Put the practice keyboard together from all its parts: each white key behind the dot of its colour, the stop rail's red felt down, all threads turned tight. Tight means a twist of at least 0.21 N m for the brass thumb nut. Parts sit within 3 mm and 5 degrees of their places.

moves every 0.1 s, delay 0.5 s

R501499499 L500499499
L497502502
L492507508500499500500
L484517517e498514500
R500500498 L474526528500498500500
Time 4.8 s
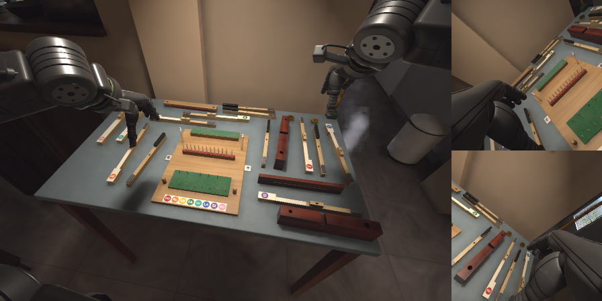C548 R559566348500600500525500597081t513490603i518589604m503590605r489590602l476588586e601519266 L453578338500600500475500403081t513510603i518411604m503410605r489410602l476412586e382543276 E515546

L466534536500497500500
L462537540501496500500
L460538541501496501500
R501499499 L460539541501496501500e502507508
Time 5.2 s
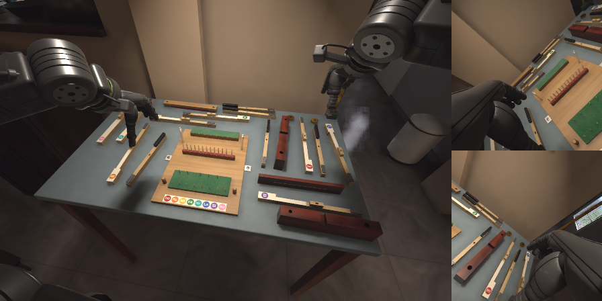C548 R559566348500600500525500597081t513490603i518589604m503590605r489590602l476588586e601519266 L451579340500600500475500403081t513510603i518411604m503410605r489410602l476412586e382544276 E515546

L460539542501496501500
L460539542
L460538542501497500500
L460538541501496500500
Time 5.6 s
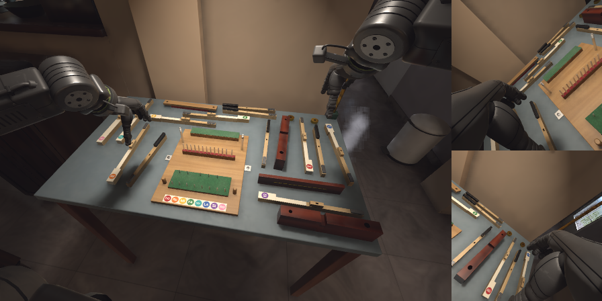C548 R559566348500600500525500597081t513490603i518589604m503590605r489590602l476588586e601519266 L441590352501600499478499402081t513510603i518411604m503410605r489410602l476412586e381549276 E515546

L465533536
L473526529502497501500
L483515519
L492507509
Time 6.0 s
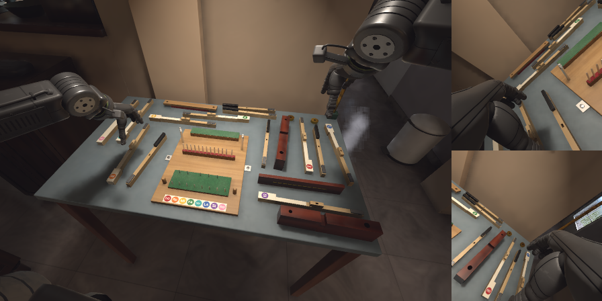C548 R559566348500600500525500597081t513490603i518589604m503590605r489590602l476588586e601519266 L427604366500600499482499402081t513510603i518411604m503410605r489410602l476412586e382550279 E515546

hold
hold
L500499499
hold
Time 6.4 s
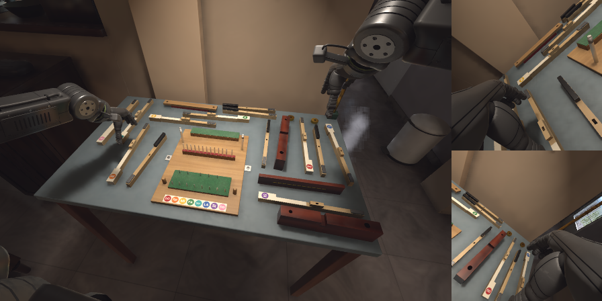C548 R559566348500600500525500597081t513490603i518589604m503590605r489590602l476588586e601519265 L416615377500600499485499401081t513510603i518411604m503410605r489410602l476412586e387551286 E515546

hold
Li499500500m500507500r500502500
Li497500500m500525495r500521501l501508504
Li496500500m501545478r501546487l503534504
Li496500500m502544461r502551465l506553486
Lm501527463r502535454l505545465
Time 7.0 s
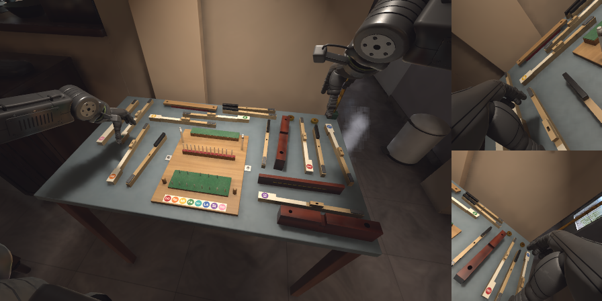C548 R559566348500600500525500597081t513490603i518589604m503590605r489590602l476588586e601519266 L415616379500600500486500401081t513510603i518411604m503410605r489410602l476412586e388551288 E515546

Lm500509478l503523463
Lm500502494r501502488l500503477
Lm500501498r500500498l500500493
L501499499t500497501i500503501r500499498l500499496
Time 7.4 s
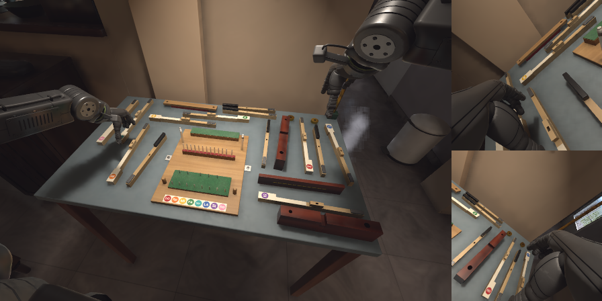C548 R559566348500600500525500597081t513490603i518589604m503590605r489590602l476588586e601519266 L415616379500600500486500401074t513510603i515411604m504436600r490432602l477423591e388551288 E515546

L501501499t500492501i500509501
L501503499t500489501i500512501
L501506499t500488501i500510500
L501508499t500489500
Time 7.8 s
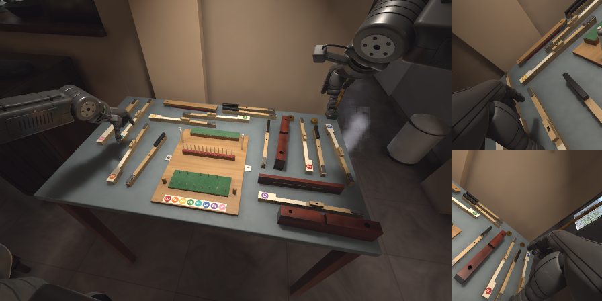C548 R559566348500600500525500597081t513490603i518589604m503590605r489590602l476588586e601519266 L415616379500600500486500401060t513511603i513412604m505463564r492467558l482468554e388551288 E515546

L501510499t500490500i500506499
L501510499i500504500m500500499r500500499
L501511499t501479498i501520498m500500498r500500498l501500498
L501511499t500499500i500502500m501500500r500501500l501500500
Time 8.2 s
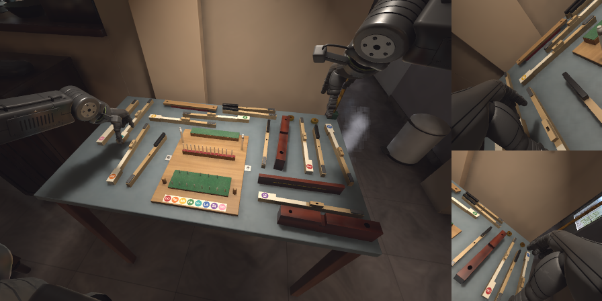C548 R559566348500600500525500597081t513490603i518589604m503590605r489590602l476588586e601519266 L415617379500600500486500401045t513502605i513423607m505464563r492466556l482467550e388551288 E515546

L501511499t500488498i501513498m500500499r500500499l500500499
L501511498t499508500i499492500m500500501r500500501l500500501
L501511498
L501511499
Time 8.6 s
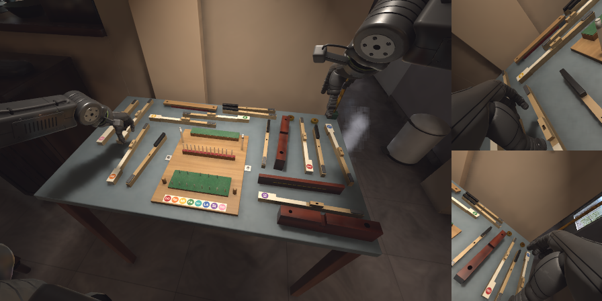C548 R559566348500600500525500597081t513490603i518589604m503590605r489590602l476588586e601519266 L415620379500600500486500401032t513491605i513429606m505464563r492466556l482467550e388552289 E515546

L500511499
L500510499t500502500
Re499500501 L501508499e502507503
L501506499e502508502
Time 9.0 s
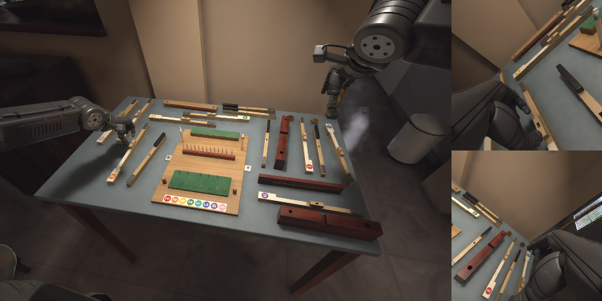C548 R559566348500600500525500597081t513490603i518589604m503590605r489590602l476588586e601519266 L415625379500600500486500401020t513483604i513438605m505464562r492466555l482467550e389553290 E515546

hold
hold
hold
hold
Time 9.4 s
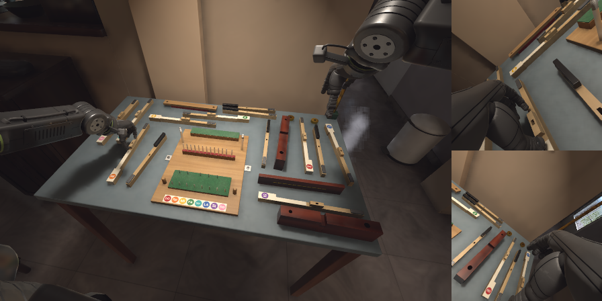C548 R559566348500600500525500597081t513490603i518589604m503590605r489590602l476588586e601519266 L415628379500600500486500401029t512490604i512432605m505464562r492466555l482467550e390554291 E515546

hold
L501499498
hold
hold
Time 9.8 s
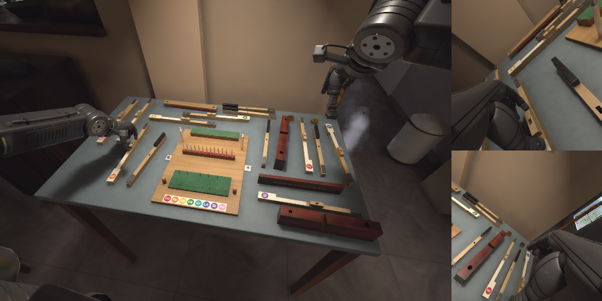C548 R559566348500600500525500597081t513490603i518589604m503590605r489590602l476588586e601519266 L415630379500600500486500401030t512490604i512432605m505464562r492466555l482467550e390556291 E515546

L500498499t501501501
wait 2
L501499499
hold
Lt500499499i500503500
Lt500497499i500505500
Lt500496499i500505500
Lt500495500i500505500
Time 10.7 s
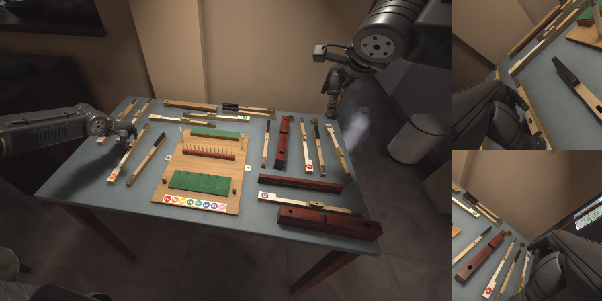C548 R559566348500600500525500597081t513490603i518589604m503590605r489590602l476588586e601519266 L415629379500600500486500401030t513490605i512432605m505464562r492466555l482467550e390555291 E515546

Lt500496500i500504500
Lt500496500i500504500
Lt500496500i500499500
Lt499500500i500501500
Lt500492499i501509499m500500499r500500499l500500499
Lt501485497i502518496m500500497r500500497l500500498
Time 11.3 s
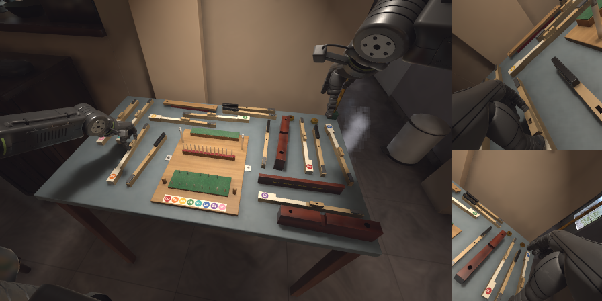C548 R559566348500600500525500597081t513490603i518589604m503590605r489590602l476588586e601519265 L415629379500600500486500401024t513487604i512437605m505464562r492466555l482467550e390555291 E515546

Lt502478494i503523493
Li503521493m500500497l501500498
Lt502477494i503522493m500500497r500500498l501500498
Lr500500498
Lm500500497r500500498l500500498
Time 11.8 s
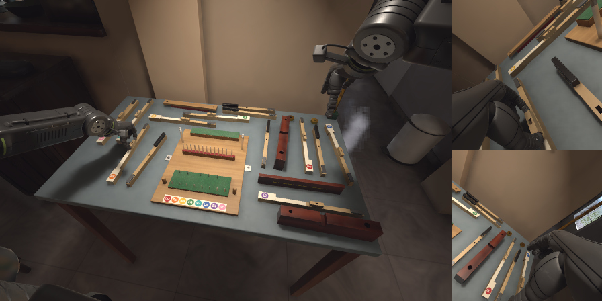C548 R559566348500600500525500597081t513490603i518589604m503590605r489590602l476588586e601519266 L415629379500600500486500401020t513484604i513439605m505464562r492466555l482467550e390555291 E515546

Lr500500498l500500498
hold
Lm500500498r500500498l500500498
hold
L501498498
Lm500499499r500499499l500499499
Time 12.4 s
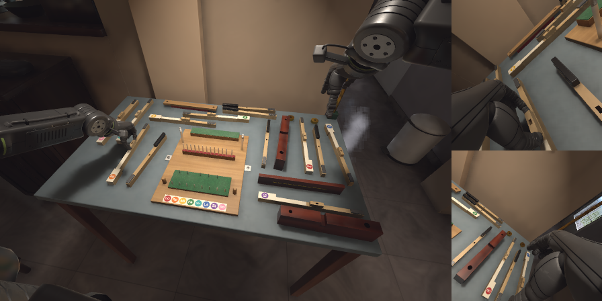C548 R559566348500600500525500597081t513490603i518589604m503590605r489590602l476588586e601519265 L415629379500600500486500401018t513483604i512440605m505464556r492466551l482467546e390556291 E515546

hold
L501498498
hold
Lm500499499r499499499l500499499
hold
Ll501501503
Ll501501503
hold
Ll501501502
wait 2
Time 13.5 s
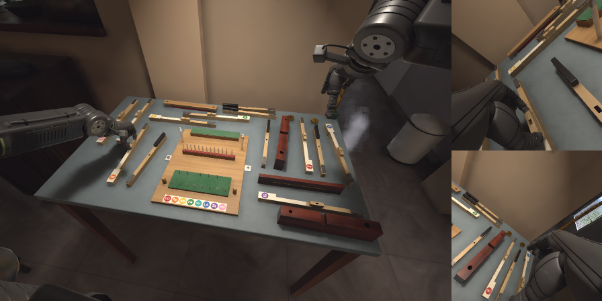C548 R559566348500600500525500597081t513490603i518589604m503590605r489590602l476588586e601519265 L415629379500600500486500401019t513483604i512440605m505462553r491465547l482465543e389555290 E515546

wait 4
L502491499
L504482498
L516472496
L530467493
L544465491501501500500
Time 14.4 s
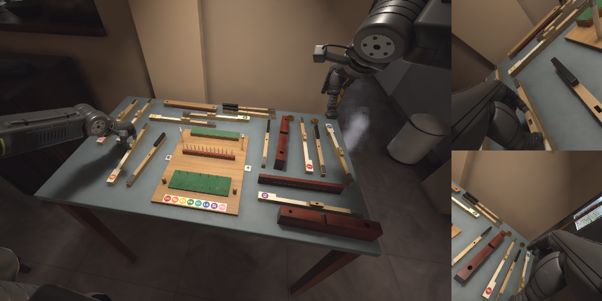C548 R559566348500600500525500597081t513490603i518589604m503590605r489590602l476588586e601519265 L415629379500600500486500401019t513483604i512440605m505462553r491465547l483467546e389555290 E515546

L553466489
L557467488501501500500
L559467488e511487513
L559468488501501500500e515485517
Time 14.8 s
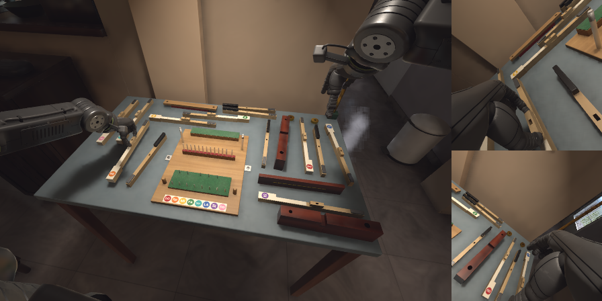C548 R559566348500600500525500597081t513490603i518589604m503590605r489590602l476588586e601519265 L418624378500600500486500401019t513483604i512440605m505462553r491465547l483467546e389554289 E515546

L559468488e518483519
L559469488501501499500
L558471488501501499500
L553479489
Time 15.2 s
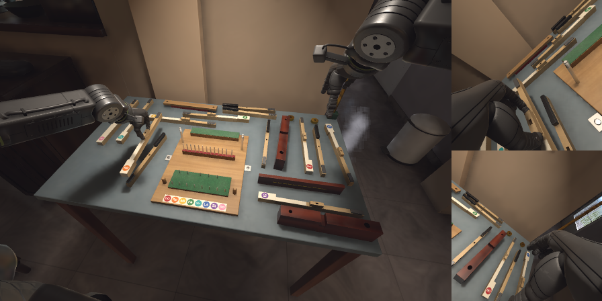C548 R559566348500600500525500597081t513490603i518589604m503590605r489590602l476588586e601519265 L435613375500600501485501401019t513483604i512440605m505462553r491465547l483467546e389552290 E515546

L545491490501501500500
L534510492
L523525494
L513530496
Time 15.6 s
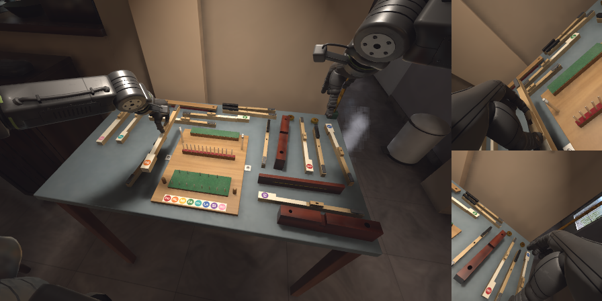C548 R559565348500600500525500597081t513490603i518589604m503590605r489590602l476588586e601518265 L452603372500600502484502401019t513483604i512440605m505462553r491465547l483467546e394547296 E515546

L505528498e507509507
L502518498e504505504
Le502502502
hold
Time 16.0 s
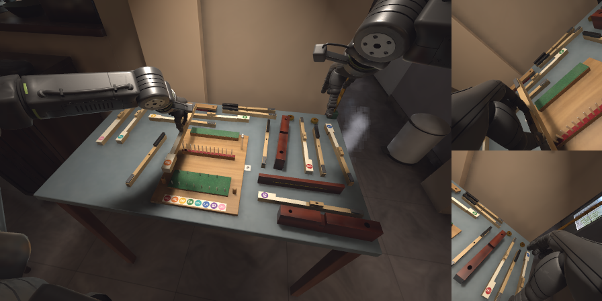C548 R559565348500600500525500597081t513490603i518589604m503590605r489590602l476588586e601518265 L468601369500600503483503401019t513483604i512440605m505462553r491465547l483467546e401544302 E515546

L500500499
hold
hold
hold
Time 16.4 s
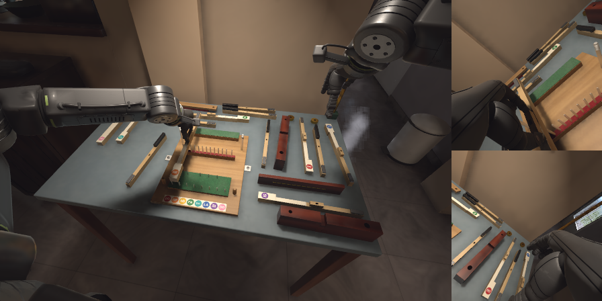C548 R559566348500600500525500597081t513490603i518589604m503590605r489590602l476588586e601519265 L471610369500600503483503401019t513483604i512440605m505462553r491465547l483467546e404547305 E515546

hold
L500501499
L500503499
L500505499
L500506499500500499500
L500506498
L500506498
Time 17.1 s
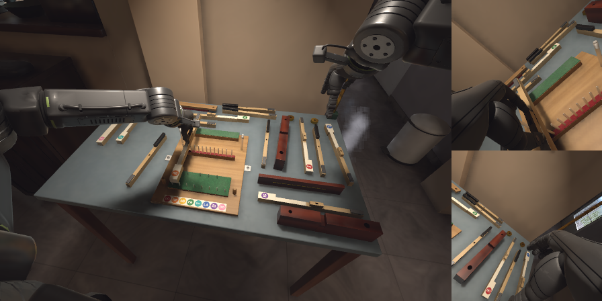C548 R559566348500600500525500597081t513490603i518589604m503590605r489590602l476588586e601519265 L470610369500600503483503401019t513483604i512440605m505462553r491465547l483467546e404548305 E515546

L500506499
L500506499
L500506499
L500506499
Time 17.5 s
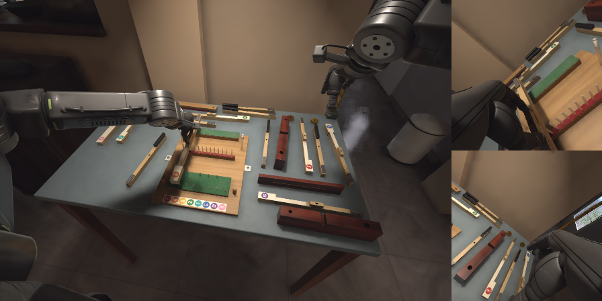C548 R559566348500600500525500597081t513490603i518589604m503590605r489590602l476588586e601519265 L470612369501600503483503401019t513483604i512440605m505462553r491465547l483467546e404548305 E515546

L500506499
L501506499
L501506499
L501506499
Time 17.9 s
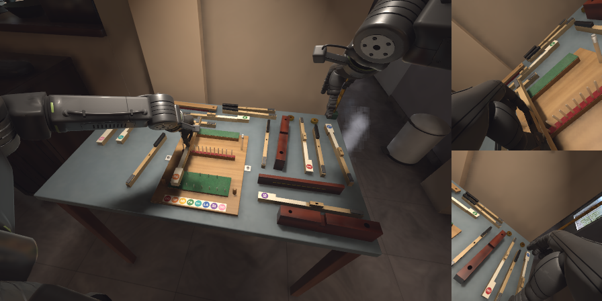C548 R559566348500600500525500597081t513490603i518589604m503590605r489590602l476588586e601519265 L470615369501600503483503401019t513483604i512440605m505462553r491465547l483467546e404550305 E515546

L500506499499500501500
L500506500498500501500
L500506500497500501500
L501505500
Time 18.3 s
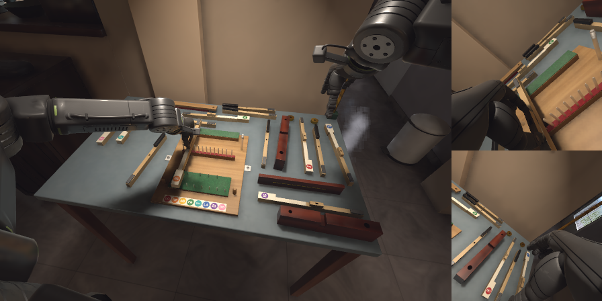C548 R559566348500600500525500597081t513490603i518589604m503590605r489590602l476588586e601519265 L470617369501600503483503401019t513483604i512440605m505462553r491465547l483467546e404551305 E515546

L501505500
L501505499499500500500
hold
hold
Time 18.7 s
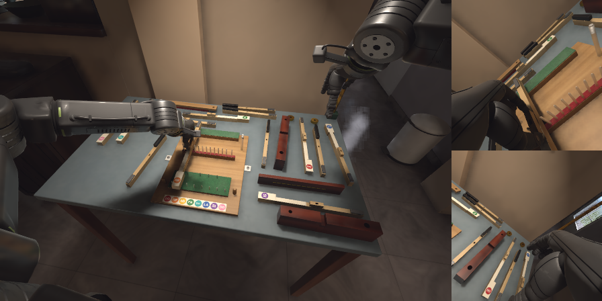C548 R559566348500600500525500597081t513490603i518589604m503590605r489590602l476588586e601519265 L470619369500600502483502401019t513483604i512440605m505462553r491465547l483467546e405551306 E515546

L500500499
hold
hold
hold
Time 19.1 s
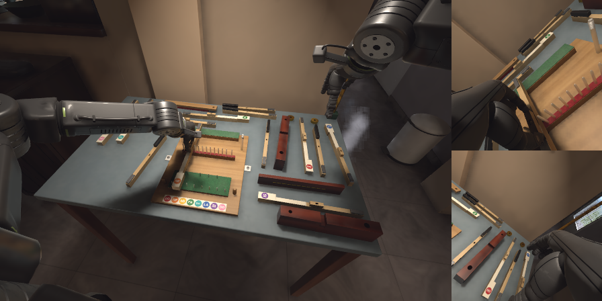C548 R559566348500600500525500597081t513490603i518589604m503590605r489590602l476588586e601519265 L470621369500600500483500401019t513483604i512440605m505462553r491465547l483467546e406552307 E515546

Lt502483496i503517495l500501501
Lt501494499i501506499
L501498499t500501500i500499500l500499500
L501496499t500501500l500499499
L501490498500501500500t500502500i500498500e502493501
L501482498500502500500t500502500i500498500
L503475497501509500500t500505500i500495500m500500501r500500501l501500501
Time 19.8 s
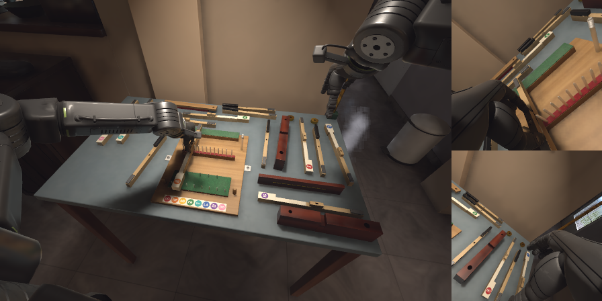C548 R559566348500600500525500597081t513490603i518589604m503590605r489590602l476588586e601519265 L470622369500600499483499401019t513483604i512440605m505462553r491465547l482468547e406552307 E515546

L505471496500517500500i500494500m500501505r500502503
L508474495500527500500r500501505
L510479495500534500500m500500505l500500501
L511484494500538500500m500500505r500500502l500500501
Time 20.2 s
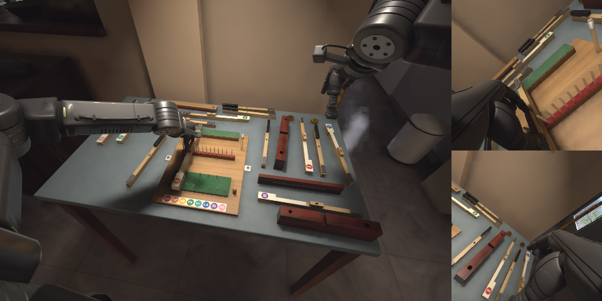C548 R559566348500600500525500597081t513490603i518589604m503590605r489590602l476588586e601519265 L470621369500600499483499401023t513485604i512438605m505462553r491465547l482467546e406552307 E515546

L512485494501540499500r500500502l500500501
L512485494501541499500m500501503l500500501
L512486494501542499500r500500502l500500501
L513486494501542499500m500500501r500500502l500500502
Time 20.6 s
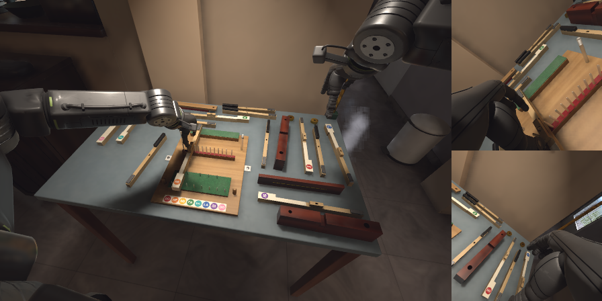C548 R559566348500600500525500597081t513490603i518589604m503590605r489590602l476588586e601519265 L472614368500600499471499404029t512489604i512433605m505463555r491466549l482467547e404548305 E515546

L513486493500542499500
L513486493500542499500e518506513
L513486493500541499500r500500501
L513486493501541499500l501500500
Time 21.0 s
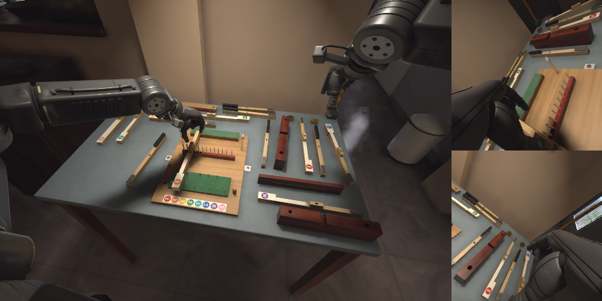C548 R559566348500600500525500597081t513490603i518589604m503590605r489590602l476588586e601519265 L475608367500600499434499425030t513490604i512432605m505463561r491466553l482467548e403547304 E515546

L512486493501540500500
L510489493500533500500
L508492495500525500500
L505495496
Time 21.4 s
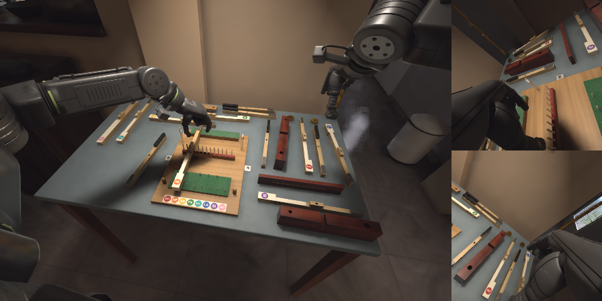C548 R559566348500600500525500597081t513490603i518589604m503590605r489590602l476588586e601519265 L479603365500600499405500469030t513490604i512432605m505463562r491466555l482467550e406550307 E515546

L502497498500507500500
hold
hold
hold
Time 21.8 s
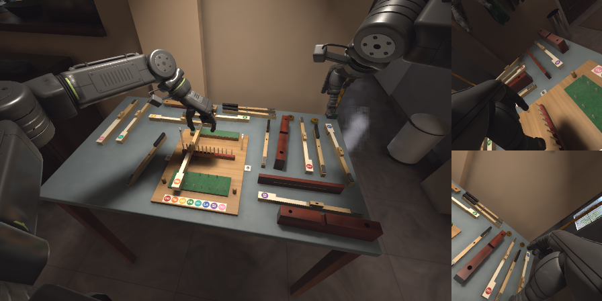C548 R559565348500600500525500597081t513490603i518589604m503590605r489590602l476588586e601518265 L483599363500600500401500514030t513490604i512432605m505463562r491466555l482467550e414551312 E515546

hold
hold
hold
hold
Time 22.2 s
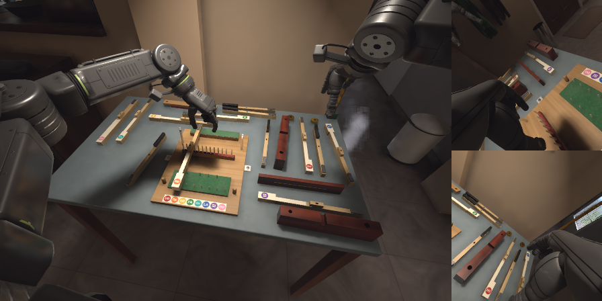C548 R559565348500600500525500597081t513490603i518589604m503590605r489590602l476588586e601518265 L484598362500600500404500526030t513490604i512432605m505463562r491466555l482467550e417551313 E515546

hold
L500500499 B502502501
B509508503
B519517505
B529526508
B536533511
B541538513
L498499498 B544541513
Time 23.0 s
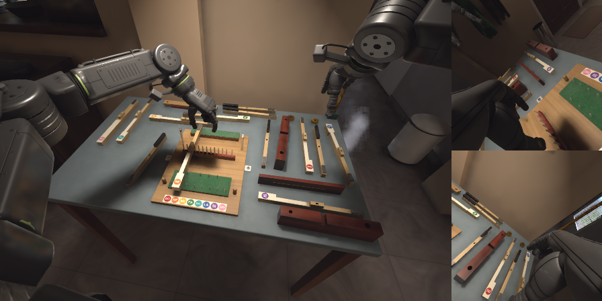C547 R559565348500600500525500597081t513490603i518589604m503590605r489590602l476588586e601519265 L484598363500600500404500526030t513490604i512432605m505463562r491466555l482467550e417551314 E515546

B545542513
B544540513
R500499498 B540536512
B535531510
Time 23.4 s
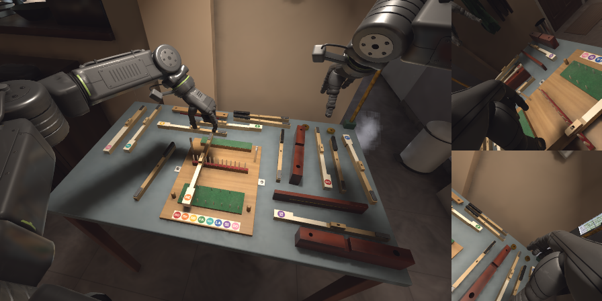C548 R558566348500600499525501597081t513490603i518589604m503590605r489590602l476588586e602519263 L484598363500600500404500526030t513490604i512432605m505463562r491466555l482467550e419552311 E515546

B527525508
B518517506
B508507503
hold
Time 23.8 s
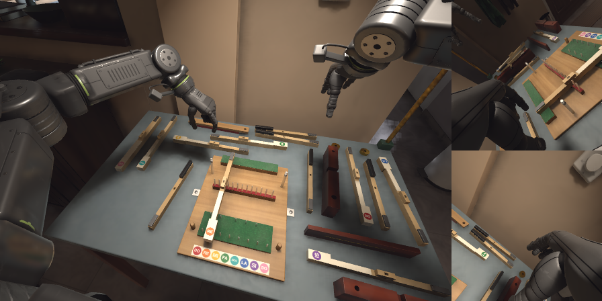C548 R559566348500600500525500597081t513490603i518589604m503590605r489590602l476588586e601518265 L484598362500600500404500526030t513490604i512432605m505463562r491466555l482467550e417551313 E515546

hold
hold
hold
hold
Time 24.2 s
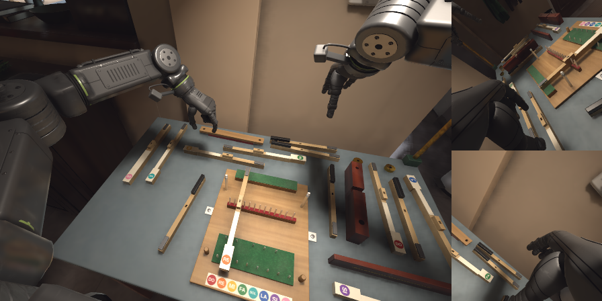C548 R559565347500600499526501597081t513490603i518589604m503590605r489590602l476588586e602518263 L485598362500600499404501526030t513490604i512432605m505463562r491466555l482467550e418551311 E515546

hold
hold
L501498498
hold
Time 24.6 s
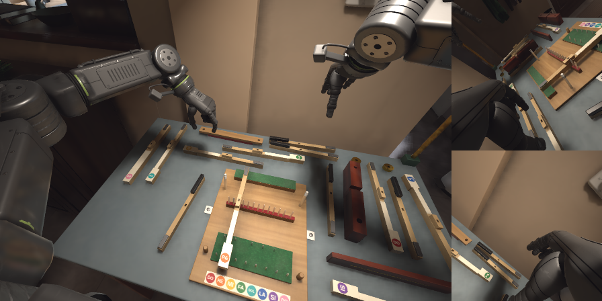C547 R558565348500600500525500597081t513490603i518589604m503590605r489590602l476588586e600518266 L484598363500600500404500526030t513490604i512432605m505463562r491466555l482467550e416551314 E515546

hold
hold
hold
hold
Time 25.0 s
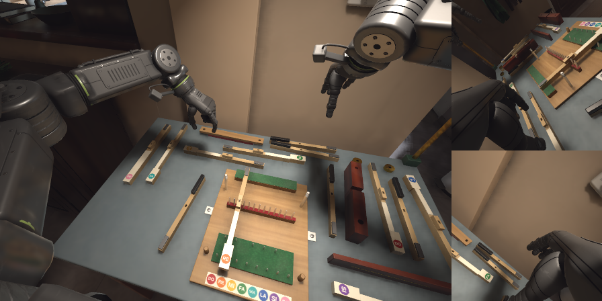C548 R559565348500600500525500597081t513490603i518589604m503590605r489590602l476588586e601518265 L484598362500600500404500526030t513490604i512432605m505463562r491466555l482467550e417551313 E515546

E487509
E464524
E444538
E442539
E459528
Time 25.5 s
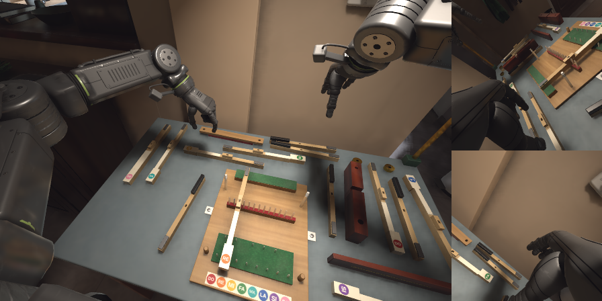C548 R559566348500600500525500597081t513490603i518589604m503590605r489590602l476588586e601518265 L484598363500600500404500526030t513490604i512432605m505463562r491466555l482467550e417551313 E515546

hold
hold
hold
hold
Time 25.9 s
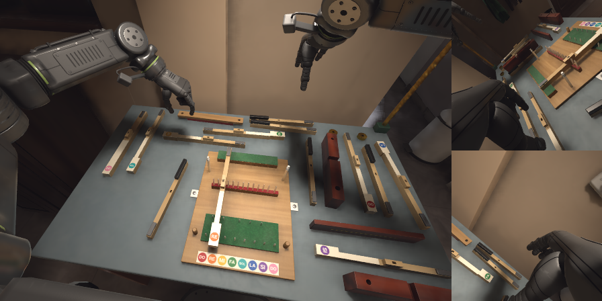C554 R539563357500600500510500599081t513490603i518589604m503590605r489590602l476588586e594516282 L464596360500600500401500511030t513490604i512432605m505463562r491466555l482467550e405549300 E506552

hold
hold
hold
Ri499500500m500493500r500498500
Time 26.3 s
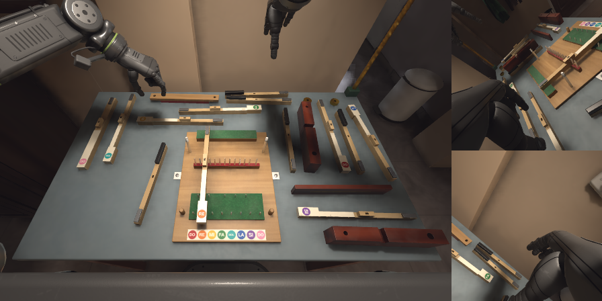C558 R526562361500600500500500600081t513490603i518589604m503590605r489590602l476588586e587515292 L450594356500600500400500501030t513490604i512432605m505463562r491466555l482467550e398548291 E500556

Ri497500500m500474495r500479500l501492504
Ri496500500m501455478r501453487l503466504
Ri496500500m502456461r502449465l506447486
Rm501473463r502466454l505455465
Rm500491478r501489468l503477463
Rm501498492r501499485l500497477
Rr500500496l500500493
R502501499t500503501i500497501l500501496
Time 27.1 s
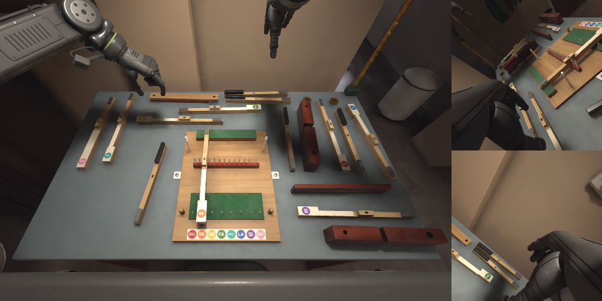C558 R525562361500600500499500600079t513490603i516589604m503573603r489578603l477584588e587515292 L450594356500600500400500500030t513490604i512432605m505463562r491466555l482467550e398547291 E500556

R508506498t500508501i500491501r500500499
R517513497500500501500t500511501i500488501
R530524496500500502500t500512501i500490500
R542533496500500503500t500511500
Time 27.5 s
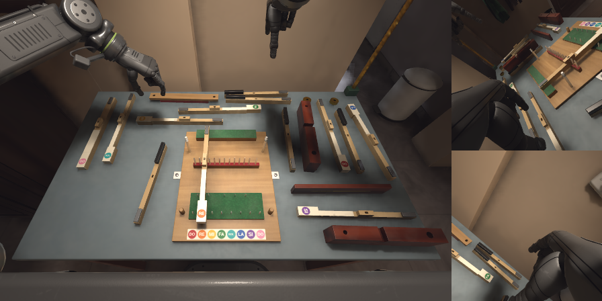C558 R525562361500600500499500600060t513489603i513588604m505537564r491534558l482532554e587515292 L450594356500600500400500500030t513490604i512432605m505463562r491466555l482467550e397547291 E500556

R550540495500500504500t500510500i500494499e539526484
R553543495500500504500i500496500m500500499r500500499l501500499e539527480
R554545494500500504500t501521498i501480498m500500498r500500498l501500498e537528478
R554545494500500503500t500501500i500498500m499500500r500500499l501500500
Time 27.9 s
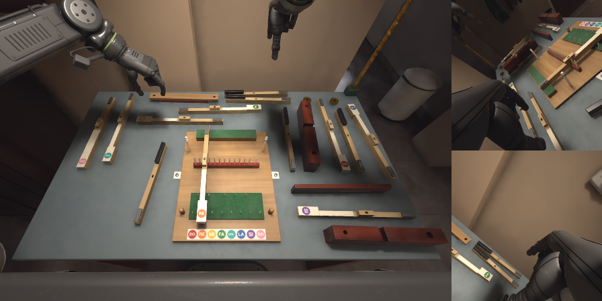C558 R527563361500600500500500600049t513497605i513579607m506536563r492534556l482533551e589516292 L450594356500600500400500500030t513490604i512432605m505463562r491466555l482467550e398548291 E500556

R554544494500501503500t500512498i501487498m500500499l500500499
R554544494500501503500t499492500i499508500m500500501r500500501l500500501
R554544494500500504500
R553544494500500504500
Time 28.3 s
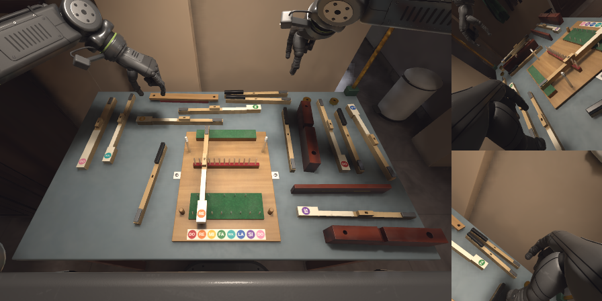C558 R542576360496600500499500600032t513509605i513571606m506536563r492534556l482533550e602523287 L450594356500600500400500500030t513490604i512432605m505463562r491466555l482467550e397548291 E500556

R553544494500500503500t500496500e518523478
R550541494501501503500e514519481
R541534495e510518486
R530524496e507517490
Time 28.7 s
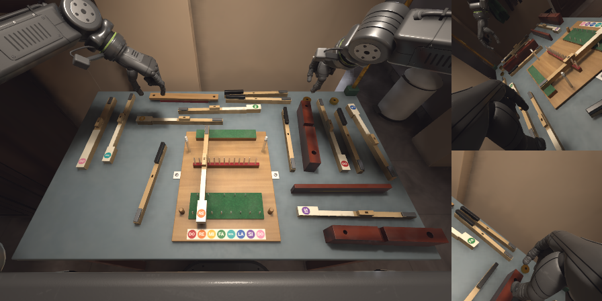C558 R557589359492600500500500600018t513518604i513560605m505536562r492534555l482533549e613533279 L450594356500600500400500500030t513490604i512432605m505463562r491466555l482467550e397547291 E500556

R517513498500500501500e503511496
hold
R502501499
hold
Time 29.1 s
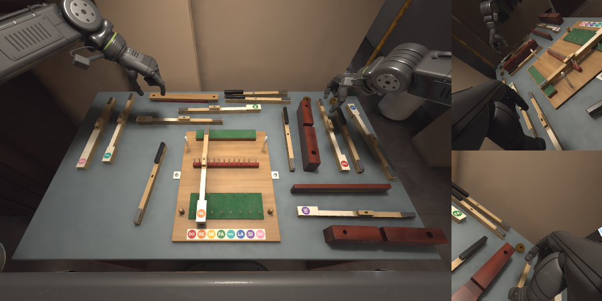C558 R577605357487599500500500600029t512511604i512568605m505536562r492534555l482533550e620542271 L450594356500600500400500500030t513490604i512432605m505463562r491466555l482467550e397548291 E500556

hold
hold
hold
R499499498
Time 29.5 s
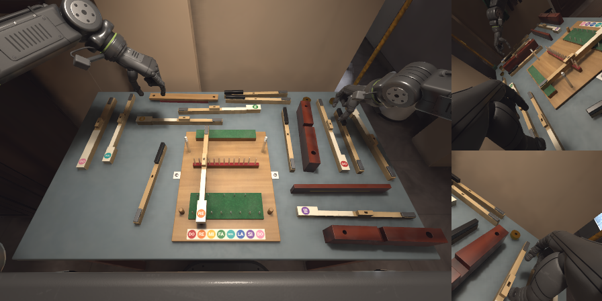C558 R585612356486599500500500600029t512511604i512568605m505536562r492534555l482533550e622546268 L449594356500600500400500500030t513490604i512432605m505463562r491466555l482467550e397548291 E500556

R498498498
hold
hold
R500499499
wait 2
R500503499
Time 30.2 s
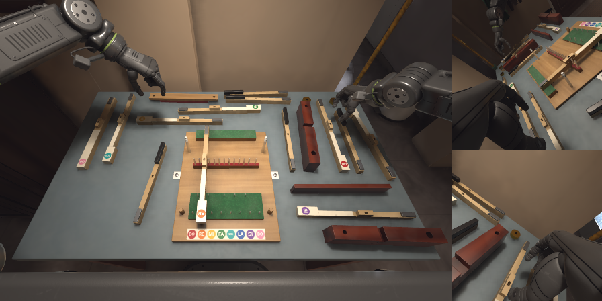C558 R585612356486599500500500600029t512511604i512568605m505536562r492534555l482533550e622546267 L450594356500600500400500500030t513490604i512432605m505463562r491466555l482467550e397548291 E500556

R500507499
R501515499
R501522499
R501527499
R501528499
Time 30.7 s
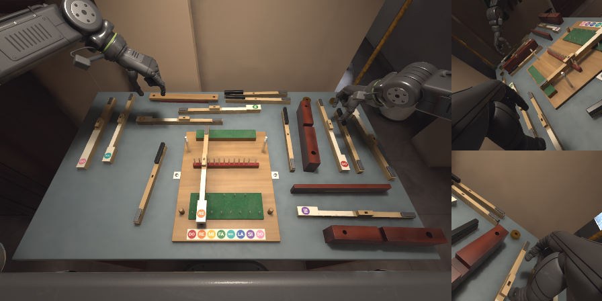C558 R585612356486599500500500600029t512511604i512568605m505536562r492534555l482533550e622546267 L450594356500600500400500500030t513490604i512432605m505463562r491466555l482467550e397548291 E500556

R500523499
R500517499
R500510499
hold
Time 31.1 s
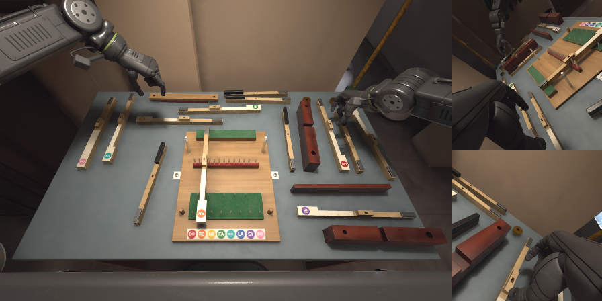C558 R585617356486599500500500600029t512510604i512568605m505536562r492534555l482533550e622548268 L450594356500600500400500500030t513490604i512432605m505463562r491466555l482467550e397548291 E500556

hold
hold
Rt500504500i500497500
Rt500506500i500495500
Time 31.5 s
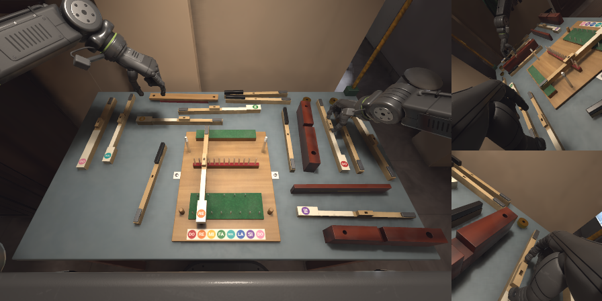C558 R585625356486599500500500600029t512510604i512568605m505536562r492534555l482533550e621550270 L450594356500600500400500500030t513490604i512432605m505463562r491466555l482467550e397548291 E500556

Ri500495500
Rt500505500i500495500
Rt500504500i500496500
Rt500504500i500496500
Rt500504500i500501500
Ri500497500
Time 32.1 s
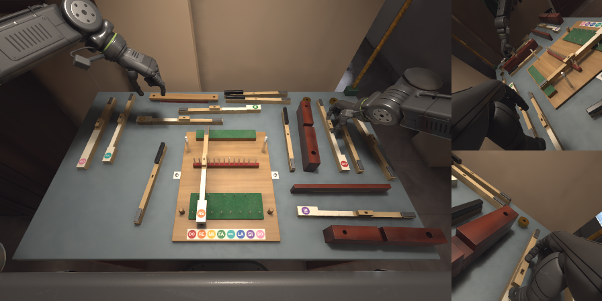C558 R585626356486599500500500600027t512512604i512566605m505536562r492534555l482533550e620551271 L450594356500600500400500500030t513490604i512432605m505463562r491466555l482467550e397548291 E500556

Rt501512498i502488498m500500498r500500498l500500498
Rt502519495i503479494m500500497
Rt502521494i503477493r500500497
Rt502522494i503477493m500500497l501500498
Rm500500497r500500498
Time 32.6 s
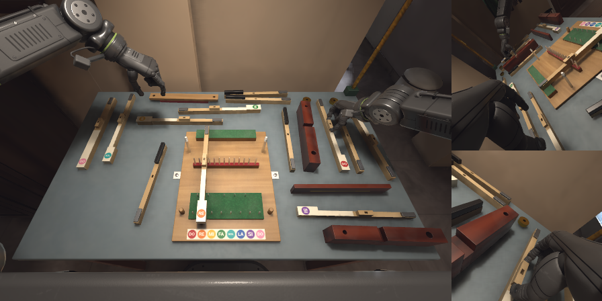C558 R585626356486599500500500600021t512515604i512562605m505536562r492534555l482533550e620551271 L450594356500600500400500500030t513490604i512432605m505463562r491466555l482467550e397548291 E500556

Rr500500498l501500498
R499499499m500500497r500500498l500500498
hold
Rm500500497r500500498l500500498
Rl501499502
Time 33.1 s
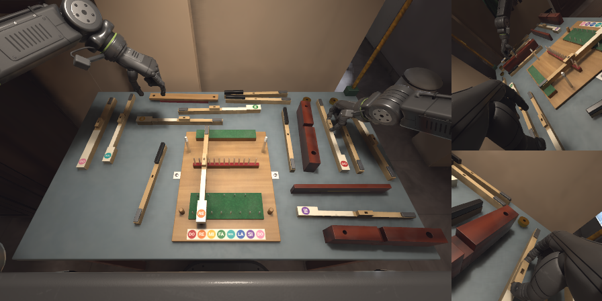C558 R585626356486599500500500600018t513517604i513560605m505536559r492534552l482533548e620551270 L450594356500600500400500500030t513490604i512432605m505463562r491466555l482467550e397548291 E500556

Rm500500499
Rt502523493
Rl501499502
hold
Rt502522494
hold
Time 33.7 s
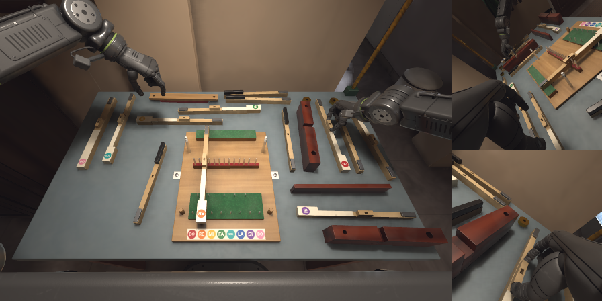C558 R585626356486599500500500600019t513517604i514560605m505536555r492534550l482533545e620551270 L450594356500600500400500500030t513490604i512432605m505463562r491466555l482467550e397548291 E500556

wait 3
R500490499
R500479499
R500461499e503487493
R499446499e504481490
R498437498
R495436497
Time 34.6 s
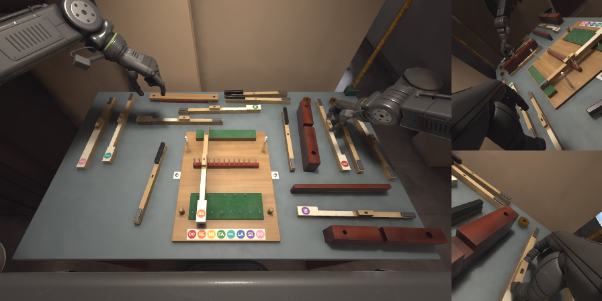C558 R585626356486599500500500600018t513518604i514560605m505536554r492534549l483531548e620551270 L450594356500600500400500500030t513490604i512432605m505463562r491466555l482467550e397548291 E500556

R488444494
R478455491500500500500
R465471487
R453485483
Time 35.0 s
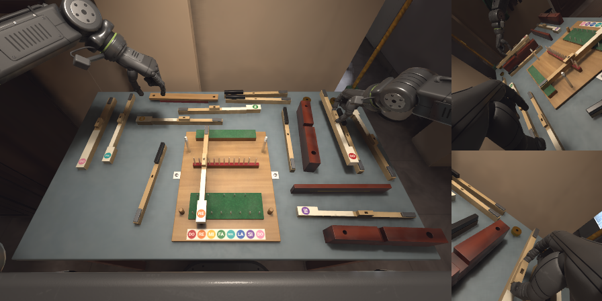C558 R585612356486599500500500600018t513518604i514560605m505536554r492534549l483531548e622547268 L450594356500600500400500500030t513490604i512432605m505463562r491466555l482467550e397547291 E500556

R444497479
R438504477501500500500e489492520
R435507475e484490526
R434509475
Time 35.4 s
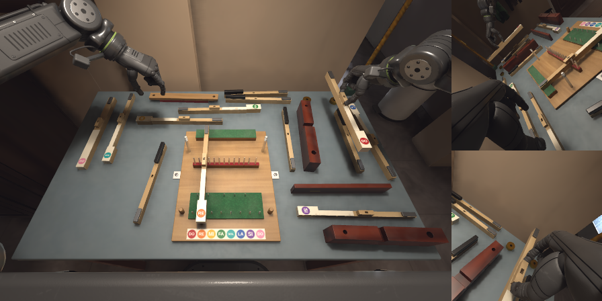C558 R581595355486599500500500600018t513518604i514560605m505536554r492534549l483531548e623542265 L450594356500600500400500500030t513490604i512432605m505463562r491466555l482467550e397547291 E500556

R434509475501500500500
R435509475
R434509475
R435509475501501501500e460496543
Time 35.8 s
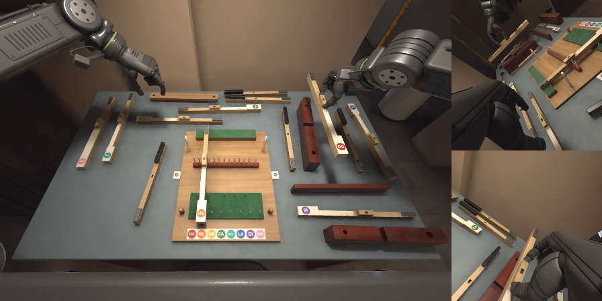C558 R565593349486599501501499600018t513518604i514560605m505536554r492534549l483531548e621540268 L450594356500600500400500500030t513490604i512432605m505463562r491466555l482467550e397547291 E500556

R434509475e454496544
R434509475e447496543
R434509475e437489541
R435509474e428477535
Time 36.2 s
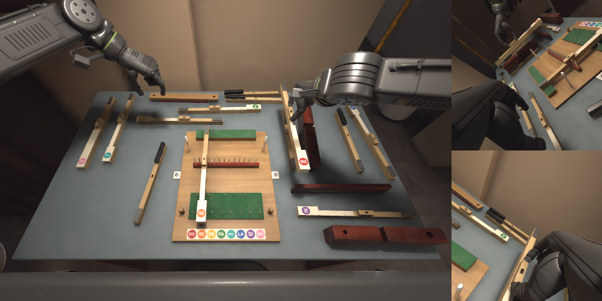C558 R541597340487599502501498600018t513518604i514560605m505536554r492534549l483531548e614537279 L450594356500600500400500500030t513490604i512432605m505463562r491466555l482467550e397547291 E500556

R435509474501500500500e419470529
R436509475e414469520
R437509475e417481514
R439509476e425495510
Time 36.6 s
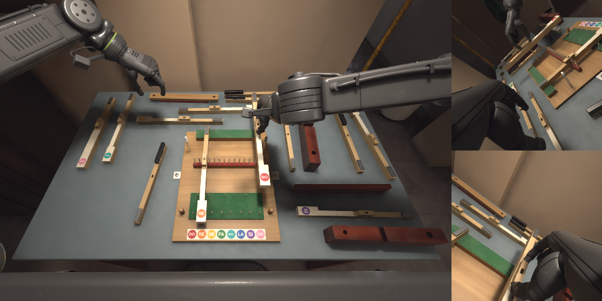C558 R522600333487599503502497600018t513518604i514560605m505536554r492534549l483531548e599536293 L450594356500600500400500500030t513490604i512432605m505463562r491466555l482467550e397547291 E500556

R450507480501500501500e441503506
R463505484e457502502
R479502490e474499499
Re488498499
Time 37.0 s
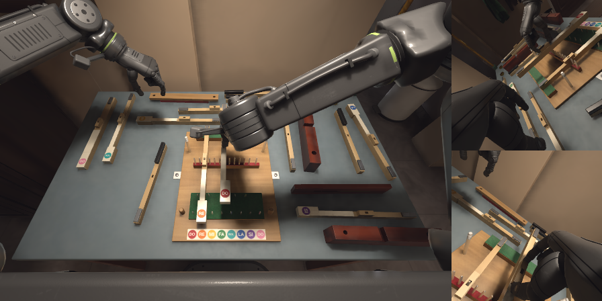C558 R497604324487599503502497600018t513518604i514560605m505536554r492534549l483531548e574528304 L450594356500600500400500500030t513490604i512432605m505463562r491466555l482467550e398547291 E500556

hold
hold
hold
hold
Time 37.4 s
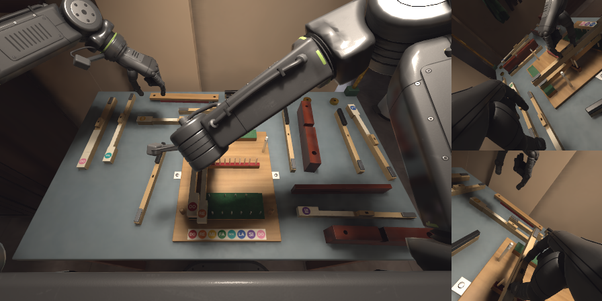C558 R482606318487599504502496600018t513518604i514560605m505536554r492534549l483531548e552526306 L450594356500600500400500500030t513490604i512432605m505463562r491466555l482467550e398548291 E500556

hold
R502500500
hold
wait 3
R502501499
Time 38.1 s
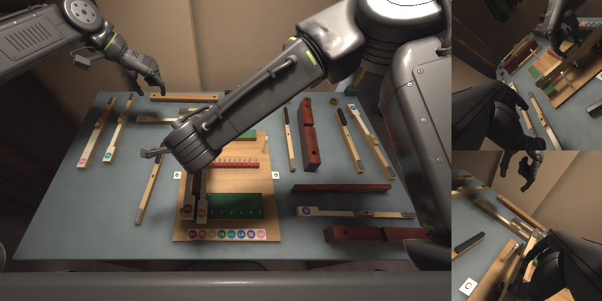C558 R479606317486599504502496600018t513518604i514560605m505536554r492534549l483531548e549526306 L450594356500600500400500500030t513490604i512432605m505463562r491466555l482467550e398548291 E500556

R502504499
R502505500
R501506500
R501506500
R501506499
R501506499
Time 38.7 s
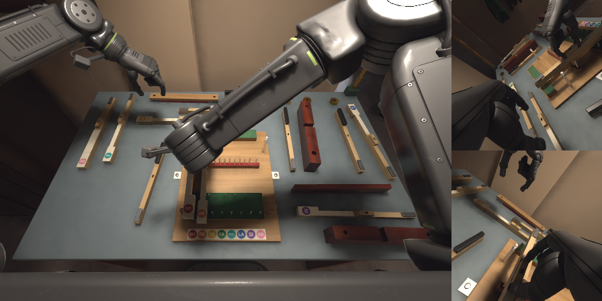C558 R480607318486599504502496600018t513518604i514560605m505536554r492534549l483531548e549526306 L450594356500600500400500500030t513490604i512432605m505463562r491466555l482467550e398548291 E500556

R501506499
R501506499
R501506499
R501507499
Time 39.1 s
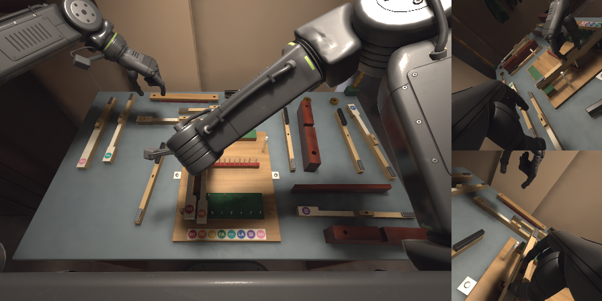C558 R480609318486599504502496600018t513518604i514560605m505536554r492534549l483531548e549528307 L450594356500600500400500500030t513490604i512432605m505463562r491466555l482467550e398548291 E500556

R501507499
R501507499500499500500
R501506499
R501506500499499500500
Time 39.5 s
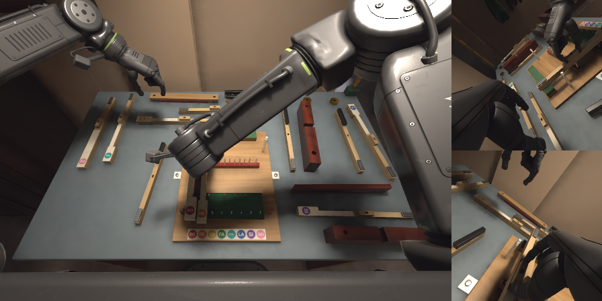C558 R480611318486599504502496600018t513518604i514560605m505536554r492534549l483531548e548529307 L450594356500600500400500500030t513490604i512432605m505463562r491466555l482467550e398548291 E500556

R501506500498500500500e498501500
R501506500497500500500e499502500
R501506500
R501506500498500500500
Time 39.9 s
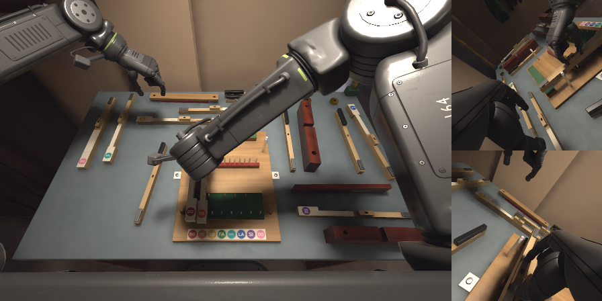C558 R480614318486599504502496600018t513518604i514560605m505536554r492534549l483531548e548531308 L450594356500600500400500500030t513490604i512432605m505463562r491466555l482467550e398548291 E500556

R501505499
R501504499
hold
R501500499
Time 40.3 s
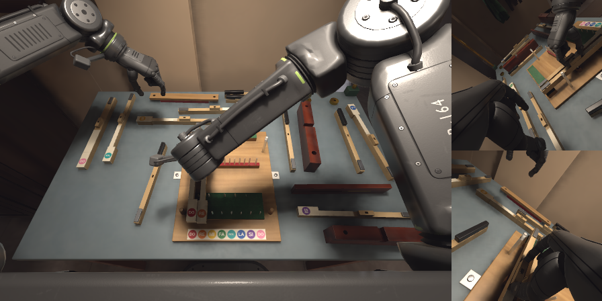C558 R480616318486599502501498600018t513518604i514560605m505536554r492534549l483531548e547532308 L450594356500600500400500500030t513490604i512432605m505463562r491466555l482467550e398548291 E500556

hold
hold
Rt501511498i501488498l500499501 L505504501
R501499499t500501500i500500501l500500501 L510509503
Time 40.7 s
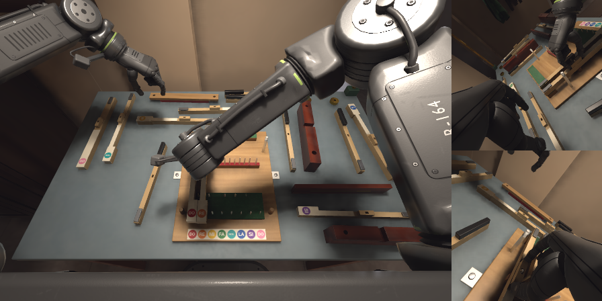C558 R480618318486599500501500600018t513518604i514560605m505536554r492534549l483531548e547533308 L450594356500600500400500500030t513490604i512432605m505463562r491466555l482467550e398547291 E500556

Rt500499500i500501500l500501500 L520519506
R501497499t500498500i500501500l500501499 L528528510
R501491500t500498500i500501499 L534535512
R503484501500498500500t500498500i500502500 L535535512
R513475506501492500500t500493500i500506500m500500503r500500502l500500501 L529529510
R525471512501484499500t500495500m500500505r500500503e546482494 L521521506e520509511
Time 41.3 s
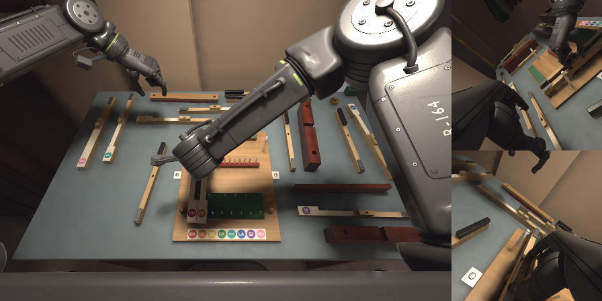C558 R480618318486599500501500600019t513517604i514561606m505536554r492534549l483531549e547533308 L451595357500600500400500500030t513490604i512432605m505463562r491466555l482467550e399548292 E500556

R540473520502474498500i499504500m500500505l500501502e570485490 L513511503
R551478526502467498500m500500505l500501501
R558483530503462498500m500500504r500500502 L503501500
R560486530503461497500e576493471
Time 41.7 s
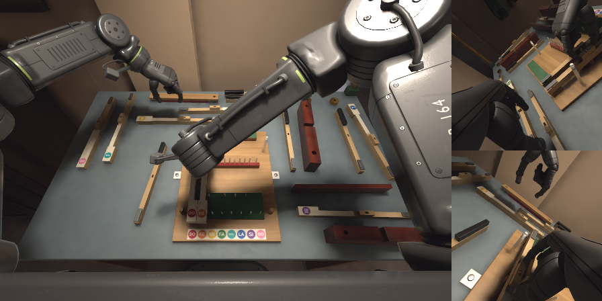C558 R480616318487599500501500600023t513514605i514563605m505536554r492534549l483531548e548532308 L461606360500600499400500501030t513490604i512432605m505463562r491466555l482467550e406553297 E500556

R557487529503462497500e563495470
R553488527502463498500r500500502e543487472
R548487526503467499500e530487476
R543486526504470499500t500501500e531508482
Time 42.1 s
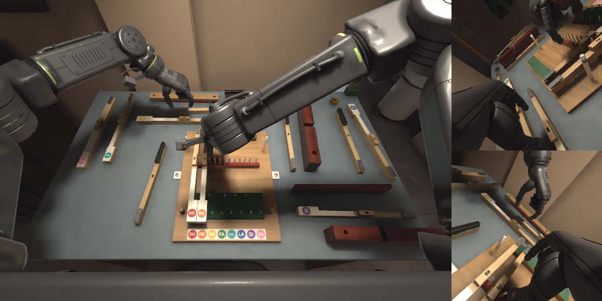C558 R489608323488599499481499598030t513510605i513568606m505536559r492534552l482532549e568526305 L466611362500600499400500500030t513490604i512432605m505463562r491466555l482467550e411555300 E500556

R539487525504473499500e536533487
R542489524503471498500e536549490
R550489525502466498500
R555488527502462498500
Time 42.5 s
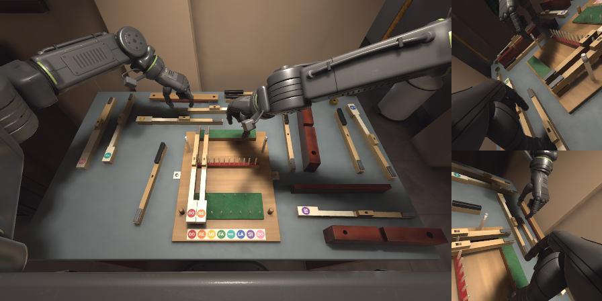C558 R510604334493600496437499577031t513509605i513568606m505536562r492534554l482532550e590523295 L466612363500600500400500500030t513490604i512432605m505463562r491466555l482467550e410556300 E500556

R557486528502460498500
R551487525502463499500
R540489519502470500500
R526493512502480500500
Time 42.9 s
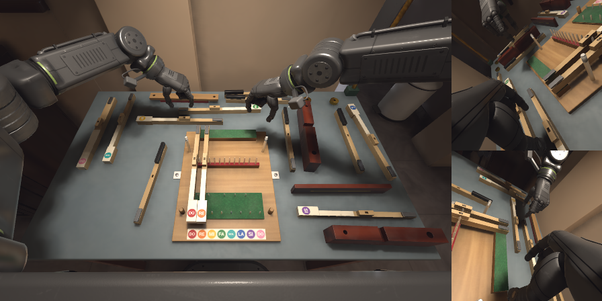C558 R522600342496600498418498557030t513510605i513568606m505536562r492534555l482532550e601530290 L466611363500600500400500500030t513490604i512432605m505463562r491466555l482467550e411555300 E500556

R513496506
hold
hold
R499499499500499499500
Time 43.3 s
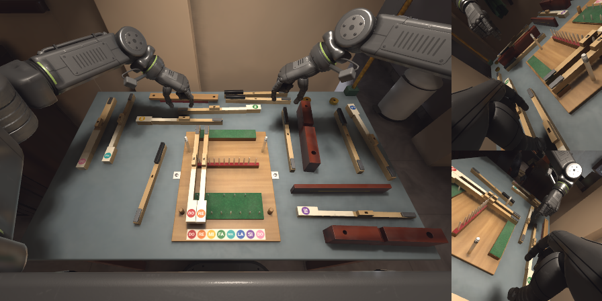C558 R540596352499600498402500518030t513510605i513568606m505536562r492534555l482532550e604542290 L466611363500600500400500500030t513490604i512432605m505463562r491466555l482467550e410555300 E500556

hold
hold
L500503499
L500507499
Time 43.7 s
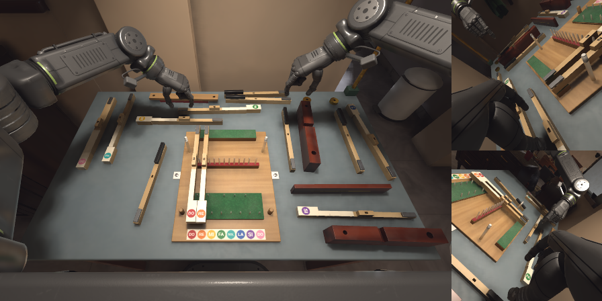C558 R549594356499600500400499496030t513510605i513568606m505536562r492534555l482532550e602544292 L466611362500600500400500500030t513490604i512432605m505463562r491466555l482467550e410555300 E500556

L500515499
L499522499
L499527499
L499528499
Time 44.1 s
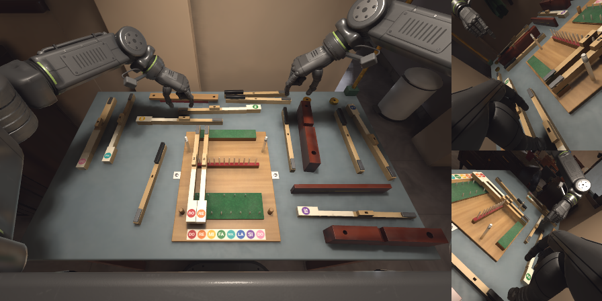C558 R549594356500600500400500495030t513510605i513568606m505536562r492534555l482532550e602544292 L466611362500600500400500500030t513490604i512432605m505463562r491466555l482467550e410555300 E500556

L500523498
L500516498
L500509498
hold
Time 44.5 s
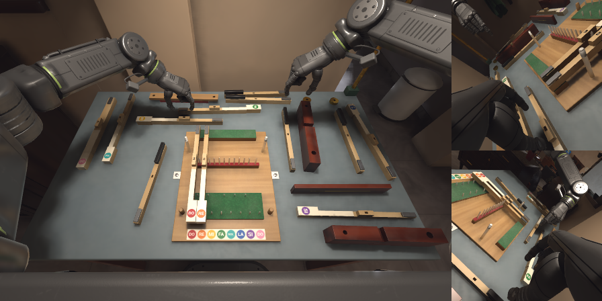C558 R549594356500600500400500495030t513510605i513568606m505536562r492534555l482532550e602544292 L466616363500600500400500501030t513490604i512432605m505463562r491466555l482467550e411558300 E500556

hold
hold
Lt500497500i500503500
Lt500495500i500505500
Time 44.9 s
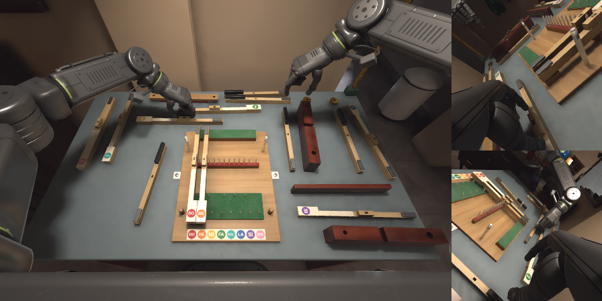C558 R549594356500600500400500495030t513510605i513568606m505536562r492534555l482532550e602544292 L465624362500600500400500500030t513490604i512432605m505463562r491466555l482467550e412563300 E500556

Lt500495500i500505500
Lt500495500i500505500
Lt500496500i500505500
Lt500496500i500505500
Lt500501500i500501500
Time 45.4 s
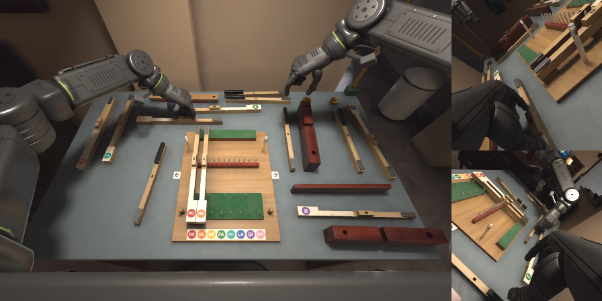C558 R549594356500600500400500495030t513510605i513568606m505536562r492534555l482532550e602544292 L465625362500600500400500500030t513490604i512432605m505463562r491466555l482467550e413563300 E500556

Lt500492499i501508499m500500499r500500499l500500499
Lt501483496i502516496m500500497r500500497l500500498
Lt502477494i503521494
Lm500500497l501500498
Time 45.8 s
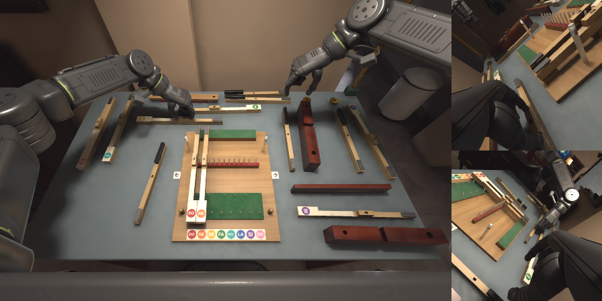C558 R549594356500600500400500495030t513510605i513568606m505536562r492534555l482532550e602544292 L465625362500600500400500500021t513485605i512438605m505463562r491466555l482467550e413563300 E500556

Lt502477494i503522493m500500497r500500498l501500498
Lr500500498
Lm500500497r500500498l500500498
hold
Lm500500498r500500498l500500498
Lm500500498r500500498
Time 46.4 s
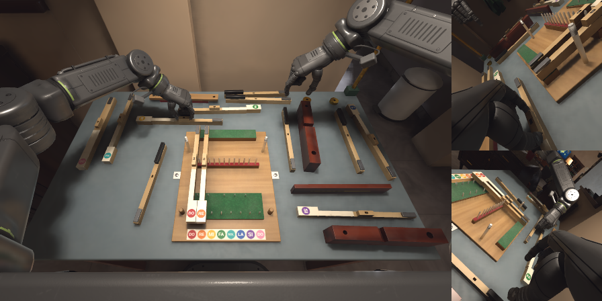C558 R549594356500600500400500495030t513510605i513568606m505536562r492534555l482532550e602544292 L465625362500600500400500500018t513483604i513440605m505463559r492466553l482467548e413563300 E500556

Ll502501502
hold
hold
Ll501501502
Ll501501502
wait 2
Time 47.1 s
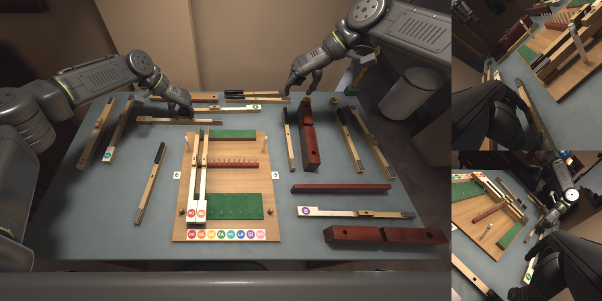C558 R549594356500600500400500495030t513510605i513568606m505536562r492534555l482532550e602544292 L465625362500600500400500500018t513482604i513440605m505463554r492466549l482467545e412563300 E500556

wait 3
L500490499
L500479499
L500461499e496479501
L499446499e495471501
L500437498e494467499
Re497497502 L501435496500498500500
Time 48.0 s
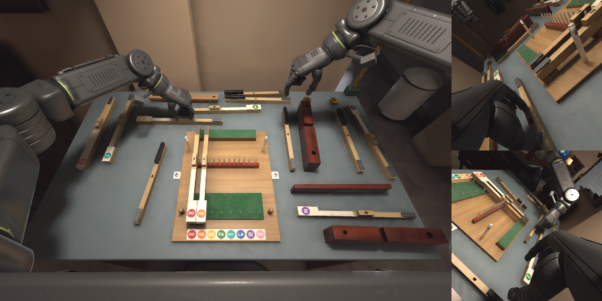C558 R549594356500600500400500495030t513510605i513568606m505536562r492534555l482532550e602544292 L465625362500600500400500500018t513482604i513440605m505463554r492466549l484469549e413563300 E500556

L505444491500493500500
L508457485500486500500
L512475477500478500500
L516490470501471499500
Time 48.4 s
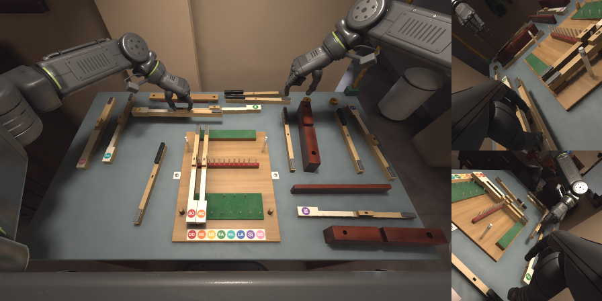C558 R549594356500600500400500495030t513510605i513568606m505536562r492534555l482532550e602544292 L465612363500600500400500500018t513482604i513440605m505463554r492466549l484469549e411558300 E500556

L519502464501465499500
L522508461501462498500e483474482
L524511459501460498500
L525512457500460497500
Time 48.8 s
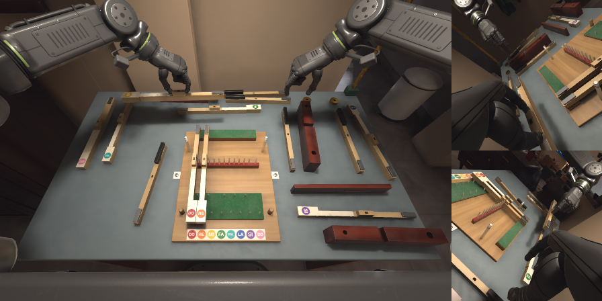C558 R549594356500600500400500495030t513510605i513568606m505536562r492534555l482532550e601543292 L467595360500600500400500490018t513482604i513440605m505463554r492466549l484469549e406547297 E500556

L526513456500460497500
L525513457501460497500
L525512460502459497500
L525511461502458497500
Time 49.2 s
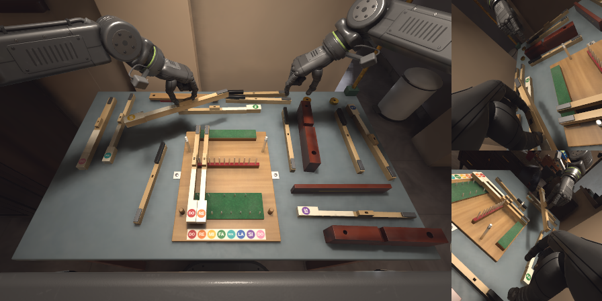C558 R549594356500600500400500495030t513510605i513568606m505536562r492534555l482532550e602543293 L473595351499600502410499457018t513482604i513440605m505463554r492466549l484469549e398540291 E500556

L525511462502458497500e544503530
L524511462502460498500e558491531
L519509468502467499500e559483525
L514507476501476499500e549483517
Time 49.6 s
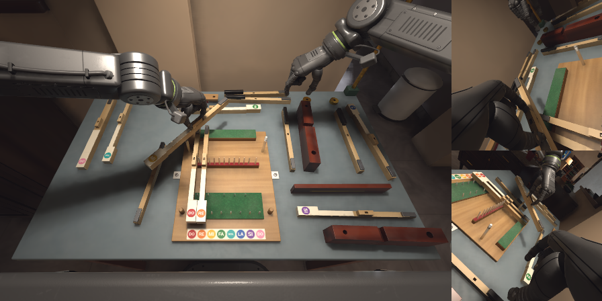C558 R549594357500600500400500495030t513510605i513568606m505536562r492534555l482532550e601543293 L482600335499600501442500418018t513482604i513440605m505463554r492466549l484469549e399534290 E500556

L507504486501486500500e532487509
L502502493500493500500
hold
hold
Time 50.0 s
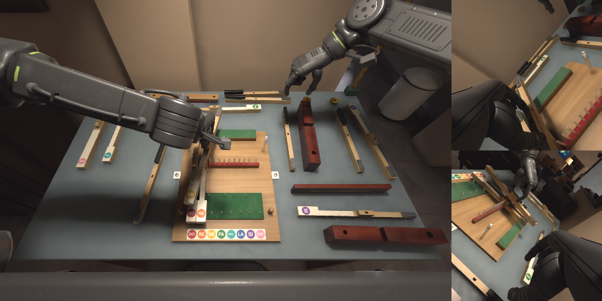C558 R549594357500600500400500495030t513510605i513568606m505536562r492534555l482532550e601543293 L490605322501600503485503401018t513482604i513440605m505463554r492466549l484469549e412535299 E500556

L500499499
L500499499
L500500499
L499503500e503497500
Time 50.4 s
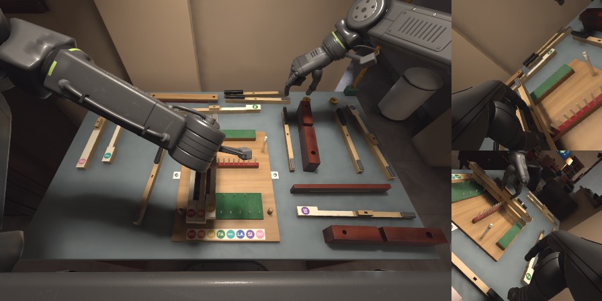C558 R549594357500600500400500495030t513510605i513568606m505536562r492534555l482532550e601543293 L492606318500600504501504400018t513482604i513440605m505463554r492466549l484469549e425531304 E500556

L498505500e504496500
L498506500e505495500
L499506499e507494500
L499506499501500499500e507494500
L499506499e508493500
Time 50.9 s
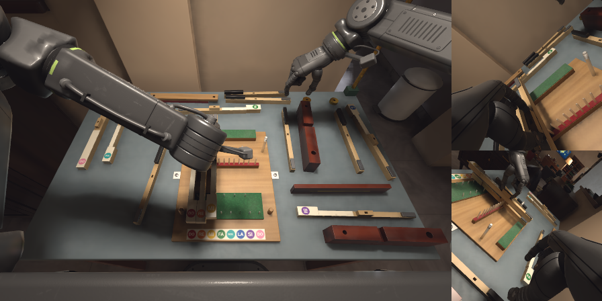C558 R549594357500600500400500495030t513510605i513568606m505536562r492534555l482532550e601543293 L492606318500600504502504400018t513482604i513440605m505463554r492466549l484469549e425531304 E500556

L499506499e508494500
L499506499e509494500
L500506499e509495500
L500506499e509495500
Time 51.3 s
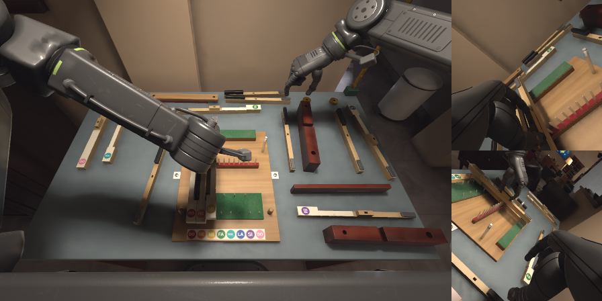C558 R549594357500600500400500495030t513510605i513568606m505536562r492534555l482532550e601543293 L492608318500600504502504400018t513482604i513440605m505463554r492466549l484469549e427529304 E500556

L499506499e509495500
L499506499e509497500
L499506499
L499506500499501500500
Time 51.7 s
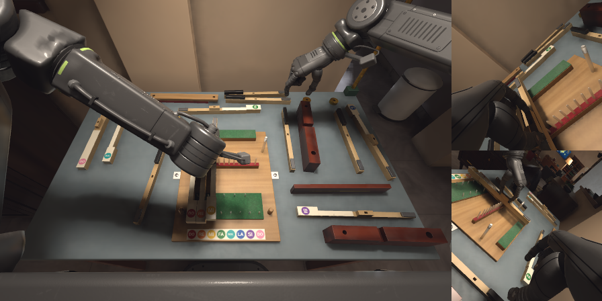C558 R549594357500600500400500495030t513510605i513568606m505536562r492534555l482532550e601543293 L492611318501600505502505400018t513482604i513440605m505463554r492466549l484469549e430527304 E500556

L499506500498501500500
L500507500497501500500
L500507500497500500500
L500506500
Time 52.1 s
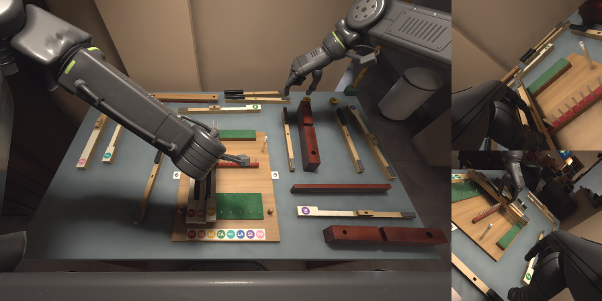C558 R549594357500600500400500495030t513510605i513568606m505536562r492534555l482532550e601543293 L492613318501600504502504400018t513482604i513440605m505463554r492466549l484469549e433525304 E500556

L500506500
L500505499
hold
hold
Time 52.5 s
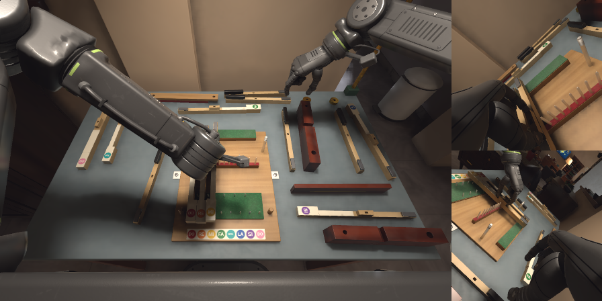C558 R549594357500600500400500495030t513510605i513568606m505536562r492534555l482532550e601543293 L492615318501600503501503400018t513482604i513440605m505463554r492466549l484469549e433526304 E500556

L499500499
hold
hold
Lt501488498i501511498l500501501
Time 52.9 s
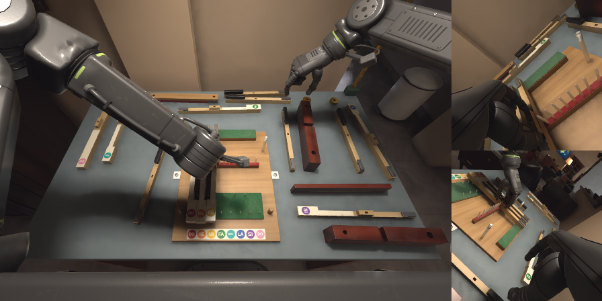C558 R549594357500600500400500495030t513510605i513568606m505536562r492534555l482532550e601543293 L492617318501600501502501400018t512482604i513440605m505463554r492466549l484469549e433528305 E500556

L500499499t499500500i500501500l500500501
Lt500501500i500499500l500499500
L500497499t500501500i500499500l500499499
L499491499t500502500i500498500
L499485501500502500500t500502500i500498500l501500500
L499479508501508502500t500507500i500493500m500500503r500500502l500499501
L499477518502515503500t501505500i500495500m500500505r500501502e488479489
L499483530504524505500m500501506r500500504e480489491
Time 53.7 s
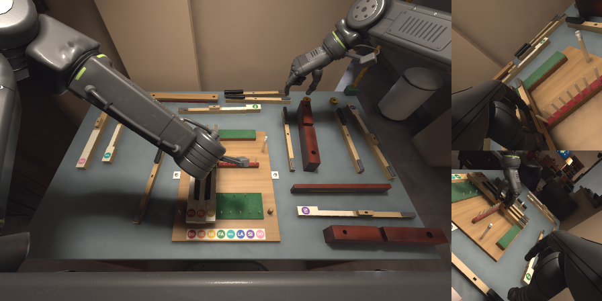C558 R549594357500600500400500495030t513510605i513568606m505536562r492534555l482532550e601543293 L492617318501600501502501400021t512484605i513438605m505463554r492466549l483469549e433528305 E500556

L499491539506531506500m500500505e470508495
L498497544507536506500m500500504r500499503l500499501e467518496
L497500547507538506500r500500503e469523497
L497501547507538507500r500500502e476521498
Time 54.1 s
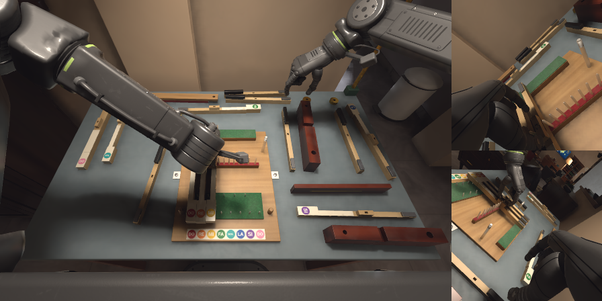C558 R549594357500600500400500495030t513510605i513568606m505536562r492534555l482532550e601543293 L492613320500600501497501400027t512488605i513433606m505463555r492466550l483469549e431525303 E500556

L497502547507538507500e481520499
L497502547508539507500r500500501e490517501
L497502546508538506500e500511503
L498501542507535505500e510503505
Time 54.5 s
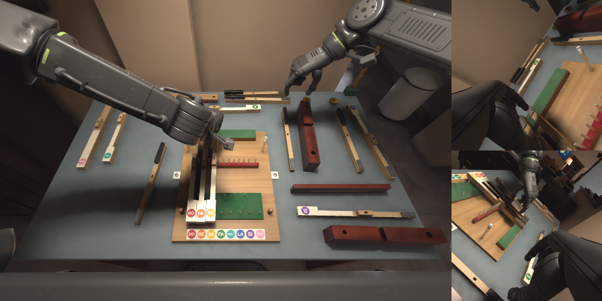C558 R549594357500600500400500495030t513510605i513568606m505536562r492534555l482532550e601543293 L492610333495600508462505408030t513490605i513432605m505464561r492466553l482468550e424524301 E500556

L498500539507531504500e514504507
L500498538507529504500e505525508
L499499540508530505500e498551509
L498501539507532505500e500563509
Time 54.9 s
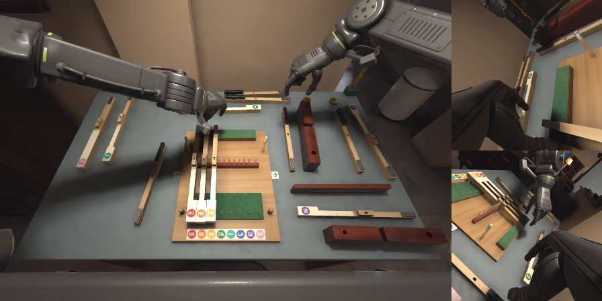C558 R549594357500600500400500495030t513510605i513568606m505536562r492534555l482532550e601543293 L491611349491598518426505433030t513490605i513432605m505463562r492466555l482467550e417530301 E500556

L497502532505529504500e508553509
L497501523504523502500
L499500512
L499499505502507501500
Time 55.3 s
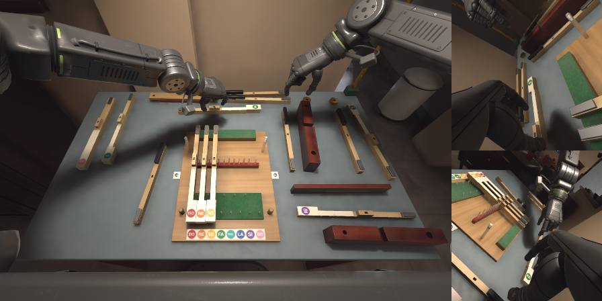C558 R549594356500600500400500495030t513510605i513568606m505536562r492534555l482532550e601543293 L491611363493596527407504464030t513490605i513432605m505463562r492466556l482467550e420533302 E500556

hold
hold
hold
hold
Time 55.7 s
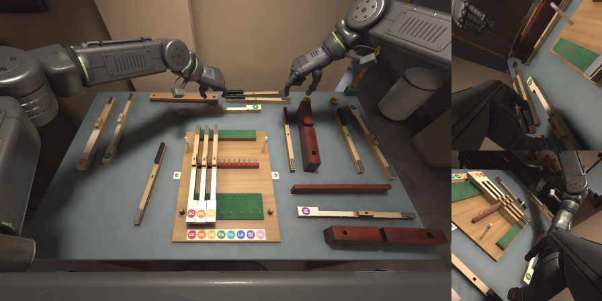C558 R549594356500600500400500495030t513510605i513568606m505536562r492534555l482532550e601542292 L491611374498594533400500494030t513490605i513432605m505463562r492466556l482467550e421550305 E500556

hold
hold
L499499498
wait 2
L499500498
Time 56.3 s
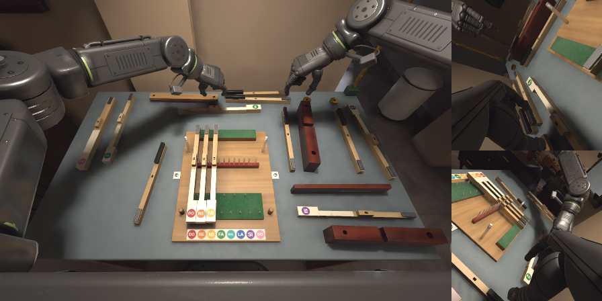C558 R549594356500600500400500495030t513510605i513568606m505536562r492534555l482532550e601543292 L491611375499594534400500498030t513490605i513432605m505463562r492466556l482467550e422552305 E500556

L499503499
L500508499
L500515499
L500522499
L499526499
L499528498
L499523498
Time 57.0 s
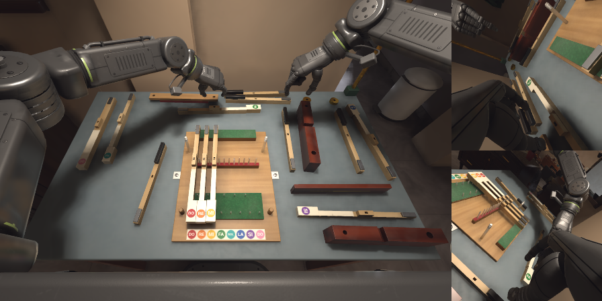C558 R549594356500600500400500495030t513510605i513568606m505536562r492534555l482532550e601543292 L490612375499594534400500498030t513490605i513432605m505463562r492466556l482467550e422552305 E500556

L500517498
hold
hold
hold
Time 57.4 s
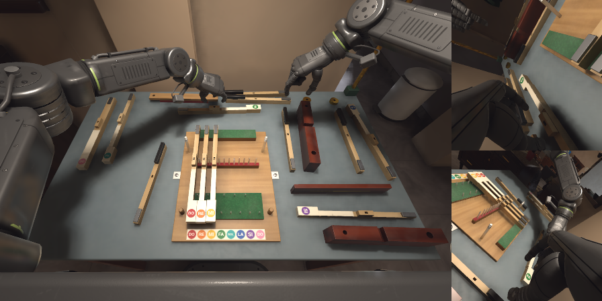C558 R549594356500600500400500495030t513510605i513568606m505536562r492534555l482532550e601543292 L490619375499594534400500498030t513490605i513432605m505463562r492466556l482467550e423556305 E500556

hold
Lt500497500i500503500
Lt500495500i500505500
hold
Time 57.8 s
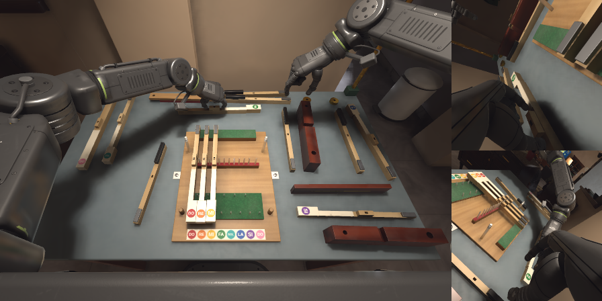C558 R549594356500600500400500495030t513510605i513568606m505536562r492534555l482532550e601542292 L490625374499594534400500498030t513490605i513432605m505463562r492466556l482467550e424561305 E500556

Lt500495500i500505500
Lt500496500i500505500
Lt500496500i500506500
Lt500499500i500502500
Lt500491498i501509498m500500499r500500499l500500499
Lt501482496i502517495m500500497r500500497l500500498
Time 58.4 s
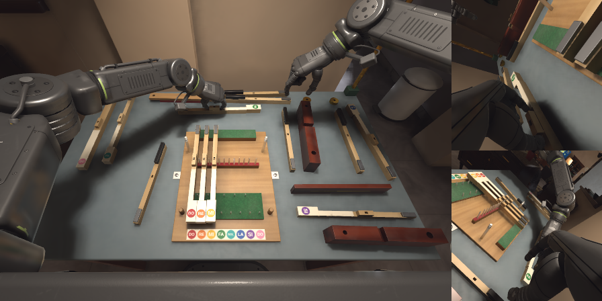C558 R549594356500600500400500495030t513510605i513568606m505536562r492534555l482532550e601543292 L490625374499594534400500498026t513487605i513435606m505463562r492466556l482467550e424561305 E500556

Lt502477494i503522493
Lm500500497l501500498
Lt502476493i503522493m500500497r500500498l501500498
Lr500500498
Lm500500497r500500498l500500498
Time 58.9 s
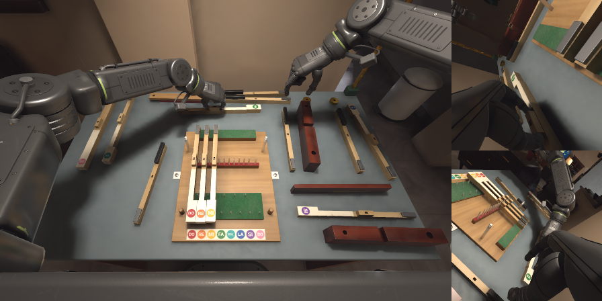C558 R549594356500600500400500495030t513510605i513568606m505536562r492534555l482532550e601543292 L490625374499594534400500498021t513484605i513439606m505463562r492466555l482467550e424561305 E500556

hold
Lt502477494m500500498r500500498l500500498
Lm500500498r500500498
Ll501501502
hold
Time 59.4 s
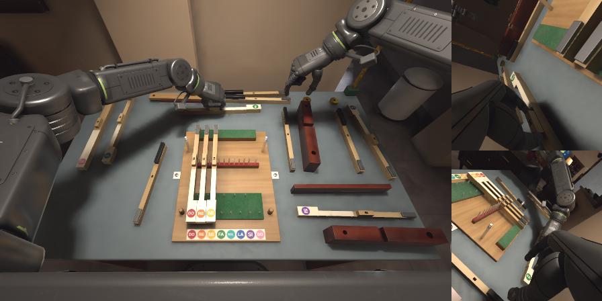C558 R549594356500600500400500495030t513510605i513568606m505536562r492534555l482532550e601543292 L490625374499594534400500498018t513483604i512440605m505463557r492466552l483467547e424561305 E500556

hold
Ll501501502
hold
Ll502501502
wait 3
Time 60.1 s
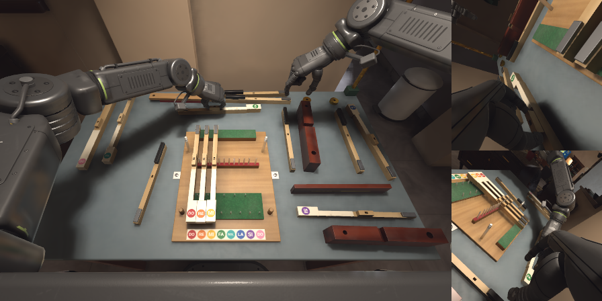C558 R549594356500600500400500495030t513510605i513568606m505536562r492534555l482532550e601543292 L490625374499594534400500498018t513483605i512440605m505463554r492467549l483468547e424561305 E500556

hold
L499491499e501494501
L499480499e499486501
L500462499
L500448498
L500443494500503499500
L500446488500508500500
L500458480500515500500e489484495
L501470472500522501500e491490496
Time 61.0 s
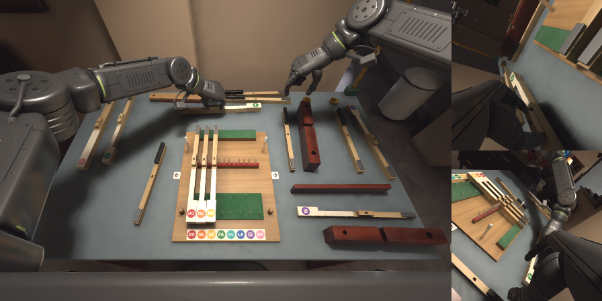C558 R549594356500600500400500495030t513510605i513568606m505536562r492534555l482532550e601543292 L490623374499594534400500498018t513483605i512440605m505463554r492467549l484470549e424559305 E500556

L501483463500529501500e489499495
L502493456501535501500e490506496
L502499451500539500500e492511497
L502502450500540500500e495511498
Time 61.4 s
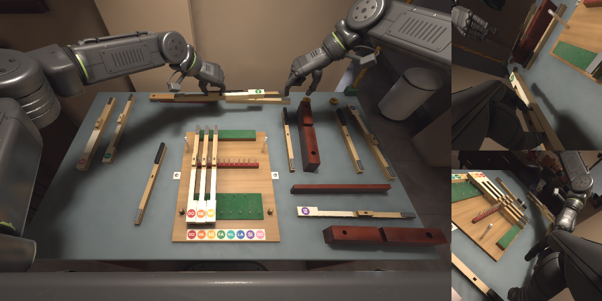C558 R549594356500600500400500495030t513510605i513568606m505536562r492534555l482532550e601543292 L490606373500594534400500501018t513483605i512440605m505463554r492467549l484470549e420550305 E500556

L502503450500541500500e498511499
L502503450500541501500e502509501
L503503450500541501500e503506501
L503503450500541501500e507500504
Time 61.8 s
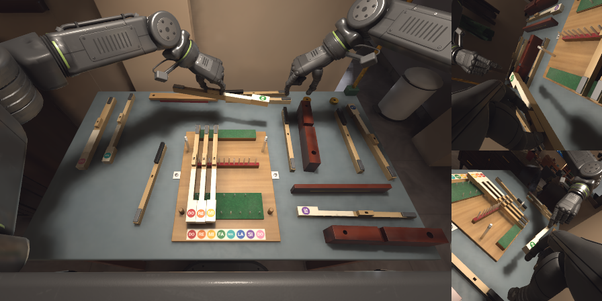C558 R549594356500600500400500495030t513510605i513568606m505536562r492534555l482532550e601542292 L491598363509594534405498530018t513483605i512440605m505463554r492467549l484470549e416547303 E500556

Re498501502 L503503450500541501500e510488504
L503504451500540501500e513480505
L503506453500539501500e518474506
L503508457500535501500e519478506
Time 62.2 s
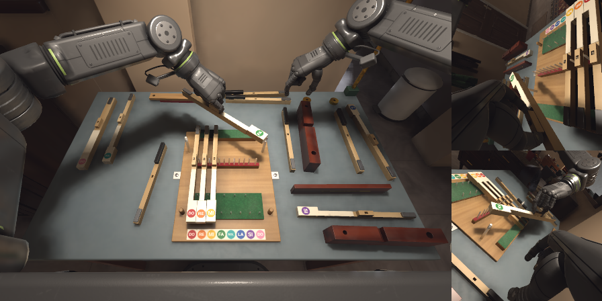C558 R549594356500600500400500495030t513510605i513568606m505536562r492534555l482532550e601543293 L493599346523593527428497569018t513483605i512440605m505463554r492467549l484470549e414550302 E500556

L502513469500526501500e516488505
L501516481e511498504
L499514491
L499508496500502500500
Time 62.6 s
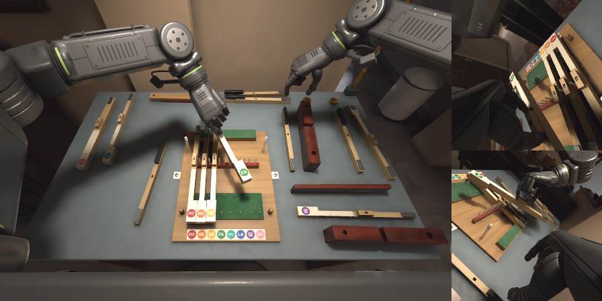C558 R549594356500600500400500495030t513510605i513568606m505536562r492534555l482532550e601543293 L494600330532594516466496594018t513483605i512440605m505463554r492467549l484470549e416548303 E500556

L499503498500501500500
hold
hold
hold
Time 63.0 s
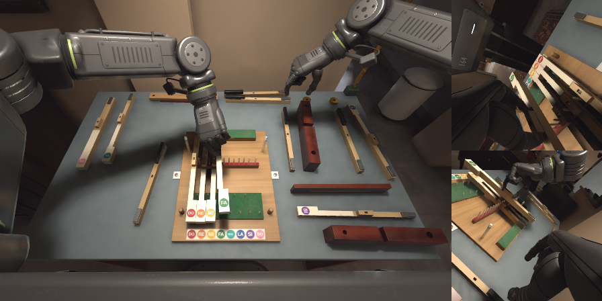C558 R549594356500600500400500495030t513510605i513568606m505536562r492534555l482532550e601543293 L495604319534594505498495600018t513483605i512440605m505463554r492467549l484470549e421542304 E500556

L499501499
L499504499501500499500
L499506499501501499500
L499506499
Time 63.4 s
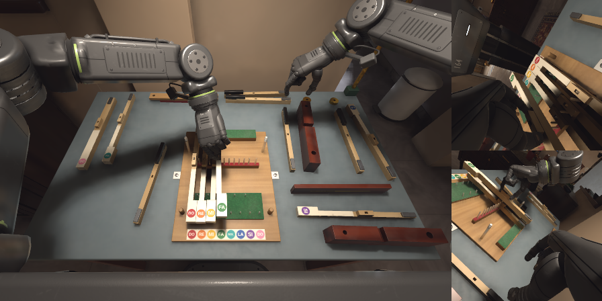C558 R549594356500600500400500495030t513510605i513568606m505536562r492534555l482532550e601543293 L495606318534594504500495600018t513483605i512440605m505463554r492467549l484470549e421543305 E500556

L499506499
L500506499
L500506499
L499506499
L499507499
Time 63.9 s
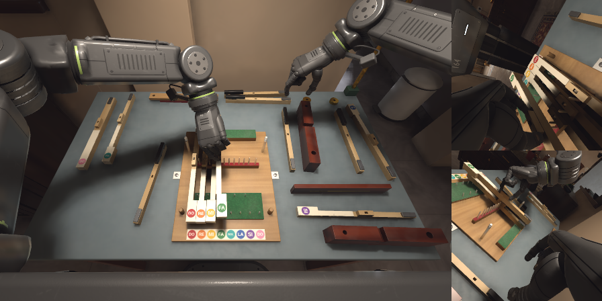C558 R549594356500600500400500495030t513510605i513568606m505536562r492534555l482532550e601543293 L495607318535594505500495600018t513483605i512440605m505463554r492467549l484470549e421544305 E500556

L499507499
L499507499
L499506499
L499506499
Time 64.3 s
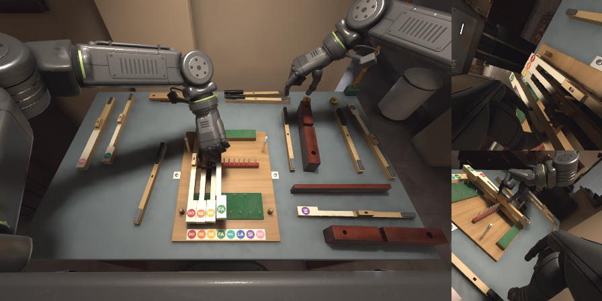C558 R549594356500600500400500495030t513510605i513568606m505536562r492534555l482532550e601543293 L495609318535594505501495600018t513483605i512440605m505463554r492467549l484470549e421545305 E500556

L499506499500501500500
L500507499499501500500
L500507499498501500500
L500506500497500500500
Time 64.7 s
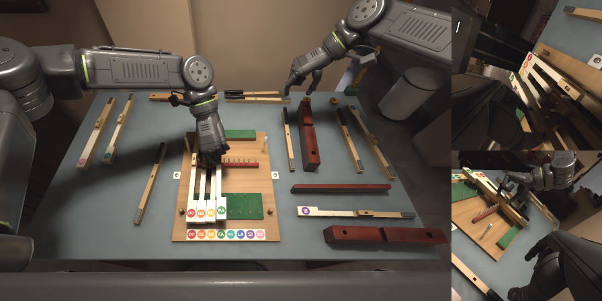C558 R549594356500600500400500495030t513510605i513568606m505536562r492534555l482532550e601543293 L495612318535594505501495600018t513483605i512440605m505463554r492467549l484470549e422547305 E500556

L499506500
L499506500498500500500e504504502
L499506499e504503502
L500504499e503501501
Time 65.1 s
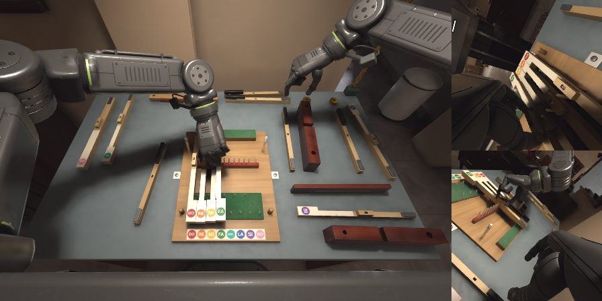C558 R549594356500600500400500495030t513510605i513568606m505536562r492534555l482532550e601543293 L495614318535594504501495600018t513483605i512440605m505463554r492467549l484470549e422548305 E500556

hold
hold
hold
L499500499t501488498i502511498l500501501
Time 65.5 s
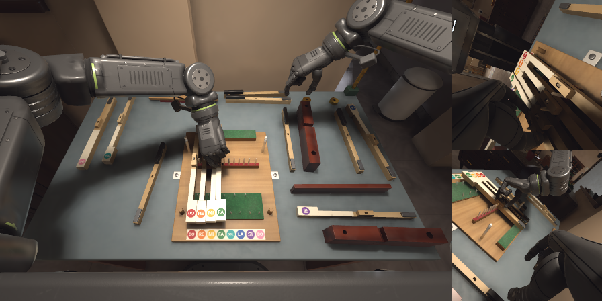C558 R549594356500600500400500495030t513510605i513568606m505536562r492534555l482532550e601543293 L495617318535594502502498600018t513483605i512440605m505463554r492467549l484470549e423550306 E500556

L499499499t501500500i500501500l500499500
Lt500501500i500499500l500499500
L499497499t500501500i500498500l500499500
L499490499t500501500i500498500
L499481499t500502500i500498500
L497468500500497500500t500506500i500494500m500500503r500500502
L494458502499494501500t500505500m500500505r500500503l500499500e490478495
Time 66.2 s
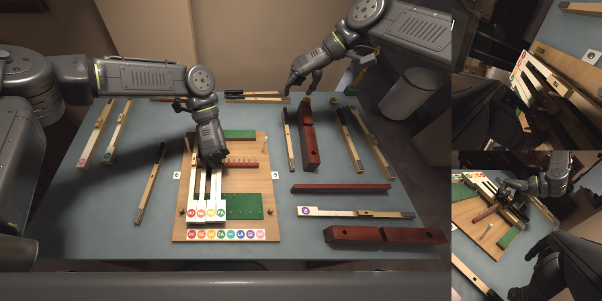C558 R549594356500600500400500495030t513510605i513568606m505536562r492534555l482532550e601543293 L495618318535594501502499600020t513484605i512439605m505463554r492467549l484470549e424550306 E500556

L488459505498487501500m500500505r500501503e484476492
L482467509498480502500m500500505r500500502e476481488
L474481512497472503500m500500504r500500502l499499500e471489486
L468493515496466504500e467494483
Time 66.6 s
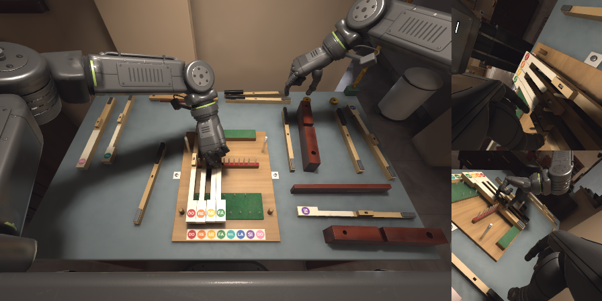C558 R549594356500600500400500495030t513510605i513568606m505536562r492534555l482532550e601543293 L495614318535594501501498600023t513486605i512437605m505463554r492466549l483469549e423549306 E500556

L465500517495462504500r499500502
L464503518495460505500r499500502l500499501
L464504518494460505500
L463505518495459505500t500499500e471496478
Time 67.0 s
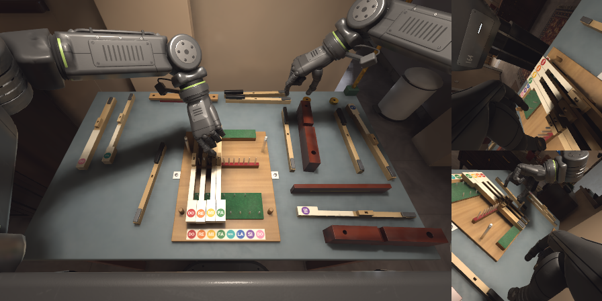C558 R549594356500600500400500495030t513510605i513568606m505536562r492534555l482532550e601543293 L491602320533594505485500599030t513490605i512432605m505464560r492467552l483468549e418542303 E500556

L463505519495459505500
L463505519495459505500
L464505519495460505500e477502479
L464505519495460505500
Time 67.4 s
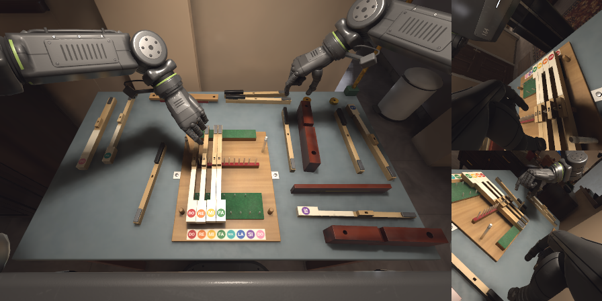C558 R549594356500600500400500495030t513510605i513568606m505536562r492534555l482532550e601543293 L479601327524596512445503583030t513491605i512432605m505464562r491467555l482467550e406540297 E500556

L464504519495459504500
L463504519495459502500
L463504519495459500500
L463505520495460498500
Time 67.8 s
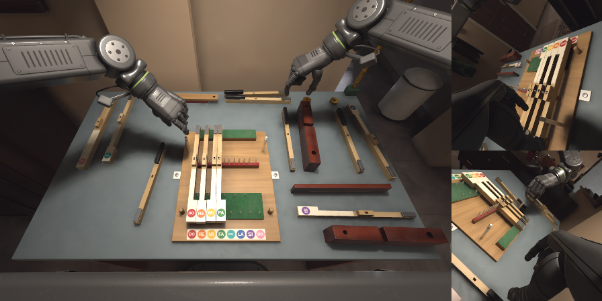C558 R549594356500600500400500495030t513510605i513568606m505536562r492534555l482532550e601543293 L468603333513598514416504553030t513490605i512432605m505464562r491467555l482467550e397539289 E500556

L463505520495460497500
L462505520495459496500e487509484
L462505520496459496500
L462505519496459495500e490509487
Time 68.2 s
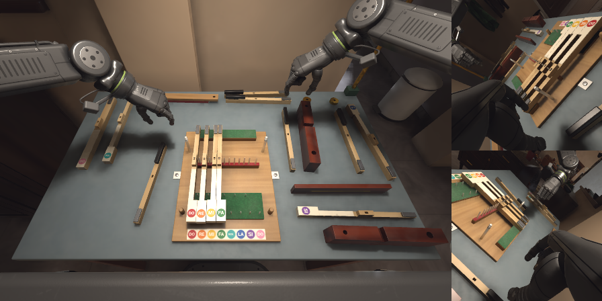C558 R549594357500600500400500495030t513510605i513568606m505536562r492534555l482532550e601543293 L454605340502599511400501503030t513490605i512432605m505464562r491467555l482467550e390539282 E500556

L462504519496459495500e492507489
L463504519495459495500e494508492
L462504520495459495500e496508495
L462505520495459495500
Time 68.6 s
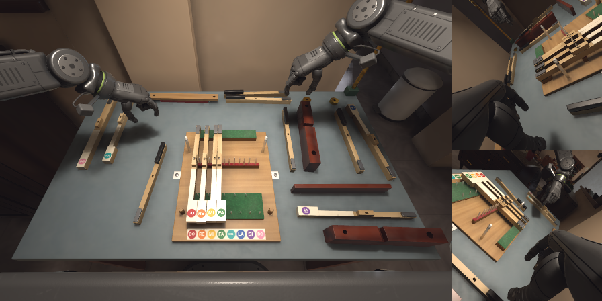C558 R549594357500600500400500495030t513510605i513568606m505536562r492534555l482532550e602543293 L442607347502600505410504457030t513490605i512432605m505464562r491467555l482467550e385540276 E500556

L463505520496460496500
L464504518496461496500e501503502
L471503515497468497500
L477502511498475498500
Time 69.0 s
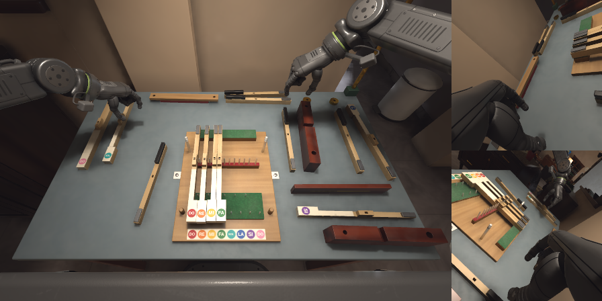C558 R549594357500600500400500495030t513510605i513568606m505536562r492534555l482532550e602543293 L429609353506600501439504421030t513490605i512432605m505464562r491467555l482467550e382543272 E500556

L487501506499485499500
hold
hold
hold
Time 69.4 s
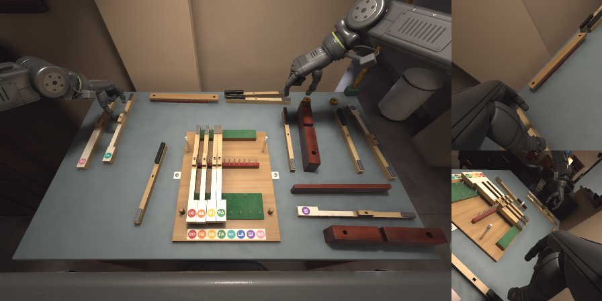C558 R549594357500600500400500495030t513510605i513568606m505536562r492534555l482532550e602543293 L418611359512599499476502403030t513490605i512432605m505464562r491467555l482467550e381544271 E500556

hold
hold
hold
L501499500
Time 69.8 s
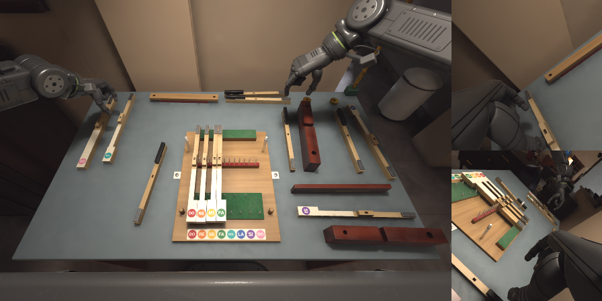C558 R549594357500600500400500495030t513510605i513568606m505536562r492534555l482532550e602543293 L412612362514599500498500400030t513490605i512432605m505464562r491467555l482467550e382545271 E500556

hold
hold
L501499499
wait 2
L501503499
L501507499
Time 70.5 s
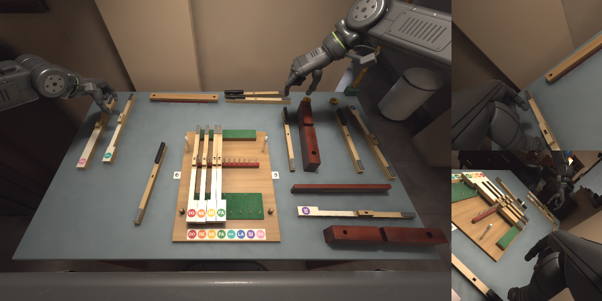C558 R549594357500600500400500495030t513510605i513568606m505536562r492534555l482532550e602543293 L412612363514599500498500400030t513490605i512432605m505464562r491467555l482467550e382545272 E500556

L501515499
L500522498
L500527498
L500528499
L500523499500500500500
L500517499
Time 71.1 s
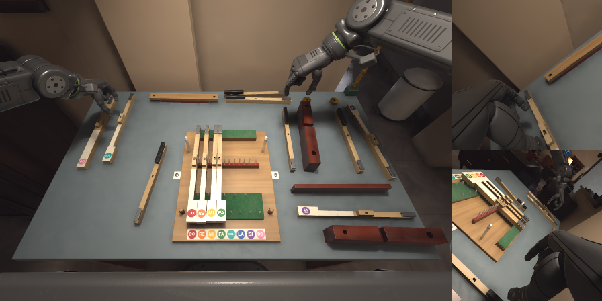C558 R549594357500600500400500495030t513510605i513568606m505536562r492534555l482532550e602543293 L413612363514599500498500400030t513490605i512432605m505464562r491467555l482467550e382545272 E500556

hold
hold
hold
hold
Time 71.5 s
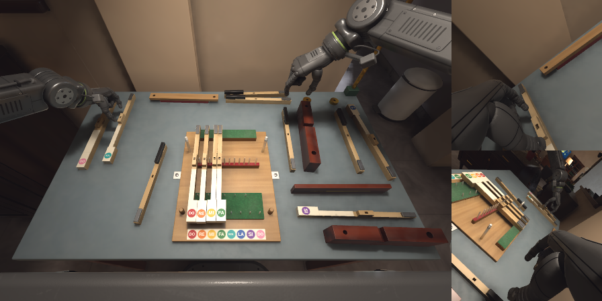C558 R549594357500600500400500495030t513510605i513568606m505536562r492534555l482532550e602543293 L412619363514599500498500400030t513490605i512432605m505464562r491467555l482467550e383548274 E500556

Lt500497500i501503500
Lt500495500i501505500
hold
Lt500495500i500505500
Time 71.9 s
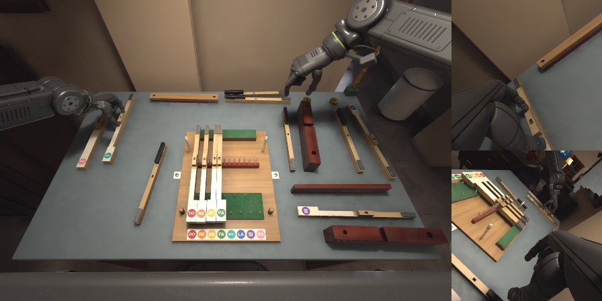C558 R549594357500600500400500495030t513510605i513568606m505536562r492534555l482532550e602543293 L412625363514599500498500400030t513490605i512432605m505464562r491467555l482467550e383550275 E500556

Lt500495500i500505500
Li500505500
Lt500497499
Lt500488497i501512497m500500499r500499499l500500498
Lt501480494i502519494m500500497r500500497
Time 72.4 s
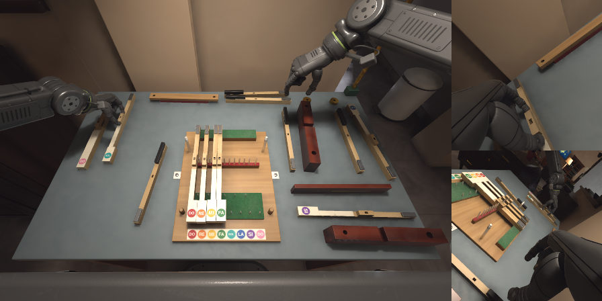C558 R549594357500600500400500495030t513510605i513568606m505536562r492534555l482532550e602543293 L412625363514599500498500400024t513486605i513436605m505464562r491467555l482467550e383550275 E500556

Lt502477494i503522493l501500498
Lt502477493i503522493m500500497r500500498l501499498
Lt502477494m500500497r500500498
Lr500500498l500500498
Lm500500497r500500498l500500498
hold
Lm500500498r500499498l500500498
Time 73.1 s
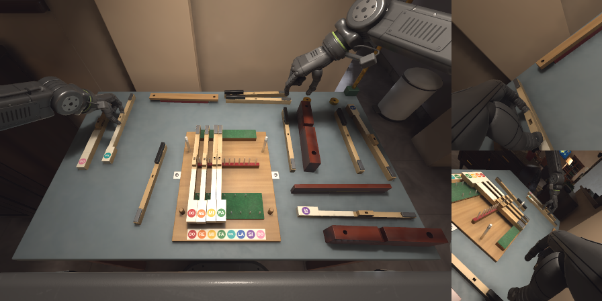C558 R549594357500600500400500495030t513510605i513568606m505536562r492534555l482532550e602543293 L412625363514599500498500400018t513483604i513440605m505463560r491467553l482467548e383550275 E500556

hold
Lm500500498r500500498l501501501
hold
hold
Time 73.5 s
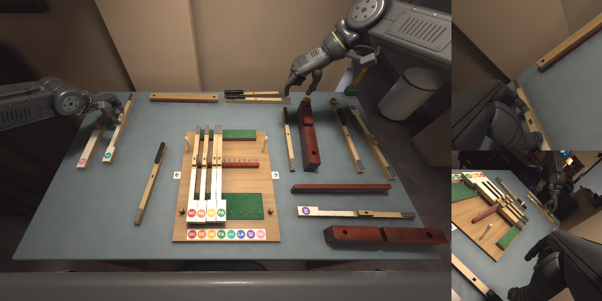C558 R549594357500600500400500495030t513510605i513568606m505536562r492534555l482532550e602543293 L412625363514599500498500400018t513482604i512440605m505463556r492466550l482466546e383550275 E500556

Ll501501502
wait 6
L501490498
L503480498
L511468494e497486494
L521461489
L537464480
L550472474500499500500
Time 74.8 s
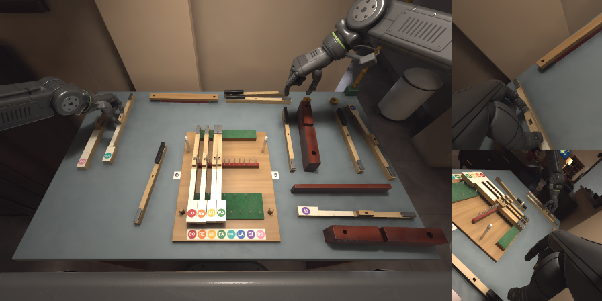C558 R549594357500600500400500495030t513510605i513568606m505536562r492534555l482532550e602543293 L412625363514599500498500400018t513482604i512440605m505463553r492466548l483468547e383550275 E500556

L559478470
L563481468501499500500
L564482467e508491512
L564482467e512489517
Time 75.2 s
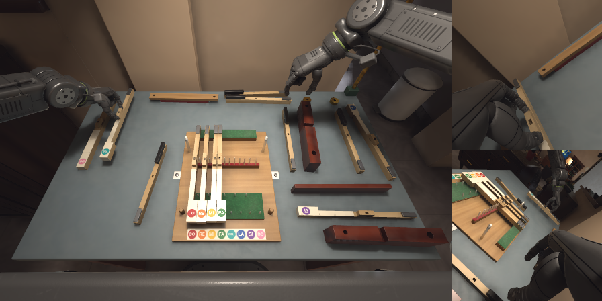C558 R549594356500600500400500495030t513510605i513568606m505536562r492534555l482532550e602543293 L415617361514599500498500400018t513482604i512440605m505463553r492466548l483468547e382546272 E500556

L564482467501500499500e517487522
L564483467
L564483467
L564482467501500500500
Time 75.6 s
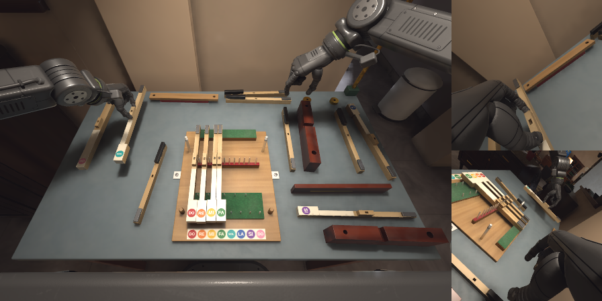C558 R549593357500600500400500495030t513510605i513568606m505536562r492534555l482532550e602543293 L433608353513599500499500400018t513482604i512440605m505463553r492466548l483468547e382543272 E500556

L564483466e538485536
L564482467e546482537
L564482467e555470535
L563483467501499500500e565459531
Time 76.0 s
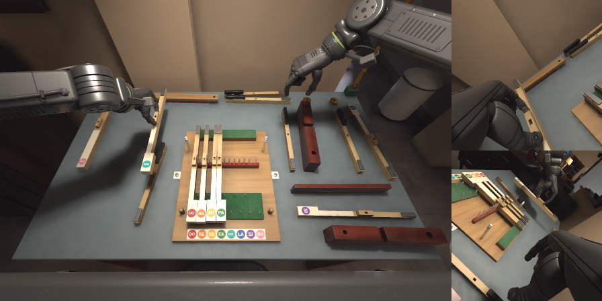C558 R549594357500600500400500495030t513510605i513568606m505536562r492534555l482532550e601543293 L454603342514599502500502400018t513482604i512440605m505463553r492466548l483468547e386540278 E500556

L558489469e570454523
L552498472e570459516
L539515478e560476513
L527529485e547498514
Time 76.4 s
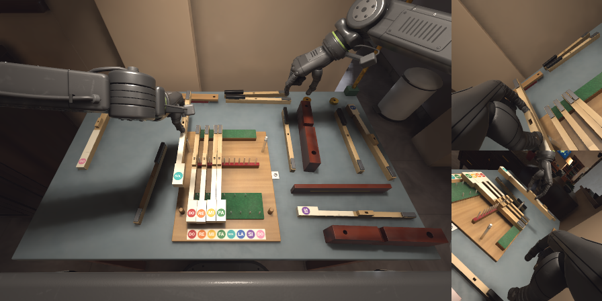C558 R549594357500600500400500495030t513510605i513568606m505536562r492534555l482532550e601543293 L476597331513599503500503400018t513482604i512440605m505463553r492466548l483468547e398535289 E500556

L514535491e531513514
L506532495
L501521498
hold
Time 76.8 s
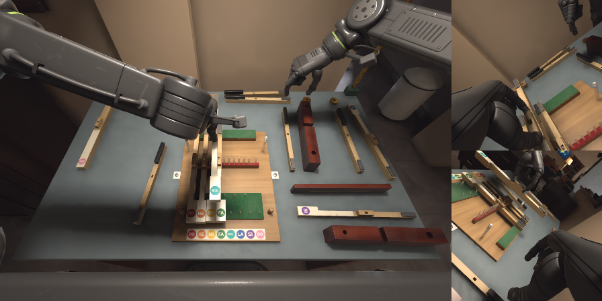C558 R549594357500600500400500495030t513510605i513568606m505536562r492534555l482532550e601543293 L494593322513599504501504400018t513482604i512440605m505463553r492466548l483468547e420521298 E500556

hold
hold
hold
hold
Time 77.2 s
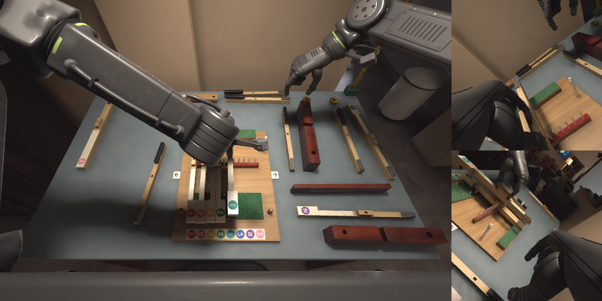C558 R549594357500600500400500495030t513510605i513568606m505536562r492534555l482532550e601543293 L503603318513599504501503400018t513482604i512440605m505463553r492466548l483468547e433522303 E500556

hold
hold
L498500499
hold
hold
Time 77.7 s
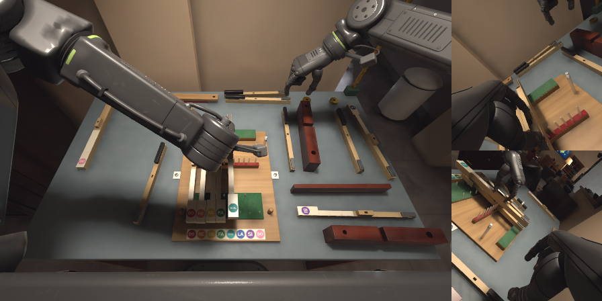C558 R549594357500600500400500495030t513510605i513568606m505536562r492534555l482532550e601543293 L503606318513599504501503400018t513482604i512440605m505463553r492466548l483468547e434524304 E500556

hold
L499499499
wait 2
L499501499500500499500
L498504500
L498506500
L498506500501500499500
L499506499
L499506499
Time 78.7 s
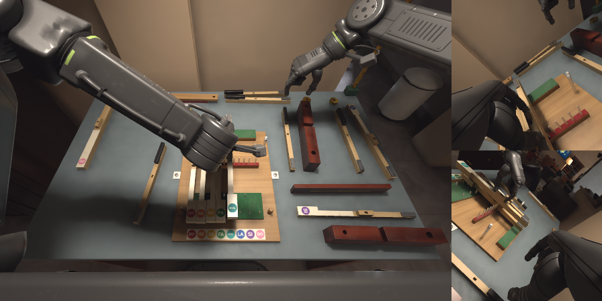C558 R549594357500600500400500495030t513510605i513568606m505536562r492534555l482532550e601543293 L503606318513599504501503400018t513482604i512440605m505463553r492466548l483468547e433524304 E500556

L499506499
L499506499
L499506499
L499507499
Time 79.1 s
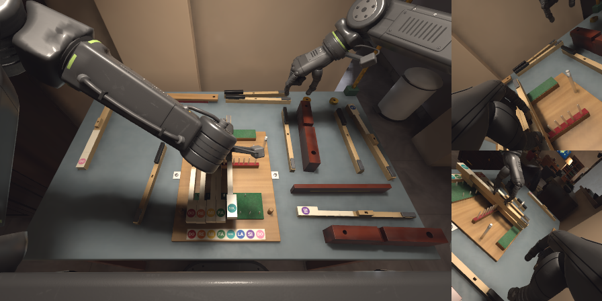C558 R549594357500600500400500495030t513510605i513568606m505536562r492534555l482532550e601543293 L502608318514599503501503400018t513482604i512440605m505463553r492466548l483468547e433526304 E500556

L499507499
L500506499
L500506499500501500500
L500506499499501500500
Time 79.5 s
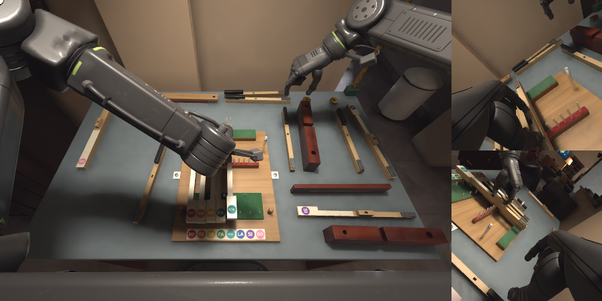C558 R549594357500600500400500495030t513510605i513568606m505536562r492534555l482532550e601543293 L502610318514599504501504400018t513482604i512440605m505463553r492466548l483468547e433528305 E500556

L499506499e500502501
L499506500498500499500e499502501
L499506500497500499500
L499507500497500500500
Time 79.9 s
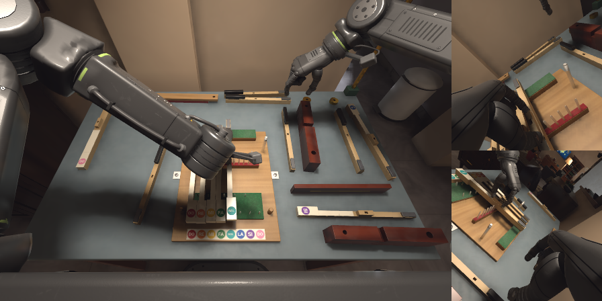C558 R549594357500600500400500495030t513510605i513568606m505536562r492534555l482532550e601543293 L502612318514599504501504400018t513482604i512440605m505463553r492466548l483468547e434530306 E500556

L499507500
L499506499499500500500
hold
hold
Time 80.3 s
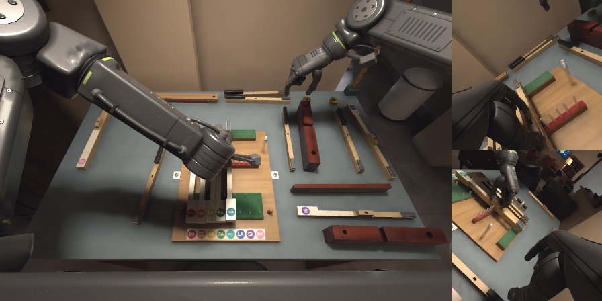C558 R549594357500600500400500495030t513510605i513568606m505536562r492534555l482532550e601543293 L502615318515599503500503400018t513482604i512440605m505463553r492466548l483468547e434531306 E500556

hold
Lt501483496i502517496l500501501
L500499499t501494499i501506499
Lt500501500i500499500l500499500
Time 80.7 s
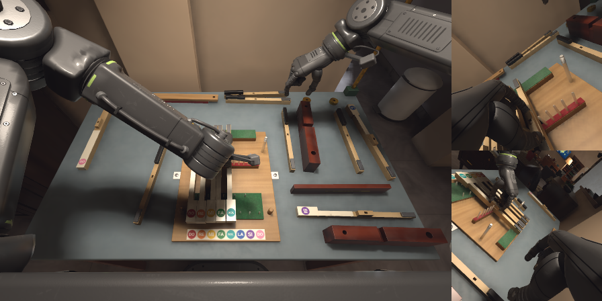C558 R549594357500600500400500495030t513510605i513568606m505536562r492534555l482532550e601543293 L502618318515599500500500400018t513482604i512440605m505463553r492466548l483468547e434533306 E500556

L500497499t500501500i500499500l500499499
L499491500t500502500i500498500
L496483500t500502500i500498500
L486474503500501501500t500506500i500495500m500500501r500500501l501500501e484478489
L474469507500502502500i500495500m500500505r500500502e470472483
L458470513500503503500m500500507r500499504l500500502e457472476
L447474517500504504500m500501506r500500504l500499502e446479471
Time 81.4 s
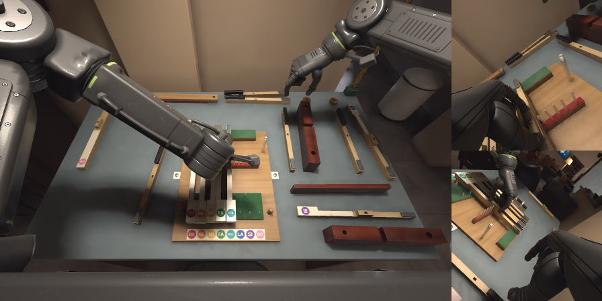C558 R549594357500600500400500495030t513510605i513568606m505536562r492534555l482532550e601543293 L502618318515599500500500400021t513484605i512438605m505463553r492466548l482468547e434533306 E500556

L440478519501504505500m500500504l500500501e436495468
L438480520501504505500m500500503l500500501e431510465
L437481520501504505500r500500502e432519461
L436481521500504506500e439519458
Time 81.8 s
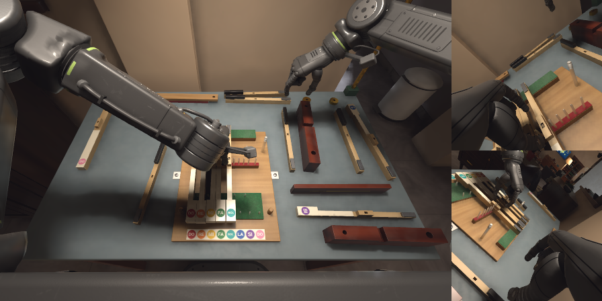C558 R549594356500600500400500495030t513510605i513568606m505536562r492534555l482532550e601543293 L499610319514599500499500400028t512489605i512433605m505464555r492466549l482468548e429527303 E500556

L437482520500504506500t500499500r500500502e447519457
L440482519501504506500e457518459
L450485515501503505500r500500501
L463489511
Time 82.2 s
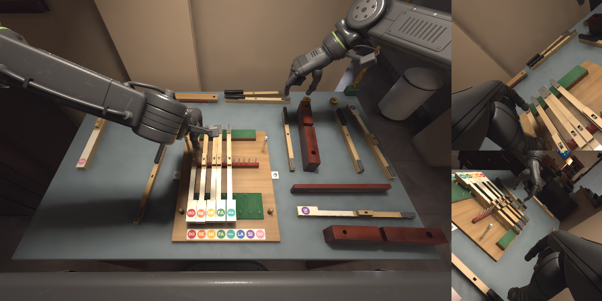C558 R549594357500600500400500495030t513510605i513568606m505536562r492534555l482532550e601543293 L481603326509600500495500400030t512491605i512432605m505464561r492466553l482468549e409523293 E500556

L479493506500502502500
L490496503
hold
hold
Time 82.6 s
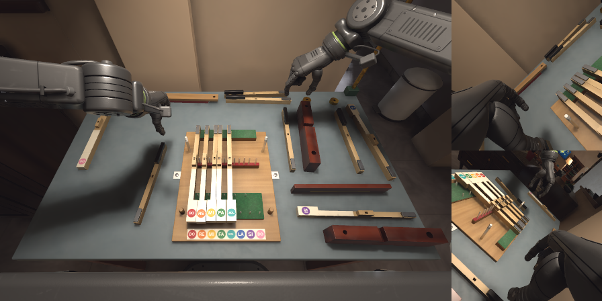C558 R549594357500600500400500495030t513510605i513568606m505536562r492534555l482532550e601543293 L460596333503600500490500401030t512490605i512432605m505464562r492466555l482468550e390529279 E500556

hold
hold
hold
L501500499
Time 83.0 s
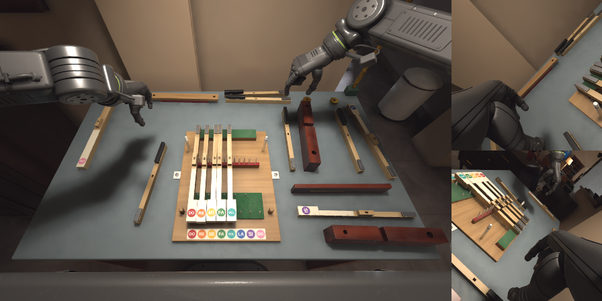C558 R549594357500600500400500495030t513510605i513568606m505536562r492534555l482532550e602543293 L450593336501600500487500401029t513490605i512432605m505464562r492466555l482468550e385531272 E500556

hold
L501500499
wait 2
B504500500
B514500500
B527500500
B536499500
B537499500
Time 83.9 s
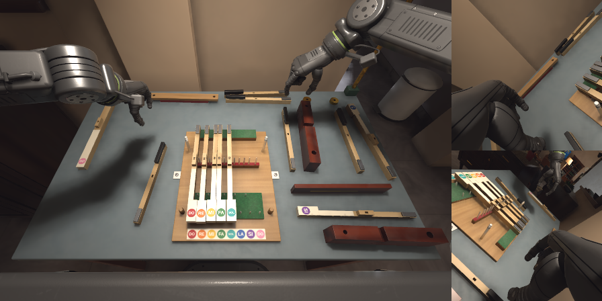C558 R549594357500600500400500495030t513510605i513568606m505536562r492534555l482532550e601543293 L450593336500600500487500401029t513490605i512432605m505464562r492466555l482468550e385531272 E500556

L501500500 B532500500
B520500500
hold
hold
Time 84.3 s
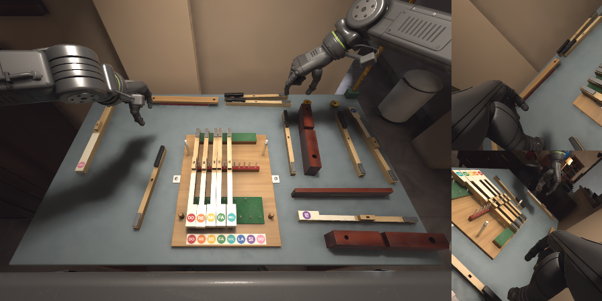C557 R549593358500600500400500495030t513510605i513568606m505536562r492534555l482532550e601543295 L450593337500600500487500401029t513490605i512432605m505464562r492466555l482468550e385532275 E500556

hold
hold
hold
hold
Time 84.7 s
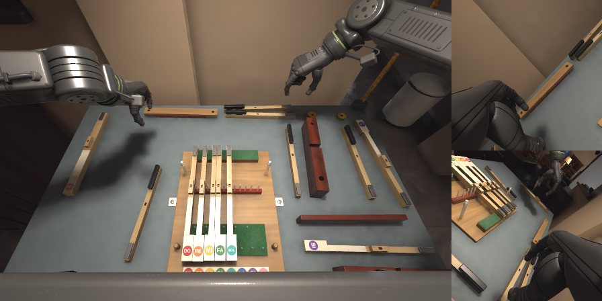C558 R549594356500600499400500495030t513510605i513568606m505536562r492534555l482532550e602542291 L450594335500600499487499401029t513490605i512432605m505464562r492466555l482468550e384531271 E500556

hold
hold
R491503501501500500500t500495500i500505500
R481508505502501500500t500490500i500510500
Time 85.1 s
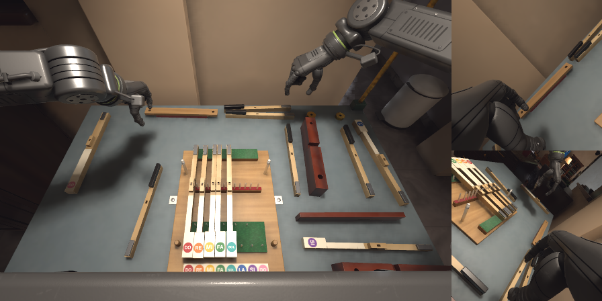C558 R549593357500600500400500495030t513510605i513568606m505536562r492534555l482532550e601543294 L450593336500600500487500401029t513490605i512432605m505464562r492466555l482468550e385532274 E500556

R464515510504502500500t500485500i500515500
R451520514507503500500t500485499i500514499
R441524517508504500500e468507521
R437526518509504500500e462507523
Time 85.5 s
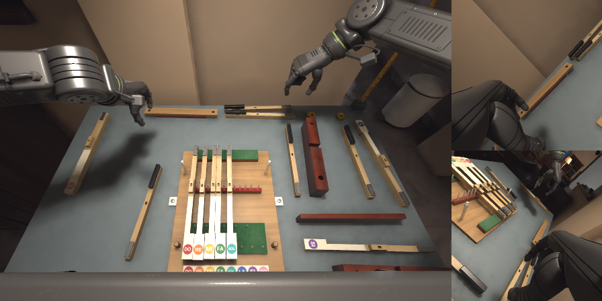C558 R549593357500600500400500495030t513510605i513568606m505536562r492534555l482532550e602543293 L450593336500600500487500401029t513490605i512432605m505464562r492466555l482468550e385531273 E500556

R436526518509504500500t500499500
R438525517509503500500
R448522514507503501500
R461516510506502501500
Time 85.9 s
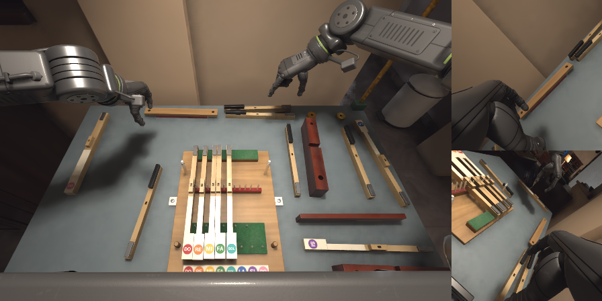C558 R540598360500600503400500497052t513496605i512584605m505536562r492534555l482532550e597544296 L450594336500600500487500401029t513490605i512432605m505464562r492466555l482468550e385531272 E500556

R477509506
hold
hold
hold
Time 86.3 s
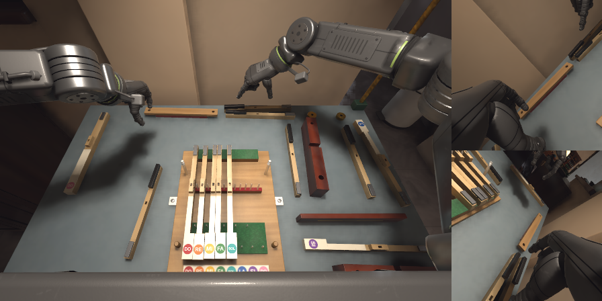C558 R519606366501599512400501501058t513491604i512587605m505536562r492534555l482532550e584547304 L450593336500600500487500401029t513490605i512432605m505464562r492466555l482468550e385531272 E500556

hold
R501503499
R501508499
R501516499
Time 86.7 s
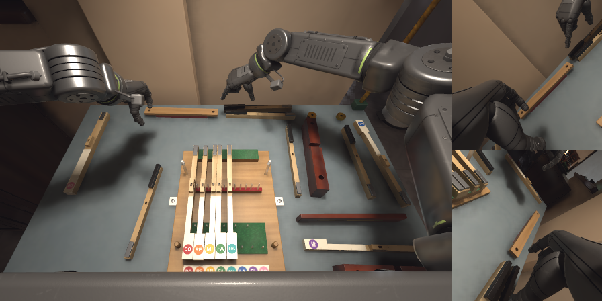C558 R509611369501599517400500503057t513492604i512587605m505536562r492534555l482532550e577550307 L450593336500600500487500401029t513490605i512432605m505464562r492466555l482468550e385531272 E500556

R500523499e494511501
R500527499
R501528499
R501523499
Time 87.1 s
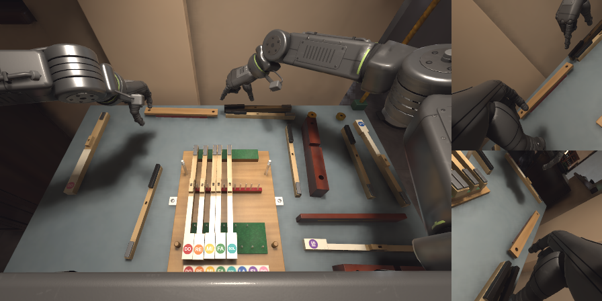C558 R509611370500598517400500503057t513492604i512587605m505536562r492534555l482532550e576550307 L450593336500600500487500401029t513490605i512432605m505464562r492466555l482468550e385531272 E500556

R501517498
R500509498
R500504498
hold
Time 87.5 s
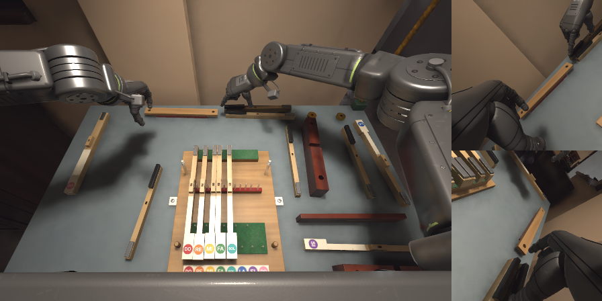C558 R509618370500598517400500503057t513492604i512587605m505536562r492534555l482532550e575554307 L450593336500600500487500401029t513490605i512432605m505464562r492466555l482468550e385531272 E500556

hold
hold
Rt500506501i500493501
hold
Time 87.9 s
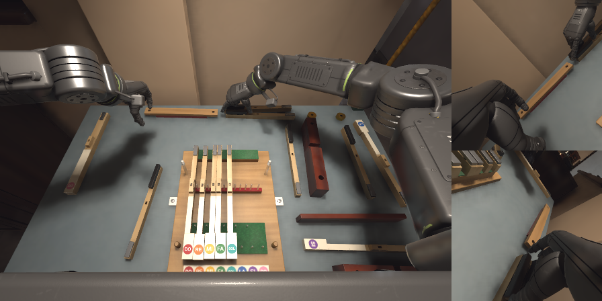C558 R509625369500598517400500503057t513492604i512587605m505536562r492534555l482532550e574558307 L450593336500600500487500401029t513490605i512432605m505464562r492466555l482468550e385531272 E500556

Rt500506500i500494500
Rt500503500i500496500
Rt500499500i500499500
Rt500507501i500491501m500500499
Rt500517501i501483501m500500497r500500498l500501498
Rt501525501i502476500l501500498
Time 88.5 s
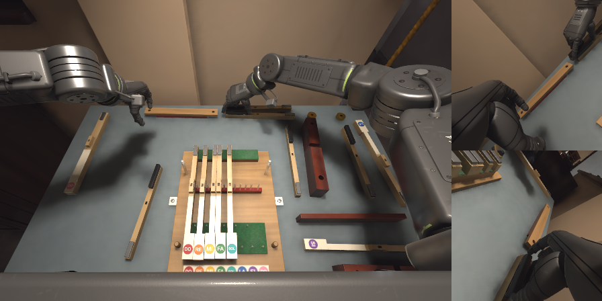C558 R509625369500598517400500503052t513495605i513583605m505536562r492534555l482532550e574558307 L450593336500600500487500401029t513490605i512432605m505464562r492466555l482468550e385531272 E500556

Rm500500497r500500497l501500498
Rt501524500i501476499m500500497l501500498
Rr500500498l500500498
Rt501523499m500500497r500500498l500500498
Rr499500498l500500498
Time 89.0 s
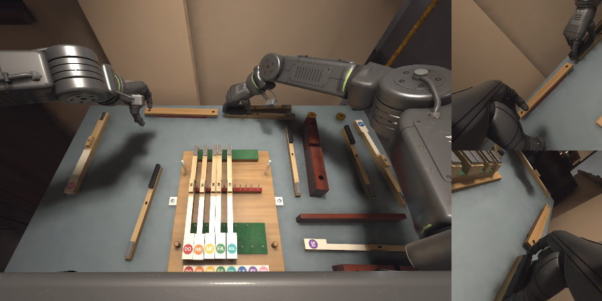C558 R509625369500598517400500503046t513499605i512578606m505536561r492534555l482533549e574558307 L450593336500600500487500401029t513490605i512432605m505464562r492466555l482468550e385531272 E500556

hold
Rm500500498r500500498l500501498
hold
Rr500501498l501499503
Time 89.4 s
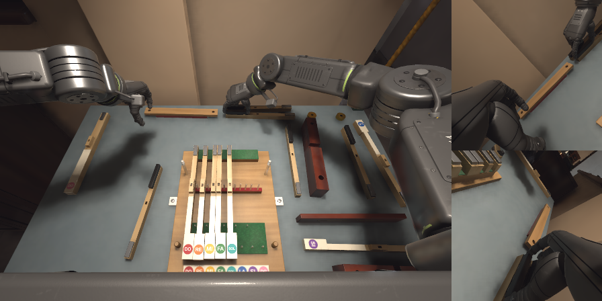C558 R509625369500598517400500503045t513500605i513578606m506536557r492533552l483533547e574558307 L450593336500600500487500401029t513490605i512432605m505464562r492466555l482468550e385531272 E500556

Rl501499503
hold
Rl501499502
hold
Rt500523500
hold
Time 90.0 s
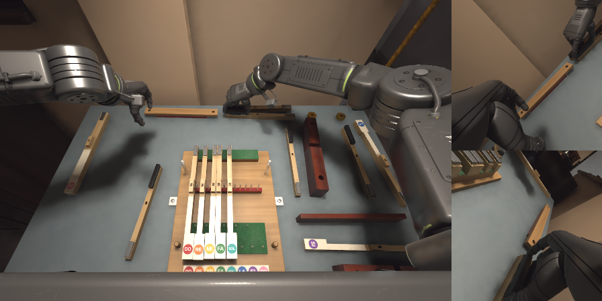C558 R509625369500598517400500503045t513500605i512578606m506536554r492534548l483533545e574558307 L450593336500600500487500401029t513490605i512432605m505464562r492466555l482468550e385531272 E500556

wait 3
R501491499
R501481498
R500467494500498500500
R499459486500494500500e511475498
R498459474501487499500
R497467462501481499500
R496477449501474499500
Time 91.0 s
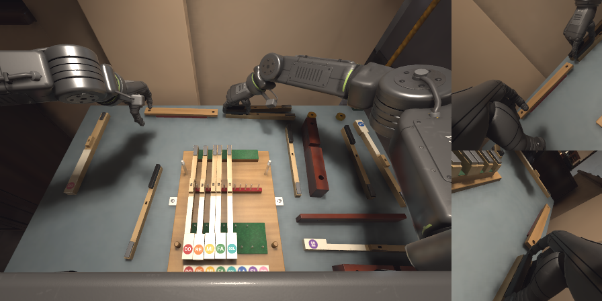C558 R509625369500598517400500503045t513500605i512578606m506536554r492534548l483531548e574558307 L450593336500600500487500401029t513490605i512432605m505464562r492466555l482468550e385531272 E500556

R495486439500469499500e520494491
R495492433500466499500e516497493
R495494431500464499500e513498494
R495494430500464499500e510498495
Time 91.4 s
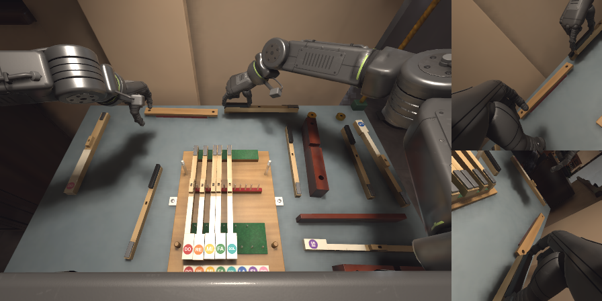C558 R509615367500598518400500499045t513500605i512578606m506536554r492534548l483531548e578551306 L450593336500600500487500401029t513490605i512432605m505464562r492466555l482468550e385531272 E500556

R494494430500464499500e504498498
R494495430500464499500e502499499
R494495430500464499500e498499501
R494495430500464499500e493496503
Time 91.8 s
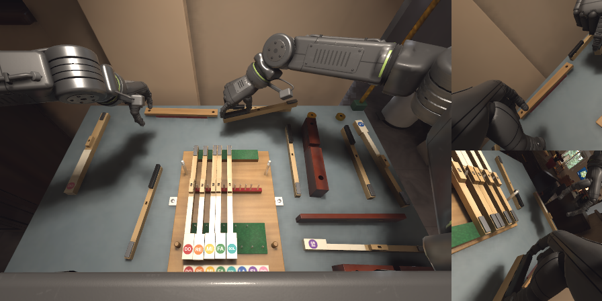C558 R506607348495598519406501466045t513500605i512578606m506536554r492534548l483531548e585547303 L450594336500600500487500401029t513490605i512432605m505464562r492466555l482468550e385531272 E500556

R494495431500463499500e489496505
R494495431500463499500e484496507
R494495431500464499500e479498509
R494497433500466499500e475499510
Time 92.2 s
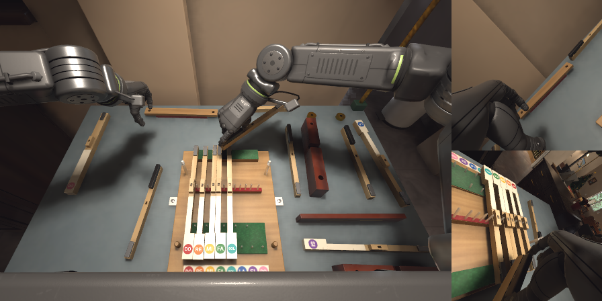C558 R504605325489598516427503431045t513500605i512578606m506536554r492534548l483531548e588546302 L450594336500600500487500401029t513490605i512432605m505464562r492466555l482468550e385531273 E500556

R495501439500469499500e475499510
R497508457500477500500e478504508
R498513475
R500512488500494500500
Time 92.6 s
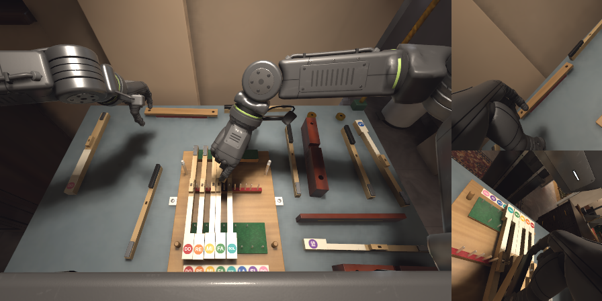C558 R502604305484598512456504410045t513500605i512578606m506536554r492534548l483531548e585544303 L450594336500600500487500401029t513490605i512432605m505464562r492466555l482468550e385531273 E500556

hold
hold
hold
hold
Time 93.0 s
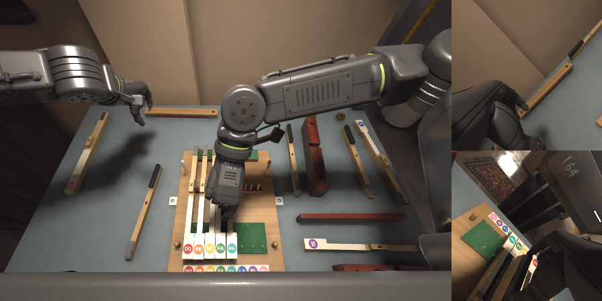C558 R500604283482598506496506400045t513500605i512578606m506536554r492534548l483531548e578544306 L450593336500600500487500401029t513490605i512432605m505464562r492466555l482468550e385531273 E500556

hold
R500501499
R501503499
R501505499
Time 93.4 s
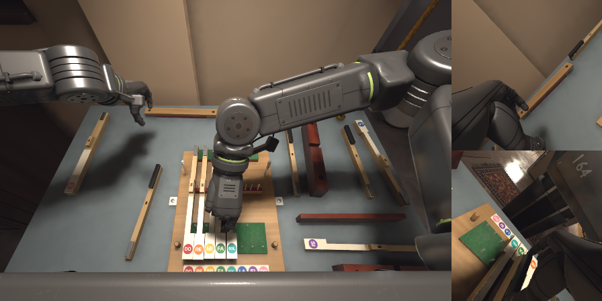C558 R500607280482598505501505400045t513500605i512578606m506536554r492534548l483531548e576546307 L450594336500600500487500401029t513490605i512432605m505464562r492466555l482468550e385531273 E500556

R501506500
R501506500
R501506499
R501506499
R501506499
R501507499
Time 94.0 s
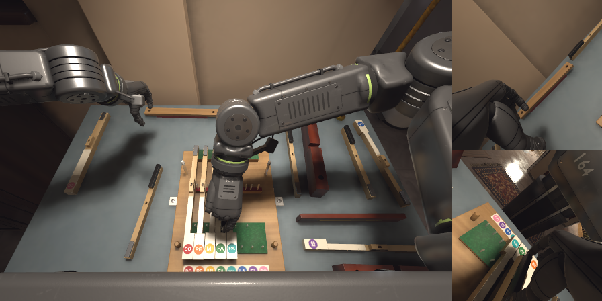C558 R500608280482598505501505400045t513500605i512578606m506536554r492534548l483531548e576546307 L450594336500600500487500401029t513490605i512432605m505464562r492466555l482468550e385531273 E500556

R501507499
R501506499
R500506499
R500506499499500500500
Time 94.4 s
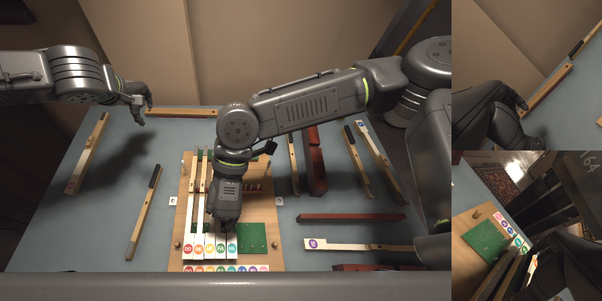C558 R500610280482598505501505400045t513500605i512578606m506536554r492534548l483531548e576548307 L450594336500600500487500401029t513490605i512432605m505464562r492466555l482468550e385531273 E500556

R501507500498500500500
R501507500497500500500
R501506501496500500500
R501506500
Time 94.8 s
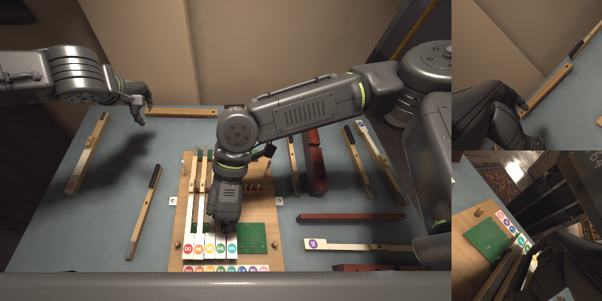C558 R500613280482598505501505400045t513500605i512578606m506536554r492534548l483531548e576549307 L450594336500600500487500401029t513490605i512432605m505464562r492466555l482468550e385531273 E500556

R501506500498500500500
R501505499
R501503499
hold
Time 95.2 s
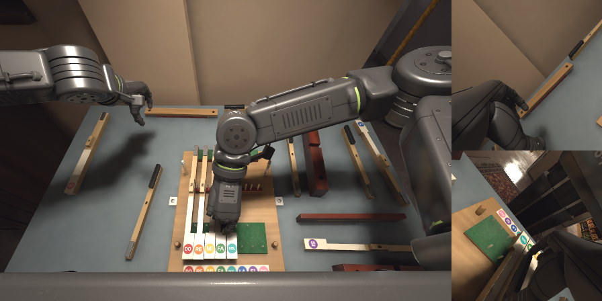C558 R500615280482598503501504400045t513500605i512578606m506536554r492534548l483531548e575551307 L450594336500600500487500401029t513490605i512432605m505464562r492466555l482468550e385531273 E500556

hold
hold
Rt500517501i501482500l500499501
R500499499t500506501i500494501
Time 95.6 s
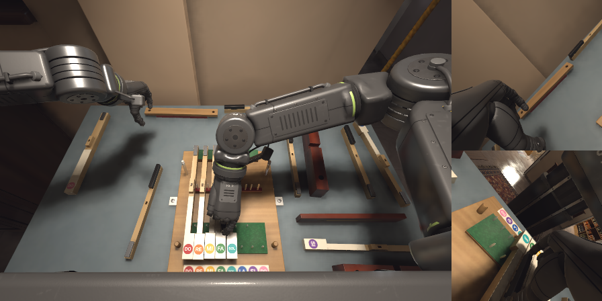C558 R500617280482598500501500400045t513500605i512578606m506536554r492534548l483531548e575554307 L450594336500600500487500401029t513490605i512432605m505464562r492466555l482468550e385531273 E500556

R500498499t500499500i500501500l500501500
R500496500t500499500i500501500l500501499
R501490500t500498500i500502500
R501484502500502501500t500498500i500502500e504490499
R503479514501507501500t500496499i500505499m500500501r500500501l501500501e510486496
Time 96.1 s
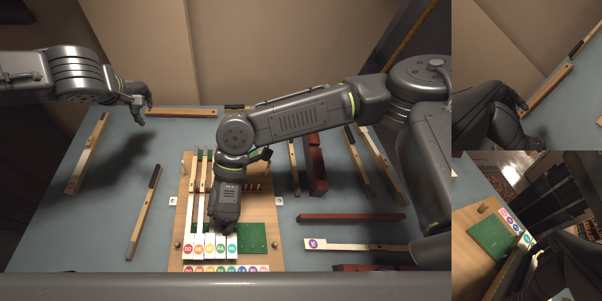C558 R500618280482598499501500400045t513499605i512578606m506536554r492534548l483531548e575554307 L450594336500600500487500401029t513490605i512432605m505464562r492466555l482468550e385531273 E500556

R504478529501514501500t500496499i501505499m500500505r500498502l500500501e518485494
R505484546502522502500r500499505e521491492
R506492558502528503500t500498500i501503500m500500505r500500504l500501501e525497490
R507498565503531503500m500500504r500500503e521500491
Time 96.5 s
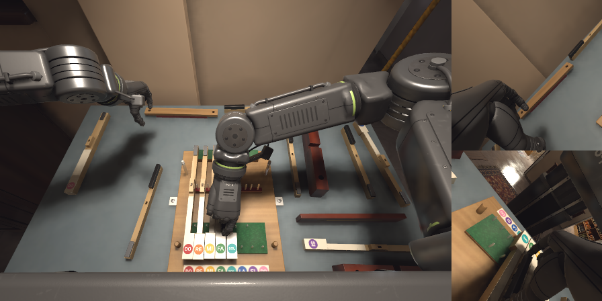C558 R500616281482598500501500400049t513497605i512581606m506536554r492534548l482531547e575553307 L450594336500600500487500401029t513490605i512432605m505464562r492466555l482468550e385531273 E500556

R507500568503532503500t500499500r500500502e518501492
R507501570503533503500r500500502l500501501e513502494
R507501570504533503500m500501501e509504496
R507502570504534503500e504503498
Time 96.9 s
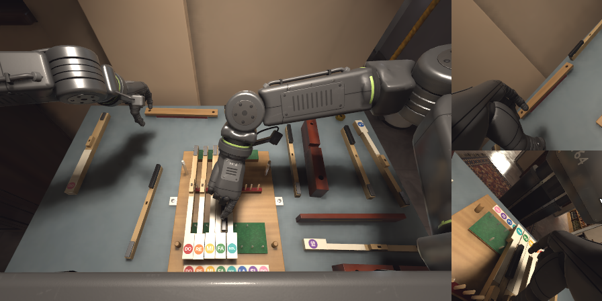C558 R501610291481598504484501401055t513493604i513586605m506536558r492533551l482531548e580549306 L450594336500600500487500401029t513490605i512432605m505464562r492466555l482468550e385532273 E500556

R507502570504534503500r500500501e499503501
R506502570504534503500e495503503
R506501570504533502500e491503505
R506501570504533502500e487502507
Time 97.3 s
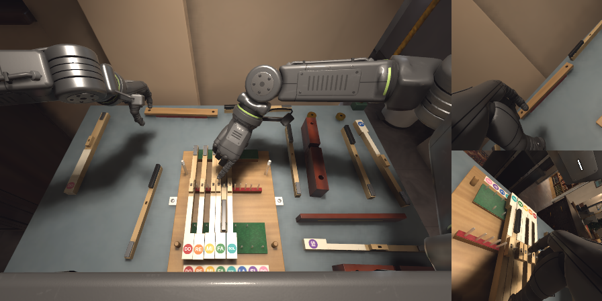C558 R502609314481597514449502414057t513492604i513587605m506536561r492533554l482533550e586549303 L450593336500600500487500401029t513490605i512432605m505464562r492466555l482468550e385531273 E500556

R506501570504533503500e484502507
R505501569504533503500
R505501566504532503500
R504501555504527502500
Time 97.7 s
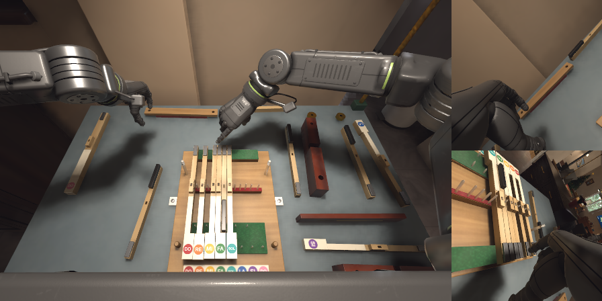C558 R504610338485596524420502440058t513492604i513587605m506537562r492533555l482533550e587550303 L450594336500600500487500401029t513490605i512432605m505464562r492466555l482468550e385531273 E500556

R503501541503520502500
R501500524502512501500
hold
hold
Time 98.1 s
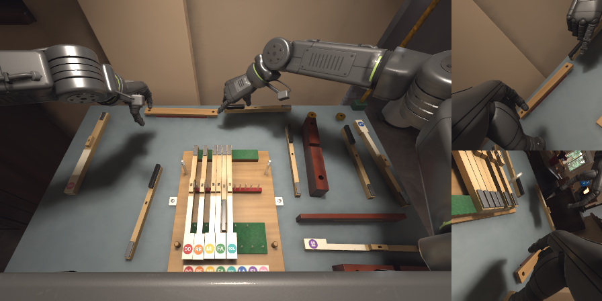C558 R507611362493595530404501473058t513492604i513587605m506537562r492533555l482533550e582551305 L450593336500600500487500401029t513490605i512432605m505464562r492466555l482468550e385531272 E500556

R501500500501501500500
R501500499
hold
R500502498
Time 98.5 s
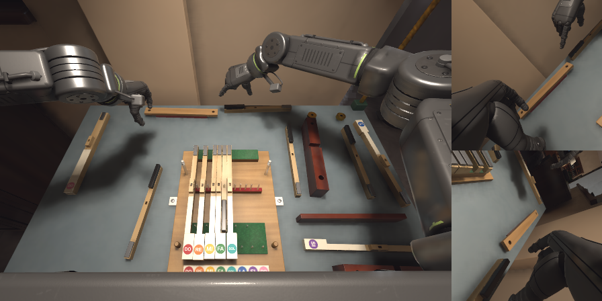C558 R508611375498594533400500495058t513492604i513587605m506537562r492533555l482533550e576552307 L450593336500600500487500401029t513490605i512432605m505464562r492466555l482468550e385531272 E500556

R500505498
R501511498
R501519499e495510501
R501525499e493513501
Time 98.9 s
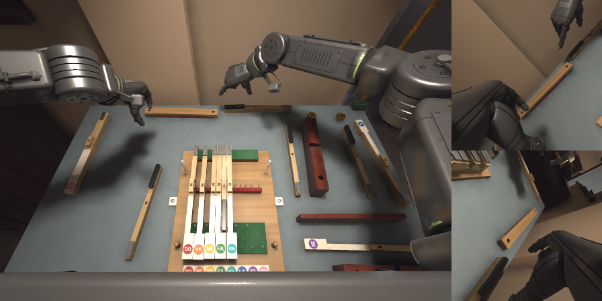C558 R508611376499594534400500496058t513492604i513587605m506537562r492533555l482533550e576552307 L450593336500600500487500401029t513490605i512432605m505464562r492466555l482468550e385531272 E500556

R500528499
R500526498
R500521498
R501513499
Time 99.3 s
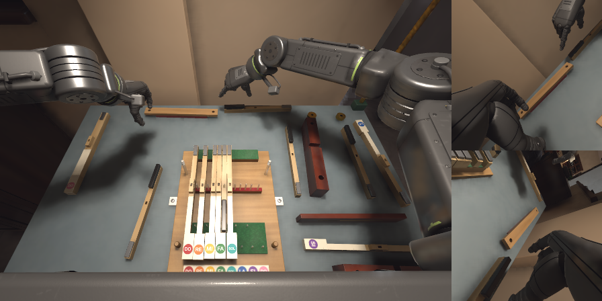C558 R508614376499594534400500496058t513492604i513587605m506537562r492533555l482533550e576553307 L450593336500600500487500401029t513490605i512432605m505464562r492466555l482468550e385531272 E500556

hold
hold
hold
hold
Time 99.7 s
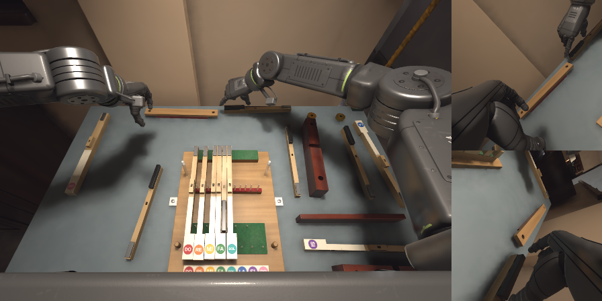C558 R508623376498594534400500496058t513492604i513587605m506537562r492533555l482533550e574559307 L450594336500600500487500401029t513490605i512432605m505464562r492466555l482468550e385532273 E500556

Rt500506501i499493501
hold
Rt500506500i500494500
Rt500504500i500496500
Rt500499500i501500500
Rt500507501i500492501m500500499r500501500l500500499
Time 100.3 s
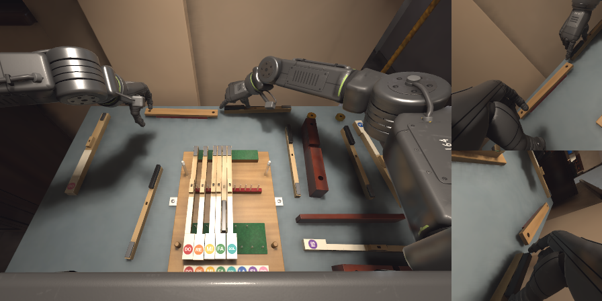C558 R508626376499594534400500496058t513492604i513587605m506537562r492533555l482533550e573561307 L450594336500600500487500401029t513490605i512432605m505464562r492466555l482468550e385532273 E500556

Rt500517501i501483501m500500497r500500498l500500498
Rt501524500i501476500
Rm500500497r500500497l501500498
Rt501523500i502476499m500500497l501501498
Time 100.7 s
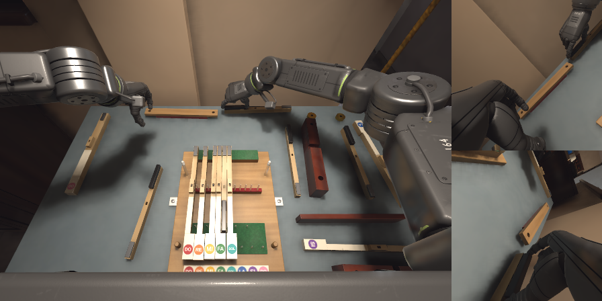C558 R508626376499594534400500496049t513497605i513580605m506537562r492533555l482533550e573561307 L450594336500600500487500401029t513490605i512432605m505464562r492466555l482468550e385532273 E500556

Ri501476499r500500498
Rm500500497r500500498l500500498
Rr500500498l500500498
hold
Rm500500498r500500498l501499502
Rl501499502
Rl501499502
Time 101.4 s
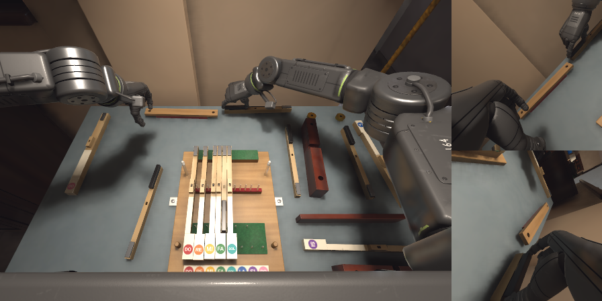C558 R508626376498594534400500496045t513500605i513578606m506537557r492534551l483534547e573561307 L450594336500600500487500401029t513490605i512432605m505464562r492466555l482468550e385532273 E500556

Rl501499502
Rt500523499
Rl501499501
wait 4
R500490498
R500479497
R499465492500497500500
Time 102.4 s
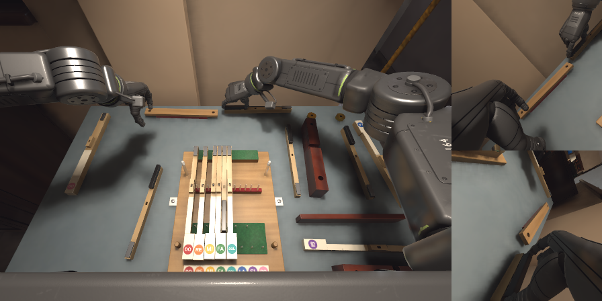C558 R508626376498594534400500496045t513500605i512578606m506537554r492533549l483531548e573561307 L450594336500600500487500401029t513490605i512432605m505464562r492466555l482468550e385532273 E500556

R498457484500493500500e513475498
R496459470501487499500e518474496
R494468456501480499500e520479493
R491479443501474499500
R489487435500470499500
R488492430500468499500
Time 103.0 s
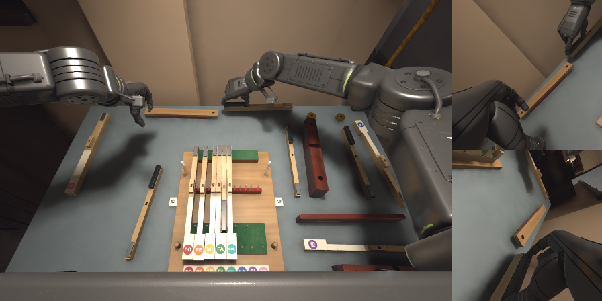C558 R508621375498594534400500495045t513500605i512578606m506537554r492533549l483531548e575558307 L450594336500600500487500401029t513490605i512432605m505464562r492466555l482468550e385532272 E500556

R488494428500467499500e513501494
R488495427500466499500e508500496
R488495427500466499500e504499498
R488495427500466499500e500500500
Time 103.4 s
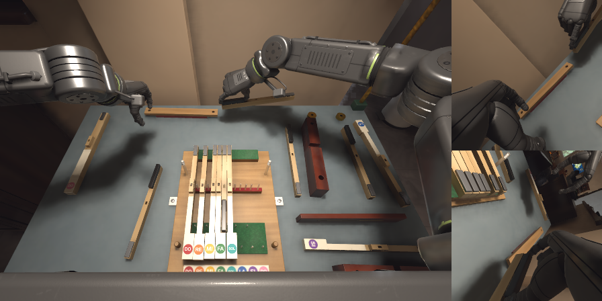C558 R506609365494593535402501480045t513500605i512578606m506537554r492533549l483531548e582549305 L450593336500600500487500401029t513490605i512432605m505464562r492466555l482468550e385531272 E500556

R487494428500466500500e496500502
R487494428500466500500e491498504
R487495428500466499500e485499507
R487495428500466499500e482498508
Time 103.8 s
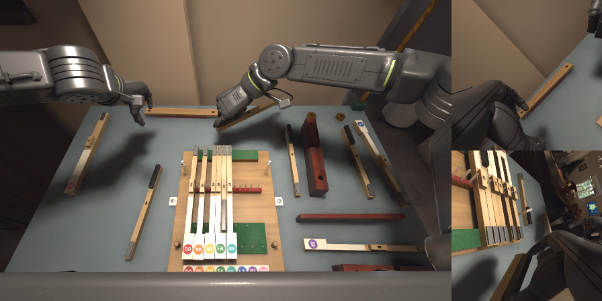C558 R501607340481593531418503443045t513500605i512578606m506537554r492533549l483531548e587549302 L450594336500600500487500401029t513490605i512432605m505464562r492466555l482468550e385531273 E500556

R487495428500466499500e477498510
R488497430500467499500e473500511
R489499435500469499500e469500511
R492507452500478500500 Le501499502
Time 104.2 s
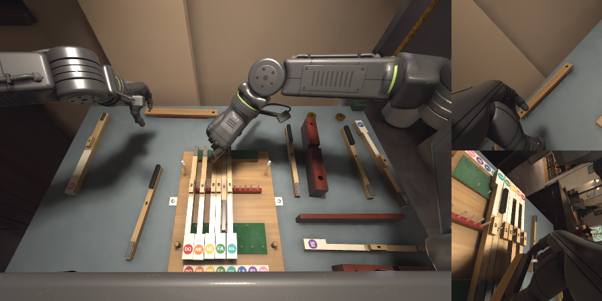C558 R496605316472593523445504416045t513500605i512578606m506537554r492533549l483531548e587548303 L450594336500600500487500401029t513490605i512432605m505464562r492466555l482468550e385532273 E500556

R495514471500487500500e483510506
R498513487500494500500e490511503
Re496509502
R501502498
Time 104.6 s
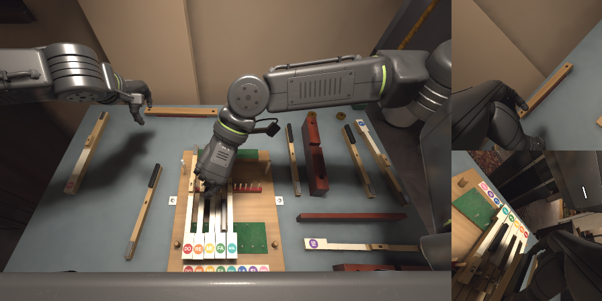C558 R492603293467594512480505402045t513500605i512578606m506537554r492533549l483531548e580546305 L450593336500600500487500401029t513490605i512432605m505464562r492466555l482468550e385531272 E500556

L501499499
hold
hold
R501501499
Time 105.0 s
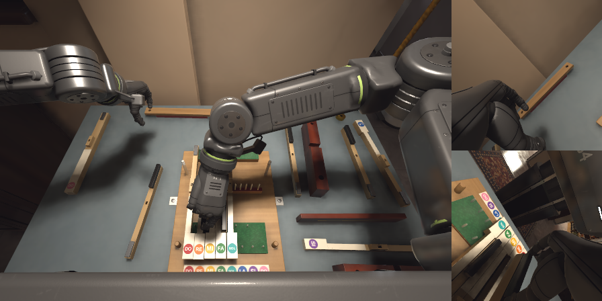C558 R490607280465594505500505400045t513500605i512578606m506537554r492533549l483531548e574549308 L450594336500600500487500401029t513490605i512432605m505464562r492466555l482468550e385531273 E500556

R501503499
R501505499
R501506499
R501506499500499500500
R501506499
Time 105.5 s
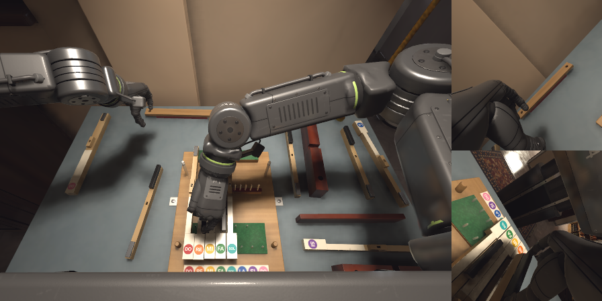C558 R490608280465594505501505400045t513500605i512578606m506537554r492533549l483531548e573550308 L450594336500600500487500401029t513490605i512432605m505464562r492466555l482468550e385532273 E500556

R501506499
R501507499
R501507499
R501506499
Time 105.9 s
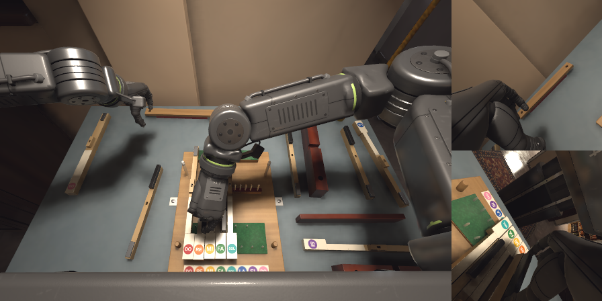C558 R490609280465594504501505400045t513500605i512578606m506537554r492533549l483531548e573551308 L450594336500600500487500401029t513490605i512432605m505464562r492466555l482468550e385532273 E500556

R501506500
R501506500
R501507500
R501507499499500500500
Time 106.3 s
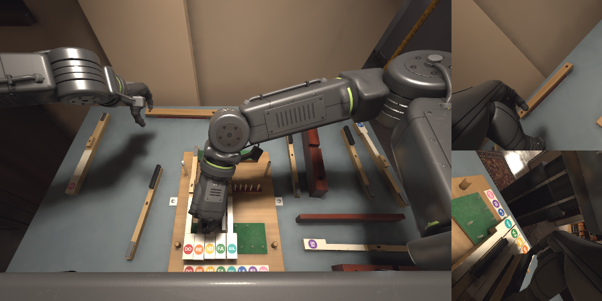C558 R490612280465594504502505400045t513500605i512578606m506537554r492533549l483531548e573553308 L450594336500600500487500401029t513490605i512432605m505464562r492466555l482468550e385532273 E500556

R501506500497500500500
R501506500496500500500e499506500
R500506501
R500506500498500500500
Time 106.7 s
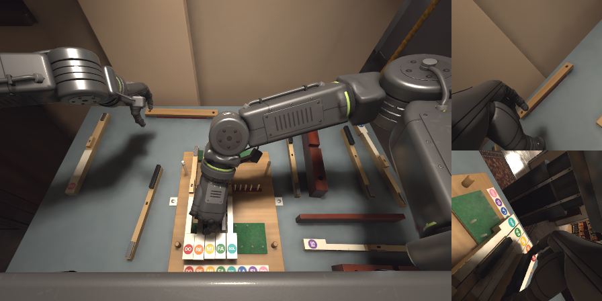C558 R490614280465594504502505400045t513500605i512578606m506537554r492533549l483531548e573554308 L450594336500600500487500401029t513490605i512432605m505464562r492466555l482468550e385532273 E500556

R501505499
R501503499
hold
hold
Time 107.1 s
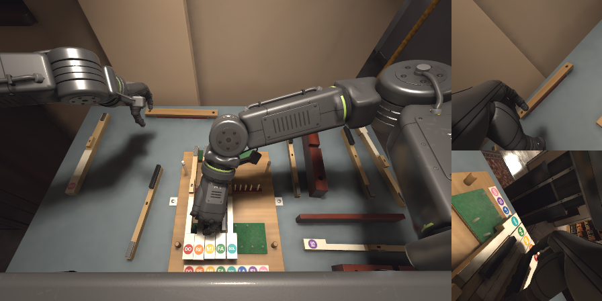C558 R490616280466594502502503400045t513500605i512578606m506537554r492533549l483531548e573557308 L450594336500600500487500401029t513490605i512432605m505464562r492466555l482468550e385532273 E500556

hold
Rt500512501i501488501l500499501
R501499499t499500500i500499500l500500501
R501498499t500499500i500501500l500501500
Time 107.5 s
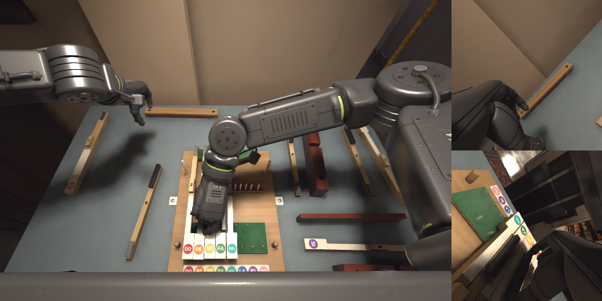C558 R490618280466594499502500400045t513500605i512578606m506537554r492533549l483531548e572557308 L450593336500600500487500401029t513490605i512432605m505464562r492466555l482468550e385531273 E500556

R501496499t500499500i500502500l500501499
R501490499500501500500t500498500i500502500
R502484500500502500500t500498500i500502500
R508477506500509499500t500495499i500505499m500500503r500500502l500500501
R516474514499517498500m500500505r500501504e527481492
R524478523499527497500i501504500m500500505e540481486
R531484529498534497500t500498500i501502500m500500505r500499503e549482479
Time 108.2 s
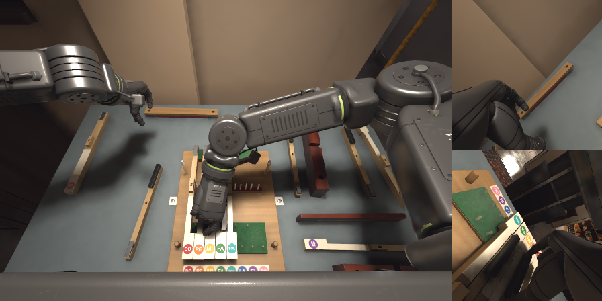C558 R490617280466594499502500400048t513498605i512580605m506537554r492534549l483532548e572557308 L450593336500600500487500401029t513490605i512432605m505464562r492466555l482468550e385531273 E500556

R534489532498538496500m500500504r500499502l500501501e549484476
R535491533498540496500r499500502e546487473
R535492533498540496500r499500502e544486471
R535493532498540496500e540487470
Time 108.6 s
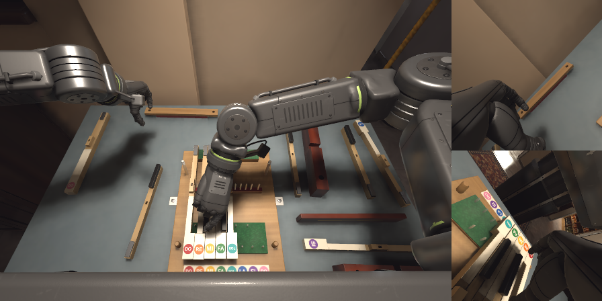C558 R493610284467594503489500401055t513493604i512585605m506537557r492534551l482532548e577553307 L450594336500600500487500401029t513490605i512432605m505464562r492466555l482468550e385532273 E500556

R535492531497540497500r500500501l500500501e535487470
R534492530496540497500
R535492528496541498500
R535492527496541498500
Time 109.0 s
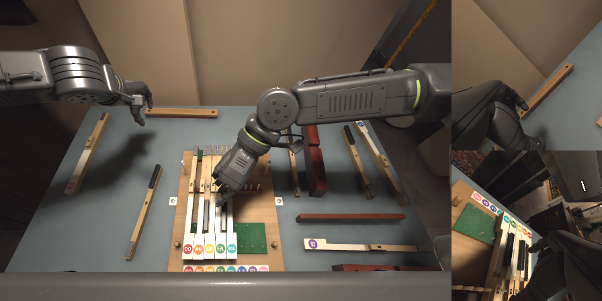C558 R502607293474596513454499411058t513492604i513587605m506537562r492533554l482532549e593547299 L450594336500600500487500401029t513490605i512432605m505464562r492466555l482468550e385532273 E500556

R535492527496541498500
R534492527496540499500e518488474
R534492526496540499500e517490475
R534492524496540500500e515493476
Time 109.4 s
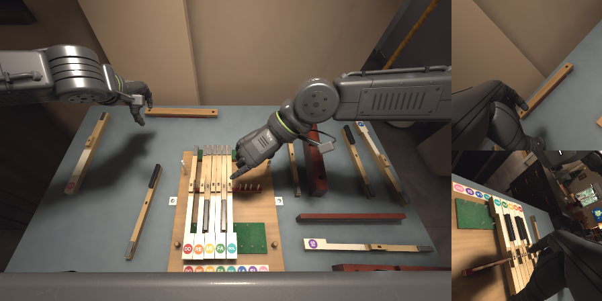C558 R515604306487597519415499447057t513492604i513587605m506537562r492533555l482533550e606543289 L450594336500600500487500401029t513490605i512432605m505464562r492466555l482468550e385532273 E500556

R535492523496541500500e514496477
R535492523496541501500e512498479
R535492523496541501500e511500481
R535492522496541502500e509500483
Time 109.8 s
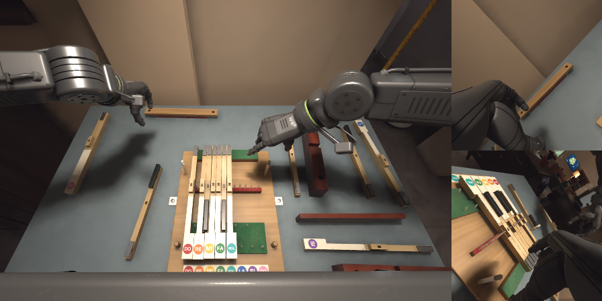C558 R527602315497598517400499491057t513492604i513587605m506537562r492533555l482533550e614540280 L450594336500600500487500401029t513490605i512432605m505464562r492466555l482468550e385532273 E500556

R536492520496541502500
R536492518497541503500
R536492517498541503500
R536492516498541503500
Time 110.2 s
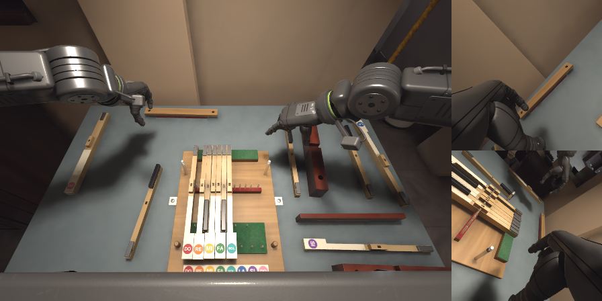C558 R539599323504599512407499537057t513492604i513587605m506537562r492533555l482533550e619538271 L450594336500600500487500401029t513490605i512432605m505464562r492466555l482468550e385532273 E500556

R536492515498541503500
R534492514498539503500
R529493511499532503500
R521495508499524502500
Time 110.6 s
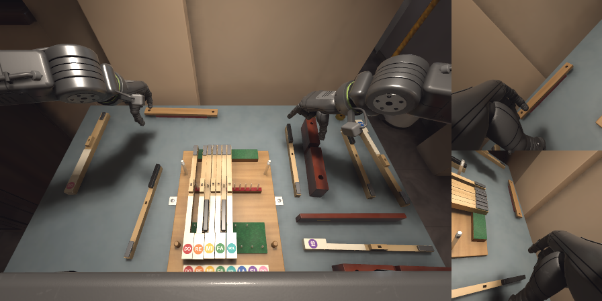C558 R550597329505600506430499572057t513492604i513587605m506537562r492533555l482533550e622539266 L450593336500600500487500401029t513490605i512432605m505464562r492466555l482468550e385531273 E500556

R512497504499514501500e499495501
R506499501500507500500e499494501
R502499500e499498502
R500499499e499499502
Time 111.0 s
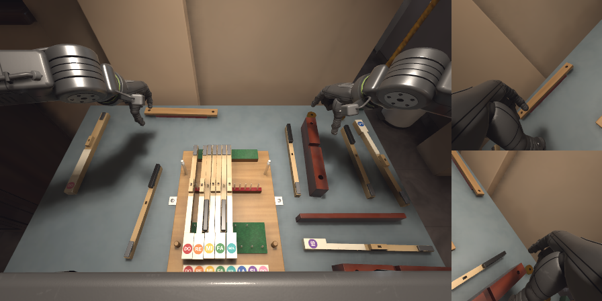C558 R561594335502600501470499595057t513492604i513587605m506537562r492533555l482533550e624540262 L450593336500600500487500401029t513490605i512432605m505464562r492466555l482468550e385531273 E500556

hold
hold
hold
hold
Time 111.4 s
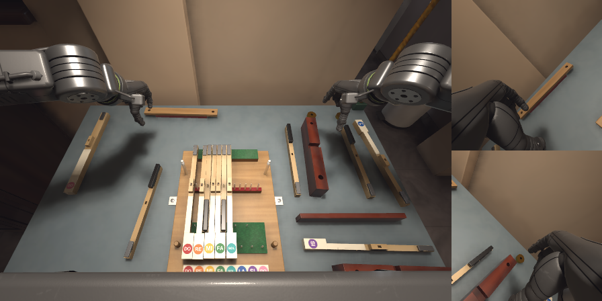C558 R567593337500600500491500600057t513492604i513587605m506537562r492533555l482533550e624540262 L450593336500600500487500401029t513490605i512432605m505464562r492466555l482468550e385532273 E500556

R500500499 L500500499
Re499496502 Le501497502
Re499492503 Le501494503
Re499489504 Le501491504
Re499487505 Le501489505
Re499485505 Le502488506
Re498483506 Le502487507
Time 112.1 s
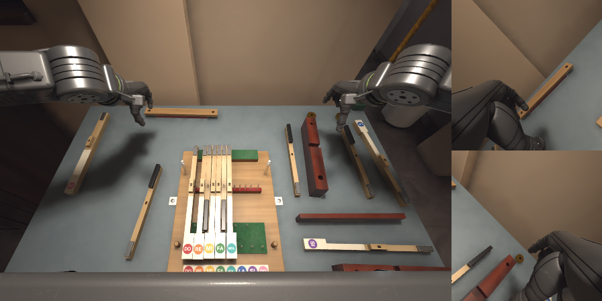C558 R567594337500600500491500600057t513492604i513587605m506537562r492533555l482533550e624540262 L450594336500600500487500401029t513490605i512432605m505464562r492466555l482468550e385532273 E500556

Re498482507 L500501499e502486507
Re498481507 Le503485507
R500500499500500500500e498482507 Le503486507
R500500499e497482507 Le503487507
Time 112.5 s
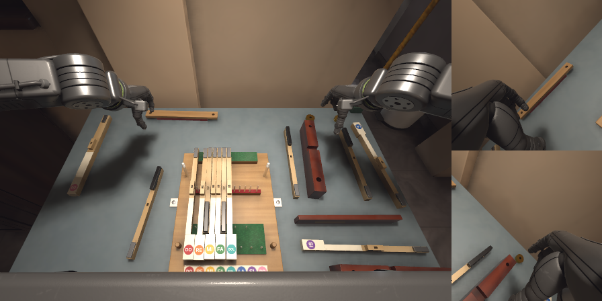C558 R567598337500600500491500600057t513492604i513587605m506537562r492533555l482533550e624541262 L450598336500600500487500401029t513490605i512432605m505464562r492466555l482468550e385533274 E500556

Re497484507 Le502488506
Re497485507 Le502489506
Re497485507 L499499499e502489506
Re497483508 Le503488507
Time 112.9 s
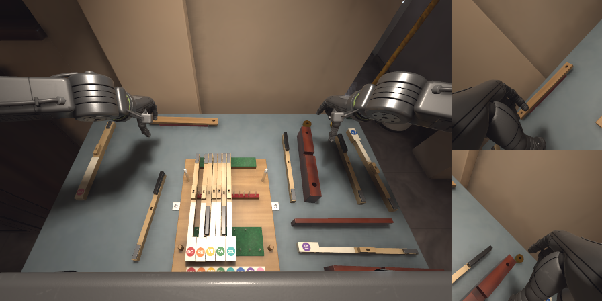C558 R567606337500600500491500600057t513492604i513587605m506537562r492533555l482533550e623543264 L450606336500600500487500401029t513490605i512432605m505464562r492466555l482468550e386536276 E500556

Re496481509 Le504486508
Re496481509 Le504485508
Re496484508 Le504488507
R500499499e497488507 L500499499e503491505
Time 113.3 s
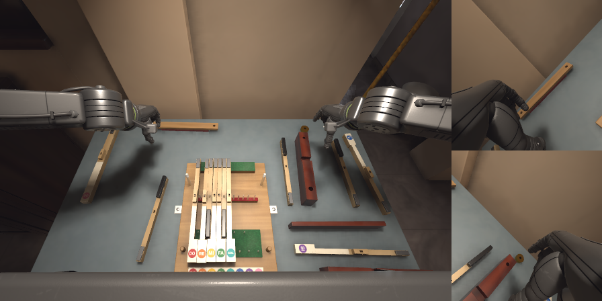C558 R567612337500600500491500600057t513492604i513587605m506537562r492533555l482533550e623543266 L450612336500600500487500401029t513490605i512432605m505464562r492466555l482468550e386538278 E500556

Re498492505 Le502494503
L500498499
R499498499
hold
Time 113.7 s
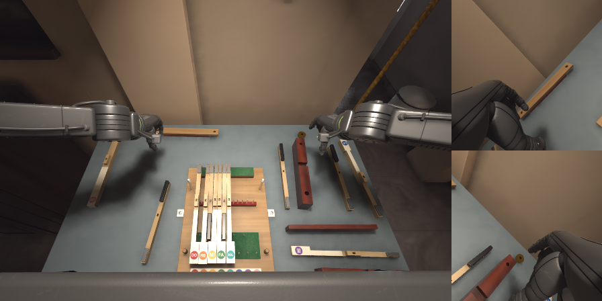C558 R567622337500600500491500600057t513492604i513587605m506537562r492533555l482533550e622547268 L450622336500600500487500401029t513490605i512432605m505464562r492466555l482468550e387544280 E500556

hold
hold
B499500500
B491500500
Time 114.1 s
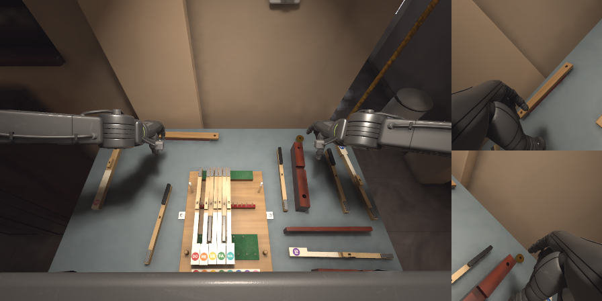C558 R567627337500600500491500600057t513492604i513587605m506537562r492533555l482533550e621549270 L450627336500600500487500401029t513490605i512432605m505464562r492466555l482468550e388546281 E500556

R500499498 B477500500
B464499500
B458499500
B462500500
B475500500
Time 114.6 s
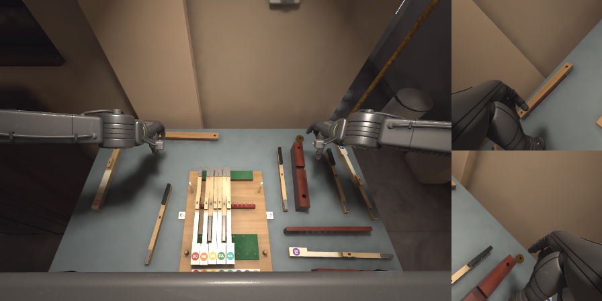C558 R567627337500600500491500600057t513492604i513587605m506537562r492533555l482533550e621549270 L450627336500600500487500401029t513490605i512432605m505464562r492466555l482468550e388546281 E500556

hold
hold
L500503506
hold
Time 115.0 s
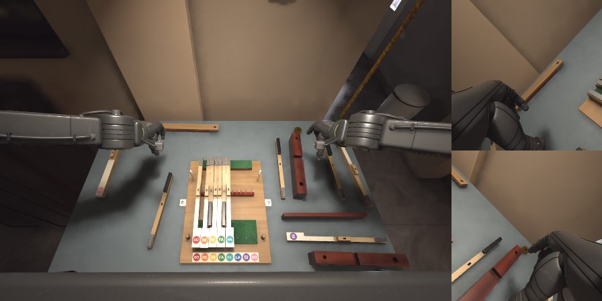C558 R567626336500600500491500600057t513492604i513587605m506537562r492533555l482533550e621549268 L450626335500600500487500401029t513490605i512432605m505464562r492466555l482468550e388546280 E500556

R500496494
hold
hold
hold
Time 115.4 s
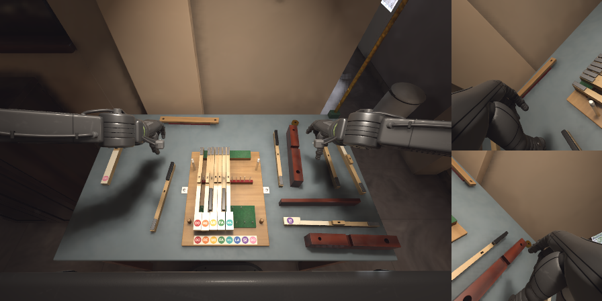C557 R567626338500600501491499600057t513492604i513587605m506537562r492533555l482533550e621549273 L450626338500600500487500401029t513490605i512432605m505464562r492466555l482468550e388546284 E500556

hold
hold
hold
L500506495t500501500i500498500e500510500
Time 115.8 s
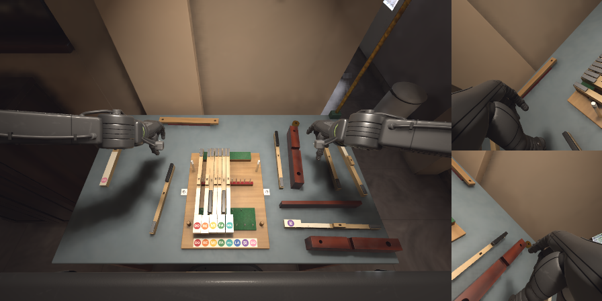C558 R567626337500600500491500600057t513492604i513587605m506537562r492533555l482533550e621549270 L450626336500600500487500401029t513490605i512432605m505464562r492466555l482468550e388546282 E500556

L500517492t500507500i500493500e498519499
L501532486t500513500i500487500
L501543482t500517499i500484499
L501542481i501488499
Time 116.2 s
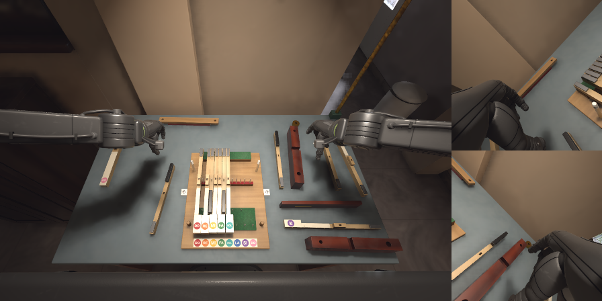C558 R567627337500600500491500600057t513492604i513587605m506537562r492533555l482533550e621549269 L450627336500600500487500401029t513490605i512432605m505464562r492466555l482468550e388546281 E500556

L501533484
L501519489
hold
hold
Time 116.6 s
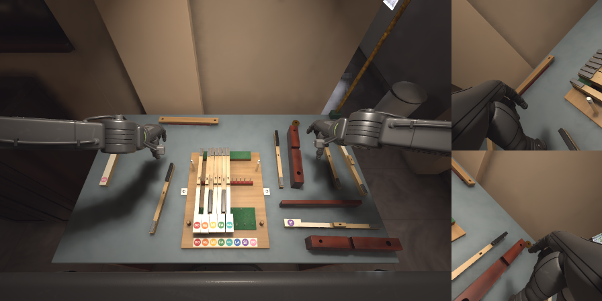C558 R567626337500600500491500600057t513492604i513587605m506537562r492533555l482533550e621549270 L450631334500600500487500401038t512496605i512425605m505464562r492466555l482468550e388550281 E500556

hold
hold
hold
hold
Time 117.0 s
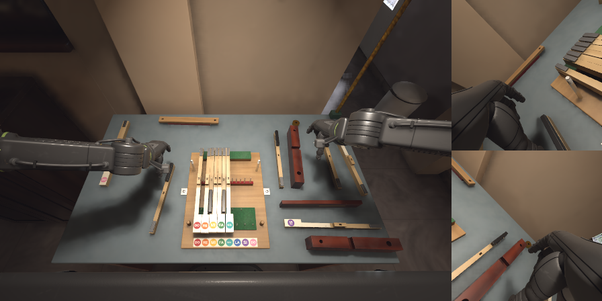C558 R567626337500600500491500600057t513492604i513587605m506537562r492533555l482533550e621548269 L451642330500600500487500401057t512508604i513413604m505464562r492466555l482468550e388558281 E500556

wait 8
L499503499
L499508500
L499516500500499500500e506508505
L500523500e508513506
L500527499e509516506
L500528499e509516506
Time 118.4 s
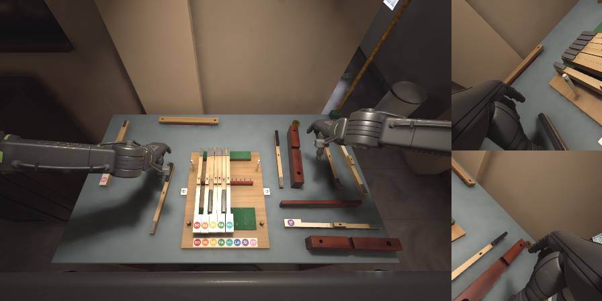C558 R567626337500600500491500600057t513492604i513587605m506537562r492533555l482533550e621549269 L451643329500600500487500401057t512508604i513413604m505464562r492466555l482468550e388559281 E500556

L500523499
L500517499
L500509499
hold
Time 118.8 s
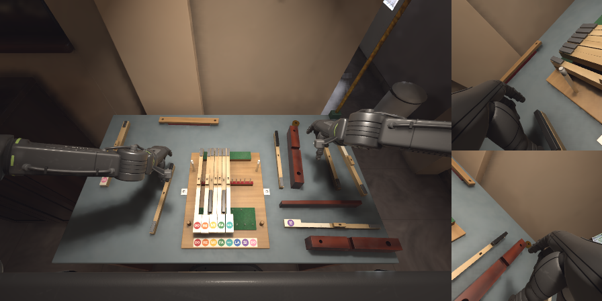C558 R567626337500600500491500600057t513492604i513587605m506537562r492533555l482533550e621549270 L451650329500600500488500401057t512508604i513413604m505464562r492466555l482468550e390562282 E500556

hold
hold
hold
hold
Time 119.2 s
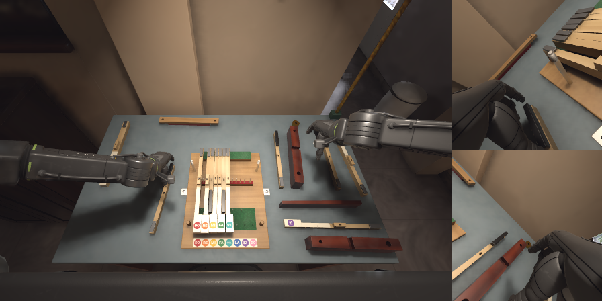C558 R567626337500600500491500600057t513492604i513587605m506537562r492533555l482533550e621549270 L451657329500600500488500401057t512508604i513413604m505464562r492466555l482468550e392566284 E500556

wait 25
Lt500494501i500506501
Lt500492501i500508501
hold
Lt500495500i499505500
Li500504501
Lt500488501i500513501m500500498r500500499l501499499
Lt501479501i501521501m500500497r500500497l501500498
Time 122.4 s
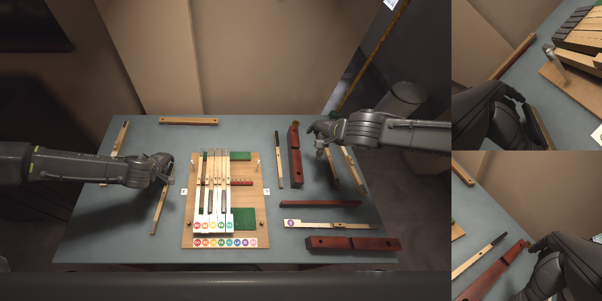C558 R567626337500600500491500600057t513492604i513587605m506537562r492533555l482533550e621549270 L451658329500600500488500401055t512507604i513414605m505464562r492466555l482468550e392567284 E500556

Lt501475500i501524499
Lm500500497l501500498
Li502524499m500500497r500500498l501500498
Lr500500498
Lm500500497r500500498l500500498
hold
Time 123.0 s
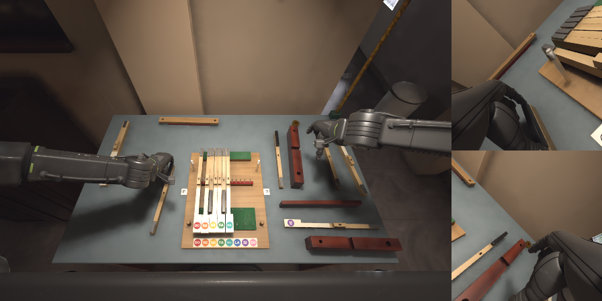C558 R567626337500600500491500600057t513492604i513587605m506537562r492533555l482533550e621549270 L451658329500600500488500401044t512500605i512422606m505464560r492466553l482467548e392567284 E500556

Lm500500497r500500498l500500498
hold
Lr500500498l501501503
Ll501501503
hold
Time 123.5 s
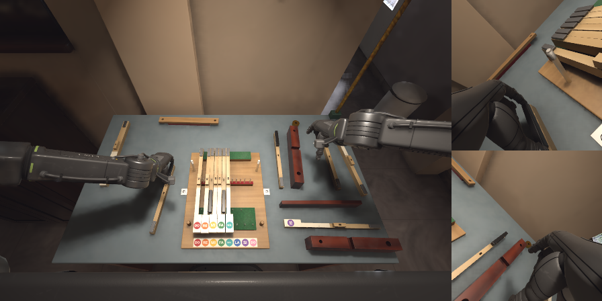C558 R567626337500600500491500600057t513492604i513587605m506537562r492533555l482533550e621549270 L451658329500600500488500401044t512500605i513422606m505464557r492466551l483467546e392567284 E500556

Ll501501502
hold
Ll501501502
hold
hold
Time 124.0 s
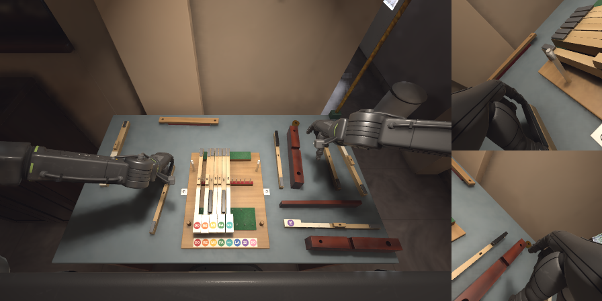C558 R567626337500600500491500600057t513492604i513587605m506537562r492533555l482533550e621549270 L451658329500600500488500401044t512500605i513422606m506464554r492467549l483469547e392567284 E500556

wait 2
L500491499501501500500
L501482498500503500500
L504470495500511500500e489483492
L507461492500521500500e484479486
L510457489500530500500e482476483
L512457487499536500500e485474485
L513458486499539500500e488474487
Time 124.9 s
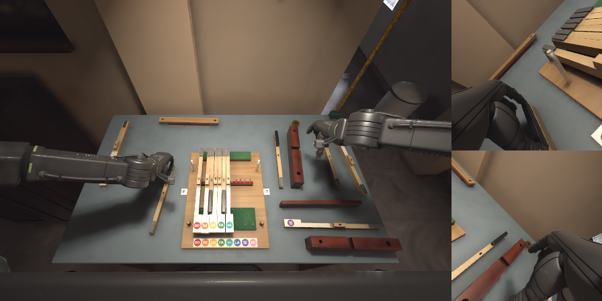C558 R567626337500600500491500600057t513492604i513587605m506537562r492533555l482533550e621549269 L451657329500600500488500401044t512500605i513422606m506464554r492467549l484470549e392567283 E500556

L514460486499541500500e491475490
L515463486500541500500e495476496
Re498499502 L515468486500541500500e499480500
Re499499501 L515473486499541500500e502487502
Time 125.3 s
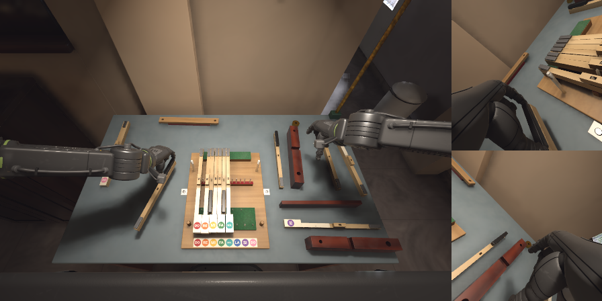C558 R567627337500600500491500600057t513492604i513587605m506537562r492533555l482533550e621549270 L453646327500600500469500405044t512500605i513422606m506464554r492467549l484470549e387561279 E500556

L515477486499541500500e505494506
L516481486499541500500e505498508
L516482485499542499500e509500512
L516486485499542500500
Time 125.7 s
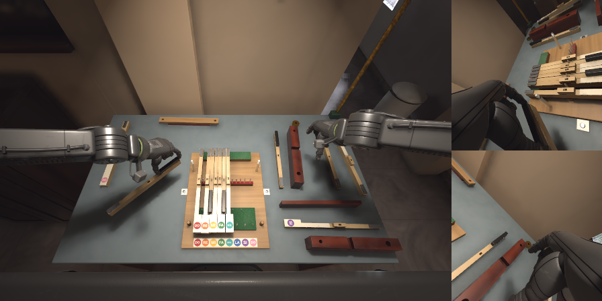C558 R567627337500600500491500600057t513492604i513587605m506537562r492533555l482533550e621549270 L458632322499600499426499433044t512500605i513422606m506464554r492467549l484470549e384553275 E500556

L516488485499542500500
L516492485500541500500
L515495485500541500500
L515498485500541500500e523505525
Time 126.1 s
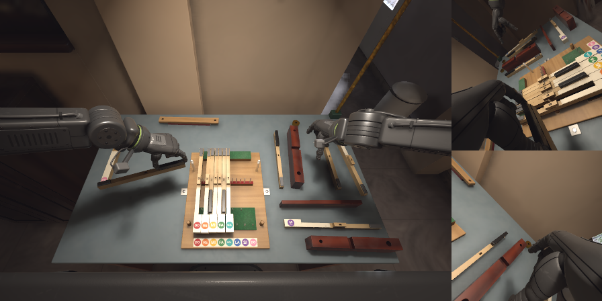C558 R567626337500600500491500600057t513492604i513587605m506537562r492533555l482533550e621548270 L462625319497600500405497467044t512500605i513422606m506464554r492467549l484470549e384549276 E500556

L514500485500541500500e527503527
L514503486500540501500
L514507485500540501500
L514512485501540501500e533505526
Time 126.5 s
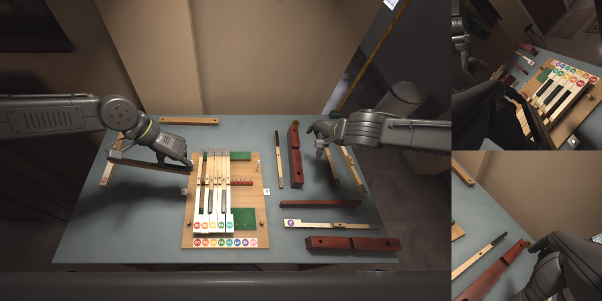C558 R567626337500600500491500600057t513492604i513587605m506537562r492533555l482533550e621548270 L468621313497600501402497520044t512500605i513422606m506464554r492467549l484470549e388550282 E500556

L514517485501541500500e537507526
Re500504500 L514521485501541500500e539507525
L514524485501540501500e540509523
L514525486501538501500e543505522
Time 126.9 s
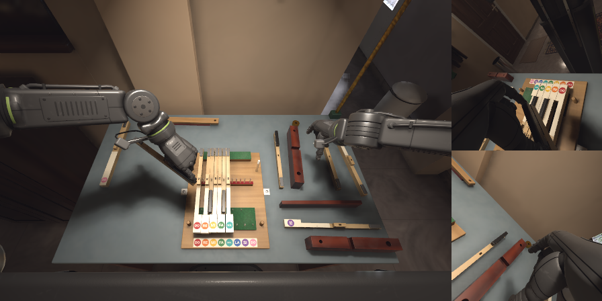C558 R567626337500600500491500600057t513492604i513587605m506537562r492533555l482533550e621548270 L472622309497600502422497563044t512500605i513422606m506464554r492467549l484470549e396551290 E500556

L512526487501535501500e542504519
L508526491501526500500e533508513
L504524494500515500500e521511507
L501517497
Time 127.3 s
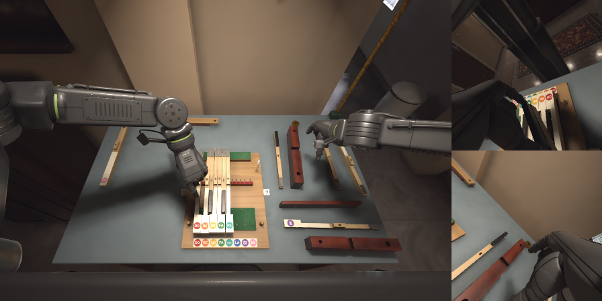C558 R567627337500600500491500600057t513492604i513587605m506537562r492533555l482533550e621548270 L477628304498600504459496591044t512500605i513422606m506464554r492467549l484470549e407554298 E500556

hold
hold
L499500498501500500500
hold
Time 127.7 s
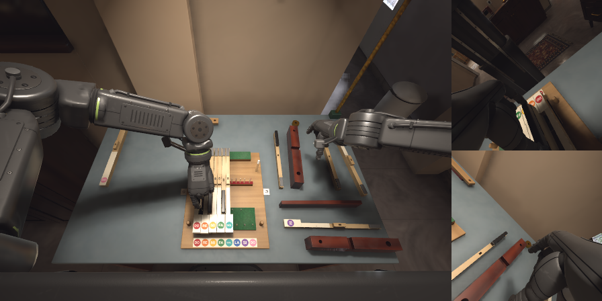C558 R567626337500600500491500600057t513492604i513587605m506537562r492533555l482533550e621549269 L481635301499600505493495600044t512500605i513422606m506464554r492467548l484470549e420556305 E500556

hold
hold
hold
hold
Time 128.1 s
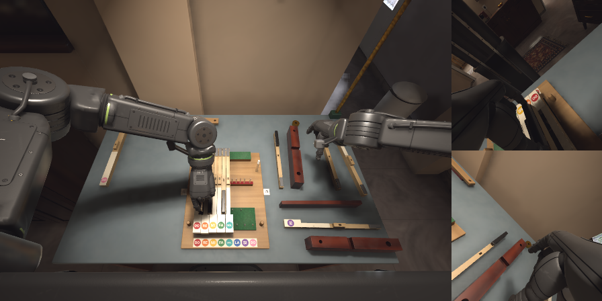C558 R567626337500600500491500600057t513492604i513587605m506537562r492533555l482533550e621549269 L481640300499600504498496600044t512500605i513422606m506464554r492467548l484470549e423558305 E500556

L498499500
hold
hold
L499500499
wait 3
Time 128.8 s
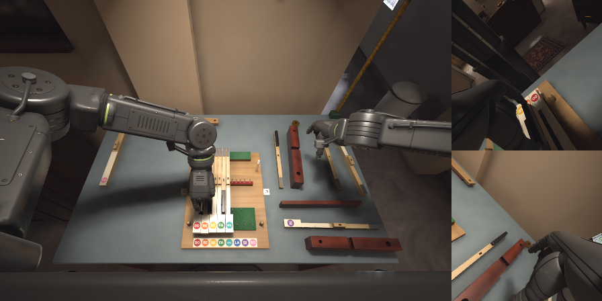C558 R567626337500600500491500600057t513492604i513587605m506537562r492533555l482533550e621549269 L481640300499600505499495600044t512500605i513422606m506464554r492467548l484470549e423558305 E500556

L500503499
L500505498
L500506498
L499506499
L499506499
L499506499
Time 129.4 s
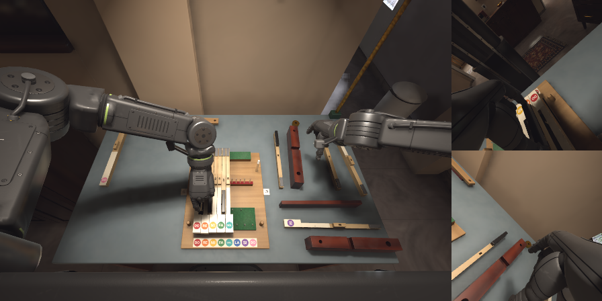C558 R567626337500600500491500600057t513492604i513587605m506537562r492533555l482533550e621549269 L481640300499600505498495600044t512500605i513422606m506464554r492467548l484470549e423558305 E500556

L499506499
L499507499
L499507499
L500506499
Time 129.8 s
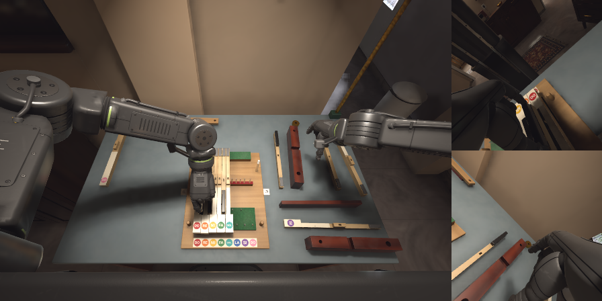C558 R567626337500600500491500600057t513492604i513587605m506537562r492533555l482533550e621549269 L481642300499600505499495600044t512500605i513422606m506464554r492467548l484470549e423560305 E500556

L500506499
L499506499
L499506500499500500500
L499506500497500500500
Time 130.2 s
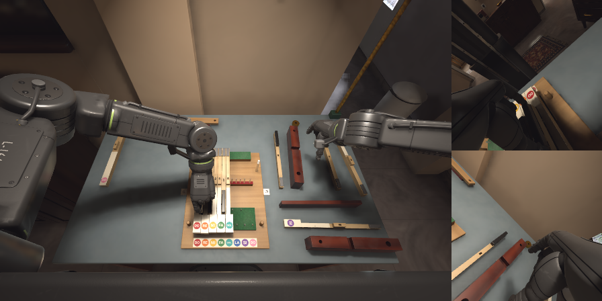C558 R567626337500600500491500600057t513492604i513587605m506537562r492533555l482533550e621549269 L481645300499600505498495600044t512500605i513422606m506464554r492467548l484470549e424561305 E500556

L499506501496500500500
L499506501497500499500
L499506500
L499505499
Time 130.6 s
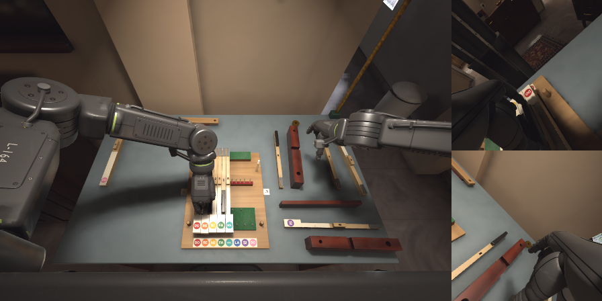C558 R567626337500600500491500600057t513492604i513587605m506537562r492533555l482533550e621549269 L481647300499600505498495600044t512500605i513422606m506464554r492467548l484470549e424563305 E500556

L499503499500500500500
hold
hold
hold
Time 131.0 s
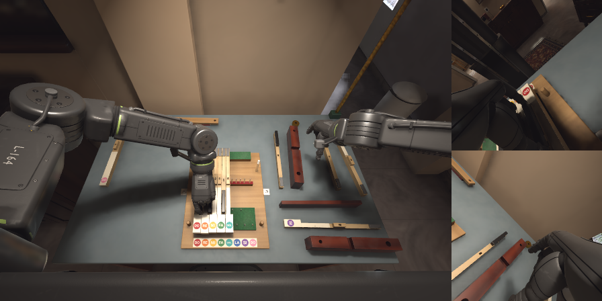C558 R567626337500600500491500600057t513492604i513587605m506537562r492533555l482533550e621549269 L481649301500600501498499600044t512500605i513422606m506464554r492467548l484470549e425565305 E500556

R506502500500500499500t500507501i500495501 Lt500488501i500512501l500501501
R515505501500500498500t500513501i500489501e504507493 L499499499500500500500t501500500i500501500l500499500
R530511502500500497500t500513500i500488500e507512485 L500498499t500501500i500499500l500499500e502498501
R543516503501500496500t500510500i500490500e509514481 L500496499t500501500i500498500l500499500e501495501
R553519504501500494500t500499500i500501500 L500490499t500501500i500498500e499491501
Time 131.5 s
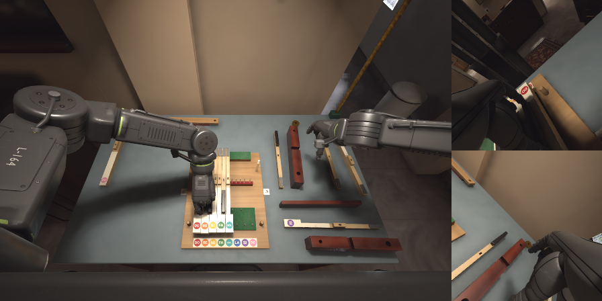C558 R567626337500600500491500600057t513492604i513587605m506537562r492533555l482533550e621549269 L481650301500600500498500600044t512500605i513422606m506464554r492467548l484470549e425567305 E500556

R558521504501500493500t500507500i500492500r500500499l500500499 L498484500500498500500t500502500i500498500e494489500
R559522504501500493500t500502500i500499500r500501500 L492477505500491500500t500505499i500495499m500500503r500500503e484487497
R559522505501500493500t500502499i500498499e503508490 L484474511500482500500t500505499m500500505l500499500e473484493
R558521505501500493500t500501500i500499500r500500501l501500500 L476478517500473500500i500496499m500500505r500501503e462485487
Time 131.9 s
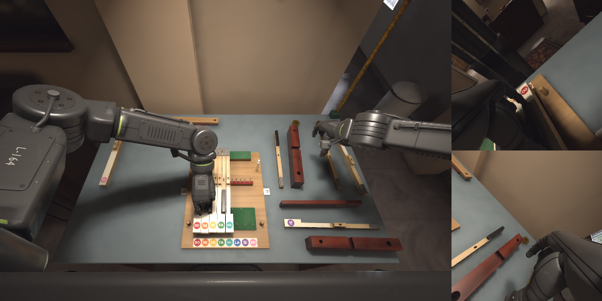C558 R573628338502600500491500600039t513504605i513575606m506537562r492533555l482533550e622550267 L481650300500600500498500600047t512502605i513420606m506464554r492467548l483469549e426566305 E500556

R555520504501500494500t500506499i500491499r500500499 L470485522500466500500m500500505r499499504l500499500e459490483
R545516503501500495500t500501500i500498500r500499500 L467490524500461500500m500500504e456494478
R533511502501500496500t500507499i500494499 L466492525500459500500r500499503e458496476
R519506501t500498500i500503500r500500501 L466493524500459500500t501501500r500500502l500499501e461495475
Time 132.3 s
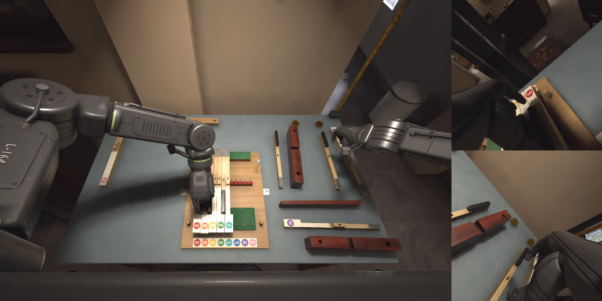C558 R592636340509600501491500600032t513509605i513570606m506537562r492534555l482533550e624553261 L480645302500600500493500600052t512505604i513416605m506464555r492467550l483469549e423563305 E500556

L466493523500459499500e463496473
L466493521500459499500t500501500e465495472
L467493520500459500500e467494471
L467493519500459500500e469493470
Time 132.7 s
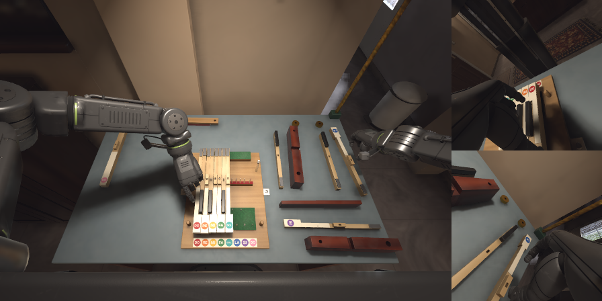C558 R610643341515599501491500600028t513511604i513566605m506537562r492534555l482533550e625556259 L471639309499600500455500589056t512507604i513414604m506464561r491466554l482468549e410559300 E500556

L468493518501459500500e473493472
L468493518501459500500
L469492517501459500500
L469492515500459500500
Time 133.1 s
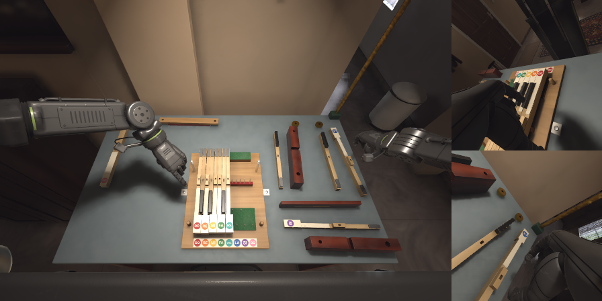C558 R614645342517599502491500600030t513510604i513568605m506537562r492534556l482533550e625556260 L461638316500600499423500564057t513508604i513414604m506464562r492466555l482467550e397558291 E500556

L469492514500459500500
L469493513500459500500
L470493513501459500500e485495472
L470493512501459500500e487497475
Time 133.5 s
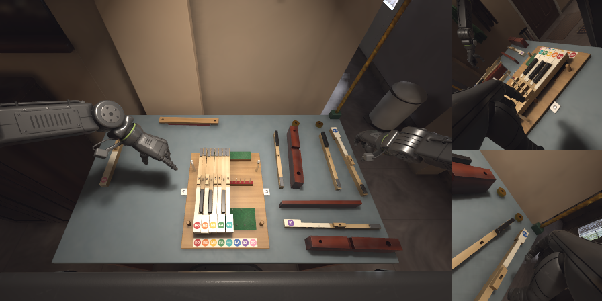C558 R614644342517599502491500600030t513510604i513568605m506537562r492534556l482533550e625556260 L451635323500600500402500521057t512509604i513414604m506464562r492466555l482467550e388555281 E500556

R500499499 L471492511501459500500e489501475
L471492510500458500500
L472492509500458499500
L472492507501458500500
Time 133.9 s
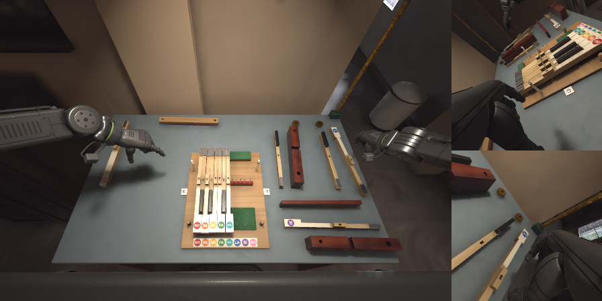C558 R614644342517599502491500600030t513510604i513568605m506537562r492534556l482533550e625556260 L439633329500600499405500468057t512509604i513414604m506464562r492466555l482467550e381552271 E500556

L472492506501458500500
L472492506501459500500
L473492506501460500500
L477493505501466500500
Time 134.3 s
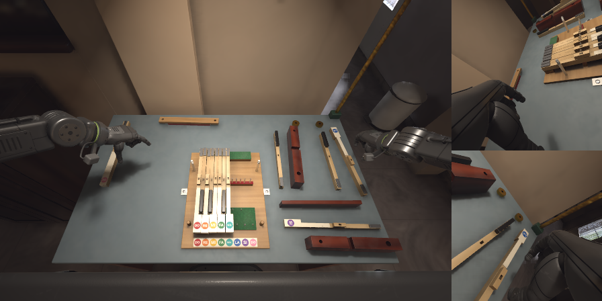C558 R614644342517599502491500600030t513510604i513568605m506537562r492534556l482533550e625556260 L429630332500600499431499428057t512509604i513414604m506464562r492466555l482467550e377552263 E500556

L484495503501475500500
L490497501501485500500
hold
hold
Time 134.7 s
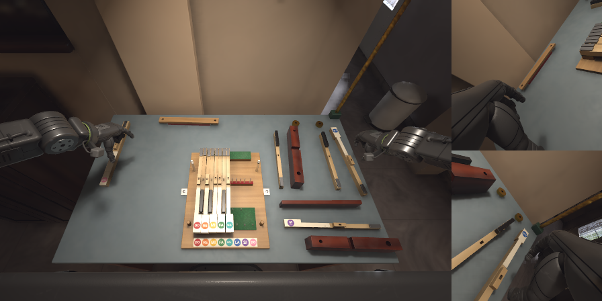C558 R614644342517599502491500600030t513510604i513568605m506537562r492534556l482533550e625556260 L420628335500600499471499404057t512509604i513414604m506464562r492466555l482467550e375553257 E500556

hold
hold
hold
hold
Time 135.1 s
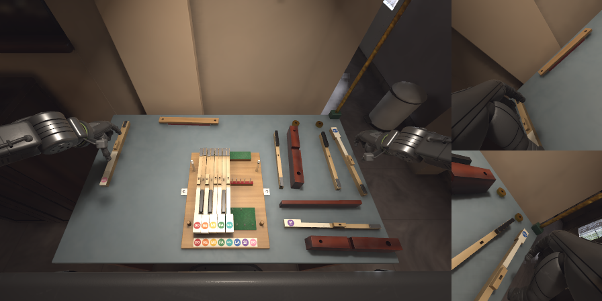C558 R614644342517599502491500600030t513510604i513568605m506537562r492534556l482533550e625556260 L415627336500600500498500400057t512509604i513414604m506464562r492466555l482467550e374553255 E500556

R499499499 L501499499
hold
L501500499
hold
R499500499
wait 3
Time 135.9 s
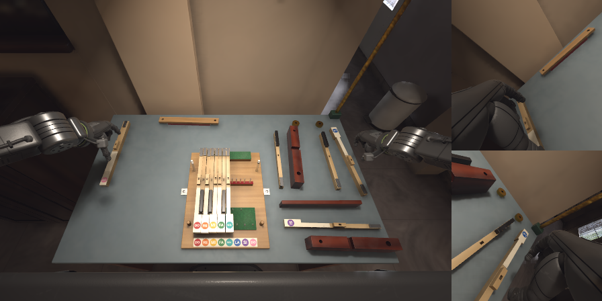C558 R614644342517599502491500600030t513510604i513568605m506537562r492534556l482533550e625556260 L415626336500600500500500400057t512509604i513414604m506464562r492466555l482467550e374553255 E500556

R500499499 L500499499
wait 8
R500503499
R500508499
R500516499
R500522499
R499527499
R499528499
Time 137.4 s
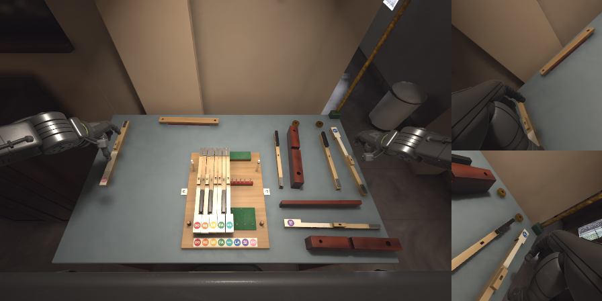C558 R614644342517599502491500600030t513510604i513568605m506537562r492534556l482533550e625556260 L415627336500600500500500400057t512509604i513414604m506464562r492466555l482467550e374553255 E500556

R499523499
R500517499
R500509499
hold
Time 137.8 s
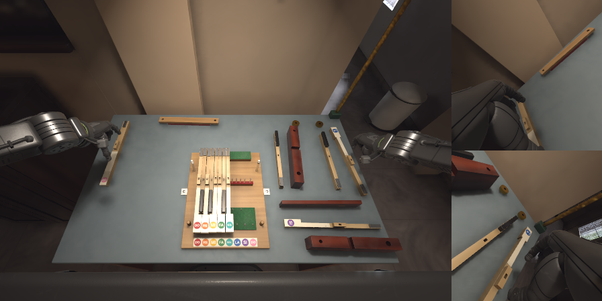C558 R614647342517599502491500600030t513510604i513568605m506537562r492534556l482533550e624558262 L415627336500600500500500400057t512509604i513414604m506464562r492466555l482467550e374553255 E500556

hold
hold
hold
hold
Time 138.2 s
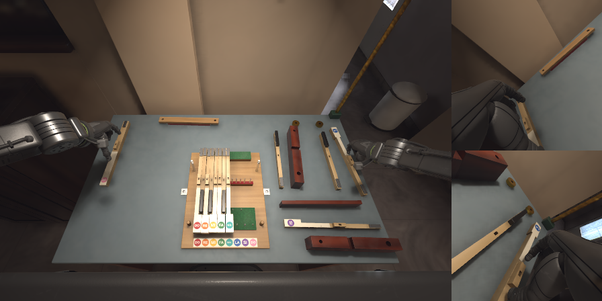C558 R614657342517599502491500600030t513510604i513568605m506537562r492534556l482533550e622563265 L415627336500600500500500400057t512509604i513414604m506464562r492466555l482467550e374553255 E500556

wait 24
Rt500505500i500496500
Rt500506500i500495500
Ri500495500
Rt500504500i500495500
Rt500504500i500496500
Ri500496500
Rt500505499i501495499r500500499
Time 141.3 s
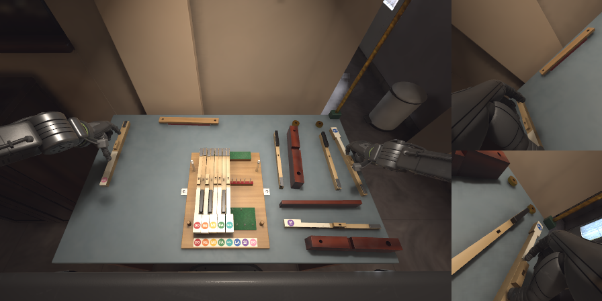C558 R614658342517599502491500600029t513510604i513568605m506537562r492534556l482533550e622563265 L415627336500600500500500400057t512509604i513414604m506464562r492466555l482467550e374553255 E500556

Rt501513497i502487497m500500498r500500498l500500498
Rt502521494i503479494m500500497r500500497
Rt501521494
Rt501522494i502478493m500500497r500500498l501500498
Rr500500498
Rm500500497r500500498l501500498
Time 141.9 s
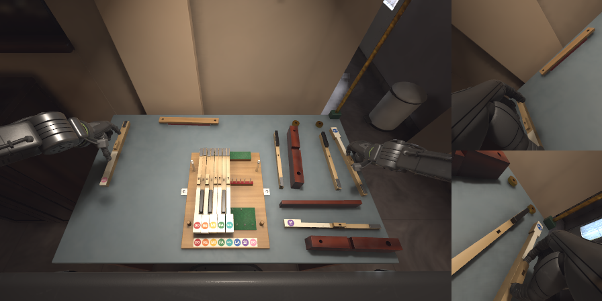C558 R614658342517599502491500600020t513516604i513561605m506537562r492534555l482533550e622563265 L415627336500600500500500400057t512509604i513414604m506464562r492466555l482467550e374553255 E500556

Rt502522494r500500498l500500498
hold
Rm500500498r500500498l500500498
hold
Rm500500498r500501498l501499503
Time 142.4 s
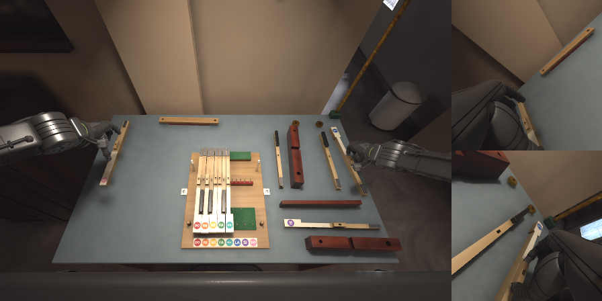C558 R614658342517599502491500600019t513518604i513561605m506537558r492534552l483533547e622563265 L415627336500600500500500400057t512509604i513414604m506464562r492466555l482467550e374553255 E500556

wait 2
Rl501499502
hold
Rl501499502
Rl501499502
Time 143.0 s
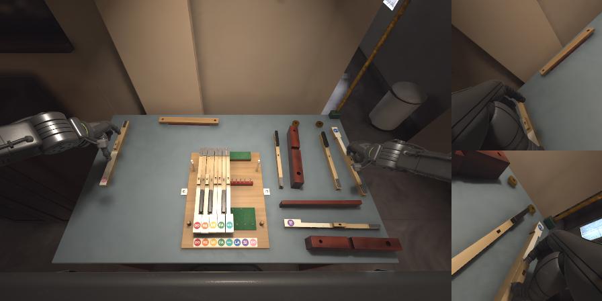C558 R614658342517599502491500600019t513518604i512561605m506537554r492534549l483532546e622563265 L415627336500600500500500400057t512509604i513414604m506464562r492466555l482467550e374553255 E500556

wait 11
R500490499
R498480499500499500500
R492466497500494500500
R484456495499487499500
R473454492499477499500e509481481
R462456490499468500500e508485481
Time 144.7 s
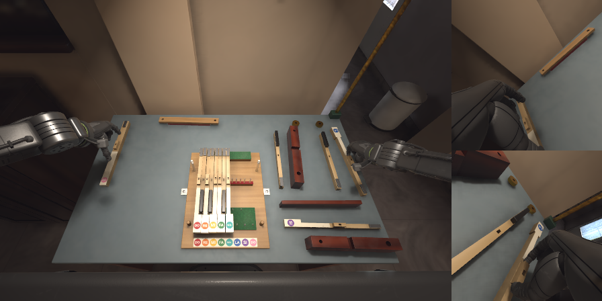C558 R614658342517599502491500600019t513518604i512561605m506537554r492534548l484530550e622563265 L415627336500600500500500400057t512509604i513414604m506464562r492466555l482467550e374553255 E500556

R455460488499462500500e506490483
R452462488500459501500
R450465488500458501500
R450468488500458501500
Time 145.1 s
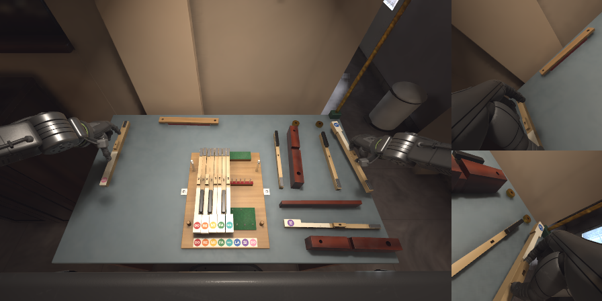C558 R611647341518598503483500598019t513518604i512560605m506537554r492534548l484530550e624558261 L415627336500600500500500400057t512509604i513414604m506464562r492466555l482467550e374553255 E500556

R450473488500457500500
R450478488499457500500
R450482488499457501500
R450485488499458501500
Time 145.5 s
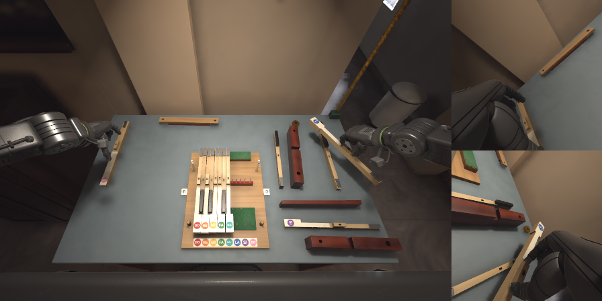C558 R597634338516598509444501583019t513518604i512560605m506537554r492534548l484530550e627554255 L415627336500600500500500400057t512509604i513414604m506464562r492466555l482467550e374553255 E500556

R450488488499458501500
R450491488500458500500e486498534
R451494488500458500500e482498538
R451497488500458500500
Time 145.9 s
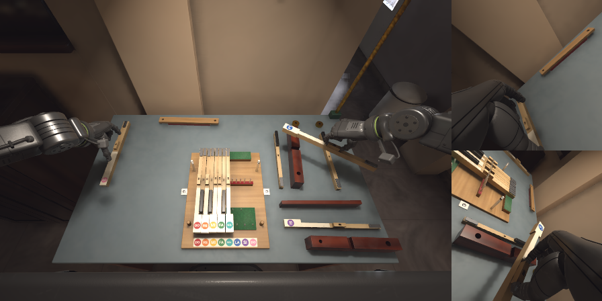C558 R580625334511598515412502547019t513518604i512561605m506537554r492534548l484530550e627553256 L415627336500600500500500400057t512509604i513414604m506464562r492466555l482467550e374553255 E500556

R451500488499458500500
R452503488499458500500
R452505488500458500500
R452508488500459500500e461507544
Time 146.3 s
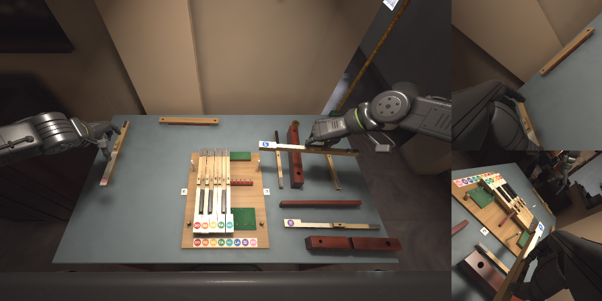C558 R564622331503598518400502501019t513518604i512561605m506537554r492534548l484530550e623552265 L415627336500600500500500400057t512509604i513414604m506464562r492466555l482467550e374553255 E500556

R452512488500459500500e455507545
R452517489500459500500e451506543
R452522489501459500500e444510542
R452524489501459500500
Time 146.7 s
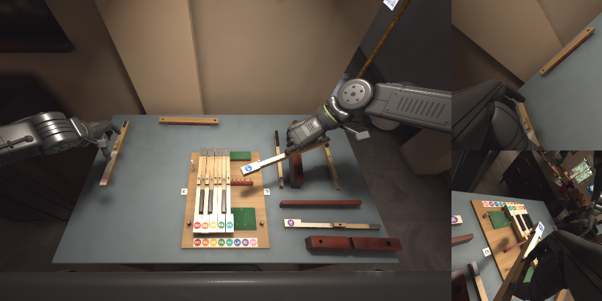C558 R549621328496599517409503460019t513518604i512560605m506537554r492534548l484530550e616553278 L415626336500600500500500400057t512509604i513414604m506464562r492466555l482467550e374553255 E500556

R452527489501459500500e435513534
R454527488501461500500e430507531
R462522491501467500500e438501523
R472516493501476500500e451500515
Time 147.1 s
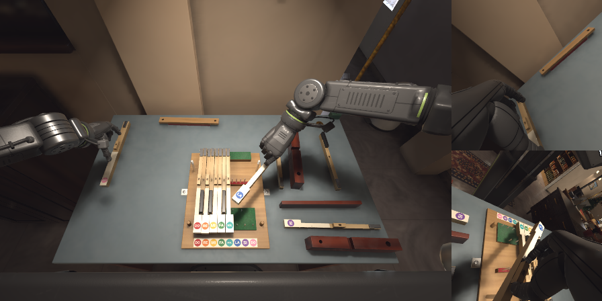C558 R533626324489599512438503422019t513518604i512561605m506537554r492534548l484530550e602556293 L415627336500600500499500400057t512509604i513414604m506464562r492466555l482467550e374554255 E500556

R484509496501486500500
R494504497
hold
hold
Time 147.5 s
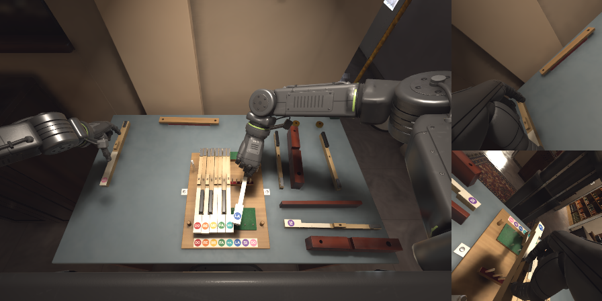C558 R517635320484598506480503402019t513518604i512560605m506537554r492534548l484530550e581559305 L415627336500600500500500400057t512509604i513414604m506464562r492466555l482467550e374553255 E500556

hold
R501499499500500500500
hold
hold
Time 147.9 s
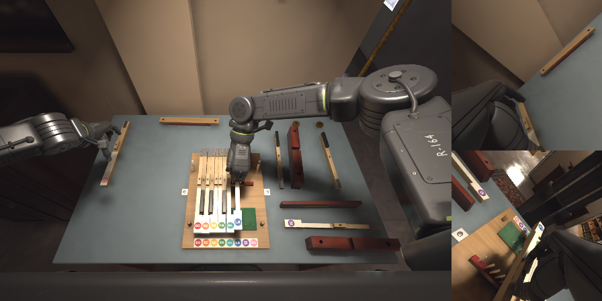C558 R510639319483599503502504400019t513518604i512560605m506537554r492534548l484530550e569559308 L415627336500600500500500400057t512509604i513414604m506464562r492466555l482467550e375553255 E500556

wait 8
R501502499
R501504499501499500500
R502506499
R502506499
R501506499
R501506499
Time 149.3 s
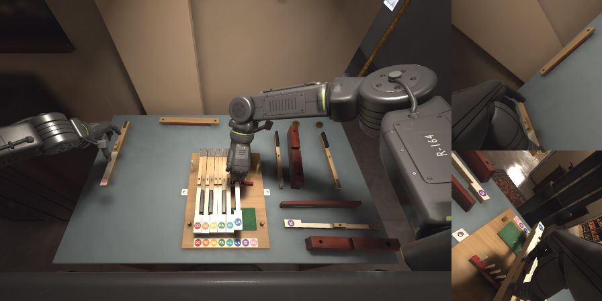C558 R510639319483599503503504400019t513518604i512560605m506537554r492534548l484530550e569559308 L415627336500600500500500400057t512509604i513414604m506464562r492466555l482467550e375553255 E500556

R501506498
R501506499
R501506499
R501506499
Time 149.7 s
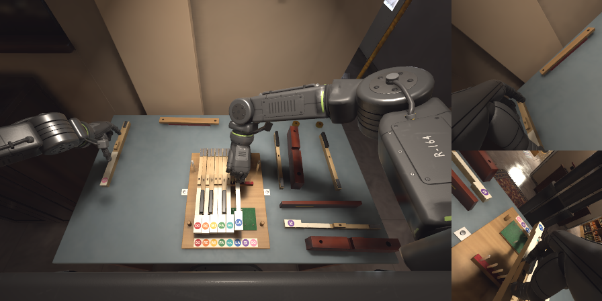C558 R510641319483599504503504400019t513518604i512560605m506537554r492534548l484530550e569560308 L415627336500600500500500400057t512509604i513414604m506464562r492466555l482467550e375553255 E500556

R501506499
R501506499
R501506499500501500500
R500506499
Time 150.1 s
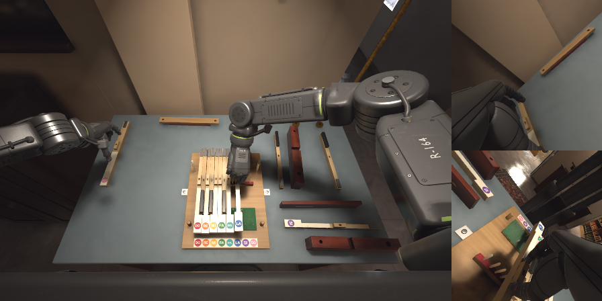C558 R510643319483599504503504400019t513518604i512560605m506537554r492534548l484530550e568562308 L415627336500600500500500400057t512509604i513414604m506464562r492466555l482467550e375553255 E500556

R501506499499501500500
R501506500498500500500
R501506500498500500500
R501506500498500500500
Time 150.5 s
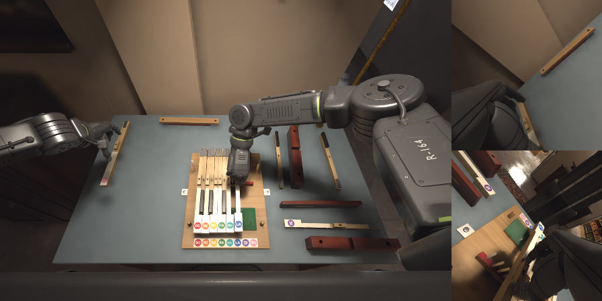C558 R510645319483599504503504400019t513518604i512560605m506537554r492534548l484530550e568563308 L415627336500600500500500400057t512509604i513414604m506464562r492466555l482467550e375553255 E500556

R501506500
R501506499499500500500
hold
hold
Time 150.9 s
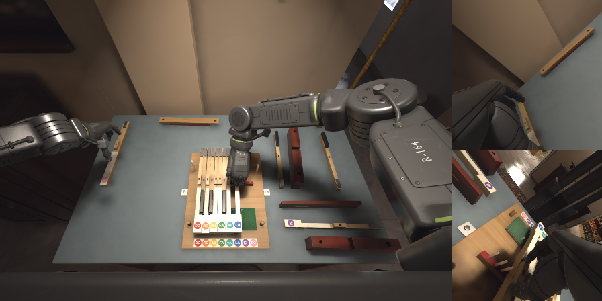C558 R510648319483599503503503400019t513518604i512560605m506537554r492534548l484530550e567565308 L415627336500600500500500400057t512509604i513414604m506464562r492466555l482467550e375553255 E500556

hold
hold
hold
hold
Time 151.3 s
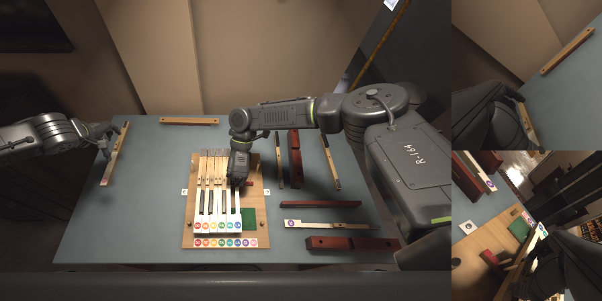C558 R510650319484599501503501400019t513518604i512560605m506537554r492534548l484530550e566568308 L415627336500600500500500400057t512509604i513414604m506464562r492466555l482467550e375553255 E500556

R502500499
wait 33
R501499499t502518495i503482495l500499501
Rt500507499i501493499
R501498499t500499500i500501500l500501500
R501497499t500499500i500501500l500501499
R501490499t500498500i500502500e500492502
R501482500500501500500t500498500i500502500e504486502
R503471501501505500500t500495500i500505500m500500501r500500501e511480502
R505465504501510499500t500490500i500510500m500499504r500499502l500501500e517477500
R509470508502519498500t500486500i501515500m500499506r500499505e522479498
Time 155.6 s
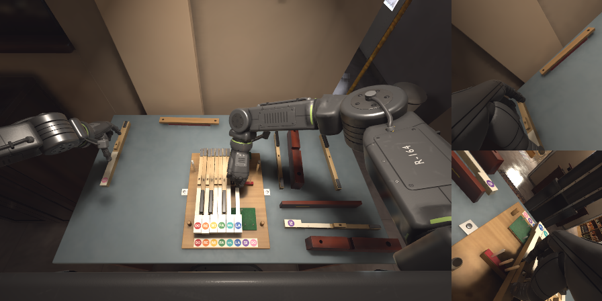C558 R510651319484599500503501400020t513517604i512561605m506537554r492534548l483529551e566568307 L415627336500600500500500400057t512509604i513414604m506464562r492466555l482467550e375553255 E500556

R513481512503527497500t500483500i501517500m500499506l500502500e524484496
R515491515504534497500t500485499i501514499m500501505e528489493
R517498517504538497500r500500502e529492491
R517501518504540497500l500501500e527494491
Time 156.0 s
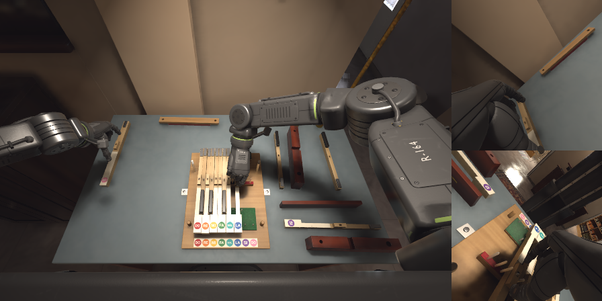C558 R510646319484599501501501400024t513514604i512564605m506537554r492534548l483530550e567564308 L415627336500600500500500400057t512509604i513414604m506464562r492466555l482467550e375553255 E500556

R517502519504540497500r500500502e524492491
R517502519503541496500e519492493
R517502519502541497500e517490493
R518502520501541497500
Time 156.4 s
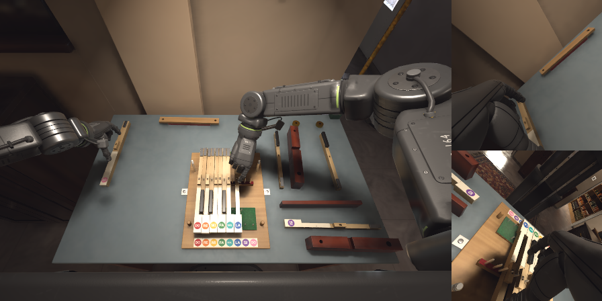C558 R513638322487599507479504402048t513498605i512582605m506536560r492533553l483531550e576557307 L415627336500600500500500400057t512509604i513414604m506464562r492466555l482467550e375553255 E500556

R518502520500541498500e515497493
R518503521499541498500e515499492
R518503520499541498500e513502493
R518503521499541499500e512500493
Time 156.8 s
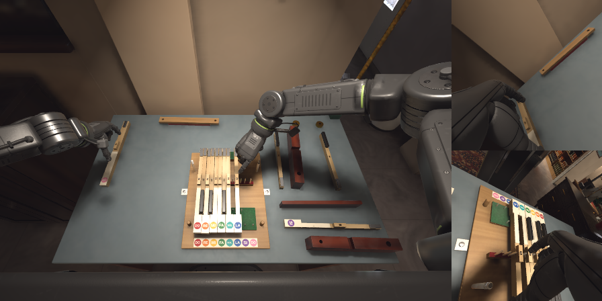C558 R519639330498599516434511426057t513492604i513586604m506537562r492533555l482533550e584555304 L415627336500600500500500400057t512509604i513414604m506464562r492466555l482467550e374553255 E500556

R518502521499541500500e509501495
R518502521499541501500e511503493
R518502521499541501500e509504494
R518503521499541502500e509506494
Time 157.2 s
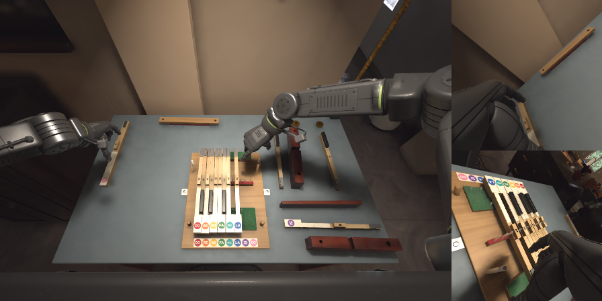C558 R525640337509599514408514464058t513492604i513586604m506537562r492533555l482533550e589552302 L415627336500600500500500400057t512509604i513414604m506464562r492466555l482467550e374553255 E500556

R519502521499541503500e508507494
R519503521500541503500e507508495
R519502521500541503500
R519503520502541504500
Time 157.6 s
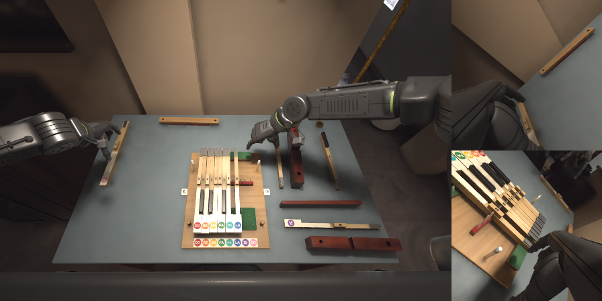C558 R531641344515599506402515510058t513492604i513586604m506537562r492533555l482533550e593553299 L415627336500600500500500400057t512509604i513414604m506464562r492466555l482467550e374553255 E500556

R519502520503541504500
R519502520504541504500
R519502520505541504500
R520502520506541504500
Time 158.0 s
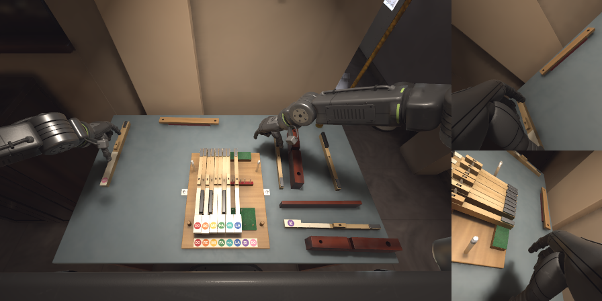C558 R537642351514599498417513554058t513492604i513586604m506537562r492533555l482533550e596555297 L415627336500600500499500400057t512509604i513414604m506464562r492466555l482467550e374553255 E500556

R519503519506540504500
R516502516505533504500
R511501511504525503500
R507501506503515501500e495505502
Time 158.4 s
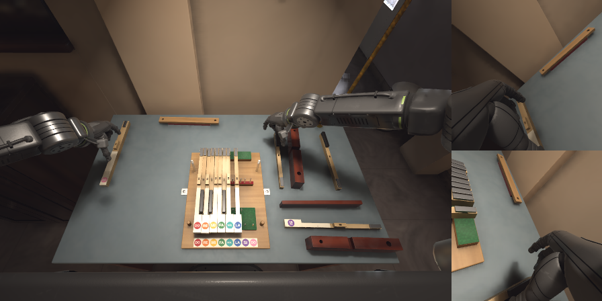C558 R543643357509599494445510583058t513492604i513587604m506537562r492533555l482533550e598557296 L415627336500600500500500400057t512509604i513414604m506464562r492466555l482467550e374553255 E500556

hold
hold
hold
hold
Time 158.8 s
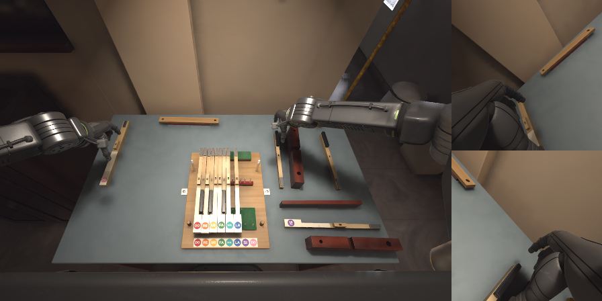C558 R549644365501600498491502600058t513492604i513587604m506537562r492533555l482533550e598564295 L415626336500600500500500400057t512509604i513414604m506464562r492466555l482467550e374553255 E500556

R500499499
hold
hold
hold
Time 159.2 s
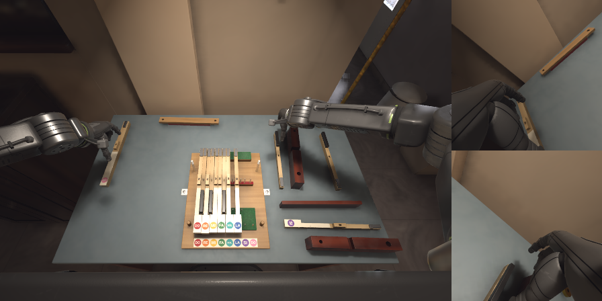C558 R551645367500600500504500600058t513492604i513587604m506537562r492533555l482533550e597565295 L415627336500600500499500400057t512509604i513414604m506464562r492466555l482467550e374553255 E500556

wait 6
R501503499
R501508499
R501516499
R500522499
R500527498
R501528498500500500500
R501524498
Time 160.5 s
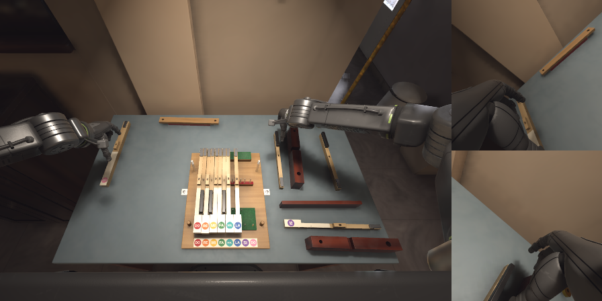C558 R551645367501600500504500600058t513492604i513587604m506537562r492533555l482533550e597565295 L415627336500600500500500400057t512509604i513414604m506464562r492466555l482467550e374553255 E500556

R500517499
R500509499
hold
hold
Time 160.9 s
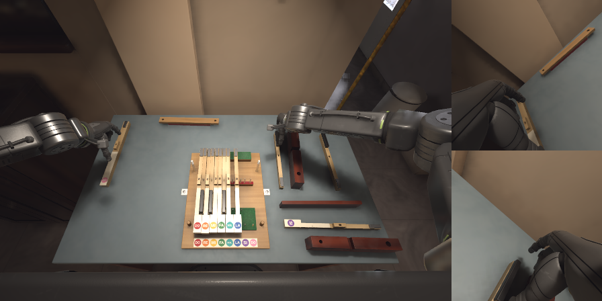C558 R551651367500600500504500600058t513492604i513587604m506537562r492533555l482533550e595569295 L415627336500600500500500400057t512509604i513414604m506464562r492466555l482467550e374553255 E500556

hold
hold
hold
hold
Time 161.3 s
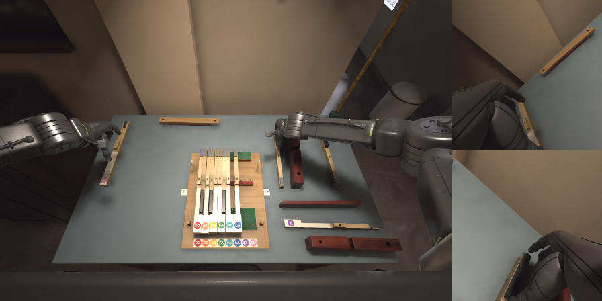C558 R551658367500600500504500600058t513492604i513587604m506537562r492533555l482533550e593574295 L415627336500600500500500400057t512509604i513414604m506464562r492466555l482467550e374553255 E500556

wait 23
Rt500508501i500491501
hold
Rt500507501i500492501
Ri500494500
Rt500508501i500491501
Rt501518501i501482501m500500497r500500498l500500498
Rt501527500i501476499
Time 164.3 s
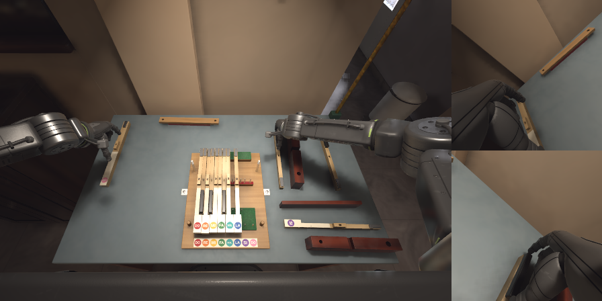C558 R551658367500600500504500600052t513495604i513582605m506537562r492533555l482533550e593574295 L415627336500600500500500400057t512509604i513414604m506464562r492466555l482467550e374553255 E500556

Rr500500497
Rm500500497l501500498
Rt501524499r500500498
Rm500500497r500500498l501500498
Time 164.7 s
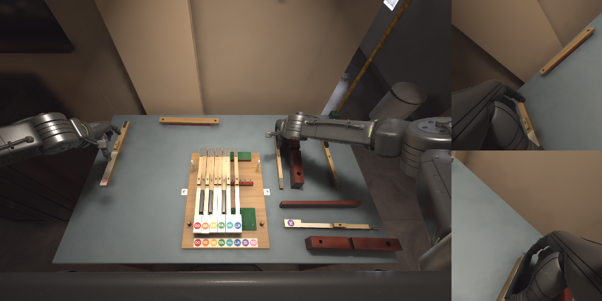C558 R551658367500600500504500600047t513497604i513578605m506537562r492533555l482533550e593574295 L415627336500600500500500400057t512509604i513414604m506464562r492466555l482467550e374553255 E500556

hold
Ri502476499m500500498r499500498l500500498
hold
Rm500500498r500500498
Rm500500498l501499503
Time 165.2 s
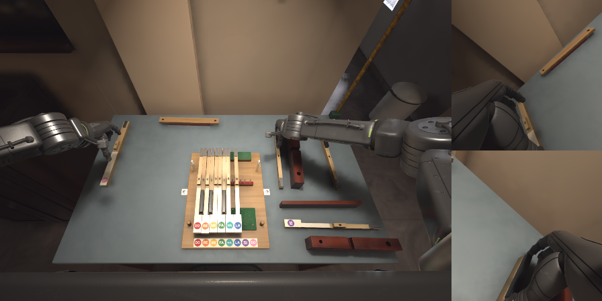C558 R551658367500600500504500600045t513500605i512577605m506537557r492533552l483533547e593574295 L415627336500600500500500400057t512509604i513414604m506464562r492466555l482467550e374553255 E500556

Rr500501499l501499503
hold
Rl501499502
hold
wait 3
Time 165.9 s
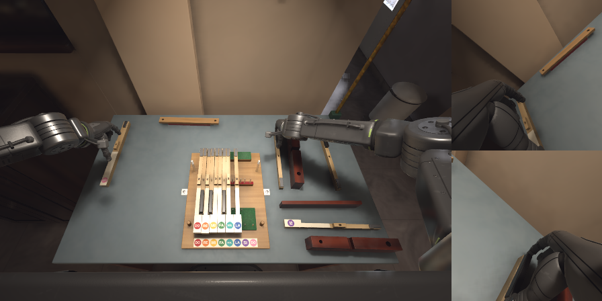C558 R551658367500600500504500600045t513500605i512577605m506537554r492533549l483532547e593574295 L415627336500600500500500400057t512509604i513414604m506464562r492466555l482467550e374553255 E500556

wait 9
R501489499e502491502
R501477499
R501458499
R500444498499499500500
R497440495499494500500e518466495
R495446490499488500500e517467494
R491459484499480500500e516473492
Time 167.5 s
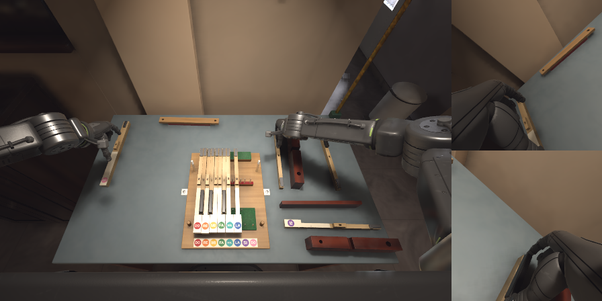C558 R551657367500600500504500600045t513500605i512577605m506537553r492534549l483531548e593573295 L415627336500600500500500400057t512509604i513414604m506464562r492466555l482467550e374553255 E500556

R487473478499472500500e515478491
R483485474499465500500e513482491
R481493470499460500500e510484493
R480496469499458500500 Le501499503
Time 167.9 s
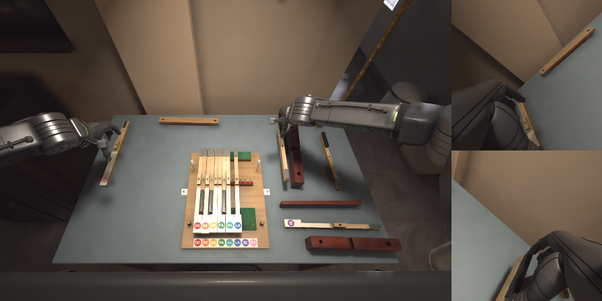C558 R550642366500600500503500600045t513500605i512577605m506537553r492534549l483531548e598564295 L415627336500600500500500400057t512509604i513414604m506464562r492466555l482467550e374553255 E500556

R479498468499457500500
R479499468499457500500
R479500468499457500500
R479499468499457500500
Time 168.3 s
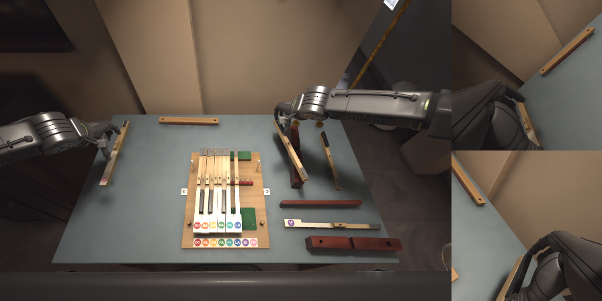C558 R546631360501600499475501597045t513500605i512577605m506537553r492534549l483531548e603556292 L415626336500600500500500400057t512509604i513414604m506464562r492466555l482467550e374553255 E500556

R479499468499456501500
R478499467499456501500
R478499467499456501500
R478499467499456500500
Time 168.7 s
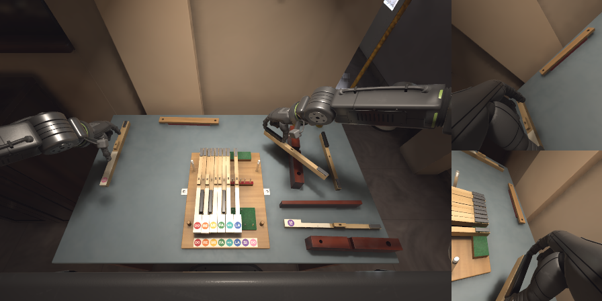C558 R539631349502600499428502569045t513500605i512577605m506537553r492534549l483531548e605550291 L415627336500600500499500400057t512509604i513414604m506464562r492466555l482467550e374553255 E500556

R479500467500456500500
R479500467500456500500e481510514
R479499467500456500500
R479499467500457500500
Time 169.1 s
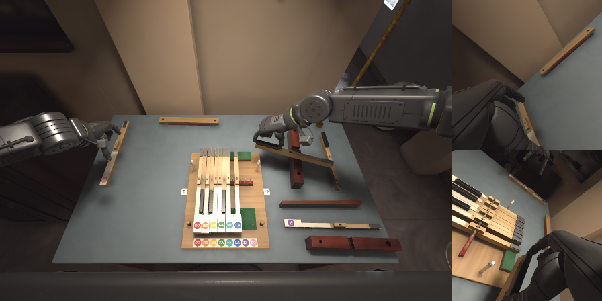C558 R532630339503600500404503527045t513500605i512577605m506537553r492534549l483531548e604553291 L415627336500600500499500400057t512509604i513414604m506464562r492466555l482467550e374553255 E500556

R479499467500457499500
R479499467500457499500e471505518
R479499468500457499500e467503519
R480499468500457499500e466501518
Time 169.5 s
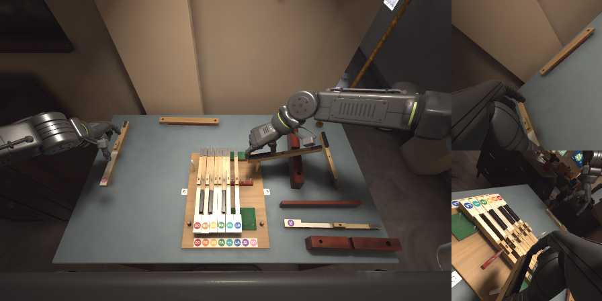C558 R525631328503600501403504477045t513500605i512577605m506537553r492534549l483531548e601558293 L415627336500600500500500400057t512509604i513414604m506464562r492466555l482467550e374553255 E500556

R480499468500457499500e463498518
R480499468500457499500e457491519
R480501468500458499500e452483519
R483509472500463500500e455488515
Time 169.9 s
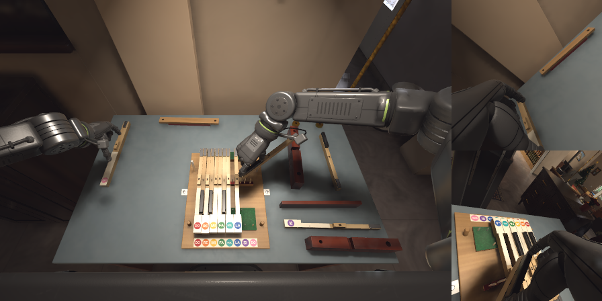C558 R518631317503600503426504433045t513500605i512577605m506537553r492534549l483531548e593560299 L415627336500600500500500400057t512509604i513414604m506464562r492466555l482467550e374553255 E500556

R487518477500470500500
R492525485500481500500
R497527492
R500519496
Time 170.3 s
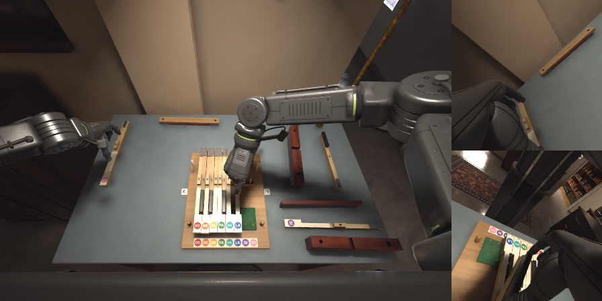C558 R511630307502600505467505406045t513500605i512577605m506537553r492534549l483531548e581559305 L415627336500600500500500400057t512509604i513414604m506464562r492466555l482467550e374553255 E500556

R501510498
R501503499501500500500
hold
hold
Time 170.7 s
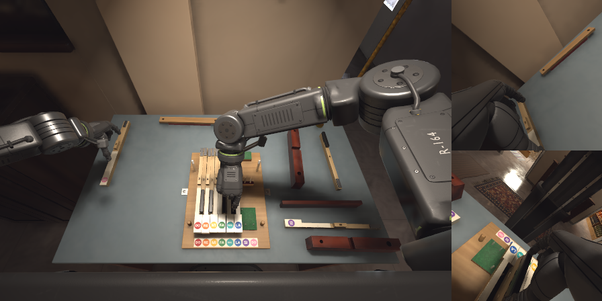C558 R506636300500600505499505400045t513500605i512577605m506537553r492534549l483531548e569557309 L415627336500600500500500400057t512509604i513414604m506464562r492466555l482467550e375553255 E500556

hold
hold
hold
hold
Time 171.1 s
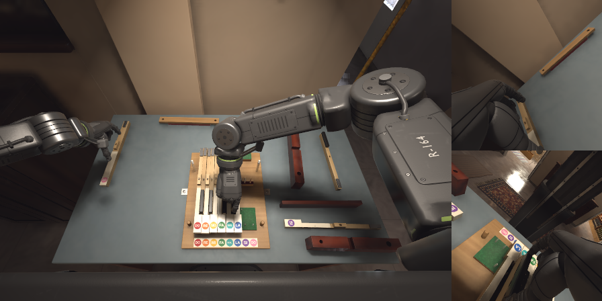C558 R506640300501600505501505400045t513500605i512577605m506537553r492534549l483531548e566561309 L415627336500600500499500400057t512509604i513414604m506464562r492466555l482467550e375553255 E500556

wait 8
R501502499
R501504499
R501506499500500501500
R501506499
R501506499
R501506499
R501507499
R501507499
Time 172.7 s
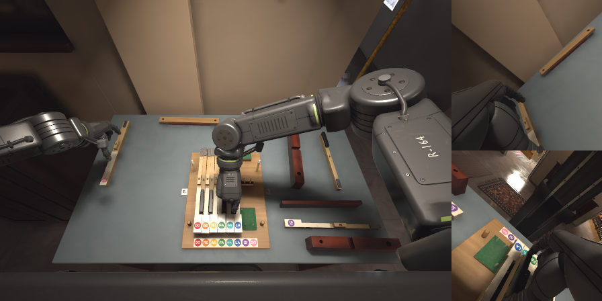C558 R506641300501600505501505400045t513500605i512577605m506537553r492534549l483531548e566561309 L415627336500600500500500400057t512509604i513414604m506464562r492466555l482467550e375553255 E500556

R501507499
R501506499e494501501
R501506499e494501501
R501506499e496503500
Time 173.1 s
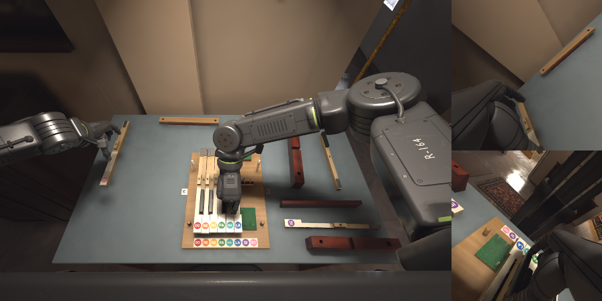C558 R506643300500600505500505400045t513500605i512577605m506537553r492534549l483531548e566563308 L415627336500600500500500400057t512509604i513414604m506464562r492466555l482467550e375553255 E500556

R501506499499500500500
R501506500498500500500
R501506500496500500500
R501506500496500500500
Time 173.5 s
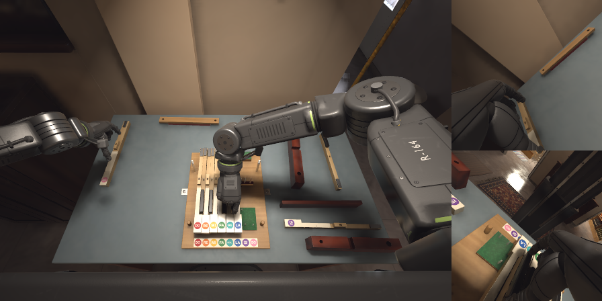C558 R506646300500600505500505400045t513500605i512577605m506537553r492534549l483531548e566564308 L415627336500600500500500400057t512509604i513414604m506464562r492466555l482467550e375553255 E500556

R500506500
R500505500
R501504499
hold
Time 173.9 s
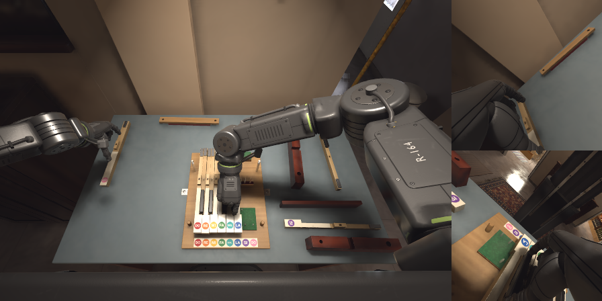C558 R506648300500600504501504400045t513500605i512577605m506537553r492534549l483531548e565566308 L415627336500600500500500400057t512509604i513414604m506464562r492466555l482467550e375553255 E500556

R501500499
hold
hold
hold
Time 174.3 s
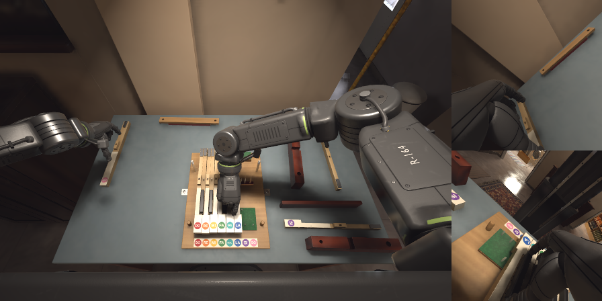C558 R506650300500600500500500400045t513500605i512577605m506537553r492534549l483531548e564568308 L415627336500600500500500400057t512509604i513414604m506464562r492466555l482467550e375553255 E500556

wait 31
Rt501518500i501482500l500499501
R501499499t500506501i500494501
R501498499t500499500i500501500l500501500
R501497499t500499500i500501500l500501499
R501491499t500498500i500501500
R504484498500501500500t500498500i500502500
R515479496501508501500t500495500i500506500m500500501r500500501l501500501e524484499
R530478494501516502500t500495499i500506499m500499505r500500503l500501501e544480494
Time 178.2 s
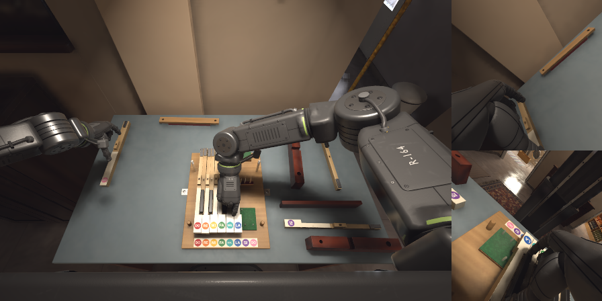C558 R506651300500600500501500400046t513499605i512578605m506537553r492534549l483530549e564569308 L415627336500600500500500400057t512509604i513414604m506464562r492466555l482467550e375553255 E500556

R547484491502525502500m500499506r500499503e565481484
R560492488503533503500t500499500m500499506r500499503e580485471
R566498485503537503500i500501500m500500504r500499503l500501501e586489458
R568500484503539504500m500501503r500500502e585490446
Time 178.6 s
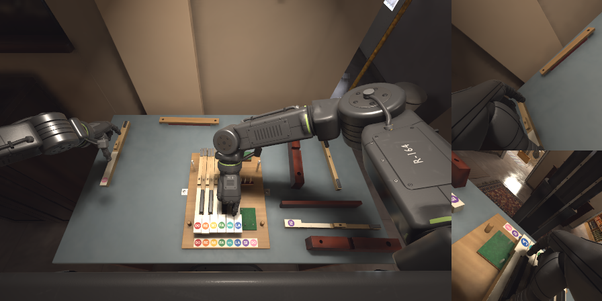C558 R507648300500600500500500400050t513496605i512581605m506537553r492534549l483531548e565567308 L415627336500600500500500400057t512509604i513414604m506464562r492466555l482467550e375553255 E500556

R568500483503539504500r500500502e580494434
R568501484503539504500e575499421
R569502484503539503500r500500501
R569502484503539503500r500501501
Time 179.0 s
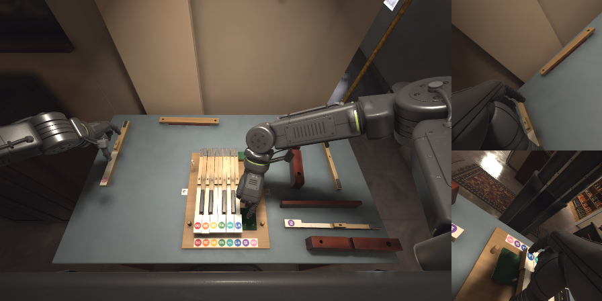C558 R522643298498600504470503404057t513492604i512586604m506536560r492533552l482532549e584561303 L415627336500600500499500400057t512509604i513414604m506464562r492466555l482467550e375553255 E500556

R569502484503539503500
R569502484503539503500
R568502485503539502500
R566502486503537502500
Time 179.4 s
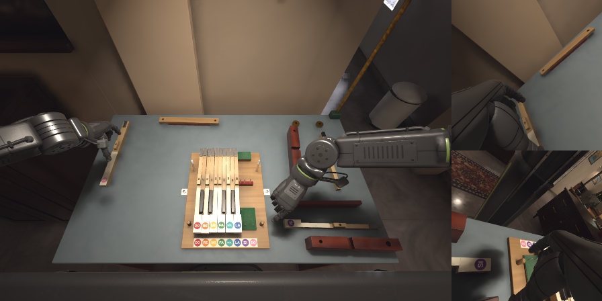C558 R544643293496600509432503427057t513492604i512587605m506537562r492533554l482532550e612558283 L415627336500600500499500400057t512509604i513414604m506464562r492466555l482467550e374553255 E500556

R555501488503531502500
R541501491502523501500
R524500494501514500500
hold
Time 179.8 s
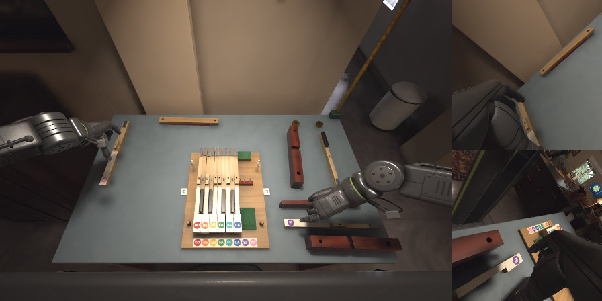C558 R567644289497599514406502465057t513492604i512587605m506537562r492534555l482533550e627557252 L415627336500600500500500400057t512509604i513414604m506464562r492466555l482467550e374553255 E500556

hold
hold
hold
hold
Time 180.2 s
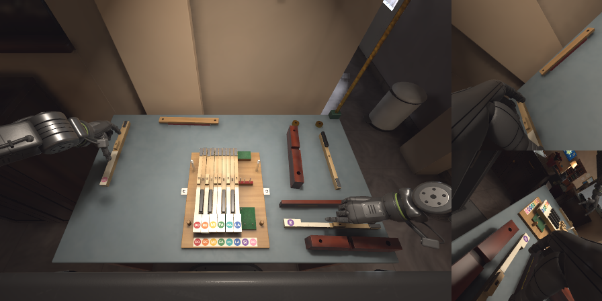C558 R584644285500599517400500498057t513492604i512587605m506537562r492534555l482533550e630554230 L415626336500600500500500400057t512509604i513414604m506464562r492466555l482467550e374553256 E500556

hold
R499500499
hold
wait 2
R499499500
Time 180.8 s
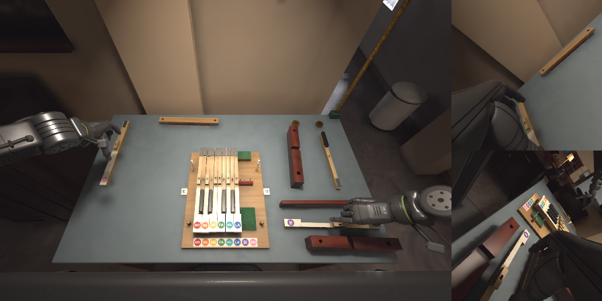C558 R586644285501599517400501502057t513492604i512587605m506537562r492534555l482533550e630553227 L415627336500600500500500400057t512509604i513414604m506464562r492466555l482467550e374553256 E500556

hold
hold
R500500499
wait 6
R500501499t500506501i500496501
R500504499t500512501i500490501
R500507499t500513500i500487500
R500510499t500510500i500490500
R500512499
R500514499t500506500i501494500
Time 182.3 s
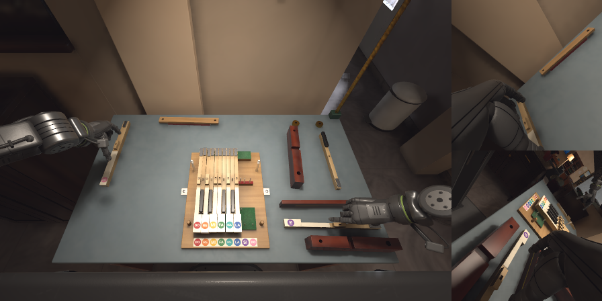C558 R586644285501599517400501502057t513492604i512587605m506537562r492534555l482533550e630553227 L415627336500600500500500400057t512509604i513414604m506464562r492466555l482467550e374553256 E500556

R500514499t500501500i500499500
R499514500t500502500i500497500
R500514499t500503500i500495500
R499514499t500513498i501485498m500500498r500500498l500500498
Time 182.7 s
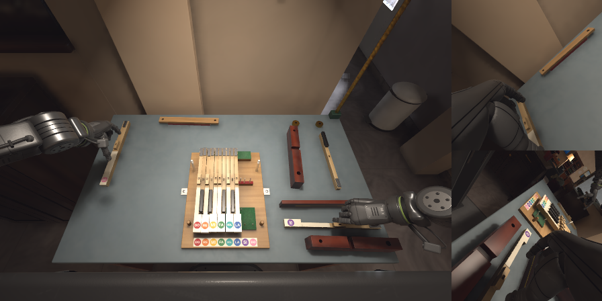C558 R586646285501599517400500502038t513505605i512574605m506537562r492534555l482533550e630554229 L415627336500600500500500400057t512509604i513414604m506464562r492466555l482467550e374553256 E500556

R500514499t500499500i500499500m499500500r500500501l500501500
R500513499t500498500i500504500
R500510499l500500501
R500507499t500498500i500504500m500500501
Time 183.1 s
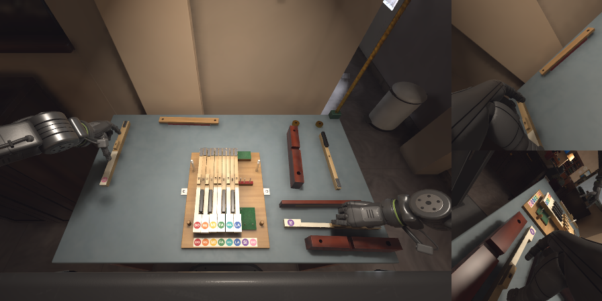C558 R586651285501599517400500502033t513509605i513570606m506537562r492534555l482533550e630555233 L415627336500600500500500400057t512509604i513414604m506464562r492466555l482467550e374553256 E500556

R500504499
hold
hold
hold
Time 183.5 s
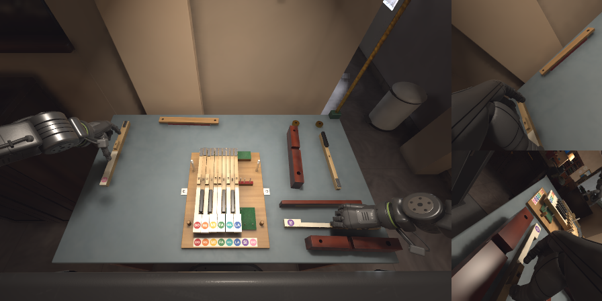C558 R586656285501599517400500502026t513512605i513565605m505537562r492534555l482533550e630556237 L415627336500600500500500400057t512509604i513414604m506464562r492466555l482467550e374553256 E500556

hold
hold
hold
hold
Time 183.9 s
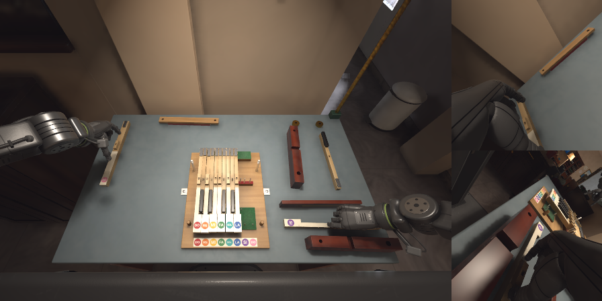C558 R586658285501599517400500502030t513511605i513569605m505537562r492534556l482533550e630557239 L415627336500600500500500400057t512509604i513414604m506464562r492466555l482467550e374553256 E500556

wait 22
Rt500505500i500496500
Rt500506500i500495500
hold
Rt500505500i500495500
Rt500499500i500495500
Rt500499500i500495500
Ri500495500
Ri500494500
Ri500497500
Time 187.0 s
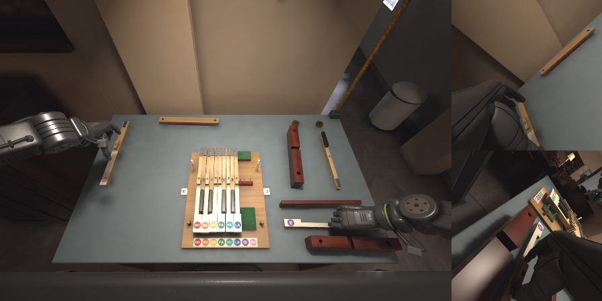C558 R586658285501599517400500502024t513515605i513565605m505537562r492534556l482533550e630557239 L415627336500600500500500400057t512509604i513414604m506464562r492466555l482467550e374553256 E500556

Rt501508499i501493499m500500499r500500499
Rt501517497i502486496m500500497r500500497l500500498
Rt502525494i503478493l501500498
Rm500500497
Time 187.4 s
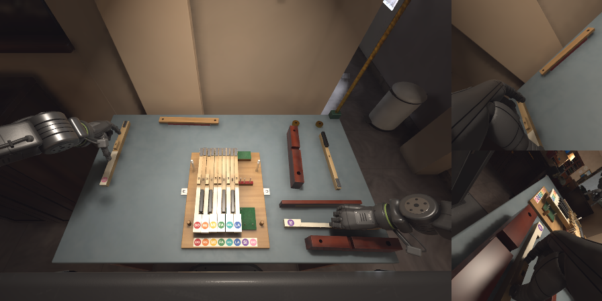C558 R586658285501599517400500502023t513514605i512561605m505537562r492534556l482533550e630557239 L415627336500600500500500400057t512509604i513414604m506464562r492466555l482467550e374553256 E500556

Rt502525493i503478492m500500497r500500498l501501498
Rr500500498
Rm500500497r500500498l500500498
Rt502524494r500500498l500500498
hold
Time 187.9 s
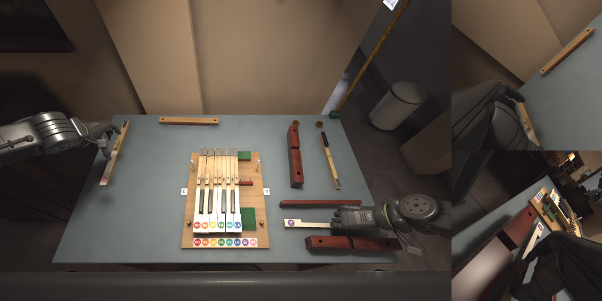C558 R586658285501599517400501502020t513516605i513559605m505537560r492534553l482533548e630557239 L415627336500600500500500400057t512509604i513414604m506464562r492466555l482467550e374553256 E500556

Rm500500498r500500498l500500498
Rm500500498r499500498l501499502
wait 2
Rl501499502
hold
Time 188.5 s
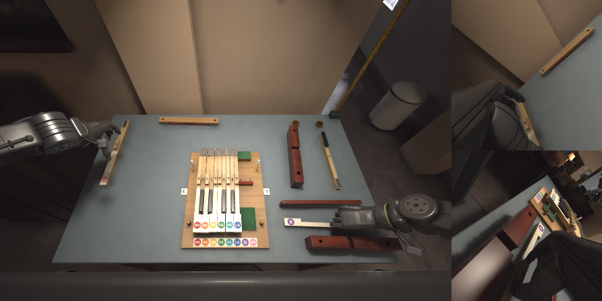C558 R586658285501599517400501502019t513516605i512559605m505537555r492534550l482534545e630557239 L415627336500600500500500400057t512509604i513414604m506464562r492466555l482467550e374553256 E500556

hold
Rl502499501
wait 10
R500490499
R499480500500499500500
R494465502500496500500
R487456506500491500500
R475458511500483500500
R463465517501475500500
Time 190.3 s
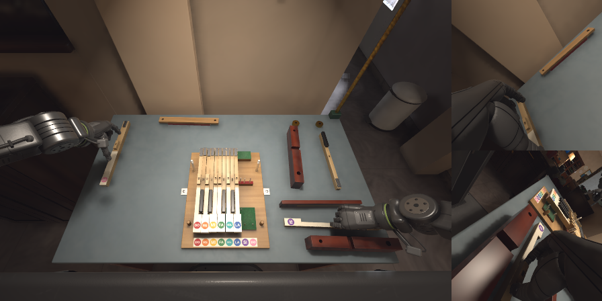C558 R586658285501599517400501502019t513516605i512559605m505537554r491534549l484531548e630557239 L415627336500600500500500400057t512509604i513414604m506464562r492466555l482467550e374553256 E500556

R452475524501468499500
R444482528501463499500
R440486529501460499500
R437487529501458499500
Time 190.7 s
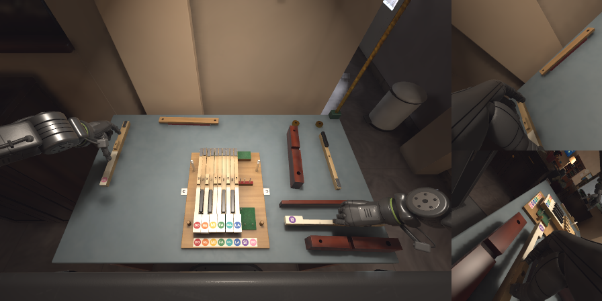C558 R584649286500599517400500498019t513516605i512558605m505537554r491534549l484531548e630555233 L415627336500600500500500400057t512509604i513414604m506464562r492466555l482467550e374553256 E500556

R437488529501458499500
R437487529501458500500
R437487530501459500500e443503581
R436487530501459500500e434500576
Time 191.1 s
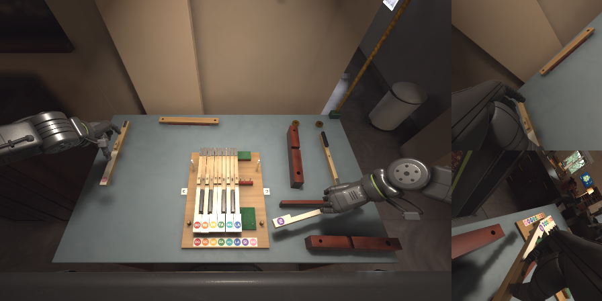C558 R570639293495598517406501465019t513516605i512558605m505537554r491534549l484531548e629556246 L415627336500600500500500400057t512509604i513414604m506464562r492466555l482467550e374553256 E500556

R436488530502458499500e425497570
R438490529502459499500e418490562
R446499524502464499500e419488550
R457510519501472500500e428491536
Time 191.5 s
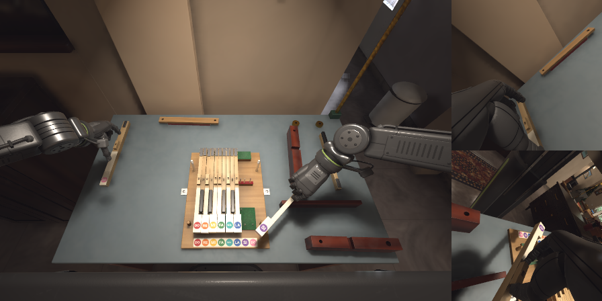C558 R551636302490598514429503429019t513516605i512558605m505537554r491534549l484531548e618559274 L415627336500600500500500400057t512509604i513414604m506464562r492466555l482467550e374553255 E500556

R473519512501482500500e449501521
R487523506e468508511
R497518501e486509504
hold
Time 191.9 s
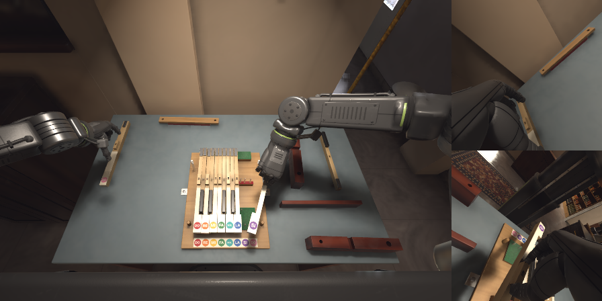C558 R530632312484598509470504405019t513516605i512558605m505537554r491534549l484531548e595558298 L415627336500600500500500400057t512509604i513414604m506464562r492466555l482467550e374553255 E500556

R501503499
hold
hold
hold
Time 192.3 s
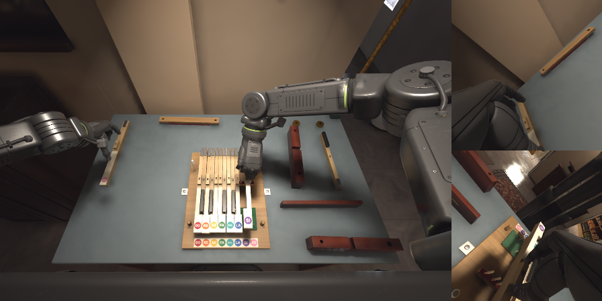C558 R517636318483598504502504400019t513516605i512558605m505537554r491534549l484531548e577557307 L415626336500600500500500400057t512509604i513414604m506464562r492466555l482467550e375553255 E500556

hold
hold
R502499499
hold
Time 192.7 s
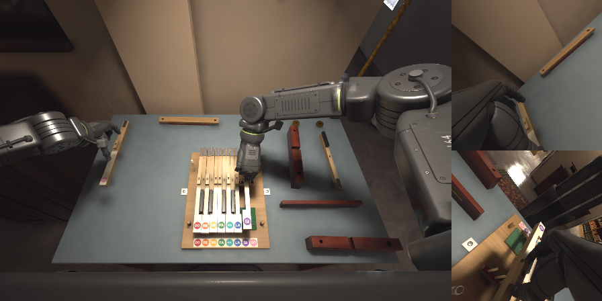C558 R516639318483598504502505400019t513516605i512558605m505537554r491534549l484531548e575558307 L415626336500600500500500400057t512509604i513414604m506464562r492466555l482467550e374553255 E500556

R502499499
hold
hold
hold
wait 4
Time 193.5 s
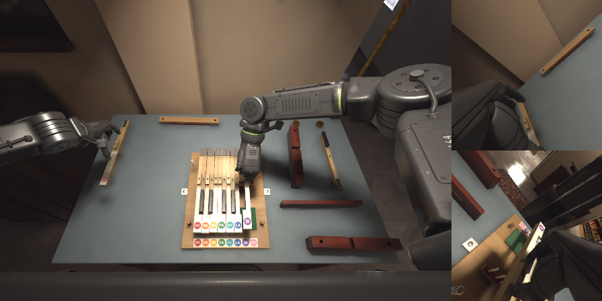C558 R517639318483598504502505400019t513516605i512558605m505537554r491534549l484531548e575558307 L415626336500600500500500400057t512509604i513414604m506464562r492466555l482467550e374553255 E500556

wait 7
R501502498
R501504498501499500500
R501506498
R501506499
R501506499
R501506499
R501506499
R501506499
R501506499
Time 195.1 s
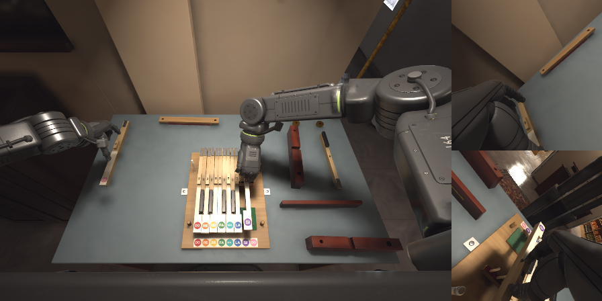C558 R517640318483598505503505400019t513516605i512558605m505537554r491534549l484531548e575558307 L415626336500600500500500400057t512509604i513414604m506464562r492466555l482467550e374553255 E500556

R501507499
R501507499
R501506499500501500500
R501506499
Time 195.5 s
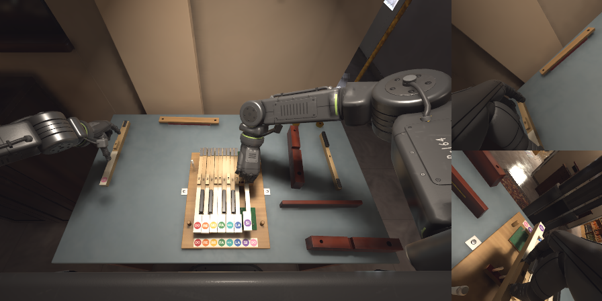C558 R517643318483598505503505400019t513516605i512558605m505537554r491534549l484531548e575560307 L415626336500600500500500400057t512509604i513414604m506464562r492466555l482467550e374553255 E500556

R501506499
R501506499499501500500
R501506500498501500500
R501506500497500500500
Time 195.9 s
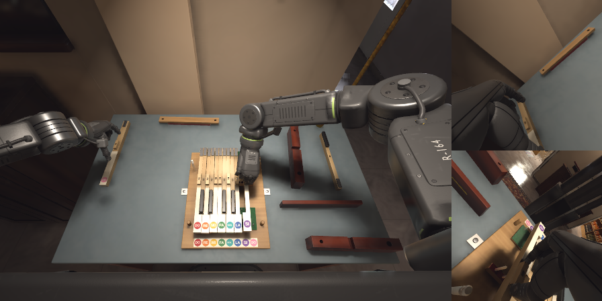C558 R517645318483598505503505400019t513516605i512558605m505537554r491534549l484531548e574562307 L415626336500600500500500400057t512509604i513414604m506464562r492466555l482467550e374553255 E500556

R501506500
R501506500
R501506499499500500500
hold
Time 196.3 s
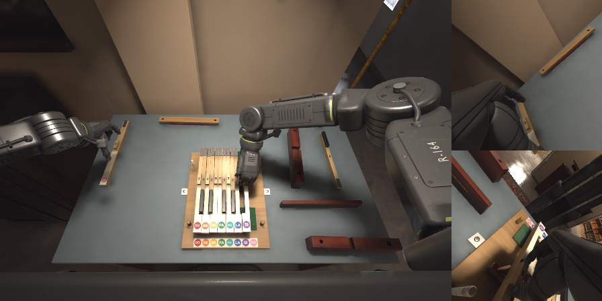C558 R517647318483598504502505400019t513516605i512558605m505537554r491534549l484531548e574563307 L415626336500600500500500400057t512509604i513414604m506464562r492466555l482467550e374553255 E500556

hold
hold
hold
hold
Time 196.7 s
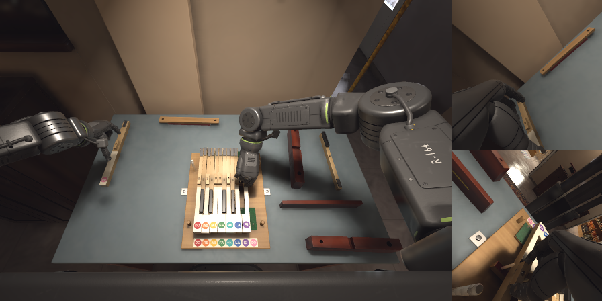C558 R517650319483599502502502400019t513516605i512558605m505537554r491534549l484531548e572566306 L415626336500600500500500400057t512509604i513414604m506464562r492466555l482467550e375553255 E500556

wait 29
Rt501521495i503481494l500499502
R501499499t500509499i501492498l500499501
Rt500499500i500501500l500501500
R501497499t500499500i500501500l500501499
R501490499t500499500i500501500e501492501
R501480499t500498500i500502500e503486502
R503467500501503500500t500496500i500505500r500500501e510478501
R506458501501506499500t500492499i500510500m500500504r500500503l500501501e518473498
R512460505502513499500t500488499i500514500m500500505e523474496
R519468508502520499500t500485500i501517500m500500505r500499503e529478492
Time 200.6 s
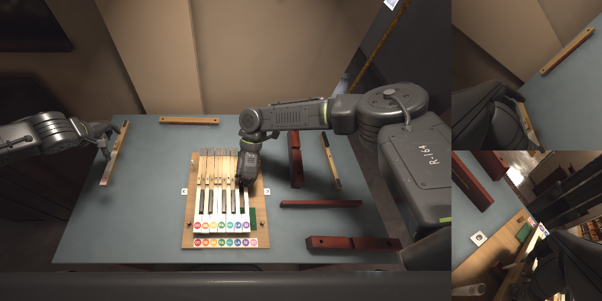C558 R517650319483599501502502400022t513514605i512560605m505537554r491534549l483530549e572566306 L415626336500600500500500400057t512509604i513414604m506464562r492466555l482467550e375553255 E500556

R525482512503528499500t500485499i501517499m500500505r500499503l500501500
R530493515504534499500m500500504r500500502l500501500
R534500517505539498500t500495499r500500502
R535503518505541498500t500498500l500501501e536494480
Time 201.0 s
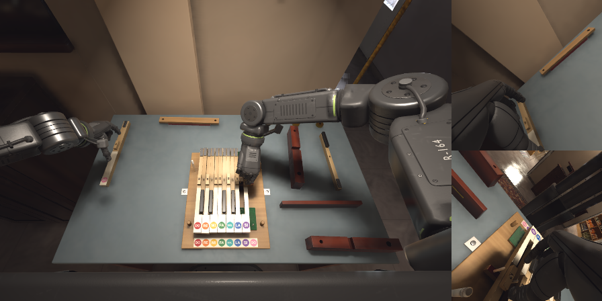C558 R517641319484599503499503400028t513510605i512565605m505537554r491534550l483531549e575560307 L415627336500600500499500400057t512509604i513414604m506464562r492466555l482467550e375553255 E500556

R536504519505541498500r500500502e534494479
R535505519504541498500e529495480
R535505520503541499500r500501501e527496480
R536505520502541499500e523496482
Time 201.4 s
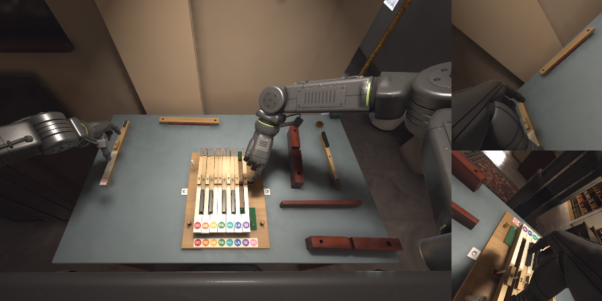C558 R524633323487599510471506404055t513494604i513585605m505536561r491533553l482532549e586554303 L415627336500600500500500400057t512509604i513414604m506464562r492466555l482467550e375553255 E500556

R536505520502541499500
R536505520501541499500e519501482
R536504520501541499500e517503484
R536505520501541499500e516506483
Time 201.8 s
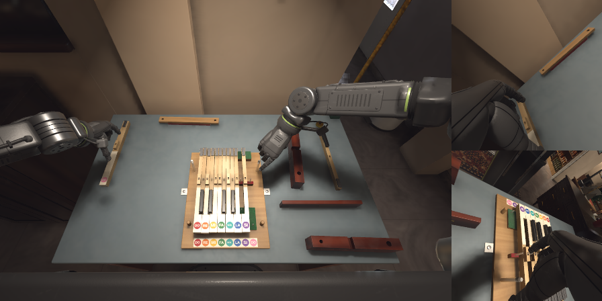C558 R535634329496598519435512425058t512491604i513587604m505537562r491533555l482533550e598552296 L415626336500600500500500400057t512509604i513414604m506464562r492466555l482467550e374553255 E500556

R536505521501541500500e513504486
R536505521501541500500e512506486
R537504521501542501500e510505488
R537505521501542501500e508505490
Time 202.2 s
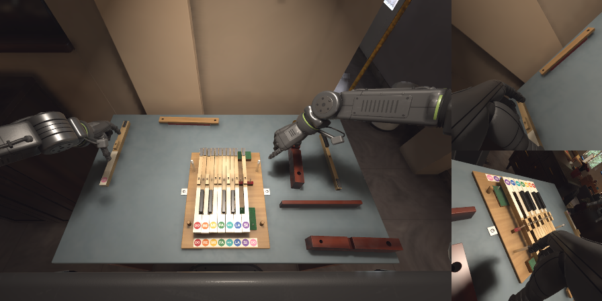C558 R547636336507598521408514463058t512491604i513587604m505537562r492534555l482533550e606551290 L415626336500600500500500400057t512509604i513414604m506464562r492466555l482467550e374553255 E500556

R537504522502542502500e505505494
R537505522503541502500e503504496
R537505522503541502500e501502498
R537505521504541502500e500505500
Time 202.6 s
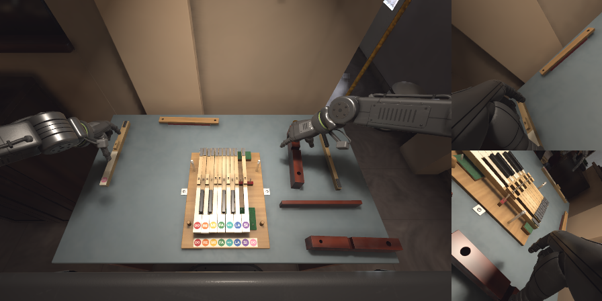C558 R560639344517597514402515515058t512491604i513587604m505537562r492534555l482533550e611553285 L415626336500600500500500400057t512509604i513414604m506464562r492466555l482467550e374553255 E500556

R538505521505541502500e500507499
R538505521506541502500e499511500
R538504521507541502500
R536504521507540502500
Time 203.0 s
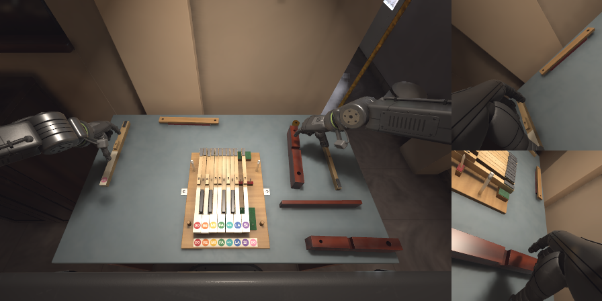C558 R571640351520598507417513555058t512491604i513587604m505537562r492534555l482533550e613554282 L415627336500600500500500400057t512509604i513414604m506464562r492466555l482467550e374553255 E500556

R530503517506533501500
R523502513504525500500
R513501507503515500500
hold
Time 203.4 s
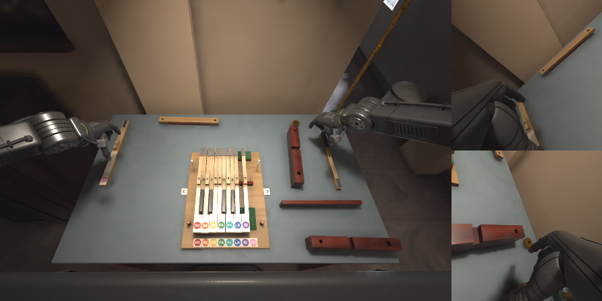C558 R584642358520598501451509587058t512491604i513587604m505537562r492534555l482533550e613556281 L415626336500600500500500400057t512509604i513414604m506464562r492466555l482467550e374553255 E500556

R502500500
hold
hold
hold
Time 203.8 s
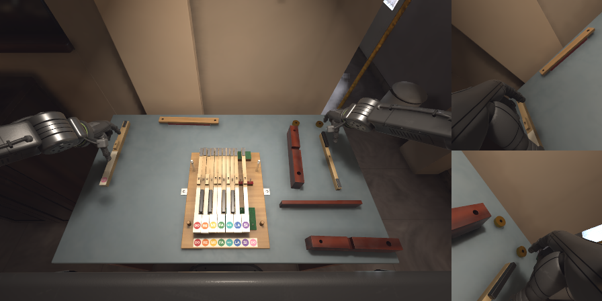C558 R595644364517599500491502600058t512491604i513587604m505537562r492534555l482533550e612561281 L415626336500600500500500400057t512509604i513414604m506464562r492466555l482467550e374553255 E500556

hold
hold
R499499499
hold
hold
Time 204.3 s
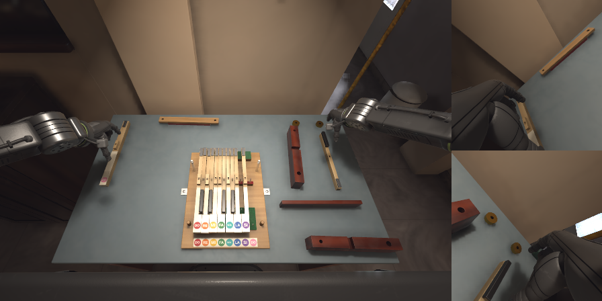C558 R597644366517599500501500600058t512491604i513587604m505537562r492534555l482533550e612562282 L415626336500600500500500400057t512509604i513414604m506464562r492466555l482467550e374553255 E500556

R499499499
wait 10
R500503499
R500508499
R500516498
R500523498
R500527498
R500527499500500499500
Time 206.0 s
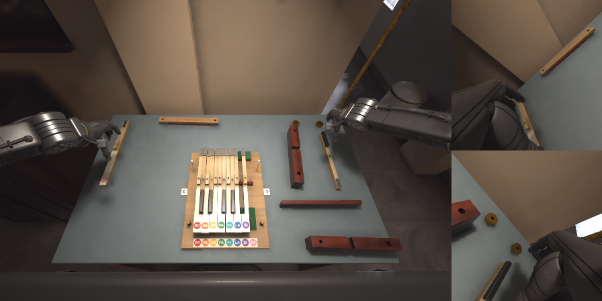C558 R597644366517599500501500600058t512491604i513587604m505537562r492534555l482533550e612562282 L415626336500600500500500400057t512509604i513414604m506464562r492466555l482467550e374553255 E500556

R500523499
R500517499
R500510499500500500500
hold
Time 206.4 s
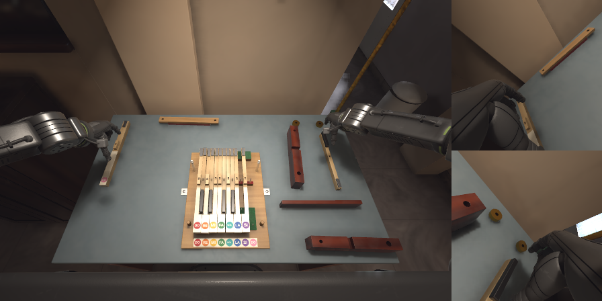C558 R597648366517599500501500600058t512491604i513587604m505537562r492534555l482533550e611564283 L415626336500600500500500400057t512509604i513414604m506464562r492466555l482467550e374553255 E500556

hold
hold
hold
hold
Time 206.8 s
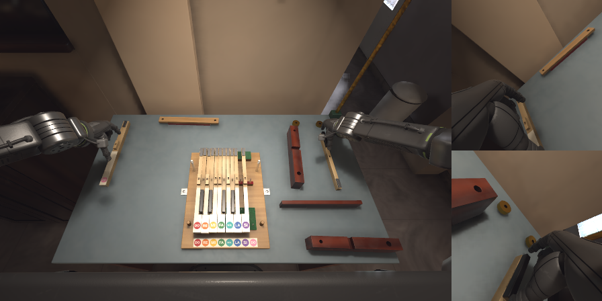C558 R597657366518598500501500600058t512491604i513587604m505537562r492534555l482533550e608569284 L415626336500600500500500400057t512509604i513414604m506464562r492466555l482467550e374553255 E500556

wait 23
Rt500505501i500494501
Rt500507501i500492501
Ri500492501
Rt500504500i500495500
Rt500499500i500499500
Rt500508501i500492501m500500499r500500499l500500499
Rt500518502i500483501m500500497r500500497l500500498
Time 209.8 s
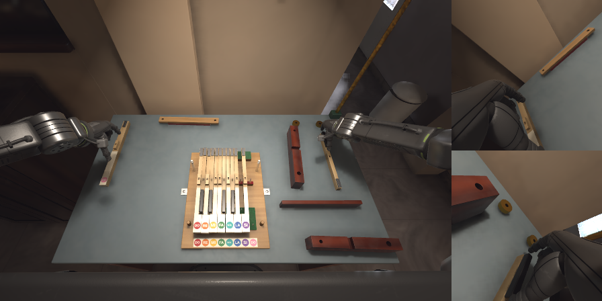C558 R597658366518598500501500600056t513492604i513586605m505537562r492534555l482533550e607570285 L415626336500600500500500400057t512509604i513414604m506464562r492466555l482467550e374553255 E500556

Rt501525501i501476500l501500498
Rm500500497l501500498
Rt501523500i502476499m500500497r500500498l501501498
Rr500500498
Rm500500497r500500498l500500498
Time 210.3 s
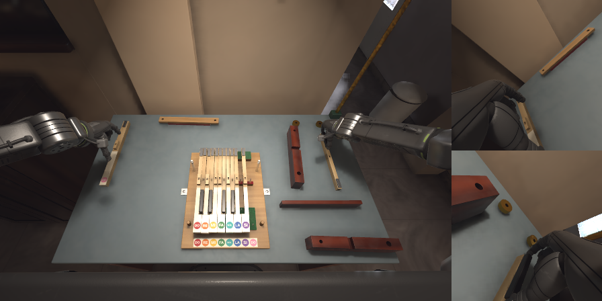C558 R597658366518598500501500600048t513497605i513579605m505537562r492534555l482533550e607570285 L415626336500600500500500400057t512509604i513414604m506464562r492466555l482467550e374553255 E500556

hold
Rm500500498r500500498l500500498
Rm500500498r500500498
Rl501499501
Rm500500498
hold
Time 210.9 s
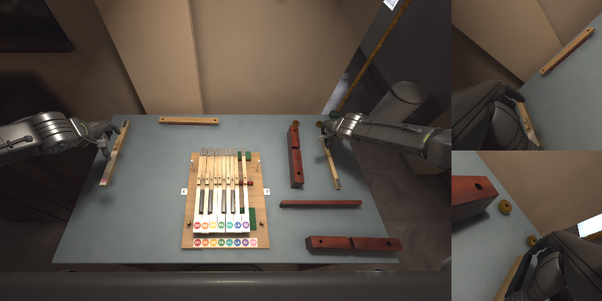C558 R597658366518598500501500600045t513500605i513577606m505537557r492534551l482534547e607570285 L415626336500600500500500400057t512509604i513414604m506464562r492466555l482467550e374553255 E500556

Rl501499502
hold
Rl501499502
Rl501499502
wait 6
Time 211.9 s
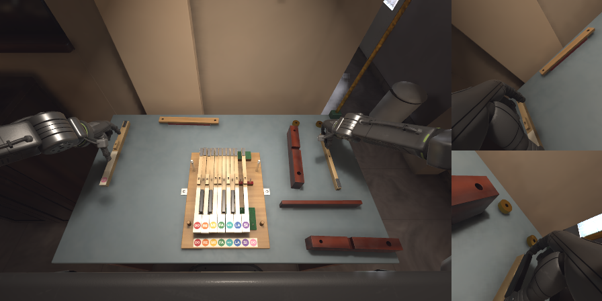C558 R597658366518598500501500600045t513500605i513577606m505537553r492534549l483532548e607570285 L415626336500600500500500400057t512509604i513414604m506464562r492466555l482467550e374553255 E500556

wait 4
R500498498
R499490498500499500500e502491501
R497480496500497500500
R488469490500488500500
R479461481499477500500
R470457474499467500500
R465457469499461500500
R462459467499459500500
R460461467499458500500e514478481
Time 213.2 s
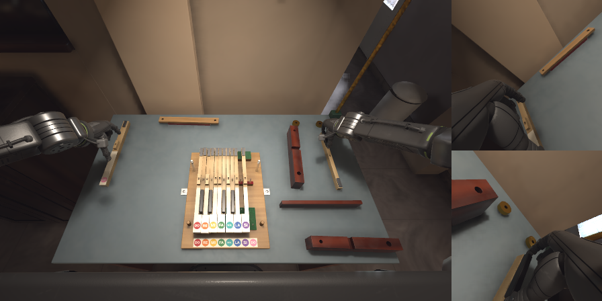C558 R596655366518598500499500600045t513500605i513577606m505537553r492534549l483531549e608567284 L415626336500600500500500400057t512509604i513414604m506464562r492466555l482467550e374553255 E500556

R460464468499457500500e511485484
R460468468499457500500e509492485
R460473467499457500500e505496492
R460477467499457501500
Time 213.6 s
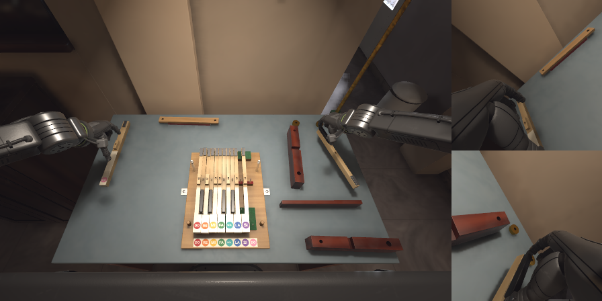C558 R590644360518598504474501597045t513500605i513577606m505537553r492534549l483531549e615558278 L415626336500600500500500400057t512509604i513414604m506464562r492466555l482467550e374553255 E500556

R460481467499456501500
R460483468499456500500
R460486468499456500500
R460488468499457500500
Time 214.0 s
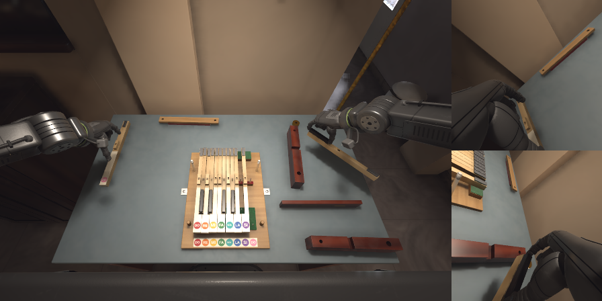C558 R575630349515598512428502569045t513500605i513577606m505537553r492534549l483531549e620552272 L415626336500600500500500400057t512509604i513414604m506464562r492466555l482467550e374553255 E500556

R460492468499457500500e488501520
R461495468499457500500e485499524
R461498468500457500500
R461500468500457500500
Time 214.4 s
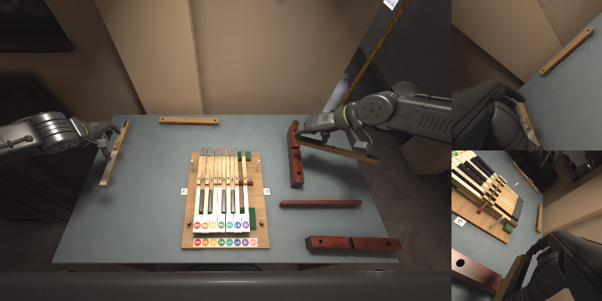C558 R564625340509598516406503533045t513500605i513577606m505537553r492534549l483531549e621552271 L415626336500600500500500400057t512509604i513414604m506464562r492466555l482467550e374553255 E500556

R461503468500457500500
R462507469500457499500
R462512469500457499500e466507535
R462517469500458499500e462509535
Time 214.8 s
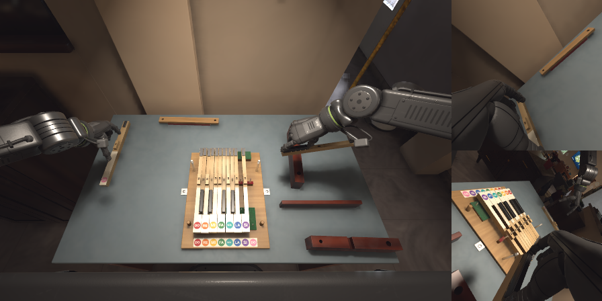C558 R551621330501598518401504485045t513500605i513577606m505537553r492534549l483531549e617552276 L415626336500600500500500400057t512509604i513414604m506464562r492466555l482467550e374553255 E500556

R462521469500458500500e456507536
R462523469500458500500e451509535
R463525470501459500500e448512532
R466526472501462500500e450516526
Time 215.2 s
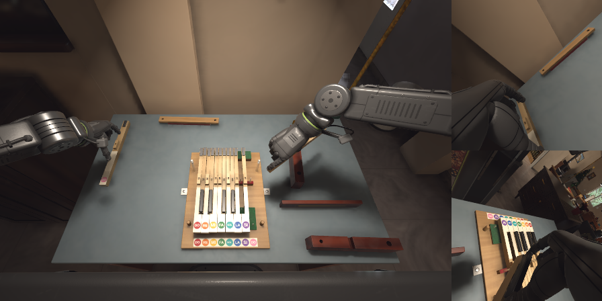C558 R536622318491598516425504435045t513500605i513577606m505537553r492534549l483531549e610554285 L415626336500600500500500400057t512509604i513414604m506464562r492466555l482467550e374553255 E500556

R475526479501473500500e459517518
R486524487500484500500
R495517494
hold
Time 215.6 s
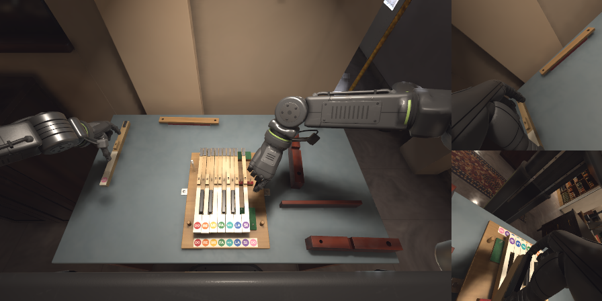C558 R524628309486598511459505409045t513500605i513577606m505537553r492534549l483531549e596556297 L415627336500600500500500400057t512509604i513414604m506464562r492466555l482467550e374553255 E500556

hold
hold
R501500499
hold
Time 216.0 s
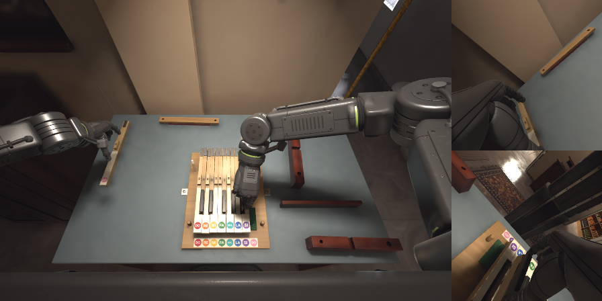C558 R514637301483598505497505400045t513500605i513577606m505537553r492534549l483531549e583562304 L415627336500600500500500400057t512509604i513414604m506464562r492466555l482467550e375553255 E500556

hold
hold
R502499499
R502499499501500500500
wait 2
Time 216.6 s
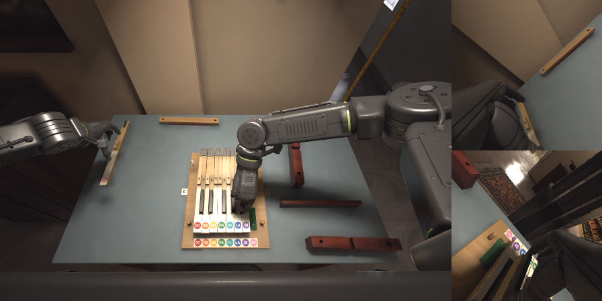C558 R513640300483598505501505400045t513500605i513577606m505537553r492534549l483531549e581563304 L415627336500600500500500400057t512509604i513414604m506464562r492466555l482467550e375553255 E500556

hold
hold
hold
hold
hold
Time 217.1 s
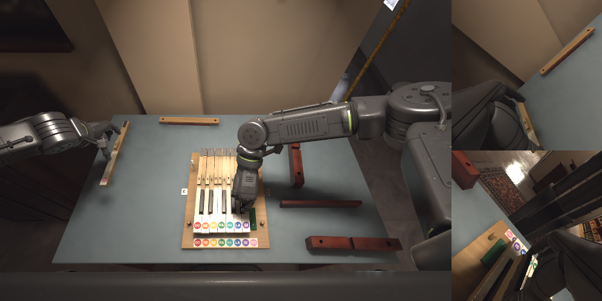C558 R513640300483598505501505400045t513500605i513577606m505537553r492534549l483531549e582563304 L415627336500600500500500400057t512509604i513414604m506464562r492466555l482467550e375553255 E500556

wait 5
R501500499
R501502499
R501504499
R501506499
R501506499
R501507499
R501506499
R501506499
R501506499
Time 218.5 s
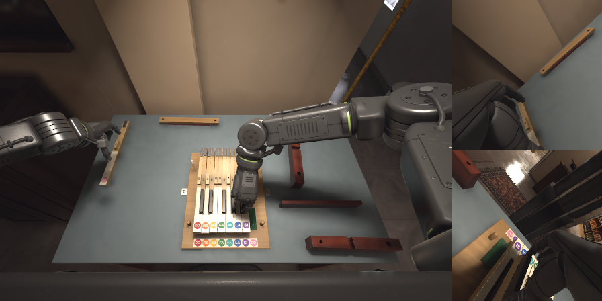C558 R513641300483598505501505400045t513500605i513577606m505537553r492534549l483531549e581564304 L415627336500600500500500400057t512509604i513414604m506464562r492466555l482467550e375553255 E500556

R501507499
R501507499
R501506499
R501506499500500501500
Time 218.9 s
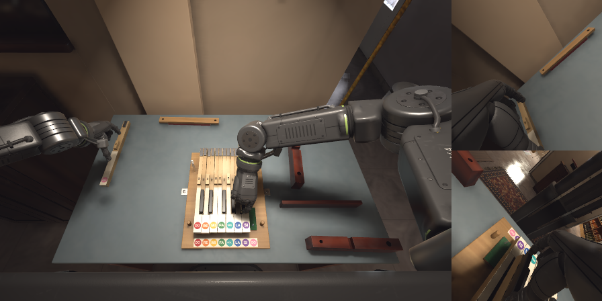C558 R513643300483598505501505400045t513500605i513577606m505537553r492534549l483531549e581565304 L415627336500600500500500400057t512509604i513414604m506464562r492466555l482467550e375553255 E500556

R501506500499500501500
R501506500498500501500
R501506501497500500500
R501506500496500500500
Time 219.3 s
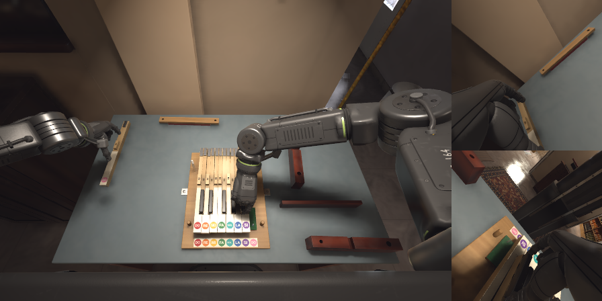C558 R513646300483598505501505400045t513500605i513577606m505537553r492534549l483531549e580567304 L415627336500600500500500400057t512509604i513414604m506464562r492466555l482467550e375553255 E500556

R500507500
R500506500
R501504500
R501502499
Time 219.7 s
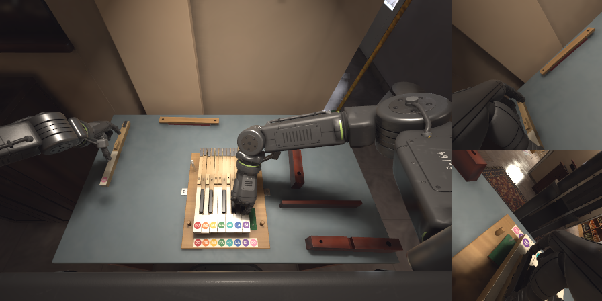C558 R513648300482598503501504400045t513500605i513577606m505537553r492534549l483531549e580568304 L415627336500600500500500400057t512509604i513414604m506464562r492466555l482467550e374553255 E500556

hold
hold
hold
hold
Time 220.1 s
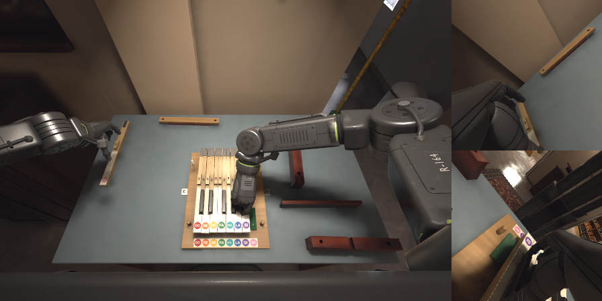C558 R513650300482598500501500400045t513500605i513577606m505537553r492534549l483531549e579571303 L415627336500600500500500400057t512509604i513414604m506464562r492466555l482467550e375553255 E500556

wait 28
R501499499t500520500i501479499l500499501 L495504506496500498500t500497501i499502501
Rt500509501i500490501 L487511514492500496500t500490501i499510501
R501498499t500500501i500501500l500501500 L476521527488501491500t500485501i500515501
R501497500t500499500l500501499e498496502 L467529537489501487500i500512500
R501490500500501500500t500499500i500502500 L461532544496500484500t500490500i500508500
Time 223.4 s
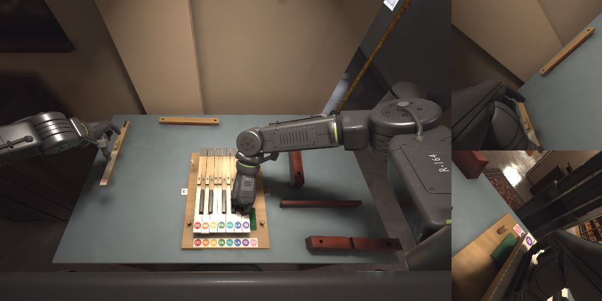C558 R513651300482598500501500400045t513500605i513577606m505537553r492534549l483531549e579571303 L415627336500600500500500400057t512509604i513414604m506464562r492466555l482467550e375553255 E500556

R502483501500502500500t500499500i500502500 L459531545505498484500t500495500
R508475505499509499500t500497499i500503500 L464526538511497487500t500498500i500501500
R514471511498517499500i500504499m500500501r500500501 L471521527513496491500t500497500i500504500
R522474519497527498500t500497499i500504499m500500505r500500502l500501501e531485489 L482513515510497495500t501488499i501512499m500500498r500500498l500500498
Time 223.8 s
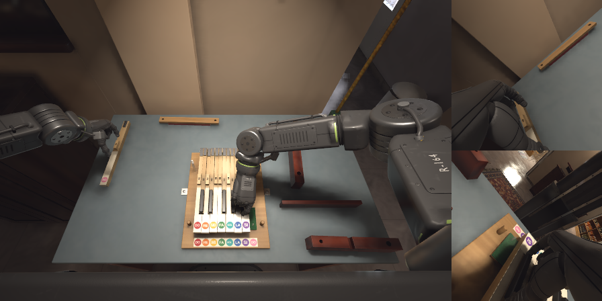C558 R513650300482598500501500400048t513497605i513579606m505537553r492534549l483531549e579571303 L410632341507599490498490401040t513497605i513425606m506464562r492466555l482467550e376553260 E500556

R527479524497535498500i500504499r500501504e535486485 Lt500501500i500500499m500499500r500500501l500500499
R530484528496539497500t500498500m500500505r500500504e536487482 Lt500502500i500497500r500500501l501500500
R531486529496540497500t500498500m500500505 Lr500500501l500500501
R532487530496541497500l500501501
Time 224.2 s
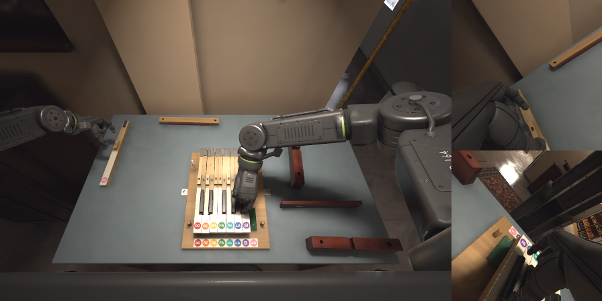C558 R515645301483599501495500400051t513496605i513582606m505537553r492534549l482531549e581568303 L398642355524597492497493400031t512491605i512430606m506464562r492466555l482467550e381559269 E500556

R531487530497541497500m500500503r500500502
R532486530497541497500e527489480
R532486530497541497500
R532486530496541497500
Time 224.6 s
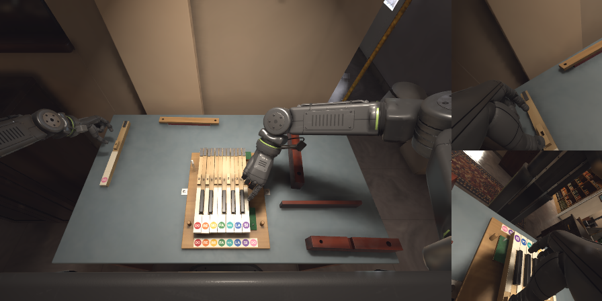C558 R523638310487599503457497410057t513493604i513587604m505537558r492534553l482532550e592563299 L395644358527596500499500400029t513489605i513432605m506463562r492466556l482467550e383565270 E500556

R531486530496541497500
R531487530497541497500
R529487529497539497500e513487487
R524489523498532497500
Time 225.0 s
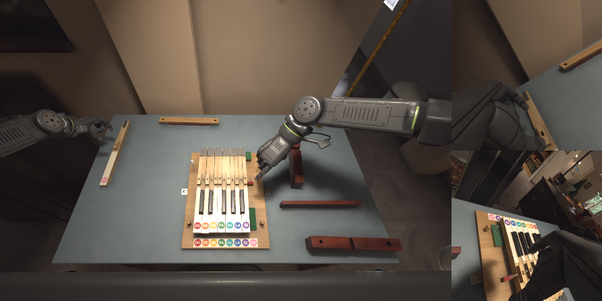C558 R532634319491600504424496435057t513492604i513587604m505536562r492534555l482533550e603560292 L395644358527596500500500400030t513490605i513431606m505463562r492466556l482467550e383565270 E500556

R518491517498524498500
R511495510499514499500
hold
hold
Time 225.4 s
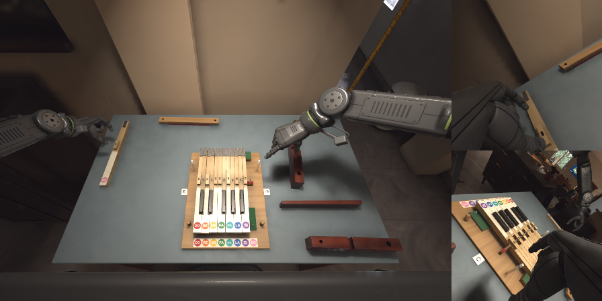C558 R544629331497600502402498483057t513492604i513587604m505536562r492534555l482533551e610556285 L395644358527596500500500400030t513490605i513431606m505463562r492466556l482467550e382565270 E500556

R501499499
hold
hold
hold
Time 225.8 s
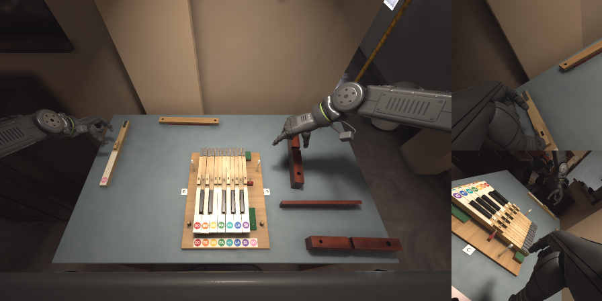C558 R549627336500600500400500509057t513492604i513587604m505536562r492534555l482533551e613553282 L395644358527596500500500400030t513490605i513431606m505463562r492466556l482467550e382565270 E500556

hold
R499499499
L501498499
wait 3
L501503499
L501507499
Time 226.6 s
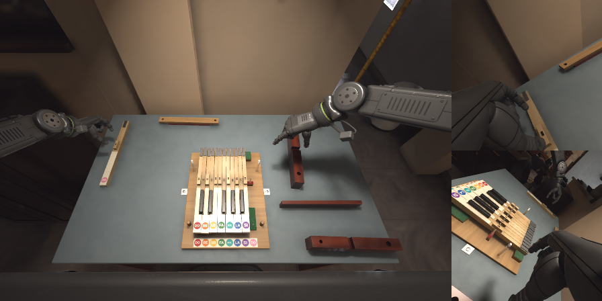C558 R549626337500600500401500510057t513492604i513587604m505536562r492534555l482533551e613553282 L395644358527596500500500400030t513490605i513431606m505463562r492466556l482467550e382565270 E500556

L501515498
L501522498
L500527499
L500528499
L500523499
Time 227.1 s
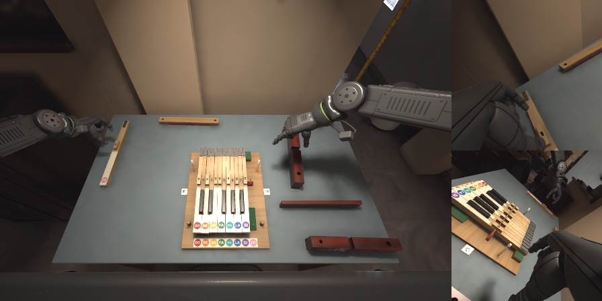C558 R549626337500600500401500510057t513492604i513587604m505536562r492534555l482533551e613553282 L395645358527596500499500400030t513490605i513431606m505463562r492466556l482467550e382565270 E500556

L501517498
hold
hold
hold
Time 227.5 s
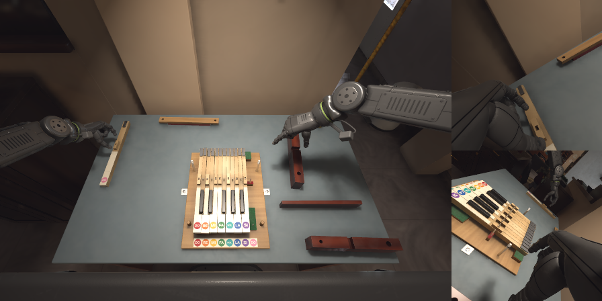C558 R549626337500600500401500510057t513492604i513587604m505536562r492534555l482533551e613553282 L395652358527596499499500400030t513490605i513431606m505463562r492466556l482467550e384570272 E500556

hold
Lt500496500i500503500
Lt500493500i500505500
hold
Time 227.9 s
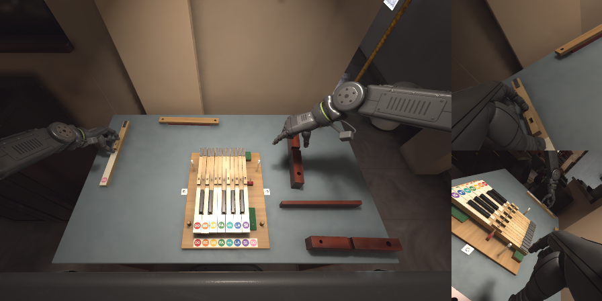C558 R549626337500600500401500510057t513492604i513587604m505536562r492534555l482533551e613553282 L395658358527596500500500400030t513490605i513431606m505463562r492466556l482467550e387575273 E500556

Li500505500
Lt500495500i500506500
Lt500495500i500501500
Lt500498500
Lt500492498i501510498r500500499l501500499
Lt501485496i502520495m500500497r500500497l501500498
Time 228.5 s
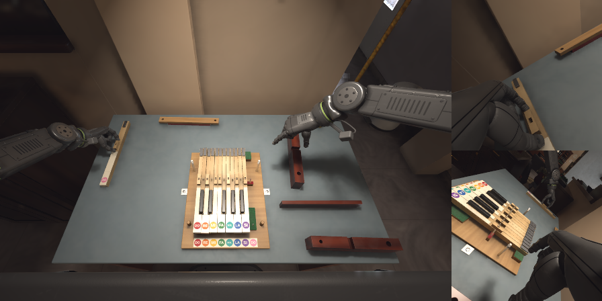C558 R549626337500600500401500510057t513492604i513587604m505536562r492534555l482533551e613553282 L395658358527596500500500400024t513485605i513435606m505463562r492466556l482467550e387575273 E500556

Lt502478493i504526492
Li503523493l501500498
L500499499t502477493i503523493m500500497r500500498l501500498
Lr500500498
Lm500500497r500500498l500500498
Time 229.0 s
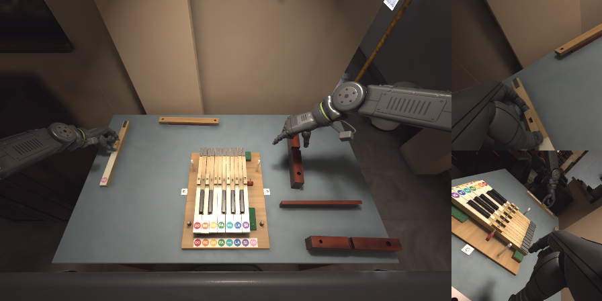C558 R549626337500600500401500510057t513492604i513587604m505536562r492534555l482533551e613553282 L395658358527596500500500400019t513482605i512438605m506463562r492466555l482467550e387575273 E500556

hold
Lm500500498r500500498l500500498
hold
Lm500500498r500500498l501501502
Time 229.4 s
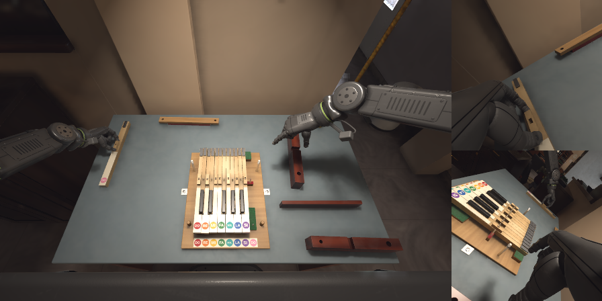C558 R549626337500600500401500510057t513492604i513587604m505536562r492534555l482533551e613553282 L395658358527596500500500400018t513482604i513439605m506463558r492466552l483467547e387575273 E500556

hold
hold
Ll501501502
hold
Ll501501502
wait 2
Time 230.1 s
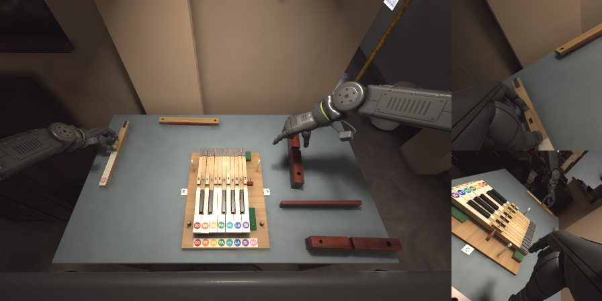C558 R549626337500600500401500510057t513492604i513587604m505536562r492534555l482533551e613553282 L395658358527596500500500400018t513482604i513439605m506463554r492467549l483468546e387575273 E500556

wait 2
L502490500
L504481502
L515471510e498478509
L527464520
L538462529501500500500
R501500499 L545462534
L549464536
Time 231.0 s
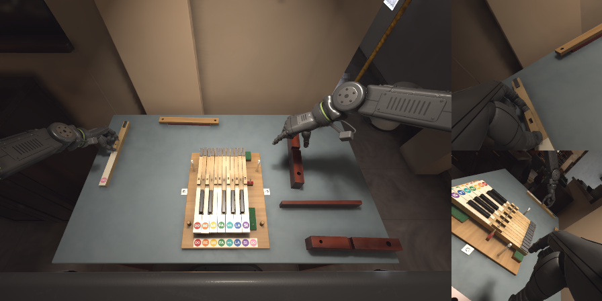C558 R549626337500600500401500510057t513492604i513587604m505536562r492534555l482533551e613553282 L395657358527596500500500400018t513482604i513439605m506463554r492467549l483470549e387575273 E500556

L550464535e525476533
L552466532501499500500e528475534
L555468527
L558471519
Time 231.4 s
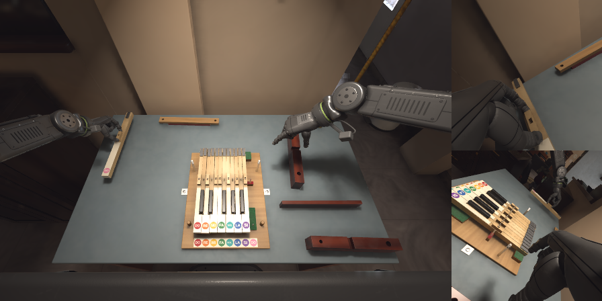C558 R549626337500600500401500510057t513492604i513587604m505536562r492534555l482533551e613553282 L402648364527596500500500400018t513482604i513439605m506463554r492467549l483470549e387567277 E500556

Re499501500 L562475511e524481521
Re499501501 L565478502e520489515
L567481496501499500500e517494513
L567484490
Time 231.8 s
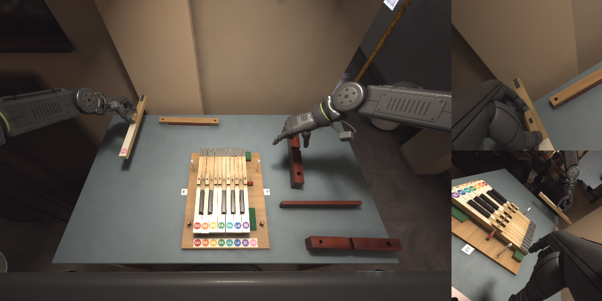C558 R549627336500600500401500510057t513492604i513587604m505536562r492534555l482533551e613553282 L416637374527596500500500400018t513482604i513439605m506463554r492467549l483470549e394559287 E500556

L567488484
L565493477
L564496471501500499500
L562499466
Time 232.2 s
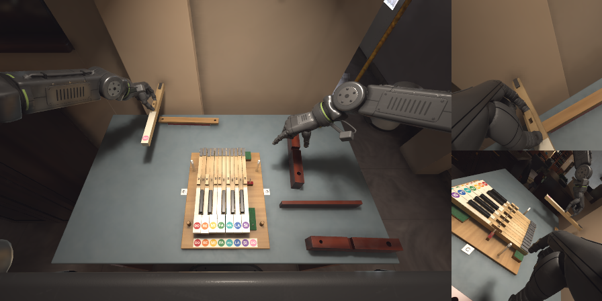C558 R549626336500600500401500510057t513492604i513587604m505536562r492534555l482533551e613552282 L438627381527596501500501400018t513482604i513439605m506463554r492467549l483470549e402551294 E500556

L560502463e517507509
L557504460501500500500e521509511
L554507457e521512510
L550510452501499500500e521516509
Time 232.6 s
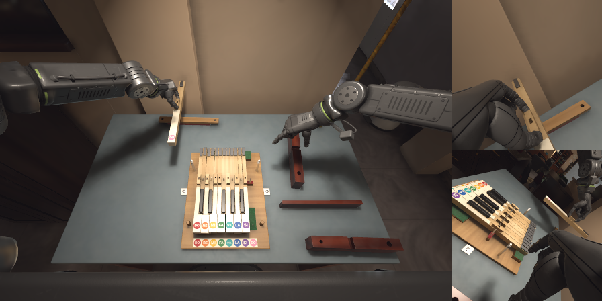C558 R549626336500600500401500510057t513492604i513587604m505536562r492534555l482533551e613552282 L458623378527596502501502400018t513482604i513439605m506463554r492467549l483470549e407549298 E500556

L546513449e521518508
L543515446e523518508
L541517444e524521507
L540518443e528522507
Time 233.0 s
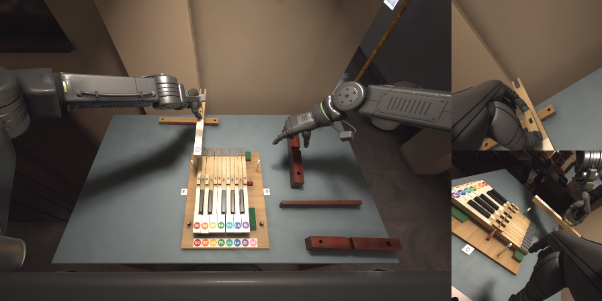C558 R549626336500600500401500510057t513492604i513587604m505536562r492534555l482533551e613552282 L478624367527596502501502400018t513482604i513439605m506463554r492467549l483470549e412552301 E500556

L540518443e533521507
L540518444e539520507
L538517446e541520505
L531514455
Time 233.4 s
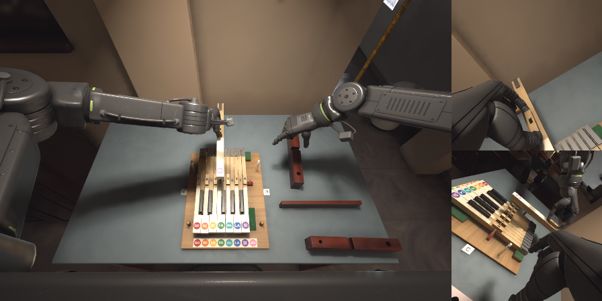C558 R549627336500600500401500510057t513492604i513587604m505536562r492534555l482533551e612553282 L495628352526596504502503400018t513482604i513439605m506463554r492467549l483470549e419558304 E500556

L523509466
L513505480
L505502490
hold
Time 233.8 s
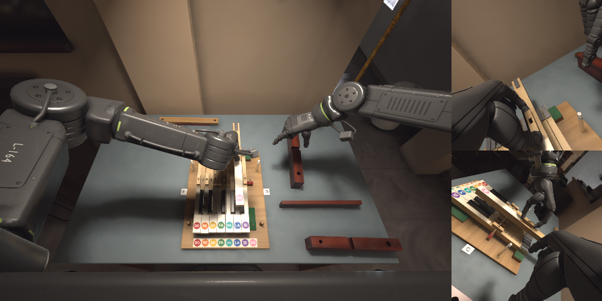C558 R549626336500600500401500510057t513492604i513587604m505536562r492534555l482533551e612553282 L511635331527596504502503400018t513482604i513439605m506463554r492467549l483470549e429565306 E500556

hold
L499499499501500500500
hold
hold
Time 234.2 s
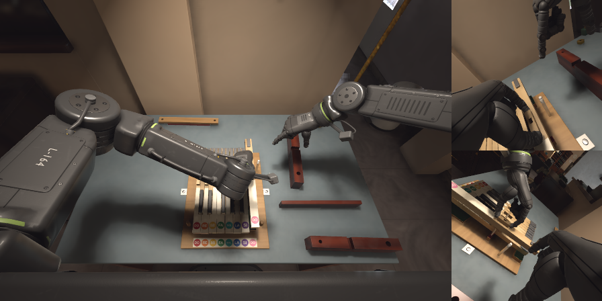C558 R549626337500600500401500510057t513492604i513587604m505536562r492534555l482533551e612553282 L520638319527596504502503400018t513482604i513439605m506463554r492467549l483470549e439570307 E500556

hold
L499501499
L499503499
L498505499501500499500
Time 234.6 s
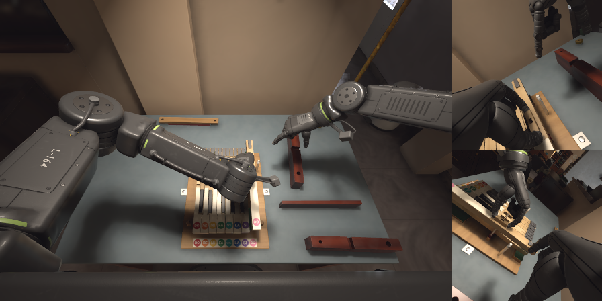C558 R549626337500600500401500510057t513492604i513587604m505536562r492534555l482533551e612553282 L520639318527596504502504400018t513482604i513439605m506463554r492467549l483470549e439571307 E500556

L498506499
L498506499
L499506499
L499506499
L499506499
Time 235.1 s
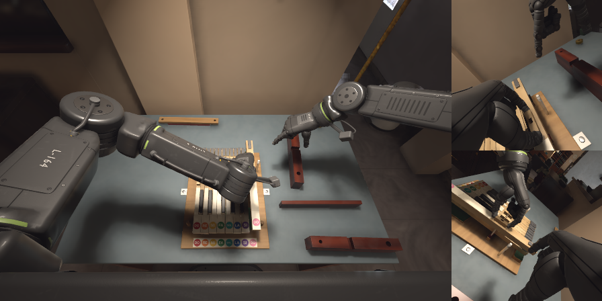C558 R549626337500600500401500510057t513492604i513587604m505536562r492534555l482533551e612553282 L520639318527596504502504400018t513482604i513439605m506463554r492467549l483470549e439571306 E500556

L499507499
L499507499
L499506499
L499506499e502501500
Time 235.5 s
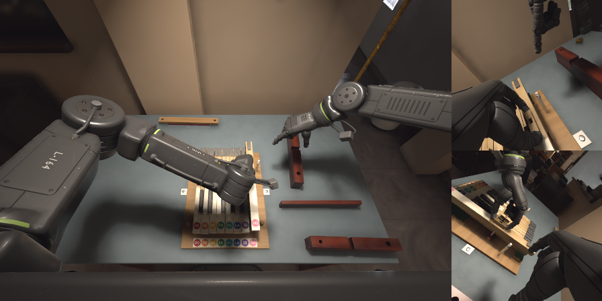C558 R549626337500600500401500510057t513492604i513587604m505536562r492534555l482533551e612553282 L520641318527596505502505400018t513482604i513439605m506463554r492467549l483470549e439573306 E500556

L499506499
L499506499500501500500
L499506500499501500500
L499506500498501499500
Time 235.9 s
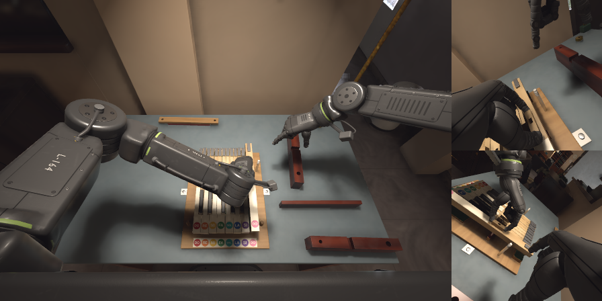C558 R549626337500600500401500510057t513492604i513587604m505536562r492534555l482533551e612553282 L520644318527596505502505400018t513482604i513439605m506463554r492467549l483470549e439575305 E500556

L499506500497500499500
L499506500497500500500
L499506500
L499506500499500500500
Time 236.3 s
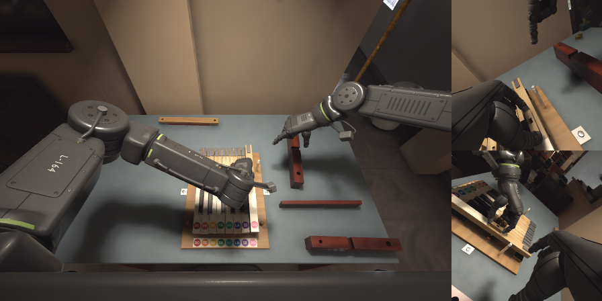C558 R549626337500600500401500510057t513492604i513587604m505536562r492534555l482533551e612553282 L520646318527596505502505400018t513482604i513439605m506463554r492467549l483470549e440575305 E500556

L499505499
L499503499
hold
hold
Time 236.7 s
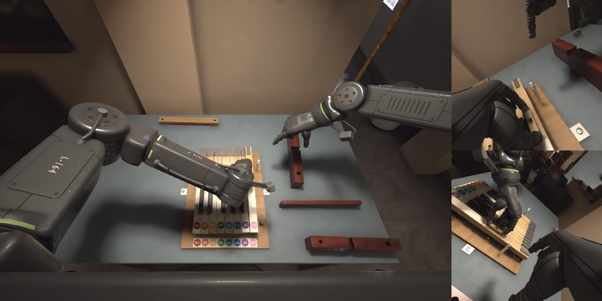C558 R549626337500600500401500510057t513492604i513587604m505536562r492534555l482533551e612553282 L520649318528596502501502400018t513482604i513439605m506463554r492467549l483470549e440576305 E500556

R506506502503500499500 Lt501483496i502518496l500501501
R513515506506500499500t500498499i500502499 L499499499t500494499i500506499
R525527513511500499500 Lt500501500i500499500l500499500
R534537517515500498500 L499497500t500501500i500499500l500499499
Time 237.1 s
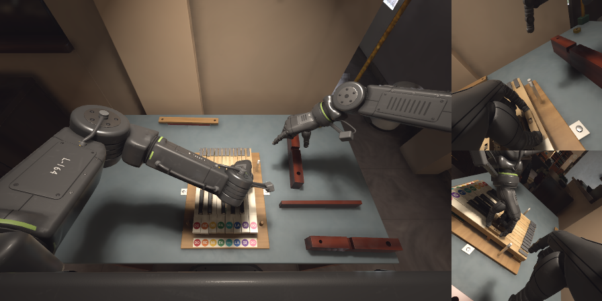C558 R549626337500600500401500510057t513492604i513587604m505536562r492534555l482533551e612553282 L520650319528596501501501400018t513482604i513439605m506463554r492467549l483470549e440577305 E500556

R533536517515501498500i500501500e502519495 L499491500t500502500i500499500
R527529513512500498500t500499500 L498483502t500502500i500498500
R516517507 L490475510500500501500t500506500i500495500m500500501r500500501l501500500e491478506
R507508503504500499500 L481472521500500503500t500506500i500495500m500501505r500500503l500499501
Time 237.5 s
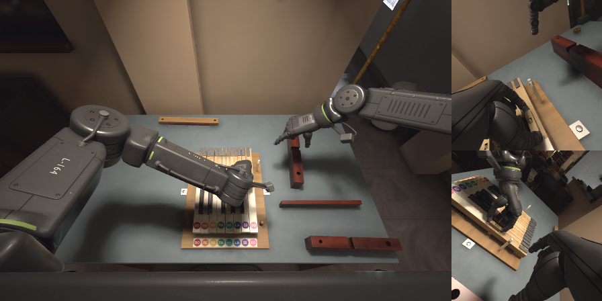C558 R551628338500600503400500510058t513492604i513587604m505536562r492534555l482533551e613554282 L520650319528596501501501400019t513482604i513438605m506463554r492467549l483470549e440577305 E500556

L470475535500501504500m500501506l500498501
L463480545500501505500m500501506r500501503l500498501
L458484551500501506500m500500504r500500502e473470500
L457486553500501506500r500500502e477472499
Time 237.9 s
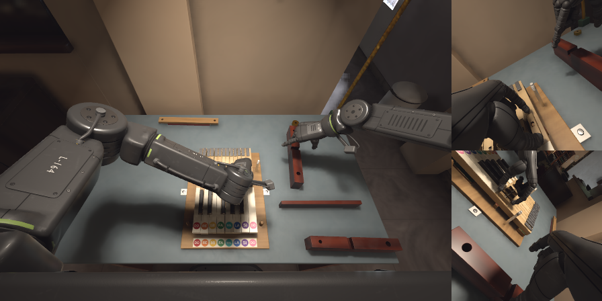C558 R562641344501598519401500510061t513489603i513589604m505536562r492534555l482533551e614560279 L519647319528596501501501400023t513485605i512436606m506463554r492466549l483469548e439576305 E500556

L456487554500500506500m500499502e479473498
L455487554500500506500r500500502
L455487553500500506500
L456486553501501506500
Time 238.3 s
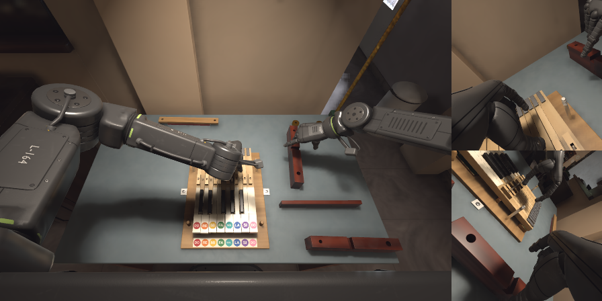C558 R563642345502598521401500510061t513489603i513589604m505536562r492534555l482533551e614561279 L511640329524597501500501400029t512490605i512432606m506464559r492467552l482468549e432567306 E500556

L456487553501501506500r500499501e493484498
L456487554501501506500e499485500
L456487554500500506500
L456487554501500506500
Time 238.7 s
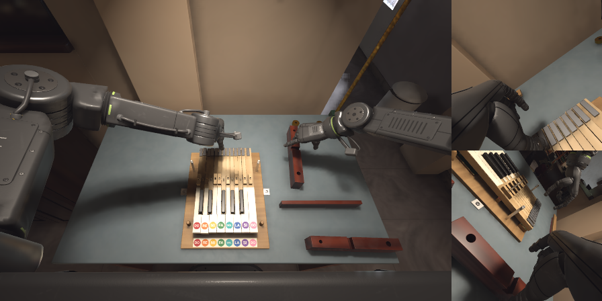C558 R563642345502598521401500510061t513489603i513589604m505536562r492534555l482533551e614561279 L495636349516599500500500400030t513490605i512432606m506463562r492467554l483467550e424558306 E500556

L456487553501501506500
L458487550501501506500
L465489541
L474492530501500503500
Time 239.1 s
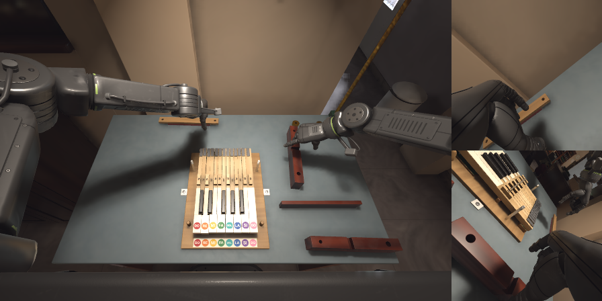C558 R563642345502598521401500510061t513489603i513589604m505536562r492534555l482533551e614561279 L482633365510599500498500400030t513490605i512432606m506463563r492466555l483467550e421553305 E500556

L485495517
hold
hold
L499500499500500501500
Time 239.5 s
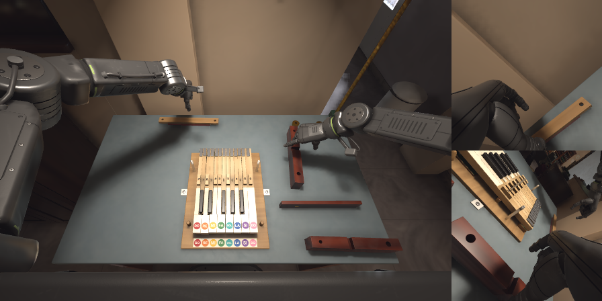C558 R563642345502598521401500510061t513489603i513589604m505536562r492534555l482533551e614561278 L466628385503600500497500400030t513490605i512432606m506463563r492466555l483467550e423552306 E500556

hold
hold
hold
L499499498
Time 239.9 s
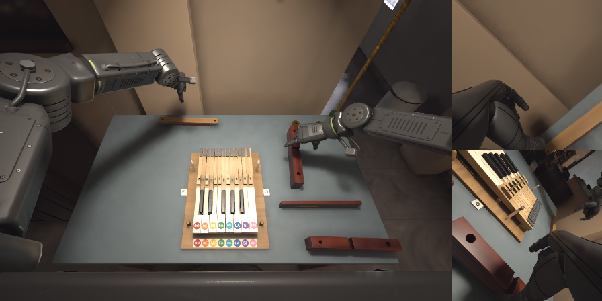C558 R563642345502598521401500510061t513489603i513589604m505536562r492534555l482533551e614561278 L461626391501600500497500400030t513490605i512432606m506463563r492466555l483467550e426554306 E500556

hold
R498498499
hold
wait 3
Ri501500500m500500504
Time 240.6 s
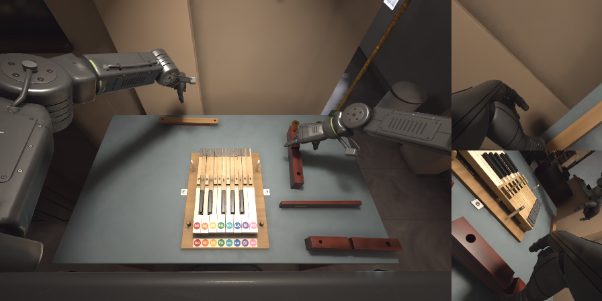C558 R563642345502598521401500510061t513489603i513589604m505536562r492534555l482533551e614561278 L461627392500600500497500400030t513490605i512432606m506463563r492466555l483467550e426554306 E500556

Ri504500500m499503519
Ri506500500m499521536
Ri506501500m500541537
Rm501549524
Rm501533508
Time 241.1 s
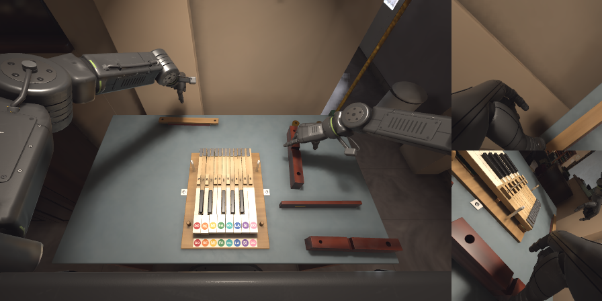C558 R563642345502598521401500510061t513489603i513589604m505536562r492534555l482533551e614561279 L461627392500600500497500400030t513490605i512432606m506463563r492466555l483467550e426554306 E500556

Rm501518501
hold
Rt500503501i500493502m500496500
R499500499t500508501i500488501m500489499
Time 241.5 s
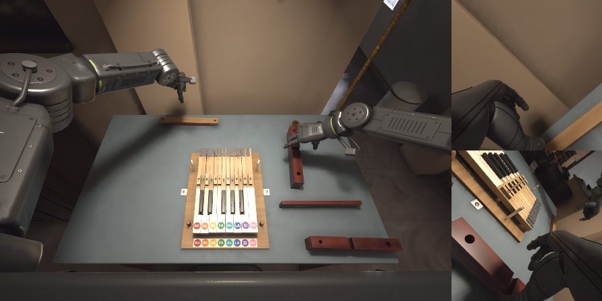C558 R563642345502598521401500510069t513489603i518589604m504553597r492534555l482533551e614561279 L461627392500600500497500400030t513490605i512432606m506463563r492466555l483467550e426554306 E500556

R499502499t500511501i500485501m500489500
R499505499t500512501i500489500m500488500
R499507499t500511500i500495500m500490500
R499508499t500510500i500495500m500495500
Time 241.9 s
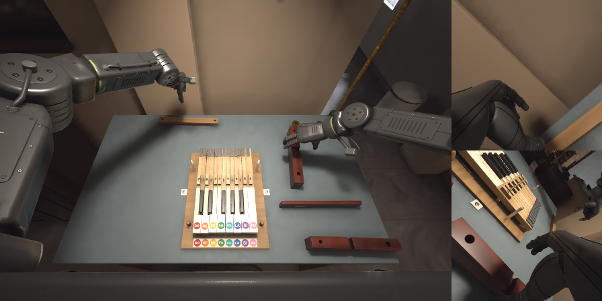C558 R563642345502598521401500510081t513489603i520590604m505589606r492534555l482533551e614561279 L461627392500600500497500400030t513490605i512432606m506463563r492466555l483467550e426554306 E500556

R499509499t500504500i500496500m500496500
R499509499t500504500i500496500
R499509498t500505500m500496500l500500499
R500509498t500501500m500499500
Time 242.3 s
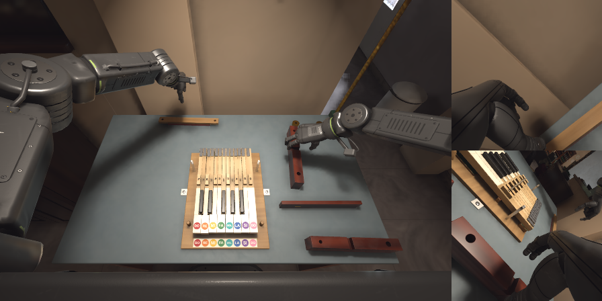C558 R563643345502598521401500510063t513500605i520575605m505577605r492534555l482533551e614561279 L461627392500600500497500400030t513490605i512432606m506463563r492466555l483467550e426554306 E500556

R500509499t500503500i500497500m500498500
R500509499t500499500i501500500m500501500
R499509499
R499508499i500501500
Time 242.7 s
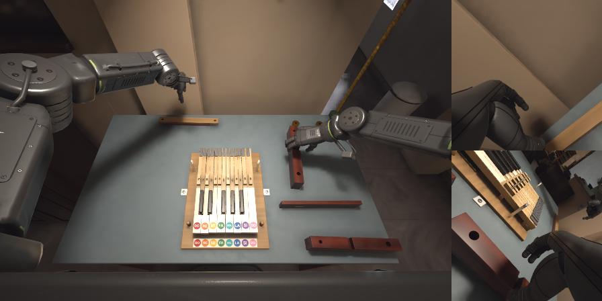C558 R563646345502598521401500510048t513509605i520569605m505569605r492534555l482533551e613563279 L461627392500600500497500400030t513490605i512432606m506463563r492466555l483467550e426554306 E500556

R499508499
R499507499
R499505499
hold
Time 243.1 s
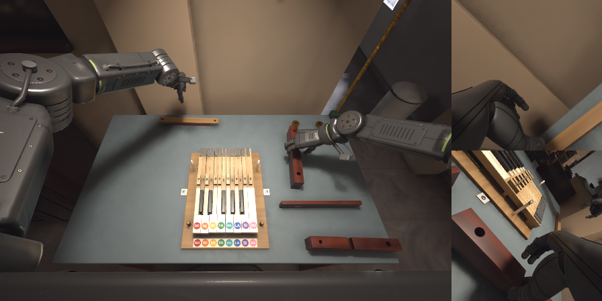C558 R563649345502598521401500510044t513511605i520567605m505567605r492534555l482533550e612565280 L461627392500600500497500400030t513490605i512432606m506463563r492466555l483467550e426554306 E500556

hold
hold
hold
Rt500505500i500495500m500495500
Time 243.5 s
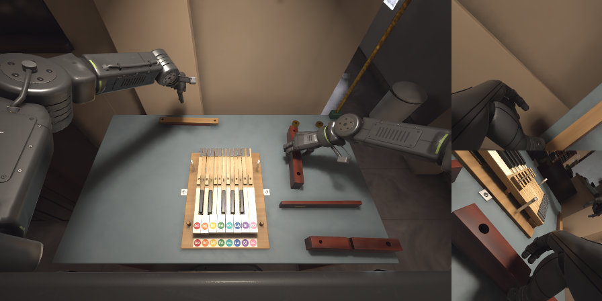C558 R563652345502598521401500510046t513510605i520568605m505569605r492534555l482533550e611567280 L461627391500600500497500400030t513490605i512432606m506463563r492466555l483467550e426554306 E500556

hold
Ri500495500m500495500
Rt500504500i500495500m500495500
Rt500505500i500495500m500495500
Ri500495500m500495500
Rt500505500i500494500m500495500
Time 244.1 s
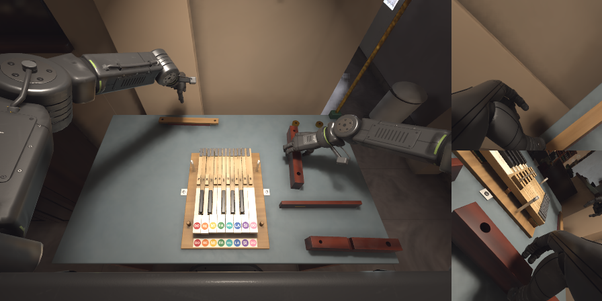C558 R563653345502598521401500510045t513511605i520568605m505568605r492534555l482533550e611568280 L461627392500600500497500400030t513490605i512432606m506463563r492466555l483467550e426554306 E500556

Rt500505500i500494500m500495500
Rt500506499i500497499m500497499
Rt501517495i499492497m500493497r500500498l500500499
Rt502528490i498488496m499488495l501500498
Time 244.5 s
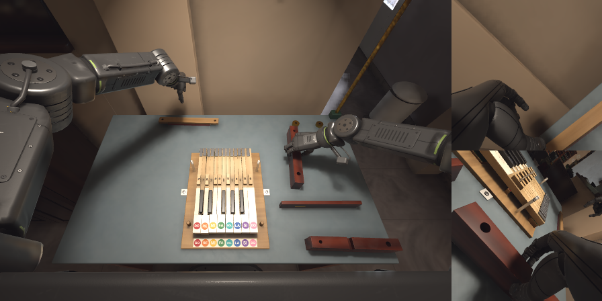C558 R563653345502598521401500510032t513516605i520561605m505561605r492534555l482533550e611568280 L461627392500600500497500400030t513490605i512432606m506463563r492466555l483467550e426554306 E500556

Rt503530488i498486495m499487494r500500497
Rt503530488i498484495m499485494l501501498
Rt503529489r500500498l501500498
Rr500500498l500500498
Rr500500498l500500498
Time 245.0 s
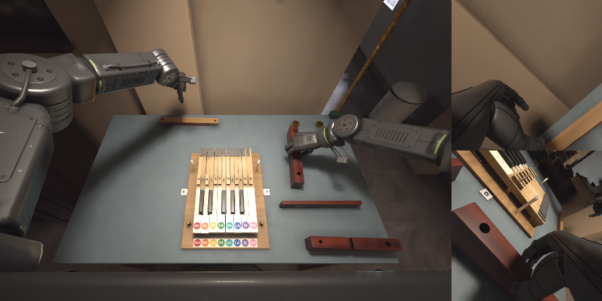C558 R563653345502598521401500510026t513519605i520558605m505558605r492534555l482533550e611568280 L461627392500600500497500400030t513490605i512432606m506463563r492466555l483467550e426554306 E500556

hold
Rr500500498l500500498
Rl501498502
hold
hold
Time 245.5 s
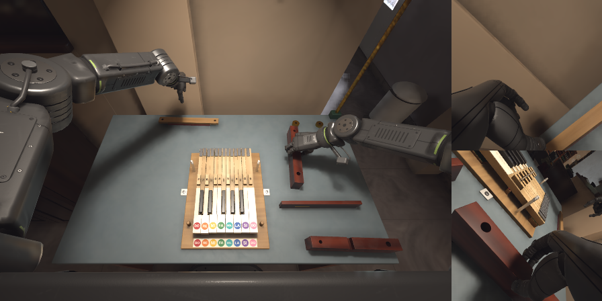C558 R563653345502598521401500510024t513521605i520557605m505557605r492534551l483533546e611568280 L461627391500600500497500400030t513490605i512432606m506463563r492466555l483467550e426554306 E500556

Rl502499503
Rl502499503
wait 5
R499490498
R496479497
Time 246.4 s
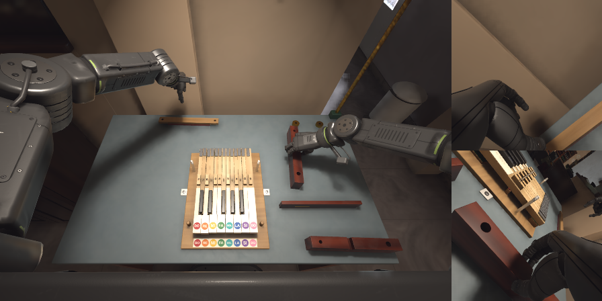C558 R563653345502598521401500510024t513521605i520557605m505557605r492534549l484530549e611568280 L461627391500600500497500400030t513490605i512432606m506463563r492466555l483467550e426554306 E500556

R485465493e505477501
R471455488500499500500
R460450482
R453449479500498500500
R449452477e495466511
R446455476500498500500e488466515
R443460475500498500500e484471518
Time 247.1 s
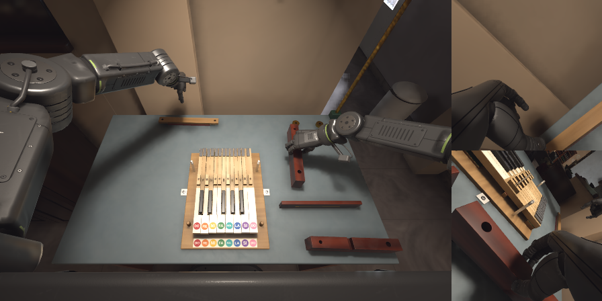C558 R562648344502598521401500510024t513521605i520557605m505557605r492534549l484530549e613565279 L461627391500600500497500400030t513490605i512432606m506463563r492466555l483467550e426554306 E500556

R441465473500498500500e482478519
R438471472499498500500e475480524
R437477471499498501500
R435483471499497501500
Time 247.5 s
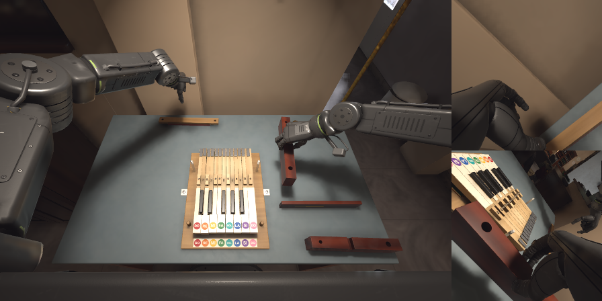C558 R548632338502598521400500509024t513521605i520557605m505557605r492534549l484530549e613553281 L461627391500600500497500400030t513490605i512432606m506463563r492466555l483467550e426554306 E500556

R434489470
R433495470500498501500
R434502470500498501500
R436511471500498501500
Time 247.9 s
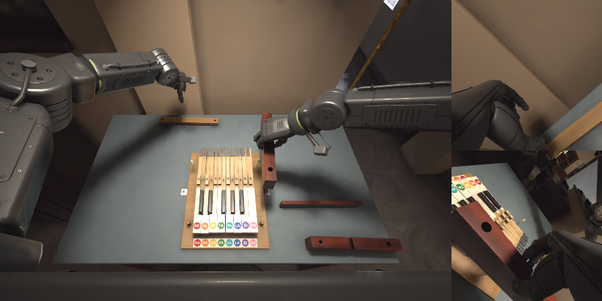C558 R531621331502598521400501507024t513521605i520557605m505557605r492534549l484530549e608544287 L461626391500600500497500400030t513490605i512432606m506463563r492466555l483467550e426554306 E500556

R437518472500498501500
R439525473500498501500
R442528474
R453526478501499501500e454534510
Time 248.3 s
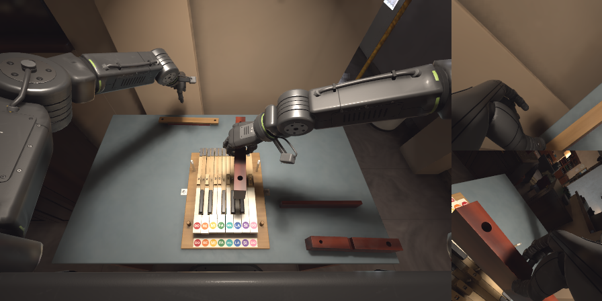C558 R507616321502598521400501503024t513521605i520557605m505557605r492534549l484530549e595541297 L461626391500600500497500400030t513490605i512432606m506463563r492466555l483467550e426554306 E500556

R465520483500499501500e466523506
R480512490 Le504499501
hold
hold
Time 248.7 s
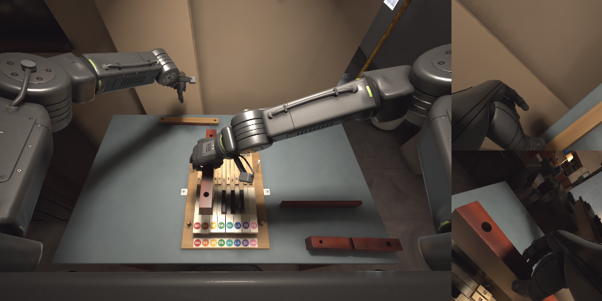C558 R486621312501598520400501501024t513521605i520557605m505557605r492534549l484530549e578550306 L461626391500600500497500400030t513490605i512432606m506463563r492466555l483467550e426554306 E500556

hold
hold
hold
hold
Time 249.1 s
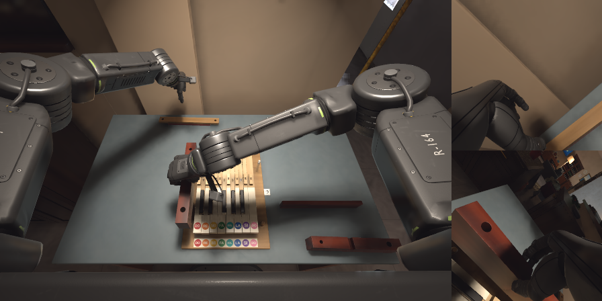C558 R473628306500598521400500499024t513521605i520557605m505557605r492534549l484530549e565559309 L461626391500600500497500400030t513490605i512432606m506463563r492466555l483467550e427554306 E500556

hold
R502499498
hold
R502499499
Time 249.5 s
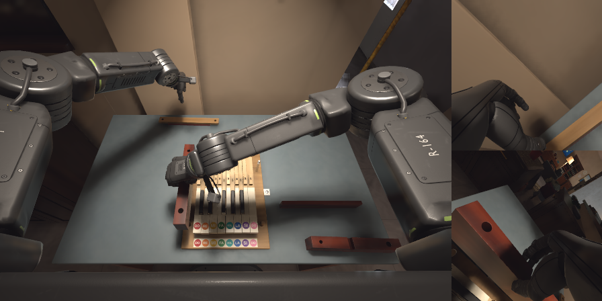C558 R472629306500598520400500499024t513521605i520557605m505557605r492534549l484530549e564560309 L461627391500600500497500400030t513490605i512432606m506463563r492466555l483467550e427553306 E500556

hold
R501499499
hold
hold
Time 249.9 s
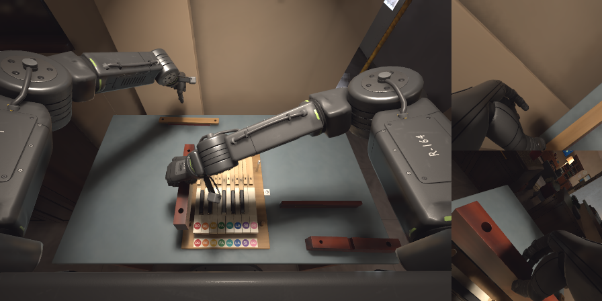C558 R472629306500598520400500499024t513521605i520557605m505557605r492534549l484530549e565560309 L461627391500600500497500400030t513490605i512432606m506463563r492466555l483467550e427553306 E500556

R501501499
R501502499
R501503499
R501503499
R500503499
R500503499
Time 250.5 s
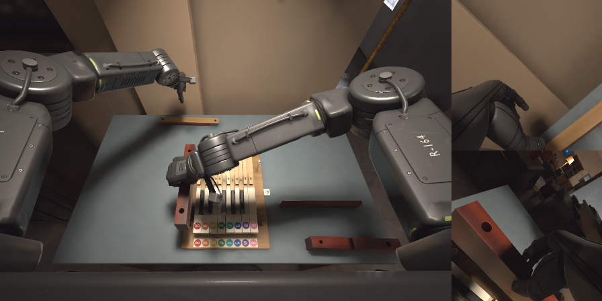C558 R472629306500598520400500499024t513521605i520557605m505557605r492534549l484530549e565560309 L461627391500600500497500400030t513490605i512432606m506463563r492466555l483467550e427553306 E500556

R500503499
R501504499
hold
hold
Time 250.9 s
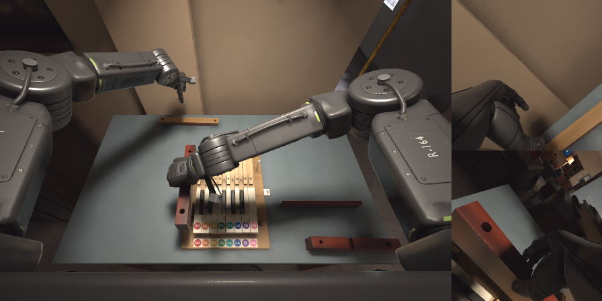C558 R472631306500598520400500499024t513521605i520557605m505557605r492534549l484530549e565561308 L461627391500600500497500400030t513490605i512432606m506463563r492466555l483467550e427553306 E500556

hold
hold
R500500499
R500501499
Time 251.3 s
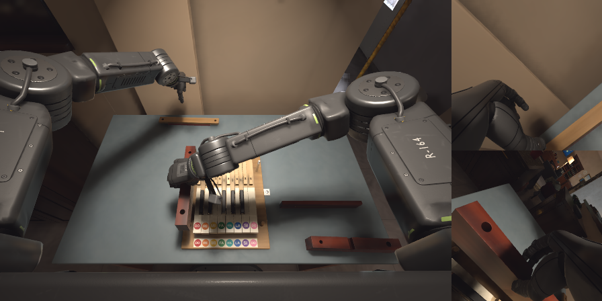C558 R472632306500598520400500499024t513521605i520557605m505557605r492534549l484530549e565562308 L461627391500600500497500400030t513490605i512432606m506463563r492466555l483467550e427553306 E500556

R500503499
R500503499
R500504499
R501504498
R501503498
R503502498
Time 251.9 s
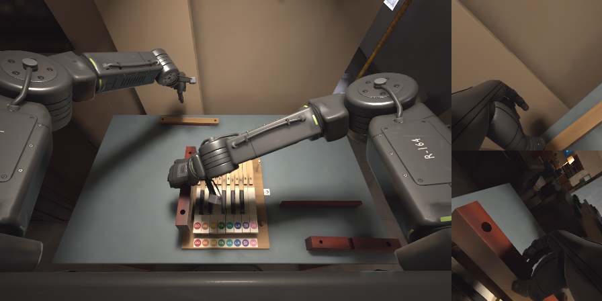C558 R472633306500598520400500499024t513521605i520557605m505557605r492534549l484530549e565563308 L461627391500600500497500400030t513490605i512432606m506463563r492466555l483467550e427553306 E500556

R502501498
R499500498
R497500498
R498501499
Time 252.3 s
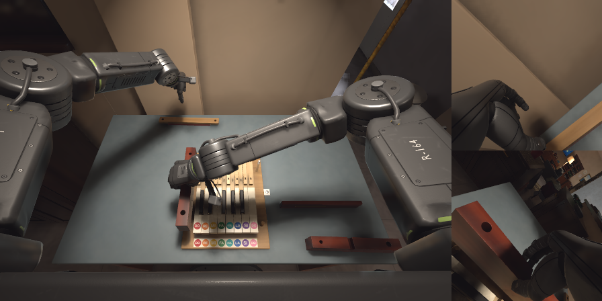C558 R472634306500598520400500499024t513521605i520557605m505557605r492534549l484530549e564564308 L461627391500600500497500400030t513490605i512432606m506463563r492466555l483467550e427553306 E500556

R501502499
R502504500
R502505500501500500500
R501506499
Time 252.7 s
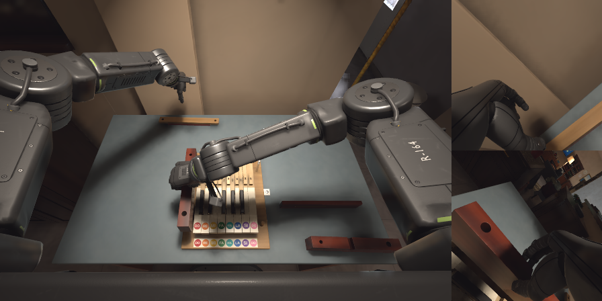C558 R473635306500598520400500499024t513521605i520557605m505557605r492534549l484530549e565565308 L461627391500600500497500400030t513490605i512432606m506463563r492466555l483467550e427553306 E500556

R501506498
R500506498502500500500
R501506497
R501506497
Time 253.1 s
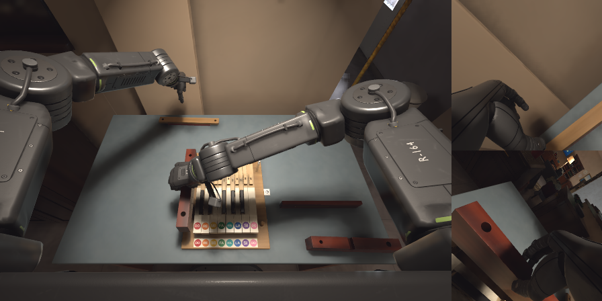C558 R472636306500598520400500499024t513520605i520557605m505557605r492534549l484530549e564566308 L461627391500600500497500400030t513490605i512432606m506463563r492466555l483467550e427553306 E500556

R501506498501500500500
R501506498
R500506498501500500500
R500506498
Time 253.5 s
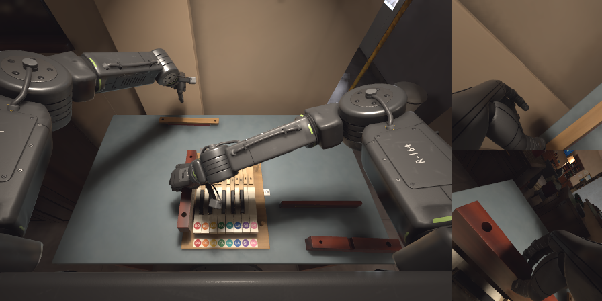C558 R472639306500598521400500499024t513520605i520557605m505557605r492534549l484530549e564568307 L461627391500600500497500400030t513490605i512432606m506463563r492466555l483467550e427553306 E500556

R501506499
R501505499
R501506499
R500506499
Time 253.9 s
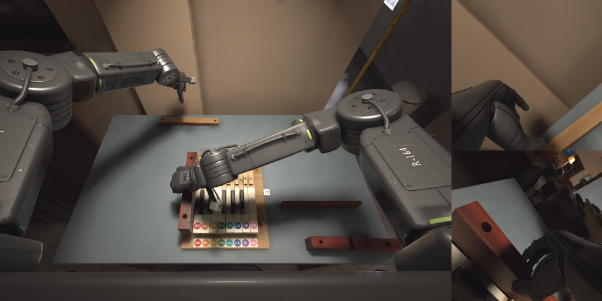C558 R472641306500597523400500499024t513520605i520557605m505557605r492534549l484530549e564570307 L461627391500600500497500400030t513490605i512432606m506463563r492466555l483467550e427553306 E500556

R500506499
R500505499
R501505499
R501506498
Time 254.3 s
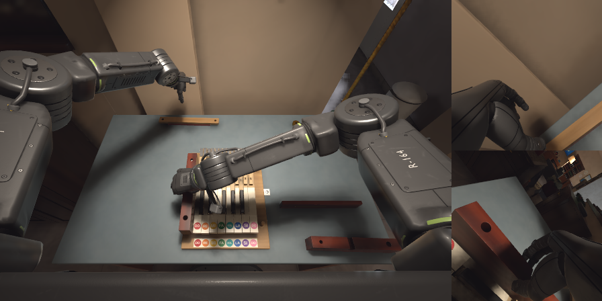C558 R472643306500597523400500499024t513520605i520557605m505557605r492534549l484530549e564572306 L461627391500600500497500400030t513490605i512432606m506463563r492466555l483467550e427553306 E500556

R501506498
R500506499
R500506499
R500506499
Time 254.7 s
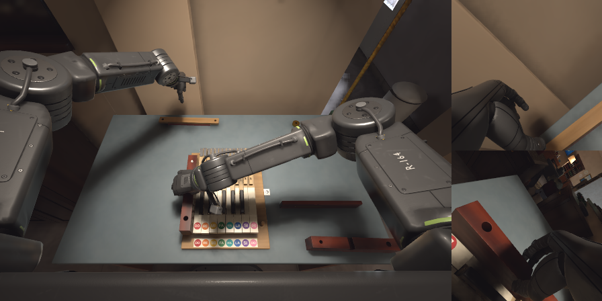C558 R472646306500597523400500499024t513520605i520557605m505557605r492534549l484530549e564574306 L461627391500600500497500400030t513490605i512432606m506463563r492466555l483467550e427553306 E500556

R501505499
hold
hold
hold
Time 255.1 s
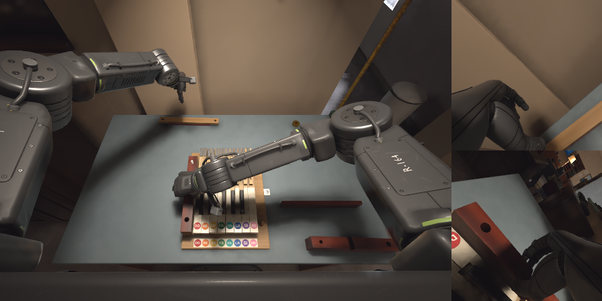C558 R472648306500597523400500499024t513520605i520557605m505557605r492534549l484530549e564575305 L461627391500600500497500400030t513490605i512432606m506463563r492466555l483467550e427553306 E500556

Rt502520494i499490497m500490496l500499501
Rt500505499i500498499m500498499l500500501
R500499499t500499500i500501500m500501500l500501500
R500497499t500499500i500501500m500501500l500501499
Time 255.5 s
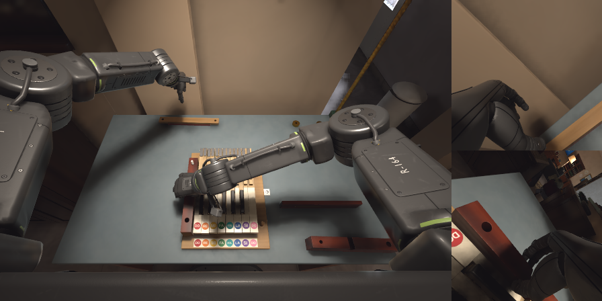C558 R472650306500597523400500499024t513520605i520557605m505557605r492534549l484530549e563577305 L461627391500600500497500400030t513490605i512432606m506463563r492466555l483467550e427553306 E500556

R500491499t500498500i500502500m500502500
R501482499t500498500i500502500m500502500l501500500
R501467499t500494500i500506500m500506500r500500502l500501500e501473508
R501455499t500491500i500509500m500509500r500500503e502463510
R501455498t500493500i500507500m500507500r500499503l499501501e502463509
R501464498t500497500r500499503l500501500e502471506
R500478498l500501500e501484503
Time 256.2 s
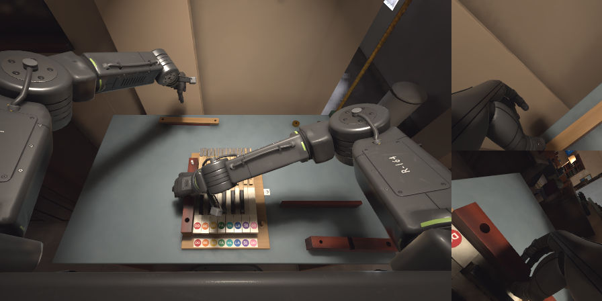C558 R472649306500597523400500499030t513517605i520560605m505560605r492534549l483530549e563576305 L461627391500600500497500400030t513490605i512432606m506463563r492466555l483467550e427553306 E500556

R500489499l500501500e500493501
Rr500500502
hold
hold
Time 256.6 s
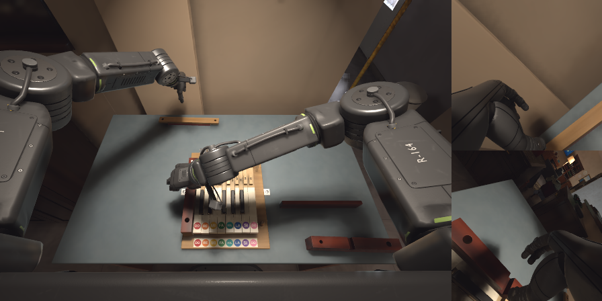C558 R473635306500597523400500499046t513510605i520568605m505568605r492533552l483531550e564566308 L461626391500600500497500400030t513490605i512432606m506463563r492466555l483467550e427553307 E500556

R501499499r499501501
R501495499e499495500 L501495498e502498500
R501488499e499487500 L501487498e502490500
R500479499e499479500 L501477498e502481500
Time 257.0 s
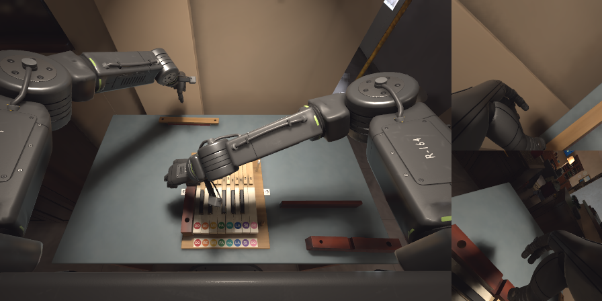C558 R472631306500597523400500499046t513510605i520568605m505568605r492533554l482532550e565563308 L461626392500600500497500400030t513490605i512432606m506463563r492466555l483467550e427553306 E500556

R500471498e499472500 L500470498e501474500
R500464498e500467501 L500464498e501470500
R501468498e500469500 L500468498e501473500
R501470499e500471500 L500469498e501474500
R501471499e500472500 L500471498e502474500
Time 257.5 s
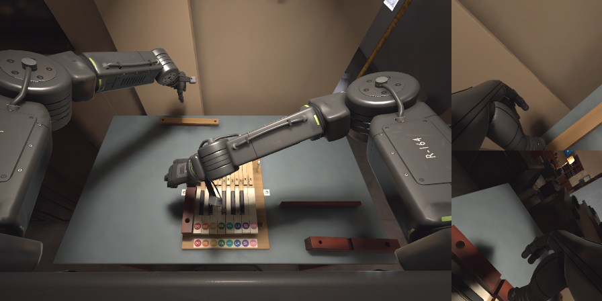C558 R472631306500597523400500499046t513510605i520568605m505568605r491534555l482532550e565563308 L461626391500600500497500400030t513490605i512432606m506463563r492466555l483467550e427554306 E500556

R500472499e499472500 L501472499e502474501
R500475499e499474500 L501474499e503477501
R500481499e499479500 L501480498e505481500
Re499488499
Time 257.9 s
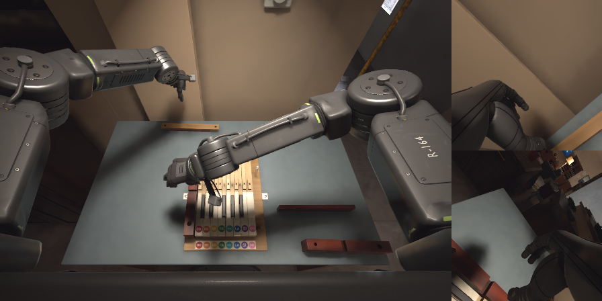C558 R472630306500597523400500499046t513510605i520568605m505568605r491534555l482532550e565562309 L461625391500600500497500400030t513490605i512432606m506463563r492466555l483467550e426553306 E500556

hold
hold
R501499499
hold
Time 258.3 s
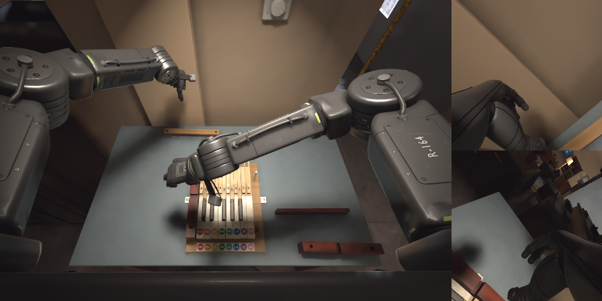C558 R472630306500597523400500499046t513510605i520568605m505568605r491534555l482532550e565562309 L461625392500600500497500400030t513490605i512432606m506463563r492466555l483467550e426553306 E500556

hold
R509501496499497499500
R520504493498493498500
R537509488497487497500
R551513485496482496500
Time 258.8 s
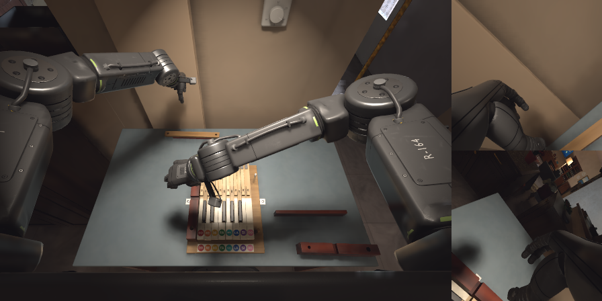C558 R472632306500597523400500499046t513510605i520568605m505568605r491534555l482532550e565563308 L461627391500600500497500400030t513490605i512432606m506463563r492466555l483467550e427553306 E500556

R561516482495478495500
R566517480494476494500
R567517480494476494500e515458495
R567517481494477494500e523474491
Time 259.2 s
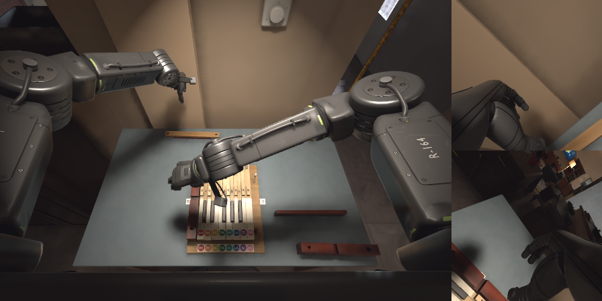C558 R476633304500598522400501494046t513510605i520568605m505568605r491534555l482532550e567562308 L461627391500600500497500400030t513490605i512432606m506463563r492466555l483467550e427553306 E500556

R566518482494477494500e541501483
R566518480494477495500e555524473
R566518477493475495500e562539464
R567518477493475495500e558540459
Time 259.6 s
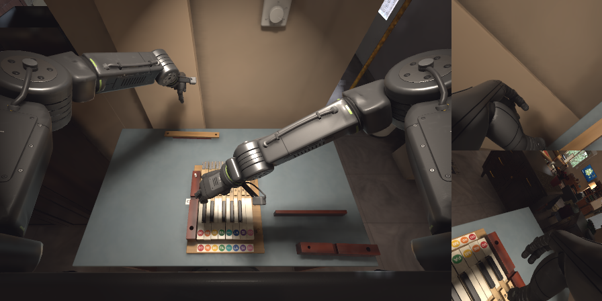C558 R493638299501598518404506473046t513510605i520568605m505568605r491534555l482532550e576553307 L461627391500600500497500400030t513490605i512432606m506463563r492466555l483467550e427553306 E500556

R568518477493475494500e549536458
R568518478494475493500e539527461
R567518479494475493500e531520465
R567518480494475493500e525514469
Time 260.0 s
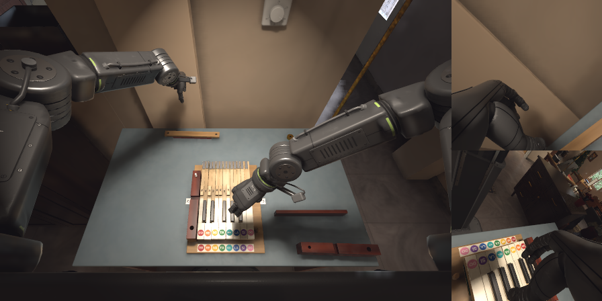C558 R518644293503599512417509445046t513510605i520568605m505568605r491534555l482532550e588549302 L461626391500600500497500400030t513490605i512432606m506463563r492466555l483467550e427553306 E500556

R567518479494475494500e521511471
R567518479494476494500e518509473
R567519479494476493500
R567519479494475493500
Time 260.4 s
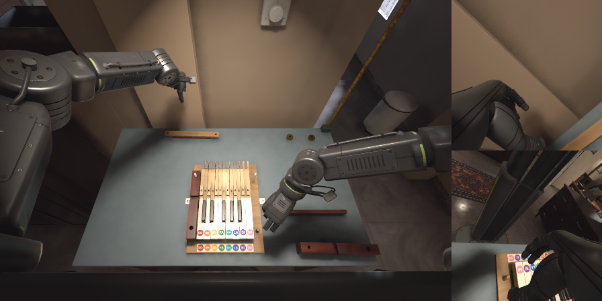C558 R540650286507600506436509424046t513510605i520568605m505568605r491534555l482532550e606561288 L461626391500600500497500400030t513490605i512432606m506463563r492466555l483467550e426553307 E500556

R566518479494475493500
R563517480494476493500
R553514483495480494500
R539510487496485496500
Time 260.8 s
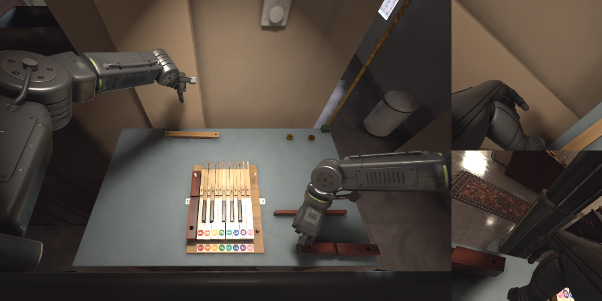C558 R562657280511599502460507409046t513510605i520568605m505568605r491534555l482532550e614565277 L461627391500600500497500400030t513490605i512432606m506463563r492466555l483467550e427553307 E500556

R524506492498491497500
R511502496
hold
hold
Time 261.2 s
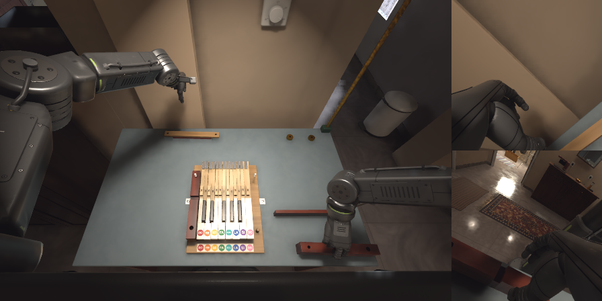C558 R584663273518598500487502401046t513510605i520568605m505568605r491534555l482532550e618566271 L461627391500600500497500400030t513490605i512432606m506463563r492466555l483467550e427553307 E500556

hold
hold
hold
hold
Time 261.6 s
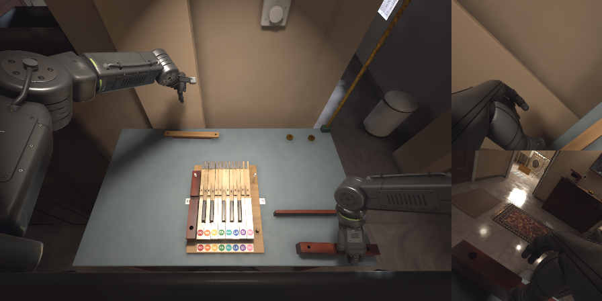C558 R591665271520598500497500400046t513510605i520568605m505568605r491534555l482532550e619566269 L461626392500600500497500400030t513490605i512432606m506463563r492466555l483467550e426553307 E500556

R498499499
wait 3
R499505499
R498511499
R498520499e490511513
R498526499
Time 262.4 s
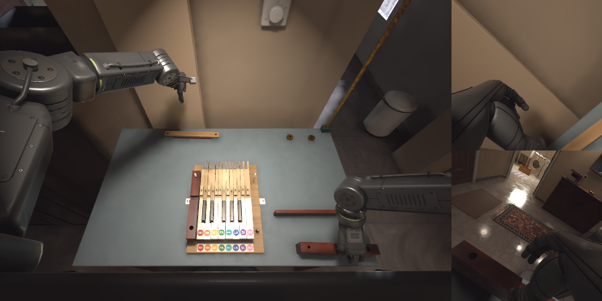C558 R592665271521598500497500400046t513510605i520568605m505568605r491534555l482532550e619566269 L461627392500600500497500400030t513490605i512432606m506463563r492466555l483467550e427553307 E500556

R499526500
R499521500
R499512499
L499499498
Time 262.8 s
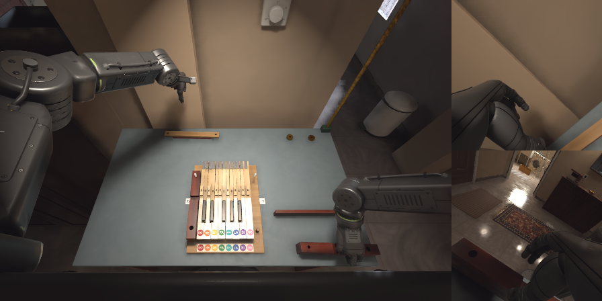C558 R591667271521598500497500400046t513510605i520568605m505568605r491534555l482532550e619567270 L461626392500600500497500400030t513490605i512432606m506463563r492466555l483467550e427553307 E500556

R499501499
hold
hold
Rt500503500i500497500m500497500
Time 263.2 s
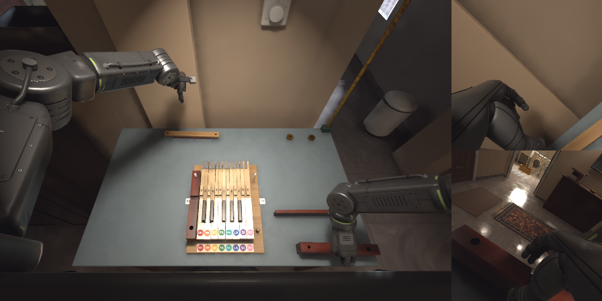C558 R591675271521598499497500400046t513510605i520568605m505568605r491534555l482532550e615572273 L461626391500600500497500400030t513490605i512432606m506463563r492466555l483467550e426553306 E500556

Rt500505500i500495500m500495500
Ri500495500m500495500
Rt500505500i500495500m500495500
Rt500505500i500495500m500495500
Ri500495500m500495500
Rt500505500i500495500m500495500
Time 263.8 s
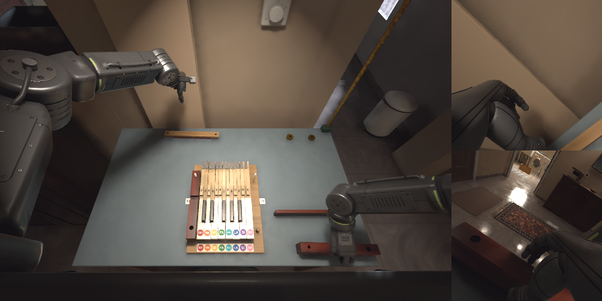C558 R591676271521598500497500400045t513510605i520568605m505568605r491534555l482532550e614573274 L461626392500600500497500400030t513490605i512432606m506463563r492466555l483467550e426553307 E500556

Rt500505500i500495500m500495500
Rt500501500i500499500m500499500
Rt501512497i499495499m500495498r500500499l500501499
Rt502523492i498490497m500490495r500500498l500500498
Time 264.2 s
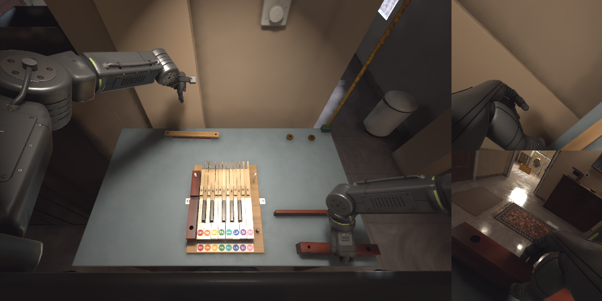C558 R591676271521598500497500400031t513517605i520560605m505561605r491534555l482532550e614573274 L461626392500600500497500400030t513490605i512432606m506463563r492466555l483467550e426553307 E500556

Rt503530488i498485495m500485493l501500498
Rt503528489r500500498l501500498
Rt503529489i498484495m499485494r500500498l501500498
Rr500500498
Rr500500498l500500498
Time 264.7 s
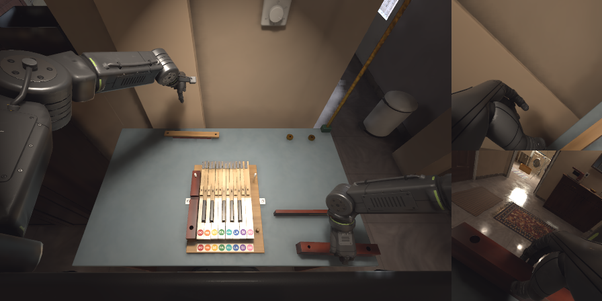C558 R591676271521598500497500400026t513520605i520558606m505558606r491534555l482533549e614573274 L461626392500600500497500400030t513490605i512432606m506463563r492466555l483467550e426553307 E500556

hold
Rr500500498l500500498
hold
Rr500501498l502499503
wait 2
Rl501498502
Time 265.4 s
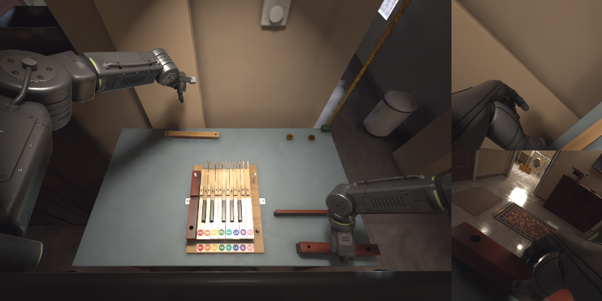C558 R591676271521598500497500400024t513521604i519558605m505557605r492533550l482533545e614573274 L461626392500600500497500400030t513490605i512432606m506463563r492466555l483467550e426553307 E500556

Rl501498502
hold
hold
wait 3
R499490499
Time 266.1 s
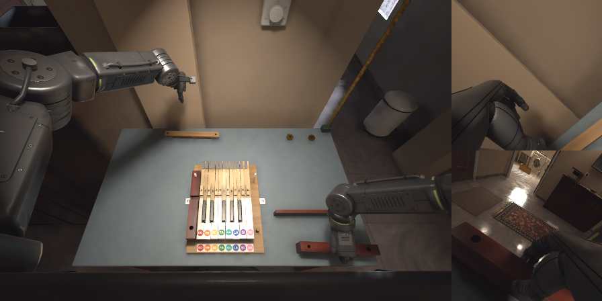C558 R591676271521598500497500400024t513521604i519558605m505557605r492534549l484530549e614573274 L461626391500600500497500400030t513490605i512432606m506463563r492466555l483467550e426553307 E500556

R498480500500502500500
R490468504500507500500
R480462510500513500500
R466465518500523500500
R454472526500531500500
R445478531500537500500
R441481533500540500500
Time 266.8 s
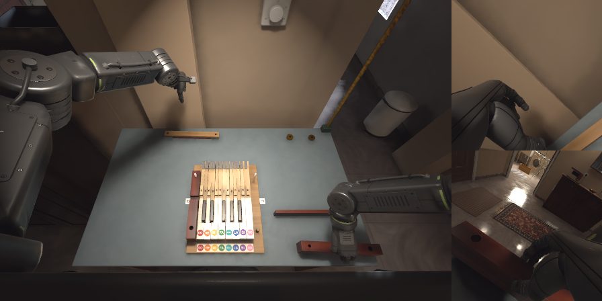C558 R591674271521598499497500400024t513521604i519558605m505557605r492534549l484530549e615571273 L461626391500600500497500400030t513490605i512432606m506463563r492466555l483467550e426553306 E500556

R440482533500541500500
R440482533500542500500
R440483533500542501500e487503516
R439483533500542501500e487501516
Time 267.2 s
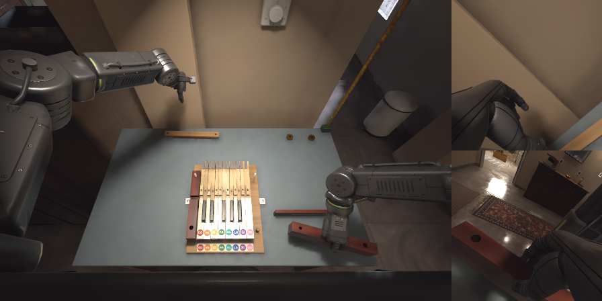C558 R580662278520598494470501405024t513521604i519558605m505557605r492534549l484530549e617567273 L461626392500600500497500400030t513490605i512432606m506463563r492466555l483467550e426553307 E500556

R439483534500542501500e487500516
R440483534501542501500e486501516
R442485532501540501500e485499517
R447489529501537501500
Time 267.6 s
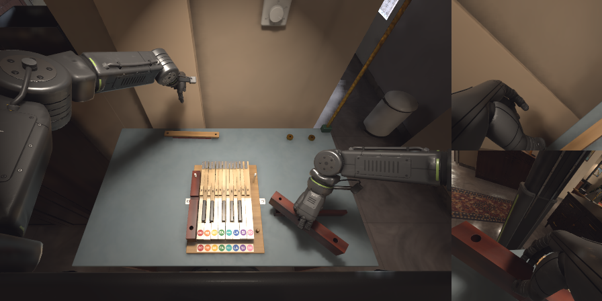C558 R560656288516598486430501428024t513521604i519558605m505557605r492534549l484530549e613568277 L461626391500600500497500400030t513490605i512432606m506463563r492466555l483467550e426553306 E500556

R461499520500527501500
R476508511500516501500
R489510504
R496507501501503501500
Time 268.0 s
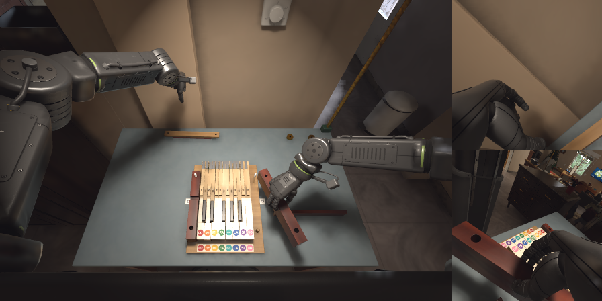C558 R540651300508598480405501468024t513521604i519558605m505557605r492534549l484530549e609568282 L461626391500600500497500400030t513490605i512432606m506463563r492466555l483467550e426553306 E500556

hold
hold
hold
R500500499
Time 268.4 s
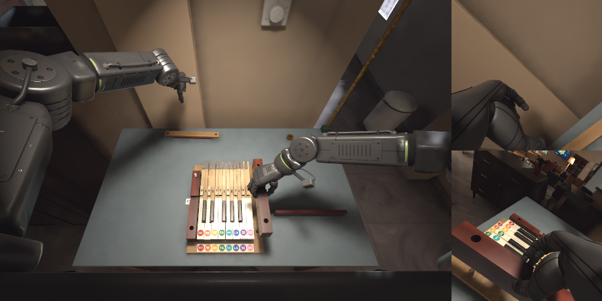C558 R528651306502598478400501496024t513521604i519558605m505557605r492534549l484530549e605569287 L461627391500600500497500400030t513490605i512432606m506463563r492466555l483467550e427553306 E500556

R500502499
R500504499
R500504499
R500504498
R499503498
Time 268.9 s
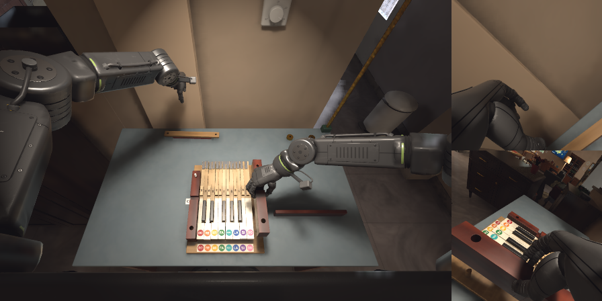C558 R527653307500598479400500498024t513521604i519558605m505557605r492534549l484530549e604570287 L461626391500600500497500400030t513490605i512432606m506463563r492466555l483467550e426553306 E500556

R499503499
R499503499
hold
R500501499
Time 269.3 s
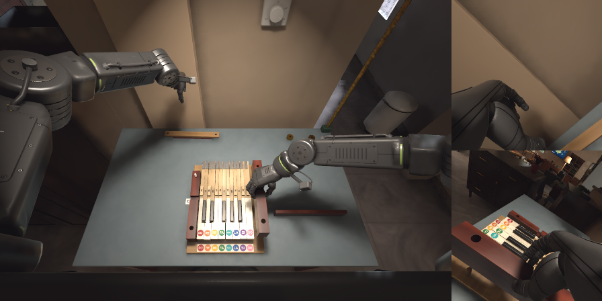C558 R528654307500598479400500498024t513521604i519558605m505557605r492534549l484530549e604571287 L461626391500600500497500400030t513490605i512432606m506463563r492466555l483467550e427553306 E500556

hold
hold
hold
hold
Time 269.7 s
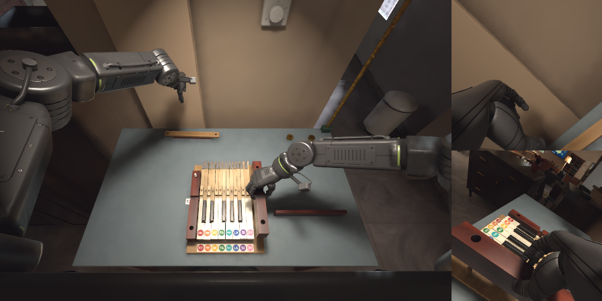C558 R527656306500598479400500498024t513521604i519558605m505557605r492534549l484530549e603572287 L461626391500600500497500400030t513490605i512432606m506463563r492466555l483467550e427553306 E500556

R499500499
R499502499
R500503498
R500504498
R500504498
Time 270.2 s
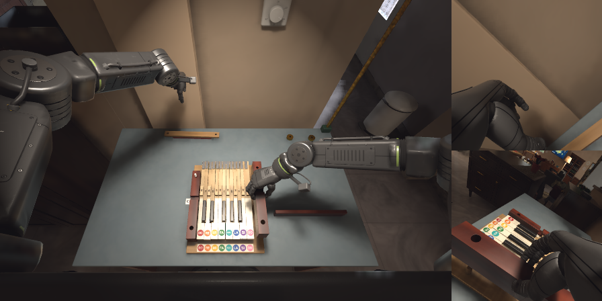C558 R528656307500598479400500498024t513521604i519558605m505557605r492534549l484530549e603572287 L461626391500600500497500400030t513490605i512432606m506463563r492466555l483467550e427553306 E500556

R500504499
R501503499
hold
R499500498
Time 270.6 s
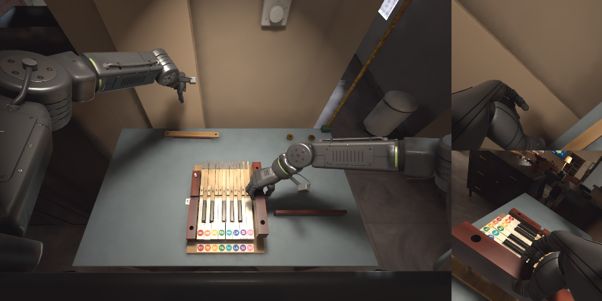C558 R528657306500598479400500498024t513521604i519558605m505557605r492534549l484530549e603573287 L461626391500600500497500400030t513490605i512432606m506463563r492466555l483467550e427553306 E500556

R497500498
R497501498
R499502499
R500503499
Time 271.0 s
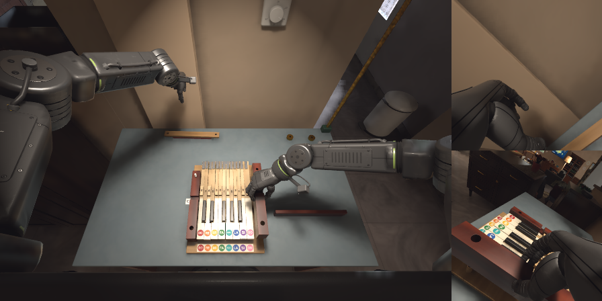C558 R528659306500598479400500498024t513521604i519558605m505557605r492534549l484530549e603574287 L461626391500600500497500400030t513490605i512432606m506463563r492466555l483467550e427553306 E500556

R501504499
R500505499
R500505499501500499500
R499505499
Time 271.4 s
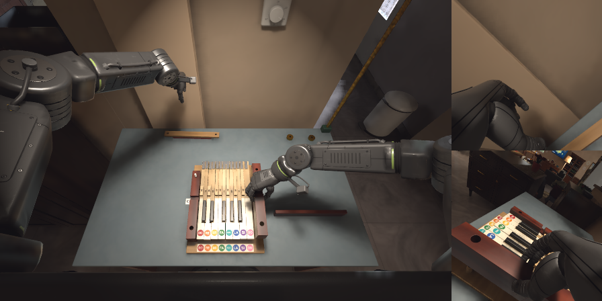C558 R527659306501598479400500498024t513521604i519557605m505557605r492534549l484530549e602574287 L461626391500600500497500400030t513490605i512432606m506463563r492466555l483467550e427553306 E500556

R499506499
R499506499
R499505499
R499505498e496501503
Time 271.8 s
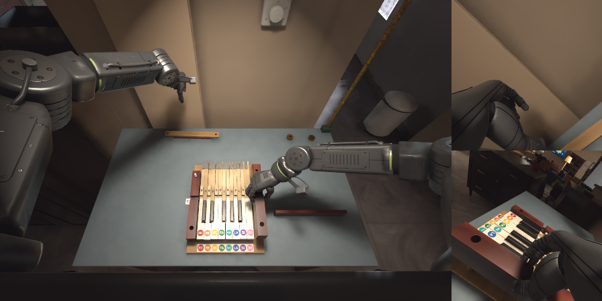C558 R528661306500598479400500498024t513521604i519557605m505557605r492534549l484530549e602575287 L461626391500600500497500400030t513490605i512432606m506463563r492466555l483467550e427553306 E500556

R499505499
R500506499
R500506499
R500505498
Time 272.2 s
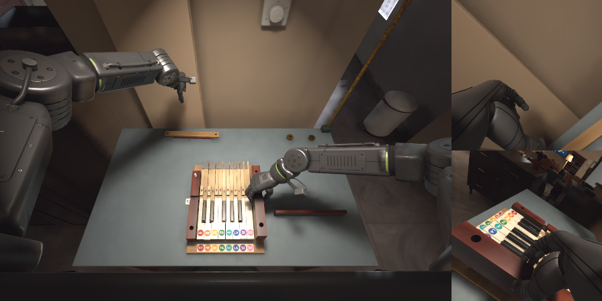C558 R527663306501598480400501498024t513521604i519557605m505557605r492534549l484530549e601577287 L461626391500600500497500400030t513490605i512432606m506463563r492466555l483467550e427553306 E500556

R499505499501500500500
R499505499
R499506499
R500505499
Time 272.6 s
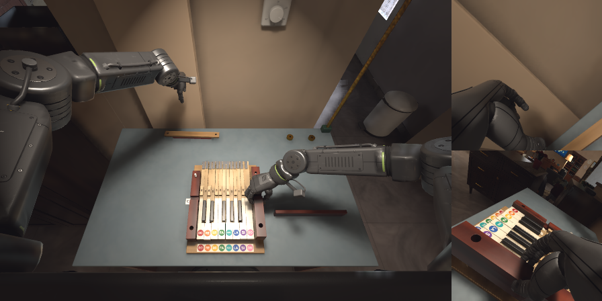C558 R527666306501598480400501498024t513521604i519557605m505557605r492534549l484530549e600577288 L461626391500600500497500400030t513490605i512432606m506463563r492466555l483467550e427553306 E500556

R500505499
R500505499
R500506499
R500506499
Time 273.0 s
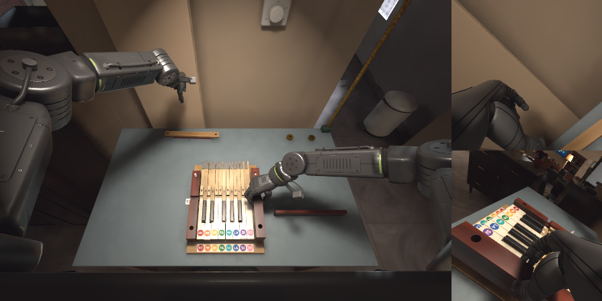C558 R527668306501598480400501498024t513521604i519557605m505557605r492534549l484530549e599579288 L461626391500600500497500400030t513490605i512432606m506463563r492466555l483467550e427553306 E500556

R500507499
R499505499
R499505499
hold
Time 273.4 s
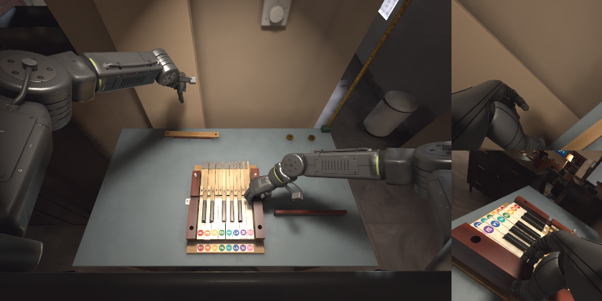C558 R527670306501598480400501498024t513521604i519557605m505557605r492534549l484530549e599580287 L461626391500600500497500400030t513490605i512432606m506463563r492466555l483467550e427553306 E500556

R500502498
hold
hold
hold
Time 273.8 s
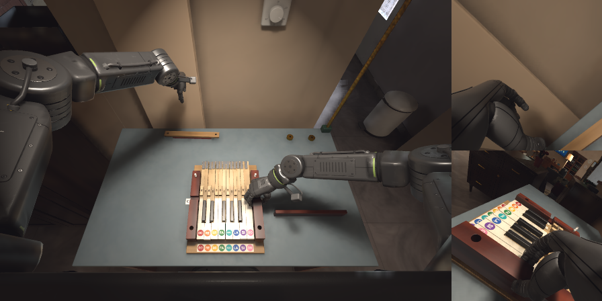C558 R527672306501598480400501498024t513521604i519557605m505557605r492534549l484530549e598582287 L461627391500600500497500400030t513490605i512432606m506463563r492466555l483467550e427553306 E500556

hold
hold
hold
hold
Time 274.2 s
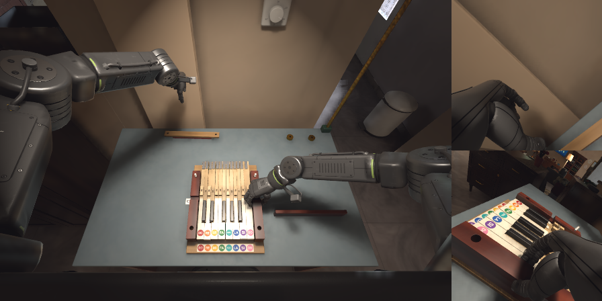C558 R527673306501598480400501498024t513521604i519557605m505557605r492534549l484530549e597583287 L461626391500600500497500400030t513490605i512432606m506463563r492466555l483467550e427553306 E500556

Rt502520494i499490497m500490496l500500501
R500498498t500505499i500498499m500498499l500500501
Rt500499500i500501500m500501500l501500500
R500496498t500499500i500501500m500501500l500500499
R500491499t500499500i500502500m500502500
R501484499500499500500t500498500i500502500m500502500
R507479498501493500500t500493500i500507500m500507500r500500502l500501500
R516477497501486501500t500491500i500509500m500509500r500500503
R526484496502476502500t500493500i500507500m500507500r500499503l500502500e510491496
R534491495503468503500r500498503e507496496
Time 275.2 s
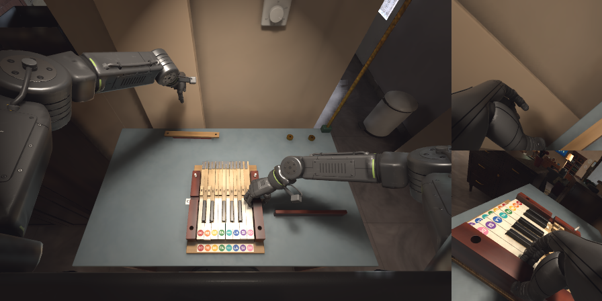C558 R527673306501598480400501498028t512518605i520559605m505559605r492534549l484530550e598583287 L461627391500600500497500400030t513490605i512432606m506463563r492466555l483467550e427553306 E500556

R539498494503463504500t500499500r500499503e503499498
R541501493503462504500r500500502l500501500e502500498
R541502494503461504500e500499500
R541502494503461504500r500500501e500498501
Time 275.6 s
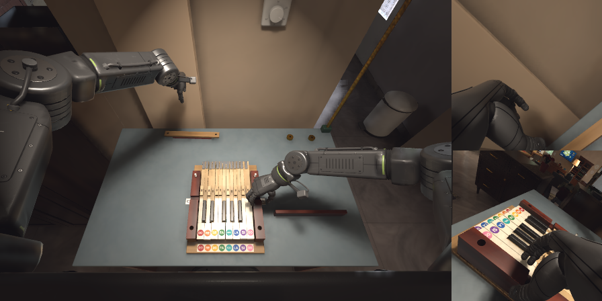C558 R531667306503598482401500488043t512512605i520567605m505567605r492534551l483530549e601579286 L461627391500600500497500400030t513490605i512432606m506463563r492466555l483467550e427553306 E500556

R542502494503461504500r500500501l500501501e500497502
R542502493503461503500
R542502493504461503500r500501501
R542502493504461503500e501491503
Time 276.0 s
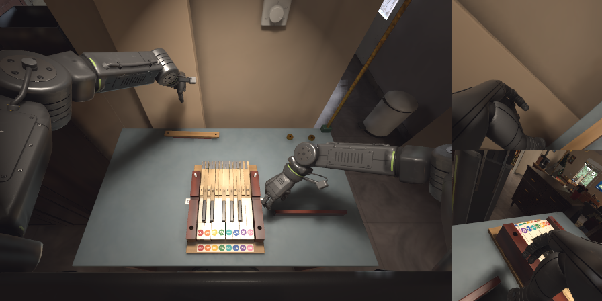C558 R542666305504599487411498454047t512510605i520569605m505569605r492533553l482532549e603578285 L461626391500600500497500400030t513490605i512432606m506463563r492466555l483467550e426553306 E500556

R542502494503461503500e501487504
R540502495503463503500e501488504
R533501495502469502500
R524501496502477502500
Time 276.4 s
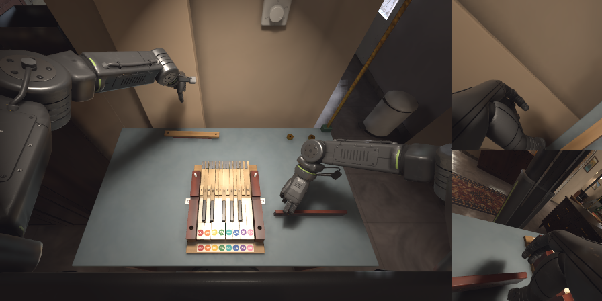C558 R557666303504600493444497417047t512510605i520569605m505569605r492533555l482533550e604576285 L461626391500600500497500400030t513490605i512432606m506463563r492466555l483467550e426553306 E500556

R514500497501486501500
hold
hold
hold
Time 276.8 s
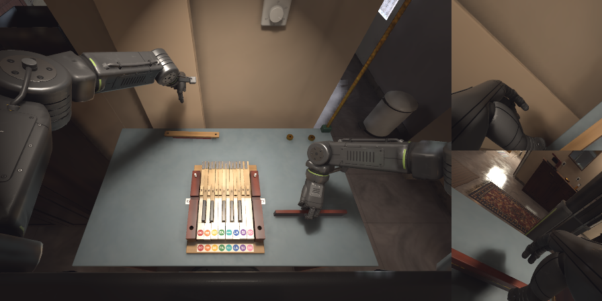C558 R571667301501600499484499401047t512510605i520569605m505569605r492534555l482533550e605573285 L461626391500600500497500400030t513490605i512432606m506463563r492466555l483467550e426553306 E500556

hold
R499503499t500503500i500497500m500497500
R499508499t500505500i500495500m500495500
R499515499m500495500
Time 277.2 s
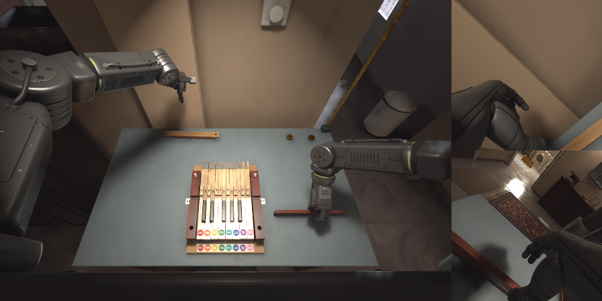C558 R576668301499600500500500400047t512510605i520569605m505569605r492534555l482533550e606572284 L461626391500600500497500400030t513490605i512432606m506463563r492466555l483467550e426553306 E500556

R499522498t500505500i500495500m500495500
R500526499t500504500i500496500m500496500
R500527499i500499500m500499500
R499522499t501512497i500494499m500494498r500500499l500500499
R499516499t500504499i500499500m500498500r499500500l500500499
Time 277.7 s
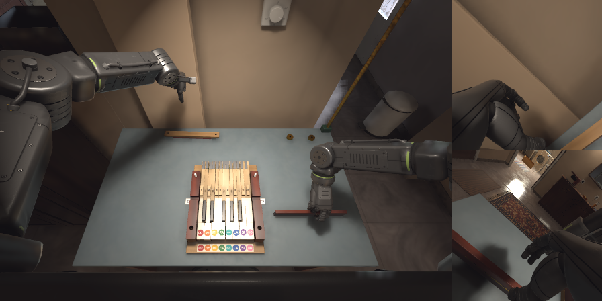C558 R576669301500600500500500400042t512512605i520566605m505566605r492534555l482533550e606573285 L461626391500600500497500400030t513490605i512432606m506463563r492466555l483467550e426553306 E500556

R499509499t500499500m500500501r500500501l500499500
Rm500502501r500500501l500500501
hold
hold
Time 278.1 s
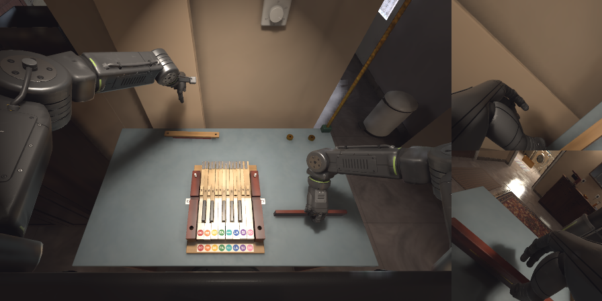C558 R576677301500600499500499400032t512516605i520561605m505561605r492534555l482533550e602578285 L461626391500600500497500400030t513490605i512432606m506463563r492466555l483467550e426553306 E500556

hold
Rt500505500i500496500m500495500
hold
Rt500505500i500496500m500495500
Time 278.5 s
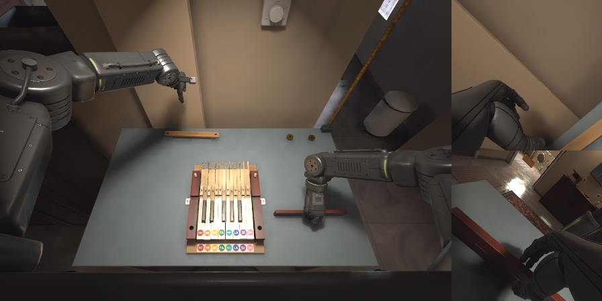C558 R576681301500600500500500400027t513520604i520560605m505560605r492534555l482533550e600581286 L461626391500600500497500400030t513490605i512432606m506463563r492466555l483467550e426553306 E500556

Rt500504500i500496500m500495500
Rt500504500i500496500m500495500
Rt500504500i500496500m500495500
Rt500504500i500495500m500495500
Rt500504500i500495500m500495500
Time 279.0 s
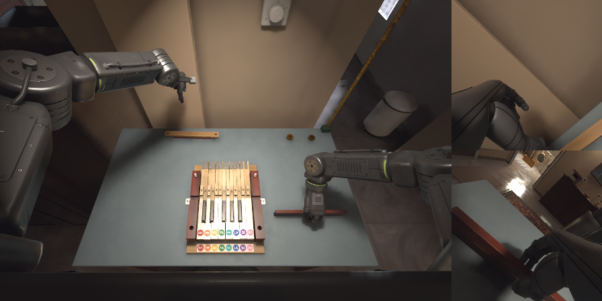C558 R576681301500600500500500400024t513521604i520557605m505557605r492534556l482533551e600581286 L461626391500600500497500400030t513490605i512432606m506463563r492466555l483467550e426553306 E500556

Rt500504500i500495500m500497500
Rt500499500i500495500m500500499
Rt500505498i500498499m500497498
Rt501514496i499495498m500493497r500500498l500500498
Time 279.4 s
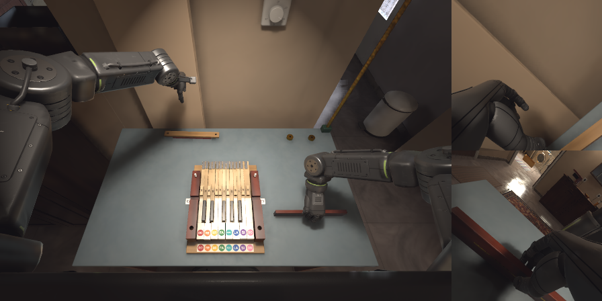C558 R576681301500600500500500400014t513526604i520553605m505551605r492534556l482533551e600581286 L461626391500600500497500400030t513490605i512432606m506463563r492466555l483467550e426553306 E500556

Rt502522492i498492497m499490496l501500498
Rt503524491i498490496m499489495r500500497
Rm499488494l501500498
Ri498489495r500500498
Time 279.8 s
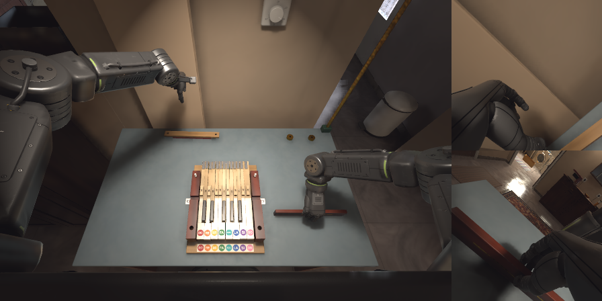C558 R576681301500600500500500400010t513526605i520548606m505549606r492534556l482533551e600581286 L461626391500600500497500400030t513490605i512432606m506463563r492466555l483467550e427553306 E500556

Rr500500498l500500498
Rr500500498l500500498
hold
Ri499490496r500500498l500500498
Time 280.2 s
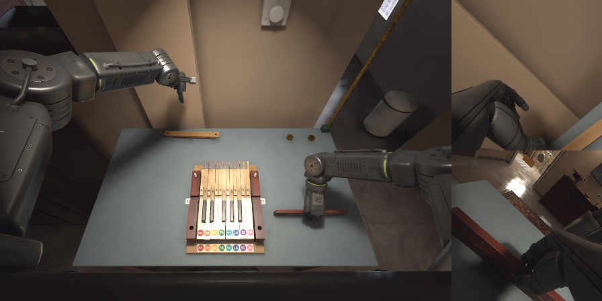C558 R576681301500600500500500400007t513529604i520548605m504548605r492534553l483533549e600581286 L461626391500600500497500400030t513490605i512432606m506463563r492466555l483467550e426553306 E500556

Rl501499502
hold
hold
Rl501499502
hold
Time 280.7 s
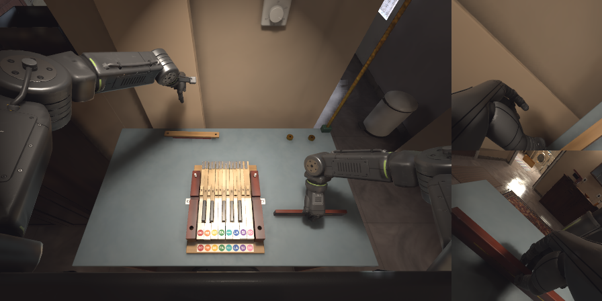C558 R576681301500600500500500400007t513528605i519548605m504548605r492534551l482533546e600581286 L461626391500600500497500400030t513490605i512432606m506463563r492466555l483467550e426553306 E500556

Rl502499501
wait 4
R500491499
R499480499e508485500
R497464499e514476499
R493452500e516469499
R483451501e508468506
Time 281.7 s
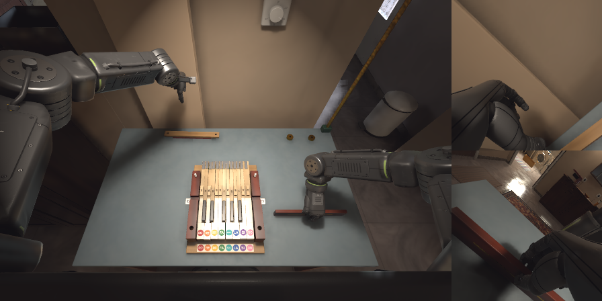C558 R576681301500600500500500400007t513528605i520547605m504547605r492534550l484531548e600581286 L461626391500600500497500400030t513490605i512432606m506463563r492466555l483467550e426553306 E500556

R472457503499500500500e497474513
R458469505498500500500e484485520
R445480507497500500500e469495528
R437489508497500500500e458499533
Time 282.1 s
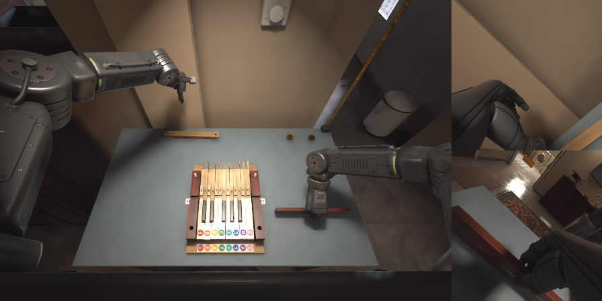C558 R576676301500600500500500400007t513528605i520547605m504547605r492534550l484531548e603577285 L461626391500600500497500400030t513490605i512432606m506463563r492466555l483467550e426553306 E500556

R432494508497500500500e452504532
R431496508497500500500e449507529
R429496508497500500500e444505527
R430496508497500500500e440506524
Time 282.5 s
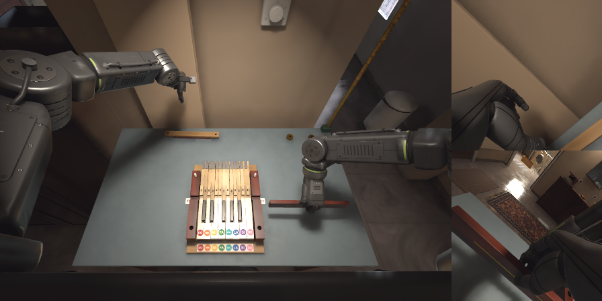C558 R568661302500600500500500400007t513528605i520547605m504547605r492534550l484531548e604568288 L461626391500600500497500400030t513490605i512432606m506463563r492466555l483467550e426553307 E500556

R430496509497500500500e439507519
R430496509497500501500e436508515
R430496508e435508511
R433498508498500501500e435511505
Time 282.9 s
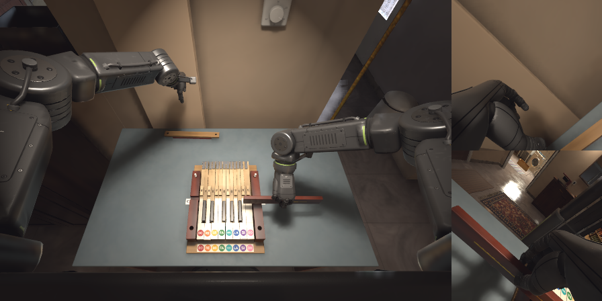C558 R543659305500600496501496400007t513528605i520547605m504547605r492534550l484531548e589568298 L461627391500600500497500400030t513490605i512432606m506463563r492466555l483467550e427553306 E500556

R439502507498500501500e438515498
R456508505
R475513502
R490512500
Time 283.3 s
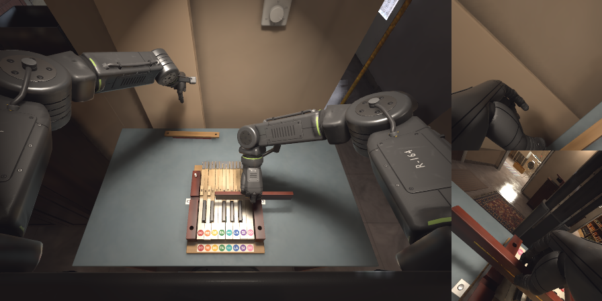C558 R520658308501600491501491400007t513528605i520547605m504547605r492534550l484531548e569570306 L461626391500600500497500400030t513490605i512432606m506463563r492466555l483467550e427553306 E500556

hold
hold
hold
hold
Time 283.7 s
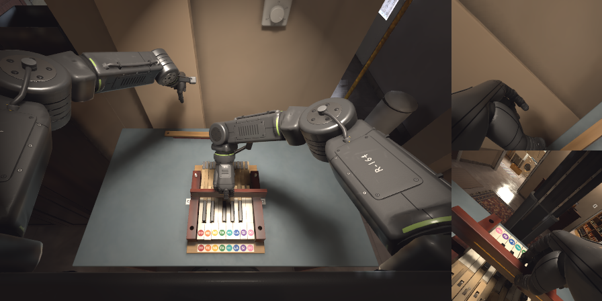C558 R502659311500599489501489401007t513528605i520547605m504547605r492534550l484531548e550575306 L461627391500600500497500400030t513490605i512432606m506463563r492466555l483467550e427553306 E500556

hold
hold
R502499499
hold
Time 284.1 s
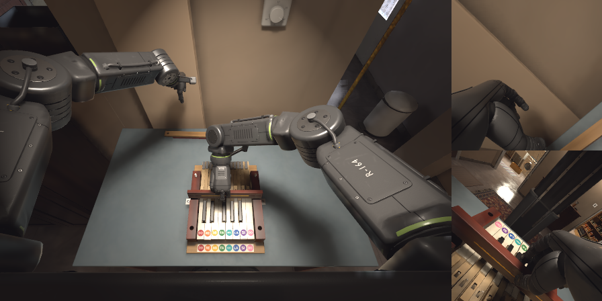C558 R500662311500599489501489401007t513528605i520547605m504547605r492534550l484531548e545578305 L461627391500600500497500400030t513490605i512432606m506463563r492466555l483467550e427553306 E500556

R502499499
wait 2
R501502499
R502504499
R502505498500499501500
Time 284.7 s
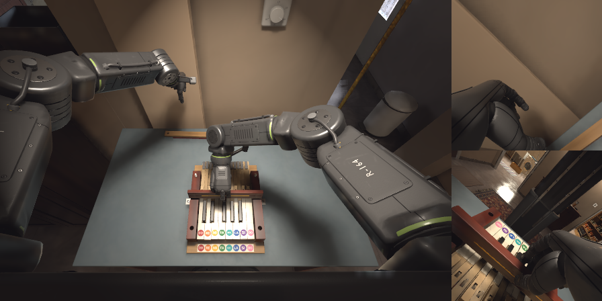C558 R500662311500599489501489401007t513528605i520547605m504547605r492534550l484531548e546578305 L461627391500600500497500400030t513490605i512432606m506463563r492466555l483467550e427553306 E500556

R502506498
R501506499
R501506499
R501504500
hold
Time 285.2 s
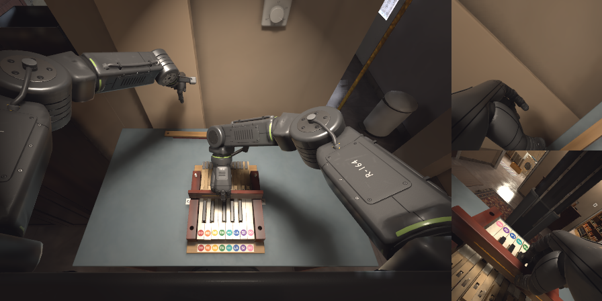C558 R500663311500599489501489401007t513528605i520547605m504547605r492534550l484531548e546578304 L461627391500600500497500400030t513490605i512432606m506463563r492466555l483467550e427553306 E500556

R501501501
R501501502e494499499
R501501502e493498500
R501501503e493498499
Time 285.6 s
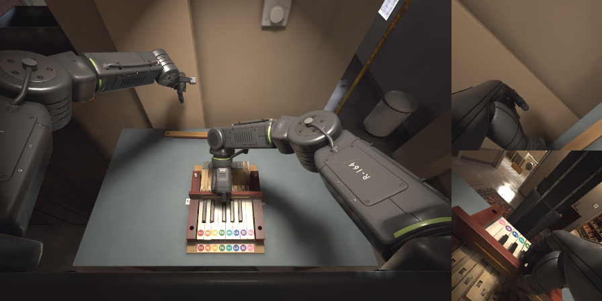C558 R500665311499599489502489401007t513528605i520547605m504547605r492534550l484531548e545580304 L461627391500600500497500400030t513490605i512432606m506463563r492466555l483467550e427553306 E500556

Re494499500
R501500501501500500500
R501501498503500500500
R500501496504500500500
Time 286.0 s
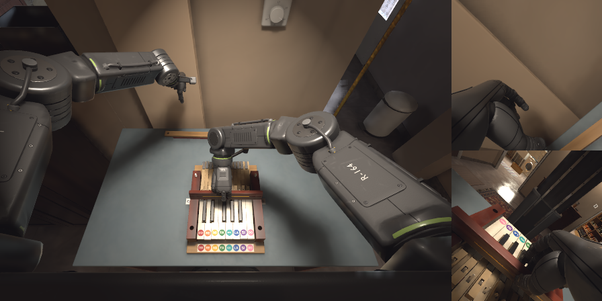C558 R501665312499599489502489401007t513528605i520547605m504547605r492534550l484531548e544580304 L461627391500600500497500400030t513490605i512432606m506463563r492466555l483467550e427553306 E500556

R501501494505500500500e510499501
R501501494506500501500e511500502
hold
hold
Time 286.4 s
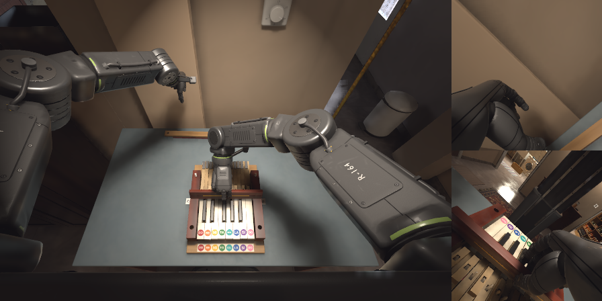C558 R501665313499599489502489401007t513528605i520547605m504547605r492534550l484531548e543579304 L461626391500600500497500400030t513490605i512432606m506463563r492466555l483467550e427553307 E500556

R500499497
hold
hold
hold
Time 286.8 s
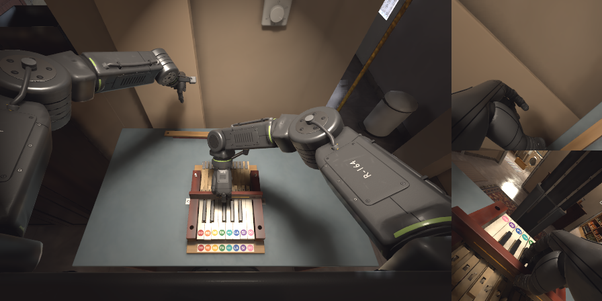C558 R501666311499600495502495400007t513528605i520547605m504547605r492534550l484531548e545578304 L461626391500600500497500400030t513490605i512432606m506463563r492466555l483467550e427553306 E500556

R501500498501500500500
R501501498503500500500
R501503497504500500500
R501505497
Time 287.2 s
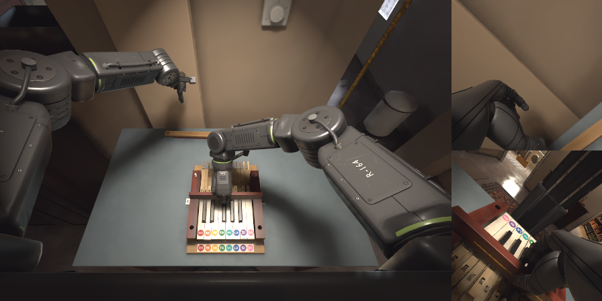C558 R500666311498600496502496400007t513528605i520547605m504547605r492534550l484531548e547578305 L461626391500600500497500400030t513490605i512432606m506463563r492466555l483467550e427553306 E500556

R501504498502500500500
hold
hold
hold
Rt501512496i499495498m500494497l500499501
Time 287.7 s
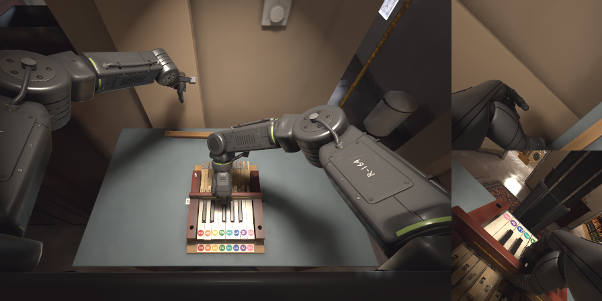C558 R500667311498600499502499400007t513528605i520547605m504547605r492534550l484531548e547578305 L461626391500600500497500400030t513490605i512432606m506463563r492466555l483467550e427553306 E500556

Rt501500500i500499500m500499500l500500501
R501499499t500499500i500501500m500501500l500501500
R501497499t500499500i500502500m500502500l500501499
R501490499t500499500i500503500m500502500
R501480499500501500500t500498500i500503500m500503500l501500500
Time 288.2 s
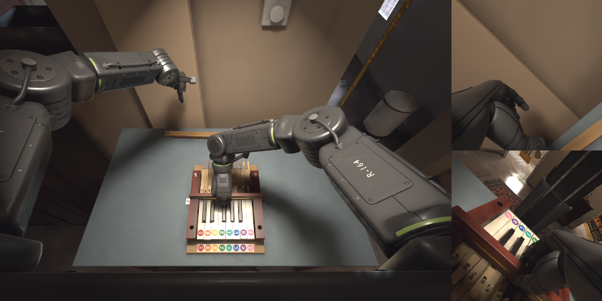C558 R500668311498600500502500400007t513528605i520547605m504547605r492534550l484531548e547578305 L461626391500600500497500400030t513490605i512432606m506463563r492466555l483467550e427553306 E500556

R504469501501506500500t500493499i500508500m500509500r500500502l500500501
R509463504502512499500t500492499i500510500m500510500l500501501e525471509
R516468509503521499500r500501504l499501501
R523478514504530498500t500497500m501504500r500500504e544485501
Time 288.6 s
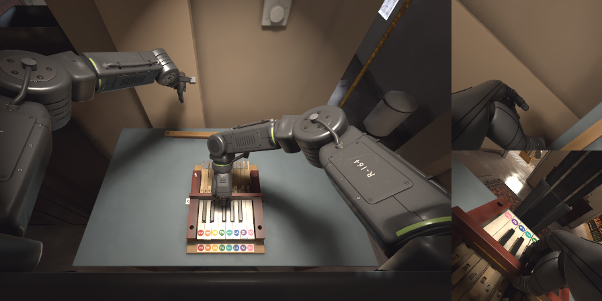C558 R501668311498600500502500400011t513526605i521549605m505549605r492534550l483531548e547578305 L461626391500600500497500400030t513490605i512432606m506463563r492466555l483467550e427553306 E500556

R528488517505537498500
R530494519505541498500i499500500l500501501
R531496520505542498500r499500501
R531496520504542498500e542489490
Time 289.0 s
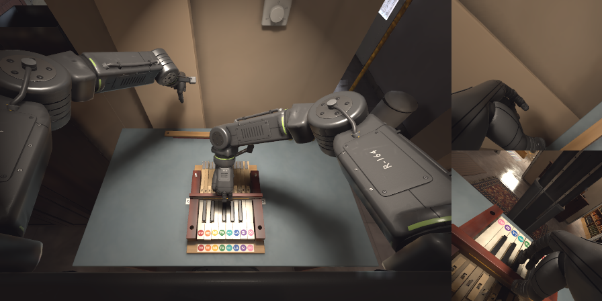C558 R502658312499600502494502400026t513519604i521558605m505558605r492534551l483531549e553572307 L461626391500600500497500400030t513490605i512432606m506463563r492466555l483467550e427553306 E500556

R531497520503542498500e537488490
R531497520503543498500e533488490
R531497521502543498500e529488490
R531497521501543498500e527490489
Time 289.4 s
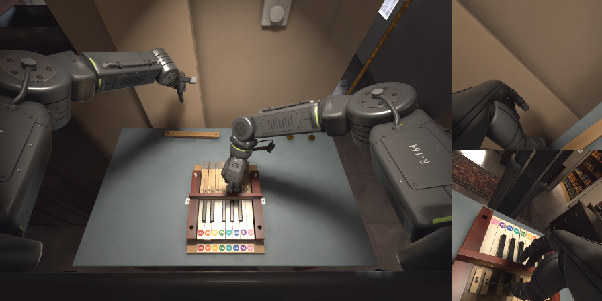C558 R511654318504600507454508412030t513517604i520560605m505560605r492534555l482532550e568567307 L461626391500600500497500400030t513490605i512432606m506463563r492466555l483467550e427553306 E500556

R531497521500543499500e527494487
R531497521501543499500e528499485
R532497521501543499500e527500484
R531497521501543500500e525501484
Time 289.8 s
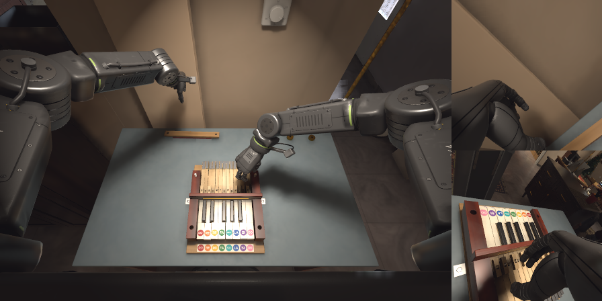C558 R521653325510599508418513445030t513517604i520560605m506560605r491534555l482533550e581563304 L461626391500600500497500400030t513490605i512432606m506463563r492466555l483467550e427553306 E500556

R531496522500543501500e522502484
R531496521500543502500e520502485
R531497521501543502500e518503485
R532497520502543502500e515502488
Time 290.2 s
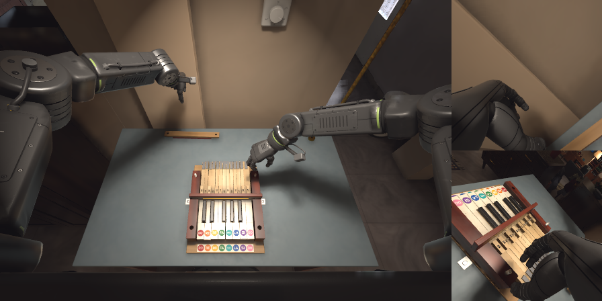C558 R531653332514599502402515485030t513517604i520560605m506560605r491534555l482533550e591560299 L461627391500600500497500400030t513490605i512432606m506463563r492466555l483467550e427553306 E500556

R531497520503543502500e513502489
R531497520504543503500
R531497520505543503500
R531497520506543503500
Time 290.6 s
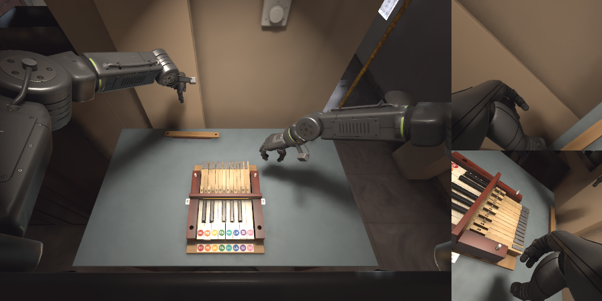C558 R542652340513599495409514539030t513517604i520560605m506560605r491534555l482533550e599560294 L461627391500600500497500400030t513490605i512432606m506463563r492466555l483467550e426553306 E500556

R532496520506543503500
R531496520506541502500
R526497517506535502500
R519498512505526501500
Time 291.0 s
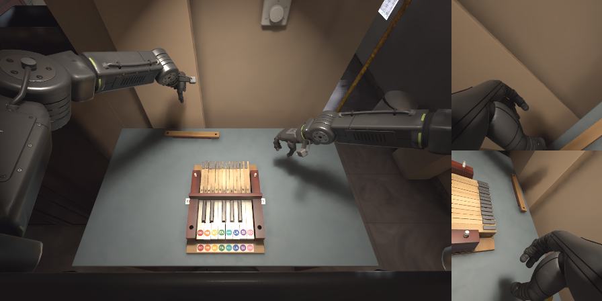C558 R553651347507599492438510578030t513517604i520560605m506560605r491534555l482533550e605560289 L461626391500600500497500400030t513490605i512432606m506463563r492466555l483467550e426553306 E500556

R511499506503516501500
R505499502
hold
hold
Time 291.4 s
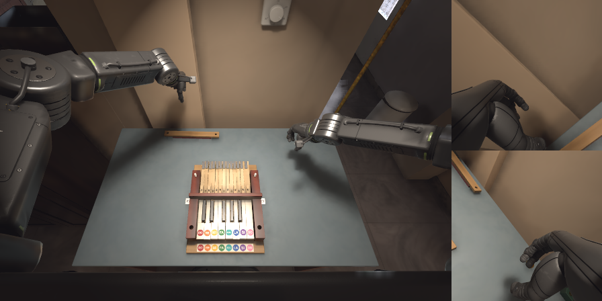C558 R563650354501600496481504598030t513517604i520560605m506560605r491534555l482533550e609566283 L461626391500600500497500400030t513490605i512432606m506463563r492466555l483467550e426553306 E500556

hold
hold
hold
R498499499
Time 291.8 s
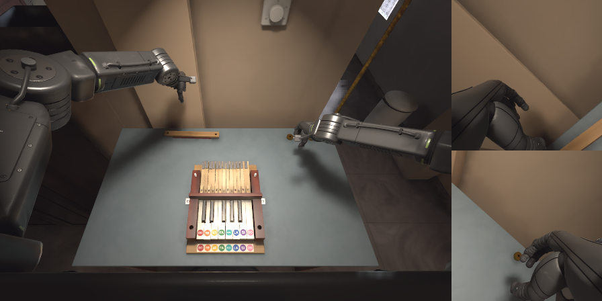C558 R567650357499600500499500600030t513517604i520560605m506560605r491534555l482533550e610569282 L461626391500600500497500400030t513490605i512432606m506463563r492466555l483467550e426553306 E500556

R497499499
hold
hold
hold
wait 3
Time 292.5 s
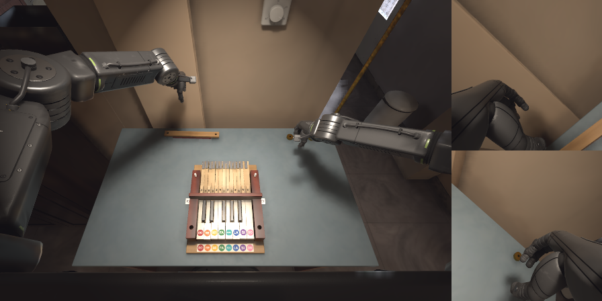C558 R567650357499600500499500600030t513517604i520560605m506560605r491534555l482533550e609569282 L461626391500600500497500400030t513490605i512432606m506463563r492466555l483467550e426553306 E500556

hold
Re500501502 Le500504500
hold
Re502505501 L499498498e498507500
R500498499e502507500 Le498508499
Re503509499 Le498510499
Re503510499 Le498510499
R499498499e503511499 Le498511499
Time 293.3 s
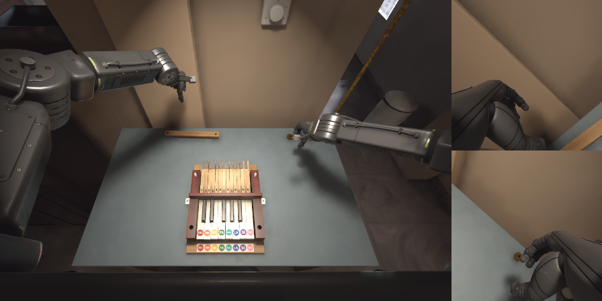C558 R566649357499600500499500600030t513517604i520560605m506560605r491534555l482533550e609568282 L461625391500600500497500400030t513490605i512432606m506463563r492466555l483467550e426552306 E500556

Re503512499 Le498512499
Re503513499 Le498512499
Re503513499 Le499513499
Re503515498 Le499514499
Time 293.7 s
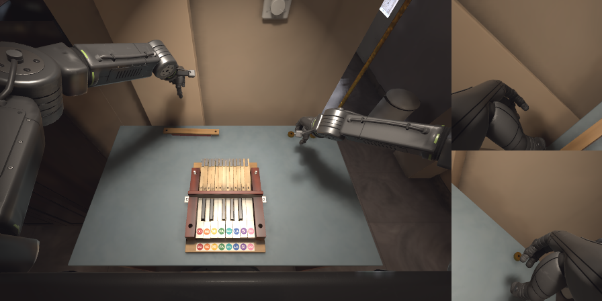C558 R566644357499600500499500600030t513517604i520560605m506560605r491534555l482533550e611565282 L461620391500600500497500400030t513490605i512432606m506463563r492466555l483467550e425549306 E500556

Re503514498 Le499514499
Re503514499 Le499514499
Re502514499 Le500514499
Re502515499 Le500515499
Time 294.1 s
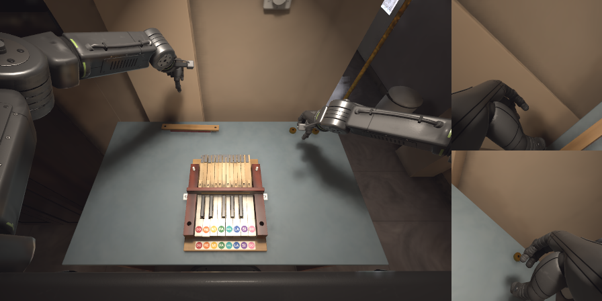C558 R566637357499600500499500600030t513517604i520560605m506560605r491534555l482533550e612562281 L461613391500600500497500400030t513490605i512432606m506463563r492466555l483467550e424545305 E500556

Re502515499 Le501514499
Re502516499 Le501515499
Re502516499 Le501516498
Re501517499 Le501517498
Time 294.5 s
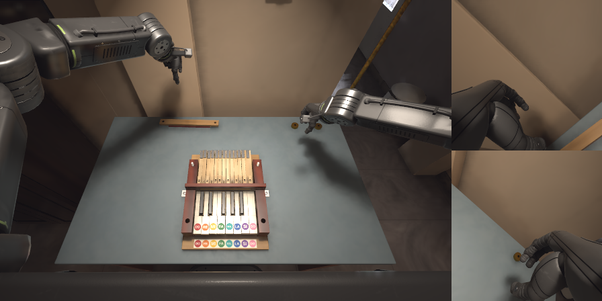C558 R566628357499600500499500600030t513517604i520560605m506560605r491534555l482533550e614558280 L461605391500600500497500400030t513490605i512432606m506463563r492466555l483467550e422541305 E500556

Re501518499 Le502518498
Re501518499 Le502518498
Re501519499 Le503519499
Re501519499 Le503519499
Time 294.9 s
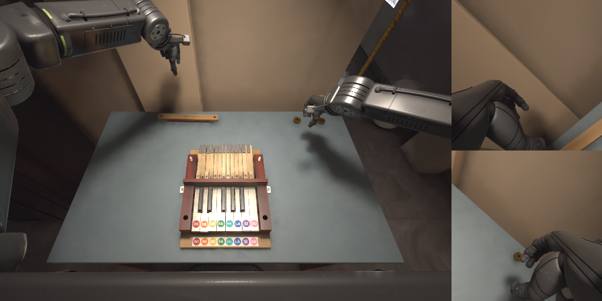C558 R566620357499600500499500600030t513517604i520560605m506560605r491534555l482533550e615555278 L461597391500600500497500400030t513490605i512432606m506463563r492466555l483467550e422537304 E500556

Re500518500 Le504518499
Re500518500 Le504518499
Re499516500 L500500499e504516499
R499500498e499514501 Le504514500
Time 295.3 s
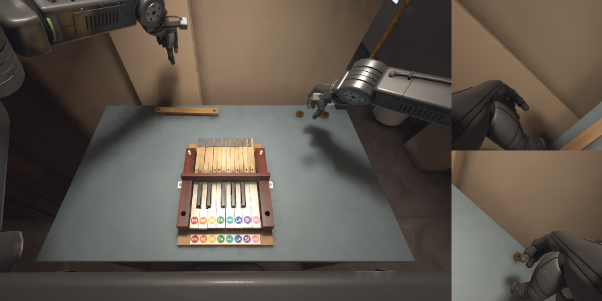C558 R566611357499600500499500600030t513517604i520560605m506560605r491534555l482533550e616551277 L461587391500600500497500400030t513490605i512432606m506463563r492466555l483467550e422532303 E500556

Re499511501 Le504512500
Re499510501 Le504511500
R500500499e499509502 Le504510500
R500500499e499507501
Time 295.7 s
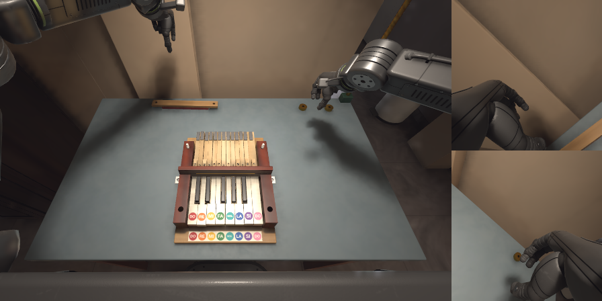C558 R566602357499600500499500600030t513517604i520560605m506560605r491534555l482533550e616548277 L461578391500600500497500400030t513490605i512432606m506463563r492466555l483467550e422529302 E500556

Re499505501 L499500498
hold
hold
hold
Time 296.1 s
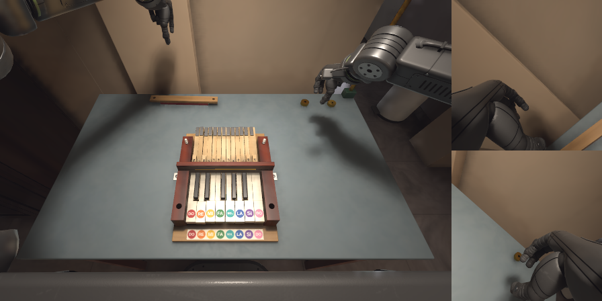C558 R566596357499600500499500600030t513517604i520560605m506560605r491534555l482533550e617546276 L461573392500600500497500400030t513490605i512432606m506463563r492466555l483467550e423527302 E500556

hold
hold
Lt500502500i501496500m499500504
Lt500509501i503489501m499495521
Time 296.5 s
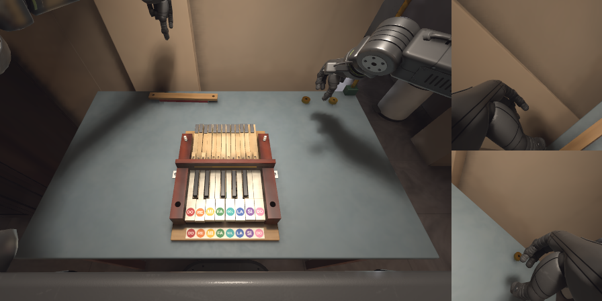C558 R566593357499600500499500600030t513517604i520560605m506560605r491534555l482533550e617545276 L461570392500600500497500400030t513490605i512432606m506463563r492466555l483467550e423526302 E500556

Lt500516500i504484500m499474538
Lt500517499i504487499m501452537
Lt500512498i502492498m503452523
Lm500472505
Li502497499m500487499
hold
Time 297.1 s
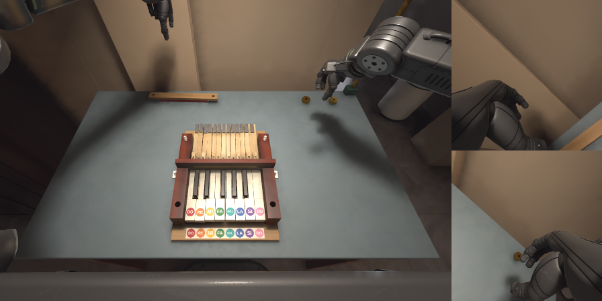C558 R566593357499600500499500600030t513517604i520560605m506560605r491534555l482533550e617545276 L461570392500600500497500400035t512493605i513427606m504464569r492466555l483467550e423527302 E500556

L499502499t500498501i501506501m499504500
L499509499t500492501i501512501m500512500
L499519499t500489501i500515501m500513500
L499536499t500489501i500512500m500512500
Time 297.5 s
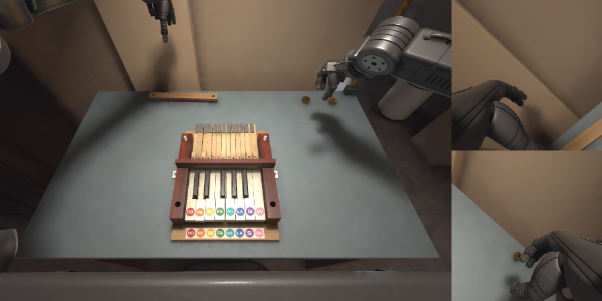C558 R566594357499600500499500600030t513517604i520560605m506560605r491534555l482533550e617545276 L461570392500600500497500400081t512510603i519411604m506415605r492466555l483467550e423527302 E500556

L500551499i500511500m500511500e498521505
L500561499t500496499i500505500m500505500e499524505
L499565499t500496498i500504500m500505500e502527507
L500566498t500493499i500502500e504530507
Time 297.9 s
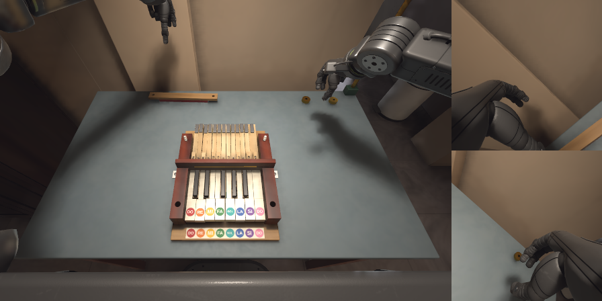C558 R566594357499600500499500600030t513517604i520560605m506560605r491534555l482533550e617545276 L461572392500600500497500400074t512507604i520420605m505420605r492466555l483467550e423527302 E500556

L499562498t500499500i500503500e505532507
L499551498t501492500i500506499m500506499r500500499l500500499e505528505
L500536498t500496500i500501500m500500501r499500500l499500500e505520503
L500520498t500492500i500502500m500503500e505512503
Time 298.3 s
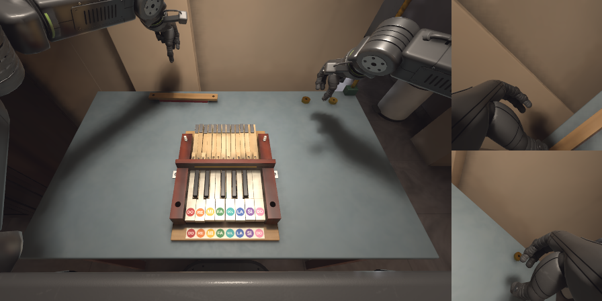C558 R566594357499600500499500600030t513517604i520560605m506560605r491534555l482533550e617546276 L461588392500600500498500400052t512496605i520432605m505431605r492466555l483467550e422533303 E500556

Lt500499500i500497501m500497501l500500501e504505502
Li500498500m500498500
L499500499
Lt500501500
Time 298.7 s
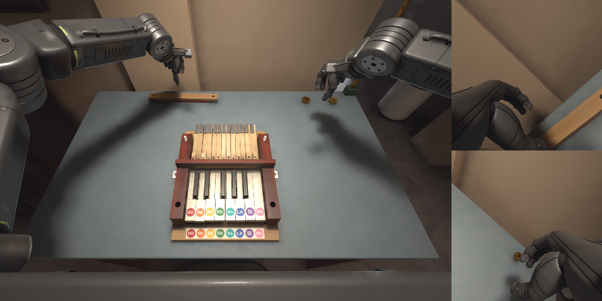C558 R566594357499600500499500600030t513517604i520560605m506560605r491534555l482533550e617546276 L461608392500600500497500400042t513490605i520436605m505436605r492466555l482467549e423542305 E500556

hold
L500502499
L500507499
L499515499
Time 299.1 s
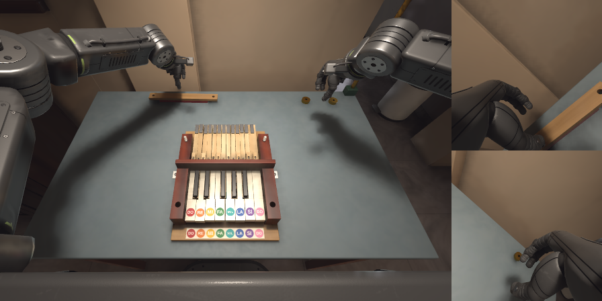C558 R566594357499600500499500600030t513517604i520560605m506560605r491534555l482533550e617546276 L461612392500600500497500400040t513487605i520434606m505434606r491466555l482467550e424545306 E500556

L499523499
L499530498
L499533499
L500530498
L499524499
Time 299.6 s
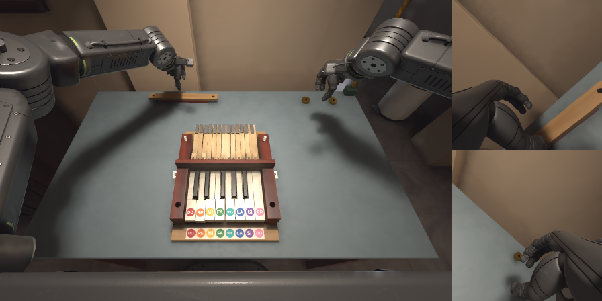C558 R566594357499600500499500600030t513517604i520560605m506560605r491534555l482533550e617546276 L461613392500600500497500400042t513488605i520434605m505433605r491466555l482467550e424546306 E500556

L500515498
hold
hold
hold
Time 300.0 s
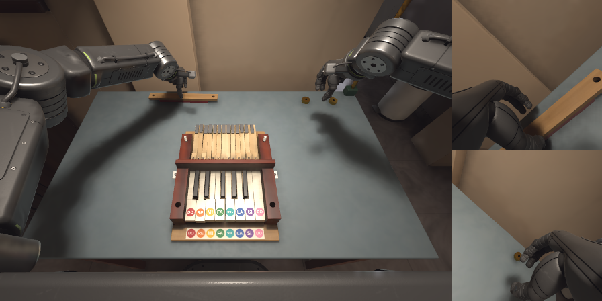C558 R566594357499600500499500600030t513517604i520560605m506560605r491534555l482533550e617546276 L461623392500600500497500400042t513488605i520434605m505433605r491466555l482467550e426551306 E500556

hold
hold
L499499499
hold
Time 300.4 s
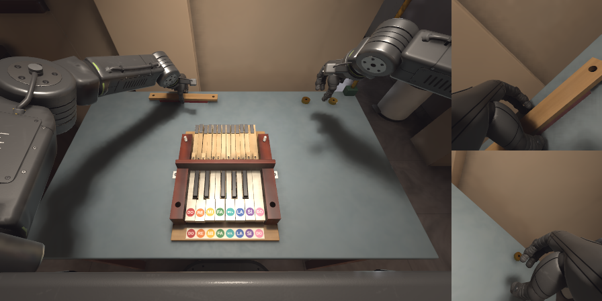C558 R566594357499600500499500600030t513517604i520560605m506560605r491534555l482533550e617546276 L461629392500600500497500400042t513488605i520434605m505433605r491466555l482467550e427555307 E500556

hold
L499500498t500499500m500501500
Lt500495500i500505500m500505500
hold
L499499499t500495500i500505500m500505500
Lt500495500i500505500m500505500
Lt500496500i500505500m500506500
Lt500495500i500505500m500506500
Lt500495500i500505500m500506500
Lt500498499i500501500m500501499
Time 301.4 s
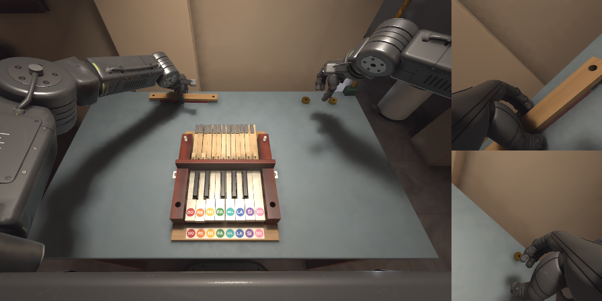C558 R566594357499600500499500600030t513517604i520560605m506560605r491534555l482533550e617546276 L461629392500600500497500400035t513485605i520437605m505437605r491466555l482467550e427555307 E500556

Lt501489497i499504499m500505498r500500499l500500499
Lt501480494i499507498m499508496r500500497l501500498
Lt502476493i499510497m499511496
Lt502478493i499511497l501500498
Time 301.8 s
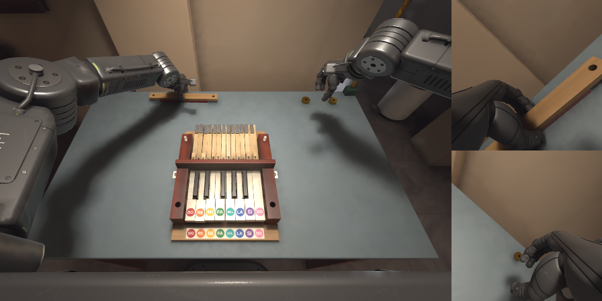C558 R566594357499600500499500600030t513517604i520560605m506560605r491534555l482533550e617546276 L461629392500600500497500400026t513481605i520442605m505442606r491466555l482467550e427556307 E500556

Lt502478493m500512496r500500498l501500498
Li498512497r500500498
Lr500500498l500500498
hold
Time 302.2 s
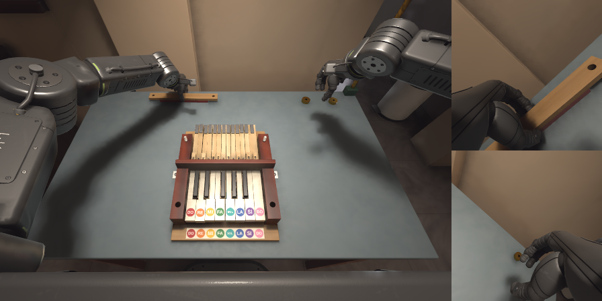C558 R566594357499600500499500600030t513517604i520560605m506560605r491534555l482533550e617546276 L461629392500600500497500400024t513479604i520443605m505443605r491466554l482467549e427556307 E500556

Lr500500498l500500498
hold
Li499511496m499511495r500499498l501501502
hold
Lt502477492
Ll502501502
hold
Li499511497
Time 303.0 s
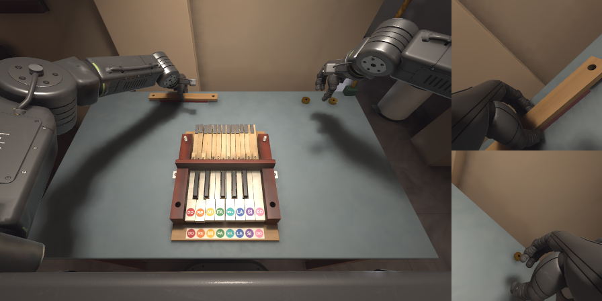C558 R566594357499600500499500600030t513517604i520560605m506560605r491534555l482533550e617546276 L461629392500600500497500400023t513479605i519444606m505444606r492466550l482467545e427556307 E500556

hold
hold
hold
hold
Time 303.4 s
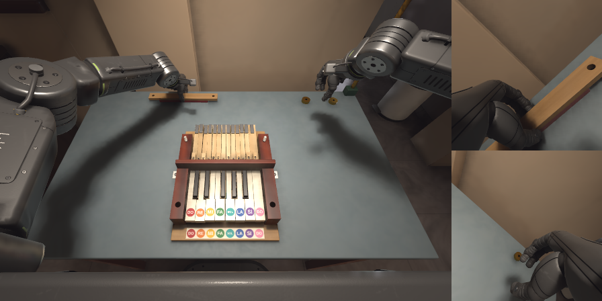C558 R566594357499600500499500600030t513517604i520560605m506560605r491534555l482533550e617546276 L461629392500600500497500400022t513479605i519444605m505444605r492465549l483468547e427556307 E500556

L500491497
L502482494e496487500
L510474482e490474497
L518470468
L526471455
L532473447500500499500
L534475444
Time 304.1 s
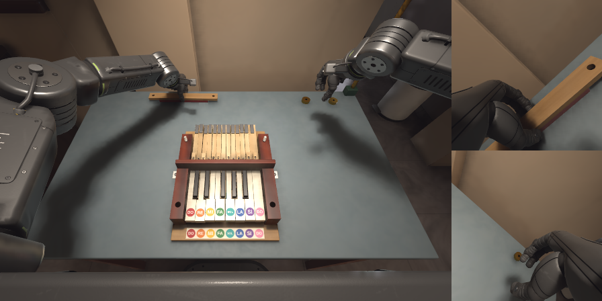C558 R566594357499600500499500600030t513517604i520560605m506560605r491534555l482533550e617546276 L461629392500600500497500400022t513479604i520443605m505444605r492465549l484469548e427555307 E500556

L535476442e494475494
L536476442500500500500e501476496
L536476441e505477497
L536476441500500500500e508479498
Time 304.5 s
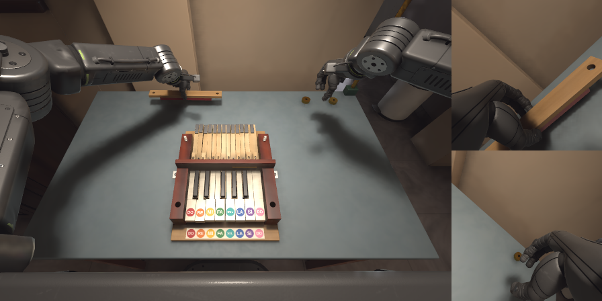C558 R566594357499600500499500600030t513517604i520560605m506560605r491534555l482533550e617546276 L466619384500600501497501400022t513479604i520443605m505444605r492465549l484469548e422545305 E500556

L536476442e512479499
L536476442
L535479443500499500500
L530491450
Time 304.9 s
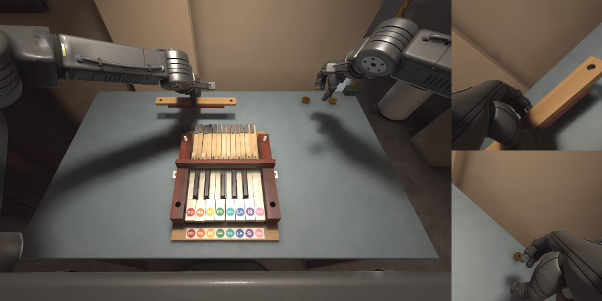C558 R566594357499600500499500600030t513517604i520560605m506560605r491534555l482533550e617546276 L478611366501600501498501400022t513479604i520443605m505444605r492465549l484469548e419537303 E500556

L524505460e525495506
L515516475e524495505
L507521487e518498504
L502516494
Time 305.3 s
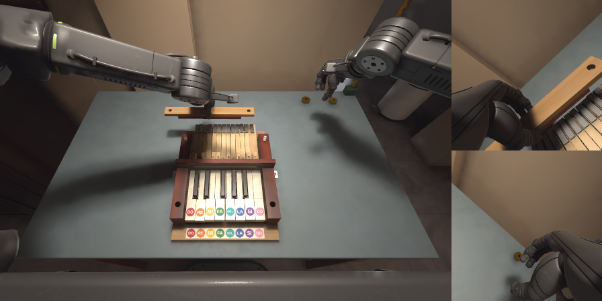C558 R566594357499600500499500600030t513517604i520560605m506560605r491534555l482533550e617546276 L490604347501600502498502400022t513479604i520443605m505444605r492465549l484469548e422529302 E500556

hold
hold
L499500499
hold
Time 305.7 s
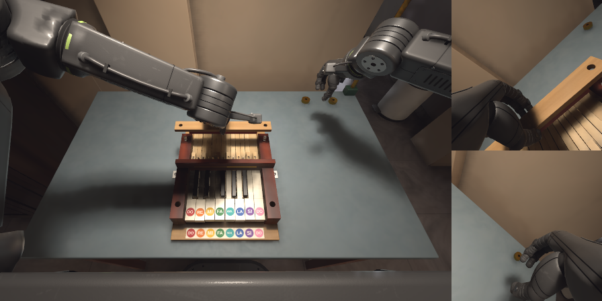C558 R566594357499600500499500600030t513517604i520560605m506560605r491534555l482533550e616546276 L499603333500600502499502400022t513479604i520443605m505444605r492465549l484469548e430527304 E500556

hold
hold
hold
L498499500
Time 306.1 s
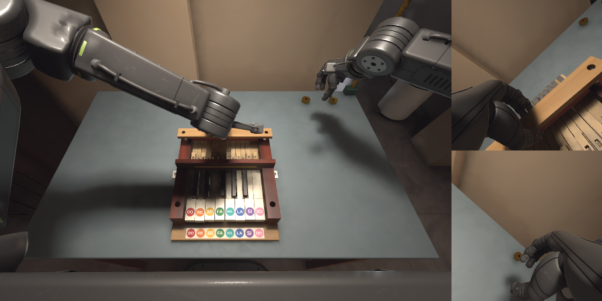C558 R566594357499600500499500600030t513517604i520560605m506560605r491534555l482533550e616546276 L499607332500600502499502400022t513479604i520443605m505444605r492465549l484469548e432527304 E500556

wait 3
L500501499
L500503499
L500505499
L499505499
L499505499
L499504499
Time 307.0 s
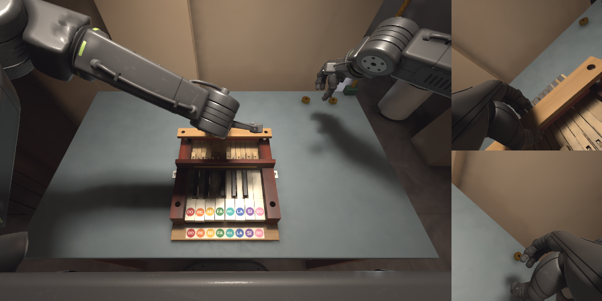C558 R566594357499600500499500600030t513517604i520560605m506560605r491534555l482533550e617546276 L499607332500600502499502400022t513479604i520443605m505444605r492465549l484469548e432527304 E500556

L500503499
hold
hold
L500500498
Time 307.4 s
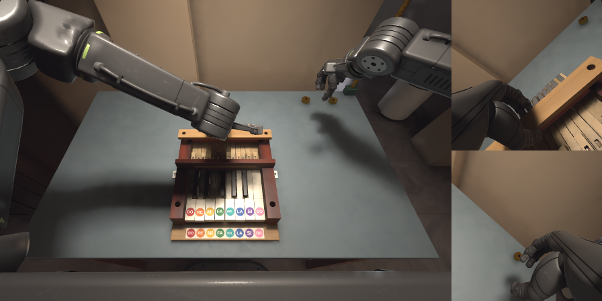C558 R566594357499600500499500600030t513517604i520560605m506560605r491534555l482533550e616546276 L499609332500600502499502400022t513479604i520443605m505444605r492465549l484469548e432528305 E500556

L499500498
hold
L498500499
hold
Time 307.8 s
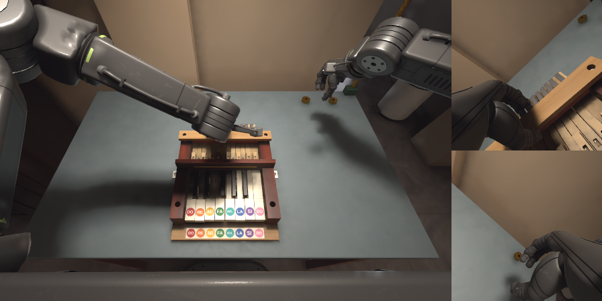C558 R566594357499600500499500600030t513517604i520560605m506560605r491534555l482533550e617546276 L499610332500600502499502400022t513479604i520443605m505444605r492465549l484469548e433529305 E500556

L498500500
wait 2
L500500500
hold
L500501499
L499501498
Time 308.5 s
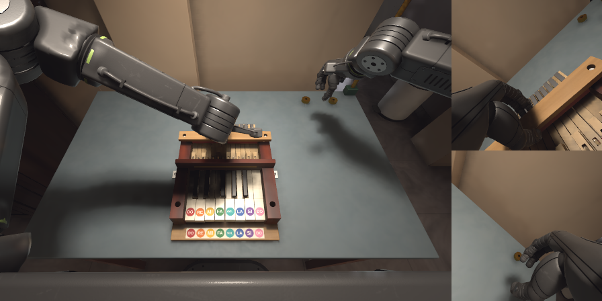C558 R566594357499600500499500600030t513517604i520560605m506560605r491534555l482533550e617546276 L499611332500600502499502400022t513479604i520443605m505444605r492465549l484469548e433529305 E500556

hold
hold
hold
L499500499
L499502499
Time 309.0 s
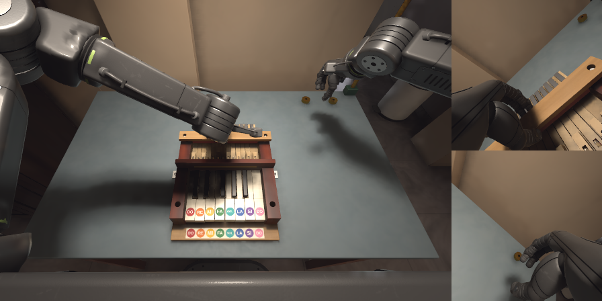C558 R566594357499600500499500600030t513517604i520560605m506560605r491534555l482533550e616546276 L499611332500600502499502400022t513479604i520443605m505444605r492465549l484469548e433529305 E500556

L498504499500500499500
L498505499
L498506499
L499506499
L499506499
L499504499
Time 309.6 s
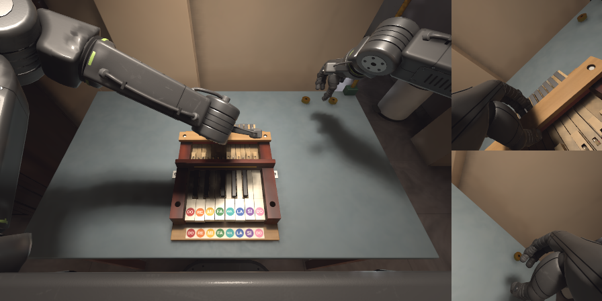C558 R566594357499600500499500600030t513517604i520560605m506560605r491534555l482533550e617546276 L499612332500600502499502400022t513479604i520443605m505444605r492465549l484469548e433530305 E500556

hold
hold
R504502504t500498500i500503500m500503500 Lt501483495i499509498m500509497l500501501
R510505510t500492500i500509500m500509500 L499499499t500494499i500503499m500503499
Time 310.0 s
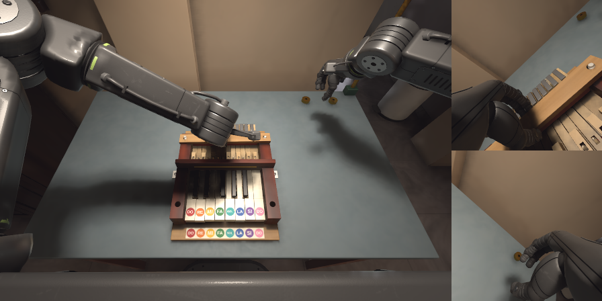C558 R566594357499600500499500600030t513517604i520560605m506560605r491534555l482533550e617546276 L499614332501600502499502400022t513479604i520443605m505444605r492465549l484469548e433532306 E500556

R520511520500501499500t500487500i500514500m500514500 Lt500501500i500499500m500499500l500499500
R529516528t500483500i500517500m500517500 L499497499t500501500i500499500l500499499
R536520534t500482500i500518500m500518500 L499491499t500502500i500498500m500498500
R540521537t500483499i500513500m500516500 L497484500t500502500i500498500m500498500e496488496
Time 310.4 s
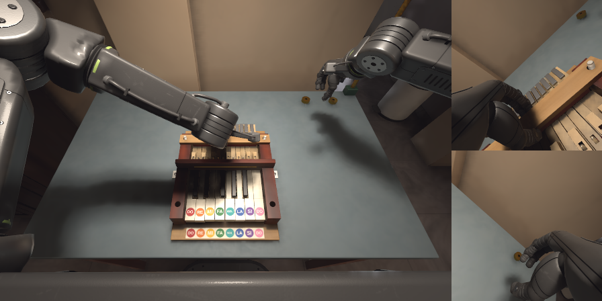C558 R566594357499600500499500600030t513517604i520560605m506560605r491534555l482533550e616546276 L499615332501600502499502400022t513478604i520443605m505444605r492465549l484469548e433532306 E500556

R542522539i500508499 L486476500t500505500i500495500m500495500r500500501l501500501e485481491
R542522539i500504499 L472471501t500507500i500493500m500492500r500502502l500499501e471479486
R541522539 L456474501r500501505e455481480
R538521536 L443480502e445486474
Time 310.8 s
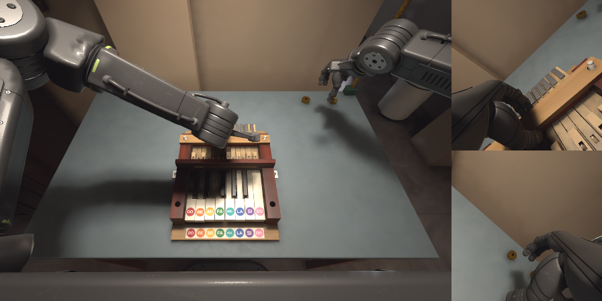C558 R574598364500600499500501600061t513503605i520577606m506576606r491534555l482533550e616547278 L499614332501600502499502400026t513481605i520442605m505442606r492465549l483469548e433532306 E500556

R531516530 L435485502t500501500e439493468
R523511521 L433486503499500501500r500500502l500499501e434506464
R513506512 L432486503e432517459
L432487503r500500502e434523454
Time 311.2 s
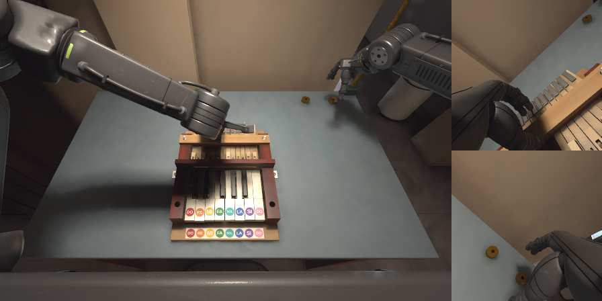C558 R587606378499600499500501600081t513490603i520588605m506589606r491534555l482533550e611550283 L494607333501600502499502400038t513486605i520436605m505436606r492466550l483469549e428527303 E500556

L432488502e440526450
L432488502e449526448
L432488502499500501500
L435488503
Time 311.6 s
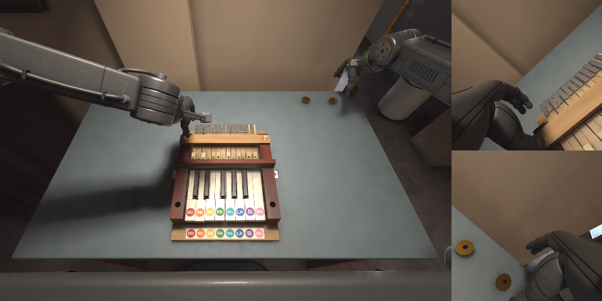C558 R598611387500600499500501600081t513489603i520589604m506589606r491534555l482533550e605555290 L473601334501600502498502400042t513488605i520434605m505433606r492467554l482468549e408524293 E500556

L447490502
L461493501
L477496500
hold
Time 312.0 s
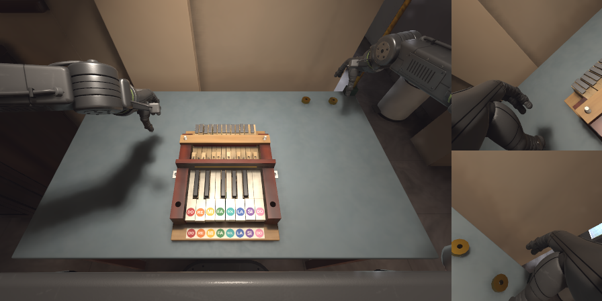C558 R599612388500600500500500600081t513489603i520589604m506589606r491534555l482533550e603556291 L451597335501600501498501400042t513488605i520434605m505433606r492467556l482467550e388532277 E500556

hold
hold
hold
hold
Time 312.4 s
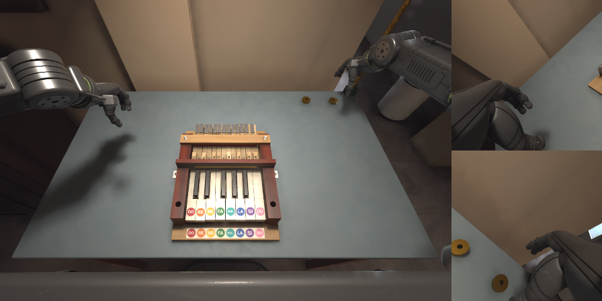C558 R599612389500600500500500600081t513489603i520589604m506589606r491534555l482533550e604556292 L435594336501600500498500400042t513488605i520434605m505433606r492466556l482467550e378538262 E500556

hold
R501499499 L501499499
hold
L501499499
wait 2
Rm500499500
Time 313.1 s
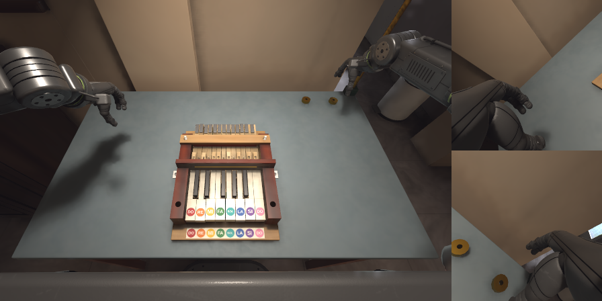C558 R599612388500600500500500600081t513489603i520589604m506589606r491534555l482533550e603556291 L432594336500600500498500400042t513488605i520434605m505433606r492466556l482467550e377539260 E500556

Ri498500500m499485499
Ri495500500m498462488
Ri494500500m499452468
Ri495500500m501465462
Rm501484472
hold
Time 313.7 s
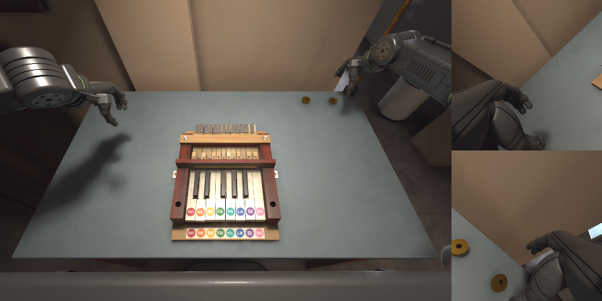C558 R599612389500600500500500600081t513489603i520589604m506589606r491534555l482533550e603556292 L432594336500600500498500400042t513488605i520434605m505433606r492466556l482467550e377539260 E500556

Rm500498494
Rm500499496
hold
hold
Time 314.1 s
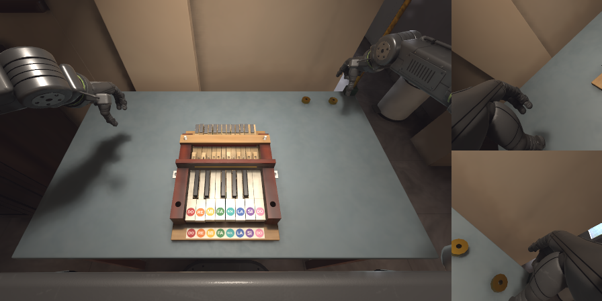C558 R599612389500600500500500600062t513489603i514589604m505539572r491534555l482533550e603556292 L432594336500600500498500400042t513488605i520434605m505433606r492466556l482467550e377539260 E500556

hold
hold
hold
hold
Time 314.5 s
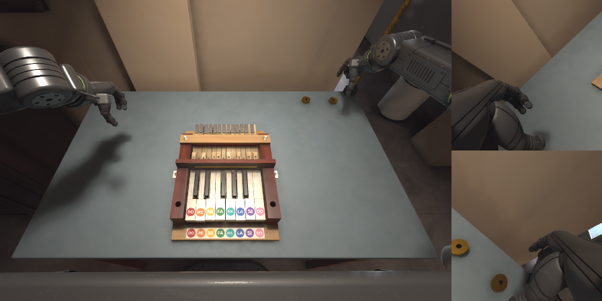C558 R599612389500600500500500600061t513489603i513589604m505536564r491534555l482533550e603556292 L432594336500600500498500400042t513488605i520434605m505433606r492466556l482467550e377539260 E500556

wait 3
R500501499t500507501i500493501
R500504498t500512501i500488501
R500509498t500516501i500484501
R499513498t500513500i500486500
R499516499t500511500i500493500
R499517499i500495500
R500517498t500507500i500494500m500500499l500500499
R500518498t500501500i500498500
R500518498t500506500i500493500
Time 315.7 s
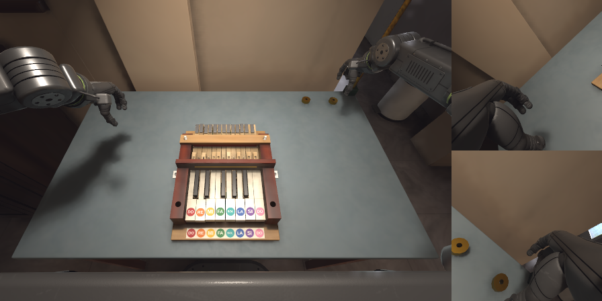C558 R599613388500600500500500600044t513500604i513577605m505536563r491534555l482533550e603556292 L432594336500600500498500400042t513488605i520434605m505433606r492466556l482467550e377539260 E500556

R500518498t500499500i500502500
R500517499501500500500
R500516499
R500514499
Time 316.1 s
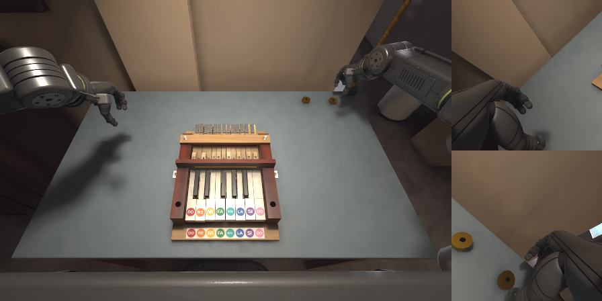C558 R599619388500600500500500600029t513511604i513568605m505536563r491534555l482533550e602559292 L432594336500600500498500400042t513488605i520434605m505433606r492466556l482467550e377539260 E500556

R500510499t500499500
hold
hold
hold
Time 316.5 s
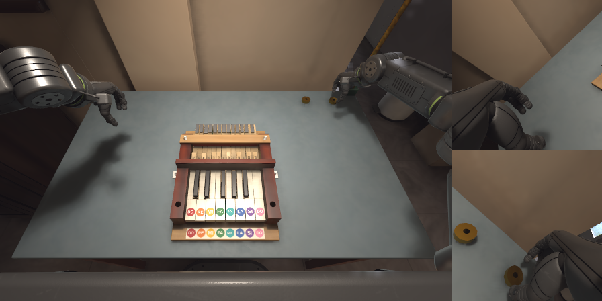C558 R599625388500600500500500600026t513513604i513566605m505536562r491534555l482533550e601563293 L432594336500600500498500400042t513488605i520434605m505433606r492466556l482467550e377539260 E500556

hold
Rt500505500i500495500
hold
Rt500505500
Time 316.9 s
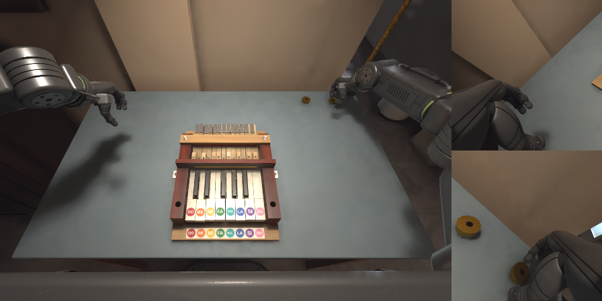C558 R599629388500600500500500600028t513511604i513568605m505536562r491534555l482533550e600565293 L432594336500600500498500400042t513488605i520434605m505433606r492466556l482467550e377539260 E500556

Rt500504500i500496500
Rt500504500i500496500m500500501
Rt500504500i500496500
Rt500504500i500496500
Rt500504500i500496500
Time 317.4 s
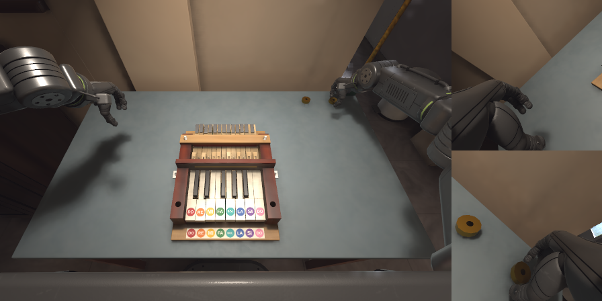C558 R599629388500600500500500600024t513514604i513564605m505536562r491534555l482533550e600565293 L432594336500600500498500400042t513488605i520434605m505433606r492466556l482467550e377539260 E500556

Rt499500500i499500500
Rt500504499i500496499m500500499
Rt501509498i501491498m500500498r500500498l501500498
Rt501512497i501488497m500500497
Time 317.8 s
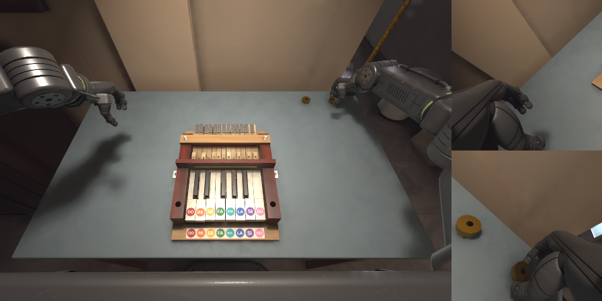C558 R599629388500600500500500600017t513518605i513560605m505536562r491534555l482533550e600565293 L432594336500600500498500400042t513488605i520434605m505433606r492466556l482467550e377539260 E500556

Rm500500497r500500497
Rt501512497i501489497m500500497l501500498
Rm500500497r500500498
Rr500500498l500500498
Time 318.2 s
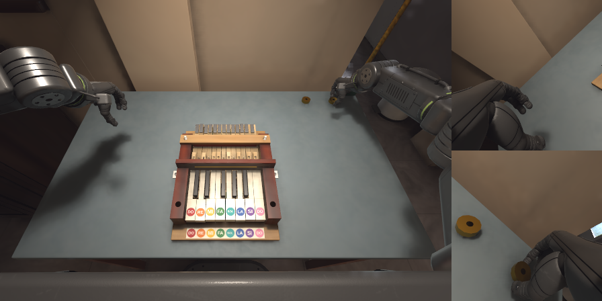C558 R599629388500600500500500600015t512520604i513559605m505536562r491534555l482533550e600565293 L432594336500600500498500400042t513488605i520434605m505433606r492466556l482467550e377539260 E500556

Rm500500497r500500498l500500498
hold
Rm500500498r500501498l501500501
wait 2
Rr500500499l501499501
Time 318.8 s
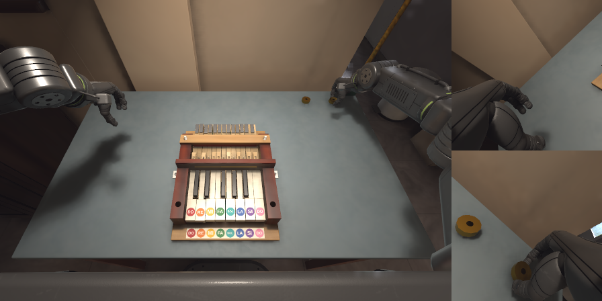C558 R599629388500600500500500600013t512521604i512558605m505536557r492533551l483533546e600565293 L432594336500600500498500400042t513488605i520434605m505433606r492466556l482467550e377539260 E500556

hold
Rl501499501
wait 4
R499491498
R496482495500497500500
R484475486500488500500e517484489
R471474475500478500500
R458475466500469500500
R450478459500464500500
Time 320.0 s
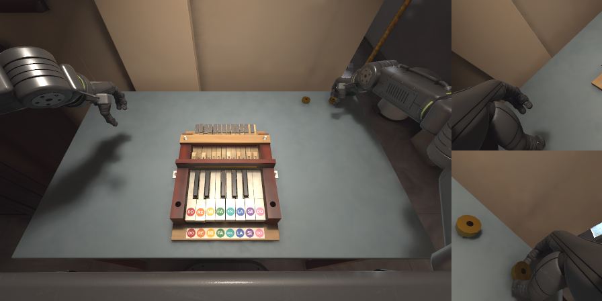C558 R599629388500600500500500600013t512521604i512558605m505536555r492534549l483532547e600565293 L432594336500600500498500400042t513488605i520434605m505433606r492466556l482467550e377539260 E500556

R446480456500461500500
R445481455500459501500
R444482455499458501500
R444482455499458501500e504496496
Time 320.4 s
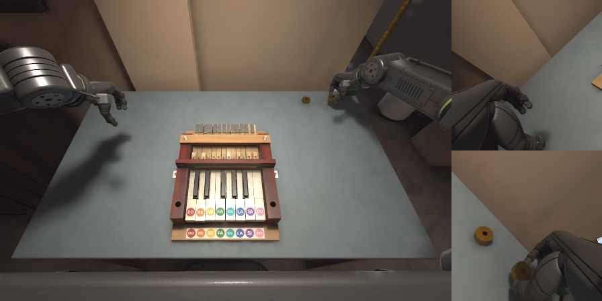C558 R595623385500600500489500599013t512521604i512558605m505536555r492534549l483532547e605561290 L432594336500600500498500400042t513488605i520434605m505433606r492466556l482467550e377539260 E500556

R444481456499459501500
R445481455499459501500
R445482455499459501500
R444482455499458501500
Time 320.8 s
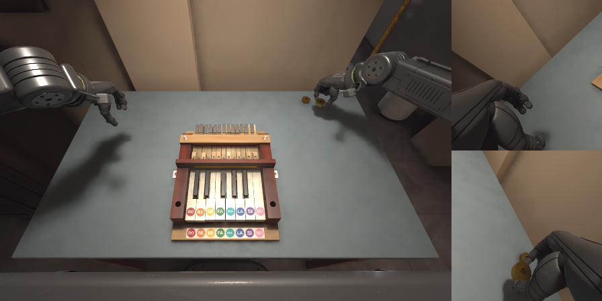C558 R576616370501600501444500583013t512521604i512558605m505536555r492534549l483532547e612558282 L432594336500600500498500400042t513488605i520434605m505433606r492466556l482467550e377539260 E500556

R444482456499458501500
R445482456499459501500
R446484457500460501500e480497522
R451488460500463501500
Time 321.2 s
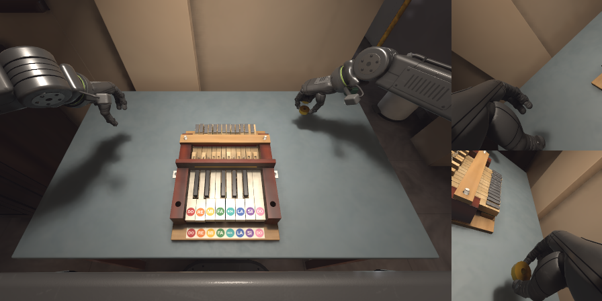C558 R558610356500600501413500549013t512521604i512558605m505536555r492534549l483532547e613557281 L432594336500600500498500400042t513488605i520434605m505433606r492466556l482467550e377539260 E500556

R464499471500473500500
R479509482499484500500
R491510491
hold
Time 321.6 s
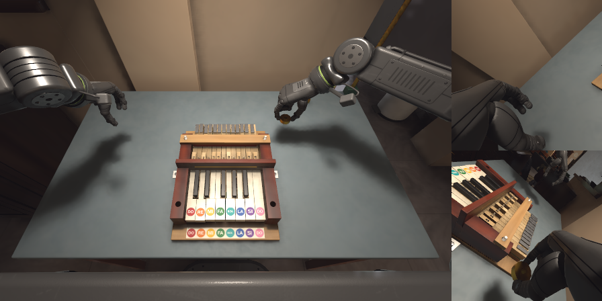C558 R542605343500600500401500510013t512521604i512558605m505536555r492534549l483532547e610557285 L432594336500600500498500400042t513488605i520434605m505433606r492466556l482467550e377539260 E500556

R500502498
hold
hold
hold
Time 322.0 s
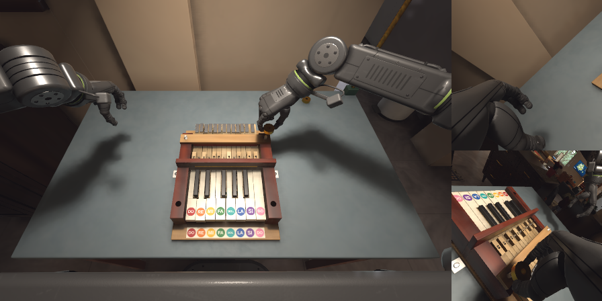C558 R528604333500600500403500475013t512521604i512558605m505536555r492534549l483532547e605557290 L432593336500600500498500400042t513488605i520434605m505433606r492466556l482467550e377539260 E500556

hold
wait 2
R501500500
hold
hold
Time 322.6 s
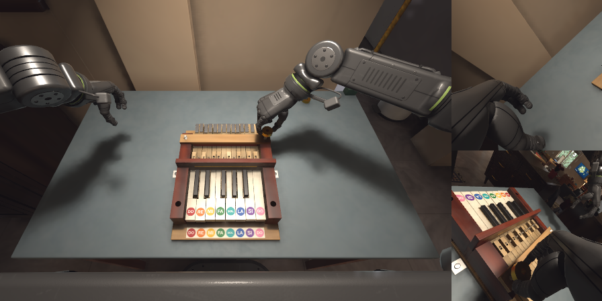C558 R528605332500600500403500474013t512521604i512558605m505536555r492534549l483532547e604558291 L432593336500600500498500400042t513488605i520434605m505433606r492466556l482467550e377539260 E500556

R500499499
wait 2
R500500499
R500502499
R500505499
R500506499
R500506499
R500505499
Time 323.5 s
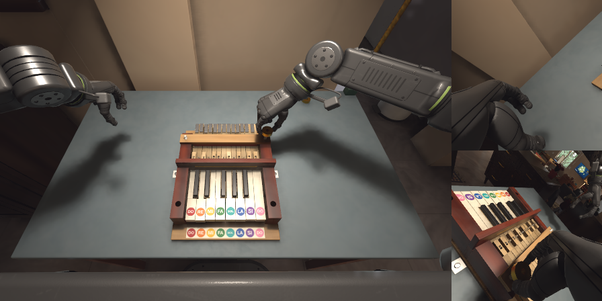C558 R528605332500600500403500474013t512521604i512558605m505536555r492534549l483532547e604558291 L432593336500600500498500400042t513488605i520434605m505433606r492466556l482467550e377539260 E500556

R500504499
R500504499
R501503499
hold
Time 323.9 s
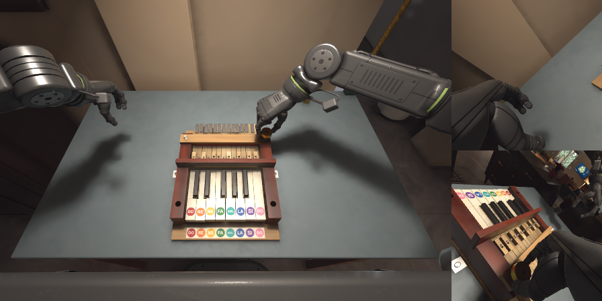C558 R528607333500600500403500474013t512521604i512558605m505536555r492534549l483532547e604559291 L432593336500600500498500400042t513488605i520434605m505433606r492466556l482467550e377539260 E500556

R500500499
hold
hold
R500500499500513500500
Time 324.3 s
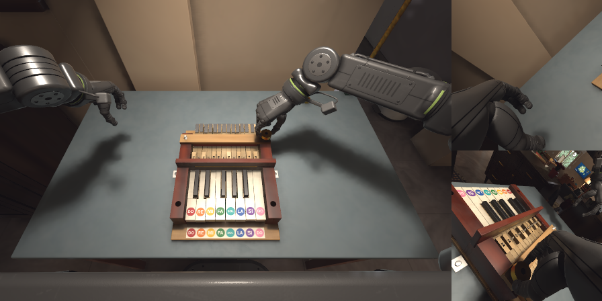C558 R528608333500600500403500474013t512521604i512557605m505536555r492534549l483532547e604560291 L432593336500600500498500400042t513488605i520434605m505433606r492466556l482467550e377539260 E500556

R500500499500526500500
R500500499501536500500
R500500499501539501500e517490484
R500500499500540501500
R500499499500538501500
R500499499500527501500
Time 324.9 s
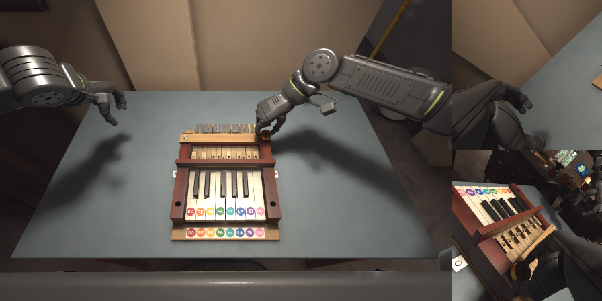C558 R528609333500600500403500478013t512521604i512557605m505536555r492534549l483532547e604560291 L432593336500600500498500400042t513488605i520434605m505433606r492466556l482467550e377539260 E500556

hold
hold
hold
hold
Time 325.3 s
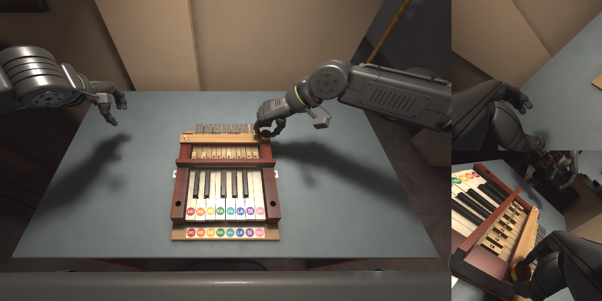C558 R528609333500600500402500520013t512521604i513557605m505536555r492534549l483532547e609557286 L432594336500600500498500400042t513488605i520434605m505433606r492466556l482467550e377539261 E500556

hold
R500500499t501506499i501495499l500500501
R501501498t501500500i500499500l500500501
R502501498t500499500i500501500l501500500
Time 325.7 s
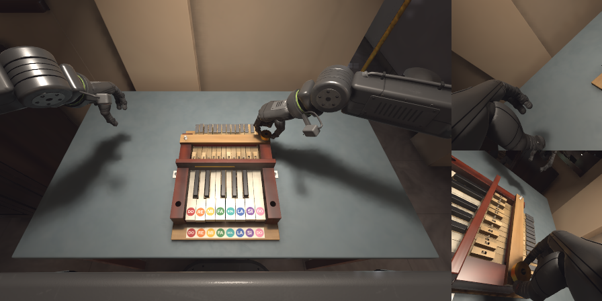C558 R528609333500600500409500542013t511521604i513557605m505536555r492534549l483532547e611556284 L432594336500600500498500400042t513488605i520434605m505433606r492466556l482467550e377539261 E500556

R503500497t500498500i500502500l500500499
R505500497t500498500i500502500
R507500497t500497500i500502500
R512500500t500496500i500502500l501500500
R516500504
R520500505
R522500503500501499500i500494499
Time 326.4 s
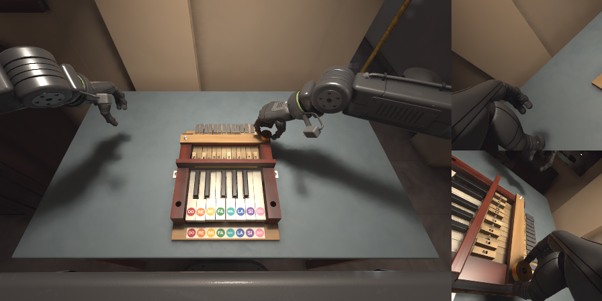C558 R528609332500600500409500542017t511519604i513560605m505536555r492534549l483532547e612556283 L432594336500600500498500400042t513488605i520434605m505433606r492466556l482467550e377539261 E500556

R520500497i500492499
R516499491i501490499
R509499485i502491499
R502499482
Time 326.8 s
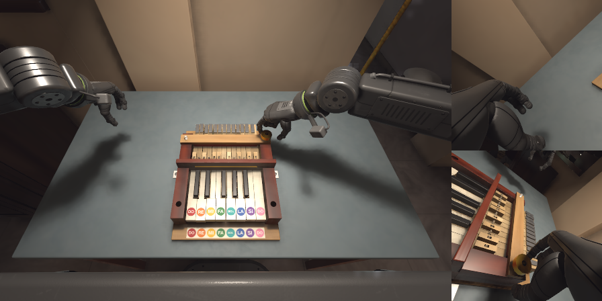C558 R531609332500600500409499542024t511516604i512568605m505536555r492534549l483532547e614556281 L432594336500600500498500400042t513488605i520434605m505433606r492466556l482467550e377539261 E500556

R494500482i501499500
R488500484t501499500i500502501m500500502r500500501l500500501
R483500488i500504501m500500503r500500503
R480500493i500507501m500500503
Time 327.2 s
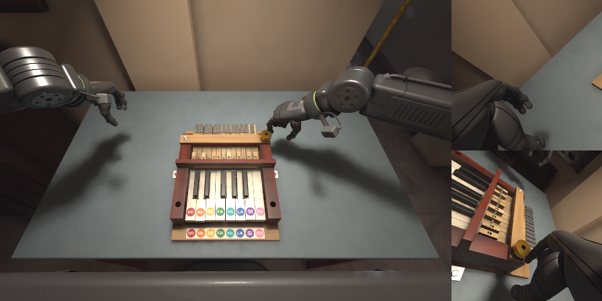C558 R538610332500600500410500543022t511515604i512562604m505536555r492534549l483532547e616556277 L432594336500600500498500400042t513488605i520434605m505433606r492466556l482467550e377539260 E500556

R481500500i499508501l500501501
R484500507i499509501
R491500513i499510501e491497513
R498500517i499509501
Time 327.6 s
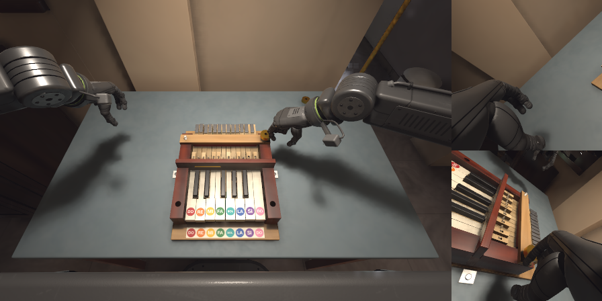C558 R537609327500600501410500543019t511515604i513557604m505536555r492534549l483532547e618556275 L432594336500600500498500400042t513488605i520434605m505433606r492466556l482467550e377539261 E500556

R506500519i498508501
R513500518
R518499512i498498500
R521499506i498495500
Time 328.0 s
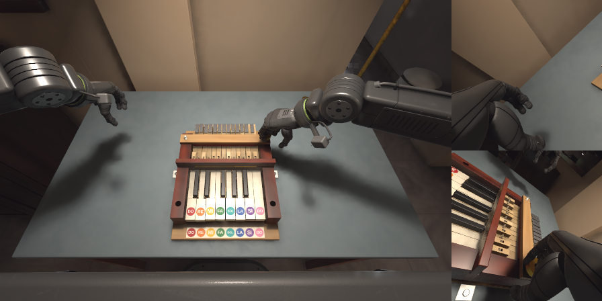C558 R531610326500600500410500543021t512514604i513560604m505536558r492534552l482532548e615557279 L432594336500600500498500400042t513488605i520434605m505433606r492466556l482467550e377539261 E500556

R519499497i500493500
R515500491i501491499
R508500486i501493499
R501500483i501493499
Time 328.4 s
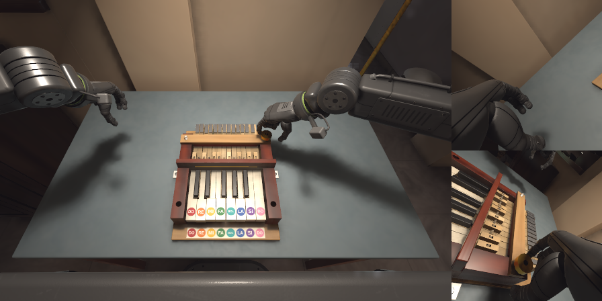C558 R531610332500600500410500543028t512514604i513572606m505536558r492534552l482532548e614556281 L432594336500600500498500400042t513488605i520434605m505433606r492466556l482467550e377539261 E500556

R494500482i501495500
R487500482
R482500486i501500500
R480500492i501503500
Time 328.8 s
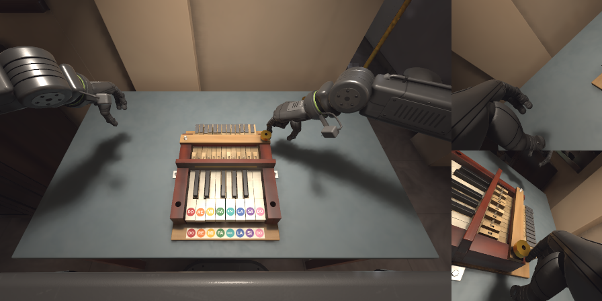C558 R538610332500600500410500543025t512514604i511566605m505536558r492534552l482532548e616556277 L432594336500600500498500400042t513488605i520434605m505433606r492466556l482467550e377539260 E500556

R481500500i501506501
R484500507i500508501
R490500513i499509501
R497500517i499509501
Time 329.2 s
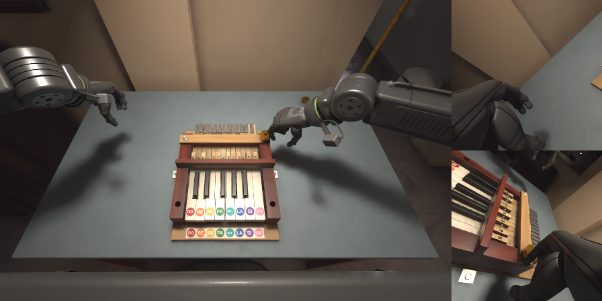C558 R536610327500600501410500543020t512514604i512557604m505536558r492534552l482532548e617556275 L432594336500600500498500400042t513488605i520434605m505433606r492466556l482467550e377539261 E500556

R506500519i498509501
R514500518
R519500513
R521500506i498495500
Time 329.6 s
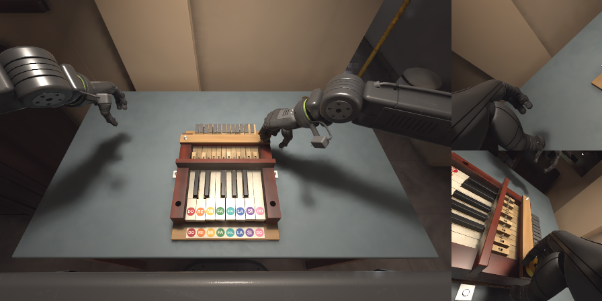C558 R530610327500600500410500543021t512514604i514558604m505536558r492534552l482532548e615556279 L432594336500600500498500400042t513488605i520434605m505433606r492466556l482467550e377539261 E500556

R519500498i499492500
R516500491i499490500
R509500486i501490499e508496489
R502499483i501493499
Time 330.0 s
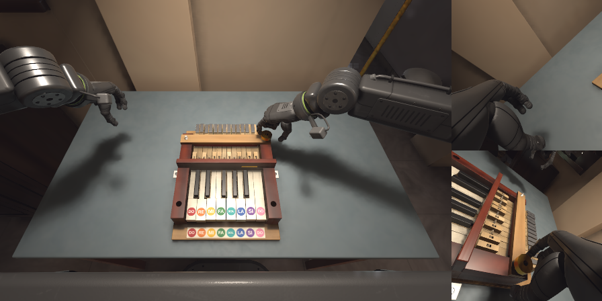C558 R532610332500600500410500543027t512514604i513572605m505536558r492534552l482532548e614557281 L432594336500600500498500400042t513488605i520434605m505433606r492466556l482467550e377539261 E500556

R493499482
R487500482
R482500487i501500500
R480500493i501503501
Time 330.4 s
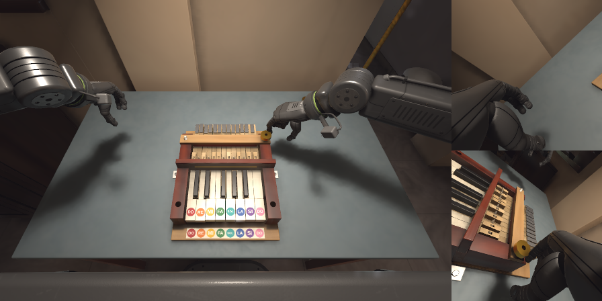C558 R537610332500600500410500543025t512514604i511567605m505536558r492534552l482532548e616557277 L432594336500600500498500400042t513488605i520434605m505433606r492466556l482467550e377539260 E500556

R481500500i500505501
R484501507i500507501
R491501513i499509501
R496500517i499510501
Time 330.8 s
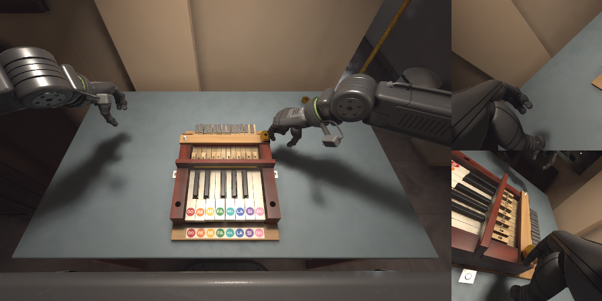C558 R537610327500600501410500543021t512514604i512558604m505536558r492534552l482532548e617556275 L432594336500600500498500400042t513488605i520434605m505433606r492466556l482467550e377539261 E500556

R496500517i498510501
R494500516i498507500
R494500509i498501500
R496498503i499498500m500500501r500500501
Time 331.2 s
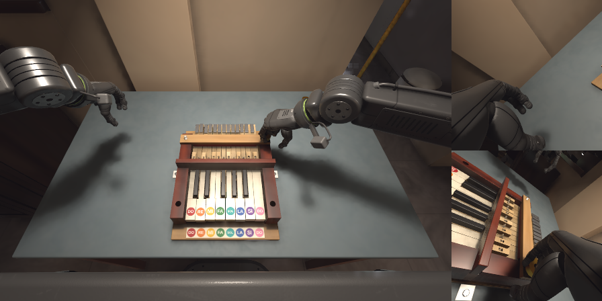C558 R530610327500600500410500543020t512514604i514557604m505536558r492534552l482532548e615556279 L432594336500600500498500400042t513488605i520434605m505433606r492466556l482467550e377539261 E500556

Ri500497500m500500503r500500502l500500501
Rm500500503
Rm500500503r500500502l500500501
Rr500500502
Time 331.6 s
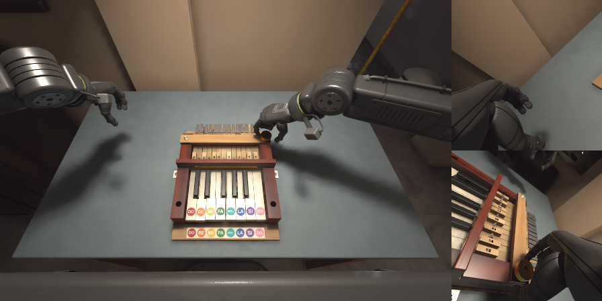C558 R529610332500600500410501543025t512514604i513568605m505536558r492534552l482532548e612557282 L432594336500600500498500400042t513488605i520434605m505433606r492466556l482467550e377539261 E500556

R502500498t501500500
R506500496
R511500497
R515500502
R518500505
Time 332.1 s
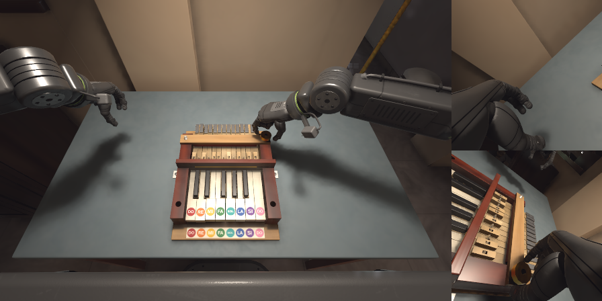C558 R528610332500600500410500543024t512514604i513565605m505536561r492534553l482532549e611557284 L432594336500600500498500400042t513488605i520434605m505433606r492466556l482467550e377539261 E500556

R521500505i500497500
R521500500i500494500
R518500494i501492500
R513500488i501491500
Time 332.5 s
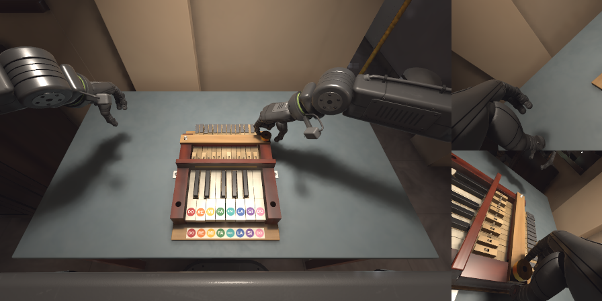C558 R529610332500600500410500543024t513514604i513565605m505536562r492534555l482532550e612557282 L432594336500600500498500400042t513488605i520434605m505433606r492466556l482467550e377539261 E500556

R506500483i501492500
R498500481i501494499e504497494
R490500481e501497499
R484500485i501499500e496498506
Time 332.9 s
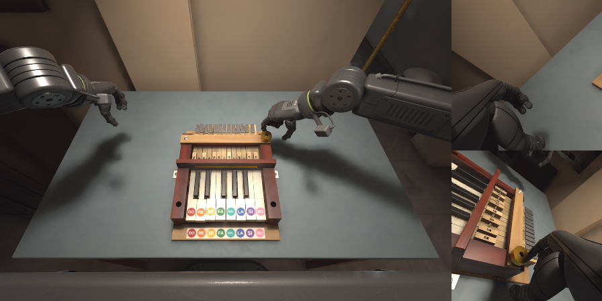C558 R535610333500600500410500543027t513514604i512570605m505536562r492534555l482532550e615557279 L432594336500600500498500400042t513488605i520434605m505433606r492466556l482467550e377539260 E500556

R480500490i501502501
R480500496i501505501
R482500503i500508501
R487500510i500510501
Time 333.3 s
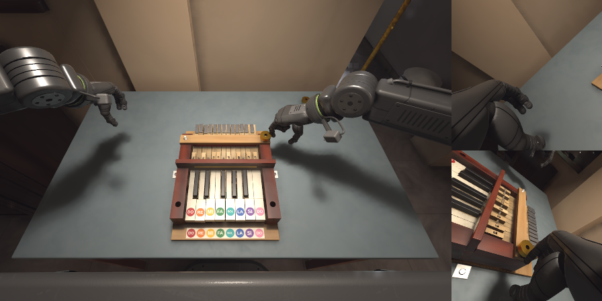C558 R538610330500600501410500543023t513514604i512562605m505536562r492534555l482532550e617557275 L432594336500600500498500400042t513488605i520434605m505433606r492466556l482467550e377539260 E500556

R494500515i499511501
R502500517i498511501
R510500518i498508501
R516501514i498502500
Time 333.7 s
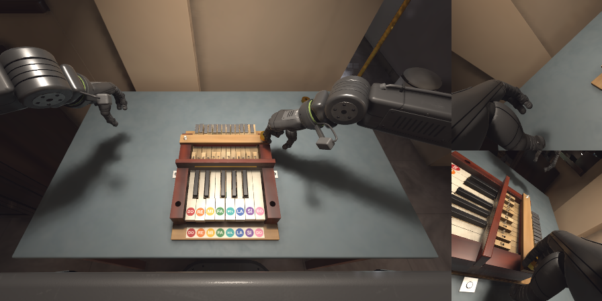C558 R533610326500600500410500543020t513514604i514556604m505536562r492534555l482532550e616556278 L432594336500600500498500400042t513488605i520434605m505433606r492466556l482467550e377539261 E500556

R520500509i498498500
R519499501i498496500
R517499494i499493500
R512500488i500493500
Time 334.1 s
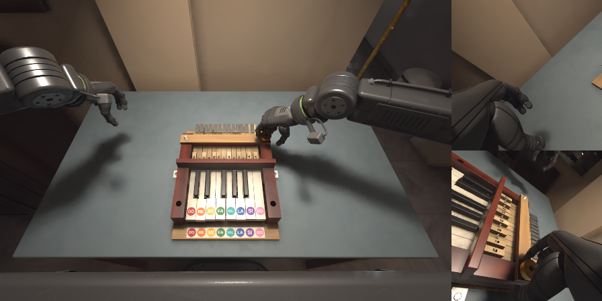C558 R530610330500600500410500543025t513514604i515568606m505536562r492534555l482532550e614557282 L432594336500600500498500400042t513488605i520434605m505433606r492466556l482467550e377539261 E500556

R505500484i501493499
R497500482i502493499
R490500481
R483500483
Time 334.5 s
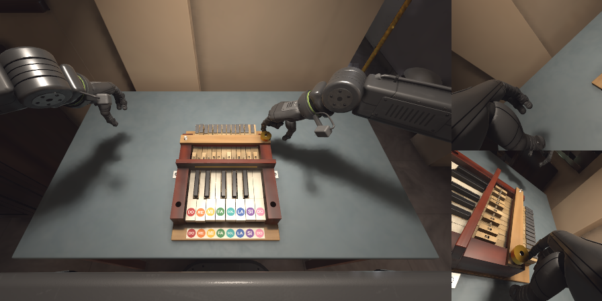C558 R535611333500600500410500543028t513514604i512572606m505536562r492534555l482532550e615557279 L432594336500600500498500400042t513488605i520434605m505433606r492466556l482467550e377539260 E500556

R479500489i501503501
R480500497i501505501
R484500505i500508501e491499514
R489500508i499509501e492498512
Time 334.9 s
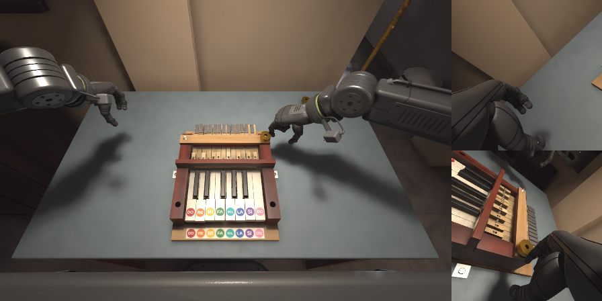C558 R538610330500600501410500544023t513514604i512562605m505536562r492534555l482532550e617557275 L432594336500600500498500400042t513488605i520434605m505433606r492466556l482467550e377539260 E500556

Ri499511501
R497500504i498511501
Ri498510501
Ri497506500
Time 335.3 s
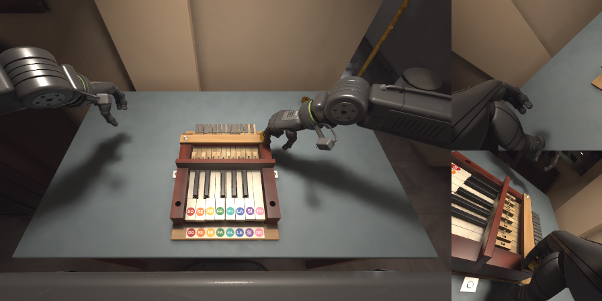C558 R533610326500600500410500543020t513514604i514557604m505536562r492534555l482532550e616557278 L432594336500600500498500400042t513488605i520434605m505433606r492466556l482467550e377539261 E500556

Ri497503500
Ri498499500
R500499501i499497500
R500499504i500496500
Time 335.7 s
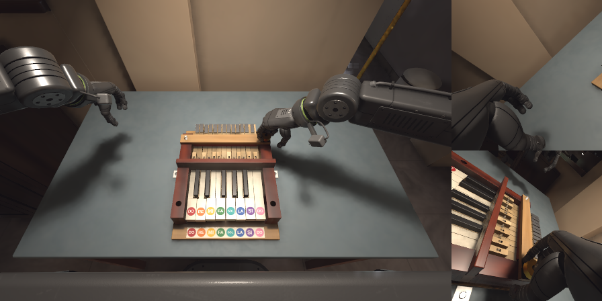C558 R530611328500600500410500543024t513514604i514565605m505536562r492534555l482532550e614557280 L432594336500600500498500400042t513488605i520434605m505433606r492466556l482467550e377539261 E500556

R501499506i500495500
R502500506i500495500
R503500506i501494500
R504500506i501494499
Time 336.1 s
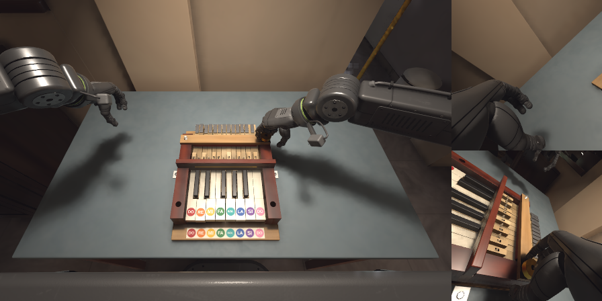C558 R530611328500600500410500543027t513514604i511571606m505536562r492534555l482532550e614557280 L432594336500600500498500400042t513488605i520434605m505433606r492466556l482467550e377539261 E500556

R506500505500500501500i500493499
R507500505i500492499
R508500504i500491499
R508499504
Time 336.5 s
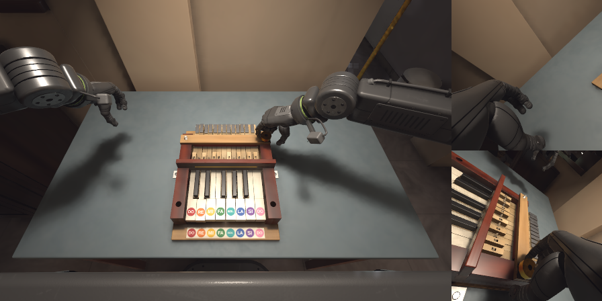C558 R530611330500600500410500543026t513514604i512569606m505536562r492534555l482532550e614557281 L432594336500600500498500400042t513488605i520434605m505433606r492466556l482467550e377539261 E500556

R508499502i500489499
R508499501i501488499
R509499500i501488499
R509500499i502487499
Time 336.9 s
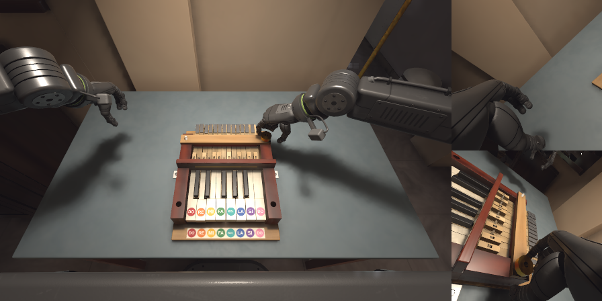C558 R531611332500600500409500542027t513514604i513569605m505536562r492534555l482532550e614557281 L432594336500600500498500400042t513488605i520434605m505433606r492466556l482467550e377539261 E500556

R509500498
R508500497i502488499
R508499496i502490499
R506499494
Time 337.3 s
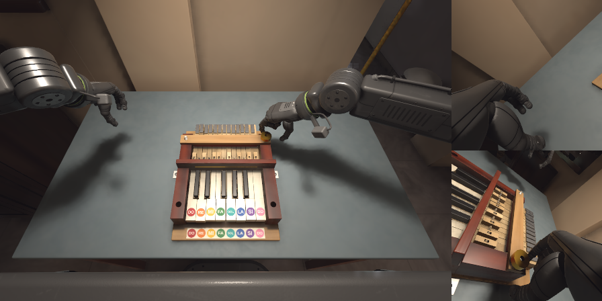C558 R533611333500600500410500543026t513514604i511568605m505536562r492534555l482532550e614557280 L432594336500600500498500400042t513488605i520434605m505433606r492466556l482467550e377539260 E500556

R505499493i502496500
R504500493i501503501
R503500493i500508501
R502500493i499508500
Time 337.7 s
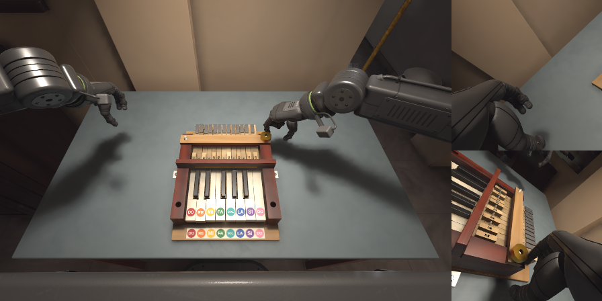C558 R536611333499600500410499543023t513514604i512562605m505536562r492534555l482532550e615557279 L432594336500600500498500400042t513488605i520434605m505433606r492466556l482467550e377539260 E500556

R500499492i499507500
R498499491i499507500
R496499491
R495499491i501507501
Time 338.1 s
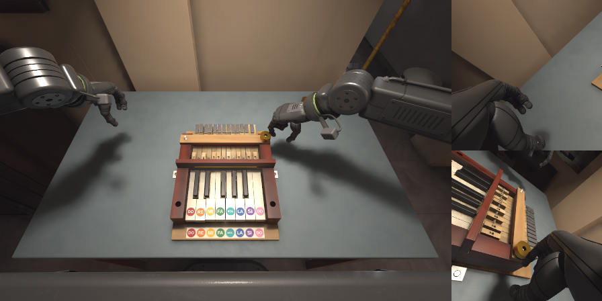C558 R537611332499600500410499543020t513514604i514556605m505536562r492534555l482532550e616557277 L432594336500600500498500400042t513488605i520434605m505433606r492466556l482467550e377539261 E500556

R494499491
R492500491i501508501
R491500492
R490500493i502510501
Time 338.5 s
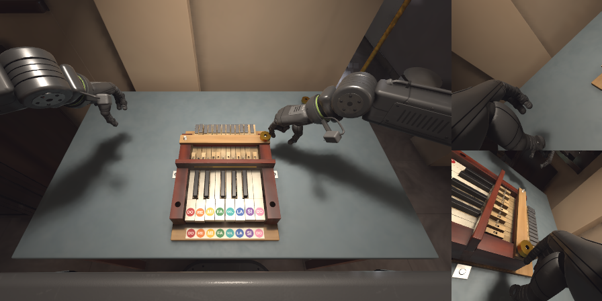C558 R538611330499600500410499543022t513514604i512562605m505536562r492534555l482532550e617557275 L432594336500600500498500400042t513488605i520434605m505433606r492466556l482467550e377539260 E500556

R490501494i502511501
R489501494i502513501
R489501497i501514500
R491500499i500514500
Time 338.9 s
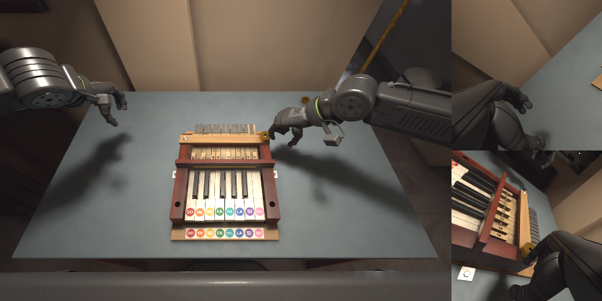C558 R537610328499600500410499543022t513514604i512561605m505536562r492534555l482532550e617557275 L432594336500600500498500400042t513488605i520434605m505433606r492466556l482467550e376539260 E500556

R493500500i499515500
Ri499517500
hold
Ri498508499
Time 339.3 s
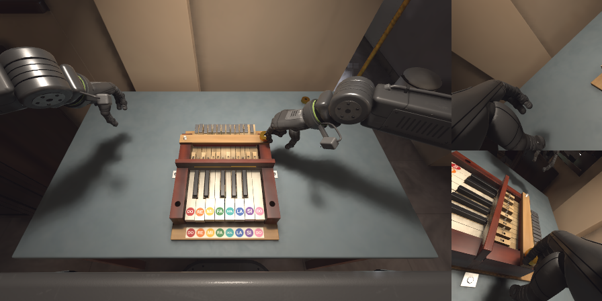C558 R535610326499600500410499543022t513514604i514560605m505536562r492534555l482532550e617557276 L432594336500600500498500400042t513488605i520434605m505433606r492466556l482467550e376539261 E500556

hold
Ri498506499
R497499498i498506500
R494499494i497505500
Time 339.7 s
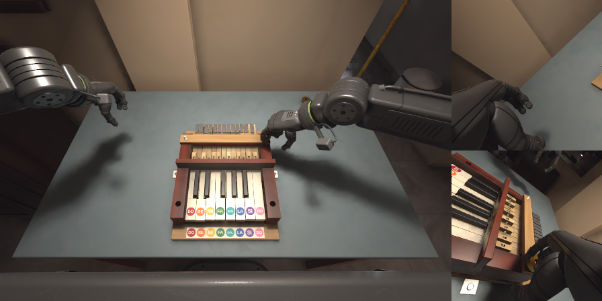C558 R533611326500600500409500542026t513514604i515568606m505536562r492534555l482532550e616557277 L432594336500600500498500400042t513488605i520434605m505433606r492466556l482467550e377539261 E500556

R489499496i497504500
R485500504i497500500e489498515
R486499514i500494500
R491499523i501493500
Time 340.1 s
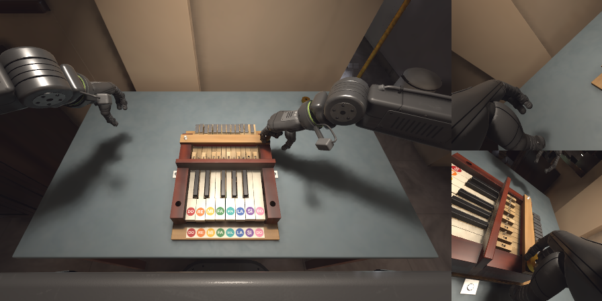C558 R533611326500600500409500542026t513514604i514568605m505536562r492534555l482532550e616557277 L432594336500600500498500400042t513488605i520434605m505433606r492466556l482467550e377539261 E500556

R496499522i502494500
R499499515
hold
Ri500499500
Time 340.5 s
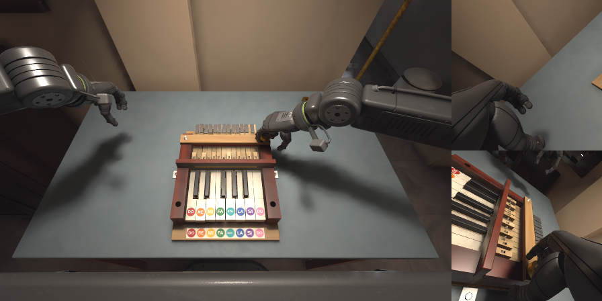C558 R530611325500600500410500543028t513514604i511572605m505536562r492534555l482532550e615557279 L432594336500600500498500400042t513488605i520434605m505433606r492466556l482467550e377539261 E500556

hold
hold
R501500499t500502500i500497500
Rt500504500i500495500
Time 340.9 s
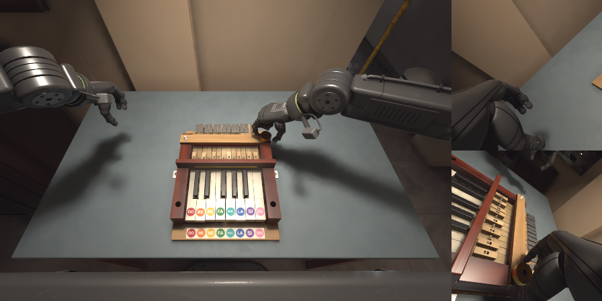C558 R528610332500600500410500543025t513514604i513565605m505536562r492534555l482532550e611557283 L432594336500600500498500400042t513488605i520434605m505433606r492466556l482467550e377539260 E500556

Ri500495500
Rt500504500i500495500
Rt500503500i500495500
Rt500503500i500495500
Rt500504500i500499500
hold
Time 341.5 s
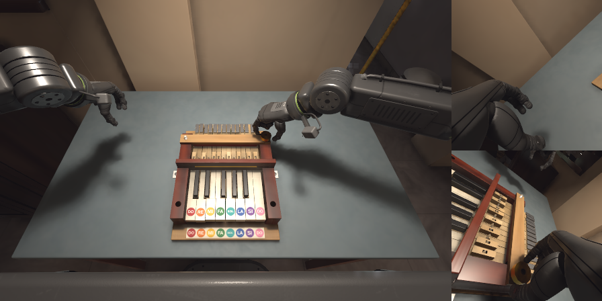C558 R528610333500600500410500543022t513515604i513562605m505536562r492534555l482532550e611557284 L432594336500600500498500400042t513488605i520434605m505433606r492466556l482467550e377539261 E500556

Ri501493498
Rt501511497i502484495m500500498r500500498l500501499
Rt501519494i503477492m500500497l501500498
R501499499500501499500t501521493i503477491r500500497
R501499499500505500500t502521493i504477492m500500497l501500498
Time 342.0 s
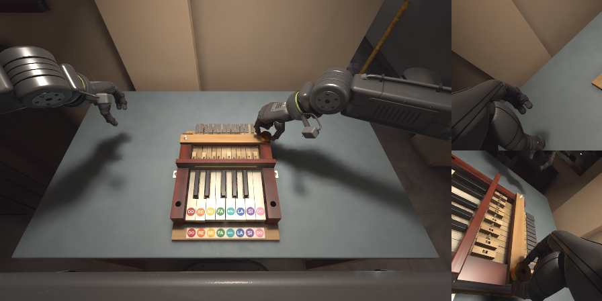C558 R528610332500600500410500543015t513520604i513559606m505536562r492534555l482532550e611557284 L432594336500600500498500400042t513488605i520434605m505433606r492466556l482467550e377539261 E500556

R501499499500510500500m500500497r500500498l501500498
R501499499500514500500r500500498
R500499498500516500500m500500497r500500498l500500498
R500499498500517500500
R500499498500517500500t505520494i498477491m500500498r500500498l500500498
R500499498500516500500
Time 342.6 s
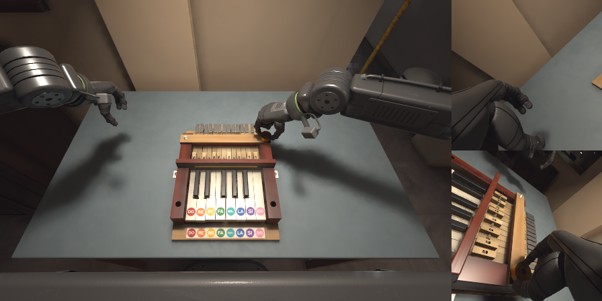C558 R528610332500600500410500544012t512521604i513556605m505536559r492534552l483533547e611557284 L432594336500600500498500400042t513488605i520434605m505433606r492466556l482467550e377539261 E500556

R500499498500515500500t508520494m500501498r500501498l500501499
R500499499501511500500
Rt511521493
R500499499500503500500
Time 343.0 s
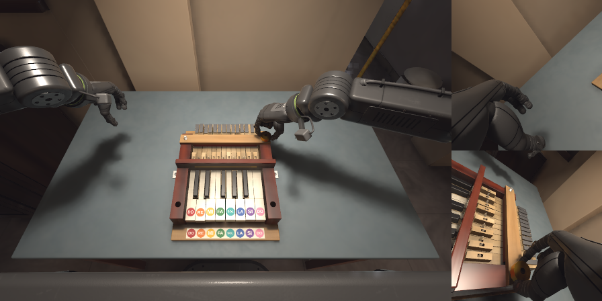C558 R528610333500600500418500557012t511522604i519556606m505536556r492534550l483533545e612557283 L432594336500600500498500400042t513488605i520434605m505433606r492466556l482467550e377539260 E500556

Rt512521493m500501500r499501499l500501499
hold
hold
R500499498500504500500t512531486i501469484
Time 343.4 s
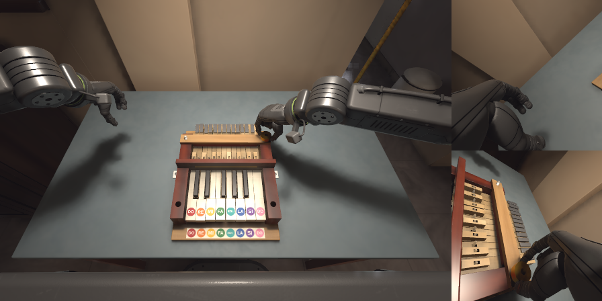C558 R528610332500600500430500571012t509522604i518556606m505537553r492534548l482534544e612558283 L432594336500600500498500400042t513488605i520434605m505433606r492466556l482467550e377539260 E500556

R500499498500509500500t513536482i503464480r500501500
R501499498500512500500
R501499499500513500500i506465481
R501499499500513500500t512536481
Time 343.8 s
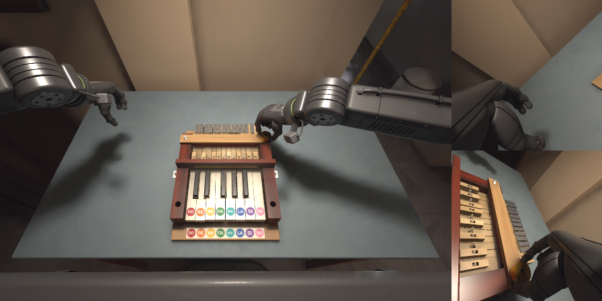C558 R528610333500600500432500573013t510521604i518556606m505538553r491535547l482534543e611558283 L432594336500600500498500400042t513488605i520434605m505433606r492466556l482467550e377539260 E500556

R501499499500513500500
R501499499500513500500e495500505
R501499499501514500500
R501499499501514500500
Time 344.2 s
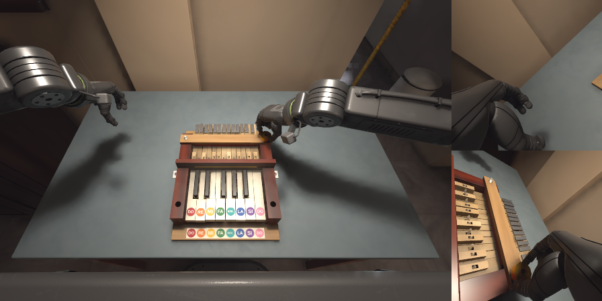C558 R528610332500600500435500576013t512522604i514556605m505538553r491536547l482535543e611558283 L432594336500600500498500400042t513488605i520434605m505433606r492466556l482467550e377539260 E500556

R501499499500513500500
R501499499500510500500
hold
hold
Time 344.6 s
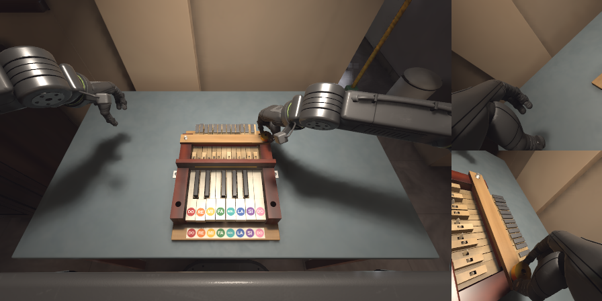C558 R528610332500600500448500585013t512522604i513556605m505538553r491536547l482535543e610559284 L432594336500600500498500400042t513488605i520434605m505433606r492466556l482467550e377539260 E500556

hold
hold
Rt511529488i505472488
Rt504510498i501490498
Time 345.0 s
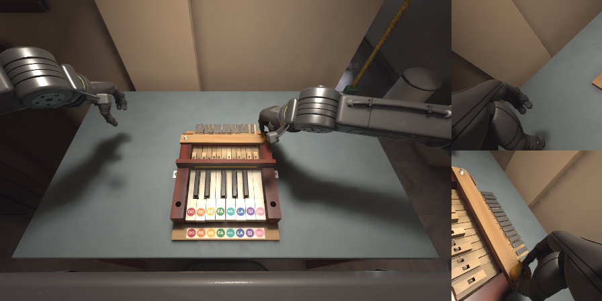C558 R528611332500600500460500592013t512521604i513556605m505538553r491536547l482535543e609560286 L432594336500600500498500400042t513488605i520434605m505433606r492466556l482467550e377539260 E500556

Rt500499500i500501500
Ri500501500
Rt501498500i500501500
Rt501498500i500501500
Rt501494500i500505500m500500501r500499501l500500501
Rt501493500i499508499m500499504r500500503l501498502
Rt501495500m500500505r500498505l500499504
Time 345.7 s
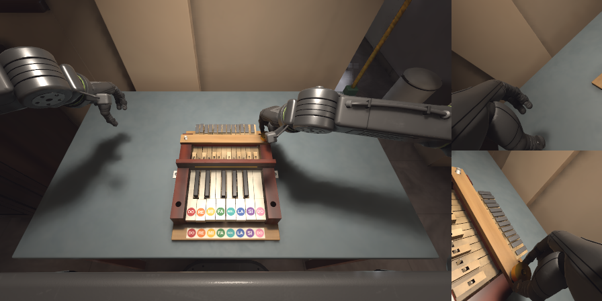C558 R528610332500600500462500592014t511521604i513557606m505538553r491536547l482535543e609560286 L432594336500600500498500400042t513488605i520434605m505433606r492466556l482467550e377539261 E500556

Rt501498500i500502499m500500505r500499503l500499503
Rt501500500i500499500m500500505r500500502
Rm500499504r500500502l500500501
Rm500499503l500500501
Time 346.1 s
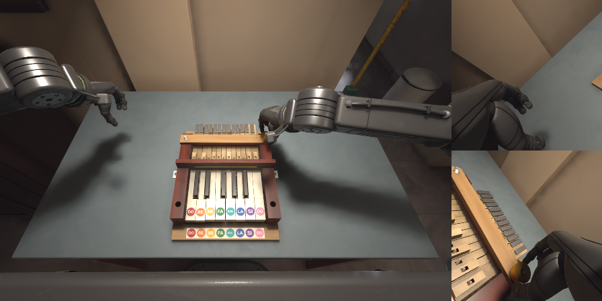C558 R528610333500600500463500593021t511516604i513561606m505538553r491536548l482535543e609560286 L432594336500600500498500400042t513488605i520434605m505433606r492466556l482467550e377539261 E500556

Rt500501500
Rm500500501r500500502l501500501
Rl501500501
Rl500500501
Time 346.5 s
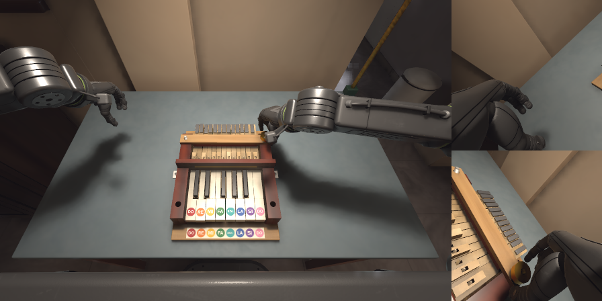C558 R528610333500600500463500593026t512513604i513566605m505538559r492535552l482533547e609560286 L432594336500600500498500400042t513488605i520434605m505433606r492466556l482467550e377539261 E500556

R500495499t500498500i500503500r500499501l500500501
R500488499l500500501
R503479502
R508472509500501500500
R517475519500504500500l501500501
R527485531500506500500
R535497540500508500500e505494495
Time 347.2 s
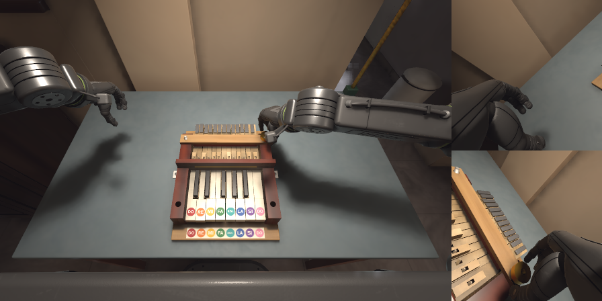C558 R528610333500600500463500593025t513513604i513565605m505537562r492534555l482533549e609560286 L432594336500600500498500400042t513488605i520434605m505433606r492466556l482467550e377539261 E500556

R540505546500509500500
R542509549501510500500
R543510550501510499500
R543511550501510499500
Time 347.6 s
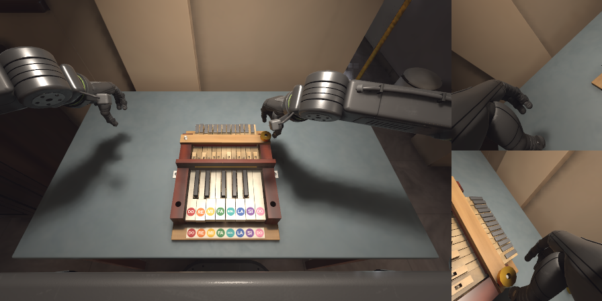C558 R530603335500600500464500593028t512512604i513568605m505537562r492534555l482533549e610557286 L432594336500600500498500400042t513488605i520434605m505433606r492466556l482467550e377539261 E500556

R542511550501510499500
R542511550501510500500
R542511550501511500500
R542511549501510500500e483503516
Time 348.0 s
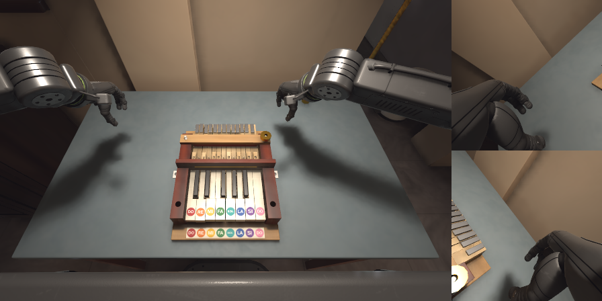C558 R542603350500600499473500596028t512512604i513568605m505537562r492534556l482533550e611555284 L432594336500600500498500400042t513488605i520434605m505433606r492466556l482467550e377539261 E500556

R542510549501510499500
R537509543501509499500
R529507533501507499500
R519505521501505499500
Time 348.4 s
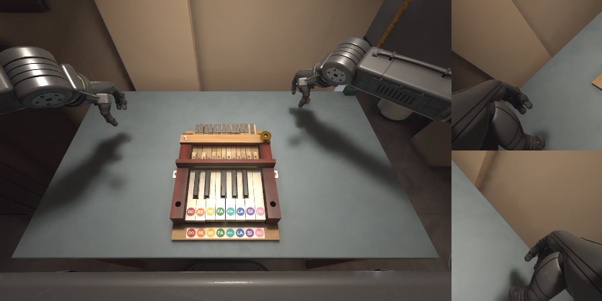C558 R556607367500600499484501599028t512512604i513568605m505537562r492534556l482533550e609557286 L432594336500600500498500400042t513488605i520434605m505433606r492466556l482467550e377539260 E500556

R510502511
hold
hold
hold
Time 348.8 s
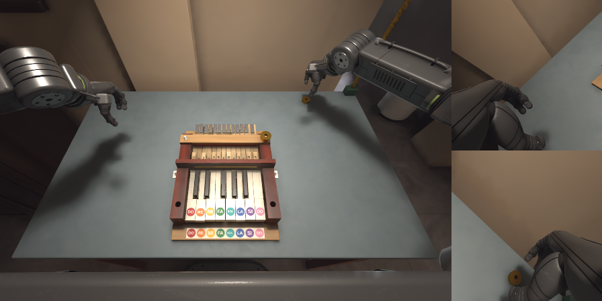C558 R570610383500600499495501600028t512512604i513568605m505537562r492534556l482533550e602558292 L432594336500600500498500400042t513488605i520434605m505433606r492466556l482467550e377539260 E500556

hold
R500505499
R500511499
R500521499
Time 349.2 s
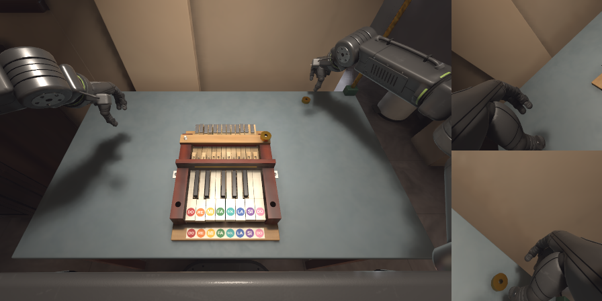C558 R574611389500600500500500600028t512512604i513568605m505537562r492534556l482533550e599559295 L432594336500600500498500400042t513488605i520434605m505433606r492466556l482467550e377539260 E500556

R500529498
R500534498
R500535498
R500529499
R500522499
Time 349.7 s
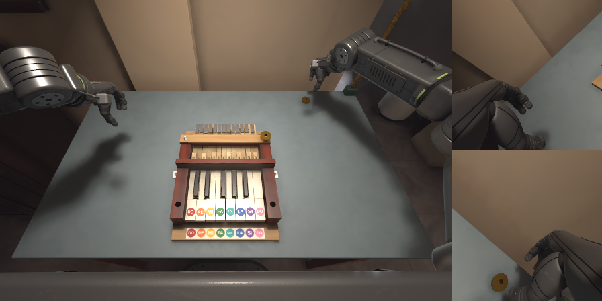C558 R574612389501600500500500600028t512512604i513568605m505537562r492534556l482533550e599560295 L432594336500600500498500400042t513488605i520434605m505433606r492466556l482467550e377539260 E500556

R500513499
hold
hold
hold
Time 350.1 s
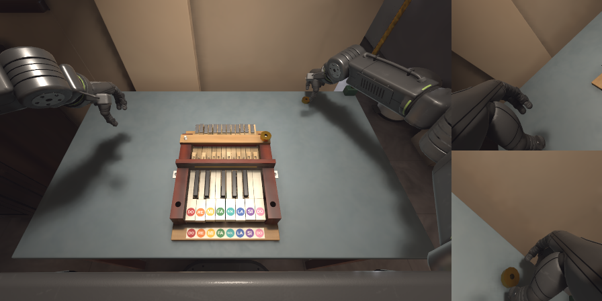C558 R574622389501600500500500600028t512512604i513568605m505537562r492534556l482533550e597565295 L432594336500600500498500400042t513488605i520434605m505433606r492466556l482467550e377539260 E500556

hold
Rt500505500i500495500
hold
Rt500505500i500495500
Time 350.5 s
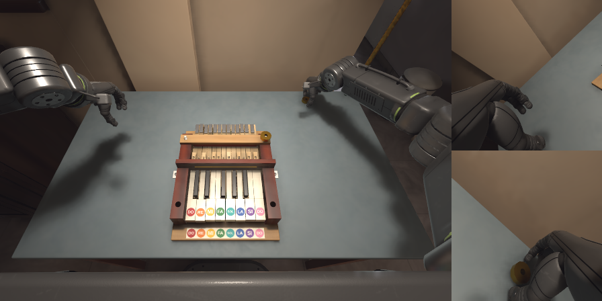C558 R574629389501600500500500600028t512512604i513568605m505537562r492534556l482533550e595568296 L432594336500600500498500400042t513488605i520434605m505433606r492466556l482467550e377539260 E500556

Rt500504500i500495500
Rt500504500i500495500
hold
Rt500503500i500496500
Rt500503500i500496500
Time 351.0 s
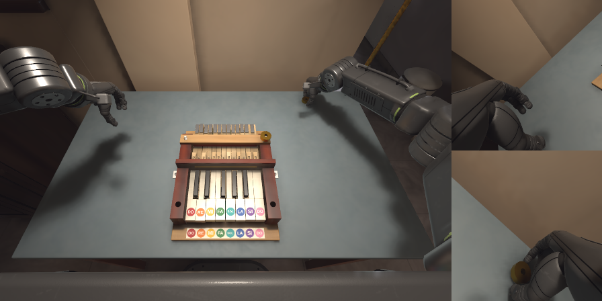C558 R574630389501600500500500600023t513515604i513564605m505537562r492534556l482533550e595568296 L432594336500600500498500400042t513488605i520434605m505433606r492466556l482467550e377539260 E500556

Rt500504500i500501500
Rt500503499i500497499
Rt500507498i501492498m500500498r500500498l500500498
Rt501510498i502487497m500500497
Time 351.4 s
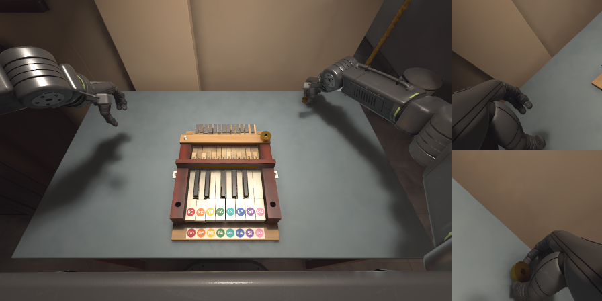C558 R574629389501600500500500600017t513519604i513559605m505537562r492534556l482533550e595568296 L432594336500600500498500400042t513488605i520434605m505433606r492466556l482467550e377539260 E500556

Rt501510498r500500497
Rt501511498m500500497l500500498
Rm500500497r500500498
Rr500500498l501500498
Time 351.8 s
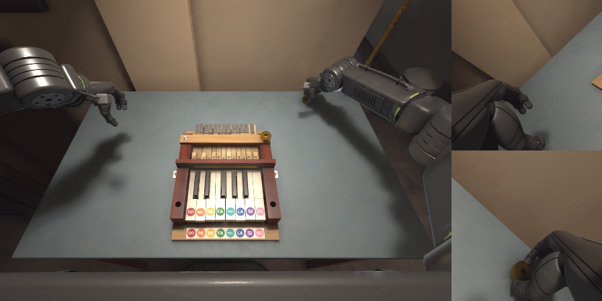C558 R574629389501600500500500600015t513520604i513559605m505537562r492534556l482533550e595568296 L432594336500600500498500400042t513488605i520434605m505433606r492466556l482467550e377539260 E500556

Ri501489497m500500497r500500498l501501498
hold
Rm500500498r500500498l501499501
Rl501499501
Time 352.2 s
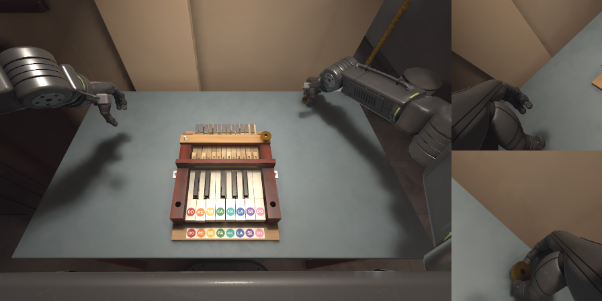C558 R574630389501600500500500600014t513521604i514557605m505537559r492533553l482533548e595568296 L432594336500600500498500400042t513488605i520434605m505433606r492466556l482467550e377539260 E500556

hold
Rl501499501
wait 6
R499491498
R495482496500498501500e505490498
R482476489500491501500e510487495
R466475480500482500500e512487494
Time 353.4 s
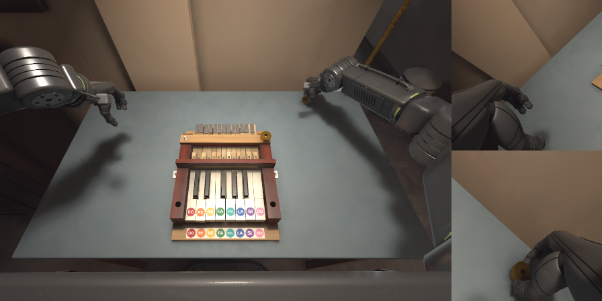C558 R574630389501600500500500600014t513521604i513557605m505537555r492533550l483532547e595568296 L432594336500600500498500400042t513488605i520434605m505433606r492466556l482467550e377539260 E500556

R452479472500475500500e512492492
R443481467500471500500e509493494
R439484465500468500500e504495498
R437485464500467501500e500496501
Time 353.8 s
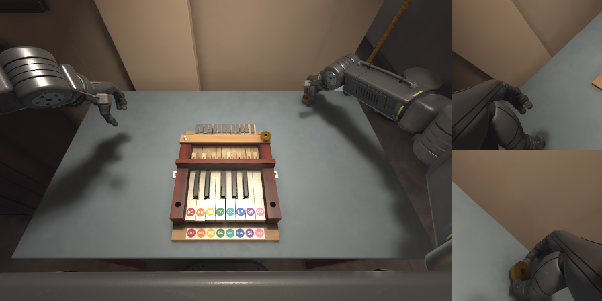C558 R573626389500600500498500600014t513521604i513557605m505537555r492533550l483532547e596567295 L432594336500600500498500400042t513488605i520434605m505433606r492466556l482467550e377539260 E500556

R437485464500467501500e496497504
R437485464500467501500e492498507
R437485463499467500500e488497510
R437485463499467500500
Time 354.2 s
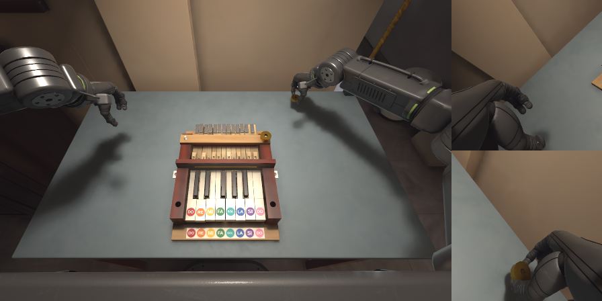C558 R560620382501600500476500597014t513521604i513557605m505537555r492533550l483532547e600563293 L432594336500600500498500400042t513488605i520434605m505433606r492466556l482467550e377539260 E500556

R437485463499467500500
R437485464500467501500
R437485464500467501500
R437485464500468501500
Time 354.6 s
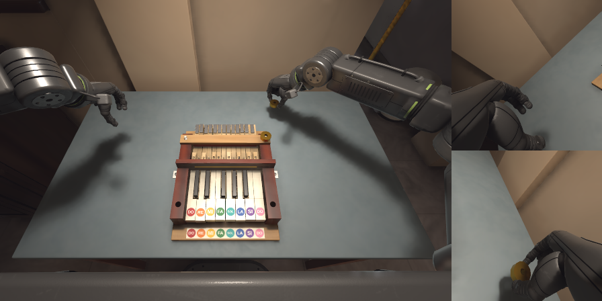C558 R540616370500600501442499582014t513521604i513557605m505537555r492533550l483532547e600562293 L432594336500600500498500400042t513488605i520434605m505433606r492466556l482467550e377539260 E500556

R437485464500468500500e463499519
R438486464500468500500e459498519
R438485464500467500500e453498519
R438486464499468501500e450499517
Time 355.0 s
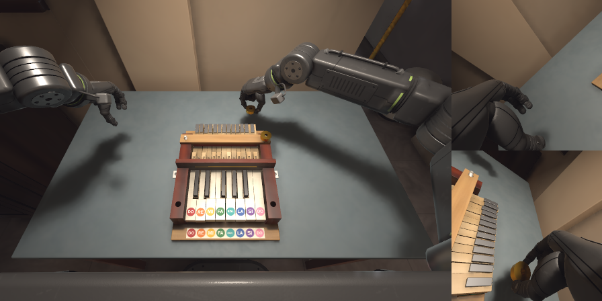C558 R517610357501600500414500551014t513521604i513557605m505537555r492533550l483532547e595561298 L432594336500600500498500400042t513488605i520434605m505433606r492466556l482467550e377539260 E500556

R440488465499469501500
R445492468500471501500
R461501476500479500500
R478509485500488500500
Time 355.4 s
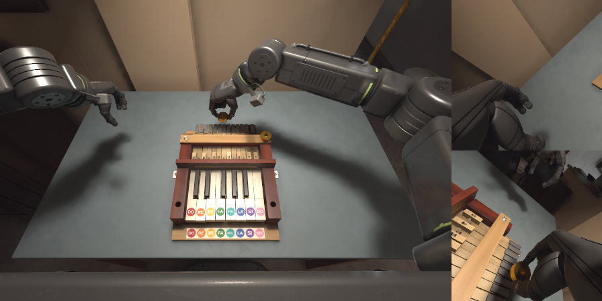C558 R498606347501600501402501520014t513521604i513557605m505537555r492533550l483532547e583561304 L432594336500600500498500400042t513488605i520434605m505433606r492466556l482467550e377539260 E500556

R492510493
hold
R501502499
hold
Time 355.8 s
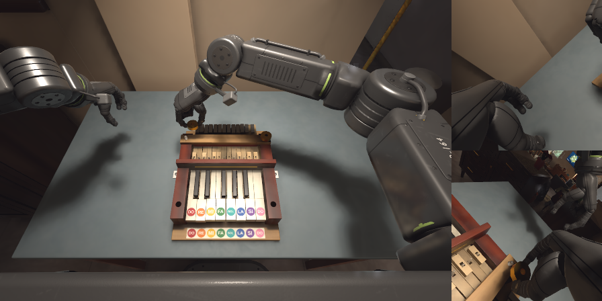C558 R476602334500600500402500481014t513521604i513557605m505537555r492533550l483532547e567561309 L432594336500600500498500400042t513488605i520434605m505433606r492466556l482467550e377539260 E500556

hold
hold
R501500499
R501503500
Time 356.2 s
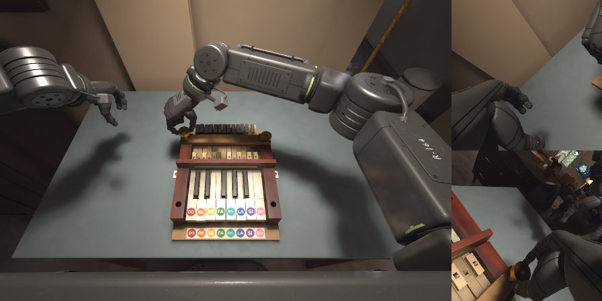C558 R472605332500600500403500474014t513521604i513557605m505537555r492533550l483532547e561563309 L433594336500600500498500400042t513488605i520434605m505433606r492466556l482467550e377539260 E500556

R501505500
R501506500
R501506500
R501505499
R501504499
R501504499
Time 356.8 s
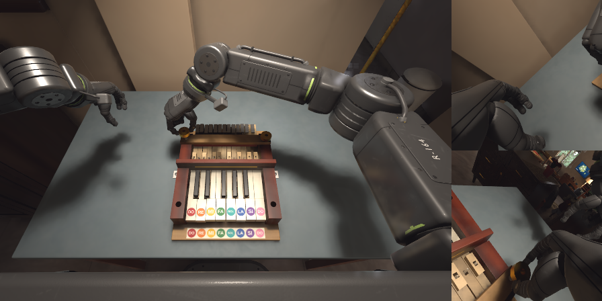C558 R472606332500600500403500474014t513521604i513557605m505537555r492533550l483532547e561563309 L433594336500600500498500400042t513488605i520434605m505433606r492466556l482467550e377539260 E500556

R501503499
hold
hold
R501500499500513500500
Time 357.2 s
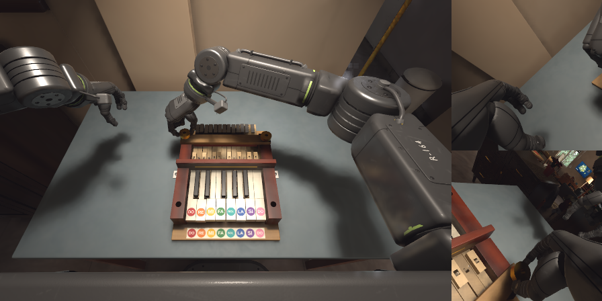C558 R472608333500600500403500474014t513521604i513557605m505537555r492533550l483532547e561564309 L433594336500600500498500400042t513488605i520434605m505433606r492466556l482467550e377539260 E500556

R501500499500526500500
R501500499500535501500e517487500
R501500499501539501500
R501500499500540501500
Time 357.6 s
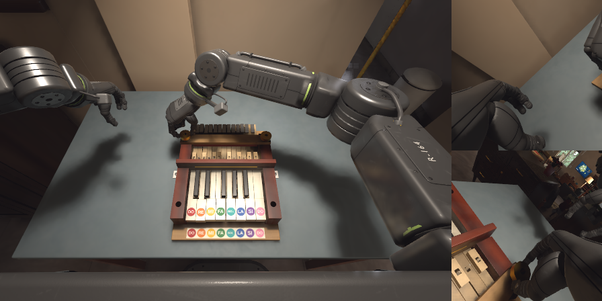C558 R472609333500600500403500474014t513521604i513557605m505537555r492533550l483532547e561565309 L432594336500600500498500400042t513488605i520434605m505433606r492466556l482467550e377539261 E500556

R500500499500538501500
R500500499500527501500
R500500499500515501500
hold
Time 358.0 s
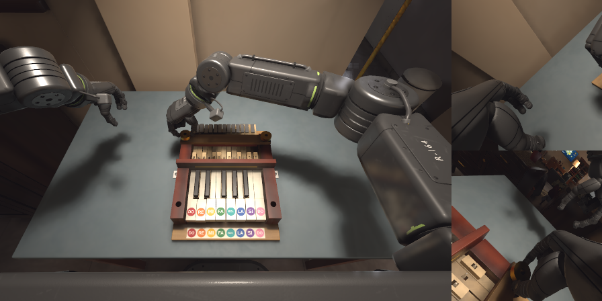C558 R472609333501600500400501491014t513520604i513556605m505537555r492533550l483532547e564563309 L432594336500600500498500400042t513488605i520434605m505433606r492466556l482467550e377539261 E500556

hold
hold
hold
R501500498t501506499i501495499l500500501
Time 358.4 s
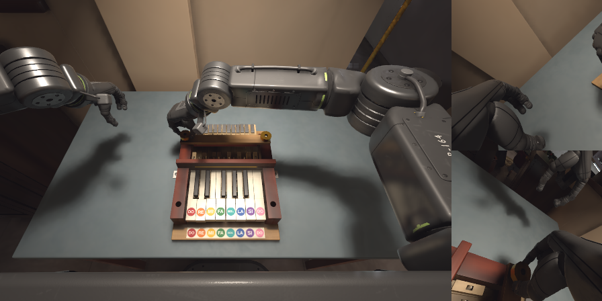C558 R472610333501600500407500537014t512520604i513556605m505537555r492533550l483532547e567559309 L432594336500600500498500400042t513488605i520434605m505433606r492466556l482467550e377539261 E500556

R502499497t501500500i500499500l500500501
R503499497t500499500i500501500l501500500
R504500497t500498500i500501500l500500499
R506500496t500497500i500501500
R508499496t500497500i500501500
R513499500t501495500i500504500m500500503r500500502l500500501
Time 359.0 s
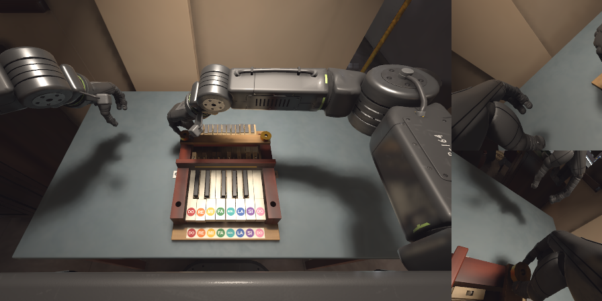C558 R472610333500600500409500542014t512520604i513556605m505537555r492533550l483532547e567559309 L432594336500600500498500400042t513488605i520434605m505433606r492466556l482467550e377539261 E500556

R517500504i500503499m500500505
R520500505t501498500m500500505r500501504
R522500503m500500505l500500501
R520500498i499493500r500501503l500500501
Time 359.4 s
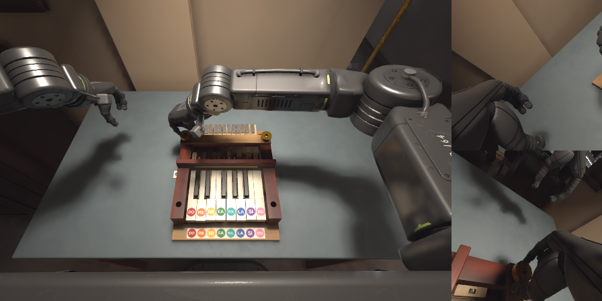C558 R473610332500600500409500542018t511518604i513560605m505537555r492533549l483532546e568559309 L433594336500600500498500400042t513488605i520434605m505433606r492466556l482467550e377539260 E500556

R517499492i500491500r500500502l500500501
R509499485i501490500l500500501
R502499482i502491500r500500501
R494500481
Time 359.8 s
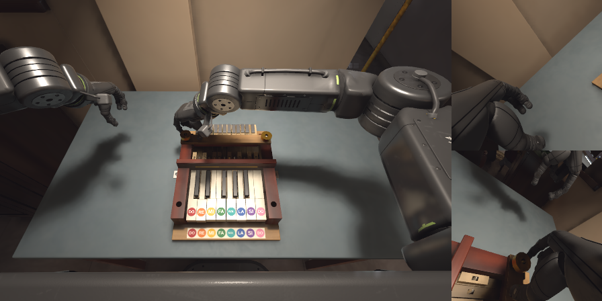C558 R478610333500600500409500542028t512514604i513571605m505537559r492533552l482532547e572559308 L433594336500600500498500400042t513488605i520434605m505433606r492466556l482467550e378539261 E500556

R488500482l500501501
R483500486i501501500
R481500492i501504501
R482500500i500507501
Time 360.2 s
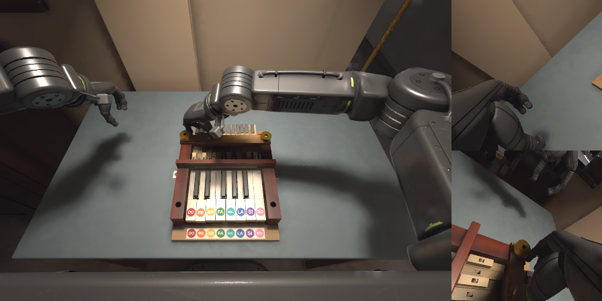C558 R482610332500600500409500542026t513514604i511568605m505537562r492534554l482532548e577559306 L432594336500600500498500400042t513488605i520434605m505433606r492466556l482467550e377539260 E500556

R485500506i500509501
R492500513i499509501
R499500516i499509501e494496502
R507500518i498507500
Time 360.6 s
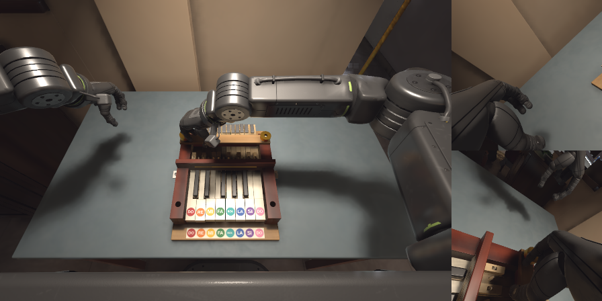C558 R480609326500600500409500542020t513514604i513557604m505537562r492534555l482533549e575560307 L432594336500600500498500400042t513488605i520434605m505433606r492466556l482467550e377539261 E500556

R514500517i498504500
R519500512i498500500
R521499506i498496500
R520499498i499493500
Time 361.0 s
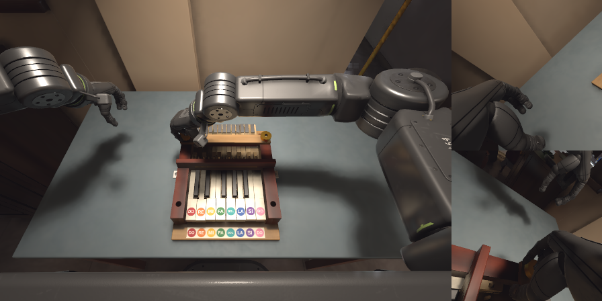C558 R475610327500600500409500542022t513514604i514561605m505537562r492534555l482533550e570560308 L432594336500600500498500400042t513488605i520434605m505433606r492466556l482467550e377539261 E500556

R516499491i500493500
R509499485i501493500
R502499483i502494500
R494500481
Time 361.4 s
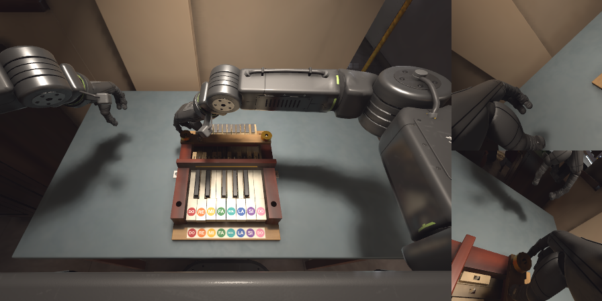C558 R478610333500600500409500542028t513514604i512573606m505537562r492534555l482533550e572559308 L433594336500600500498500400042t513488605i520434605m505433606r492466556l482467550e378539261 E500556

R488500482
R483500486
R480500492i501504500
R481501500i501507500
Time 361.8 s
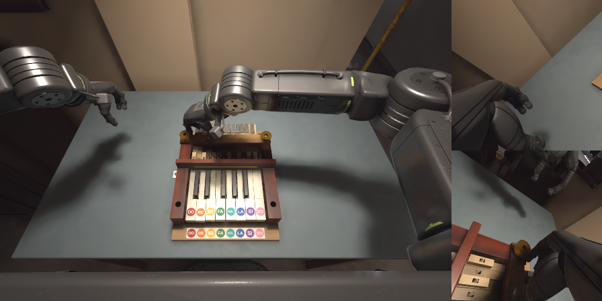C558 R482609332500600500409500542026t513514604i511568605m505537562r492534555l482533550e577559306 L432594336500600500498500400042t513488605i520434605m505433606r492466556l482467550e377539260 E500556

R485501506i500508500
R492500513i499509501
R499500516i499508501
R507499517i498507500
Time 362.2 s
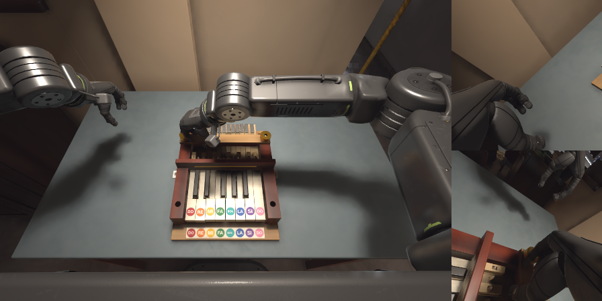C558 R480609326500600500409500542021t513514604i513558605m505537562r492534555l482533550e575559307 L432594336500600500498500400042t513488605i520434605m505433606r492466556l482467550e377539261 E500556

R514500516i498504500
R519500512i498500500e513496497
R521500506i498496500
R520499498i499493500
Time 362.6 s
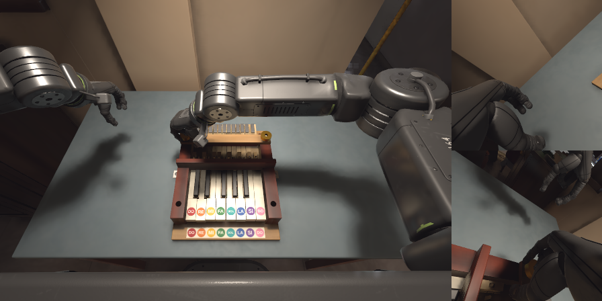C558 R475610327500600500409500542023t513514604i514562605m505537562r492534555l482533550e570560308 L432594336500600500498500400042t513488605i520434605m505433606r492466556l482467550e377539261 E500556

R517499492i500491500
R510499486i501490500
R502499482i502492500
R494500481
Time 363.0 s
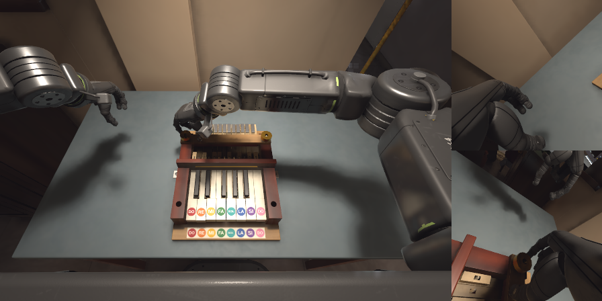C558 R477610332500600500409500542028t513514604i513572605m505537562r492534555l482533550e572560308 L433594336500600500498500400042t513488605i520434605m505433606r492466556l482467550e378539261 E500556

R488500482i502497500
R483500486
R480501492i501504500
R481501500i500506501
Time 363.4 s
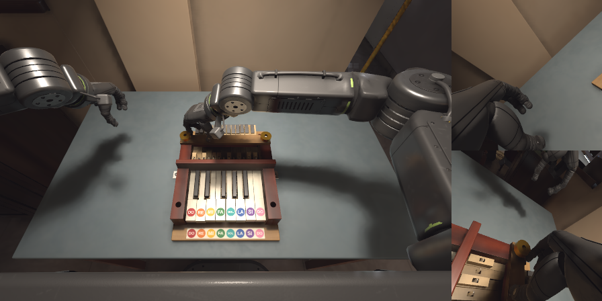C558 R483610331500600500409500542026t513514604i511568605m505537562r492534555l482533550e577559306 L432594336500600500498500400042t513488605i520434605m505433606r492466556l482467550e377539260 E500556

R485500506i500508501
R492500512i499509501
R498500516i499509500
R497499516i498507500
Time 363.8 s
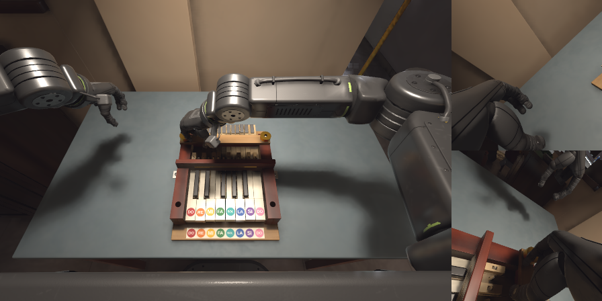C558 R481610327500600500409500542021t513514604i513558605m505537562r492534555l482533550e575560307 L432594336500600500498500400042t513488605i520434605m505433606r492466556l482467550e377539261 E500556

R495499514i498505500
R494499508i498501500
Ri500497500
hold
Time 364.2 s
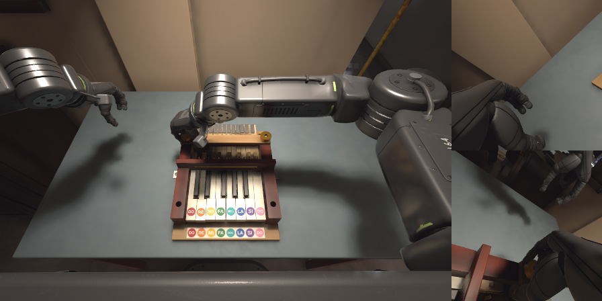C558 R475610327500600500409500542022t513514604i514560605m505537562r492534555l482533550e570560308 L432594336500600500498500400042t513488605i520434605m505433606r492466556l482467550e377539261 E500556

Ri501496500
hold
Ri500499500
R504499498
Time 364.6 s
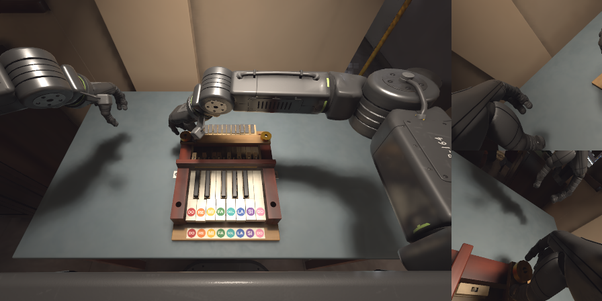C558 R473610332500600500409500542026t513514604i512569605m505537562r492534555l482533550e568560308 L433594336500600500498500400042t513488605i520434605m505433606r492466556l482467550e377539261 E500556

R508500496
R512500497
R516500502e512496498
R519500505
R521499505
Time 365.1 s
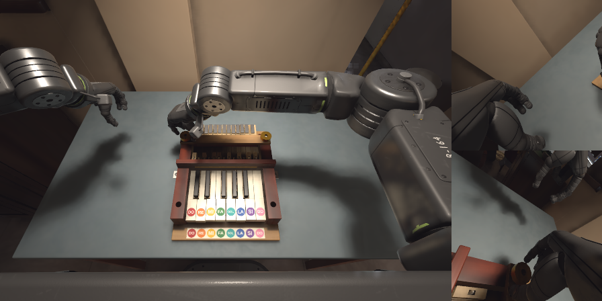C558 R472610332500600500409500542024t513514604i513565605m505537562r492534555l482533550e567561309 L432594336500600500498500400042t513488605i520434605m505433606r492466556l482467550e377539260 E500556

R521499500i500494500
R519499494i501491500
R513499488i501491500
R506500483i502491499
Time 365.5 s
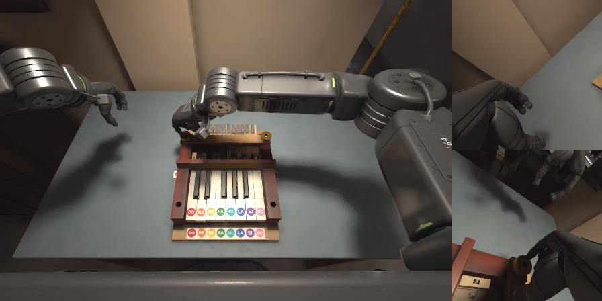C558 R476610332500600500409500542026t513514604i513569605m505537562r492534555l482533550e570560308 L433594336500600500498500400042t513488605i520434605m505433606r492466556l482467550e377539261 E500556

R498500481
R491500482i501498500
R485500486
R482500490i500503501
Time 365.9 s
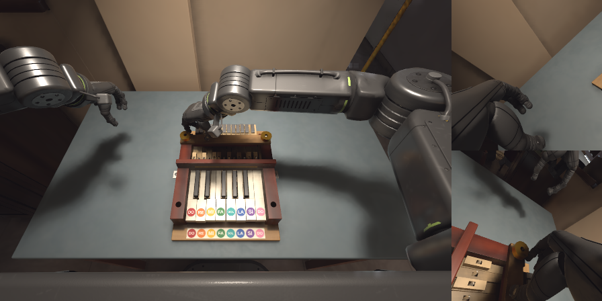C558 R482610333500600500409500542026t513514604i511569605m505537562r492534555l482533550e576559306 L433594336500600500498500400042t513488605i520434605m505433606r492466556l482467550e377539260 E500556

R482500496i500506501
R484500503i499508501
R489500510i499509501
R495500515i499510501
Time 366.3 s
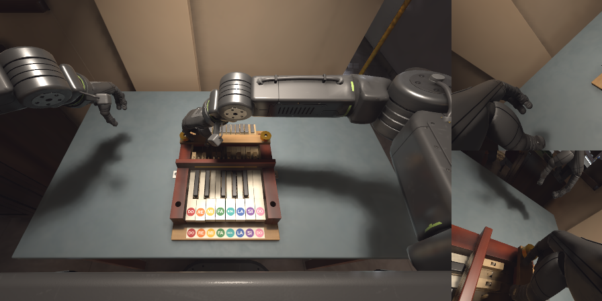C558 R481610327500600500409500542021t513514604i513558605m505537562r492534555l482533550e577560306 L432594336500600500498500400042t513488605i520434605m505433606r492466556l482467550e377539260 E500556

R503500518i499509500
R511500518i498507500
R517500515
R521499510i498498500
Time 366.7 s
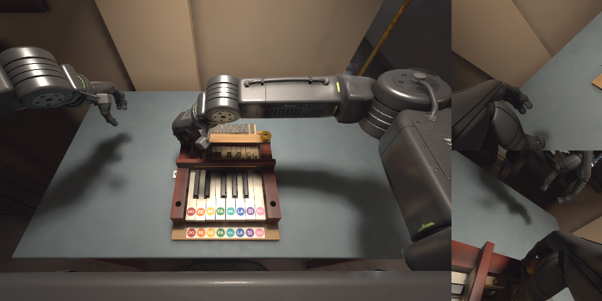C558 R476610326500600500409500542021t513514604i514559605m505537562r492534555l482533550e572560308 L432594336500600500498500400042t513488605i520434605m505433606r492466556l482467550e377539261 E500556

R521499502i498494500
R518499495i499492500e515496496
R512499489i500493500
R505499484i501492499
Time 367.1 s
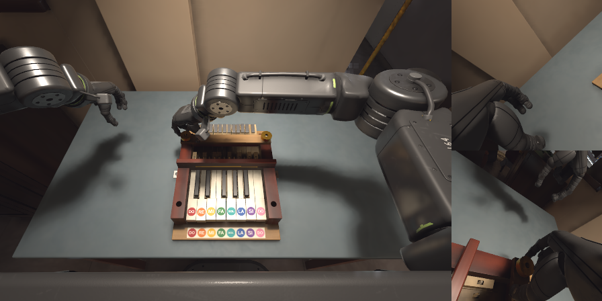C558 R476610331500600500409500542027t513514604i513572606m505537562r492534555l482533550e571560308 L433594336500600500498500400042t513488605i520434605m505433606r492466556l482467550e378539261 E500556

R500500484i501495499
R498500488i501496500
Ri501500500
Ri501502501
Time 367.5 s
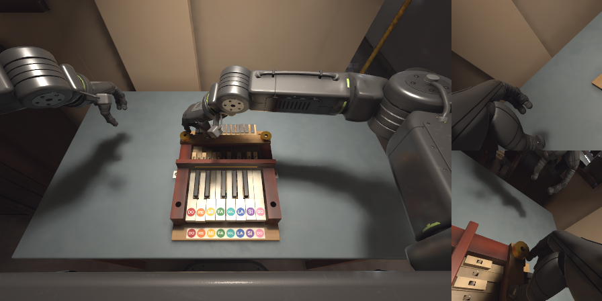C558 R482610332500600500409500542026t513514604i511568605m505537562r492534555l482533550e576560306 L432594336500600500498500400042t513488605i520434605m505433606r492466556l482467550e377539260 E500556

hold
Ri501504501
Ri501505501
Ri501506500
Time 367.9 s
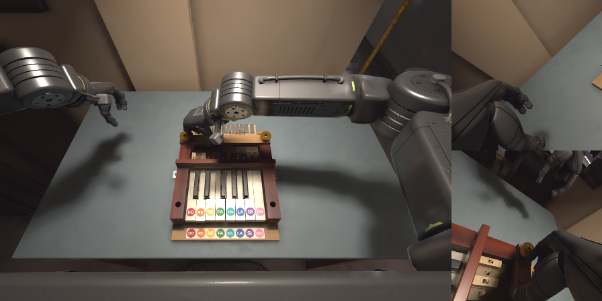C558 R482610328500600501409500542022t513514604i512561605m505537562r492534555l482533550e577560306 L432594336500600500498500400042t513488605i520434605m505433606r492466556l482467550e377539260 E500556

R498501497i501507500
R496501495
R495500494i500508501
R494500494i500509501
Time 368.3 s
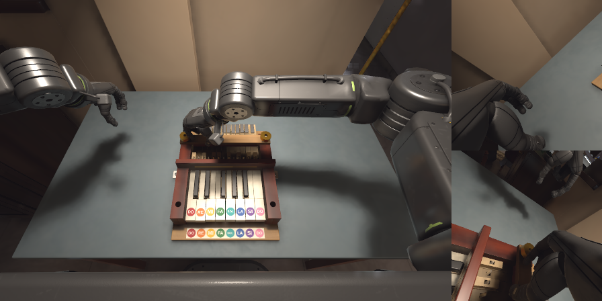C558 R482610328500600500409500542022t513514604i513560605m505537562r492534555l482533550e577560306 L432594336500600500498500400042t513488605i520434605m505433606r492466556l482467550e377539260 E500556

R493500495i500510501
R493501496i500511501
R492501497i500512501
R492501498i499512501
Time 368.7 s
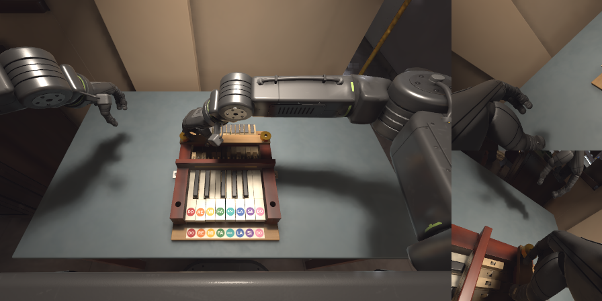C558 R482610328500600500409500542022t513514604i513560605m505537562r492534555l482533550e577560306 L432594336500600500498500400042t513488605i520434605m505433606r492466556l482467550e377539261 E500556

R492500499i498513500
R493500500i498513500
R493500502
R494500503i497508499
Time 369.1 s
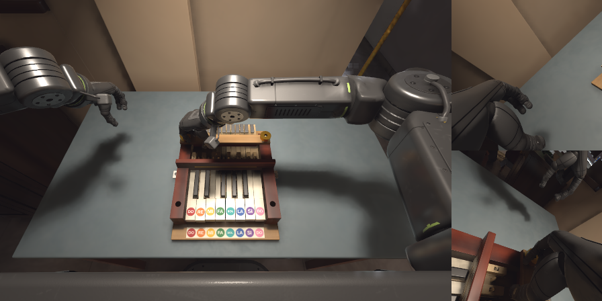C558 R480610326500600500409500542022t513514604i514561605m505537562r492534555l482533550e575560307 L432594336500600500498500400042t513488605i520434605m505433606r492466556l482467550e377539261 E500556

R495499503i497504499
R495499504i498501499
R496499505i498499500
R498499506i499497500
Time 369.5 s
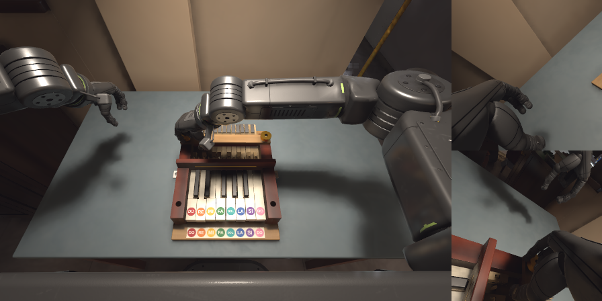C558 R478610325500600500409500542026t513514604i514569606m505537562r492534555l482533550e574560307 L432594336500600500498500400042t513488605i520434605m505433606r492466556l482467550e377539261 E500556

R500499505i500495500
R501499505i501493500
R502499506i501493500
R503500506i501493500
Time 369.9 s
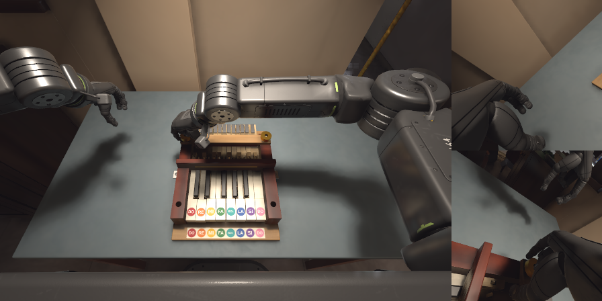C558 R476611326500600500409500542028t513514604i512573605m505537562r492534555l482533550e571560308 L432594336500600500498500400042t513488605i520434605m505433606r492466556l482467550e377539261 E500556

R504500507i500493500
R506500506
R507499506i500492499
R508500505500501500500i500491499
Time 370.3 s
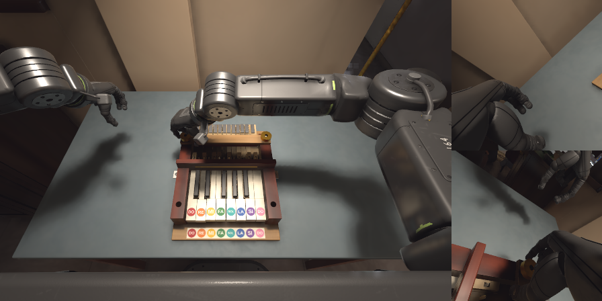C558 R475610328500600500409500542027t513514604i512570605m505537562r492534555l482533550e570560308 L433594336500600500498500400042t513488605i520434605m505433606r492466556l482467550e377539261 E500556

R508500504i500489499
R509500503i500488499
R509499502i500487499
R510499501i501486498
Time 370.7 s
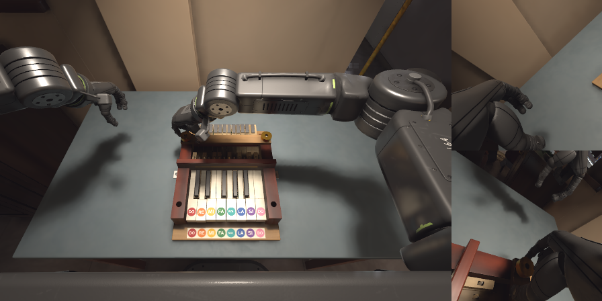C558 R476610331500600500409500542026t513514604i513569606m505537562r492534555l482533550e571560308 L433594336500600500498500400042t513488605i520434605m505433606r492466556l482467550e378539261 E500556

R509499500i501486498
R509500499i502485498
R509500497i502485498
R509499496
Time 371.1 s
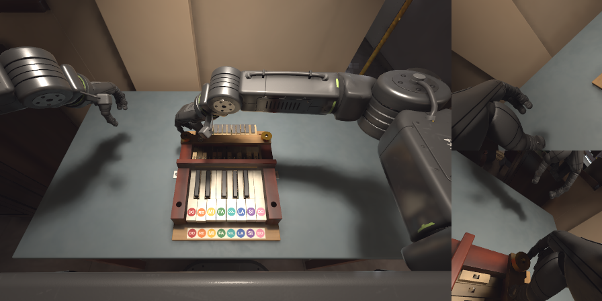C558 R477611332500600500409500542027t513514604i512570605m505537562r492534555l482533550e572560308 L433594336500600500498500400042t513488605i520434605m505433606r492466556l482467550e378539260 E500556

R506499497i501497500
Ri501501501
Ri500507502
Ri499509501
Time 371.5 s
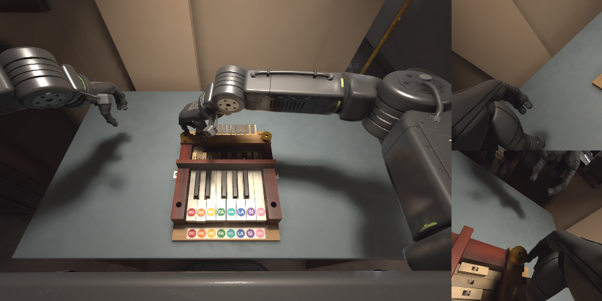C558 R480611333500600500410500543023t513514604i512562605m505537562r492534555l482533550e574560307 L433594336500600500498500400042t513488605i520434605m505433606r492466556l482467550e378539260 E500556

Ri499510501
Ri499511501
Ri499512501
R505500499i499512501
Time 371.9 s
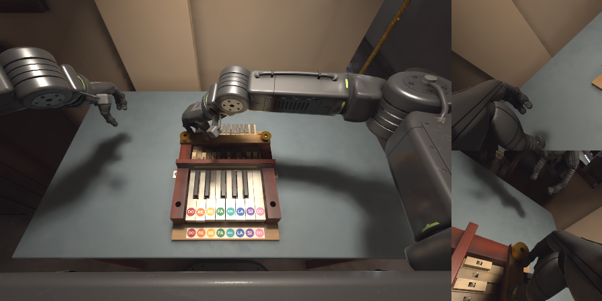C558 R481610333500600500409500542019t513514604i514555604m505537562r492534555l482533550e575560307 L432594336500600500498500400042t513488605i520434605m505433606r492466556l482467550e377539260 E500556

R510500499i499513501
R505500503i499512500
R495500509i500502500e492497503
R484499509i500495500
R477499505
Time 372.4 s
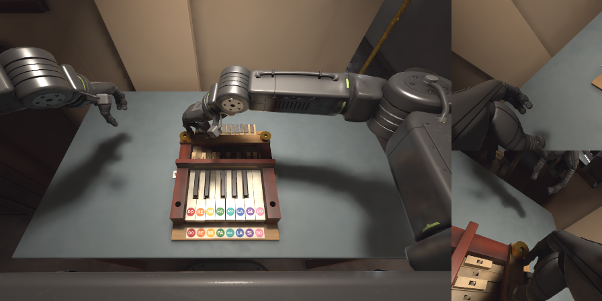C558 R481610333500600500409500542021t513514604i513559605m505537562r492534555l482533550e575560307 L432594336500600500498500400042t513488605i520434605m505433606r492466556l482467550e377539261 E500556

R476499496i501495500
R477499488
R484499487
hold
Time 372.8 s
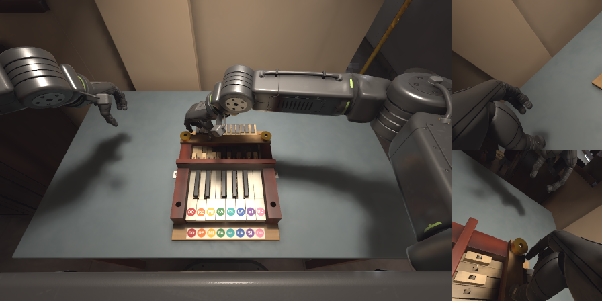C558 R483611334500600500409500542027t513514604i512571605m505537562r492534555l482533550e576560306 L432594336500600500498500400042t513488605i520434605m505433606r492466556l482467550e377539260 E500556

R498499496
hold
hold
Rt500504500i500495500
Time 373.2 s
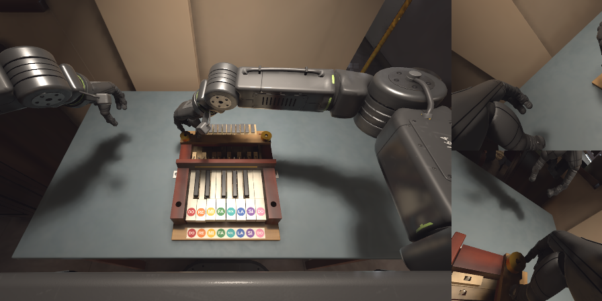C558 R475610334500600500409500542024t513514604i513565606m505537562r492534555l482533550e569560308 L432594336500600500498500400042t513488605i520434605m505433606r492466556l482467550e377539260 E500556

hold
Rt500504500i500494500
Rt500504500i500494500
Rt500504500i500494500
Rt500504500i500499500
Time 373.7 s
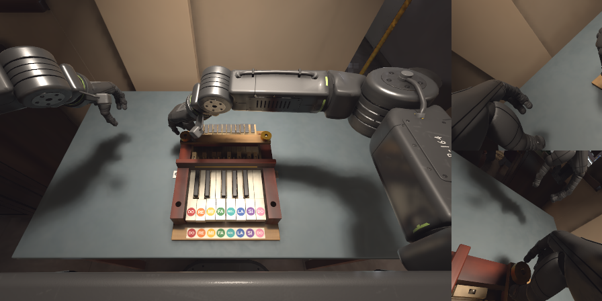C558 R473610332500600500409500542024t513514604i513565606m505537562r492534555l482533550e567560309 L433594336500600500498500400042t513488605i520434605m505433606r492466556l482467550e377539260 E500556

Rt500504500
Rt500506499i500491498
Rt501514496i502482494m500500498r500500498l500500498
Rt502521493i504475491m500500497l501500498
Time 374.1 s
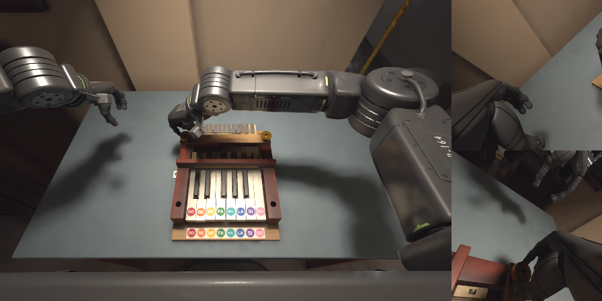C558 R473610332500600500409500542018t513518604i513559606m505537562r492534555l482533550e567560309 L432594336500600500498500400042t513488605i520434605m505433606r492466556l482467550e377539260 E500556

Rt502521493r500500497
Ri503476491m500500497l501501498
R501499498m500500497r499500498
Rt504521493r499500498l500500498
hold
Rt506521493m500500498r500500498l500500498
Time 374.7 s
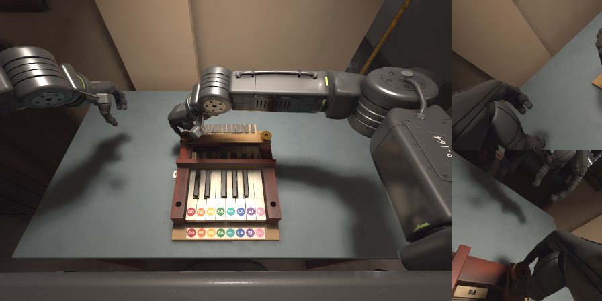C558 R473610332500600500409500542013t513521604i514556605m505537560r492534554l482533548e568560309 L433594336500600500498500400042t513488605i520434605m505433606r492466556l482467550e377539260 E500556

hold
Rt507521493m500500498r500501498l500501498
Ri498476490m500500498r500501498
Rt508521492
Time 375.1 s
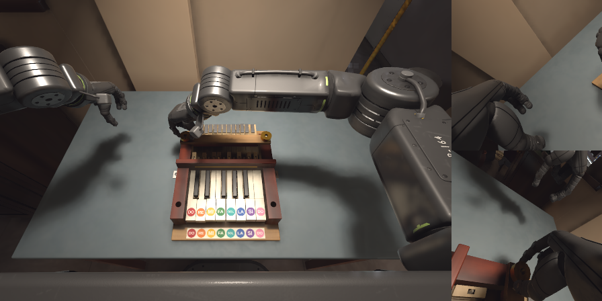C558 R473610332500600500410500543012t511522604i519555606m505537557r492534551l482534546e568560308 L433594336500600500498500400042t513488605i520434605m505433606r492466556l482467550e377539260 E500556

R501499498500502500500
R501499499500507500500i502477491m500501499r500501499l500501499
R501499498500512500500
R501499498500515500500
R501499498500516500500
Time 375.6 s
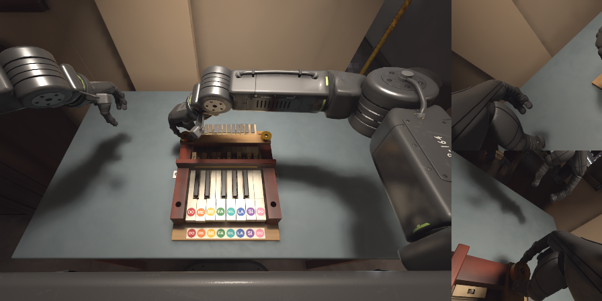C558 R473610332500600500409500542012t512522604i516556606m506537554r492535548l482534544e568560308 L433594336500600500498500400042t513488605i520434605m505433606r492466556l482467550e377539260 E500556

R501499498500517500500t503522493i504478492
R501499498500517500500
R501499499500517500500e494499501
R501499499500515500500
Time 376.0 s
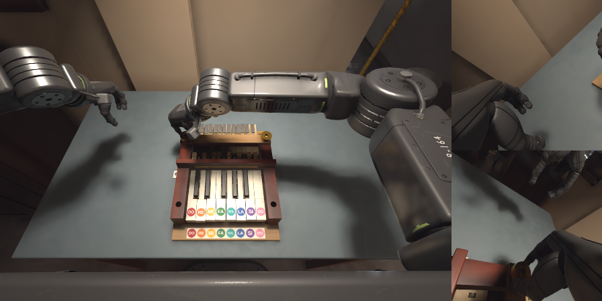C558 R473610332500600500412500548013t515522604i512556605m506538553r492535547l482535543e567560308 L433594336500600500498500400042t513488605i520434605m505433606r492466556l482467550e377539260 E500556

hold
hold
hold
R502499499501501500500
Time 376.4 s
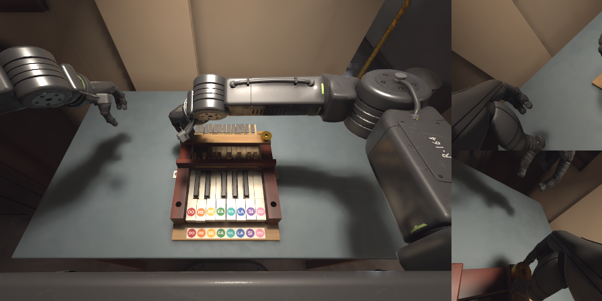C558 R473610332500600500422500563013t513522604i512556605m506538553r492536547l482535543e566561309 L433594336500600500498500400042t513488605i520434605m505433606r492466556l482467550e377539260 E500556

hold
hold
R502499499500505500500
R502499499500510500500t508531486i506469485
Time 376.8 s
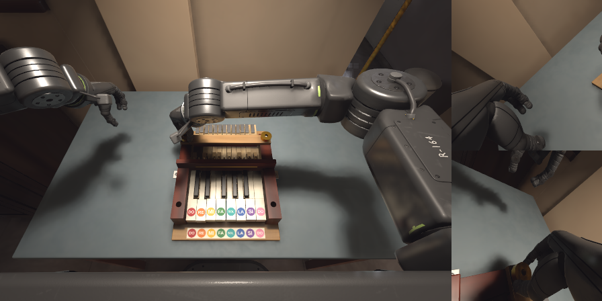C558 R473611332500600499431500572013t512521604i513556605m506538553r492536547l482535543e565561309 L433594336500600500498500400042t513488605i520434605m505433606r492466556l482467550e377539260 E500556

R501499499500514500500t508536483i507464481
R501499499500515500500t509537481i508463479
R501499499500515500500
R501499499500515500500t509537481e490494502
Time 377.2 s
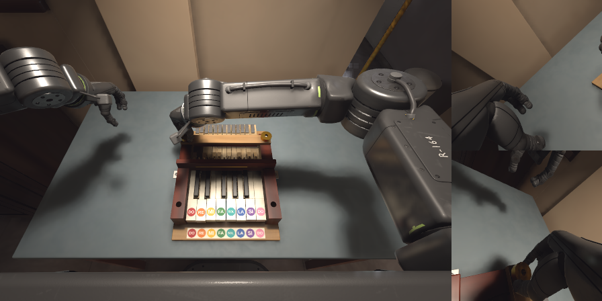C558 R473611332500600500431500573013t512522604i513556605m506538553r492536547l482535543e565561309 L433594336500600500498500400042t513488605i520434605m505433606r492466556l482467550e378539260 E500556

R501499499500515500500e489485503
R501499499500515500500e489482503
R501499499500515500500e486479503
R502499499500515500500e487480502
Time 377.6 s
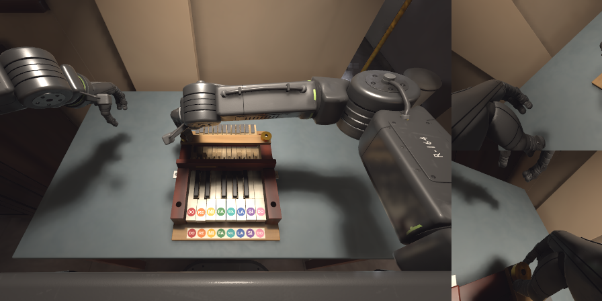C558 R473611332500600500442500582012t512522604i513556605m506538553r492536547l482535543e563562309 L433594336500600500498500400042t513488605i520434605m505433606r492466556l482467550e377539261 E500556

R502499499500515500500e485478502
R502499499500514500500e485481501
R502499499500510500500
R502499499500506500500t513537481
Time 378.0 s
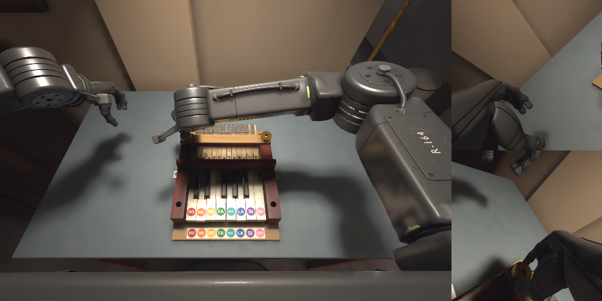C558 R473611332500600500457500590012t510522604i513556605m506538553r492536547l482535543e559558310 L433594336500600500498500400042t513488605i520434605m505433606r492466556l482467550e378539261 E500556

hold
hold
hold
Rt511529488i504470487
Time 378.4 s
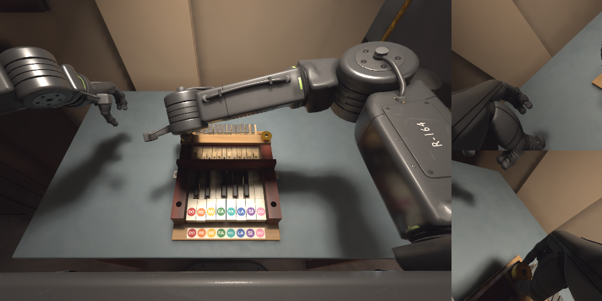C558 R473611332500600500471500596012t509523604i514556605m506538553r492536547l482535543e555551311 L433594336500600500498500400042t513488605i520434605m505433606r492466556l482467550e378539261 E500556

Rt504511497i501489497
Rt500499500i500501500
Rt500499500i499501500
Rt500498500i499502500
Rt501498500i500502500
Rt501494500i500505500m500500501r500500501l500499501
Rt502492500i499509499m500499505r500499504
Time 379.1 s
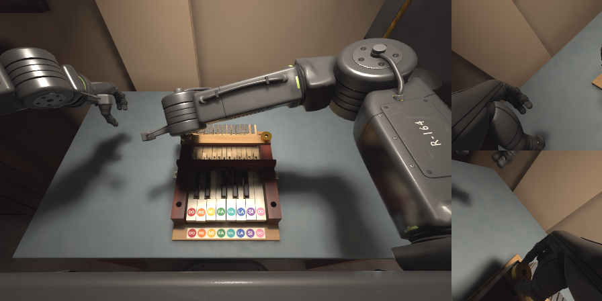C558 R473611332500600500474500597012t509522604i515556606m506538553r492536547l482535543e554550311 L433594336500600500498500400042t513488605i520434605m505433606r492466556l482467550e378539261 E500556

Rt503494500i499506499m500498506r500499503l500498504
Ri499502500m500499506r500499506l500499503
Rt502500500m500500505r500499504l501499505
Rr500499504
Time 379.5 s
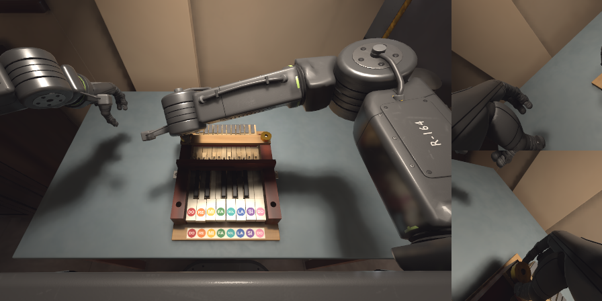C558 R473611332500600500475500597017t508520604i514559606m506538553r492536547l482535543e554550311 L433594336500600500498500400042t513488605i520434605m505433606r492466556l482467550e377539261 E500556

Rt501501501i500499500r500500502l501500503
hold
Rm500500501l500500501
hold
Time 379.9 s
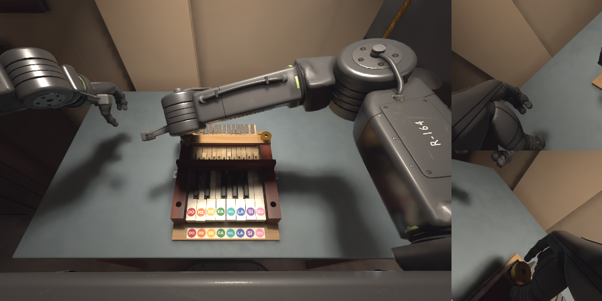C558 R473611332500600500475500597026t512513604i513566605m506536559r492534552l481533546e554550311 L433594336500600500498500400042t513488605i520434605m505433606r492466556l482467550e377539261 E500556

hold
R501492499t500495500i500505500e498487500
R501484499t500489500i500511500e497474499 Le500501500
R505471498e498457496
R510462497e504450493
R520458495e515448490
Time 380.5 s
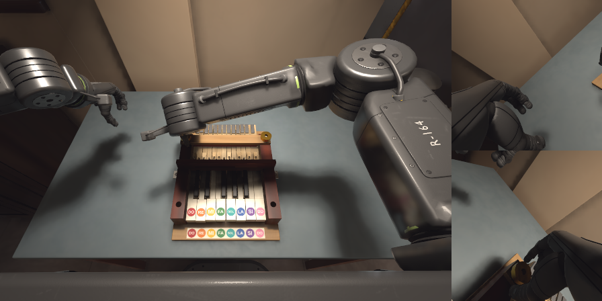C558 R473611332500600500475500597025t513514605i513565606m506537562r492534555l482533550e554550311 L433594336500600500498500400042t513488605i520434605m505433606r492466556l482467550e377539261 E500556

R530461492e526458489
R540467490e535462486
R545473488e539465483
R540480489e534474484
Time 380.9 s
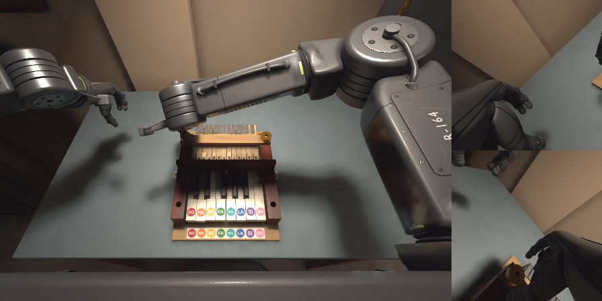C558 R473605332500600500475500597039t512504605i513575606m506537563r492534555l482533550e553543310 L433594336500600500498500400042t513488605i520434605m505433606r492466556l482467550e377539261 E500556

R530486491
R518492495
hold
hold
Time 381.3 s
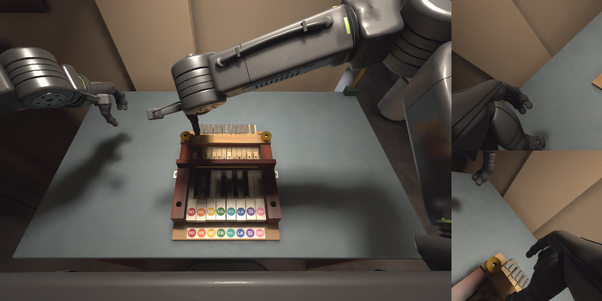C558 R481594330499600500475500597041t513503605i513576606m506537563r492534555l482533550e561528307 L433594336500600500498500400042t513488605i520434605m505433606r492466556l482467550e378539261 E500556

hold
hold
hold
hold
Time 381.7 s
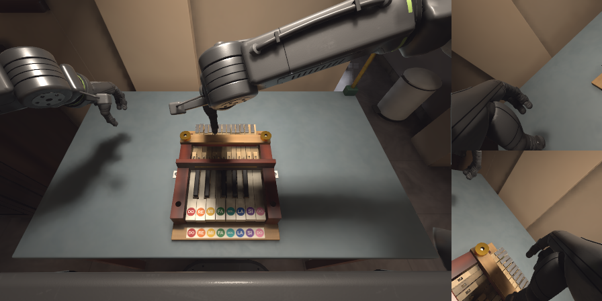C558 R492588328499600500475500597041t513503605i513576606m506537563r492534555l482533550e571520302 L432594336500600500498500400042t513488605i520434605m505433606r492466556l482467550e377539261 E500556

R502499499
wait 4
R501500499
hold
hold
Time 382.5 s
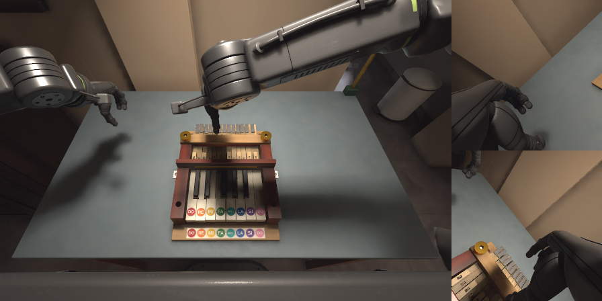C558 R493588327500600500475500597041t513503605i513576606m506537563r492534555l482533550e572520302 L432594336500600500498500400042t513488605i520434605m505433606r492466556l482467550e377539261 E500556

hold
hold
hold
hold
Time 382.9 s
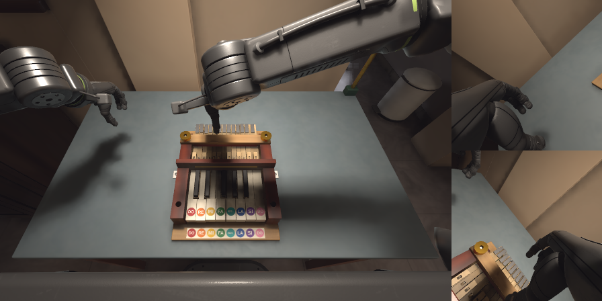C558 R493588327500600500475500597041t513503605i513576606m506537563r492534555l482533550e572520302 L432594336500600500498500400042t513488605i520434605m505433606r492466556l482467550e377539261 E500556

hold
hold
hold
hold
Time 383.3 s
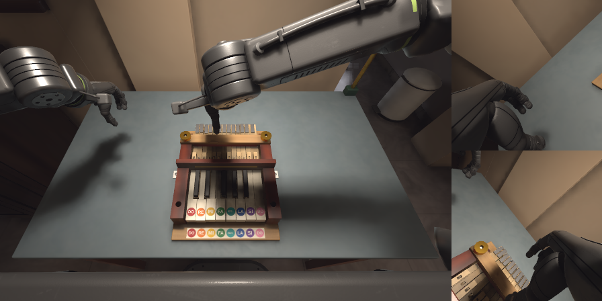C558 R493588327500600500475500597041t513503605i513576606m506537563r492534555l482533550e572520302 L432594336500600500498500400042t513488605i520434605m505433606r492466556l482467550e377539261 E500556

done
